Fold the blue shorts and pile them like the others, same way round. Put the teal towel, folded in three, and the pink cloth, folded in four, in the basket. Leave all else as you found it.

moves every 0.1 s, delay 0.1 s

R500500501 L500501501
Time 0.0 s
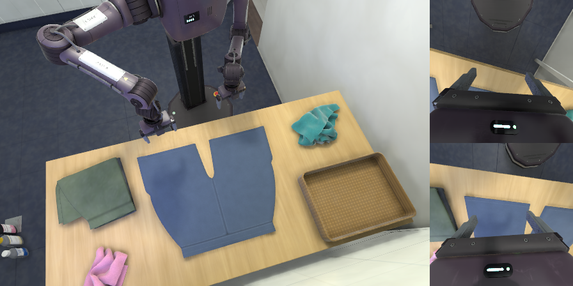C567 R443731356500600501588500547110e381638388 L516750410500600500588500547110e528726494

hold
R502500498498499500500
R504500493496499500500
R505499488494498500500
R507497483492497500500
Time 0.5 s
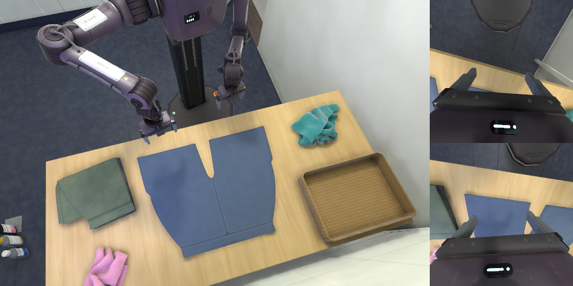C567 R444731354500600497587502548110e382638388 L516750410500600500588500547110e528726494

R508496478490496499500e502503498
R510495473487496499500e503505497
R512492468485496500500e504505496
R514488464483496500500e506504495
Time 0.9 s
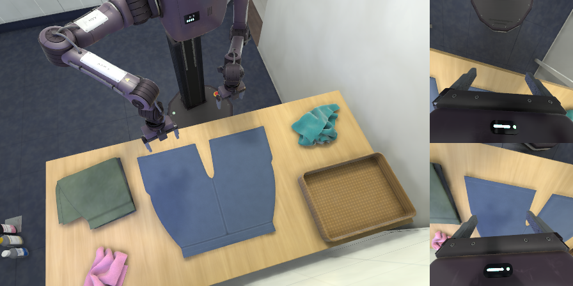C567 R448728342502598480585509553110e384640386 L516750410500600500588500547110e528726494

R516485461481496500500e506505495
R516481458479496500500e506505495
R516477457477497501500e506507495
R516472456476498502500e507508495
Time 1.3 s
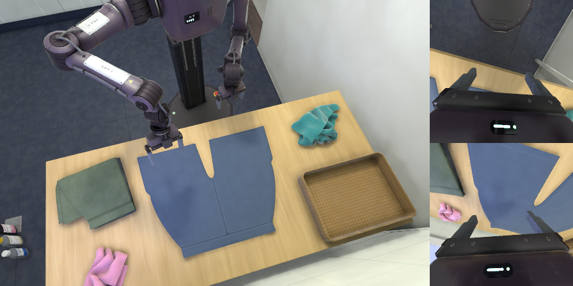C567 R454721324504588453581525553110e386642384 L516750410500600500588500547110e528726494

R515467456475499502500e508508494
R512462458475501502500e507509495
R508458461474503503500e507510496
R504455464474506504500e509512494
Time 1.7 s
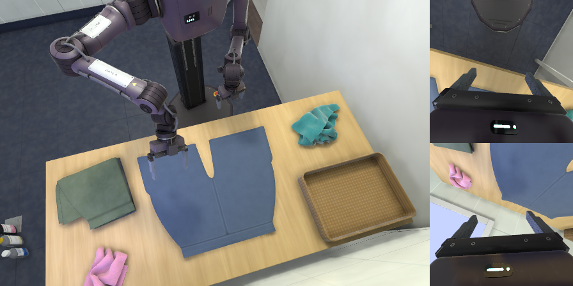C567 R461706305501565424580545540110e390646381 L516750410500600500588500547110e528726494

R499453468474509504500e509514494
R494452473475512503500e509514494
R488451478476516502500e511516495
R482453482479520498500e511519494
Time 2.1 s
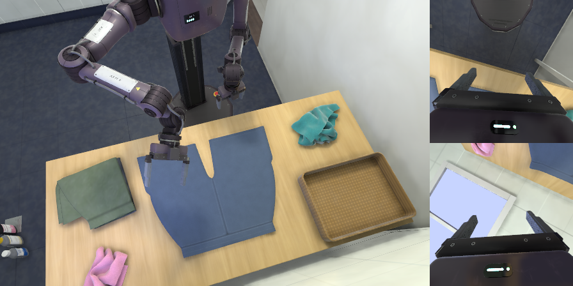C567 R459685290485532406581558507110e394652379 L516750410500600500588500547110e528726494

R477461485484522493500e511521496
R475470486490521489500e510521497
R474476488494519487500e510518498
R477481492498515487500e510515498
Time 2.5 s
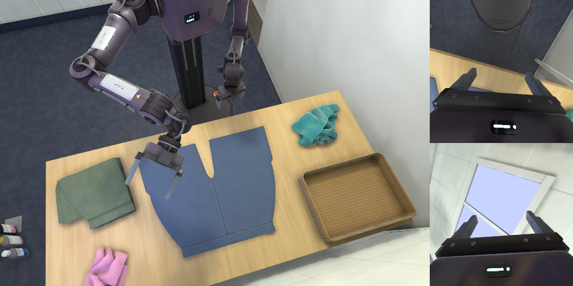C567 R449669283458518411583546470110e399662378 L516750410500600500588500547110e528727494

R482486495501512486500e510515499
R484491497502511484500e510516500
R484498498503510484500e511516500
R481504499505509484500e511517501
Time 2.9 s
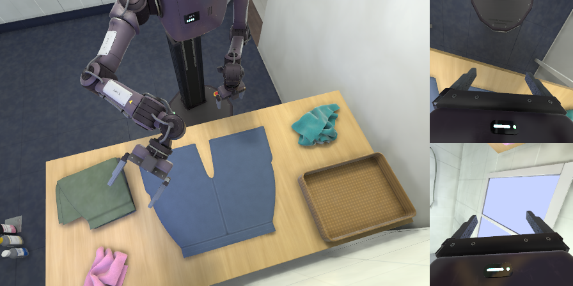C567 R441664280447531421585528454110e403669378 L516750410500600500588500547110e528726494

R479510501506510484500e510517502
R478516503507510484500
R478521505508509485500
R479525507509509485500
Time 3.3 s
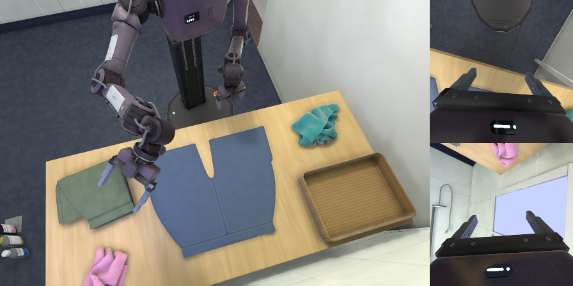C567 R431670279447552433582512444110e407677379 L516750410500600500588500547110e528726494

R480528509510509485500
R481531511510508486500
R482532512510508487500
R483532513509508487500
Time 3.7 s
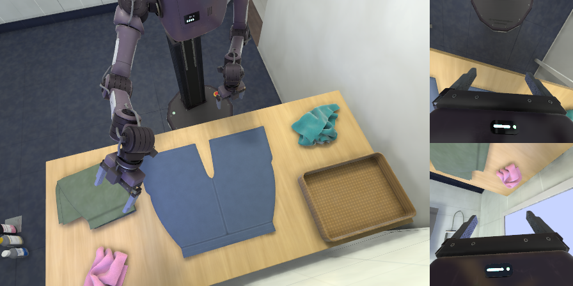C567 R422683283453573450576504435110e411685382 L516750410500600500588500547110e528726494

R485531513509507488500e502513507
R487529513508506490500
R489526513507505491500
R491524512507505492500
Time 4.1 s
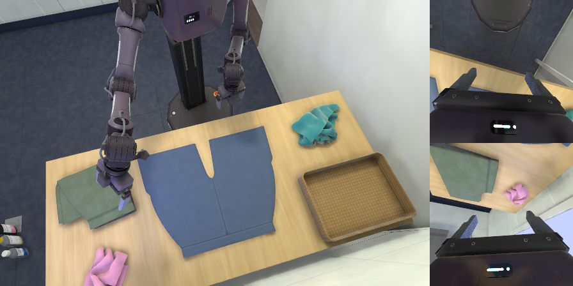C567 R415696288463586465569500428110e412691385 L516750410500600500588500547110e528726494

R492521511506504493500
R494516509504503495500
R496512508503503496500
R498507506502502498500
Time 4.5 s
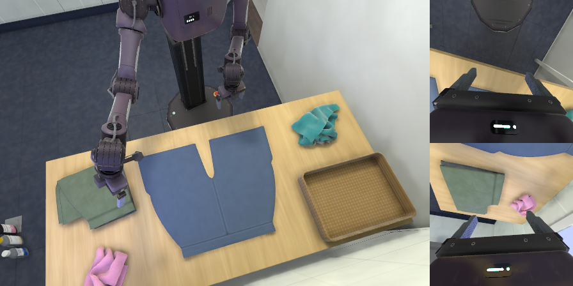C567 R412705292470592474565500424110e413694386 L516750410500600500588500547110e528726494

R499503503501501499500
hold
hold
hold
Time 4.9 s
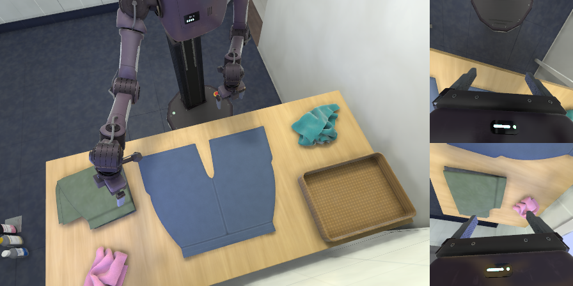C567 R411706292471593476564500423110e413694386 L516750410500600500588500547110e528726494

hold
hold
R501499503
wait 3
R500499502 L501499501
R500493502e500492499 L501493501e500493499
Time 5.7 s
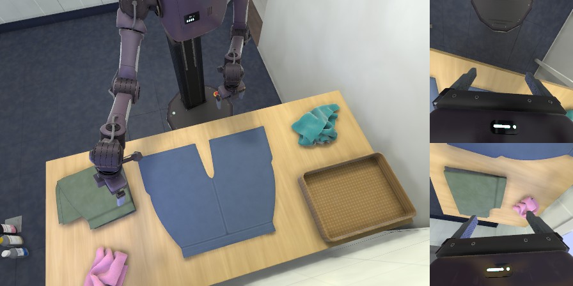C567 R412706293471593476564500423110e413694387 L516750410500600500588500547110e528726494

R500485501e500483499 L500485501e500484500
R501478501e500477499 L500479502e500479499
R501474502e501476498 L500475502e500479498
R500475502e501477498 L501477501e500479498
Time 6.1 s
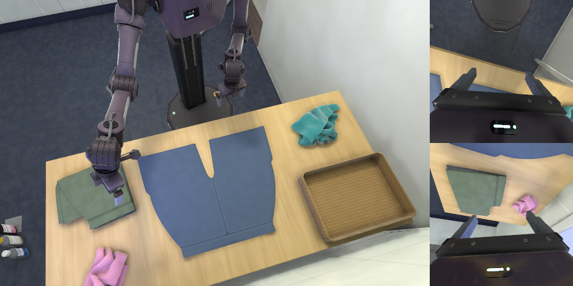C567 R412698293471593476564500423110e413686386 L516742410500600500588500547110e528718493

R500479502e500478499 L501480501e500479499
R500480502e500478499 L500481501e500479499
R501479501e501478499 L500480502e500479499
R501481501e501479499 L500482502e499480500
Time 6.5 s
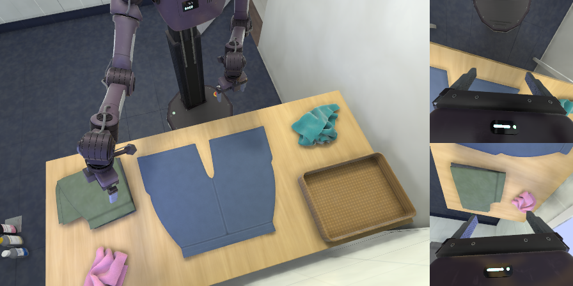C567 R411688293471593476564500423110e413676386 L516733410500600500588500547110e528709493

R501488502e500483501 L501488501e499481501
R500495502
hold
hold
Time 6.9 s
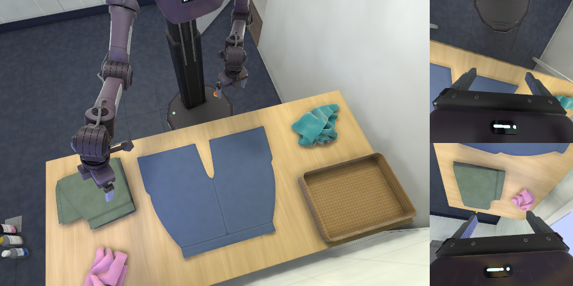C567 R411684293471593476564500423110e413672387 L516728410500600500588500547110e527704494

hold
hold
R509504505500497500460 L501501504499501500460
R518509508500494500460 L502503506498502500460
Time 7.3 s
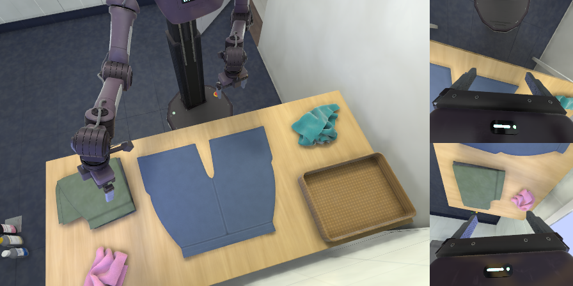C567 R412684293472593476564500424110e414673387 L516728410500600500588500547110e528704494

R528515512499492501460 L504506509497503499460
R535518514498490501500 L506508511497503499500
R538520515499489500460 L506508511497503499500
R538520515499489500460 L505508511497504499460
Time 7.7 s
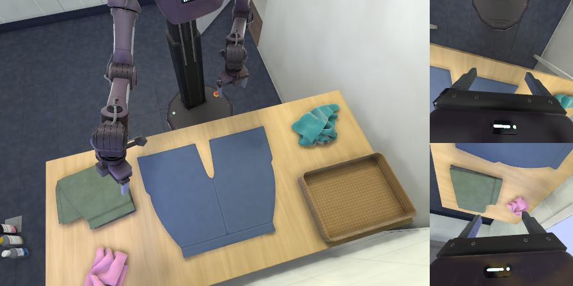C567 R425691298474592471574499433076e417681393 L518731413501600496590501544095e529705501

R538521515499489501468 L505508511497504499460
R538521515499489501500 L505508511496504499465
R538521515499489500500 L505508510496504499500
R538521515499489500500 L506508511497503499500
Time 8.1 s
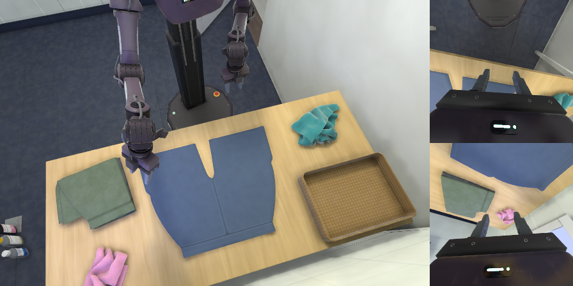C567 R441700304479591465585499447040e420687400 L520734418502600491593501538038e531704510

R538521515499490500500 L506508511497503499500
R538520515499490500500 L505508511497504499500
R538520516499489500500 L504508510496504499500
R537520515499489500500 L505508511496504499500
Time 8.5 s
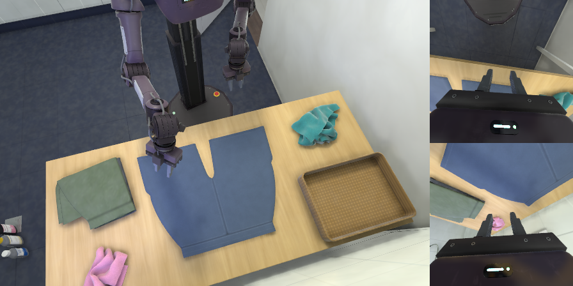C567 R458709310485591461592499461038e423692405 L522737422503599486595502532038e532702518

R538520515499489500500 L505507511497504499500
R538521515499489501500 L505508511497504499500
R538522515499489501500 L504508510496503499500
R537521515499489500500 L505508510496503499500
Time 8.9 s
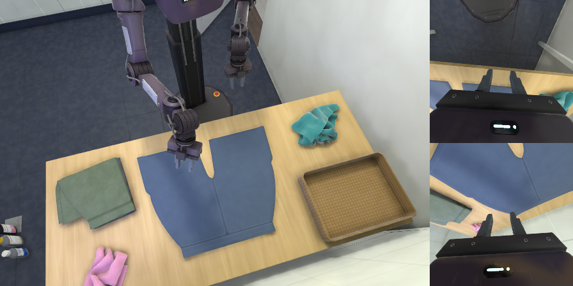C567 R475718317490590458597500477038e425694408 L524740426504598481596502527038e532700527

R537520515499489500500 L505508510497504499500
R538520515498489500500 L504507511497504498500
R538520515498489500500 L505507511496504498500
R538521515499489500500 L505508511496504499500
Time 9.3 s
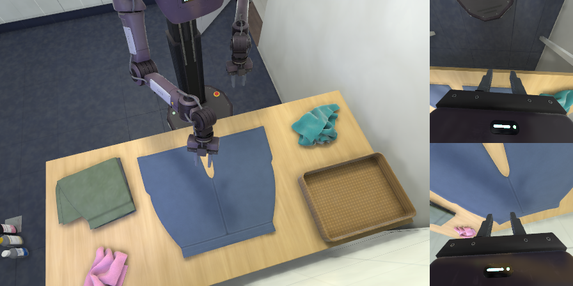C567 R492727324497589455600500494038e429694409 L526743430505597475598501521038e533696535

R538520515499489500500 L504508510497503499500
R536520515499489500500 L503507510497503499500
R529517512499491500500 L503506508497503499500
R521511509499493500500 L503505506498502499500
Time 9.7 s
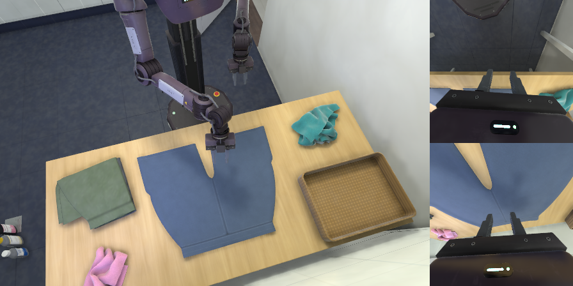C567 R508736330504589454599501510038e434694409 L528746435504595470599500516038e531692542

R510506505 L501503504
R502503502
R499500501
hold
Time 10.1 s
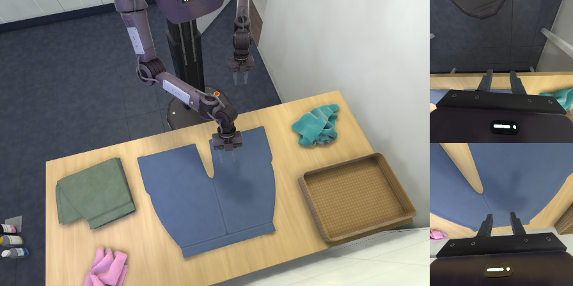C567 R512738332506588453599501514038e435694409 L529747436505595469599500514038e531691543

hold
hold
R499501500
R498502500 L499502501
R499501500
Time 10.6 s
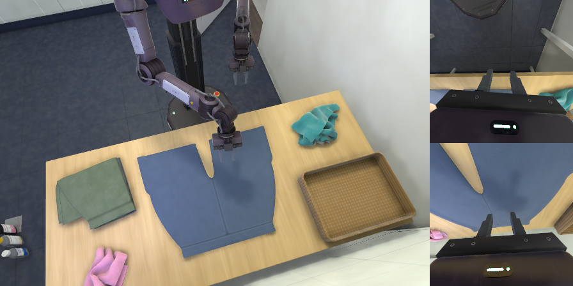C567 R512738331506588453599501514038e435694409 L529748436505595469599500515038e532691543

hold
L500500501
hold
B502500501
B508498502
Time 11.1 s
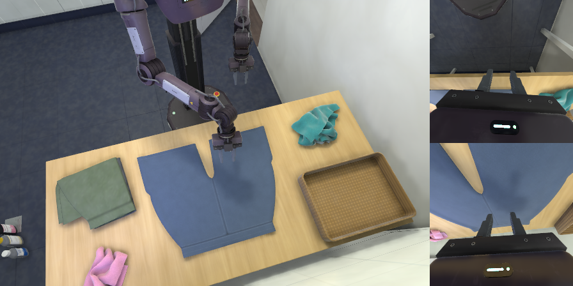C567 R512738331506588453599501515038e435694409 L529747436505595469599500515038e532691543

B516496505
B525494507
B533492509
B540490511
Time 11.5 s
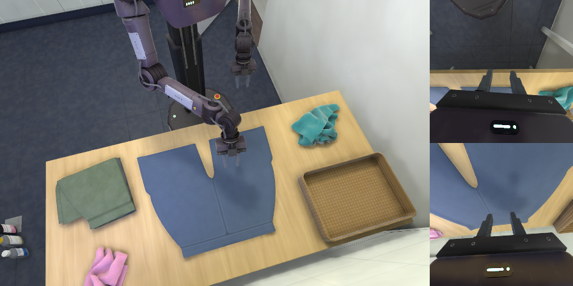C567 R518738322507588453599501516038e439694398 L533747427505595469599500517038e533691534

B544489513
B548489514
B551488515
B552488515
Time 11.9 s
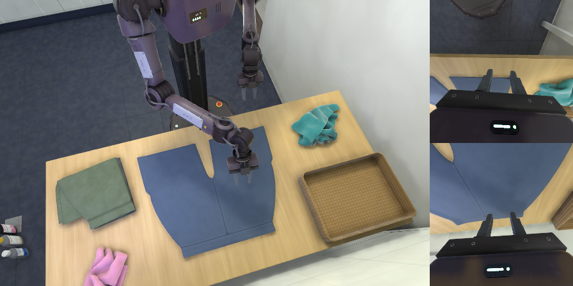C567 R531738304509588454598501521038e449694376 L541747409507595470598500521038e537691516

B551488515
B550488514
B547489514
B542490512
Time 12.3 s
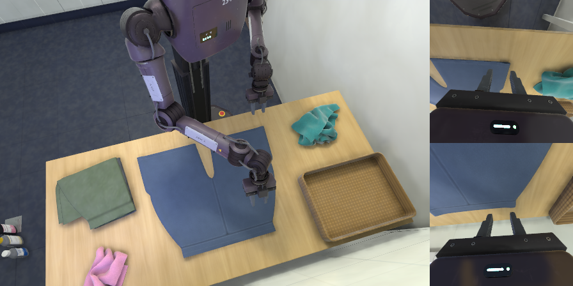C567 R545739284511588454597501525038e460694353 L551748390508595470597500525038e542691497

B535492510
B529493508
B521495506
B513497504
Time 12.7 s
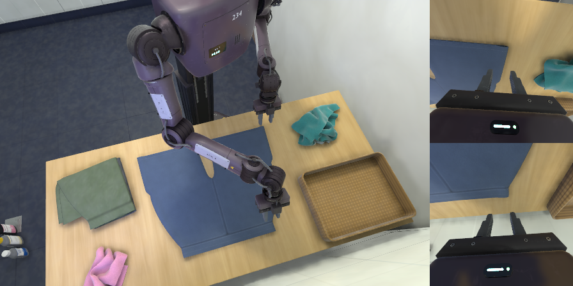C567 R554739273512588455596501528038e467694340 L557748379509595470596500528038e545691486

hold
hold
R499501502 L499501502 B500500500
R499507499 L498506501501500500500
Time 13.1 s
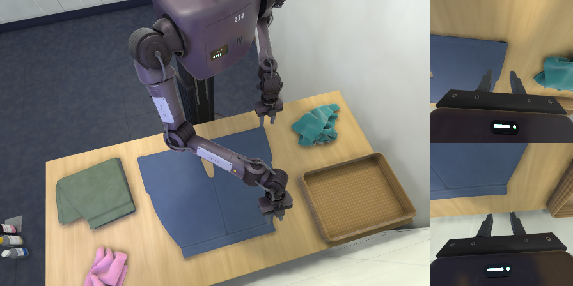C567 R555738273512588454596501528038e468694339 L557747379509595470596500528038e546691485

R500516496501500500500 L498512499
R500525495 L496517500502500501500
R499529496501500500500 L494521503503500501500
R498531496502500500500 L493523503503500501500
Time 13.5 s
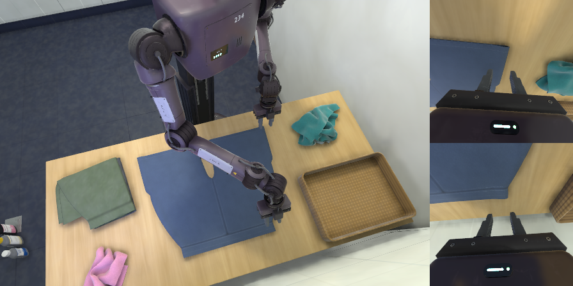C567 R555748271512589456596501528038e470693339 L556754379508596474596500528038e547692483

R498532495502500500500 L494524502503500501500
R499533495502500500500 L494524502503500501500
R499532496 L495522502503500501500
R499526497501500500500 L495518502
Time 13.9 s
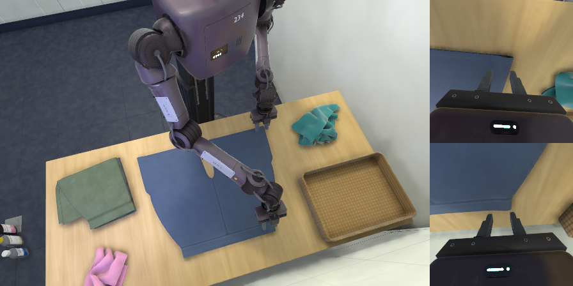C567 R555763268512590459596500528038e475692339 L554765379506597478596500528038e547694480

R499518498 L495514502502500500500
R499509499
hold
L499501501
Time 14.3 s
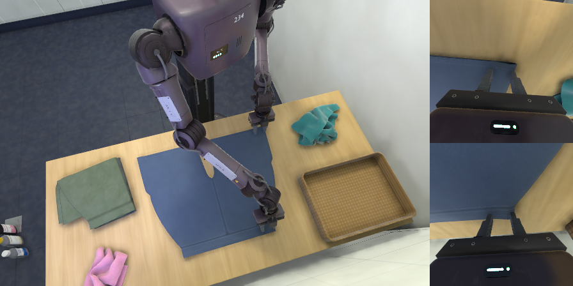C567 R555767267512590459596500528038e477691339 L553768380506598480596500528038e547695479

hold
hold
R500502500 L500501500
R500503500 L500503500
R500503500 L500503500
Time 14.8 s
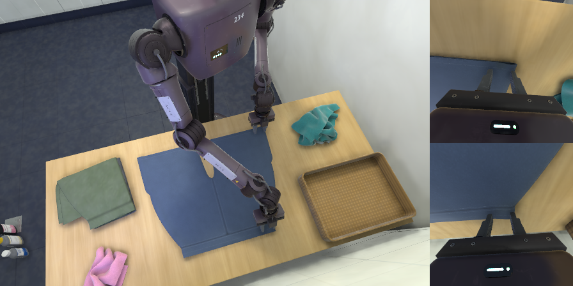C567 R555768267512590459596500528038e477691338 L553768380506598480596500528038e547695479

R499503500 L500503500
R500503499 L499503500
R500503499 L499503500
R500503500 L500504500
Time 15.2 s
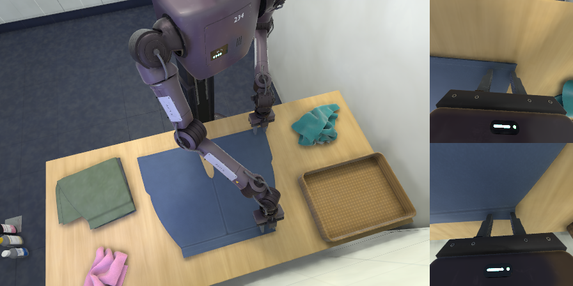C567 R555769267512590459596500528038e478690338 L553769379506598480596500528038e547695478

R500502500 L500504500
R500503499 L499503500
hold
L500503500
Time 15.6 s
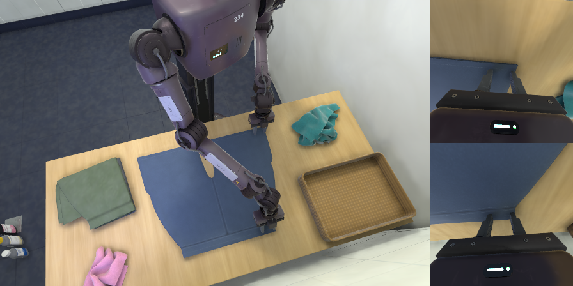C567 R555769266512590459596500528038e479690338 L553770379506598480596500528038e547695478

hold
hold
R500502500500500500490 L500503501500500500490
R500503500500500500490 L500503501500500500490
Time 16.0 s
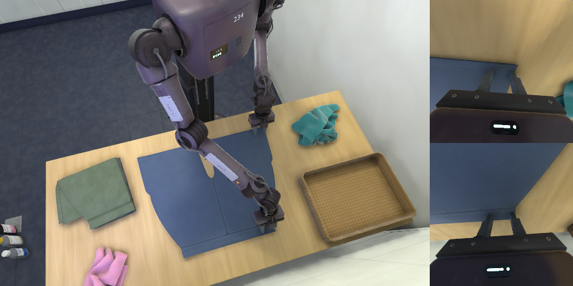C567 R555769266512590459596500528038e479690338 L553770379506598480596500528038e547695478

R499503500500500500490 L500503500500500500490
hold
hold
R499503500500500500490 L500503501500500500490
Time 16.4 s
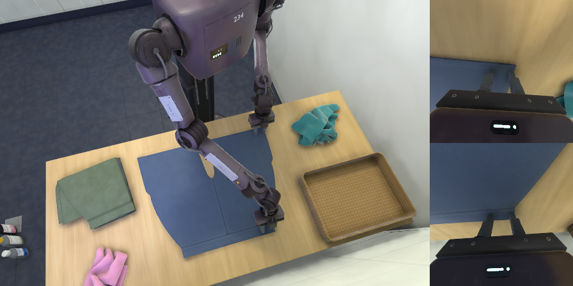C567 R555769266512590459596500528029e479690338 L553770379506598480596500528029e546696478

R499503500500500500490 L500503502500500500490
R499503500500500500490 L500503501500500500490
hold
R499503500500500500490 L500503502501500499490
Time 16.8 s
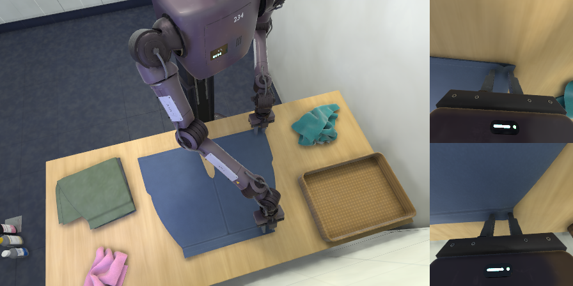C567 R555769266512590459596500528019e479690338 L553770379505598479596501528020e546695478

R499503500500500500490 L499504502501500499490
R499504500500500500490 L499504501500500500490
R499503500500500500490 L500503502500500500490
R499503500500500500492
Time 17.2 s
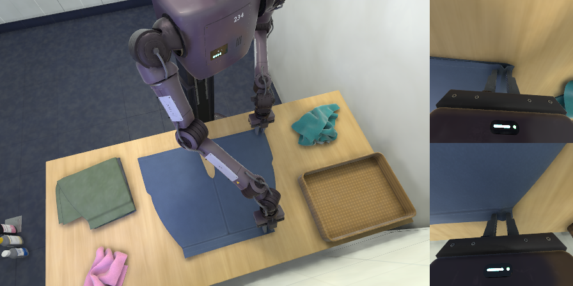C567 R555769266512590459596500528010e479689338 L553770379506598479596500528013e547695478

R499504500500500500495 L499504501501500500495
R498504501500500500495 L499504501501500500495
R498503501500500500495 L499503501500500500495
R498504500
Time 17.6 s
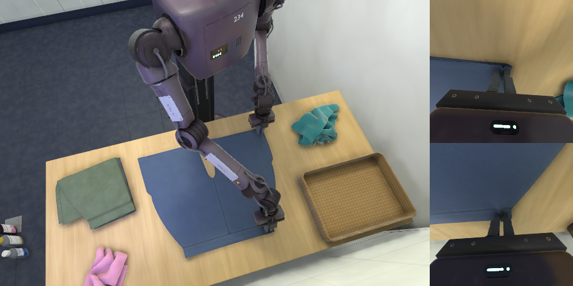C567 R555769266512590459596500528003e479690338 L553770379506598480596500528009e547695478

hold
hold
hold
L499504502
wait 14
R498505500
hold
R498504500
hold
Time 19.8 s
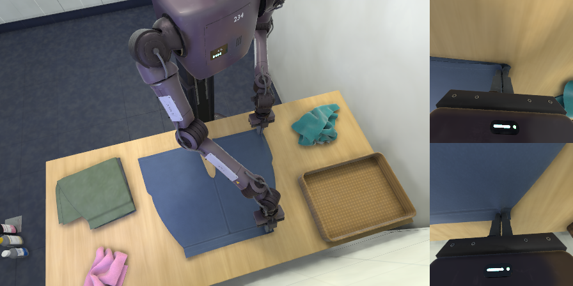C567 R555769266512590459596500528003e479690338 L553770379506598479596500528003e547695478

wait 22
R498502499 L497498501
R496500499501499499500 L495491501500501500500
R495496499501498498500 L494484500498501500500
R494492499500499497500 L492479499497500499500
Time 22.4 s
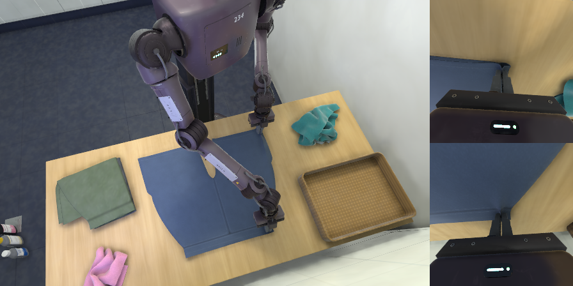C567 R554769266514591460596498529003e477691338 L552767379506597479596500527003e548695480

R494490499500499497500 L490477498497500499500
R495491499500498497500 L490477498497500499500
R496491498500498496500 L490478497497500499500
R495491497500499496500 L489479496497500498500
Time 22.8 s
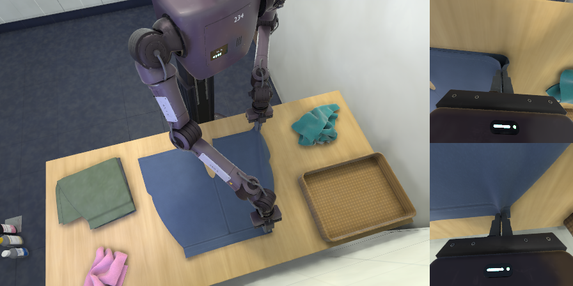C567 R552765266519590461595494531003e471693340 L548757378508596474596500527003e557693480

R495491497500499497500 L487479495497499498500
R495491497500498497500 L487480495497499498500
R495492498500498497500 L486481494497500497500
R494492497499499497500 L485481494498500497500
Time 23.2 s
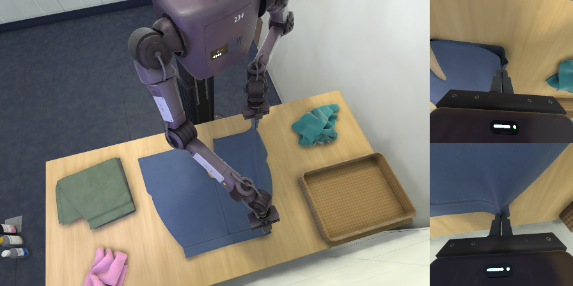C567 R550760264524589462594489533003e468695341 L543747375511595469596498528003e578691469

R494492497500499497500 L484482494498499498500
R494492497500498497500 L482483494498499498500
R495491497499498497500 L481483494498500497500
R495492497500499497500 L481484493498500497500
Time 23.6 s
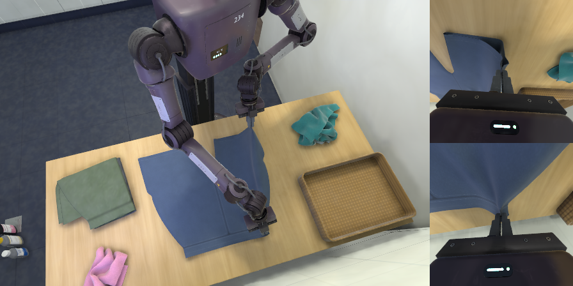C567 R548756263529588462592485535003e464696342 L536739372516593467595495530003e593687448

R495494497500499497500 L485487494498499498500
R496496498 L489491496499500499500
R498498500 L493496499
L497499500500500500500
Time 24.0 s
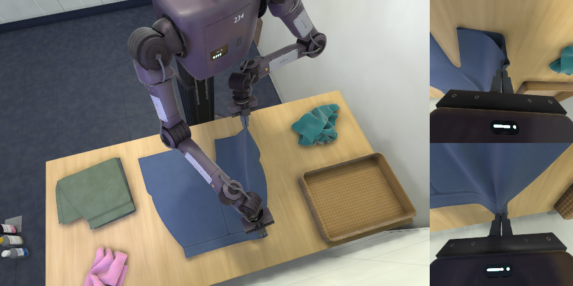C567 R546754261532587462591482536003e463697343 L531733369519592464595493530003e594686438

L500501501
hold
hold
hold
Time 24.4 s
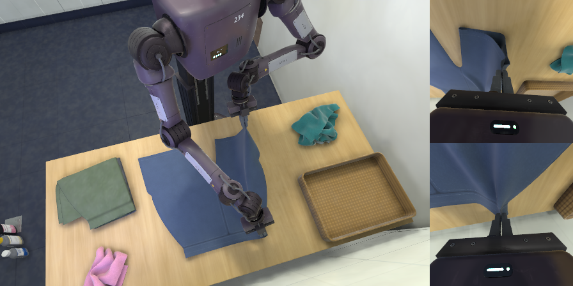C567 R547754261532587462591482536003e463696343 L530733369519592465595492531003e594686438

hold
hold
hold
R501502502 L503505503
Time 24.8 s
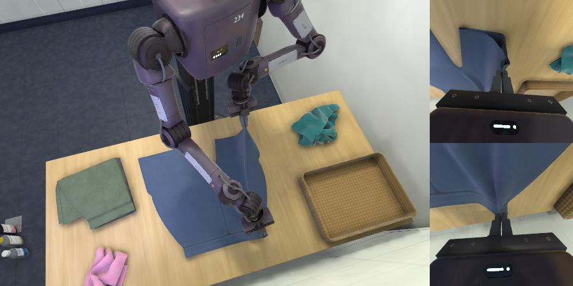C567 R547754261532587462591482536003e463696343 L530733369519592465595493531003e594686438

R502504503500501501500 L508510505501500501500
R504506504499502503500 L512515507502501502500
R506507505499502504500 L515519509502501503500
R506508505500502504500 L516521510502501503500
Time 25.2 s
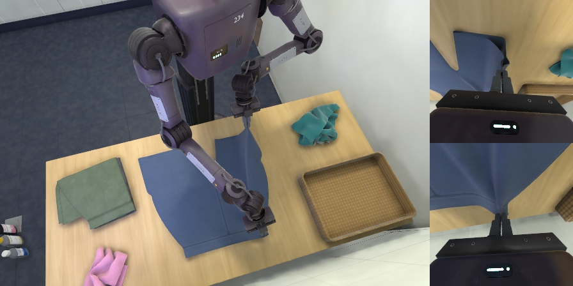C567 R548756263528588461593486535003e465696342 L535739372515593467595495529003e591688451

R505509505500502504500 L516522509502501503500
R505509505500502504500 L515522507502501503500
R506508504499502504500 L515523507502501503500
R505509504499503504500 L516523507502500502500
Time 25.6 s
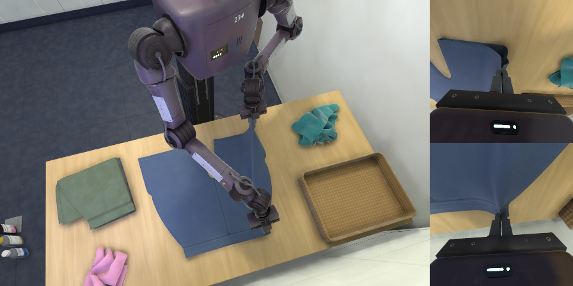C567 R551760265521589460594492532003e469694340 L542749375510595470596499528003e571692474

R505510504500503504500 L516524507502500502500
R505511504500502505500 L515524506502501503500
R505510504499502505500 L514525507503501504500
R504510504499503505500 L513525506503501504500
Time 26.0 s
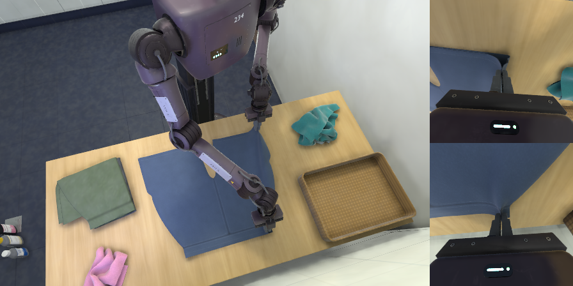C567 R553764266513590459596499528003e475692339 L549759378505596474596502527003e547693482

R504510503499503505500 L511524506503500504500
R504508502500502504500 L509520505502500503500
R502506502500501503500 L506515503502500502500
L503508502
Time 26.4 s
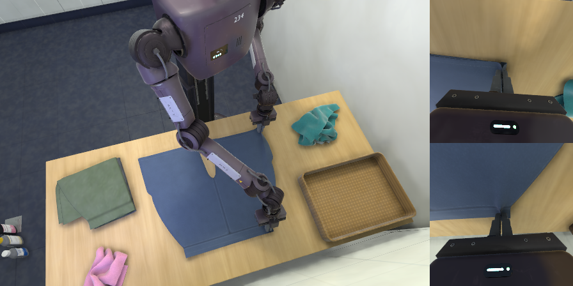C567 R555768267506590458597505525003e481689338 L553768380500597478596506526003e535695478

hold
L500501501500500500500
L499501501
R500501500500500500537 L499501501500500500537
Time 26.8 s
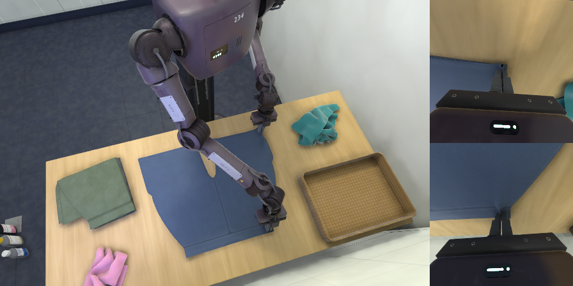C567 R555768267506590458597506525003e481689338 L553769380499598478596507526003e534695478

hold
hold
hold
hold
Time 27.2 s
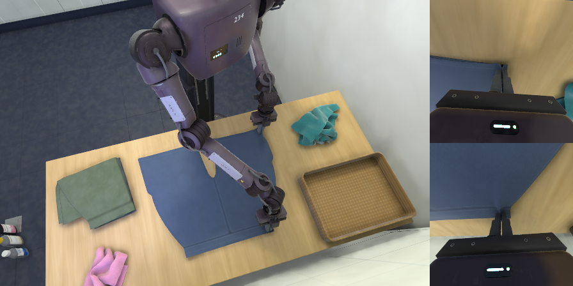C567 R555768267506590458597506525010e481688338 L553769380499598478596507526015e534695478

hold
hold
hold
hold
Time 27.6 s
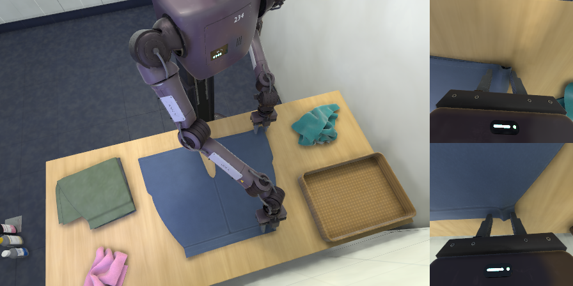C567 R555768267506590458597506525040e481688338 L553769380499598478596507526040e534695478

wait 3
R500500501 L500500501
R501498502500500501500 L502498501
R503496502 L503496501
R504495501 L503495502
R503496502 L504496502
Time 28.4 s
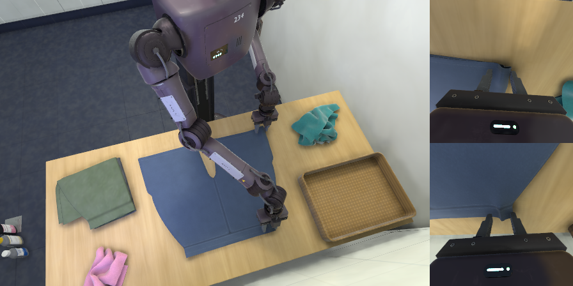C567 R556766267505590458597507525040e482688338 L555767380499598478596507526040e533695478

L502498501
R500500501
hold
L500501501
hold
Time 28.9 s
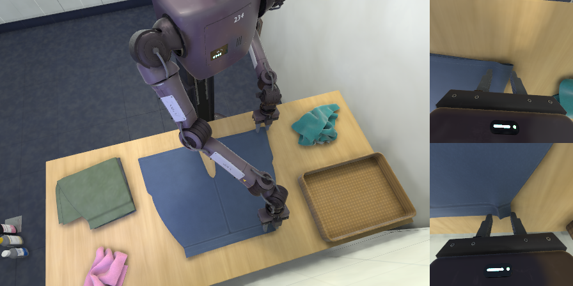C567 R557766267505590458597506525040e482688338 L555766380499598478596507526040e532694478

R500503502 L501503501
R501505503 L503505501
R502506503 L504507501500500501500
R501506503499501500500 L503507501
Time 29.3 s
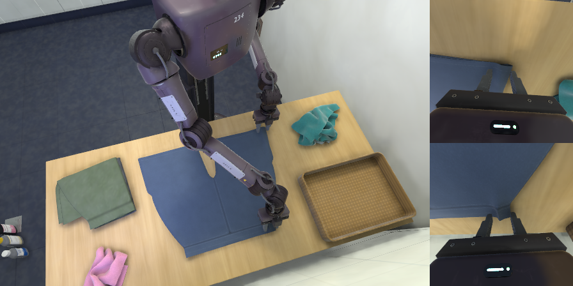C567 R557767268505591458597506525040e484687338 L557767381499598478596507526040e530695477

R500504502
R500501501500500500500 L500501501
R500500500
hold
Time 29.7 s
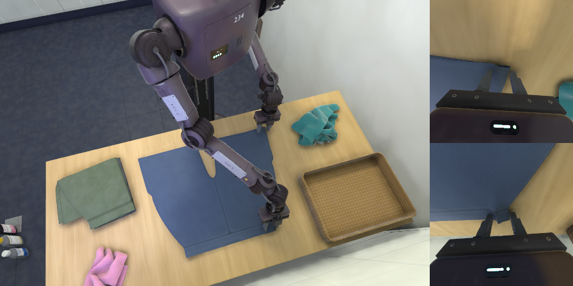C567 R558768269504590457597507525040e484687338 L557769381498598478596508526040e530695476

hold
R500501500 L499502500
R500502500 L499503500
R499503500 L500503500
R499503499 L500503500
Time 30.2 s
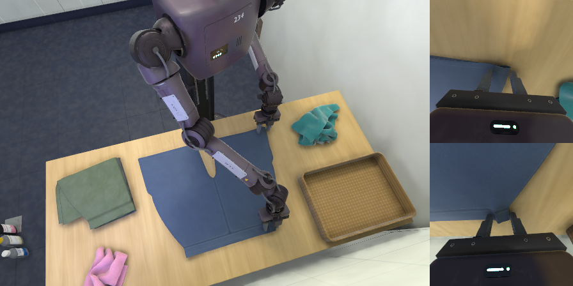C567 R558769268504590457597507525040e485687338 L557769381498598478596508526040e530695476

R500502499 L499503500
R500502499 L499504500
R499504500
R499504499 L499504500
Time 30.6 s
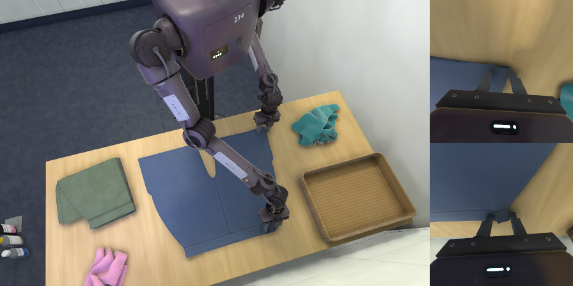C567 R558770268504590457597507525040e486686338 L557770381498598478596507526039e531695476

hold
hold
R499503499500500500490 L499504500500500500490
R496503499500500500490 L496503499500500500490
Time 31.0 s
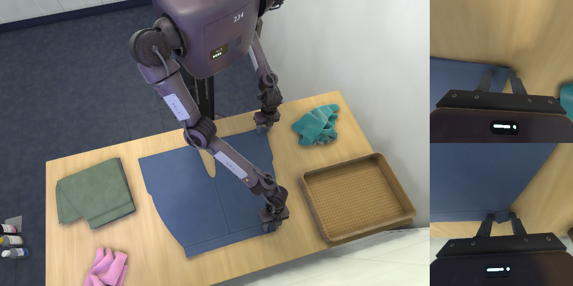C567 R558770268505590457597507525040e487686338 L557770381499598478596507526040e532695476

R493503498500500500490 L493503499500500501490
R490503497 L490503498
R489503497500500500490 L489502498500501500490
R493503499500500500490 L492503499500501500490
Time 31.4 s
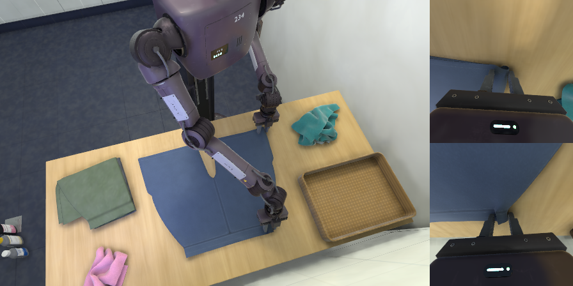C567 R556770267505590457597507525030e483687338 L555770380499598478596507527030e534695477

R496504500500500500490 L497503500500500501490
R498504500500500500490
R498504500500500500490 L500504501500500500490
R499505501500500500491 L500504501500500500490
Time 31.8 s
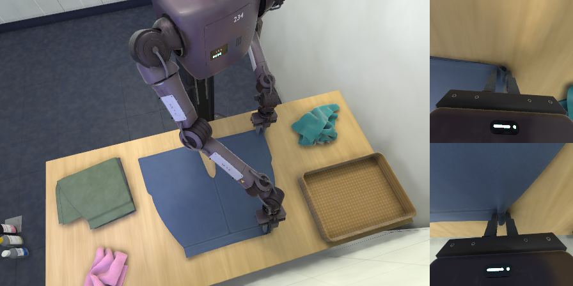C567 R555770266505590457597506524012e483687337 L554770379498598478596508526014e533695476

R498505501500500500494 L501504501500499499494
L500504501500500499494
L501504502501500500500
R498506501501500501500
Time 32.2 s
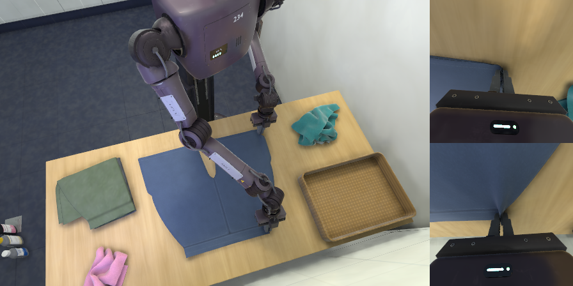C567 R555769266505590457597506524006e483688338 L553770379499597478596507526005e533695476

hold
R498506501500500501490 L500505502500500500490
hold
R499506501501500500500
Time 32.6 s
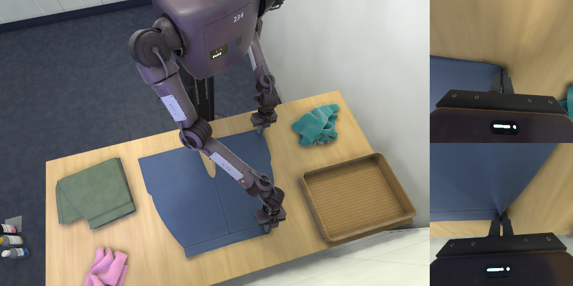C567 R555769266505590456597507524005e483687337 L553770379498597477596508526004e532695476

L501505502
hold
L500504502501500499500
R498504501501499499500 L500499501501500498500
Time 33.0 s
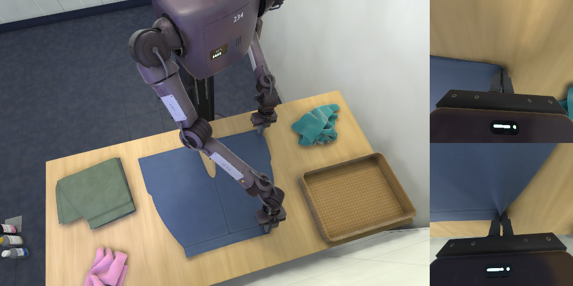C567 R555769266505590457597506524005e483687337 L553770379498597477596508526004e533695476

R497501501501498497500 L499493500500500497500
R496497500502497495500 L496485499499499496500
R495492499502496493500 L493479498498499495500
R495490499501496493500 L492477497498499495500
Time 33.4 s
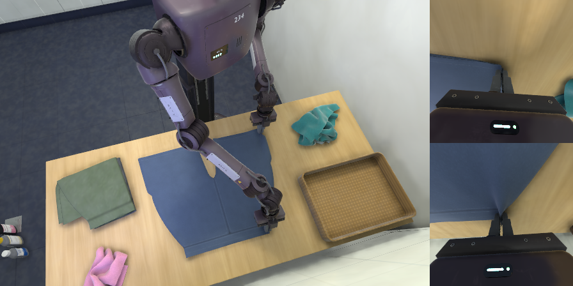C567 R554768266511591459596500527005e476691339 L553765378503597477596503527003e543694480

R496490499501496493500 L491477496498499495500
R497490499501496493500 L491478496498499496500
R496490498501496493500 L490479496498499496500
R495491498501497494500 L488479495498499496500
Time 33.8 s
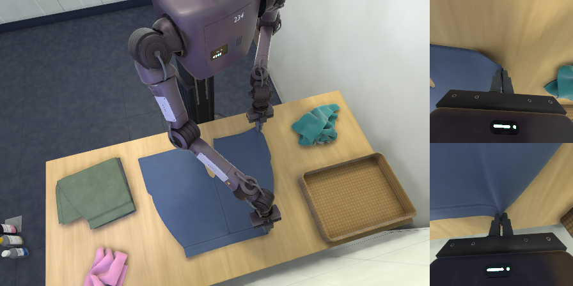C567 R553763266523589462594490533005e470694341 L549754376511596474596497528003e564693477

R494491498501497495500 L489480496499499496500
R495491498500498495500 L487481496499499497500
R494491498500498495500 L486481496498499497500
R494492499500498496500 L485481495498499496500
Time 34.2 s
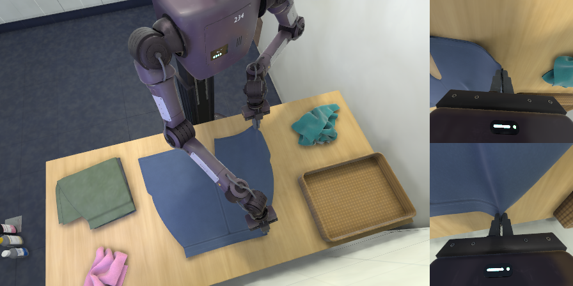C567 R550759264532588464591482536004e466696343 L544745374517594471595492531003e586689460

R494492498500498496500 L485481495499500496500
R495492498501498495500 L484482494499500497500
R494492498501497495500 L482482494499499497500
R495492499500497496500 L482482494498499496500
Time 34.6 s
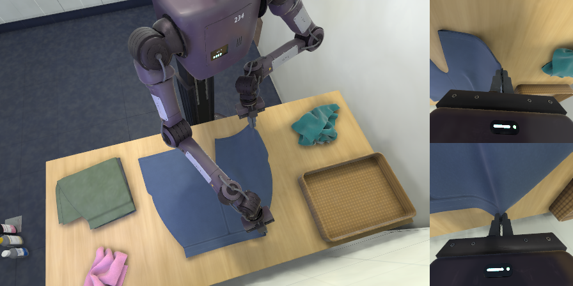C567 R548755263539586466589475539004e463698345 L538737371523592469594488532003e595686441

R494493499500498496500 L483483494498499497500
R495494499500499496500 L486487496499499497500
R497496499500499497500 L490491498
R499498500 L495495498499500499500
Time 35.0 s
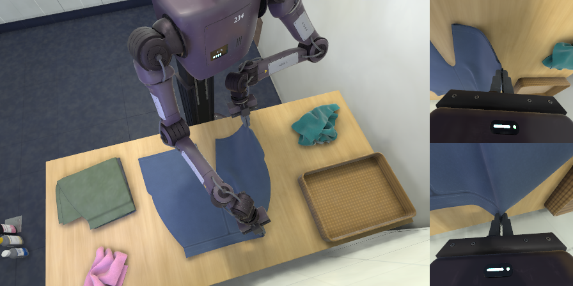C567 R546752263544583467586471541004e462698346 L532730369528590467593484534003e594685429

hold
R500500501 L500501501
hold
hold
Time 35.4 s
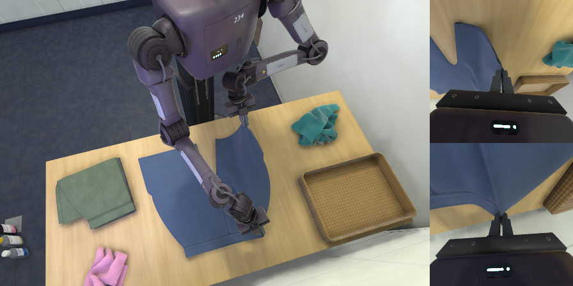C567 R546752263545583468586470542004e462698346 L531729368528590467593484534003e594685428

hold
hold
B498497501
B495490504
B491481507
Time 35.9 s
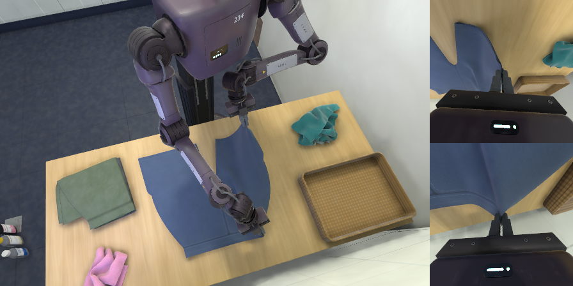C567 R545752263545583468586470542004e460698346 L530729368528590467593484534003e592685428

B487473510
B483465513
B480459515
B478453517
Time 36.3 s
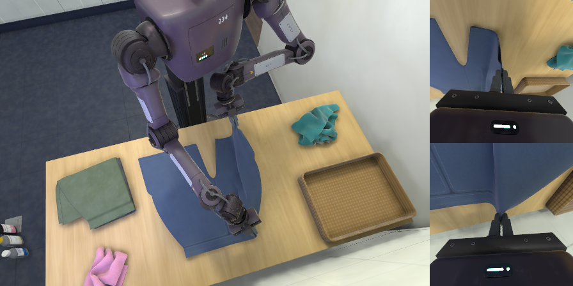C567 R535752262546583469584470545004e447698342 L515729367529590468591484538003e575685429

B476448519
B474444521
B472441522
B472439523
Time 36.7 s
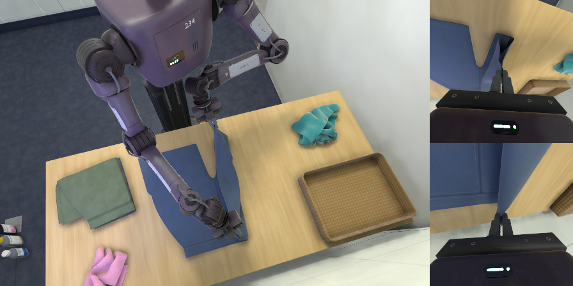C567 R518752259548583472581470550004e426698334 L493729363531590470589484543003e548685429

B472438523
B472438523
B472441522
B473444521
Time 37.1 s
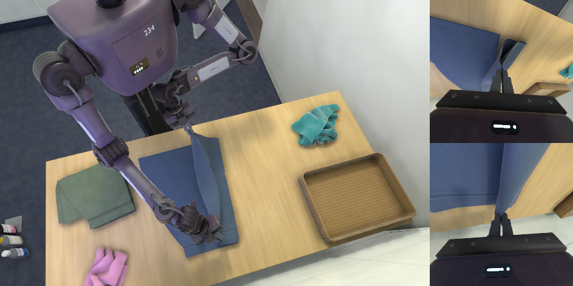C567 R500752255550583476577470556004e403698323 L467729357534590472585483550003e519685427

B475448519
B478452518
B481459515
B484466513
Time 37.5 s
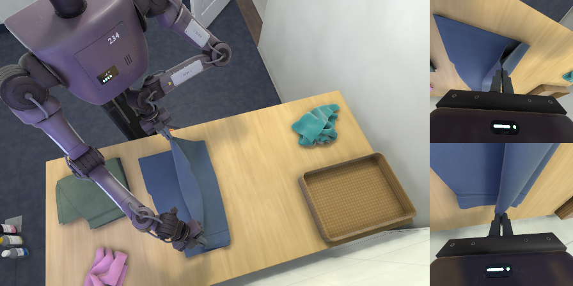C567 R486752251551583479574470560004e386698314 L448729351535590474582483554003e495685424

B487473510
B490481507
B494489504
hold
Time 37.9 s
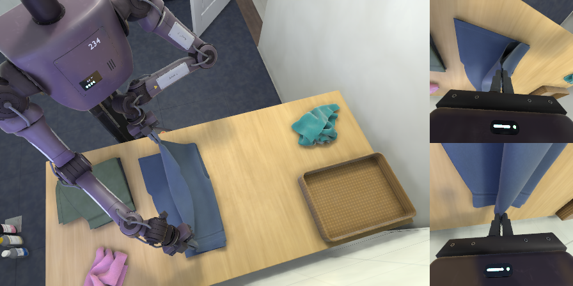C567 R480752250552583480573470562004e378698310 L439729348536590475581483556003e485685422

hold
hold
hold
hold
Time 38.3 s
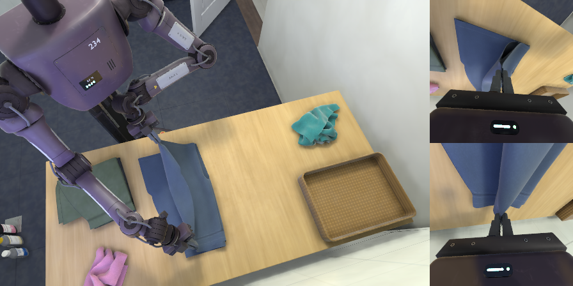C567 R481752250552583480573470562004e379698310 L440729349535590475581484556003e485685422

hold
hold
hold
hold
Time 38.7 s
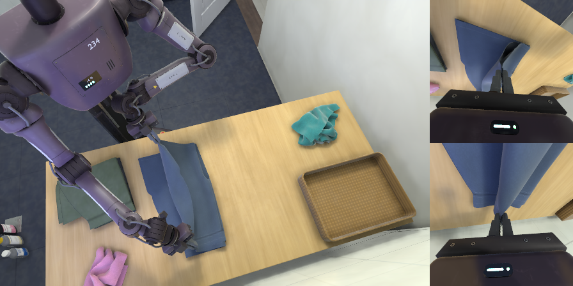C567 R481752250552583480573470562004e378698310 L440729348536590475581484556003e485685422

hold
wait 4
R499502500501500499500 L495504500500500499500
R499503499501500498500 L490508498501500498500
R498505498502500497500 L486512496502500497500
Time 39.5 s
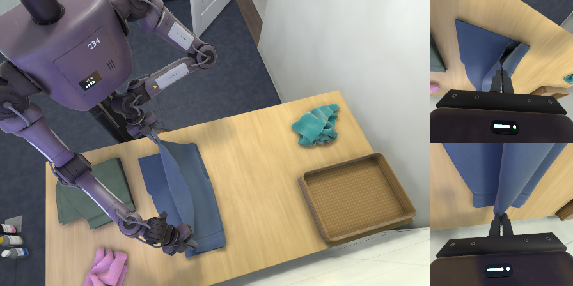C567 R481752250552583481572469562004e379698310 L438730348536590475581482556003e485685419

R497507497503500496500 L482515496503500496500
R498508497504500495500 L482517496503500495500
R498507497503500495500 L483518496503500496500
R498507498503500496500 L484519496503501496500
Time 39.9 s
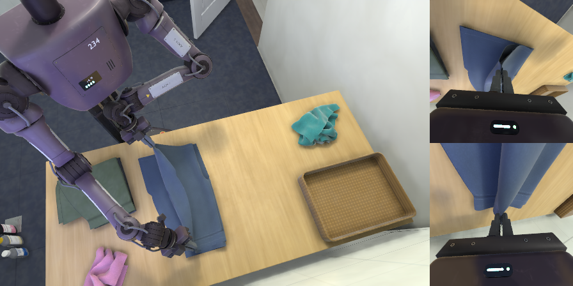C567 R480755248557580484570461560004e379698310 L432737346542588479580475555003e479688409

R498507499503500496500 L485519497503501496500
R498507499503500495500 L487520497502500496500
R498508498503500495500 L488520497502500496500
R498507498503500496500 L489521497503501496500
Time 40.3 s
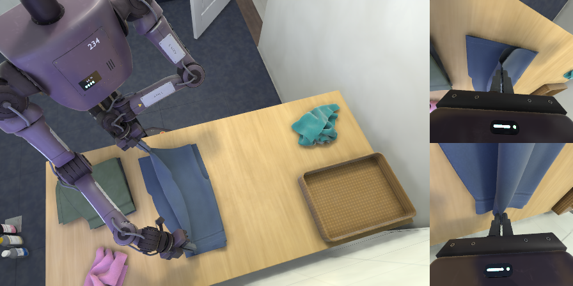C567 R479758247562577488568454558004e379698309 L426745344548586482578468554003e472691402

R498507498502501496500 L490522498503501496500
R497508499502501496500 L491523498502501496500
R497508499502500495500 L491523498502501496500
R498507498502500495500 L492524498502501496500
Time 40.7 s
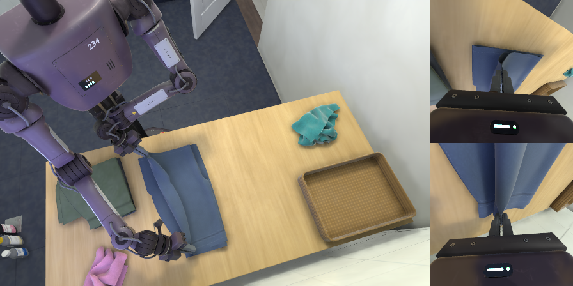C567 R478761246567574491565448555004e380697308 L421755342553583485576460551003e464694398

R498507498503500496500 L492524499502500496500
R498506499502500497500 L494520500502500497500
R499504500501500498500 L497514500501501498500
R500502501 L499507500
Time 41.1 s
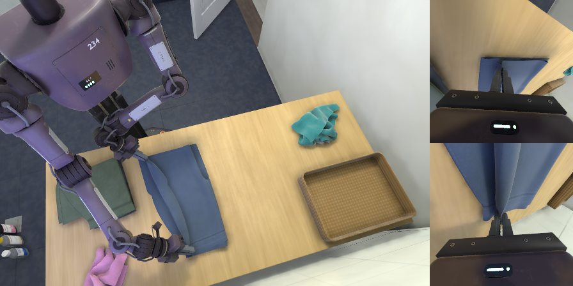C567 R477764245571570493562443553004e380697306 L418764341558581488574454549003e458696396

R500501501500500499500
L500501501
hold
hold
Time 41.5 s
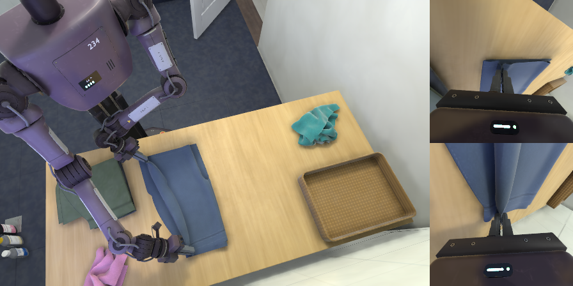C567 R477765245572569493561442553004e380696306 L418765341558580487574454549003e458696396

hold
hold
R501500502
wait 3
L504494502500500501500
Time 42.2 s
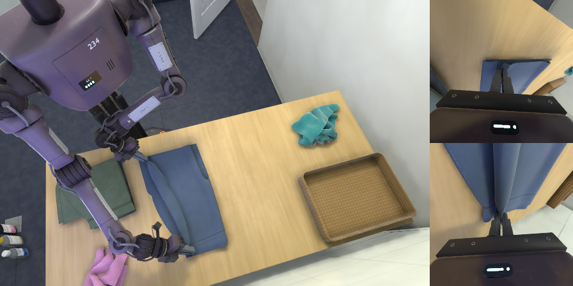C567 R478765245572569493561442553004e380697307 L419765341558580487574454549003e458696396

L509487504499500502500
L516479506498500504500
L520473506498500505500
L522471506497501505500
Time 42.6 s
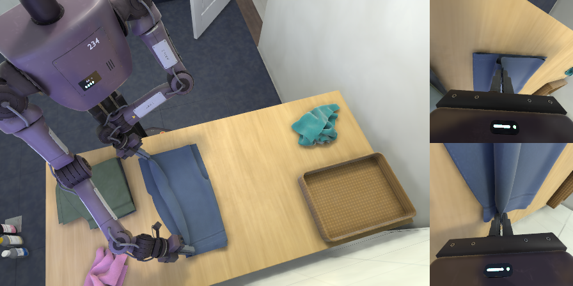C567 R478765245572569493561442553004e380697306 L425756343553584485577460550003e468693401

L522471506497501505500
L523472506497500505500
L525472505497500505500
L528469505497500504500
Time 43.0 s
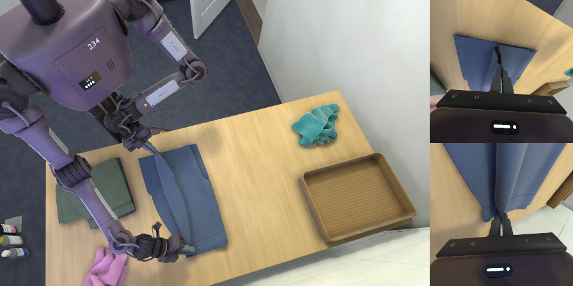C567 R478765245572569493561442553004e380697306 L435743345545587481581469550003e480688412

L531467504497500504500
L532467504497500505500
L531469504497499505500e507494535
L525474502496499504500e501497529
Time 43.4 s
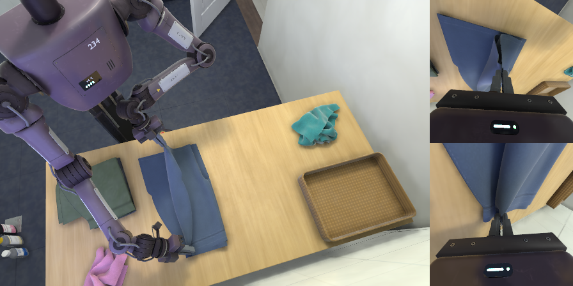C567 R478764245572569493561442553004e380697306 L449728347538589477583478552003e485685427

L517482501497500503500e496501523
L505495501e499500507
L494506500501500498500
L483518499502500495500
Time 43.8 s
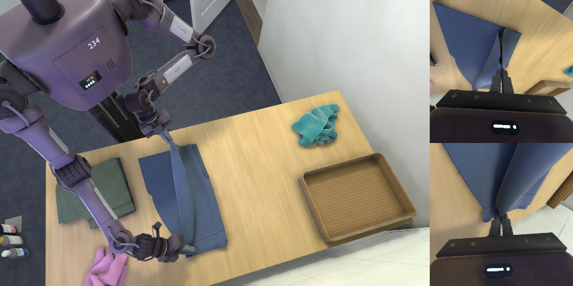C567 R478764245572569493561442553004e380696307 L452725347537589475583480552003e485685431

L473527499503500495500
L468533498504500495500
L467536498504500495500
L470534499503500495500
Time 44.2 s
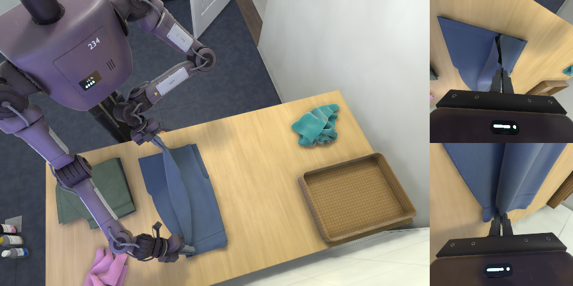C567 R478765245572569493561442553004e380696307 L440738345545587480581470551003e482686415

L475532499503500495500
L478533499503500495500
L480533498503499495500
L481533498503499494500
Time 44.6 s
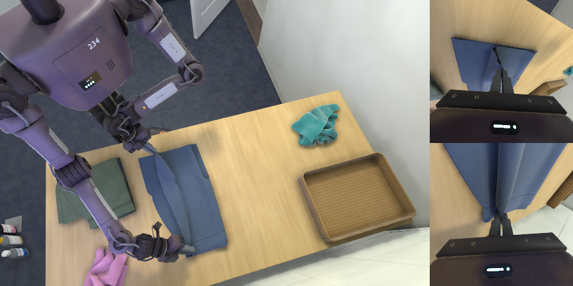C567 R478765245572569493561442553004e380696307 L430753344553584484577461550003e473691404

L482533498503500494500
L486527499503500496500
L491519500502500498500
L496511501501500499500
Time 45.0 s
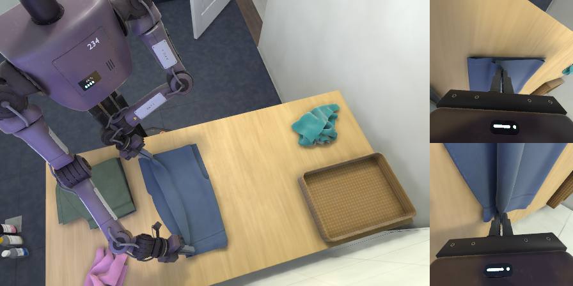C567 R478765245572569493561442553004e380696307 L424764343558580488574453549003e462695399

L499504501
hold
hold
L496501500
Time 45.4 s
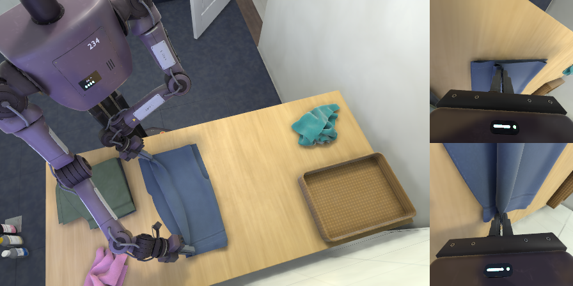C567 R478765245572569493561442553004e380696306 L424765343559580489574453548003e462695399

L492501499499500500500
L489501499
L491501500
L494501500
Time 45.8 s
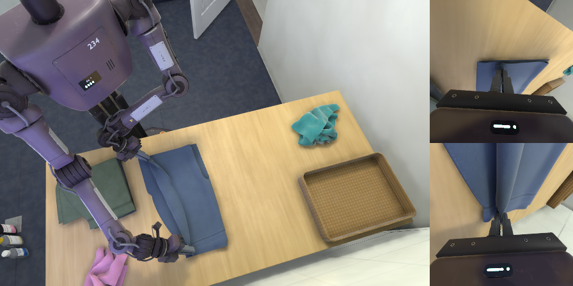C567 R478765245572569493561442553004e380696306 L420765342559580488574453549003e459695397

hold
hold
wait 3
L501501502
hold
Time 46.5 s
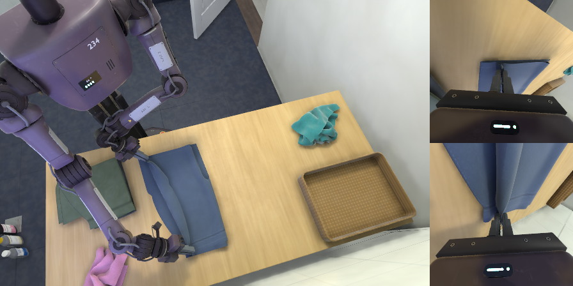C567 R478765245572569493561442553004e380696306 L420765342559580488574454549003e458696397

hold
hold
R500500501500500500522 L499501501499500500523
hold
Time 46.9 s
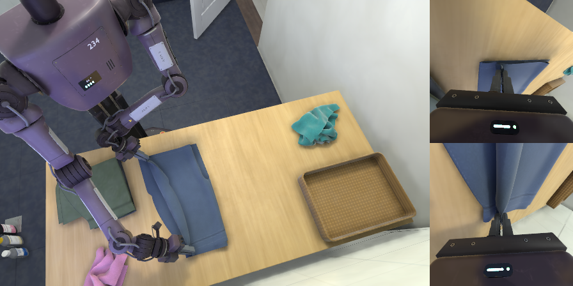C567 R478765245572569493561442553004e380696306 L420765342559580487574454549003e459695397

hold
hold
hold
hold
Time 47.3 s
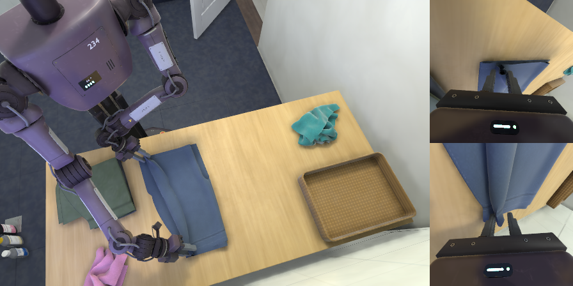C567 R478764245572569493561442553026e381696306 L420765342559580487574454549026e459695397

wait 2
R498499501500501501500 L499498501500501501500
R495495502499501502500 L497494502500501502500
R492489504498502504500 L494489502499501503500
R489483505498503505500 L490484502498502504500
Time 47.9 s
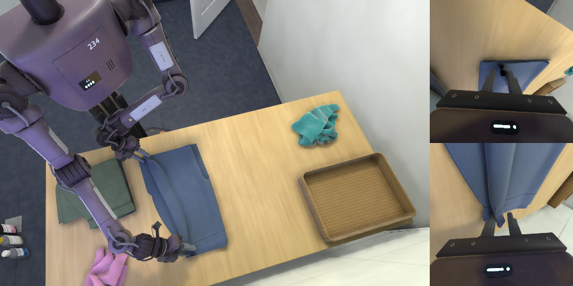C567 R476763245570571492563444553026e378698309 L419763342557581487575455548026e460695397

R486481505498503506500 L489481502498502505500
R485481505497503507500 L489481502498502505500
R488483505498503506500 L490483501498502505500
R491487504499503504500 L492487501498502504500
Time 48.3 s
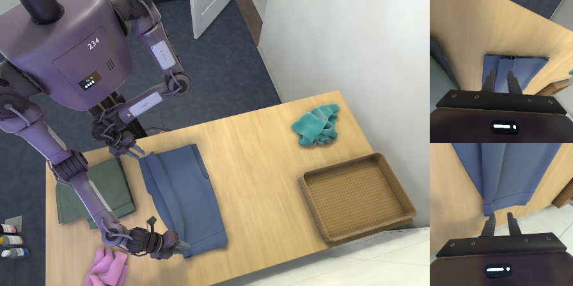C567 R470754247562577486571452552026e372701314 L414755343550585482580463547026e463694398

R494493502499502503500 L495492501
hold
R499500501
L500501501
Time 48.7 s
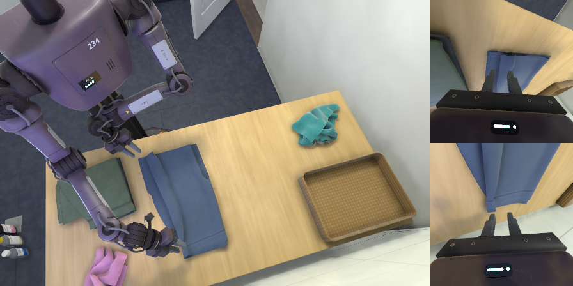C567 R468751248559579483574455550026e371701315 L412751343547586480582466546026e463694398

hold
hold
Le499504508
Le497507513
Le496507513
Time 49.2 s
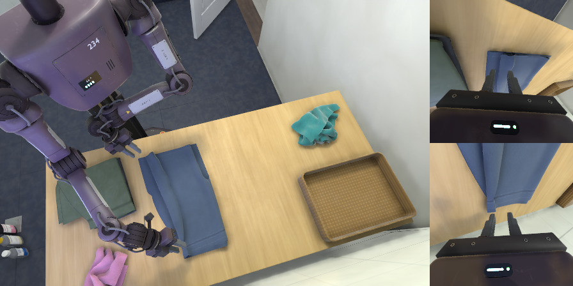C567 R468752248559579484574455550026e371702315 L412752343547586481582465546026e463696401

Le494506512
Le493506511
Le492506510
Le490506510
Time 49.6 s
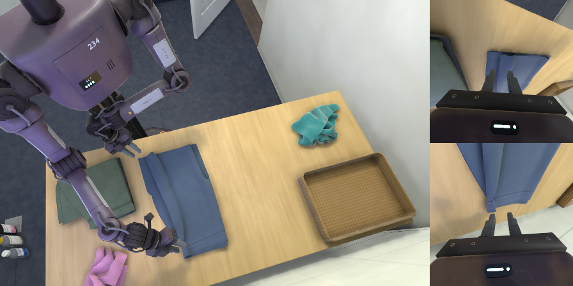C567 R468752248559579484574455550026e371702315 L412751343547586480582466546026e459698405

Le488506509
Le487506508
Le486506508
Le484505507
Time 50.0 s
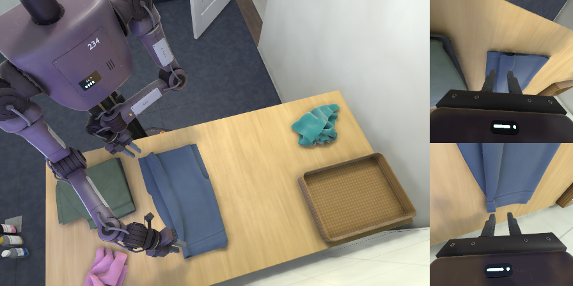C567 R468751248559579484574455550026e371702315 L412751343547586480582466546026e454701409

Le483505507
Le481505506
R500500501500500500540 L500501501500500500540e481505506
R501500504499500502540 L503500501500500502540e490503507
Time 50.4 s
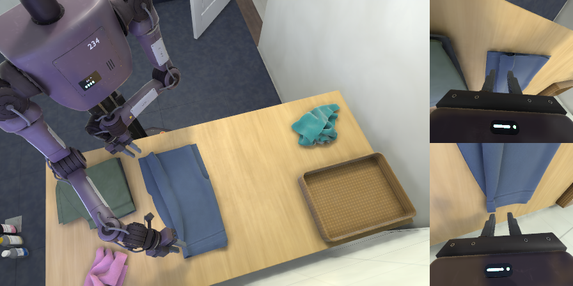C567 R468751248559579484574455550026e371701315 L412751343547586480582466546026e446703411

R503499508499501505540 L507500501500501505540e502501509
R506498512498502509540 L513500500499502508540e511500513
R507497515497503512540 L517500499499502511540e515499516
R506498516497503513530 L518500498499502512536
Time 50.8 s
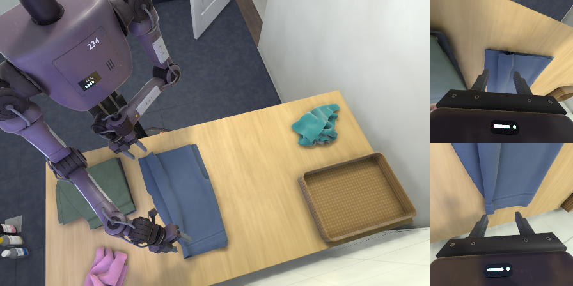C567 R470751252548585480580466549075e372701315 L418751342536591479586476545069e450703417

R505498516497503514500 L517500498499503512500
R503498515497503514500 L516500497499503512500
R501498514497503514500 L515500496499502512500
R500499514497503513500 L514501495499502512500
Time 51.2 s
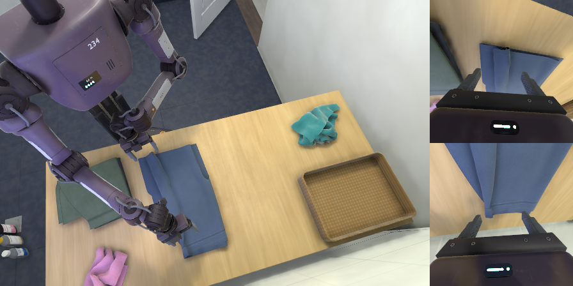C567 R472750259528592474587486547090e375700311 L425751341518596476591494542091e456702423

R499500513497503513500 L513501495499502513500e506498506
R497500513497503514500 L512500494499502513500
R497499512497502514500 L512501493499503512500
R496500511497502514500 L510501492499503512500
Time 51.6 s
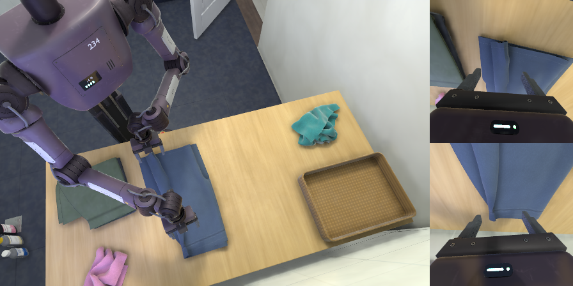C567 R471749264508594468590507543090e380697307 L431751338498597474592512538091e459701426

R495500511497503513500 L508500492499502512500
R494499511497503513500 L507500491499502512500e510496495
R493499510497503514500 L506501490499502512500e517493492
R493502510498503512500 L506502489499502511500e519492491
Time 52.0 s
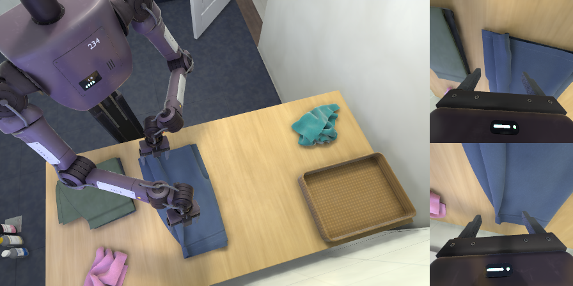C567 R468749268486592463588528538090e387693305 L434750333479594473589530535091e464699424

R493505510499502509500 L505504489499502508500e517492491
R492517508499501505500 L505516489500501505500e510494492
R490530507 L505528488
R490533506 L504530489
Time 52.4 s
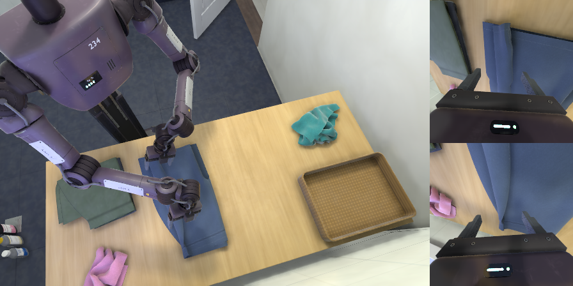C567 R465756272478590462586536536090e389693305 L437757328470592474587537533091e468696421

R493527504 L503524492
R496515502 L502514496
L501506500
hold
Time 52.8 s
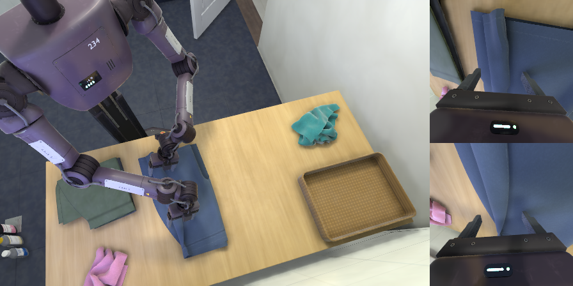C567 R463764273478590462586536536090e388694306 L438764325471592473587537533091e467697419

hold
R499501500
hold
L499500500
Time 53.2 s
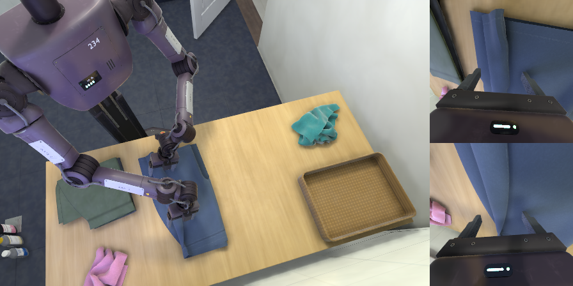C567 R463764273478590462586536536090e388694306 L438764326471592473587537533091e467697419

L498500500
hold
hold
hold
R495500500 L495501500
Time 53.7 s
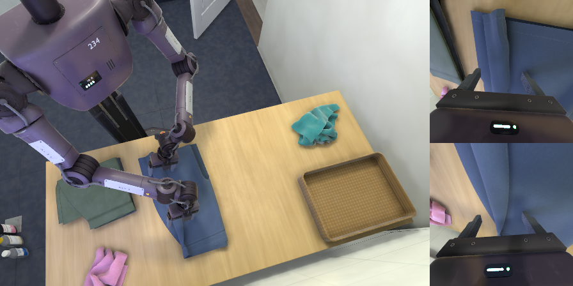C567 R463764273478590462586536536090e388694306 L438764326471592473587537533091e467697419

R490500499 L490501499
R484501498 L484501497
R480501498 L480501496
R479500497 L479501497
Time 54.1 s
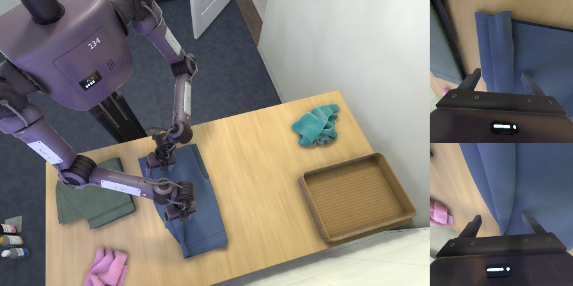C567 R458763272478590462586536536090e382695305 L433764324471592473587537533091e465698418

R479500497 L479500497
R479501498 L479500497
R480501498 L480501497
R484501498 L483501498499500500500
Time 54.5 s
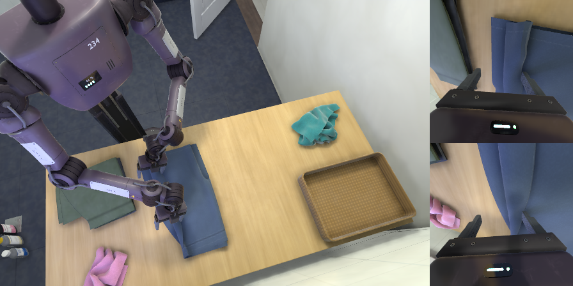C567 R449763270478590463586536536090e373697305 L424764323471592473587537533091e461699416

R488501498 L488501499
R494501500 L494501500
L498501500
hold
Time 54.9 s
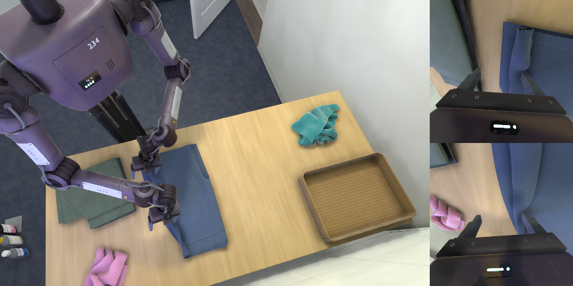C567 R445764269478590462586536536090e370698305 L420764322471592473587537533091e460700415

hold
R499500501
L499500501
R495500500 L495500501
R491501500 L491501500
R486501499 L485501499
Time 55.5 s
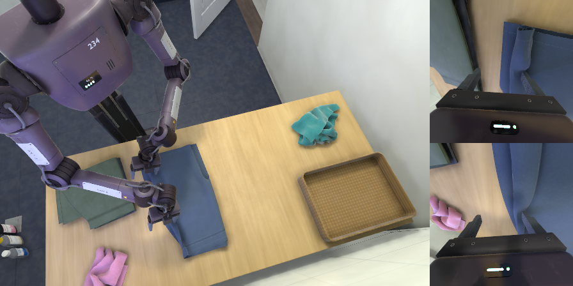C567 R444763269478590462586536536090e368698305 L418764322471592473587537533091e459700415

R482500499 L481501499
R480500498 L479501500
R481500498500501501500 L479501500
R481501499 L480500499
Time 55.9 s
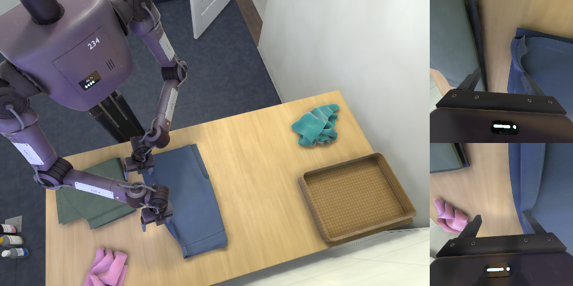C567 R436763268478590463586536536090e361698306 L410764321471592473587537533091e455701414

R481501499 L480501499
R481500498 L480501499
R482500499 L480501500
R485501499 L484501500
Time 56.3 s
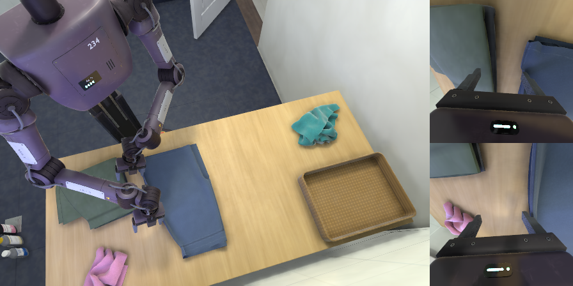C567 R428763267477590463586537535090e353698307 L402764320471592473587537533091e452702412

R489501499 L489500500500500500500
R495500500 L495500500
hold
hold
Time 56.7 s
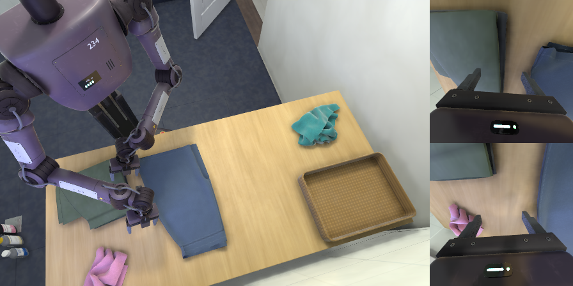C567 R424763267477590463586537535090e351698307 L398764320471592473587537533091e451702411

R504492503501499498460 L505492502500499498460
R509483504502497496460 L511483502501497495460e501500499
R514475506503495494460 L519475501502495493460
R517471506503495493500 L525471501502494492460
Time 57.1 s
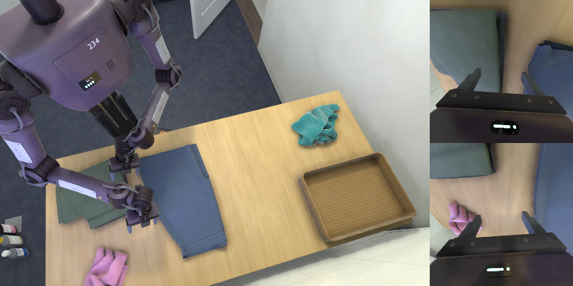C567 R427758268482592464586532539088e350699310 L401758320476593473587532536080e450702411

R518476506503495493463 L528476502501494492472
R518484505503495495500 L530485502501494493500
R517489505502495497500 L531490502502495495500
R517491505502495498500 L531491502502495497500e474504504
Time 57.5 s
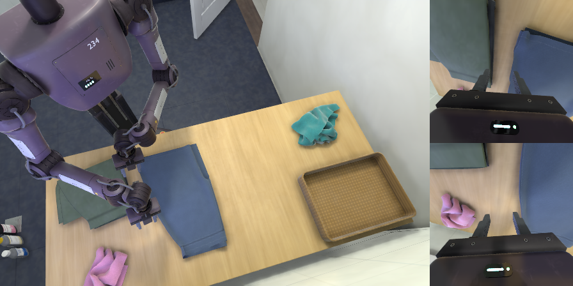C567 R435748270493595468585522547045e354701315 L414749321489596473587522544049e444703411

R517493505502495498500 L532493502501495497500e471504507
R516493506501495497500 L533494503501495497500e473502507
R516493506501496497500 L535494503501494497500e477501505
R516493505502496498500 L535494503502494497500e483500502
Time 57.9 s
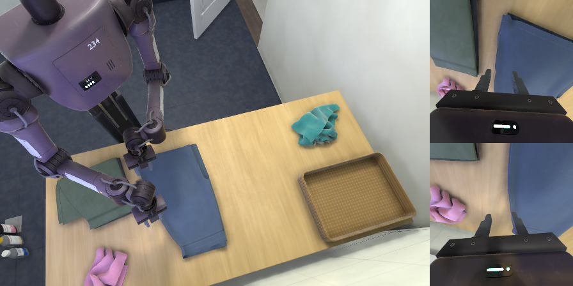C567 R442745272499595470582518554044e359702317 L428745321494597475584518551044e433704414

R516495504502495498500 L537495503502495496500e489499498
R516495504501495498500 L537495503501495497500
R516495505501495498500 L538495503501495497500
R516495505502495498500 L539495503501495497500
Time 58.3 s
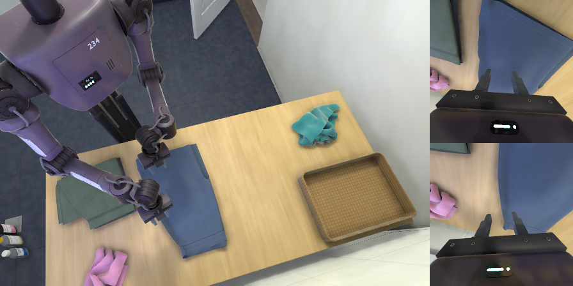C567 R450742273504596473579514560044e365703318 L445742322500597477580514558044e429704412

R515497505502496498500 L541496503501495497500
R515497504502496497500 L542497503501494496500
R515497504502495497500 L543497503501494496500
R515497504501495498500 L544497504501495497500
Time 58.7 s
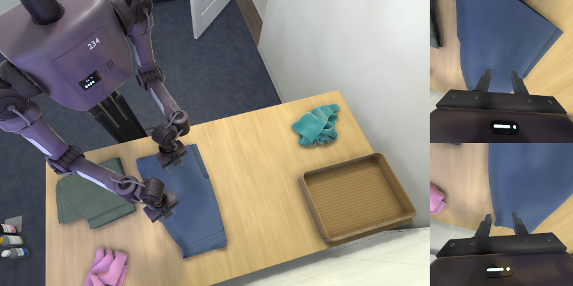C567 R457740275509597477575509566044e370703320 L463740324507597479575509565044e433703409

R515497504501496498500 L545497504501495497500
R514498504502496498500 L546498504501495497500
R514499504502495498500 L548498504501495497500
R515498504502495498500 L549499504501495497500
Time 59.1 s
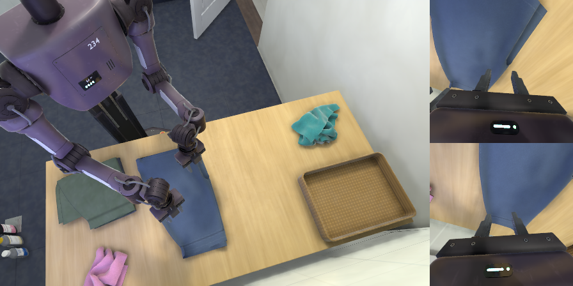C567 R463739277513597480570505571044e375702321 L484739325512598481571505571044e441702405

R514499504502495498500 L550499505501495497500
R513500503501496497500 L550499505501495497500
R510500502501497498500 L541499504500495497500
R506500502501497499500 L529499503500497498500
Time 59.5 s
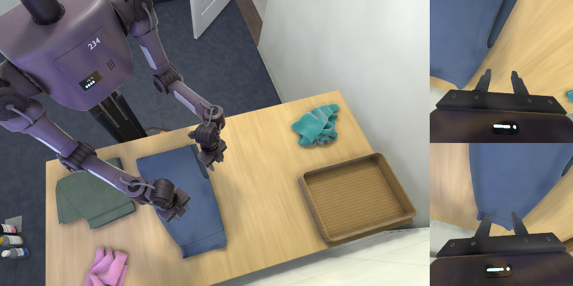C567 R470739278518597483565501576044e380702322 L506739327517597484565501576044e454699404

R502500502 L514500502
L503500501500499499500
hold
hold
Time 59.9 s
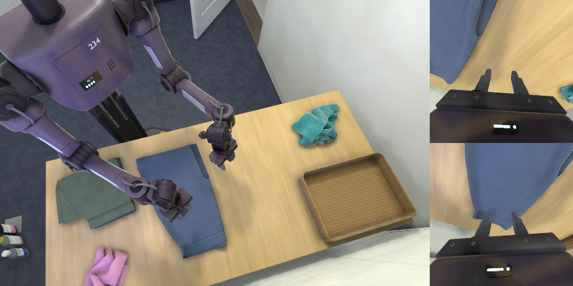C567 R471739278518597484563500577044e380701322 L512738328519597485563500578044e457699404

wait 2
R499501500
hold
R499501500
hold
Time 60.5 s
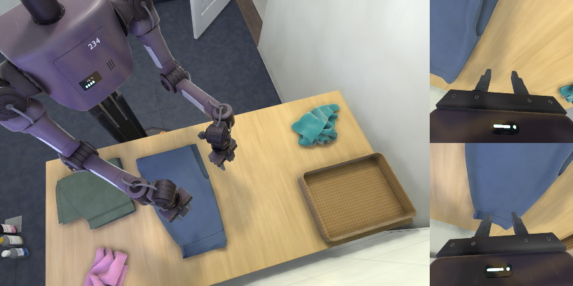C567 R471739278518597484563500577044e380701322 L512738328519597485563500578044e457699404

hold
B500501499
B498505493
B494513482
B491523468
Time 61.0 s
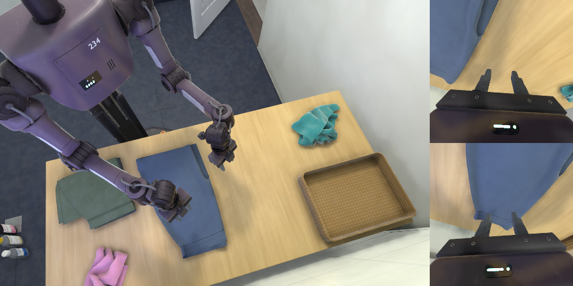C567 R469739278518597484565500576044e379701325 L511738326519597485565500576044e458699405

B488532456
B485540445
B482546437
B481550431
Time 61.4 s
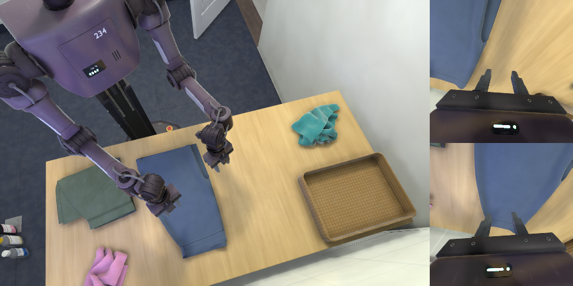C567 R456739283515597481577500564044e375701344 L505738324516597482576500564044e465699410

B481553428
B481553427
B482552428
L500501500 B483550431
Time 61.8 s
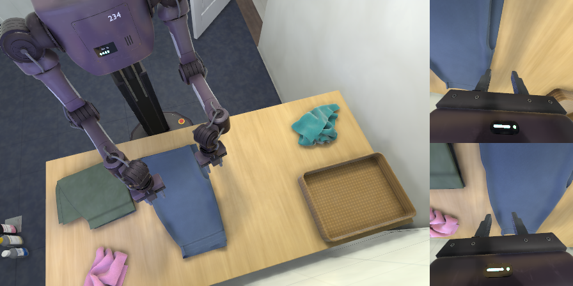C567 R440739294511597478589500545044e374701370 L497738323511597479589500546044e477699415

B484545438
B485538447
B488530458
B492521470
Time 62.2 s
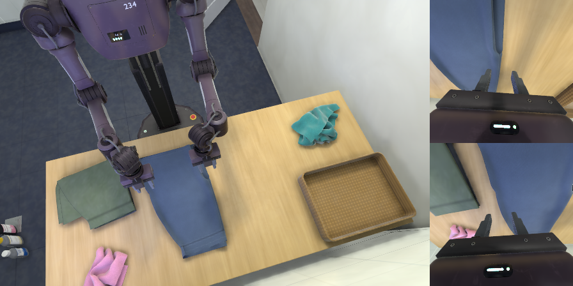C567 R429739303507597477595501530044e377701389 L491738322507597477595500530044e487699416

B495512482
hold
hold
hold
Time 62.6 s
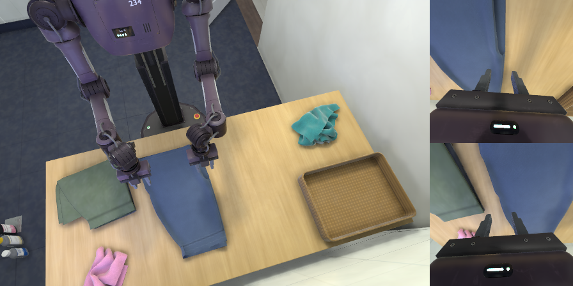C567 R427739305506597477596500527044e378701393 L489738322507597477596500527044e488699416

hold
hold
R502507499501499500506 L501507499500500501500
R503515497502499499500 L501515496501500502500
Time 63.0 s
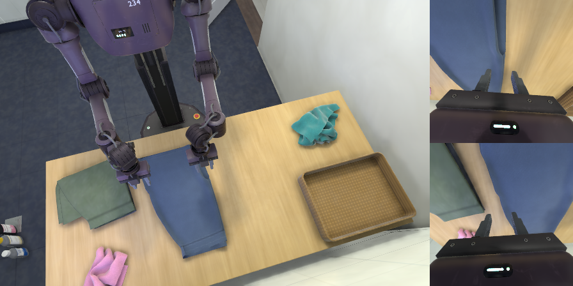C567 R427740305506597477596500527044e378701392 L489739322506597477596500527044e489699416

R505523494502498498500 L501524493501500503500
R506529492503497497500 L500530491501501504500
R507532492504497497500 L502533491502501504500
R508531492503496497500 L502533491502501504500
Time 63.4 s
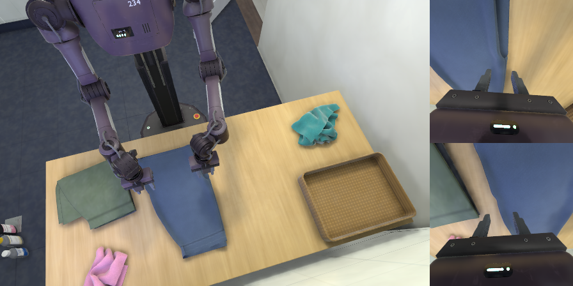C567 R430752301510598483595495531050e381700389 L490752318501598480596504527044e496696413

R506532492503497498500 L501532491501501504500
R505530492503497498500 L502530492501500504500
R505524494502497498500 L502525494501500503500
R504517496502498498500 L500518495500501502500
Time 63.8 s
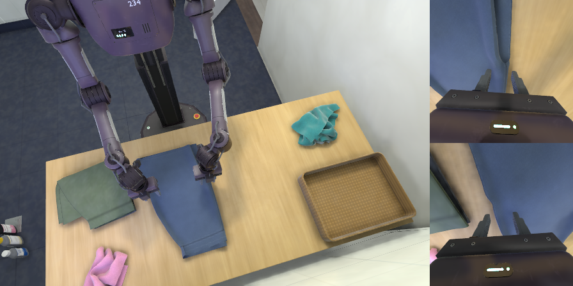C567 R433765297514598488593491535050e384697382 L491765314495598482596509526044e498692408

R502509498 L499509498
hold
hold
R499500502
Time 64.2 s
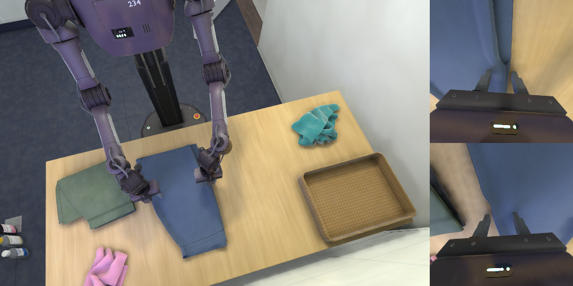C567 R434767297515598489593490536050e384696380 L490767313495598482596510526044e498692407

hold
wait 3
L499500500
hold
hold
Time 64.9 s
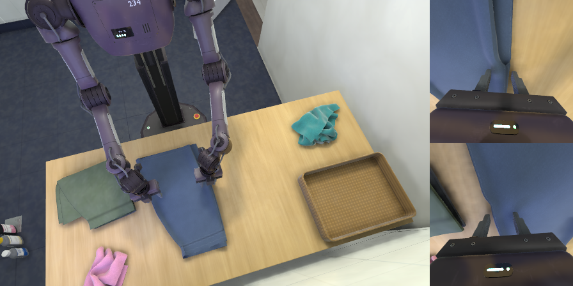C567 R434767297515598489593490536050e384696381 L490767313495598482596510526044e498692407

hold
R500501501 L500501501
R500502501 L500502501
R500502500 L500503501
L500504500
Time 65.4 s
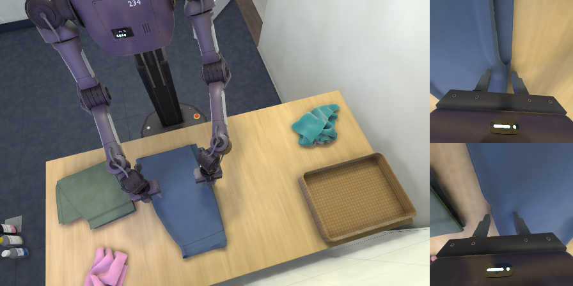C567 R434767297515598489593490536050e384696380 L490768313495598482596510526044e498692406

R500501501 L500504500
R500502501 L499503500
L499503501
R500501501 L499503501
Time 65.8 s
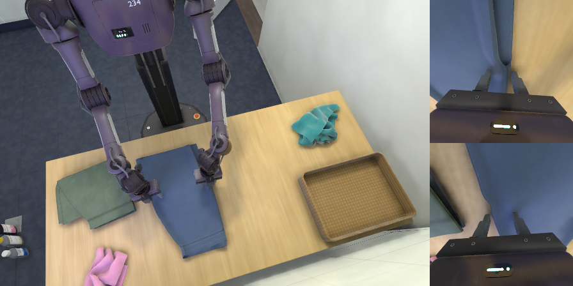C567 R434768297515598489593490536050e384695380 L490769313495598482596510526044e498691406

R500502501 L500503501
hold
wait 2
R499501501 L499501500
R500502500 L499502500
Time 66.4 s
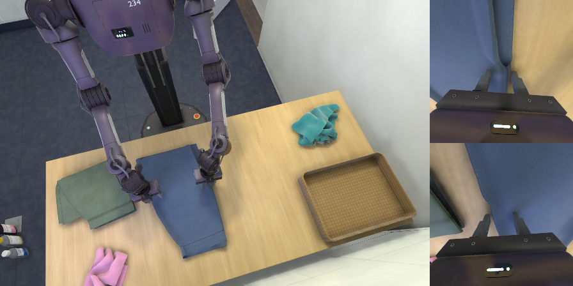C567 R434768297515598489593490536050e384695380 L490770313495598482596510526044e498691406

R500503500 L499503500
R500503501 L500503501
R500504501 L500504501
R500504500
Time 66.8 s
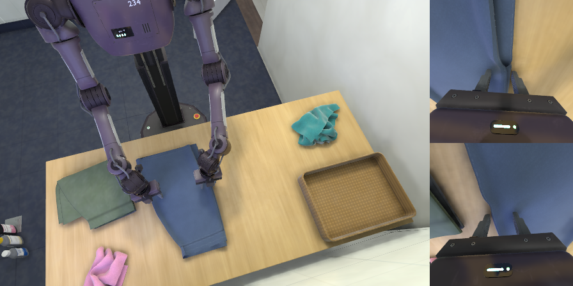C567 R434769297515598489593490536050e385695379 L490770312495598482596510526044e498691405

R500503500
R500503500
R501504500 L500504501500500501500
hold
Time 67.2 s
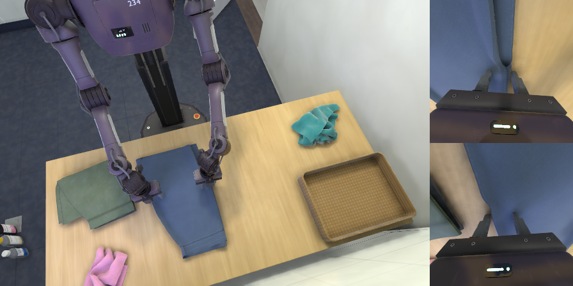C567 R434770297515598489593490536050e385695379 L490770312495598482596510526044e498691405

hold
hold
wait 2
R502503501500500499460 L498504500500500500460
R506502502500500499460 L494503499500500500460
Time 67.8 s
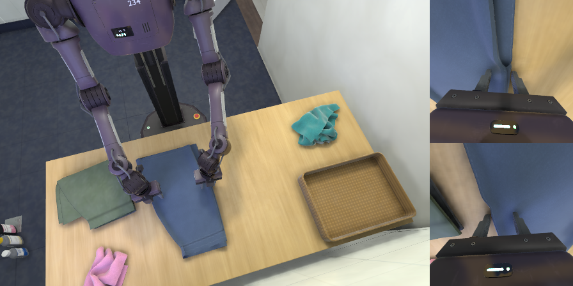C567 R434770297514598489593490535050e385695379 L490770312495598482596510526045e498691405

R510502504500499499460 L491502498500500501460
R513501505 L487502498
R510501505500500499460 L491501499500500501490
R504501503500500499490 L497502501500500500490
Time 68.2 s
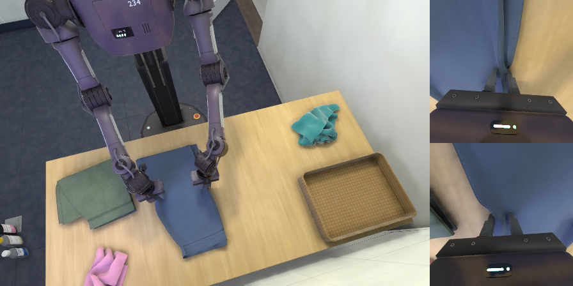C567 R438770298515598489593490536016e386695379 L486770311494598482596511526019e496691404

R500502501500500500492 L499503502500500500490
R499502501500500500494 L499502501500500500490
R499502501 L500503501500500500490
L500503501500500500490
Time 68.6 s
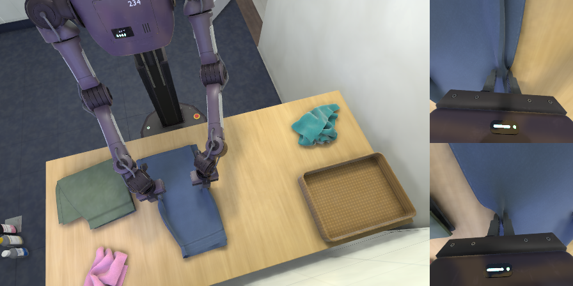C567 R438770298515598489593490536008e386695379 L486770311494598482596511526024e496690404

hold
hold
L500503502500499499492
L500503502500500499492
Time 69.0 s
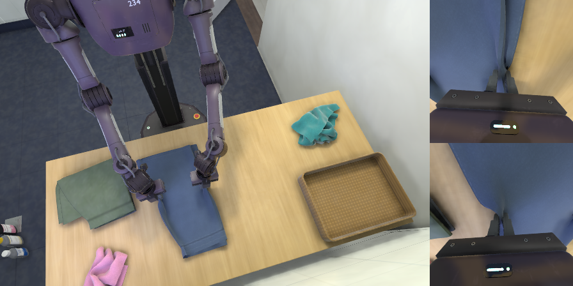C567 R438770298515598489593489536008e386695379 L486770311494598482596511526011e496691404

L500504502500500499494
L500504502500500500494
L500504502501500500495
L500504501501500500495
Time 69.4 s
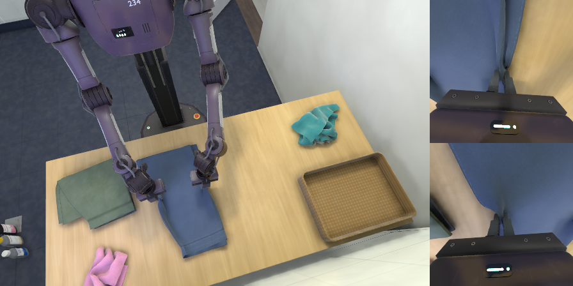C567 R438770298515598489593489536008e386695379 L486770311494598482596511526010e496691404

L500504502500500500495
hold
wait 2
R499500501 L500501502
R499494501e500491499 L500495502e500491498
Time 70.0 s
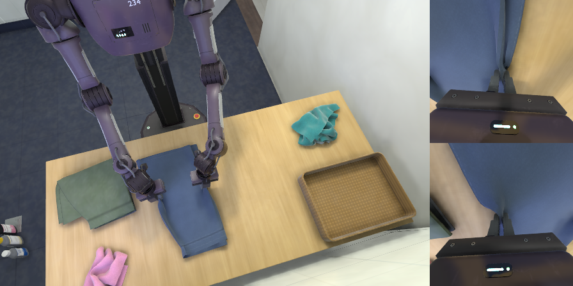C567 R438770298515598489593489536008e386695379 L486770311494598482596511526009e496691404

R499485500e500482499 L500486501e500481498
R499477500e500478499 L500478501e499477498
R499474501e500479500 L500474502e499479500
R499477501e500479500 L500476501e500479499
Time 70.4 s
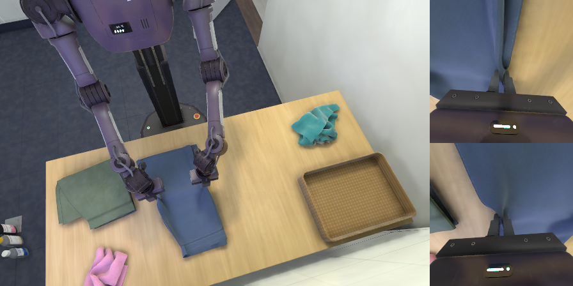C567 R438762298515598489593490536008e386687380 L486763311494598482596511526009e496683405

R500480501e500479499 L500480501e500478498
R500482501e500479498 L500482501e500478498
R499485501e500478497 L500485501e499478497
R499492501e500484497 L500492501e499484497
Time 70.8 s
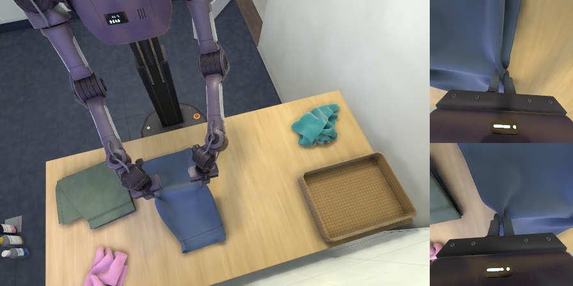C567 R438753298515598489593490536008e386678380 L486753311494598482596511526009e496674404

hold
hold
hold
hold
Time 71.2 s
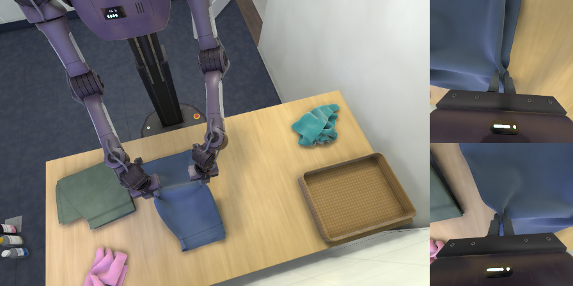C567 R438752298515598489593490536008e386676379 L486752311494598482596511526009e496672404

hold
R500493501499500500500 L500493501499500499500
R500485500498501500500 L500485500498500499500
R499477500497501499500 L500477500497500499500
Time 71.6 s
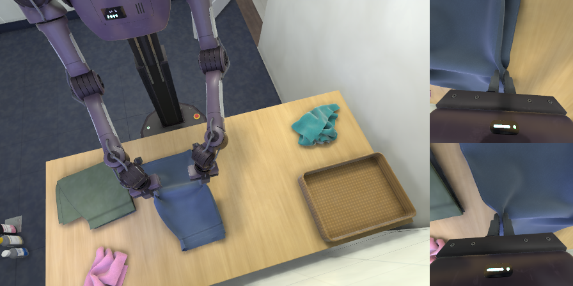C567 R439749298515598488593490535008e386677380 L486749311495598480596510526009e497673406

R499472500496501499500 L500471500497500499500
R500470499495501499500 L500468499496500499500
R501470499496501499500 L500469499496500499500
R500470498496502498500 L501470498496500499500
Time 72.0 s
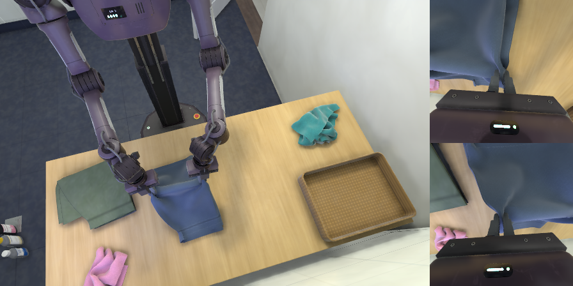C567 R439736297517597481593490535008e384679385 L487736310496597475596510525009e497675409

R501470497496502498500 L501471498496500499500
R501471497496501499500 L500471497496500498500
R501471496495501499500 L501470496496500498500
R501471494495501499500 L502470494495500498500
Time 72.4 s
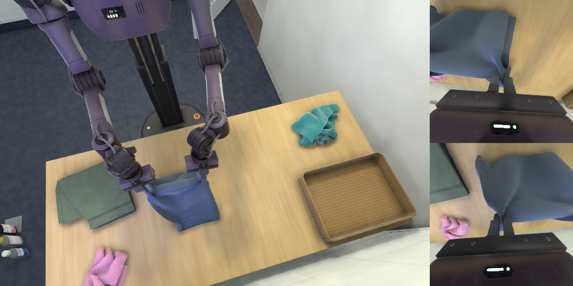C567 R439722295519595474594490533008e385680387 L487722308498595469596510525009e495676410

R502471492495501499500 L502471492495500499500
R503471489495501499500 L503472489495500499500
R503472487495501499500 L504472487495500498500
R504472485495501498500 L505472485495500498500
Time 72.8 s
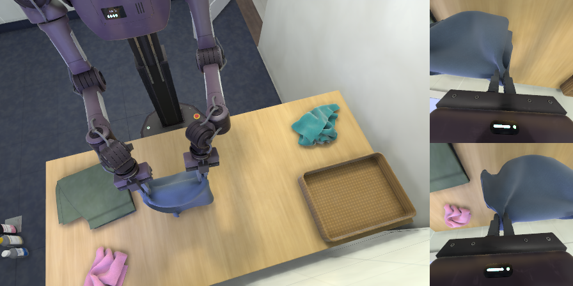C567 R441710290520592467594491533008e386679384 L489710303501592462597509524009e493675407

R504472484495501498500 L504472484495500499500
R505472482495501499500 L504472483495500499500
R505474482495501499500 L505474483495500498500e507488485
R504479485496500499500 L504479486495500498500e508489487
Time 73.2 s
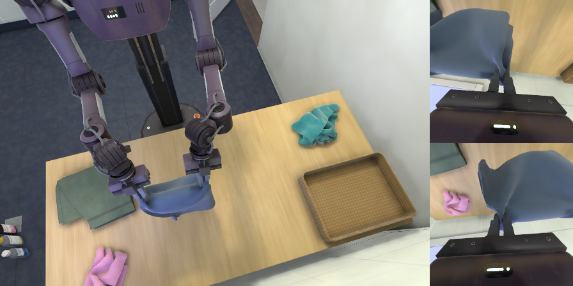C567 R443698282522589460594491532008e388675378 L491698295503589455597509523009e495671402

R502485490497500499500 L503485490e505492491
R501491495 L502492496498500500500
hold
R499500502499500500500
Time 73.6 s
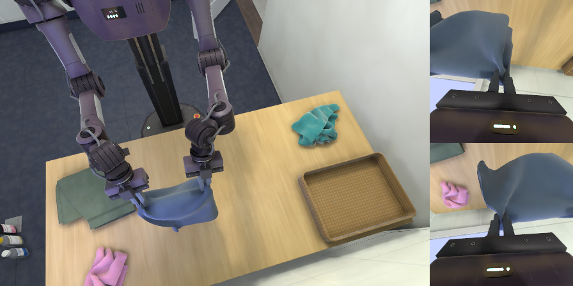C567 R444693279523588458594491532008e389673376 L492693292503588452597509523009e496669400

hold
hold
hold
L500500501
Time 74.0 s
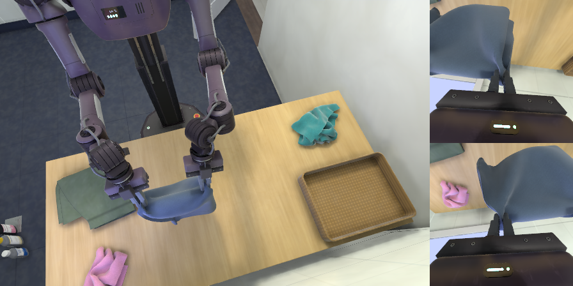C567 R444694279523588458594491532008e388674376 L492694292503588452597509523009e496669400

hold
hold
hold
hold
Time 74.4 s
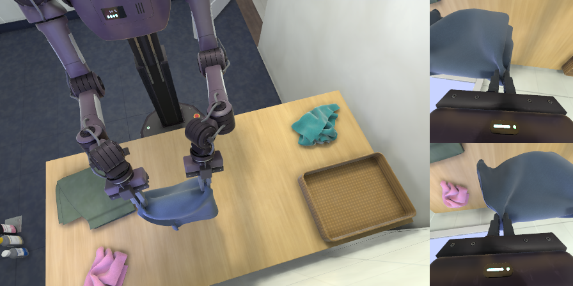C567 R444694279523588458594491532008e388674376 L492694292503588452597509523009e496669400

hold
hold
hold
hold
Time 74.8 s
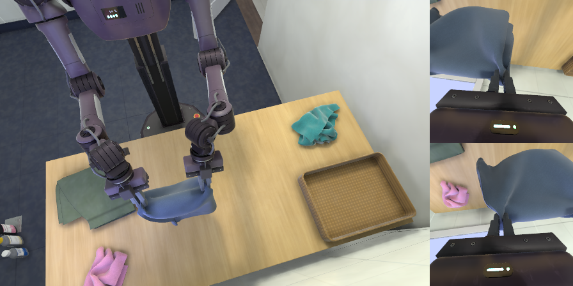C567 R444694279523588458594491532008e388674376 L492694292503588452597509523009e496669400

hold
hold
hold
hold
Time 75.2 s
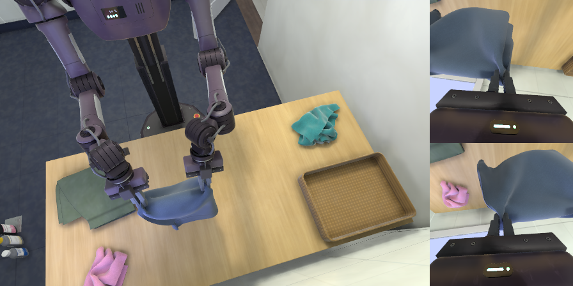C567 R444694279523588458594491532008e388674376 L492694292503588452597509523009e496669400

hold
hold
hold
hold
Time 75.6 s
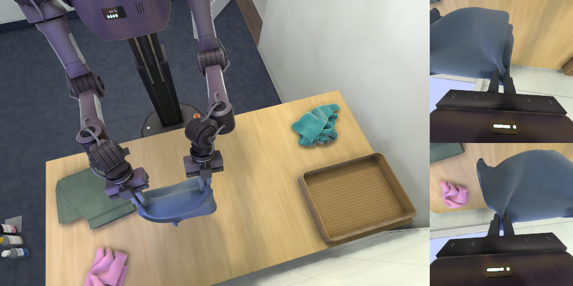C567 R444694279523588458594491532008e388674376 L492694292503588452597509523009e496669400

hold
hold
hold
hold
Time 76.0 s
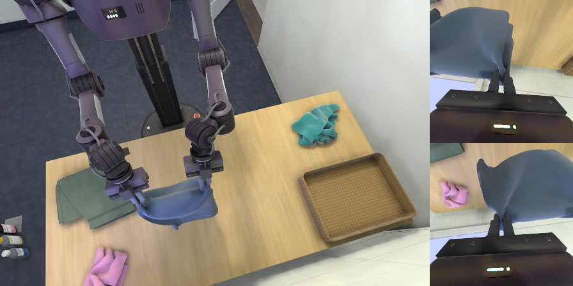C567 R444694279523588458594491532008e388674376 L492694292503588452597509523009e496669400

hold
hold
hold
hold
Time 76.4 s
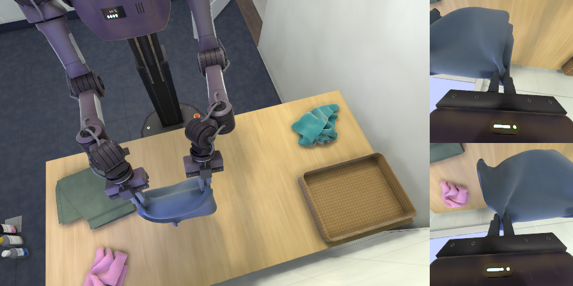C567 R444694279523588458594491532008e388674376 L492694292503588452597509523009e496669400

hold
hold
hold
hold
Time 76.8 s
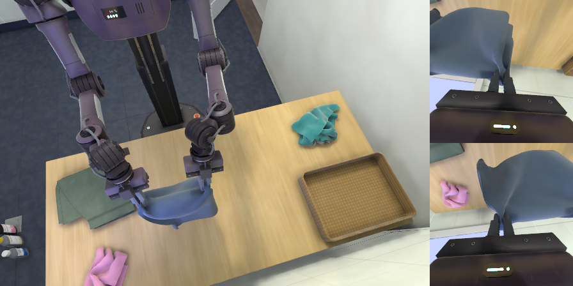C567 R444694279523588458594491532008e388674376 L492694292503588452597509523009e496669400

hold
hold
hold
hold
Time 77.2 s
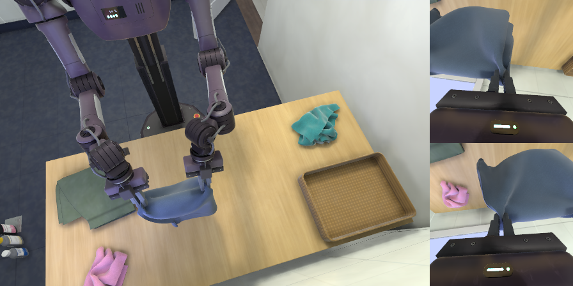C567 R444694279523588458594491532008e388674376 L492694292503588452597509523009e496669400

hold
hold
hold
hold
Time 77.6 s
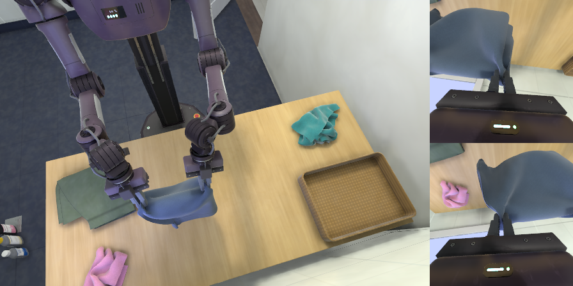C567 R444694279523588458594491532008e388674376 L492694292503588452597509523009e496669400

hold
hold
hold
hold
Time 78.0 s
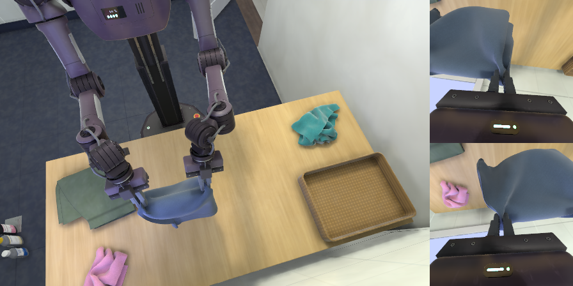C567 R444694279523588458594491532008e388674376 L492694292503588452597509523009e496669400

hold
hold
hold
hold
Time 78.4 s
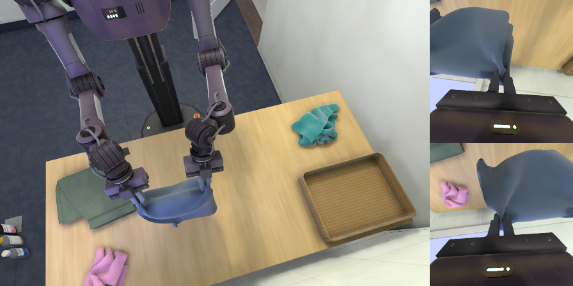C567 R444694279523588458594491532008e388674376 L492694292503588452597509523009e496669400

hold
hold
hold
hold
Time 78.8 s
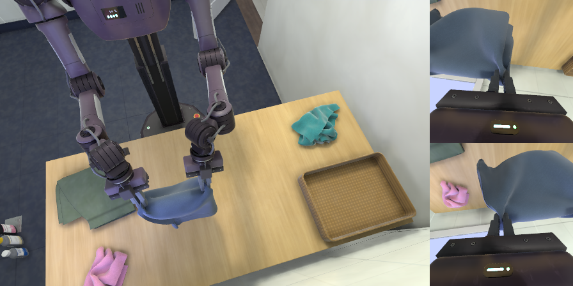C567 R444694279523588458594491532008e388674376 L492694292503588452597509523009e496669400

hold
hold
hold
hold
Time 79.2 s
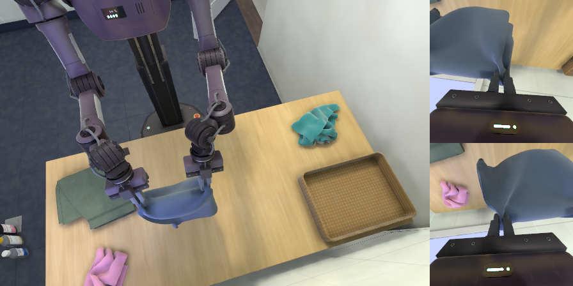C567 R444694279523588458594491532008e388674376 L492694292503588452597509523009e496669400

hold
hold
hold
hold
hold
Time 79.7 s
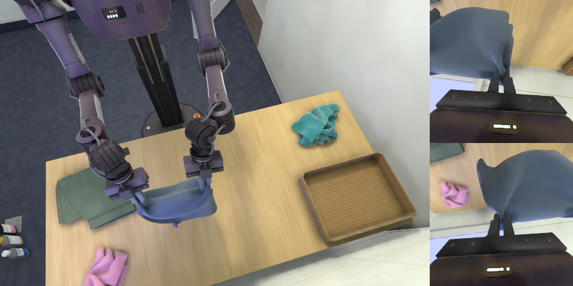C567 R444694279523588458594491532008e388674376 L492694292503588452597509523009e496669400

B500498500
B499493501
B498485503
B497477505
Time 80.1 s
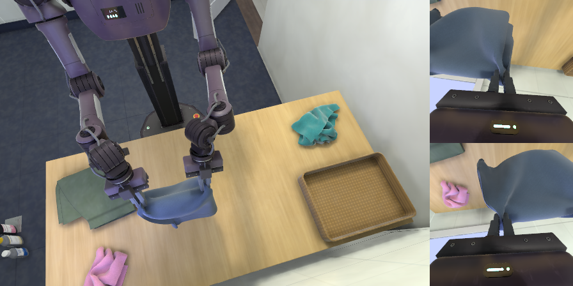C567 R443694279523588458594491533008e385674375 L491694292503588452597510523009e493669400

B496470507
B495464508
B494458509
B493452511
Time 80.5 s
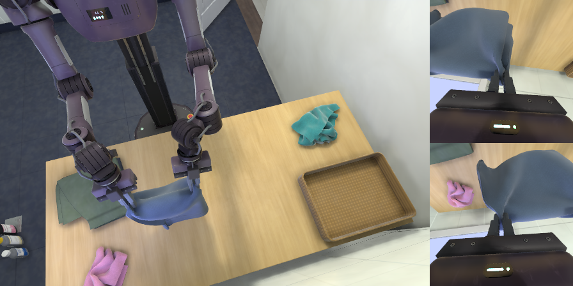C567 R432694277524588458593491535008e372674372 L480694292504588452596509525009e478669399

B493447512
B492444513
B492441513
B492438514
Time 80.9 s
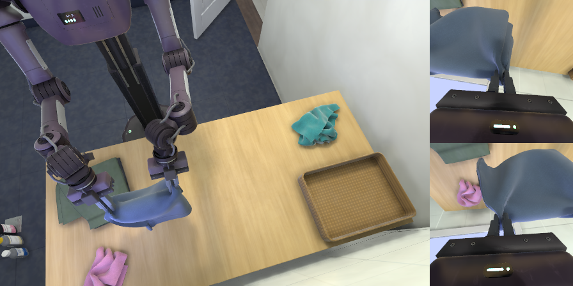C567 R415694274525588459592491538008e350674367 L462694291506588452595509529009e456669398

B492437514
B491437514
B491437514
B492439514
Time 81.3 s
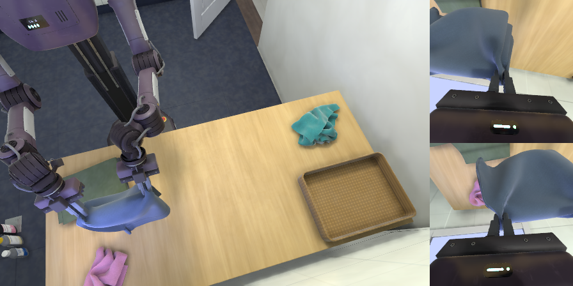C567 R394694270527588460590491542008e325674359 L440694288508588453594509533008e430669395

B492442513
B492445512
B493449511
B494454510
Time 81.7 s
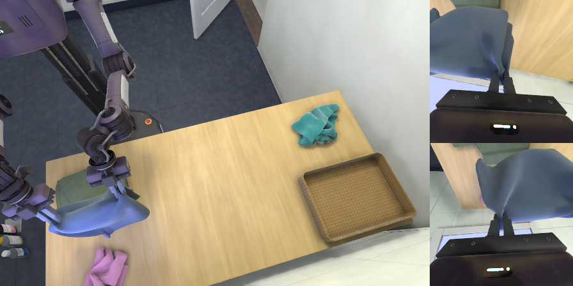C567 R375694265529588462589491546008e304674352 L421694285510588453593509537008e407669392

B495460509
B495466508
B496473506
B497481504
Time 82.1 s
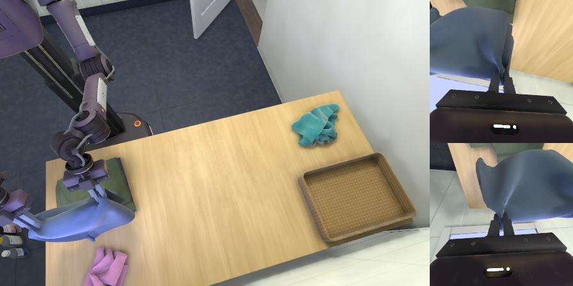C567 R363694261530588462587491548008e291674347 L408694283511588453592509539008e393669389

B498488503
hold
hold
hold
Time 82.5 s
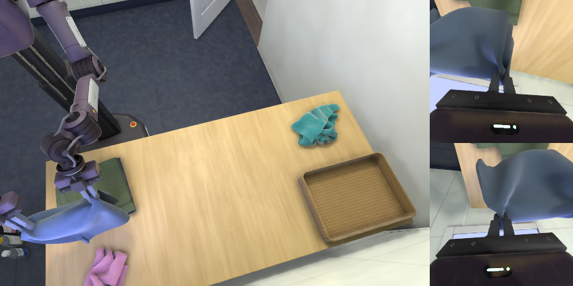C567 R360694260530588463587491549008e288674346 L405693282512588453591509540008e390669389

hold
hold
hold
R499500501
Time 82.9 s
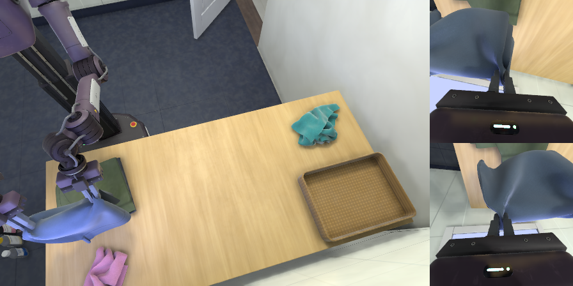C567 R360694261530588463587491548008e289674346 L405694282511588453591509540008e390669389

hold
hold
hold
hold
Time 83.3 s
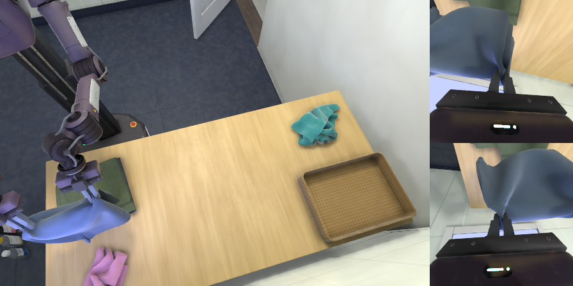C567 R361694261530588462587491548008e289674346 L405694282511588453591509540008e390669389

hold
hold
hold
hold
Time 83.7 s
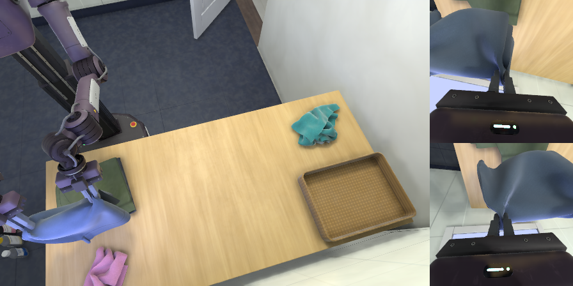C567 R361694261530588462587491548008e288674346 L405694282511588453591509540008e390669389

hold
hold
hold
hold
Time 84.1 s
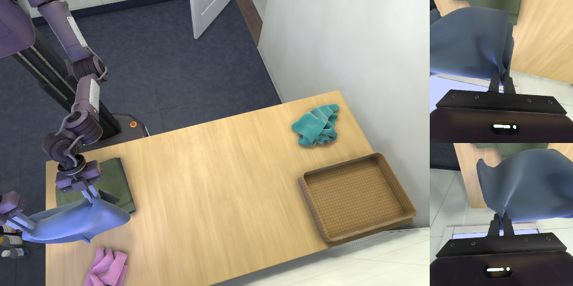C567 R361694261530588462587491548008e288674346 L405694282511588453591509540008e390669389

hold
hold
hold
hold
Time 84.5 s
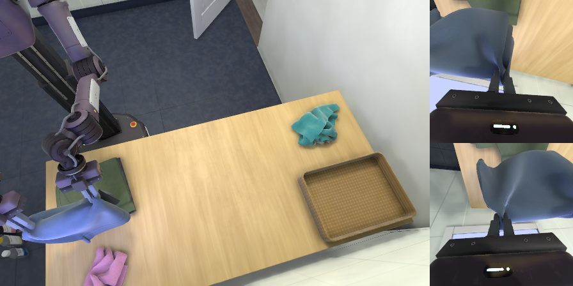C567 R361694261530588462587491548008e288674346 L405694282511588453591509540008e390669389

hold
hold
hold
R499502500498500499500 L499502500498500499500
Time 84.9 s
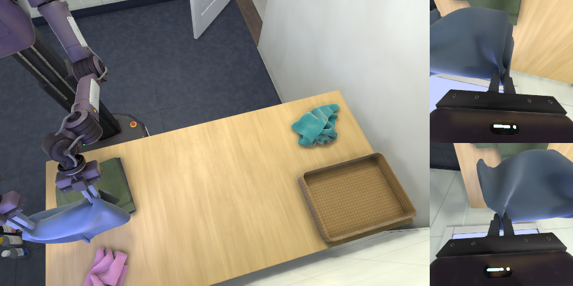C567 R361694261530588462587491548008e289674346 L405694282511588453591509540008e390669389

R498504500495501498500 L499504500495500497500
R497507500492501497500 L499507500493499495500
R497510499491501497500 L498510500491499495500
R497512499490501497500 L497512500490500495500
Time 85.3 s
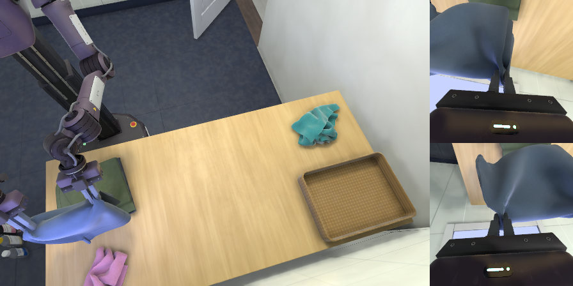C567 R360697260533582454587493548008e281676347 L405697282517582446591507540008e397671396

R498513499489501496500 L498513500490500494500
R498515501490501496500 L498514501491499494500
R498515502490500496500 L498515502491499494500
R498518503490500496500 L498518503491500495500
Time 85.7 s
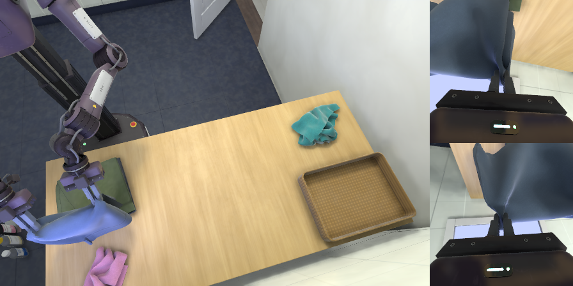C567 R359703260537572441587495548008e269678347 L404703281524572435592505540008e407669405

R498520504491500496500 L498521505491500496500
R497521506492500496500 L497522507491500496500
R496521508492500496500 L497521508491500496500
R494518510493500497500 L496517510493500496500
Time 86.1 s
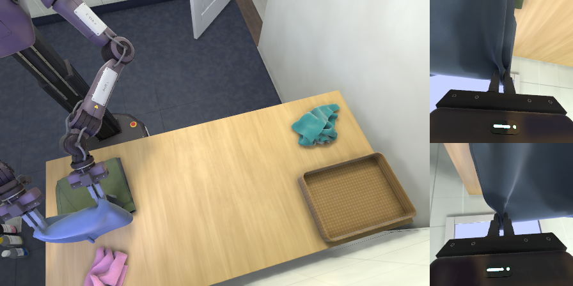C567 R359712262541562433587496549008e260679348 L403712284528562426592504539008e412668411

R493513512495500497500 L494513513495500497500
R492510516496500498500 L492509516496500498500
R491509520497500499500 L491508520497500499500
R490507522497500499500 L490508522498499499500e505499511
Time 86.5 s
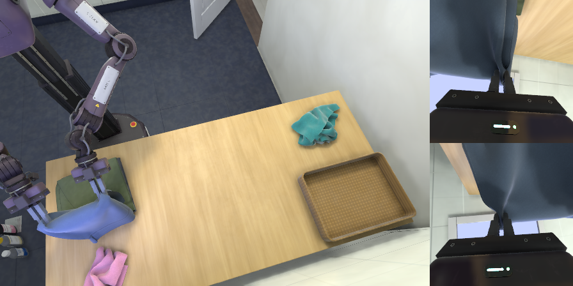C567 R355717268543556429587496549008e254680352 L400717290530556423592504538008e413668416

R489507522498500499500 L490508522498499499500
R490508521498500499500 L490508521498500499500
R490508520 L490508521499500499500
R490508520 L491508520
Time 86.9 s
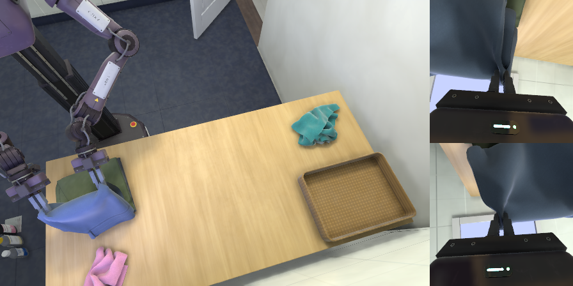C567 R351720277543554428587496549008e248680357 L396720299530554422592504539008e414668421

R490508520 L490508520499500499500
R490508521 L491508520
R490508520499500500500 L490508521
R491507520e490498506 L490507521
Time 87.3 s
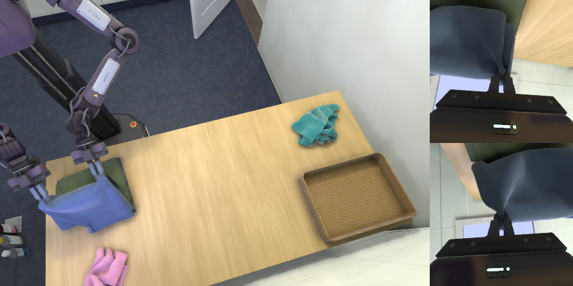C567 R346723286544554428587496549008e243680362 L391723308531553421592504538008e414669425

R491508520e490498506 L491507520
R492506516499501499500e492499506 L493506516
R494504512e495499505 L495504511499499499500
R497502506e497499503 L497503506
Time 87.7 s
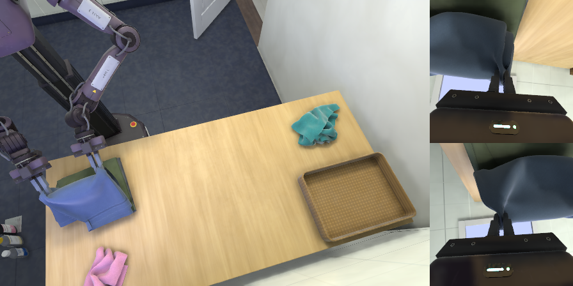C567 R343726293543553427587496549008e239679364 L388726315531553421592503539008e414670428

hold
L499500501
hold
R499500501
hold
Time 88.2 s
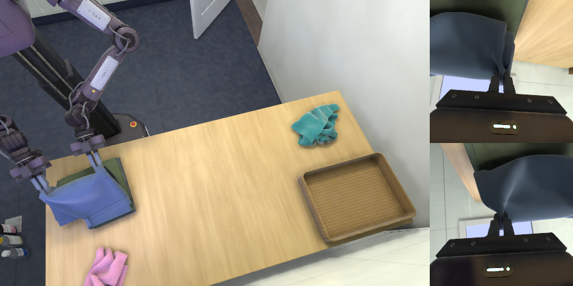C567 R343726293543553427587496549008e239679364 L388726315532553421592503539008e413670428

L500500501
hold
R499501502 L500501501
R498503504 L498503504
R496506507 L496506508
R494510511499499500500 L495509512499500500500
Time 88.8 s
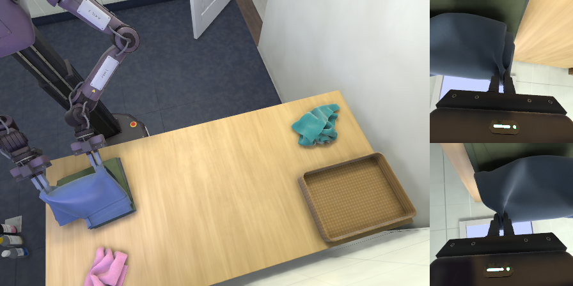C567 R342727295543553427587496549008e238679365 L387727317531553421592503539008e413670429

R493513514 L494512514e500501503
R493514515499500500500 L493514515
R493514515 L494515515499500499500
R494514514499500499500 L494516515
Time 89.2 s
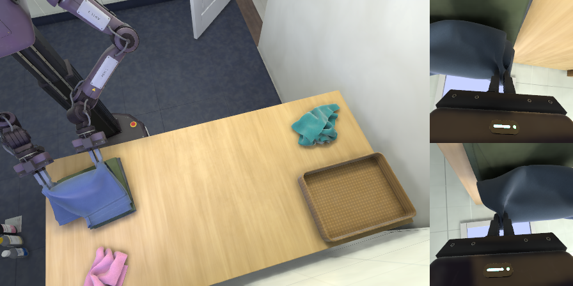C567 R339733301544552427587496550008e237679368 L384733323531552420592504539008e412671431

R494515513 L494515514499500500500
R494516513499500500500 L494515513499500500500
R494516513498500500500 L494515513
R493516513 L494516513499500499500
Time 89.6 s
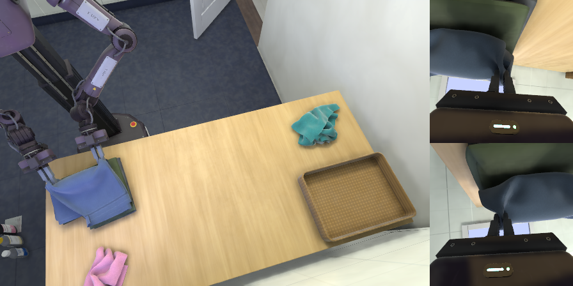C567 R337740306544550426587497550008e236680372 L382740328531551420592504538008e409673433

R494516512 L495516512
R494517512499500500500 L495517512499500499500
R494517511 L495517512
R495517510499501499500 L495517511499500500500
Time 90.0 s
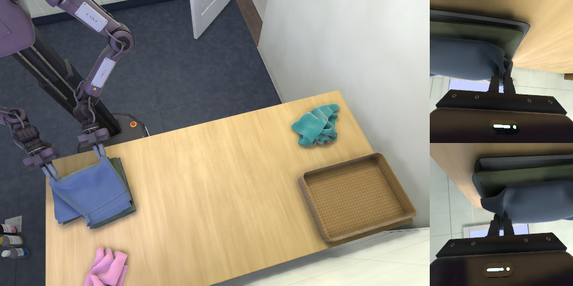C567 R334747311545549425587497550008e237680375 L380747333531549419593503538008e405676434

R495518510499501499500 L495518511499500500500
R495518511499500499500 L495519511499499499500e490505499
R495518510 L496517510499499499500
R496515508499500500500 L496514507
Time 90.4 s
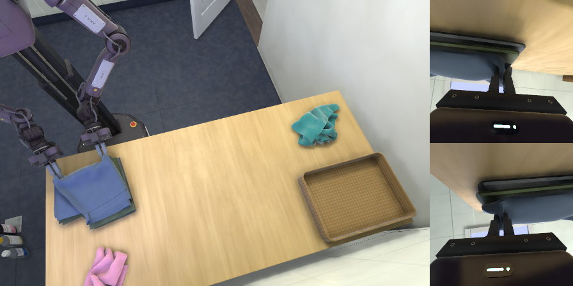C567 R333755315545548425587496550008e239681377 L377754337532547418592504538008e401678434

R497511506 L497511506499500500500
L499507504
hold
R499503501
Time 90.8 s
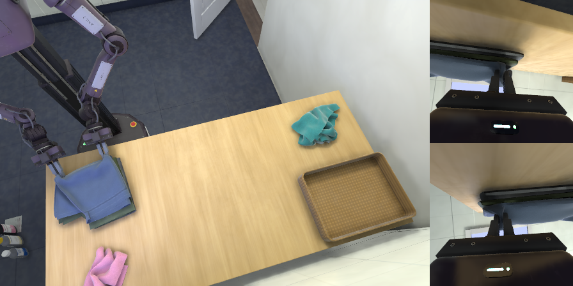C567 R332757316545547424587497550008e240682378 L377757338532547417593504538008e399679434

L500501501
R499502501
hold
R498505502500500500500 L499504502
R498509504 L499507504500499499500
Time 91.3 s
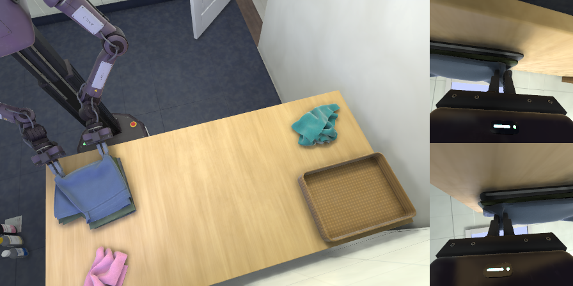C567 R332757316545546424587497550008e241682379 L377757338532547417593504538008e398679434

R498511505500501500500 L498508504
R498509504 L499508504500500499500
L500507504500500499500
hold
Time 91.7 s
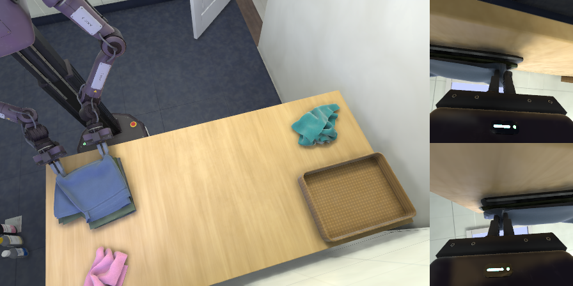C567 R331760318545545423587497549008e242682380 L376759339532545417592504538008e396680434

R499504501
hold
R500501500500500500500 L500501500500500500500
hold
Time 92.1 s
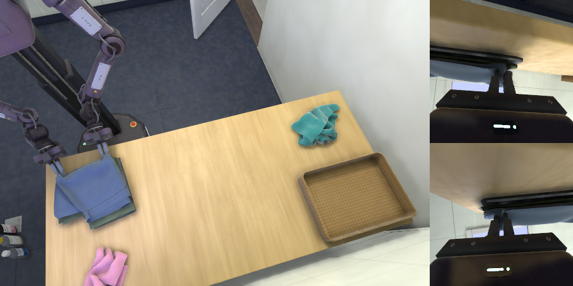C567 R331760318546545423587496549008e242683380 L376759339533544416592504538008e396680434

hold
hold
R500501500500500500500 L500501500500500500500
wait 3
R500501500500500500533 L500502501500500500532
hold
hold
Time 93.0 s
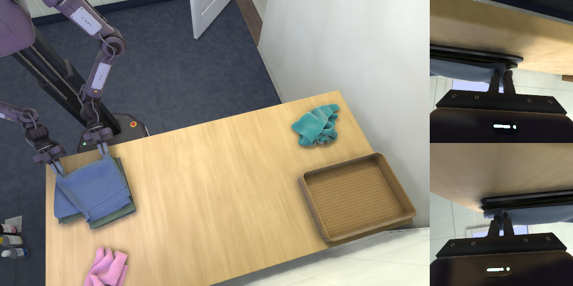C567 R331760318546544423587496549011e242683380 L376759339532543416593504537008e396680434

hold
hold
hold
hold
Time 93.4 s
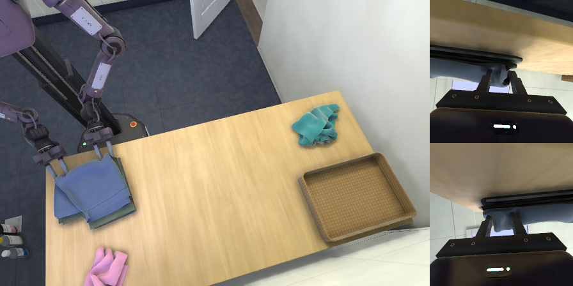C567 R331760318546544423587496549040e242683380 L376759340532543416593504538040e396680434

hold
hold
R500501501501500501500
Re498499490
Re499499485
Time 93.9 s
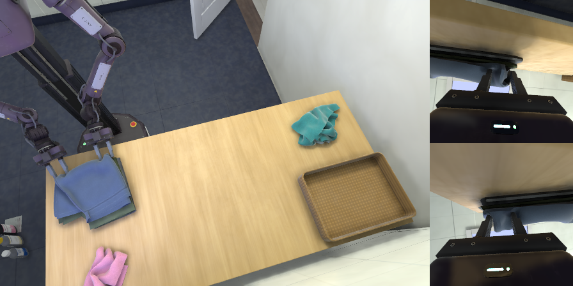C567 R332759318545545423587497549040e242682378 L376759340532543416593504538040e396680434

R496502502501500501500e496498488 L499501503502500500500
R491500509502500501500e489496496 L498500513505499501500
R487495515503500502500 L498496522506499501500
R484487519505500503500 L498489525507500502500
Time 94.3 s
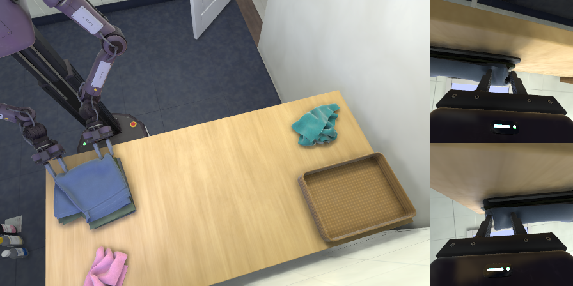C567 R328759321544549425587497549040e238681376 L376758344532549419592503539040e398679437

R486481516507500503500 L498483521508500504500
R492477508510500505500 L499478511511500505500
R498473501513500506500 L500474502512500506500
R501470498513500506500 L501469497513500506500e525482502
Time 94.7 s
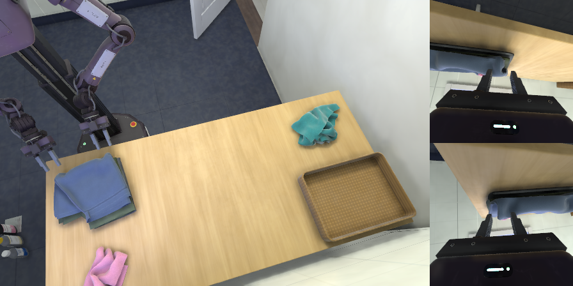C567 R324748325540563433587496549040e227675374 L375748350528563428592504539040e409672443

R502468498513500506500 L500467497513500506500e524482500
R502466498513500506500 L501466497513500506500
R502467497513500506500 L501468496513500506500
R502470495511501506500 L501470494512499505500
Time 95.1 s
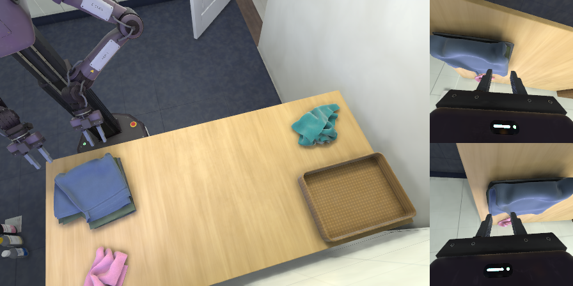C567 R325733324534578447588495548040e223672369 L375733348521579442592505540040e418665444

R502473494509501506500 L502472493511499504500
R504476493508501506500 L503475492509499503500
R504478492508501506500 L504478492508499502500
R505478490508501505500 L505478490509500502500
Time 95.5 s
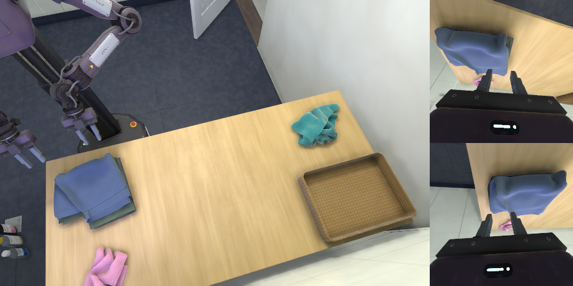C567 R327721320525587458589497546040e228676372 L376722344518587454591503542040e406672450

R505478488508501505500 L508478488510499502500
R506476485508501506500 L510477486510498502500
R508475482508501506500 L510476482510499503500e436520456
R509477482508501506500 L509477480510499503500e452511449
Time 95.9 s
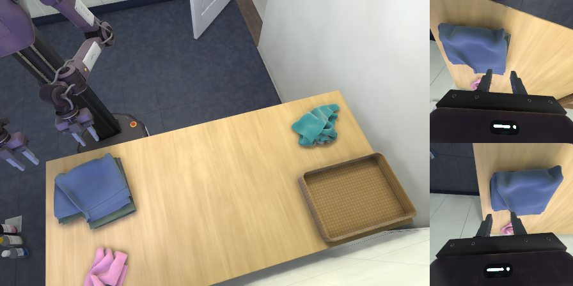C567 R330711314517593468589499545040e247684377 L381711339514594469590501544040e373685441

R508482486507501505500 L506481483508499502500
R505488491505500503500 L504487489505500501500
R502495497 L502494496
R500499501
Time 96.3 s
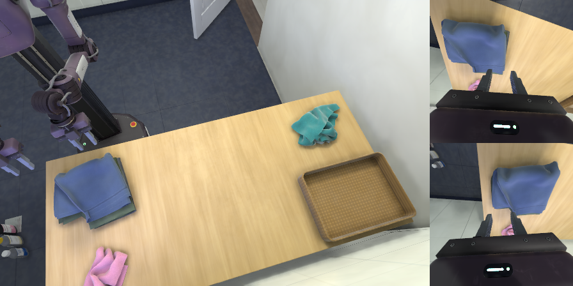C567 R332705309512596476590500544040e258685373 L383705333512597477590499544040e366686428

L499500501
hold
R500504501500501500516 L498504500500500500516
R501513503 L495512501501500500500
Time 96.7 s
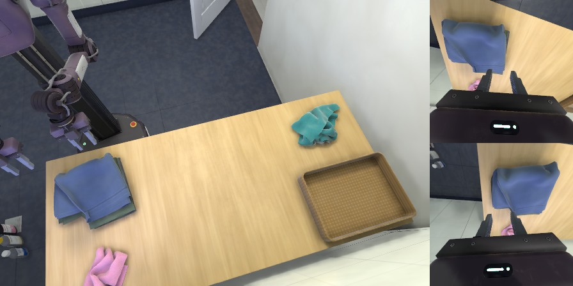C567 R332705309512596476590500544040e258685372 L382706333512597477590499544040e366686428

R501523507501500501500 L492521503
R501533510 L488532504501500501500
R502539511501500501500 L486539505
R502542511502500501500 L487541504501500501500
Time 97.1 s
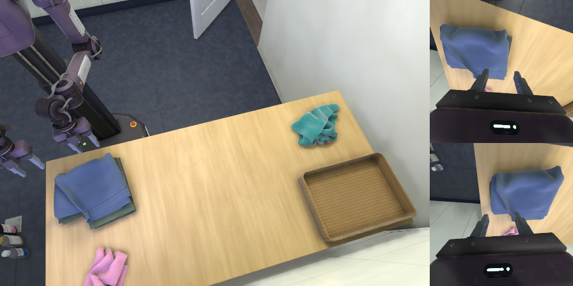C567 R333719313510597477590501544056e255685375 L378719334511597479590499544056e371686433

R502542509 L490542504501500501500
R501542509501500500500 L491542504501500501500
R500541507501501500500 L492541504501500501500
R499542506502501500500 L494541504501500501500
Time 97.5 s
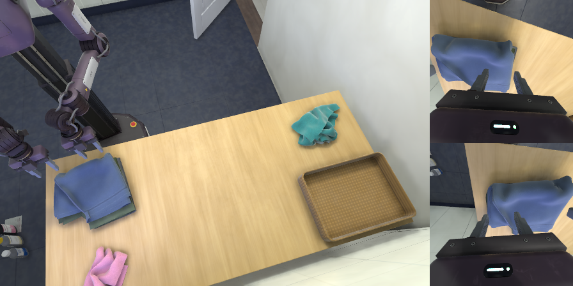C567 R334737316509597479590501543056e254685379 L374737336510598481590499544056e378685435

R499542505502500501500 L495542504501500501500
R498542504502500501500 L497542504501500501500
R499538504502500501500 L498538503502500502500
R499530503 L499530503
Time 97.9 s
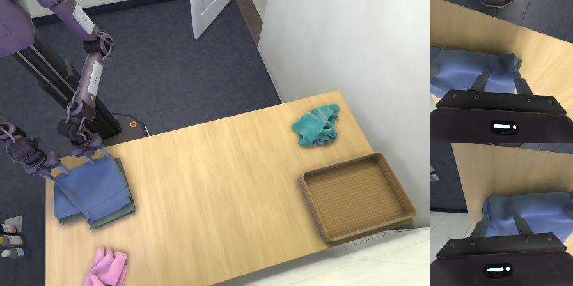C567 R333755318507598483590501543056e258686381 L373755337509598484590499544056e381685433

R499520502501500500500 L499520502501500501500
R499510501 L499510502
R499503501
hold
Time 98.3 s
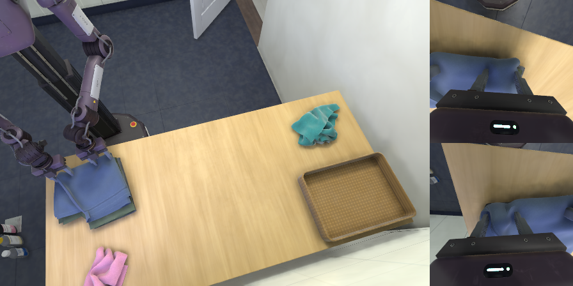C567 R333760318507598484590500543057e260686381 L372760337508599485590500544056e381685432

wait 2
L500502501
R499502500 L500503501
R499503500 L500503501
R500503500 L500503501
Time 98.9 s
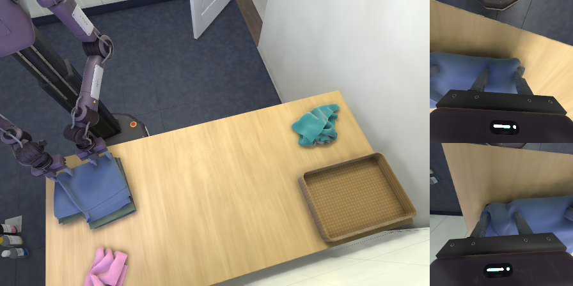C567 R333761318507598484590500543057e260686381 L372760337508598484590500544056e381685432

L500504501
R500502500
R500503500
R500503500 L500503501
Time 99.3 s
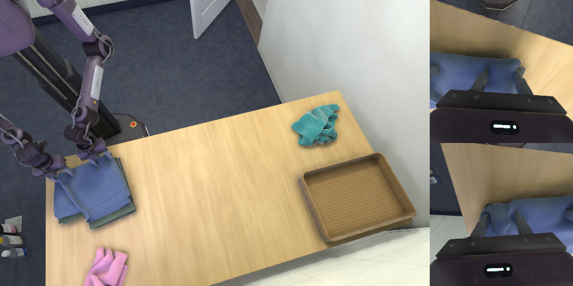C567 R333761318507598484590500543057e260686381 L372761337508598484590500544056e381685432

L500504501
R499503501
R499504500
L500504501
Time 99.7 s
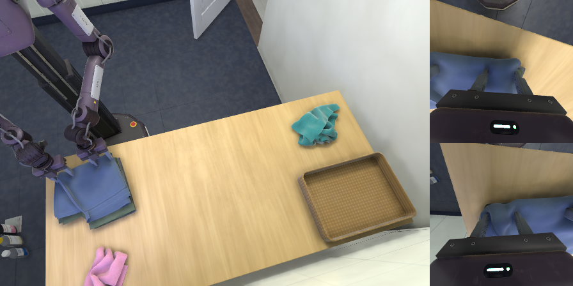C567 R333762318508598484590500543057e260686381 L372761337508598484590500545056e381685432

hold
R500504501
hold
R499504500
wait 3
R499495500 L500495501500501499500
R499485500 L500485501
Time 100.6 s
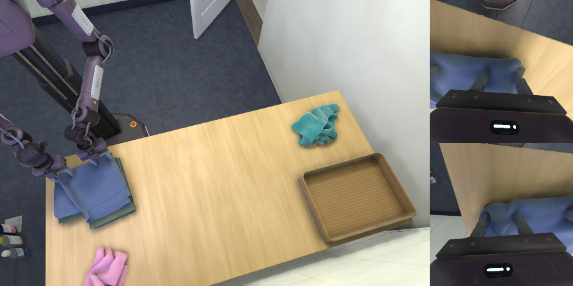C567 R333761318508598484590500543057e260686381 L372761337508598484590500544056e381685432

R499472499499499500500 L501473500
R498462498498499500500 L502463500499500499500
R498458498 L502459500498500499500
R498459498499500500500 L504460501498500499500
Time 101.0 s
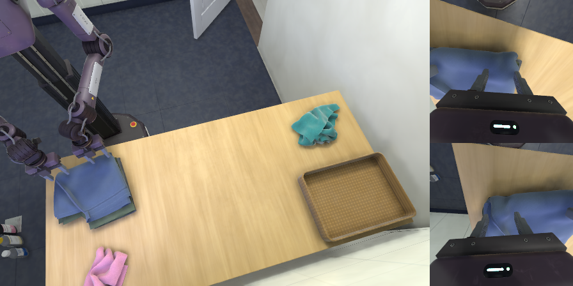C567 R333748317508598483590501544056e256686381 L373747337509598483590499544056e379685435

R498460496498500499500 L507460500
R498460495498500499500 L508461500499500499500
R497460495498500499500 L509460501498500499500
R497460494 L511460502498500499500
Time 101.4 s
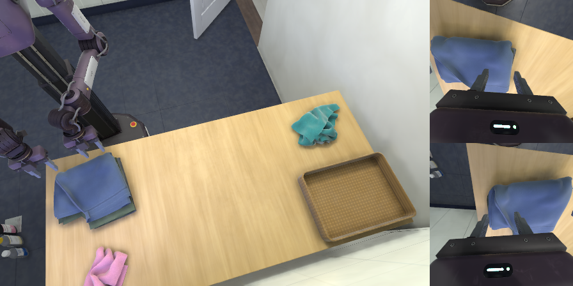C567 R332729315509598480590500544056e254685379 L376729337510598480590500544056e373686436

R497460494498500500500 L513460502498500499500
R498462494498500500500 L513462501
R498470494498500499500 L511470501499500499500
R498479496 L509478501
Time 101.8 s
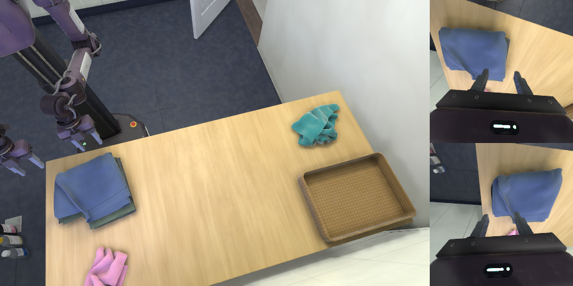C567 R331712312510597477590501544056e255685375 L382712337510597478590500543056e366686433

R498489499 L505489501
hold
R500501501 L500501501
hold
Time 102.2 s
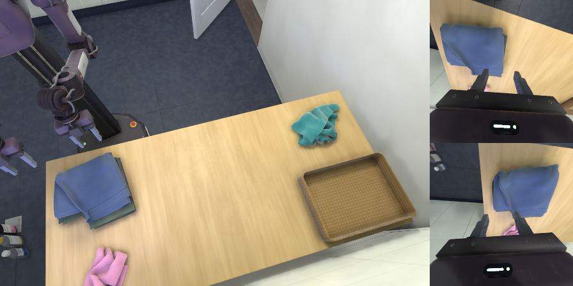C567 R330707311511597477590501544056e256685374 L384707337511597477590500543056e365686432

hold
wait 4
B500501500
B500503500
B501507499
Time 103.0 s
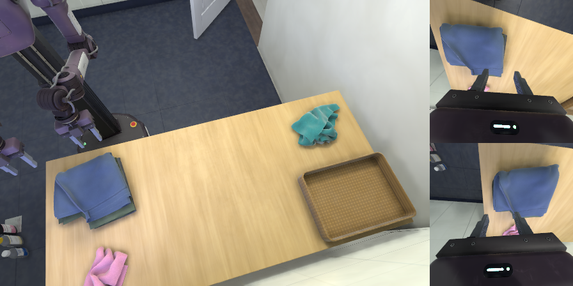C567 R331707311511597477590501544056e257685374 L384707337511597477590500543056e365686432

B501512499
B502516499
B502519498
B503523498
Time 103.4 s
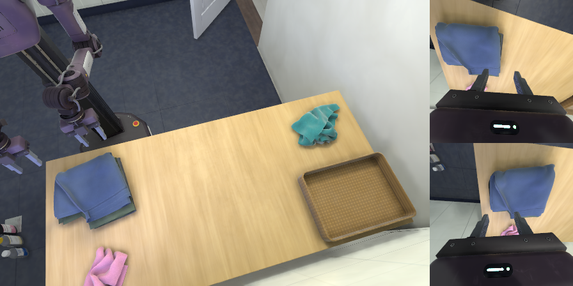C567 R337707313511597477590501544056e263685377 L390707339511597477590500543056e372686434

B503527497
B503530497
B503533497
B504537497
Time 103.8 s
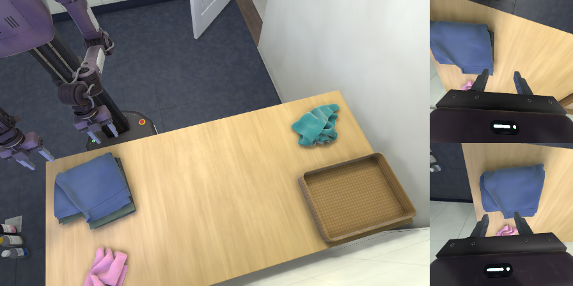C567 R348707317510597477590501543056e275685382 L402707343511597477591500542056e384686438

B504540496
B505543496
B505546496
B505549495
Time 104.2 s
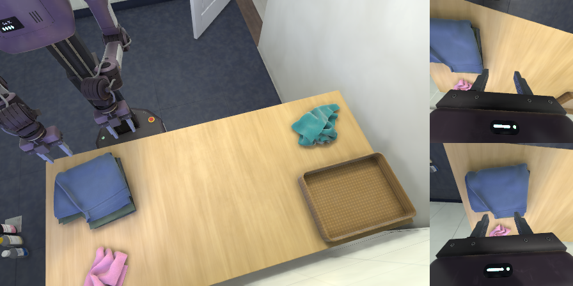C567 R365707323510597477591501542056e292685388 L419707348511597477591500541056e402686444

B506552495
B506554495
B506556495
B506558494
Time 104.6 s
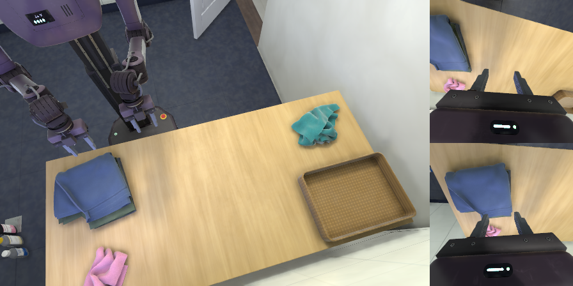C567 R386707331510597476592501540056e314685397 L440707355510597477592500540056e425686450

B507560494
B507562494
B507564494
B507565494
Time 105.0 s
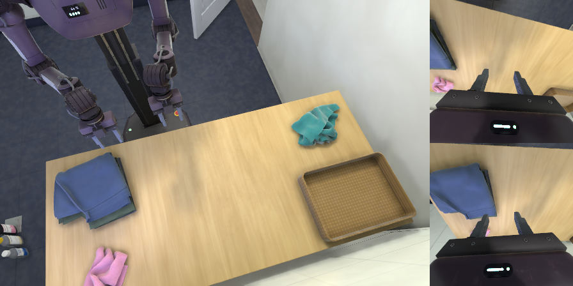C567 R410707338509597476592501539056e340685406 L465707362510597477593500538056e452686457

B507566494
B507567494
B508567494
B508568493
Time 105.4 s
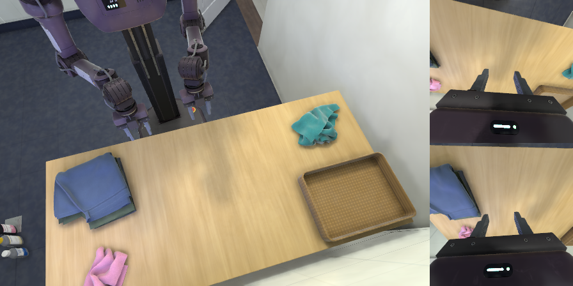C567 R437707347509597476593501537056e368685415 L492707369509597477593500536056e481686465

B508568493
B507568493
B507567494
B507567494
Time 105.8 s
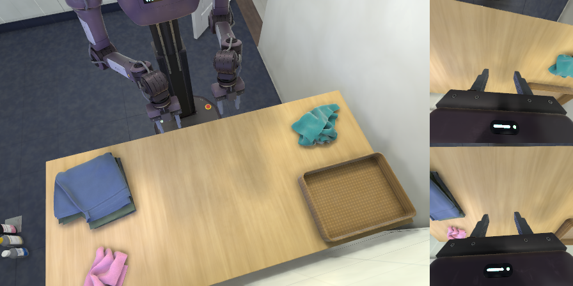C567 R464707354508597476594501535056e396685424 L519707375509597476594500534056e510686471

B508567494
B507566494
B507565494
B507563494
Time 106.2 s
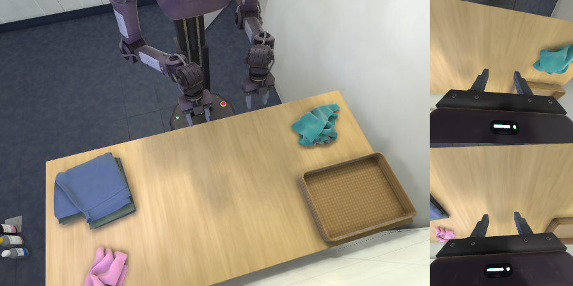C567 R491707361508597476594501533056e424685432 L547707381508597476595500533056e539686477

B507561494
B507559494
B506558494
B506556495
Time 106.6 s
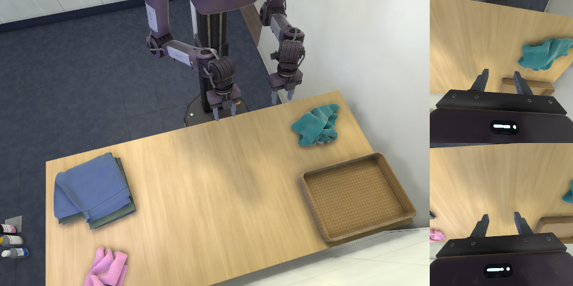C567 R514707367507597476595501531056e449685439 L571707385508597476595500531056e565686482

B506553495
B506551495
B505549495
B505545496
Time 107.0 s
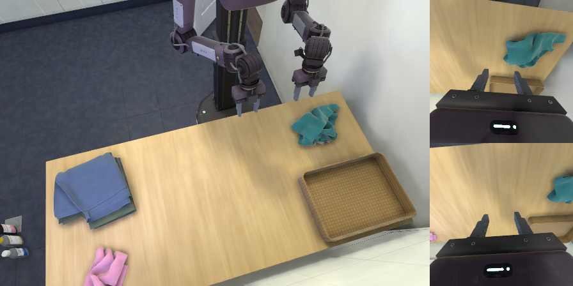C567 R535707371507597476595501530056e471685445 L592707389508597476596500529056e588686486

B504542496
B504539496
B504536497
B504533497
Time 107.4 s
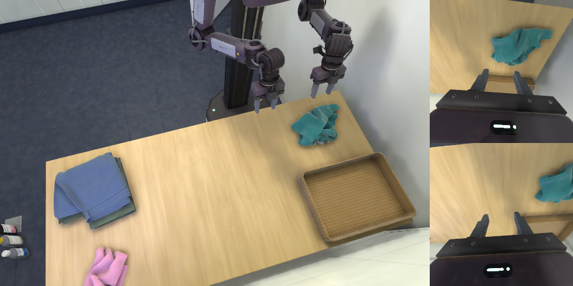C567 R551707375507597475596501529056e488685449 L608707392507597476596500528056e605686489

B503529497
B502525498
B502522498
B502518498
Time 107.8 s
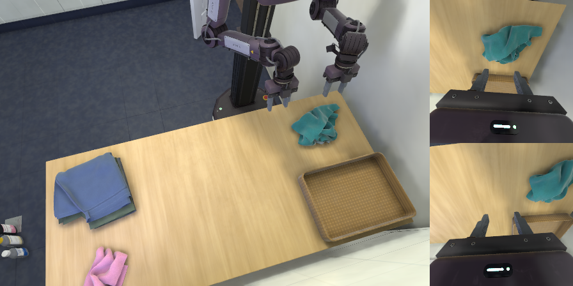C567 R562707377506597475596501528056e500685452 L619707394507597476596500528056e617686491

B502514499
B501511499
B501507499
hold
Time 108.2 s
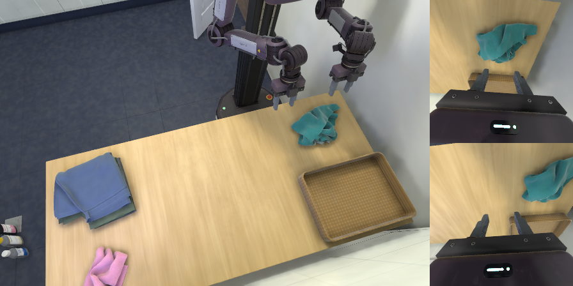C567 R567707378506597475596501528056e504685453 L624707394507597476596500527056e622686491

hold
hold
B501497504
B504487515
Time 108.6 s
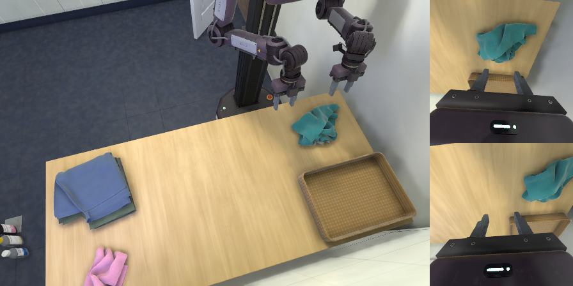C567 R567707378507597475596501528056e504685452 L624707394507597476596500528056e621686491

B509473531
B513462543
B514458546
B512463540
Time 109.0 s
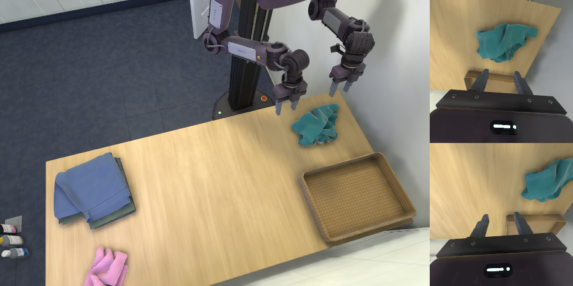C567 R567708369509597476592501539056e496685437 L622707393510597477592500538056e608686489

B508476528
B504491512
hold
hold
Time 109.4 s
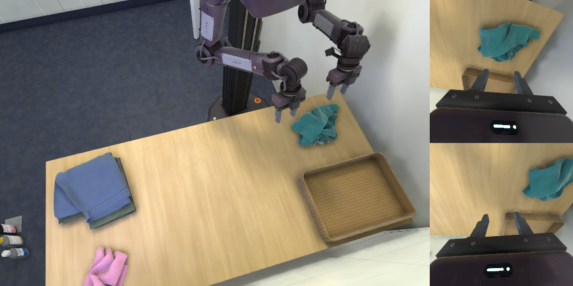C567 R568707366511597477590501544056e494685429 L621707392511597477590500543056e602686487

hold
hold
hold
hold
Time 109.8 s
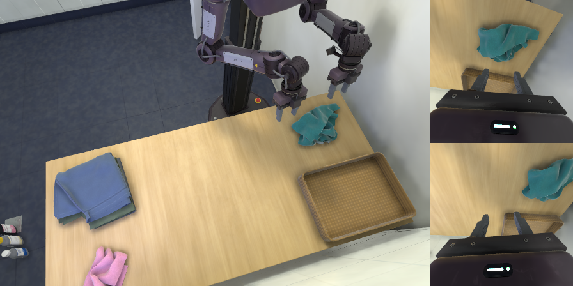C567 R568708366511597477590501544056e494685429 L621707392511597477590500543056e603686487

hold
hold
hold
hold
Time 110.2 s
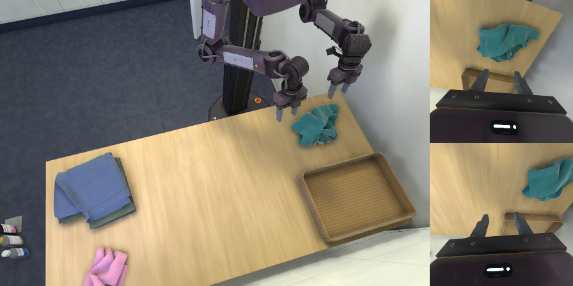C567 R568707366511597477590501544056e494685429 L621707392511597477590500543056e603686487

Re505501506
Re510502511
Re513502512
Re514501512
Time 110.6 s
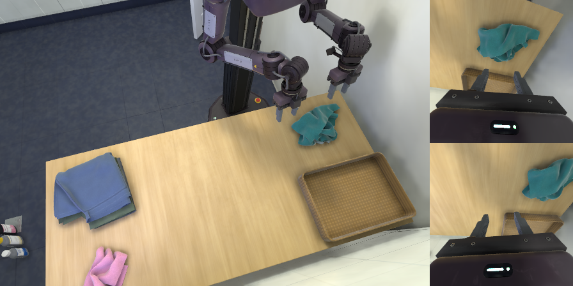C567 R568707366511597477590501544056e497686433 L621707392511597477590500543056e603686487

Re515501511
Re515501509
Re517500509
Re518499508
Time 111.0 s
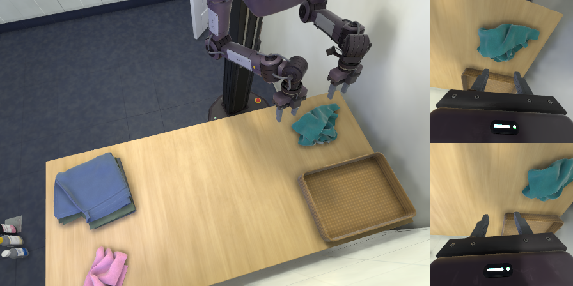C567 R568707366511597477590501544056e504686438 L621707392511597477590500543056e603686487

Re519499507
R500505501500500500484e515499505 L502504503500500500474
R503515501501500499500 L508511507500501500500
R506527501502499497500 L515519512500502500500
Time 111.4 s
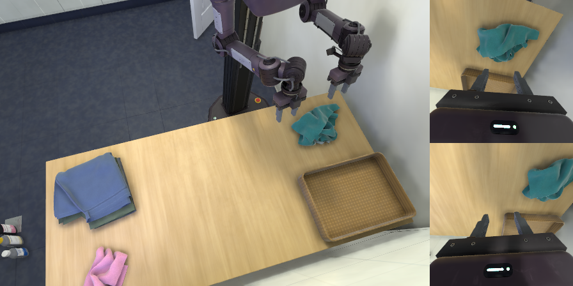C567 R569710366511597477590500544056e508686440 L623709393511597477591500542056e603686489

R508539500503498496500 L522528517501503500500
R511545500504498494500 L526533520501503500500
R512545500504499494500 L526534520500503500500
R513542501504499494500 L523531519500503500500
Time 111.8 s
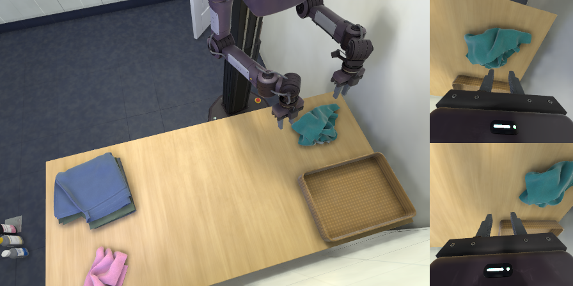C567 R573729366518597484589491545040e503686436 L634723401509597478592500538030e599685496

R513537501504498494500 L520529518501504500500
R513532500504498494500 L518526516501503500500
R514526500504498492500 L516523513501503500500
R515521500505497490500 L513521511501503500500
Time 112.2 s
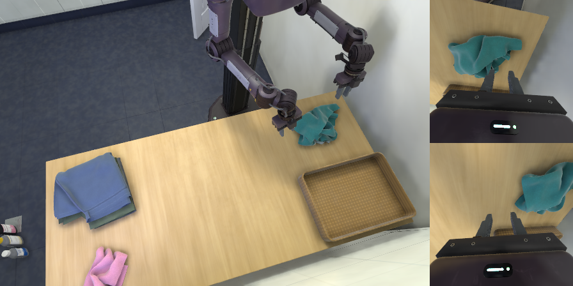C567 R579743366528596491586479547040e503686433 L642734408508597479594500533030e598685498

R516518501506497488500e515500497 L511520510
R517515501506497486500e514499492 L511519510500501500500
R517514500507497485500 L509517509500501500500
R517513500507496485500 L508516509500501500500
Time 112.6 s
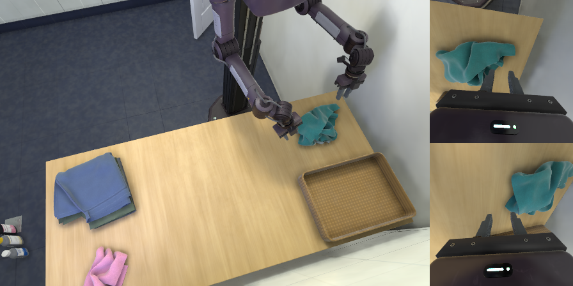C567 R587750366547588502577458547040e510686431 L647742412507598479595500531030e599685500

R517510500507496485500 L507516508501502500500
R518508500507497485500 L506514507
R518506500507497485500 L505512506500501500500
R516503500506497486500 L503510505500501500500
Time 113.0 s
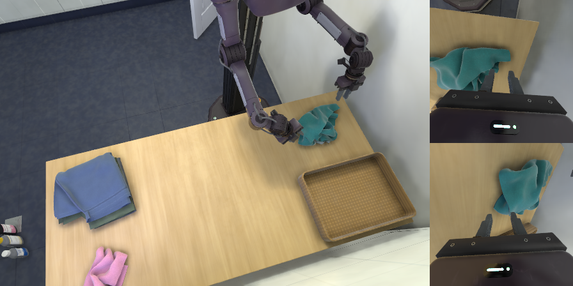C567 R595754366565575514563437545040e517684422 L650748415506598480596500529030e601684500

R512501500505497489500 L500507503
R508500500503498493500 L499503501500501500500
L499502501
R500500501500500499500
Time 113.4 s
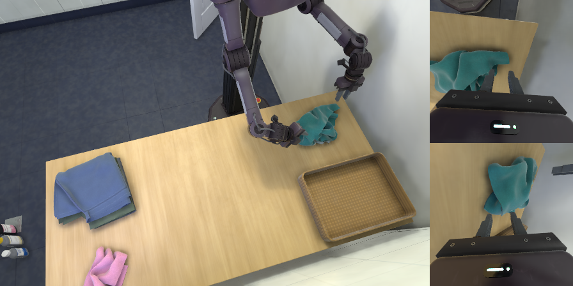C567 R599754366573566520553427543040e519682416 L650750415506598480596500528030e601684501

hold
hold
R499502501501503499488 L500502500501500500497
R500503501502506498500 L501505499502500500497
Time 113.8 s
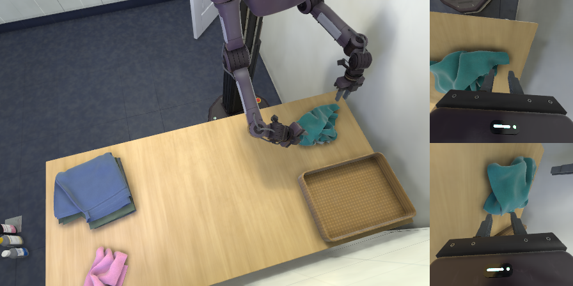C567 R599754366574565519554427542040e519682417 L650751415506598481596500528030e602684501

R501505502503509497500 L502509498504500501500
R503506502504512497500 L503511498505500501500
R505506502504513496500 L503513499505500501500
R505507502504512496500 L502515500505500501500
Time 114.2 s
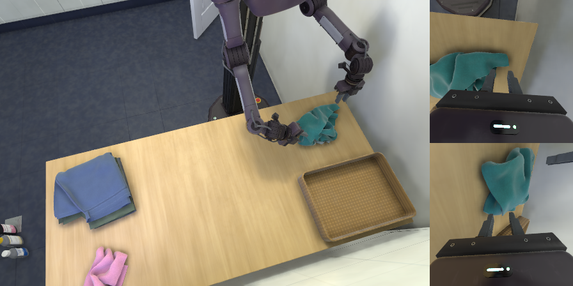C567 R601756366579560510556422529028e519683423 L651755414504599487596500528027e606685497

R506508503503510497500 L500516500504500501500
R508509503502507498500 L500517500502500501500
R511509504501504498500 L500518500
R513509504 L500519500
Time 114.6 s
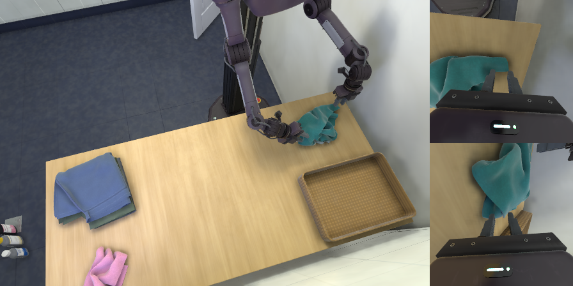C567 R605759368582557504555419519028e521683426 L652763414502600491596500528027e610685494

R512508503e501499492 L499517501500500500500
R509506502e499499492 L500513501
R503504502 L500507500
hold
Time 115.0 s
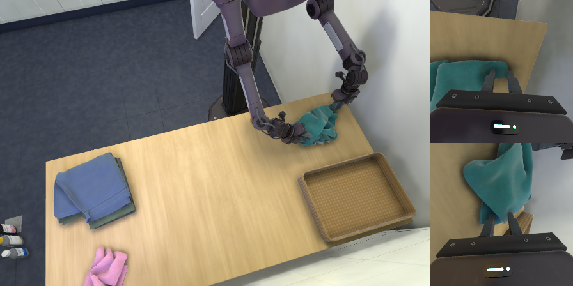C567 R609762368582557503555419519028e522683423 L652768414502600492596500528027e612685494

R500500501
hold
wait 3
L498500500
hold
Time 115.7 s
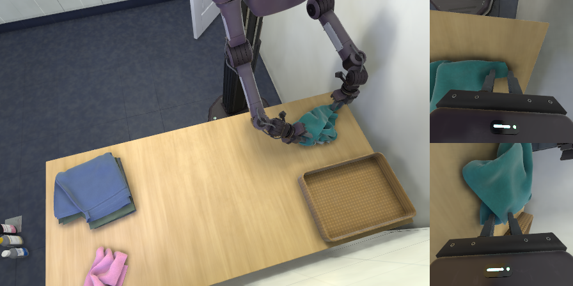C567 R609762369582557503555419519028e522683423 L652768414502600492596500528027e612685494

hold
hold
L500501500
L500502500
L500503500
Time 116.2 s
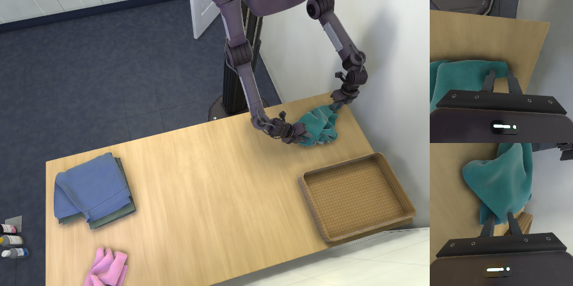C567 R609762369582557503555419519028e522683423 L652768414502600492596500528027e612685493

L499503501
L499503501
L499503501
L500503501
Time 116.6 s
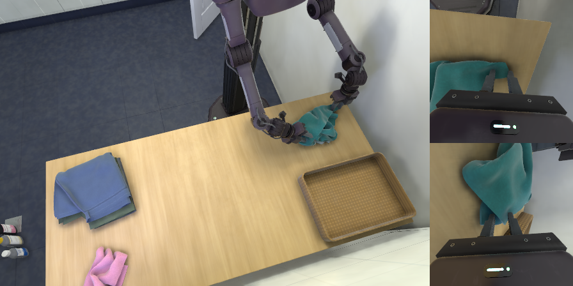C567 R609762369582557503555419519028e522683423 L652769414502600491596500528027e612685493

hold
hold
hold
L499503501
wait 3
R501499501500500500490
R504499501500500500490
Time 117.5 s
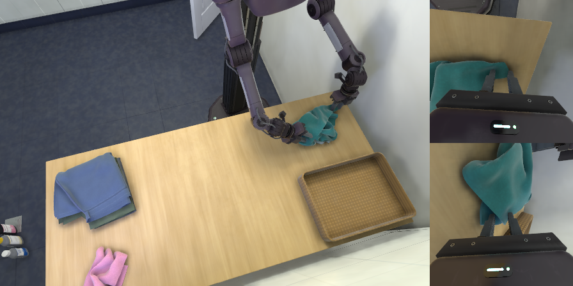C567 R609762369582557503555419519028e522683423 L652769414502600491596500528027e612685493

R505499502500500500490
R504498501
R502499501
R500501501500500500491
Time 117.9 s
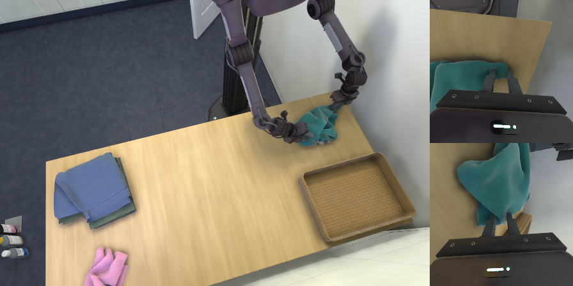C567 R611761369582557503555419519019e523683423 L652769414502600491596500528027e612685493

R500501501500500500491
R500501500500500500491
hold
hold
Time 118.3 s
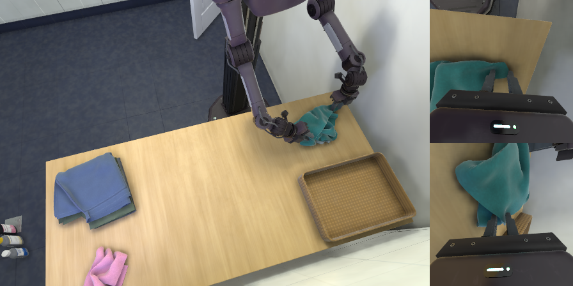C567 R611761369582557503555419519010e523682423 L652769414502600491596500528027e612685493

R499500500500500500495
R499500500500500500495
R499501501500500500495
hold
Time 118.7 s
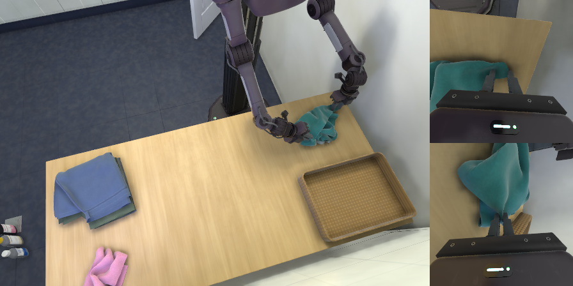C567 R611761369582557504555419519007e523682423 L652769414502600491596500528027e612685493

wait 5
L499503501500500500490
L499503501500500500490
L499503501500500500490
hold
L500503501500500499490
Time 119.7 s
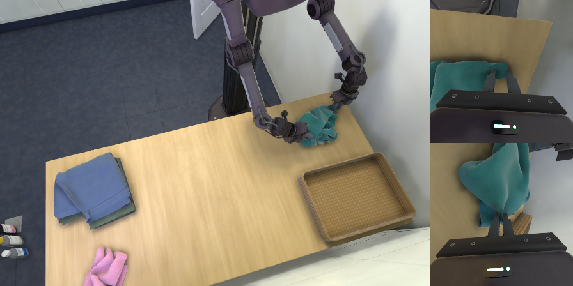C567 R611761369582557504555419519007e523682423 L651769413502600491596501527018e612685493

L500503501500500499491
L500503501500499500493
L500503502501499500495
hold
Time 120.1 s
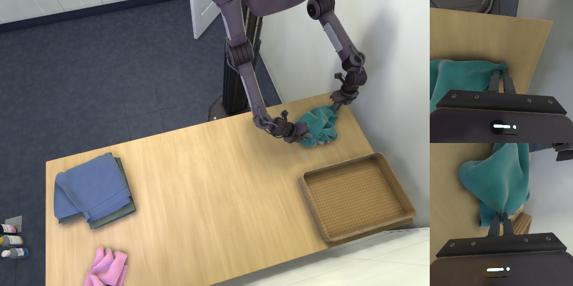C567 R611761369582557504555419519007e523682423 L652769413502600492596500528007e612685493

L500504502500500500500
hold
hold
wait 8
Le506499502
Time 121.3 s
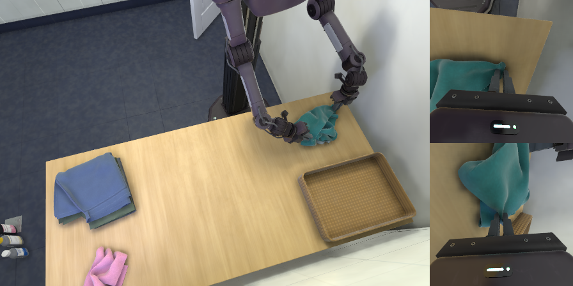C567 R611761369582557504555419519007e523682423 L652769413502600491596500528007e612685493

Le515498503
Le521496504
Le524495503
Le526494502
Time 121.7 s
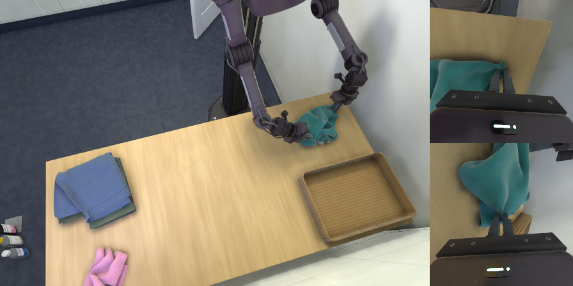C567 R611761369582557504555419519007e523682423 L652769413503600491596500528007e620684494

Le526493501
L500503501e526492500
Le527491499
Le528490498
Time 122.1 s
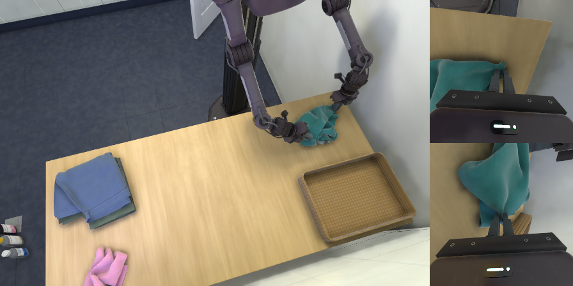C567 R611761369582557503555419519007e523682423 L652769413503600492596500528007e632681495

Le527488497
Le526487495
Le526486494
Le525486493
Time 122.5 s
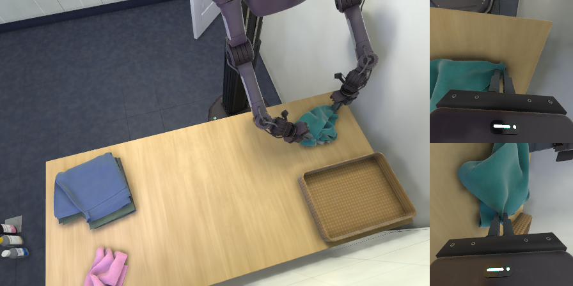C567 R611761369582557504555419519007e523682423 L652769413503600492596500528007e643675493

Le524485492
R499499500 L499501502e521486493
R496494500498499502500e493503506 L498495501499501500500e513490500
R493487501497499504500e488505512 L497487499497501501500
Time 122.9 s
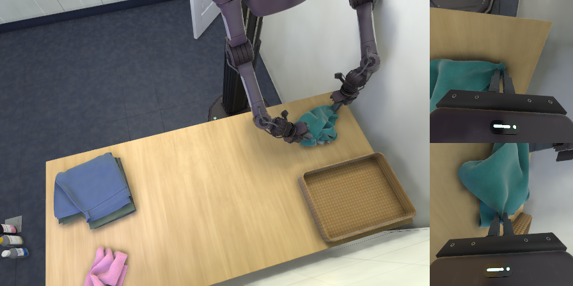C567 R611760369582557504556419519007e521683424 L651769413502600492596500528007e651670490

R502504501501501499500e504498497 L499501501500500500500
Re511496490
R503504501501500498500
hold
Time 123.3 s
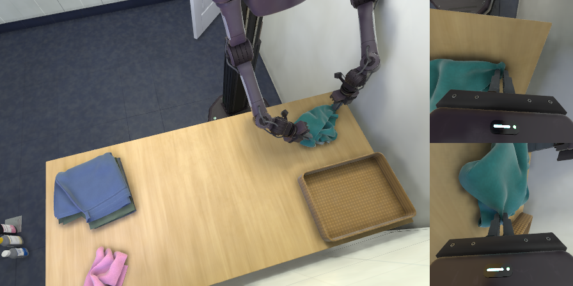C567 R611760369582557503556419519007e522683424 L651769413503600492596500528006e651670490

R499501501
hold
L500501500e497502501
Le488508504
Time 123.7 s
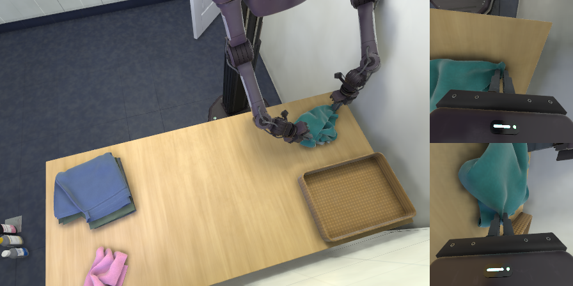C567 R611760369582557503556419519007e522683424 L651769413502600492596500528006e650671491

Le480513507
Le477515508
Le476514507
Le474513505
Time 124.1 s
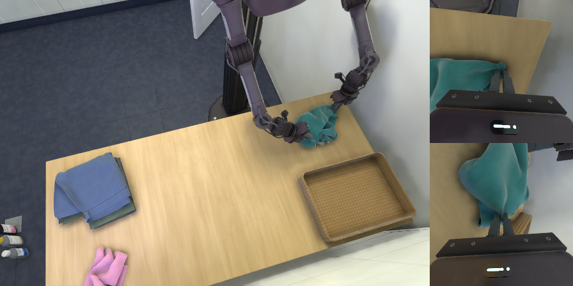C567 R611760369582557503556419519007e522683424 L651769413502600492596500528006e641677494

Le473512504
Le473512503
Le478509502
hold
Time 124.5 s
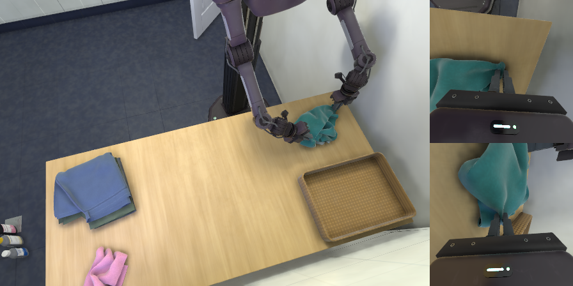C567 R611760369582557503556419519007e522683424 L651769413502600492596500528006e630681495

hold
hold
hold
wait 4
R498498500 L499497500
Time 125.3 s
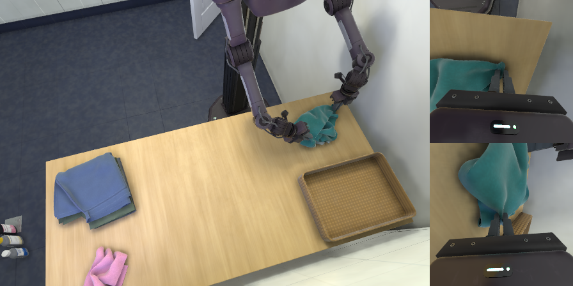C567 R611760369582557503556419519007e522683424 L651769413502600492596500528006e629682495

R497495500 L498492500
R496491500e493502504 L496487499
R496489500e491503504 L495484498
R495488499e494502505 L495483498500500500490
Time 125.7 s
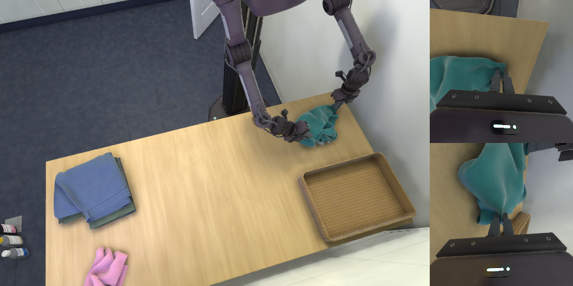C567 R609757368582557503556419519007e520684426 L650763413503600491596500528005e627682496

R495488500 L495483498
R495488500 L496482498
R496488499 L496483498
R496491499 L497487498
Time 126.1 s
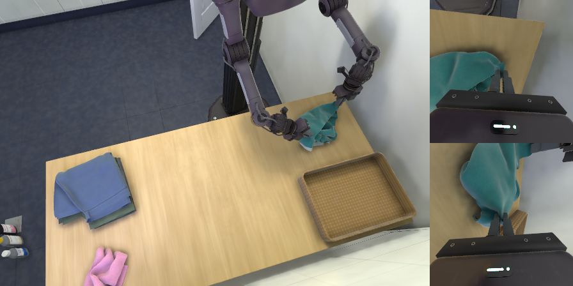C567 R608751368582557503556419519007e519684429 L649755412503600491596500528005e623683495

R497494500 L497491499
R499497500
L499499500
hold
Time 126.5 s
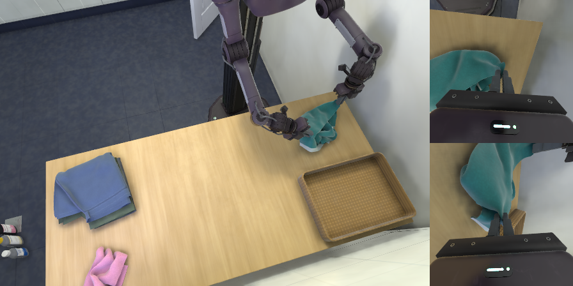C567 R607749368582557503556419519007e518684429 L648753411503600492596500528005e621684493

hold
R499500501 L499501501
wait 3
B500498500
B498490500
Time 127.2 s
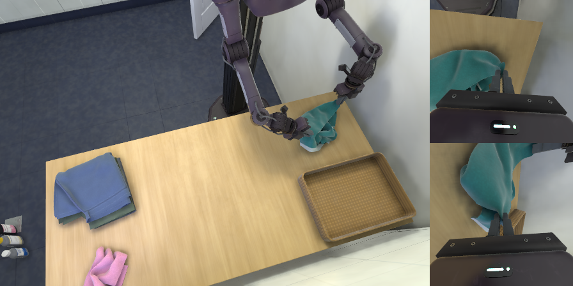C567 R607749368582557503556419519007e518684429 L648753411502600492596500528005e621684493

B496476500
B494463500
B492453500
B490446500
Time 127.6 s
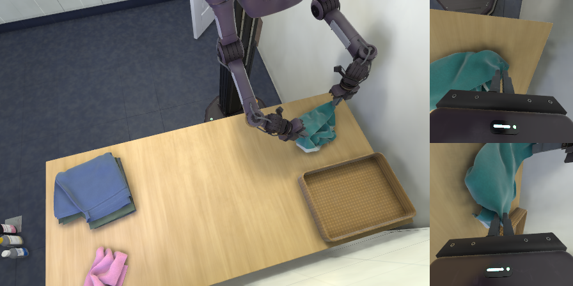C567 R596749365582557503556419519007e504685425 L637753408502600491596500528005e606684489

B490443500
B491444500
B492449500
B493457500
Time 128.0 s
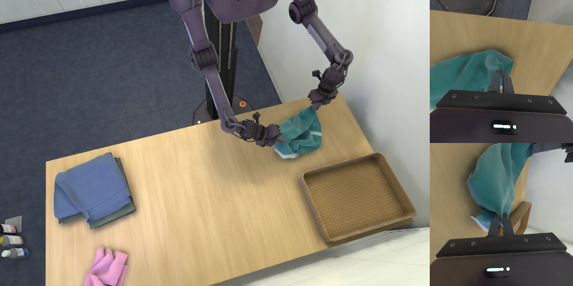C567 R571749358582557503556419519007e480684418 L612753401503600492596500528005e583684482

B494468500
B496480500
hold
hold
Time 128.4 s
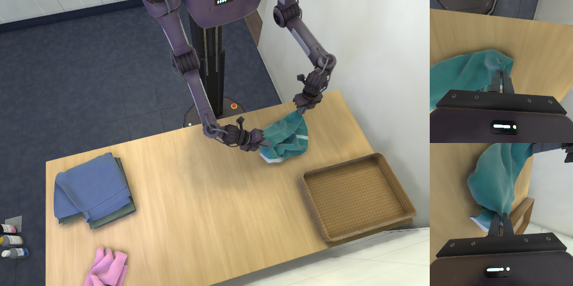C567 R558749354582557503555419519007e470684415 L599752397503600492596499528005e573684480

hold
hold
hold
hold
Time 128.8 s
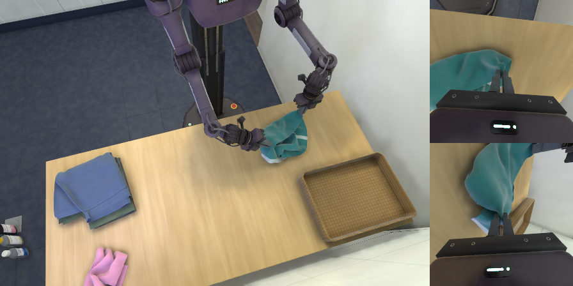C567 R560749354582557503556419519007e471684416 L601753398502600492596500528005e574684480

hold
hold
hold
hold
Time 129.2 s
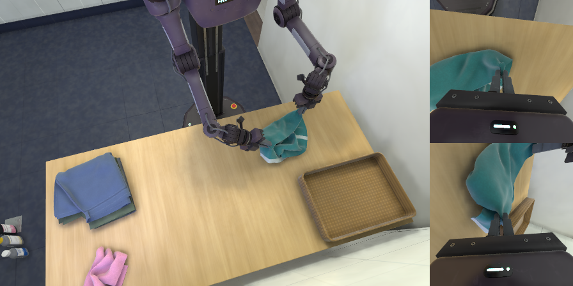C567 R560749354582557503556419519007e471684416 L601753397502600492596500528005e574684480

hold
R494494501497500502500 L496493498498500500500
R489486500495500505500 L494484494495500500500
R483478499492500507500 L491476491492499500500
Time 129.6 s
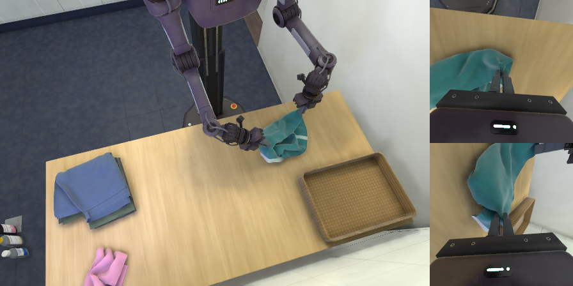C567 R557746354580560501559422522007e469685419 L600749396503599488596501528005e572684480

R479473498490501509500 L488470488490499500500
R477470496489501511500 L488466485489499500500
R478469495489500511500 L488466484489499500500
R479470494489500510500 L488467484489499500500
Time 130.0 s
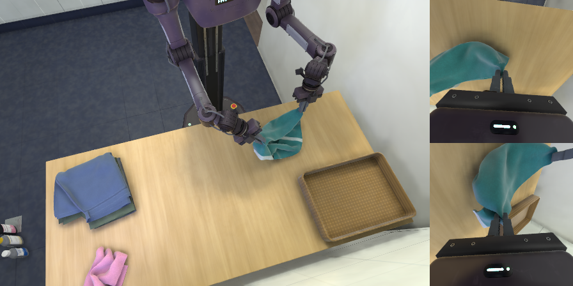C567 R548733352569571490570437533007e463686428 L595734390503596472595505529005e564685481

R480470494489501510500 L489467483489499500500
R480469493488501511500 L489467483489499501500
R481469492488500511500 L488467483489499501500
R481469491489500509500 L488467482489499499500
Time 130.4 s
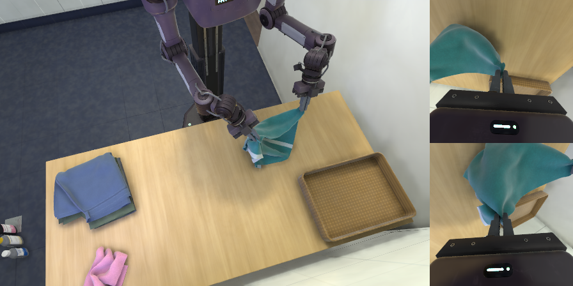C567 R539719349557578476579455542006e456686430 L590719382503590457595511530005e558686478

R482468490489501507500 L489467482490499498500
R484467490489501505500 L489466482490499498500
R484467489489501503500 L489466481490499497500
R485467487489501502500 L490467481490499496500
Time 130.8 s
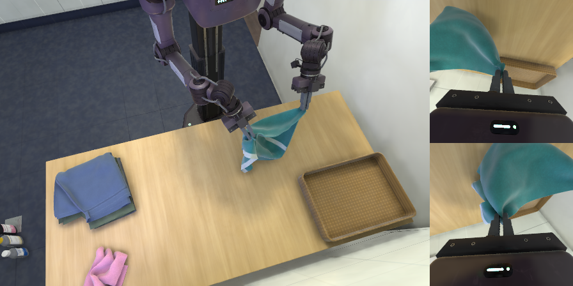C567 R532704343551577462583469547006e449686427 L585704373508583444595511530005e559686479

R486467486488500502500 L490467480490499496500
R486467485488500501500 L491466479490499497500
R486467485489501501500 L491466479490499497500
R487466484489501502500 L490466478490498496500
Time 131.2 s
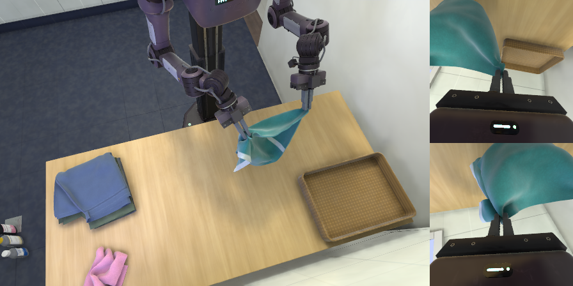C567 R526689337549570449583479551006e445685423 L582689364513573433595510530005e571685478

R489467483489501502500 L490468479490498496500
R491473486490501502500 L493475484492499497500
R493481490493501501500 L495482488494500498500
R496490496496500500500 L496490494
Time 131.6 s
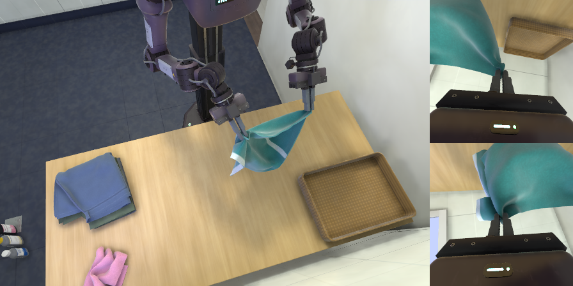C567 R522677330547564439585488552006e442685417 L579677355518564425595509531005e587680474

hold
hold
hold
hold
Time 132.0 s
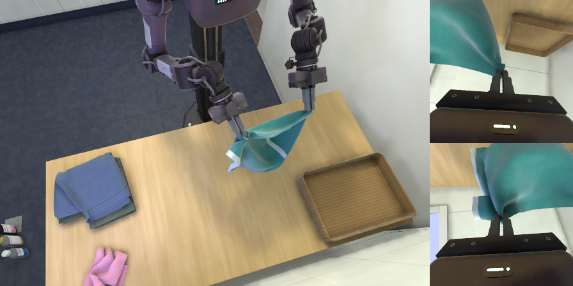C567 R522676330547563438584489552006e441685417 L578676355518564425595509531005e587680474

hold
R499501501
hold
hold
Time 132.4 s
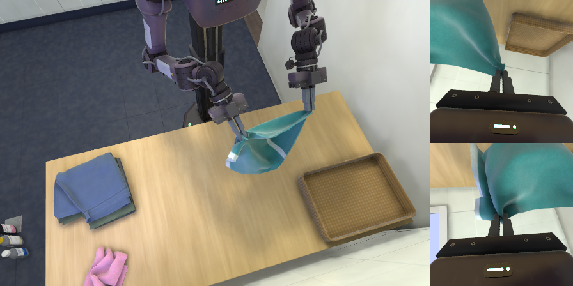C567 R522677330547563438584489552006e441685417 L578676355518564425595509531005e587680474

hold
hold
hold
hold
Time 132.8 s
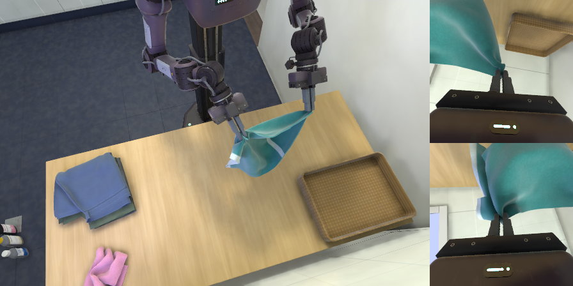C567 R522677330547563438584489552006e441685417 L578677355518564425595509531005e587680474

hold
hold
hold
hold
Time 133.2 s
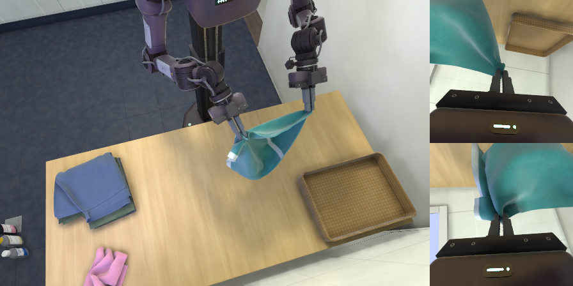C567 R522677330547563438584489552006e441685417 L578676355518564425595509531005e587680474

hold
hold
hold
hold
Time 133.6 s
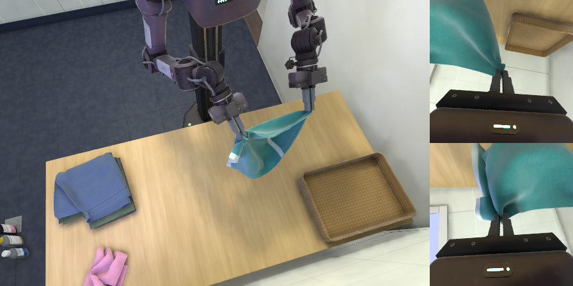C567 R522677330547563438584489552006e441685417 L578676355518564425595509531005e587680474

hold
hold
hold
hold
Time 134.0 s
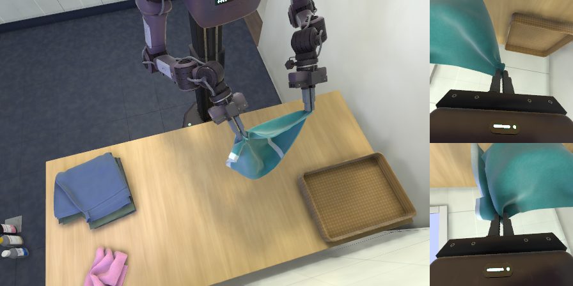C567 R522677330547563438584489552006e441685417 L578676355518564425595509531005e587680474

hold
hold
hold
hold
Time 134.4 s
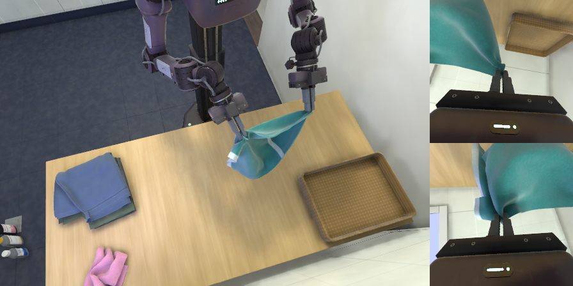C567 R522677330547563438584489552006e441685417 L578676355518564425595509531005e587680474

hold
hold
hold
hold
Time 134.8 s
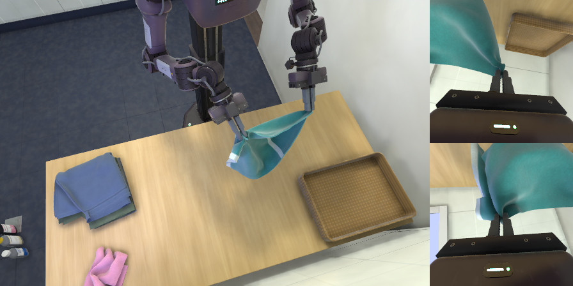C567 R522677330547563438584489552006e441685417 L578676355518564425595509531005e587680474

hold
hold
hold
hold
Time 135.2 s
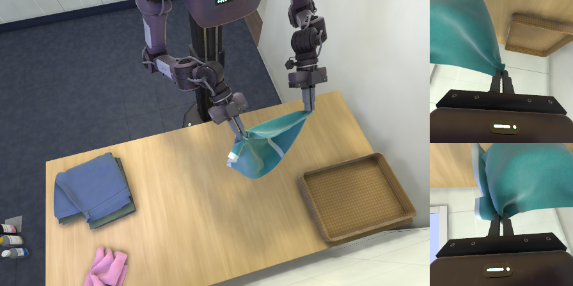C567 R522677330547563438584489552006e441685417 L578676355518564425595509531005e587680474

hold
hold
hold
hold
hold
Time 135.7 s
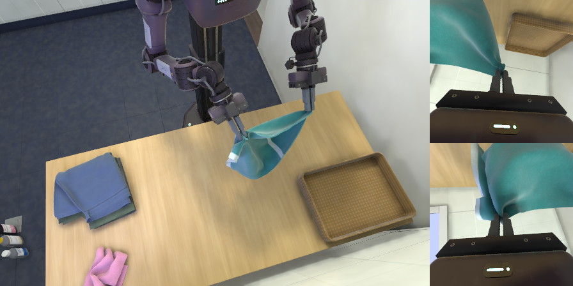C567 R522677330547563438584489552006e441685417 L578676355518564425595509531005e587680474

hold
hold
hold
hold
hold
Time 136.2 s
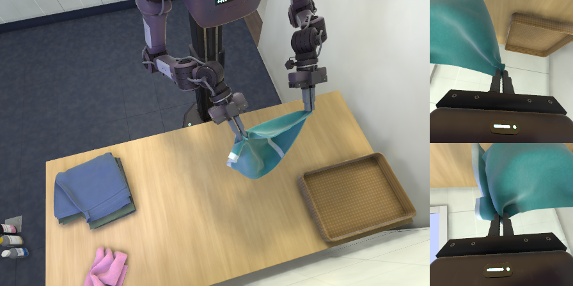C567 R522677330547563438584489552006e441685417 L578676355518564425595509531005e587680474

hold
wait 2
B500499499
B502492492
B505478480
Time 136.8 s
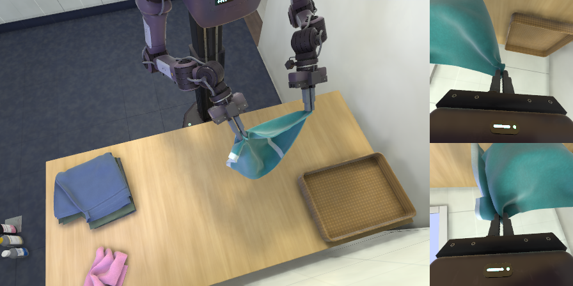C567 R521677330547563438585489552006e440685417 L578677355518564425595509530005e586680472

B507464467
B508456459
B509455458
R499499502500500500500 B508460463
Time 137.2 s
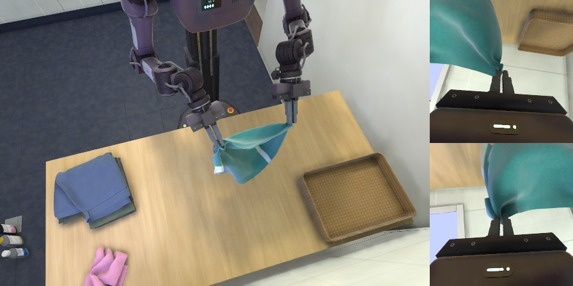C567 R493677318540563433590489543006e420685413 L552677337510564424598509520004e572680451

B506471474
B502487488
hold
hold
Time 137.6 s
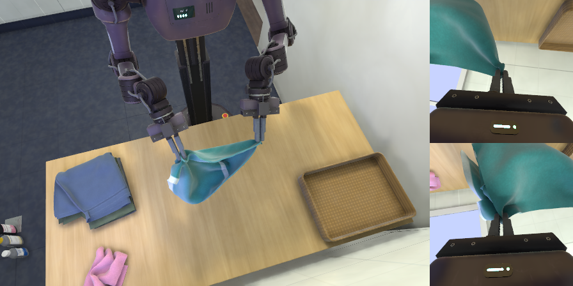C567 R475677312536563431592488537006e412685412 L535677327506564423599508514004e565680444

hold
hold
hold
hold
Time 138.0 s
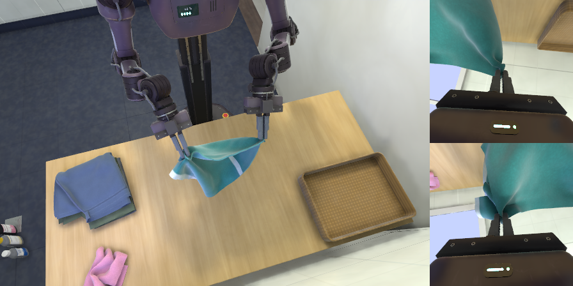C567 R477676313536563431592489537006e413685413 L537677328505564423599509514004e565680444

hold
hold
hold
hold
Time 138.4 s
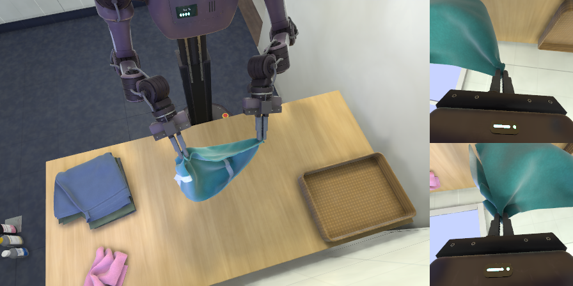C567 R476676313535563431592489537006e412685413 L536676328505564423599509514004e565680444

hold
hold
R504504493 L504504494
R510508484500500501500 L510508486500500500500
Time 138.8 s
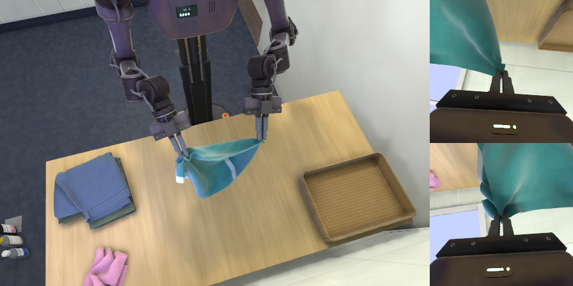C567 R477677312536563431592489537006e412685411 L536677328505564423599509514004e565680443

R514513475501500501500 L514513478501499500500
R516517471501500501500 L516517475502499501500
R515519476501500501500 L516519479501499501500
R511519483501500501500 L512520486501499500500
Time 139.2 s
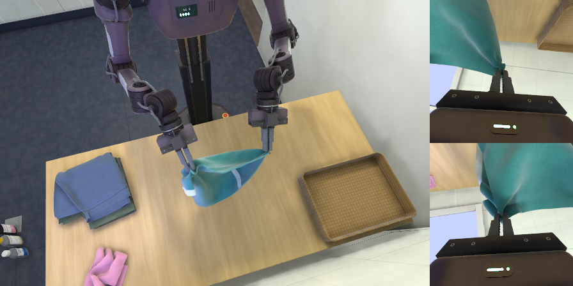C567 R483683301534565432592490537006e410682398 L543683318506565425598509516004e565680438

R507520493501499501500 L508521495501499500500
R503522501 L504522501501499501500
R499526508501500500500 L500525508
R497528512502500500500 L497528513501500500500
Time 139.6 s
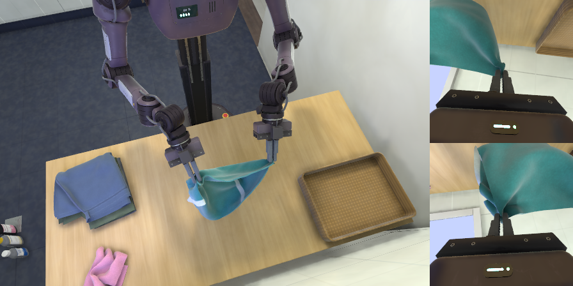C567 R486692298534566433592491538006e406681397 L546692315507567426598510517004e569678440

R496529517 L496529517502500500500
R495531521501500501500 L494530520e512494516
R493531522 L493531522501500501500e513493517
R492530523501500500500 L493530523501500501500
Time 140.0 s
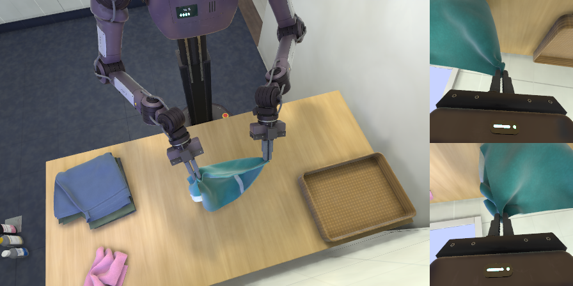C567 R484706305533568435592490537006e397679402 L544705323507568427598510518004e575675447

R493529523502500500500 L492530523502500500500
R494528523502500501500 L493528523502500500500
R494527523502500501500e488494508 L494527522502500501500
R493526523502501501500e489495508 L494526523502500501500
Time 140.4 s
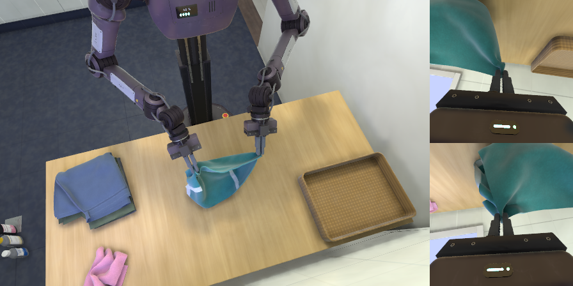C567 R481718315533570437592490537006e391677407 L541718333506571429598510518004e577673454

R493524523503501501500e491496509 L493525524502500501500
R493524524503500501500 L493524525503501500500
R494524525502500501500 L493523525503501500500
R493524526502500501500 L493524525503500501500
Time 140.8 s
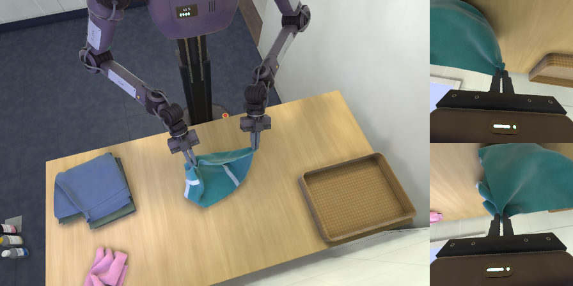C567 R478729325532573440593490536006e387675411 L538729343505573432598510518004e577672459

R493523526503500500500 L492524526
R493523526503500501500 L493523526502500501500
R493523526502500501500 L493523527503500501500
R493523526503500501500 L492523526503500501500
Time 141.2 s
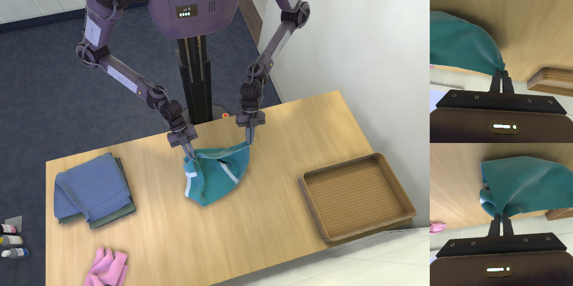C567 R475739336531576443593490536006e385673416 L535739354504576435598511519004e577671464

R492523526503500501500 L493523526503500500500e500498507
R493523526503500501500 L493523526503500501500
R493524526504500501500 L493523525504500501500
R493524525504500501500 L492524526504500501500
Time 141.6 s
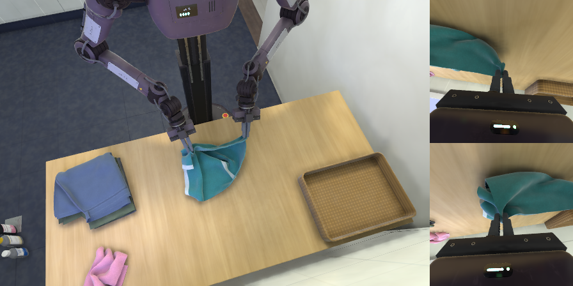C567 R471749348530579447593489536006e383672420 L532749365503579439597511519004e576671467

R492524526505500501500 L492524526504500501500
R493523526505500501500 L493523526505500501500
R493523526504501502500 L493523525505500502500
R493522525504501501500 L493523525505500502500
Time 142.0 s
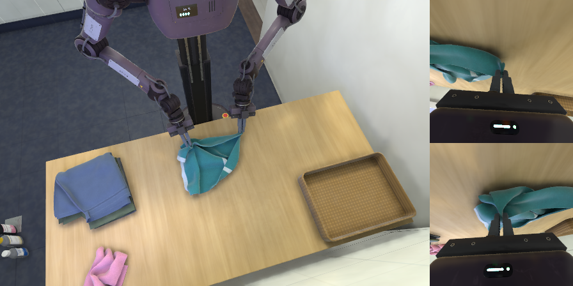C567 R468759359529583452593488535006e384672424 L528759376502583444597511520004e573671471

R495519521504500501500 L494519521
R496514514503500501500 L496513515502500501500
R498508508 L498507508
R499504504
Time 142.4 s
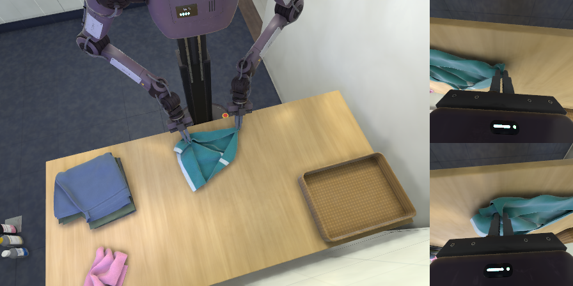C567 R466766366527585456593488534006e384672426 L526765384500585448597513521004e572671472

hold
hold
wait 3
R499502500501500500528 L500502501501500499530
hold
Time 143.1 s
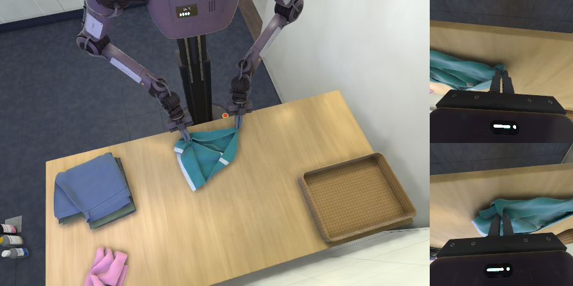C567 R466766367527585456593488534006e384672426 L526766384501586448597512521004e572671472

hold
L500502500
hold
hold
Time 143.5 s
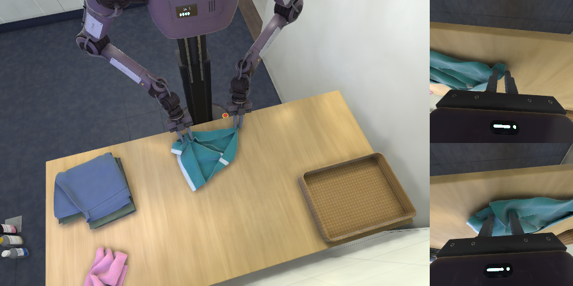C567 R466766367527586457593488534034e384672426 L526766384501586449597512521029e572672472

hold
hold
hold
hold
hold
R500501501
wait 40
R500498502 L500498502
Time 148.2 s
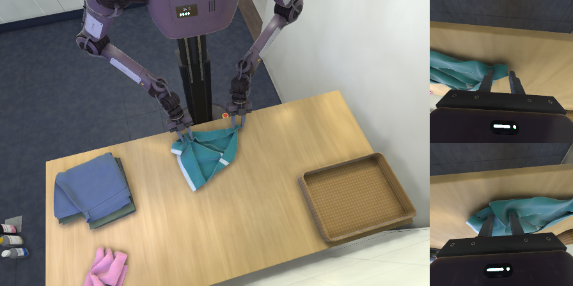C567 R466766367527586456593488534034e384672426 L526766384501586449597512521034e572672472

R498492505501500501500 L500492506501500500500
R497484509502500502500e489492500 L499485509502499499500
R495477513502501502500 L498478511503499498500e509492504
R494475514503501502500 L498476512505499498500
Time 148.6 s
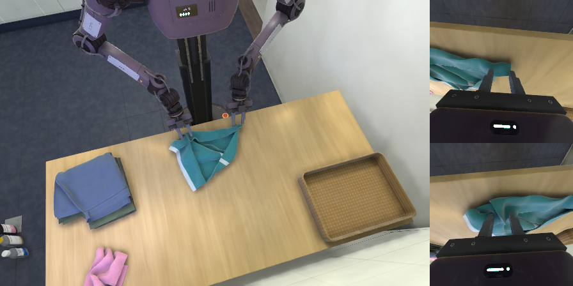C567 R464759370525587458594489533034e380668427 L526759388502587451597510522034e575669474

R495478512503500503500 L498478510505498498500
R496483507503500503500 L498483506504499498500
R497489503503501502500 L498487502503502499500
R498493500503501501500 L498490498503504499500
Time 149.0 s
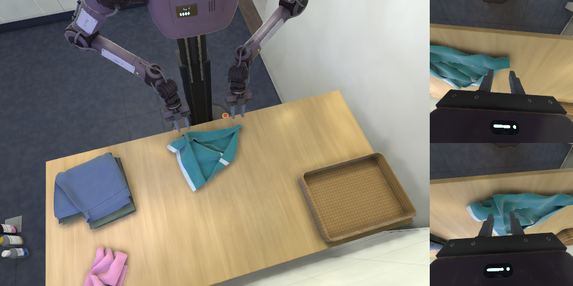C567 R462751374522590462594491532034e376665428 L525751390504590457597506523034e577667475

R498494499503500502500 L497492495503504500500
R497495499504500502500 L496492493502504500500
R495495498504500501500 L495493491502504500500
R494496498503500501500 L493493489502504500500
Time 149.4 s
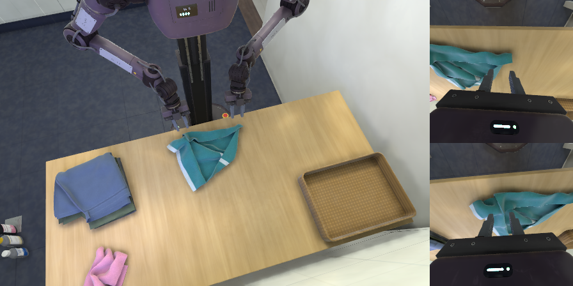C567 R461748373519593467595491531034e375664428 L523747387502592460598505517034e577668474

R493496498503500501500 L492493486503504500500
R492496497503500501500 L491494484503505501500
R492496496503500501500 L491495482502505501500
R491497495503500501500 L490495479502504500500
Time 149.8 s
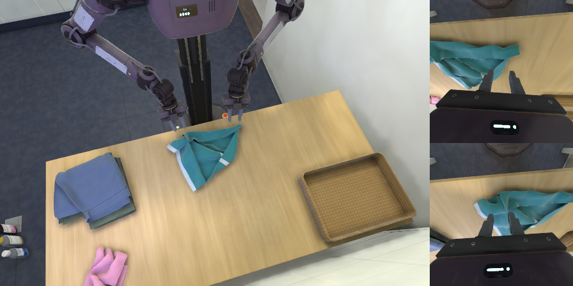C567 R458746372518594471595491531034e375663430 L519744380499593464599505510034e571672472

R490497495504500502500 L489495476502504500500
R489497494504500502500e504502506 L488496474503504501500
R488498493503500501500e505503507 L487496471503504501500
R487499492503500501500 L487497468502504500500
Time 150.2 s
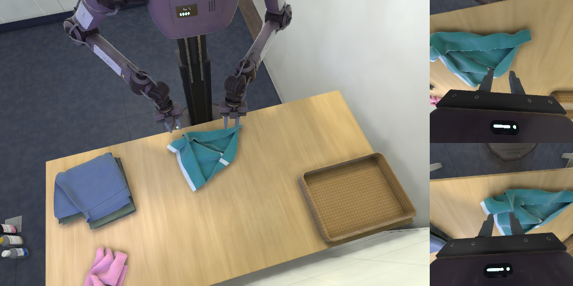C567 R453744368516596476595492531034e376664433 L514741368496595468600506504034e559680465

R486499492503500502500 L487497466502505500500
R486499491503501502500 L486498463502505500500
R485500490504501501500 L485499460502504500500
R484500490504500501500 L485499457503504500500
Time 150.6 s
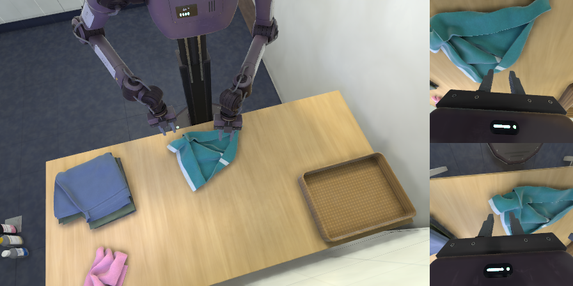C567 R446743364514597481595492529034e382668436 L508740352494596471600505497034e546685450

R484500489503500502500 L484499454503504501500
R485501490503500502500 L486499457502504501500
R488501492 L489500466501503500500
R492501495501500501500 L493500478500502500500
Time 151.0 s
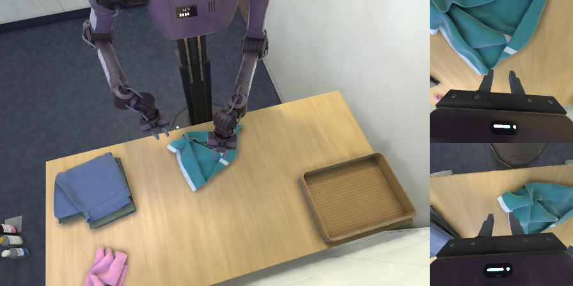C567 R440743359512598485595493529034e387672435 L502740333492597476599506492034e536685431

L497500492
L500500500
hold
hold
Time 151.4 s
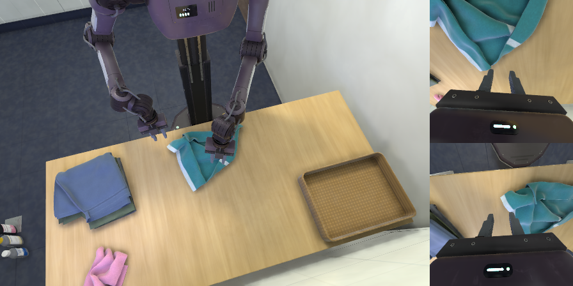C567 R439743359511598486595493529034e388673434 L502740331492597475599506491034e535684429

hold
hold
L502501501
hold
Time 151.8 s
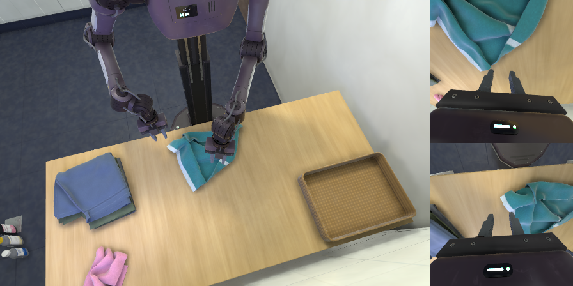C567 R439743359511598486595493529034e388673434 L502740330492597475599506491034e536684429

hold
hold
B501499497
B502495487
B505489471
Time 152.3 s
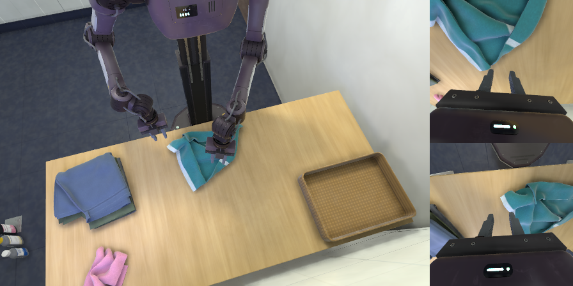C567 R438743359511598485596493528034e387673435 L501740330491597475599506490034e535684427

B508483456
B510479444
B510476437
B511474432
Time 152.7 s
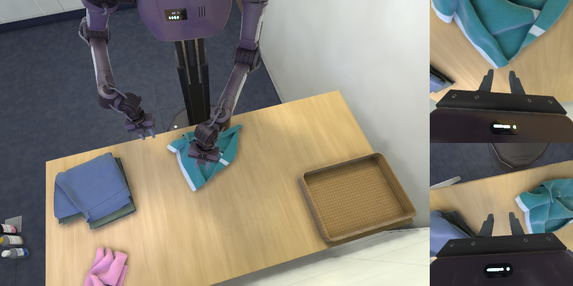C567 R419743360509598484599493514034e379673443 L477740322488597477597507476034e523684412

B511474432
B510475436
B509478443
R501500501500500500500 B508483454
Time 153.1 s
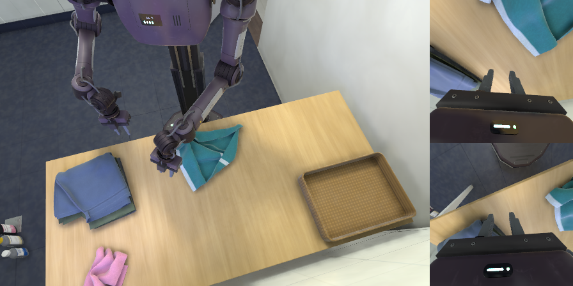C567 R392743366506598483600493494034e370673456 L441740318484597480590506457034e505684397

B505488468
B502494484
hold
hold
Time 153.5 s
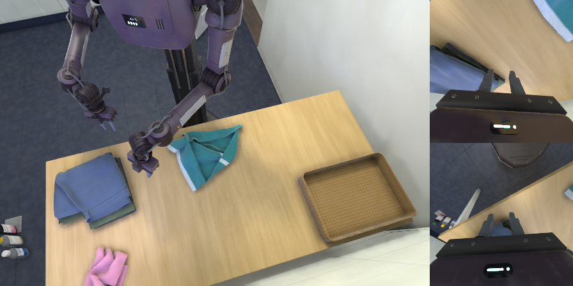C567 R382743370504598482599493486034e368673460 L427740318482597481586506449034e500684393

hold
hold
hold
hold
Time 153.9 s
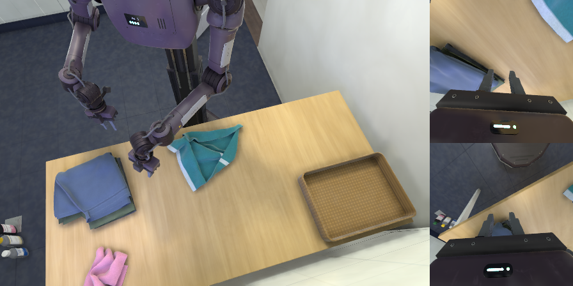C567 R383743370504598482599493486034e368673460 L428740318482597481586506450034e500684393

hold
R503501501500500500497 L503500501500500500497
R513501498500502500500 L513501500500502500500
R526501496500504500500 L524502499501504499500
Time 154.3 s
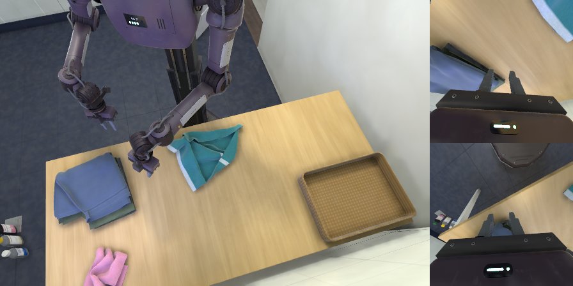C567 R383743370504598482599493486034e369673459 L428740318482597481586506449034e501685394

R541501493501506500500 L537503499502506499500
R551502491501508500500 L545503498502507498500
R552504491501509499500 L546505498502508498500
R548505492501509499500 L543507497502508498500
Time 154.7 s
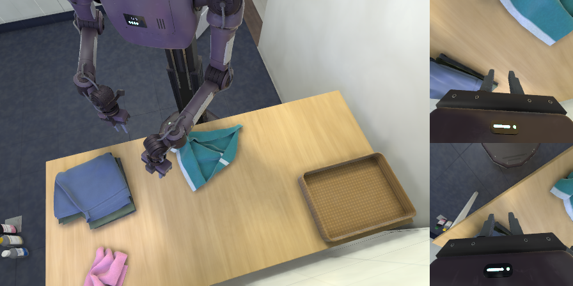C567 R402744367503599484597493476031e373677455 L445741317482597486581506441031e503686400

R545506492501509499500 L539509498502508497500
R542507493501509499500 L535509497502508497500
R539508494501508499500 L531510497503508498500
R536509495501508499500 L528511497502508498500
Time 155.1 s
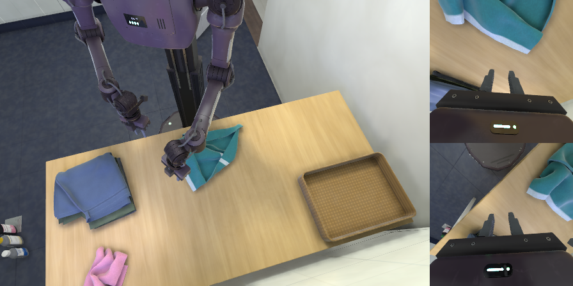C567 R421746363502599486592493462031e373681443 L462744316484598491573506432031e503686401

R532511496501509499500 L525512496502509498500
R528511496501509499500 L522513496502509498500
R525512496501509499500 L517514497502508498500
R522513497501508499500 L515515497502508497500
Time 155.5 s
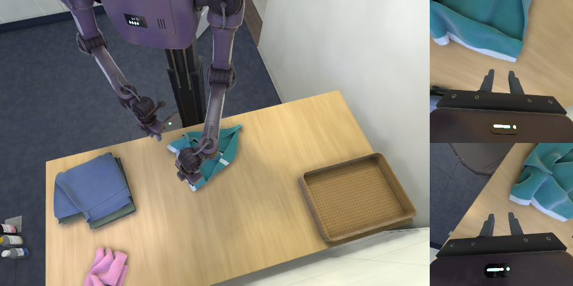C567 R435751361501599487586493450031e377684434 L472750314486599496563506423031e505685396

R518514499501508499500 L511516496502508498500
R514516500500508500500 L507518496502507498500
R511523499500505500500 L503525496501504499500
R508529499 L500530495
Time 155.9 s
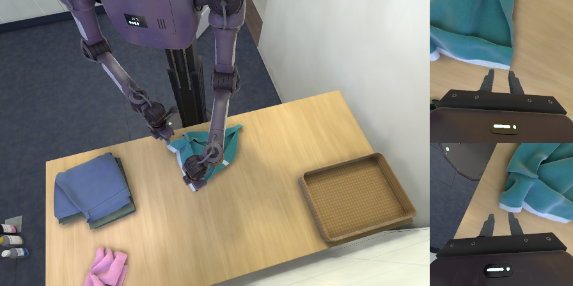C567 R443758360499599489580494440031e381685428 L476757312489599501555507416031e509684390

R506528500e503501488 L499528496
R503523501 L498522497
R501513501 L498512499
R500504501 L499504501
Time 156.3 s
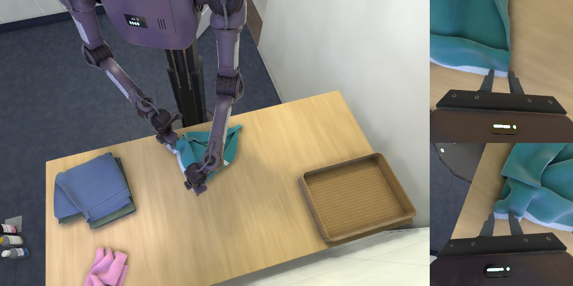C567 R445769360499599489579494439031e382685424 L476769310489599501554507416031e511683385

hold
hold
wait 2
L500500501
hold
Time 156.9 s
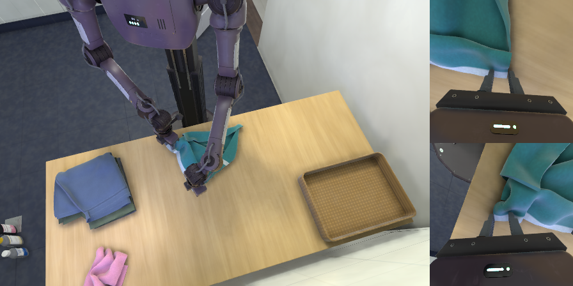C567 R445769360500599489579493439031e382685424 L476769310488599501554507416031e511683385

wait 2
R500501501
R500502501 L499502501
L499503501
R500502501 L499504501
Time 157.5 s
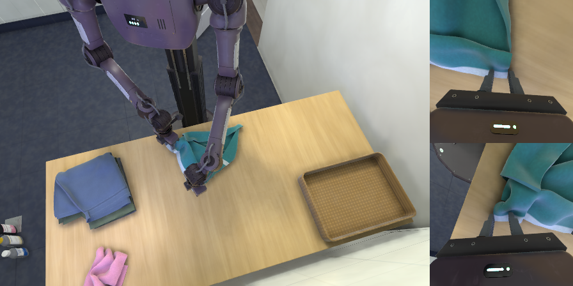C567 R445769360500599489579493439031e382685424 L475769310488599501554507416031e511683385

R500502501 L500504501
R500502500 L500503501
R500502500 L500503501
L500503501
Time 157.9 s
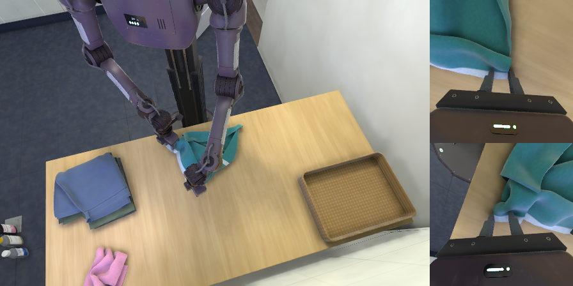C567 R445770360500599489579494439031e383685424 L475770310488599501554507416032e511682385

R500502501 L500503501
hold
R500502500
L500503501
R500502501
hold
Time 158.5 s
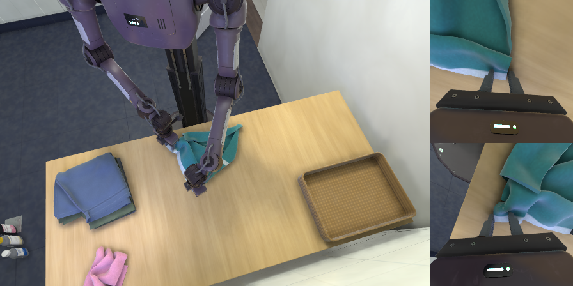C567 R445770360500599489579493439031e383685424 L475770310488599501554507416032e511682384

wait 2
R501502500500500500490 L499503502500501500490
R503502498500500500490 L497503505500501500490
R505502496500500500490 L496502507500500500490
R506502496 L496502508500500500490
R504501498 L497503506500500500490
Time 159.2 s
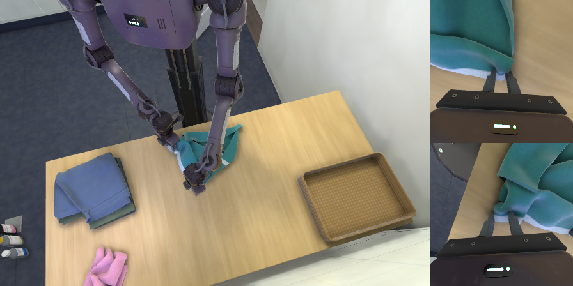C567 R446770358500599489579494439023e385686422 L474770312489599501554507416022e511683386

R502501499499500499490 L498503504500500500490
R501502500499500499490 L499503503500500500491
R500502501500500500490 L501503502500500500494
R500502500 L501503501500500500495
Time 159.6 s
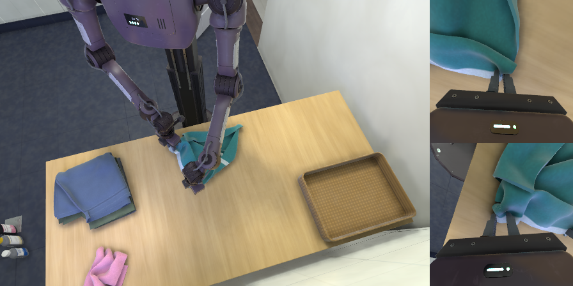C567 R447770358500599489579493439021e385686422 L473770313488599501554507416005e511683386

hold
R500502500500500500493
R500502501500500500494
hold
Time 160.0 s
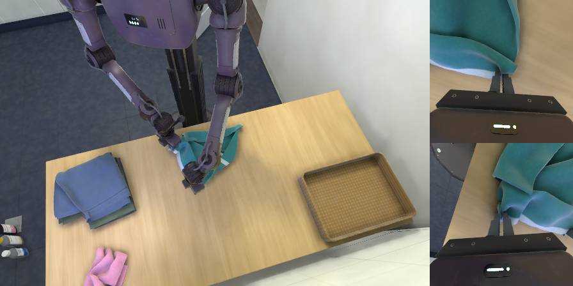C567 R447770358500599489579493439005e385686422 L473770313488599501554508416005e511683386

hold
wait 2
Le504499497
Le509496492
Le512494487
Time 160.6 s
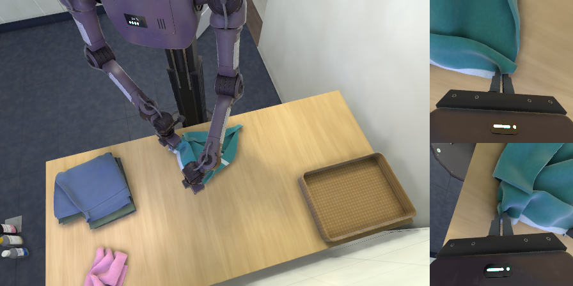C567 R447770358500599489579493439005e385686422 L473770313489599501554507416005e512682385

Le513493485
Le513492484
Le512491484
Le511491484
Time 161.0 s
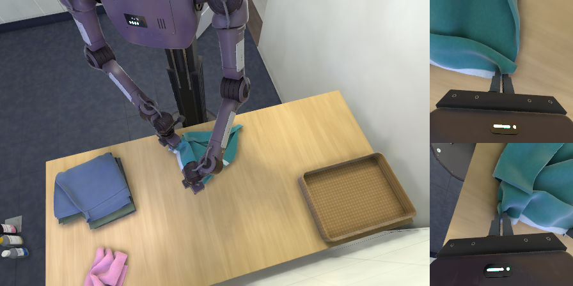C567 R447770358500599489579493439005e385685422 L474770313489599501554507416005e518679378

Le511490484
Le510489483
Le509489484
Le507488484
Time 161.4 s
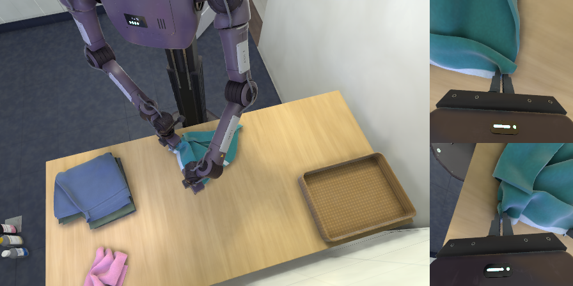C567 R447770358500599489579493439005e385686422 L474770312488599501554507416005e522674371

Le507488485
R498496501499500501500 L501497501499499500500
R495488501 L502489500499498501500
R492479500498500502500 L503478499498497502500
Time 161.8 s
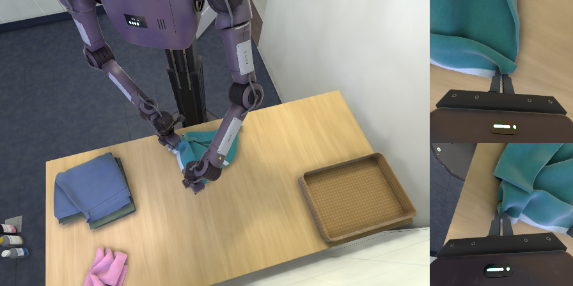C567 R446767358499599488579493439005e383685423 L474768312488599500555507417005e526671368

R489472499497500503500 L503471499498496503500
R488470497496500503500 L502469499498495504500
R488470495496500502500 L502469499498495504500e518495504
R488471493496499503500 L501470499497494504500
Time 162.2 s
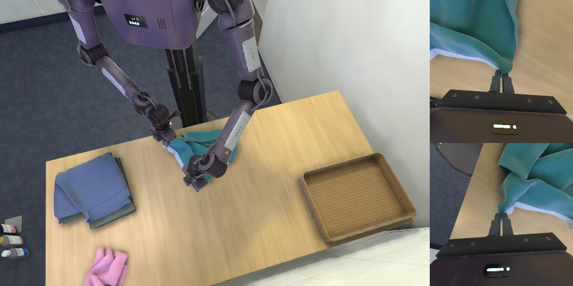C567 R441754356496598482580493440005e377684424 L475754311483598495560507421005e535670371

R487472493495498503500 L500472499496493504500
R487472491495497503500 L499473500496491504500
R487472489495496503500 L498472500496491505500
R486473487494496503500 L498473500496491505500
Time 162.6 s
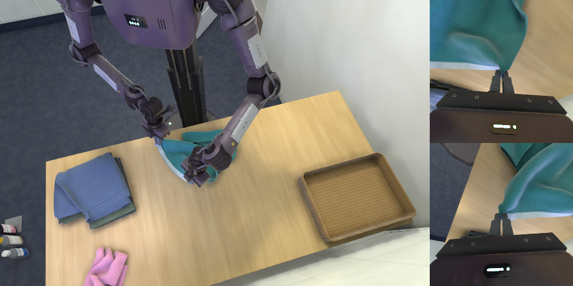C567 R436741352492596475583492444005e370682423 L475741311478597487569506428005e541669375

R486474485494496503500 L499473499496490505500
R486474483494496503500 L499473499496491505500
R486474482494496503500 L499475500496491504500
R486475481495496503500 L499475500495491505500
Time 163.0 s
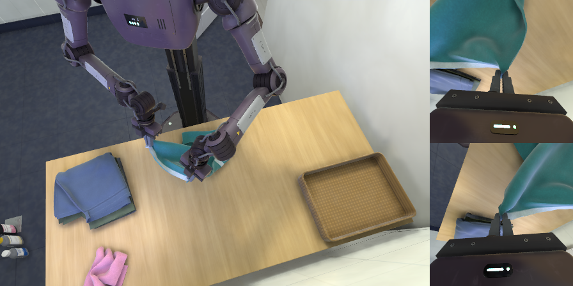C567 R430729344490593465586491450005e365680421 L475729310473594477579507439004e546668379

R485476480495496503500 L499476500495491505500
R488480483495497503500 L499481500497492504500
R491486487496498502500 L499487500498494503500
R495493493498499501500 L499493500
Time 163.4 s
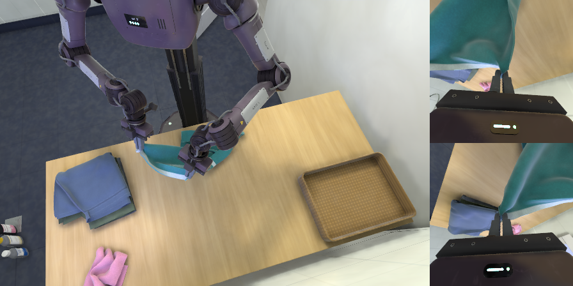C567 R424720336489590459589491455005e364679419 L474720310471590469585509448004e549668383

L500498501499499500500
hold
hold
L499501501
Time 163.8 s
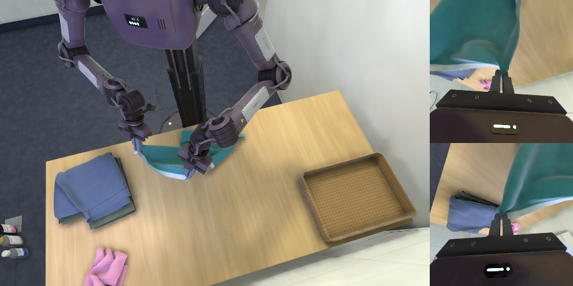C567 R424719335488590458589491455005e364679419 L475720310471590468585509448004e549668383

hold
hold
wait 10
R495496494498498500500 L497496498499498501500
R489491485496496501500 L493491493497497501500
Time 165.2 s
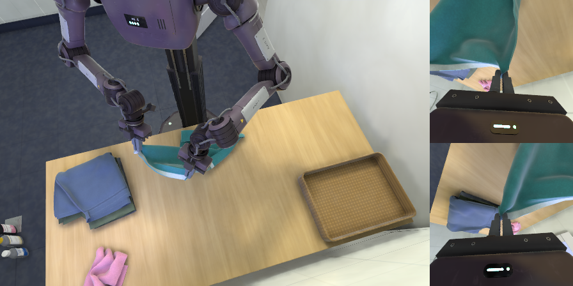C567 R423719334489590457590490457005e364679419 L474719309471590467586509449004e549668383

R483486477495495502500 L489485489495496502500
R480481472494494502500 L487481486493494502500
R480477470493494502500 L488477485492493503500
R480476471492494503500 L488476485492493503500
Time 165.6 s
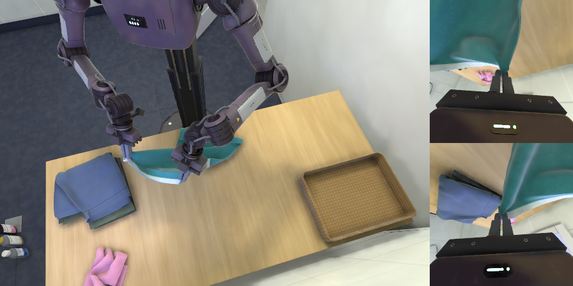C567 R416711322490585449593490465005e364679418 L469711303471585457589507455004e546669381

R481475472492493503500 L489475484492493503500
R483474473492493503500e501499492 L489475485493494502490
R485474474492494503500e502499490 L490473485493494502500
R485473475492494502500e504500491 L491472485492493503500
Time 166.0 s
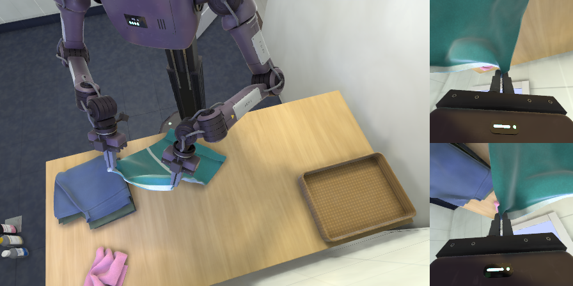C567 R408699309492578438597490476005e364679415 L464699296473579445593506464004e543670378

R488472477493493502500e506500490 L492472485492493503500
R489470478493493503500e506500489 L493471486493494503500
R491470479492494503500 L494470486493494503500
R492470480492494502500 L494470485492493503500
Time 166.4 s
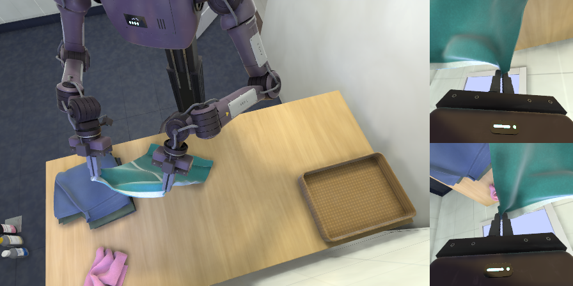C567 R403686299497570429599492487005e366678411 L461686289476571434596507472004e540669374

R493469481491495502500 L494469485491495502500
R495467482489497502500 L495467486489497502500
R495465484488499503500 L496465486488499502500
R496464485487500503500 L497464486487499503500
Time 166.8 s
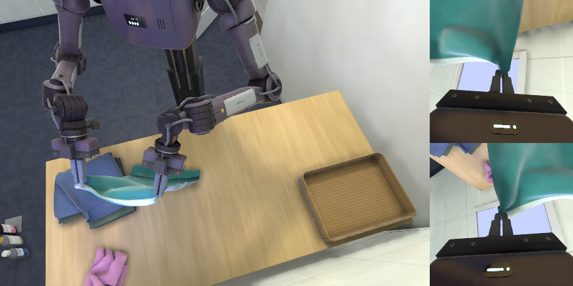C567 R401671290498559419600494493005e362675406 L459671281477559423597506476004e541664369

R497462485487500502500 L497462485487500503500e515477485
R497461485487500502500 L497460485487500502500e513477484
R498460486487500502500 L498460485487500502500
R499460488487500502500 L499461486487500502500
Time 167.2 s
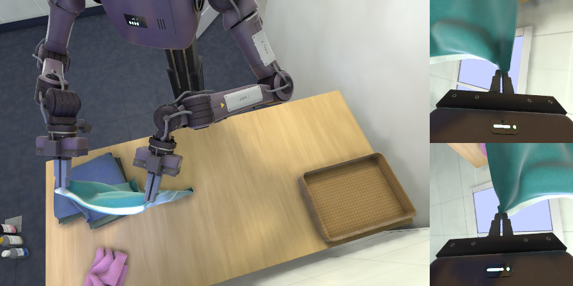C567 R399654283496542409600496494005e353667400 L457654274476542413597504475004e547655363

R500467491489500501500 L500467489489500502500
R501476495492500501500 L501476494492500502500
R501487499 L501488498
R500496501 L500496500
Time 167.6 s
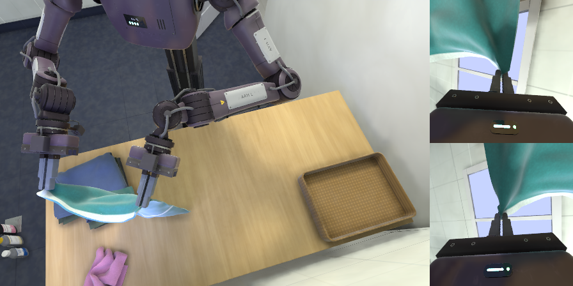C567 R399643280496531405600496494005e350662396 L458643270475531408597504475004e549650360

hold
hold
hold
hold
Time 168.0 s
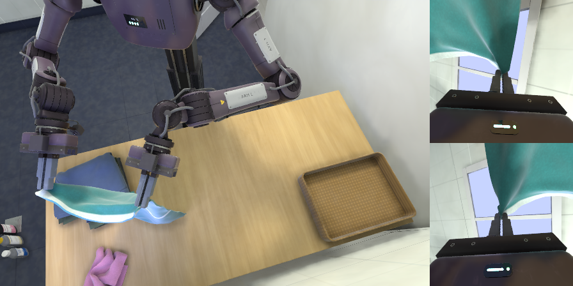C567 R399643280496531405600496494005e350662396 L457643270475531408597504475004e549650360

L501501502
hold
R501500502
L500500502
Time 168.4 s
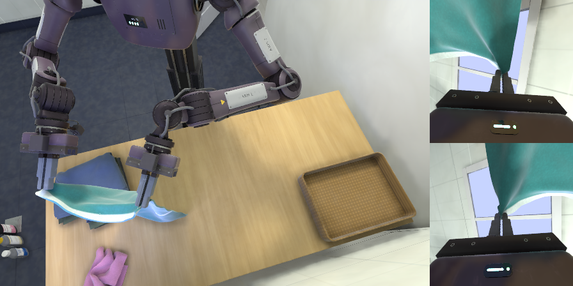C567 R399643280496531405600496494005e350662396 L458643270475531408597504475004e549650360

hold
hold
hold
B500502503
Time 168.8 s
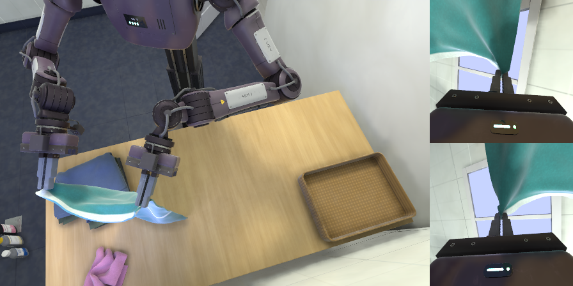C567 R400643280496531405600496494005e350662396 L458643270475531408597504475004e549650360

B498509513
B496518529
B494527544
B492535556
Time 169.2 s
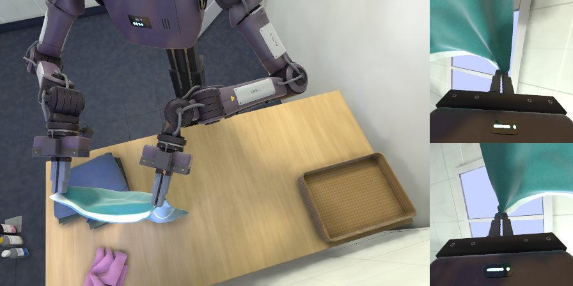C567 R418643276504531405600496503005e360662388 L476643272483531407598503483004e562650369

B490541564
B490543568
B490543568
B490540564
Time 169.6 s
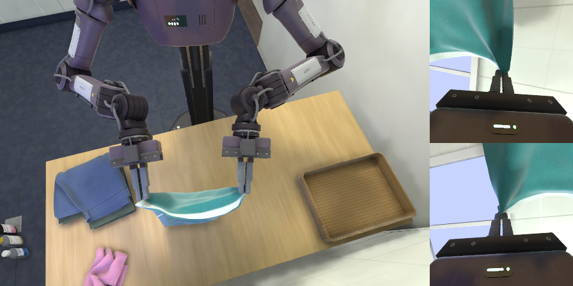C567 R472643275523531408597497523005e391662373 L530643282502531405600504503004e592650394

R497501501 B491535557
B493528546
B496520532
B498510516
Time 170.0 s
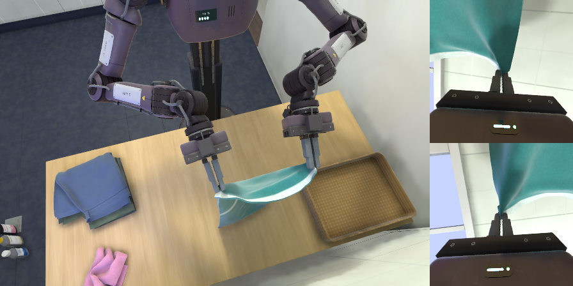C567 R509643281535531412593497536005e413662366 L565643297515531406598504517004e610650416

hold
hold
hold
hold
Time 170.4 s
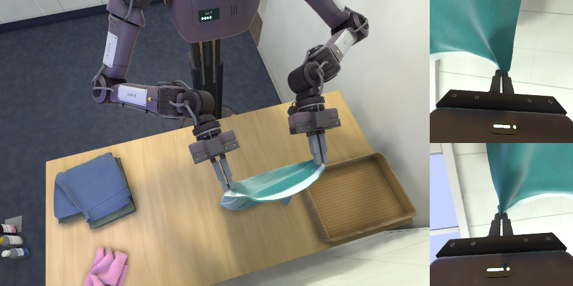C567 R508643280536531412593496537005e414662365 L565643296516531406598503518004e610650417

hold
L502501502
hold
hold
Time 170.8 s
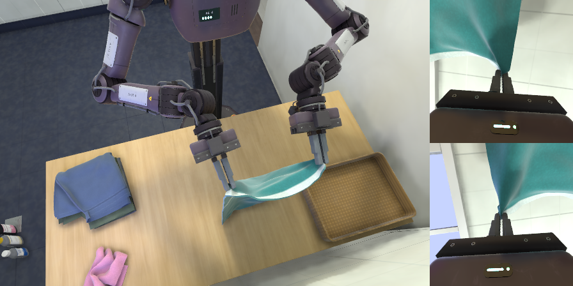C567 R510643281536531412593497537005e415662365 L566643297516531406598504518004e610650417

hold
hold
hold
hold
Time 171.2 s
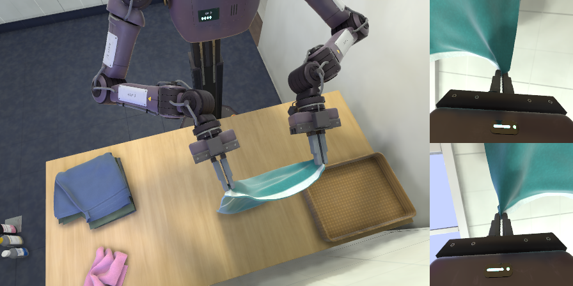C567 R509643281536531412593496537005e415662365 L566643297516531406598504518004e610650417

hold
hold
hold
hold
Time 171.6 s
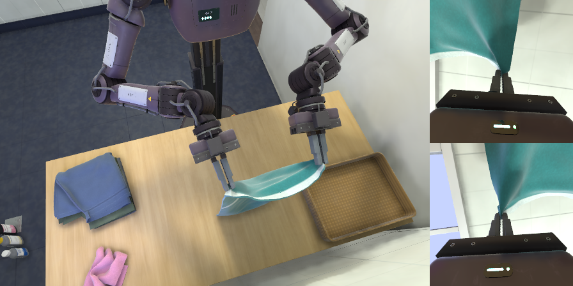C567 R509643281536531412593496537005e415662365 L566643297516531406598504518004e610650417

hold
hold
hold
hold
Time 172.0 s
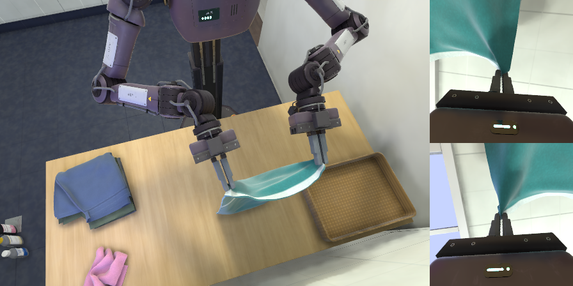C567 R509643281536531412593496537005e415662365 L566643297516531406598504518004e610650417

hold
hold
hold
hold
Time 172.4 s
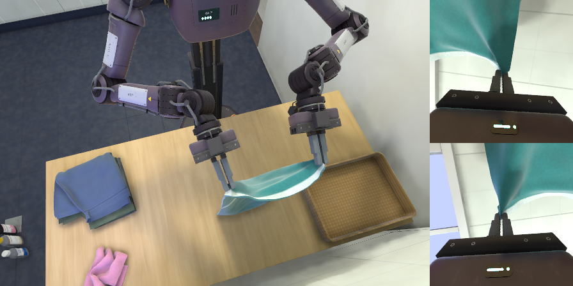C567 R509643281536531412593496537005e415662365 L566643297516531406598504518004e610650417

hold
hold
hold
hold
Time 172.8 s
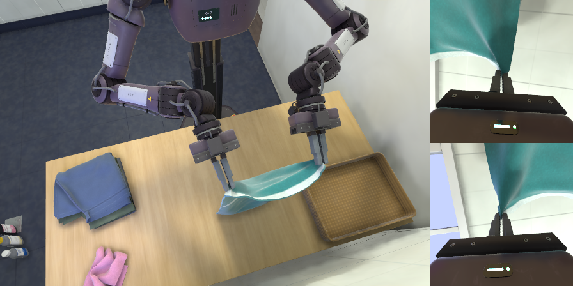C567 R509643281536531412593496537005e415662365 L566643297516531406598504518004e610650417

hold
hold
hold
hold
hold
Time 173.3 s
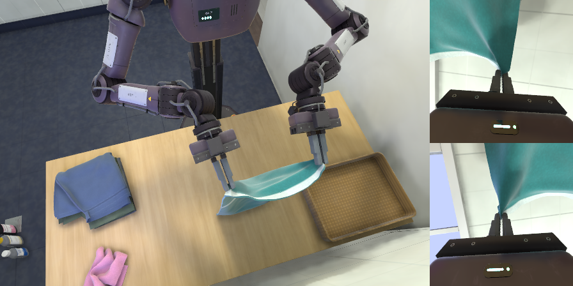C567 R509643281536531412593496537005e415662365 L566643297516531406598504518004e610650417

hold
hold
hold
hold
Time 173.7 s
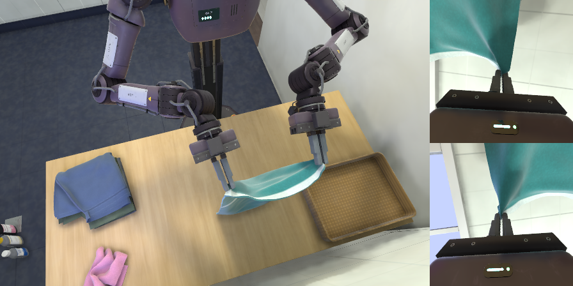C567 R509643281536531412593496537005e415662365 L566643297516531406598504518004e610650417

hold
hold
hold
hold
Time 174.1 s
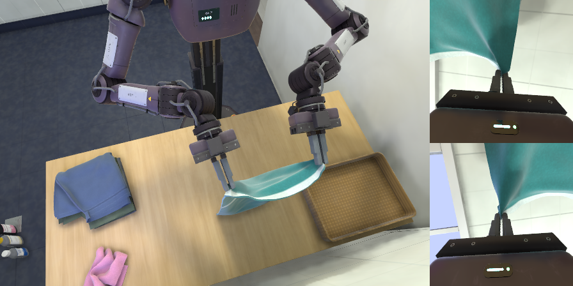C567 R509643281536531412593496537005e415662365 L566643297516531406598504518004e610650417

hold
R502497490 L503497490
R505494478 L507494479
R506495471 L510494472
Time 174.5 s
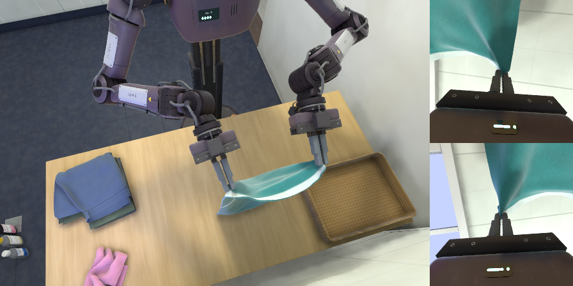C567 R510642278536530412593497537005e418662363 L567642294516531406598504518004e609650414

R506497472 L510496473
R502502486501500500500 L505501487501500500500
R498508504502500501500 L500508504502500500500
R494519520503500501500 L495519520503500500500
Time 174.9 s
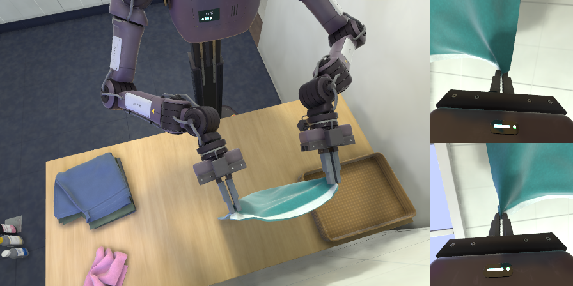C567 R512642268536532412593496537005e423662361 L570642284516532407598504518004e606651410

R492528528504500501500 L492528528503499501500e508503517
R492531529505500501500 L492530529504499502500e507503518
R493528526505500501500 L492529527506500501500e504506516
R493527526506500502500 L493527526507500501500
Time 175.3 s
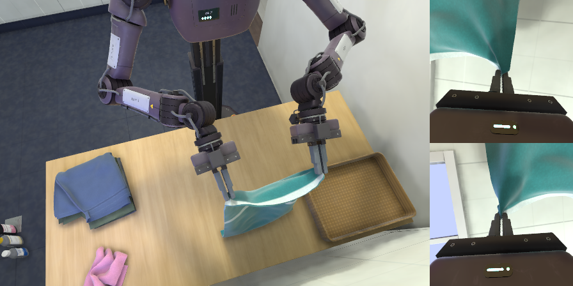C567 R509653279536538415593496537005e416666369 L567653296515538409598504518004e609653418

R492526527507500502500e491506515 L493525527507500502500
R492524528507500502500e492506516 L492524528507499502500
R492523529506500502500e494508518 L492524529507499502500
R492523529506500502500e495509519 L492523529506500502500
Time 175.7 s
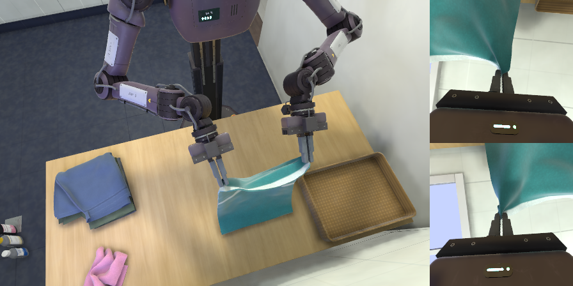C567 R506664291534548419593495536005e411669376 L564664307515548413598505519004e609656425

R492523528507500502500e496508519 L492523529507500502500
R493523529507500502500 L492523528507500502500
R492523529507500502500 L492523528507500502500
R492523529507500502500 L492523529507500502500
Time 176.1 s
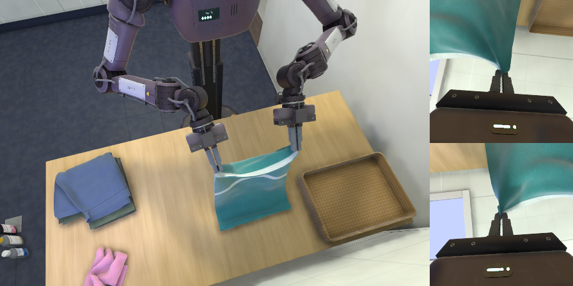C567 R502674303533557424593494536005e407671385 L560674320512557419598506519004e608660433

R493523529506500502500 L492523529506499501500
R493523528505500502500 L492524528506499501500
R492524528506500501500 L492524528505500502500
R492523528506500501500 L492523528505500502500
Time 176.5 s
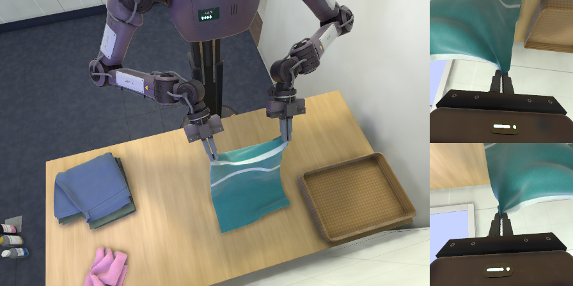C567 R498684315531564430593493535005e401670392 L557684332511564424598507520004e609660440

R493523529505500502500 L492523529506500501500
R493523529505500502500 L491523529506500501500
R492523528505500501500 L492523528505500502500
R492523529505500501500 L492523528505500502500e514481503
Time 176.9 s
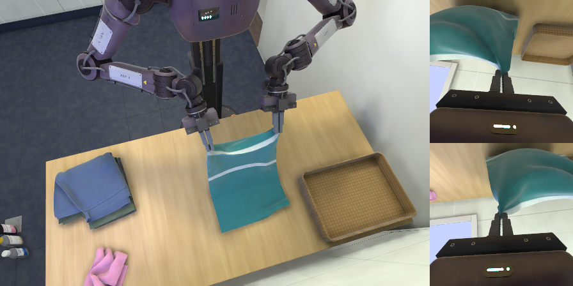C567 R495694328529571435594493535005e393663392 L553694344510571430598507521004e613655445

R493523529505500502500 L492523529505500501500e512482500
R493523529506499502500 L492524529505500501500
R492523529506500501500 L491524529505500502500
R492523530505500501500 L491523529505500502500
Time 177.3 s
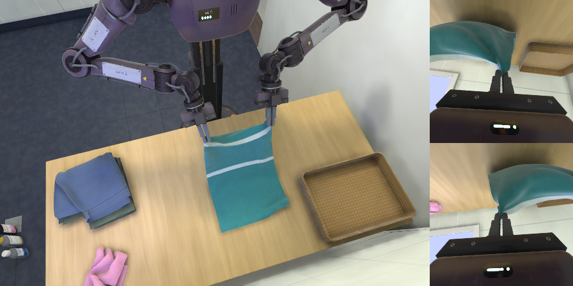C567 R491703340528576442594492534005e387656390 L549703356508576436597508521004e617648445

R492522529505500502500e495488489 L492523529505500502500
R492523529506500502500 L493523529506500501500
R492524529507500502500 L493523529507500501500
R492524530507500502500 L491523530507499502500
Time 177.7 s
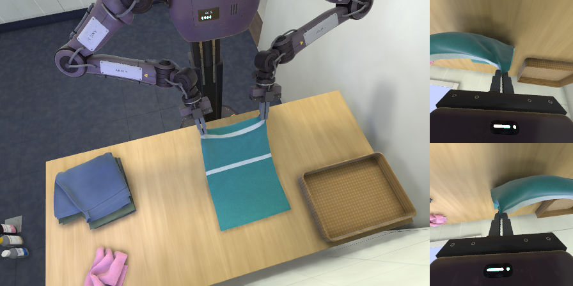C567 R488713352526582448594492534005e386652388 L546713369506582442597508522004e618647444

R492523530507500502500 L491523530507499502500
R492523529507500502500 L492523529507500502500e499502501
R493523530507500502500 L492524529507500502500
R493523529507500502500 L492523529507500502500
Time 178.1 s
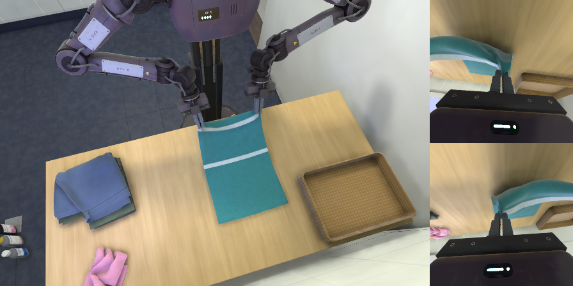C567 R484723364523588457594491532005e385653390 L543723381504587452597509523004e617648444

R492523528507500502500 L491522529507500502500
R494518523506500501500 L493518524506500502500
R496513517504500501500 L496514517504500502500
R498507509 L498508509503500501500
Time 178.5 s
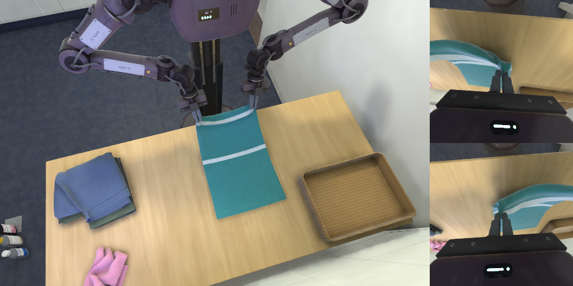C567 R481732375521592466594490531005e385654393 L539732392501592460597509524004e616650447

R499503503501500500500 L499503503
hold
hold
R500500501
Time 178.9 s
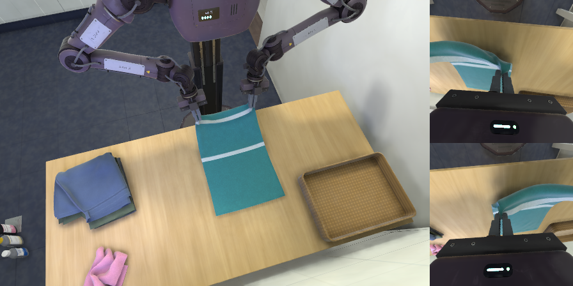C567 R481733376520592467594490531005e385654394 L539733393500592462597509524004e616651447

hold
hold
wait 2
R503499495 L501499495
R505498489501500500500 L503498489
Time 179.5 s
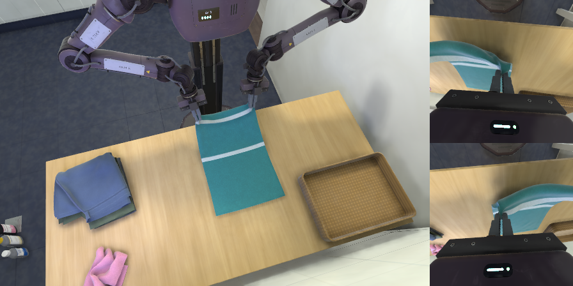C567 R481732375520592467594490531005e385655394 L539732392500592461597510524004e616651448

R506498483502500501500 L506498484502500501500
R507497478502500501500e508515515 L509497479503500501500
R507498476502500501500 L511498478503499500500
R506500477502500502500 L510500478503499499500
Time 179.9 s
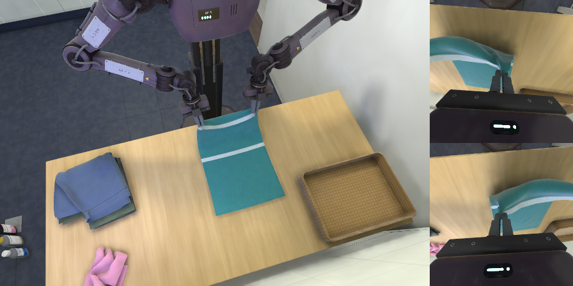C567 R485731366519593469595490531005e388661400 L543731383500593464597510524004e613655451

R505501478503500502500 L509501479
R506501478503500502500 L508501480502500500500e487515490
R506503479 L508502480503500500500e487515487
R506505479502500501500 L508505479503499500500e488514485
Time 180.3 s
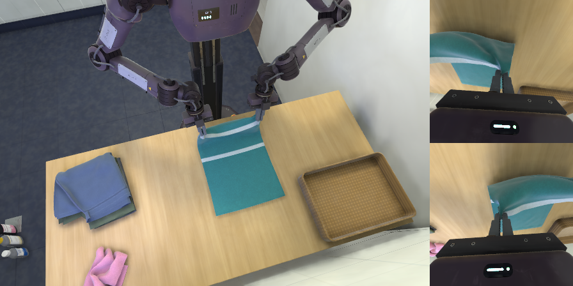C567 R487731356517595473595492530005e402673409 L547731373500595468596508525004e607662447

R506509479502500501500 L507509479502499500500
R506512479502500501500 L507513479502500500500
R506515480501500501500 L506516480502500500500
R506518480501500501500 L506517480502500500500
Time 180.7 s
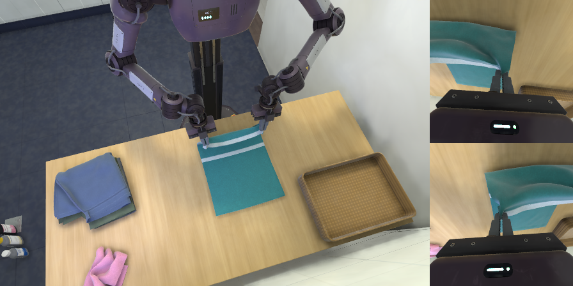C567 R490736346515596476595492530005e412679407 L550736364500596471596508526004e603666441

R505519481502500501500 L505519482502500500500
R505519483502500501500 L505519483502500500500
R504519484501500501500 L505519485502500500500
R504519485501500501500 L505519485
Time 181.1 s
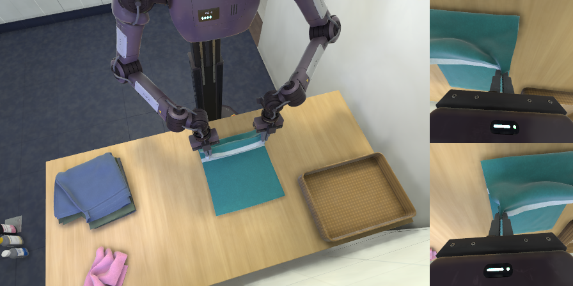C567 R493745338513597479595493530005e417680400 L553744355500597475596507526004e600669435

R504519487502500500500 L504520487502499500500
R503520488502500500500e508499484 L503520487502499501500
R503522488502501500500 L504521488502500501500
R503523488502500501500 L504523489
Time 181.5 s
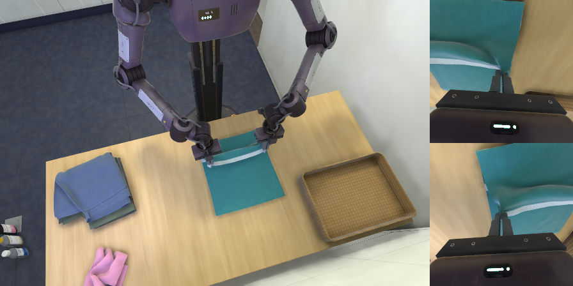C567 R494754332513598482595493529005e421680393 L555754349499598478596507527004e596670430

R503523490502500501500 L503524490502500500500
R502523492 L502524491502500500500
R501520494501500500500 L501519493501500501500
R500515496501500500500 L501514497
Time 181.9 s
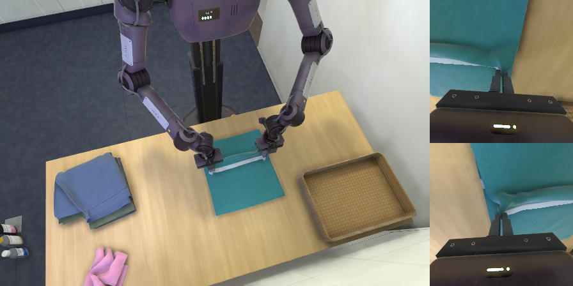C567 R496763328511598484595493529005e426680388 L556763345498598481596507526004e592672425

R500508499 L500507499
hold
hold
L500501501
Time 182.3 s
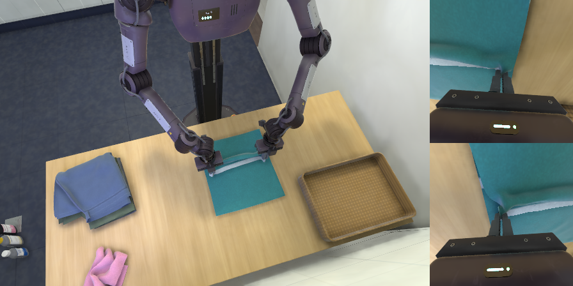C567 R496765327511598485596493529005e427680387 L556765345498598480596507526004e591672424

L500502501501499500500
R500504500501500501500 L500504500502499499500
R500506499502500502500 L501506499503500499500
R500507499502500503500 L501507499504500499500
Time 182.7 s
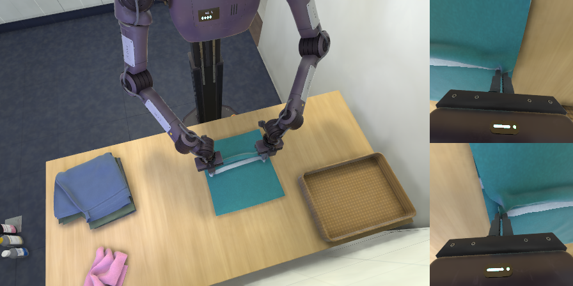C567 R496766327510599486596494529005e429680387 L556767344499599483596506527004e590673422

R499507499501500503500 L501507499504499498500
L500505500
R499502501
hold
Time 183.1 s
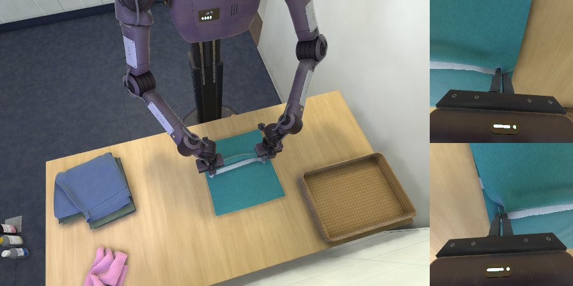C567 R496768326507599487596497529005e430680385 L556768344501599487596503528004e587673419

hold
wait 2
R499502500
L501501500
hold
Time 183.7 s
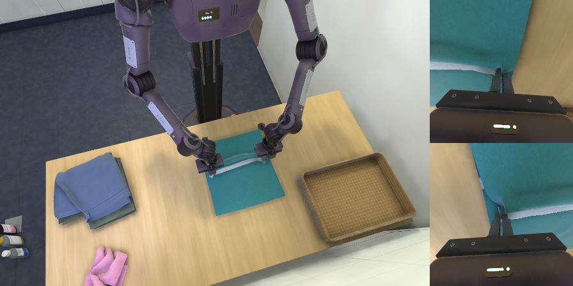C567 R496768326507599487596496529005e430680385 L557768344501599487596503528004e587673419

hold
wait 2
R497501500500501501526 L502500501500500499526
R494501499500501502500 L504500502500500498500
R493502499500501502500 L505501503500500498500
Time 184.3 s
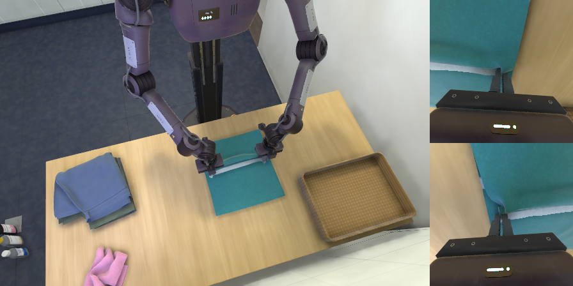C567 R495768326506599487596498528005e430680385 L557768344502599487596502527008e588673419

R494501498500501502500 L505501503500500498500
R496501499 L503500502
hold
hold
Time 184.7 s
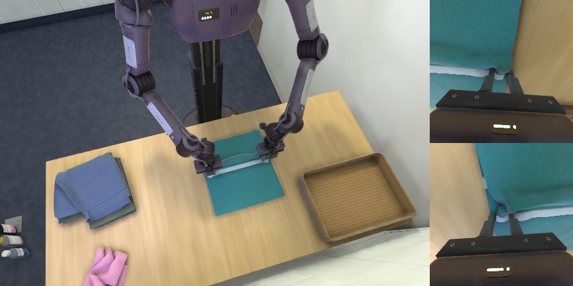C567 R493769325504599487596499527031e430680385 L559768344504599487596500527030e588673420

hold
hold
hold
R500500502 L499501501
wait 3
R492501499 L508500504500500500503e507496501
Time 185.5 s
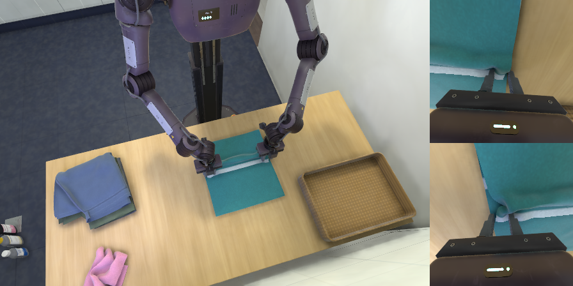C567 R493768326504599487596499527031e430680385 L559768345504599487596500527030e588673420

R483501497499499501500 L517501507500500500503
R477501495 L523501508500500500503
R477499493 L523500507499500500500
R484493492499500500500 L517493500
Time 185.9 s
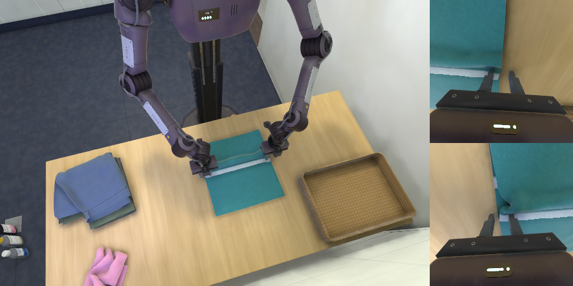C567 R486768324503599487596500528031e425679386 L566768347504599487596500528033e594670423

R494485491498500500500 L509485493499500499500
R500476488498500500500 L505475488498500499500
R503470485498500499500e502498494 L505470487
R506473484498500499500 L506473486498500499500
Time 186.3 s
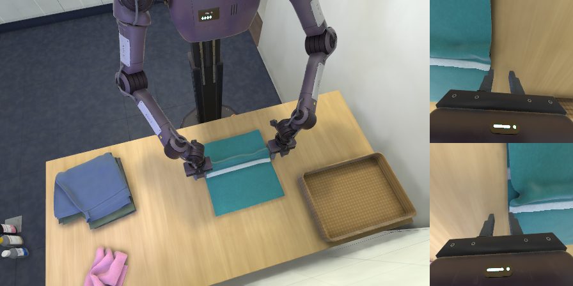C567 R483760318504599484596501528031e424678385 L571760344504599484596500528033e596668423

R508479483498500500500 L506480484498500499500
R510485483498500500500 L504485480498500499500
R511488480498500499500 L503488477498500500500
R512490478498500499500 L501489475498500500500
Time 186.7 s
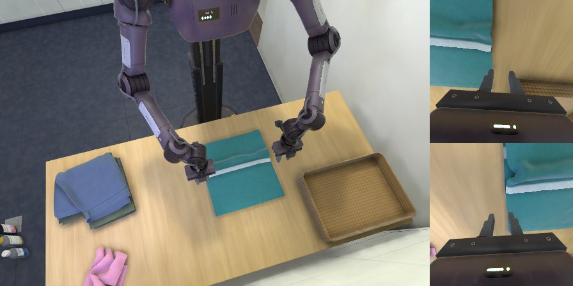C567 R487751311505598481596501528031e428677380 L573751335505598481596500527033e596667418

R514490475498500499500 L500490472498499499500
R516493474498500500500 L499493469498500499500
R516495473497500500500 L498495468497500499500
R514496477 L498497473e491492478
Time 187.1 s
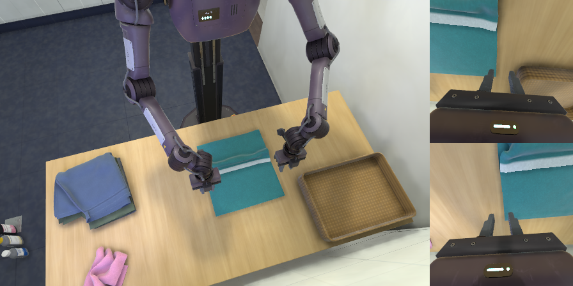C567 R494747299506597478596501528031e436674372 L573747322506597478596500528033e591665409

R510498484498500499500 L498498481
R505499492 L499499490499500500500
R501500499
L500500502
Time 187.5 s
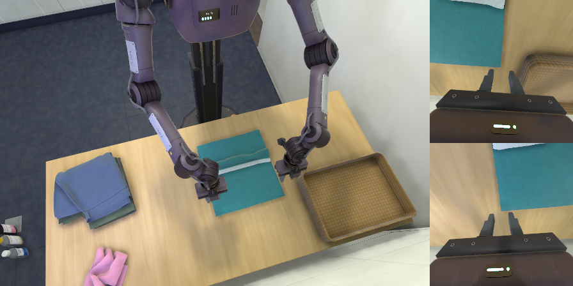C567 R498747293506597476596501528031e439673369 L573746314507597477596500528033e589663404

hold
R500501502500500500540 L499501502500500500540
R501501511501500500540 L493501509500500500540
R502501522501500500540 L486501518500500500540
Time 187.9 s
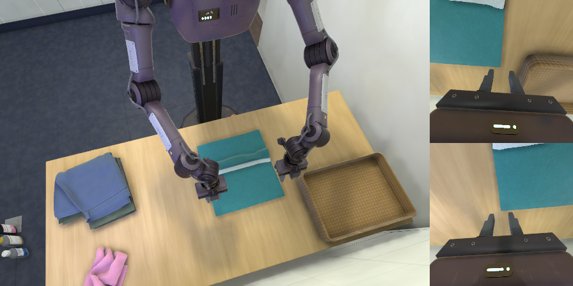C567 R498747293506597476596501528031e439673370 L573746315507597477596500528033e590664405

R503502535501500500540 L480502528501500500540
R503503543501500501540 L474504534502500500540
R503506544502500501540e490510521 L474506536502500500540
R503508542502500500533e491508519 L475507534502500501540
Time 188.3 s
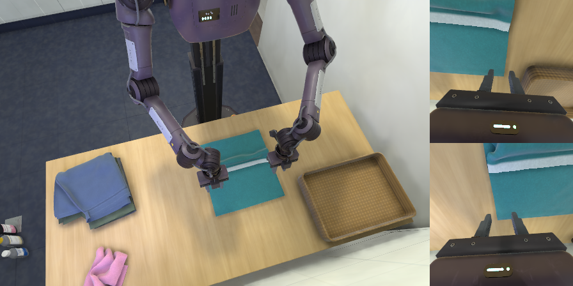C567 R499747309506597478596501528059e434678380 L563747328507597478596500528033e590669414

R502509539502500500500 L477509532502500501540
R501510537502500500500 L479510531502500500533
R499511536502500501500 L481511531
R498512535502500501500 L482512530502501501500e502503513
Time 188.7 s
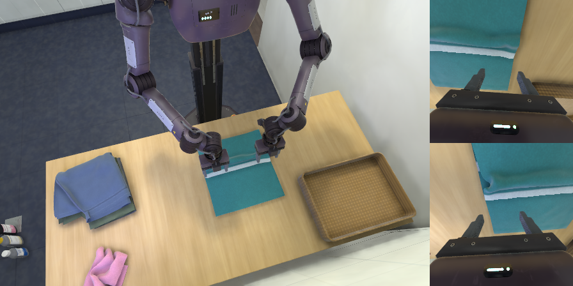C567 R500751326505598481596500528085e429681388 L553751341506598481596500528073e590672421

R498514533502500500500 L484514529
R497517530503500500500 L486517527503500501500
R496523528504500501500 L488524527504500501500
R495528526504500501500 L489528524504500501500
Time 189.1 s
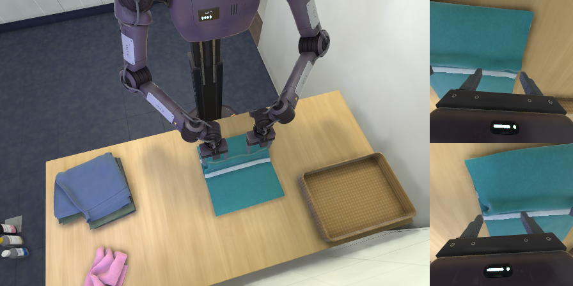C567 R499757340505599485596500528085e425681393 L546758354504599485596500528084e590674426

R495526521504500501500 L493526519504500501500
R496521514503500501500 L495520513
R499511507 L497512507
hold
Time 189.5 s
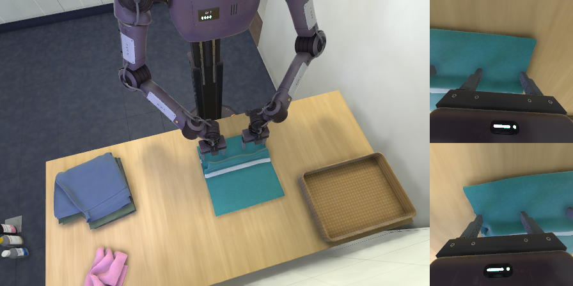C567 R497768348503599490596500528085e425682394 L543768361503599489596500528084e588675427

R499501501 L500500501500500500500
hold
hold
hold
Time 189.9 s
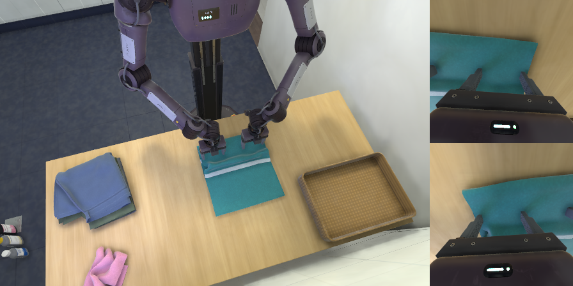C567 R497768348503599490596500528085e425682394 L543768361503599489596500528084e588675428

hold
L500502500
R500501500
L500502500
R500502501 L500503501
hold
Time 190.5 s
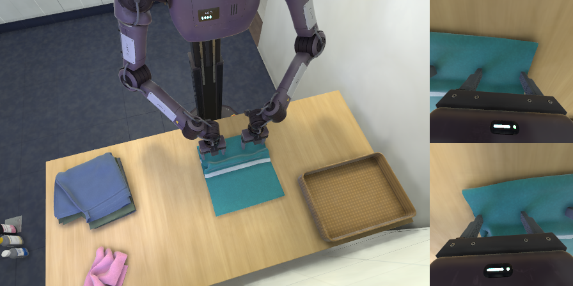C567 R497768348503599490596500528085e425682394 L543769361503599489596500527084e588675427

L500502501
L500503500
hold
R500502500
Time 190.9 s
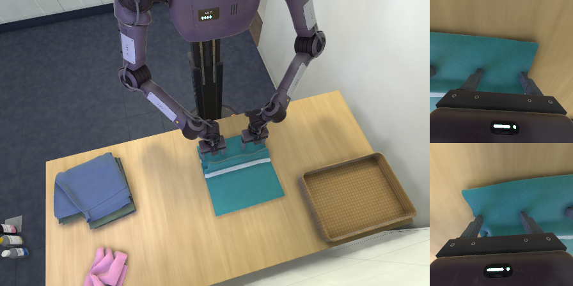C567 R497768348503599490596500528085e425682394 L543769361503599489596500527084e588675427

L500502501
hold
hold
R500501502
R499501504 L499503504
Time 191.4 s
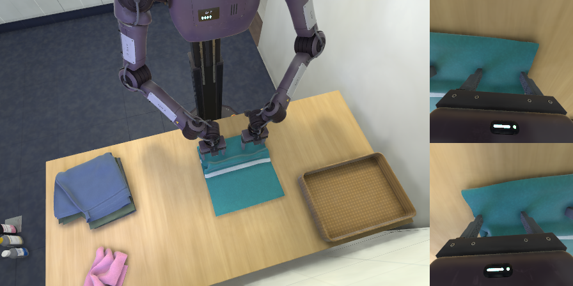C567 R497768348503599490596500528085e425682394 L543769361503599489596500527084e588675427

R498502507 L498503507
R497503508 L497503509
R497503508 L497504511
R498503509 L498504511
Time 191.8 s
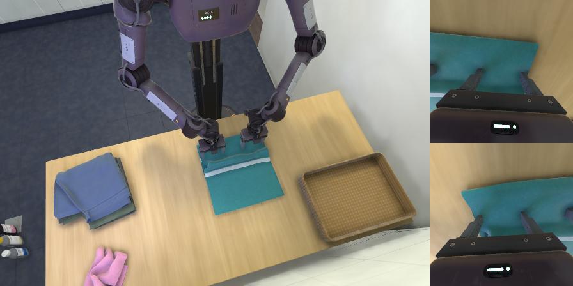C567 R496769350503599490596500528085e423681395 L542769363503599489596500528084e588675429

R498503509 L498505510501500500500
L499505508
R499502503
hold
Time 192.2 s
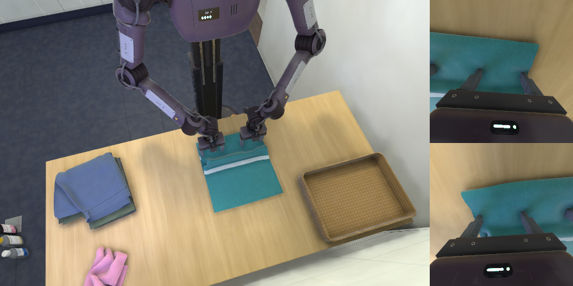C567 R495769352503599490596500528085e422681396 L542769365503599489596500528084e589675430

hold
R499493497500500500490 L502494501500500500490
R499482492500500500490 L505483497500500500490
R500472485499500500490 L508473489500500500490
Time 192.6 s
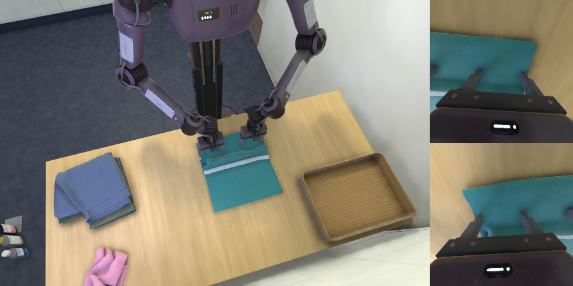C567 R495765351503599490596500528079e422681397 L543766365503599489596500528084e590675431

R501468480499500500460 L509468484
R501475476499500499460 L510475480
R501486473500500499460 L511486477500501500460
R502491470500500499460 L513491474499501501460e501495482
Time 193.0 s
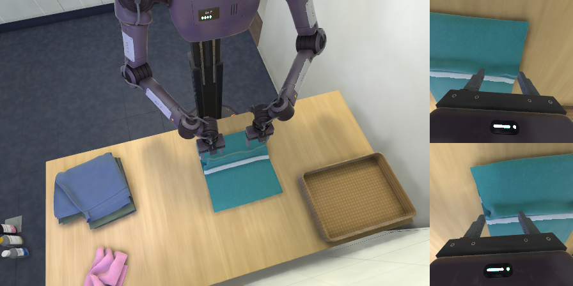C567 R496754340504599489596499528073e427683397 L547755356503599489596501527074e589675427

R502493469500500499460 L514493472499500501460
R502493466500500499500 L515494471499500501500
R502494464500500499500e514495475 L515494469
R503495462500500498500 L517495465499500501473
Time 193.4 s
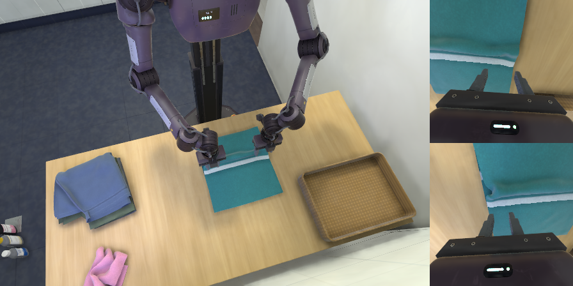C567 R497751325506599489596497528033e434682389 L554752343501599488596502527045e589672419

R503496459 L517496462499500502500
R504496456499500498500 L519497460
R504497454499500498500 L520497458499500501500
R503498451 L521497456499500501500
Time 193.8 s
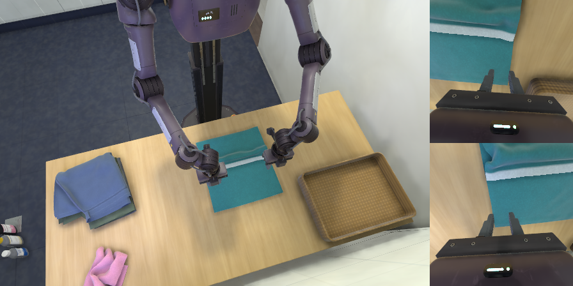C567 R499750305509599489596495528033e441677375 L563750324499599487596505527032e585667406

R504498451500500499500 L521498455499500501500
R503498459 L517499461
R502499471499500499500 L512500473499500500500
R501499486 L507500487
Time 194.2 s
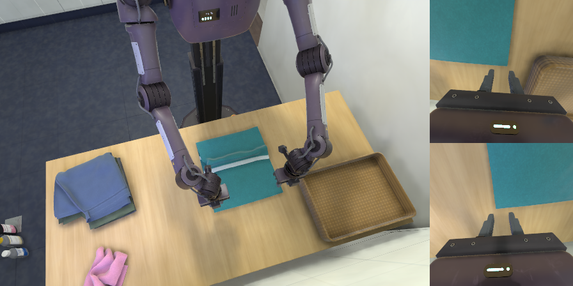C567 R501749287510599489596493528033e450666361 L571750307497599486596506526032e578658390

R500499497 L502500498499500500500
hold
L501500502
R500502501 L501501501
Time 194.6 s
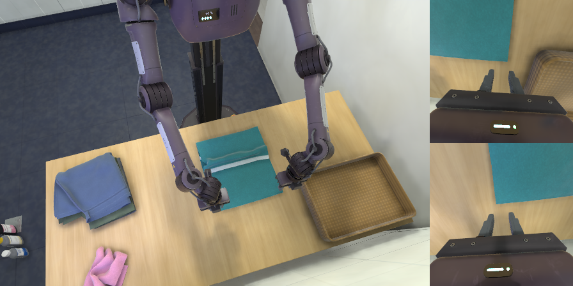C567 R501749286510599489596493528033e451665360 L571750306497599486596507526032e578657389

R499506501e501502497 L500505501e499502497
R500512501e501510498 L499512501e499510498
R499520501e502517498 L500520501e498517498
R500525502e503519498 L499525501e496519497
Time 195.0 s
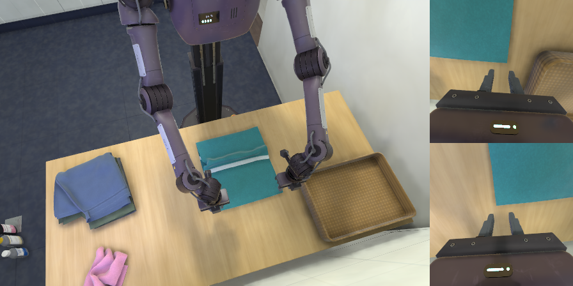C567 R501754286510599489596493528033e451669360 L571755306497599486596507526032e577661389

R500525501e503519498 L499525501e497519497
R500523501e502519498 L500523501e498519498
R499521501e501519499 L500521501e499520498
R499520501e501520499 L499520502e499519499
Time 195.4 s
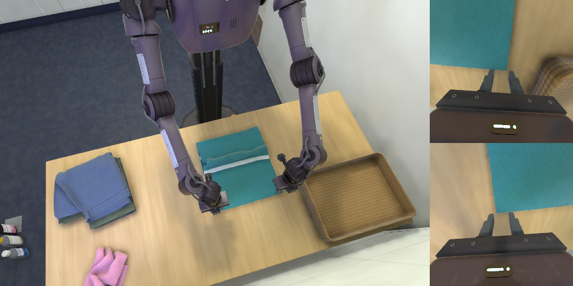C567 R501765286510599489596493528033e452679360 L571766306497599486596507527032e577671389

R500516502e500520500 L499516502e502519500
R500509501e500514499 L500509501e503513500
hold
hold
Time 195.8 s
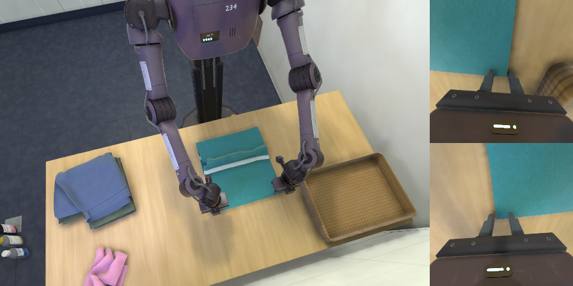C567 R501769286510599489596494528033e451685360 L571770306497599485596507526032e578677389

L500500502
hold
hold
R500501501 L500502501
R500502501 L499503501
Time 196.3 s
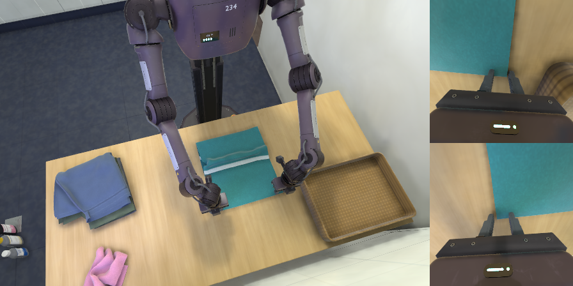C567 R501769286510599489596493528033e451685360 L571770306497599486596507526032e578677389

R500503501 L499504501
R500503501 L500504501
R500503501 L500504501
R500503501
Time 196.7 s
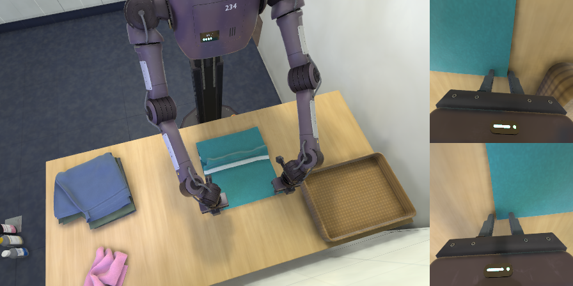C567 R501770286510599489596493528033e452685360 L571770306497599486596507526032e577676388

R500503500
R500503500
hold
R500503501 L500503501
hold
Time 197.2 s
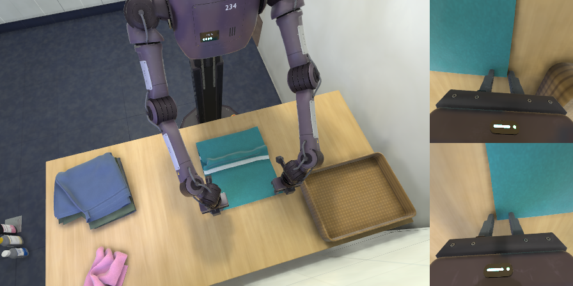C567 R501770286510599489596493528033e452684359 L571770306497599486596507526032e577676388

hold
L500504501
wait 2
R500503501500500500468 L499504501500500500490
R503503502 L496503500500500500490
R506503503 L493503500500500500490
R507502503 L492503499
R506502503 L495503500500500499490
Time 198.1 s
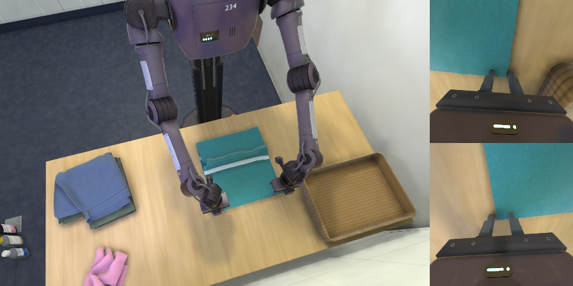C567 R503770286510599489596493528028e453684359 L569770306496599486596507526022e575676387

L497503501500500499490
L498503502500499500490
L498504502500499500490
R499504502 L500504502500500500493
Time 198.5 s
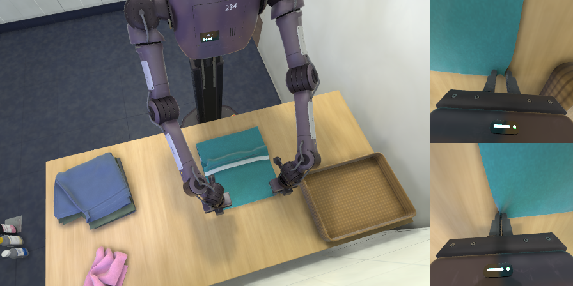C567 R504770286511599489596493528003e454684359 L568770305497599485596507527013e575676387

L500504502500500500494
L501504502500500500494
L501504503500500499494
L501504503
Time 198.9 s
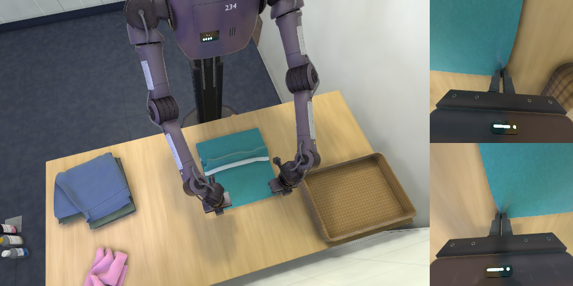C567 R504770286511599488596493528003e454684359 L568770305496599485596507526006e575676387

hold
hold
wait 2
R498497504498500500500 L501498504498500500500
R497490506496500499500 L500490506496500499500
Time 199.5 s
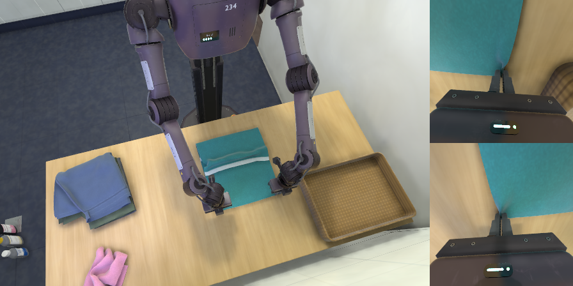C567 R504770286511599488596493528003e452686361 L568770305497599485596507526006e577678389

R497481509493500498500 L499481509493499498500
R497474512490500497500 L497474512490499497500
R496473514489500498500 L497473514489500497500
R496475514490500498500 L496475514490500497500
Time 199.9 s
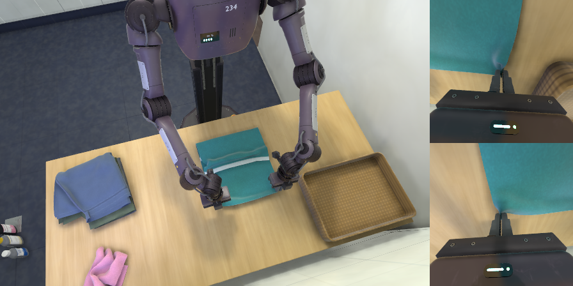C567 R503761290514596476595493529003e440694370 L567761309501596473596507526005e589684403

R495478515491500497500 L496478514490500497500
R495480516491500497500 L495480515491500498500
R495480519491500498500 L494481519491500498500
R494480521491500498500 L494480521491500498500
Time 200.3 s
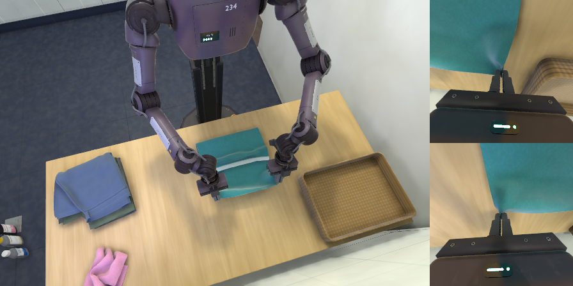C567 R501751297518591463595494530003e428697379 L565751315505591459597506525005e597685416

R494481524492499498500 L494481523492500498500e518495524
R493482524492499498500 L494482524492500498500e518492523
R493484525492500498500 L493484525492500498500e517491524
R493486526492500497500 L492486526492500498500
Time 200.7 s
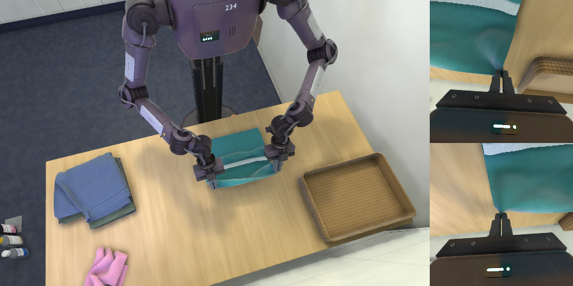C567 R498742307521585452595495531003e414695386 L563742325508585448597506524005e605682428

R493489526492500497500 L492489526492500497500
R494492526492500498500 L492492526492500497500
R494496526492500498500 L492496526492500498500
R493499526493500498500 L493500526493500498500
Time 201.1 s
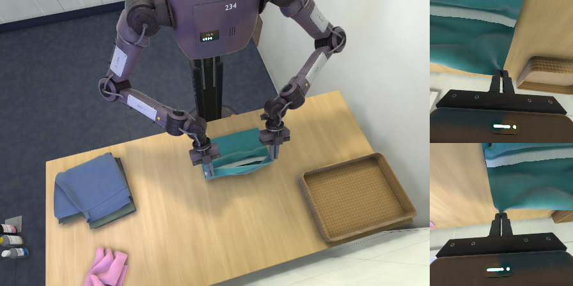C567 R495737318524578442595495532003e399686386 L559737337511578438597505524005e612675437

R492504526493500498500 L493503526493500498500
R492507527493500498500 L493506527493500499500
R492509527494500498500 L493509527494500499500
R492511527494500499500 L493511527494500498500
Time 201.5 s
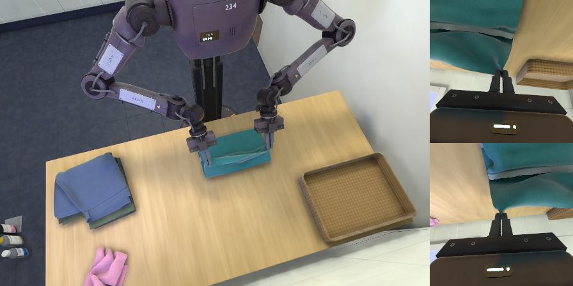C567 R492739330526571435594495533003e393679384 L555739349512571431597505523005e615671438

R491513526494501499500 L493512527493499498500
R491514526493501498500 L494513526493499498500
R492514525493501498500 L495514525494499498500e487517499
R493514523494501499500 L494514523494499498500
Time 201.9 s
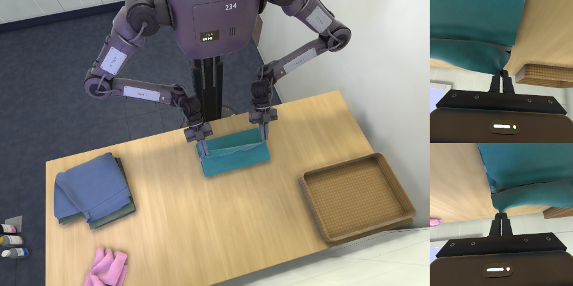C567 R488744342528564429594495533003e394683388 L552744360514565425597505522005e611678437

R494516522495500499500 L494516521495500498500
R494518522496500499500e504507509 L494518521496500499500e486516517
R495520521497500499500 L494519521496500499500e485517526
R495522520497500499500 L495521521496499499500e484516527
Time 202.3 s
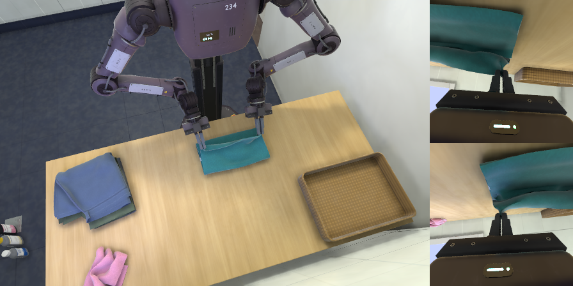C567 R485751351529559424594496533003e396686393 L549751369515559421597504522005e605685444

R495523519496500499500 L494523519496500499500e483514525
R495524518496500499500 L495524517496500499500e483512524
R496521514 L496521514497500499500e485509521
R497515510499500500500e504505511 L497515510e488506516
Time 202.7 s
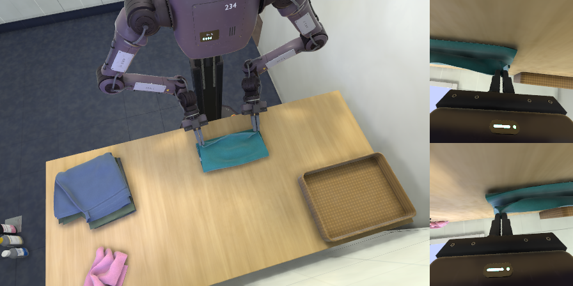C567 R483761359530554421594496534003e399690398 L547761377517554418597504522005e597690454

R498508505e501503509 L498508505e494503509
L499503502
R500501500500500500500 L500501501500500500500
hold
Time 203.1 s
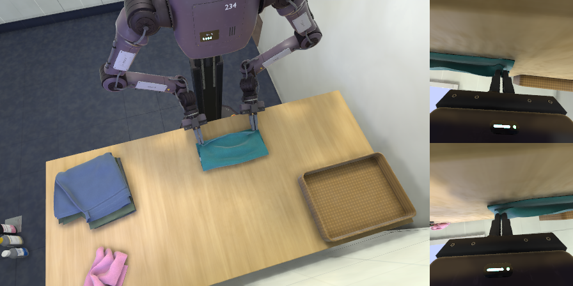C567 R483763361530553421594497534003e400691400 L546763379517553417597504522005e596691456

hold
R501496497501500500500 L501496496501500500500
R502490492502500500500 L503490491502500501500
R503484486503500501500 L505484486503500501500
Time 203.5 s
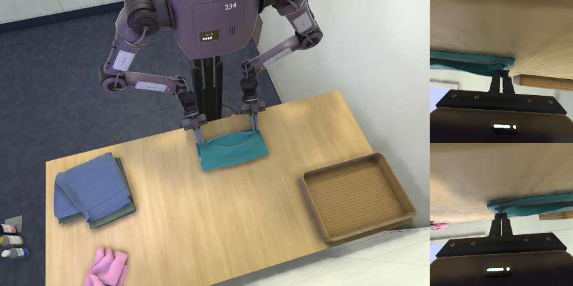C567 R483761359530554422594496533003e399690399 L547761377517555418597504522005e597690456

R504480482504500502500 L506480483504500501500
R505479480504500501500 L506479480504500501500
R505480479504500501500 L506480480504500501500
R505481478504500501500 L506482479504500501500
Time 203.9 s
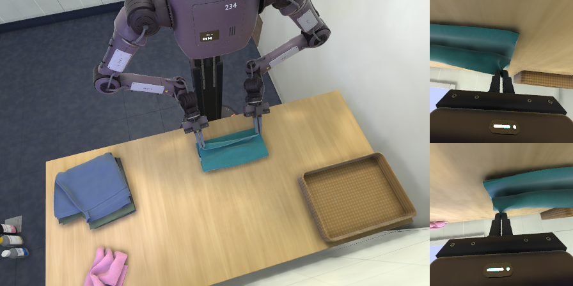C567 R485752350529560425594496533003e395686393 L550752369516560421597504523005e603686453

R506483479504500501500 L506484478505500501500
R506486478505500501500 L507485477505500502500e513488488
R506487476505500501500 L507487477504500502500e513487488
R506488476505500501500 L507489476505500501500
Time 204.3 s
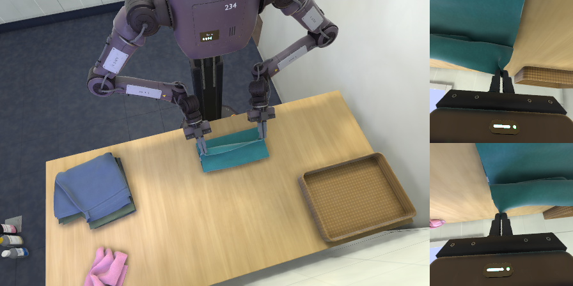C567 R488745340527566430595496532003e394682388 L553745359514566426597505523005e608681448

R507489476505500501500 L507489475505501502500
R507490475505500501500 L507489475505501502500
R508490474505499501500 L507490475505500501500
R508492473506499502500 L507492473505500501500
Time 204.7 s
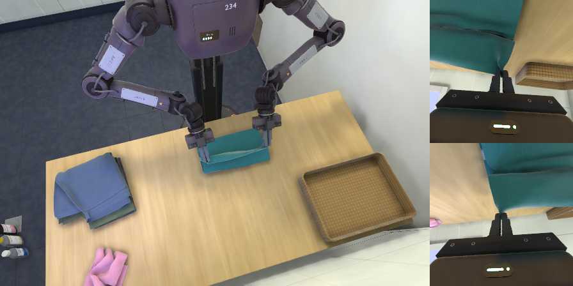C567 R492740328526571435595495532003e393679384 L556740347513571431597505523005e610678445

R507493474506500502500 L507494474505500502500
R505496479504500501500e510509499 L506496479505500502500
R504498486503499501500e509508498 L505498486504501501500
R502499494 L502499494
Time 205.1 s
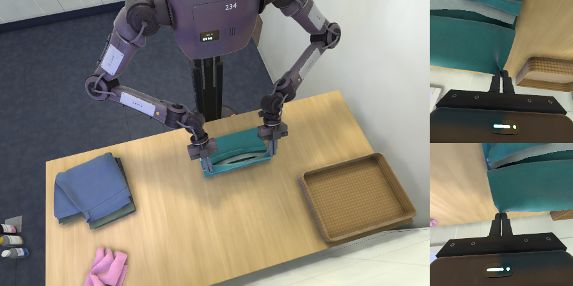C567 R494738318524576440595495532003e397683383 L560738337511576436597506524005e607683443

L499501499
R500501501 L499501501
hold
hold
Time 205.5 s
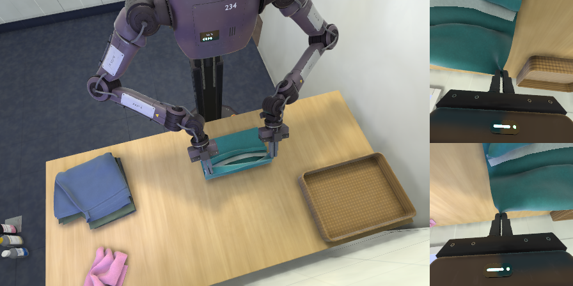C567 R494738318524576440595495532003e398683383 L560738336511576436597506523005e606683443

hold
hold
hold
R499503506499500499500 L497503506499500499500
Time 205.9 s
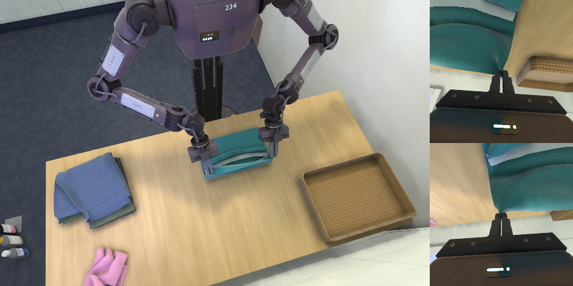C567 R494738318525576440595495532003e398683383 L560738336511576436597506523005e606683443

R498505512498500499500 L496505511497500499500
R496508517496500499500 L495508517496500499500
R495511521494500499500 L494510521495500499500
R494512522494501498500 L494512522494500498500
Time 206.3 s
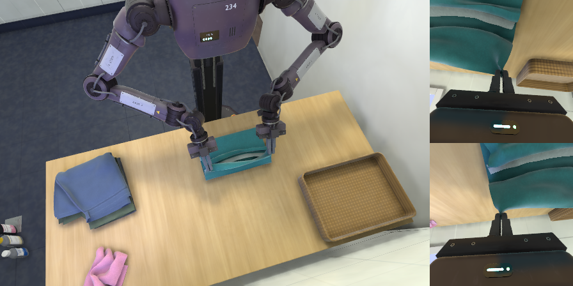C567 R493741324526572436594495533003e395680382 L557741343512573432597505523005e610679444

R494513522495501498500 L494513522494499498500e501498498
R494513521494500499500 L494513522494499498500e498503499
R494514521494500499500 L494513521494500498500
R494514521494501499500 L494514521495500498500
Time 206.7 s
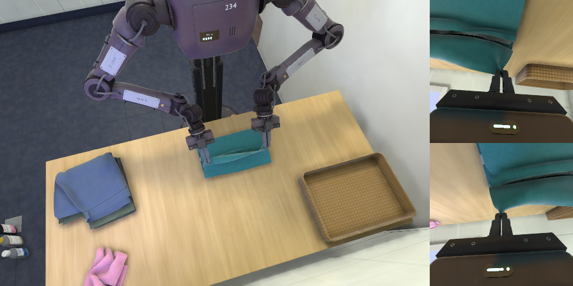C567 R490747334528566431594495533003e395681384 L554747352514566427597505522005e609681445

R494514521495501499500 L495514520495499499500
R494515520495500499500 L495515521495499499500
R495516520495500498500e505508508 L495515521495500498500
R495516520495500498500 L494516520495500498500
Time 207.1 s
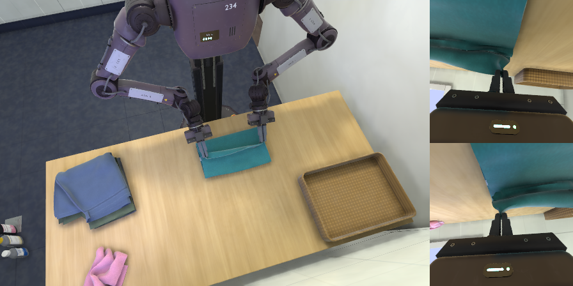C567 R488753343529560426594495533003e397685388 L552753361515561422597504522005e605685448

R495516520496500499500 L494517519495500498500
R495517520496500499500 L494517519495500499500
R495517519495500499500 L495517519496500499500
R496514515 L496514515497500499500
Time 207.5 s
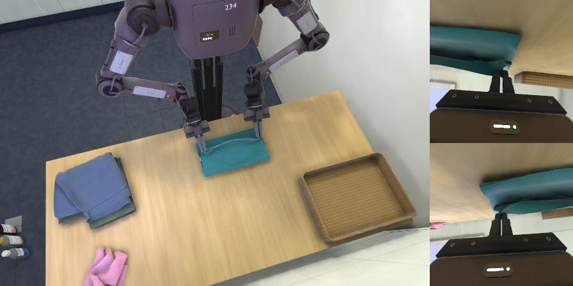C567 R486760351530555422594496533003e399689394 L550760369517555418597504522005e599689451

R497511510498500500500 L497511511498500499500
R498507505
hold
L500501501
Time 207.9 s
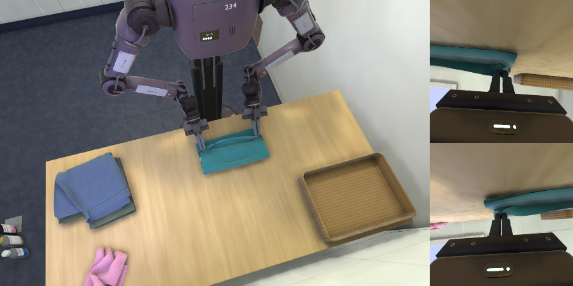C567 R485763354530553421594496533003e401691395 L549762372517553417598503522005e597690452

R500500501 L500501501e501500497
Le501500496
R500501501
hold
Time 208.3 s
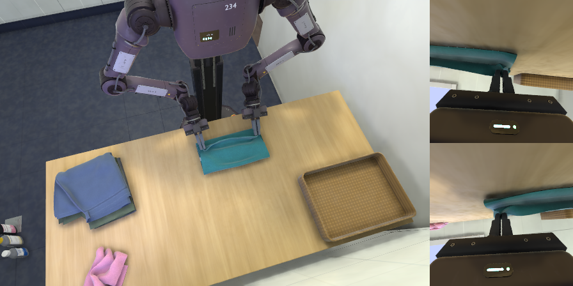C567 R485762354530553421594496533003e400691396 L549762372517553417597503522005e598690451

hold
hold
R500501500 L500501500
R500502500
L500502500
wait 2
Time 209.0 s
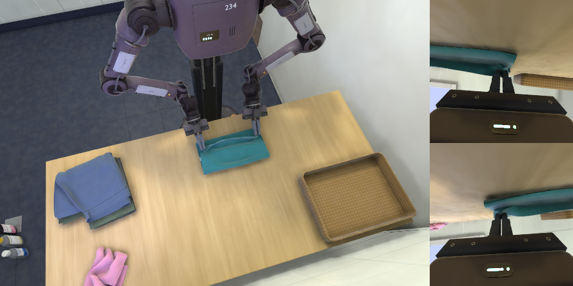C567 R485763353530553421594496533003e401691396 L549763372517553417597503522005e598691451

hold
R501496494 L501496494
R503490487501500500500 L503490487501500501500
R505484480502500500500 L506484480502500501500
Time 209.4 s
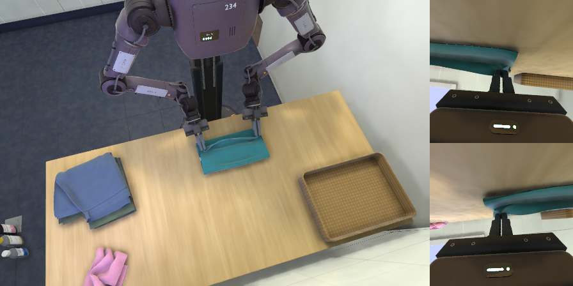C567 R485760351530554421594496533003e400690394 L549760369517554417597504522005e599690450

R506480475503500501500e494489483 L508480475503500501500
R507478473503500501500e494488481 L508478473503500501500
R507477473503500501500 L507477473503500501500
R507476474503500501500 L507476475503500501500
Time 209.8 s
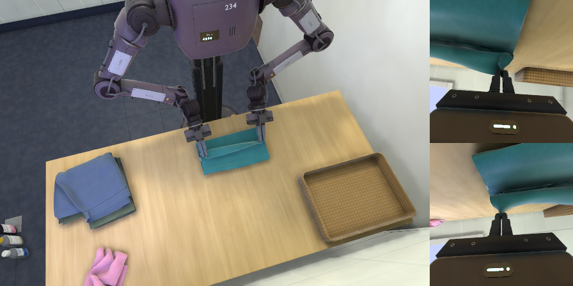C567 R489751339529558424594496533003e398685387 L553751357516558420597504522005e605685446

R506476475504500501500 L507476475503500501500
R506475476504499500500 L507476476503500501500
R506475476503499500500 L506475476503500501500e512486490
R506475477502500501500 L506474477503500501500
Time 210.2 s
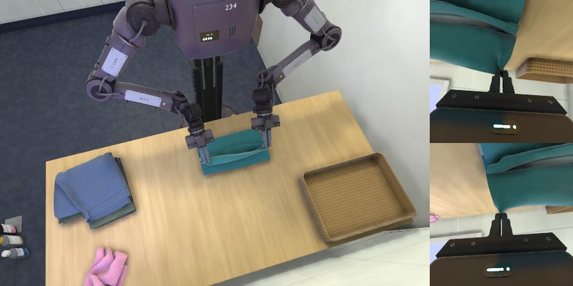C567 R492740328529562427594495533003e395680382 L556740346515562423597504523005e609680443

R506474478502500501500 L506473477502500501500
R506472478 L507473479
R506471479499500499500 L506472479499501500500
R505471480498500499500e500495493 L506471479
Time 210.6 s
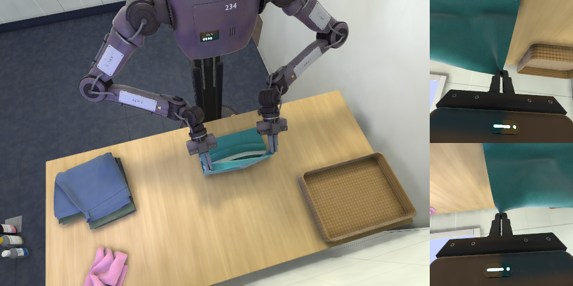C567 R495727317528563427594495532003e394677379 L559727336515563424597505523005e612676441

R505471480498500500500e501497494 L506470480498500500500
R506470479498500500500e503501496 L506470480
R506469480498499499500 L505469480498500500500
R506469481 L505469481498500499500
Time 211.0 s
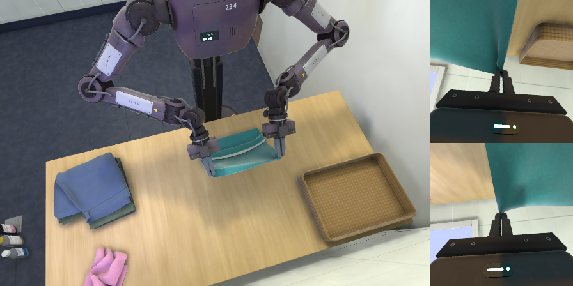C567 R497714308529560426594495533003e395677377 L562714327515561422597505523005e612677439

R505469482498500499500 L504469481498500499500
R505469481 L505469481498500499500
R505469481498500500500 L506469481e485516486
R505469482498500500500 L506470482498500500500e481516483
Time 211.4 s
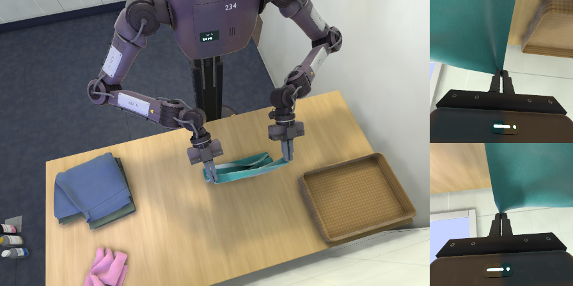C567 R500699299529558424594495533003e403683376 L565699318516559420597504522005e606683434

R505469481498500500500 L506470482498500500500e480515481
R505469481496500499500 L505469481497500499500e484509478
R505468480494500499500 L505467480495500498500e492501478
R505469480494500499500 L505469480494500498500e497496480
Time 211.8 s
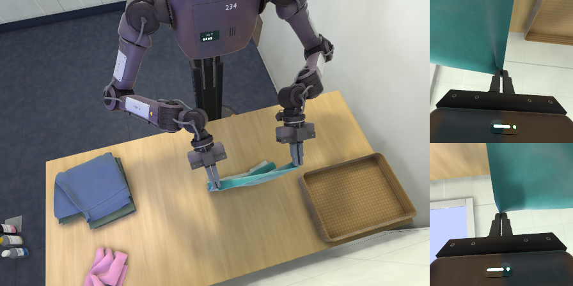C567 R502685290530554421594496533003e412687372 L567685309516554418597504522005e600686425

R506468481494500498500 L506468480493500498500e499494481
R506468481494500498500 L506468481493500498500e499492481
R505468481494500498500 L505468481494500498500e500491480
R505468481493500498500 L505468481494500498500e500489480
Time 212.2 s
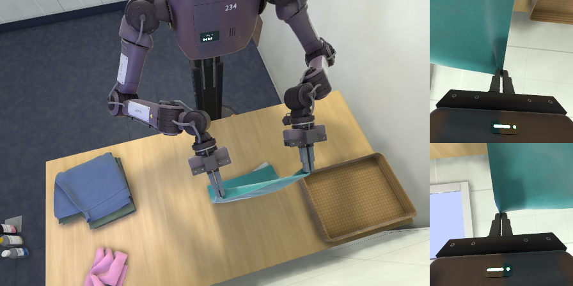C567 R505671281531546417594496533003e418684365 L570671299518546413598503522005e599683417

R505467481493500498500 L505468481494500499500e501488481
R504467481494500499500 L505467481493500499500e501487482
R505469482494500498500 L506468482493500498500e502486483
R504475486495500498500 L505475486495500498500e501488486
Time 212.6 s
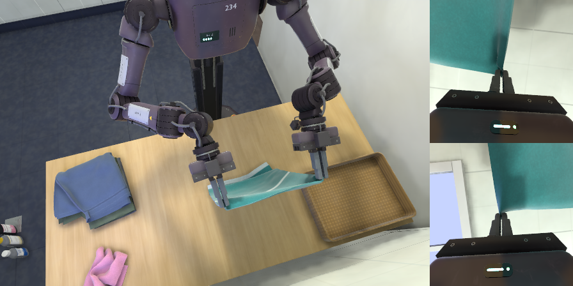C567 R507657272532537413594497533003e422679358 L573657290519537409598503522005e600678409

R502482491496500499500 L503482491497500499500e500491490
R501490496 L501491497498500500500e500495495
hold
L499500502
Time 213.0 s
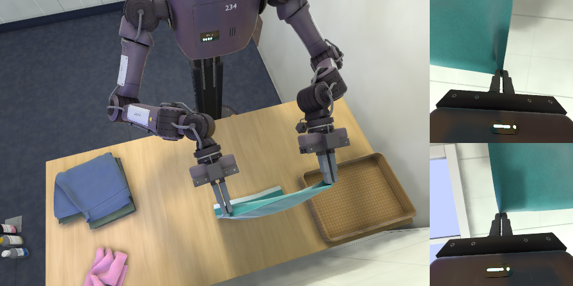C567 R508652269533534412594497534003e423676356 L574652288519534408598503521005e600676407

hold
hold
hold
R499500502
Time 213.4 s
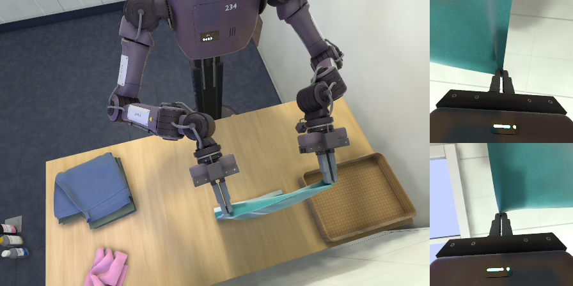C567 R508652269533534412594497534003e423676356 L574652288519534408598503521005e600676407

L500500502
hold
hold
hold
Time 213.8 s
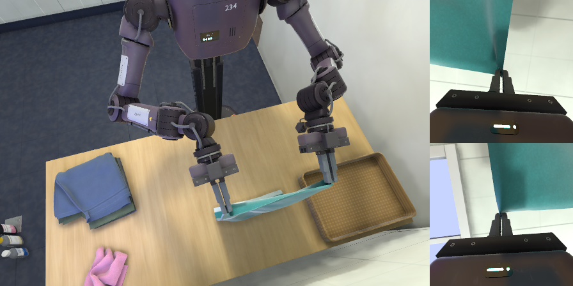C567 R508652269532534412594497534003e423676356 L574652288519534408598503521005e600676407

hold
R499499502 L500498501
R499493502e501492499 L500493501e500492498
R500485501e501484499 L499485502e500483499
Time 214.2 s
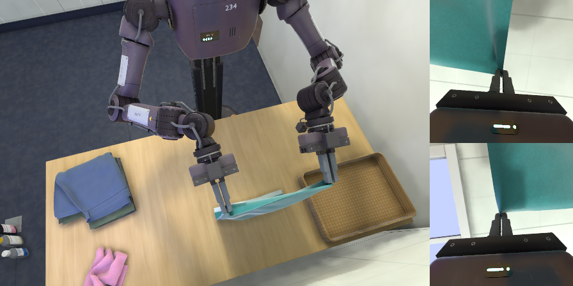C567 R508650269533534412594497534003e423675356 L574650287519534408598503521005e600675406

R500478501e503479499 L499478502e499479498
R499474502e505479498 L500474502e497479496
R499476502e504479498 L500476502e497479496
R500480501e502479499 L500480501e499480498
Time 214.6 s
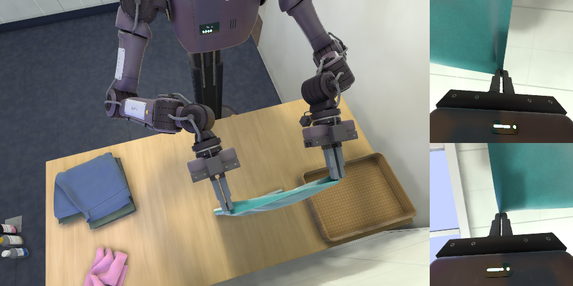C567 R508640269533534412594497534003e424666355 L574640288519534408598503521005e599666405

R500482501e500479499 L500482501e500479500
R499482501e499479500 L500482501e501479500
R499486502e496479501 L500486502e503478502
R499493502e496486500 L500493502e503486503
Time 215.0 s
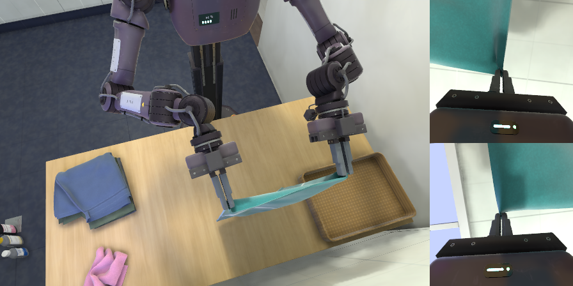C567 R508632269532534412594497533003e423657356 L574632288519534408598503522005e600657406

hold
R500501501 L499501501
hold
hold
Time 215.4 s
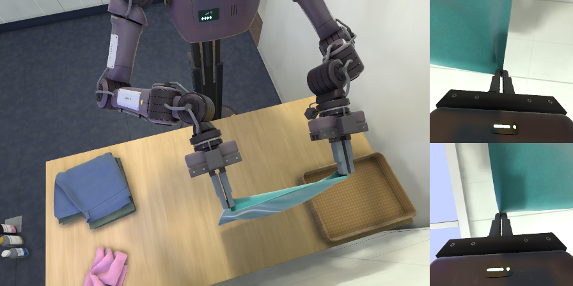C567 R508632269532534412594497534003e422656356 L574632288519534408598503521005e600656407

hold
hold
hold
hold
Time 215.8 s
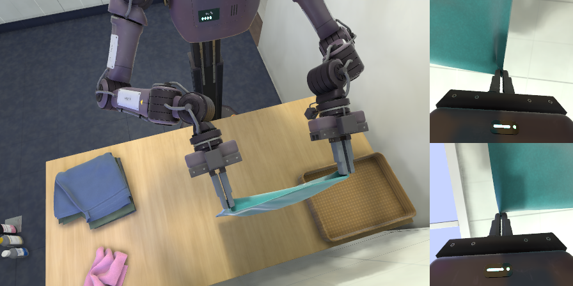C567 R508632269532534412594497534003e422656356 L574632288519534408598503522005e600656407

hold
hold
hold
hold
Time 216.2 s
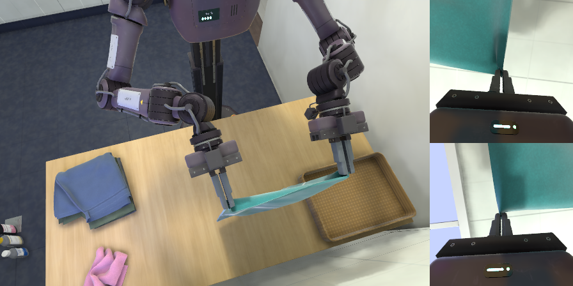C567 R508632269532534412594497534003e422656356 L574632288519534408598503521005e600656407

hold
hold
hold
hold
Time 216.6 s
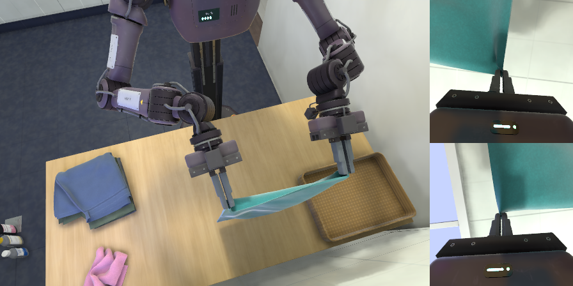C567 R508632269532534412594497534003e422656356 L574632288519534408598503521005e600656407

hold
hold
hold
hold
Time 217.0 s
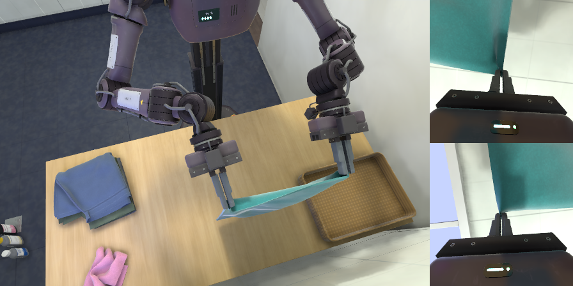C567 R508632269532534412594497534003e422656356 L574632288519534408598503521005e600656407

hold
hold
hold
hold
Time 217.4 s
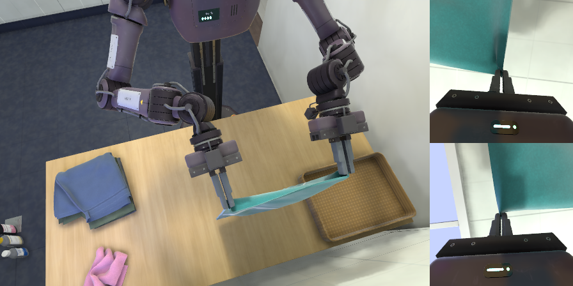C567 R508632269532534412594497534003e422656356 L574632288519534408598503521005e600656407

hold
hold
hold
hold
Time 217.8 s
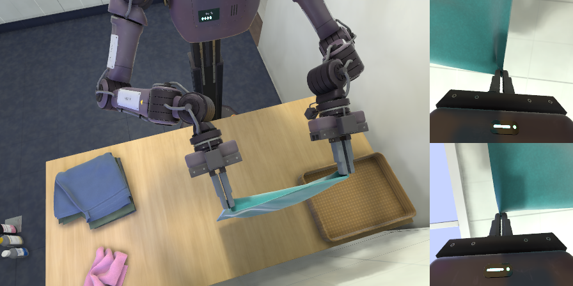C567 R508632269532534412594497534003e422656356 L574632288519534408598503521005e600656407

hold
hold
R499507505 L499507505
R498515509501500501500 L497515509501500500500
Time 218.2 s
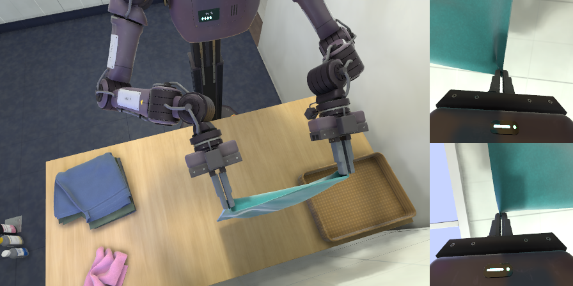C567 R508633269532534412594497533003e422656356 L574633288519534408598503522005e601656408

R497522514502499501500 L495523514502500500500
R496527518503499501500 L494527517502500500500
R496529521503500501500 L494529520503500500500
R495529522504500502500 L494529522505500501500
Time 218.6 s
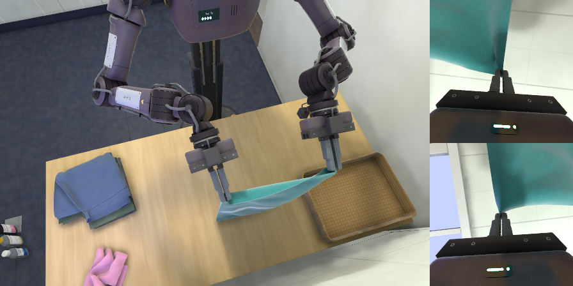C567 R506644276532538413594497534003e416659361 L571644295519538409598502522005e604658415

R494527523505500502500 L493527523506500501500
R493527524506500502500 L493526524506500501500
R492526526506500502500e496511516 L493526526506500502500
R493525528506500502500e496511516 L493525528506500502500e497510517
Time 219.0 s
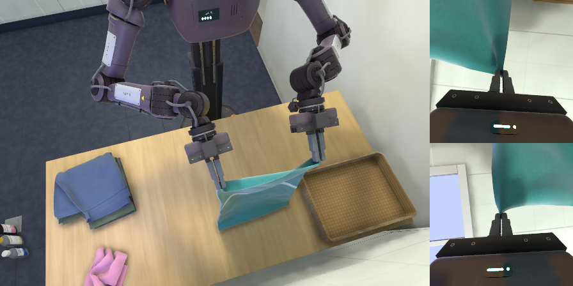C567 R503656287532546417594497534003e412664368 L568656305518546413598503522005e602663423

R492524528506500502500e497512518 L492524528506500501500
R492524528506500502500e498512520 L493524528506500501500
R492524528506501502500e498512520 L492524528506500502500
R492524529506500501500e497510522 L492524529506500502500
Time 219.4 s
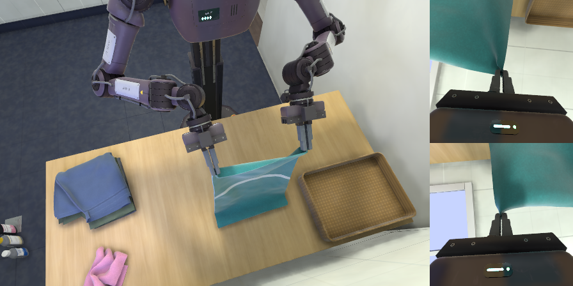C567 R500666299530554422594497533003e409668377 L565666317516554418598504522005e601667431

R492524528506500502500e496509521 L492524529506500501500
R492524528506500502500e495506519 L493524528506499501500
R492524528506500502500e489500516 L492525527506500502500
R492524527505500501500e483494513 L492525527505500502500
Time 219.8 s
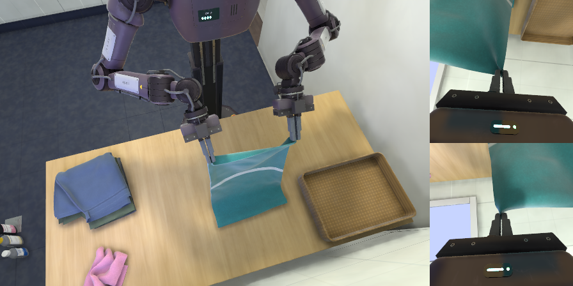C567 R496676311528562427594496533003e405670385 L561676330515562423597504522005e601668441

R493525527505500501500e479489509 L492524528505500501500
R493525528505500502500e477485504 L492524528505500501500
R493524528504500502500e476479500 L492524527504500501500
R493524528504500501500e477476496 L492524527504500501500
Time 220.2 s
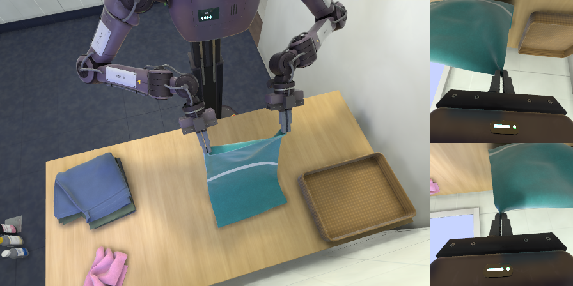C567 R493686323527567431594496533003e394662387 L558686341514567427597504523005e609660447

R493524528505500501500e479474491 L492524527504500501500
R493524528505499501500e483472489 L491524528505500501500
R493524528504499501500e486471488 L492524528505500502500
R493524529504500501500e491473485 L491525529504501502500
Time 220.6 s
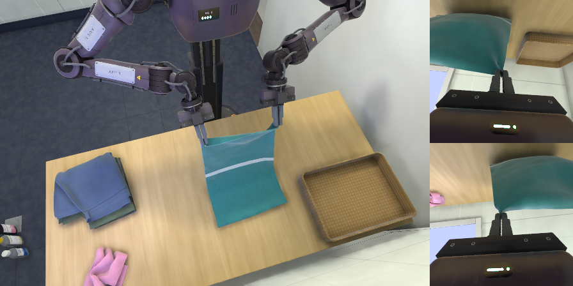C567 R490696334526572436594495533003e386649382 L554696353513573432597505523005e617649447

R492524529505500501500e497479483 L493524528504500501500e509484494
R492525528505500501500 L493525528505500501500
R492526530505500502500 L491525530505500501500
R491526530504500502500e511504490 L493524529504500501500e501495486
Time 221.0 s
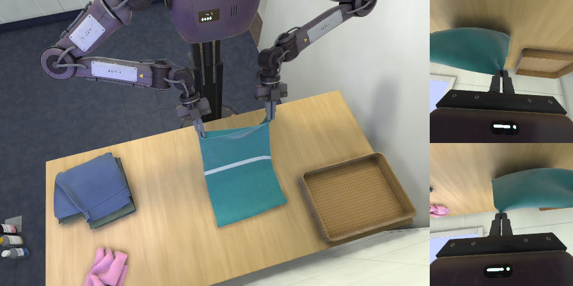C567 R486706346525577442594494532003e386641374 L551707365511577438597505523005e620643441

R491525529504500502500e512511494 L493525529504500501500e495503481
R491525529504500502500e512510495 L492525530504499501500e494509482
R492525527504501502500e510510495 L493525528505499501500e494511488
R492525527505501501500 L493526527505500501500
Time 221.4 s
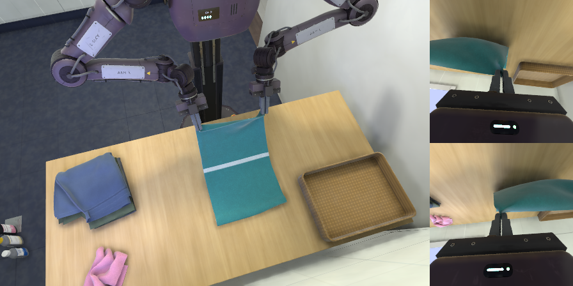C567 R482717358523582447595495532003e391646371 L548717377509582443597506524005e618646435

R493524528505500501500 L493524527505500501500
R493524528505500502500 L492524528505500501500
R493525527505500502500 L492524528505500501500
R493524526505500501500 L493524526505500501500
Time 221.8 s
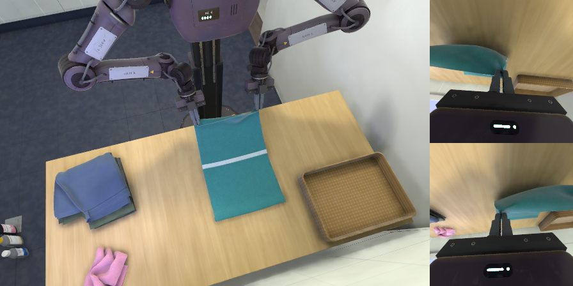C567 R479728370520586453595495531003e393651373 L544728389508586449597505524005e615651435

R494519522504500501500 L494520521504499501500
R495514516503500501500e503504501 L495514515503500501500e497504500
R497508509 L498507508
L500503503
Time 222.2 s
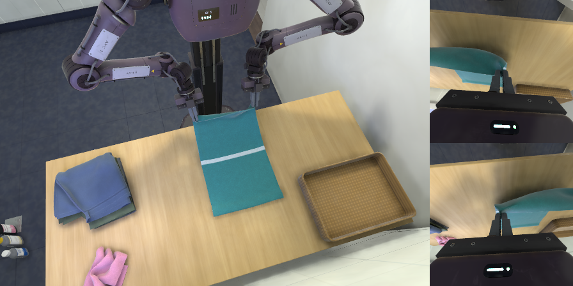C567 R477734377520588457595494531003e394654374 L542734395507588453597506524005e614653436

hold
hold
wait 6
R501500495 L501499495
R503498488499500500500 L503498488499500500500
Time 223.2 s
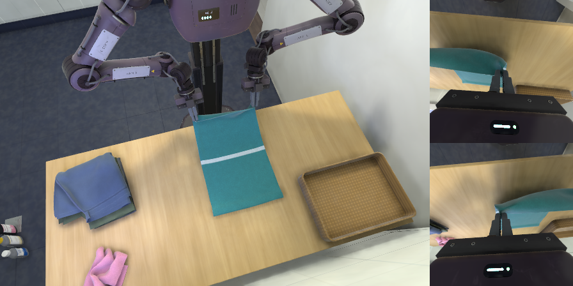C567 R477734377520588457595494531003e394653374 L542734395507588453597506524005e614653436

R505497481 L504497481
R507497476499500499500 L505497476499500500500
R507498475499500499500 L506498475499500500500
R506499476499500499500 L506499477499500500500
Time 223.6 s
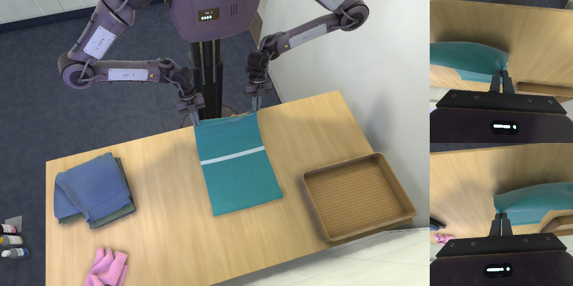C567 R480732367520587455595494531003e390649375 L545732386507587452597506524005e616649439

R506500476499500499500 L505499477498500500500
R506500477e499496499 L506500477e501498500
R505501477498500500500 L506502478498500500500
R505504477497500500500 L506503477498500500500
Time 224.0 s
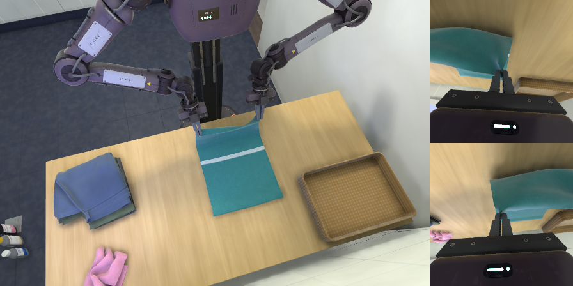C567 R483732356521586454595494531003e390648375 L548732375507586450597506524005e617649439

R507508478497499499500 L506507478498500500500
R507511478497499499500 L506511478497500499500
R506514478497500499500 L505514478497500499500
R506516479497500499500 L506516478497500499500
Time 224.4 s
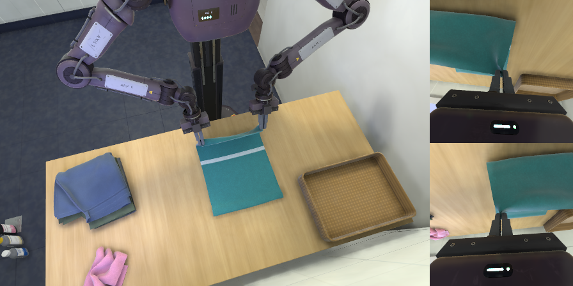C567 R486736346522584450595494531003e393651373 L550736365508584447597506524005e615652436

R506518480497500499500 L506519480497500499500
R505519481497500499500 L505519481497500499500e493507488
R505518482497500499500 L505519483497500500500e493506488
R504518483497500499500 L505518483497500500500
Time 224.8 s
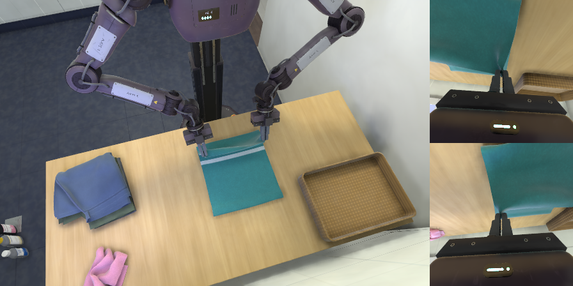C567 R488744336523581447595494531003e398655372 L553744355509582443597506524005e611655431

R504519485497500499500 L504519485497500499500
R504520486 L504520486497500499500
R504521487498500500500e514508495 L504521487497500499500
R504522487497500499500e515508495 L504522487
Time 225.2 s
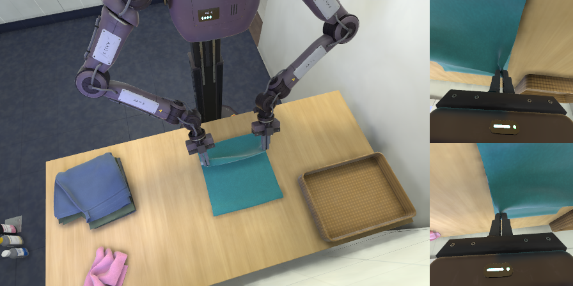C567 R490752329524579444595494531003e404659370 L555752348510579440597506524005e607660428

R503523488497500499500 L503523488498500500500
R502523490498500500500 L503523489497500500500
R502519492498500500500 L502519493
R502514495 L501514496499500499500
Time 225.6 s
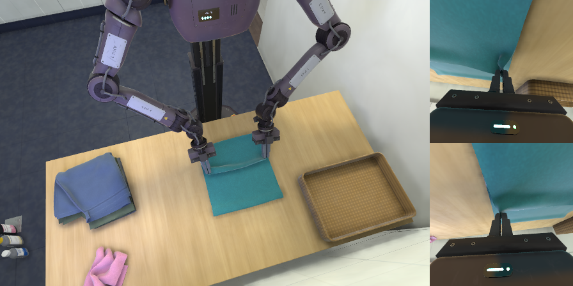C567 R492762324524577441595495532003e411664370 L557762343511577437597506524005e602664424

R500508499 L501508498499500499500
hold
R500500501
hold
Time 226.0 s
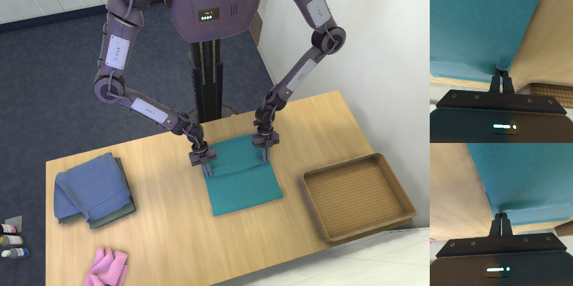C567 R492765323524577440595495532003e412665370 L557765342511576436597505524005e600665424

hold
hold
R500503500504500501500 L500503500505500501500
R500505500509500503500 L499505500510499502500
R500506500511501505500 L500505499512499502500e500498494
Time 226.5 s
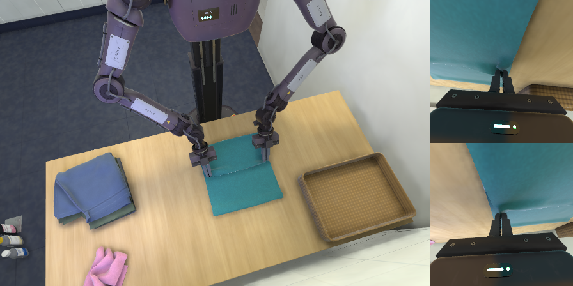C567 R492766323523581445595495531003e412665370 L557766341510581442597505525005e600665423

R500506500512501505500 L500505500513500502500
R500505500512500505500 L500504499513499502500
R499504500511500504500 L500504500511499502500
R500503501506501502500 L499503501507500501500
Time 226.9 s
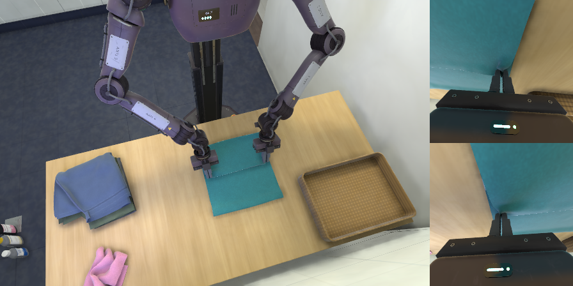C567 R493768322516590460595496530003e415666369 L557767341508590458596504526005e599666421

R499502501502501501500
Re502498496
hold
R500501501
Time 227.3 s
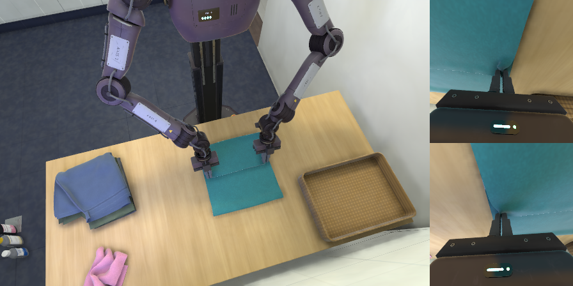C567 R492768322515591461596496529003e416665368 L557768341508591460596503526005e598666420

hold
hold
R498501500503500502527 L502501501503499500525
R495501500506500504500 L504501502506499500500
R494501499506501504500 L506502502507499500500
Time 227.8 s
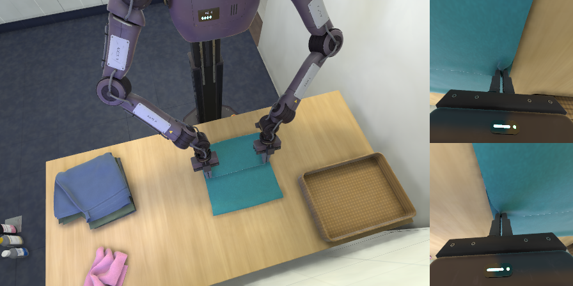C567 R491768322512593465596498529007e417666368 L558768341508593464596502527005e597666419

R495501500506501504500 L506502502506499500500
R497500501 L503501501504500500500
R498500501501500501500
R499501501 L499500501
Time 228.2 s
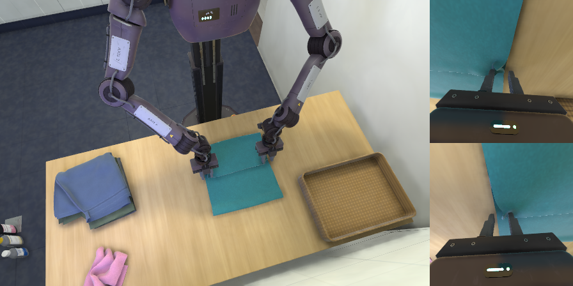C567 R490768322509595470596500528030e418666367 L559768342508595470596501528030e596666418

hold
hold
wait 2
R492500499501500500504 L508501504501500500504
R484501497502500501500 L516501507502500500500
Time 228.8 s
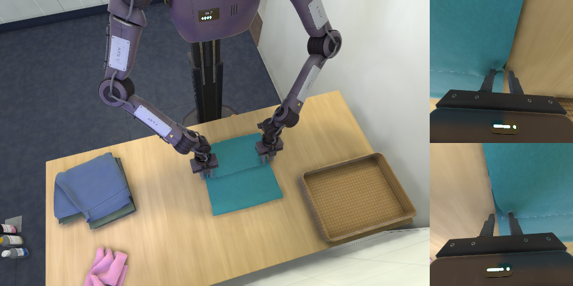C567 R490768322509595471596500528030e418666367 L559768342508595470596501528030e597666419

R478501495504500501500 L521501508504500500500
R478500494505500501500 L522500506505500501500
R485494493504501501500 L516494499504500501500e505493495
R494486492503500501500 L508486493503500500500
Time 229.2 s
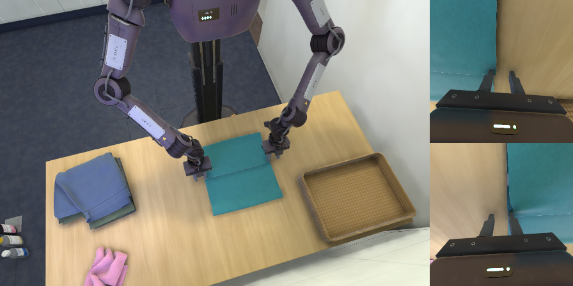C567 R481768319507597476596500528034e415664367 L568768344507597476596500528034e600664419

R501477489502500501500 L504477489502500500500
R504471487 L503471488
R507474486501500500500 L504474487501500501500
R507480485502500500500e510493487 L503481485502500501500
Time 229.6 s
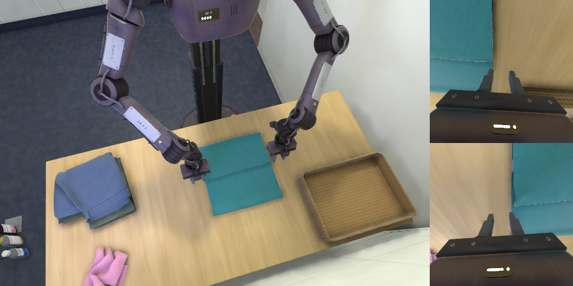C567 R481757314506598479596500527034e415661364 L570757339506597478596500527034e601661416

R509486483 L501486482501500501500
R510490482501499499500 L501489479500500501500
R512491481 L500491478500500501500
R513491480500500499500 L500491476499500501500
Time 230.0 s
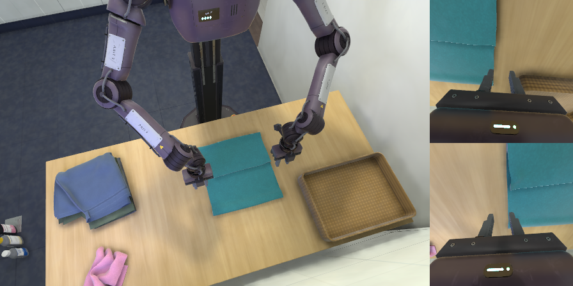C567 R486751306507598481596498528034e421659359 L572751330505598480596501528034e598660410

R514492478500500498500 L499493474499500501500
R515494476 L498494471500500501500
R517495475500500499500 L497495469500501502500
R518496475 L497496469
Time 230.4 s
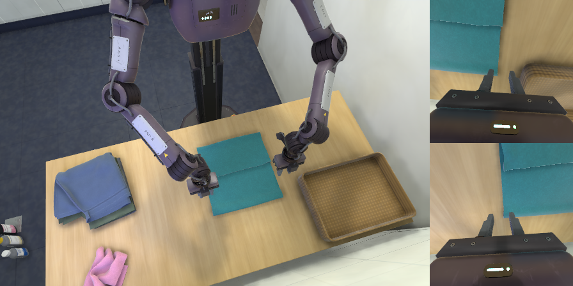C567 R493747295509598481596496528034e432657354 L571747318503598479596503527034e592658400

R515498479500500499500 L498498475499500501500
R511499485 L497499482
R505499493 L499499491
L499499498
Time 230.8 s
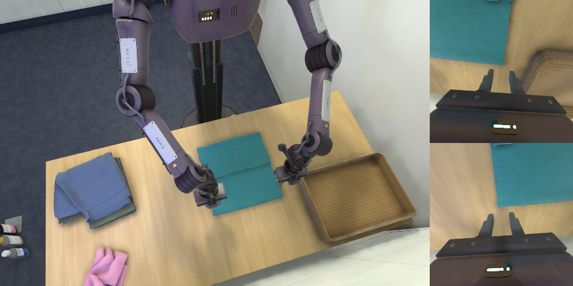C567 R499747287510598482596495528034e441655351 L570747307501598479596505527034e586655393

hold
hold
hold
hold
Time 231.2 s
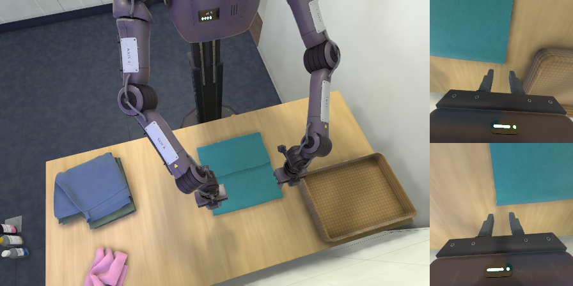C567 R499746287510598482596495528034e441655351 L570746307501598478596505527034e586656393

R501503497502499499500 L500502496502500501500
R502504495504499499500 L501504491503500502500
R502504494504500500500 L500504488504500502500
R502504495504500500500 L500504491504501502500
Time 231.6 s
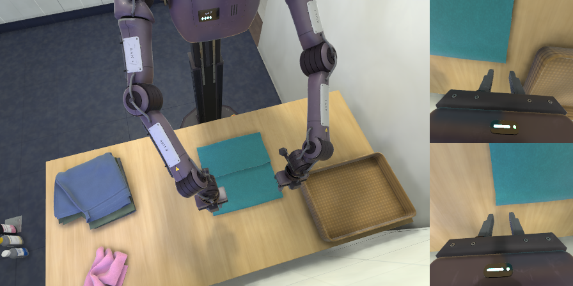C567 R500748284511598486596493529034e449653350 L571748304499598483596506527034e578652386

R501502498
hold
hold
hold
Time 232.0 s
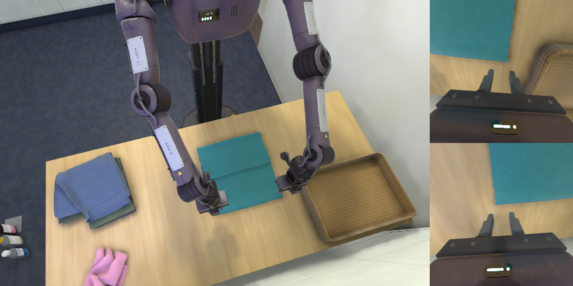C567 R500748283511599488595492529034e453651349 L571748302497599484596507526034e574650383

hold
hold
R500502501 L499502501
R500508502e505505498 L499508502e494503495
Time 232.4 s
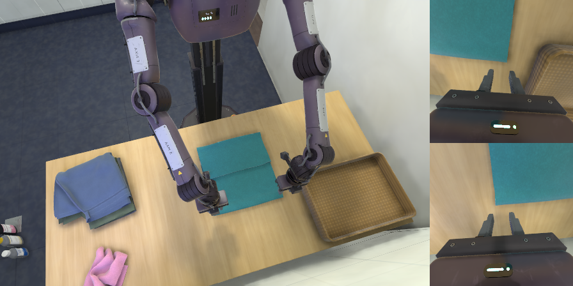C567 R500749283511599488595493529034e453651349 L571749302498599484596507526034e573650382

R500516502e505513499 L499516502e495512495
R499523501e507518500 L500523502e492517495
R500524501e509518500 L500524502e490517495
R500521502e505518500 L500520502e494517497
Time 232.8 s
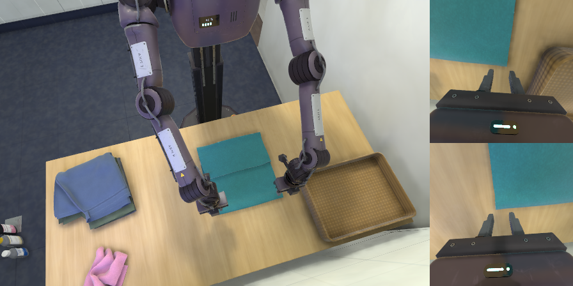C567 R500758283511599488595493529034e455658349 L570758302497599485596507526034e571656381

R499518502e504517499 L500518502e497517498
R499517502e503517499 L499518502e498518499
R500518502e503518499 L499518502e498518499
R499516501e500518499 L500516502e502518500
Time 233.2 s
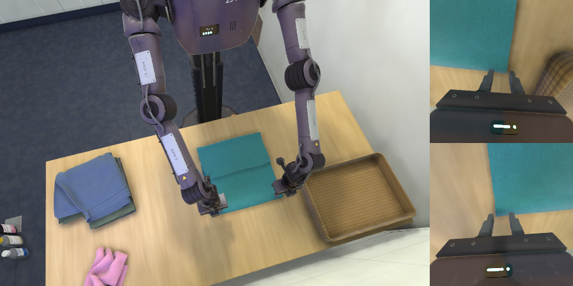C567 R500766284511599488595493529034e455667349 L570766302497599484596507526034e571665381

R499510501e496516498 L500509502e507517502
Re498507499 Le506508500
hold
hold
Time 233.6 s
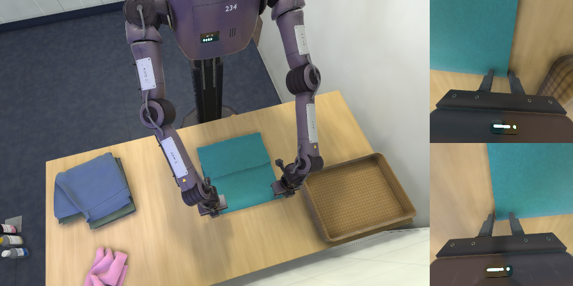C567 R500769283511599488595493529034e453671349 L570768302498599484596507526034e574669382

hold
hold
L500501502
R500501502 L500502501
R500502502 L500503501
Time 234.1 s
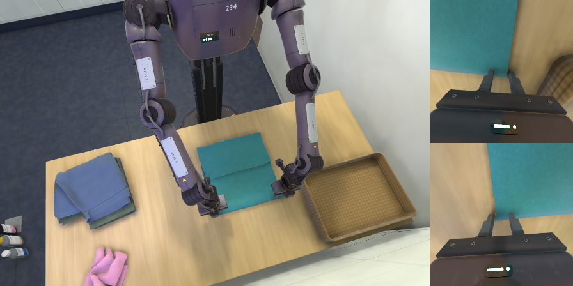C567 R500769283511599488595493529034e453671349 L571769302497599484596507526034e573669381

R500502501 L499503501
R500502501 L499503502
L500503502
L500503502
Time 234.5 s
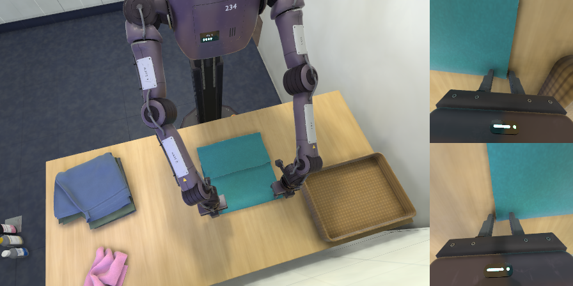C567 R500769283511599488596493529034e454671349 L570770302497599484596507526034e570668380

R500502501
R500503501
L500503502
hold
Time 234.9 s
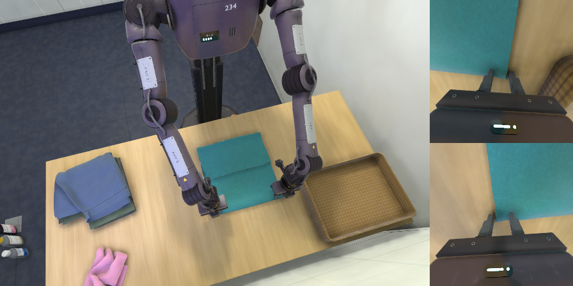C567 R500770283511599488595493529034e455671349 L570770302497599484596507526034e570668380

hold
R500503501
hold
hold
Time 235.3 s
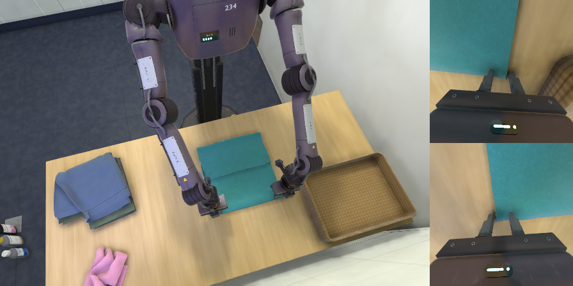C567 R500770283511599488595492529034e456670349 L570770302497599484596507526034e569668380

hold
R501502502500500501466 L498503502500500500466
R503502502 L496503501
R505502503500500500500 L493502500
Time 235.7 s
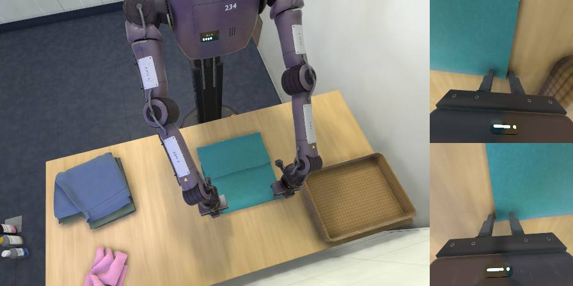C567 R501770283511599488595493529033e457670349 L570770302497599484596507526034e569668380

R507501504 L492502501
R504502503 L493502501
R500503503
hold
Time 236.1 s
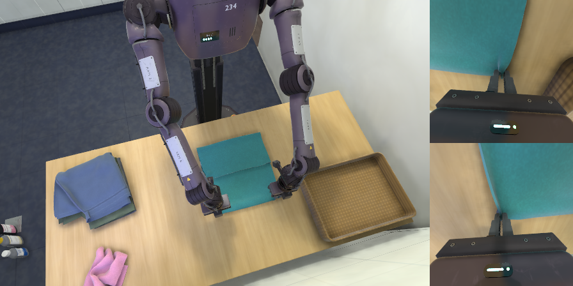C567 R503769284511599488595492529004e458670349 L567770301497599484596508526008e567668379

hold
hold
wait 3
R498496503 L502496504500499499500
R498488505499500500500 L502488506499499499500
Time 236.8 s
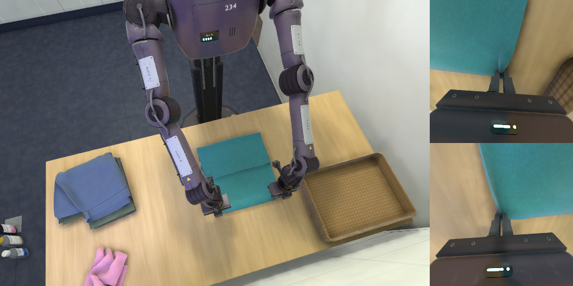C567 R503769284511599488595493529004e456670349 L567769301497599484596507527007e570668380

R497479507497500500500 L500480509498500499500
R495472510496501500500 L498473511497500498500
R494470513495501499500 L497470514495500498500
R494472516494500498500 L496471516493500498500
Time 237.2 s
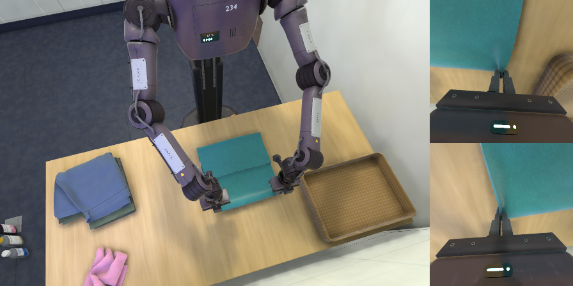C567 R501757288512598482596494528004e439673350 L567758305500598479596506527007e587671390

R495474518493499498500 L495474518492500498500
R495476520491500498500 L493476520492500498500
R494479522490500497500 L493478523491500498500
R494482524490500497500 L493481525490500497500
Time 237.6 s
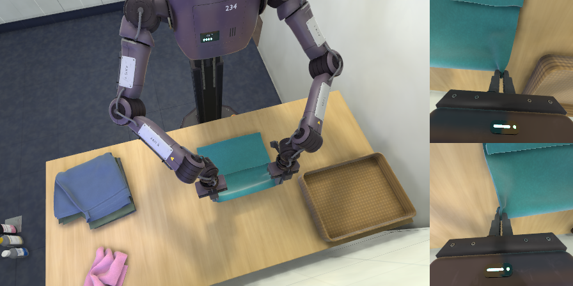C567 R499746296515594469595494529004e422675355 L564746314503594466596506526007e600673402

R493486526489500497500 L492486527489500497500
R493490527489499497500e466496516 L491491528489501497500
R493494529488499497500e466493516 L491494529488501497500
R493496530488500496500 L491496529488500497500
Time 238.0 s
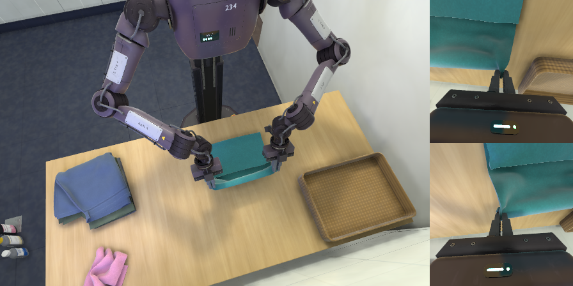C567 R496741308520587454595495531004e407673362 L561741326508587451597505525007e609673417

R493498530488500496500 L491498529488500497500e518489526
R493499529488500497500 L491499528488500497500e517484520
R493504527489500497500e482484505 L492504526489500497500e514484511
R494509523491500497500 L494510523490500497500e508487501
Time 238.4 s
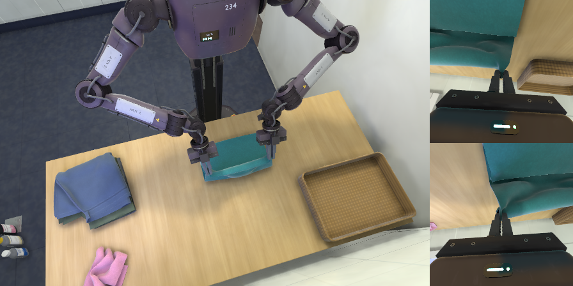C567 R492741321524577440595495532004e396668367 L557741338512577437597505524007e615667425

R494513520491500497500 L495513520491500498500e502492493
R494516519491500497500 L495515520491500498500
R494516519491500497500 L495516521491500498500
R493518521491500498500 L495518522491500498500
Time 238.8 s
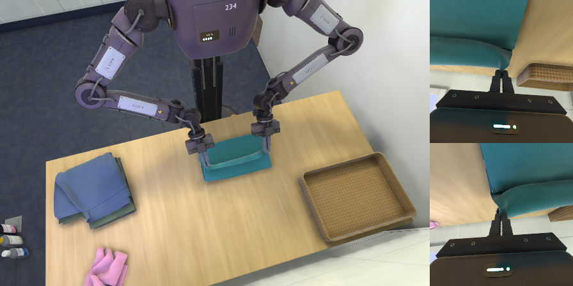C567 R490747329527568432594495533004e398669366 L554747347514568428597504523004e614667421

R493520521491501498500 L495520521492499497500
R494517517493501498500 L496517517493499498500e482526498
R496512511495500499500 L497513512495499499500e487523509
R499507506497500499500 L499507507497500499500e493512507
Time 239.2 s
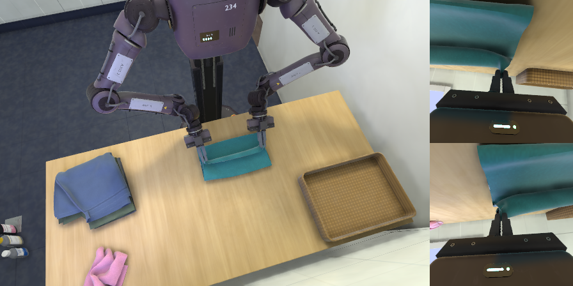C567 R487754337529560425594496533004e404677367 L552754354516560422597503523004e607676419

hold
L500501500
hold
hold
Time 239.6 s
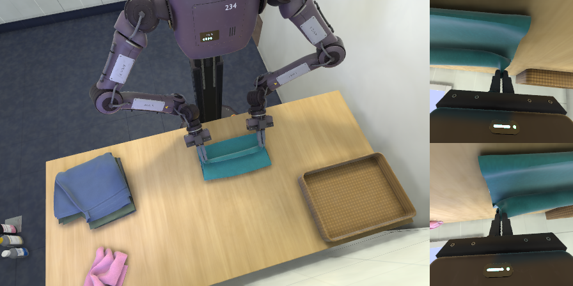C567 R487755337529559425594496533004e404678368 L552755355516559421597503522004e607677419

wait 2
R499503503499500500500 L499503503499500500500
R498506506498500500500 L498506506498500500500e496509507
R497510509497500499500 L498510510497500500500e494514513
R496512510497501499500 L498512512497500500500e492515516
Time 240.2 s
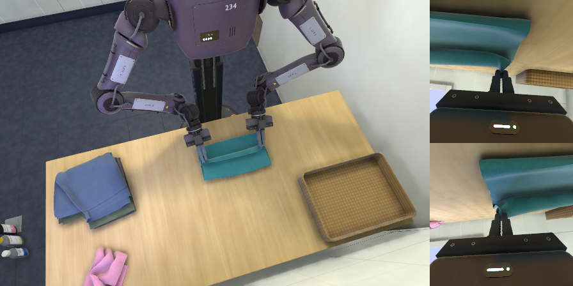C567 R487757338529558424594496533004e406680369 L552757356516558420597504522004e605680422

R497513511e503510510 L497513513498500500500e492514516
R497514511e499509513 L496513512e493512516
R497511509e499507510 L497511510e494510513
R498508507 L498509507e496506509
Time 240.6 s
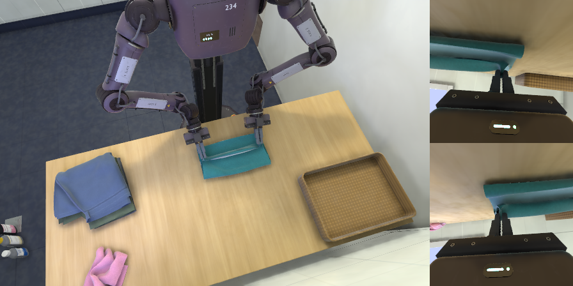C567 R485762343529556422595497533004e407684373 L550762361516556419597504522004e602686429

L499505504
hold
hold
R497502501500499500527 L501503503500500499526
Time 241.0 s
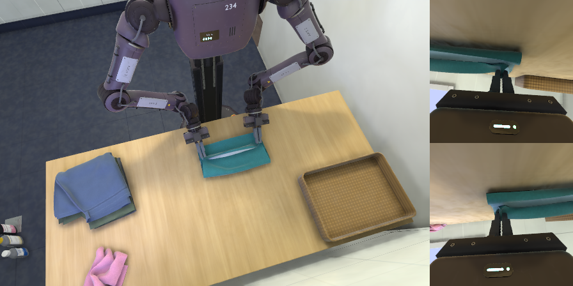C567 R485763344529556422595496532004e407685374 L550763362516556418597504522004e601686430

R496503501 L503503504
R495503501 L504504504
R495503501 L505504504501500500500
R496503501 L503503503
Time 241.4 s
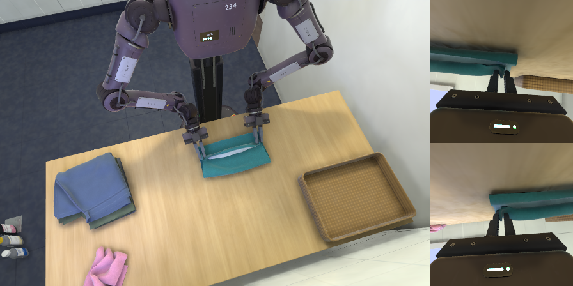C567 R484764344529556422594496533025e406684374 L551764363517556419597504522026e602686431

R496503501 L503502503
hold
hold
hold
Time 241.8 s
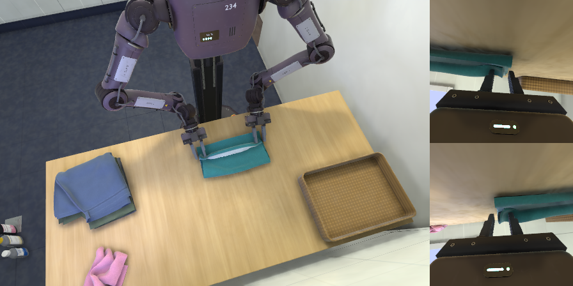C567 R482765344530556422594496533031e405684374 L552765364516556419597504522030e602686431

hold
R492501500501500500500 L507501504501500500500
R484500500503500500500 L514500509503500500500
R478495500506500501500 L520496512505500501500
R476491500508500502500 L522491512508500502500
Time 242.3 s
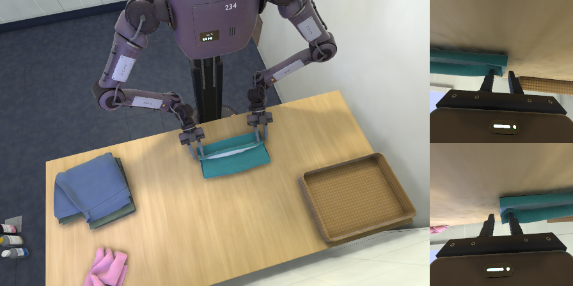C567 R478764344529559424594496533031e399679374 L556764367516559421597504522031e608681434

R486486499511500503500 L514486506511500504500
R500484499514500503500 L503484499513500504500
R509483497514500503500e486471492 L496484493514500504500e518471500
R513484495514499504500 L492484490514500504500
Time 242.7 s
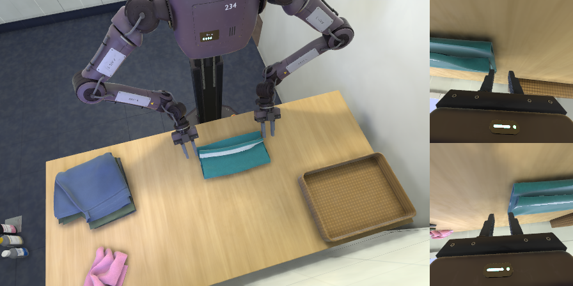C567 R474758343526572436595494532031e390666372 L561758368513572432597505523030e617668437

R514488495513499504500 L491487489513501504500
R513491496511500503500 L492491490511501503500
R513493496510500503500 L493493491511500503500
R514495497511500504500 L490495490511500502500
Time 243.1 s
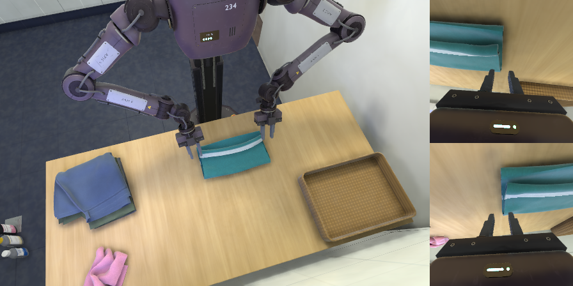C567 R480752341522584450595493531031e390662369 L557752363508584446597506524030e619664436

R515498497511500505500 L489498490512499501500
R517499497511501506500 L487500489512499501500
R522499497511501506500e542523478 L484500487513499500500e472527464
R527499498512501507500 L481500486514498500500e466526456
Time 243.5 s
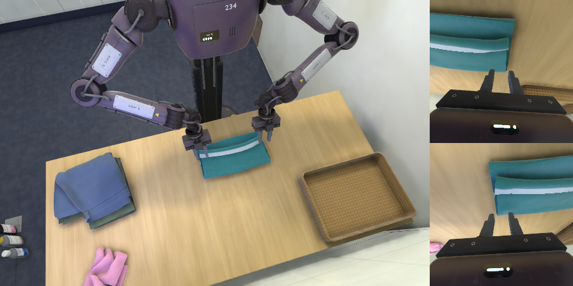C567 R487751339515592464595496530031e402670363 L553751358507592461597504525030e611674425

R525500499511501506500 L481500487512498500500
R520501501508501505500 L484501491510499501500
R511501502 L490501496
R504500502501500501500 L496501500502500500500
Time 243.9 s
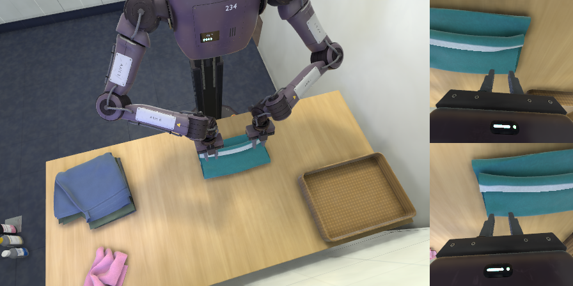C567 R497750338508597476596499528031e418675357 L546750352507597476596500528030e601679413

hold
hold
hold
hold
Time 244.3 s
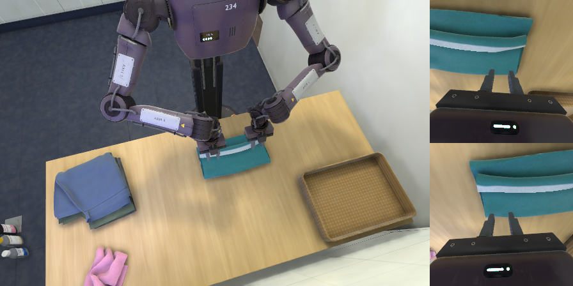C567 R497750338507597477596500528031e418675356 L545750352507597477596500528030e601679412

hold
R503506501502500500540 L497505499501500500540
R507512500504500501540 L495511496503500501540
R508519499506500502540 L494518494506500502540
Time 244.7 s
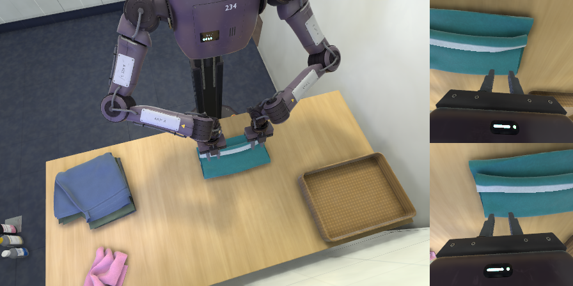C567 R498752338507597479596499528031e420676356 L544752352506597478596500528030e599680411

R508523499507500502540 L494523495507500502540
R505526501506500502540 L496525499506500502540
R501526503504500501500 L498525502504500501530
R499521505503500500500 L499521504502500501500
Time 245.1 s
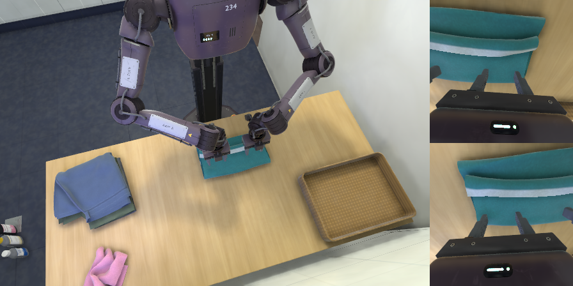C567 R501762338503599488596500528071e426679357 L543762350504599488596500528070e594683408

R499515505 L499515504501500501500
R500508503 L500508503501500500500
R499503501
L500501501
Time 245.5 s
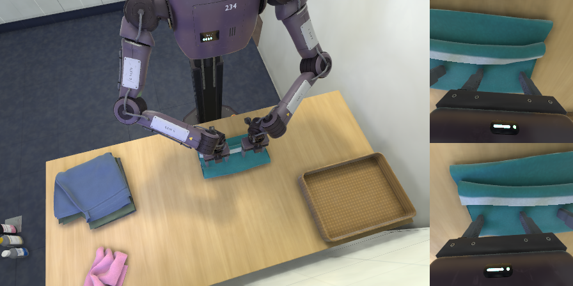C567 R501767339503599490596499528080e426680358 L542767351503599490596500527080e593684409

hold
R500501501
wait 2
R499501504500500501500 L498501504
R497501508 L497502508
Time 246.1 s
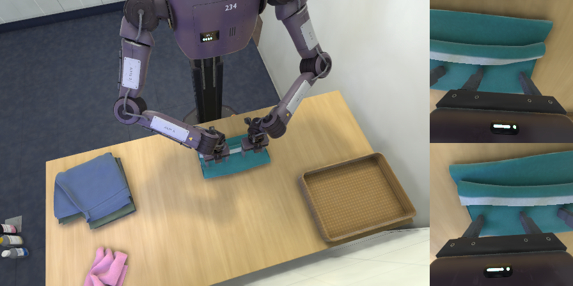C567 R501767339503599490596500528080e427680358 L542767351503599490596500527080e594684409

R496502513 L497502512
R495502515 L496502516500499500500
R495501516 L495502518
R495500517 L495501517
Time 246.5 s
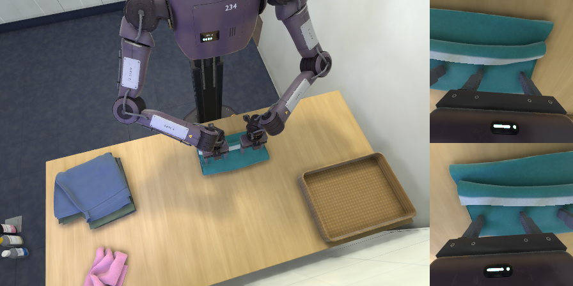C567 R499768344503599490596500528080e424681360 L541768356503599490596500528080e595685412

R495500517e496500501 L495500516
R495499517 L496499516e505499505
R496497516 L496498516
R496496516 L495496516
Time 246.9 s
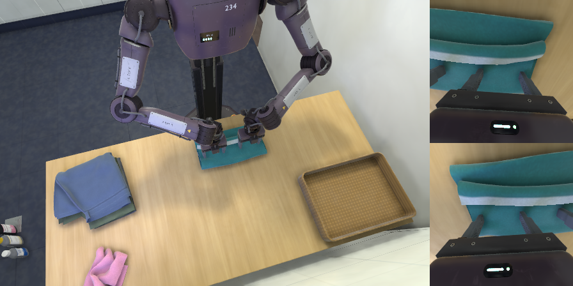C567 R497767351503599490596500528080e421681361 L539767363503599490596500528080e596685415

R495496516 L495496517
R495496516 L496496516
R496497517 L496498516
R496499517 L495499516
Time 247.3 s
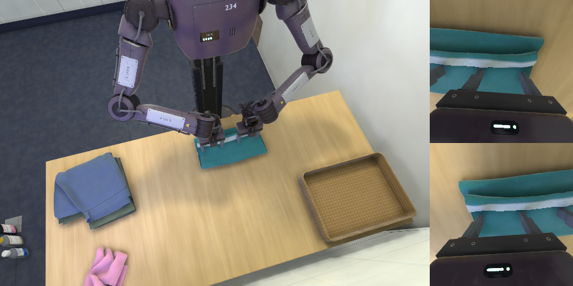C567 R495765358503599490596500528080e419682362 L537765370503599490596500528080e597686418

R495500517 L495500518
R495501518 L495500518
R496500517 L496500516
R496499514 L496500515499500500500
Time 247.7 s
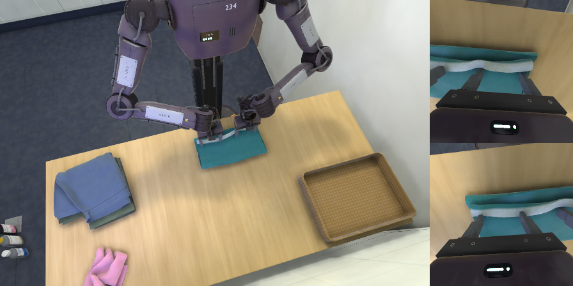C567 R493764366503599490596500528080e417683365 L534764377503599490596500528080e598687421

R497495511499500500500 L497495512498500500500
R498491508498500500500 L498490508498500499500
R498489506498500500500 L498489505498500499500
R499490503498500499500 L499491504
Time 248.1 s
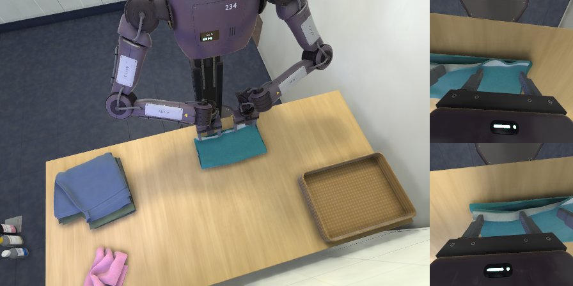C567 R492761370503599488596501528080e416684365 L533761382504599487596500528080e598687423

R500495501 L500495502
hold
hold
hold
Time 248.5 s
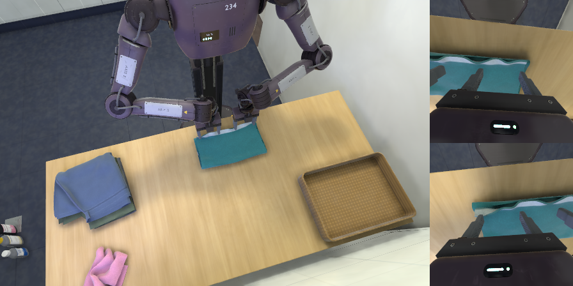C567 R492759370504599487596500528080e416683365 L533759382504599487596500528080e598687422

hold
R501503503501500501500 L497503503
R503506504 L494506504501501501500
R504509505502501500500 L494510504502501501500
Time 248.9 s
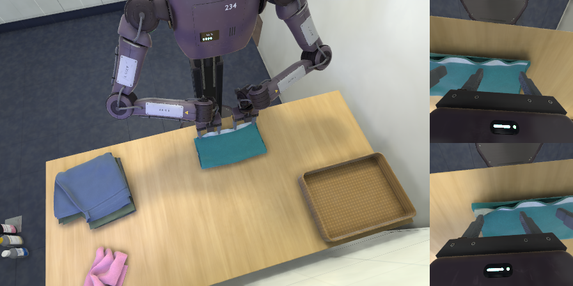C567 R492760371503599488596501528080e418684365 L532760383503599487596500528080e597688422

R504512505502501500500 L495512503
R502514503502500500500 L496513503501500500500
R500514502 L499513502
R498512501500500500500e498499499 L501512501
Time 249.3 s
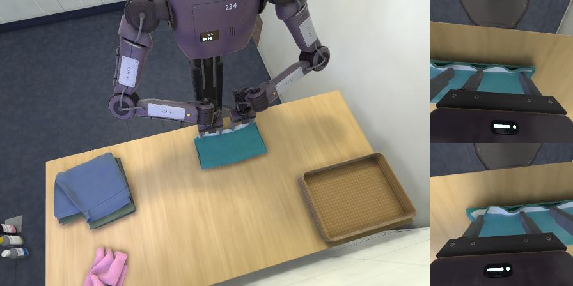C567 R493765372503600491596500527080e418685367 L530765384503599489596500528080e596689423

R498509500 L502509501
L501506501
hold
L500502501
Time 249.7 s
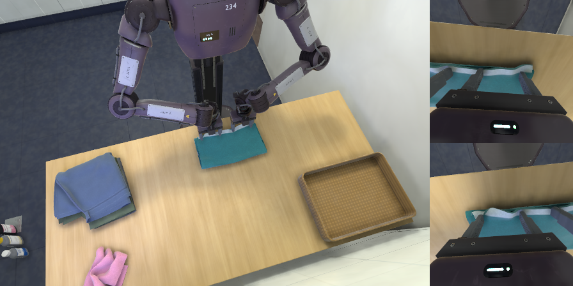C567 R493767372503600491596500527080e417685366 L531768384503599489596500527080e597689424

hold
R499502500499500500490 L501501501500500500490
R496502500499500500490 L503501501500500500490e504496499
R493502499500500500490 L506501502500500500490e507494500
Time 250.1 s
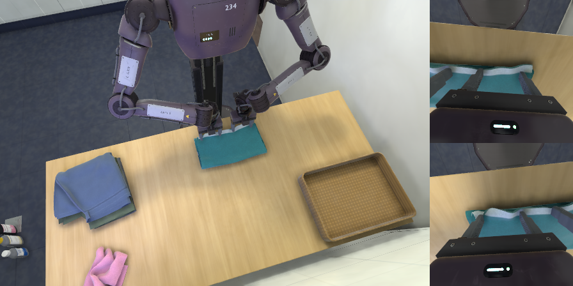C567 R492767372503599490596500527080e417685366 L531768384503599489596500527080e598688424

R489502497 L510501503
R486502495499499500490 L514501504
R485502495499499500490 L514501504500500501490
R485502496500500500490 L514501504500500501490
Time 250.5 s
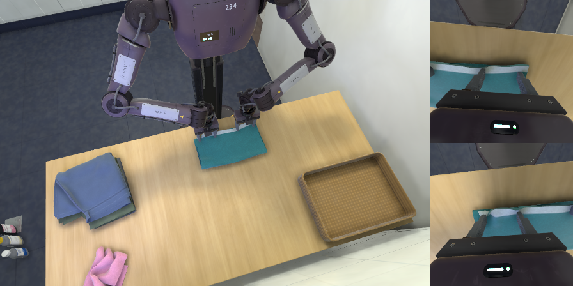C567 R487768370503599490596500528061e411682367 L537767385502599490596501527060e602685426

R485502496500500499490 L515501503500500501490
R485502496500500498490 L514502502500500502490
R485502496501499498500 L513502503499500502497
R486502496501499498500 L512501503499500502500
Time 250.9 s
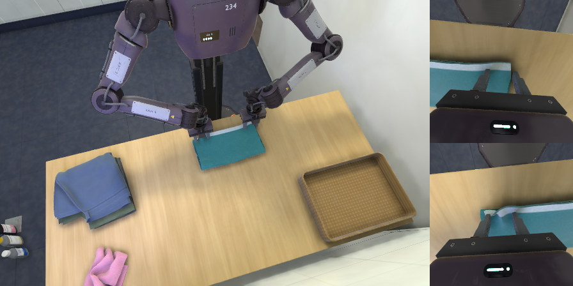C567 R481768368506599491596497528047e404677368 L543768386500599489596503527047e608680431

R488501496500500498500 L510501502499500502500
R491502497 L507501501499500502500
R495502499 L504501501
hold
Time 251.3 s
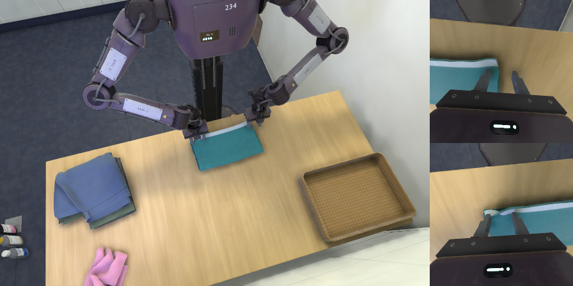C567 R478768366507599491596495528047e400674369 L546768387497599488596506527047e611677434

hold
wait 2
L498497501500501501500
L496493501500502502500
L492494500499503503500
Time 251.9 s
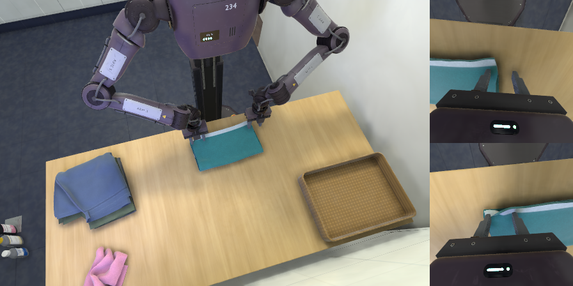C567 R478768366507599491596495528047e399674369 L546767387496599488596507526047e612676434

L488497499499503504500
L487501499499503504500
L488505499499503503500
L492508501
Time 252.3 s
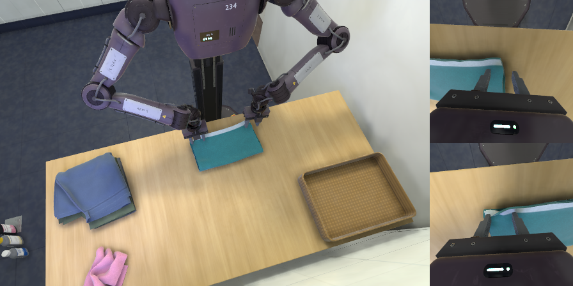C567 R478768366507599491596496528047e399674369 L541766386490599487597512522047e611677434

L496509501500500501500
L499507501
hold
hold
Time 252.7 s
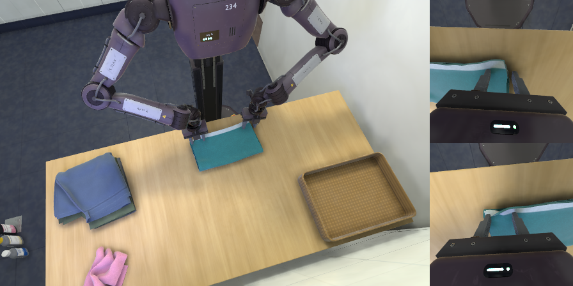C567 R478768366507599491596496528047e399674369 L540768386489599487597514521047e610678434

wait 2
L500502500
L499504500
L499504501
L499504501
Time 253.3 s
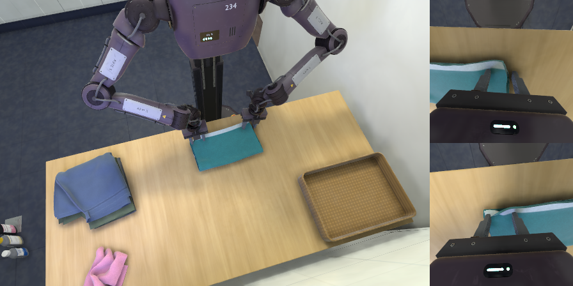C567 R478768366507599491596496528047e399674369 L540769386489599487597514521047e610678434

L499504500
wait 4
L500503500
hold
hold
hold
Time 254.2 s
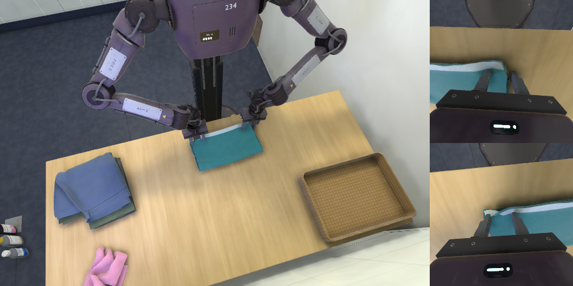C567 R478768366507599491596496528047e399674369 L540770386488599487597514521047e610678434

L498503500500500499460
L495502499500500499460
L492501499500500500460
L491501499
L493501500
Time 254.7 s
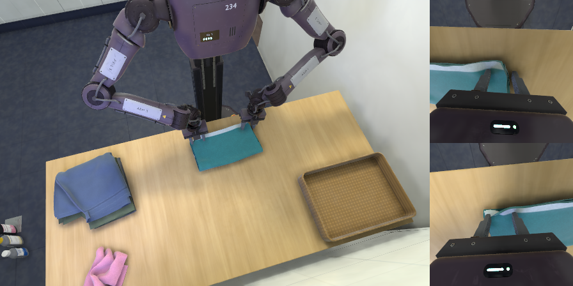C567 R478768366507599491596496528046e399674369 L537769385489599487597514521043e608680433

L497502500500500500490
L500503501500500500490
L500502501500500499490
L500503501500500499490
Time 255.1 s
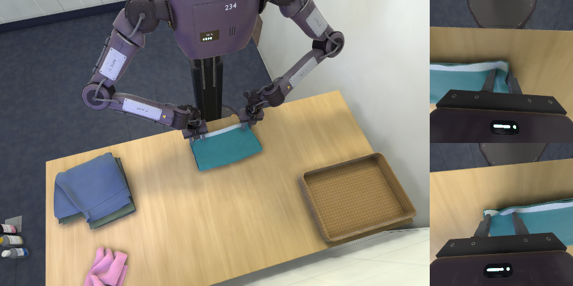C567 R478768366507599491596496528047e399674369 L536769385488598487597514521026e608680432

L500503501500500500490
L501503501500500500491
L501503501500500499491
L501503501500500499491
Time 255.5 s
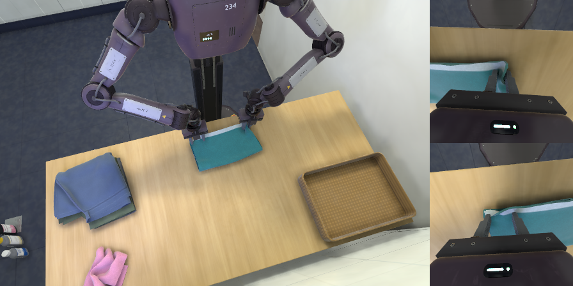C567 R478768366507599491596496528047e399674369 L536769385488598487597514521017e608680433

hold
hold
L502504501500500499495
L502504501500500499495
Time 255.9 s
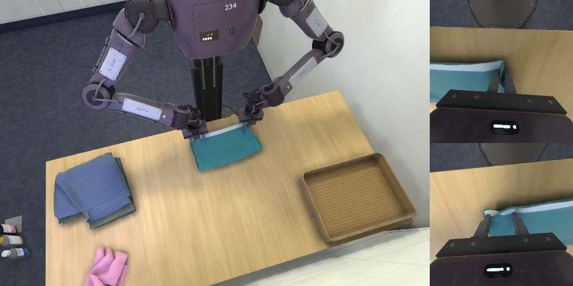C567 R478768366507599491596496528047e399674369 L536769385488598487597514521008e608680433

hold
hold
R498501501500500503500
R496501502499500506500
R494501501498501509500
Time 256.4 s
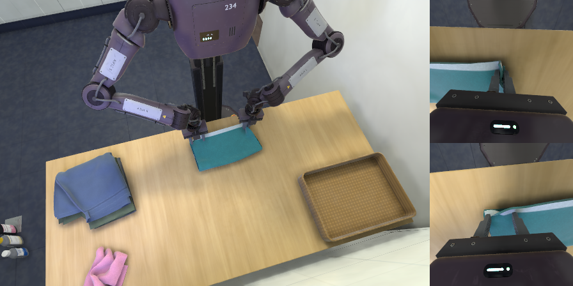C567 R477768366505599490596498528047e402676368 L536769385488598487597514521008e608680433

R492501501497501510500
R489501499498501507500
R486502498
R483502498e488490500
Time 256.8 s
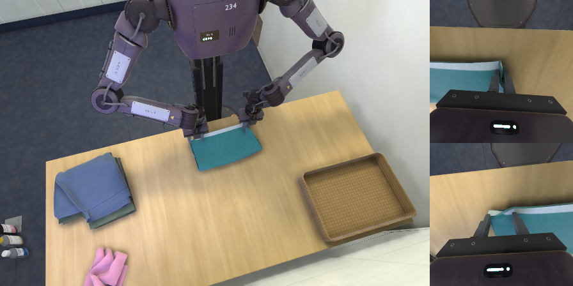C567 R473767366494599487596510527047e404678368 L536769385488598487597514521008e608680433

R483502499
R484501501
R485501503
R487499506500499499500
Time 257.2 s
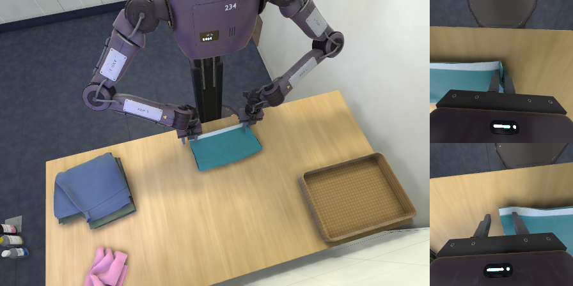C567 R466768365493599488596510526047e398673369 L536769385488598487597514521008e608680433

R490497509501500497500
R496494508501501495500
R503492504502501493500
R508491500502501493500
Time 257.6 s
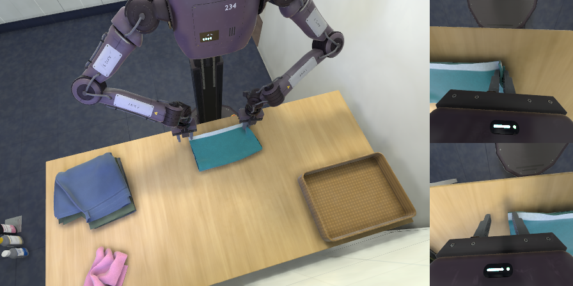C567 R463765368499599489596504526047e391668372 L536769385489598487597514521008e608680433

R512490498501502493500
R513491497501502494500
R510493496501501496500
R506497498
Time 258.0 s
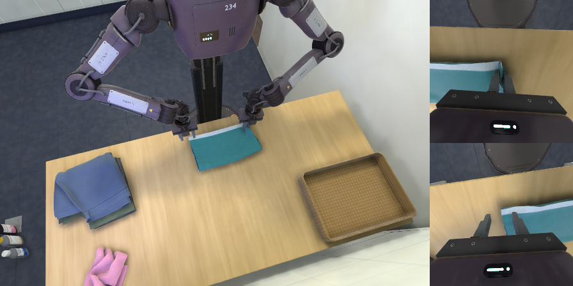C567 R468761367508599491597494524047e390666372 L536769385489598487597514521008e608680433

R502500500500500499500
hold
hold
hold
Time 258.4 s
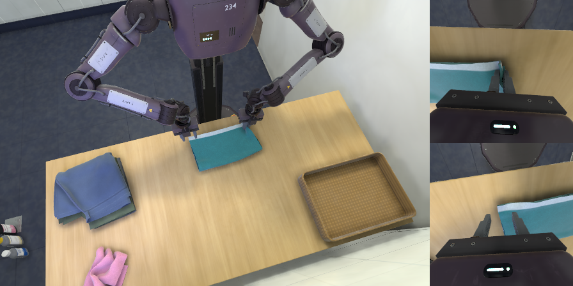C567 R469760367510599491597493524047e390666372 L536769385489598487597514521008e608680433

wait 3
R501501500
hold
hold
R500501501
hold
R501502500
R502504499501499498500
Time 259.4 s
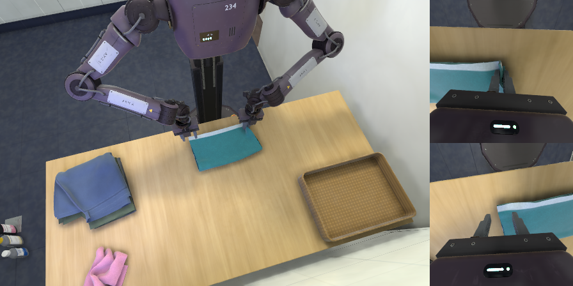C567 R469761366510599491597493524047e390666372 L536769385489598487597514521008e608680433

R504507498501498497500
R505510498501498496500 L501504502
R505512498501498496500
R503513499
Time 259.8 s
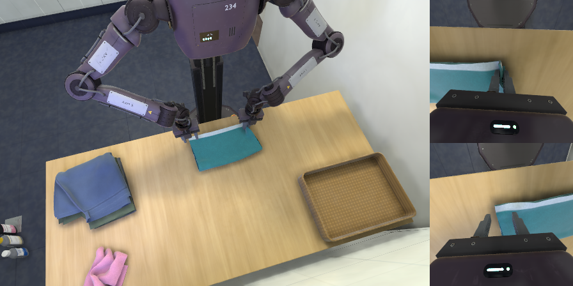C567 R471764365514599494596488526047e390666373 L536769385489598487597514521008e608680433

R503511500500500499500
R502509501500500499500
R501506501
hold
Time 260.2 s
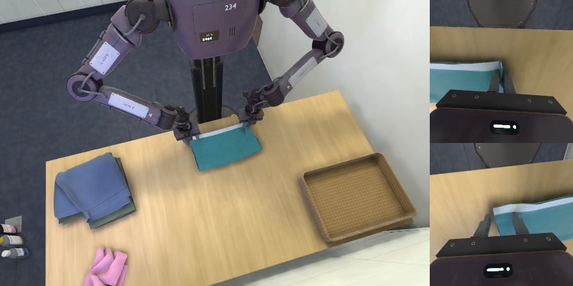C567 R471768365516599494595486527047e391668373 L536769385489598487597514521008e608680433

hold
R500501501
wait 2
R500502500
hold
R501502501
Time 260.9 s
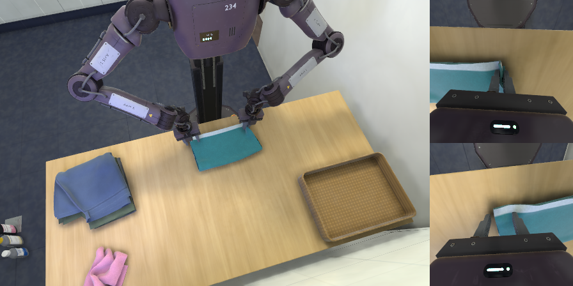C567 R472769365516598494595486527047e391668373 L536769385489598487597514521008e608680433

R500502501
R500502501
R500502500
R500503500
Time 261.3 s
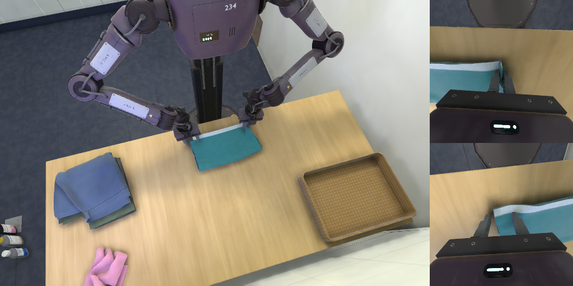C567 R472769365516598494595486527047e391668373 L536769385489598487597514521008e608680433

hold
R500502501
hold
R500503501
hold
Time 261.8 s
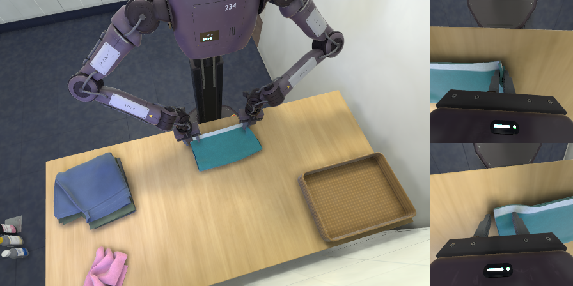C567 R472769365516598494595486527047e391668373 L536769385489598487597514521008e608680433

hold
hold
R502502501500500500460
R505501502500500500460
R508500503500500501460
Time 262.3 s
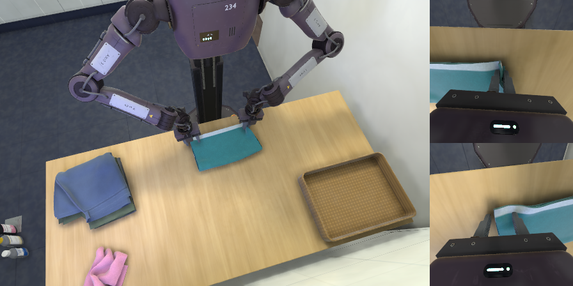C567 R473770365517598494595486527047e391669373 L536769385489598486597514521008e608680433

R509500503
R507501502500500500460
R502502501500500500490
R500502501500500500492
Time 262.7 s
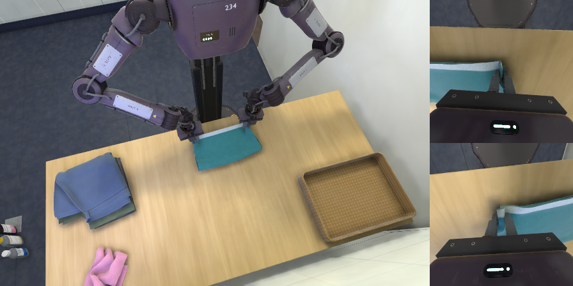C567 R475769366516598494595486527013e393670372 L536769385489598486597514521008e608680433

R499502500500500500494
R499503500500500501494
R500503501500500501490
R500502501499500500491
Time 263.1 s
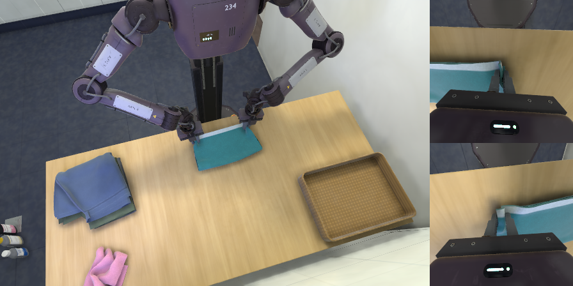C567 R476769366516599494595486527013e393671372 L536769385489598486597514521008e608680433

R499502500499500500494
R499503501500500500493
R499503501500500501493
R499502500500500501500
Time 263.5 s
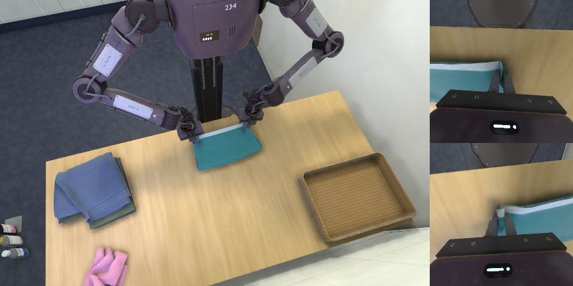C567 R476769366516598494595486527013e393671372 L536769385489598486597514521008e608680433

hold
hold
R499503501
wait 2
R499496498499500500500 L502498499
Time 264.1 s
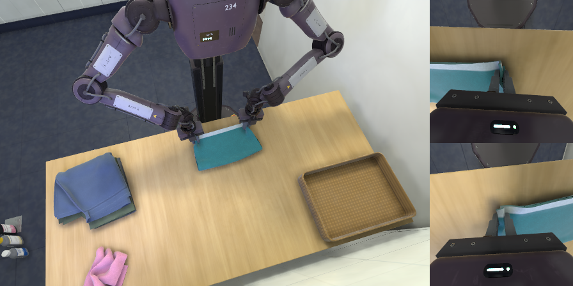C567 R476769366516598494595486527013e393671372 L536769385489598486597514521008e608680433

R500488494 L503490495499500499500
R502480490498500500500 L504481490498499499500
R504474488497500500500 L505475487498499499500
R505472488497500500500 L506473485498500499500
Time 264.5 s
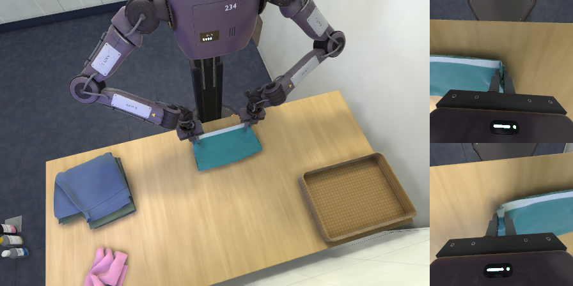C567 R476761362517598491595486527013e392668371 L538761381490598484597513522007e609679431

R506472487497501500500 L506472484497500499500
R506472487497502500500 L507472484497501499500
R507472488497502500500 L508472483498501499500e502491484
R507474487498502500500e508494487 L508473482498501498500e503488480
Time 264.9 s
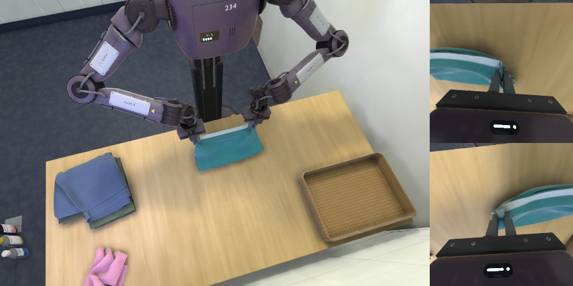C567 R479748356517598486596487526013e393666368 L541748373491598481597513520007e610676426

R507476486498502500500 L508476481498501498500e504483478
R507479485497502500500 L508480481498501499500e506480480
R507483485497502501500 L508483481498502499500e506481483
R508486485498502501500 L509485480498502499500e505481486
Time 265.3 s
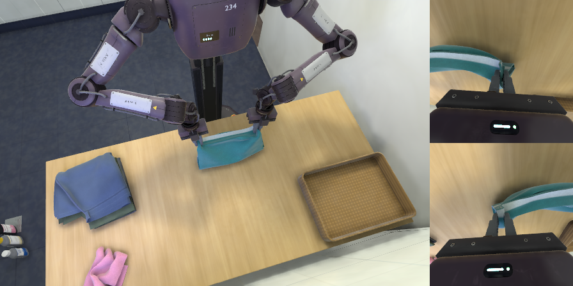C567 R483738349516597482597488523013e398664362 L545738364493597478598511518007e613668418

R508487484498503500500e511494487 L509487478498502500500e504481488
R509488483498503500500e510489485 L509488477498503500500e505481487
R509488482498502500500e511487484 L509488477498503499500e504482488
R508488482498502500500e511486485 L509488477498502499500e502487491
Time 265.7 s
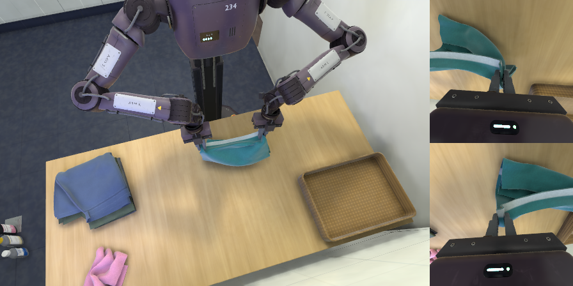C567 R487732341515597479597489520013e403660356 L549733354493597475598511514007e614660413

R508489482497502500500e511485485 L509489477497502500500
R509489481497503500500e511485485 L509489475497503500500
R509489481498503500500e512485487 L510489475498503500500
R509489480498502500500e512484488 L510489474498502500500
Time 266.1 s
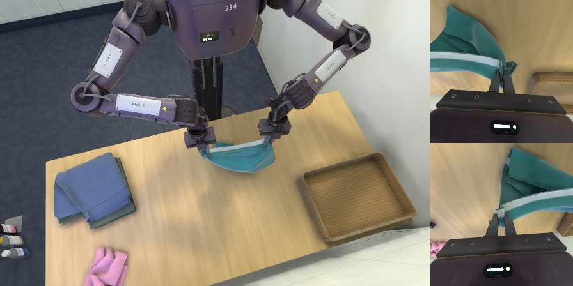C567 R491727332514596475598490516013e408654350 L553727343492596472599511510007e614657410

R509490479497502500500e512483488 L509490474497502499500
R510491479498503500500e512484488 L509490473497503499500
R509491478498503500500e512490491 L510490472497503500500
R509491478498502500500e512494493 L510491471497502500500
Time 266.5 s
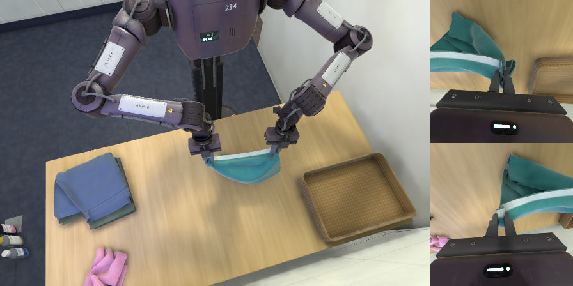C567 R495722322513595471599490513013e413648345 L558723330491595469599511506007e613654406

R510491477497502500500e512495493 L510492471498502499500
R510492477497503500500e513496493 L510493471498503499500
R510493476497503500500e514497494 L511493470498503500500
R510494476498502500500e514496494 L511493469497502500500
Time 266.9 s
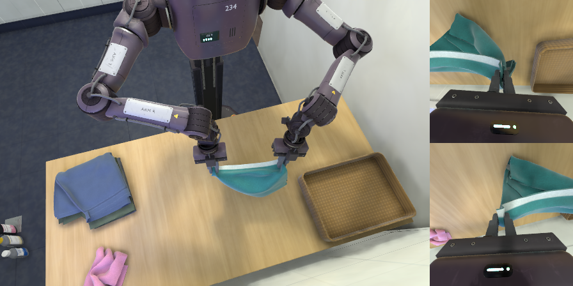C567 R500719311512594467599491509013e419646343 L563719317490594467599511502007e610652401

R511494475498502499500 L511494469497502500500
R511494474497502500500 L511495469498503499500
R511495474497503500500 L511494467497503499500
R511496473497503500500 L511496466497502499500
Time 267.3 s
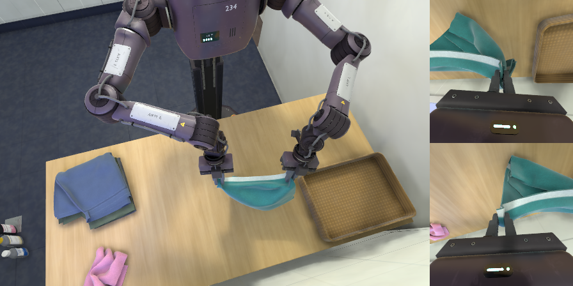C567 R505716300511593464599491506013e426645340 L568717302490593464599510498007e606650394

R511496473497502500500 L512497466497502500500
R512497472497502500500 L512497465497503500500
R511498473498503499500 L512498466
R509499478498502499500 L509499472498502499500
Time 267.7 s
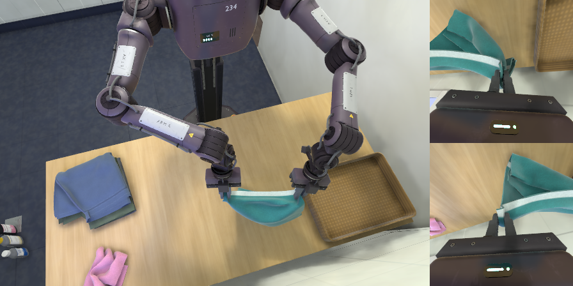C567 R510715287510591461600491502013e434644339 L574716286488592462599510494007e597647385

R506500484498501500500e514496498 L506499480
R502500493e509494498 L503499491
Re504497499 L501499499499500500500
R499500502
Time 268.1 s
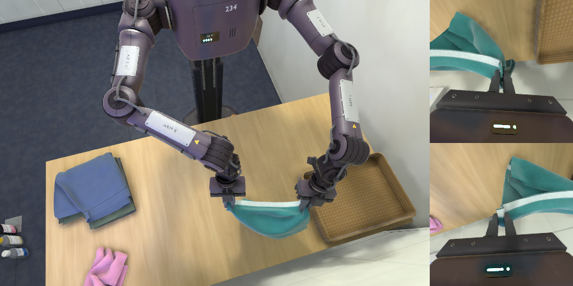C567 R512715282509591459600491501013e437642338 L576716280489591461599509492007e592646381

hold
hold
hold
hold
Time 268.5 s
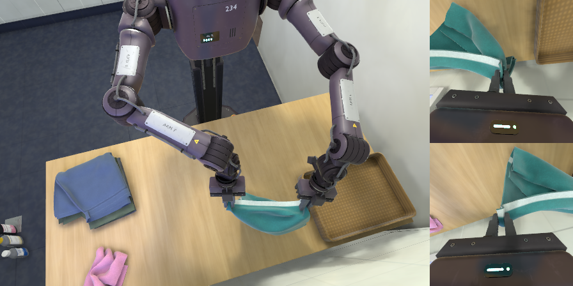C567 R512715282509591459600491501013e437643338 L576715280489591461599509493007e592646381

hold
hold
hold
hold
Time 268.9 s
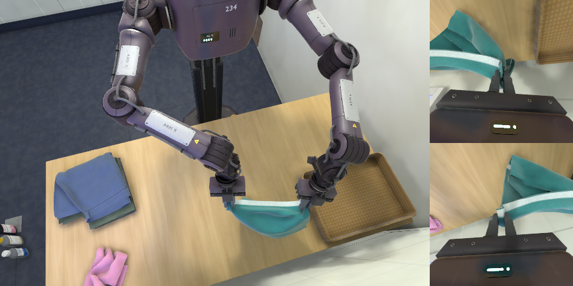C567 R512715282509591459600491501013e437643338 L576715280489591461599509493007e592646381

R500500501
hold
hold
hold
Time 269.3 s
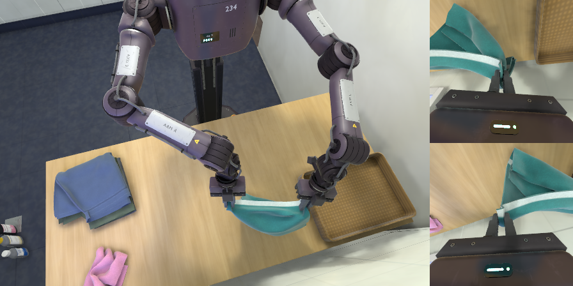C567 R512715282509591459600491501013e437643338 L576716280489591461599509493007e592646381

hold
hold
hold
hold
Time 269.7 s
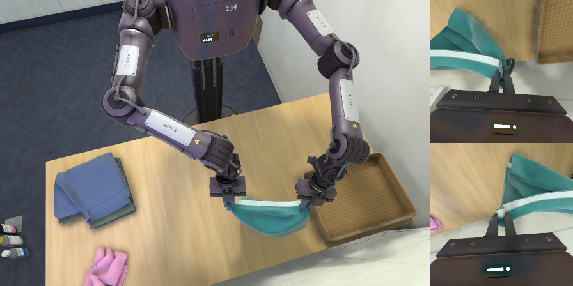C567 R512715282509591459600491501013e437643338 L576716280489591461599509493007e592646381

hold
hold
hold
hold
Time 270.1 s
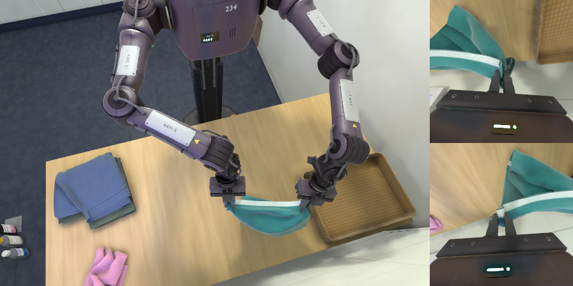C567 R512715282509591459600491501013e437643338 L576716280489591461599509493007e592646381

hold
hold
R497505503501499500500 L497505506501499500500
R494510505502498500500 L495510511502498500500
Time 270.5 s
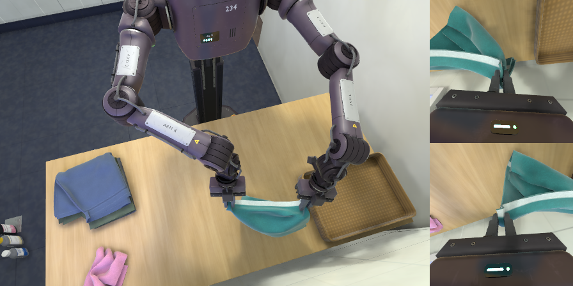C567 R512715283509591460600491502013e437643338 L575716281489591461599509493007e592646381

R492516507503496500500 L492516517502496500500
R491520508504495500500 L490519521503495500500
R490522510504494500500 L489521523504494500500
R490522510504494500500 L490521522504494500500
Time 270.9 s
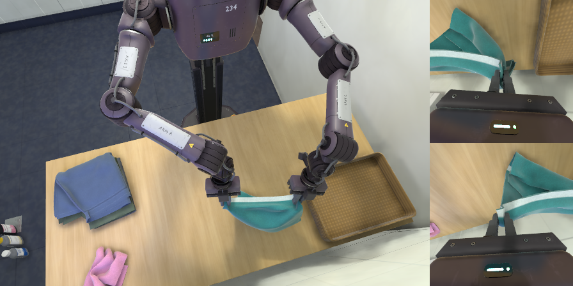C567 R508724286512593466599491509013e433646339 L571724289492593465600509501007e595652385

R490522511504495500500 L490522522504495501500
R491522512504495500500 L490523522504495501500
R493522512504495500500 L490523522504495500500
R493522513504496500500 L491522522503496500500
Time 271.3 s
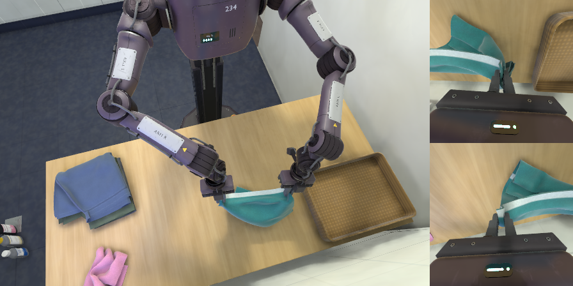C567 R504733290514595473598490516013e429650341 L567734298493595470599510510007e596657388

R493522513503496500500 L492523522503496501500
R493522513503496501500 L492523522504496501500
R493522514503496501500e499504502 L492523522504496501500
R493522514503496500500 L492523522503496500500
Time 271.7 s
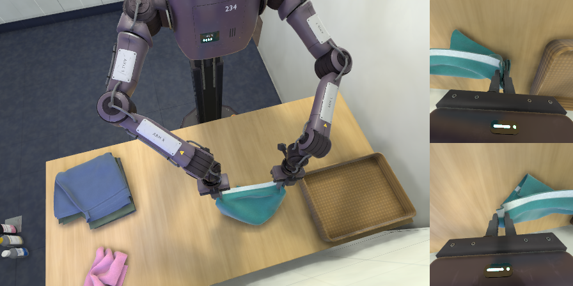C567 R501743296514597479597490521013e428653342 L563744307494597475598510516007e597663392

R492521515503497500500 L493523523503496500500
R492520516503497501500 L492521524503496501500
R493519517503497501500 L492520525503497501500e502507507
R494518519503497501500 L492519525503498501500
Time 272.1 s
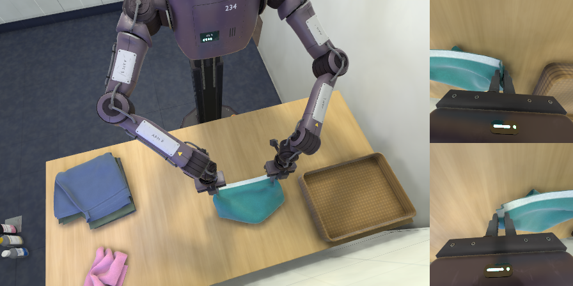C567 R498752302514598484596490525013e426657344 L560753317494598479597510522007e598667396

R494517520503497500500 L492519526503497501500
R494517521503498500500 L492519525503497501500
R494518520503498501500 L493521524503498501500
R495517518503499501500 L495522521503499500500
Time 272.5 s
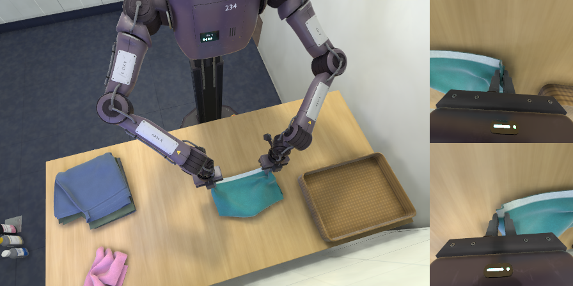C567 R495760311514598489595490528013e424660346 L556762328493598483596511526007e599671400

R496514515 L496520516502499500500
R497510511501500500500 L497515510
R499506506 L499508506501500500500
L500503503
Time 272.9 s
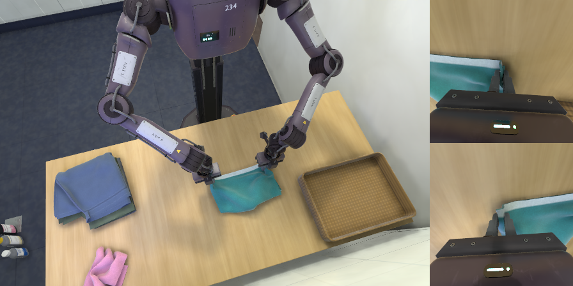C567 R494764315514599491595489528013e423662347 L555768333494599485596510526007e598674402

hold
hold
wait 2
R500499501
hold
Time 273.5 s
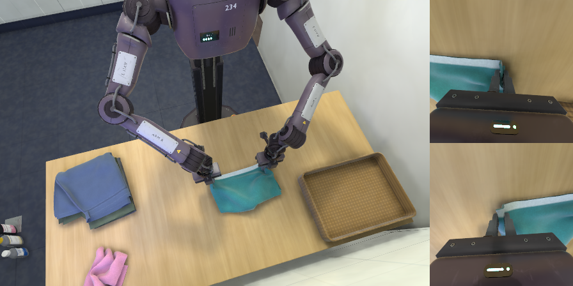C567 R494764315514599491595489528013e423662347 L555768333493599485596510526007e598674402

hold
hold
L502502502500500499527
L504502503
L505502503501500499500
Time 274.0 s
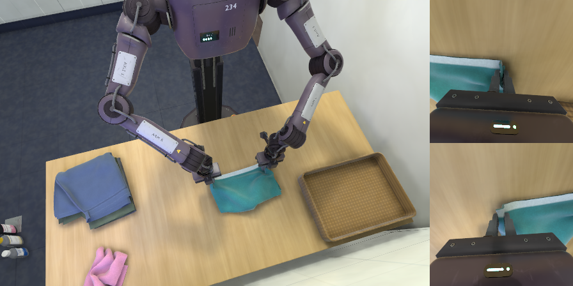C567 R494764315514599491595489528013e423662347 L556768333494599485596510526010e598674402

L506501503501500498500
L504501502
L503501502501500499500
hold
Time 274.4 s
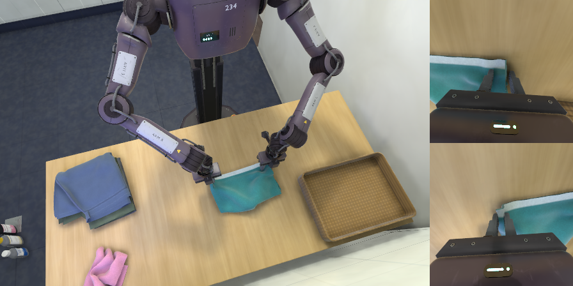C567 R494764315514599491595489528013e423662347 L558768334496599486596508526034e599674402

L501501501
L501501501
hold
L501501501
L504501502500499498500
L509501504
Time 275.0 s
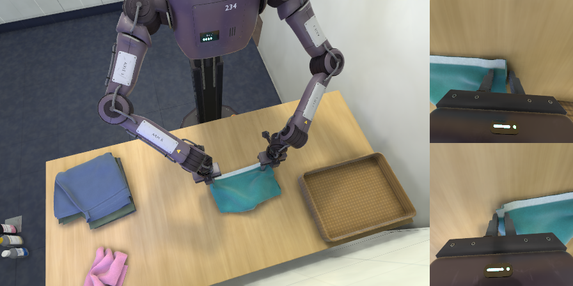C567 R494764315514599491595489528013e423662347 L559768334497599487596507527034e599673402

L514500507500500497500
L518499509501500496500
L517498508501499495500
L512496506501499496500e505494499
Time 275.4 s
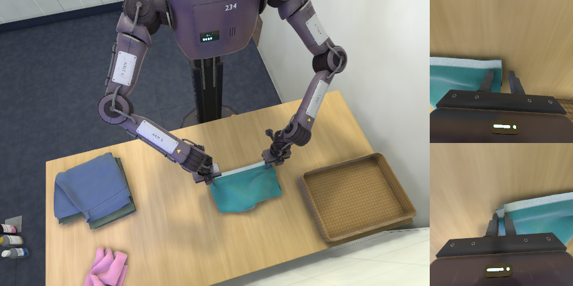C567 R494764316514599491595489528013e423662347 L565767337502599488596501528034e602672405

L503490504
L493484502501500500500
L488484500501500500500
L485489499501500500500
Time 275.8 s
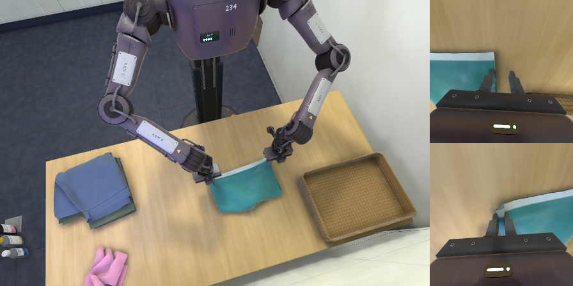C567 R494764315514599491595489528013e423662347 L564762338504599489596499528034e603670403

L483494498502500500500
L483497497
L485499497501500501500
L488500499
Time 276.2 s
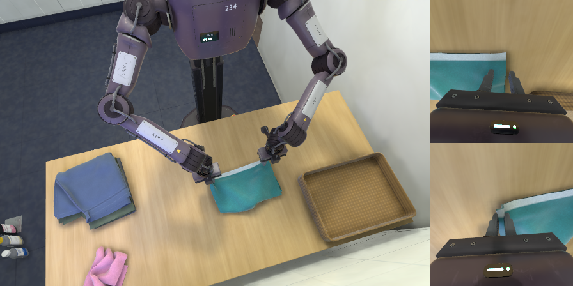C567 R494764315514599491595489528013e423662347 L557760336503600491596500528034e598671399

L494500500
hold
hold
L499501501
hold
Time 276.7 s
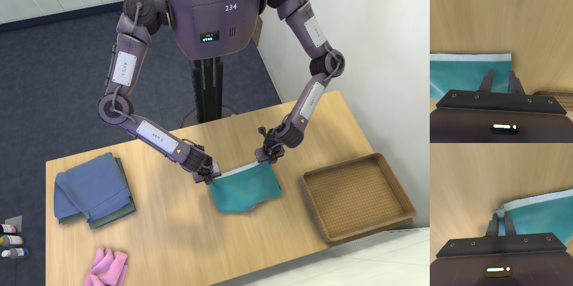C567 R494764315514599491595489528013e423662347 L555760336503600491596500528034e597671398

hold
L500501500
hold
hold
hold
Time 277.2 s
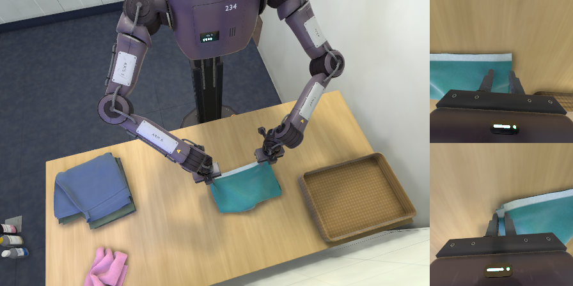C567 R494764315514599491595489528013e423662347 L555760336503600491596500528034e597671398

L499503505
L498505509501499500500
L499508512501498500500
L498511511501498500500
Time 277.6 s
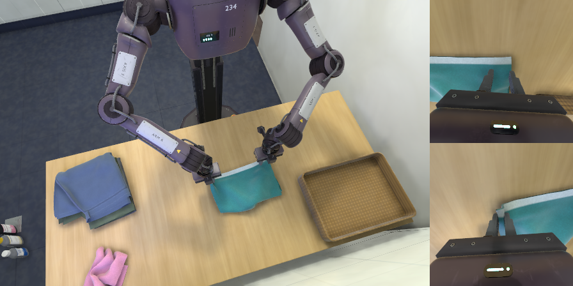C567 R494764315514599491595489528013e423662347 L555762339503600492596500530034e598672400

L499514508
L499514504500499501500
L499512502
L500510502
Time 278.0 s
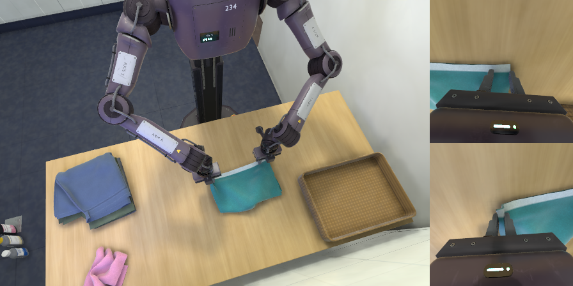C567 R494764315514599491595489528013e423662347 L554767341502600493595500531034e597675401

L500506501
hold
hold
L500503502501500500500
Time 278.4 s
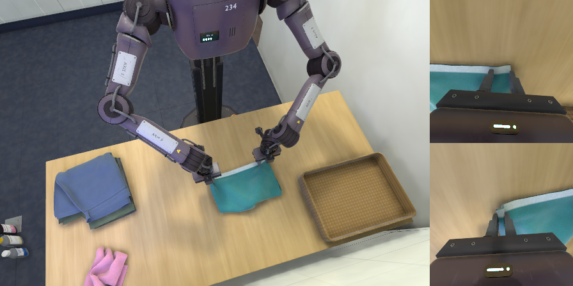C567 R494764315514599491595489528013e423662347 L554768341502600493595500531034e596675401

hold
L500500501
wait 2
L501500501
hold
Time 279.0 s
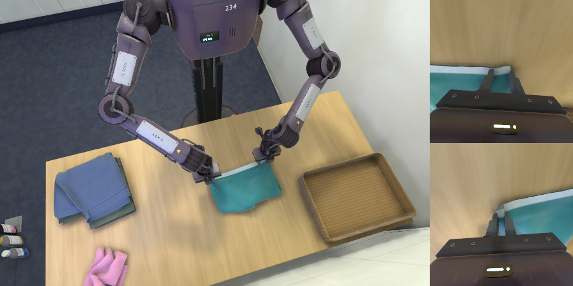C567 R494764315514599491595489528013e423662347 L554768341502600494595500531034e596675401

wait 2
L500501501
L500502501
L500504501
L500504501
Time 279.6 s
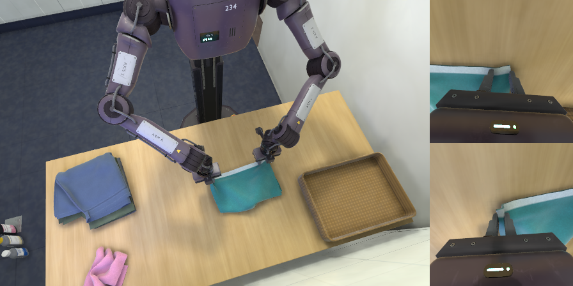C567 R494764315514599491595489528013e423662347 L555769341502600494595500531034e596675401

L500504501
L500504501
hold
L500503501
hold
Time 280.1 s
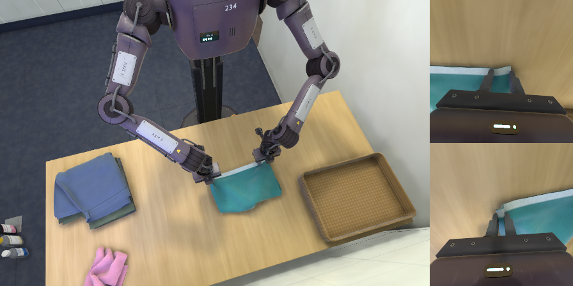C567 R494764315514599491595489528013e423662347 L555770341503600493595500531034e596675401

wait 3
L500504501
hold
hold
L500503501500500500490
L500503501500500500490
L500503501500500501490
hold
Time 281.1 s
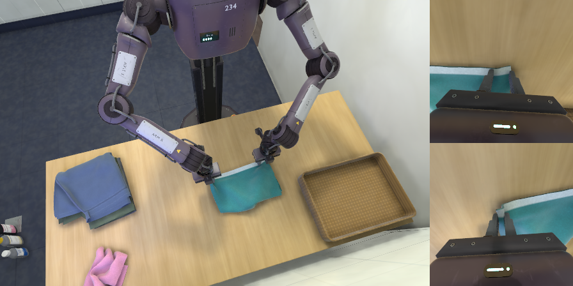C567 R494764315514599491595489528013e423662347 L555770340503600493595499531024e596675401

L500503502500500500490
L500503502500500500490
L500503501500500500490
hold
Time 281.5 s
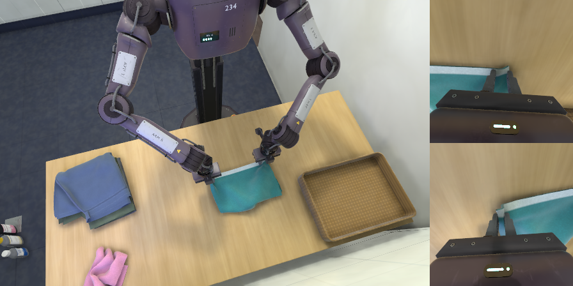C567 R494764315514599491595489528013e423662347 L555770340503600493595499531024e596675401

hold
L499502502500500501492
L499502501500500501492
L500503501501500500495
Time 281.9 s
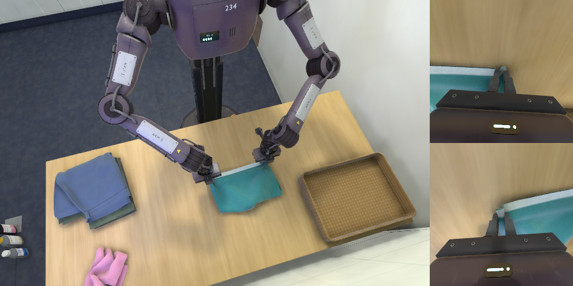C567 R494764315514599491595489528013e423662347 L555770340502600493595500531009e596675401

L501503502501500500495
L501504502500500500500
hold
L501503502
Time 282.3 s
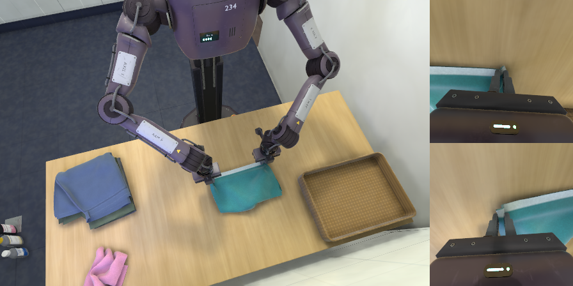C567 R494764315514599491595489528013e423662347 L554769340503600493595500531006e596675401

hold
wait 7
R501496498499500500500 L502496498498501500500
R502490495498500500500e500492497 L504487493496501500500
R503483492497499500500e498489496 L506476487494501500500
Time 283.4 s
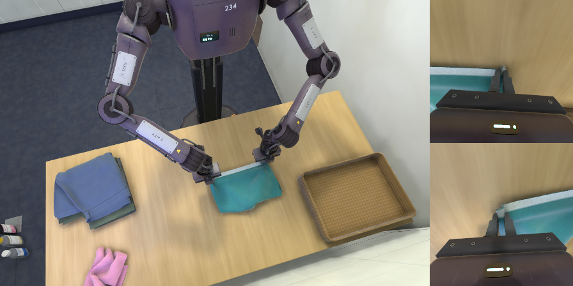C567 R495762315514599490595489528013e423661346 L555768340502600491595500530005e598674402

R504478490495499499500e496489497 L506467483493502500500
R504474489494500499500e494489498 L506464483492502499500
R504472489494500498500e493488498 L506463483491502499500
R504471489492500498500 L506463484491501498500
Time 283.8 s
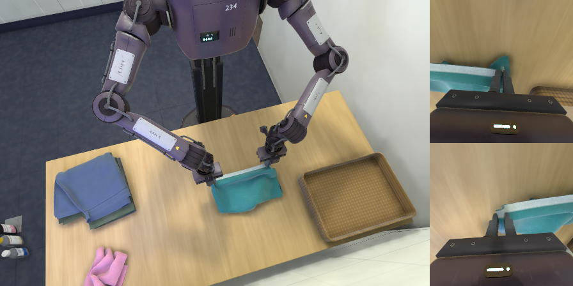C567 R497752310516597483595490530013e420656345 L558753332503598480596503528005e603669403

R503469488491500498500 L506463483490500497500
R504466487491500497500 L505463483490500497500
R504465486490500497500 L504463484490500498500
R503464486490500498500 L504463485491500498500
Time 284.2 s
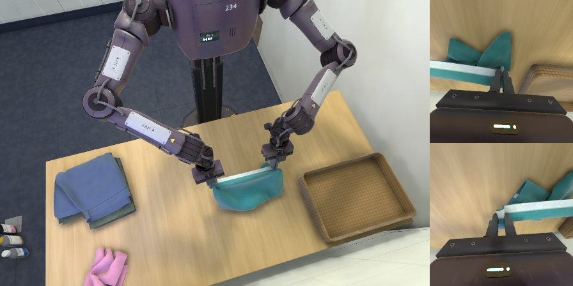C567 R498737304520593470594490531013e415651346 L560736324506594466596503527005e607664403

R503463487491500498500e493486499 L504462484491500497500
R504462487490500497500e494484499 L504463484490500497500
R504463486490500497500e494486500 L504463484490500497500e505486497
R504463486490500497500e495488500 L504462484490500497500e505485497
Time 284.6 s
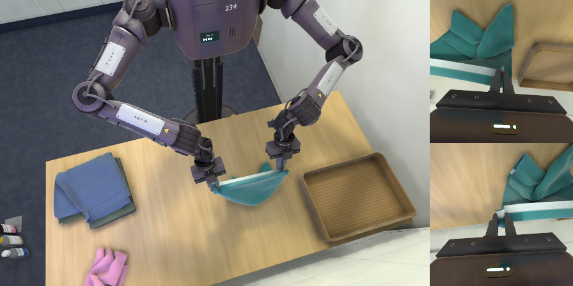C567 R500721297523587457594491533013e412645345 L562720317510587453596503526005e609658402

R504463486489500497500 L504462484489500497500
R504463486489500497500 L505462484489500497500
R504463485489500497500 L505461484489500497500
R504462485488500497500 L504461484488500497500
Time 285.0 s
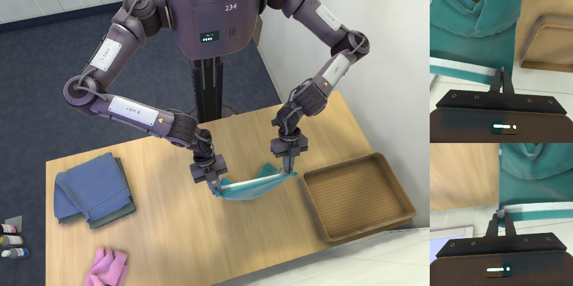C567 R502704291527578444594492534013e409641346 L564702309514578439597503525005e611654402

R504463486488500497500e497489501 L504461484488500497500
R504461486489500497500e497488500 L504461486489500497500
R503461487489500497500e498490502 L504460487489500497500
R503461489489500497500e496492501 L504460489488500497500
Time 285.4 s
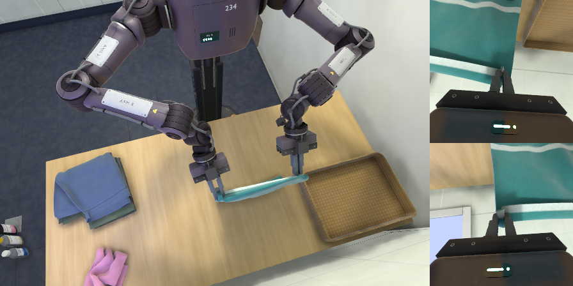C567 R504687284531566431593493536013e407636347 L566685302517566427597502525005e612649402

R503461491489500497500e497491501 L503459490488500497500
R503460492489500497500 L502459492489500497500e501487499
R502459493489500497500 L502459493490500497500e503486499
R502458493489500497500 L502458493489500497500
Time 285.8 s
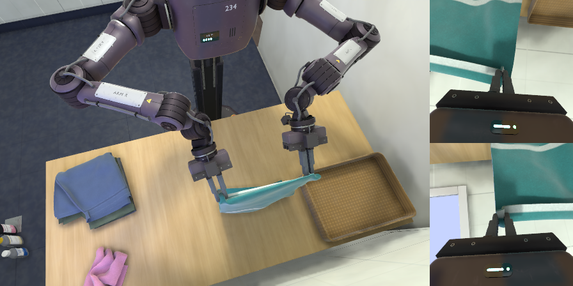C567 R506669279534552422593495537013e406632347 L568666298520552417597502525005e613644402

R502459495490500497500 L502460494489500497500
R501467497492500497500 L501468497492500498500
R501477498494500498500 L500476499494500498500
R500488499496500499500 L500488500
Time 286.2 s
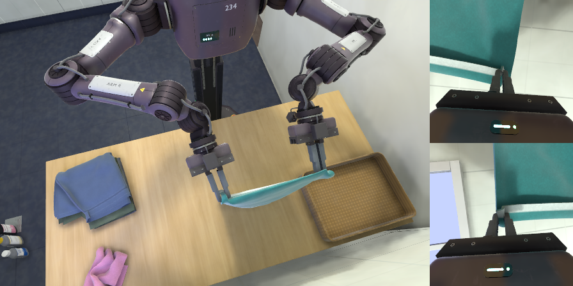C567 R506653277536540415593496537013e405630348 L569650295522539411597501524005e614641402

L500497501
L500500501
hold
hold
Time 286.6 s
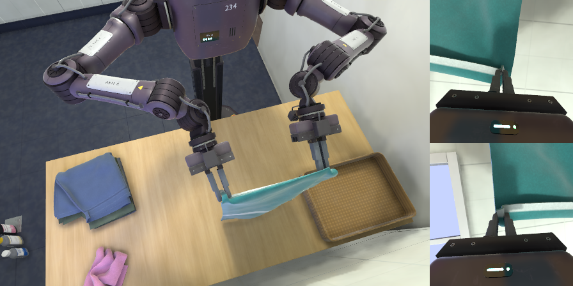C567 R506651276536537415593496538013e404630348 L569648295522538410597501524005e614641402

hold
hold
R499500502
hold
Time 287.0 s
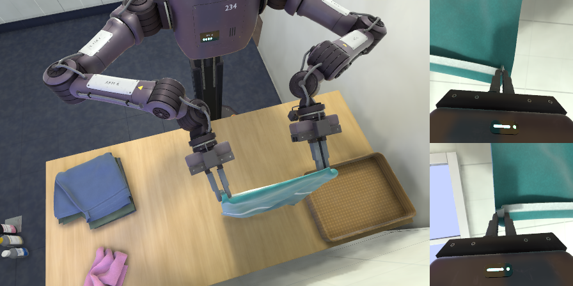C567 R506651276536537415593496537013e404630348 L569648295522538410597501524005e614641402

hold
hold
hold
R500499501 L500498502e500495500
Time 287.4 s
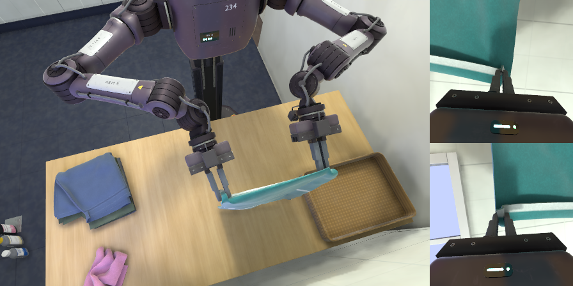C567 R506651277536537415593496537013e404630348 L569648295522538410597501524005e614641402

R500493502e502490499 L500493502e500490500
R500485502e502483499 L499485501e500485499
R499478502e502479499 L499478502e499479498
R499476502e503479498 L500475502e498479498
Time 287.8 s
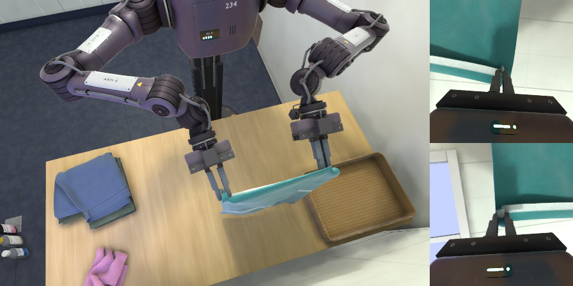C567 R506646277536537415593496537013e404623348 L569643295522538410597501524005e614634402

R499480501e503481498 L500479502e499482499
R500483501e502483499 L500483501e499483499
R500486501e502485499 L500486501e500484500
R500486501e502486499 L500487501e500486500
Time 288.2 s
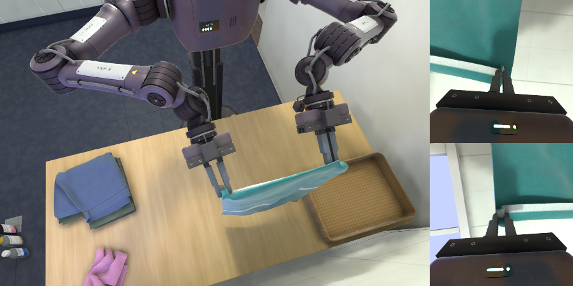C567 R506637277536537415593496537013e405616348 L569634295522538410597501524005e614627401

R500487502e501486499 L500487502e499487501
R500487502e501484499 L499487502e500484501
R499492502e500486500 L499491502e501486502
Re500494500 Le501494502
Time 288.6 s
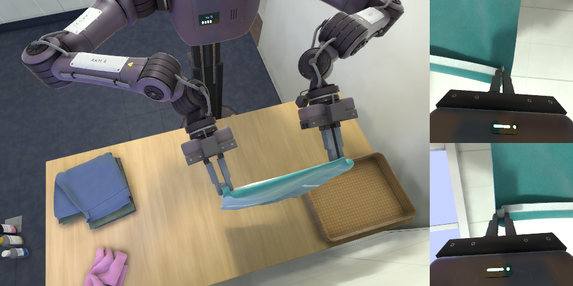C567 R506631277536537415593496537013e404609348 L569628295522538410597501524005e614620402

hold
hold
R500499501
hold
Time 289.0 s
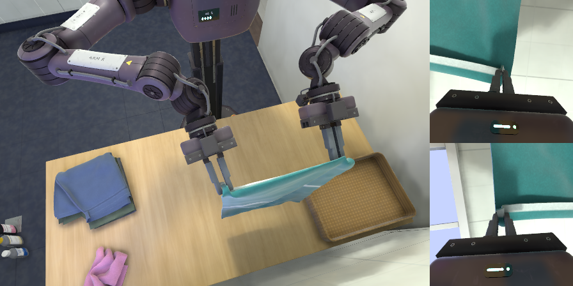C567 R506631277536537415593496537013e404609348 L569629295522538410597501524005e614620402

hold
hold
hold
hold
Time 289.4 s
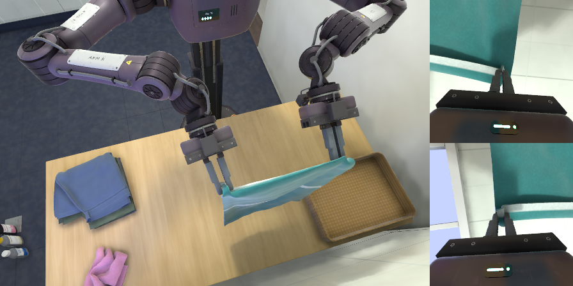C567 R506631277536537415593496537013e404609348 L569628295522538410597501524005e614620402

hold
hold
hold
hold
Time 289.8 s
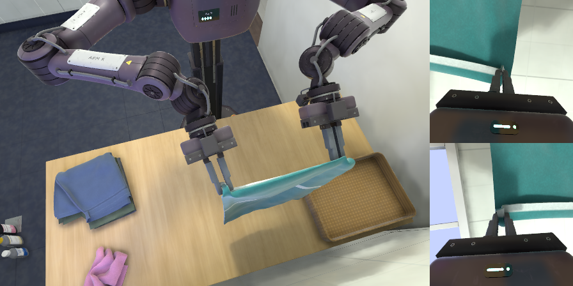C567 R506631277536537415593496537013e404609348 L569628295522538410597501524005e614620402

hold
hold
hold
hold
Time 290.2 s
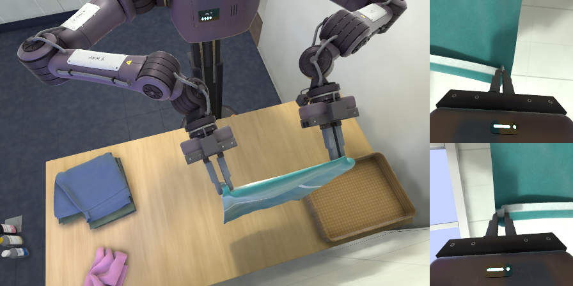C567 R506631277536537415593496537013e404609348 L569628295522538410597501524005e614620402

hold
hold
hold
hold
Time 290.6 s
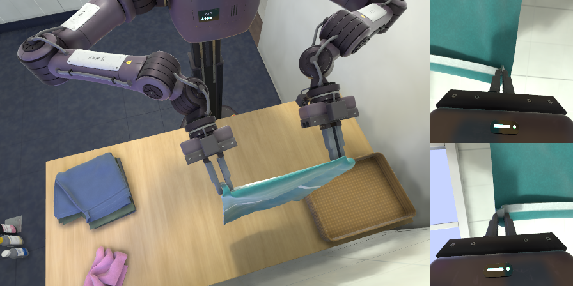C567 R506631277536537415593496537013e404609348 L569628295522538410597501524005e614620402

hold
hold
hold
hold
hold
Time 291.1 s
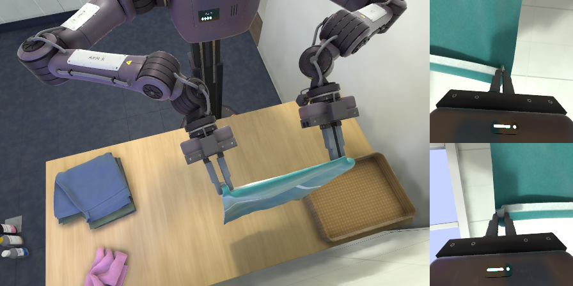C567 R506631277536537415593496537013e404609348 L569628295522538410597501524005e614620402

hold
hold
Le499509499
Le495522498
Le491530497
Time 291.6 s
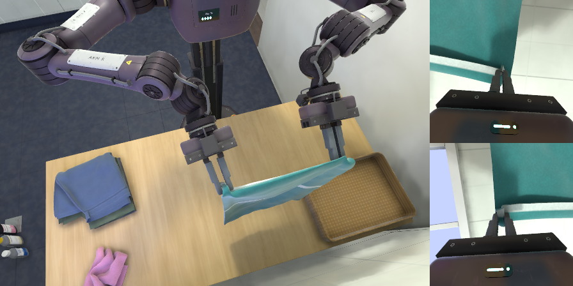C567 R506631277536537415593496537013e404609348 L569628295522538410597501524005e613625402

Le488532497
Le488531498
Le486530499
Le485530500
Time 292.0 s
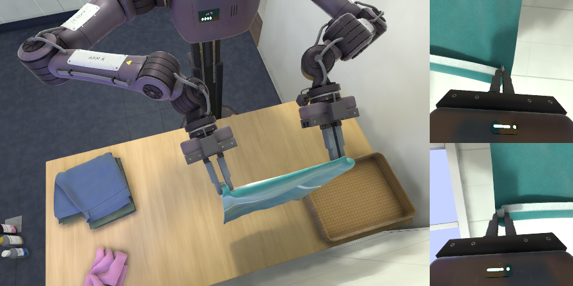C567 R506631277536537415593496537013e404609348 L569628295522538410597501524005e607639401

Le484528500
Le483527501
Le483525502
Le484523503
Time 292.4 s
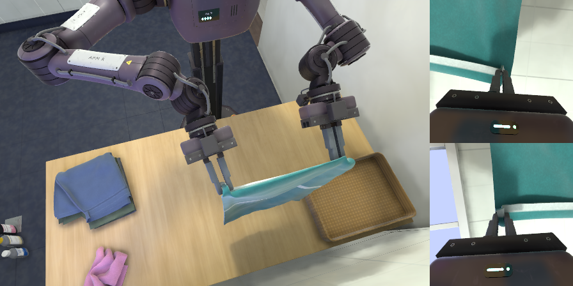C567 R506631277536537415593496538013e404609348 L569628295522538410597501524005e599652401

Le485520503
Le486517504
Le487515504
Le488513504
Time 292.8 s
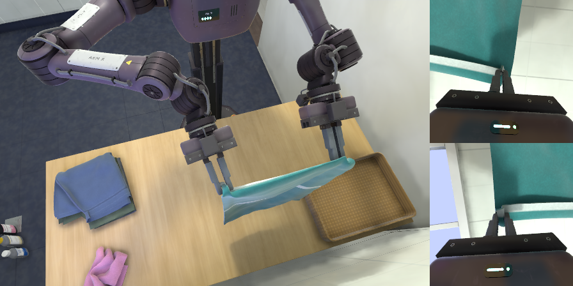C567 R506631277536537415593496537013e404609348 L569628295522538410597501524005e592660403

Le490511504
Re502510499
Re503522499
Re504527499 L501500501499500500500
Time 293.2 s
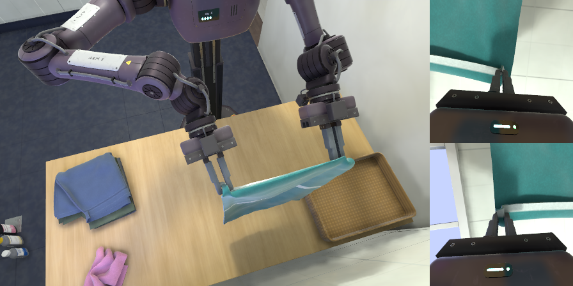C567 R506631277536537415593496538013e405614348 L568629295522538410597501524005e589664403

Re505527500
Re508528501
Re508529501
Re509529502
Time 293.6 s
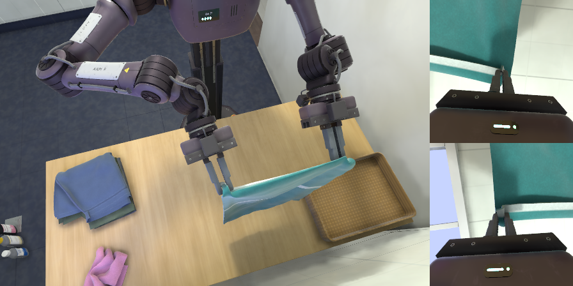C567 R506631277536538415593496538013e407626348 L569628295522538410597501524005e590664404

Re512529503
Re513530504
Re515530505
Re516528505
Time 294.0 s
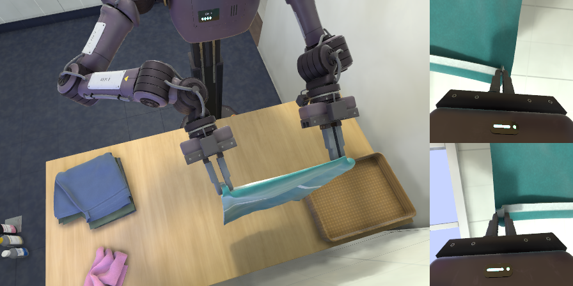C567 R506631277536538415593496538013e412640350 L569628295522538410597501524005e590663404

Re518529507
Re519528508
Re520526509
R500500501499501500500e521525510
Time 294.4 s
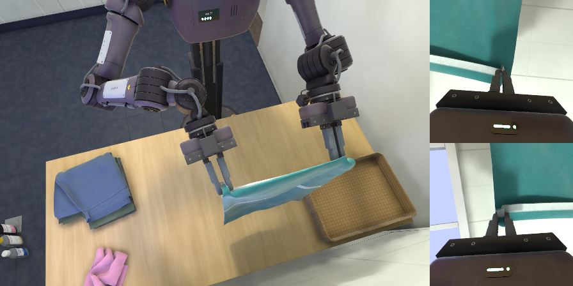C567 R506631277536538415593496538013e419653354 L569628295522538410597501524005e590664404

Re522524510
Re522522511
R499500502e528527516
R498504504500500500500e527531519 L498504503
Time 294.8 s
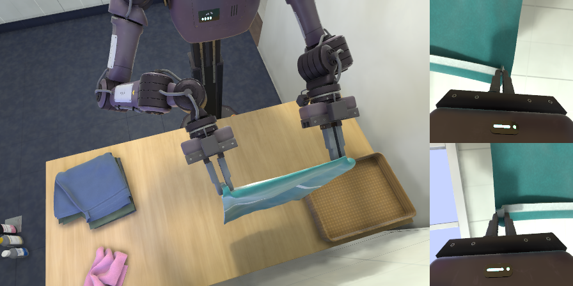C567 R506630276536537414593497537013e427662359 L569628295522538410597501524005e590664404

R498512506 L499510506
R496515509 L498515510
R495522514 L495520514
R494522517500500500500 L494521516
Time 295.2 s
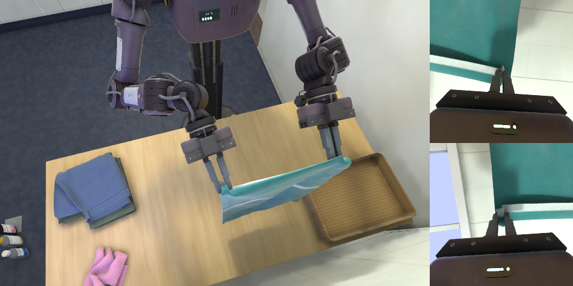C567 R505636279535537414593496537013e422665364 L568634297522538410597501524005e595664410

R495520518501500500500 L495520518501499501500
R495518520502500500500 L495518521502500501500
R494517522502500501500 L494517523502500501500
R493515525502501501500 L494515524502500501500
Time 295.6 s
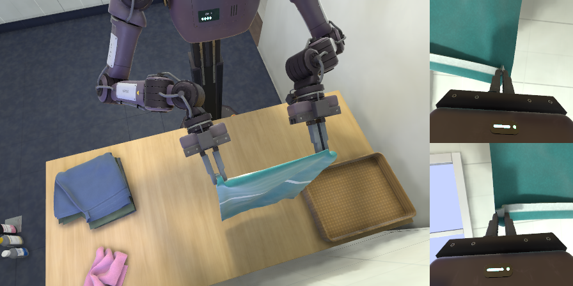C567 R503645287536539415593496537013e414666370 L565642305522539411597502524005e599665418

R493514526503501501500e492506515 L493514525503500500500
R493514527503500501500e494507516 L493513527503500500500
R492514527503500501500e492506517 L493513527502500501500
R493514526502500501500e490503517 L493514526502499501500
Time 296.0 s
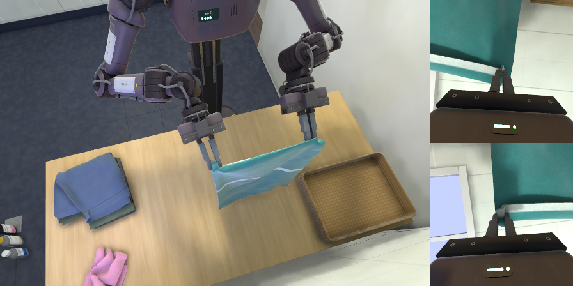C567 R500651298535543417593496536013e409669377 L562648316521543412597502524005e600667427

R493514525502500501500e487500514 L493515526503499501500
R493516524503500501500e485497512 L493516525503500501500
R494517523503500501500 L493517523503500501500
R495519522504500501500 L494518522503500501500
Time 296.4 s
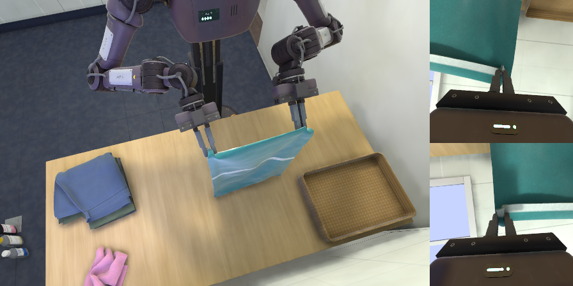C567 R497657309534547418593495536013e401666383 L559654327521547414597502525005e604665434

R494520521504500501500 L494520521504500501500
R495521520504500501500 L494521521505500501500
R495521520504500501500 L494522520504500501500
R495522520504500501500 L494522520504500501500
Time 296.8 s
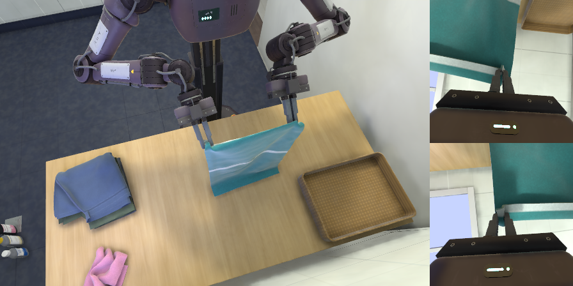C567 R494665318533552421593495536013e392659385 L556663336520552417597502525005e609660439

R496523519504500501500e481470492 L495522519504500501500
R496523519504500501500e484469488 L493524520504500502500
R496523520504500501500e488465483 L494524519504500501500
R495524519504500501500e492468486 L493525519505501501500
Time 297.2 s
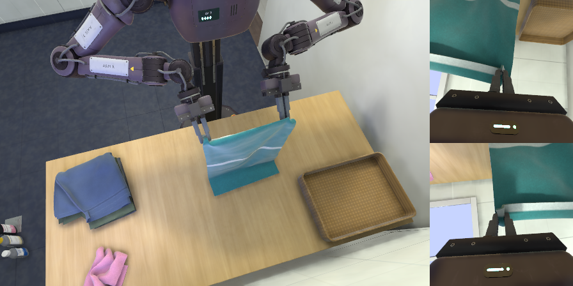C567 R492674326532557425593494535013e385644379 L554672344519557420597503526005e616651439

R495525518504500501500e496480491 L494525519505501501500e507484492
R495526520504500501500e501490491 L494525520504500502500e508480486
R495525520504500502500e506494488 L495524519504500502500e506481484
R494524519504500502500e509498488 L495526520505500501500e502486484
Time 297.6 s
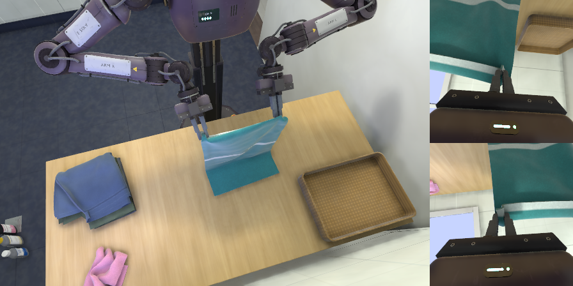C567 R490685333531563429593493535013e384638374 L551682352518562424597503525005e620642434

R494524519504500501500e509502490 L495526520505500501500e500487483
R494524519504500501500e508505493 L495526519505500502500e499491485
R495523518505501502500 L495525519506500502500e499495489
R495523519505501502500 L496525520506500501500e498496489
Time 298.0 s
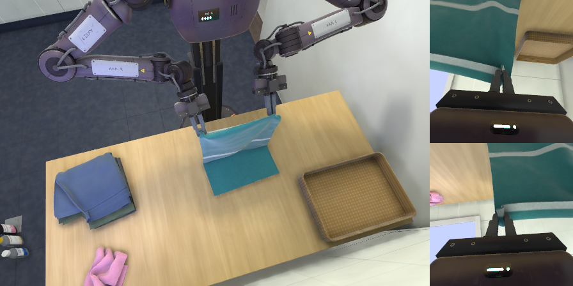C567 R487695341530568433593493535013e388640370 L549692360516568429597503525005e620638426

R495523519505500502500 L496525520505500501500e497494485
R495523518505500501500 L495525519505500502500e497494484
R495524519506500501500 L495525518506500502500e496496485
R495524519506500501500 L496525519506500501500e495497485
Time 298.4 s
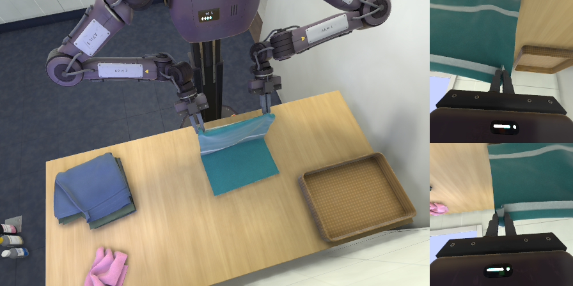C567 R485705349528574439594492534013e389643371 L547703368515574435597503526005e618635418

R495523519505500502500 L496525519505500501500
R495523519505500502500 L495525518505500502500
R495524517505500501500 L495524518506500502500
R496524518506500501500 L496525518506500501500
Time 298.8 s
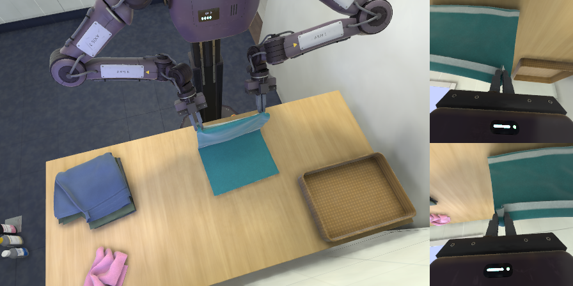C567 R483715356526579445594492533013e389645373 L544713375513579441597503526005e615633408

R496523519506500501500 L496525519505500501500
R496520516504500501500 L496521515504500501500
R496516511503500501500 L497516511504500501500
R498509507 L499509507
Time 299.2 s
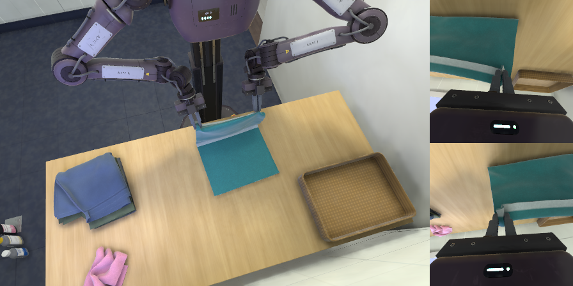C567 R481724363525584451594491533013e389647375 L542723382512584447596503526005e610634402

L500504504
R500501502
hold
hold
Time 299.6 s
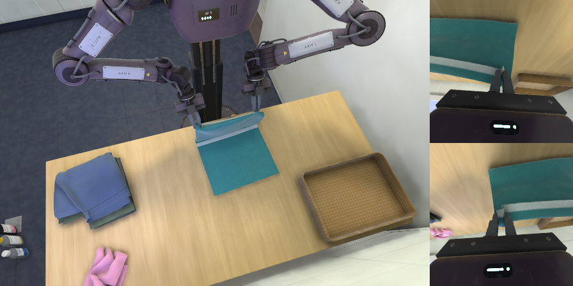C567 R481726364524584452594491532013e389647375 L542724383511584448596503526005e610633400

hold
hold
hold
R500501500
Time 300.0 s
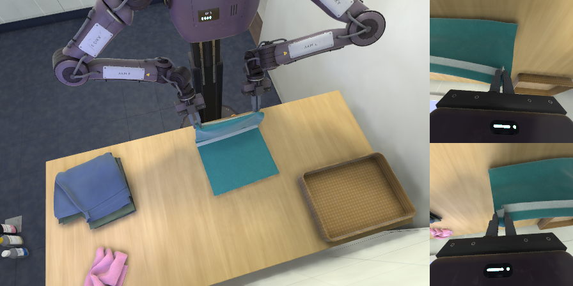C567 R481726364524584452594491532013e389647375 L542724383511584448596503526005e610634400

hold
hold
hold
hold
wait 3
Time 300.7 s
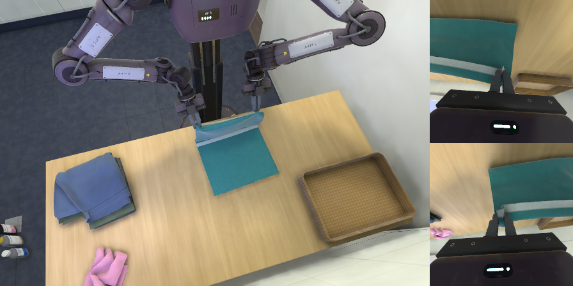C567 R481726364524584452594491532013e389647375 L542724383511584448596503526005e610634400

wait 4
R500502505503499501500 L498502507503499501500e509507515
R498505511505498502500 L496505514505498502500e513515528
R497507517508497502500 L495508522508498503500
R496509520510496502500 L493509525509498504500
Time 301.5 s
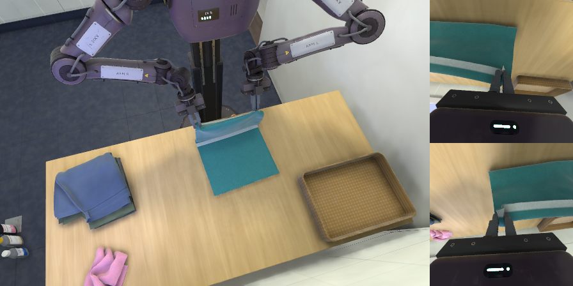C567 R480727367524587457594491534013e386645377 L541726387511588453596503528005e614640412

R494509520511496503500 L494509524510497504500
R494510518511497503500 L494509520510497503500
R494511518511498504500 L496511519510497503500e492533556
R493511519511498504500 L494511518510498503500e486531547
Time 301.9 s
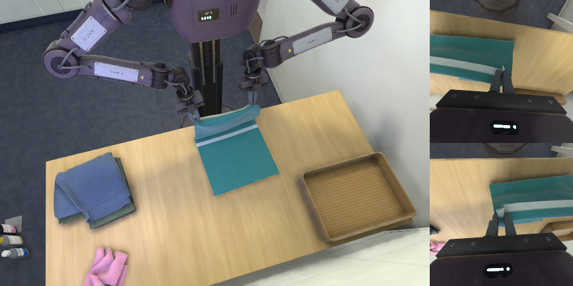C567 R478731374522594472592490537013e385645380 L538729397507594468594504532005e613654434

R493512518511499504500 L495512519511499503500e482528536
R493513518512500505500 L494512518511499504500e481523524
R494513516512500505500 L495513516511499504500e485518509
R494513514512500505500 L496513514511500504500e487512498
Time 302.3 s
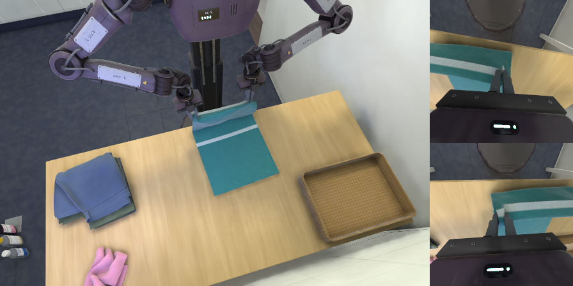C567 R475736382516598489593489536013e388651379 L536734404502599484594504534005e606664444

R496513510512499504500 L498513509512500504500
R498513505511499504500 L499513504512500504500e494505488
R500512500511500505500 L501513499512500504500e498500481
R502512496512500505500 L502513495511500504500e500498477
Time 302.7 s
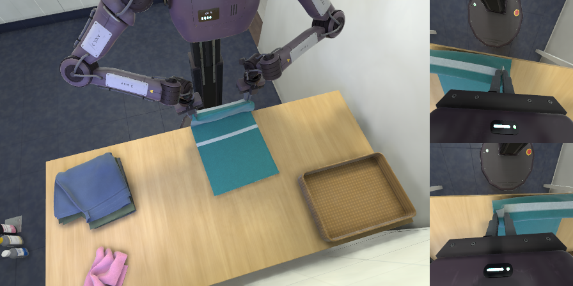C567 R474741385509599506593489535013e395656376 L535739407495600502594504535005e604666439

R502512494512500504500 L503513493511500504500e501497476
R502512493511500504500e520505484 L503513491511500504500e500496476
R503512492511500504500e522501479 L504514489511500504500e498496475
R504513489510500504500e524500479 L505515487511500504500e497496475
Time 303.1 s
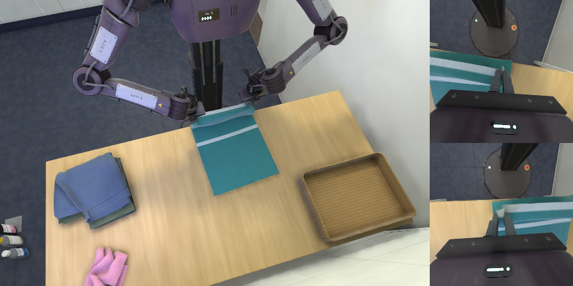C567 R475746382502597524594490533013e404659369 L536745403489598519594503535005e603664429

R505514487510500504500e525500479 L505515485511500504500e495496474
R506514485510500504500e528499479 L506515484510499504500e493496473
R505513485510500504500e530499480 L506515484510499503500e491496472
R506513485510500504500e532498482 L506515483510500503500e487496471
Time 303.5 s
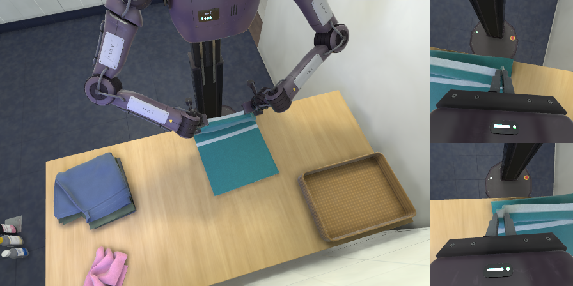C567 R477752375496592539595490531013e416659361 L539751396483592534593503537005e600663417

R506514485509500503500e534497483 L506514483509500503500e485496471
R505514485508500503500e534497485 L506514484508500503500e484495472
R505515485507500503500e536498488 L506515484507500503500e481495472
R505515486507500502500e541498490 L506515484507500503500e477496471
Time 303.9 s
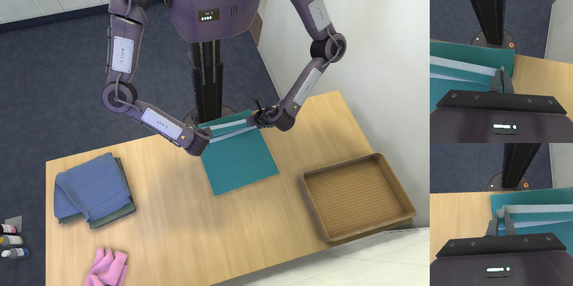C567 R480758368492585552595491530013e432658354 L542758389479586547593503537005e593661404

R505513488506500502500e539498493 L506513486506500502500e476497475
R503509490504500502500e532499497 L505509490504500501500e479498481
R501505494e520500499 L502505495502500500500e487498488
Le495499495
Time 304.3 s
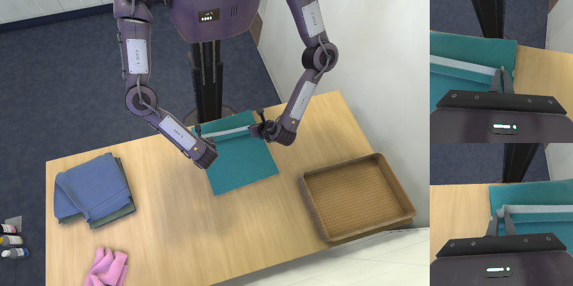C567 R482762363489580559595492529013e445658353 L544762383476581554593503537005e584660396

L500501501
R500501501500500500500 L500501501500500500500
hold
hold
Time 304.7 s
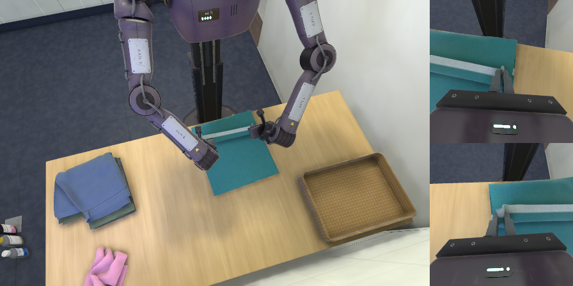C567 R482762363489580559595492529013e446658353 L544762383476581554593503537005e584660396

hold
hold
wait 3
R500501499 L501501499
R501501496 L501501497
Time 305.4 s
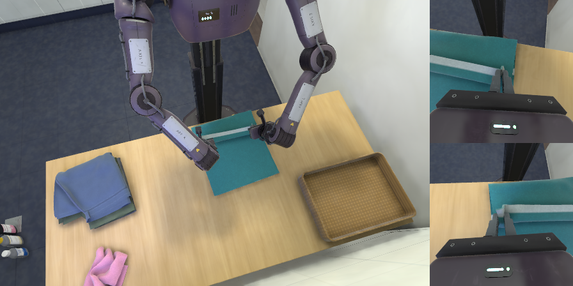C567 R482763363489580559595492529013e446658353 L544763383476581554593503537005e584660395

R502502494e515496497 L502502495e495496491
R503503492501500500500e520495498 L503502494501500500500e491494489
R503503491e521497500 L503502492e489496489
R503502490e520498501 L503503493e489497491
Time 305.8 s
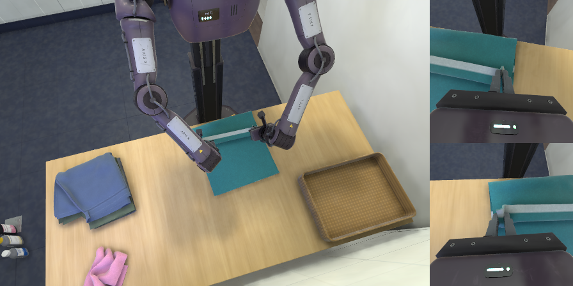C567 R483763359489580560595491529013e453656353 L545763380476580555593503537005e580658392

R502501493e518500501 L502502494e491497492
R501501495e514499502 L501501496500500500500e494497494
Re509499501 L501501499e495498496
Le498500498
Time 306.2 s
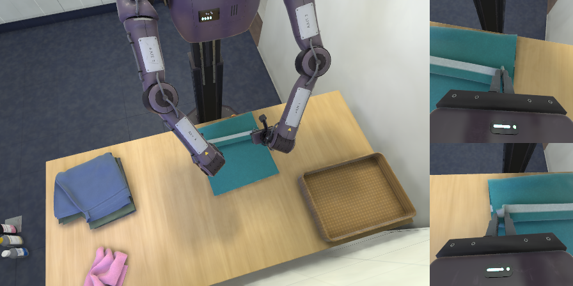C567 R484764356489580560595491529013e458656354 L546764377476580555593503537005e577657389

hold
hold
hold
R499501500500499501521 L500501501500500500530
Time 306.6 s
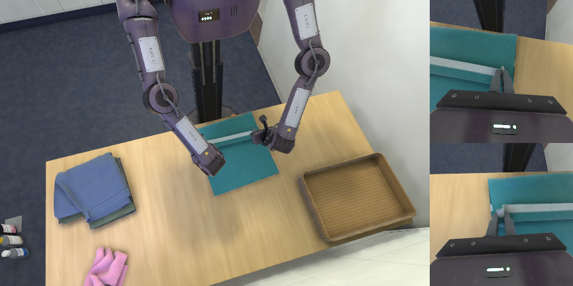C567 R485764356489580560595491529013e457656353 L546764377476580555593503537005e578657389

R498502499 L501502500
R499502498500499502500e516499504 L503502499500501499500
R497503496500498503500e520499506 L504502498e490497493
R498503495499498503500 L504503498501501499500e488496492
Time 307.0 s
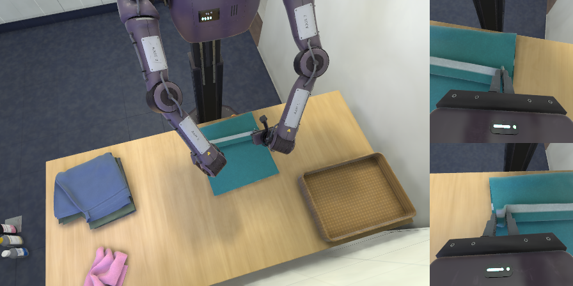C567 R484764355486579559595494530034e464656355 L547764377477580555593502536005e575657388

R498503496499498503500 L505503498501501498500
R498502497499498502500 L504503498
R499501498
L500501501
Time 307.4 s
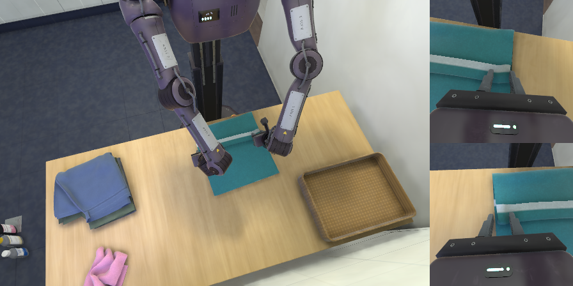C567 R483765352482580558594497533034e470657359 L549765375479580557594500535035e571657386

hold
hold
hold
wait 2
R499500502
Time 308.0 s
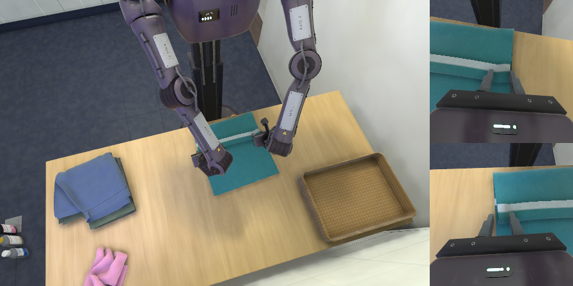C567 R483765352482580558594497533034e470658359 L549765375479580557594500535035e571657386

hold
hold
hold
R500501497498499500500 L503502498498501499500
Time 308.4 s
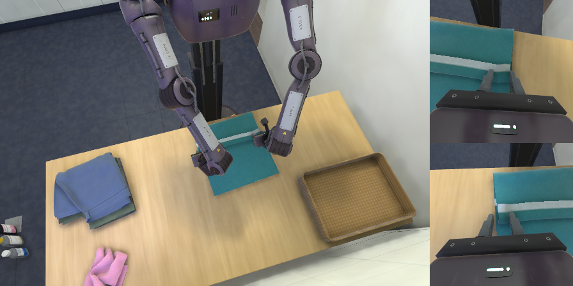C567 R483765353482579558594497533034e470657359 L549765375479580557594500535035e571657386

R500503492497499500500e501497498 L506503495497501499500e503495497
R499504487495499500500e501495497 L509504492496500499500e505493496
R498504483494499500500e501496498 L512504490495500498500
R496502480493499499500 L514503490494500498500
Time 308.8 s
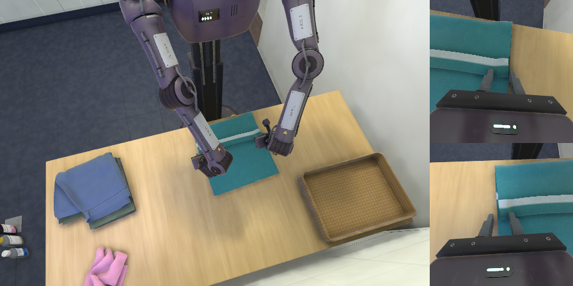C567 R483767347481583552594500535034e470656358 L553767372481583552594500535035e573655385

R495502481493499498500 L515502490493500498500
R495501482493500498500 L514501490493500497500
R498500485492500497500 L511499490492500497500
R500496487490500496500 L508495489489500496500
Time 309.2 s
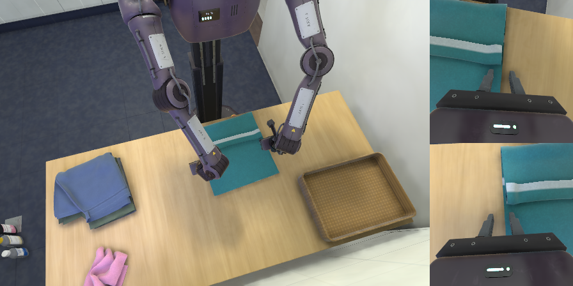C567 R482767339483589543593500536034e463653353 L559767367484589543594500534035e582652387

R503490487487500495500e451486480 L505490488487500496500
R506485486486500494500 L503486488486500496500
R507484487487500494500 L503485488486500496500
R508485489488500494500 L503486486487499497500
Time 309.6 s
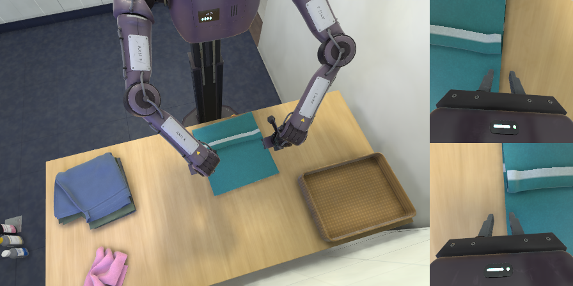C567 R484761332491597524593500536034e443646346 L561761361491597524594500534035e596646393

R508487489489500494500 L502487486488499498500
R508488489490500494500 L501487485488500498500
R509487489490501493500 L500487486489500499500
R510486489490501493500 L500487486489500499500
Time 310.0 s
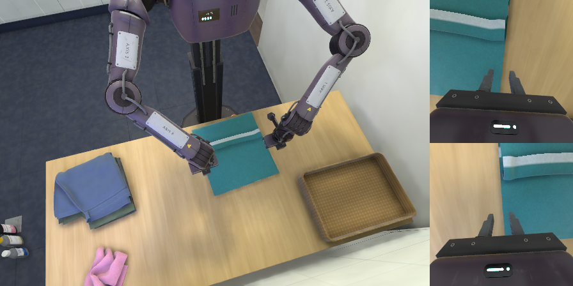C567 R488755327501600508594496535034e432642344 L562755354494600506594504535035e603641397

R509487489491500494500 L500487485488500498500
R508490491492500495500 L500490487490500499500
R506493494494500496500 L499493491494500500500
R503497497 L499497496497500500500
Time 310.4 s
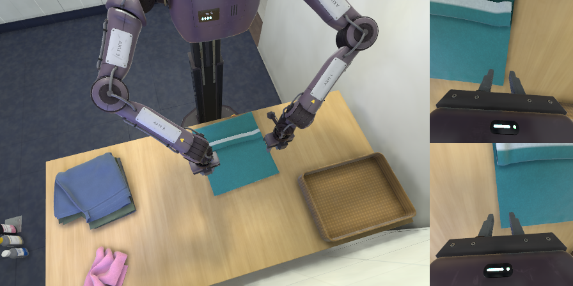C567 R492750323508600496593493536034e427640344 L562750349495600492594507534035e607639400

hold
hold
hold
hold
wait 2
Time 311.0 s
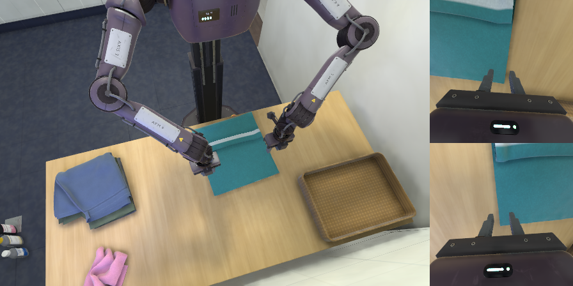C567 R492750322509600496593493536034e427640344 L562750348495600491594507534035e607639400

R500501500
hold
R500501501
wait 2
R503502493499500500500 L503502492499500499500
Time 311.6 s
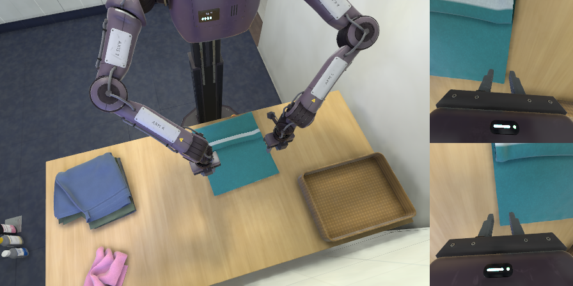C567 R492750322509600496593493536034e427640344 L562750348495600491594507534035e607639400

R508504485 L506504483
R512509477499500500500e524501496 L508509476499500500500
R513513473498500499500 L509514472498499499500
R512516475 L508517475498499499500
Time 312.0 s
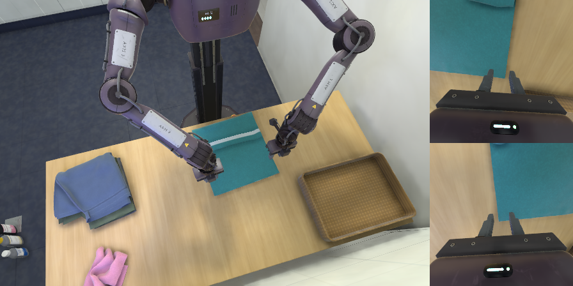C567 R497754313510599494593493536034e436641344 L566754338497599489594507534035e602641396

R509520481498500500500 L507519480498500499500
R506523487 L506522485
R504525491 L504526491
R502523494 L502524495
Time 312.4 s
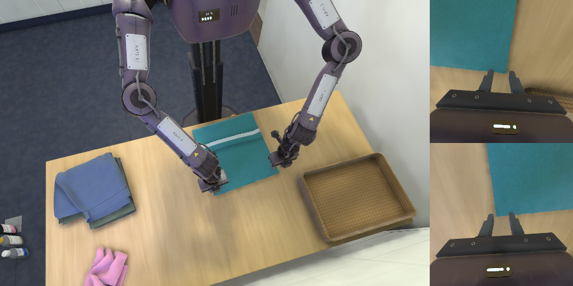C567 R500764306510599493593494536034e448648346 L568764331497599488594507534035e594647392

R501519497 L501519498
R500511500 L500510499
hold
hold
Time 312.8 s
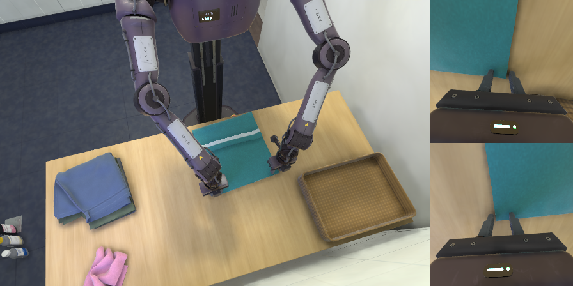C567 R501769305510599493593494536034e452651349 L569769330498599488594507534035e590650391

hold
hold
R499501501 L500501501
R499502501 L500503501
L499503501
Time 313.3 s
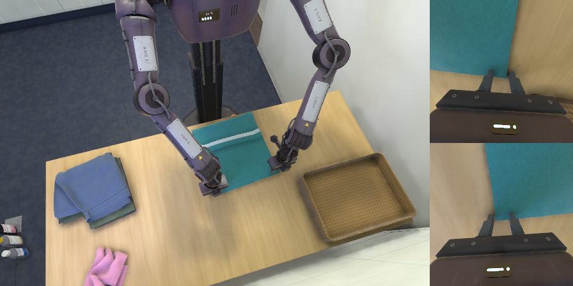C567 R500769305510599493593494536034e452651349 L569769330498599488594506534035e590650391

R500501501 L499503501
R500502501 L500503500
R500503501 L500503500
R500503500 L499503501
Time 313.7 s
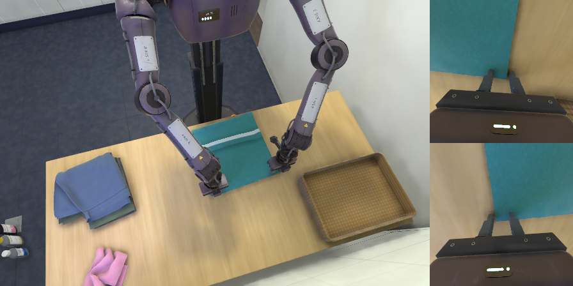C567 R501770305510599493593494536034e453652349 L569770330498599488594506534035e589651391

R500503500 L499503501
R499503501 L499504501
R499503501
hold
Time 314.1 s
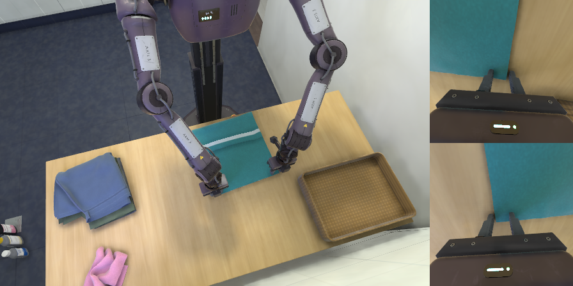C567 R501770305510599492593494536034e454652350 L569770330498599487594506534034e588651391

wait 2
R501502501500500500490 L498503501500500500466
R504502502500500500490 L495503500
R506502503500500500490 L492502499
R506502504 L491502498
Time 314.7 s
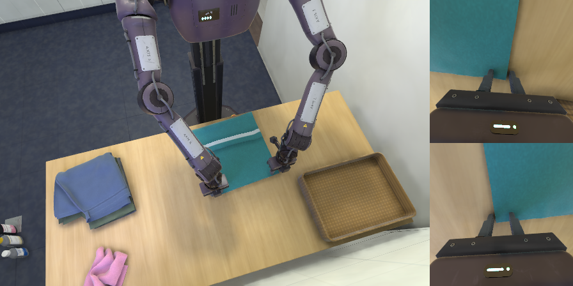C567 R502770305510599493593493536034e456653350 L568770329498599488594506534035e587652390

R505502504 L493502499
R501502503499500500490
R500502502500500500490 L501503502
R498503501500500501492 L501504502
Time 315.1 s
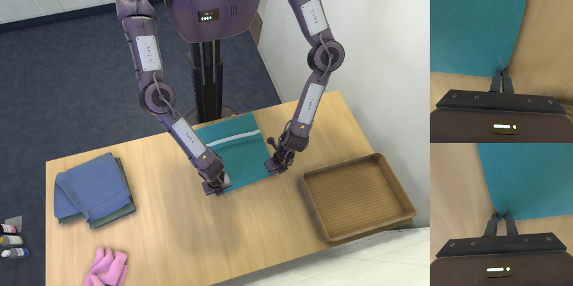C567 R504770306511599492593493536014e456653350 L566770328497599487594507534004e586652390

R499503501500500501493
hold
hold
hold
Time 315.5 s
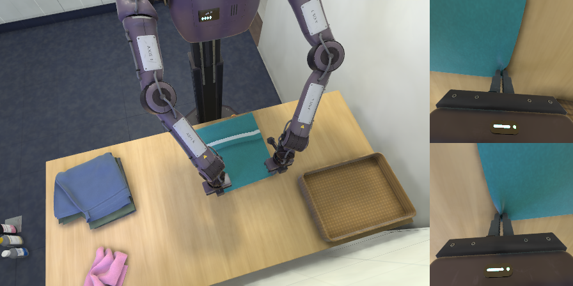C567 R504770306510599493593493536006e457653351 L566770328497599487594507534004e586652390

R497494502498500500500 L501495503499500499500
R496484503497501499500 L500485504498500499500
R497472503496501498500 L499472503496500499500
R498463505495500498495 L498463504495500498500
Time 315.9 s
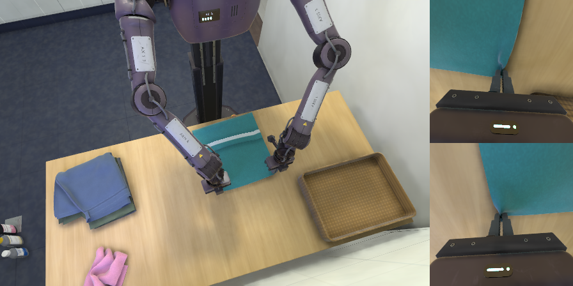C567 R503764306512599489593493535005e446649347 L565764329499599484594507534004e594648393

R497460504494500498500e468477490 L498460503495500498500e525478507
R498460502494501498500e473477492 L499461501495500498500e521479506
R499461499493501498500 L500461499493500497500e519481508
R499461497492501497500 L500461497491501497500e518482509
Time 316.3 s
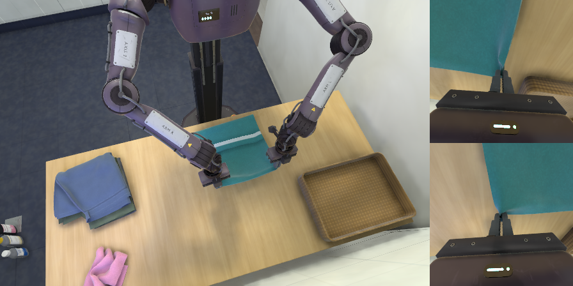C567 R502745307514597479593494535003e432639343 L565746330502597475594506533004e604639397

R499460496491501497500 L499460495490501497500e516482509
R498460497490501497500 L498461494490501497500e513484508
R498460496490501497500 L498460493491501497500e511485507
R498461495490501497500 L499460492491501496500e509485505
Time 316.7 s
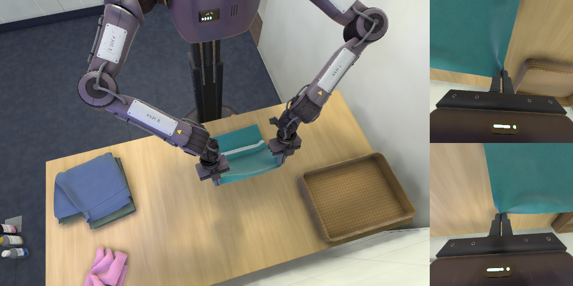C567 R502727305519592465594494535003e421631343 L565727327506592461595507530004e611632401

R499461494490501497500 L499461492490501496500e508485505
R499461495491501497500 L499461491490501497500e507486505
R498461495491501497500 L500461491490501497500e506487505
R498461494490501497500 L500461490490501497500e506486504
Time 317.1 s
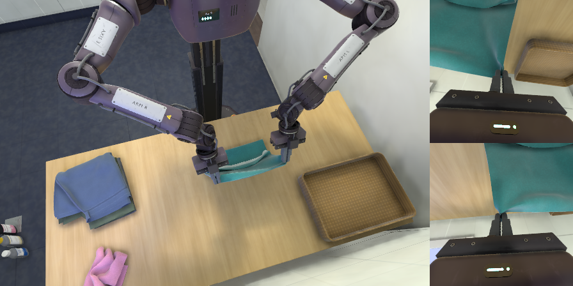C567 R501709302523585452594494534003e414624344 L565710322510585448596506528004e614625404

R500461491490501497500 L500461489490501497500
R501462489490500497500 L501462487491501497500
R501462487490500497500 L502462485491501497500
R502462486490501497500 L503462484490501497500
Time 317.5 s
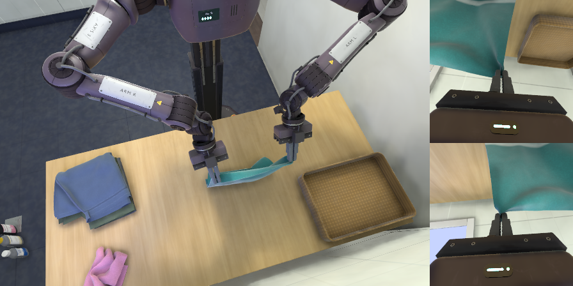C567 R501692297526575439594495534003e409620346 L565692316513576436596505526004e616620405

R503462486490501498500e498487500 L502462484490501497500e502489501
R503462485490501498500e499486499 L503462483490501497500e502486500
R503462485490501497500e498488501 L503462483490501497500
R503461485490501497500 L503462483490501497500
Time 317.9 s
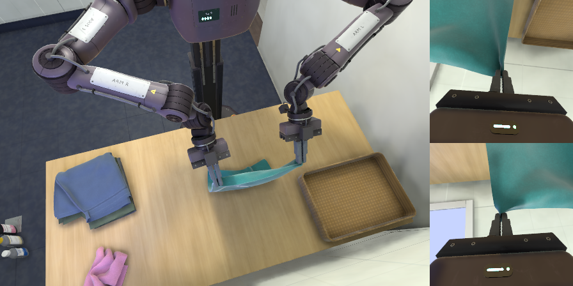C567 R503675290528564429594496533003e408614346 L567675308515565425597504524004e617615406

R503461486491501497500 L503461484490501497500
R502462487491501498500 L503461486491501497500
R503461487492500498500e500488500 L503461486492500498500e499488499
R503461487493500498500e501487500 L503462486492500498500e499486497
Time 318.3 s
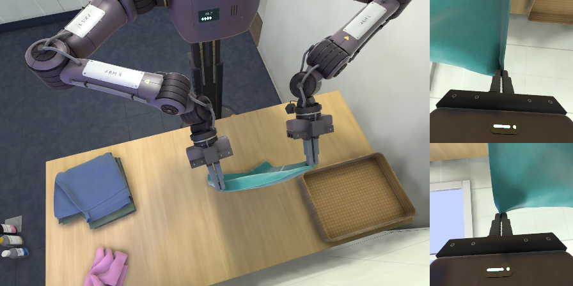C567 R504657283530553421594497533003e407610347 L568658301517553417597503522004e617611406

R503462486492500498500e501489500 L503462486493500498500
R503462486492500498500e501491500 L503462486493500498500
R503461486493500498500e503489498 L503461486493500498500
R504463487493500498500 L503463487493500498500
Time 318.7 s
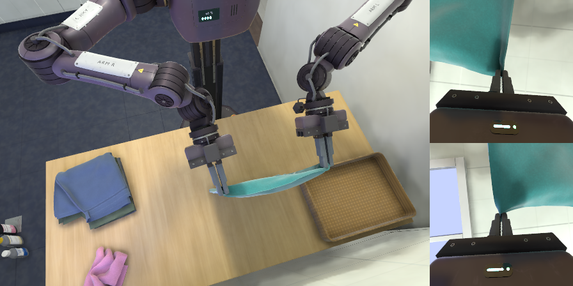C567 R506640277531543416594497534003e407605347 L570640294519544412597502522004e616605405

R503469490494500498500 L502470490494500499500
R502478493496500499500 L502478493495500499500
R501489497 L501489497
R500497500499500500500
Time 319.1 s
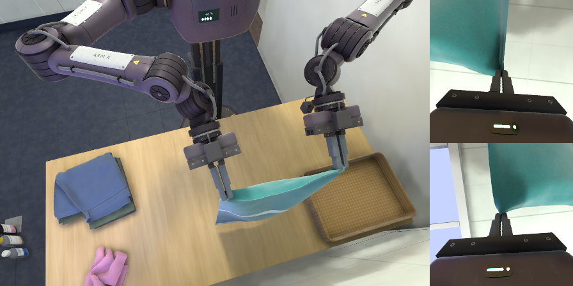C567 R507630273532538413594498534003e408603346 L571630290520538409597502522004e616604405

L499500502
hold
hold
hold
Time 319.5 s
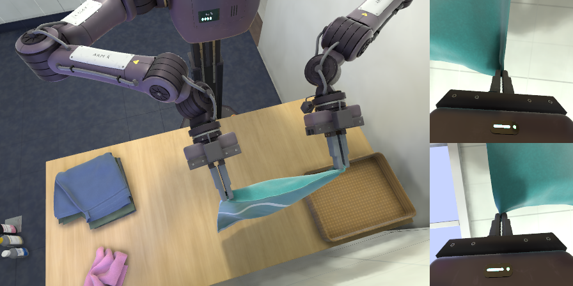C567 R507630273532537413594498534003e408603347 L571630291520537409597502522004e616604405

hold
hold
hold
hold
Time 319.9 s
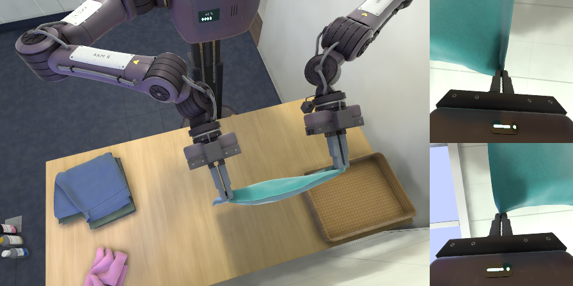C567 R507630273532537413594498534003e408603347 L571630291520538409597502522004e616604405

hold
hold
hold
hold
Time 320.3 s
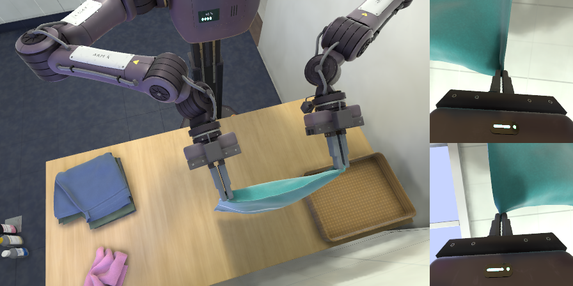C567 R507630273532537413594498534003e408603347 L571630291520538409597502522004e616604405

hold
hold
hold
hold
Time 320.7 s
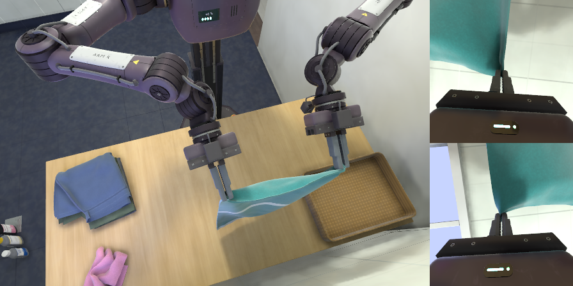C567 R507630273532537413594498534003e408603347 L571630291520538409597502522004e616604405

hold
hold
hold
hold
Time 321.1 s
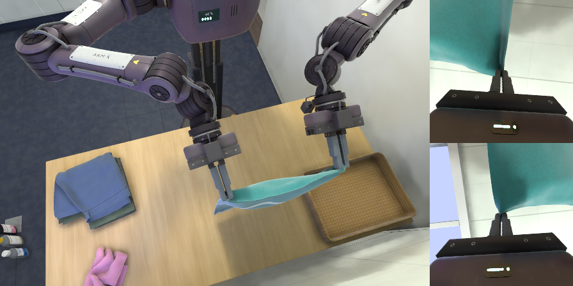C567 R507630273532537413594498534003e408603347 L571630291520538409597502522004e616604405

hold
hold
hold
hold
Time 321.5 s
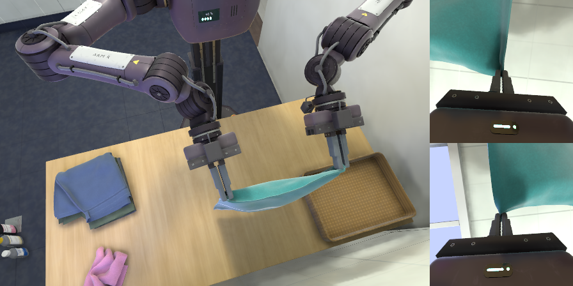C567 R507630273532537413594498534003e408603347 L571630291520538409597502522004e616604405

hold
hold
hold
hold
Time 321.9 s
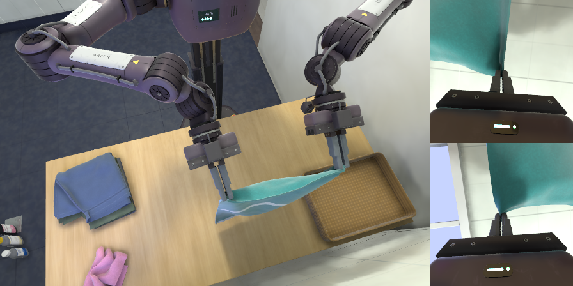C567 R507630273532537413594498534003e408603347 L571630291520538409597502522004e616604405

hold
hold
hold
hold
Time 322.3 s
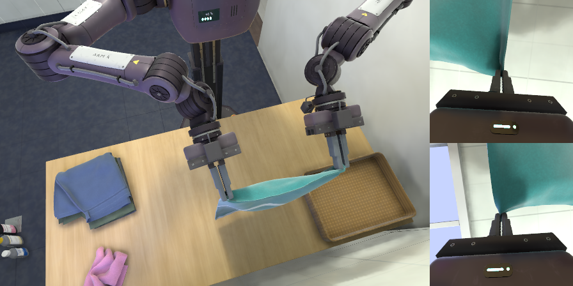C567 R507630273532537413594498534003e408603347 L571630291520538409597502522004e616604405

hold
hold
hold
hold
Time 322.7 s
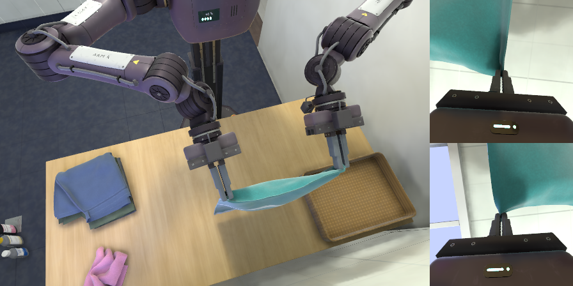C567 R507630273532537413594498534003e408603347 L571630291520538409597502522004e616604405

hold
hold
hold
hold
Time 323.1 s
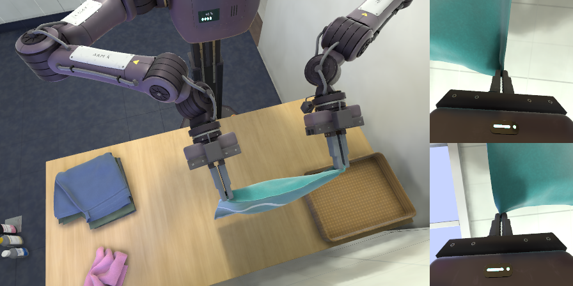C567 R507630273532537413594498534003e408603347 L571630291520538409597502522004e616604405

hold
hold
hold
hold
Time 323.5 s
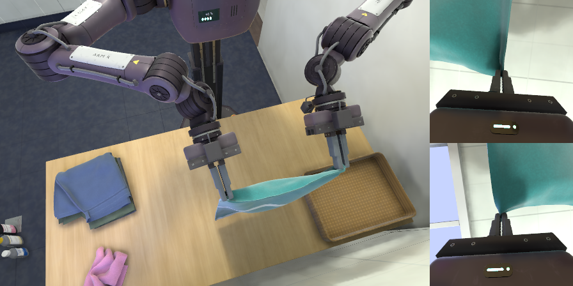C567 R507630273532537413594498534003e408603347 L571630291520538409597502522004e616604405

hold
hold
hold
hold
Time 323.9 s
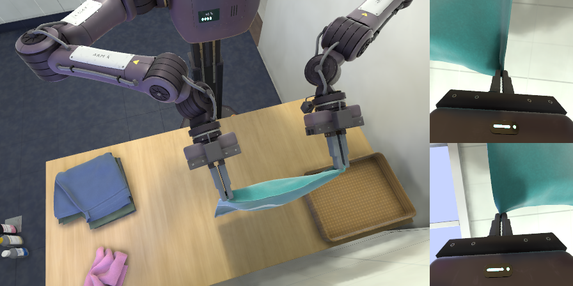C567 R507630273532537413594498534003e408603347 L571630291520538409597502522004e616604405

hold
hold
hold
hold
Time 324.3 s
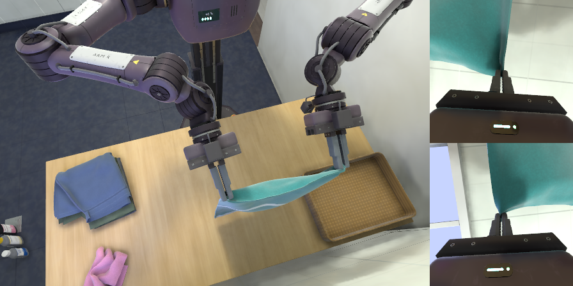C567 R507630273532537413594498534003e408603347 L571630291520538409597502522004e616604405

hold
hold
hold
hold
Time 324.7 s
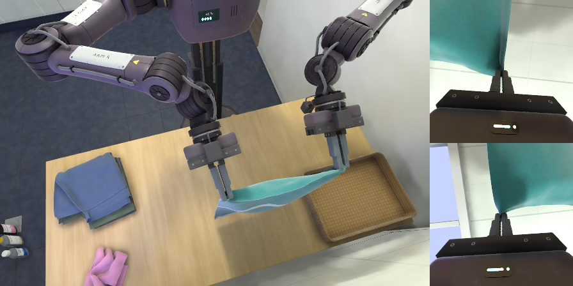C567 R507630273532537413594498534003e408603347 L571630291520538409597502522004e616604405

R498506503 L501505504
R495512505 L502512508500501500500
R493518509 L501518513
R492521514e490506505 L500520516
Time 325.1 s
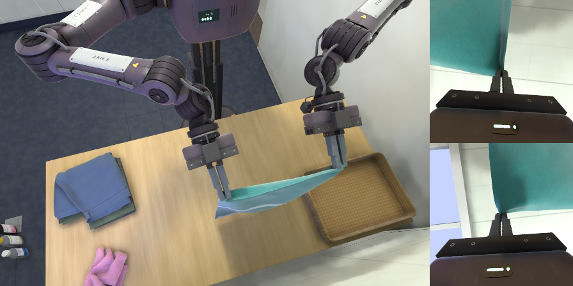C567 R506635274532537413594498534003e406606348 L571635293519538409598502521004e618606408

R492522518501500500500e491503505 L498520519500500500500
R492519520 L496519522501500500500
R493518522502501501500 L495518524502500501500
R493518523 L495518524502500501500e504502508
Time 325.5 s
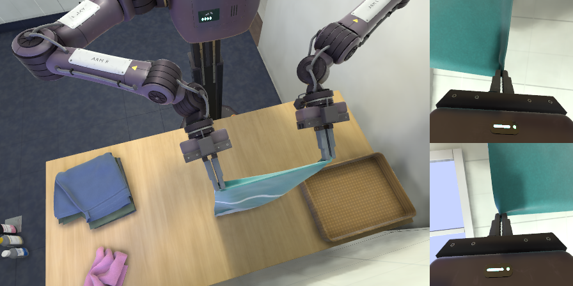C567 R503643283532539414594497534003e402608350 L569643302518539410598503521004e620609412

R493519523502500501500 L495519523502500500500e503501506
R493520522503500501500 L495519522503500500500e503504505
R493520521503501501500 L495520521503499501500e503505503
R493521521503500501500 L495521521503499501500
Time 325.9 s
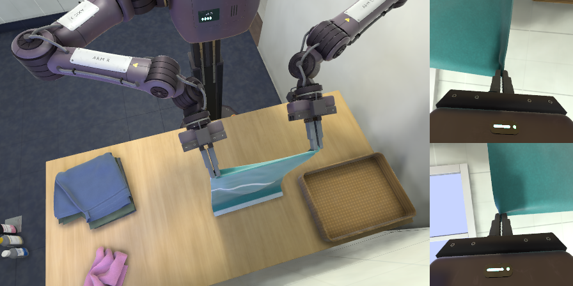C567 R500652292532543415594497534003e399610352 L567651311518543411598503521004e621610415

R494522520503500501500 L496522521503500500500
R494521520503500501500 L496521521503500500500
R494521520503501501500 L495521521503500501500
R493522520503501502500 L495522521503500501500
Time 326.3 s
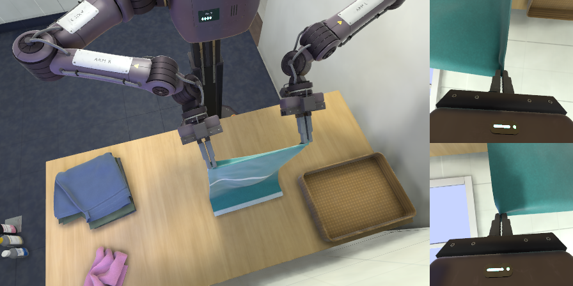C567 R498661301531547418594496533003e397613353 L564661320517547413598504521004e622613417

R493522520503500502500e497503502 L496522520503500500500
R494523520503500501500e496502503 L496522520503499501500e501503502
R494522519503500501500e496503503 L495522520503499501500e501502502
R493522520503500501500e496504504 L495522520503500500500e501502504
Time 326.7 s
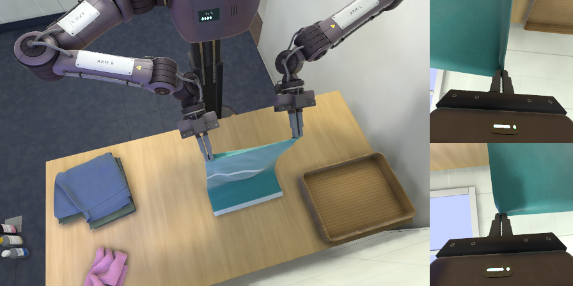C567 R495670309530552420594496533003e395615355 L562670329517551416598504522004e623615419

R493522520503500501500e495502503 L495522521503500500500
R494522520503500501500 L496522521503500501500
R494522520503500501500 L496522520504500501500
R494521519503500501500 L496520519504500501500
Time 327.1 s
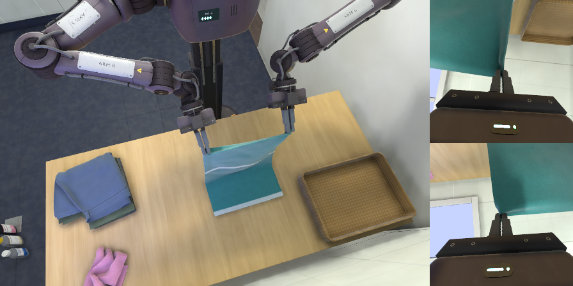C567 R493680318530556423594496533003e394615356 L559679337516556419598504522004e623616421

R495513511502500501500 L498514512
R498505504
hold
L501501501
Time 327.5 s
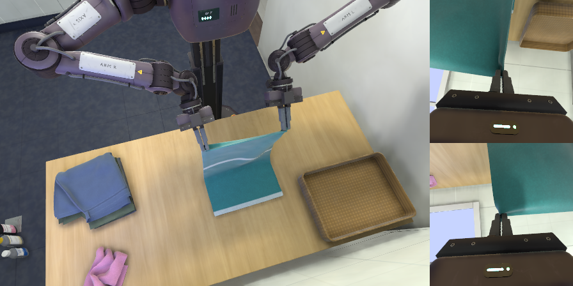C567 R492683321529558424594496533003e394615356 L559683340515558420598504522004e623615421

hold
hold
hold
L500500501e501507504
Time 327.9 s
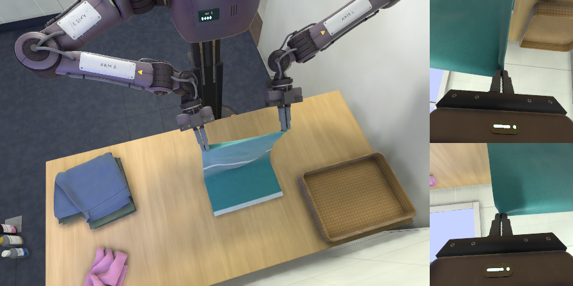C567 R492683321529558424594496533003e394615356 L559683340515558420598504522004e623615421

Re501499499 Le502515511
L501501501e502519516
Le502518516
Le501516514
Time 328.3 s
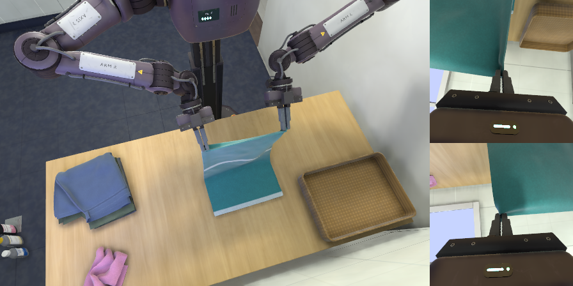C567 R492683321529558424594496533003e394615355 L559683340515558420598504522004e624623426

Le499515512
Le499516512
Le497516512
Le498516512
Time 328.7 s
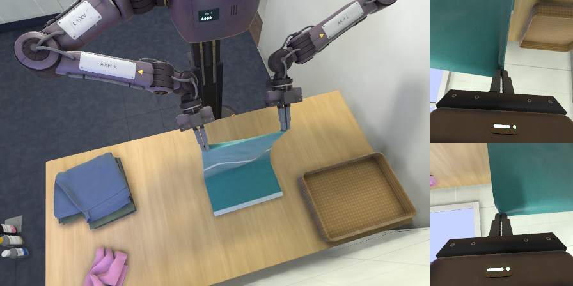C567 R492683321529558424594496533003e394615355 L558683340515558420598504522004e624630432

Le496516511
Le496516511
Le495516510
Le495517510
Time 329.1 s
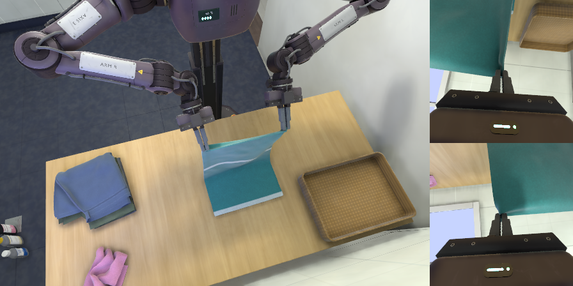C567 R492683321529558424594496533003e394614355 L558683340515558420598504522004e622637437

Le494517510
Le493518510
Le492518510
Le491519510
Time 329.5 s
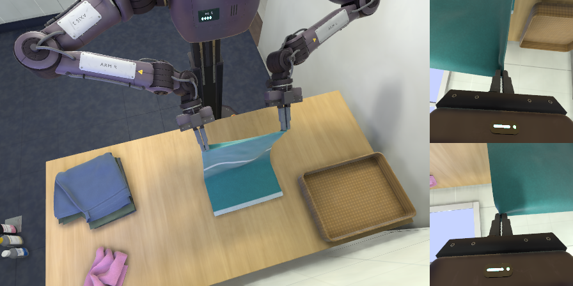C567 R492683321529558424594496533003e394615355 L558683340515558420598504521004e619645441

Le490519510
Le488520510
Le487521510
Le485522510
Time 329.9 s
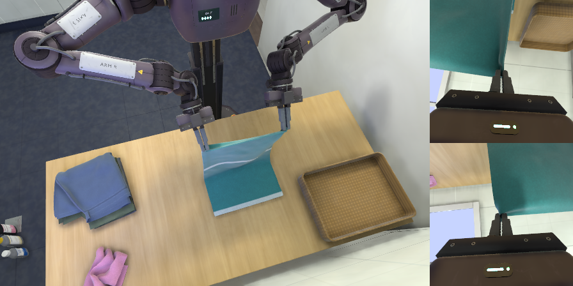C567 R492683321529558424594496533003e394615355 L558683340515558420598504522004e614653446

Le483522511
Le480522512
Le478523512
Le475524512
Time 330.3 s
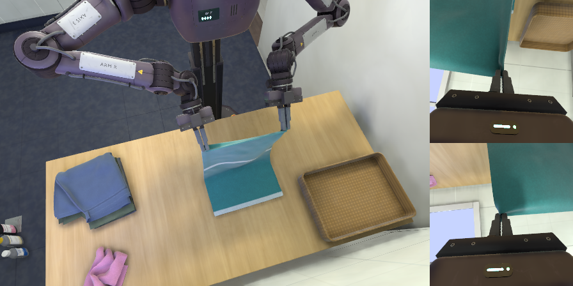C567 R492683321529558424594496533003e394614355 L558683340515558420598504521004e605664452

Le472523512
R498505505 L500504504e477516511
R496514513502501501500 L498513513502500500500e491504510
R495520519503500501500 L496520519503500501500
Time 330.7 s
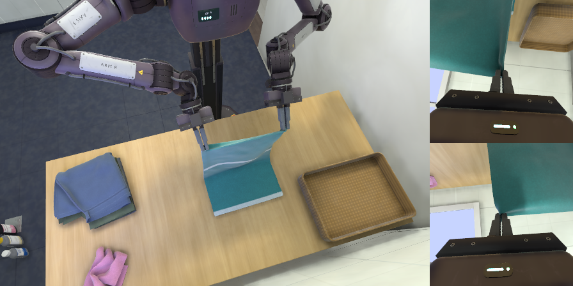C567 R491685323529559424594496533003e395614355 L558685343515559421598504522004e596670458

R494522521504500501500 L496522521504500501500
R494522520504500501500 L496521521504500501500
R493524521504500502500 L495521521504500501500
R494521519503500502500e516497488 L495520519503499501500
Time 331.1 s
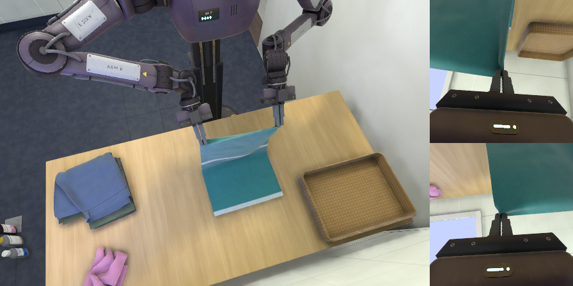C567 R489694332528564428594495533003e402609350 L555694351514564424598505522004e597668463

R495518517503500501500e504513497 L496517515503499500500
R495515514e496529504 L497514513503500500500
R493515514502501501500e497531504 L496514514e503495505
R494517516503500501500e502531502 L496518517503500501500
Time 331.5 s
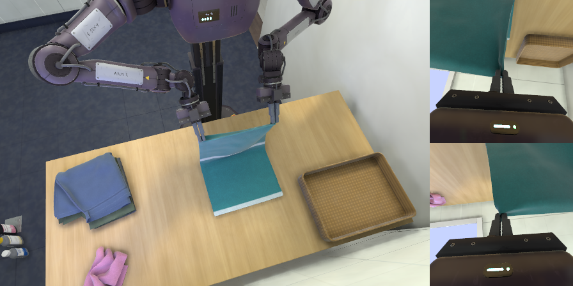C567 R487702338527567431594495532003e402619350 L554701357513567427597505522004e598668465

R495520518503500501500e509530500 L496521519504500501500
R494522519503500501500e511529500 L496523520504500501500
R494522519503500501500e509525501 L496522520504500501500
R494522519504500502500e507523504 L495522521504500501500
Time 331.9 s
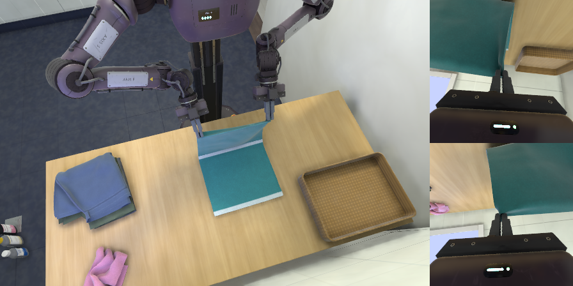C567 R485710346527571435594494533003e406632350 L551710366512571431597505522004e598665469

R493522519504501502500e502524508 L495523521504500501500
R494522520504501501500e497525513 L495523520504499501500
R494522520504500501500e495523516 L495522520504499500500
R494522520504500502500e491522519 L495522521504500500500
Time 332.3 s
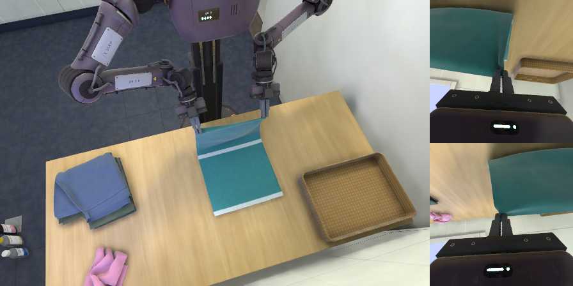C567 R482720355525576440595494532003e405642355 L549720374511575435597505523004e597664473

R494522520504500502500e489521521 L495522520504500501500
R494523520504500501500e489519522 L496523521505500501500
R493523519503500501500e489517522 L495523521504500501500
R493522519504500501500e489514523 L495522520504500501500
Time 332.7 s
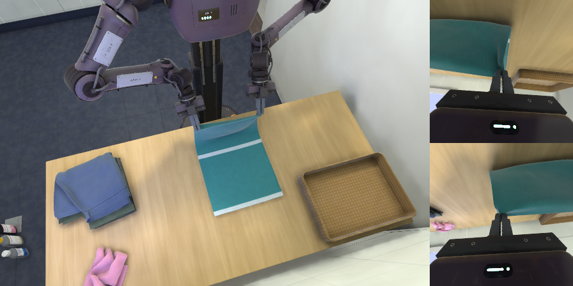C567 R480729364523580444595494532003e401651365 L546729383510579440597506523004e597662476

R494521519504500501500e489512522 L495521519504500501500
R495517515503500501500e492510519 L497518515503500501500
R496512510502500501500e494506514 L498513511503499501500
R498507505e496503508
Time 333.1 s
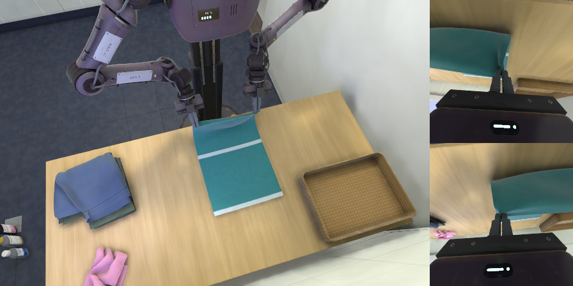C567 R478737370522582448595494531003e397655373 L545736389508582444597506523004e596662477

L500503502
hold
hold
R499501499
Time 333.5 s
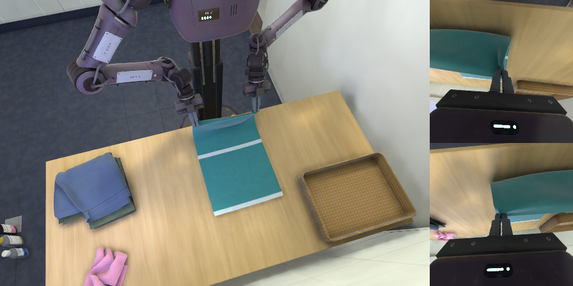C567 R478737371522583448595494532003e397656373 L544737390508583445597506524004e596662477

hold
hold
R499504498 L501504500
R498509498501500501500 L501510500501500500500
R498514497503500501500 L500515499502499500500
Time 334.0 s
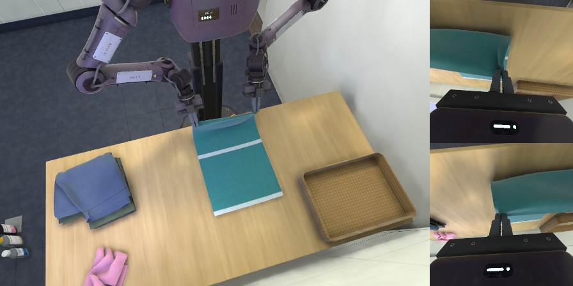C567 R478739371522583449595494532003e397656374 L544739390508583445597506524004e596662477

R498518494504500501500 L500519497503499500500
R500519489504500501500 L502519492504499500500
R502517484504500502500 L504516486504499501500
R504515481504500502500 L506514482504500501500
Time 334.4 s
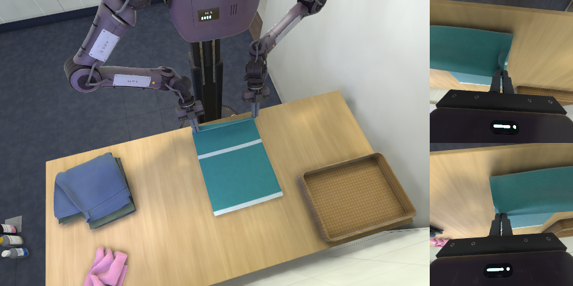C567 R478746366521586453595494531003e395654374 L545746387508586449597506525004e593666475

R504513479505500502500 L507514480504500501500
R504512479505500502500e499497497 L507513480505500501500
R503512480505500501500e502499496 L507511480505500501500
R504511480505500501500 L507511481505499502500
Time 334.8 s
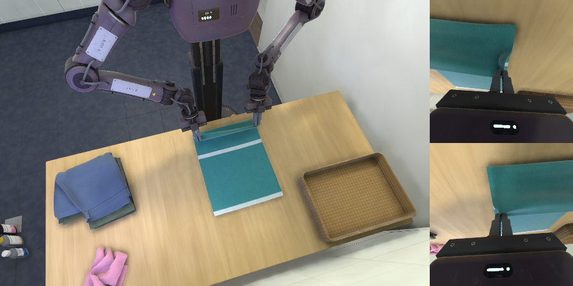C567 R481752358520589460595493531003e395653373 L547752378506589455597506525004e591670471

R504510479505500502500 L507511481505499502500
R503510479505500503500 L507510480505500501500
R503510480505500502500 L507510480505500501500
R503510480505500502500 L507510480505500501500
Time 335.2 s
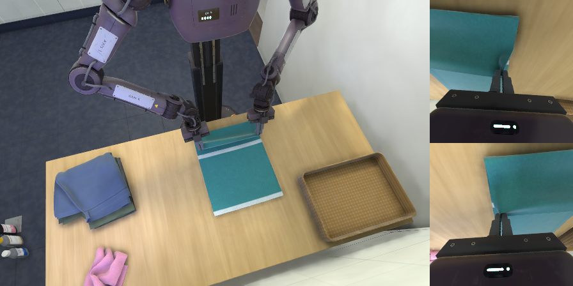C567 R483756349518592466595493531003e399656372 L550756369504592462596507526004e585675466

R503511480505500502500 L507511482506500501500
R503511480506501502500 L507511482506499501500
R503511481506501502500 L507511481506499501500
R502512481506500503500e518505489 L507511481506500501500
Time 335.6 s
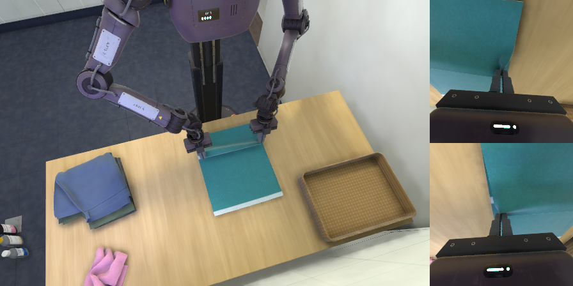C567 R486761341516595474595493530003e405660369 L552761361502595470596506527004e577681459

R502512480506500503500 L506512482506500501500
R502510483505501502500 L506511485505500501500
R501507487504500502500 L505507488504500501500
R500504493 L504504494
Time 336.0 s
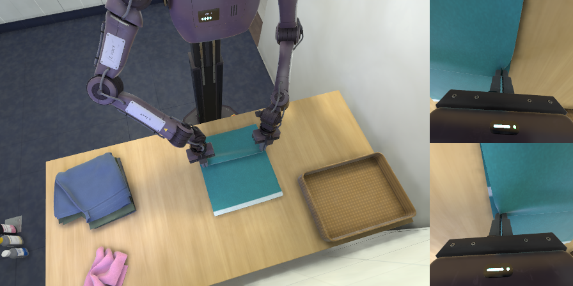C567 R488765333513597482595493530003e413662366 L554765354499597477596507527004e572684449

R498502497 L502502498
hold
hold
hold
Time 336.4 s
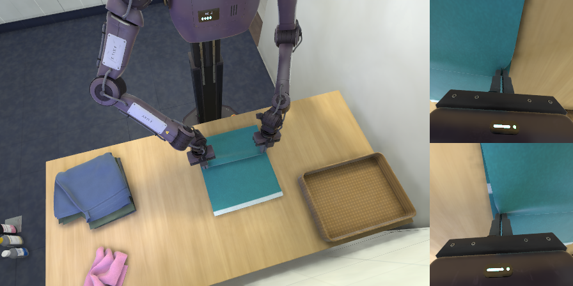C567 R488766333513598482595493530003e413662365 L554765353499597478596507527004e571684448

R498502497501501501500 L502503499501499500500
R498503495502501501500 L501505498503499500500
R497504493503500502500 L501506497503499500500
R497504493 L501505497502499500500
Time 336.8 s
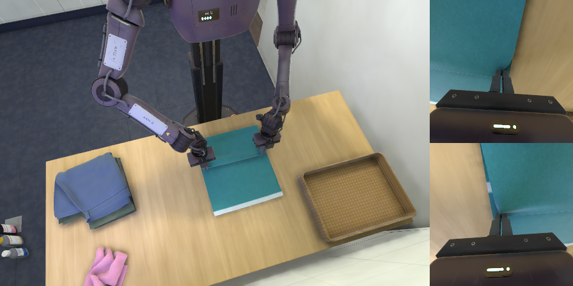C567 R488767331512598485595493530003e416663365 L554767352499598480596507528004e570685446

R497502496
R497501499 L501502501501500500500
L501501501
hold
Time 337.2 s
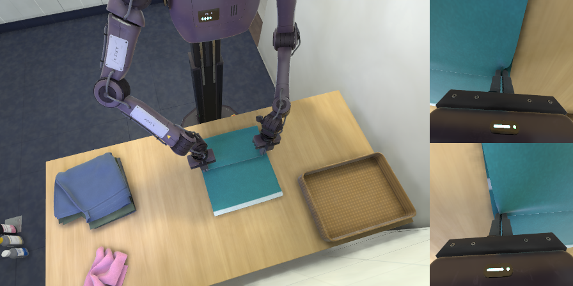C567 R488768330512598485595493530003e416663364 L554768352498598482596507528004e569685445

hold
R495500499501501501531 L503501501501499499530
R493500498501501502500 L504501501
R492501498500501503500 L505501502501499499500
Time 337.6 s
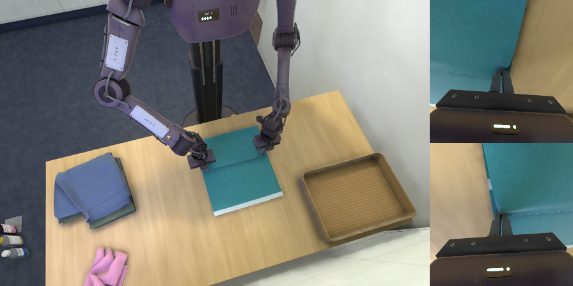C567 R487768330511598486595493530003e417663364 L555768351499598482596506528008e569685444

R492501498500501503500 L506501502501499498500
R495500499501500502500 L504501502501500498500
R496500499501500502500 L503501501
R498501500
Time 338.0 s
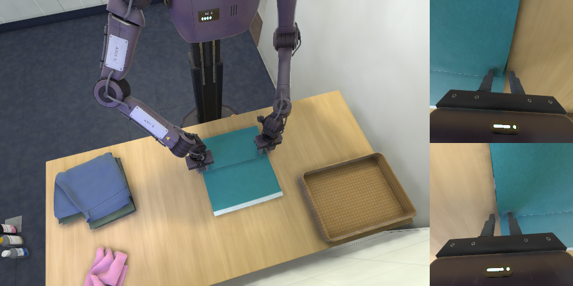C567 R485768329508599487596497529034e417663364 L557768352501599484596504529034e570685444

hold
L500500501
hold
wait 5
R496501500499500501500 L505501503501500499500
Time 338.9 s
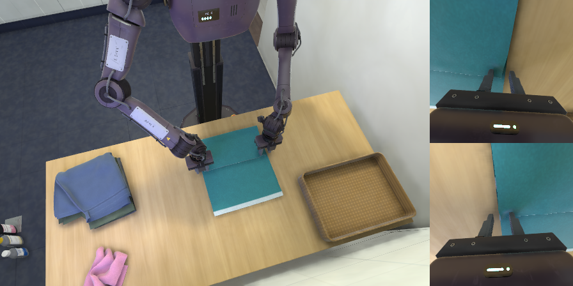C567 R485768329507599487596497529034e417663364 L557768352501599484596504529034e570685444

R491501499499500502500 L511502504502500498500
R489501498500500502500 L513502504502500498500
R489501497500500502500 L512501504502500498500
R488500497 L512500504
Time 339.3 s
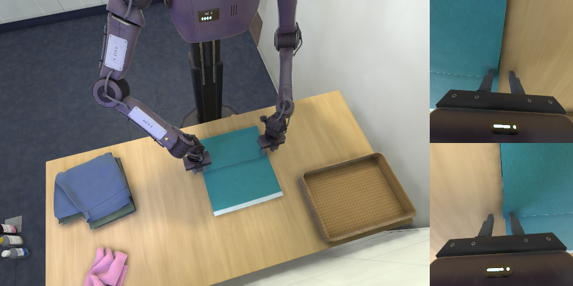C567 R480768328504599486596500529034e416662364 L562768354504599487596500529034e571684444

R489499498 L511499504
R493499499 L507499503
hold
hold
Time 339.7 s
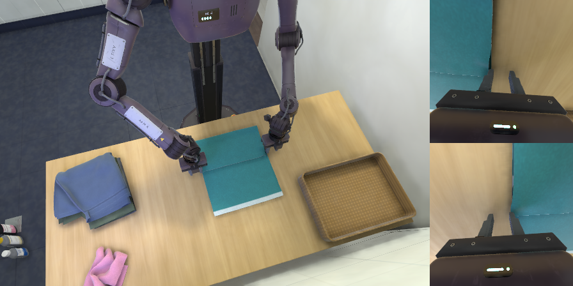C567 R477768327504599486596500529034e414661364 L565768354504599487596500529034e571684445

hold
hold
hold
L499501500
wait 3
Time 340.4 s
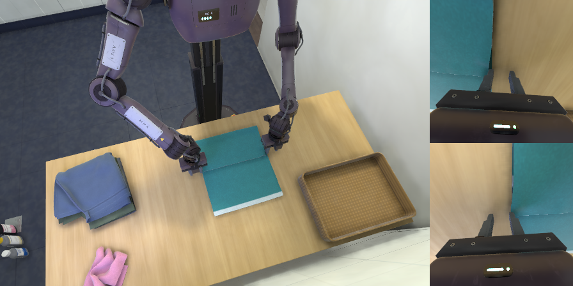C567 R477768327504599486596500529034e414661364 L565768354504599487596500529034e571684445

hold
Re499508510
Re499515519
Re500517521
Re501516520
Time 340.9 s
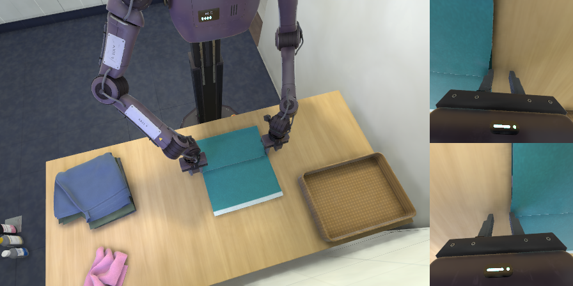C567 R477768327504599486596500529034e413666370 L565768354504599487596500529034e571684444

Re502516520
Re504515521
Re505515522
Re506514522
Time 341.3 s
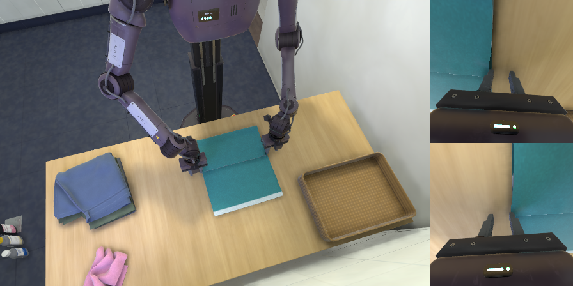C567 R477768327504599487596500529034e415673380 L565768354504599487596500529034e571684444

Re508514522
Re509513522
Re510512522
Re512511522
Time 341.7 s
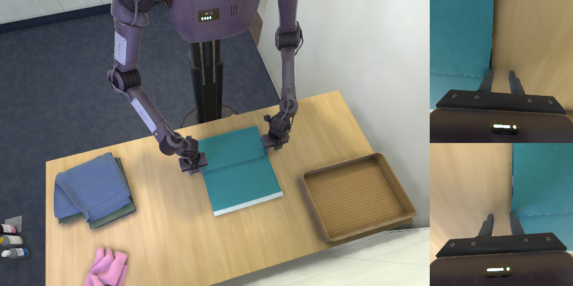C567 R477768327504599487596500529034e418679390 L565768354504599487596500529034e571684444

Re513510521
Re513509520
Re514509520
Re514508519
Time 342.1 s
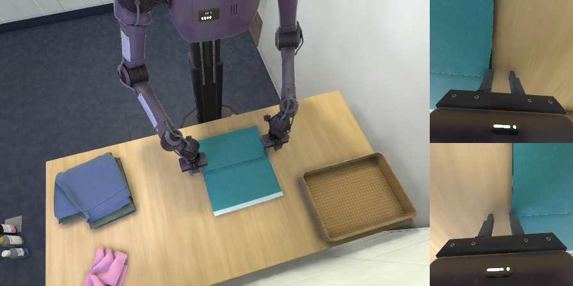C567 R477768327504599487596500529034e424683399 L565768354504599487596500529034e571684444

Re514506517
Re515505516
R500500500500499500500e514504514 L499500500500501500500
R502495498500496501500e509502506 L499495498500504500500
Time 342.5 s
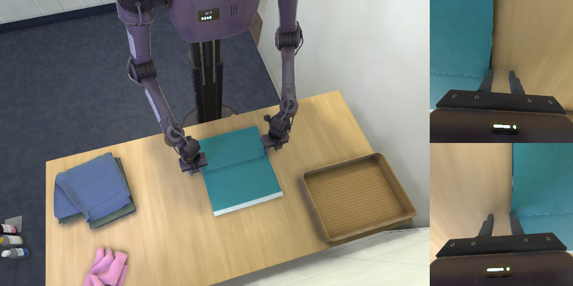C567 R477767327505599487596499530034e431685406 L565768354504599487596500528034e571684444

R505489496500493502500 L500488495501508499500
R508482493500488502500 L500482491501512499500
R510479492501485502500 L499478487501516499500
R510478490501484502500 L499478486502517498500
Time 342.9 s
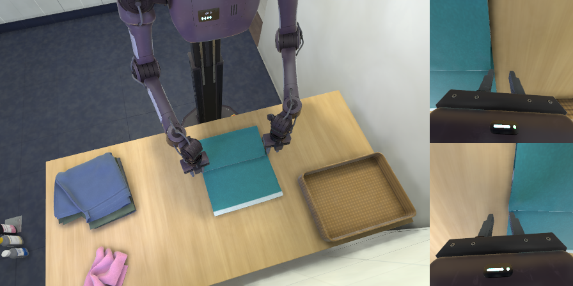C567 R481760324504599488589502545034e433686404 L565760350503599488599498511034e571684441

R510479489501484502500 L500479486502517498500
R509481488501484503500 L500481486502517499500e498499479
R508483488501483503500 L500483485502517499500e498498477
R508485487501483502500 L500485484502517499500
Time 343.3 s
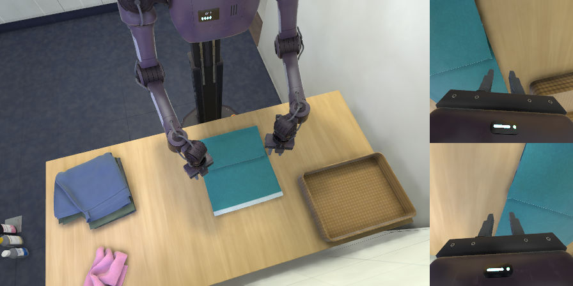C567 R485751318503599490575504566034e438685398 L565751343503599490599496484034e570684432

R509487486501483501500 L500486484502517499500
R509487485501483501500 L500487483502517499500
R508487484501483502500 L501488482502516499500
R509488484501483502500 L501488482502516499500
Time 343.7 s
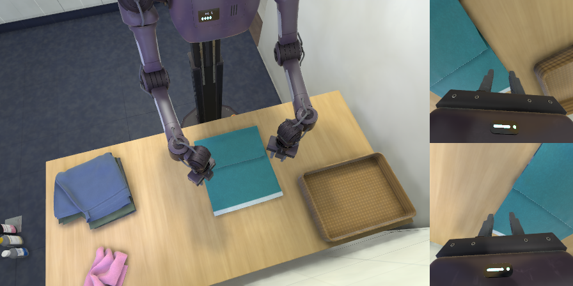C567 R489745312503600493555505584034e445683390 L565745335502600492591495460034e568682421

R509488484501483501500 L501488482502516499500
R510489483501483501500 L501489481501516500500
R510490483501483502500 L501490481501516500500
R509490483501483502500 L502491480502516499500
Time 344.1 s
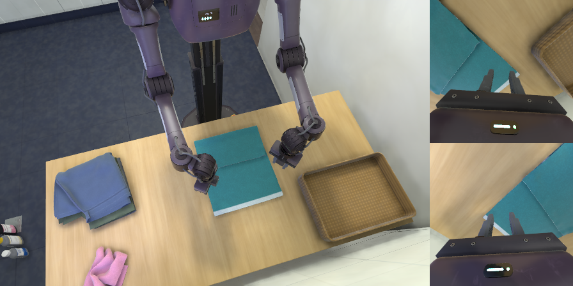C567 R493740304502600495531504595034e450679379 L566740327501600494578496438034e569677410

R509491483501483501500 L502491480502517499500
R510492482501483501500 L502492480502517499500
R510492482502483501500 L501492480502516500500
R509493481503483501500 L501493479502516501500
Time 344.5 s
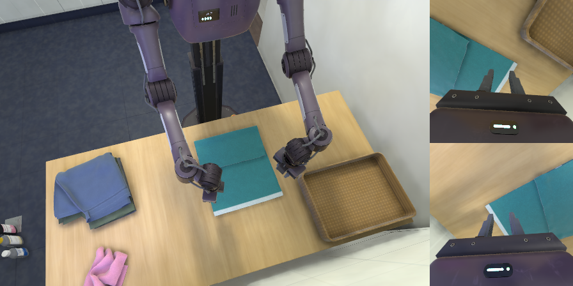C567 R498736295501600498504502600034e454671368 L567736317500600498560498420034e571668398

R510494481503483501500 L502493479503517501500
R510493480503483501500 L503493479504517501500
R509494481504484501500 L503494479503516501500
R506496485503487500500 L502496484502513501500
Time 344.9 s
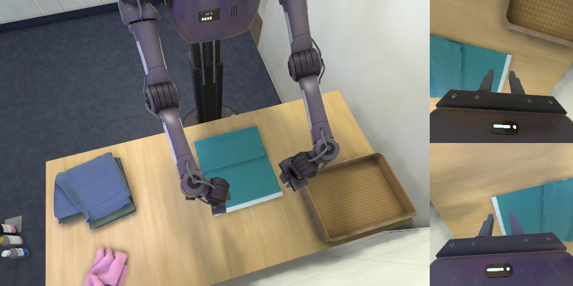C567 R502734286499600504478496598034e460656354 L568734307499600503537504407034e571654384

R503497491501491500500 L502497490501509500500
R501498497
L500499501500501500500
R500500502500500500500
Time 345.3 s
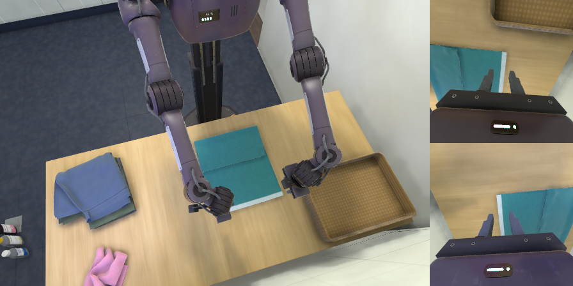C567 R503733283499600505471495595034e463650351 L569733304499600505529505405034e569648380

hold
hold
R499500502
L499500502
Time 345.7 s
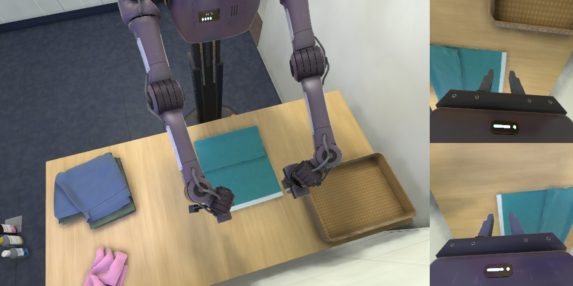C567 R504733283499600505470495595034e463650350 L569733304499600505530505405034e569648379

hold
R498500503
R498499503
R498499503
hold
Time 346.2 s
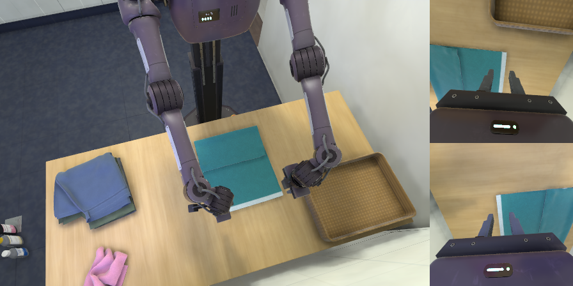C567 R503733283499600505470494595034e463651351 L569733304499600505529505405034e569647379

hold
R500500502
R500502502 L500502502
R500507502e502503498 L500507502e499504498
R500513502e501511498 L499513502e499512498
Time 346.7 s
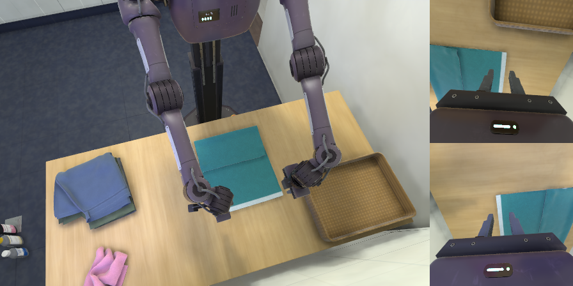C567 R503734284499600505470495595034e463651351 L569734304499600505529505405034e569648379

R499519501e501517499 L499520502e499517499
R499524501e502516499 L500524502e498517498
R500525502e503516498 L500524502e498517498
R500522502e502518499 L500522502e499519498
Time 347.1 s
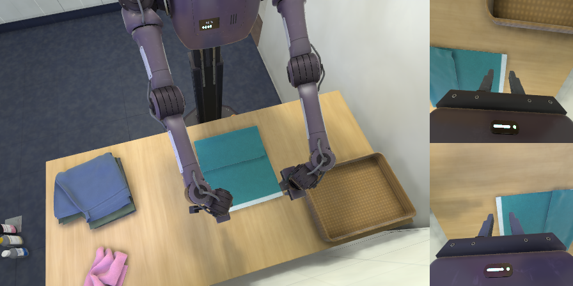C567 R503744284499600506470494595034e463660351 L569744304499600505530505405034e569657379

R499520502e501519499 L499520502e499519499
R499520502e501518499 L499520502e499519499
R499519501e501518499 L499519502e499518499
R500519502e501518499 L500520502e499518499
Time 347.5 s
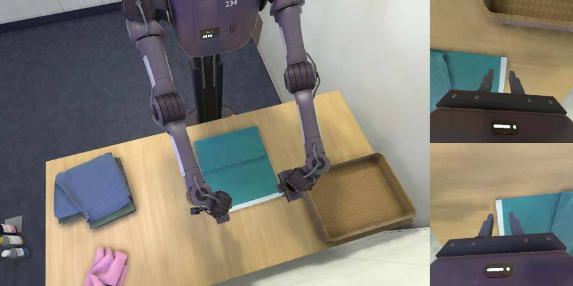C567 R503753283499600505470494595034e463669351 L569753304499600505530505405034e569666379

R499521502e501518499 L500520501e499518499
R499521502e501518499 L500520502e499518499
R500519502e501517499 L499519502e499518499
R500518502e501517499 L500519502e499517499
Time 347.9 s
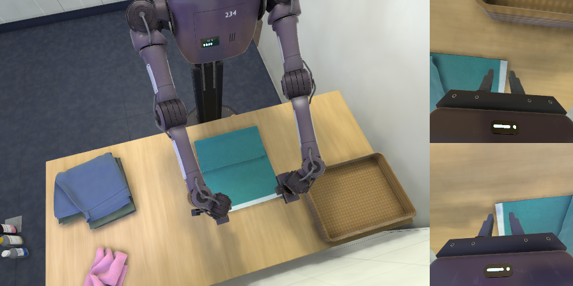C567 R503762284499600505470494595034e463678351 L569762304499600505529505405034e569675379

R500517502e501517499 L500518502e499517499
R499514502e500518499 L500513502e501517499
R499507501e500512499 L499507502e501512499
hold
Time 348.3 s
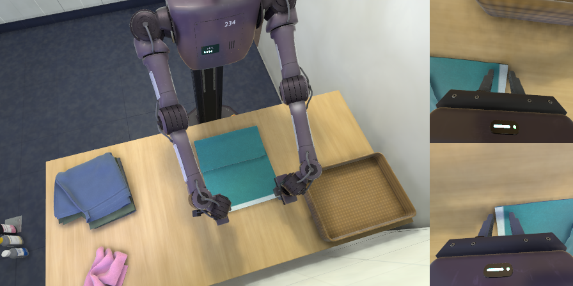C567 R503768284499600505470494595034e463686351 L569768304499600505530505405034e569683379

L500500502
hold
hold
hold
R499502502 L499501502
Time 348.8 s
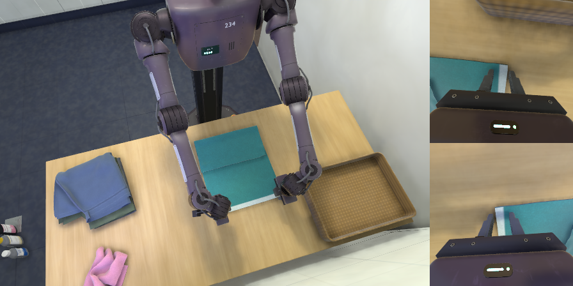C567 R503768284499600505470494595034e463685351 L569768304499600505530505405034e569682379

R499503502 L499502502
R499504502 L500504502
R500504502 L500504502
R500504502 L499503502
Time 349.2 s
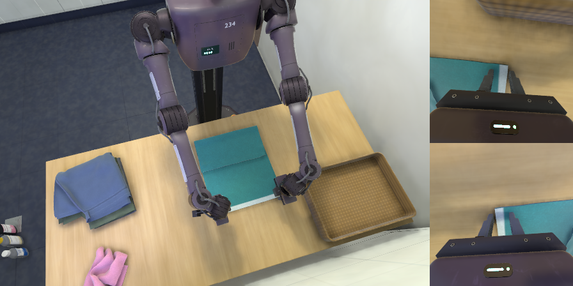C567 R503769284499600505470494595034e463685351 L569769304499600505530505405034e569682379

L499503502
R499502502 L500503502
L500503502
R499502502 L499503502
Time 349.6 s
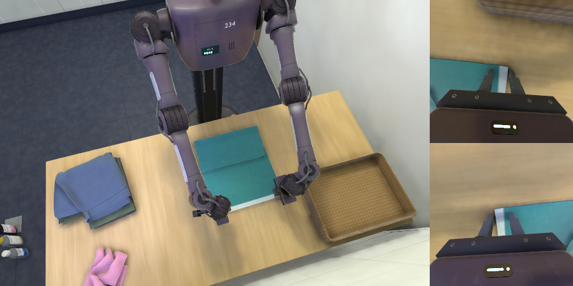C567 R503770284499600505470494595034e463685351 L569770304498600505529505405034e569682379

hold
R500502501 L500503502
R500503502
hold
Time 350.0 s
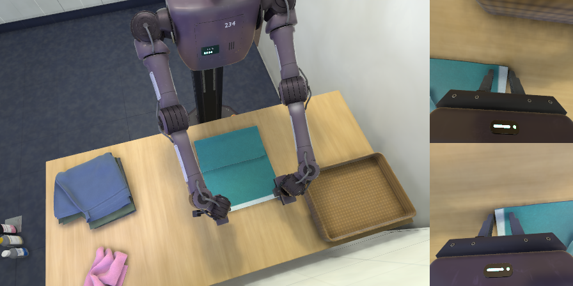C567 R503771284499600505470494595034e463685351 L569771304498600505529505405034e568682379

R499503502
L499504502
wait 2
R499503502500500500466 L499503503500500500466
R498503505 L499503505
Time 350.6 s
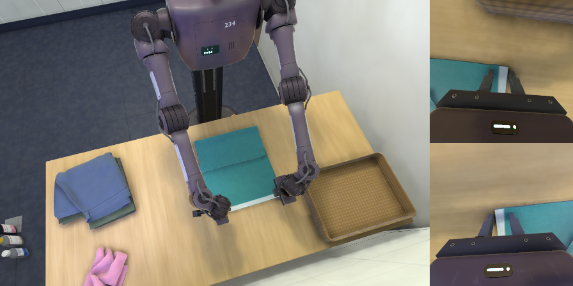C567 R503771284499600505470495595034e464685350 L569771304498600505529505405034e568682379

R498502508 L498503508
R497502509 L498503510
R497502508 L499503508
R498503505
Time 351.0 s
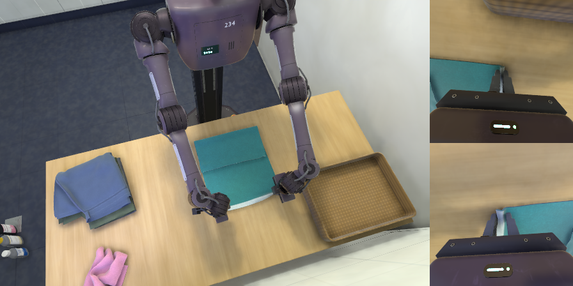C567 R502770286499600505470495595006e461689352 L568770306499600505529505405005e570685381

L500504503
hold
hold
L500504503
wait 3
Le498511507
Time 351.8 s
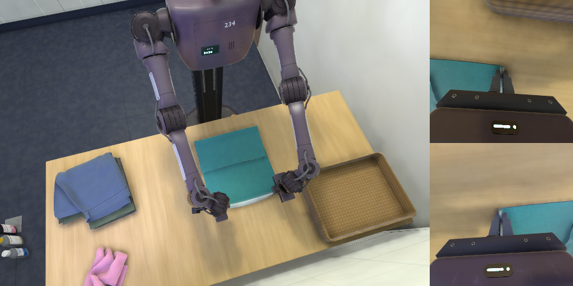C567 R502770287499600505470495595005e461689353 L568770306499600505529505405005e570686381

Le496520512
Le493522514
Le491520513
Le490517512
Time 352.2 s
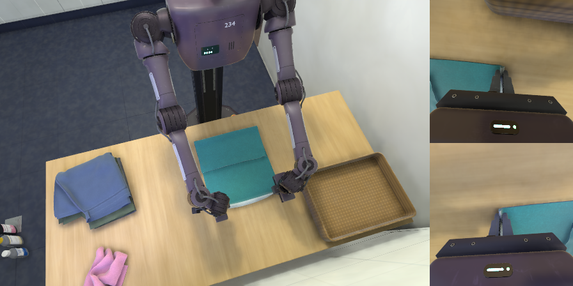C567 R502770287499600505470495595005e461689353 L568770307498600505529505405005e567694387

Le490515511
Le490513510
Le490511509
Le490508507
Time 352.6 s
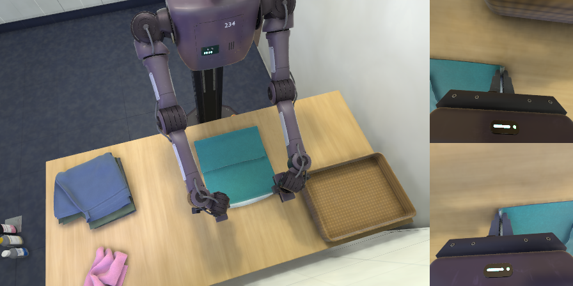C567 R502770287499600505470495595005e461689353 L568770307498600505529505405005e562700391

Le491506505
hold
Le492502502
hold
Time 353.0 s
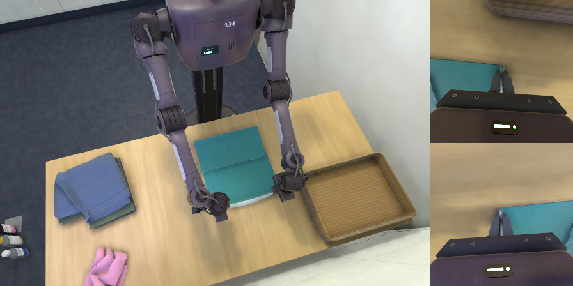C567 R502770287499600505470495595005e461689353 L568770307498600505529505405005e559702393

Le492500499
Le491498496
Le491495495
Le492493493
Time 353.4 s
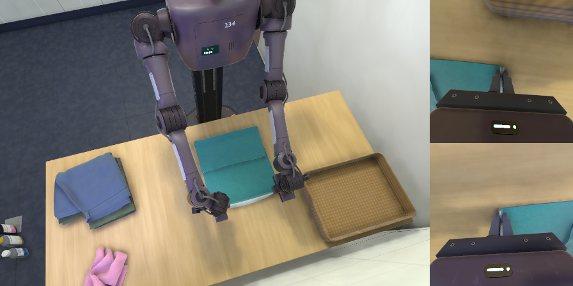C567 R502770287499600505470495595005e461689353 L568770307498600505529505405005e555702392

Le492491491
Re500503503 Le494491492
R499504501e500511509
Re501517513
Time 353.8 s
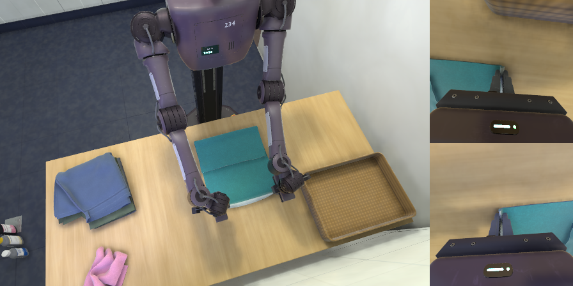C567 R502770286499600505470495595005e461691354 L568770307499600505529505405005e553699389

R499504502e502517514
Re503515514
Re504512513
Re505510512
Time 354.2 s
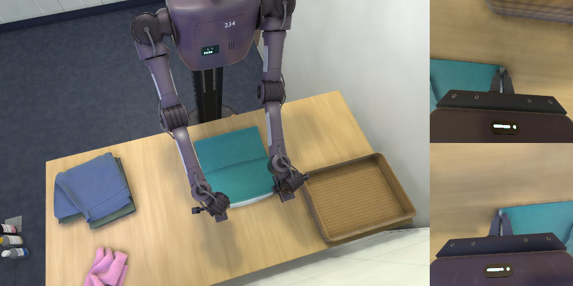C567 R502770286499600505470495595005e462698360 L568770307499600505529505405005e553699389

Re505508510
Re505506508
hold
Re507501505
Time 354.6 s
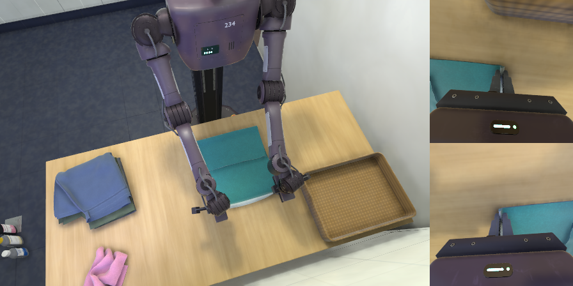C567 R502770286499600505470495595005e464701364 L568770307499600505529505405005e553699389

hold
Re509498502
Re511496500
Re511494499
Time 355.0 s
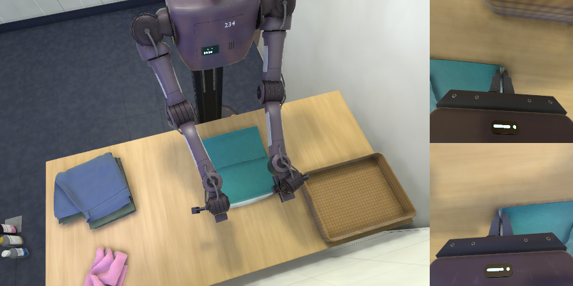C567 R502770286499600505470495595005e468700365 L568770307499600505529505405005e553699389

Re511491497
R499503502e509492497 L500503503500500500500
R498497504499500500500e502502503 L499498504499500500500
R497490505497501500500 L499490506497500499500
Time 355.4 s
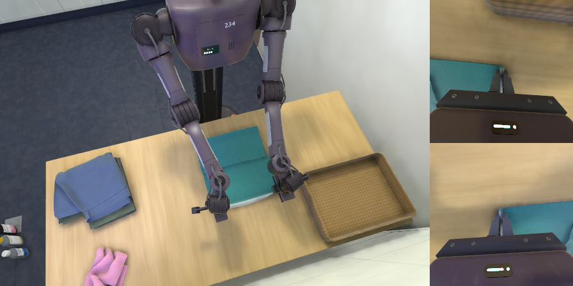C567 R502770287499600505470495595005e471699366 L568770307499600504529504404005e553701391

R496480507495502499500 L498480509496501498500
R496473510494501498500 L498473511495501498500
R495473513493501498500 L497473512494501499500
R495474513493501499500 L497474513493501499500
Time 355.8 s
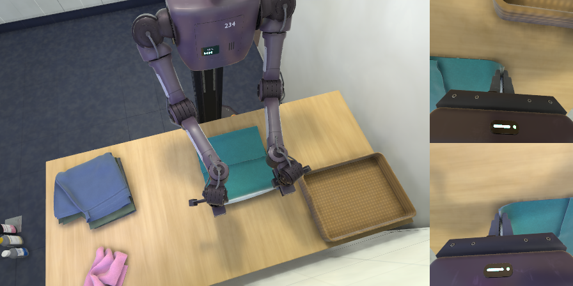C567 R500759291502600495472505596005e464708373 L567759311501600496528496404005e555708400

R495475515493500499500 L496475514493500498500
R495476517493500498500 L496476516493500498500
R495478519493500498500 L495478518493500498500
R494480520493500498500 L495480520493500498500
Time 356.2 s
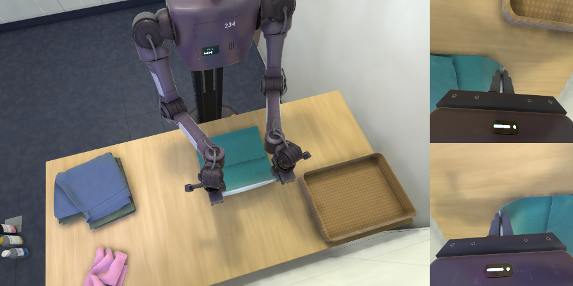C567 R499748298504599484473516595005e454714379 L565748318504599485527484405005e560714410

R494484521493500498500 L495484521493500498500
R494487523493500498500 L494487522493500498500
R493489525493500498500 L493489524493500498500
R493490526493500498500 L493490525493500498500
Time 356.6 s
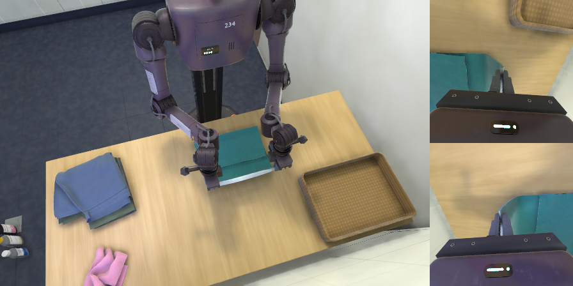C567 R496741308508596474474527592005e442717386 L562741327507596474527473407005e567718422

R493491527492500498500e469501513 L493491527492500498500e521501526
R492492528492500498500 L493492528492500498500e523499527
R492494528493500498500 L492495528493500498500e521498528
R492497528493500498500 L492497527493500498500
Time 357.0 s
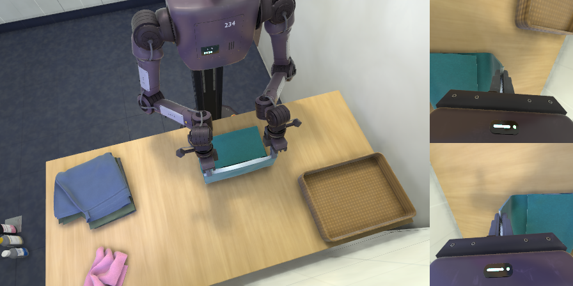C567 R492737320511592463475539589005e428718392 L558738339510592463526462411004e576718435

R492499528492500498500 L493499526492500497500
R493502527492500498500 L493502527493500497500
R493506527493500498500 L493506527493500498500
R492509527493500498500 L493509527493500499500
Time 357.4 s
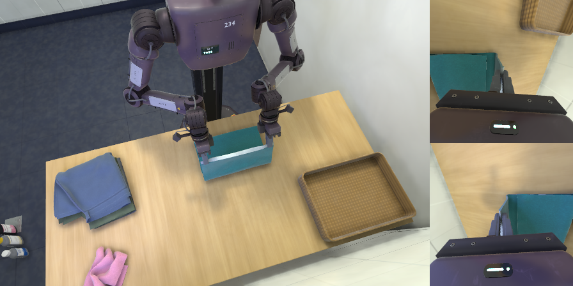C567 R489738332514587453476549584005e413714399 L555738351514587453524451416004e586714447

R492512527493500498500 L493511527493500498500
R493513527493500498500e473485506 L492513526493500497500
R493515525493500499500e479487507 L493515524493500498500e529479498
R493516522493500499500e484490513 L494516522493500499500e513489502
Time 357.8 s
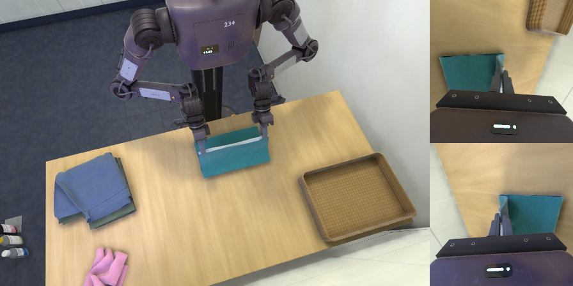C567 R486743343516581444478559578005e402709404 L552743362516581444522441422004e599705452

R493517523494500498500 L494517523494500498500
R493519522494500498500 L496519521494500498500
R495522520494500499500 L496522519495500498500e498499518
R495524518494500499500 L495524517495500498500e496501518
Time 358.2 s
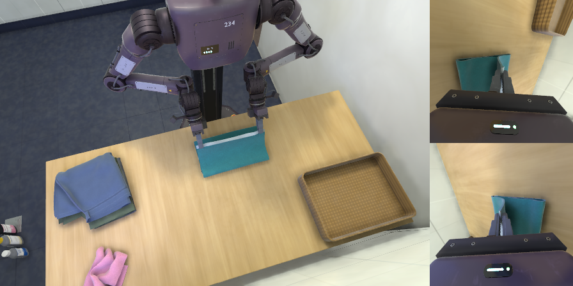C567 R483751352518575437479566572005e396705411 L549751371518576437521435427004e600703456

R495526516495500499500 L496526516495500499500e496500514
R496526514496500499500 L496525514496500499500e497500510
R497521510 L497521510497500499500
R498515507499500499500 L498515506
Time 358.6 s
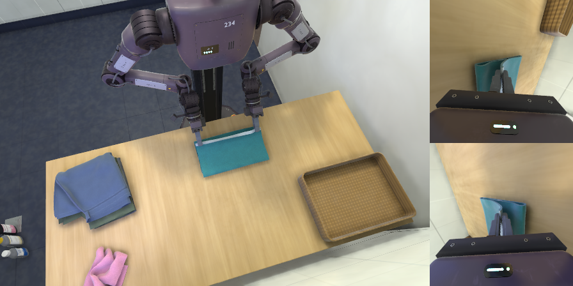C567 R481761358519571432480570568005e394703414 L548761377520571433520430432004e598703461

R499508503 L499508504
R499503501
L500501500
L500501500
hold
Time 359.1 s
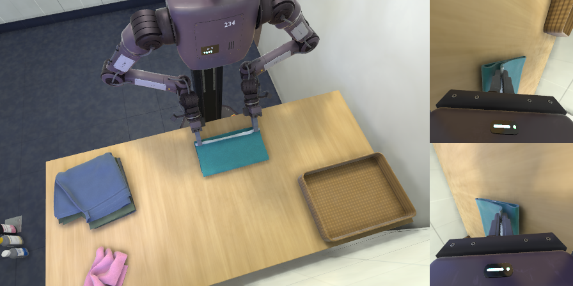C567 R481763359520571432481570568005e393703414 L547763378520571433520430432004e598703461

hold
R500501500499500500500
hold
L501501500
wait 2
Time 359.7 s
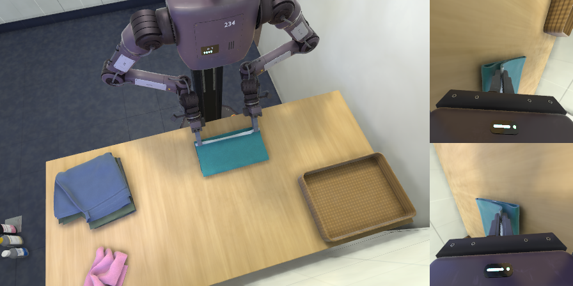C567 R481763359520571432481571568005e394703414 L548763378520571433520430432004e598703461

R500500501
R499500503 L499501502499500500500
R498500505 L499500505
R498500505 L498500506
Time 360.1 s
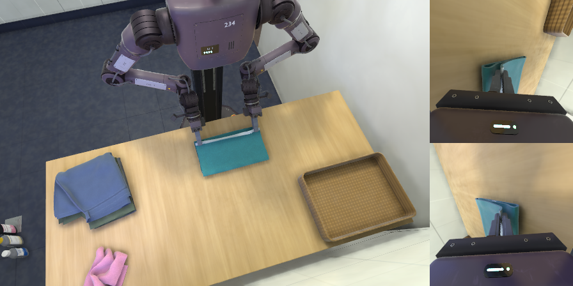C567 R481763360520571432481571568005e393703415 L547763378520571432520430432004e598703462

R499500505 L498500505
R499500506 L498500505
R499500505 L499500505
R499500503 L499501504
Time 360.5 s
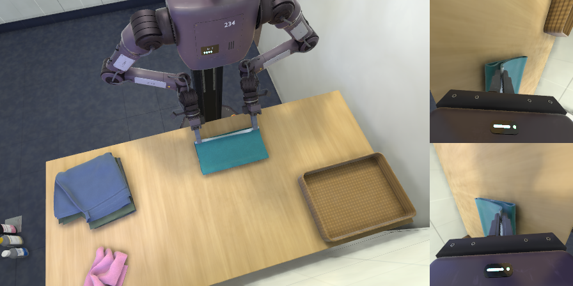C567 R480763362520571432481571568005e393702416 L547763381520571432520429432004e597703463

hold
L500501500499500500500
hold
hold
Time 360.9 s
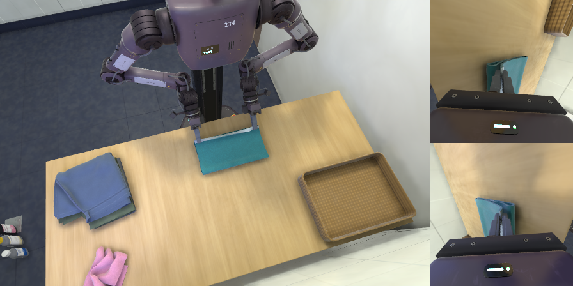C567 R480763362520571432481571568005e393702416 L546763381519570432520429432004e597703463

hold
hold
R500501500
R501502499
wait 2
R499500501500500500518 L500500501500500500518
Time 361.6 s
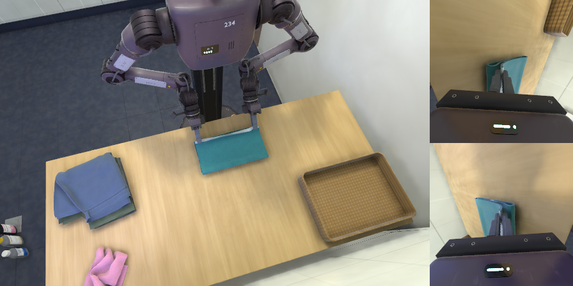C567 R480763362520571432481571568005e393703416 L546763381519570432520429432004e598703463

R498500503 L499500502e497500506
R498500504 L499501503e496500509
R499500504 L499501504e496500508
R499500503500499501500 L499500503e498500505
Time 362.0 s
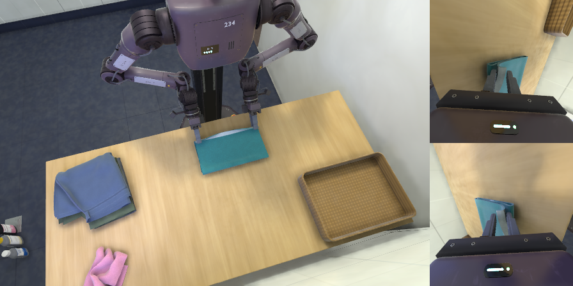C567 R480763363519571432481571568023e393702417 L546763382519571432520429432022e596703466

R499500503 L499500503
R499501502500500500500
L500501501
hold
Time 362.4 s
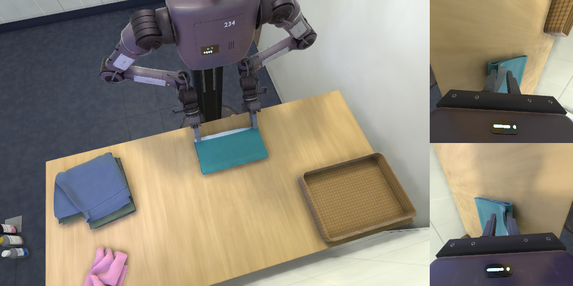C567 R479762364520571432480570568023e392702417 L546762383519571432520429432022e596703466

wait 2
R499499505 L499500506501500499500e496500508
R498498511501501500500 L497498513e493498517
R497498514 L496498516502500500500e492496520
R497498513501500500500 L496498514e493496519
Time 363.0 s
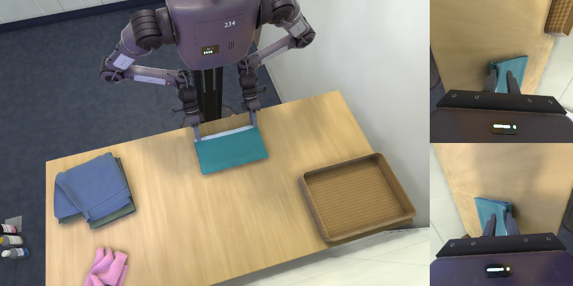C567 R479762367519571433480570569023e392701419 L545762386520571433519430431022e593702472

R498499507 L498499508e495498512
hold
hold
R500501500
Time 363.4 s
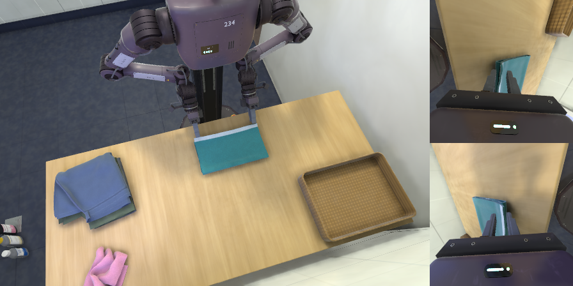C567 R478761370519572433480569569023e392700419 L544761389520572433519431431022e592702475

hold
R500496501e500495498 L500496501e501495500
R500488500e500487498 L500488500e501486500
R500481500e500480500 L500481500e500480501
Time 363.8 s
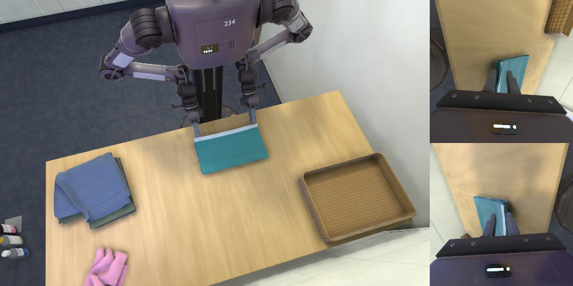C567 R478758370519572433480569569023e392698419 L544758389520572433519431431022e592699475

R500477500e500478501 L500477500e500478501
R500476500e500478501 L499476501e500478501
R500479501e500478500 L500480501e500478500
R500485501e500480499 L500486500e501480500
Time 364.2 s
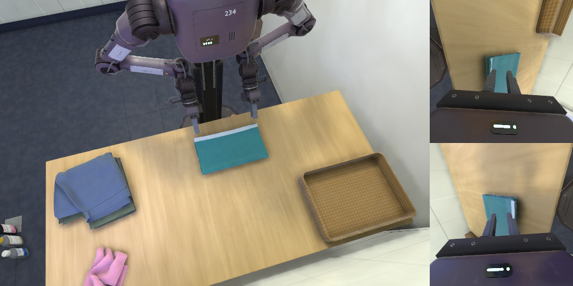C567 R478747370519572433480569569023e392688419 L544748389520572434520431431022e592689475

R500494500e500489499 L500494500
hold
hold
L500500500
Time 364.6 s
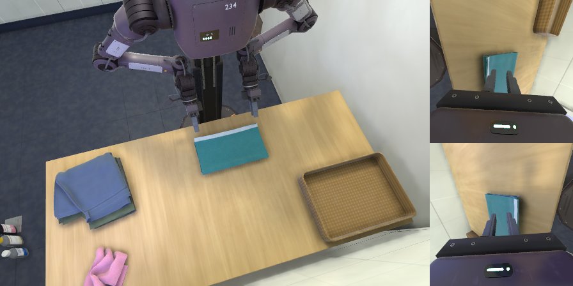C567 R478746370519572433480569569023e392685419 L544746389520572433519431431022e592687475

hold
R500501500500500500530 L500501500500500500530
R500501500503500501500 L500501500503500501500
R500502500506500501500 L499502499506500502500
R501503499509500502500 L498503498509500503500
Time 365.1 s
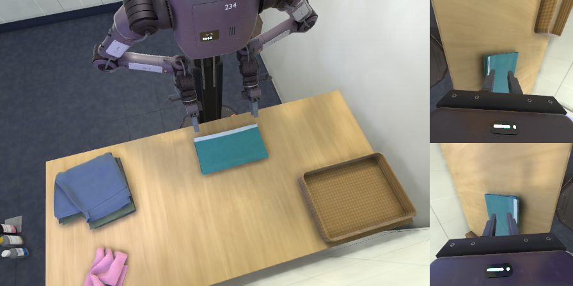C567 R478746370518575437480566572023e392685418 L544746389519575437521434428042e592687475

R502504498511500503500 L497504497511500503500
R503505499513500504500 L497505496512500503500
R503506499513500504500 L497506496513500504500
R503506498513500503500 L497506496513501504500
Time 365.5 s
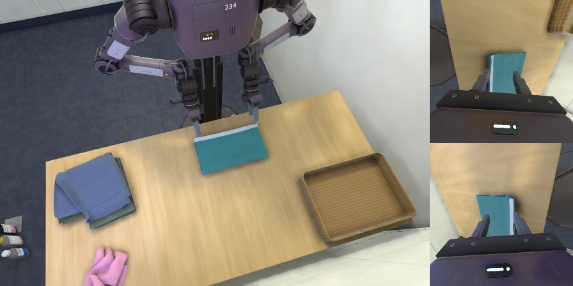C567 R479748369514586451476551583053e394688416 L543748387514586452524450417052e590690471

R503506498513500503500 L497505496513500504500
R504506497513500503500 L497506496513500504500
R505507496513500504500 L497508495513500504500
R504509497513500504500 L498510495513500504500
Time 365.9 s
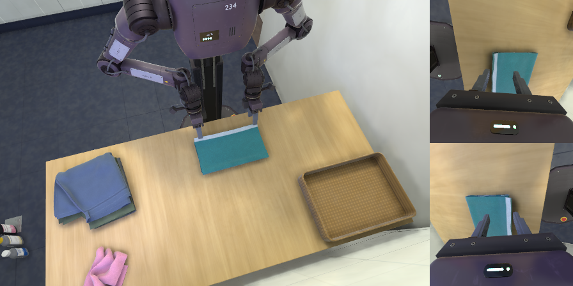C567 R481750367508595470474532591053e398691419 L542751385509595470526469409052e585693471

R505511496513500503500 L498510494513500503500
R504510497511500503500 L498509495511500503500
R504507497508500502500 L499507495507500502500
R502504498 L499505498504500501500
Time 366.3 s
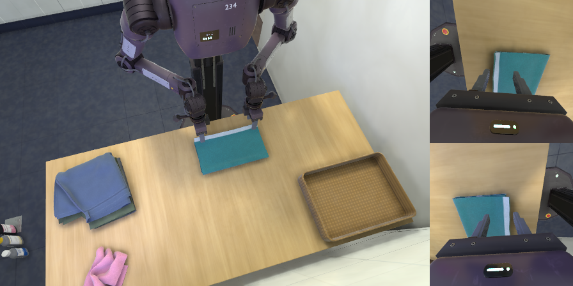C567 R483754366504599486473515595053e412698428 L541754382504599486527485405052e572699470

R501502500501500500500
hold
hold
hold
R500505501 L500505500
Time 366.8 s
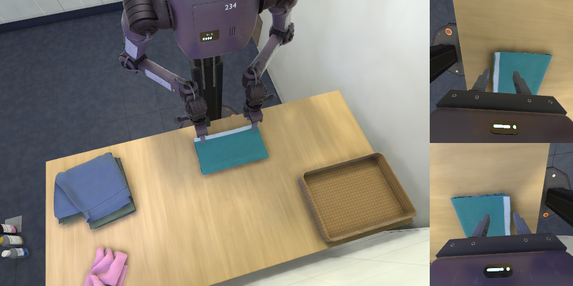C567 R483754366504599487473514595053e413698428 L541754382504599487527486405052e571699469

R499509501 L500510500
R499514501501500501500 L500514500501500501500
R500518500 L500518500
R501519498501500500500 L500520499501500500500
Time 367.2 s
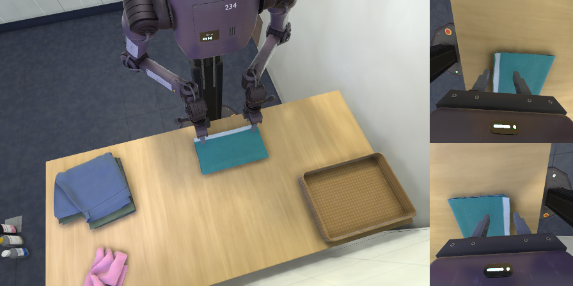C567 R483759366503599488473513595053e416699431 L541759382503599488527487405052e564700472

R500519499502500500500 L501519499501500500500
R500516500 L500515499501500501500
R500511500 L500511500
R500506500 L500506500
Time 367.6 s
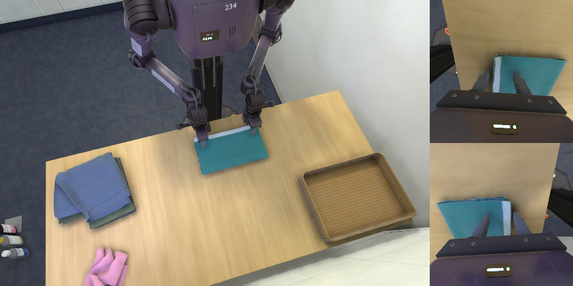C567 R483766365503599490473511596053e422700434 L541766381502599490527489404052e556701472

hold
hold
hold
L500501500
R500503500 L500503500
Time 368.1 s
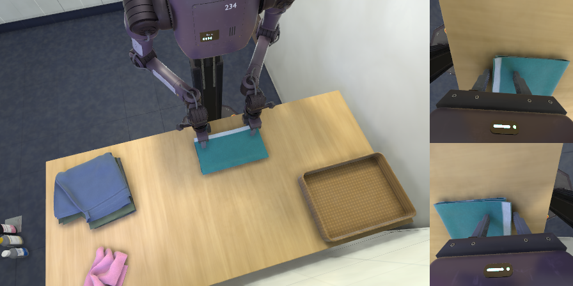C567 R483767365503599489473511596053e422700435 L541767381502599489527489404052e556701472

L500504500
R500503500 L500504500
R500503500 L500504500
R500504501 L500504500
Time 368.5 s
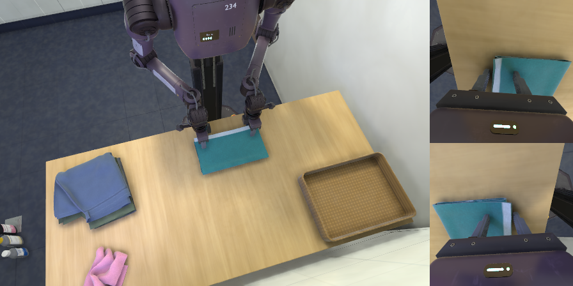C567 R483768365503599489473511596053e423700435 L541768381502599489527489404052e555701472

R500504500 L500504500
R500504500 L500504501
R500504500 L500504501
R500504500 L500504500
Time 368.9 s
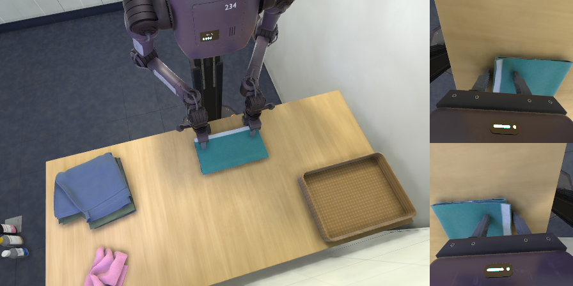C567 R483769365503599489473511596052e423700435 L541769381502599489527489404052e554701472

L500504500501500500500
hold
R500503500
hold
L500504500
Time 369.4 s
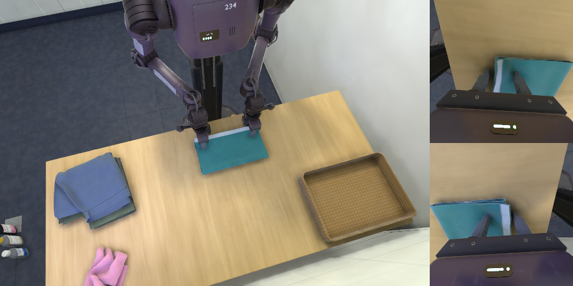C567 R483770365503599489473511596052e424700436 L541770381503599489527489404052e554701472

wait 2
R500503499501500500460 L500504500501500500460
R501503496501500500460 L501503496501500500460
R502502492501500501460 L503503492501500500460
R502502490 L503504490
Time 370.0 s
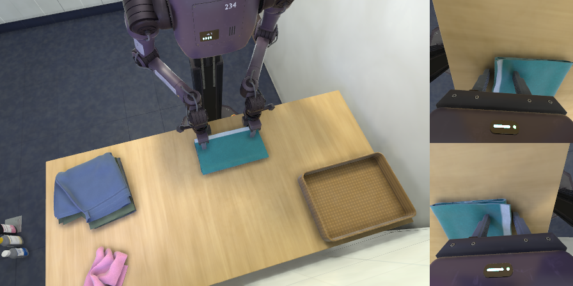C567 R484769363503599489473511596037e425701434 L542770379503599489527489404037e554702470

R502503492501500500490 L502504492501500500490
R501503496500500500490 L501504497501500500490
R500503499500500500493 L501505501501500500493
R499503499500500500490 L501504501501500500493
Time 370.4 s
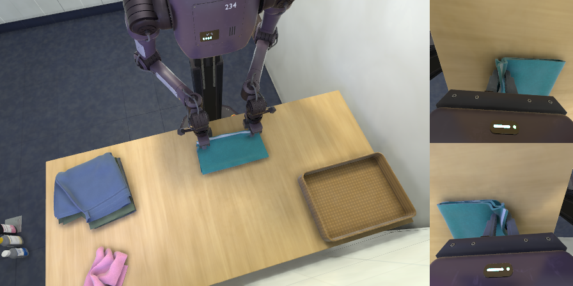C567 R485769361503599489473511596027e426702433 L542769377503599489527489404014e554702468

R499502499500500500490 L501504501501500500493
R499503501501500501491 L500505501501500500495
R499503502501500501494 L500504501500500500495
R500503501500500500492 L500504501500500500495
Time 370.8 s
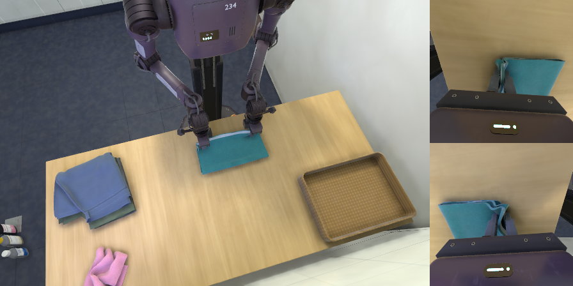C567 R485769360503599489473511596015e426702433 L542769377503599489527489404008e554702468

R500503501500500500493
hold
R499504501
hold
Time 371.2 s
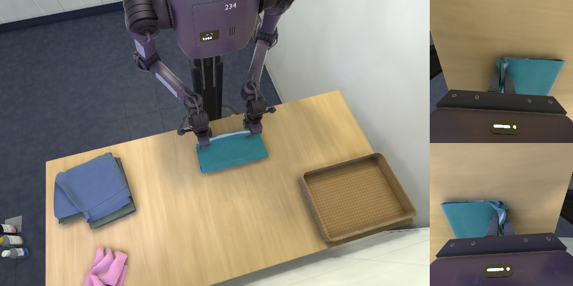C567 R485769360503599489473511595010e426702433 L542769377503599489527489404008e554702468

R499503501501500500495
R499504501501500500495
hold
hold
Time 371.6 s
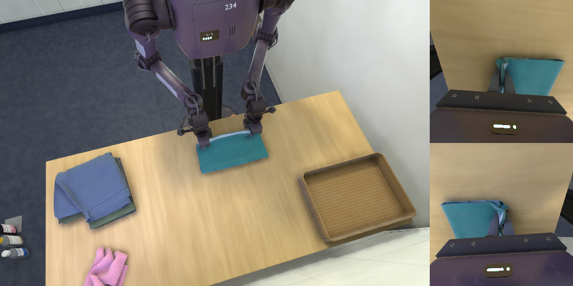C567 R485769360504599489473511596008e427702433 L542769377503599489527489404008e554702468

R499500501500500501500 L501500501
R500495501499500501500 L501495500500500500500
R500489499499500500500 L501489498499499499500
R500484497498500499500 L502484497498499499500
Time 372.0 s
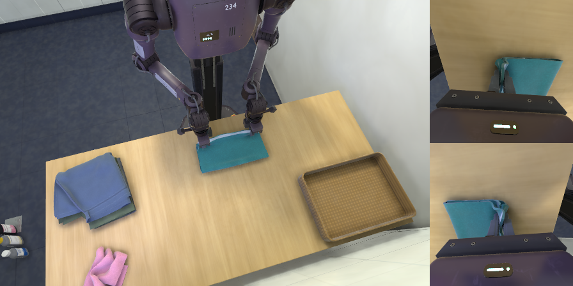C567 R485766360503599489472512595008e424702431 L542766376503599489528488405008e557702468

R501482496497500499500 L503482497497500499500
R501482495497500500500 L502482496497500499500
R501483493497500500500 L502483493497500499500
R502485492496500499500 L502484492497500499500
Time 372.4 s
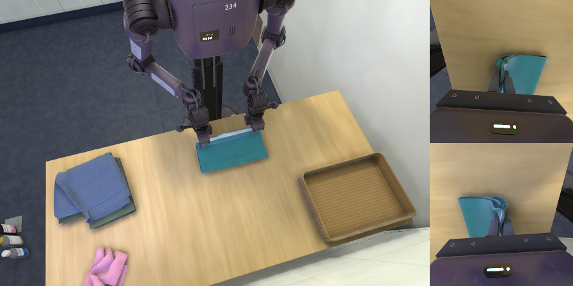C567 R485758358504599484473516595008e419701427 L543758374505599485527484405008e564702467

R502488493496500499500 L503487493496500499500
R501491495 L502492495
L501496497
R500499499499500500500
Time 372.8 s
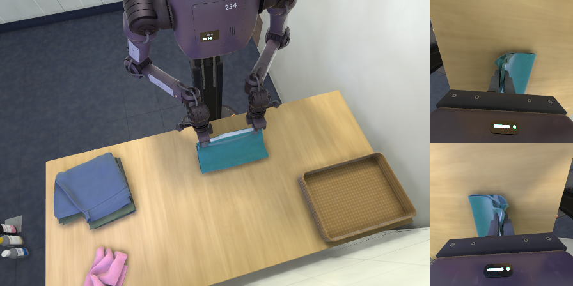C567 R486754355505598481473519594008e418701424 L544754371505598481527481406008e567702465

hold
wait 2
L500501501
R500498499 L500498499499500500500
R501492495499500500500 L501491496
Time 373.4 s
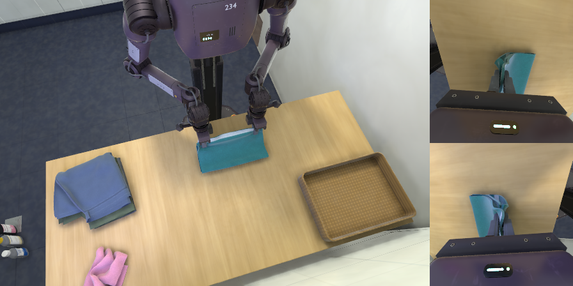C567 R486753355505598481473520594008e417701424 L544754371505598481527481406008e567702465

R502484491 L503483491499500499500
R503477486499501499500 L504477487498501499500
R504473483498501499500 L504473484
R504473483498501499500 L504473483498501499500
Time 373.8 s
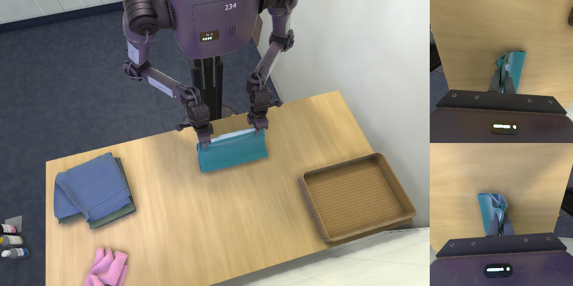C567 R488745350506598479474521594008e418702418 L546745367506598479526478406008e572702458

R504474483498501499500 L505474483498501499500e511501477
R504476483498501499500 L505476483498501499500
R505479482498501499500e507502479 L505478482498501499500
R505481482498501499500 L505481481
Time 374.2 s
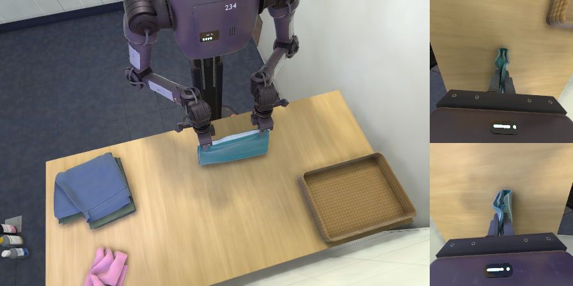C567 R490733342507597477475524594008e422703409 L548733359507597477525476406008e576703449

R505484482 L506484480498501500500
R505488481498502500500 L506487479498502499500
R506489481498503500500 L506489479498502499500
R506490481498503500500 L507490478498503500500
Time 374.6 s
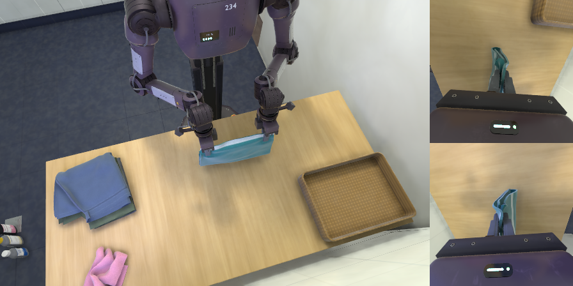C567 R492727333507597475478526594008e427704401 L551726349507596475522474406008e573704440

R506490481498503500500 L507490478498503500500
R506490481498503500500 L506490478498503500500
R507491481499503499500 L507490476498503499500
R507492480499503499500 L508491475499503499500
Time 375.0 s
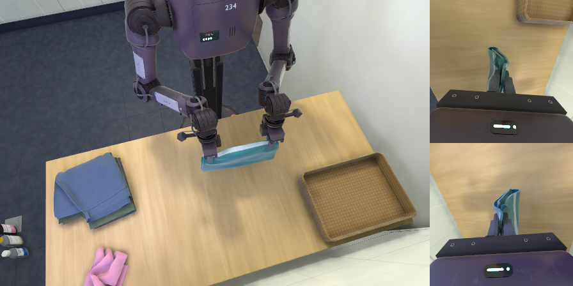C567 R495722325506596473482528594008e433704394 L554722339506596473518472406008e568704432

R507491480498503500500 L508492475499503500500
R507491480498503500500 L508492475498503500500
R507492480498503500500 L508492475498503500500
R507493479498503500500 L508492474498503500500
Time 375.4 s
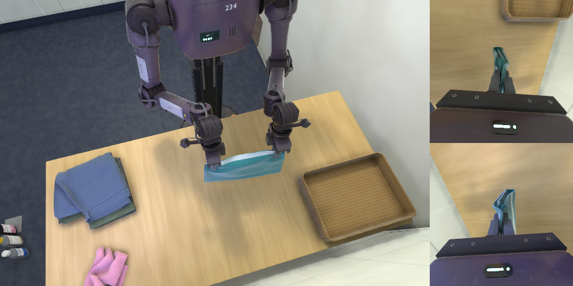C567 R499718315505596471486529595008e439702386 L557718327505596471514471405008e563703422

R508493479499503500500 L508492473498503499500
R508493479499503500500 L509493472498503499500
R508494478498503500500 L510494472498503500500
R508495478498503499500 L509494472498503500500
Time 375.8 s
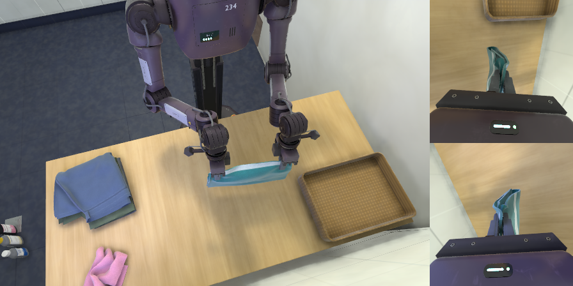C567 R503715305503595470490530595008e445699379 L562715314503595469510469405008e559699411

R508495478498503499500 L509494471
R509495478498503500500 L510495470498503500500
R509496477498503500500 L511496469498504500500
R509497477499503500500 L511497469
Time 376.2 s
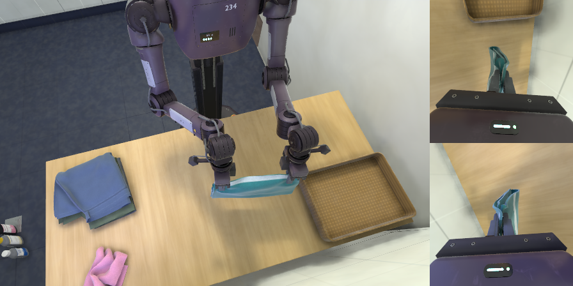C567 R507713295502595468494533594008e452695373 L566713301502595468506468406008e556693400

R509497477499503500500 L511497468498502499500
R510497477498503500500 L511497467498503499500
R509499480498503500500 L510498471498503500500
R507499485 L508499478
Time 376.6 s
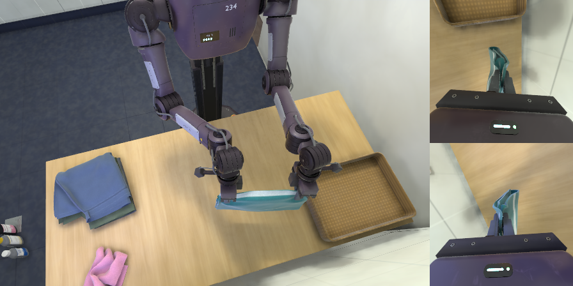C567 R511712284500594466498534594008e458690367 L571711286501594466502466406008e556684389

R503499491499501499500 L505499487499501499500
L502499496499501499500
R499500501499501500500
hold
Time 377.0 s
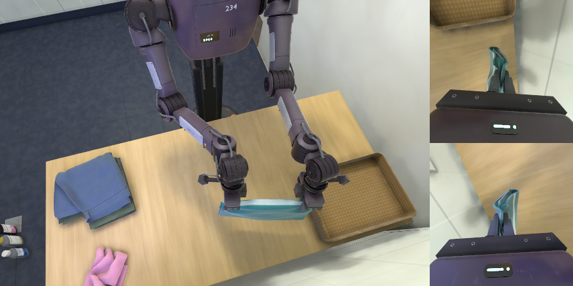C567 R513712280501594466499534594008e460689366 L573711281500594465501465406008e556681386

hold
hold
hold
hold
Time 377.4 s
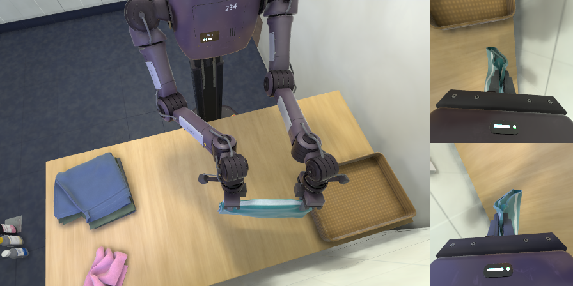C567 R513712280500594465499535594008e460689366 L573711281500594465501465406008e556681386

B503505504
B508516512
B514528520
B519538528
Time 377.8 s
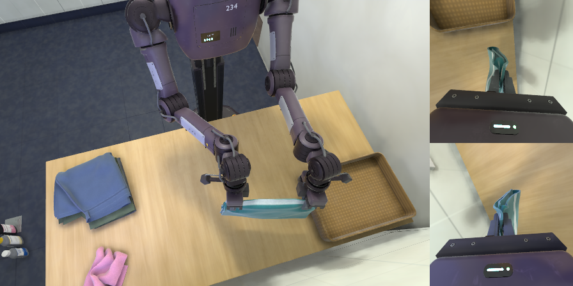C567 R520711280502594465498535594008e470689364 L580711282502594465502465406008e565681387

B523547534
B525552538
B526555540
L499499502 B526555540
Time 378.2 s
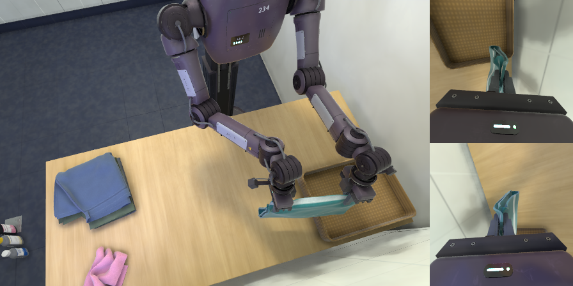C567 R562712280505594466487534593008e503689358 L622711289505594466513465407008e596681392

B525552538
B523546534
B519538529
R496500500500500500500 B514528521
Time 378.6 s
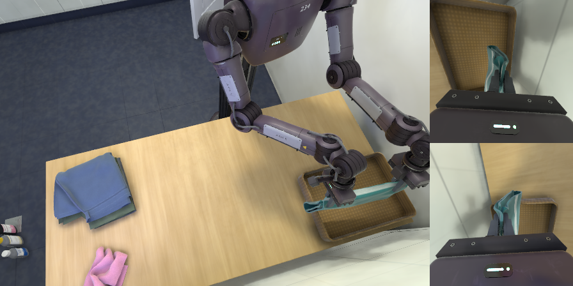C567 R605712286508594466477535591008e535689356 L664711301508594466523465409008e623681400

B508516512
hold
hold
hold
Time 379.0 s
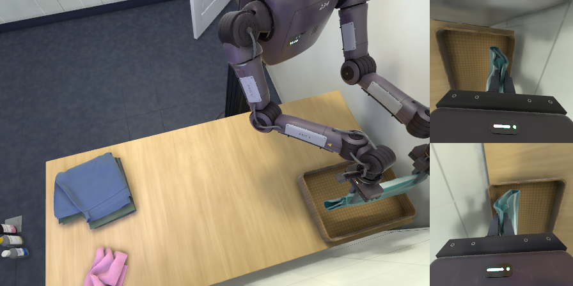C567 R616712288509594467475534590008e541689356 L674711305510594467526465410008e629681402

hold
hold
hold
hold
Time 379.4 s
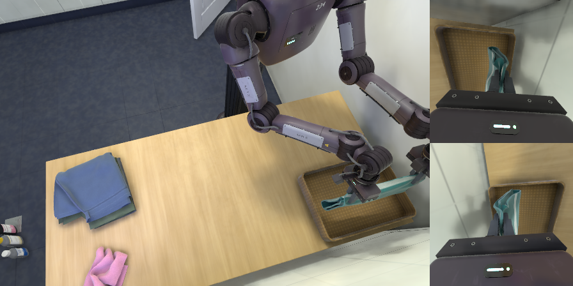C567 R616712288509594467475534590008e542689356 L674711305510594467526465410008e629681402

hold
R498500501
hold
hold
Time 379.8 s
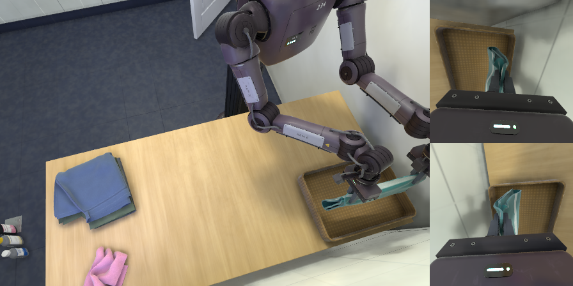C567 R616712288509594467475534590008e542689356 L674711305510594467525465410008e629681402

R503502497499500500500 L503502497
R506504493 L506504493499500499500
R509508489498500500500 L509508489498500499500
R511511487497499500500 L511511487497499500500
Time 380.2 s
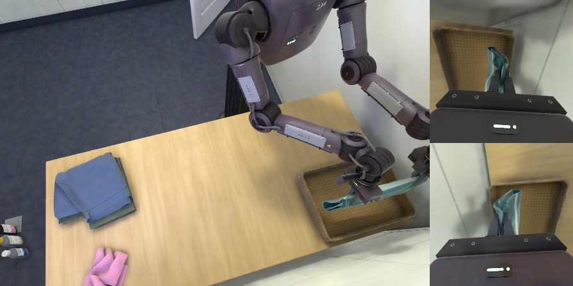C567 R618713285509594466475535590008e544687355 L676712302511593466525464410008e630678400

R511512487497499499500 L511513487497499500500
R508513488497500499500 L509514488497500499500
R506514490497500499500 L506515490497500499500
R505515492497499499500 L504515492497499499500
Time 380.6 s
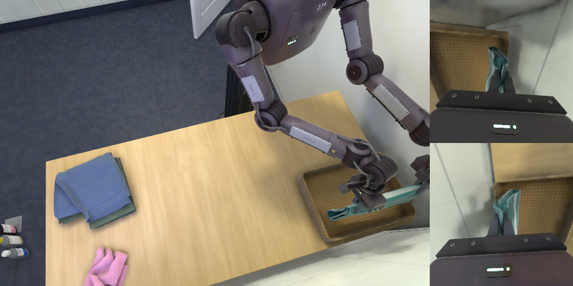C567 R623719279510592463475539589008e548685355 L680719296511592463525461411008e632673396

R503518493 L503517493
R501520494498500500500 L502520494498500499500
R500521496 L501520496
R500521499 L500520500
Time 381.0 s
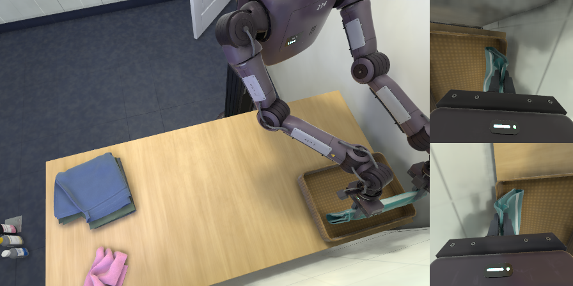C567 R624727276511591460475541588008e549684356 L682727292512591460525459412008e634669394

R498519504 L499519504500500500500
R496518508501500500500 L497519510501500501500
R495518512502500500500 L496517515502499501500
R495517516502500501500 L495517517502499500500
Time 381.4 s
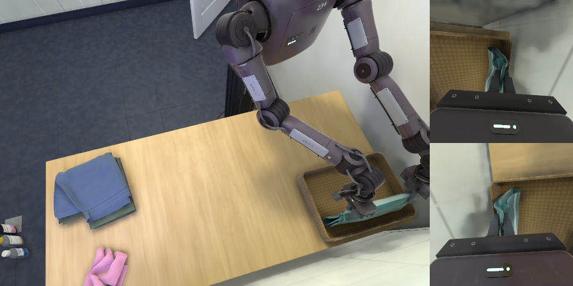C567 R623735278511592461475540588008e549686358 L681735294511592461525460412008e634671396

R495517517502500501500 L495517517502500500500
R495517515503500501500 L495517516503500501500
R495517515503500501500 L496517516504500501500
R495517515504500501500 L496517516504500501500
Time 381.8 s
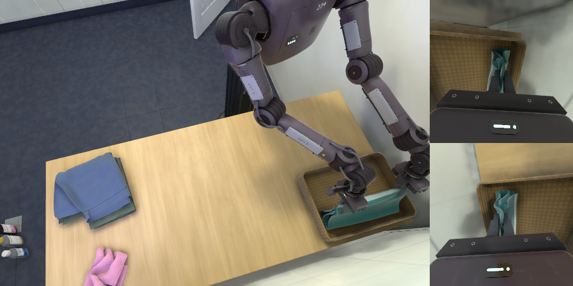C567 R622743285510593465474536590008e547690362 L679743301510593465526464410008e632677400

R495517515504499501500 L495517516503500501500
R495517516504499501500 L495516516503500501500
R495516516504500501500 L495516517504499501500e497504502
R495516516504500501500 L495516517505499501500e497503501
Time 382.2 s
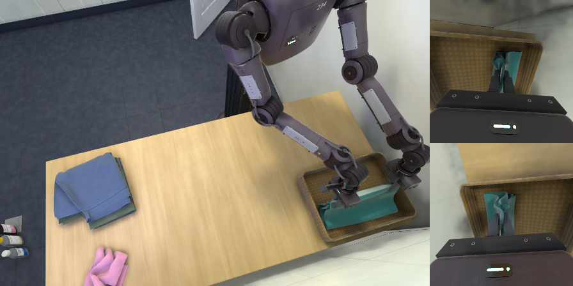C567 R620750291509595471473530591008e546692365 L678750308509595470526469409008e630681403

R494516517504500502500 L495515516505500501500e498504503
R495516517504500502500 L495516517504500501500e499505505
R495516517504500501500 L495515517504500501500e499504505
R495516517504500501500 L495515517505500501500
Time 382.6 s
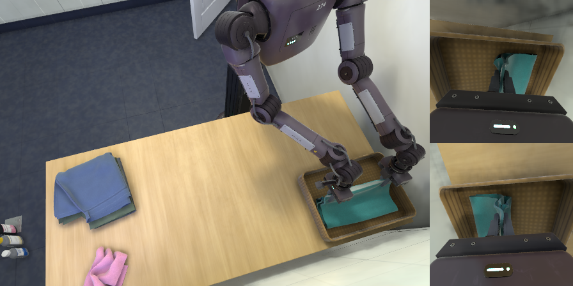C567 R618757298506597476473524593008e545694368 L675757314507597476527475407008e629684405

R495516516505500501500 L495516516505500501500
R495516514505500501500 L495517515505500502500
R496514511504500501500 L496515512504500502500
R497511508503500501500 L498510508503500501500
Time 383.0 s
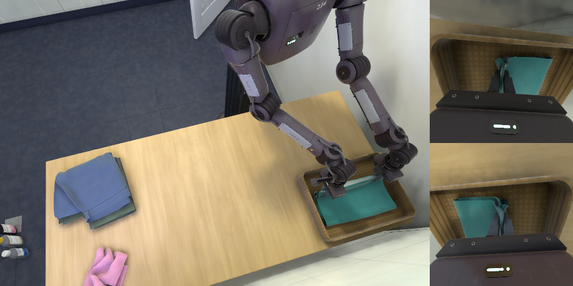C567 R616764304505598483473518595008e545695371 L674764321505598483527483405008e629685406

R498506504502500501500 L498505505
hold
hold
hold
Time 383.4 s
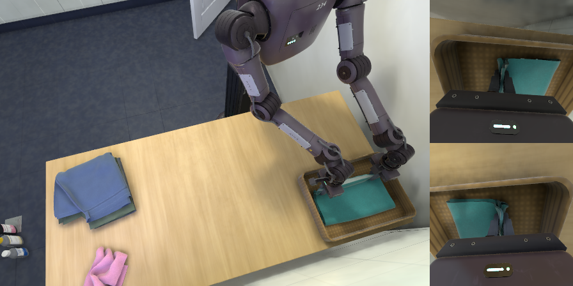C567 R615766306504599485473516595008e545695371 L673766322504599485527484405008e629685406

hold
hold
hold
R498501501
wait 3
L499500502
R498500502501500500528 L499499503500500500528
R498500504 L498499504501500500500
R498500505501500500500 L498499505502500500500
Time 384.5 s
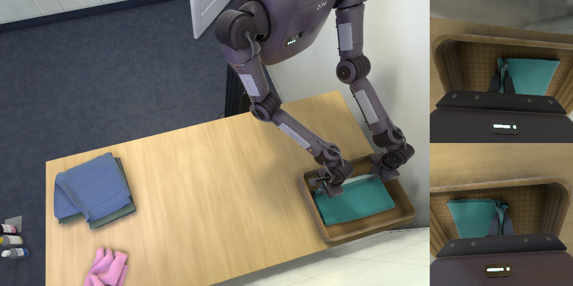C567 R615766306504599485473515595008e545695371 L673766323504599485527484405008e629686407

R498499506502500501500 L498499506502500500500
R498499505 L498499506502500500500
R499499505501500500500 L498500506
R498500504501500500500 L499500505501500500500
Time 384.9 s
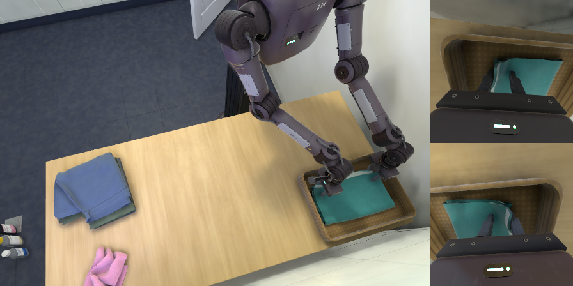C567 R614766308503599487473513595036e544696372 L672765325504599488527487405036e628687408

R499500502501500500500
hold
hold
hold
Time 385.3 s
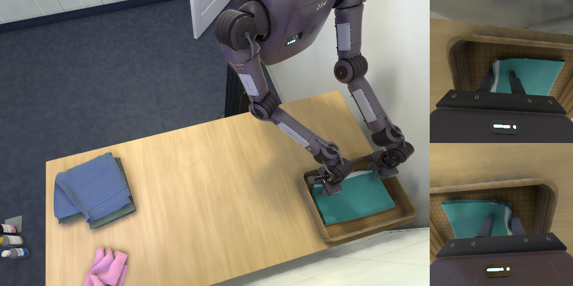C567 R614766309503599489473512595036e544696372 L672765326504599488527488405036e628687409

R498498506501500500500 L498498506502500501500
R497494511503500501500 L497495510503500501500
R497489512503500501500 L496490512503500501500
R497484511502500501500 L496484511502500501500
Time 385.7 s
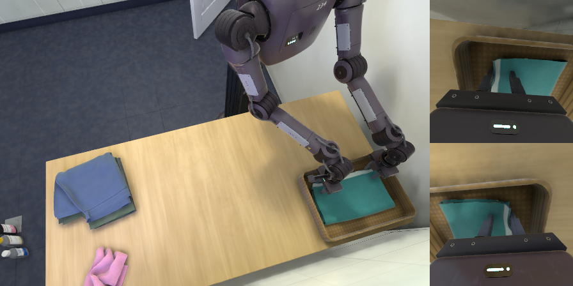C567 R614764311503600491473509596036e543697373 L672764328503600491527491404036e627690411

R498481506 L498480505
R499479500500500500500 L499479500
R500479496499500499500 L501479497499500500500
R501479495498500499500 L501479496
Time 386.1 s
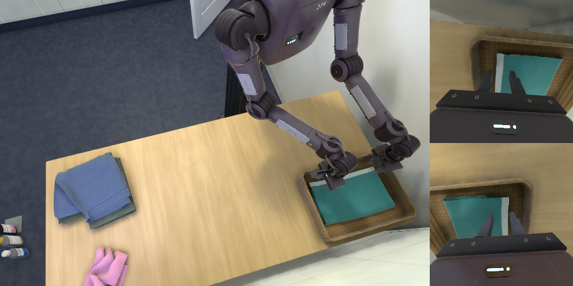C567 R613755313502600492472508596036e541697373 L671755330502600492527492404036e627691413

R501478495 L501479495498500499500
R501478495498500500500 L501478494
R501479495 L500479495498500500500
R500479494498500500500 L500478494
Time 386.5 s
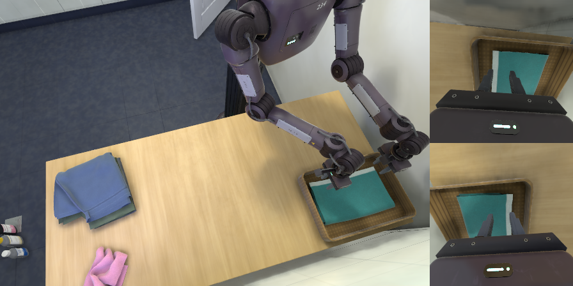C567 R614745311503599489472511595036e541697370 L672745327503599490527489404036e628691412

R499479494498500499500 L500479494498500499500
R500479494498500499500 L500479494
R500479493 L499480495498499500500
R499479493498500500500 L499479493498500500500
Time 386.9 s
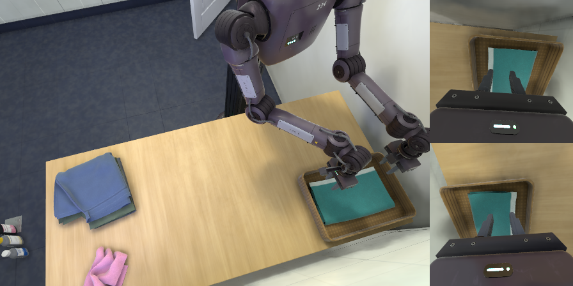C567 R614735307504599486473514595036e541695367 L672735324504599487527486405036e628689411

R498480493 L499479492498500499500
R499480493498500499500 L499479492498500499500
R499484494 L499484495
R499489496 L499488496499500500500
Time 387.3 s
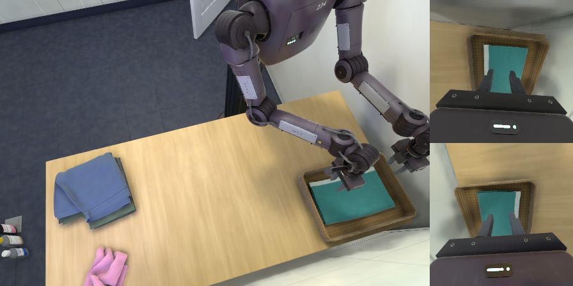C567 R614726304505599484473517595036e541694364 L672726320505599484528483405036e629687409

R499494498499500500500
L499499500
hold
hold
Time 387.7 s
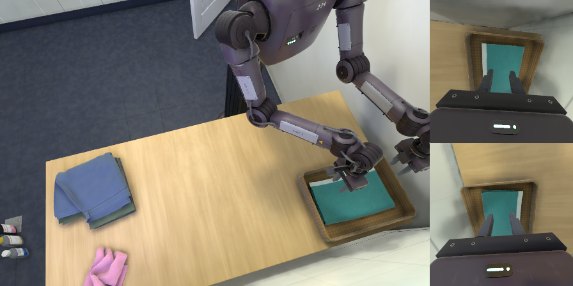C567 R614724303505598483473518595036e541693364 L672724320505599483528483405036e629687408

B499498499
B498491497
B496482494
B493473490
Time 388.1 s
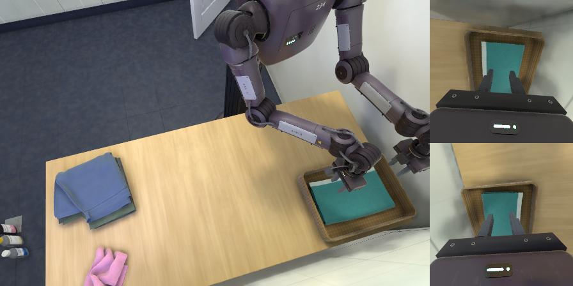C567 R610724302504598483473518595036e537693362 L668724318504598483527483405036e625687406

B490464486
B488456484
B487450482
B485446479
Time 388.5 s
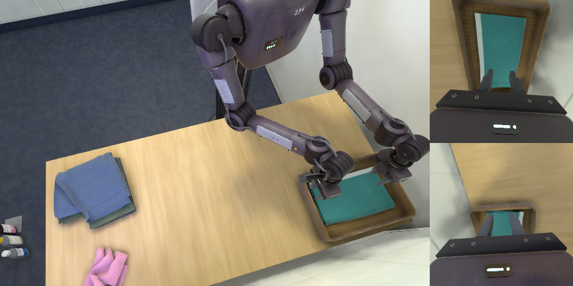C567 R584724293504598483478518596036e514694358 L643724307504598483522483404036e605687397

B484442478
B483439477
B483438477
B483438476
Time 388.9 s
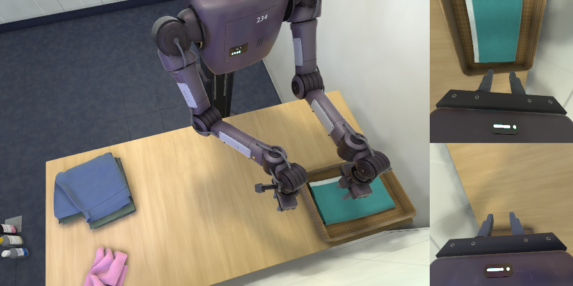C567 R547724284502598483485518597036e482693353 L606724293502599483515483403036e575687386

B483440477
B484443478
B486447480
B488453482
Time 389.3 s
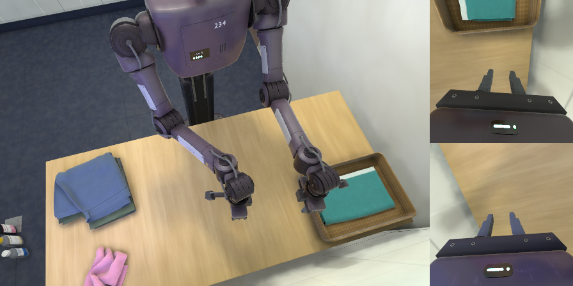C567 R510724277502598482492518598036e451693351 L570724282501599483509483402036e546687378

B489460485
B491467488
B494476491
B496485494
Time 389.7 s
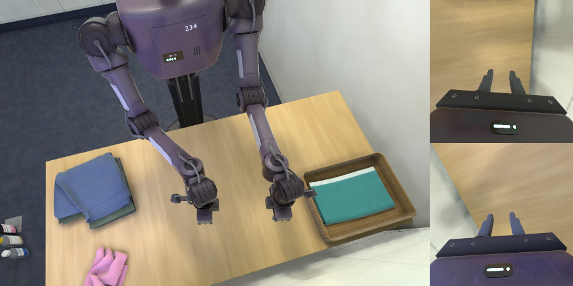C567 R489724275501598482496518598036e433693351 L549724277501599483505483402036e529687374

hold
B501494499
B503487496
B504476493
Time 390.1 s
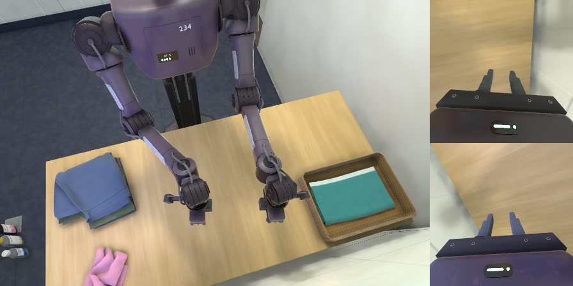C567 R485724274500598482496518598036e428693350 L546724276500598483504483402036e525687372

B505466490
R494501500 B506457487
B506450485
B507445483
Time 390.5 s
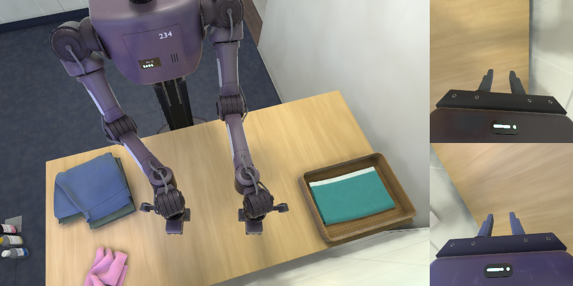C567 R462724265500598482500518598036e409694343 L522724264500598483500483402036e506687361

B508442482
B509440482
B508439482
B508439481
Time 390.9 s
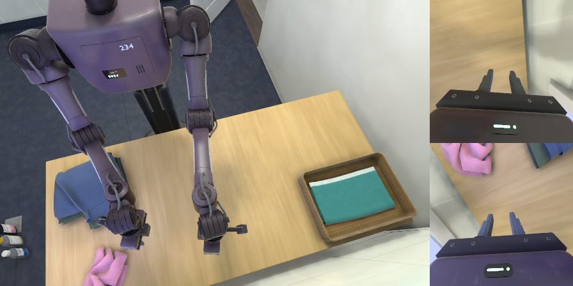C567 R429724253499598482506518598036e380693335 L489724250499599483495483402036e478687348

B508442482
B507447484
B506453485
B506460487
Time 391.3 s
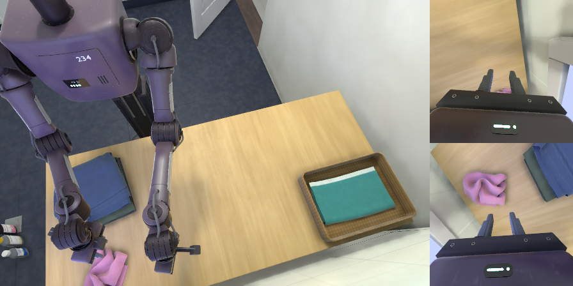C567 R398724245498598483511518598036e354694329 L458724238498599483489483402036e453687336

B505469491
B503478494
B502488496
hold
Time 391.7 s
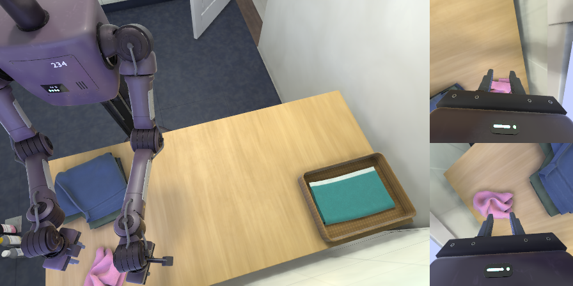C567 R384724242498598483513517598036e342694327 L444724233498599483487483402036e441687332

hold
hold
hold
hold
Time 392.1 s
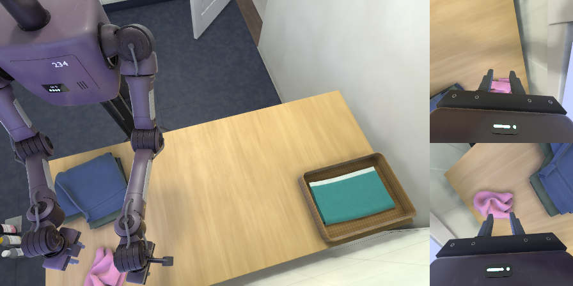C567 R386724242497598483513518598036e343694327 L445724234498599483487483402036e442687332

R498501501500503499500 L497501503500496501500
R499502501500506498500 L497502506500492502500
R499503500499509497500 L496502508499488503500
R499504500499512497500 L495503509499485503500
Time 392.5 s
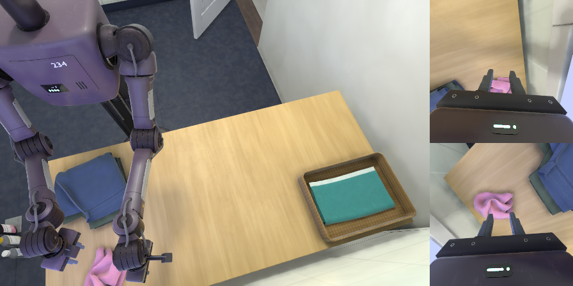C567 R385725241499598482521518596036e343694327 L444725235497598482499482402036e441688334

R498504500499513497500 L494503510500483503500
R497504500499513496500 L494503510500483504500
R497505500499513496500 L494503510500483504500
R498504500499513496500 L493504510500483504500
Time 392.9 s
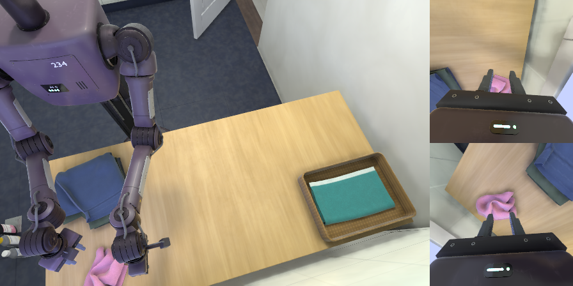C567 R384726241501598481541517589036e343694328 L441726239496598481526482405036e440691337

R498504500499513496500 L494504510499483504500
R498504499499513496500 L494503510499483504500
R498505500499513497500 L494503510500483504500
R498505500499513497500 L494503510500483504500
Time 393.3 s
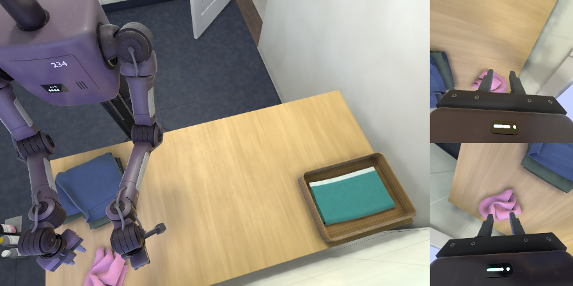C567 R383728240502598480560515579036e343695329 L438727243495598479551484415036e439694341

R498504499499513496500 L494503510500483503500
R498504499499513496500 L494503510499483503500
R498504500499513496500 L494504510499483504500
R498504500499512496500 L494504510500483504500
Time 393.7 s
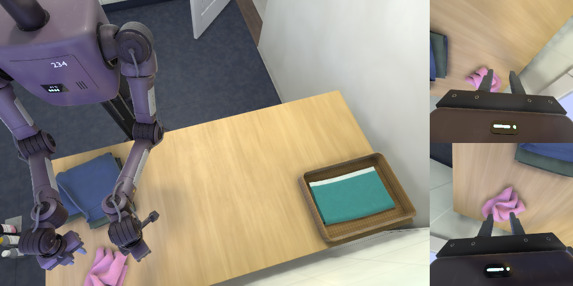C567 R382730240504597478575512565036e343695330 L436728247496597476572486432036e439696345

R498504500499512497500 L494503510500483504500
R497504500500513497500 L494503510500483504500
R497504499499513496500 L494503510499483504500
R498504499499513496500 L494503510499483504500
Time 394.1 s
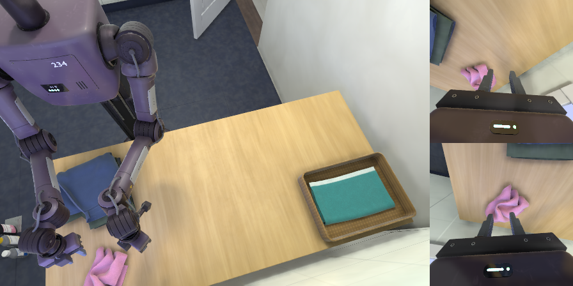C567 R381731239505597476587508549036e344696331 L433729251496597474588491453036e439698348

R498504500499513496500 L495504510500483504500
R498504500499513496500 L495503509500484504500
R498505500499513497500 L494503510500483504500
R498504499499513497500 L494503510500484503500e502500500
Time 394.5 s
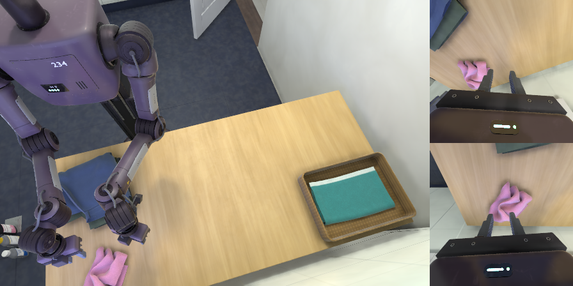C567 R381733239505596474595503530036e345696332 L431731255497596473598497478036e440699351

R498503499499510497500 L495503508499487503500e501499499
R498502500500507498500 L497502506499491502500e501500499
R499501501 L498502504500495501500e501500499
Le501499499
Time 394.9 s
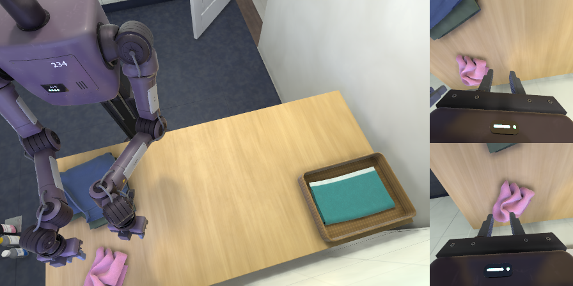C567 R380734238505596473598500519036e346696332 L429732258498596472600500493036e441700351

hold
L500500501
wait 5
R501500501
hold
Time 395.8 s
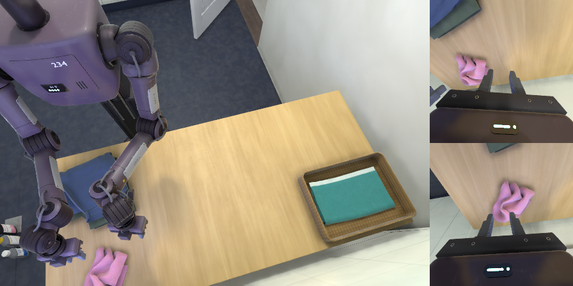C567 R380734238505596473598500520036e346696332 L429731257498596472600500493036e441700351

hold
hold
hold
Re496502502
hold
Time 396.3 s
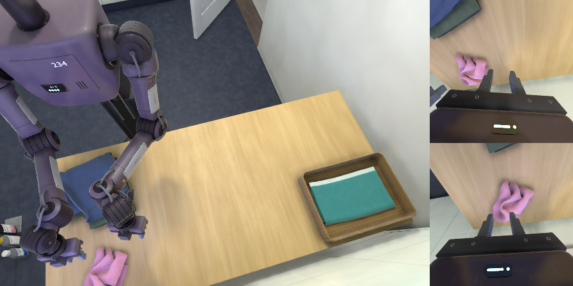C567 R381734238505596473598500520036e346696332 L429731257498596472600500493036e441700351

Re492503504
hold
Re493503503
hold
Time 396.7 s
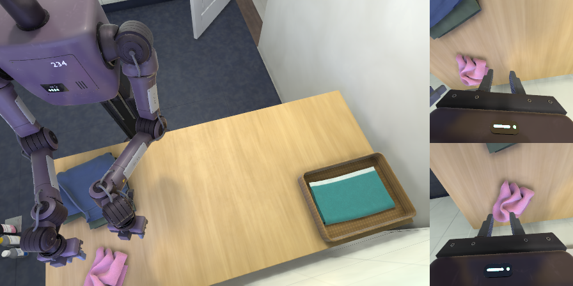C567 R380734238505596473598500520036e342698334 L429732258498596472600500493036e440699351

Re495502501
hold
hold
Re497499498
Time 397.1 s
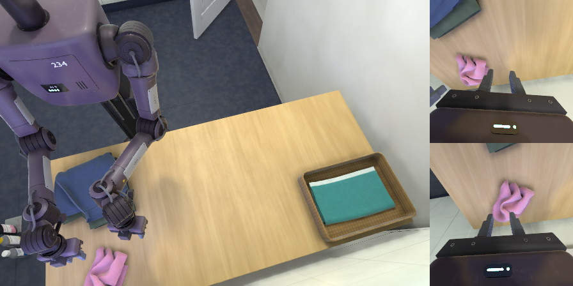C567 R380734238505596473598500520036e341698334 L429731257498596472600500493036e441700351

R500501501500500500495
R502501499499502500500 L502500502500501500500
R508502495499505499500 L505499504501503500500
R515502491499508499500e502491485 L509498506501505500500
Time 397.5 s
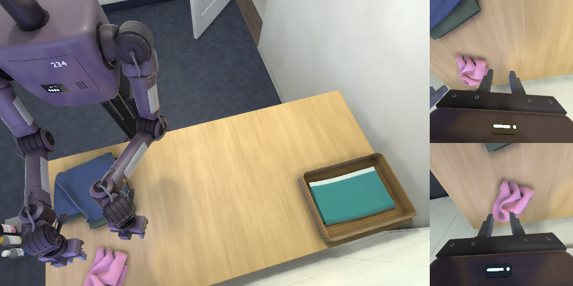C567 R382734237504596472599500516031e340697332 L430731258498596473600500491036e442700351

R522502487498511500500 L511497508501507500500
R523503486497512500500 L512497508501509500500
R524504486497512500500 L513497509501509500500
R524503486497513500500 L513496509501508500500
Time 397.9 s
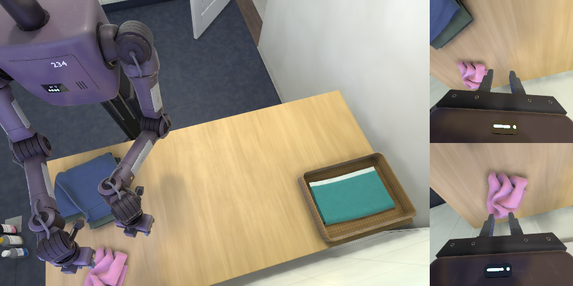C567 R392736231499595469600500498031e343691324 L435730261495597475598500479036e445701354

R524503486497513499500 L513496509501508500500
R520503488498510499500 L511497508501507500500
R515502492498507500500 L508498506501505500500
R508500496499505500500 L504499504501503499500
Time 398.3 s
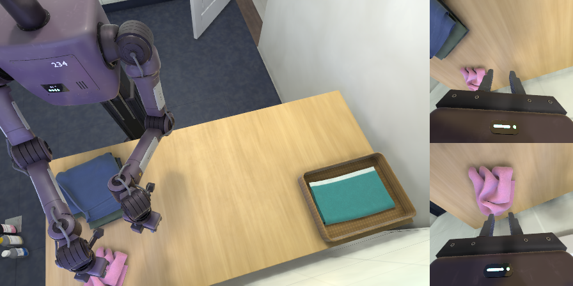C567 R401737225494594466598500482031e351684317 L440728264492597477595500469036e447701356

hold
hold
R499501501
hold
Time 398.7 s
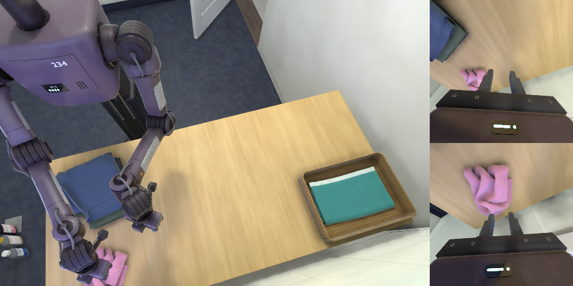C567 R402737225494594467598500480031e352683317 L441728265493597477595500468036e448701356

hold
R500503501e499503499 L499503501e499503498
R500510501e499510499 L499510501e499510498
R499518501e500517499 L500519501e499517498
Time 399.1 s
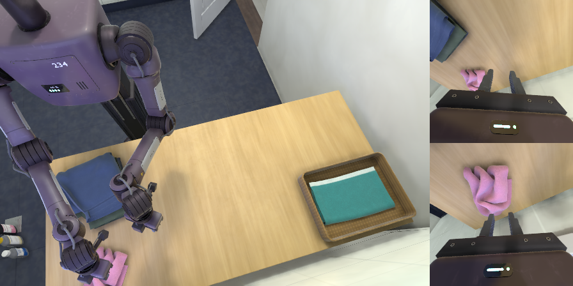C567 R402739225494594466598500480031e352685316 L440730265492597477595500468036e448704356

R499524501e501520500 L500525501e497521499
R499527501e501520500 L500527501e495521500
R500523501e501519499 L499523501e497520499
R500520501e500519499 L499520501e499519498
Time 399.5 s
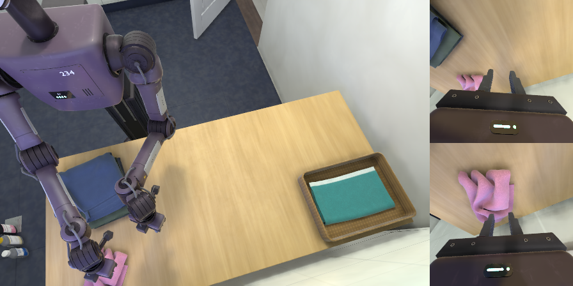C567 R402750225494594467598500480031e352694317 L441741265492597478595500468036e447713357

R500517501e500519499 L499518501e501519497
R499512501e500518499 L500512501e505517496
Le504508497
hold
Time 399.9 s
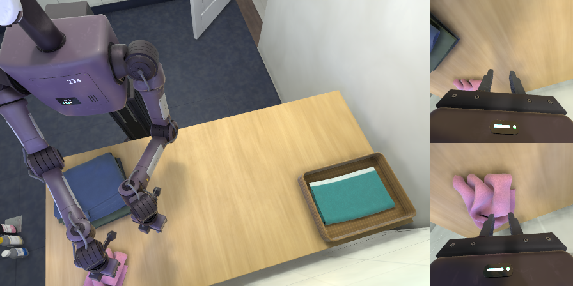C567 R402755225494594467598500480031e352701316 L441746265493597478595500468036e448720356

hold
hold
hold
R499504499
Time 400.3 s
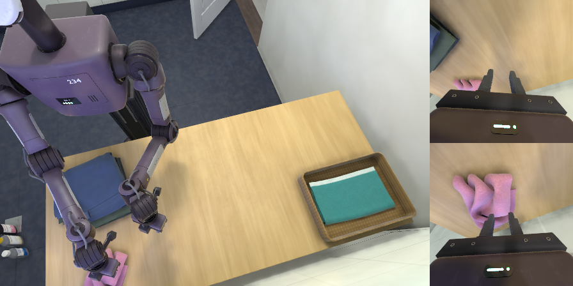C567 R402755225494594467598500480031e352701316 L441746265493597477595500468036e448719356

R499507497
R498510495499499500500
R498512494
R498514494
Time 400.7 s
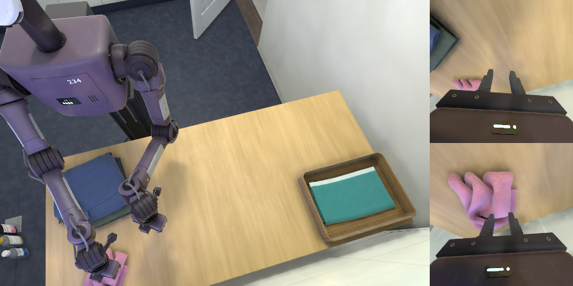C567 R401759222494594466598500481031e353699315 L441746265493597477595500468036e448719356

R498514495
R498515497
R499514497
R499512499
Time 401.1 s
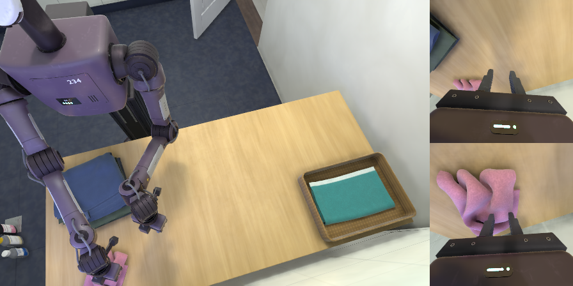C567 R401765220494594466598500481031e356695313 L441746265493597477595500468036e448719356

R499509500
hold
hold
hold
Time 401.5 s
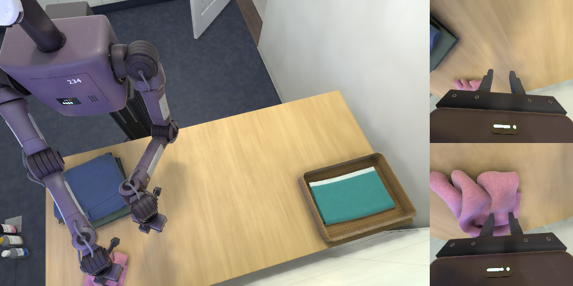C567 R401767220494594466598500481031e357694313 L441746265493597477595500468036e448719356

hold
R499502501
hold
hold
R499502501
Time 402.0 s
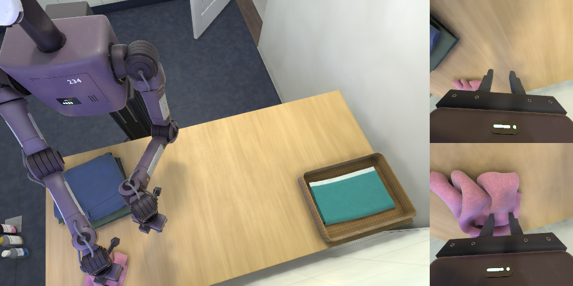C567 R401768220494594466598500481031e357694313 L441746265492597477595500468036e448719356

hold
hold
hold
R499502500
hold
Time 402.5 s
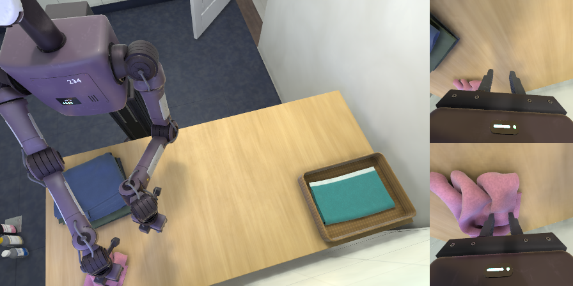C567 R401768220494594466598500481031e357693312 L441746265493597477595500468036e448719356

hold
R499502501
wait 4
R499503501
hold
hold
R499502500500500500490
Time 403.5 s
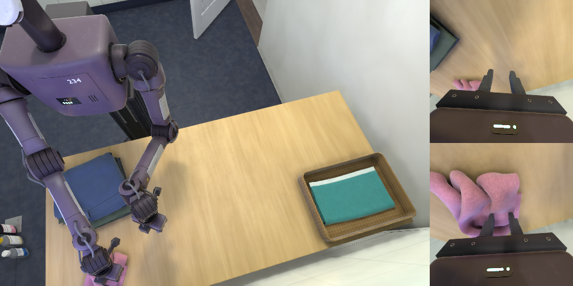C567 R401768220494594466598500481031e357693312 L441746265493597477595500468036e448719356

R499502500500500500490
R499502501500500500490
hold
R499503501
hold
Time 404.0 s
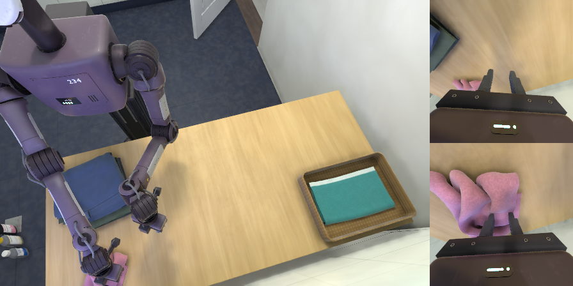C567 R401768219493594466598500481031e358692312 L441746265492597477595500468036e448719356

R499503501
hold
R499503501500500500490
R499503501500500500490
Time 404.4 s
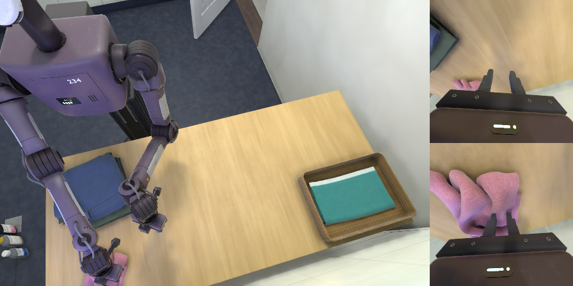C567 R401768219493594466598500481021e358692312 L441746265493597477595500468036e448719356

R499503501500500500490
hold
hold
R499503501500500499492
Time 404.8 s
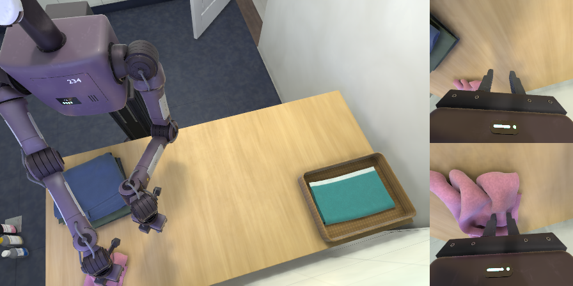C567 R401768219493594466598501481013e358691311 L441746265493597477595500468036e448719356

R499504501500500499494
hold
R498503502
hold
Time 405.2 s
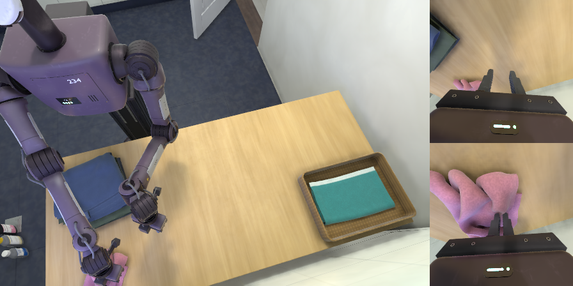C567 R401768219494594466598500481007e358692312 L441746265493597477595500468036e448719356

hold
hold
R499504501
hold
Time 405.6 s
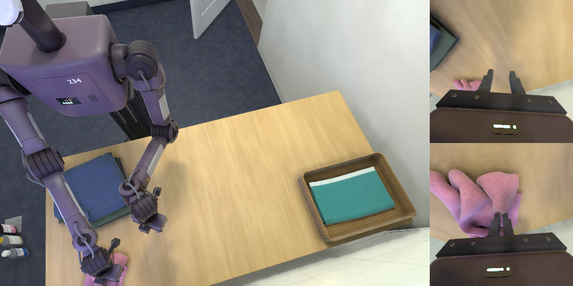C567 R401768219494594466598500481007e358691311 L441746265492597477595500468036e448719356

hold
hold
hold
R498503502
hold
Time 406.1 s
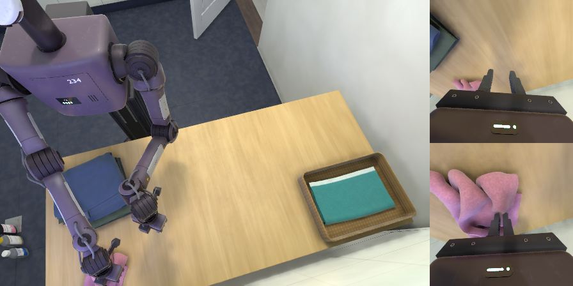C567 R401768219494594466598500481006e358692311 L441746265493597477595500468036e448719356

hold
hold
hold
R498504502
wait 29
R499497502
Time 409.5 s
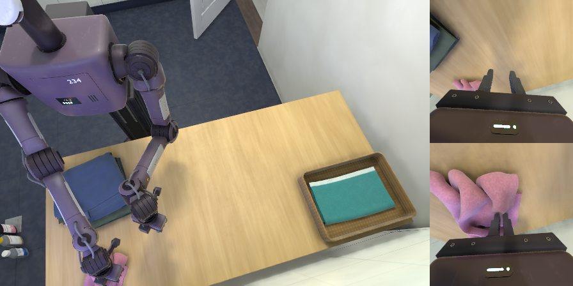C567 R401768219494594466598500481006e358692312 L441746265493597477595500468036e448719356

R498492502
R497485503500500500490
R498478503
R497476503
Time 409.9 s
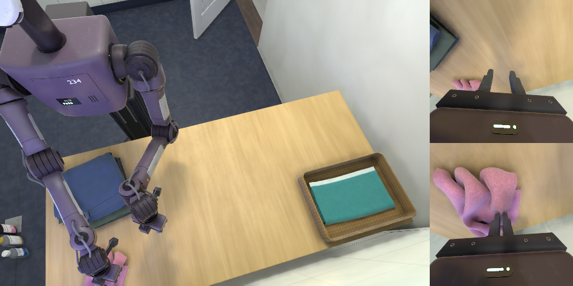C567 R400762220494594466598500481006e355696313 L441746264493597477595500468036e448719356

R497476502501500501500
R494477500
R491477497500500500500
R488479496
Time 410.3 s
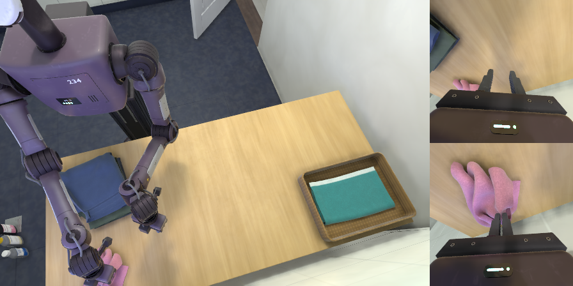C567 R398752219493594467598501481004e352698313 L441746265492597478595500468036e448719356

R487479496
R486480495
R485483495
R483484495499500500500
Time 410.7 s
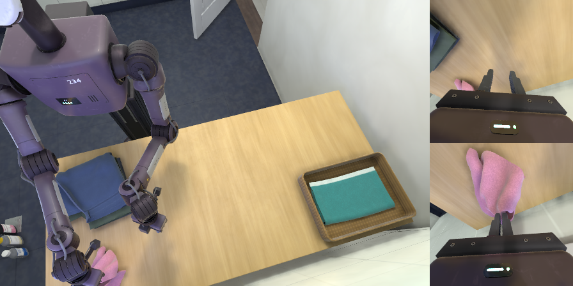C567 R392743217493594467598500482004e349698312 L441746265492597477595500468036e448719356

R481485494498500500500
R480487493498500500500
R480489494498500501500
R482492495
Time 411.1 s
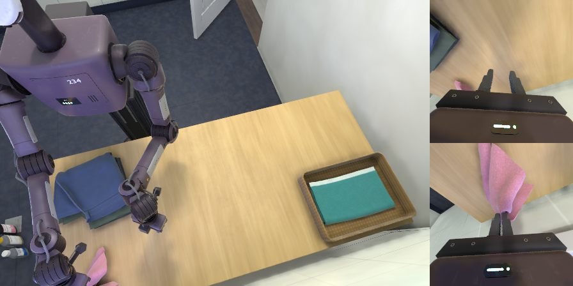C567 R383737213493593464598500482004e344699312 L441746265492597477595500468036e448719356

R487494496
R493497498
hold
hold
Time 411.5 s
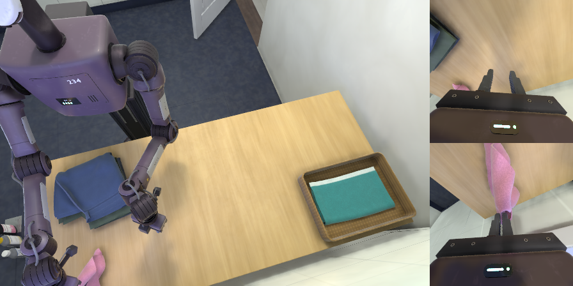C567 R380735212493593464598501482004e343698312 L441746265493597477595500468036e448719356

hold
hold
hold
hold
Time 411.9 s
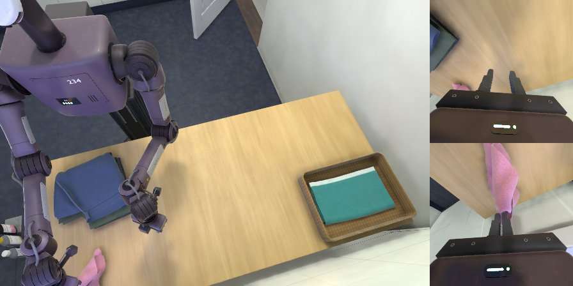C567 R380735212493593464598501482004e343698312 L441746265493597477595500468036e448719356

hold
hold
hold
hold
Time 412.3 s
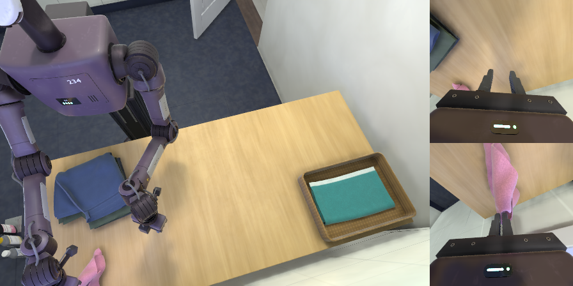C567 R380735212493593464598501482004e343698312 L441746265493597477595500468036e448719356

R501493502498500500500 L502500502499501501500
R503485504497499500500 L505500504498502501500
R505477506496498500500 L509499506497503501500
R507472508495497501500 L511498506497504501500
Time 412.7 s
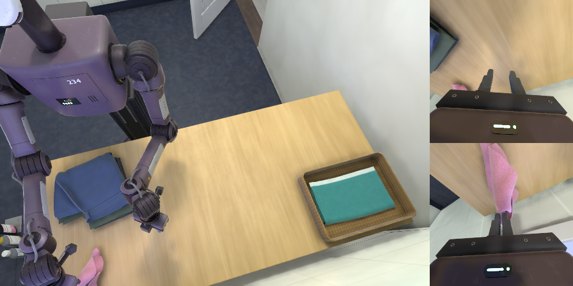C567 R381729213493591460599500483004e342700312 L443745266491596475594500465036e447720359

R508470509495497501500 L511497506497505501500
R507471510495498501500 L511498506497505501500
R507473511495498501500 L511498505497504501500
R507474513495497501500 L511498505497504501500
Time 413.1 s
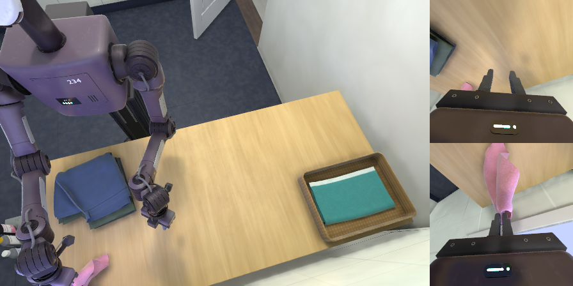C567 R385716217494588453599500487004e340701313 L448744268487595472591500459036e444722362

R508476514494495500500 L511498505497505501500
R508477515493493500500 L511499505498504501500
R508478517492493500500 L510499505498504501500
R507478520492493500500 L510498504498504501500
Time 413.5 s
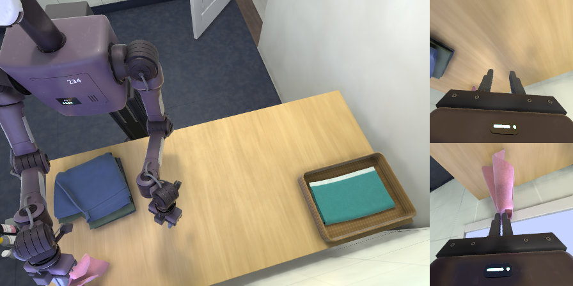C567 R388705224498582443600499496004e337703315 L453743270483594469588500452036e441722363

R507480523493493500500 L511498504498504502500
R507481525493493500500 L511498503498504502500
R507482527492493500500 L510499503498504501500
R506483527492493500500 L510499503498504501500
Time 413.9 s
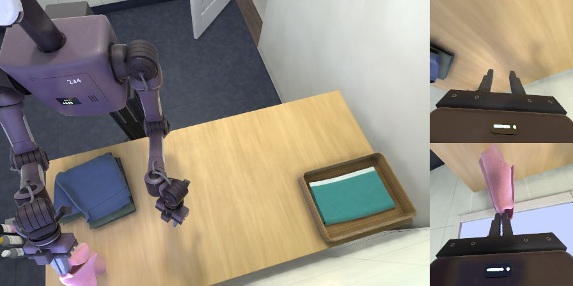C567 R392696234505575434600499507004e333707319 L458742271479592467585501447036e438722362

R504487523494494500500 L508499503498503501500
R503492517496496500500 L505500502498502500500
R502497510 L503500501
R500499504500499500500
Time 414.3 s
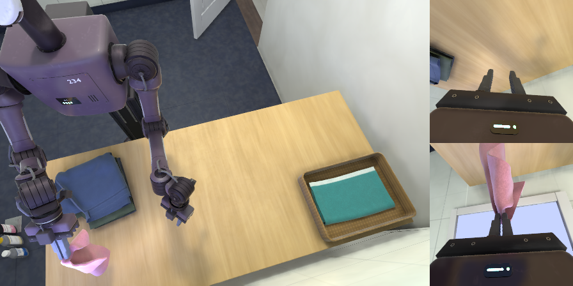C567 R393692242509570429599500513004e329709321 L460742272477591466583500444036e436721362

hold
hold
hold
hold
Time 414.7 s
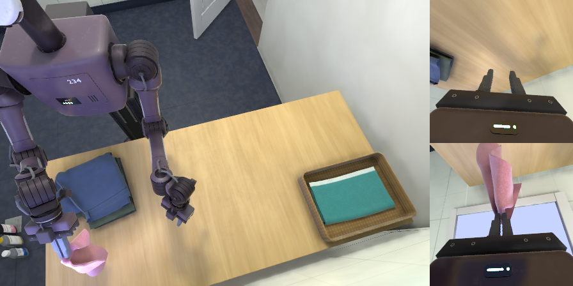C567 R393692242510571430599500513004e330709322 L461742272477591466583500444036e436721362

R500498501e502497500 L499497501e503497498
R500492501e502492501 L500492501e503491498
R500485501e502485500 L500486501e501484498
R500480501e502480500 L500480501e502480498
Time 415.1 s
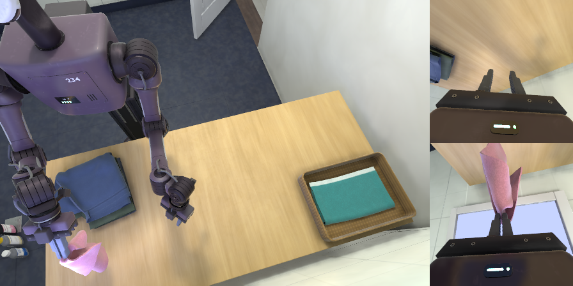C567 R393688242510571430599500513004e330706322 L461738271477591466583500444036e437718362

R499475501e503478499 L499475501e504479498
R499474501e504478498 L499474501e504479498
R500478501e502479499 L500478501e502479498
R500481501e500479500 L500481501e500479498
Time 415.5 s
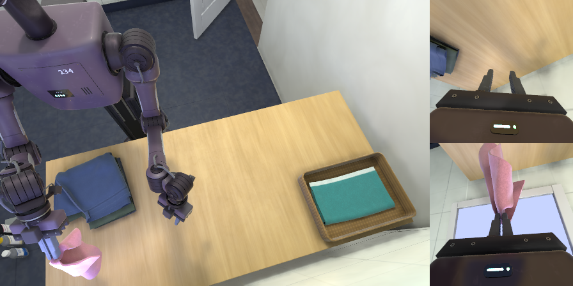C567 R393677242510571430599500513004e331696321 L461727272477591466583500444036e438709362

R499481501e500480500 L500481501e499479498
R499480501e501480500 L499480501e500479499
R500481502e500480500 L499480501e500479499
R500480502e501479500 L500480501e501479498
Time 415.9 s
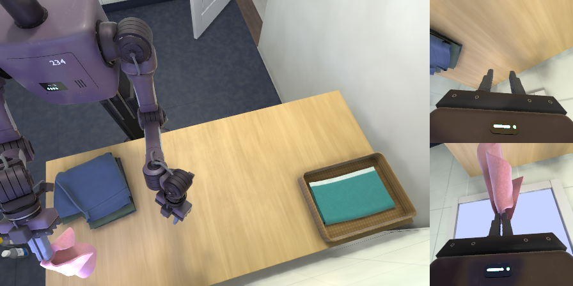C567 R393668242510571430599500513004e331687321 L461718271477591466583500444036e438699362

R499479501e501479500 L500480501e501479498
R499480501e501479500 L499481501e500479499
R500481501e500479500 L499481501e499479499
R500481501e500479500 L499481501e499479499
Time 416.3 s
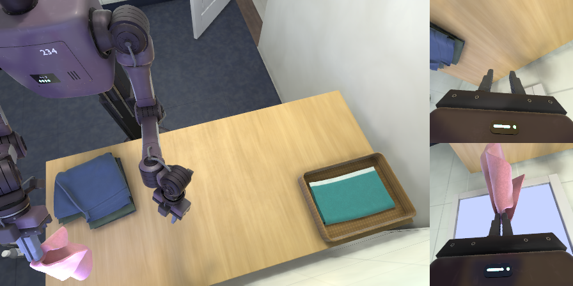C567 R393659242510571430599500513004e331678321 L461709271477591466583500444036e438690362

R499484501e498480501 L500484501e497479499
R499491502e498486502 L500491501e497484499
hold
R500500501
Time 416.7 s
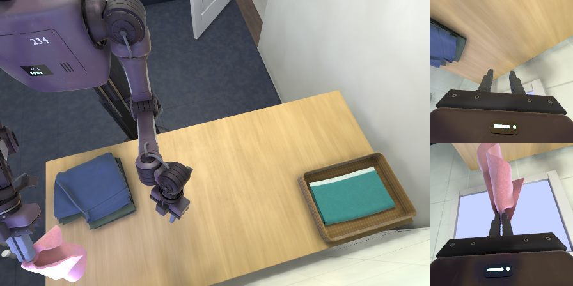C567 R393654242509571430599500513004e330672322 L461704271477591466583500444036e437684362

hold
hold
hold
hold
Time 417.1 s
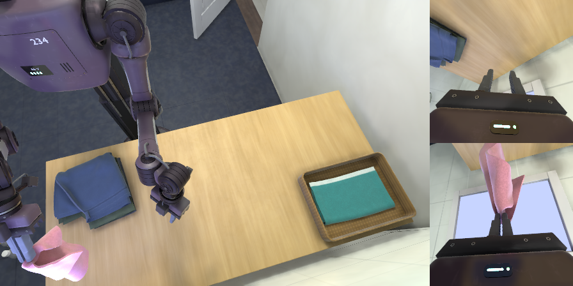C567 R393654242510571430599500513004e330672322 L461704271477591466583500444036e437684362

hold
B499504501
B497510502
B495518503
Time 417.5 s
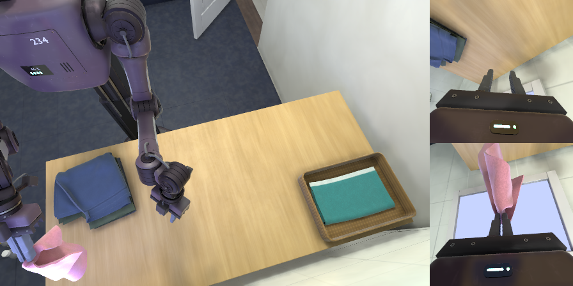C567 R394654242510571430599500514004e332672322 L462704272477591466583500444036e439684363

B493527505
B490534507
B488540508
B487546509
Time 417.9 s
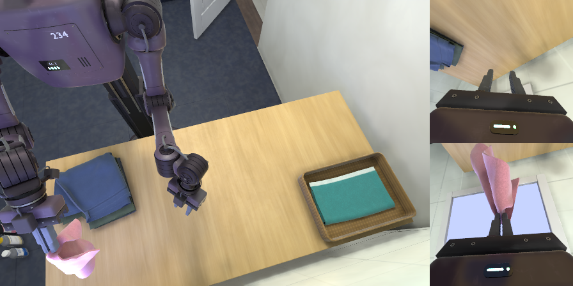C567 R411654249511571430599500516004e347672328 L478704280478591465584500446036e453684370

B486551509
B484554510
B483557511
B483559512
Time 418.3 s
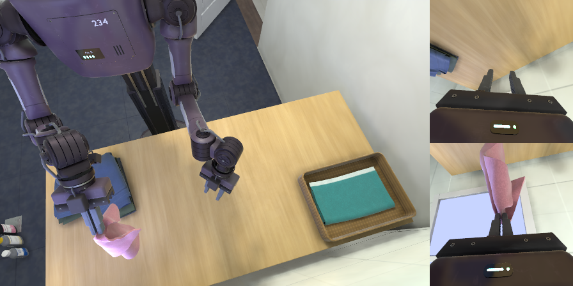C567 R438654260513571430598500519004e371672337 L504704293479591465586500449036e476684382

B483560512
B483560511
B483559511
B484557511
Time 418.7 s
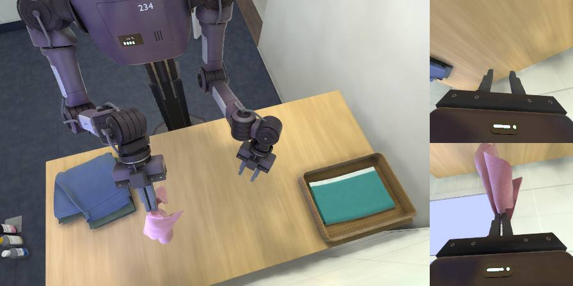C567 R469654274516571431598500522004e399672348 L533704309480591464588500452036e502684397

B485553511
B486548509
B487543508
B489538507
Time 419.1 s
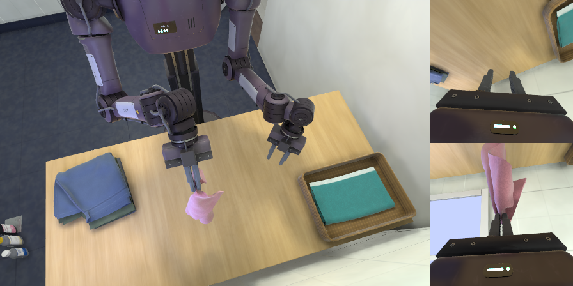C567 R493654286518571431597500525004e421672358 L557704323481591463589500454036e522684410

B491531506
B493523505
B496516503
B498508501
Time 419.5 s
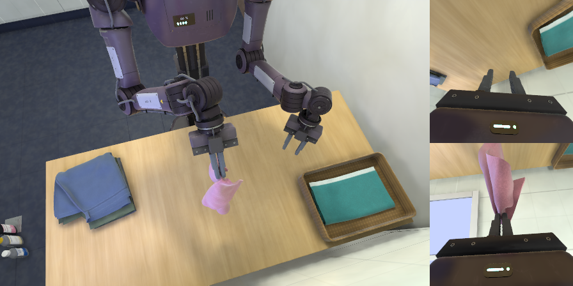C567 R505654292519571432596500526004e432672363 L568704331482591463590500456036e532684417

hold
hold
hold
hold
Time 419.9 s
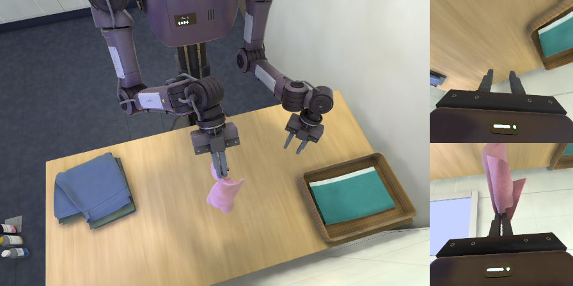C567 R505654292519571432596500526004e432672363 L568704330482591463590500456036e533684417

hold
hold
hold
hold
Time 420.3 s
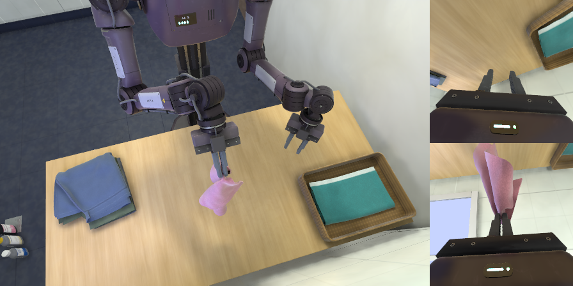C567 R505654292519571432596500526004e432672363 L568704331482591463590500456036e533684417

hold
hold
hold
hold
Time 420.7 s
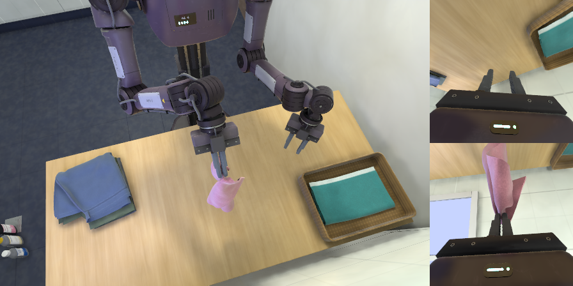C567 R505654292519571432596500526004e432672363 L568704331482591463590500456036e533684417

hold
hold
hold
hold
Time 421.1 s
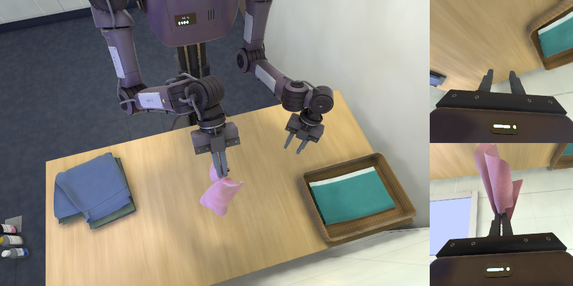C567 R505654292519571432596500526004e432672363 L568704331482591463590500456036e533684417

hold
hold
hold
hold
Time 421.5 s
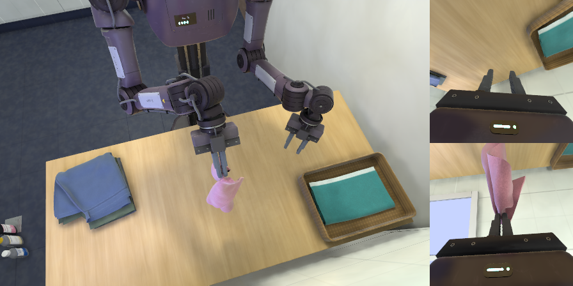C567 R505654292519571432596500526004e432672363 L568704331482591463590500456036e533684417

hold
hold
hold
hold
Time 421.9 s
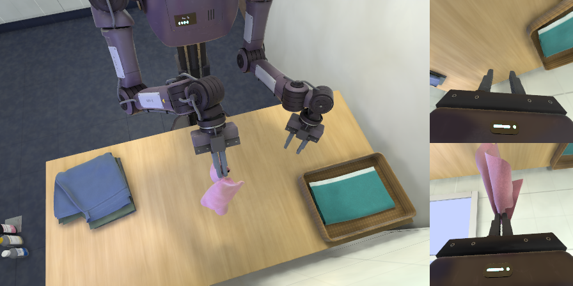C567 R505654292519571432596500526004e432672363 L568704331482591463590500456036e533684417

hold
hold
hold
hold
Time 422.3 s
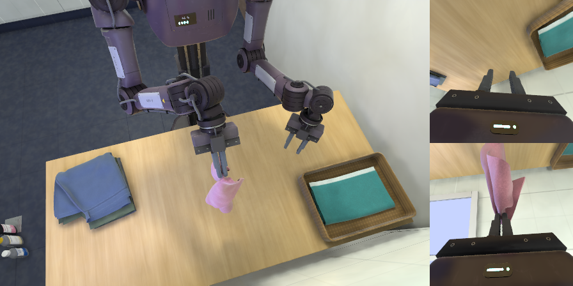C567 R505654292519571432596500526004e432672363 L568704331482591463590500456036e533684417

hold
hold
hold
hold
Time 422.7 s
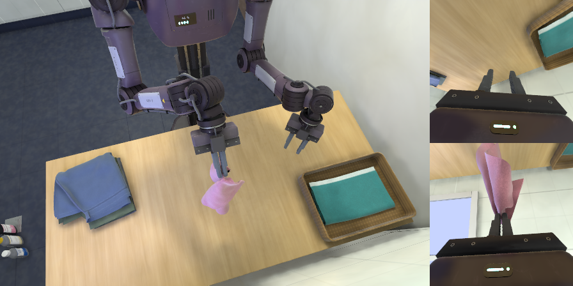C567 R505654292519571432596500526004e432672363 L568704331482591463590500456036e533684417

hold
hold
hold
hold
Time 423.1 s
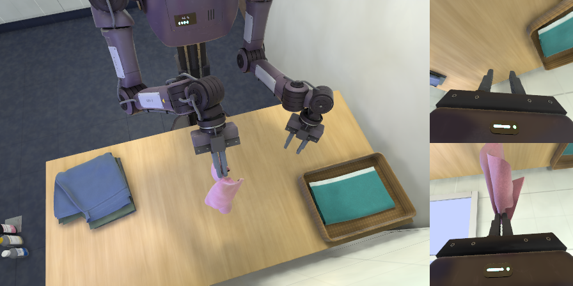C567 R505654292519571432596500526004e432672363 L568704331482591463590500456036e533684417

hold
hold
hold
hold
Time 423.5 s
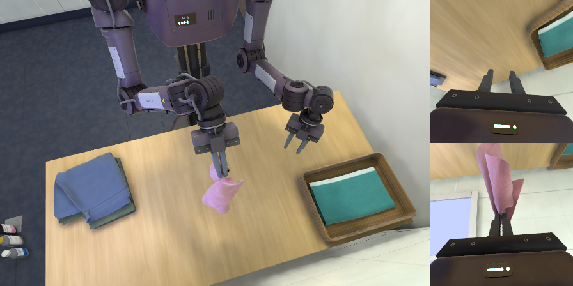C567 R505654292519571432596500526004e432672363 L568704331482591463590500456036e533684417

hold
hold
hold
hold
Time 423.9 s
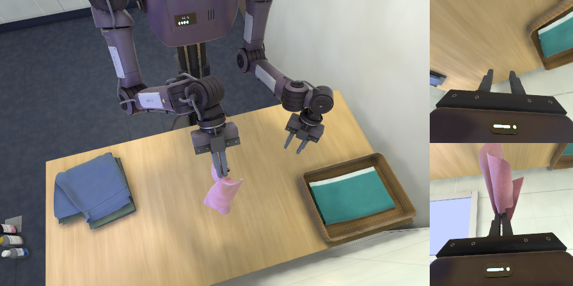C567 R505654292519571432596500526004e432672363 L568704331482591463590500456036e533684417

hold
hold
hold
hold
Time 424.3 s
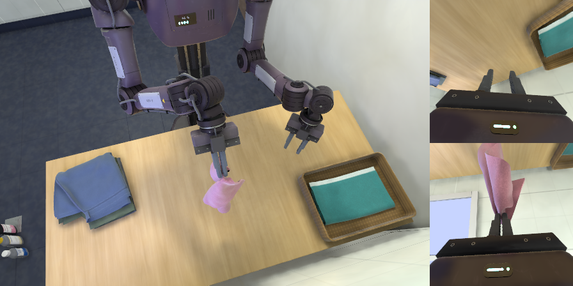C567 R505654292519571432596500526004e432672363 L568704331482591463590500456036e533684417

hold
hold
hold
hold
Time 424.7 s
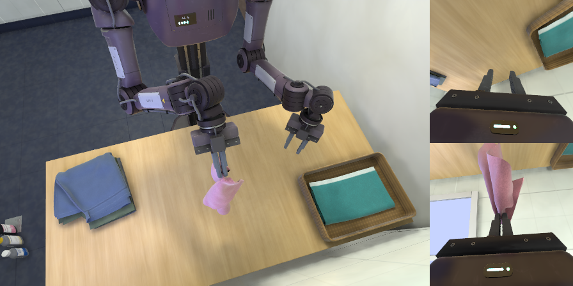C567 R505654292519571432596500526004e432672363 L568704331482591463590500456036e533684417

hold
hold
hold
hold
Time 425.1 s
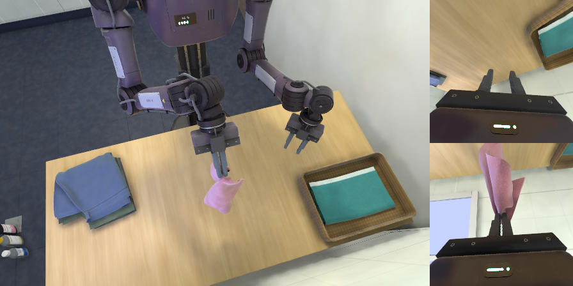C567 R505654292519571432596500526004e432672363 L568704331482591463590500456036e533684417

hold
hold
hold
hold
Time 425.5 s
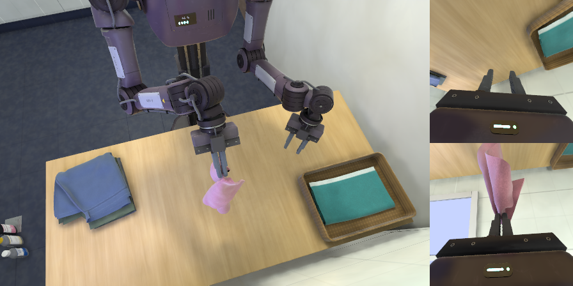C567 R505654292519571432596500526004e432672363 L568704331482591463590500456036e533684417

hold
hold
hold
hold
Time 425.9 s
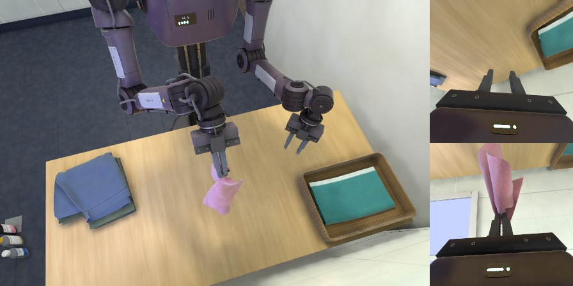C567 R505654292519571432596500526004e432672363 L568704331482591463590500456036e533684417

hold
hold
hold
hold
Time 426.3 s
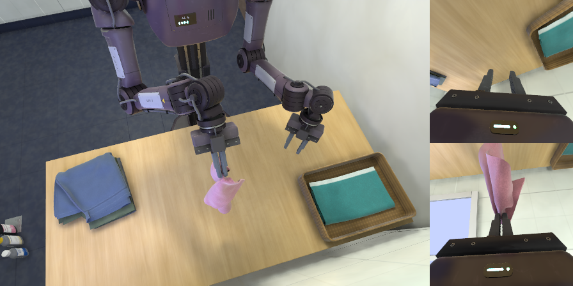C567 R505654292519571432596500526004e432672363 L568704331482591463590500456036e533684417

hold
hold
hold
hold
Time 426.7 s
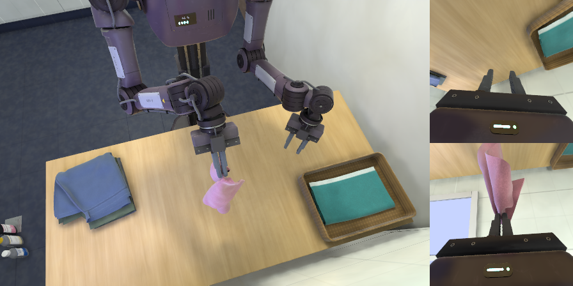C567 R505654292519571432596500526004e432672363 L568704331482591463590500456036e533684417

hold
hold
hold
hold
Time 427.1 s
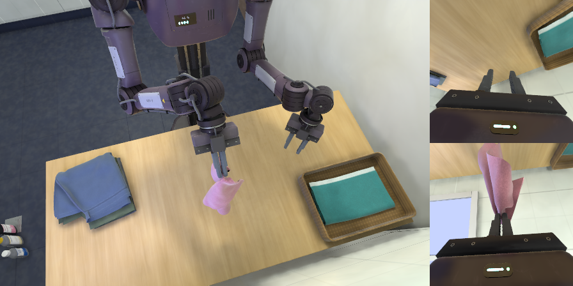C567 R505654292519571432596500526004e432672363 L568704331482591463590500456036e533684417

hold
hold
hold
hold
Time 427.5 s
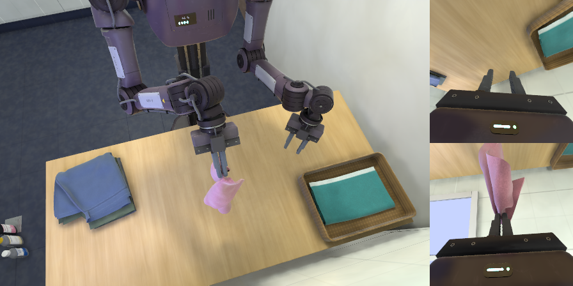C567 R505654292519571432596500526004e432672363 L568704331482591463590500456036e533684417

hold
hold
hold
hold
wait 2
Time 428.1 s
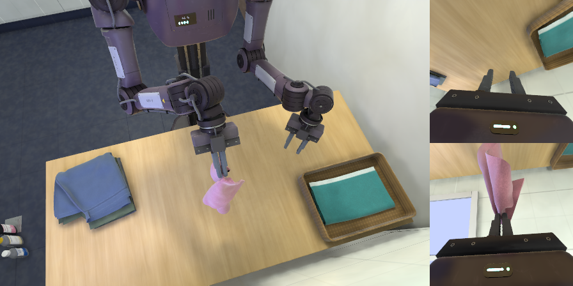C567 R505654292519571432596500526004e432672363 L568704331482591463590500456036e533684417

hold
hold
hold
hold
hold
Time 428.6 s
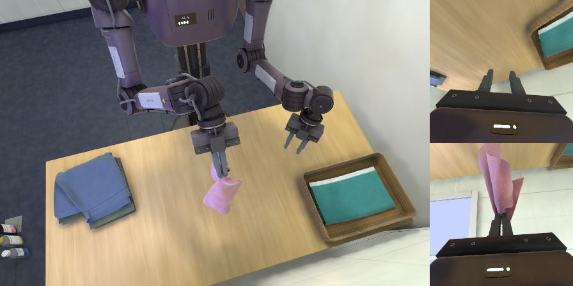C567 R505654292519571432596500526004e432672363 L568704331482591463590500456036e533684417

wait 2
L501500501
L503498502500499498500
L506497503501499496500
L509496504502499495500
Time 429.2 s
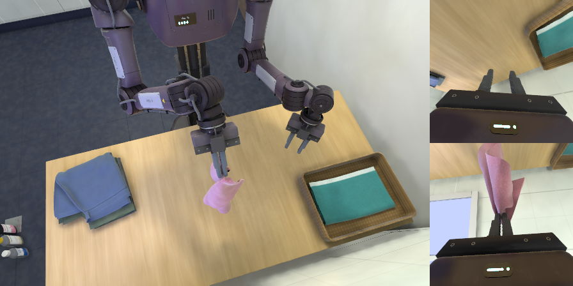C567 R505654292519571432596500526004e432672363 L570703331485592464590498456036e535684418

L512494505502498494500
L514492506502498493500e516501507
L515491507502498492500e518501509
L515490508503497490500e524500511
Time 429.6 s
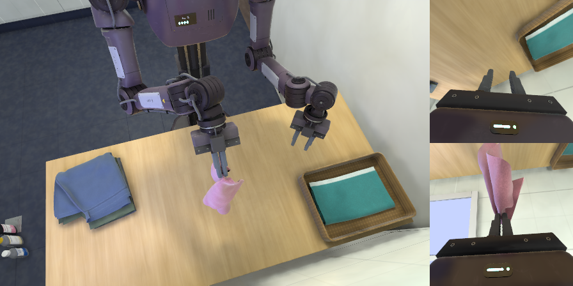C567 R505654292519571432596500526004e432672363 L576700333496594467591489459036e543685421

L516489509503497488500e529498512
L515489510503497488500e531496513
L514489511503497487500e532494515
L513489512503497486500e534491516
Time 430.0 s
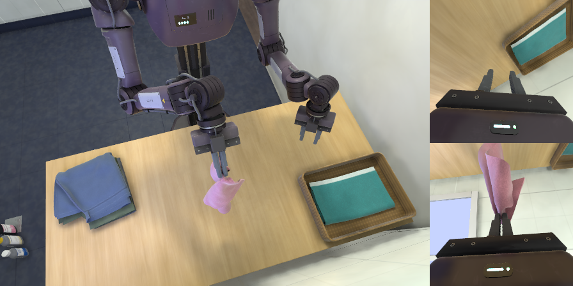C567 R505654292519571432596500526004e432672363 L583695337515595472589474462036e556683428

L511487508501499483500e536489516
L506480488493505479500e531488511
L495472463483513478500
L482465449477518480500
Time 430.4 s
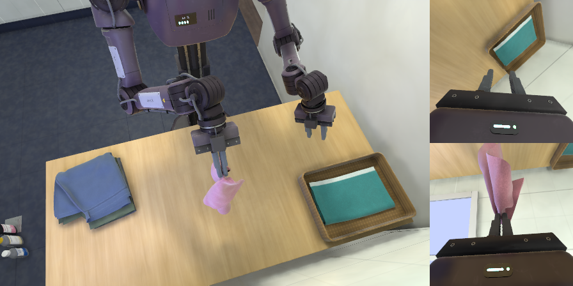C567 R505654292519571432596500526004e432672363 L585686331540583460574445461036e570678433

L471460448474521482500
L461456452473523484500
L451454458473524486500e507496496
L448456463472522492500e511493496
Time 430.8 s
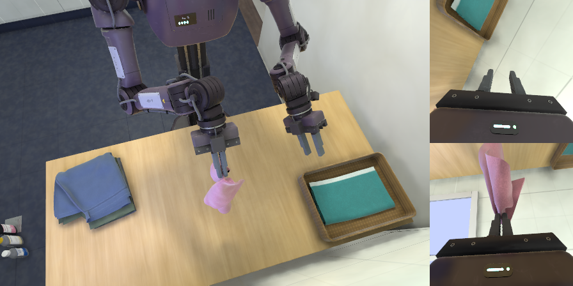C567 R505654292519571432596500526004e432672363 L570667310537549421544416468036e575675432

L454466470474518502500e513491497
L464478478480515510500e514489498
L470489484486513514500e515488499
L472495489490514516500e515487499
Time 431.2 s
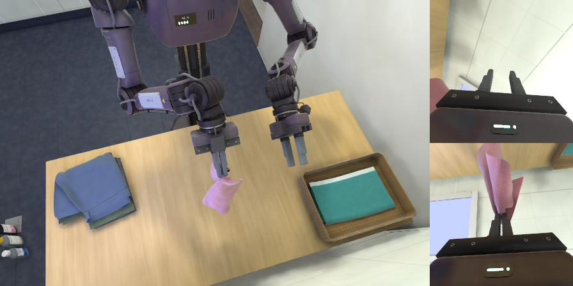C567 R505654292519571432596500526004e432672363 L553657299514524404548414485036e581670430

L472500494494515517500e515487499
L473504498498515518500e515487499
L475508502502514519500e513487499
L477511505505513518500e512487499
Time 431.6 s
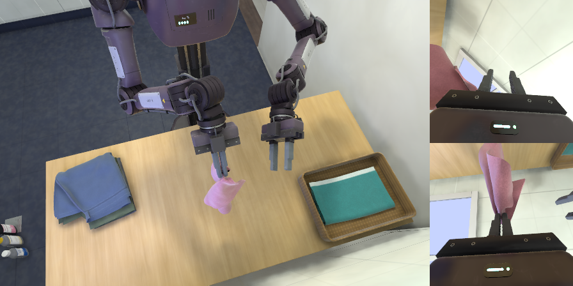C567 R505654292519571432596500526004e432672363 L541659297487521403566429476036e587665431

L480513507507512517500e512488499
L483514510509511517500e511489499
L485514512510510516500e510489500
L488514513511509514500e509489500
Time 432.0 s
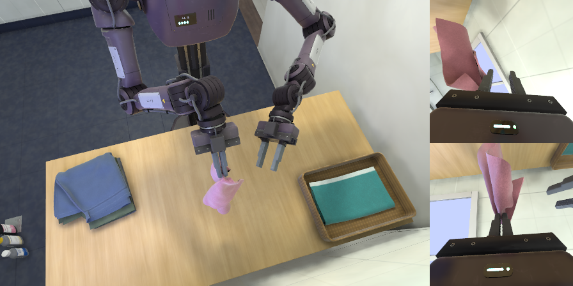C567 R505654292519571432596500526004e432672363 L534665301465526410576451456036e592660431

L491514513511507512500e507491499
L493513512510506511500e506492499
L494511511510505509500e505493499
L496508510509503507500e504494499
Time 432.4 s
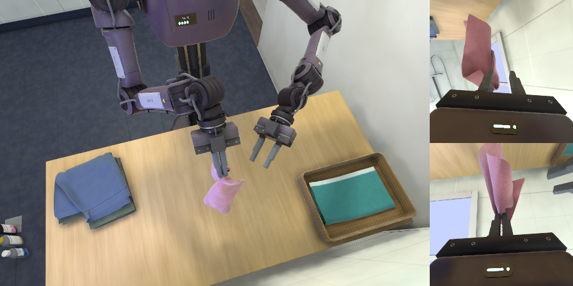C567 R505654292519571432596500526004e432672363 L531671306452533419578473443036e595656431

L496507509507502505500e503496499
L497505507505502504500e502497499
L498503504
hold
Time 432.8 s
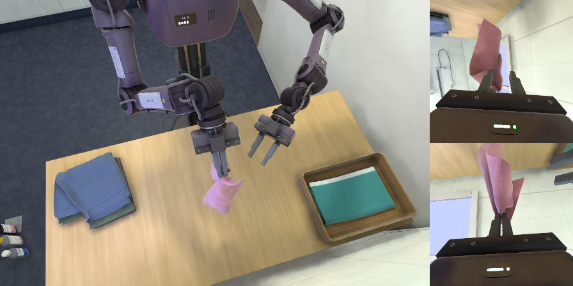C567 R505654292519571432596500526004e432672363 L530672309448536423578482440036e596655432

hold
hold
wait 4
L495502497
L492505492
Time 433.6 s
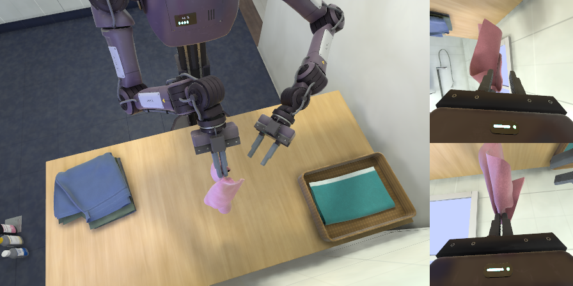C567 R505654292519571432596500526004e432672363 L529673308448536423578482440036e595655431

L489507487
L486508483
L484509482
L485509483
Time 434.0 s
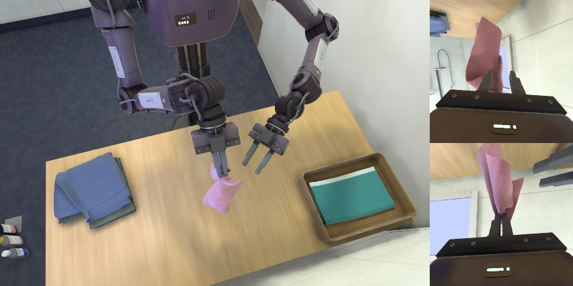C567 R505654292519571432596500526004e432672363 L524676300448536423578482439036e590660423

L485508483
L486508483500500500500
L488507487
L492505491
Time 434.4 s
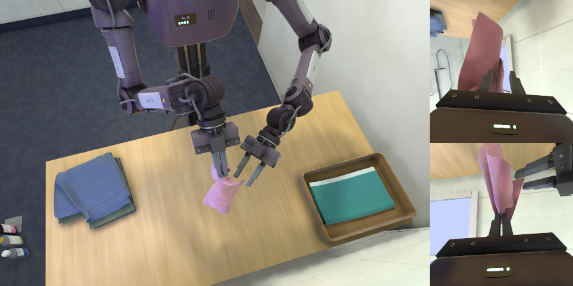C567 R505654292519571432596500526004e432672363 L518680293448536423577482439036e585663416

L496503496
L498501500
hold
hold
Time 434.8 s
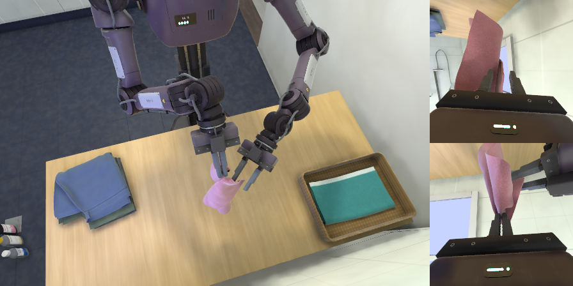C567 R505654292519571432596500526004e432672363 L517680292448536423578482439036e584663415

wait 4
L499500501500500500464
hold
hold
hold
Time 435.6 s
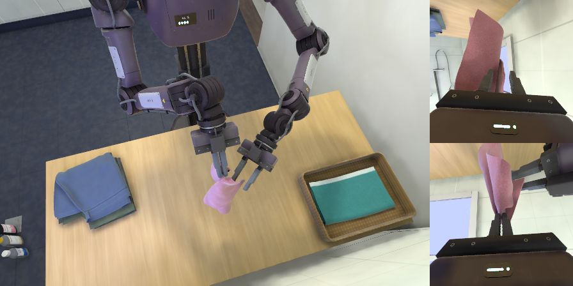C567 R505654292519571432596500526004e432672363 L517680292448536423578482439036e584663414

hold
hold
hold
hold
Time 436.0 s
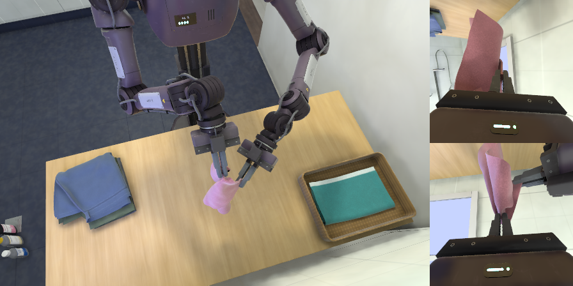C567 R505654292519571432596500526004e432672363 L517680292448536423578482439003e584663414

hold
hold
R498502500499499500500 L502497502501500497500
R497504500498498499500 L505494503501500493500
R495505499498496499500 L506490504502501489500
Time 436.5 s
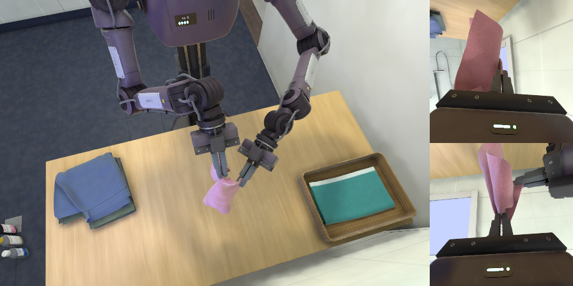C567 R505655292520570431596500528004e431673364 L519679292450539423577479439003e585662414

R494506498497495499500 L507488505503501486500
R495507498497495499500 L508486505503500485500
R495508499497495499500 L508487505503500485500
R496508499497495499500 L507487504503501485500
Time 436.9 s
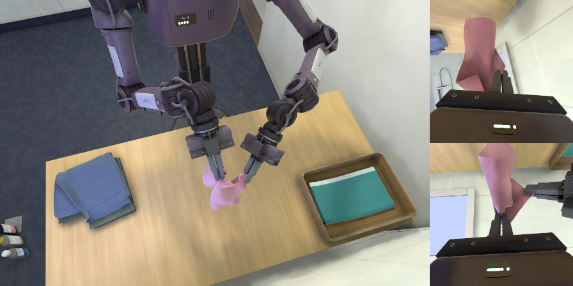C567 R503658291526567430594500535004e428676369 L522673294459553425570466437003e588655409

R497509500497495499500 L506487504503501485500
R497509500497495499500 L505487504503501485500
R498509500497495499500 L504488503503501484500
R499509501496494498500 L503488502503500484500
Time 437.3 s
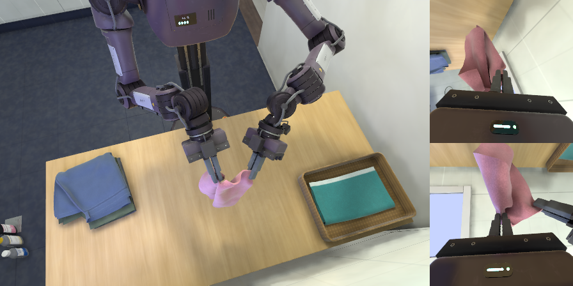C567 R502662290532563429591500542004e426679374 L525667295471564429560454435003e588648401

R500509501496494498500 L502488502503500485500
R500509501496494498500 L501489502503501485500
R501510502496493498500 L501488502503501485500e493473475
R501510503496493497500 L501489503503500485500e494467476
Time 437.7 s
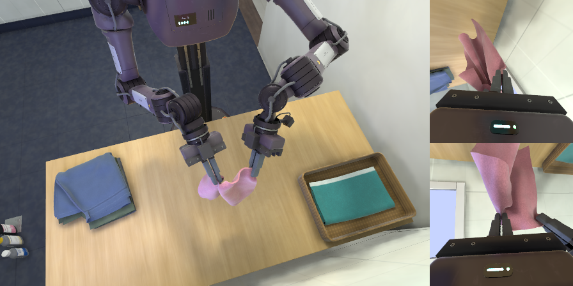C567 R502666290541558429586500550004e424682381 L526662295486572432548445432003e585639390

R501510503496493497500 L500489503503500485500e492466477
R501510503496493497500 L498489503503501485500e488463477
R501511503496493498500 L498489503503501484500e489452479
R502511503496493498500 L497489503503501485500e490440483
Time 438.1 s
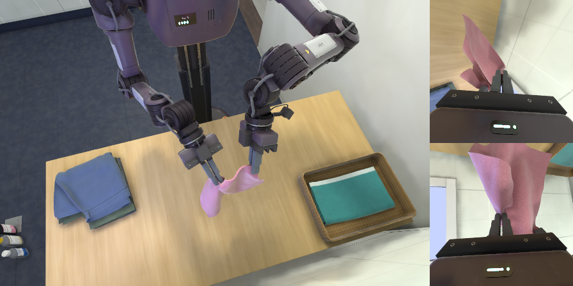C567 R503670291551552431581500559004e423684388 L526657296503576435534438429003e582622381

R502511504497493497500e501503512 L497489503503500486500e485439487
R501509504497494498500e502503510 L498492503502500488500e483452490
R502507504498496499500 L499494503502500491500e485467494
R501504502499498499500 L500497502501500495500e491483497
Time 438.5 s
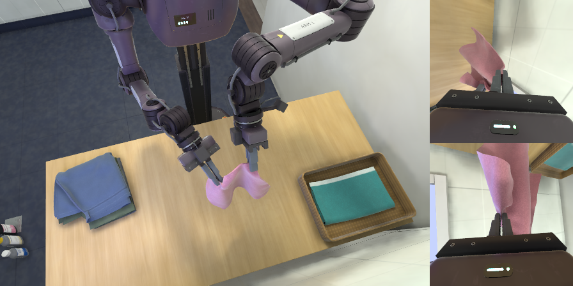C567 R504674292558547433576500566004e423685393 L525653297517577438522436426003e576601377

hold
hold
hold
hold
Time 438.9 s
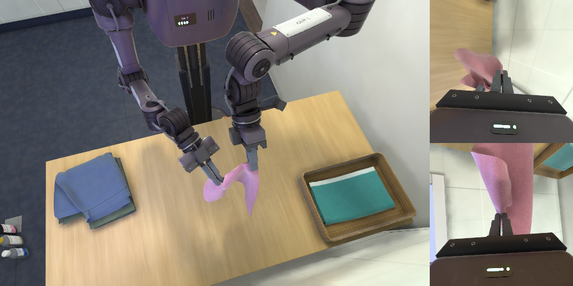C567 R504674292558547434575500566004e423685393 L525653297518577438521436426003e575599376

hold
hold
L500500502
hold
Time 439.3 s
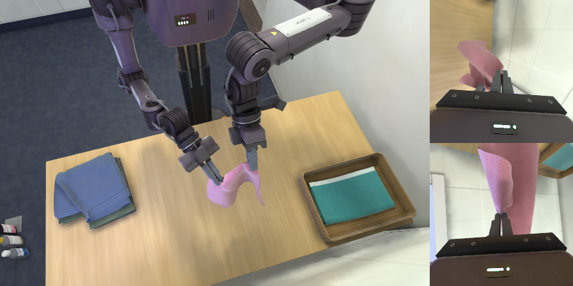C567 R504674292558547434575500566004e423685393 L525653297518577438521436426003e575600376

hold
hold
hold
R500501501500500500532
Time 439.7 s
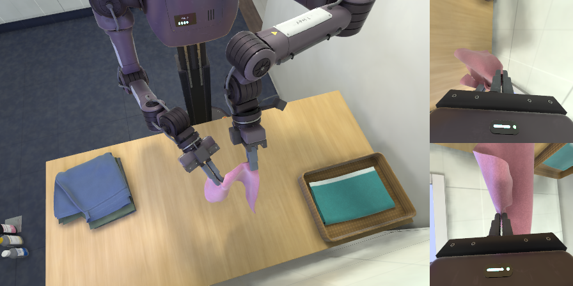C567 R504674292558547434575500566004e423685393 L525653297518577438521436426003e575600376

hold
hold
hold
hold
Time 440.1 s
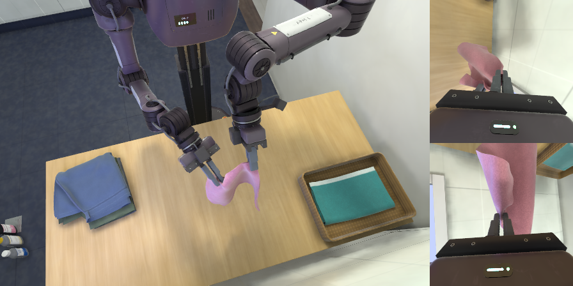C567 R504674292558547434575500566021e422685393 L525653297518577438521436426003e575600376

hold
hold
hold
hold
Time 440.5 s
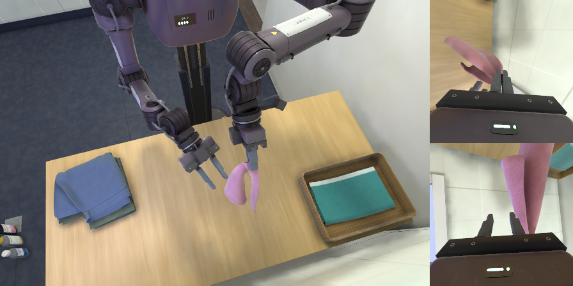C567 R504674292558547434575500566036e423685393 L525653297518577438521436426003e575600376

hold
hold
hold
R493500503500498500500
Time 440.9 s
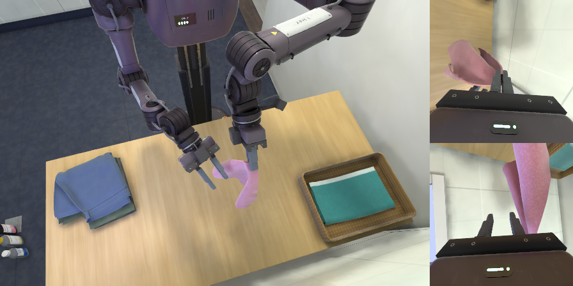C567 R504674292558547434575500566036e423685393 L525653297518577438521436426003e575600376

R486501505500496500500
R479503506499493500500
R474505508499491500500
R474507508500490501500
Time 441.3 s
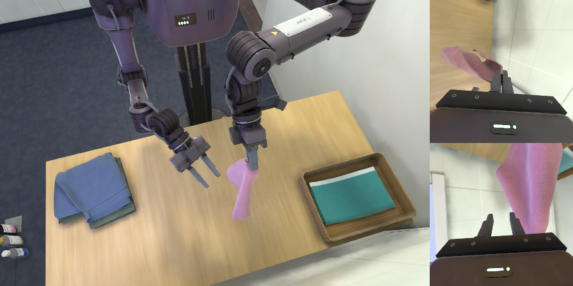C567 R495675294565546439568500573036e421686395 L525653297518577438521436426003e575600376

R476508508500490501500
R479509507500491500500
R482510507500491499500
R485512506500491499500
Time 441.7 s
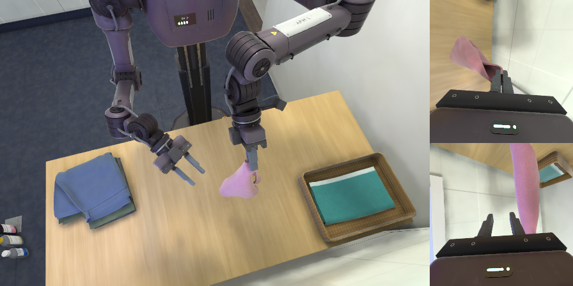C567 R486679297573546449557501582036e415685394 L525653297518577438521436426003e575600376

R486516506500492499500
R486520506499493499500
R487522506499492498500
R489525505499492498500
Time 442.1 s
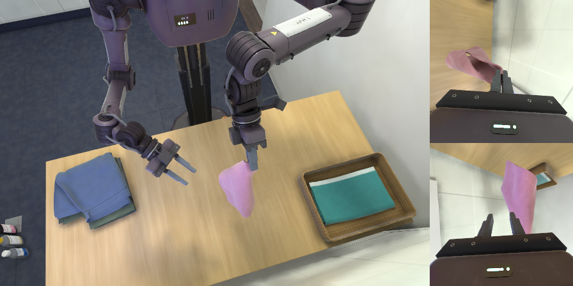C567 R480687299579544458547500588036e410684395 L525653297518577438521436426003e575600376

R490529504499493499500e495499500
R492532505499492499500e492498499
R494531504499492498500e484494496
R496527503499494499500e486494495
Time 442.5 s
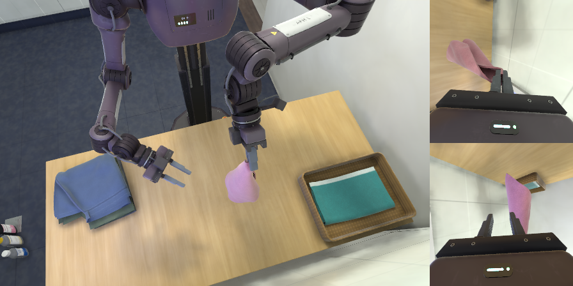C567 R476700300585541467536500593036e405683395 L525653297518577438521436426003e575599376

R498520503500496500500
R500511502
R500503502500500500500
R500500502
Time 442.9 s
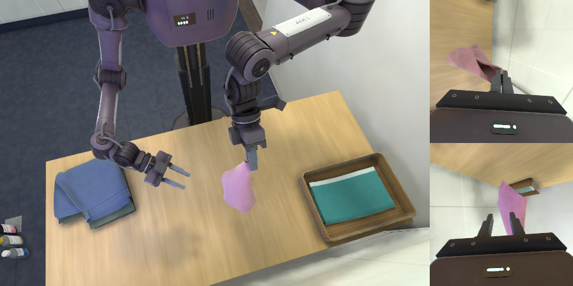C567 R475705301586541470533500594036e403682394 L525653297518577438521436426003e575599376

hold
hold
hold
hold
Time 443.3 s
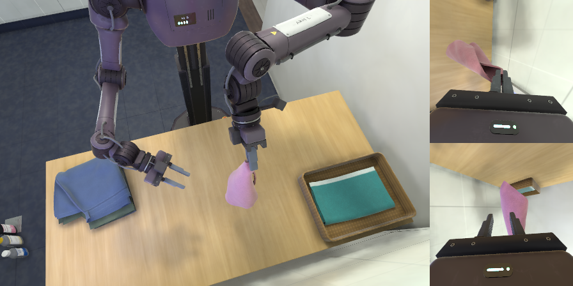C567 R475705301586541470533500594036e403682394 L525653297518577438521436426003e575599376

hold
hold
hold
hold
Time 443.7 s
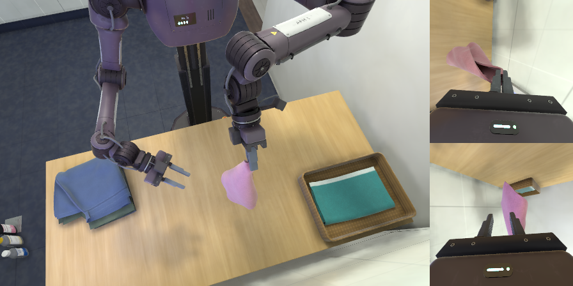C567 R475705301586541470533500594036e403682394 L525653297518577438521436426003e575599376

hold
hold
hold
hold
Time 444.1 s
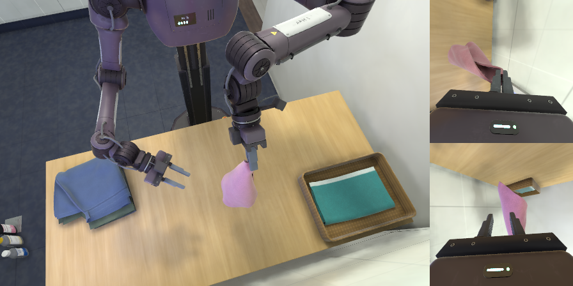C567 R475705301586541470533500594036e403682394 L525653297518577438521436426003e575599376

hold
hold
hold
hold
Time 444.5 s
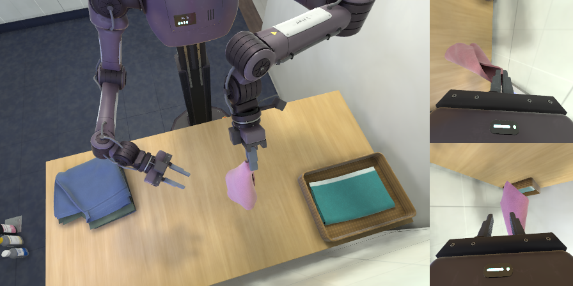C567 R475705301586541470533500594036e403682394 L525653297518577438521436426003e575599376

hold
hold
hold
hold
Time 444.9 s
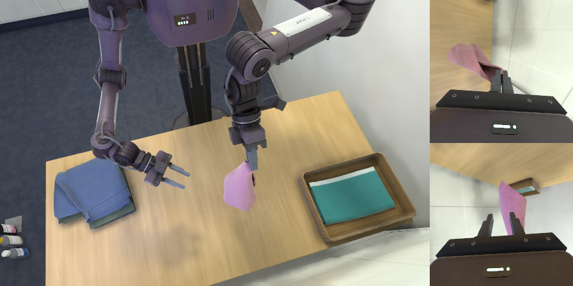C567 R475705301586541470533500594036e403682394 L525653297518577438521436426003e575599376

hold
hold
hold
hold
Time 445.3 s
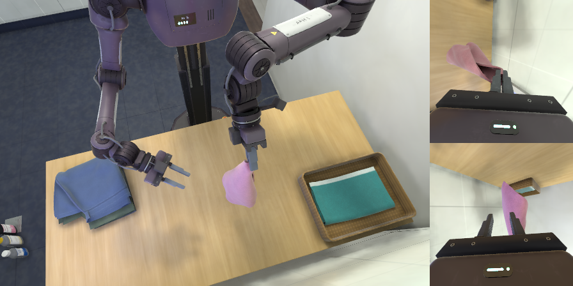C567 R475705301586541470533500594036e403682394 L525653297518577438521436426003e575599376

hold
hold
hold
hold
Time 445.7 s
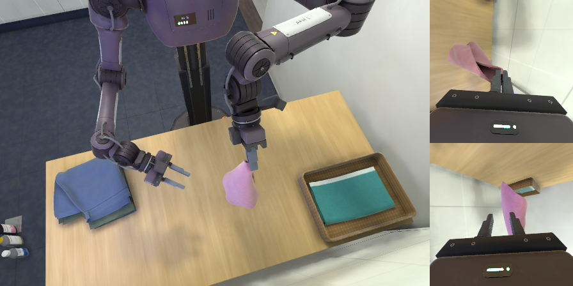C567 R475705301586541470533500594036e403682394 L525653297518577438521436426003e575599376

hold
hold
hold
hold
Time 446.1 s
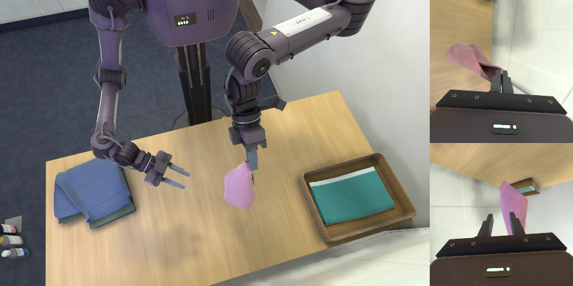C567 R475705301586541470533500594036e403682394 L525653297518577438521436426003e575599376

hold
hold
hold
hold
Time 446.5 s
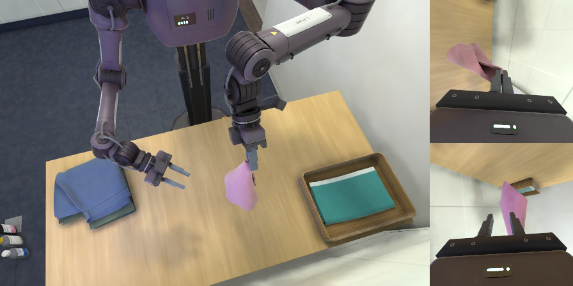C567 R475705301586541470533500594036e403682394 L525653297518577438521436426003e575599376

hold
hold
hold
hold
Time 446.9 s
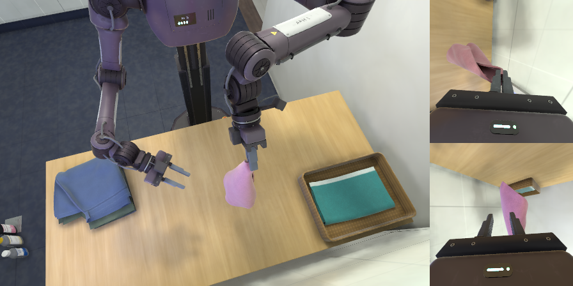C567 R475705301586541470533500594036e403682394 L525653297518577438521436426003e575599376

hold
hold
hold
hold
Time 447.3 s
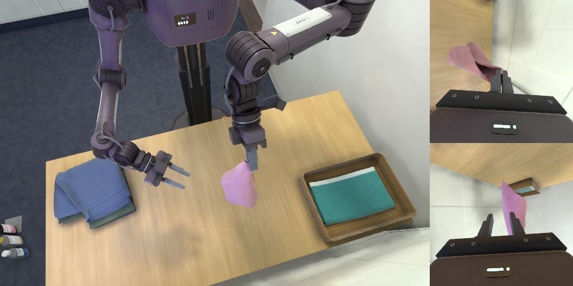C567 R475705301586541470533500594036e403682394 L525653297518577438521436426003e575599376

hold
hold
hold
hold
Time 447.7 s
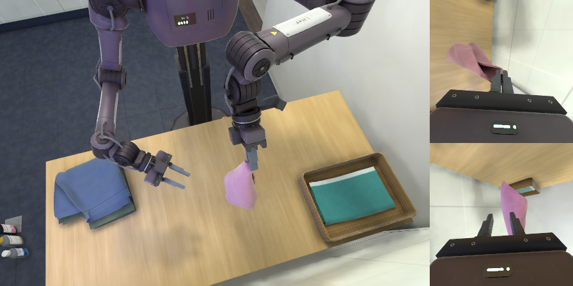C567 R475705301586541470533500594036e403682394 L525653297518577438521436426003e575599376

hold
hold
hold
hold
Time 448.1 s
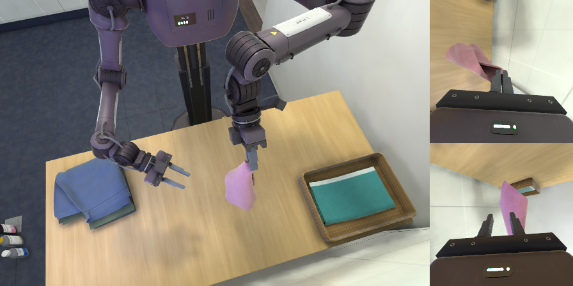C567 R475705301586541470533500594036e403682394 L525653297518577438521436426003e575599376

hold
hold
hold
hold
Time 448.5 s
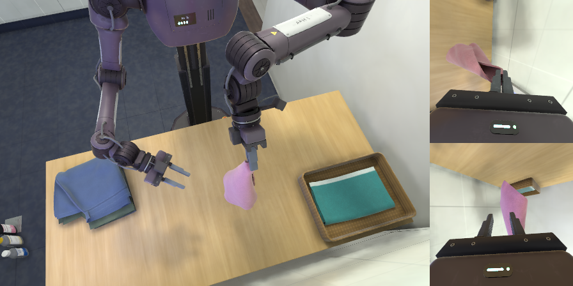C567 R475705301586541470533500594036e403682394 L525653297518577438521436426003e575599376

hold
hold
hold
hold
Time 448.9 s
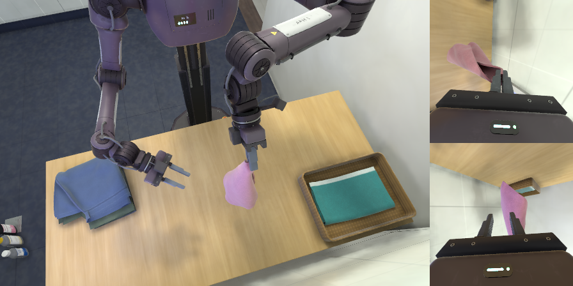C567 R475705301586541470533500594036e403682394 L525653297518577438521436426003e575599376

hold
hold
hold
hold
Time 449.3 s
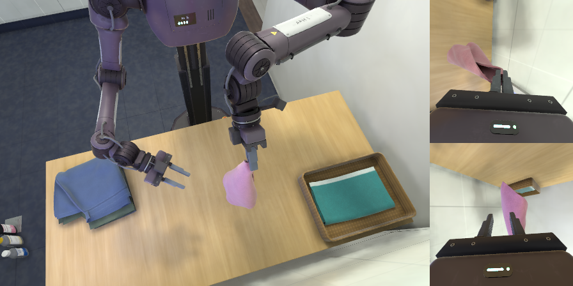C567 R475705301586541470533500594036e403682394 L525653297518577438521436426003e575599376

hold
hold
hold
hold
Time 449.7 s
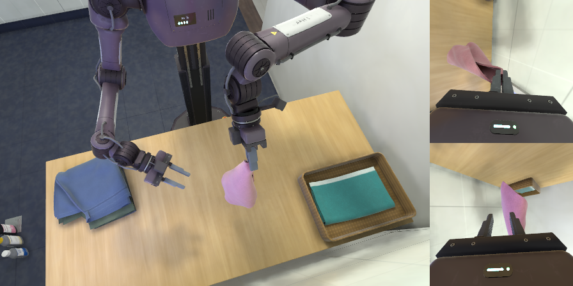C567 R475705301586541470533500594036e403682394 L525653297518577438521436426003e575599376

hold
hold
hold
hold
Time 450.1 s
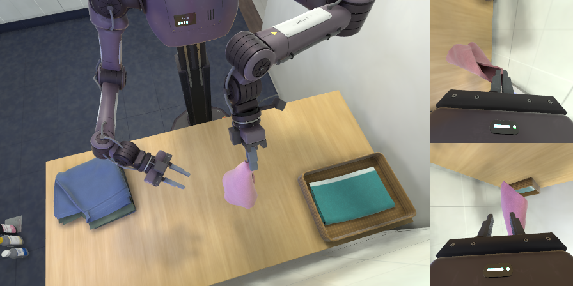C567 R475705301586541470533500594036e403682394 L525653297518577438521436426003e575599376

hold
hold
hold
hold
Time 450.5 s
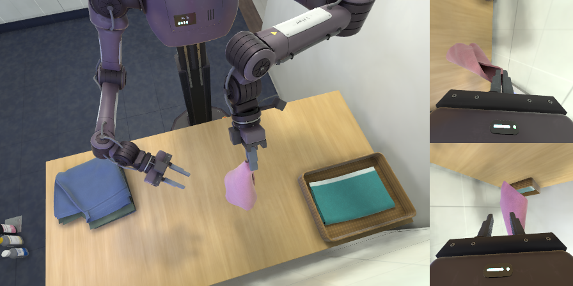C567 R475705301586541470533500594036e403682394 L525653297518577438521436426003e575599376

hold
R498501501500499501500 L500502500500504500500
R496502501500498502500 L500504497500507500500e508498506
R494502501501498503500 L500507495500511500500e511494509
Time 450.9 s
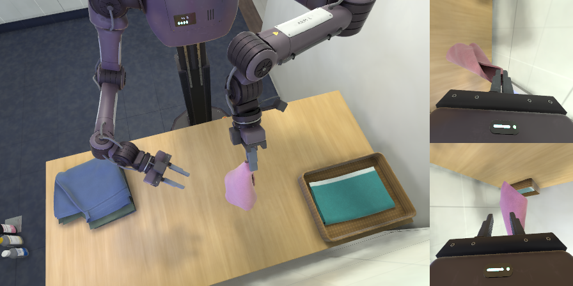C567 R474706301586542471532501595036e402682393 L525654296515577438518436425003e576599378

R491503501501497504500 L500508494500514500500
R490503500501497505500 L500508495501516500500
R491504501502497505500e487491488 L500510495501516500500
R492504501502497504500e485489488 L500510494500515501500e513513508
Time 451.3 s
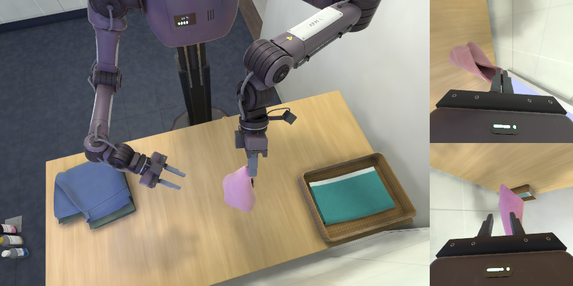C567 R470707301584549476528500596036e398679389 L525657293501578437500437422003e582601382

R492504501501497504500e486490488 L499510496501515501500e511514507
R492504501501496505500e488491488 L499510497501516500500
R492504501501496505500e489490488 L500511497500516500500
R493503501501497505500e490490488 L500511498500515500500
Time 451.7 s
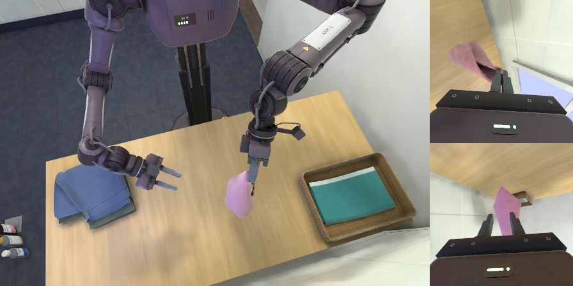C567 R467708300582555481522500597036e393675384 L524662290486578440482438424003e587606385

R494504501501497505500e491490488 L500511499501515500500
R494505501501496506500e492489487 L500512500501515500500
R493505501501496506500e492489486 L500513500501515499500
R494505500501496506500e493489486 L500513501501515499500
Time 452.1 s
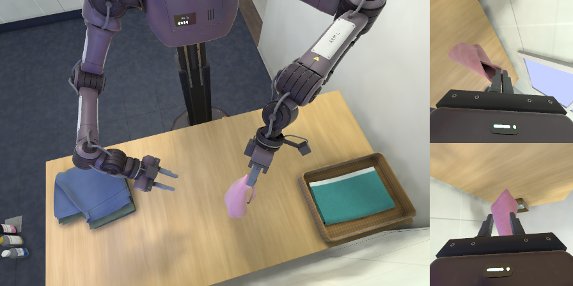C567 R464710300578562486517501599036e389670380 L524667290473580446464439429003e588608386

R494505501501496507500e494489486 L500512501501515499500
R494505501501496507500e495489487 L501513501501515499500
R495505501501496506500e497489487 L500515502501516499500
R496506501501496506500e498490487 L501516503501515499500
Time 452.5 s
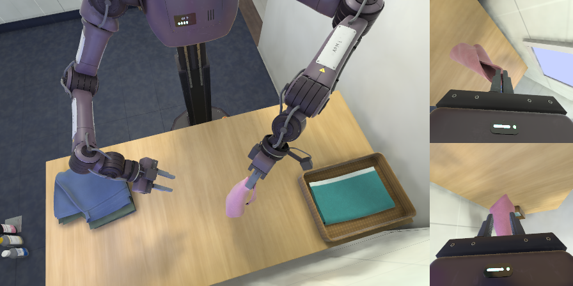C567 R461712300572569492511500599036e386666374 L524673289463581455448441438003e588609385

R497506501501496507500e499490487 L500516503501514499500
R498506502500496507500e500490486 L500518505502511499500
R498506502500495507500e501490486 L500519508502507499500
R498506501500494507500e502491485 L501522514501503498500
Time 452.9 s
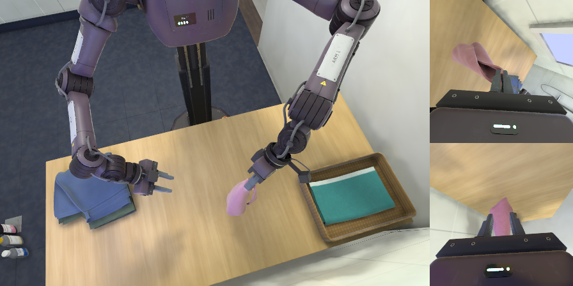C567 R460715300565576497504500600036e386661369 L524681291457583464437444446003e586611384

R499505501500494507500e504491485 L500524520501502497500
R499506501500495507500e505491486 L499525524502502498500
R499506501500495507500e505491486 L499526526502502498500
R499506501500494507500e506492486 L499526527502502498500
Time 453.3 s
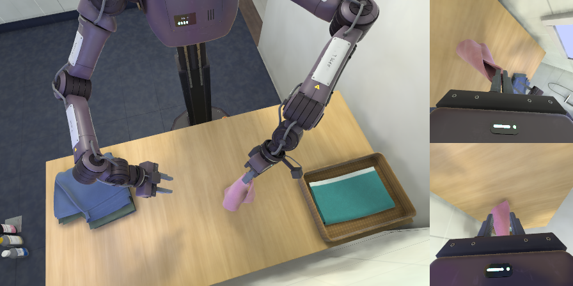C567 R460718300556583502495500600036e387658363 L524692300459585467434447447003e589615387

R499505500499494507500e506492487 L498524525502502498500
L499515516501501498500
hold
hold
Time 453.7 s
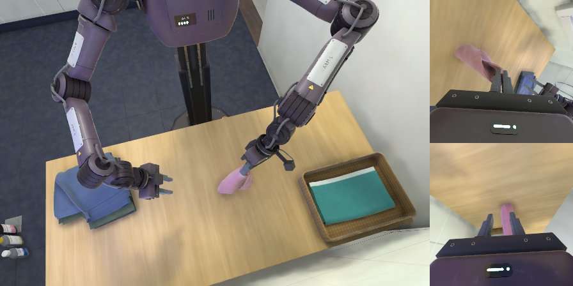C567 R459719300551586505490501599036e388656360 L523698307460586469432450447003e591617389

R500500501500500500500
hold
hold
L501500501
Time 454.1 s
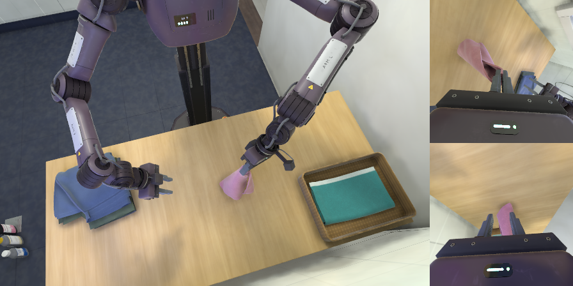C567 R459719300551586505490500599036e389656360 L523698307460586469432450447003e590617389

L501500500
hold
hold
hold
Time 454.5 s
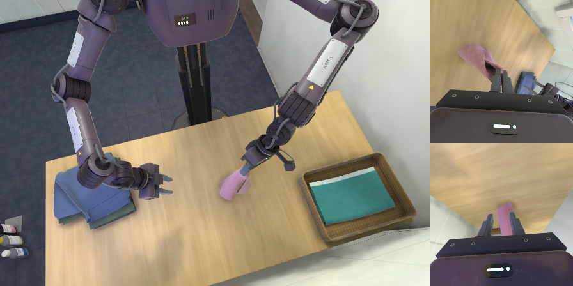C567 R459719299551586505490500599036e389656360 L523698307460586469432450447003e590617389

hold
R500502502500498502500 L500511511501500499500
R500504501500496504500e505494491 L500520520502500498500
R501505501499495504500e504492490 L500524524502500497500
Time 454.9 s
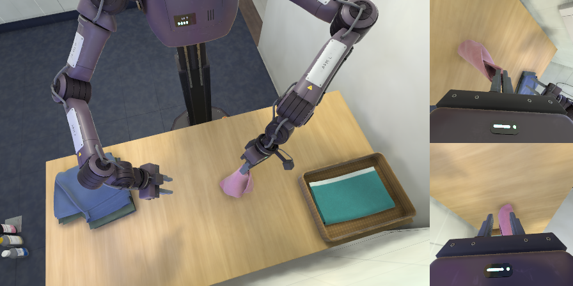C567 R459720300548587506487500599036e389655358 L523702311462587470431451446003e591619390

R501504501499496504500e504493492 L500523524502500497500
R502504502499496504500e506494492 L500523524502500497500
R503504502499496504500e506494491 L500523524502500497500
R503504501499496503500e506494491 L500523524502500497500
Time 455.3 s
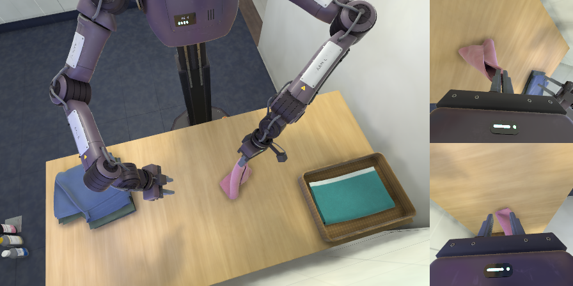C567 R460721300542590508480501598036e391652355 L523712321466590473429456445003e592622392

R503504501499495503500e507495492 L500522524502500497500
R504503502499495504500e507495492 L500522524502500497500
R504503502499496504500e507495491 L500523524503501497500
R504504502499496504500e507495492 L499522524503501497500
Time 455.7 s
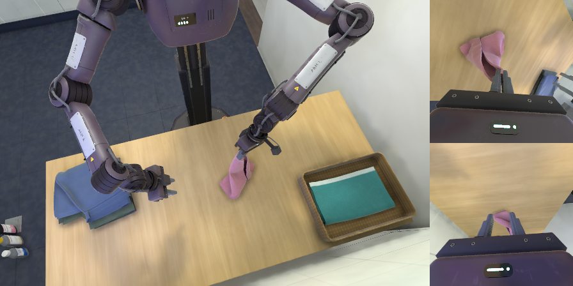C567 R462723300537592510473501596036e393650352 L523722331469592476427461443003e593626394

R504504502499496504500e508494492 L499521524502500497500
R504504502499496503500e508494492 L499522525502500497500
R504504502499495503500e508495493 L500522524502500497500
R504504502499495503500e508496493 L500522525502500497500
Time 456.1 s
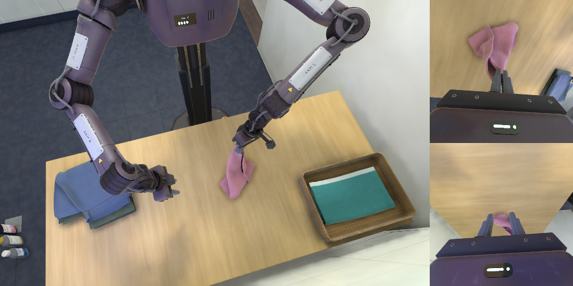C567 R463724300531594511467500594036e396648349 L522732341474594480425467442003e593630395

R504505502499495503500e508496494 L499521524502500497500
R505505502499495503500e508495494 L499521524502500497500
R505504502499495503500e508495494 L499521524502500498500
R506504502498495503500e508495494 L500522525502500498500
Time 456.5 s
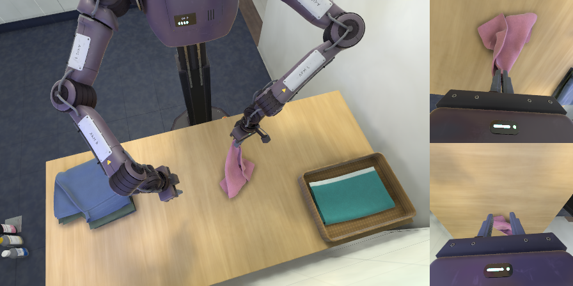C567 R465726301526596511460500591036e400646346 L522741351477596483424471441003e592634396

R506505503498495503500e509496494 L500521524501500497500
R507505503499495503500e510498496 L499521525501500497500
R507505503499495503500e511499496 L499521524502500498500
R508506502499495503500e512498495 L500521524502500498500
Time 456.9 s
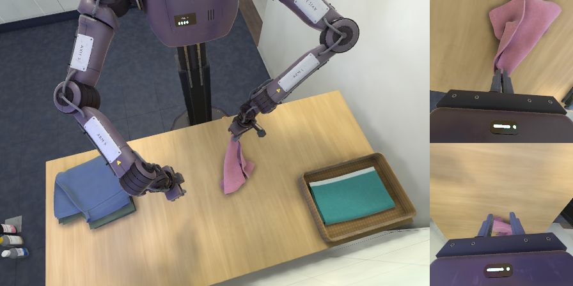C567 R469728301521597511453500588036e404645344 L521750362481597485423476441003e591639397

R509507502499495503500e513496494 L500521524502500497500
R513507503498493502500e515495493 L500521525502500497500
R514507503498491502500 L500521524502500497500
R513507503498491503500 L500517520
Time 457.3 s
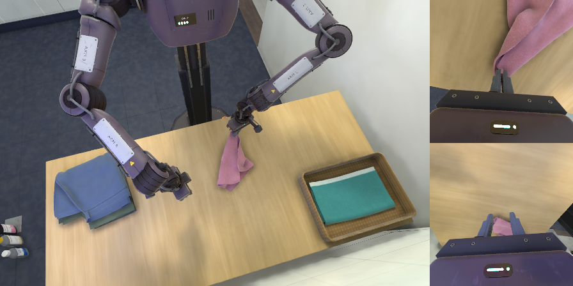C567 R474731302516598511443500582036e410643342 L521759372485598488422481440003e589644398

R510505502498493502500 L500512514501500498500
R506503502 L501506507
L500502503
R499501501500500500500
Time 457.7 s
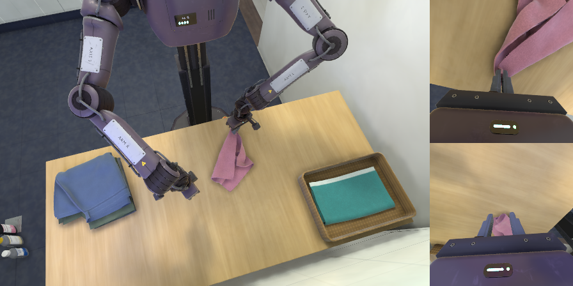C567 R477733303514598510438501579036e414644341 L522762376486598489422482440003e589646399

hold
hold
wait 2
R506503505500503501494
R512505509500507501500
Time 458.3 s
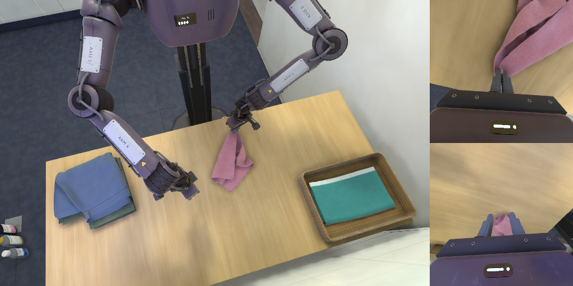C567 R478733303514599510440500580036e414644341 L521762376486598489422482440003e589646399

R520508514499510501500 L500501501
R525511516499513502500
R527513517499514502500
R526513517499515502500
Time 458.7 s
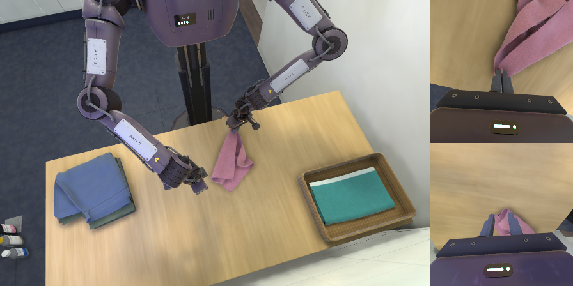C567 R488738310512599507455499589030e420648343 L521762376486598489422482440003e588646399

R525514516499515502500
R525516515499514502500
R524517515499514502500
R524517515499514502500
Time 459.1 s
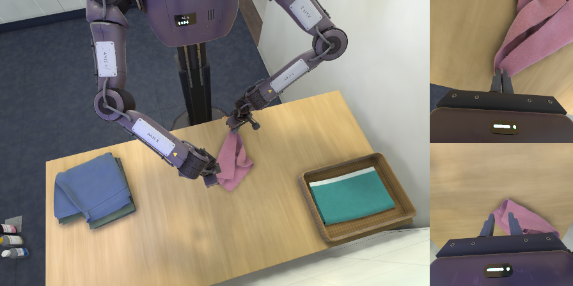C567 R499744316510599503477499597030e428654346 L521762376486598489422482440003e588646399

R523518514499514501500
R523520513500514501500
R522521513500514502500
R521521513500513502500
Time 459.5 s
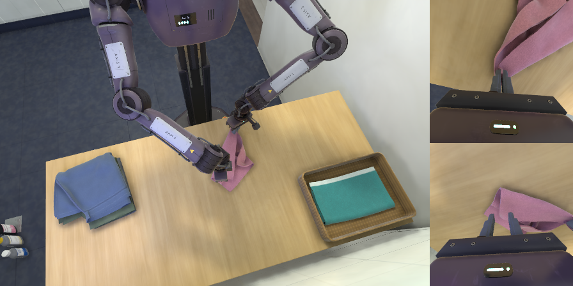C567 R509753322508600501498499600030e440658350 L521762376486598489422482440003e588646399

R516518510499510501500
R511514507499507500500
R505507504500504500500
hold
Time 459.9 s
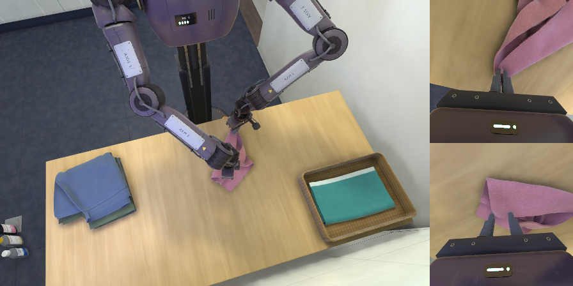C567 R515759325506600500510500599030e447660354 L522762376486598489422482440003e588646399

R499500500
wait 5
R498501500
hold
hold
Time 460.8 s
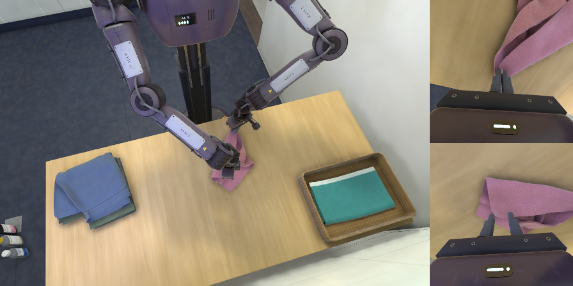C567 R515759325507600500510500600030e447660354 L522762376486598489422482440003e588646399

hold
R500503501
R500507501
R501510500
R502513500499501500500
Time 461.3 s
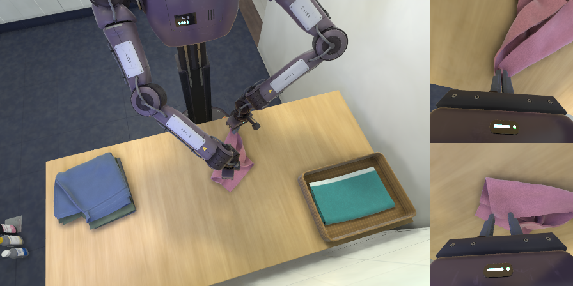C567 R515761325506600500510500599030e449660355 L522762376486598489422482440003e588646399

R502514500
R501514500
R501511500
R501507500
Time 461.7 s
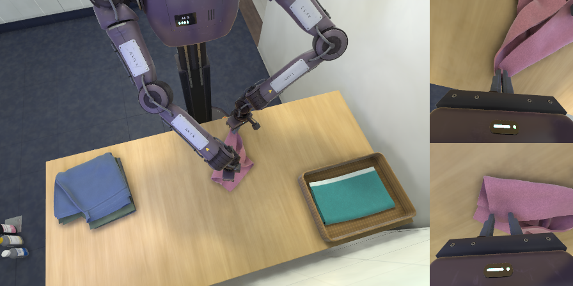C567 R516766324506600499511500599030e455660358 L522762376486598489422482440003e588646399

R500504500
hold
hold
hold
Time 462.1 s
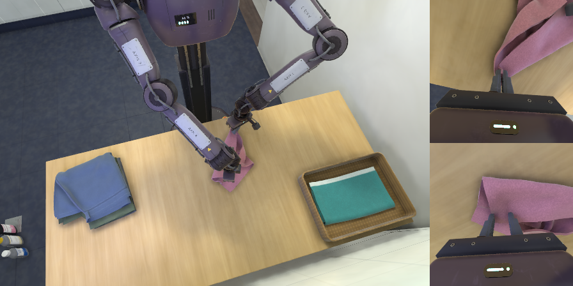C567 R516768324506600499511500599030e457660359 L522762376486598489422482440003e588646399

hold
R499501501
R499502501
R499503501
R499503501
hold
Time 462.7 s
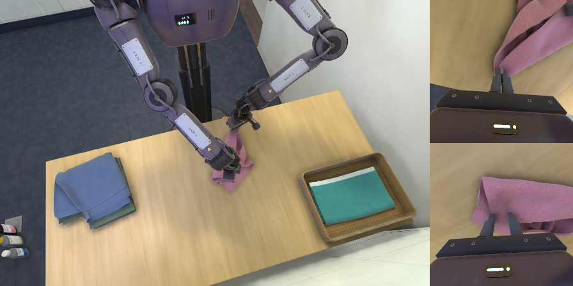C567 R516768324506600499511500599030e457660359 L522762376486598489422482440003e588646399

R499502501
hold
R499502501
hold
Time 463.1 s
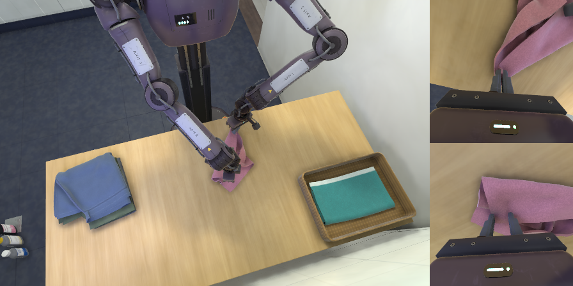C567 R516769324507600499511500599030e458660359 L522762376486598489422482440003e588646399

hold
R499502501
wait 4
R499503501500500500490
R499502501500500500490
R499502501500500499490
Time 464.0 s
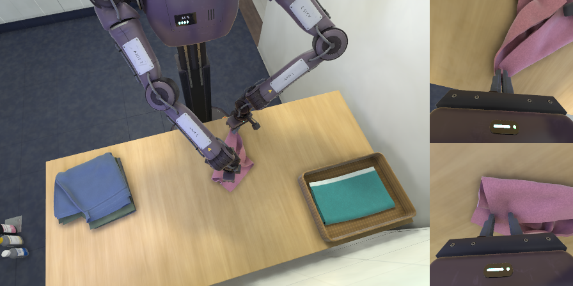C567 R516769324506600499511500599030e458659360 L522762376486598489422482440003e588646399

hold
R499502501499500500490
R498502500499500500490
R498502500500500500490
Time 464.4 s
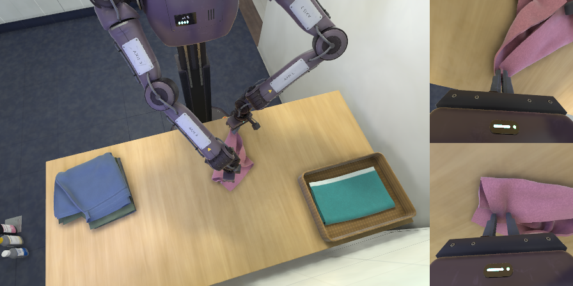C567 R517769325507600499510500599014e457660359 L522762376486598489422482440003e588646399

R497502499500500500494
R498503499499500500494
hold
R498501499
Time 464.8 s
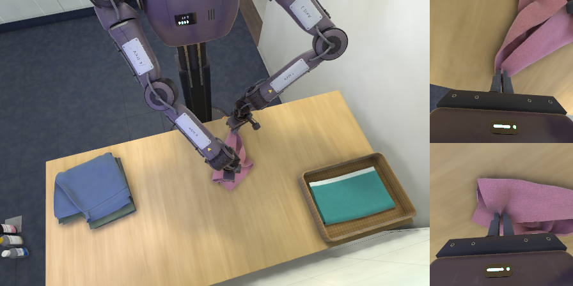C567 R517769325507600499510500600007e457660359 L522762375486598488422482440003e588646399

hold
hold
R498502498
hold
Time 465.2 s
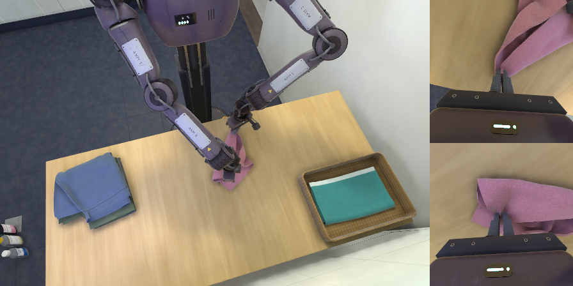C567 R517769325507600499510500599007e457660359 L522762375486598488422482440003e588646399

hold
hold
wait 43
R497497498499502500500 L500498502501500498500
R496490497499503499500 L500494502501501495500
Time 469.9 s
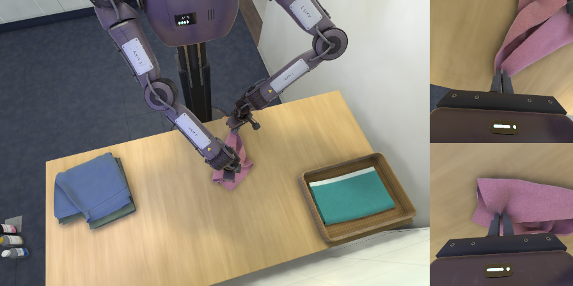C567 R516768325507600499511500599007e456660359 L522762375487599488422483439003e588646399

R495482497499504498500 L500490501501501493500
R493476496499504497500 L501486500501501491500
R492474495498505497500 L503484500501501489500
R492474495498505497500 L503483499500501489500
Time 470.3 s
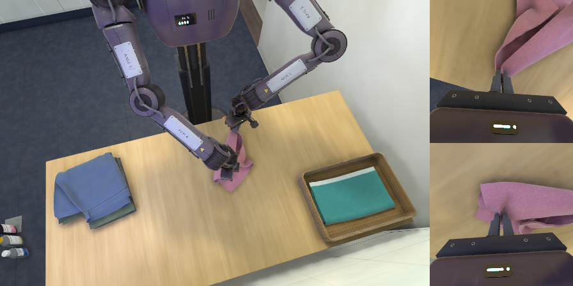C567 R514758324511599498517500599006e443661354 L523756374499599489420493440003e586645394

R492474495498506496500 L504483498499501491500
R491475494498508496500 L505482496498501492500
R490476493497510495500 L507480493497500493500
R489476492497512493500 L507479491496500495500e499489492
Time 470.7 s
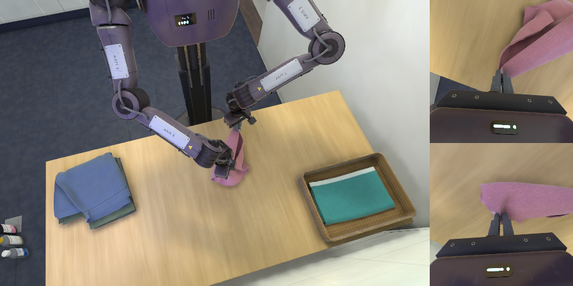C567 R511747322517598494528501596006e430662352 L525747372511598485419500441003e584643391

R487476491496512493500 L508478488495500495500
R487477490496512493500 L510477486494501495500
R487478491496512493500e471497501 L511477484494501495500
R487478491496512493490 L512478484494500495500
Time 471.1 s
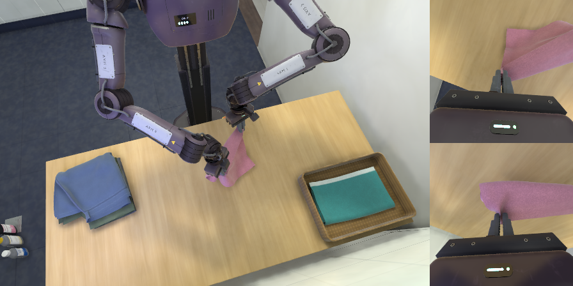C567 R506737318526595485545501589006e417662353 L529737365517596476419499441003e585638389

R488478491496512493500 L511479484495500495500
R489479492496512494500 L510480483494501495500
R489480492495512494500 L510481483494503495500
R490481492494511495500 L510481482494504495500
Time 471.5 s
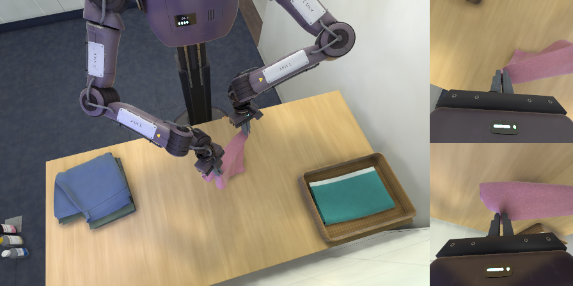C567 R502728315532591475560500580005e407662355 L533728357522592467418499443003e585633387

R490481490493511495500 L509482481494504495500
R491482490494511495500 L508482480494504495500
R491482490494511495500 L508482479494504495500
R491482490493511495500 L508483479493504495500
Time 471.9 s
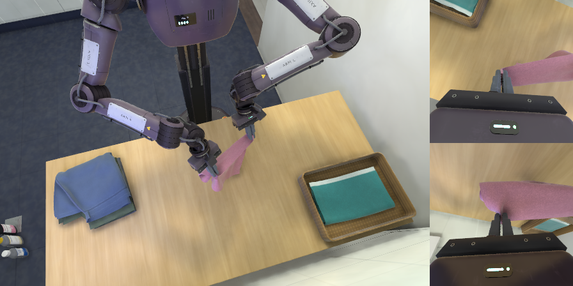C567 R499720311534586463572501570005e400661358 L536720348525587457414499448003e586629386

R492483491493511495500 L508484478493504496500e503486499
R493483491494512495500 L508484478494504496500
R493483491494512495500 L508483478494504495500
R493483491493511495500 L508484478493505495500
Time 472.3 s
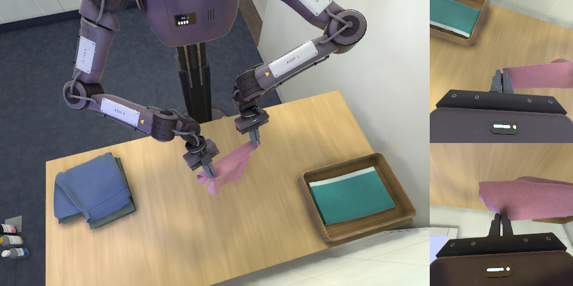C567 R496712308534580450582501557005e395660360 L539712337528580447411500453003e587623386

R493483491493511496500 L507484477493505496500
R494484492493511497500 L507484477493506497500
R495484493493511498500 L507485478494507497500
R495484493493512498500 L506485477494507497500
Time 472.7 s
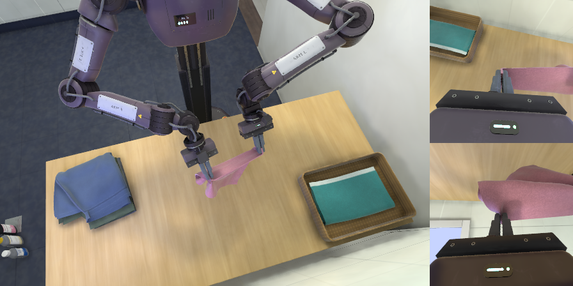C567 R495705304530573438590501544005e393659360 L542706327526573437408500462003e590618388

R495485493493512497500 L506485477493507497500
R495486492493511497500 L505486477493507498500e505479504
R496488494494509498500 L504488481495505498500
R497491496496506499500 L504491486496504498500
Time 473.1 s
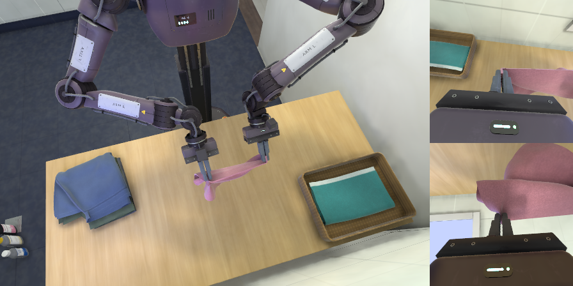C567 R494699301523565428595500530004e393656357 L544700317522567429404500470003e592611390

R497496498498504500500 L503495493
R498499500
hold
R498500500
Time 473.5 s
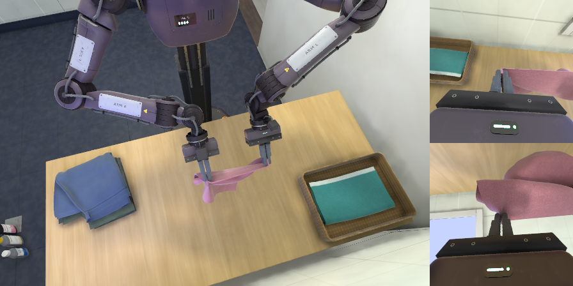C567 R494698301521564426596500528004e393655356 L544698315521565427404500473003e592609390

hold
hold
hold
hold
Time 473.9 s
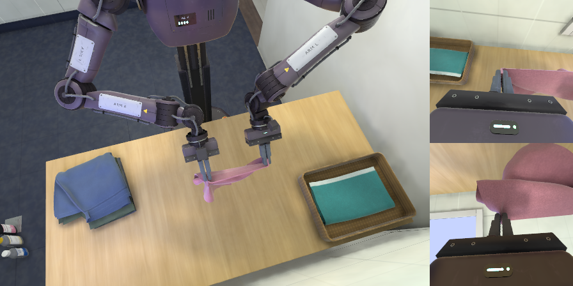C567 R494698301521564426596500528004e393655356 L544698315521565427404500473003e592609390

hold
hold
hold
hold
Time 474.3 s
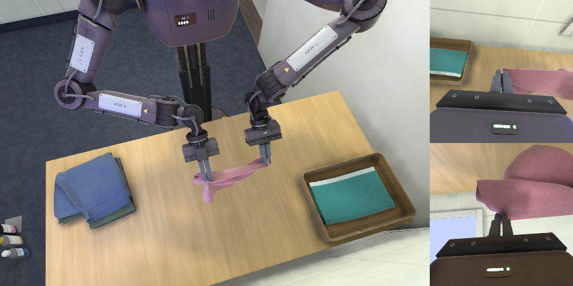C567 R494698301521564426596500528004e393655356 L544698315521565427404500473003e592609390

hold
hold
hold
hold
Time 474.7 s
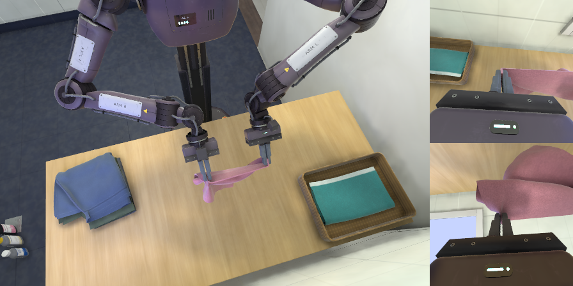C567 R494698301521564426596500528004e393655356 L544698315521565427404500473003e592609390

hold
hold
hold
hold
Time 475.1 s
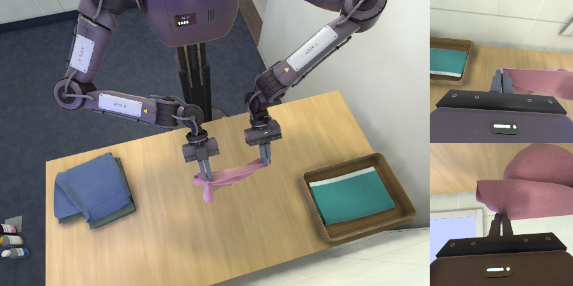C567 R494698301521564426596500528004e393655356 L544698315521565427404500473003e592609390

hold
hold
hold
hold
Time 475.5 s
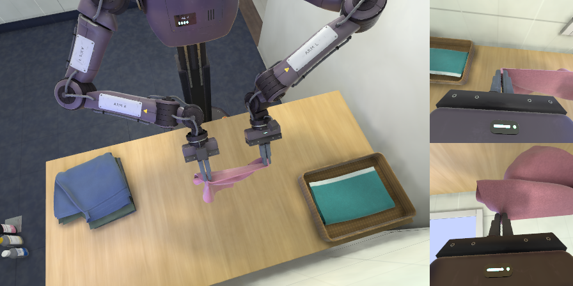C567 R494698301521564426596500528004e393655356 L544698315521565427404500473003e592609390

hold
hold
hold
hold
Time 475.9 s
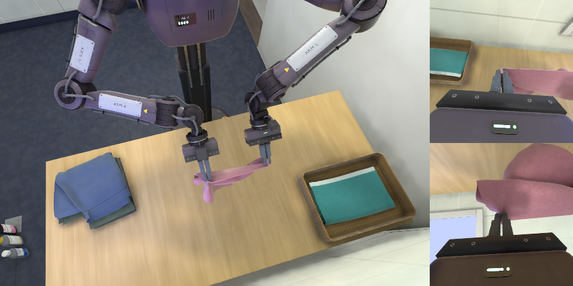C567 R494698301521564426596500528004e393655356 L544698315521565427404500473003e592609390

R498500506 L501501507
R498501513 L501501515
R498501521 L501500523
R498500527500501501500 L500500528
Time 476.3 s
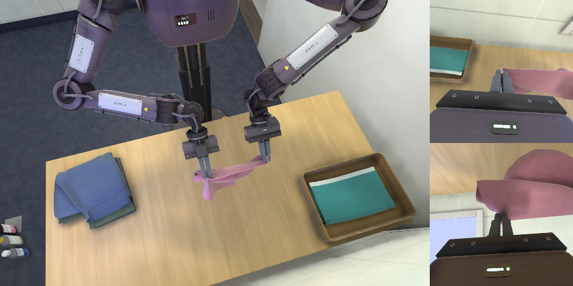C567 R493698306521564427596500528004e392654356 L544698321521565427404500473003e594609392

R497501529501501501500 L500501530501500499500
R497502529 L500501530
R497502529501501500500 L499501529501499500500
R496502529 L499502529e505504507
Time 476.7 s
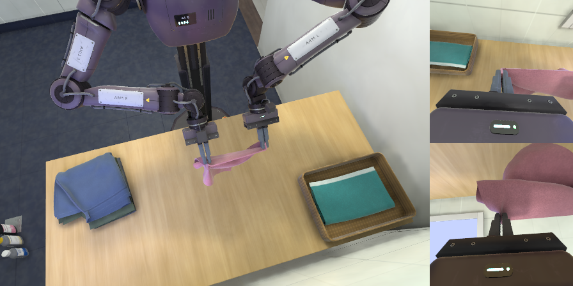C567 R493698319521566427596500528004e392652354 L543698333521566428404500472003e597611396

R496502530502501501500 L499502530502500500500e505504509
R496502532503500501500 L498502532502500500500e507508511
R495504536503500501500 L497503536503499500500e507517511
R495504537502501501500e505501497 L496504537503500500500e507521514
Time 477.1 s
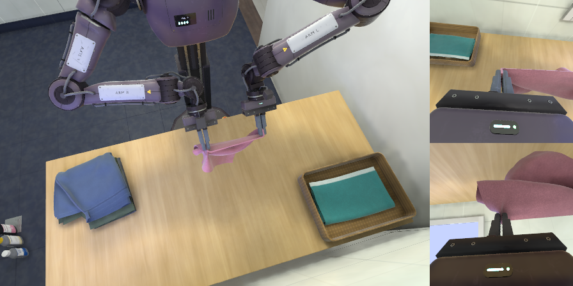C567 R491699333521568430596499528004e393649352 L541699347520569430404500472003e599615401

R495505536503501502500e506508501 L497506536503500500500e508524517
R495506534504501502500 L497507534504500501500e507525520
R495507529504501501500 L497507528504500501500
R496509522503500501500 L497509521503500501500
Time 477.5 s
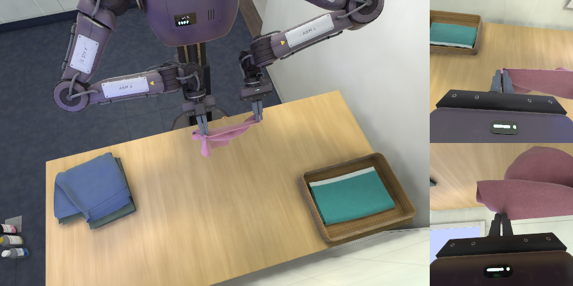C567 R490701347519572434596500527004e395652353 L540701362519573434404500472003e602624408

R497514512504500502500 L498514512504500501500
R498520504505501502500 L499520505505500501500e489483475
R498527501505501501500 L500527501505500501500e481472464
R499530499505500501500 L501530499506500501500e478471463
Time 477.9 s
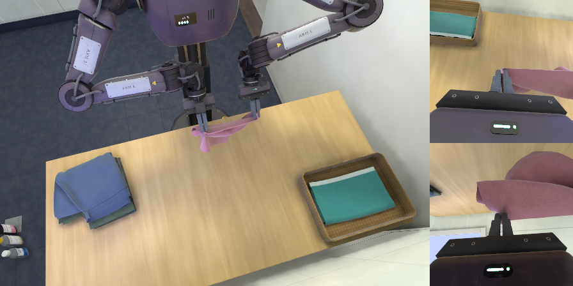C567 R489709350517577439596500527004e395656355 L539709364518577438404500472003e597618397

R500529495504500501500 L503528496506500501500e480478472
R501525491504500501500 L504524492504500501500e487487482
R503522486504500501500 L505522487504500501500e497498496
R504521481504500501500 L506521483504500501500e505507507
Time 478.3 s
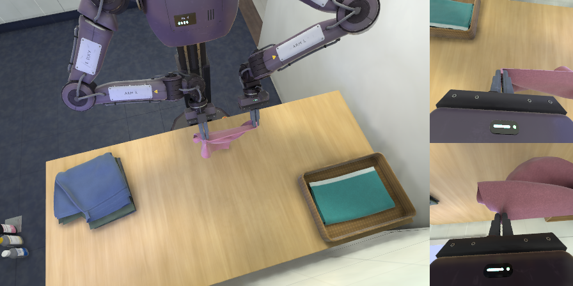C567 R490720346516582444596500527004e394661361 L540720360517581444404500472003e591612389

R506520477503500501500 L506520480504500501500e509513511
R505520475503500502500 L507520477504500501500e509516511
R505519475503500502500 L507519476504500501500e507518511
R504519475504501501500 L507519477504500501500e506520511
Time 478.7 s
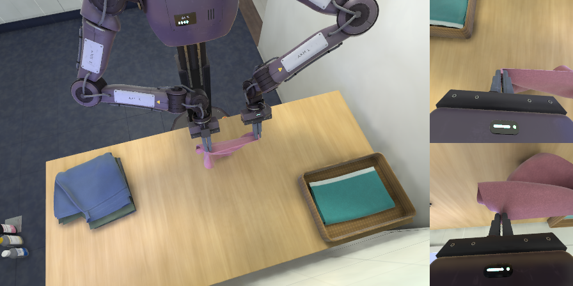C567 R493729336514585449596500528004e396669370 L543729350515585449404500472003e594619393

R504519477504501501500 L507519479504500501500e505521511
R504520479503500501500 L507519480504501501500e503520509
R504519479503500501500 L507519481504500501500e496515500
R504519479503500501500 L507520481503500501500e493510494
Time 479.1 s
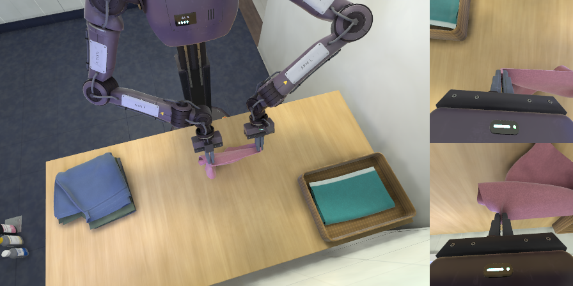C567 R496737326513588454596500528004e403674373 L546737341513588454404500472003e594627395

R504520479503500501500 L507519481503500500500
R503519478503501501500 L506519481504500500500
R503518478504501501500 L506519481504500501500
R504519479504500501500 L507519481504500501500
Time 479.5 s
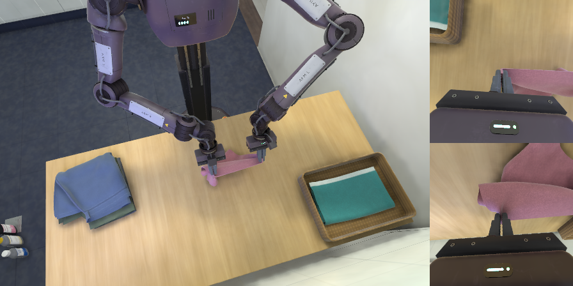C567 R498746317512590459596500527004e411677373 L548746332512590459404500472003e589631391

R504519479503500502500 L508518481504500501500
R504518478503501502500 L507519481504500500500
R504518478503501501500 L507519481504500500500
R503518478503500501500 L507519481504500501500
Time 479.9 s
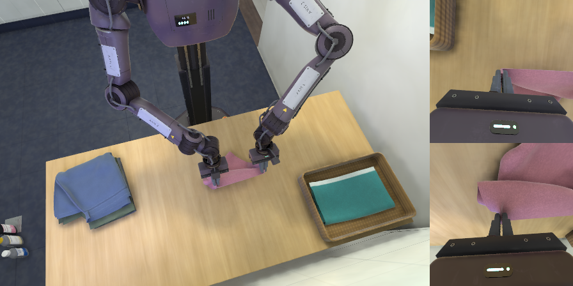C567 R501754308510593464596500527004e421676370 L551754323511593464404500472003e583636386

R503517478503500501500 L507518480503500501500
R503516479503501501500 L507517482503500500500
R503513482503501501500 L506514486503500500500
R501510487502500501500 L505511491503499500500
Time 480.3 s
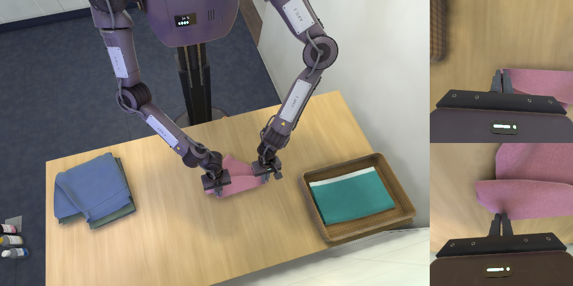C567 R503761300509595469596500527004e433673365 L554761314509595469404500472003e574641382

R499505493 L504506496
hold
hold
hold
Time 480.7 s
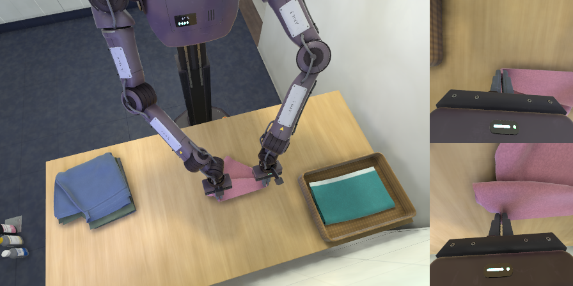C567 R504762298509595470596500528004e435672364 L554762313509595470404500472003e572643381

R498500499500501500530 L502501502
hold
hold
R498500499499500501500
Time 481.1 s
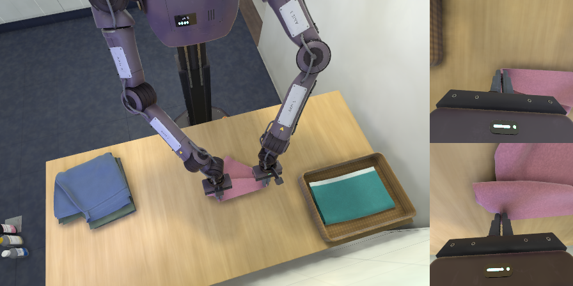C567 R504762298509595470596499527004e435672364 L554762312509595470404500472003e572643381

hold
hold
hold
hold
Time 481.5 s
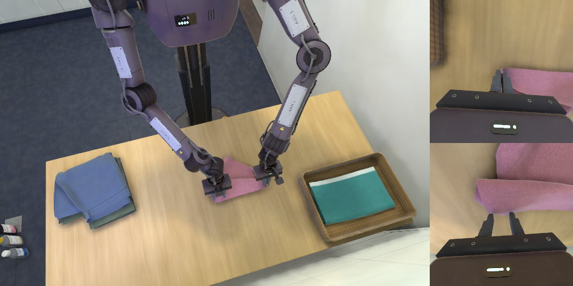C567 R503762298508595470596501527034e435672364 L555762313510595470404501472003e572643381

hold
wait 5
R499491502502500500500e497498497
R499481504503499500500e493498497
R497477506503496501500
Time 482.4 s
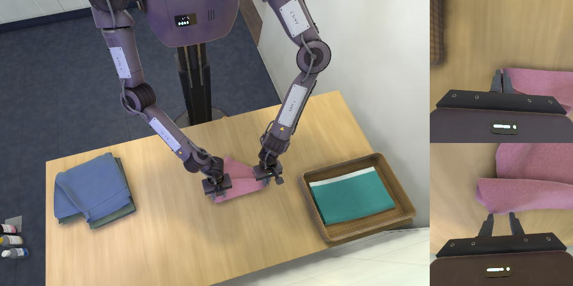C567 R503758298508596472596500528034e433672364 L555762313509595470404501472003e572643381

R494480508503492503500
R491483508503488504500
R488486508502487504500
R486489509502487504500
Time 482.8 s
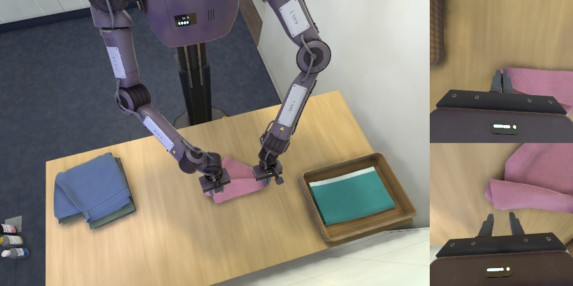C567 R500750302508597476590503543034e429673364 L555762313509595470404501472003e572643381

R485491510502486504500
R485493511502486504500
R485495511502486504500
R487497511502486504500
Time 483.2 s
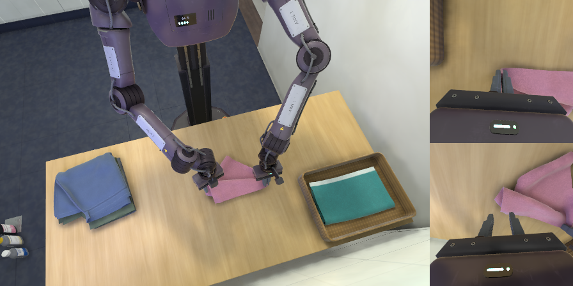C567 R493746306506598481579507561034e423673364 L555762313509595470404501472003e572643381

R488498512502486504500
R491499513503487503500
R492501513503487502500
R492501513503486502500
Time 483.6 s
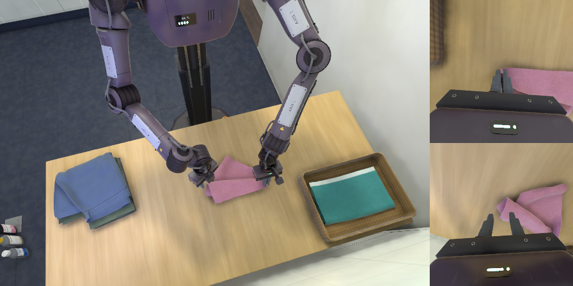C567 R489745311506599485564508577034e420673365 L555762313509595470404501472003e572643381

R492501513503486502500
R493501513503486502500
R493501514503486503500
R493500513503486503500
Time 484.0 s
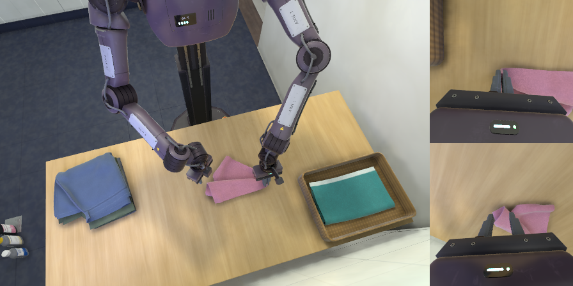C567 R486745316505599491545506589034e418673364 L555762313509595470404501472003e572643381

R493500513503486502500
R492501513503486502500
R492501514503486502500
R493501514503486502500e497495495
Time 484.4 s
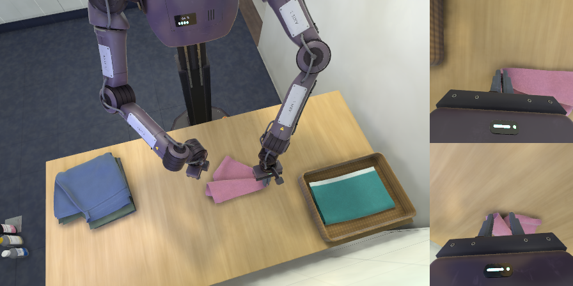C567 R482745322503600496524503597034e417672364 L555762313509595470404501472003e572643381

R493501513503487502500e496493492
R494500510502489502500e497493492
R496500508502492501500e498495494
R498501505e499497496
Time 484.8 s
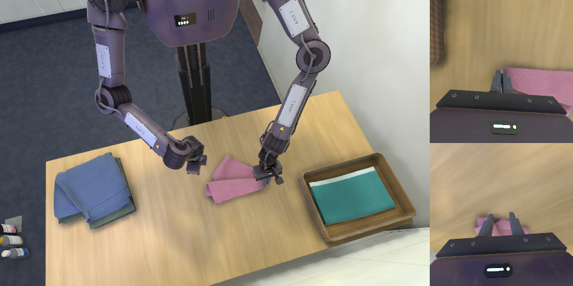C567 R480745326501600500508500600034e415670362 L555762313509595470404501472003e572643381

hold
R500500501
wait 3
R500501501
hold
hold
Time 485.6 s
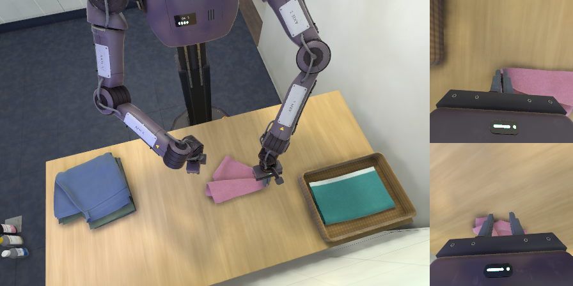C567 R480745327501600500507500600034e414669361 L555762313509595470404501472003e572643381

R505501506499502498510e499498499
R511502511499505496500e496498499
R517504516499508494500
R523505519498510492500
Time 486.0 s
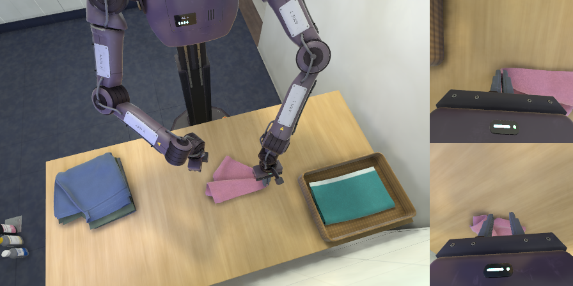C567 R484746331506600499514500599044e413670362 L554762313509595470404501472003e572643381

R527506520498511491500
R528507518497512491500
R529509517497511491500
R531510516497510490500e499511518
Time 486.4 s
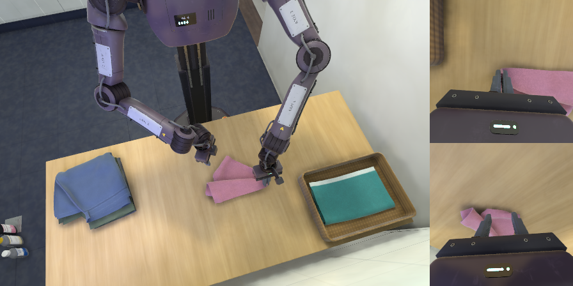C567 R497749339518598493531501595044e412674369 L555762313509595470404501472003e572643381

R533511515496510490500e500509516
R532512514495510490500
R527510511496507491500
R520508507497505494500
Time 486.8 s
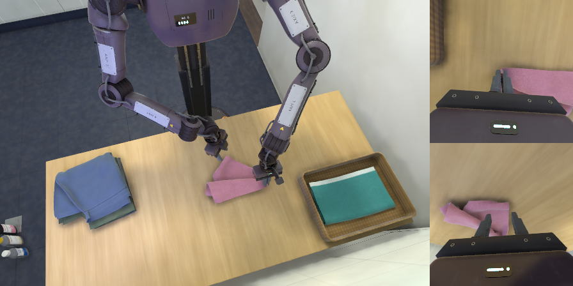C567 R510754344531594485544500590044e413678375 L555762313509595470404501472003e572643381

R510505503498503497500
R503502502
hold
hold
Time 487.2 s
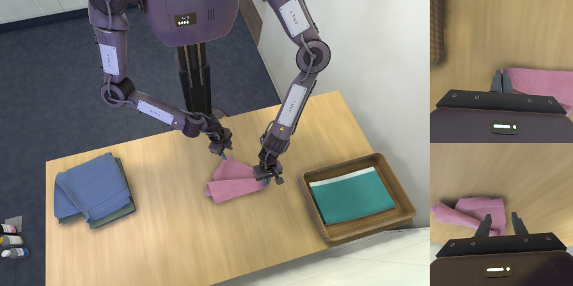C567 R513755345532593482547500588044e413678375 L555762313509595470404501472003e572643381

R497496494501503500484
R494491486502506501500
R492487479503509502500
R491484473503511503500
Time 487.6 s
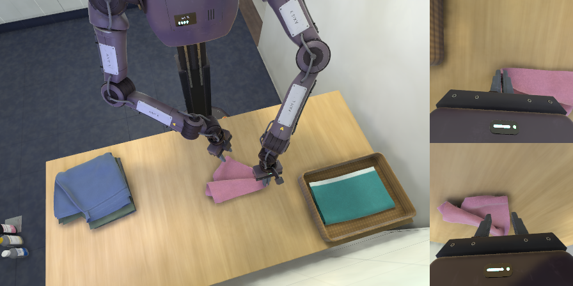C567 R511751340530594482554499584038e414678375 L555762313509595470404501472003e572643381

R490484470504513503500
R490485470504513503500
R490488471504513503500
R492490472504513503500
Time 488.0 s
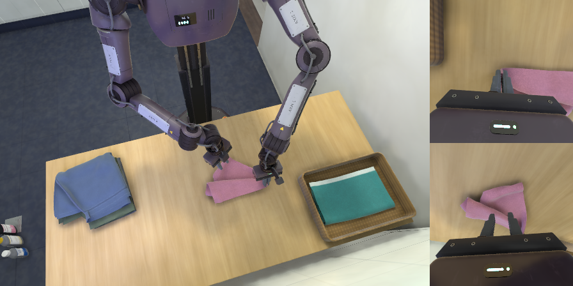C567 R507744326522596483570497572028e421679374 L555762313509595470404501472003e572643381

R493493472505513503500
R493495472505512502500
R493496473505512502500e519491485
R494496473505513502500e519489483
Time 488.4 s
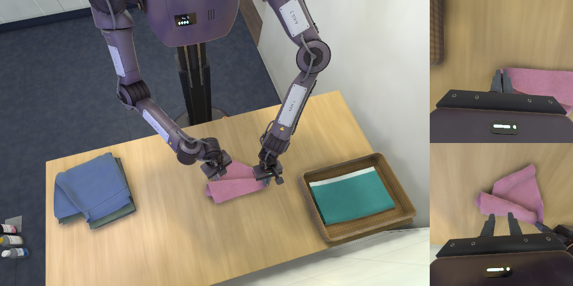C567 R504742313516598487582494557028e430676370 L555762313509595470404501472003e572643381

R494496474505513502500
R495497474505512502500
R496497474505512501500
R496498476505512501500
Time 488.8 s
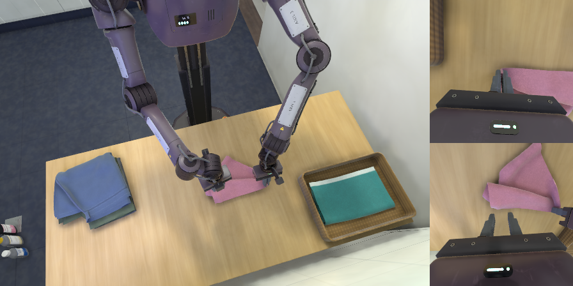C567 R503740301511599493592492539028e438670362 L555762313509595470404501472003e572643381

R496499481504510502500
R497500486503507501500
R498500493501504500500
hold
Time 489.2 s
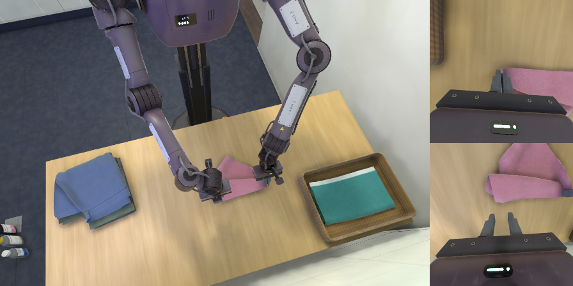C567 R502740294509600497596492528028e443665357 L555762313509595470404501472003e572643381

hold
hold
hold
hold
R499501501
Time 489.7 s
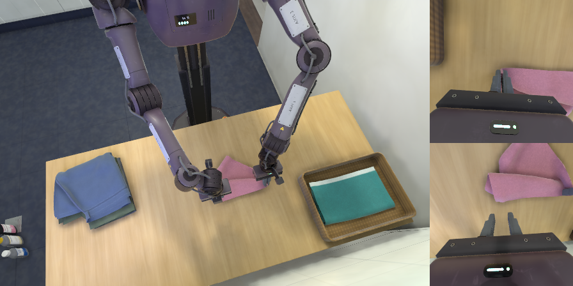C567 R502740294509600497596492528028e443665358 L555762313509595470404501472003e572643381

R499504501e502500497 Le502500499
R500508501e502505497 L500499501e504500499
R500512501e502510498 L500499501500501500500e507502499
R500514501e502513499 Le508504500
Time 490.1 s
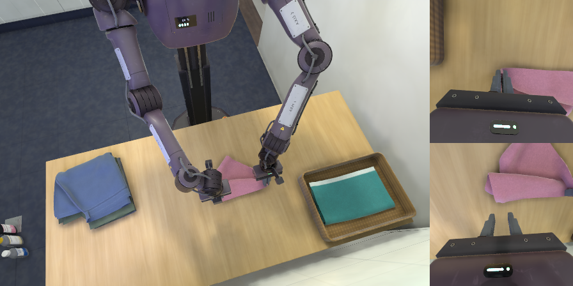C567 R502743294509600497596492528028e443668357 L555762313509595470404501472003e574643381

R499516501e502515499 Le508506500
R499518501500500500500e502517499 Le508506500
R499519502e502518499 Le508507500
R500519502e502518499 Le507507501
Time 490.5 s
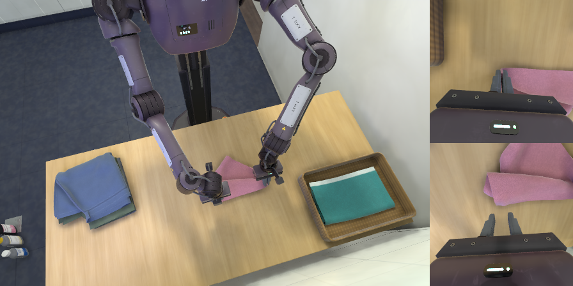C567 R502751294509600497596492528028e443676357 L555762313509595470404501472003e578646382

R500518501e501516498 Le506507500
R499516501e501514498 L500501501e505506500
R499513500e501512499 Le504506500
R499510501e502508499 Le502505500
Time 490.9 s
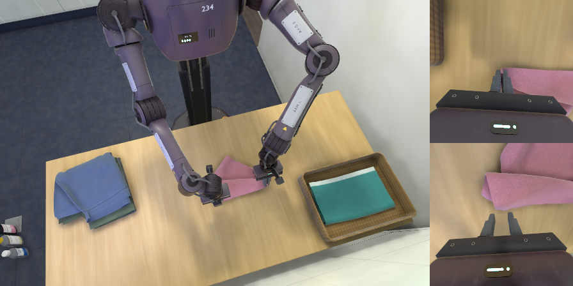C567 R502758294509600497596493528028e443683357 L555762313509595470404500472003e581649382

R499506502e501504499 L499501501
R499503501e501501499
hold
hold
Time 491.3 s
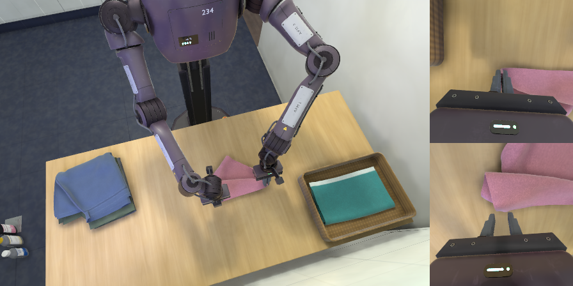C567 R502760294509600497596492528028e443684357 L555762313509595470404500472003e581649383

R499509501501500500500
R498518500502500501500
R498521499502500501500
R498519499502501501500
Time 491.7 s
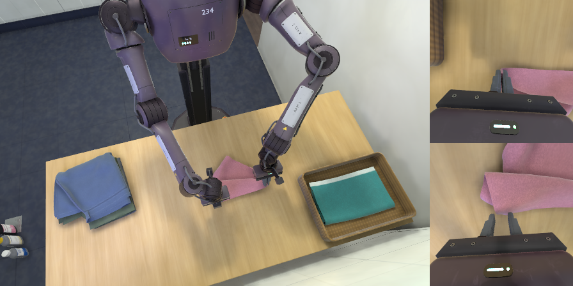C567 R501766294508600499596493528028e445682356 L555762313509595470404500472003e581649383

R498512500
hold
hold
hold
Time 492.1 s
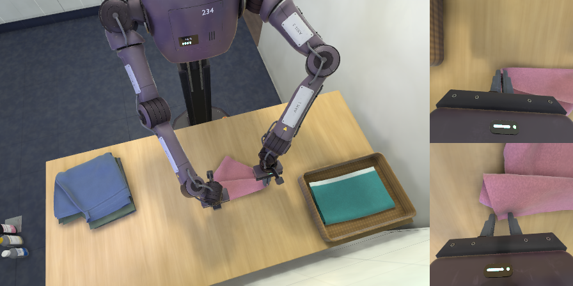C567 R501769294507600500596493527028e447680355 L555762313509595470404500472003e581649383

hold
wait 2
R498500502
hold
hold
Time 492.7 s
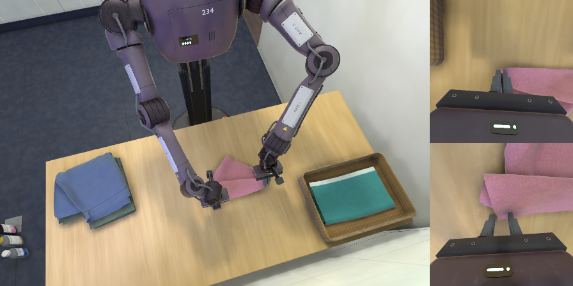C567 R501769294507600500596493527028e446681355 L555762313509595470404500472003e581649383

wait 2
R500501501
R500502501
R499503501
hold
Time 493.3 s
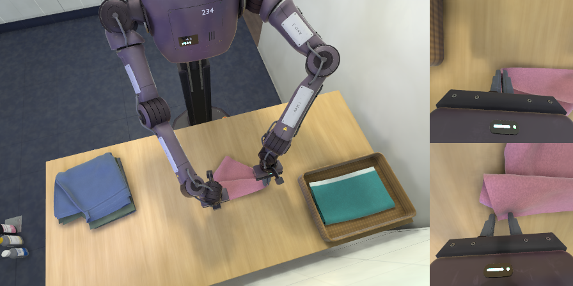C567 R501769294507600500596493527028e447680355 L555762313509595470404500472003e581649383

hold
R499502501
hold
R499502501
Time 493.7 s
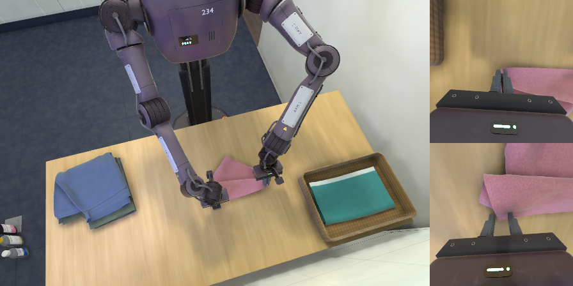C567 R501770294507600500596493527028e447680355 L555762313509595470404500472003e581649383

R499502501
hold
R500502501
hold
R499502501
hold
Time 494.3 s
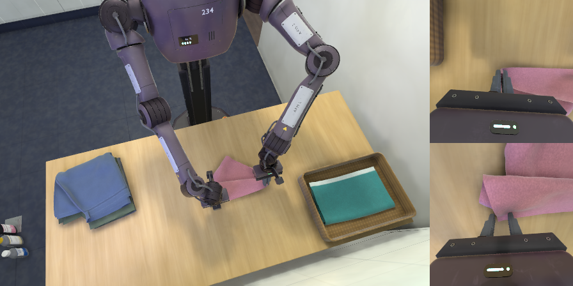C567 R501770294507600501596493528028e448680355 L555762313509595470404500472003e581650383

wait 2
R500502502500500500472
R502502502
R503502503
R504502503
R503502503
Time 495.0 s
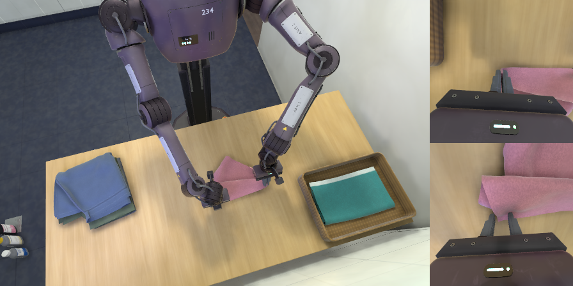C567 R502770294507600501596493528028e448679355 L555762313509595470404500472003e581650383

hold
hold
hold
R499502502
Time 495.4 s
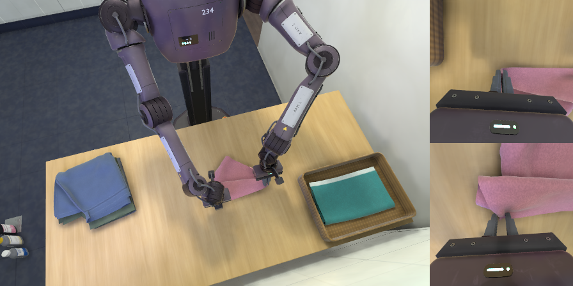C567 R503770294507600501596493528009e449679355 L555762313509595470404500472003e581650383

R499502502
hold
hold
R499497501496500501500 L500498500
R499490502493500501500 L499495499
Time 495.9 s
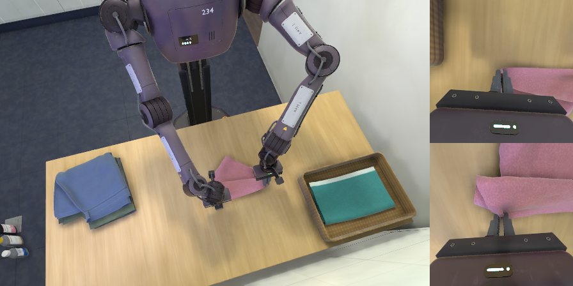C567 R503769294507600498596494528009e448681356 L555762313509595470404500472003e581649383

R498482504490500501500 L499491499
R499476505487500501500 L498488500
R499474506486501500500 L498485500497500500500
R500473506486501498500 L500483500495500499500
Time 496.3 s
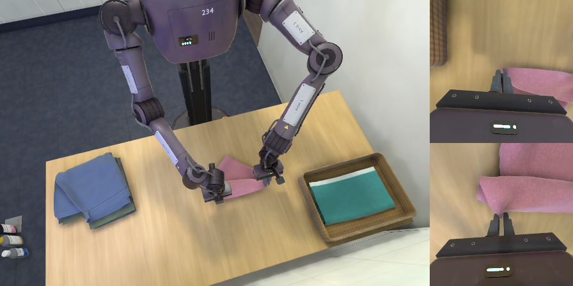C567 R503760295506598480596500528009e436690362 L554756312509594469404500472003e583647383

R500473505486500497500 L500480501493500498500
R499473505486500497500 L498478502491500497500
R498472507486500496500 L498475503490500497500
R498473508486500496500 L498475505490500498500
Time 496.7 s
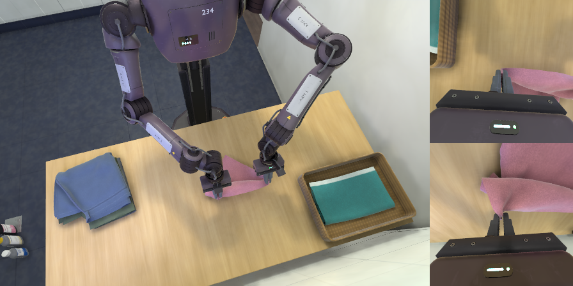C567 R502747298511591460596500527009e423694366 L554746313513589457404500472003e589642388

R498478506489500497500e475494495 L499479505492500498500
R499485505493500498500 L499485504495501498500
R499492502496500499500 L499492501497501499500
L499498501
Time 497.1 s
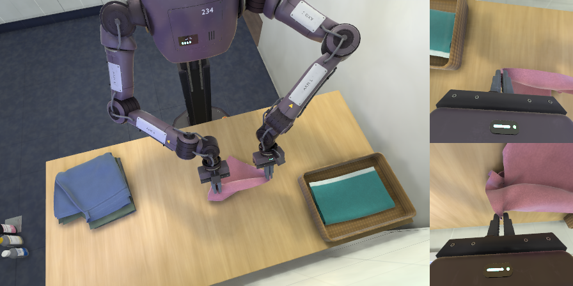C567 R502740300514585449596500527009e415692365 L554739314514585449404500472003e593639391

hold
hold
hold
hold
hold
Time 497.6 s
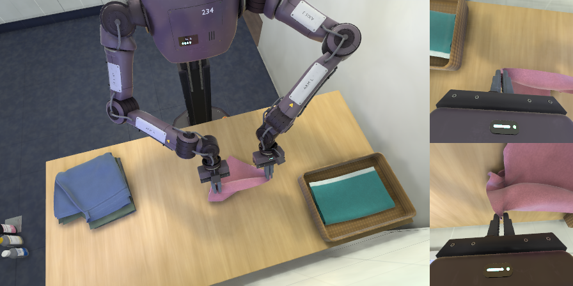C567 R502740300514585449596501527009e414692365 L553739314514585449404500473003e593639392

L499501501
hold
hold
L499500501
Le497496497
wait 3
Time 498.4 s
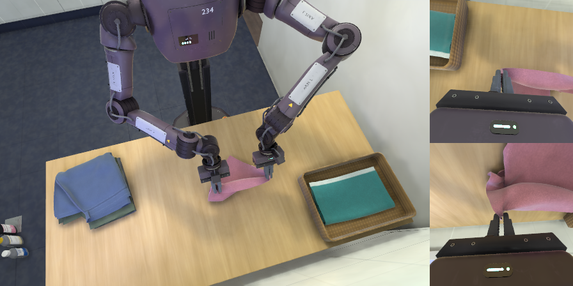C567 R502740300514585449596501527009e414691365 L553739314514585449404500473003e592638391

hold
hold
R499493501498500499500 L499493501498500499500
R499485501495500498500 L500485502495500498500
R498477502492500498500 L501477502492500498500
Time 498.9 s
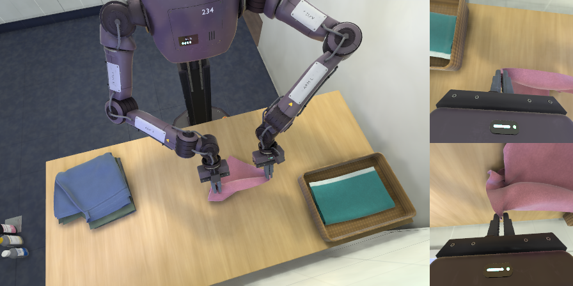C567 R502736300515583446596500528009e412691364 L553736314516583446404500472003e593637392

R497470502489500497500 L501471503490500497500
R498467502489499496500 L501468503488500497500
R498467501489499497500 L500468503488500497500
R498468501489500497500 L500468502489500497500
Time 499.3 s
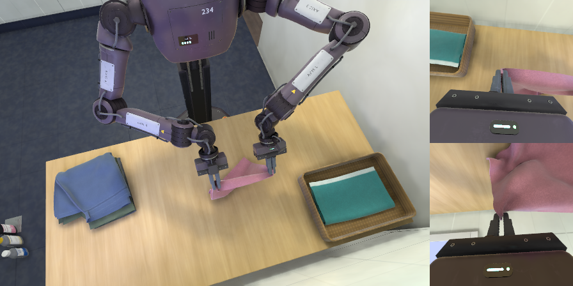C567 R501722300520572433596500528009e404684360 L554722315519572433404500472003e598633399

R498468501490501497500 L500468502490500497500
R498468502491500498500 L501468503491500497500e506487509
R498467503492500498500e493486490 L500467503492500497500e505488509
R498467503492500498500 L500467503493500497500e506491509
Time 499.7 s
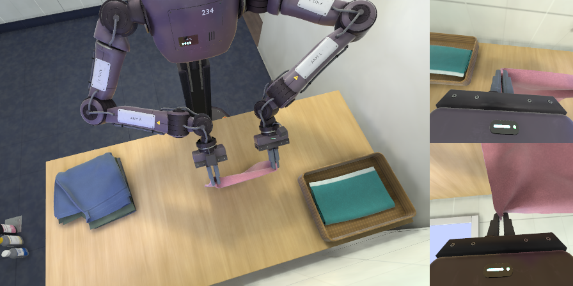C567 R500707301522561424596500528009e399677355 L554707316522561424404500472003e601628404

R498468502493500498500 L500469503493500498500
R498476502494500499500 L500476502494500498500
R498483501496501499500 L500482501495500499500
R498491500498501499500 L500491501
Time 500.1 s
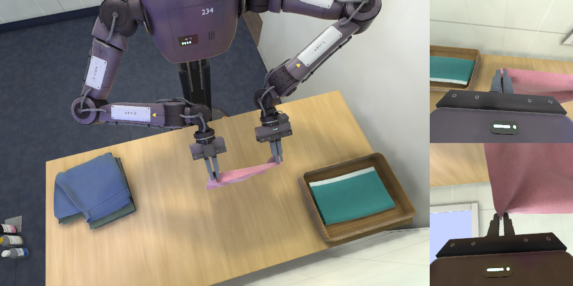C567 R500696301524554419596500528009e397672352 L554696317523554419404500472003e603625408

R499498501499500500500
hold
hold
hold
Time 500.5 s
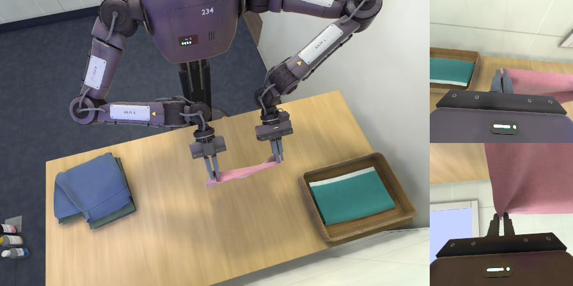C567 R500695301524553419596500528009e397671351 L554695317523553419404499472003e603625408

hold
hold
hold
hold
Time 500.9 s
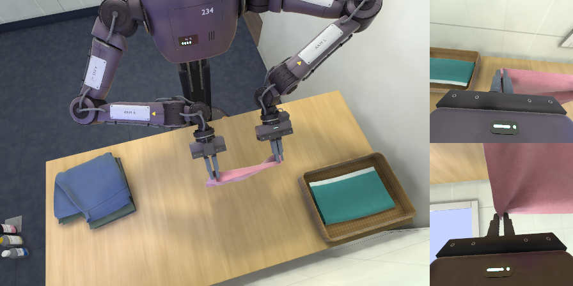C567 R500695301524553419596500528009e397671351 L554695317523553419404500472003e603625408

hold
hold
hold
hold
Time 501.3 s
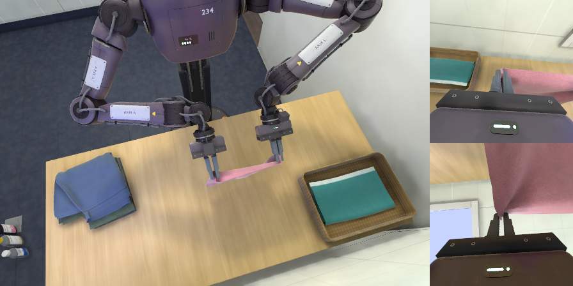C567 R500695301524553419596500528009e397671351 L554695317523553419404500472003e603625408

hold
hold
hold
hold
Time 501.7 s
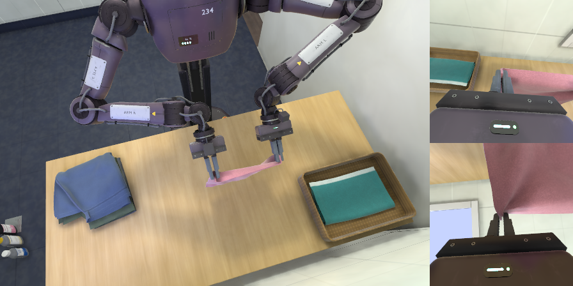C567 R500695301524553419596500528009e397671351 L554695317523553419404500472003e603625408

hold
hold
hold
hold
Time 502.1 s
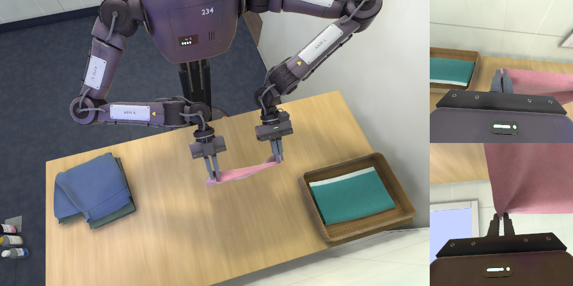C567 R500695301524553419596500528009e397671351 L554695317523553419404500472003e603625408

hold
hold
hold
hold
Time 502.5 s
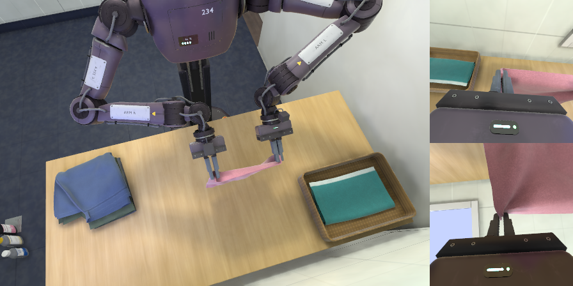C567 R500695301524553419596500528009e397671351 L554695317523553419404500472003e603625408

hold
hold
hold
hold
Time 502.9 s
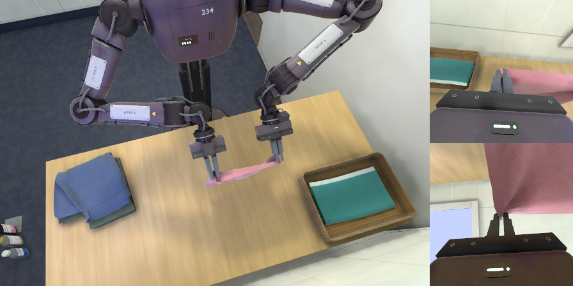C567 R500695301524553419596500528009e397671351 L554695317523553419404500472003e603625408

hold
hold
hold
hold
R501501493 L502500493500500499500
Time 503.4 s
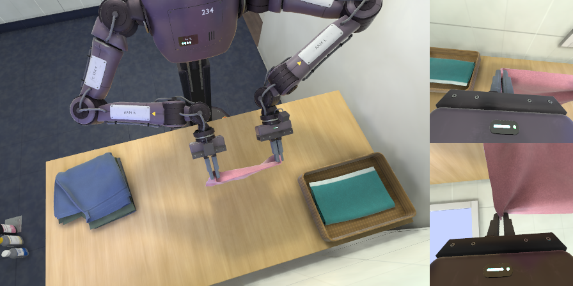C567 R500695301524553419596500528009e397671351 L554695317523553419404500472003e603625408

R503501485 L505501485
R505503479 L506504481
R505505480 L506505481
R503508488 L504509490
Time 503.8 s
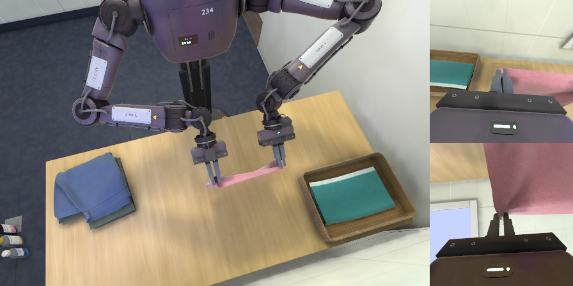C567 R502696294524553419596500528009e400672350 L556696310524553419404500472003e601625405

R499513499500501500500 L500513500
R497518507 L498518508e498501494
R495523512e496484492 L497523513
R494524514e497483492 L496523514
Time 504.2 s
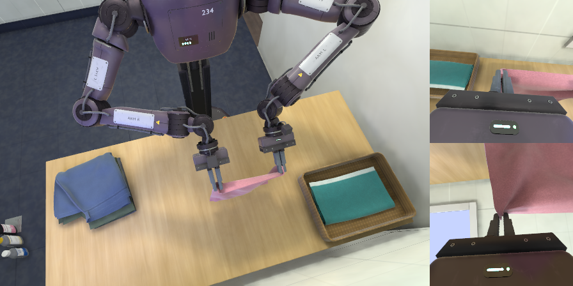C567 R502702294523553419596500527009e399667348 L556702310524553419404500472003e601626403

R495521514 L496521515e501509499
R495520516501500501500e499496498 L496520517501500500500e503515504
R494518517502500501500e499494498 L496518518502500500500e504514506
R494518518e500493497 L495517519e502513505
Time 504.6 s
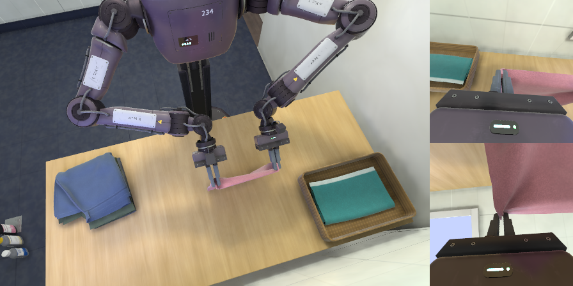C567 R500711300523554419596500528009e399663346 L555711316523554419404500472003e601631404

R494518519e502494497 L495518520501500500500e502512503
R494518520501500501500e503494496 L495518520e501510502
R494517520502500501500e504493495 L494517520501500500500e500509500
R494517519e505494495 L494518520e499509498
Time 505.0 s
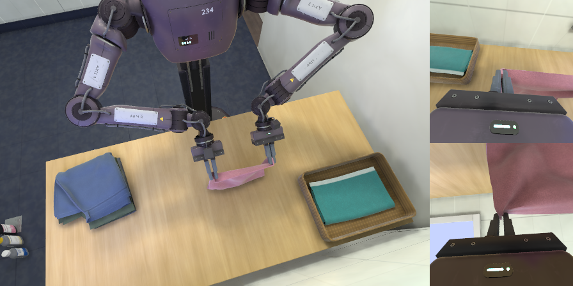C567 R498719308523556420596500528009e400660343 L552718324523556420404500472003e602635405

R494518519e507496496 L495518520501500500500e497509497
R494518519502501501500e507497496 L495517520502500500500e498509497
R493518518502501501500e506497497 L495518520502500500500e497510497
R494518518502500501500e505502499 L495519519503500501500e497512498
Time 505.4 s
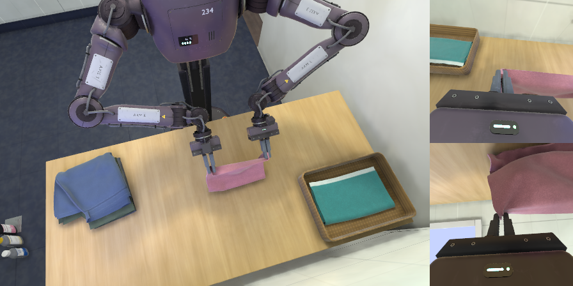C567 R496726316522558421596500527009e404657341 L550726332523558422404501472003e600639403

R494519519503500501500e504504501 L495519518503499501500e498513500
R494518518503500501500e504503500 L495518518503500500500e498514500
R495518518503500501500 L496519519503500500500e498515501
R495519518503500501500 L496519519503500501500e498515502
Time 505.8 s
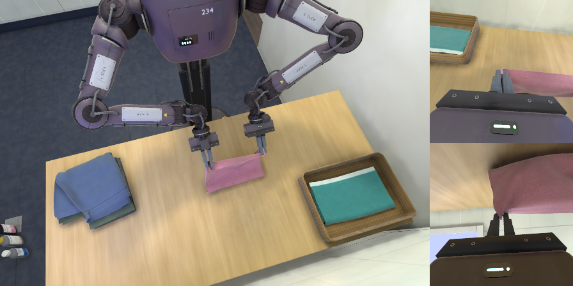C567 R493734324522561424596500528009e407659341 L548734339522561424404501472003e599645403

R494519518503500501500 L495519519503500501500e497516502
R494518518503501501500 L495518518503500500500e496517501
R494518517503501501500 L495518517503500500500e497517503
R495515514503500501500 L496515515e498514504
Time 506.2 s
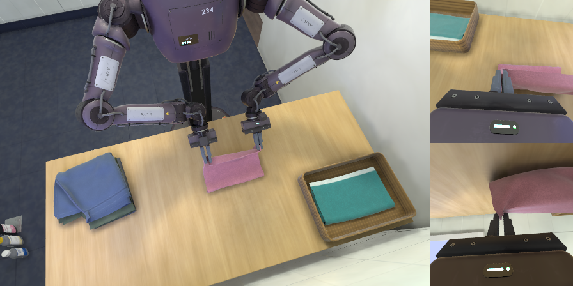C567 R491742332521565427596500527009e410661341 L546742347522565427404501472003e598652404

R496511510 L497510511501500501500e499509504
R497506506 L498506506501500500500
hold
L500501501
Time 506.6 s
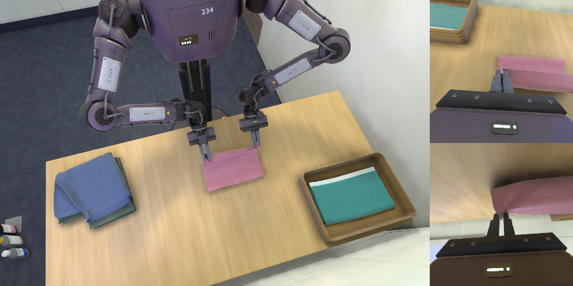C567 R490745335521567428596500528009e411662341 L545745350521567428404501472003e597655404

hold
hold
R499494499 L500494500499500500500e503501506
R499487497498500500500 L500486498e505501510
R499479495497500499500 L500479496498500499500e506500512
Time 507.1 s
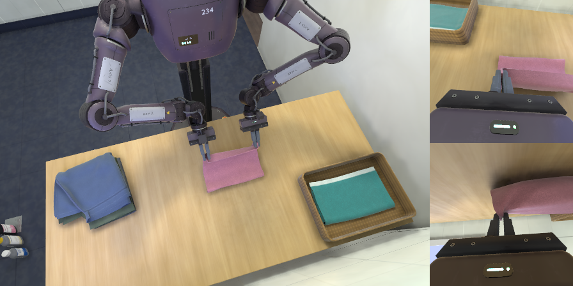C567 R490743334521567428596500528009e410660341 L545743350521566428404500472003e598655407

R500474493497500499500 L501474493496500499500e506500513
R500472491496500500500 L501472491496500499500e506501515
R500473490496501499500 L501472490496500499500e506502516
R501474490496501499500 L502473490496500499500e505503515
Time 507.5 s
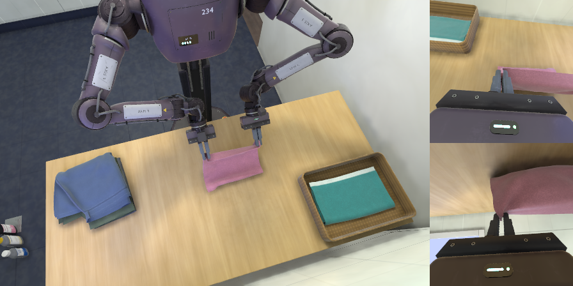C567 R491732331522563425596500528009e406655339 L545732347522563425404500472003e601655413

R501474488496500499500 L502473489496500499500e504499511
R501475488496500499500 L502474488496500499500e504494506
R501475487496500499500 L502475487497500499500
R501475487 L502474486497500499500
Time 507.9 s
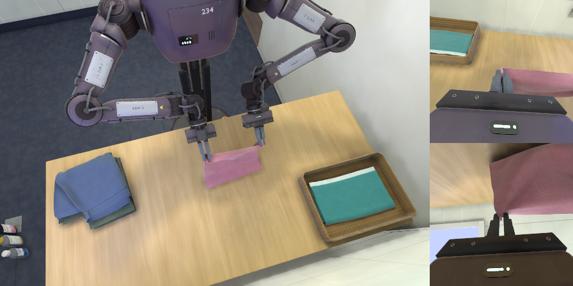C567 R492720325523558422596500528009e402651340 L546720341522558422404500472003e603654417

R502473486498500500500 L503472485
R502473484498500500500 L503472484498500500500
R504473483497500499500 L504474484498500499500
R504478481 L504478482498500499500
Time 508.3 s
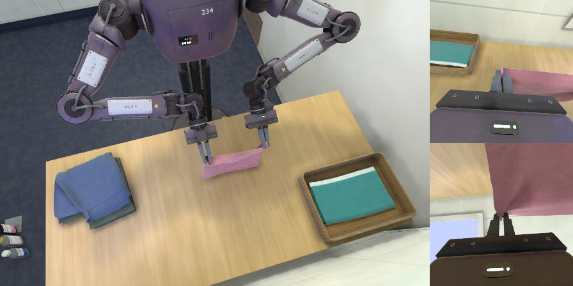C567 R493708318523556420596500528009e394658345 L547708334523555420404500472003e606652425

R505483479498500500500 L506483481498500499500
R504490479498500500500 L506490480
R505495478 L506496479499500500500
R505499477 L507500478
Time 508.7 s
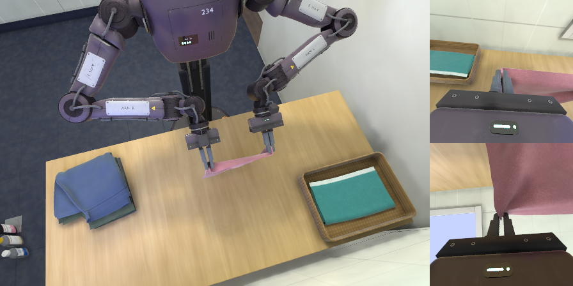C567 R496701309524553419596500528009e393666350 L550701325523553419404500472003e605656427

R505500477 L507500477
R506500476 L507500476
R506501474 L507500475
R506501473 L507501473
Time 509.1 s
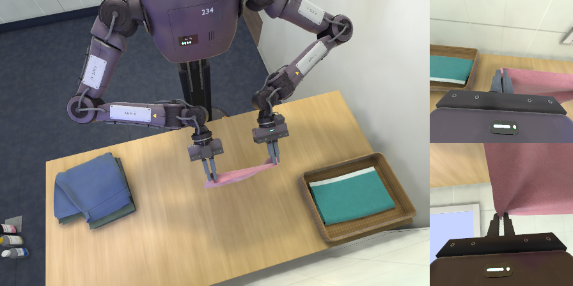C567 R499701298524553419596500528009e396673353 L553701314523553419404500472003e602660422

R507501472 L508501472
R507501471e515506497 L509500471
R507500471 L509500471
R506500476 L507500476
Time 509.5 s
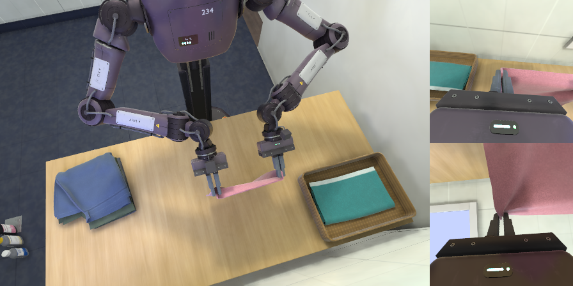C567 R502701286524553419596500528009e403676352 L557701301523553419404500472003e599663415

R504501483 L505500483
R501501491 L503500492
hold
hold
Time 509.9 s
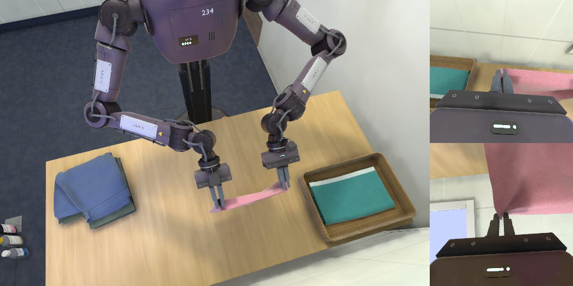C567 R504701279524553419596500528009e405677352 L559701295523553419404500472003e598663413

L500501501
R499501501
hold
hold
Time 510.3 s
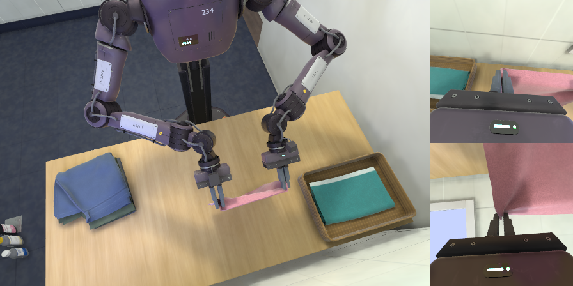C567 R504701279524553419596500528009e405677352 L559701295523553418404500472003e598663413

hold
hold
hold
hold
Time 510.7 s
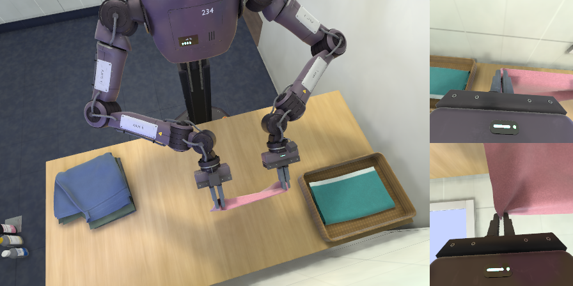C567 R504701279524553419596500528009e405677352 L559701295523553418404500472003e598663413

hold
hold
hold
hold
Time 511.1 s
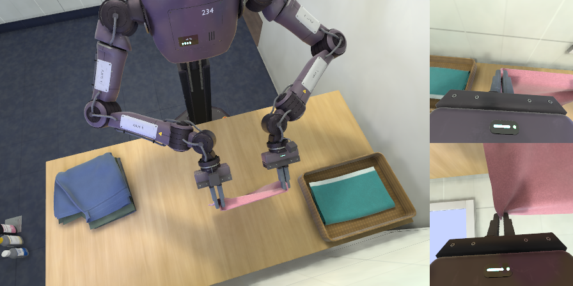C567 R504701279524553419596500528009e405677352 L559701295523553418404500472003e598663413

hold
hold
hold
hold
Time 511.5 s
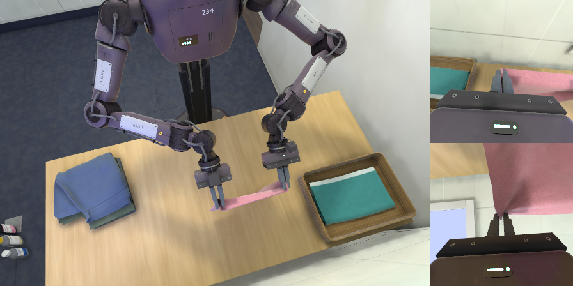C567 R504701279524553419596500528009e405677352 L559701295523553418404500472003e598663413

hold
hold
hold
hold
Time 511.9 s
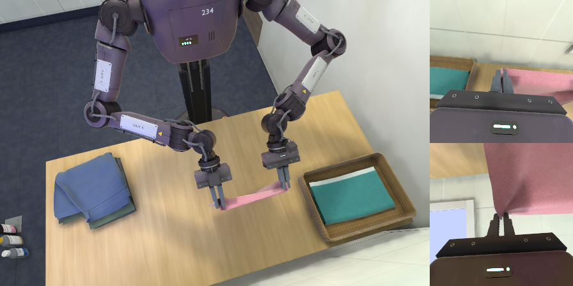C567 R504701279524553419596500528009e405677352 L559701295523553418404500472003e598663413

R498508502 L499507503
R498515504500501500500 L499514504
R497519508 L498519507
R496520511 L497520511
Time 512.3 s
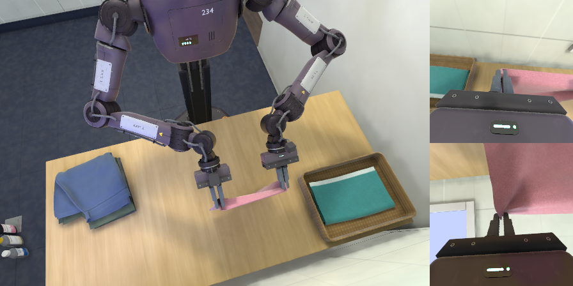C567 R504705280523553419596500528009e404676352 L558704296523553419404500472003e598664413

R495516516 L495516517
R494510520 L494510520
R492506524 L493507524
R492505526 L493505527
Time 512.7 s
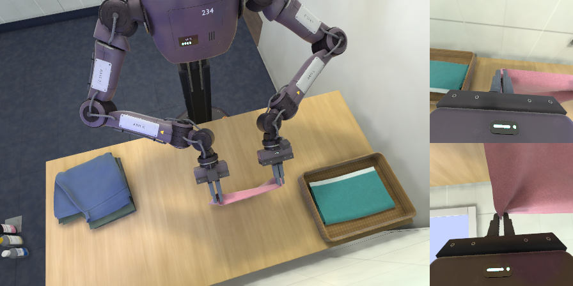C567 R502710287523553419596500528009e400674352 L556710303523553419404500472003e600663417

R493505526 L493504526
R493504525 L494503525
R493503525 L494503525
R493503525 L493503524
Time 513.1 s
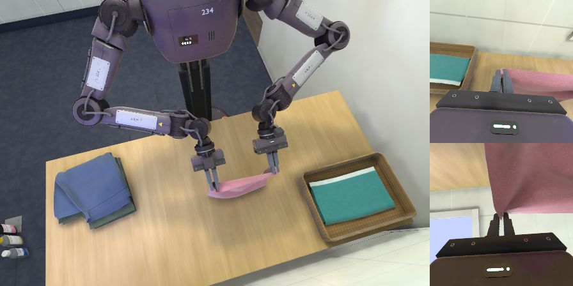C567 R499712298523553419596500528009e397670350 L553711314523553419404500472003e602660422

R493503525 L493503524
R493502525 L493503524
R493502525 L493502525
R493502524 L493501524
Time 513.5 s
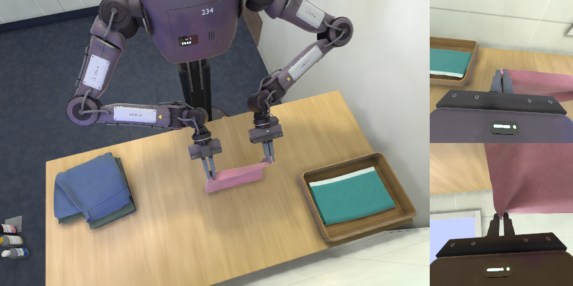C567 R496712309523553419596500528009e398662345 L550712324523553419404500472003e603658423

R494502520 L494501520
R496502514 L496501514
R497501507 L498502508
R498501503
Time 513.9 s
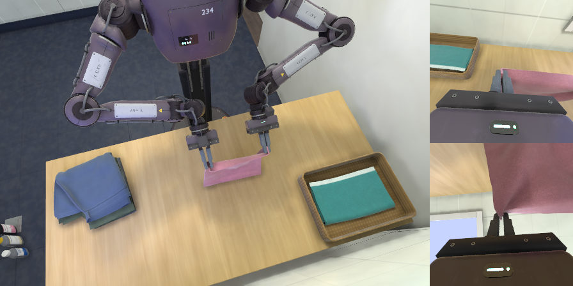C567 R494713316523553419596500528009e401655341 L548713332523553419404500472003e603657422

hold
hold
hold
hold
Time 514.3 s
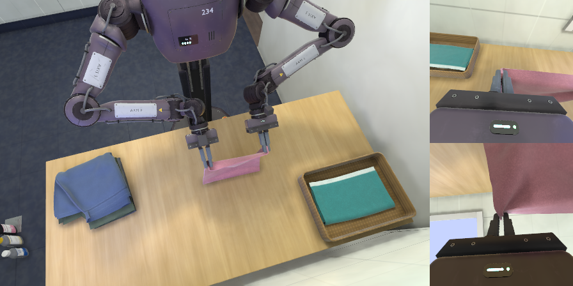C567 R494713316523553419596500528009e401655341 L548713332523553419404500472003e603657422

hold
hold
hold
R498504505 L498504505501500500500
R496508510501500500500 L497508510502500500500
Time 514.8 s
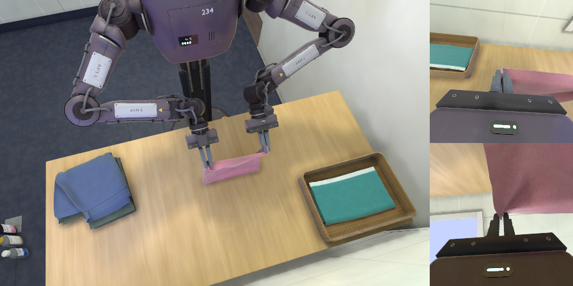C567 R493713317523553419596500527009e402654341 L548713332523554419404500472003e603657422

R494511514503500501500 L495512514502500500500
R493515517504501501500 L493515517503500500500
R492518519503501501500 L493517518503500500500
R493517518503500501500 L494518519504500501500
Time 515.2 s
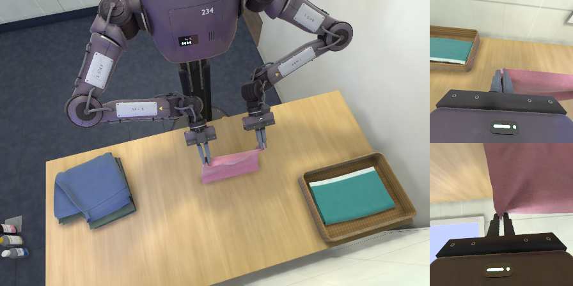C567 R491719324522557421596500527009e405653339 L545719339523557421404500473003e602659420

R494518518504500501500 L495518518504500501500
R494519519504500501500 L494518518503500501500
R493518518503500501500 L493518518503500500500e494507491
R493518517503500501500 L494518517504499500500e494507492
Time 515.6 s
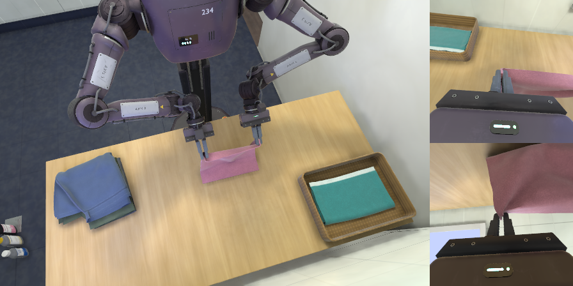C567 R488727331522562424596499527009e408654339 L542727347521562424404500473003e600662418

R494519517504500501500 L495519517504499500500e496507496
R494520518504500501500 L495519518503500501500
R494519518503500501500 L495519517503500501500
R494519517503500502500 L495520516504500501500e496510506
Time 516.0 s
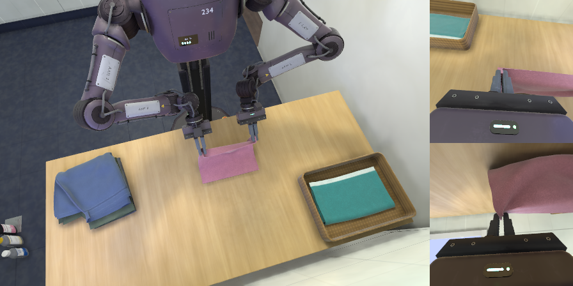C567 R486735338521566428596499528009e412656339 L540735354521566428404500472003e598666417

R495520516504500502500 L495520516504500501500e496512510
R494520515504500501500 L495519516504500500500e496511508
R495516513 L496515513503500500500
R497511509502500501500 L497511509
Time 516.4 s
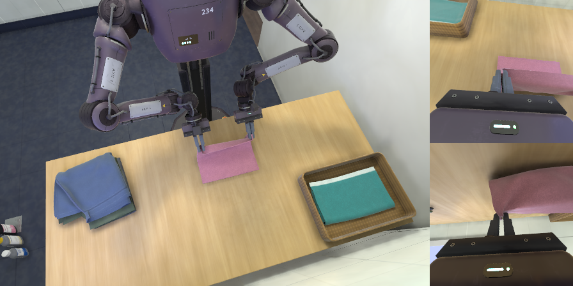C567 R484743344520569431596499528009e414660340 L538743360520570432404501472003e596671420

R498506505 L499507505501500500500
hold
hold
hold
hold
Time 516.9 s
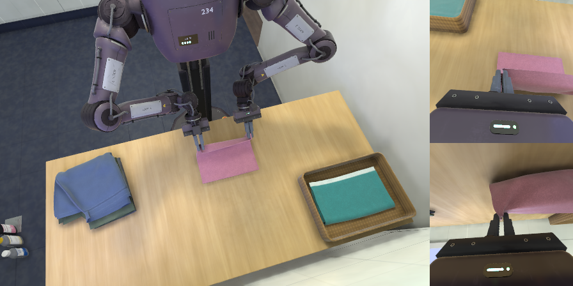C567 R484744346520571432596500528009e412662341 L538744361520571432404501472003e596671420

R501502497501501500500 L500501496501501501500
R501502492503501500500 L500502491503501501500
R501503487505500501500 L500503487505501501500
R501505483506500501500e453528539 L500504484506501501500
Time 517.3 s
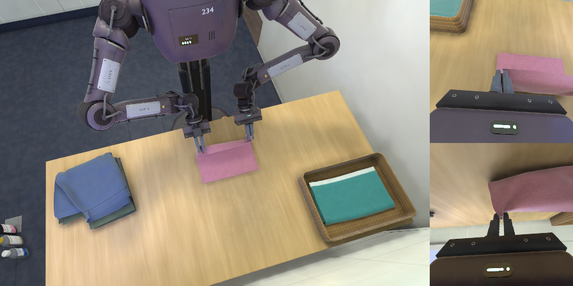C567 R485745342519574435596499527009e401669348 L538745357519574435404501473003e598668423

R500506480506501501500e463527541 L501506483507501502500
R500507479506500501500e474527541 L502507482507501502500
R501508480507500502500 L504508483507501502500
R501509481507500502500 L503509484508501502500
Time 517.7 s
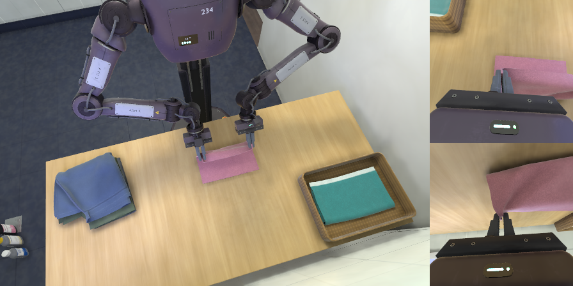C567 R486748333516581443596499526009e389682366 L539748349516580443403501474003e598671430

R501511482508500502500 L503511485509500502500e484524506
R501512483508501502500 L503513485509500502500
R501513484508501502500 L503514486509500502500
R502514485509500503500 L504514487509500502500
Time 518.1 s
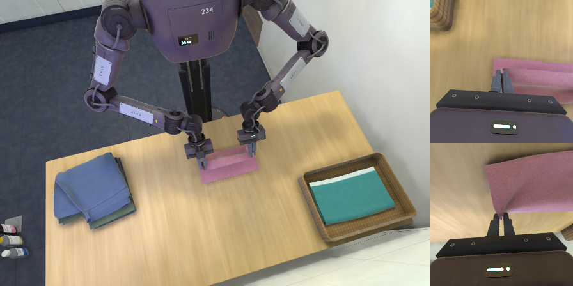C567 R487753326514588454597499526009e395693379 L540753342513588454404501474003e590681430

R501516486509500503500 L503516488509500502500
R501516488509500503500 L503516489509501502500
R502517489509501503500 L503517490510501502500
R502518491509501503500 L503518491510500502500
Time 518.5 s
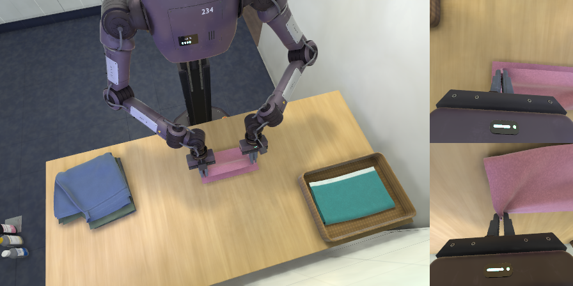C567 R488760320510594467597499526009e408701385 L542760336509594467403500474003e582687423

R501516493507500502500 L502516493508500502500
R500511495505500501500 L502511495505500501500
R500506498502500501500 L500506499
L500502501
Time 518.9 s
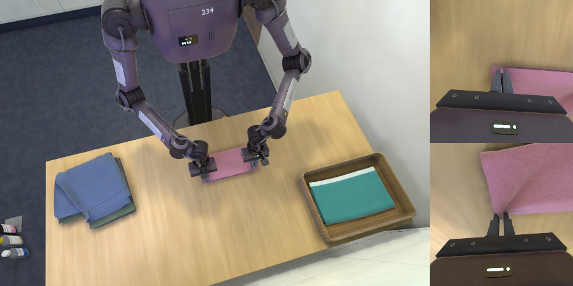C567 R489766318508597475597499526009e415702384 L542765334507597475403500474003e578689418

hold
R499500500
hold
hold
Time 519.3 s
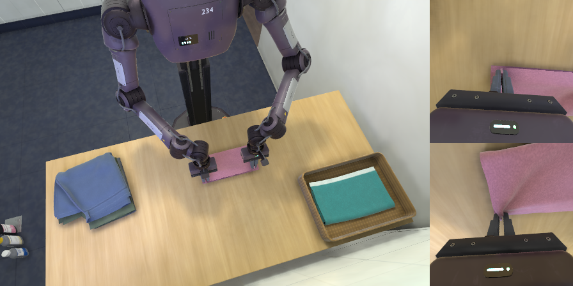C567 R489766318507596475597499526009e415702384 L543765334507596475403500474003e578689418

hold
R499503501502500501500 L500503500502500500500
R498505502503500501500 L500506500503500500500
R499506501503500501500 L500507499504500500500
R499506502503500501500 L500506500504500501500
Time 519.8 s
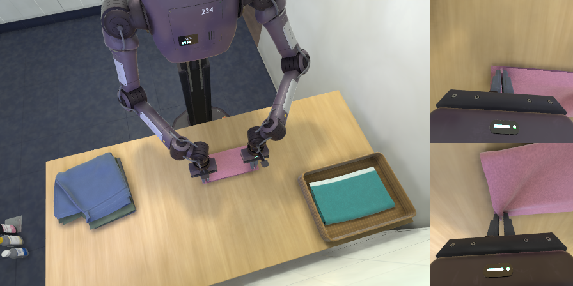C567 R488767318507597478597499526009e418702384 L543767334507597478403501474003e576690415

R499504501502500501500
L500501501
L500501501
hold
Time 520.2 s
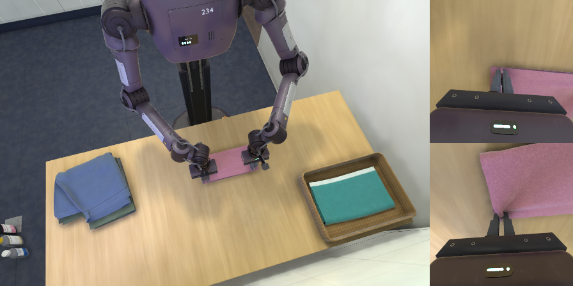C567 R489768318506598480597500526009e419702384 L543768333505598480404500474003e575690414

hold
R499500501500500500515 L500500501500500499521
hold
R499501501
L500501501
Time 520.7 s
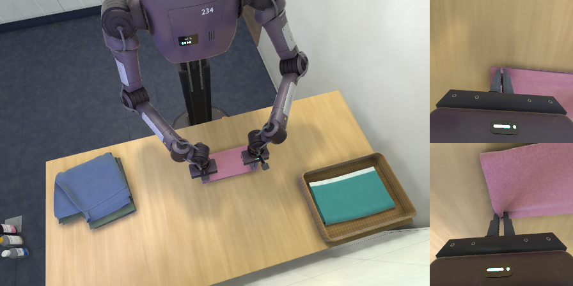C567 R488768318506598480597499526017e419702384 L543768333506598481404501473003e575690414

hold
hold
hold
hold
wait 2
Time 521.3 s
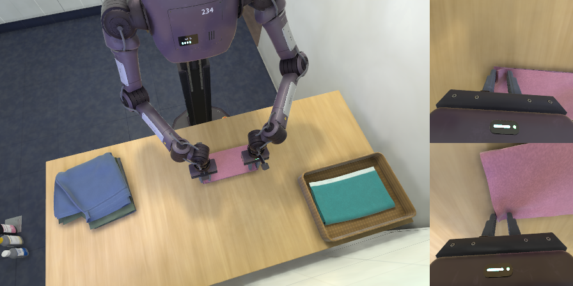C567 R488768318506598480597500526024e419702384 L543768333506598481404501474024e575690414

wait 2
Re503502504
Re505505511
Re507505514
Re507504514
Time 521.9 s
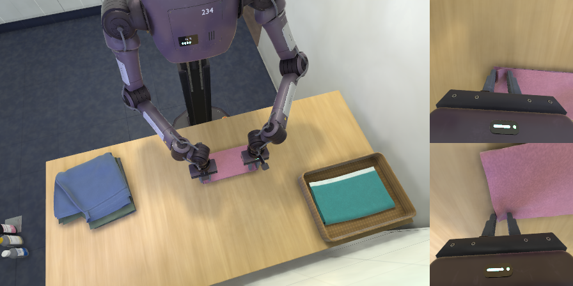C567 R488768318506598481597499526024e421704388 L543768333506598481404501474024e575690414

Re507504513
Re507503512
R499499500e506502510 L500499500
R499492501e504501507 L500491500
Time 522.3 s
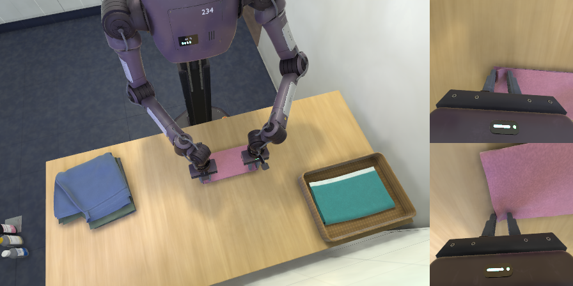C567 R488768318506598481597499526024e424705394 L543768333506598481404501474024e575690414

R499483501e502501504 L501483501
R497476500e502501504 L503477502500501500500
R494473499 L504475503501501501500
R490474500 L505478504502500501500
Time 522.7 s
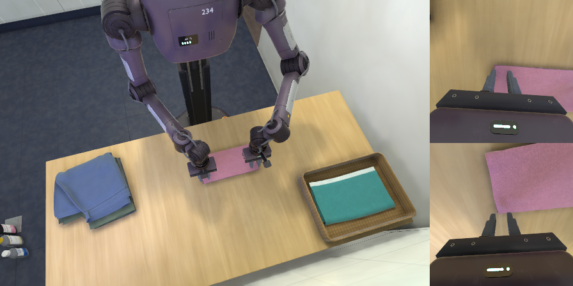C567 R487758318506598480597499526024e425706397 L544758334505598481403500475024e576689414

R484477500501499501500 L507482505503500501500
R478479501 L509485507503500501500e511488492
R473480501 L511486508503500501500e521477489
R467483502501500500500 L513488510503500500500e524472490
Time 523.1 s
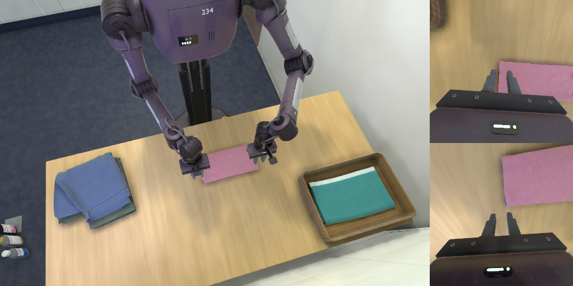C567 R478748318505598481596500527024e426707402 L548751336504599485403500475024e582683411

R461485502 L514490512504500500500e523473495
R456488502501501501500 L516493513504500501500e519478500
R454492502 L517495513503500501500e516483504
R460496502 L515497512503500501500e513487505
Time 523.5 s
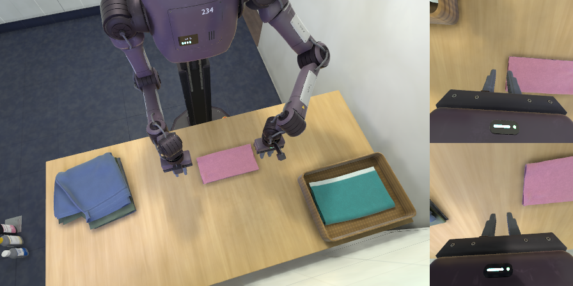C567 R459742318505598483597500526024e429707410 L555747342503599489403500474024e591674411

R470498502 L511499509e509491504
R483500501501500500500 L506500504
hold
hold
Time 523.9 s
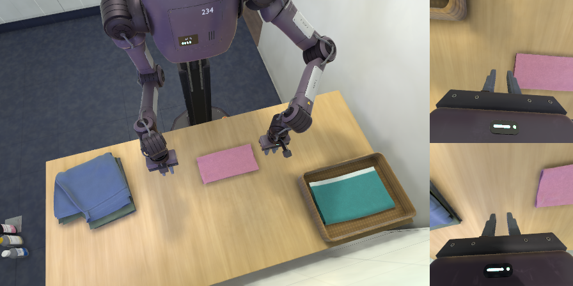C567 R451741318505598484596499526024e432707413 L558747344502600491403500474024e593671413

hold
R496500496499500500500 L489501500501500500512e497498492
R493500491498500500500 L478501498e494495483
R490500485498500500500 L466501495501500499500e490493473
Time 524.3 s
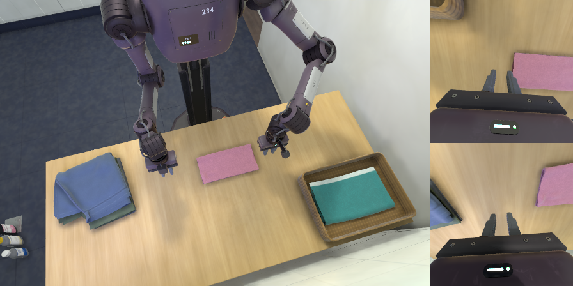C567 R450741316505598482596500526024e431706411 L554747343502600492403500475024e592670409

R487500482498500499500 L458502495502499499500e485490465
R486499481497500499500 L455502494502499499500e481488462
R487499483497500500500 L456503494502500499500e477486461
R487498484497500500500 L456504495e474485462
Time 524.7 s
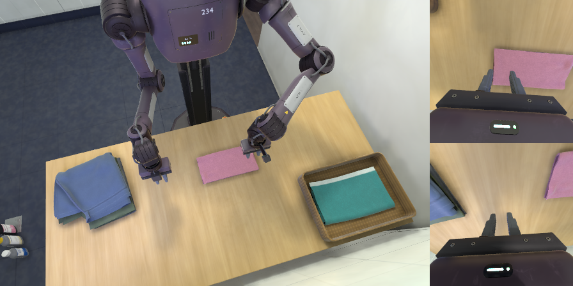C567 R444741308506598479596500526024e432707406 L535748340504600495403502474036e584665393

R488497484497500499500 L456504494501500499500e470483463
R489497485497500499500 L457504494502500499500e466482464
R489497486497500499500 L458505493502500499500e462482467
R489497488497500500500 L459507493502499499500e459483471
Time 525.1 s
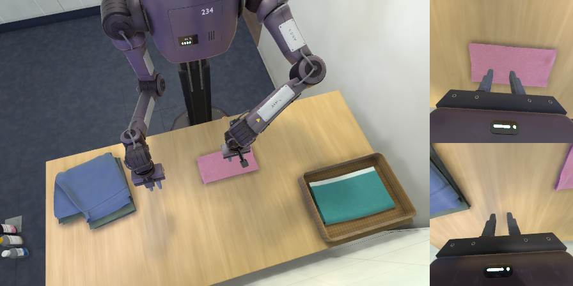C567 R439739301507597475596500527024e433706401 L516750337506600498404505474036e569658377

R490496489497500500500 L459508494502499499500e455486475
R490495490497500499500 L460511494501500499500e454496482
R491493491497500499500 L461515493501500498500e451505489
R493492491497500499500 L461520493502499498500e447510495
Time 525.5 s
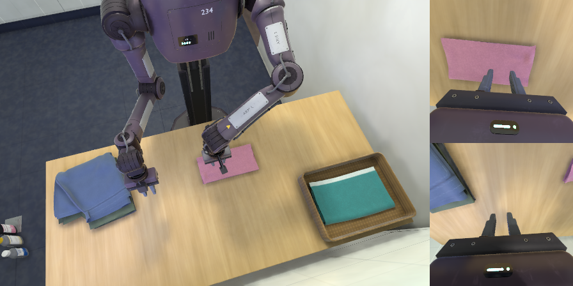C567 R435737295508595471596500527024e434706398 L498755333508600501404508473036e548656369

R493493492497500500500 L462521493502499499500
R494494494497501500500 L470517495
R496495497 L479513496500500499500
R499497500499500500500 L490508499
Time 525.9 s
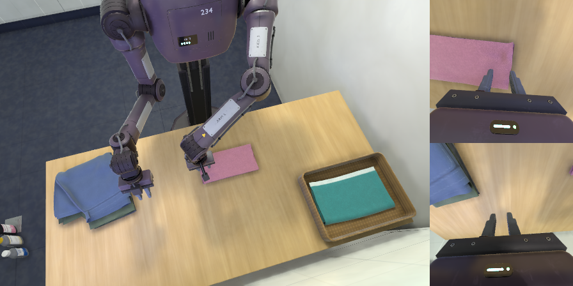C567 R432734292509594467597500526024e435705396 L485762330510599503404511473036e528660369

hold
R501500501
hold
hold
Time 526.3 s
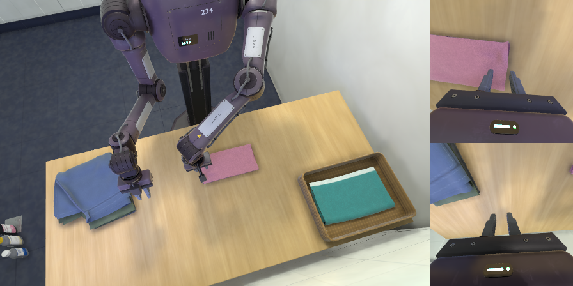C567 R432734292509594467597500526024e435705396 L484763330510599503404511473036e527661370

hold
L501500501
R502500502 L502500501
hold
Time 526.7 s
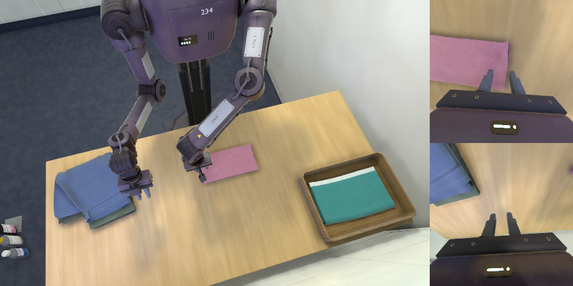C567 R432734292509594467597500526024e435705396 L484763330510599503404511473036e527660370

hold
hold
L501506501
L501512501
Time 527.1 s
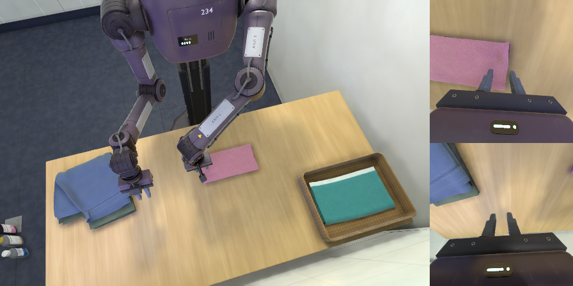C567 R433734292509594467597500526024e435705396 L484764330510599503404511472036e527661370

L501514501
L501512501
L500508501
hold
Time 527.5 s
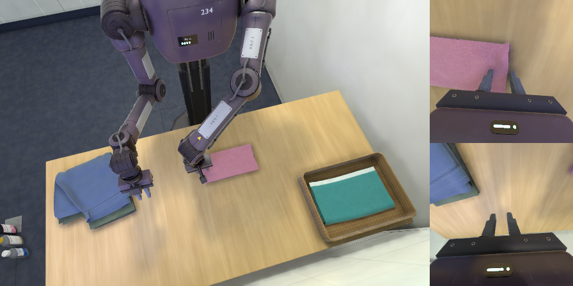C567 R433734292509594467597500526024e435705396 L484768330510599503404511473036e524663371

hold
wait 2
L501502501e502506503
L501503501
L502504502
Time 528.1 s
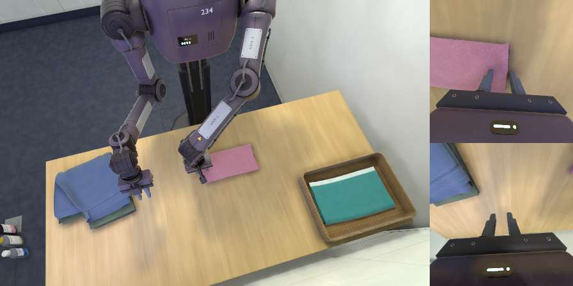C567 R432734292509594467597500526024e435705396 L484769330510599503404511472036e524665372

L500503501
L500504501e499506503
L501504501
L502504502e501507504
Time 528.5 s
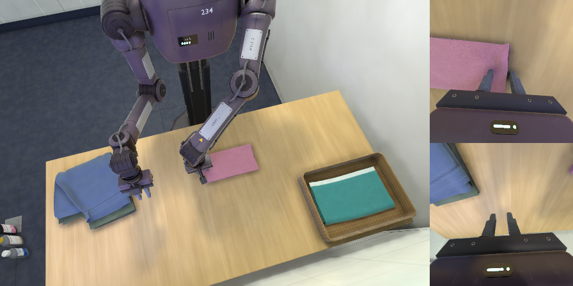C567 R432734292509594467597500526024e435706396 L484770330510599503404511472036e524667373

L501504502
hold
hold
hold
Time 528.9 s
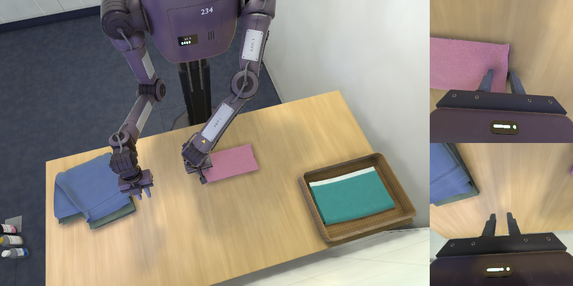C567 R433734292509594467597500526024e435705396 L484770330511599503404511473036e523668374

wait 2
L503503502500500501464
L505502503
L508502503
L509502503
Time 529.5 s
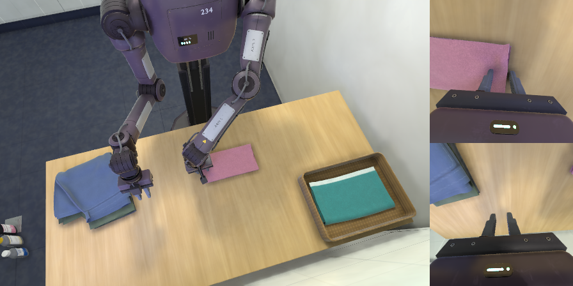C567 R432734292509594467597500526024e435705396 L485770330510599503404510473036e526668374

L507502503
hold
hold
hold
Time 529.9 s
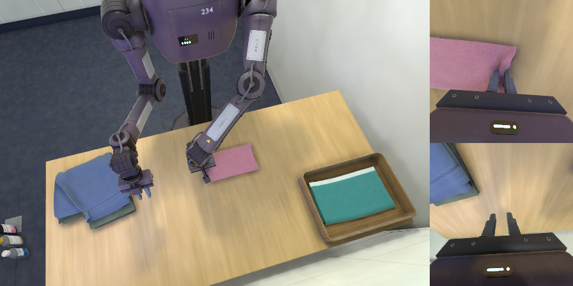C567 R433734292509594467597500526024e435705396 L488770330510599503404511472011e528668373

hold
hold
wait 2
L501498501
L501495502499500502500
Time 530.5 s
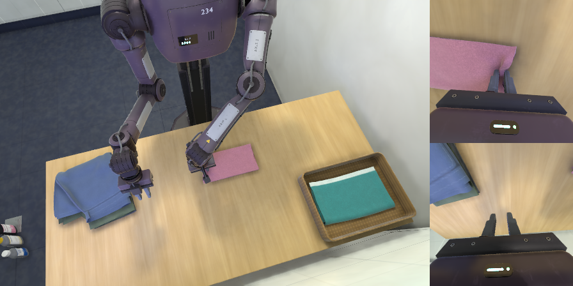C567 R433734292509594467597500526024e435705396 L488769330510599503404510472010e529668373

L503491502499500504500
L504486503499500505500
L505484503499500505500
L504485502499500504500
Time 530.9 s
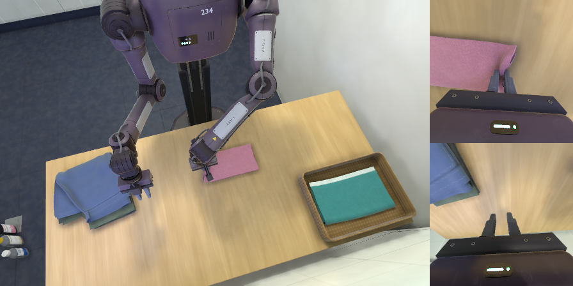C567 R433734292509594467597500526024e435705396 L489764331504600501404504472010e540667372

L503488502499500503500
L502491502499500503500
hold
L501499501
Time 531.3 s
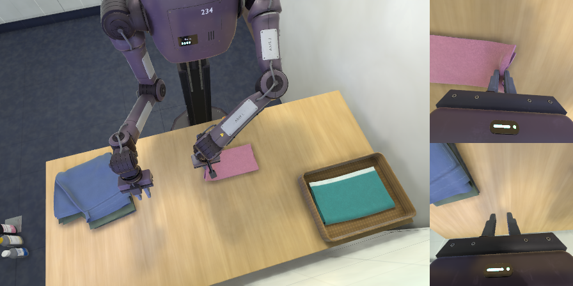C567 R433734292509594467597500526024e435705396 L490760331500600500404500472010e546666373

hold
hold
hold
L503497502500500502500
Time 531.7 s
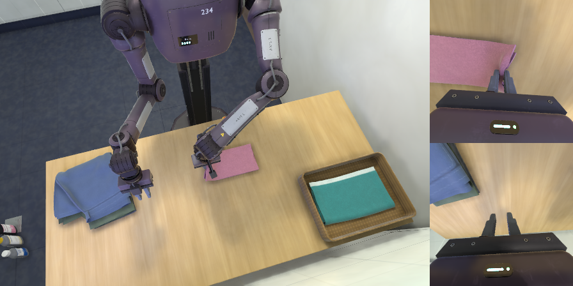C567 R433734292509594467597500526024e435705396 L490759331500600500404500472010e546666373

L506493503499500504500
L511488503498500506500
L514485504498500508500
L516485505498500509500
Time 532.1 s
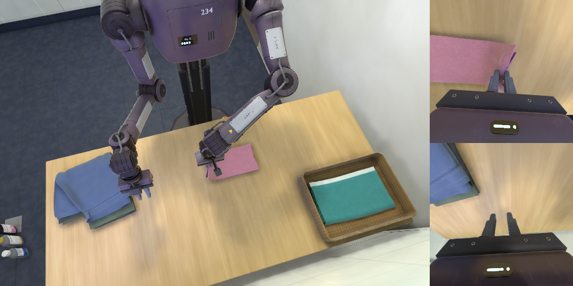C567 R433734292509594467597500526024e435705396 L494754332491600497404491472010e557665375

L516487506498500509500
L516490506498500509500
L516492506498500509500
L518493506497500509500
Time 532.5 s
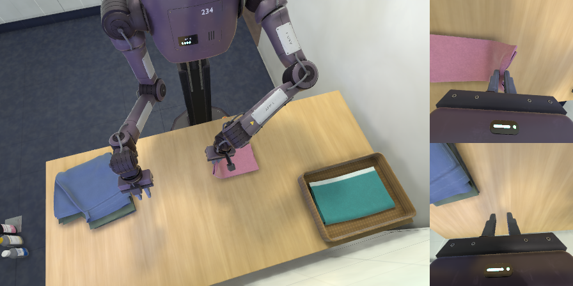C567 R433734292509594467597500526024e435705396 L501749335478597494407477473011e573665383

L519494506497500510500
L520495506498500510500
L520496506498500509500
L520497506497501509500
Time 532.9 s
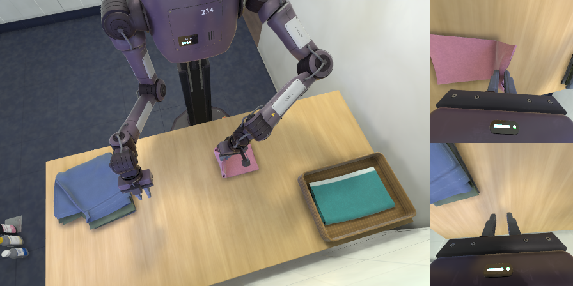C567 R433734292509594467597500526024e435705396 L510746337465593490411463474011e586664394

L519499506497501509500
L519503506497500509500
L519506506498500509500
L519507506498500509500
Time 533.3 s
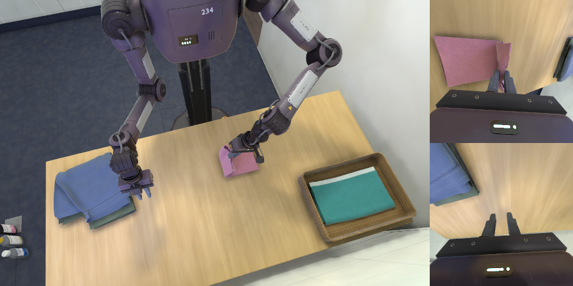C567 R433734292509594467597500526024e435705396 L518747339452587487417450476011e594664405

L519509506497500509500
L518511506497500509500
L517512505498500508500
L516513505498500507500
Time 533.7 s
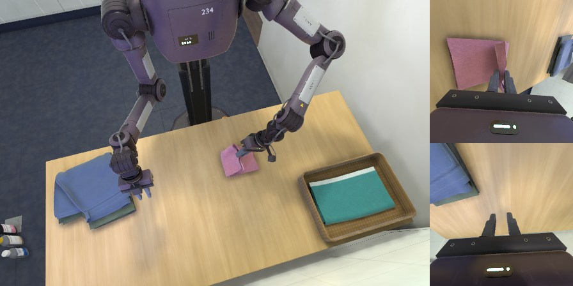C567 R433734292509594467597500526024e435705396 L526751342441579484424439478011e597664414

L515514505498500506500
L514515505498499506500
L513516505498499506500
L511514504499500504500
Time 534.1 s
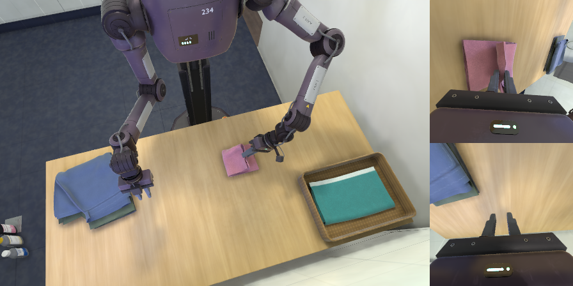C567 R433734292509594467597500526024e435705396 L533757344434573481430431480011e598666417

L507510503499500503500
L502505501
L500502501
hold
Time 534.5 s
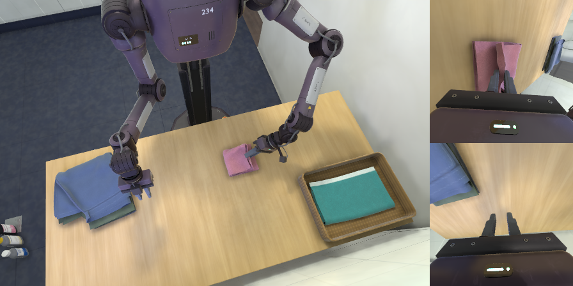C567 R433734292509594467597500526024e435705396 L535760344432571480432429480011e598667418

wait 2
L501502501
L502504501500501501500
L504506502500501502500
L505506502500500502500
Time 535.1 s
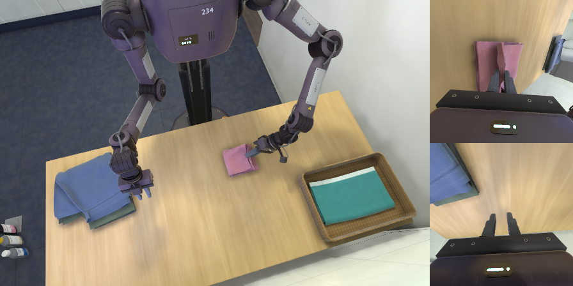C567 R433734292509594467597500526024e435705396 L536761344431570481433428481011e597667417

L506507502499500502500
L505507502499500502500
L504506502
L503504501
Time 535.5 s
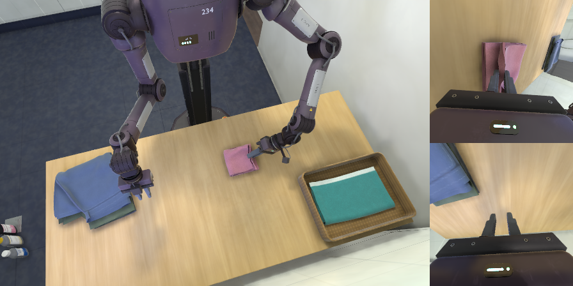C567 R433734292509594467597500526024e435705396 L538764345429568480435426481011e596668417

hold
L500501501
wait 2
L501500501499500501500
L502500501
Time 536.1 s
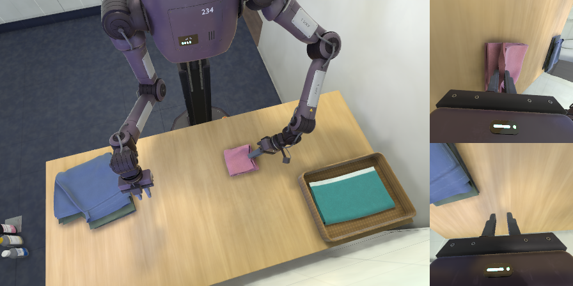C567 R433734292509594467597500526024e435705396 L539765345429567480436426481011e596669418

L503501501
L503501501
hold
hold
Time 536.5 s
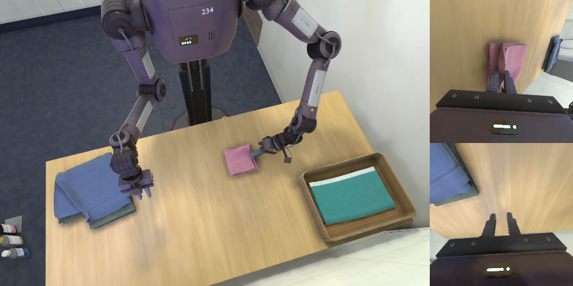C567 R433734292509594467597500526024e435705396 L540765345428567480436426482011e597668418

hold
L499500500500500500515
hold
hold
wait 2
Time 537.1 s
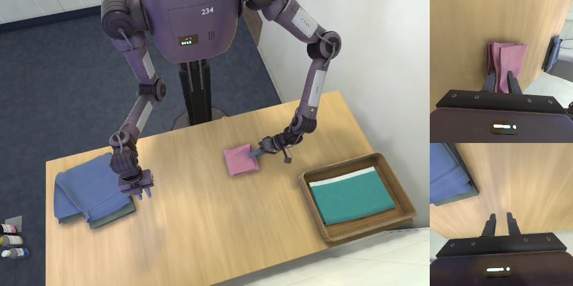C567 R433734292509594467597500526024e435705396 L540765345428567480436426482026e597668418

L500501501
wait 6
L505499503
L511497504
L516494505
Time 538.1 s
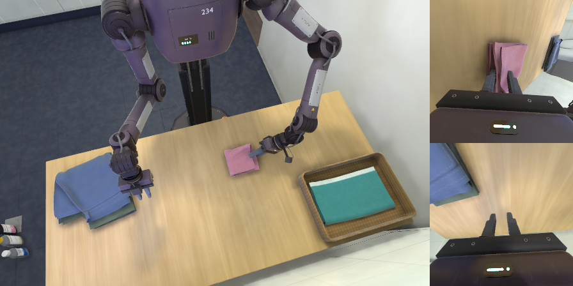C567 R433734292509594467597500526024e435705396 L543764346428567480436426481026e597667419

L518492506
L515490505501500496500
L510489504502500492500
L508488503502500490500
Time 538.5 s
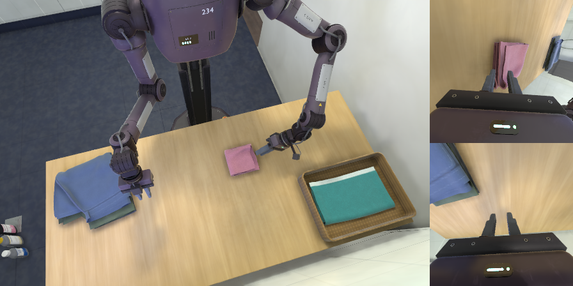C567 R433734292509594467597500526024e435705396 L549759348433571481432430480026e601663422

L507486503503500489500
L506484503504500488500
L505483502503500488500
L503485502502500490500
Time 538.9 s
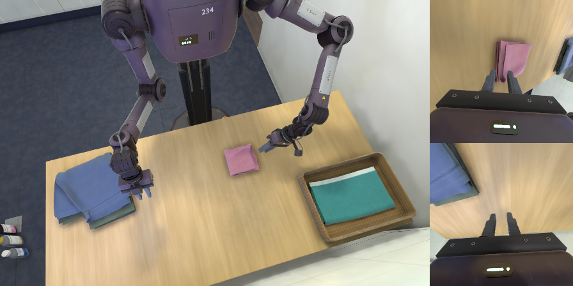C567 R433734292509594467597500526024e435705396 L552752349446583484420444477026e604657423

L501488502502500493500
L500494501
L500498500
hold
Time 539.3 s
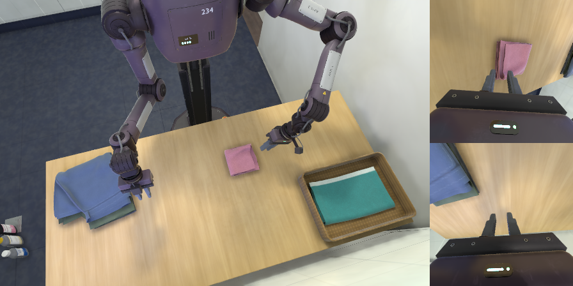C567 R433734292509594467597500526024e435705396 L553749349451586486417449476026e604655423

hold
L493502500501500497522
L485502498502500493500
L476503495503501490500
L471504493503500488500e488505469
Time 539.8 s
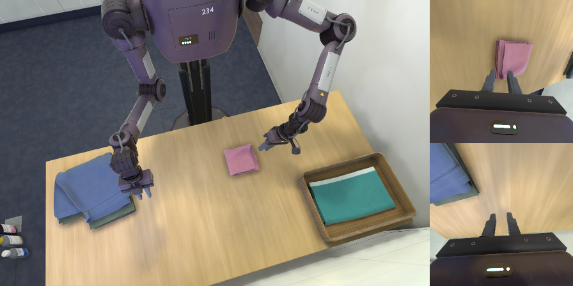C567 R433734292509594467597500526024e435705396 L549749348457590488414456475026e602657418

L469505493503500486500
L471505493504500486500
L472506494504500486500
L473507494504500486500
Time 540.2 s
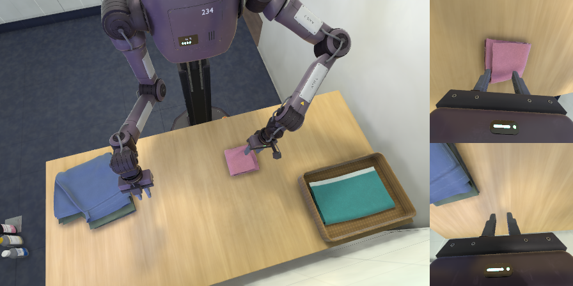C567 R433734292509594467597500526024e435705396 L536751344476597493407475473048e594660402

L473508494504500486500
L473510495504500486500
L475514495503500486500
L477516495503500487500e454498465
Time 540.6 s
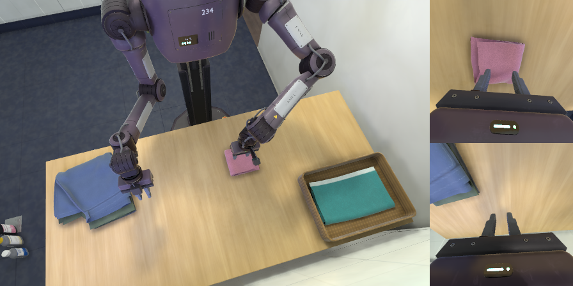C567 R433734292509594467597500526024e435705396 L524756342497600500404497472048e577664385

L481514497503500489500e458492470
L487509497502500492500e467492479
L494506500501500496500e483496490
hold
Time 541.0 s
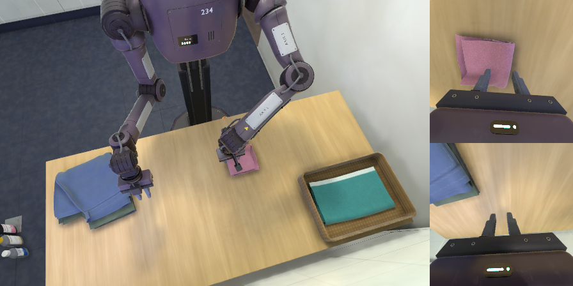C567 R432734292509594467597500526024e435705396 L517761340512599504405512473048e562661375

R501500501
hold
L500501501
L500507501
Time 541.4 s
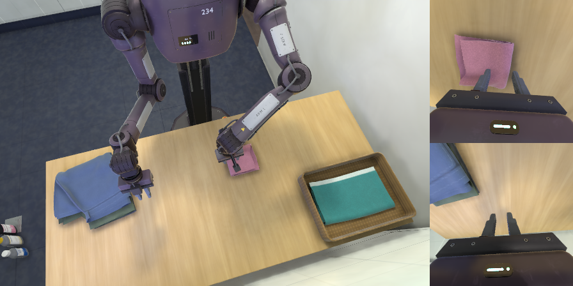C567 R433734292509594467597500526024e435705396 L517761340512599504405513473048e563661376

L500514500
L500516500
L501514500
L501509501
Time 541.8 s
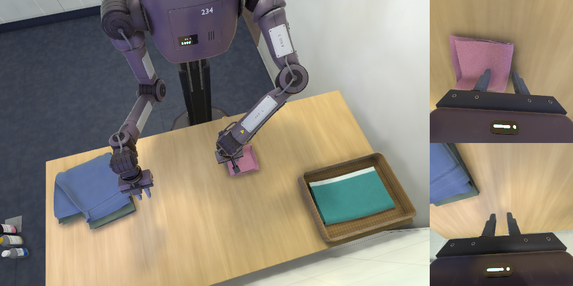C567 R433734292509594467597500526024e435705396 L517766339512599504405513473048e560664376

hold
L500501501
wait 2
L501502501
hold
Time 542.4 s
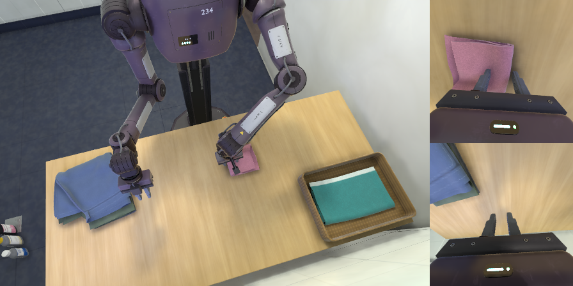C567 R433734292509594467597500526024e435705396 L517768339512599504405513473048e560664376

L500502501
L500502501
L501503501
hold
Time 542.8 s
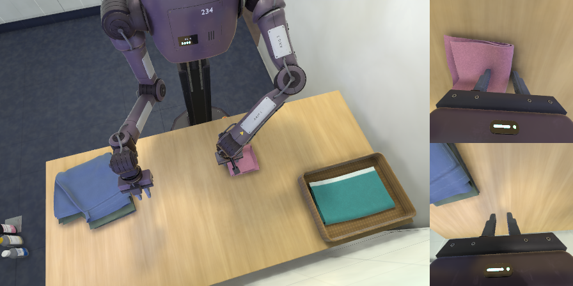C567 R433734292509594467597500526024e435705396 L517768339512599504405513473048e560665376

hold
L500502501
hold
hold
L500502501
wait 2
L501502501499500501460
L504502502499500501460
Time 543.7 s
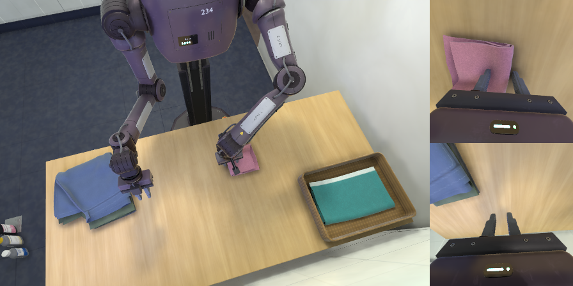C567 R433734292509594467597500526024e435705396 L517769339512599504405513473048e560665376

L508501503500500500460
L509501503500500500460
L508501503
hold
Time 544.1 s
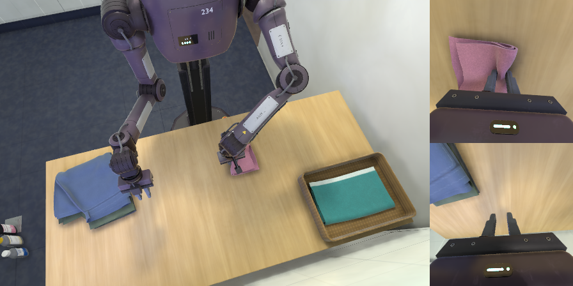C567 R433734292509594467597500526024e435705396 L520768340512599503405512473013e563664377

hold
hold
L502503502
hold
hold
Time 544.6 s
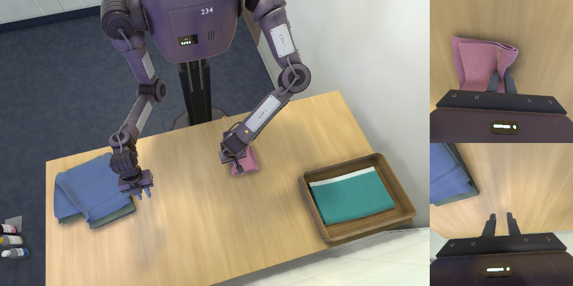C567 R433734292509594467597500526024e435705396 L521768340511599503405512473012e564664377

hold
L503498502500500501500
L505494502499500502500
L508489503499500503500
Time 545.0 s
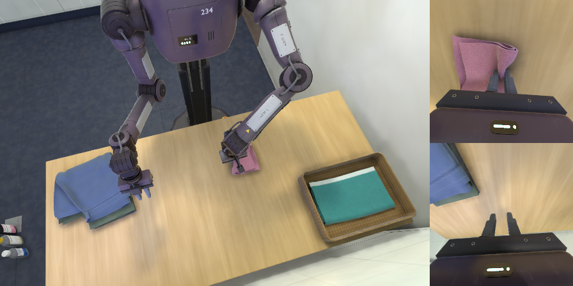C567 R433734292509594467597500526024e435705396 L522766341510599503404510473012e566663378

L509484503499500505500
L509482503499500505500
L508482504499500505500
L506485503499500504500
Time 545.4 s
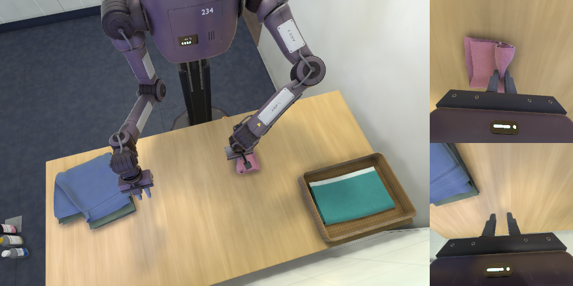C567 R433734292509594467597500526024e435705396 L525759342503600501404503473010e576659382

L505490502499500503500
L502496501
L500499501
hold
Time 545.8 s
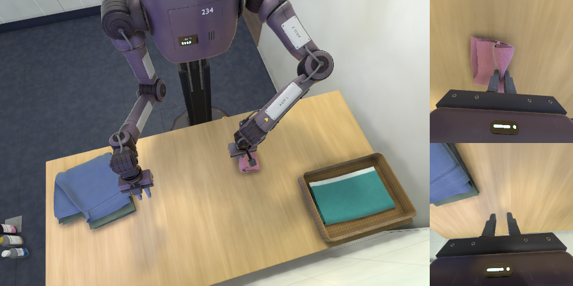C567 R433734292509594467597500526024e435705396 L527756342500600500404500473010e579658384

hold
hold
L505493502
L510485504499500500500
L515476506498501500500
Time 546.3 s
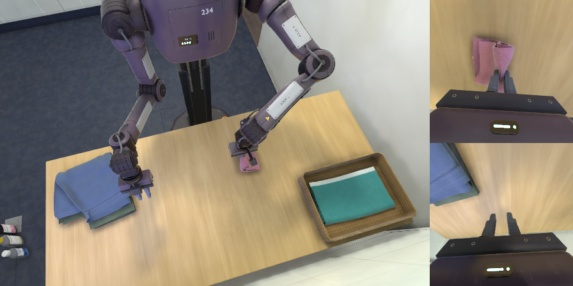C567 R433734292509594467597500526024e435705396 L529752343500600500404500473010e582656386

L518471506498502500500
L517473504498502500500e515478507
L513477501498504499500e510475502
L509481497498507498500e507480501
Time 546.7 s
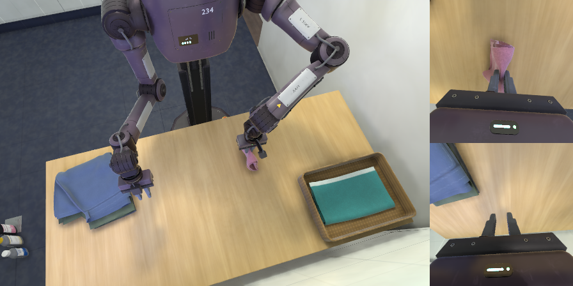C567 R433734292509594467597500526024e435705396 L536740344501600496403500477010e589647390

L507483495497510498500
L507485494496512497500
L508486493496512497500e503484500
L508487492497512497500e503480499
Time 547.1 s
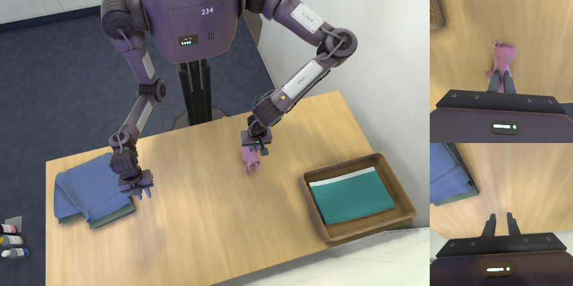C567 R433734292509594467597500526024e435705396 L539733341504599490400503493009e591641390

L508488491497512497500e501483499
L507489490496512497500
L507489490496513497500
L508491489496513497500
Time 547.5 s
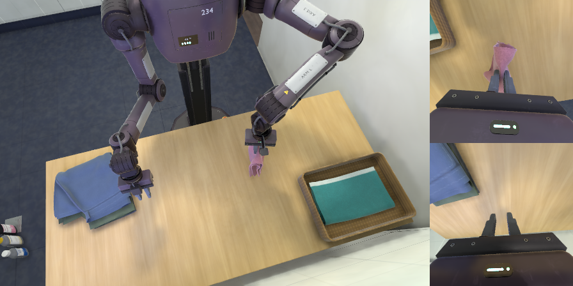C567 R433734292509594467597500526024e435705396 L543728337506599484401508511009e592635391

L508492488496512497500
L507493488496512497500
L507493487496512497500
L507494487497512497500
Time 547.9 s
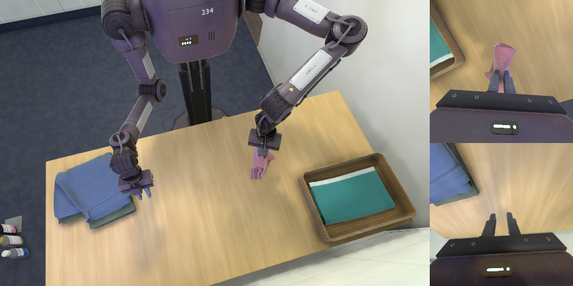C567 R433734292509594467597500526024e435705396 L546724331507597477405514529009e594632392

L507495488498512496500
L507495487498512496500
L507495486498512496500
L508496486498512495500
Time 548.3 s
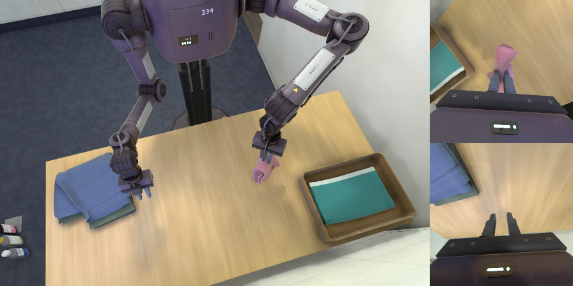C567 R433734292509594467597500526024e435705396 L550722325508596473413520545009e593631392

L508496486498512495500
L508495485498512495500
L509495484498512496500
L508496484498512496500
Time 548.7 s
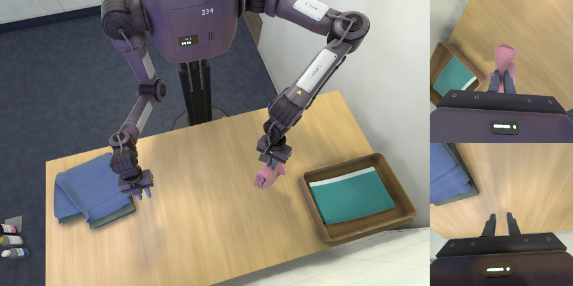C567 R433734292509594467597500526024e435705396 L554720317509595469424527559009e593629391

L509496484498512495500
L509496483497512495500
L509497482498512496500
L509497482498512496500
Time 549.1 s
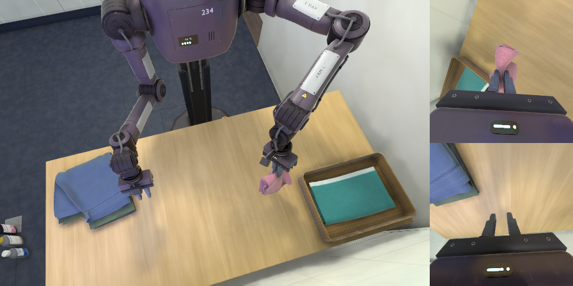C567 R433734292509594467597500526024e435705396 L558718310510593465438533571009e592628390

L509496482498512495500
L510497481498512495500
L510498481498512495500
L510497481497512495500
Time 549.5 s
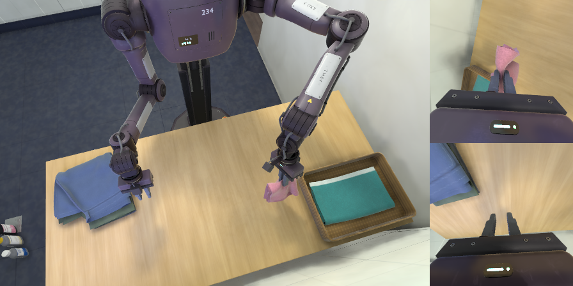C567 R433734292509594467597500526024e435705396 L563717301510592461454539580009e590627388

L510497480497512496500
L511498479498512496500
L511498479498512495500
L511498479498512495500
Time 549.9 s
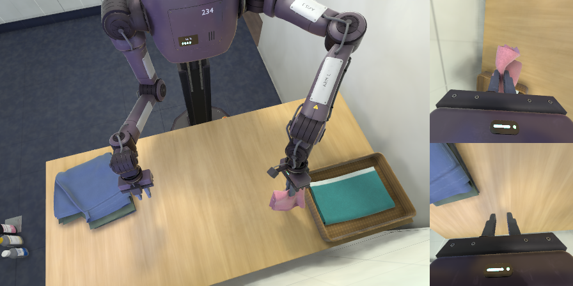C567 R433734292509594467597500526024e435705396 L568716291508590457472544585009e588626386

L510499479498512496500
L508500483498510497500
L506500488498507497500
L503500495
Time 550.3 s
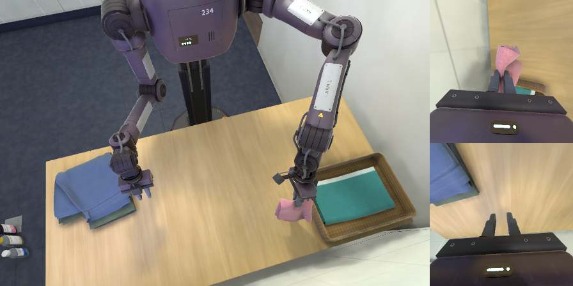C567 R433734292509594467597500526024e435705396 L571716283506588453487547587009e585627383

L501500500
hold
hold
hold
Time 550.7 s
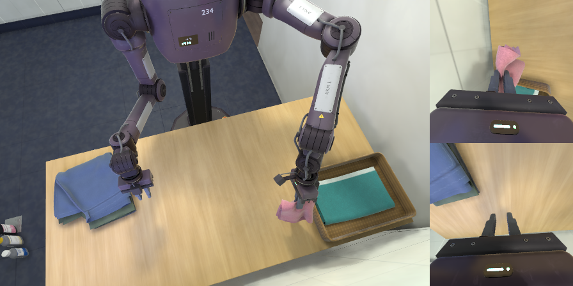C567 R433734292509594467597500526024e435705396 L572715283506588453488547587009e585627383

L500500501500501500500
hold
hold
hold
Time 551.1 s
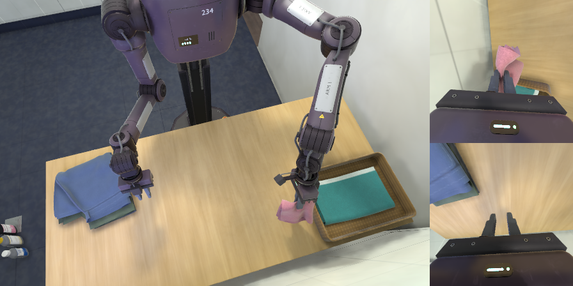C567 R433734292509594467597500526024e435705396 L572716283506588453488547587009e585627383

hold
hold
hold
hold
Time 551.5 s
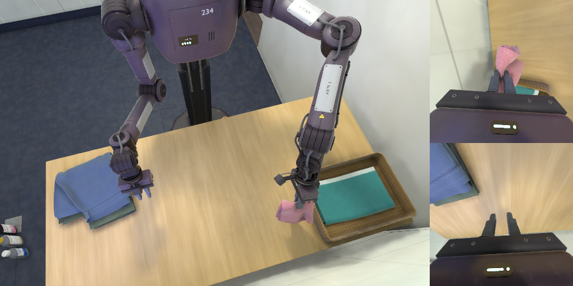C567 R433734292509594467597500526024e435705396 L572715283506588453488547587009e585627383

hold
hold
hold
hold
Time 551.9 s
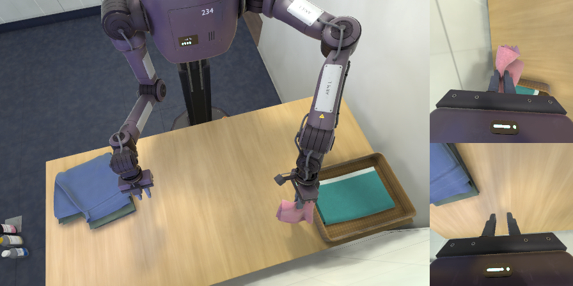C567 R433734292509594467597500526024e435705396 L572715283506588453488547587009e585627383

hold
hold
hold
B502504502
B506514506
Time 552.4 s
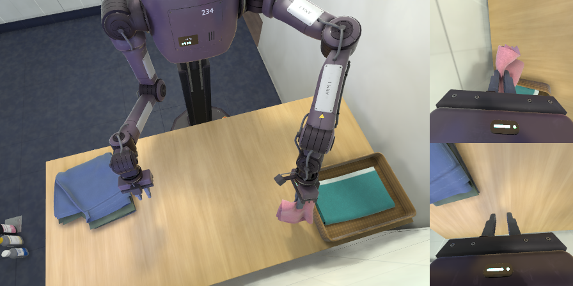C567 R433734292509594467596500526024e435705396 L572715283506588453488547587009e586627383

B512527511
B517538516
B521547520
B524553522
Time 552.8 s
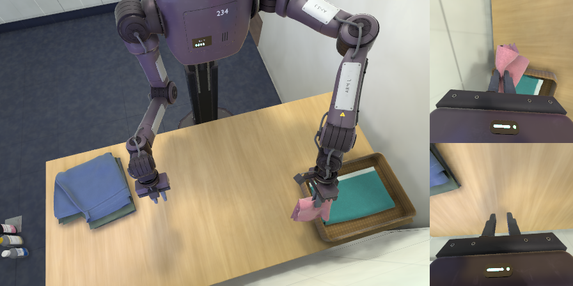C567 R457734288510594467595500531024e454705391 L597716285508588454484547587009e605627386

B525555523
B524554523
B522551522
B519545519
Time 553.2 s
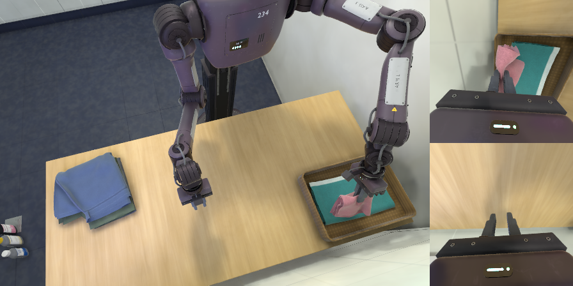C567 R494734283512594468593500537024e484705387 L634716290511588454478547586009e634627392

B515535515
B511524510
L495498500500499499500 B505511505
L494499500
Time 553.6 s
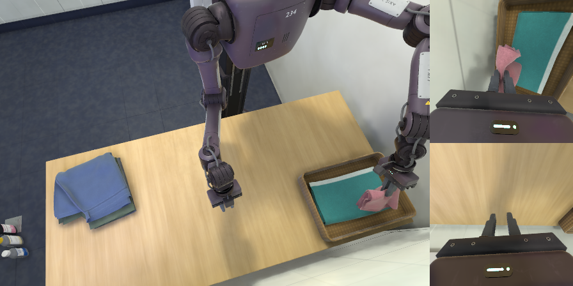C567 R512734283513594469591501540024e498705386 L652716294513588455475547585009e648627395

L495499501
hold
hold
hold
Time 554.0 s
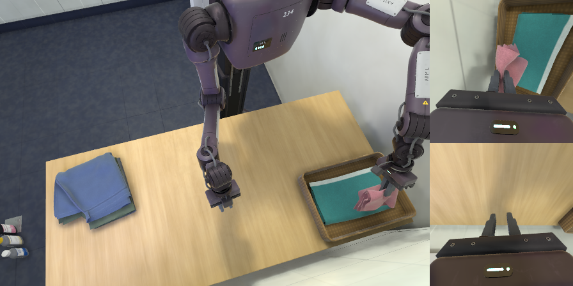C567 R511734283514594469591500540024e497705386 L650715294514588455475547585009e648627395

hold
hold
hold
hold
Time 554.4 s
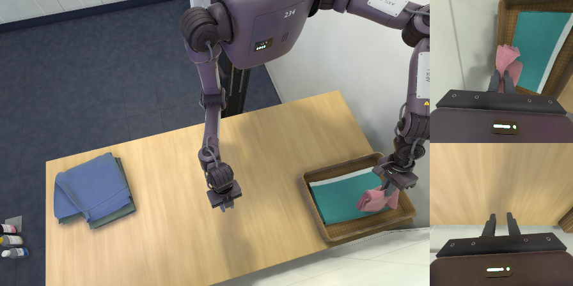C567 R511734283514594469591500540024e497705385 L650715294513588455475547585009e648627395

hold
hold
hold
hold
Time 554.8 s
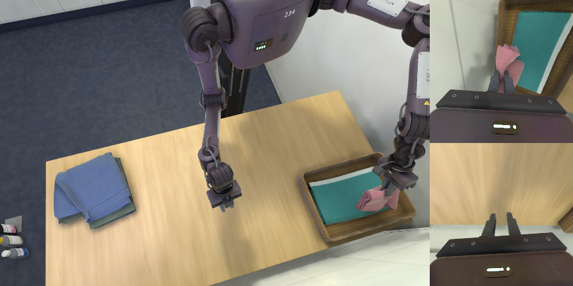C567 R511734283514594469591500540024e498705385 L650716294513588455475547585009e648627395

hold
hold
hold
hold
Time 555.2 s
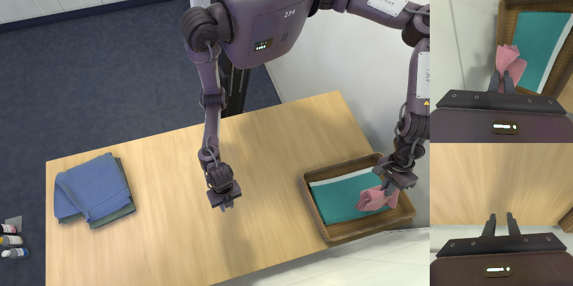C567 R511734283514594469591500540024e498705385 L650716294513588455475547585009e648627395

hold
hold
hold
hold
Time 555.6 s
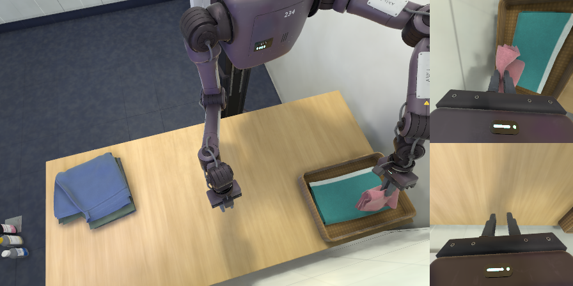C567 R511734283514594469591500540024e498705385 L650716294513588455475547585009e648627395

hold
hold
L500502496499500500500
L501504490497500499500
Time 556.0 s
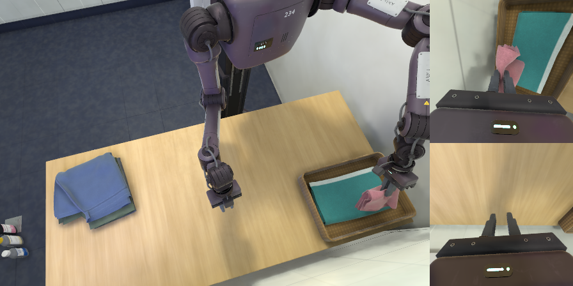C567 R511734283514594469591500540024e498705385 L650716294513588455475547584009e647627395

L502508484496500499500
L504510481495500499500
L504511481495500499500
L503512484494500498500
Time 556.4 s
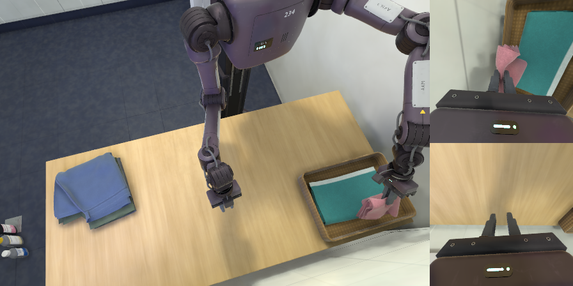C567 R511734283514594469591500540024e497705385 L652720286515585450476552582009e643632390

L502514487494500498500
L502514489494500499500
L502516491496500499500
L502519493497500499500
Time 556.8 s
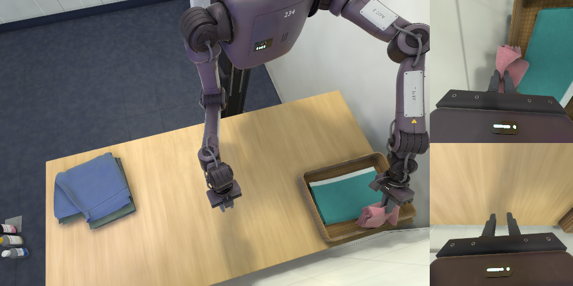C567 R511734283514594469591500540024e497705385 L653726280516581444477558578009e640638387

L501521494497500499500
L501521496
L500520499498500499500
L499518503
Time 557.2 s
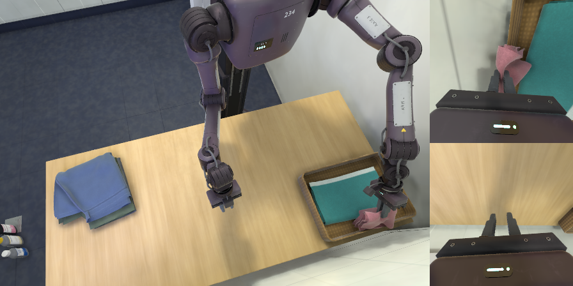C567 R511734283514594469591500540024e497705385 L654736278517580442478561576009e636645385

L497516511
L495514517499500500500
L496511520
L495508520501500501500
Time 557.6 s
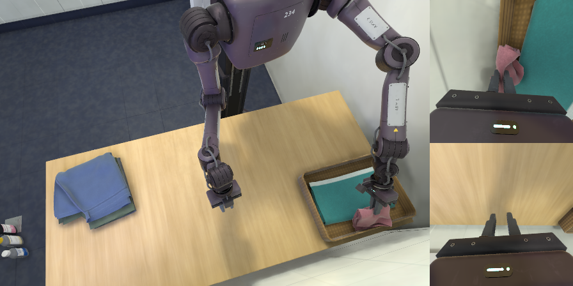C567 R511734283514594469591500540024e498705385 L652742284517579441478561576009e640647389

L494505520502500501500
L494505520503500501500
L494504521
L494503522502500500500
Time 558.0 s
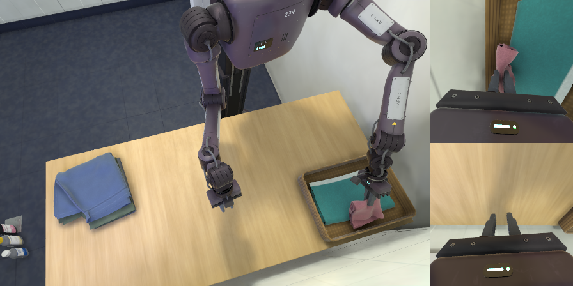C567 R511734283514594469591500540024e498705385 L649744292516581444477558578009e645644393

L495502519502500500500
L496501514502500501500
L497501508
hold
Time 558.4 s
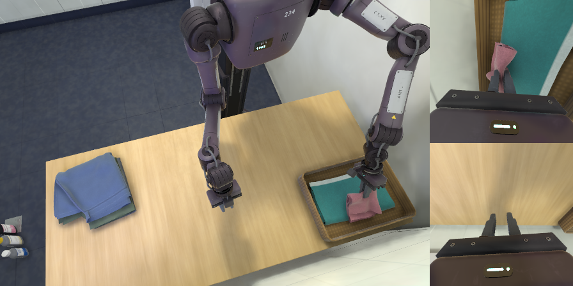C567 R511734283514594469591500540024e498705385 L648744298515583446477556580009e648643396

hold
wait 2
L499502504501500500500
L498505507502500500500
L498508510503500501500
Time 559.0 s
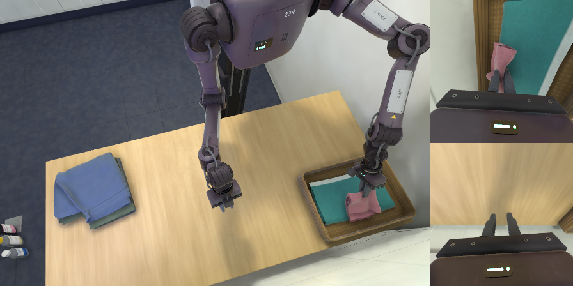C567 R511734283514594469591500540024e497705385 L647745299515584447477555580009e648643396

L497510513505500501500
L497512513505500501500
L496513512505500501500
L496513511506500502500
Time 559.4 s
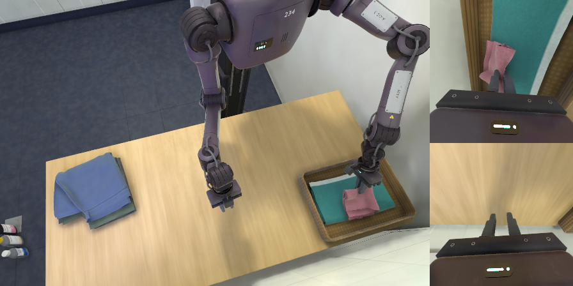C567 R511734283514594469591500540024e497705385 L646750304514587453476550583009e648644396

L497514510508500502500
L497515509508500502500
L497516509508500502500
L498516508508500502500
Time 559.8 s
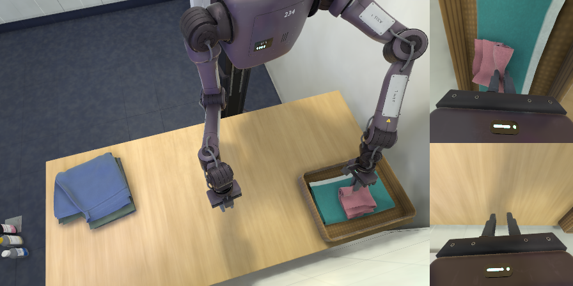C567 R511734283514594469591500540024e497705385 L645756308511592462474540588009e644647393

L498515506508500502500
L498512504507500502500
L499509503506500502500
L500506502
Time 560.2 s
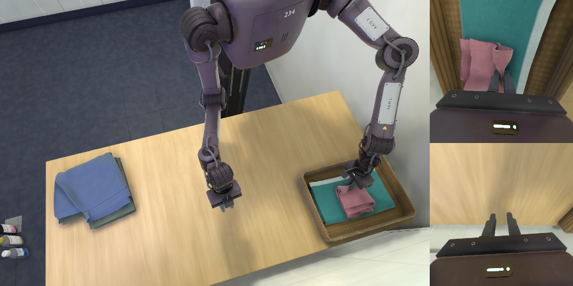C567 R511734283514594469591500540024e497705385 L645762310508596472473529592009e639651389

hold
hold
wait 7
L499501503
L498501505
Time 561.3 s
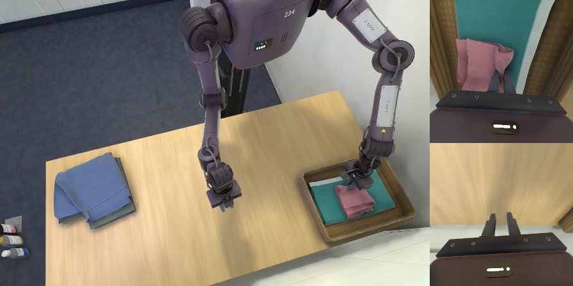C567 R511734283514594469591500540024e497705385 L645763310508596474473528592009e638651389

L498500507501500500500
L498500509
L497501510
L497501510502501501500
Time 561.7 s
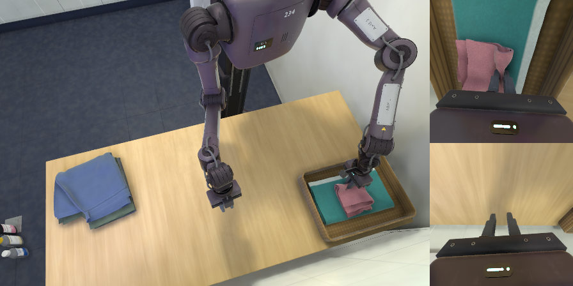C567 R511734283514594469591500540024e498705385 L644762313508596474473527592009e641650391

L498500508
L498501506
hold
hold
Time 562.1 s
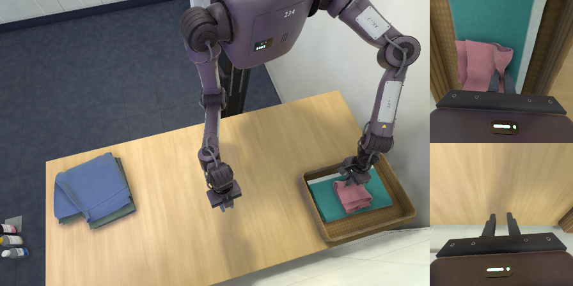C567 R511734283514594469591500540024e498705385 L643762315507597475474526593009e642649392

hold
L499498501
L499495500
L500495498501499500500
L501496496500499500500
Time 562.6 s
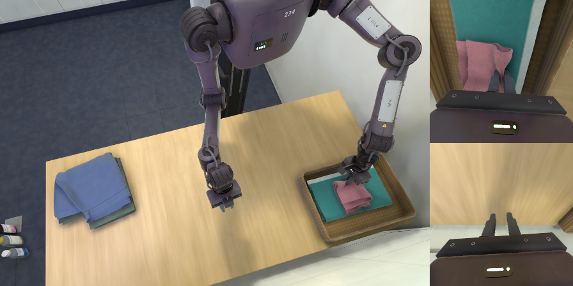C567 R511734283514594469591500540024e498705385 L643761315507597475474526593009e642648391

L502498493
L502499491499500500500
L502500491
L502501492499500499500
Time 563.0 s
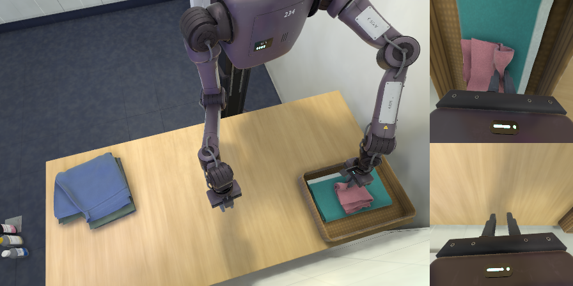C567 R511734283514594469591500540024e497705385 L644760312507596475473526593009e640649389

L501501496
hold
hold
hold
L499501504500500500535
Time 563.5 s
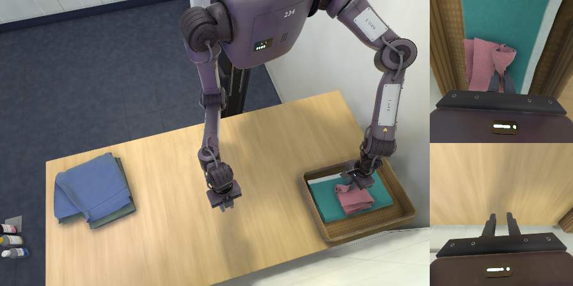C567 R511734283514594469591500540024e497705385 L644760310508596474473527592009e639649389

L499500506500500501500
L499500507501500501500
L498500507
hold
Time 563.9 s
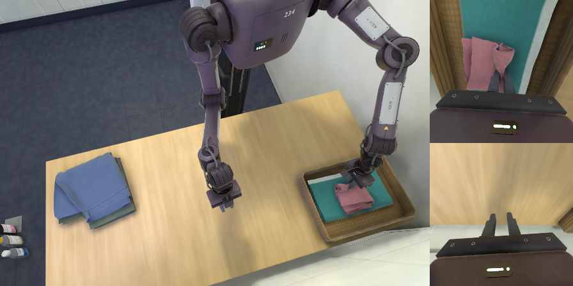C567 R511734283514594469591500540024e497705385 L644760312507596475473526593011e641648390

L500500502
hold
hold
hold
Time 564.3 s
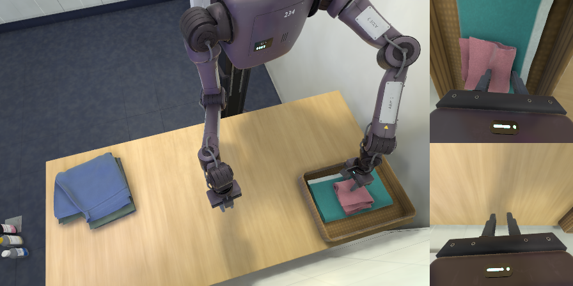C567 R511734283514594469591500540024e498705385 L644760313507597475473526593044e641648390

L499496502
L498490503
L499485503
L499483502
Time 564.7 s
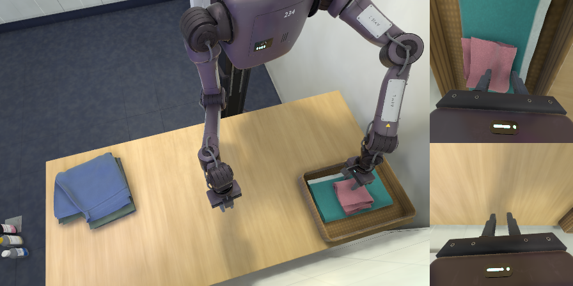C567 R511734283514594469591500540024e498705385 L643756313507597475473526593044e643645392

L501483500
L503484498499501500500
L507485495497501499500
L510486493497500499500
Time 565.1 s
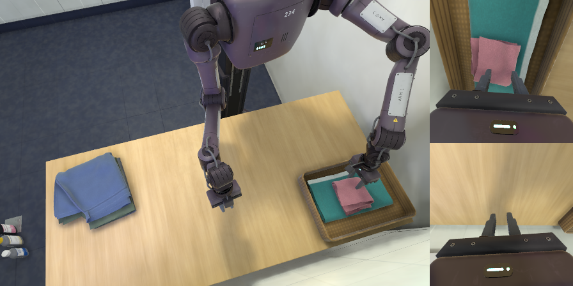C567 R511734283514594469591500540024e498705385 L645749312508596473474528592044e646641393

L510489492
L508493493499500500500
L504497497499500499500
hold
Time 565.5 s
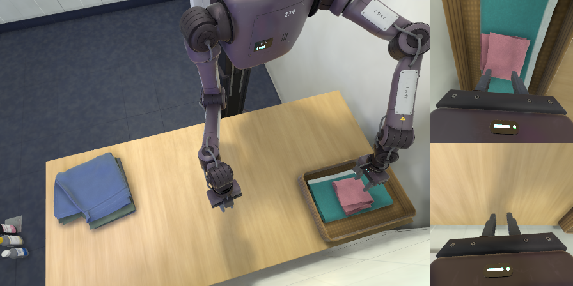C567 R511734283514594469591500540024e498705385 L649745309508595471474530592044e646640393

hold
hold
L499501499499496502486
L497502498499492503500
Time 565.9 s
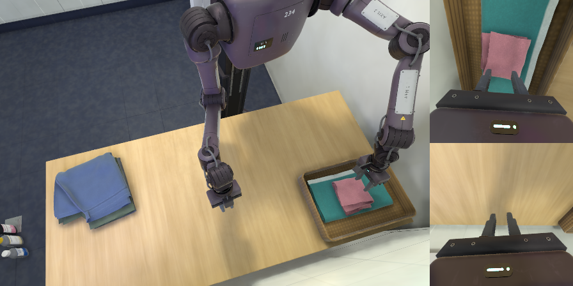C567 R511734283514594469591500540024e498705385 L649745309508595470471531591044e646640393

L496504498499489503500
L495504496499486504500
L496504496499484505500
L496504496498484505500
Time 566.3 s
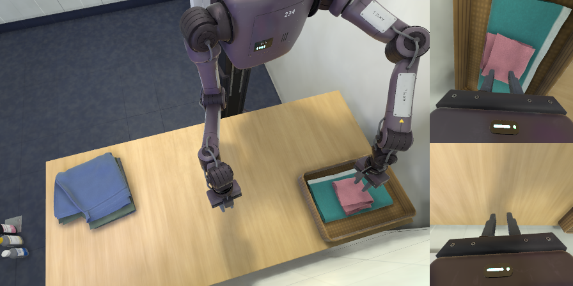C567 R511734283514594469591500540024e497705385 L647747307508595471452529582030e644643392

L496504496498484505500
L496503496498484505500
L496504496499484505500
L496504496499484505500
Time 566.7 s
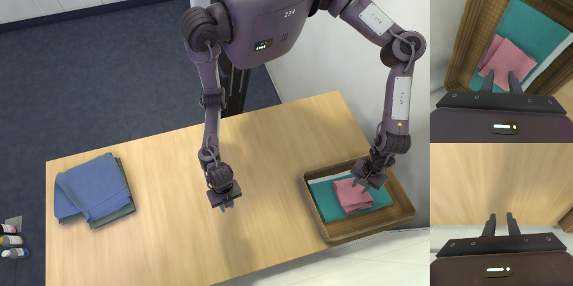C567 R511734283514594469591500540024e498705385 L646748305508595471431527567030e642646391

L496505496498484505500
L497505497498484505500
L497504497498484505500
L497504497499484505500
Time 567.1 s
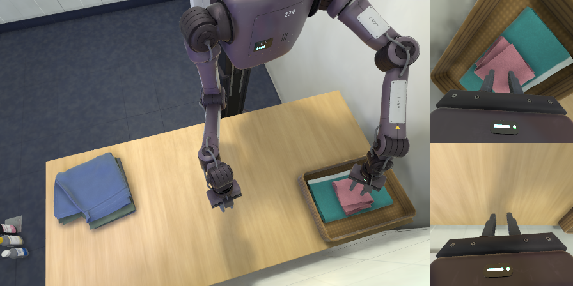C567 R511734283514594469591500540024e498705385 L644750303508595470414522547030e640650390

L497505497499484505500
L496505497499484505500
L497505497499484505500
L497505497499484505500
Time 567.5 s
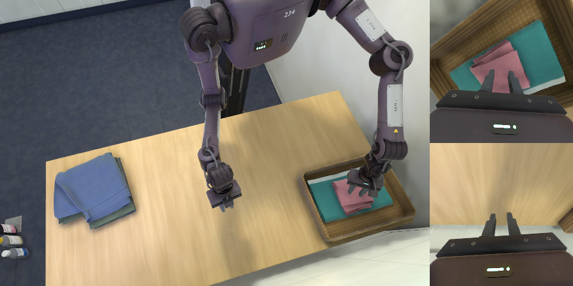C567 R511734283514594469591500540024e498705385 L643752301508595471404515524030e637653388

L497505497499484505500
L497505497499484504500
L497506498499484504500
L498505497499484505500
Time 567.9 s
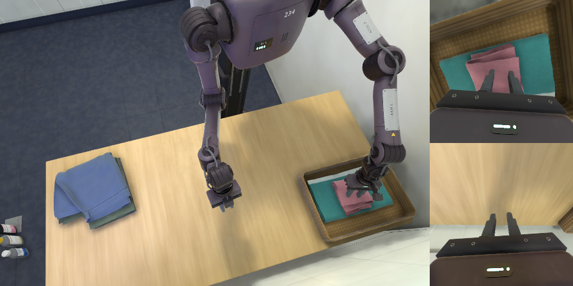C567 R511734283514594469591500540024e498705385 L642755299508596472400508499030e633656386

L498505497499484505500
L498506498499484505500
L498505499499487504500
L498503500499491502500
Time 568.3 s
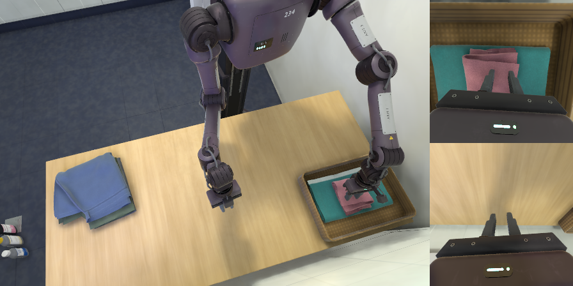C567 R511734283514594469591500540024e497705385 L641757297508596472403501476030e628659384

L499502501499496501500
hold
L500500501
L499499501500500500500
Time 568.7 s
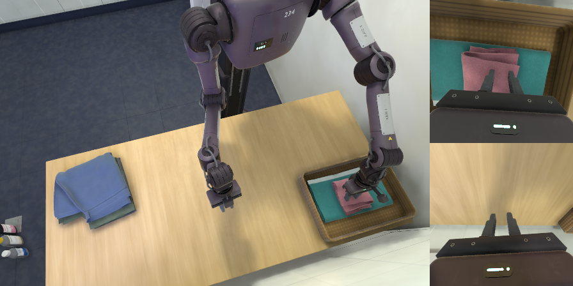C567 R511734283514594469591500540024e498705385 L641757297508596472404500473030e628660384

hold
L500501501
L500504500
L499507500
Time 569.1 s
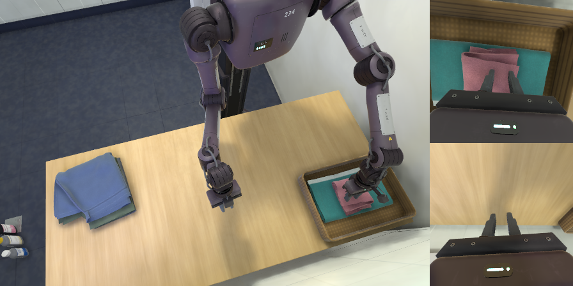C567 R511734283514594469591500540024e498705385 L641758297507596472404499472030e627660384

L499509500
L499508499
L499505500500499499500
hold
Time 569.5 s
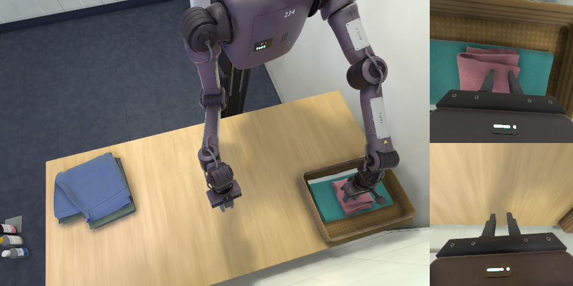C567 R511734283514594469591500540024e498705385 L641761296508596472404500472030e622661382

L500500502
hold
hold
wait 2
L499500503
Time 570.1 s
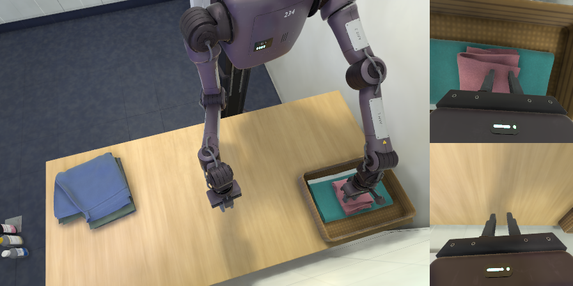C567 R511734283514594469591500540024e498705385 L641761296509596472404500472030e622661382

hold
hold
hold
hold
L500501501
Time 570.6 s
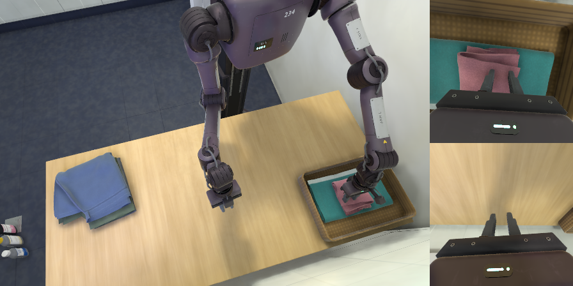C567 R511734283514594469591500540024e498705385 L641761297509596472404500472030e623661382

L500502501
L500503501
L500503501
hold
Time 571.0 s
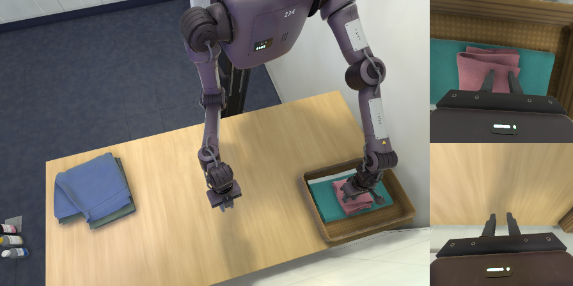C567 R511734283514594469591500540024e498705385 L641762296508596472404500472030e620662381

L500502501
hold
hold
hold
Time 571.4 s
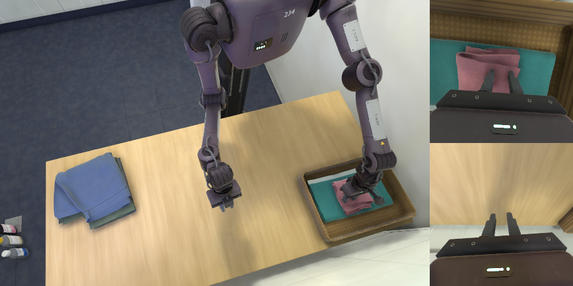C567 R511734283514594469591500540024e497705385 L641762296509596472404500472030e619662380

L500501501
hold
hold
hold
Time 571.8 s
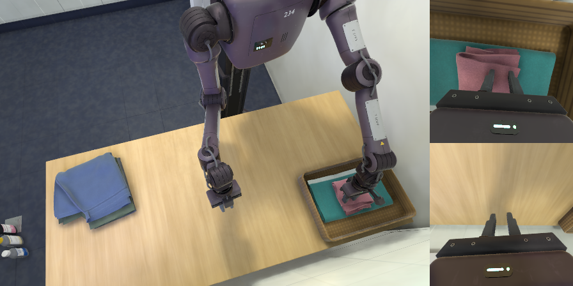C567 R511734283514594469591500540024e497705385 L641762296509596472404500472030e618662380

L500502501500500500490
L500502501500500500490
L499501501499500500490
hold
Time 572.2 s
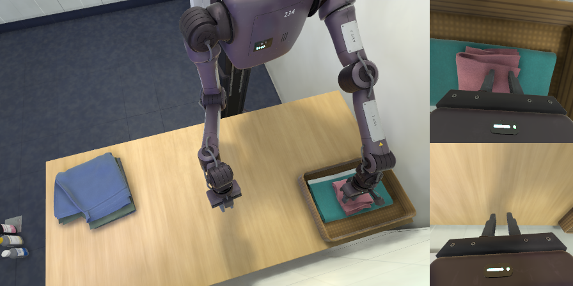C567 R511734283514594469591500540024e497705385 L641762296508596472404500472021e617662380

L501501502500500500490
L500502502500500500490
L499502501500500500494
L499502501500500500494
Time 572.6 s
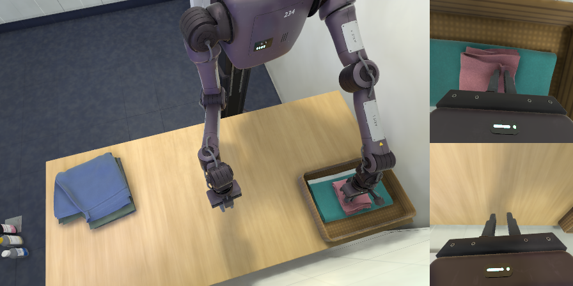C567 R511734283514594469591500540024e497705385 L641763296508596472404500472005e615663379

L499502501
hold
hold
L500502501500500500490
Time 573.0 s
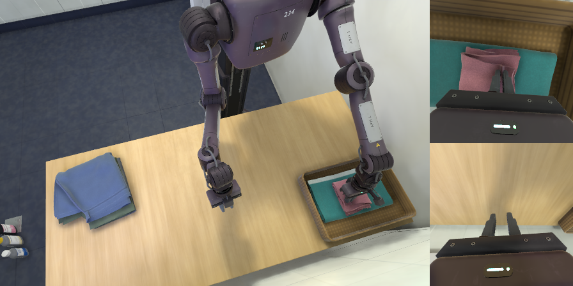C567 R511734283514594469591500540024e497705385 L641763296509596472404500472005e612663378

hold
L499502501
hold
L499502501
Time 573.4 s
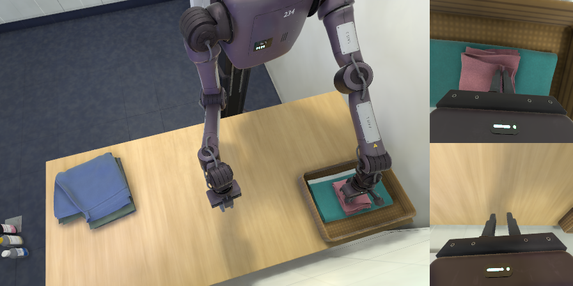C567 R511734283514594469591500540024e497705385 L641763296509596472404500472004e612663378

hold
hold
L499502501
hold
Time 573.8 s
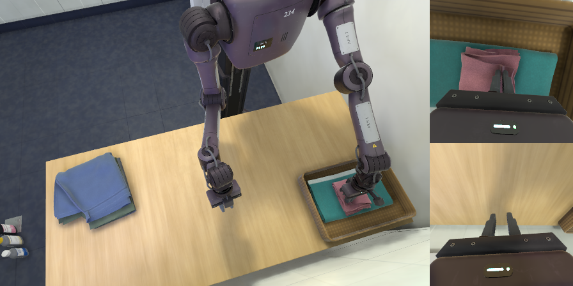C567 R511734283514594469591500540024e497705385 L641763296509596472404500472004e611663378

hold
hold
L499503501
hold
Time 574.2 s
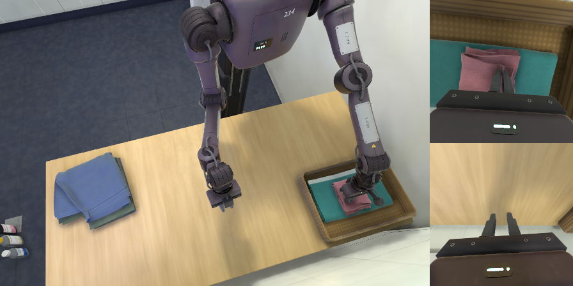C567 R511734283514594469591500540024e497705385 L641763296509596472404500472004e611663378

L499502502
hold
hold
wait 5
L500499500e505498501
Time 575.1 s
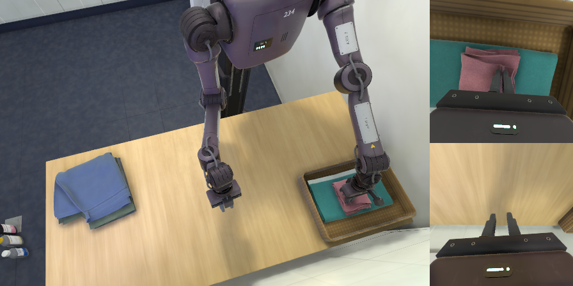C567 R511734283514594469591500540024e497705385 L641763296509596472404501472004e611663378

L500498499499500500500
L500497500
L500496500
L500495499499501501500
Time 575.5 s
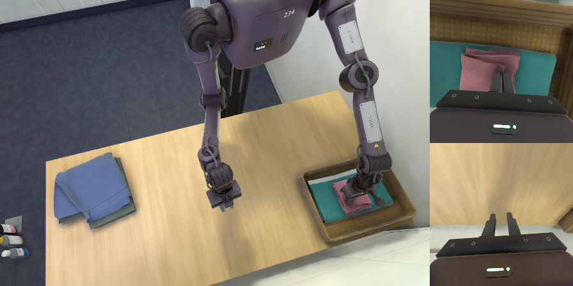C567 R511734283514594469591500540024e498706385 L642762295509595472404500472004e616661379

L500495499
L500497500499500500500
hold
L500500502
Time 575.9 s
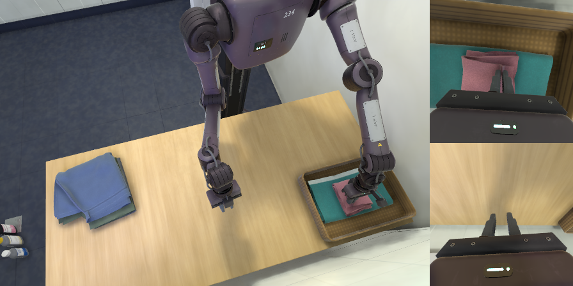C567 R511734283514594469591500540024e498706385 L642760294508595471404500472004e618661379

hold
hold
L500500500499500500500
L501501499498500500500
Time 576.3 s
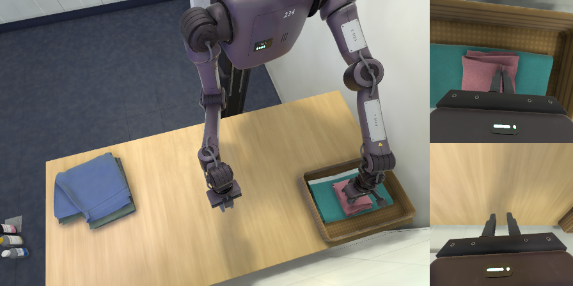C567 R511734283514594469591500540024e498706385 L642760294508595470404500472004e618660379

L501501497498500499500
L502501495497500499500
L502500493496500499500
L502500493497500499500
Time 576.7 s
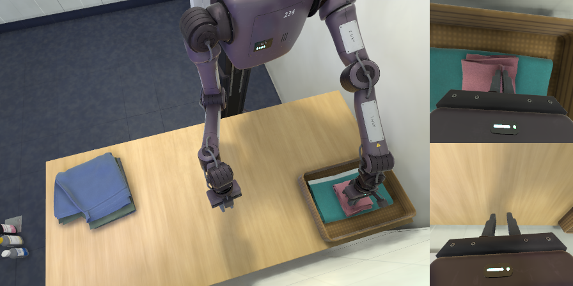C567 R511734283514594469591500540024e498706385 L643761291509594466404499472004e615662379

L502500494497500499500
L501500496498500499500
hold
hold
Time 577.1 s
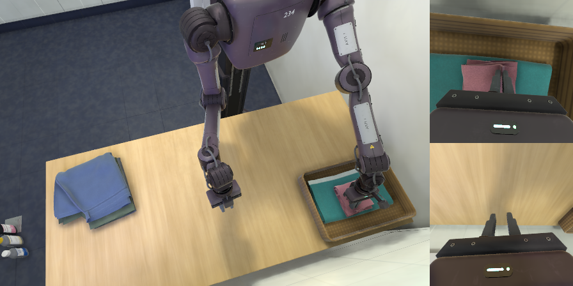C567 R511734283514594469591500540024e498706385 L643760289510593464404500472004e611663378

hold
hold
L500500502500500500524
hold
hold
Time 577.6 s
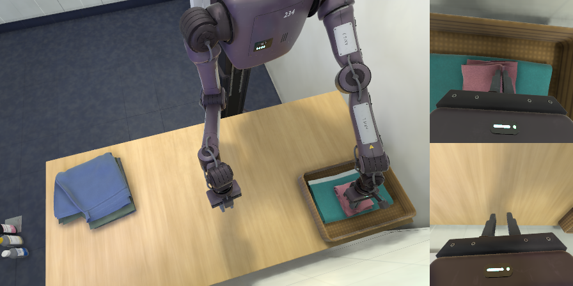C567 R511734283514594469591500540024e498706385 L644761289510593464404500472004e611663378

hold
hold
hold
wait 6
L499495504e523489503
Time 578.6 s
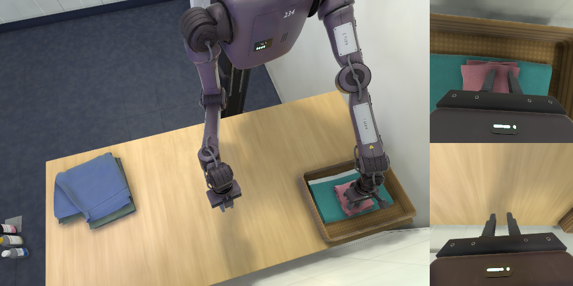C567 R511734283514594469591500540024e498706385 L644761289510593464404500472028e611663378

L499486505
L499475506500500500500
L497472510
L497471514501500501500
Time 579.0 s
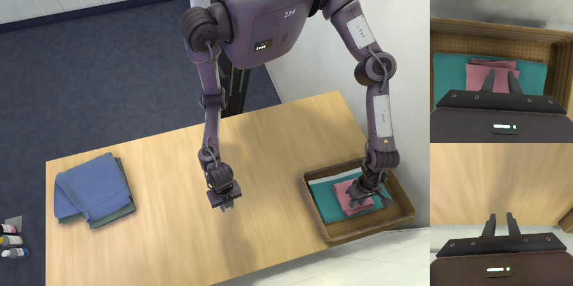C567 R511734283514594469591500540024e498705385 L643752291511593464404501472028e630654383

L498473518
L499475521502500501500
L500476523
L500478525
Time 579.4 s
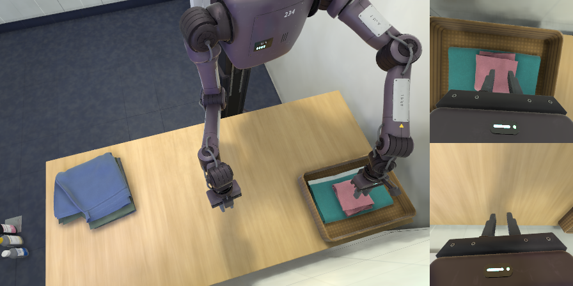C567 R511734283514594469591500540024e498705385 L643740300510593466404500472028e643646392

L499480526502501501500
L498481525
L497482525
L495484527
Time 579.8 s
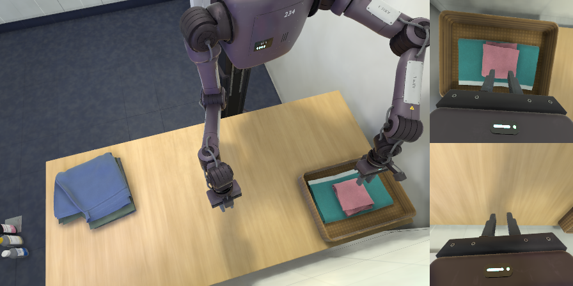C567 R511734283514594469591500540024e498705385 L643731311510594467404500472028e652640402

L494486528
L494489523
L496493516
L497498509
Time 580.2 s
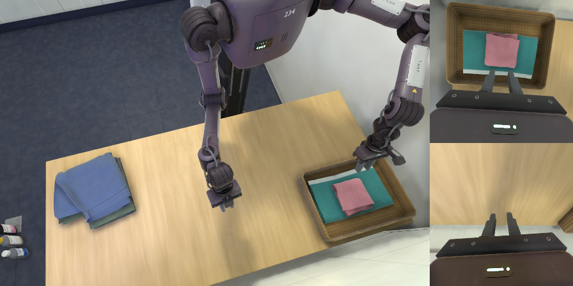C567 R511734283514594469591500540024e497705385 L640725320509594467404500472028e657638410

hold
L499501501
hold
hold
hold
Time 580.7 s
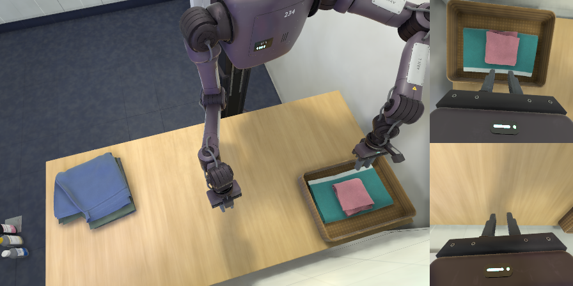C567 R511734283514594469591500540024e497705385 L640725321509594467404500472028e657638411

hold
Re502499492
hold
Re502498489
hold
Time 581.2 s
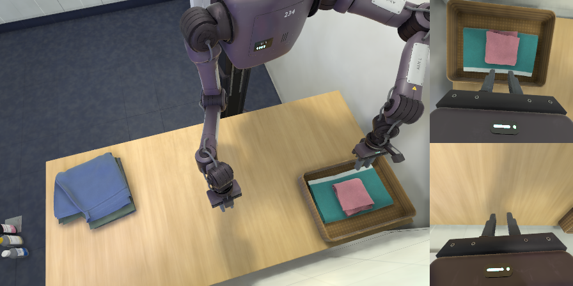C567 R511734283513594469591500540024e498705383 L640725321509594467404500472028e657638411

R499500501500500500540e501497489 L500500501500500500540
R499499501500500500540e502497490 L497500503499500500540
R497498501499500499540e502499496 L493499505499500500540
R497497502497500498540e503500502 L488498509499499499540
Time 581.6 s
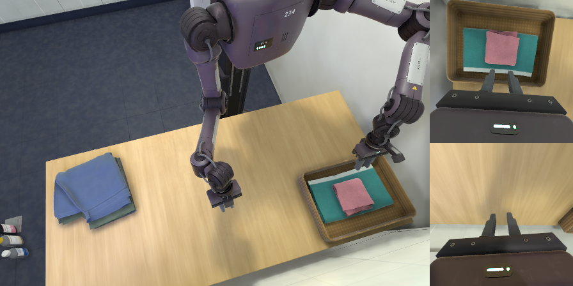C567 R511733283513594468591501540024e498704380 L639725322509594467404500473028e658638411

R496494503496500498540 L484497511498499499540
R495493503496500498540 L481497513497500499540
R495493503496500498540 L481497513498500499540e503496504
R495493503496500499540 L482498513498500500540
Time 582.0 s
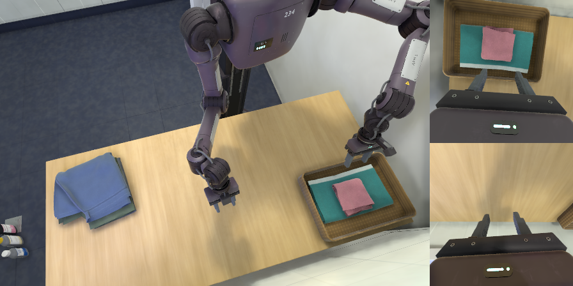C567 R509730284516591463592500540067e500705383 L632724326511593464404500472068e659637414

R495493503496500499536 L481498512498500500540
R495493503496499498500 L481497513498500499540
R495493503496499498500 L481497513498500499532
R495494502496500498500 L483498511498500499500
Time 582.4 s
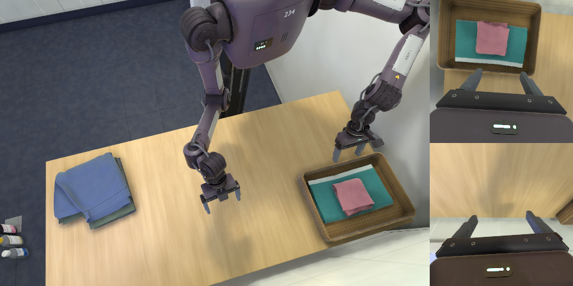C567 R507727285519589458591500541110e502704385 L624722331512591461404500472099e659637415

R497496502 L487498509
R498498502499500499500 L492499506499500500500
hold
R500500500499500500500
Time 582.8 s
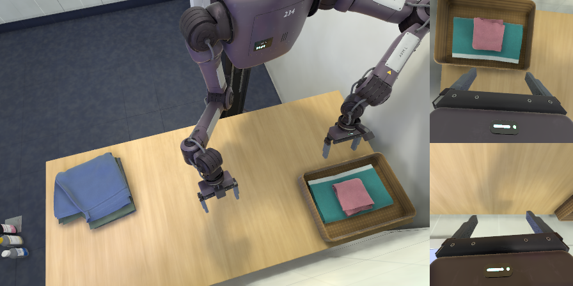C567 R506725285520587455591500541110e504704386 L619721334512590459404500472110e659637415

hold
hold
hold
hold
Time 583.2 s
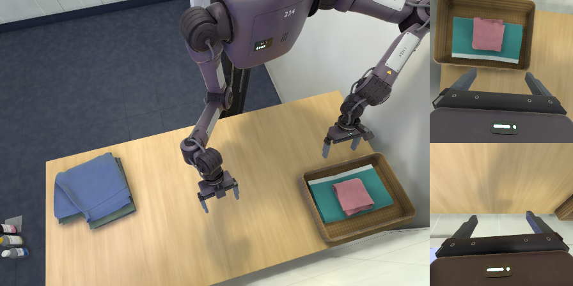C567 R506725285520586454591500541110e503705386 L619721334512591459404500472110e659637415

hold
hold
L499501500
hold
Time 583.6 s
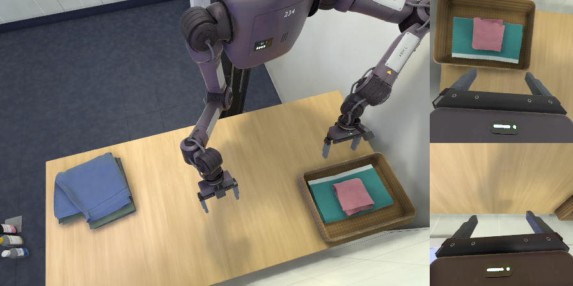C567 R506725285520587454591500541110e503705386 L619721334512591459404500472110e659637415

hold
hold
hold
hold
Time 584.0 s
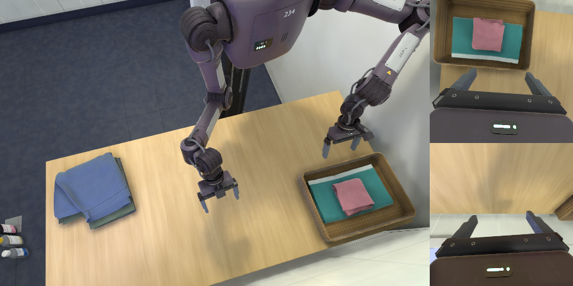C567 R506725285520587454591500541110e503705386 L619722334512591459404500472110e659637415

done
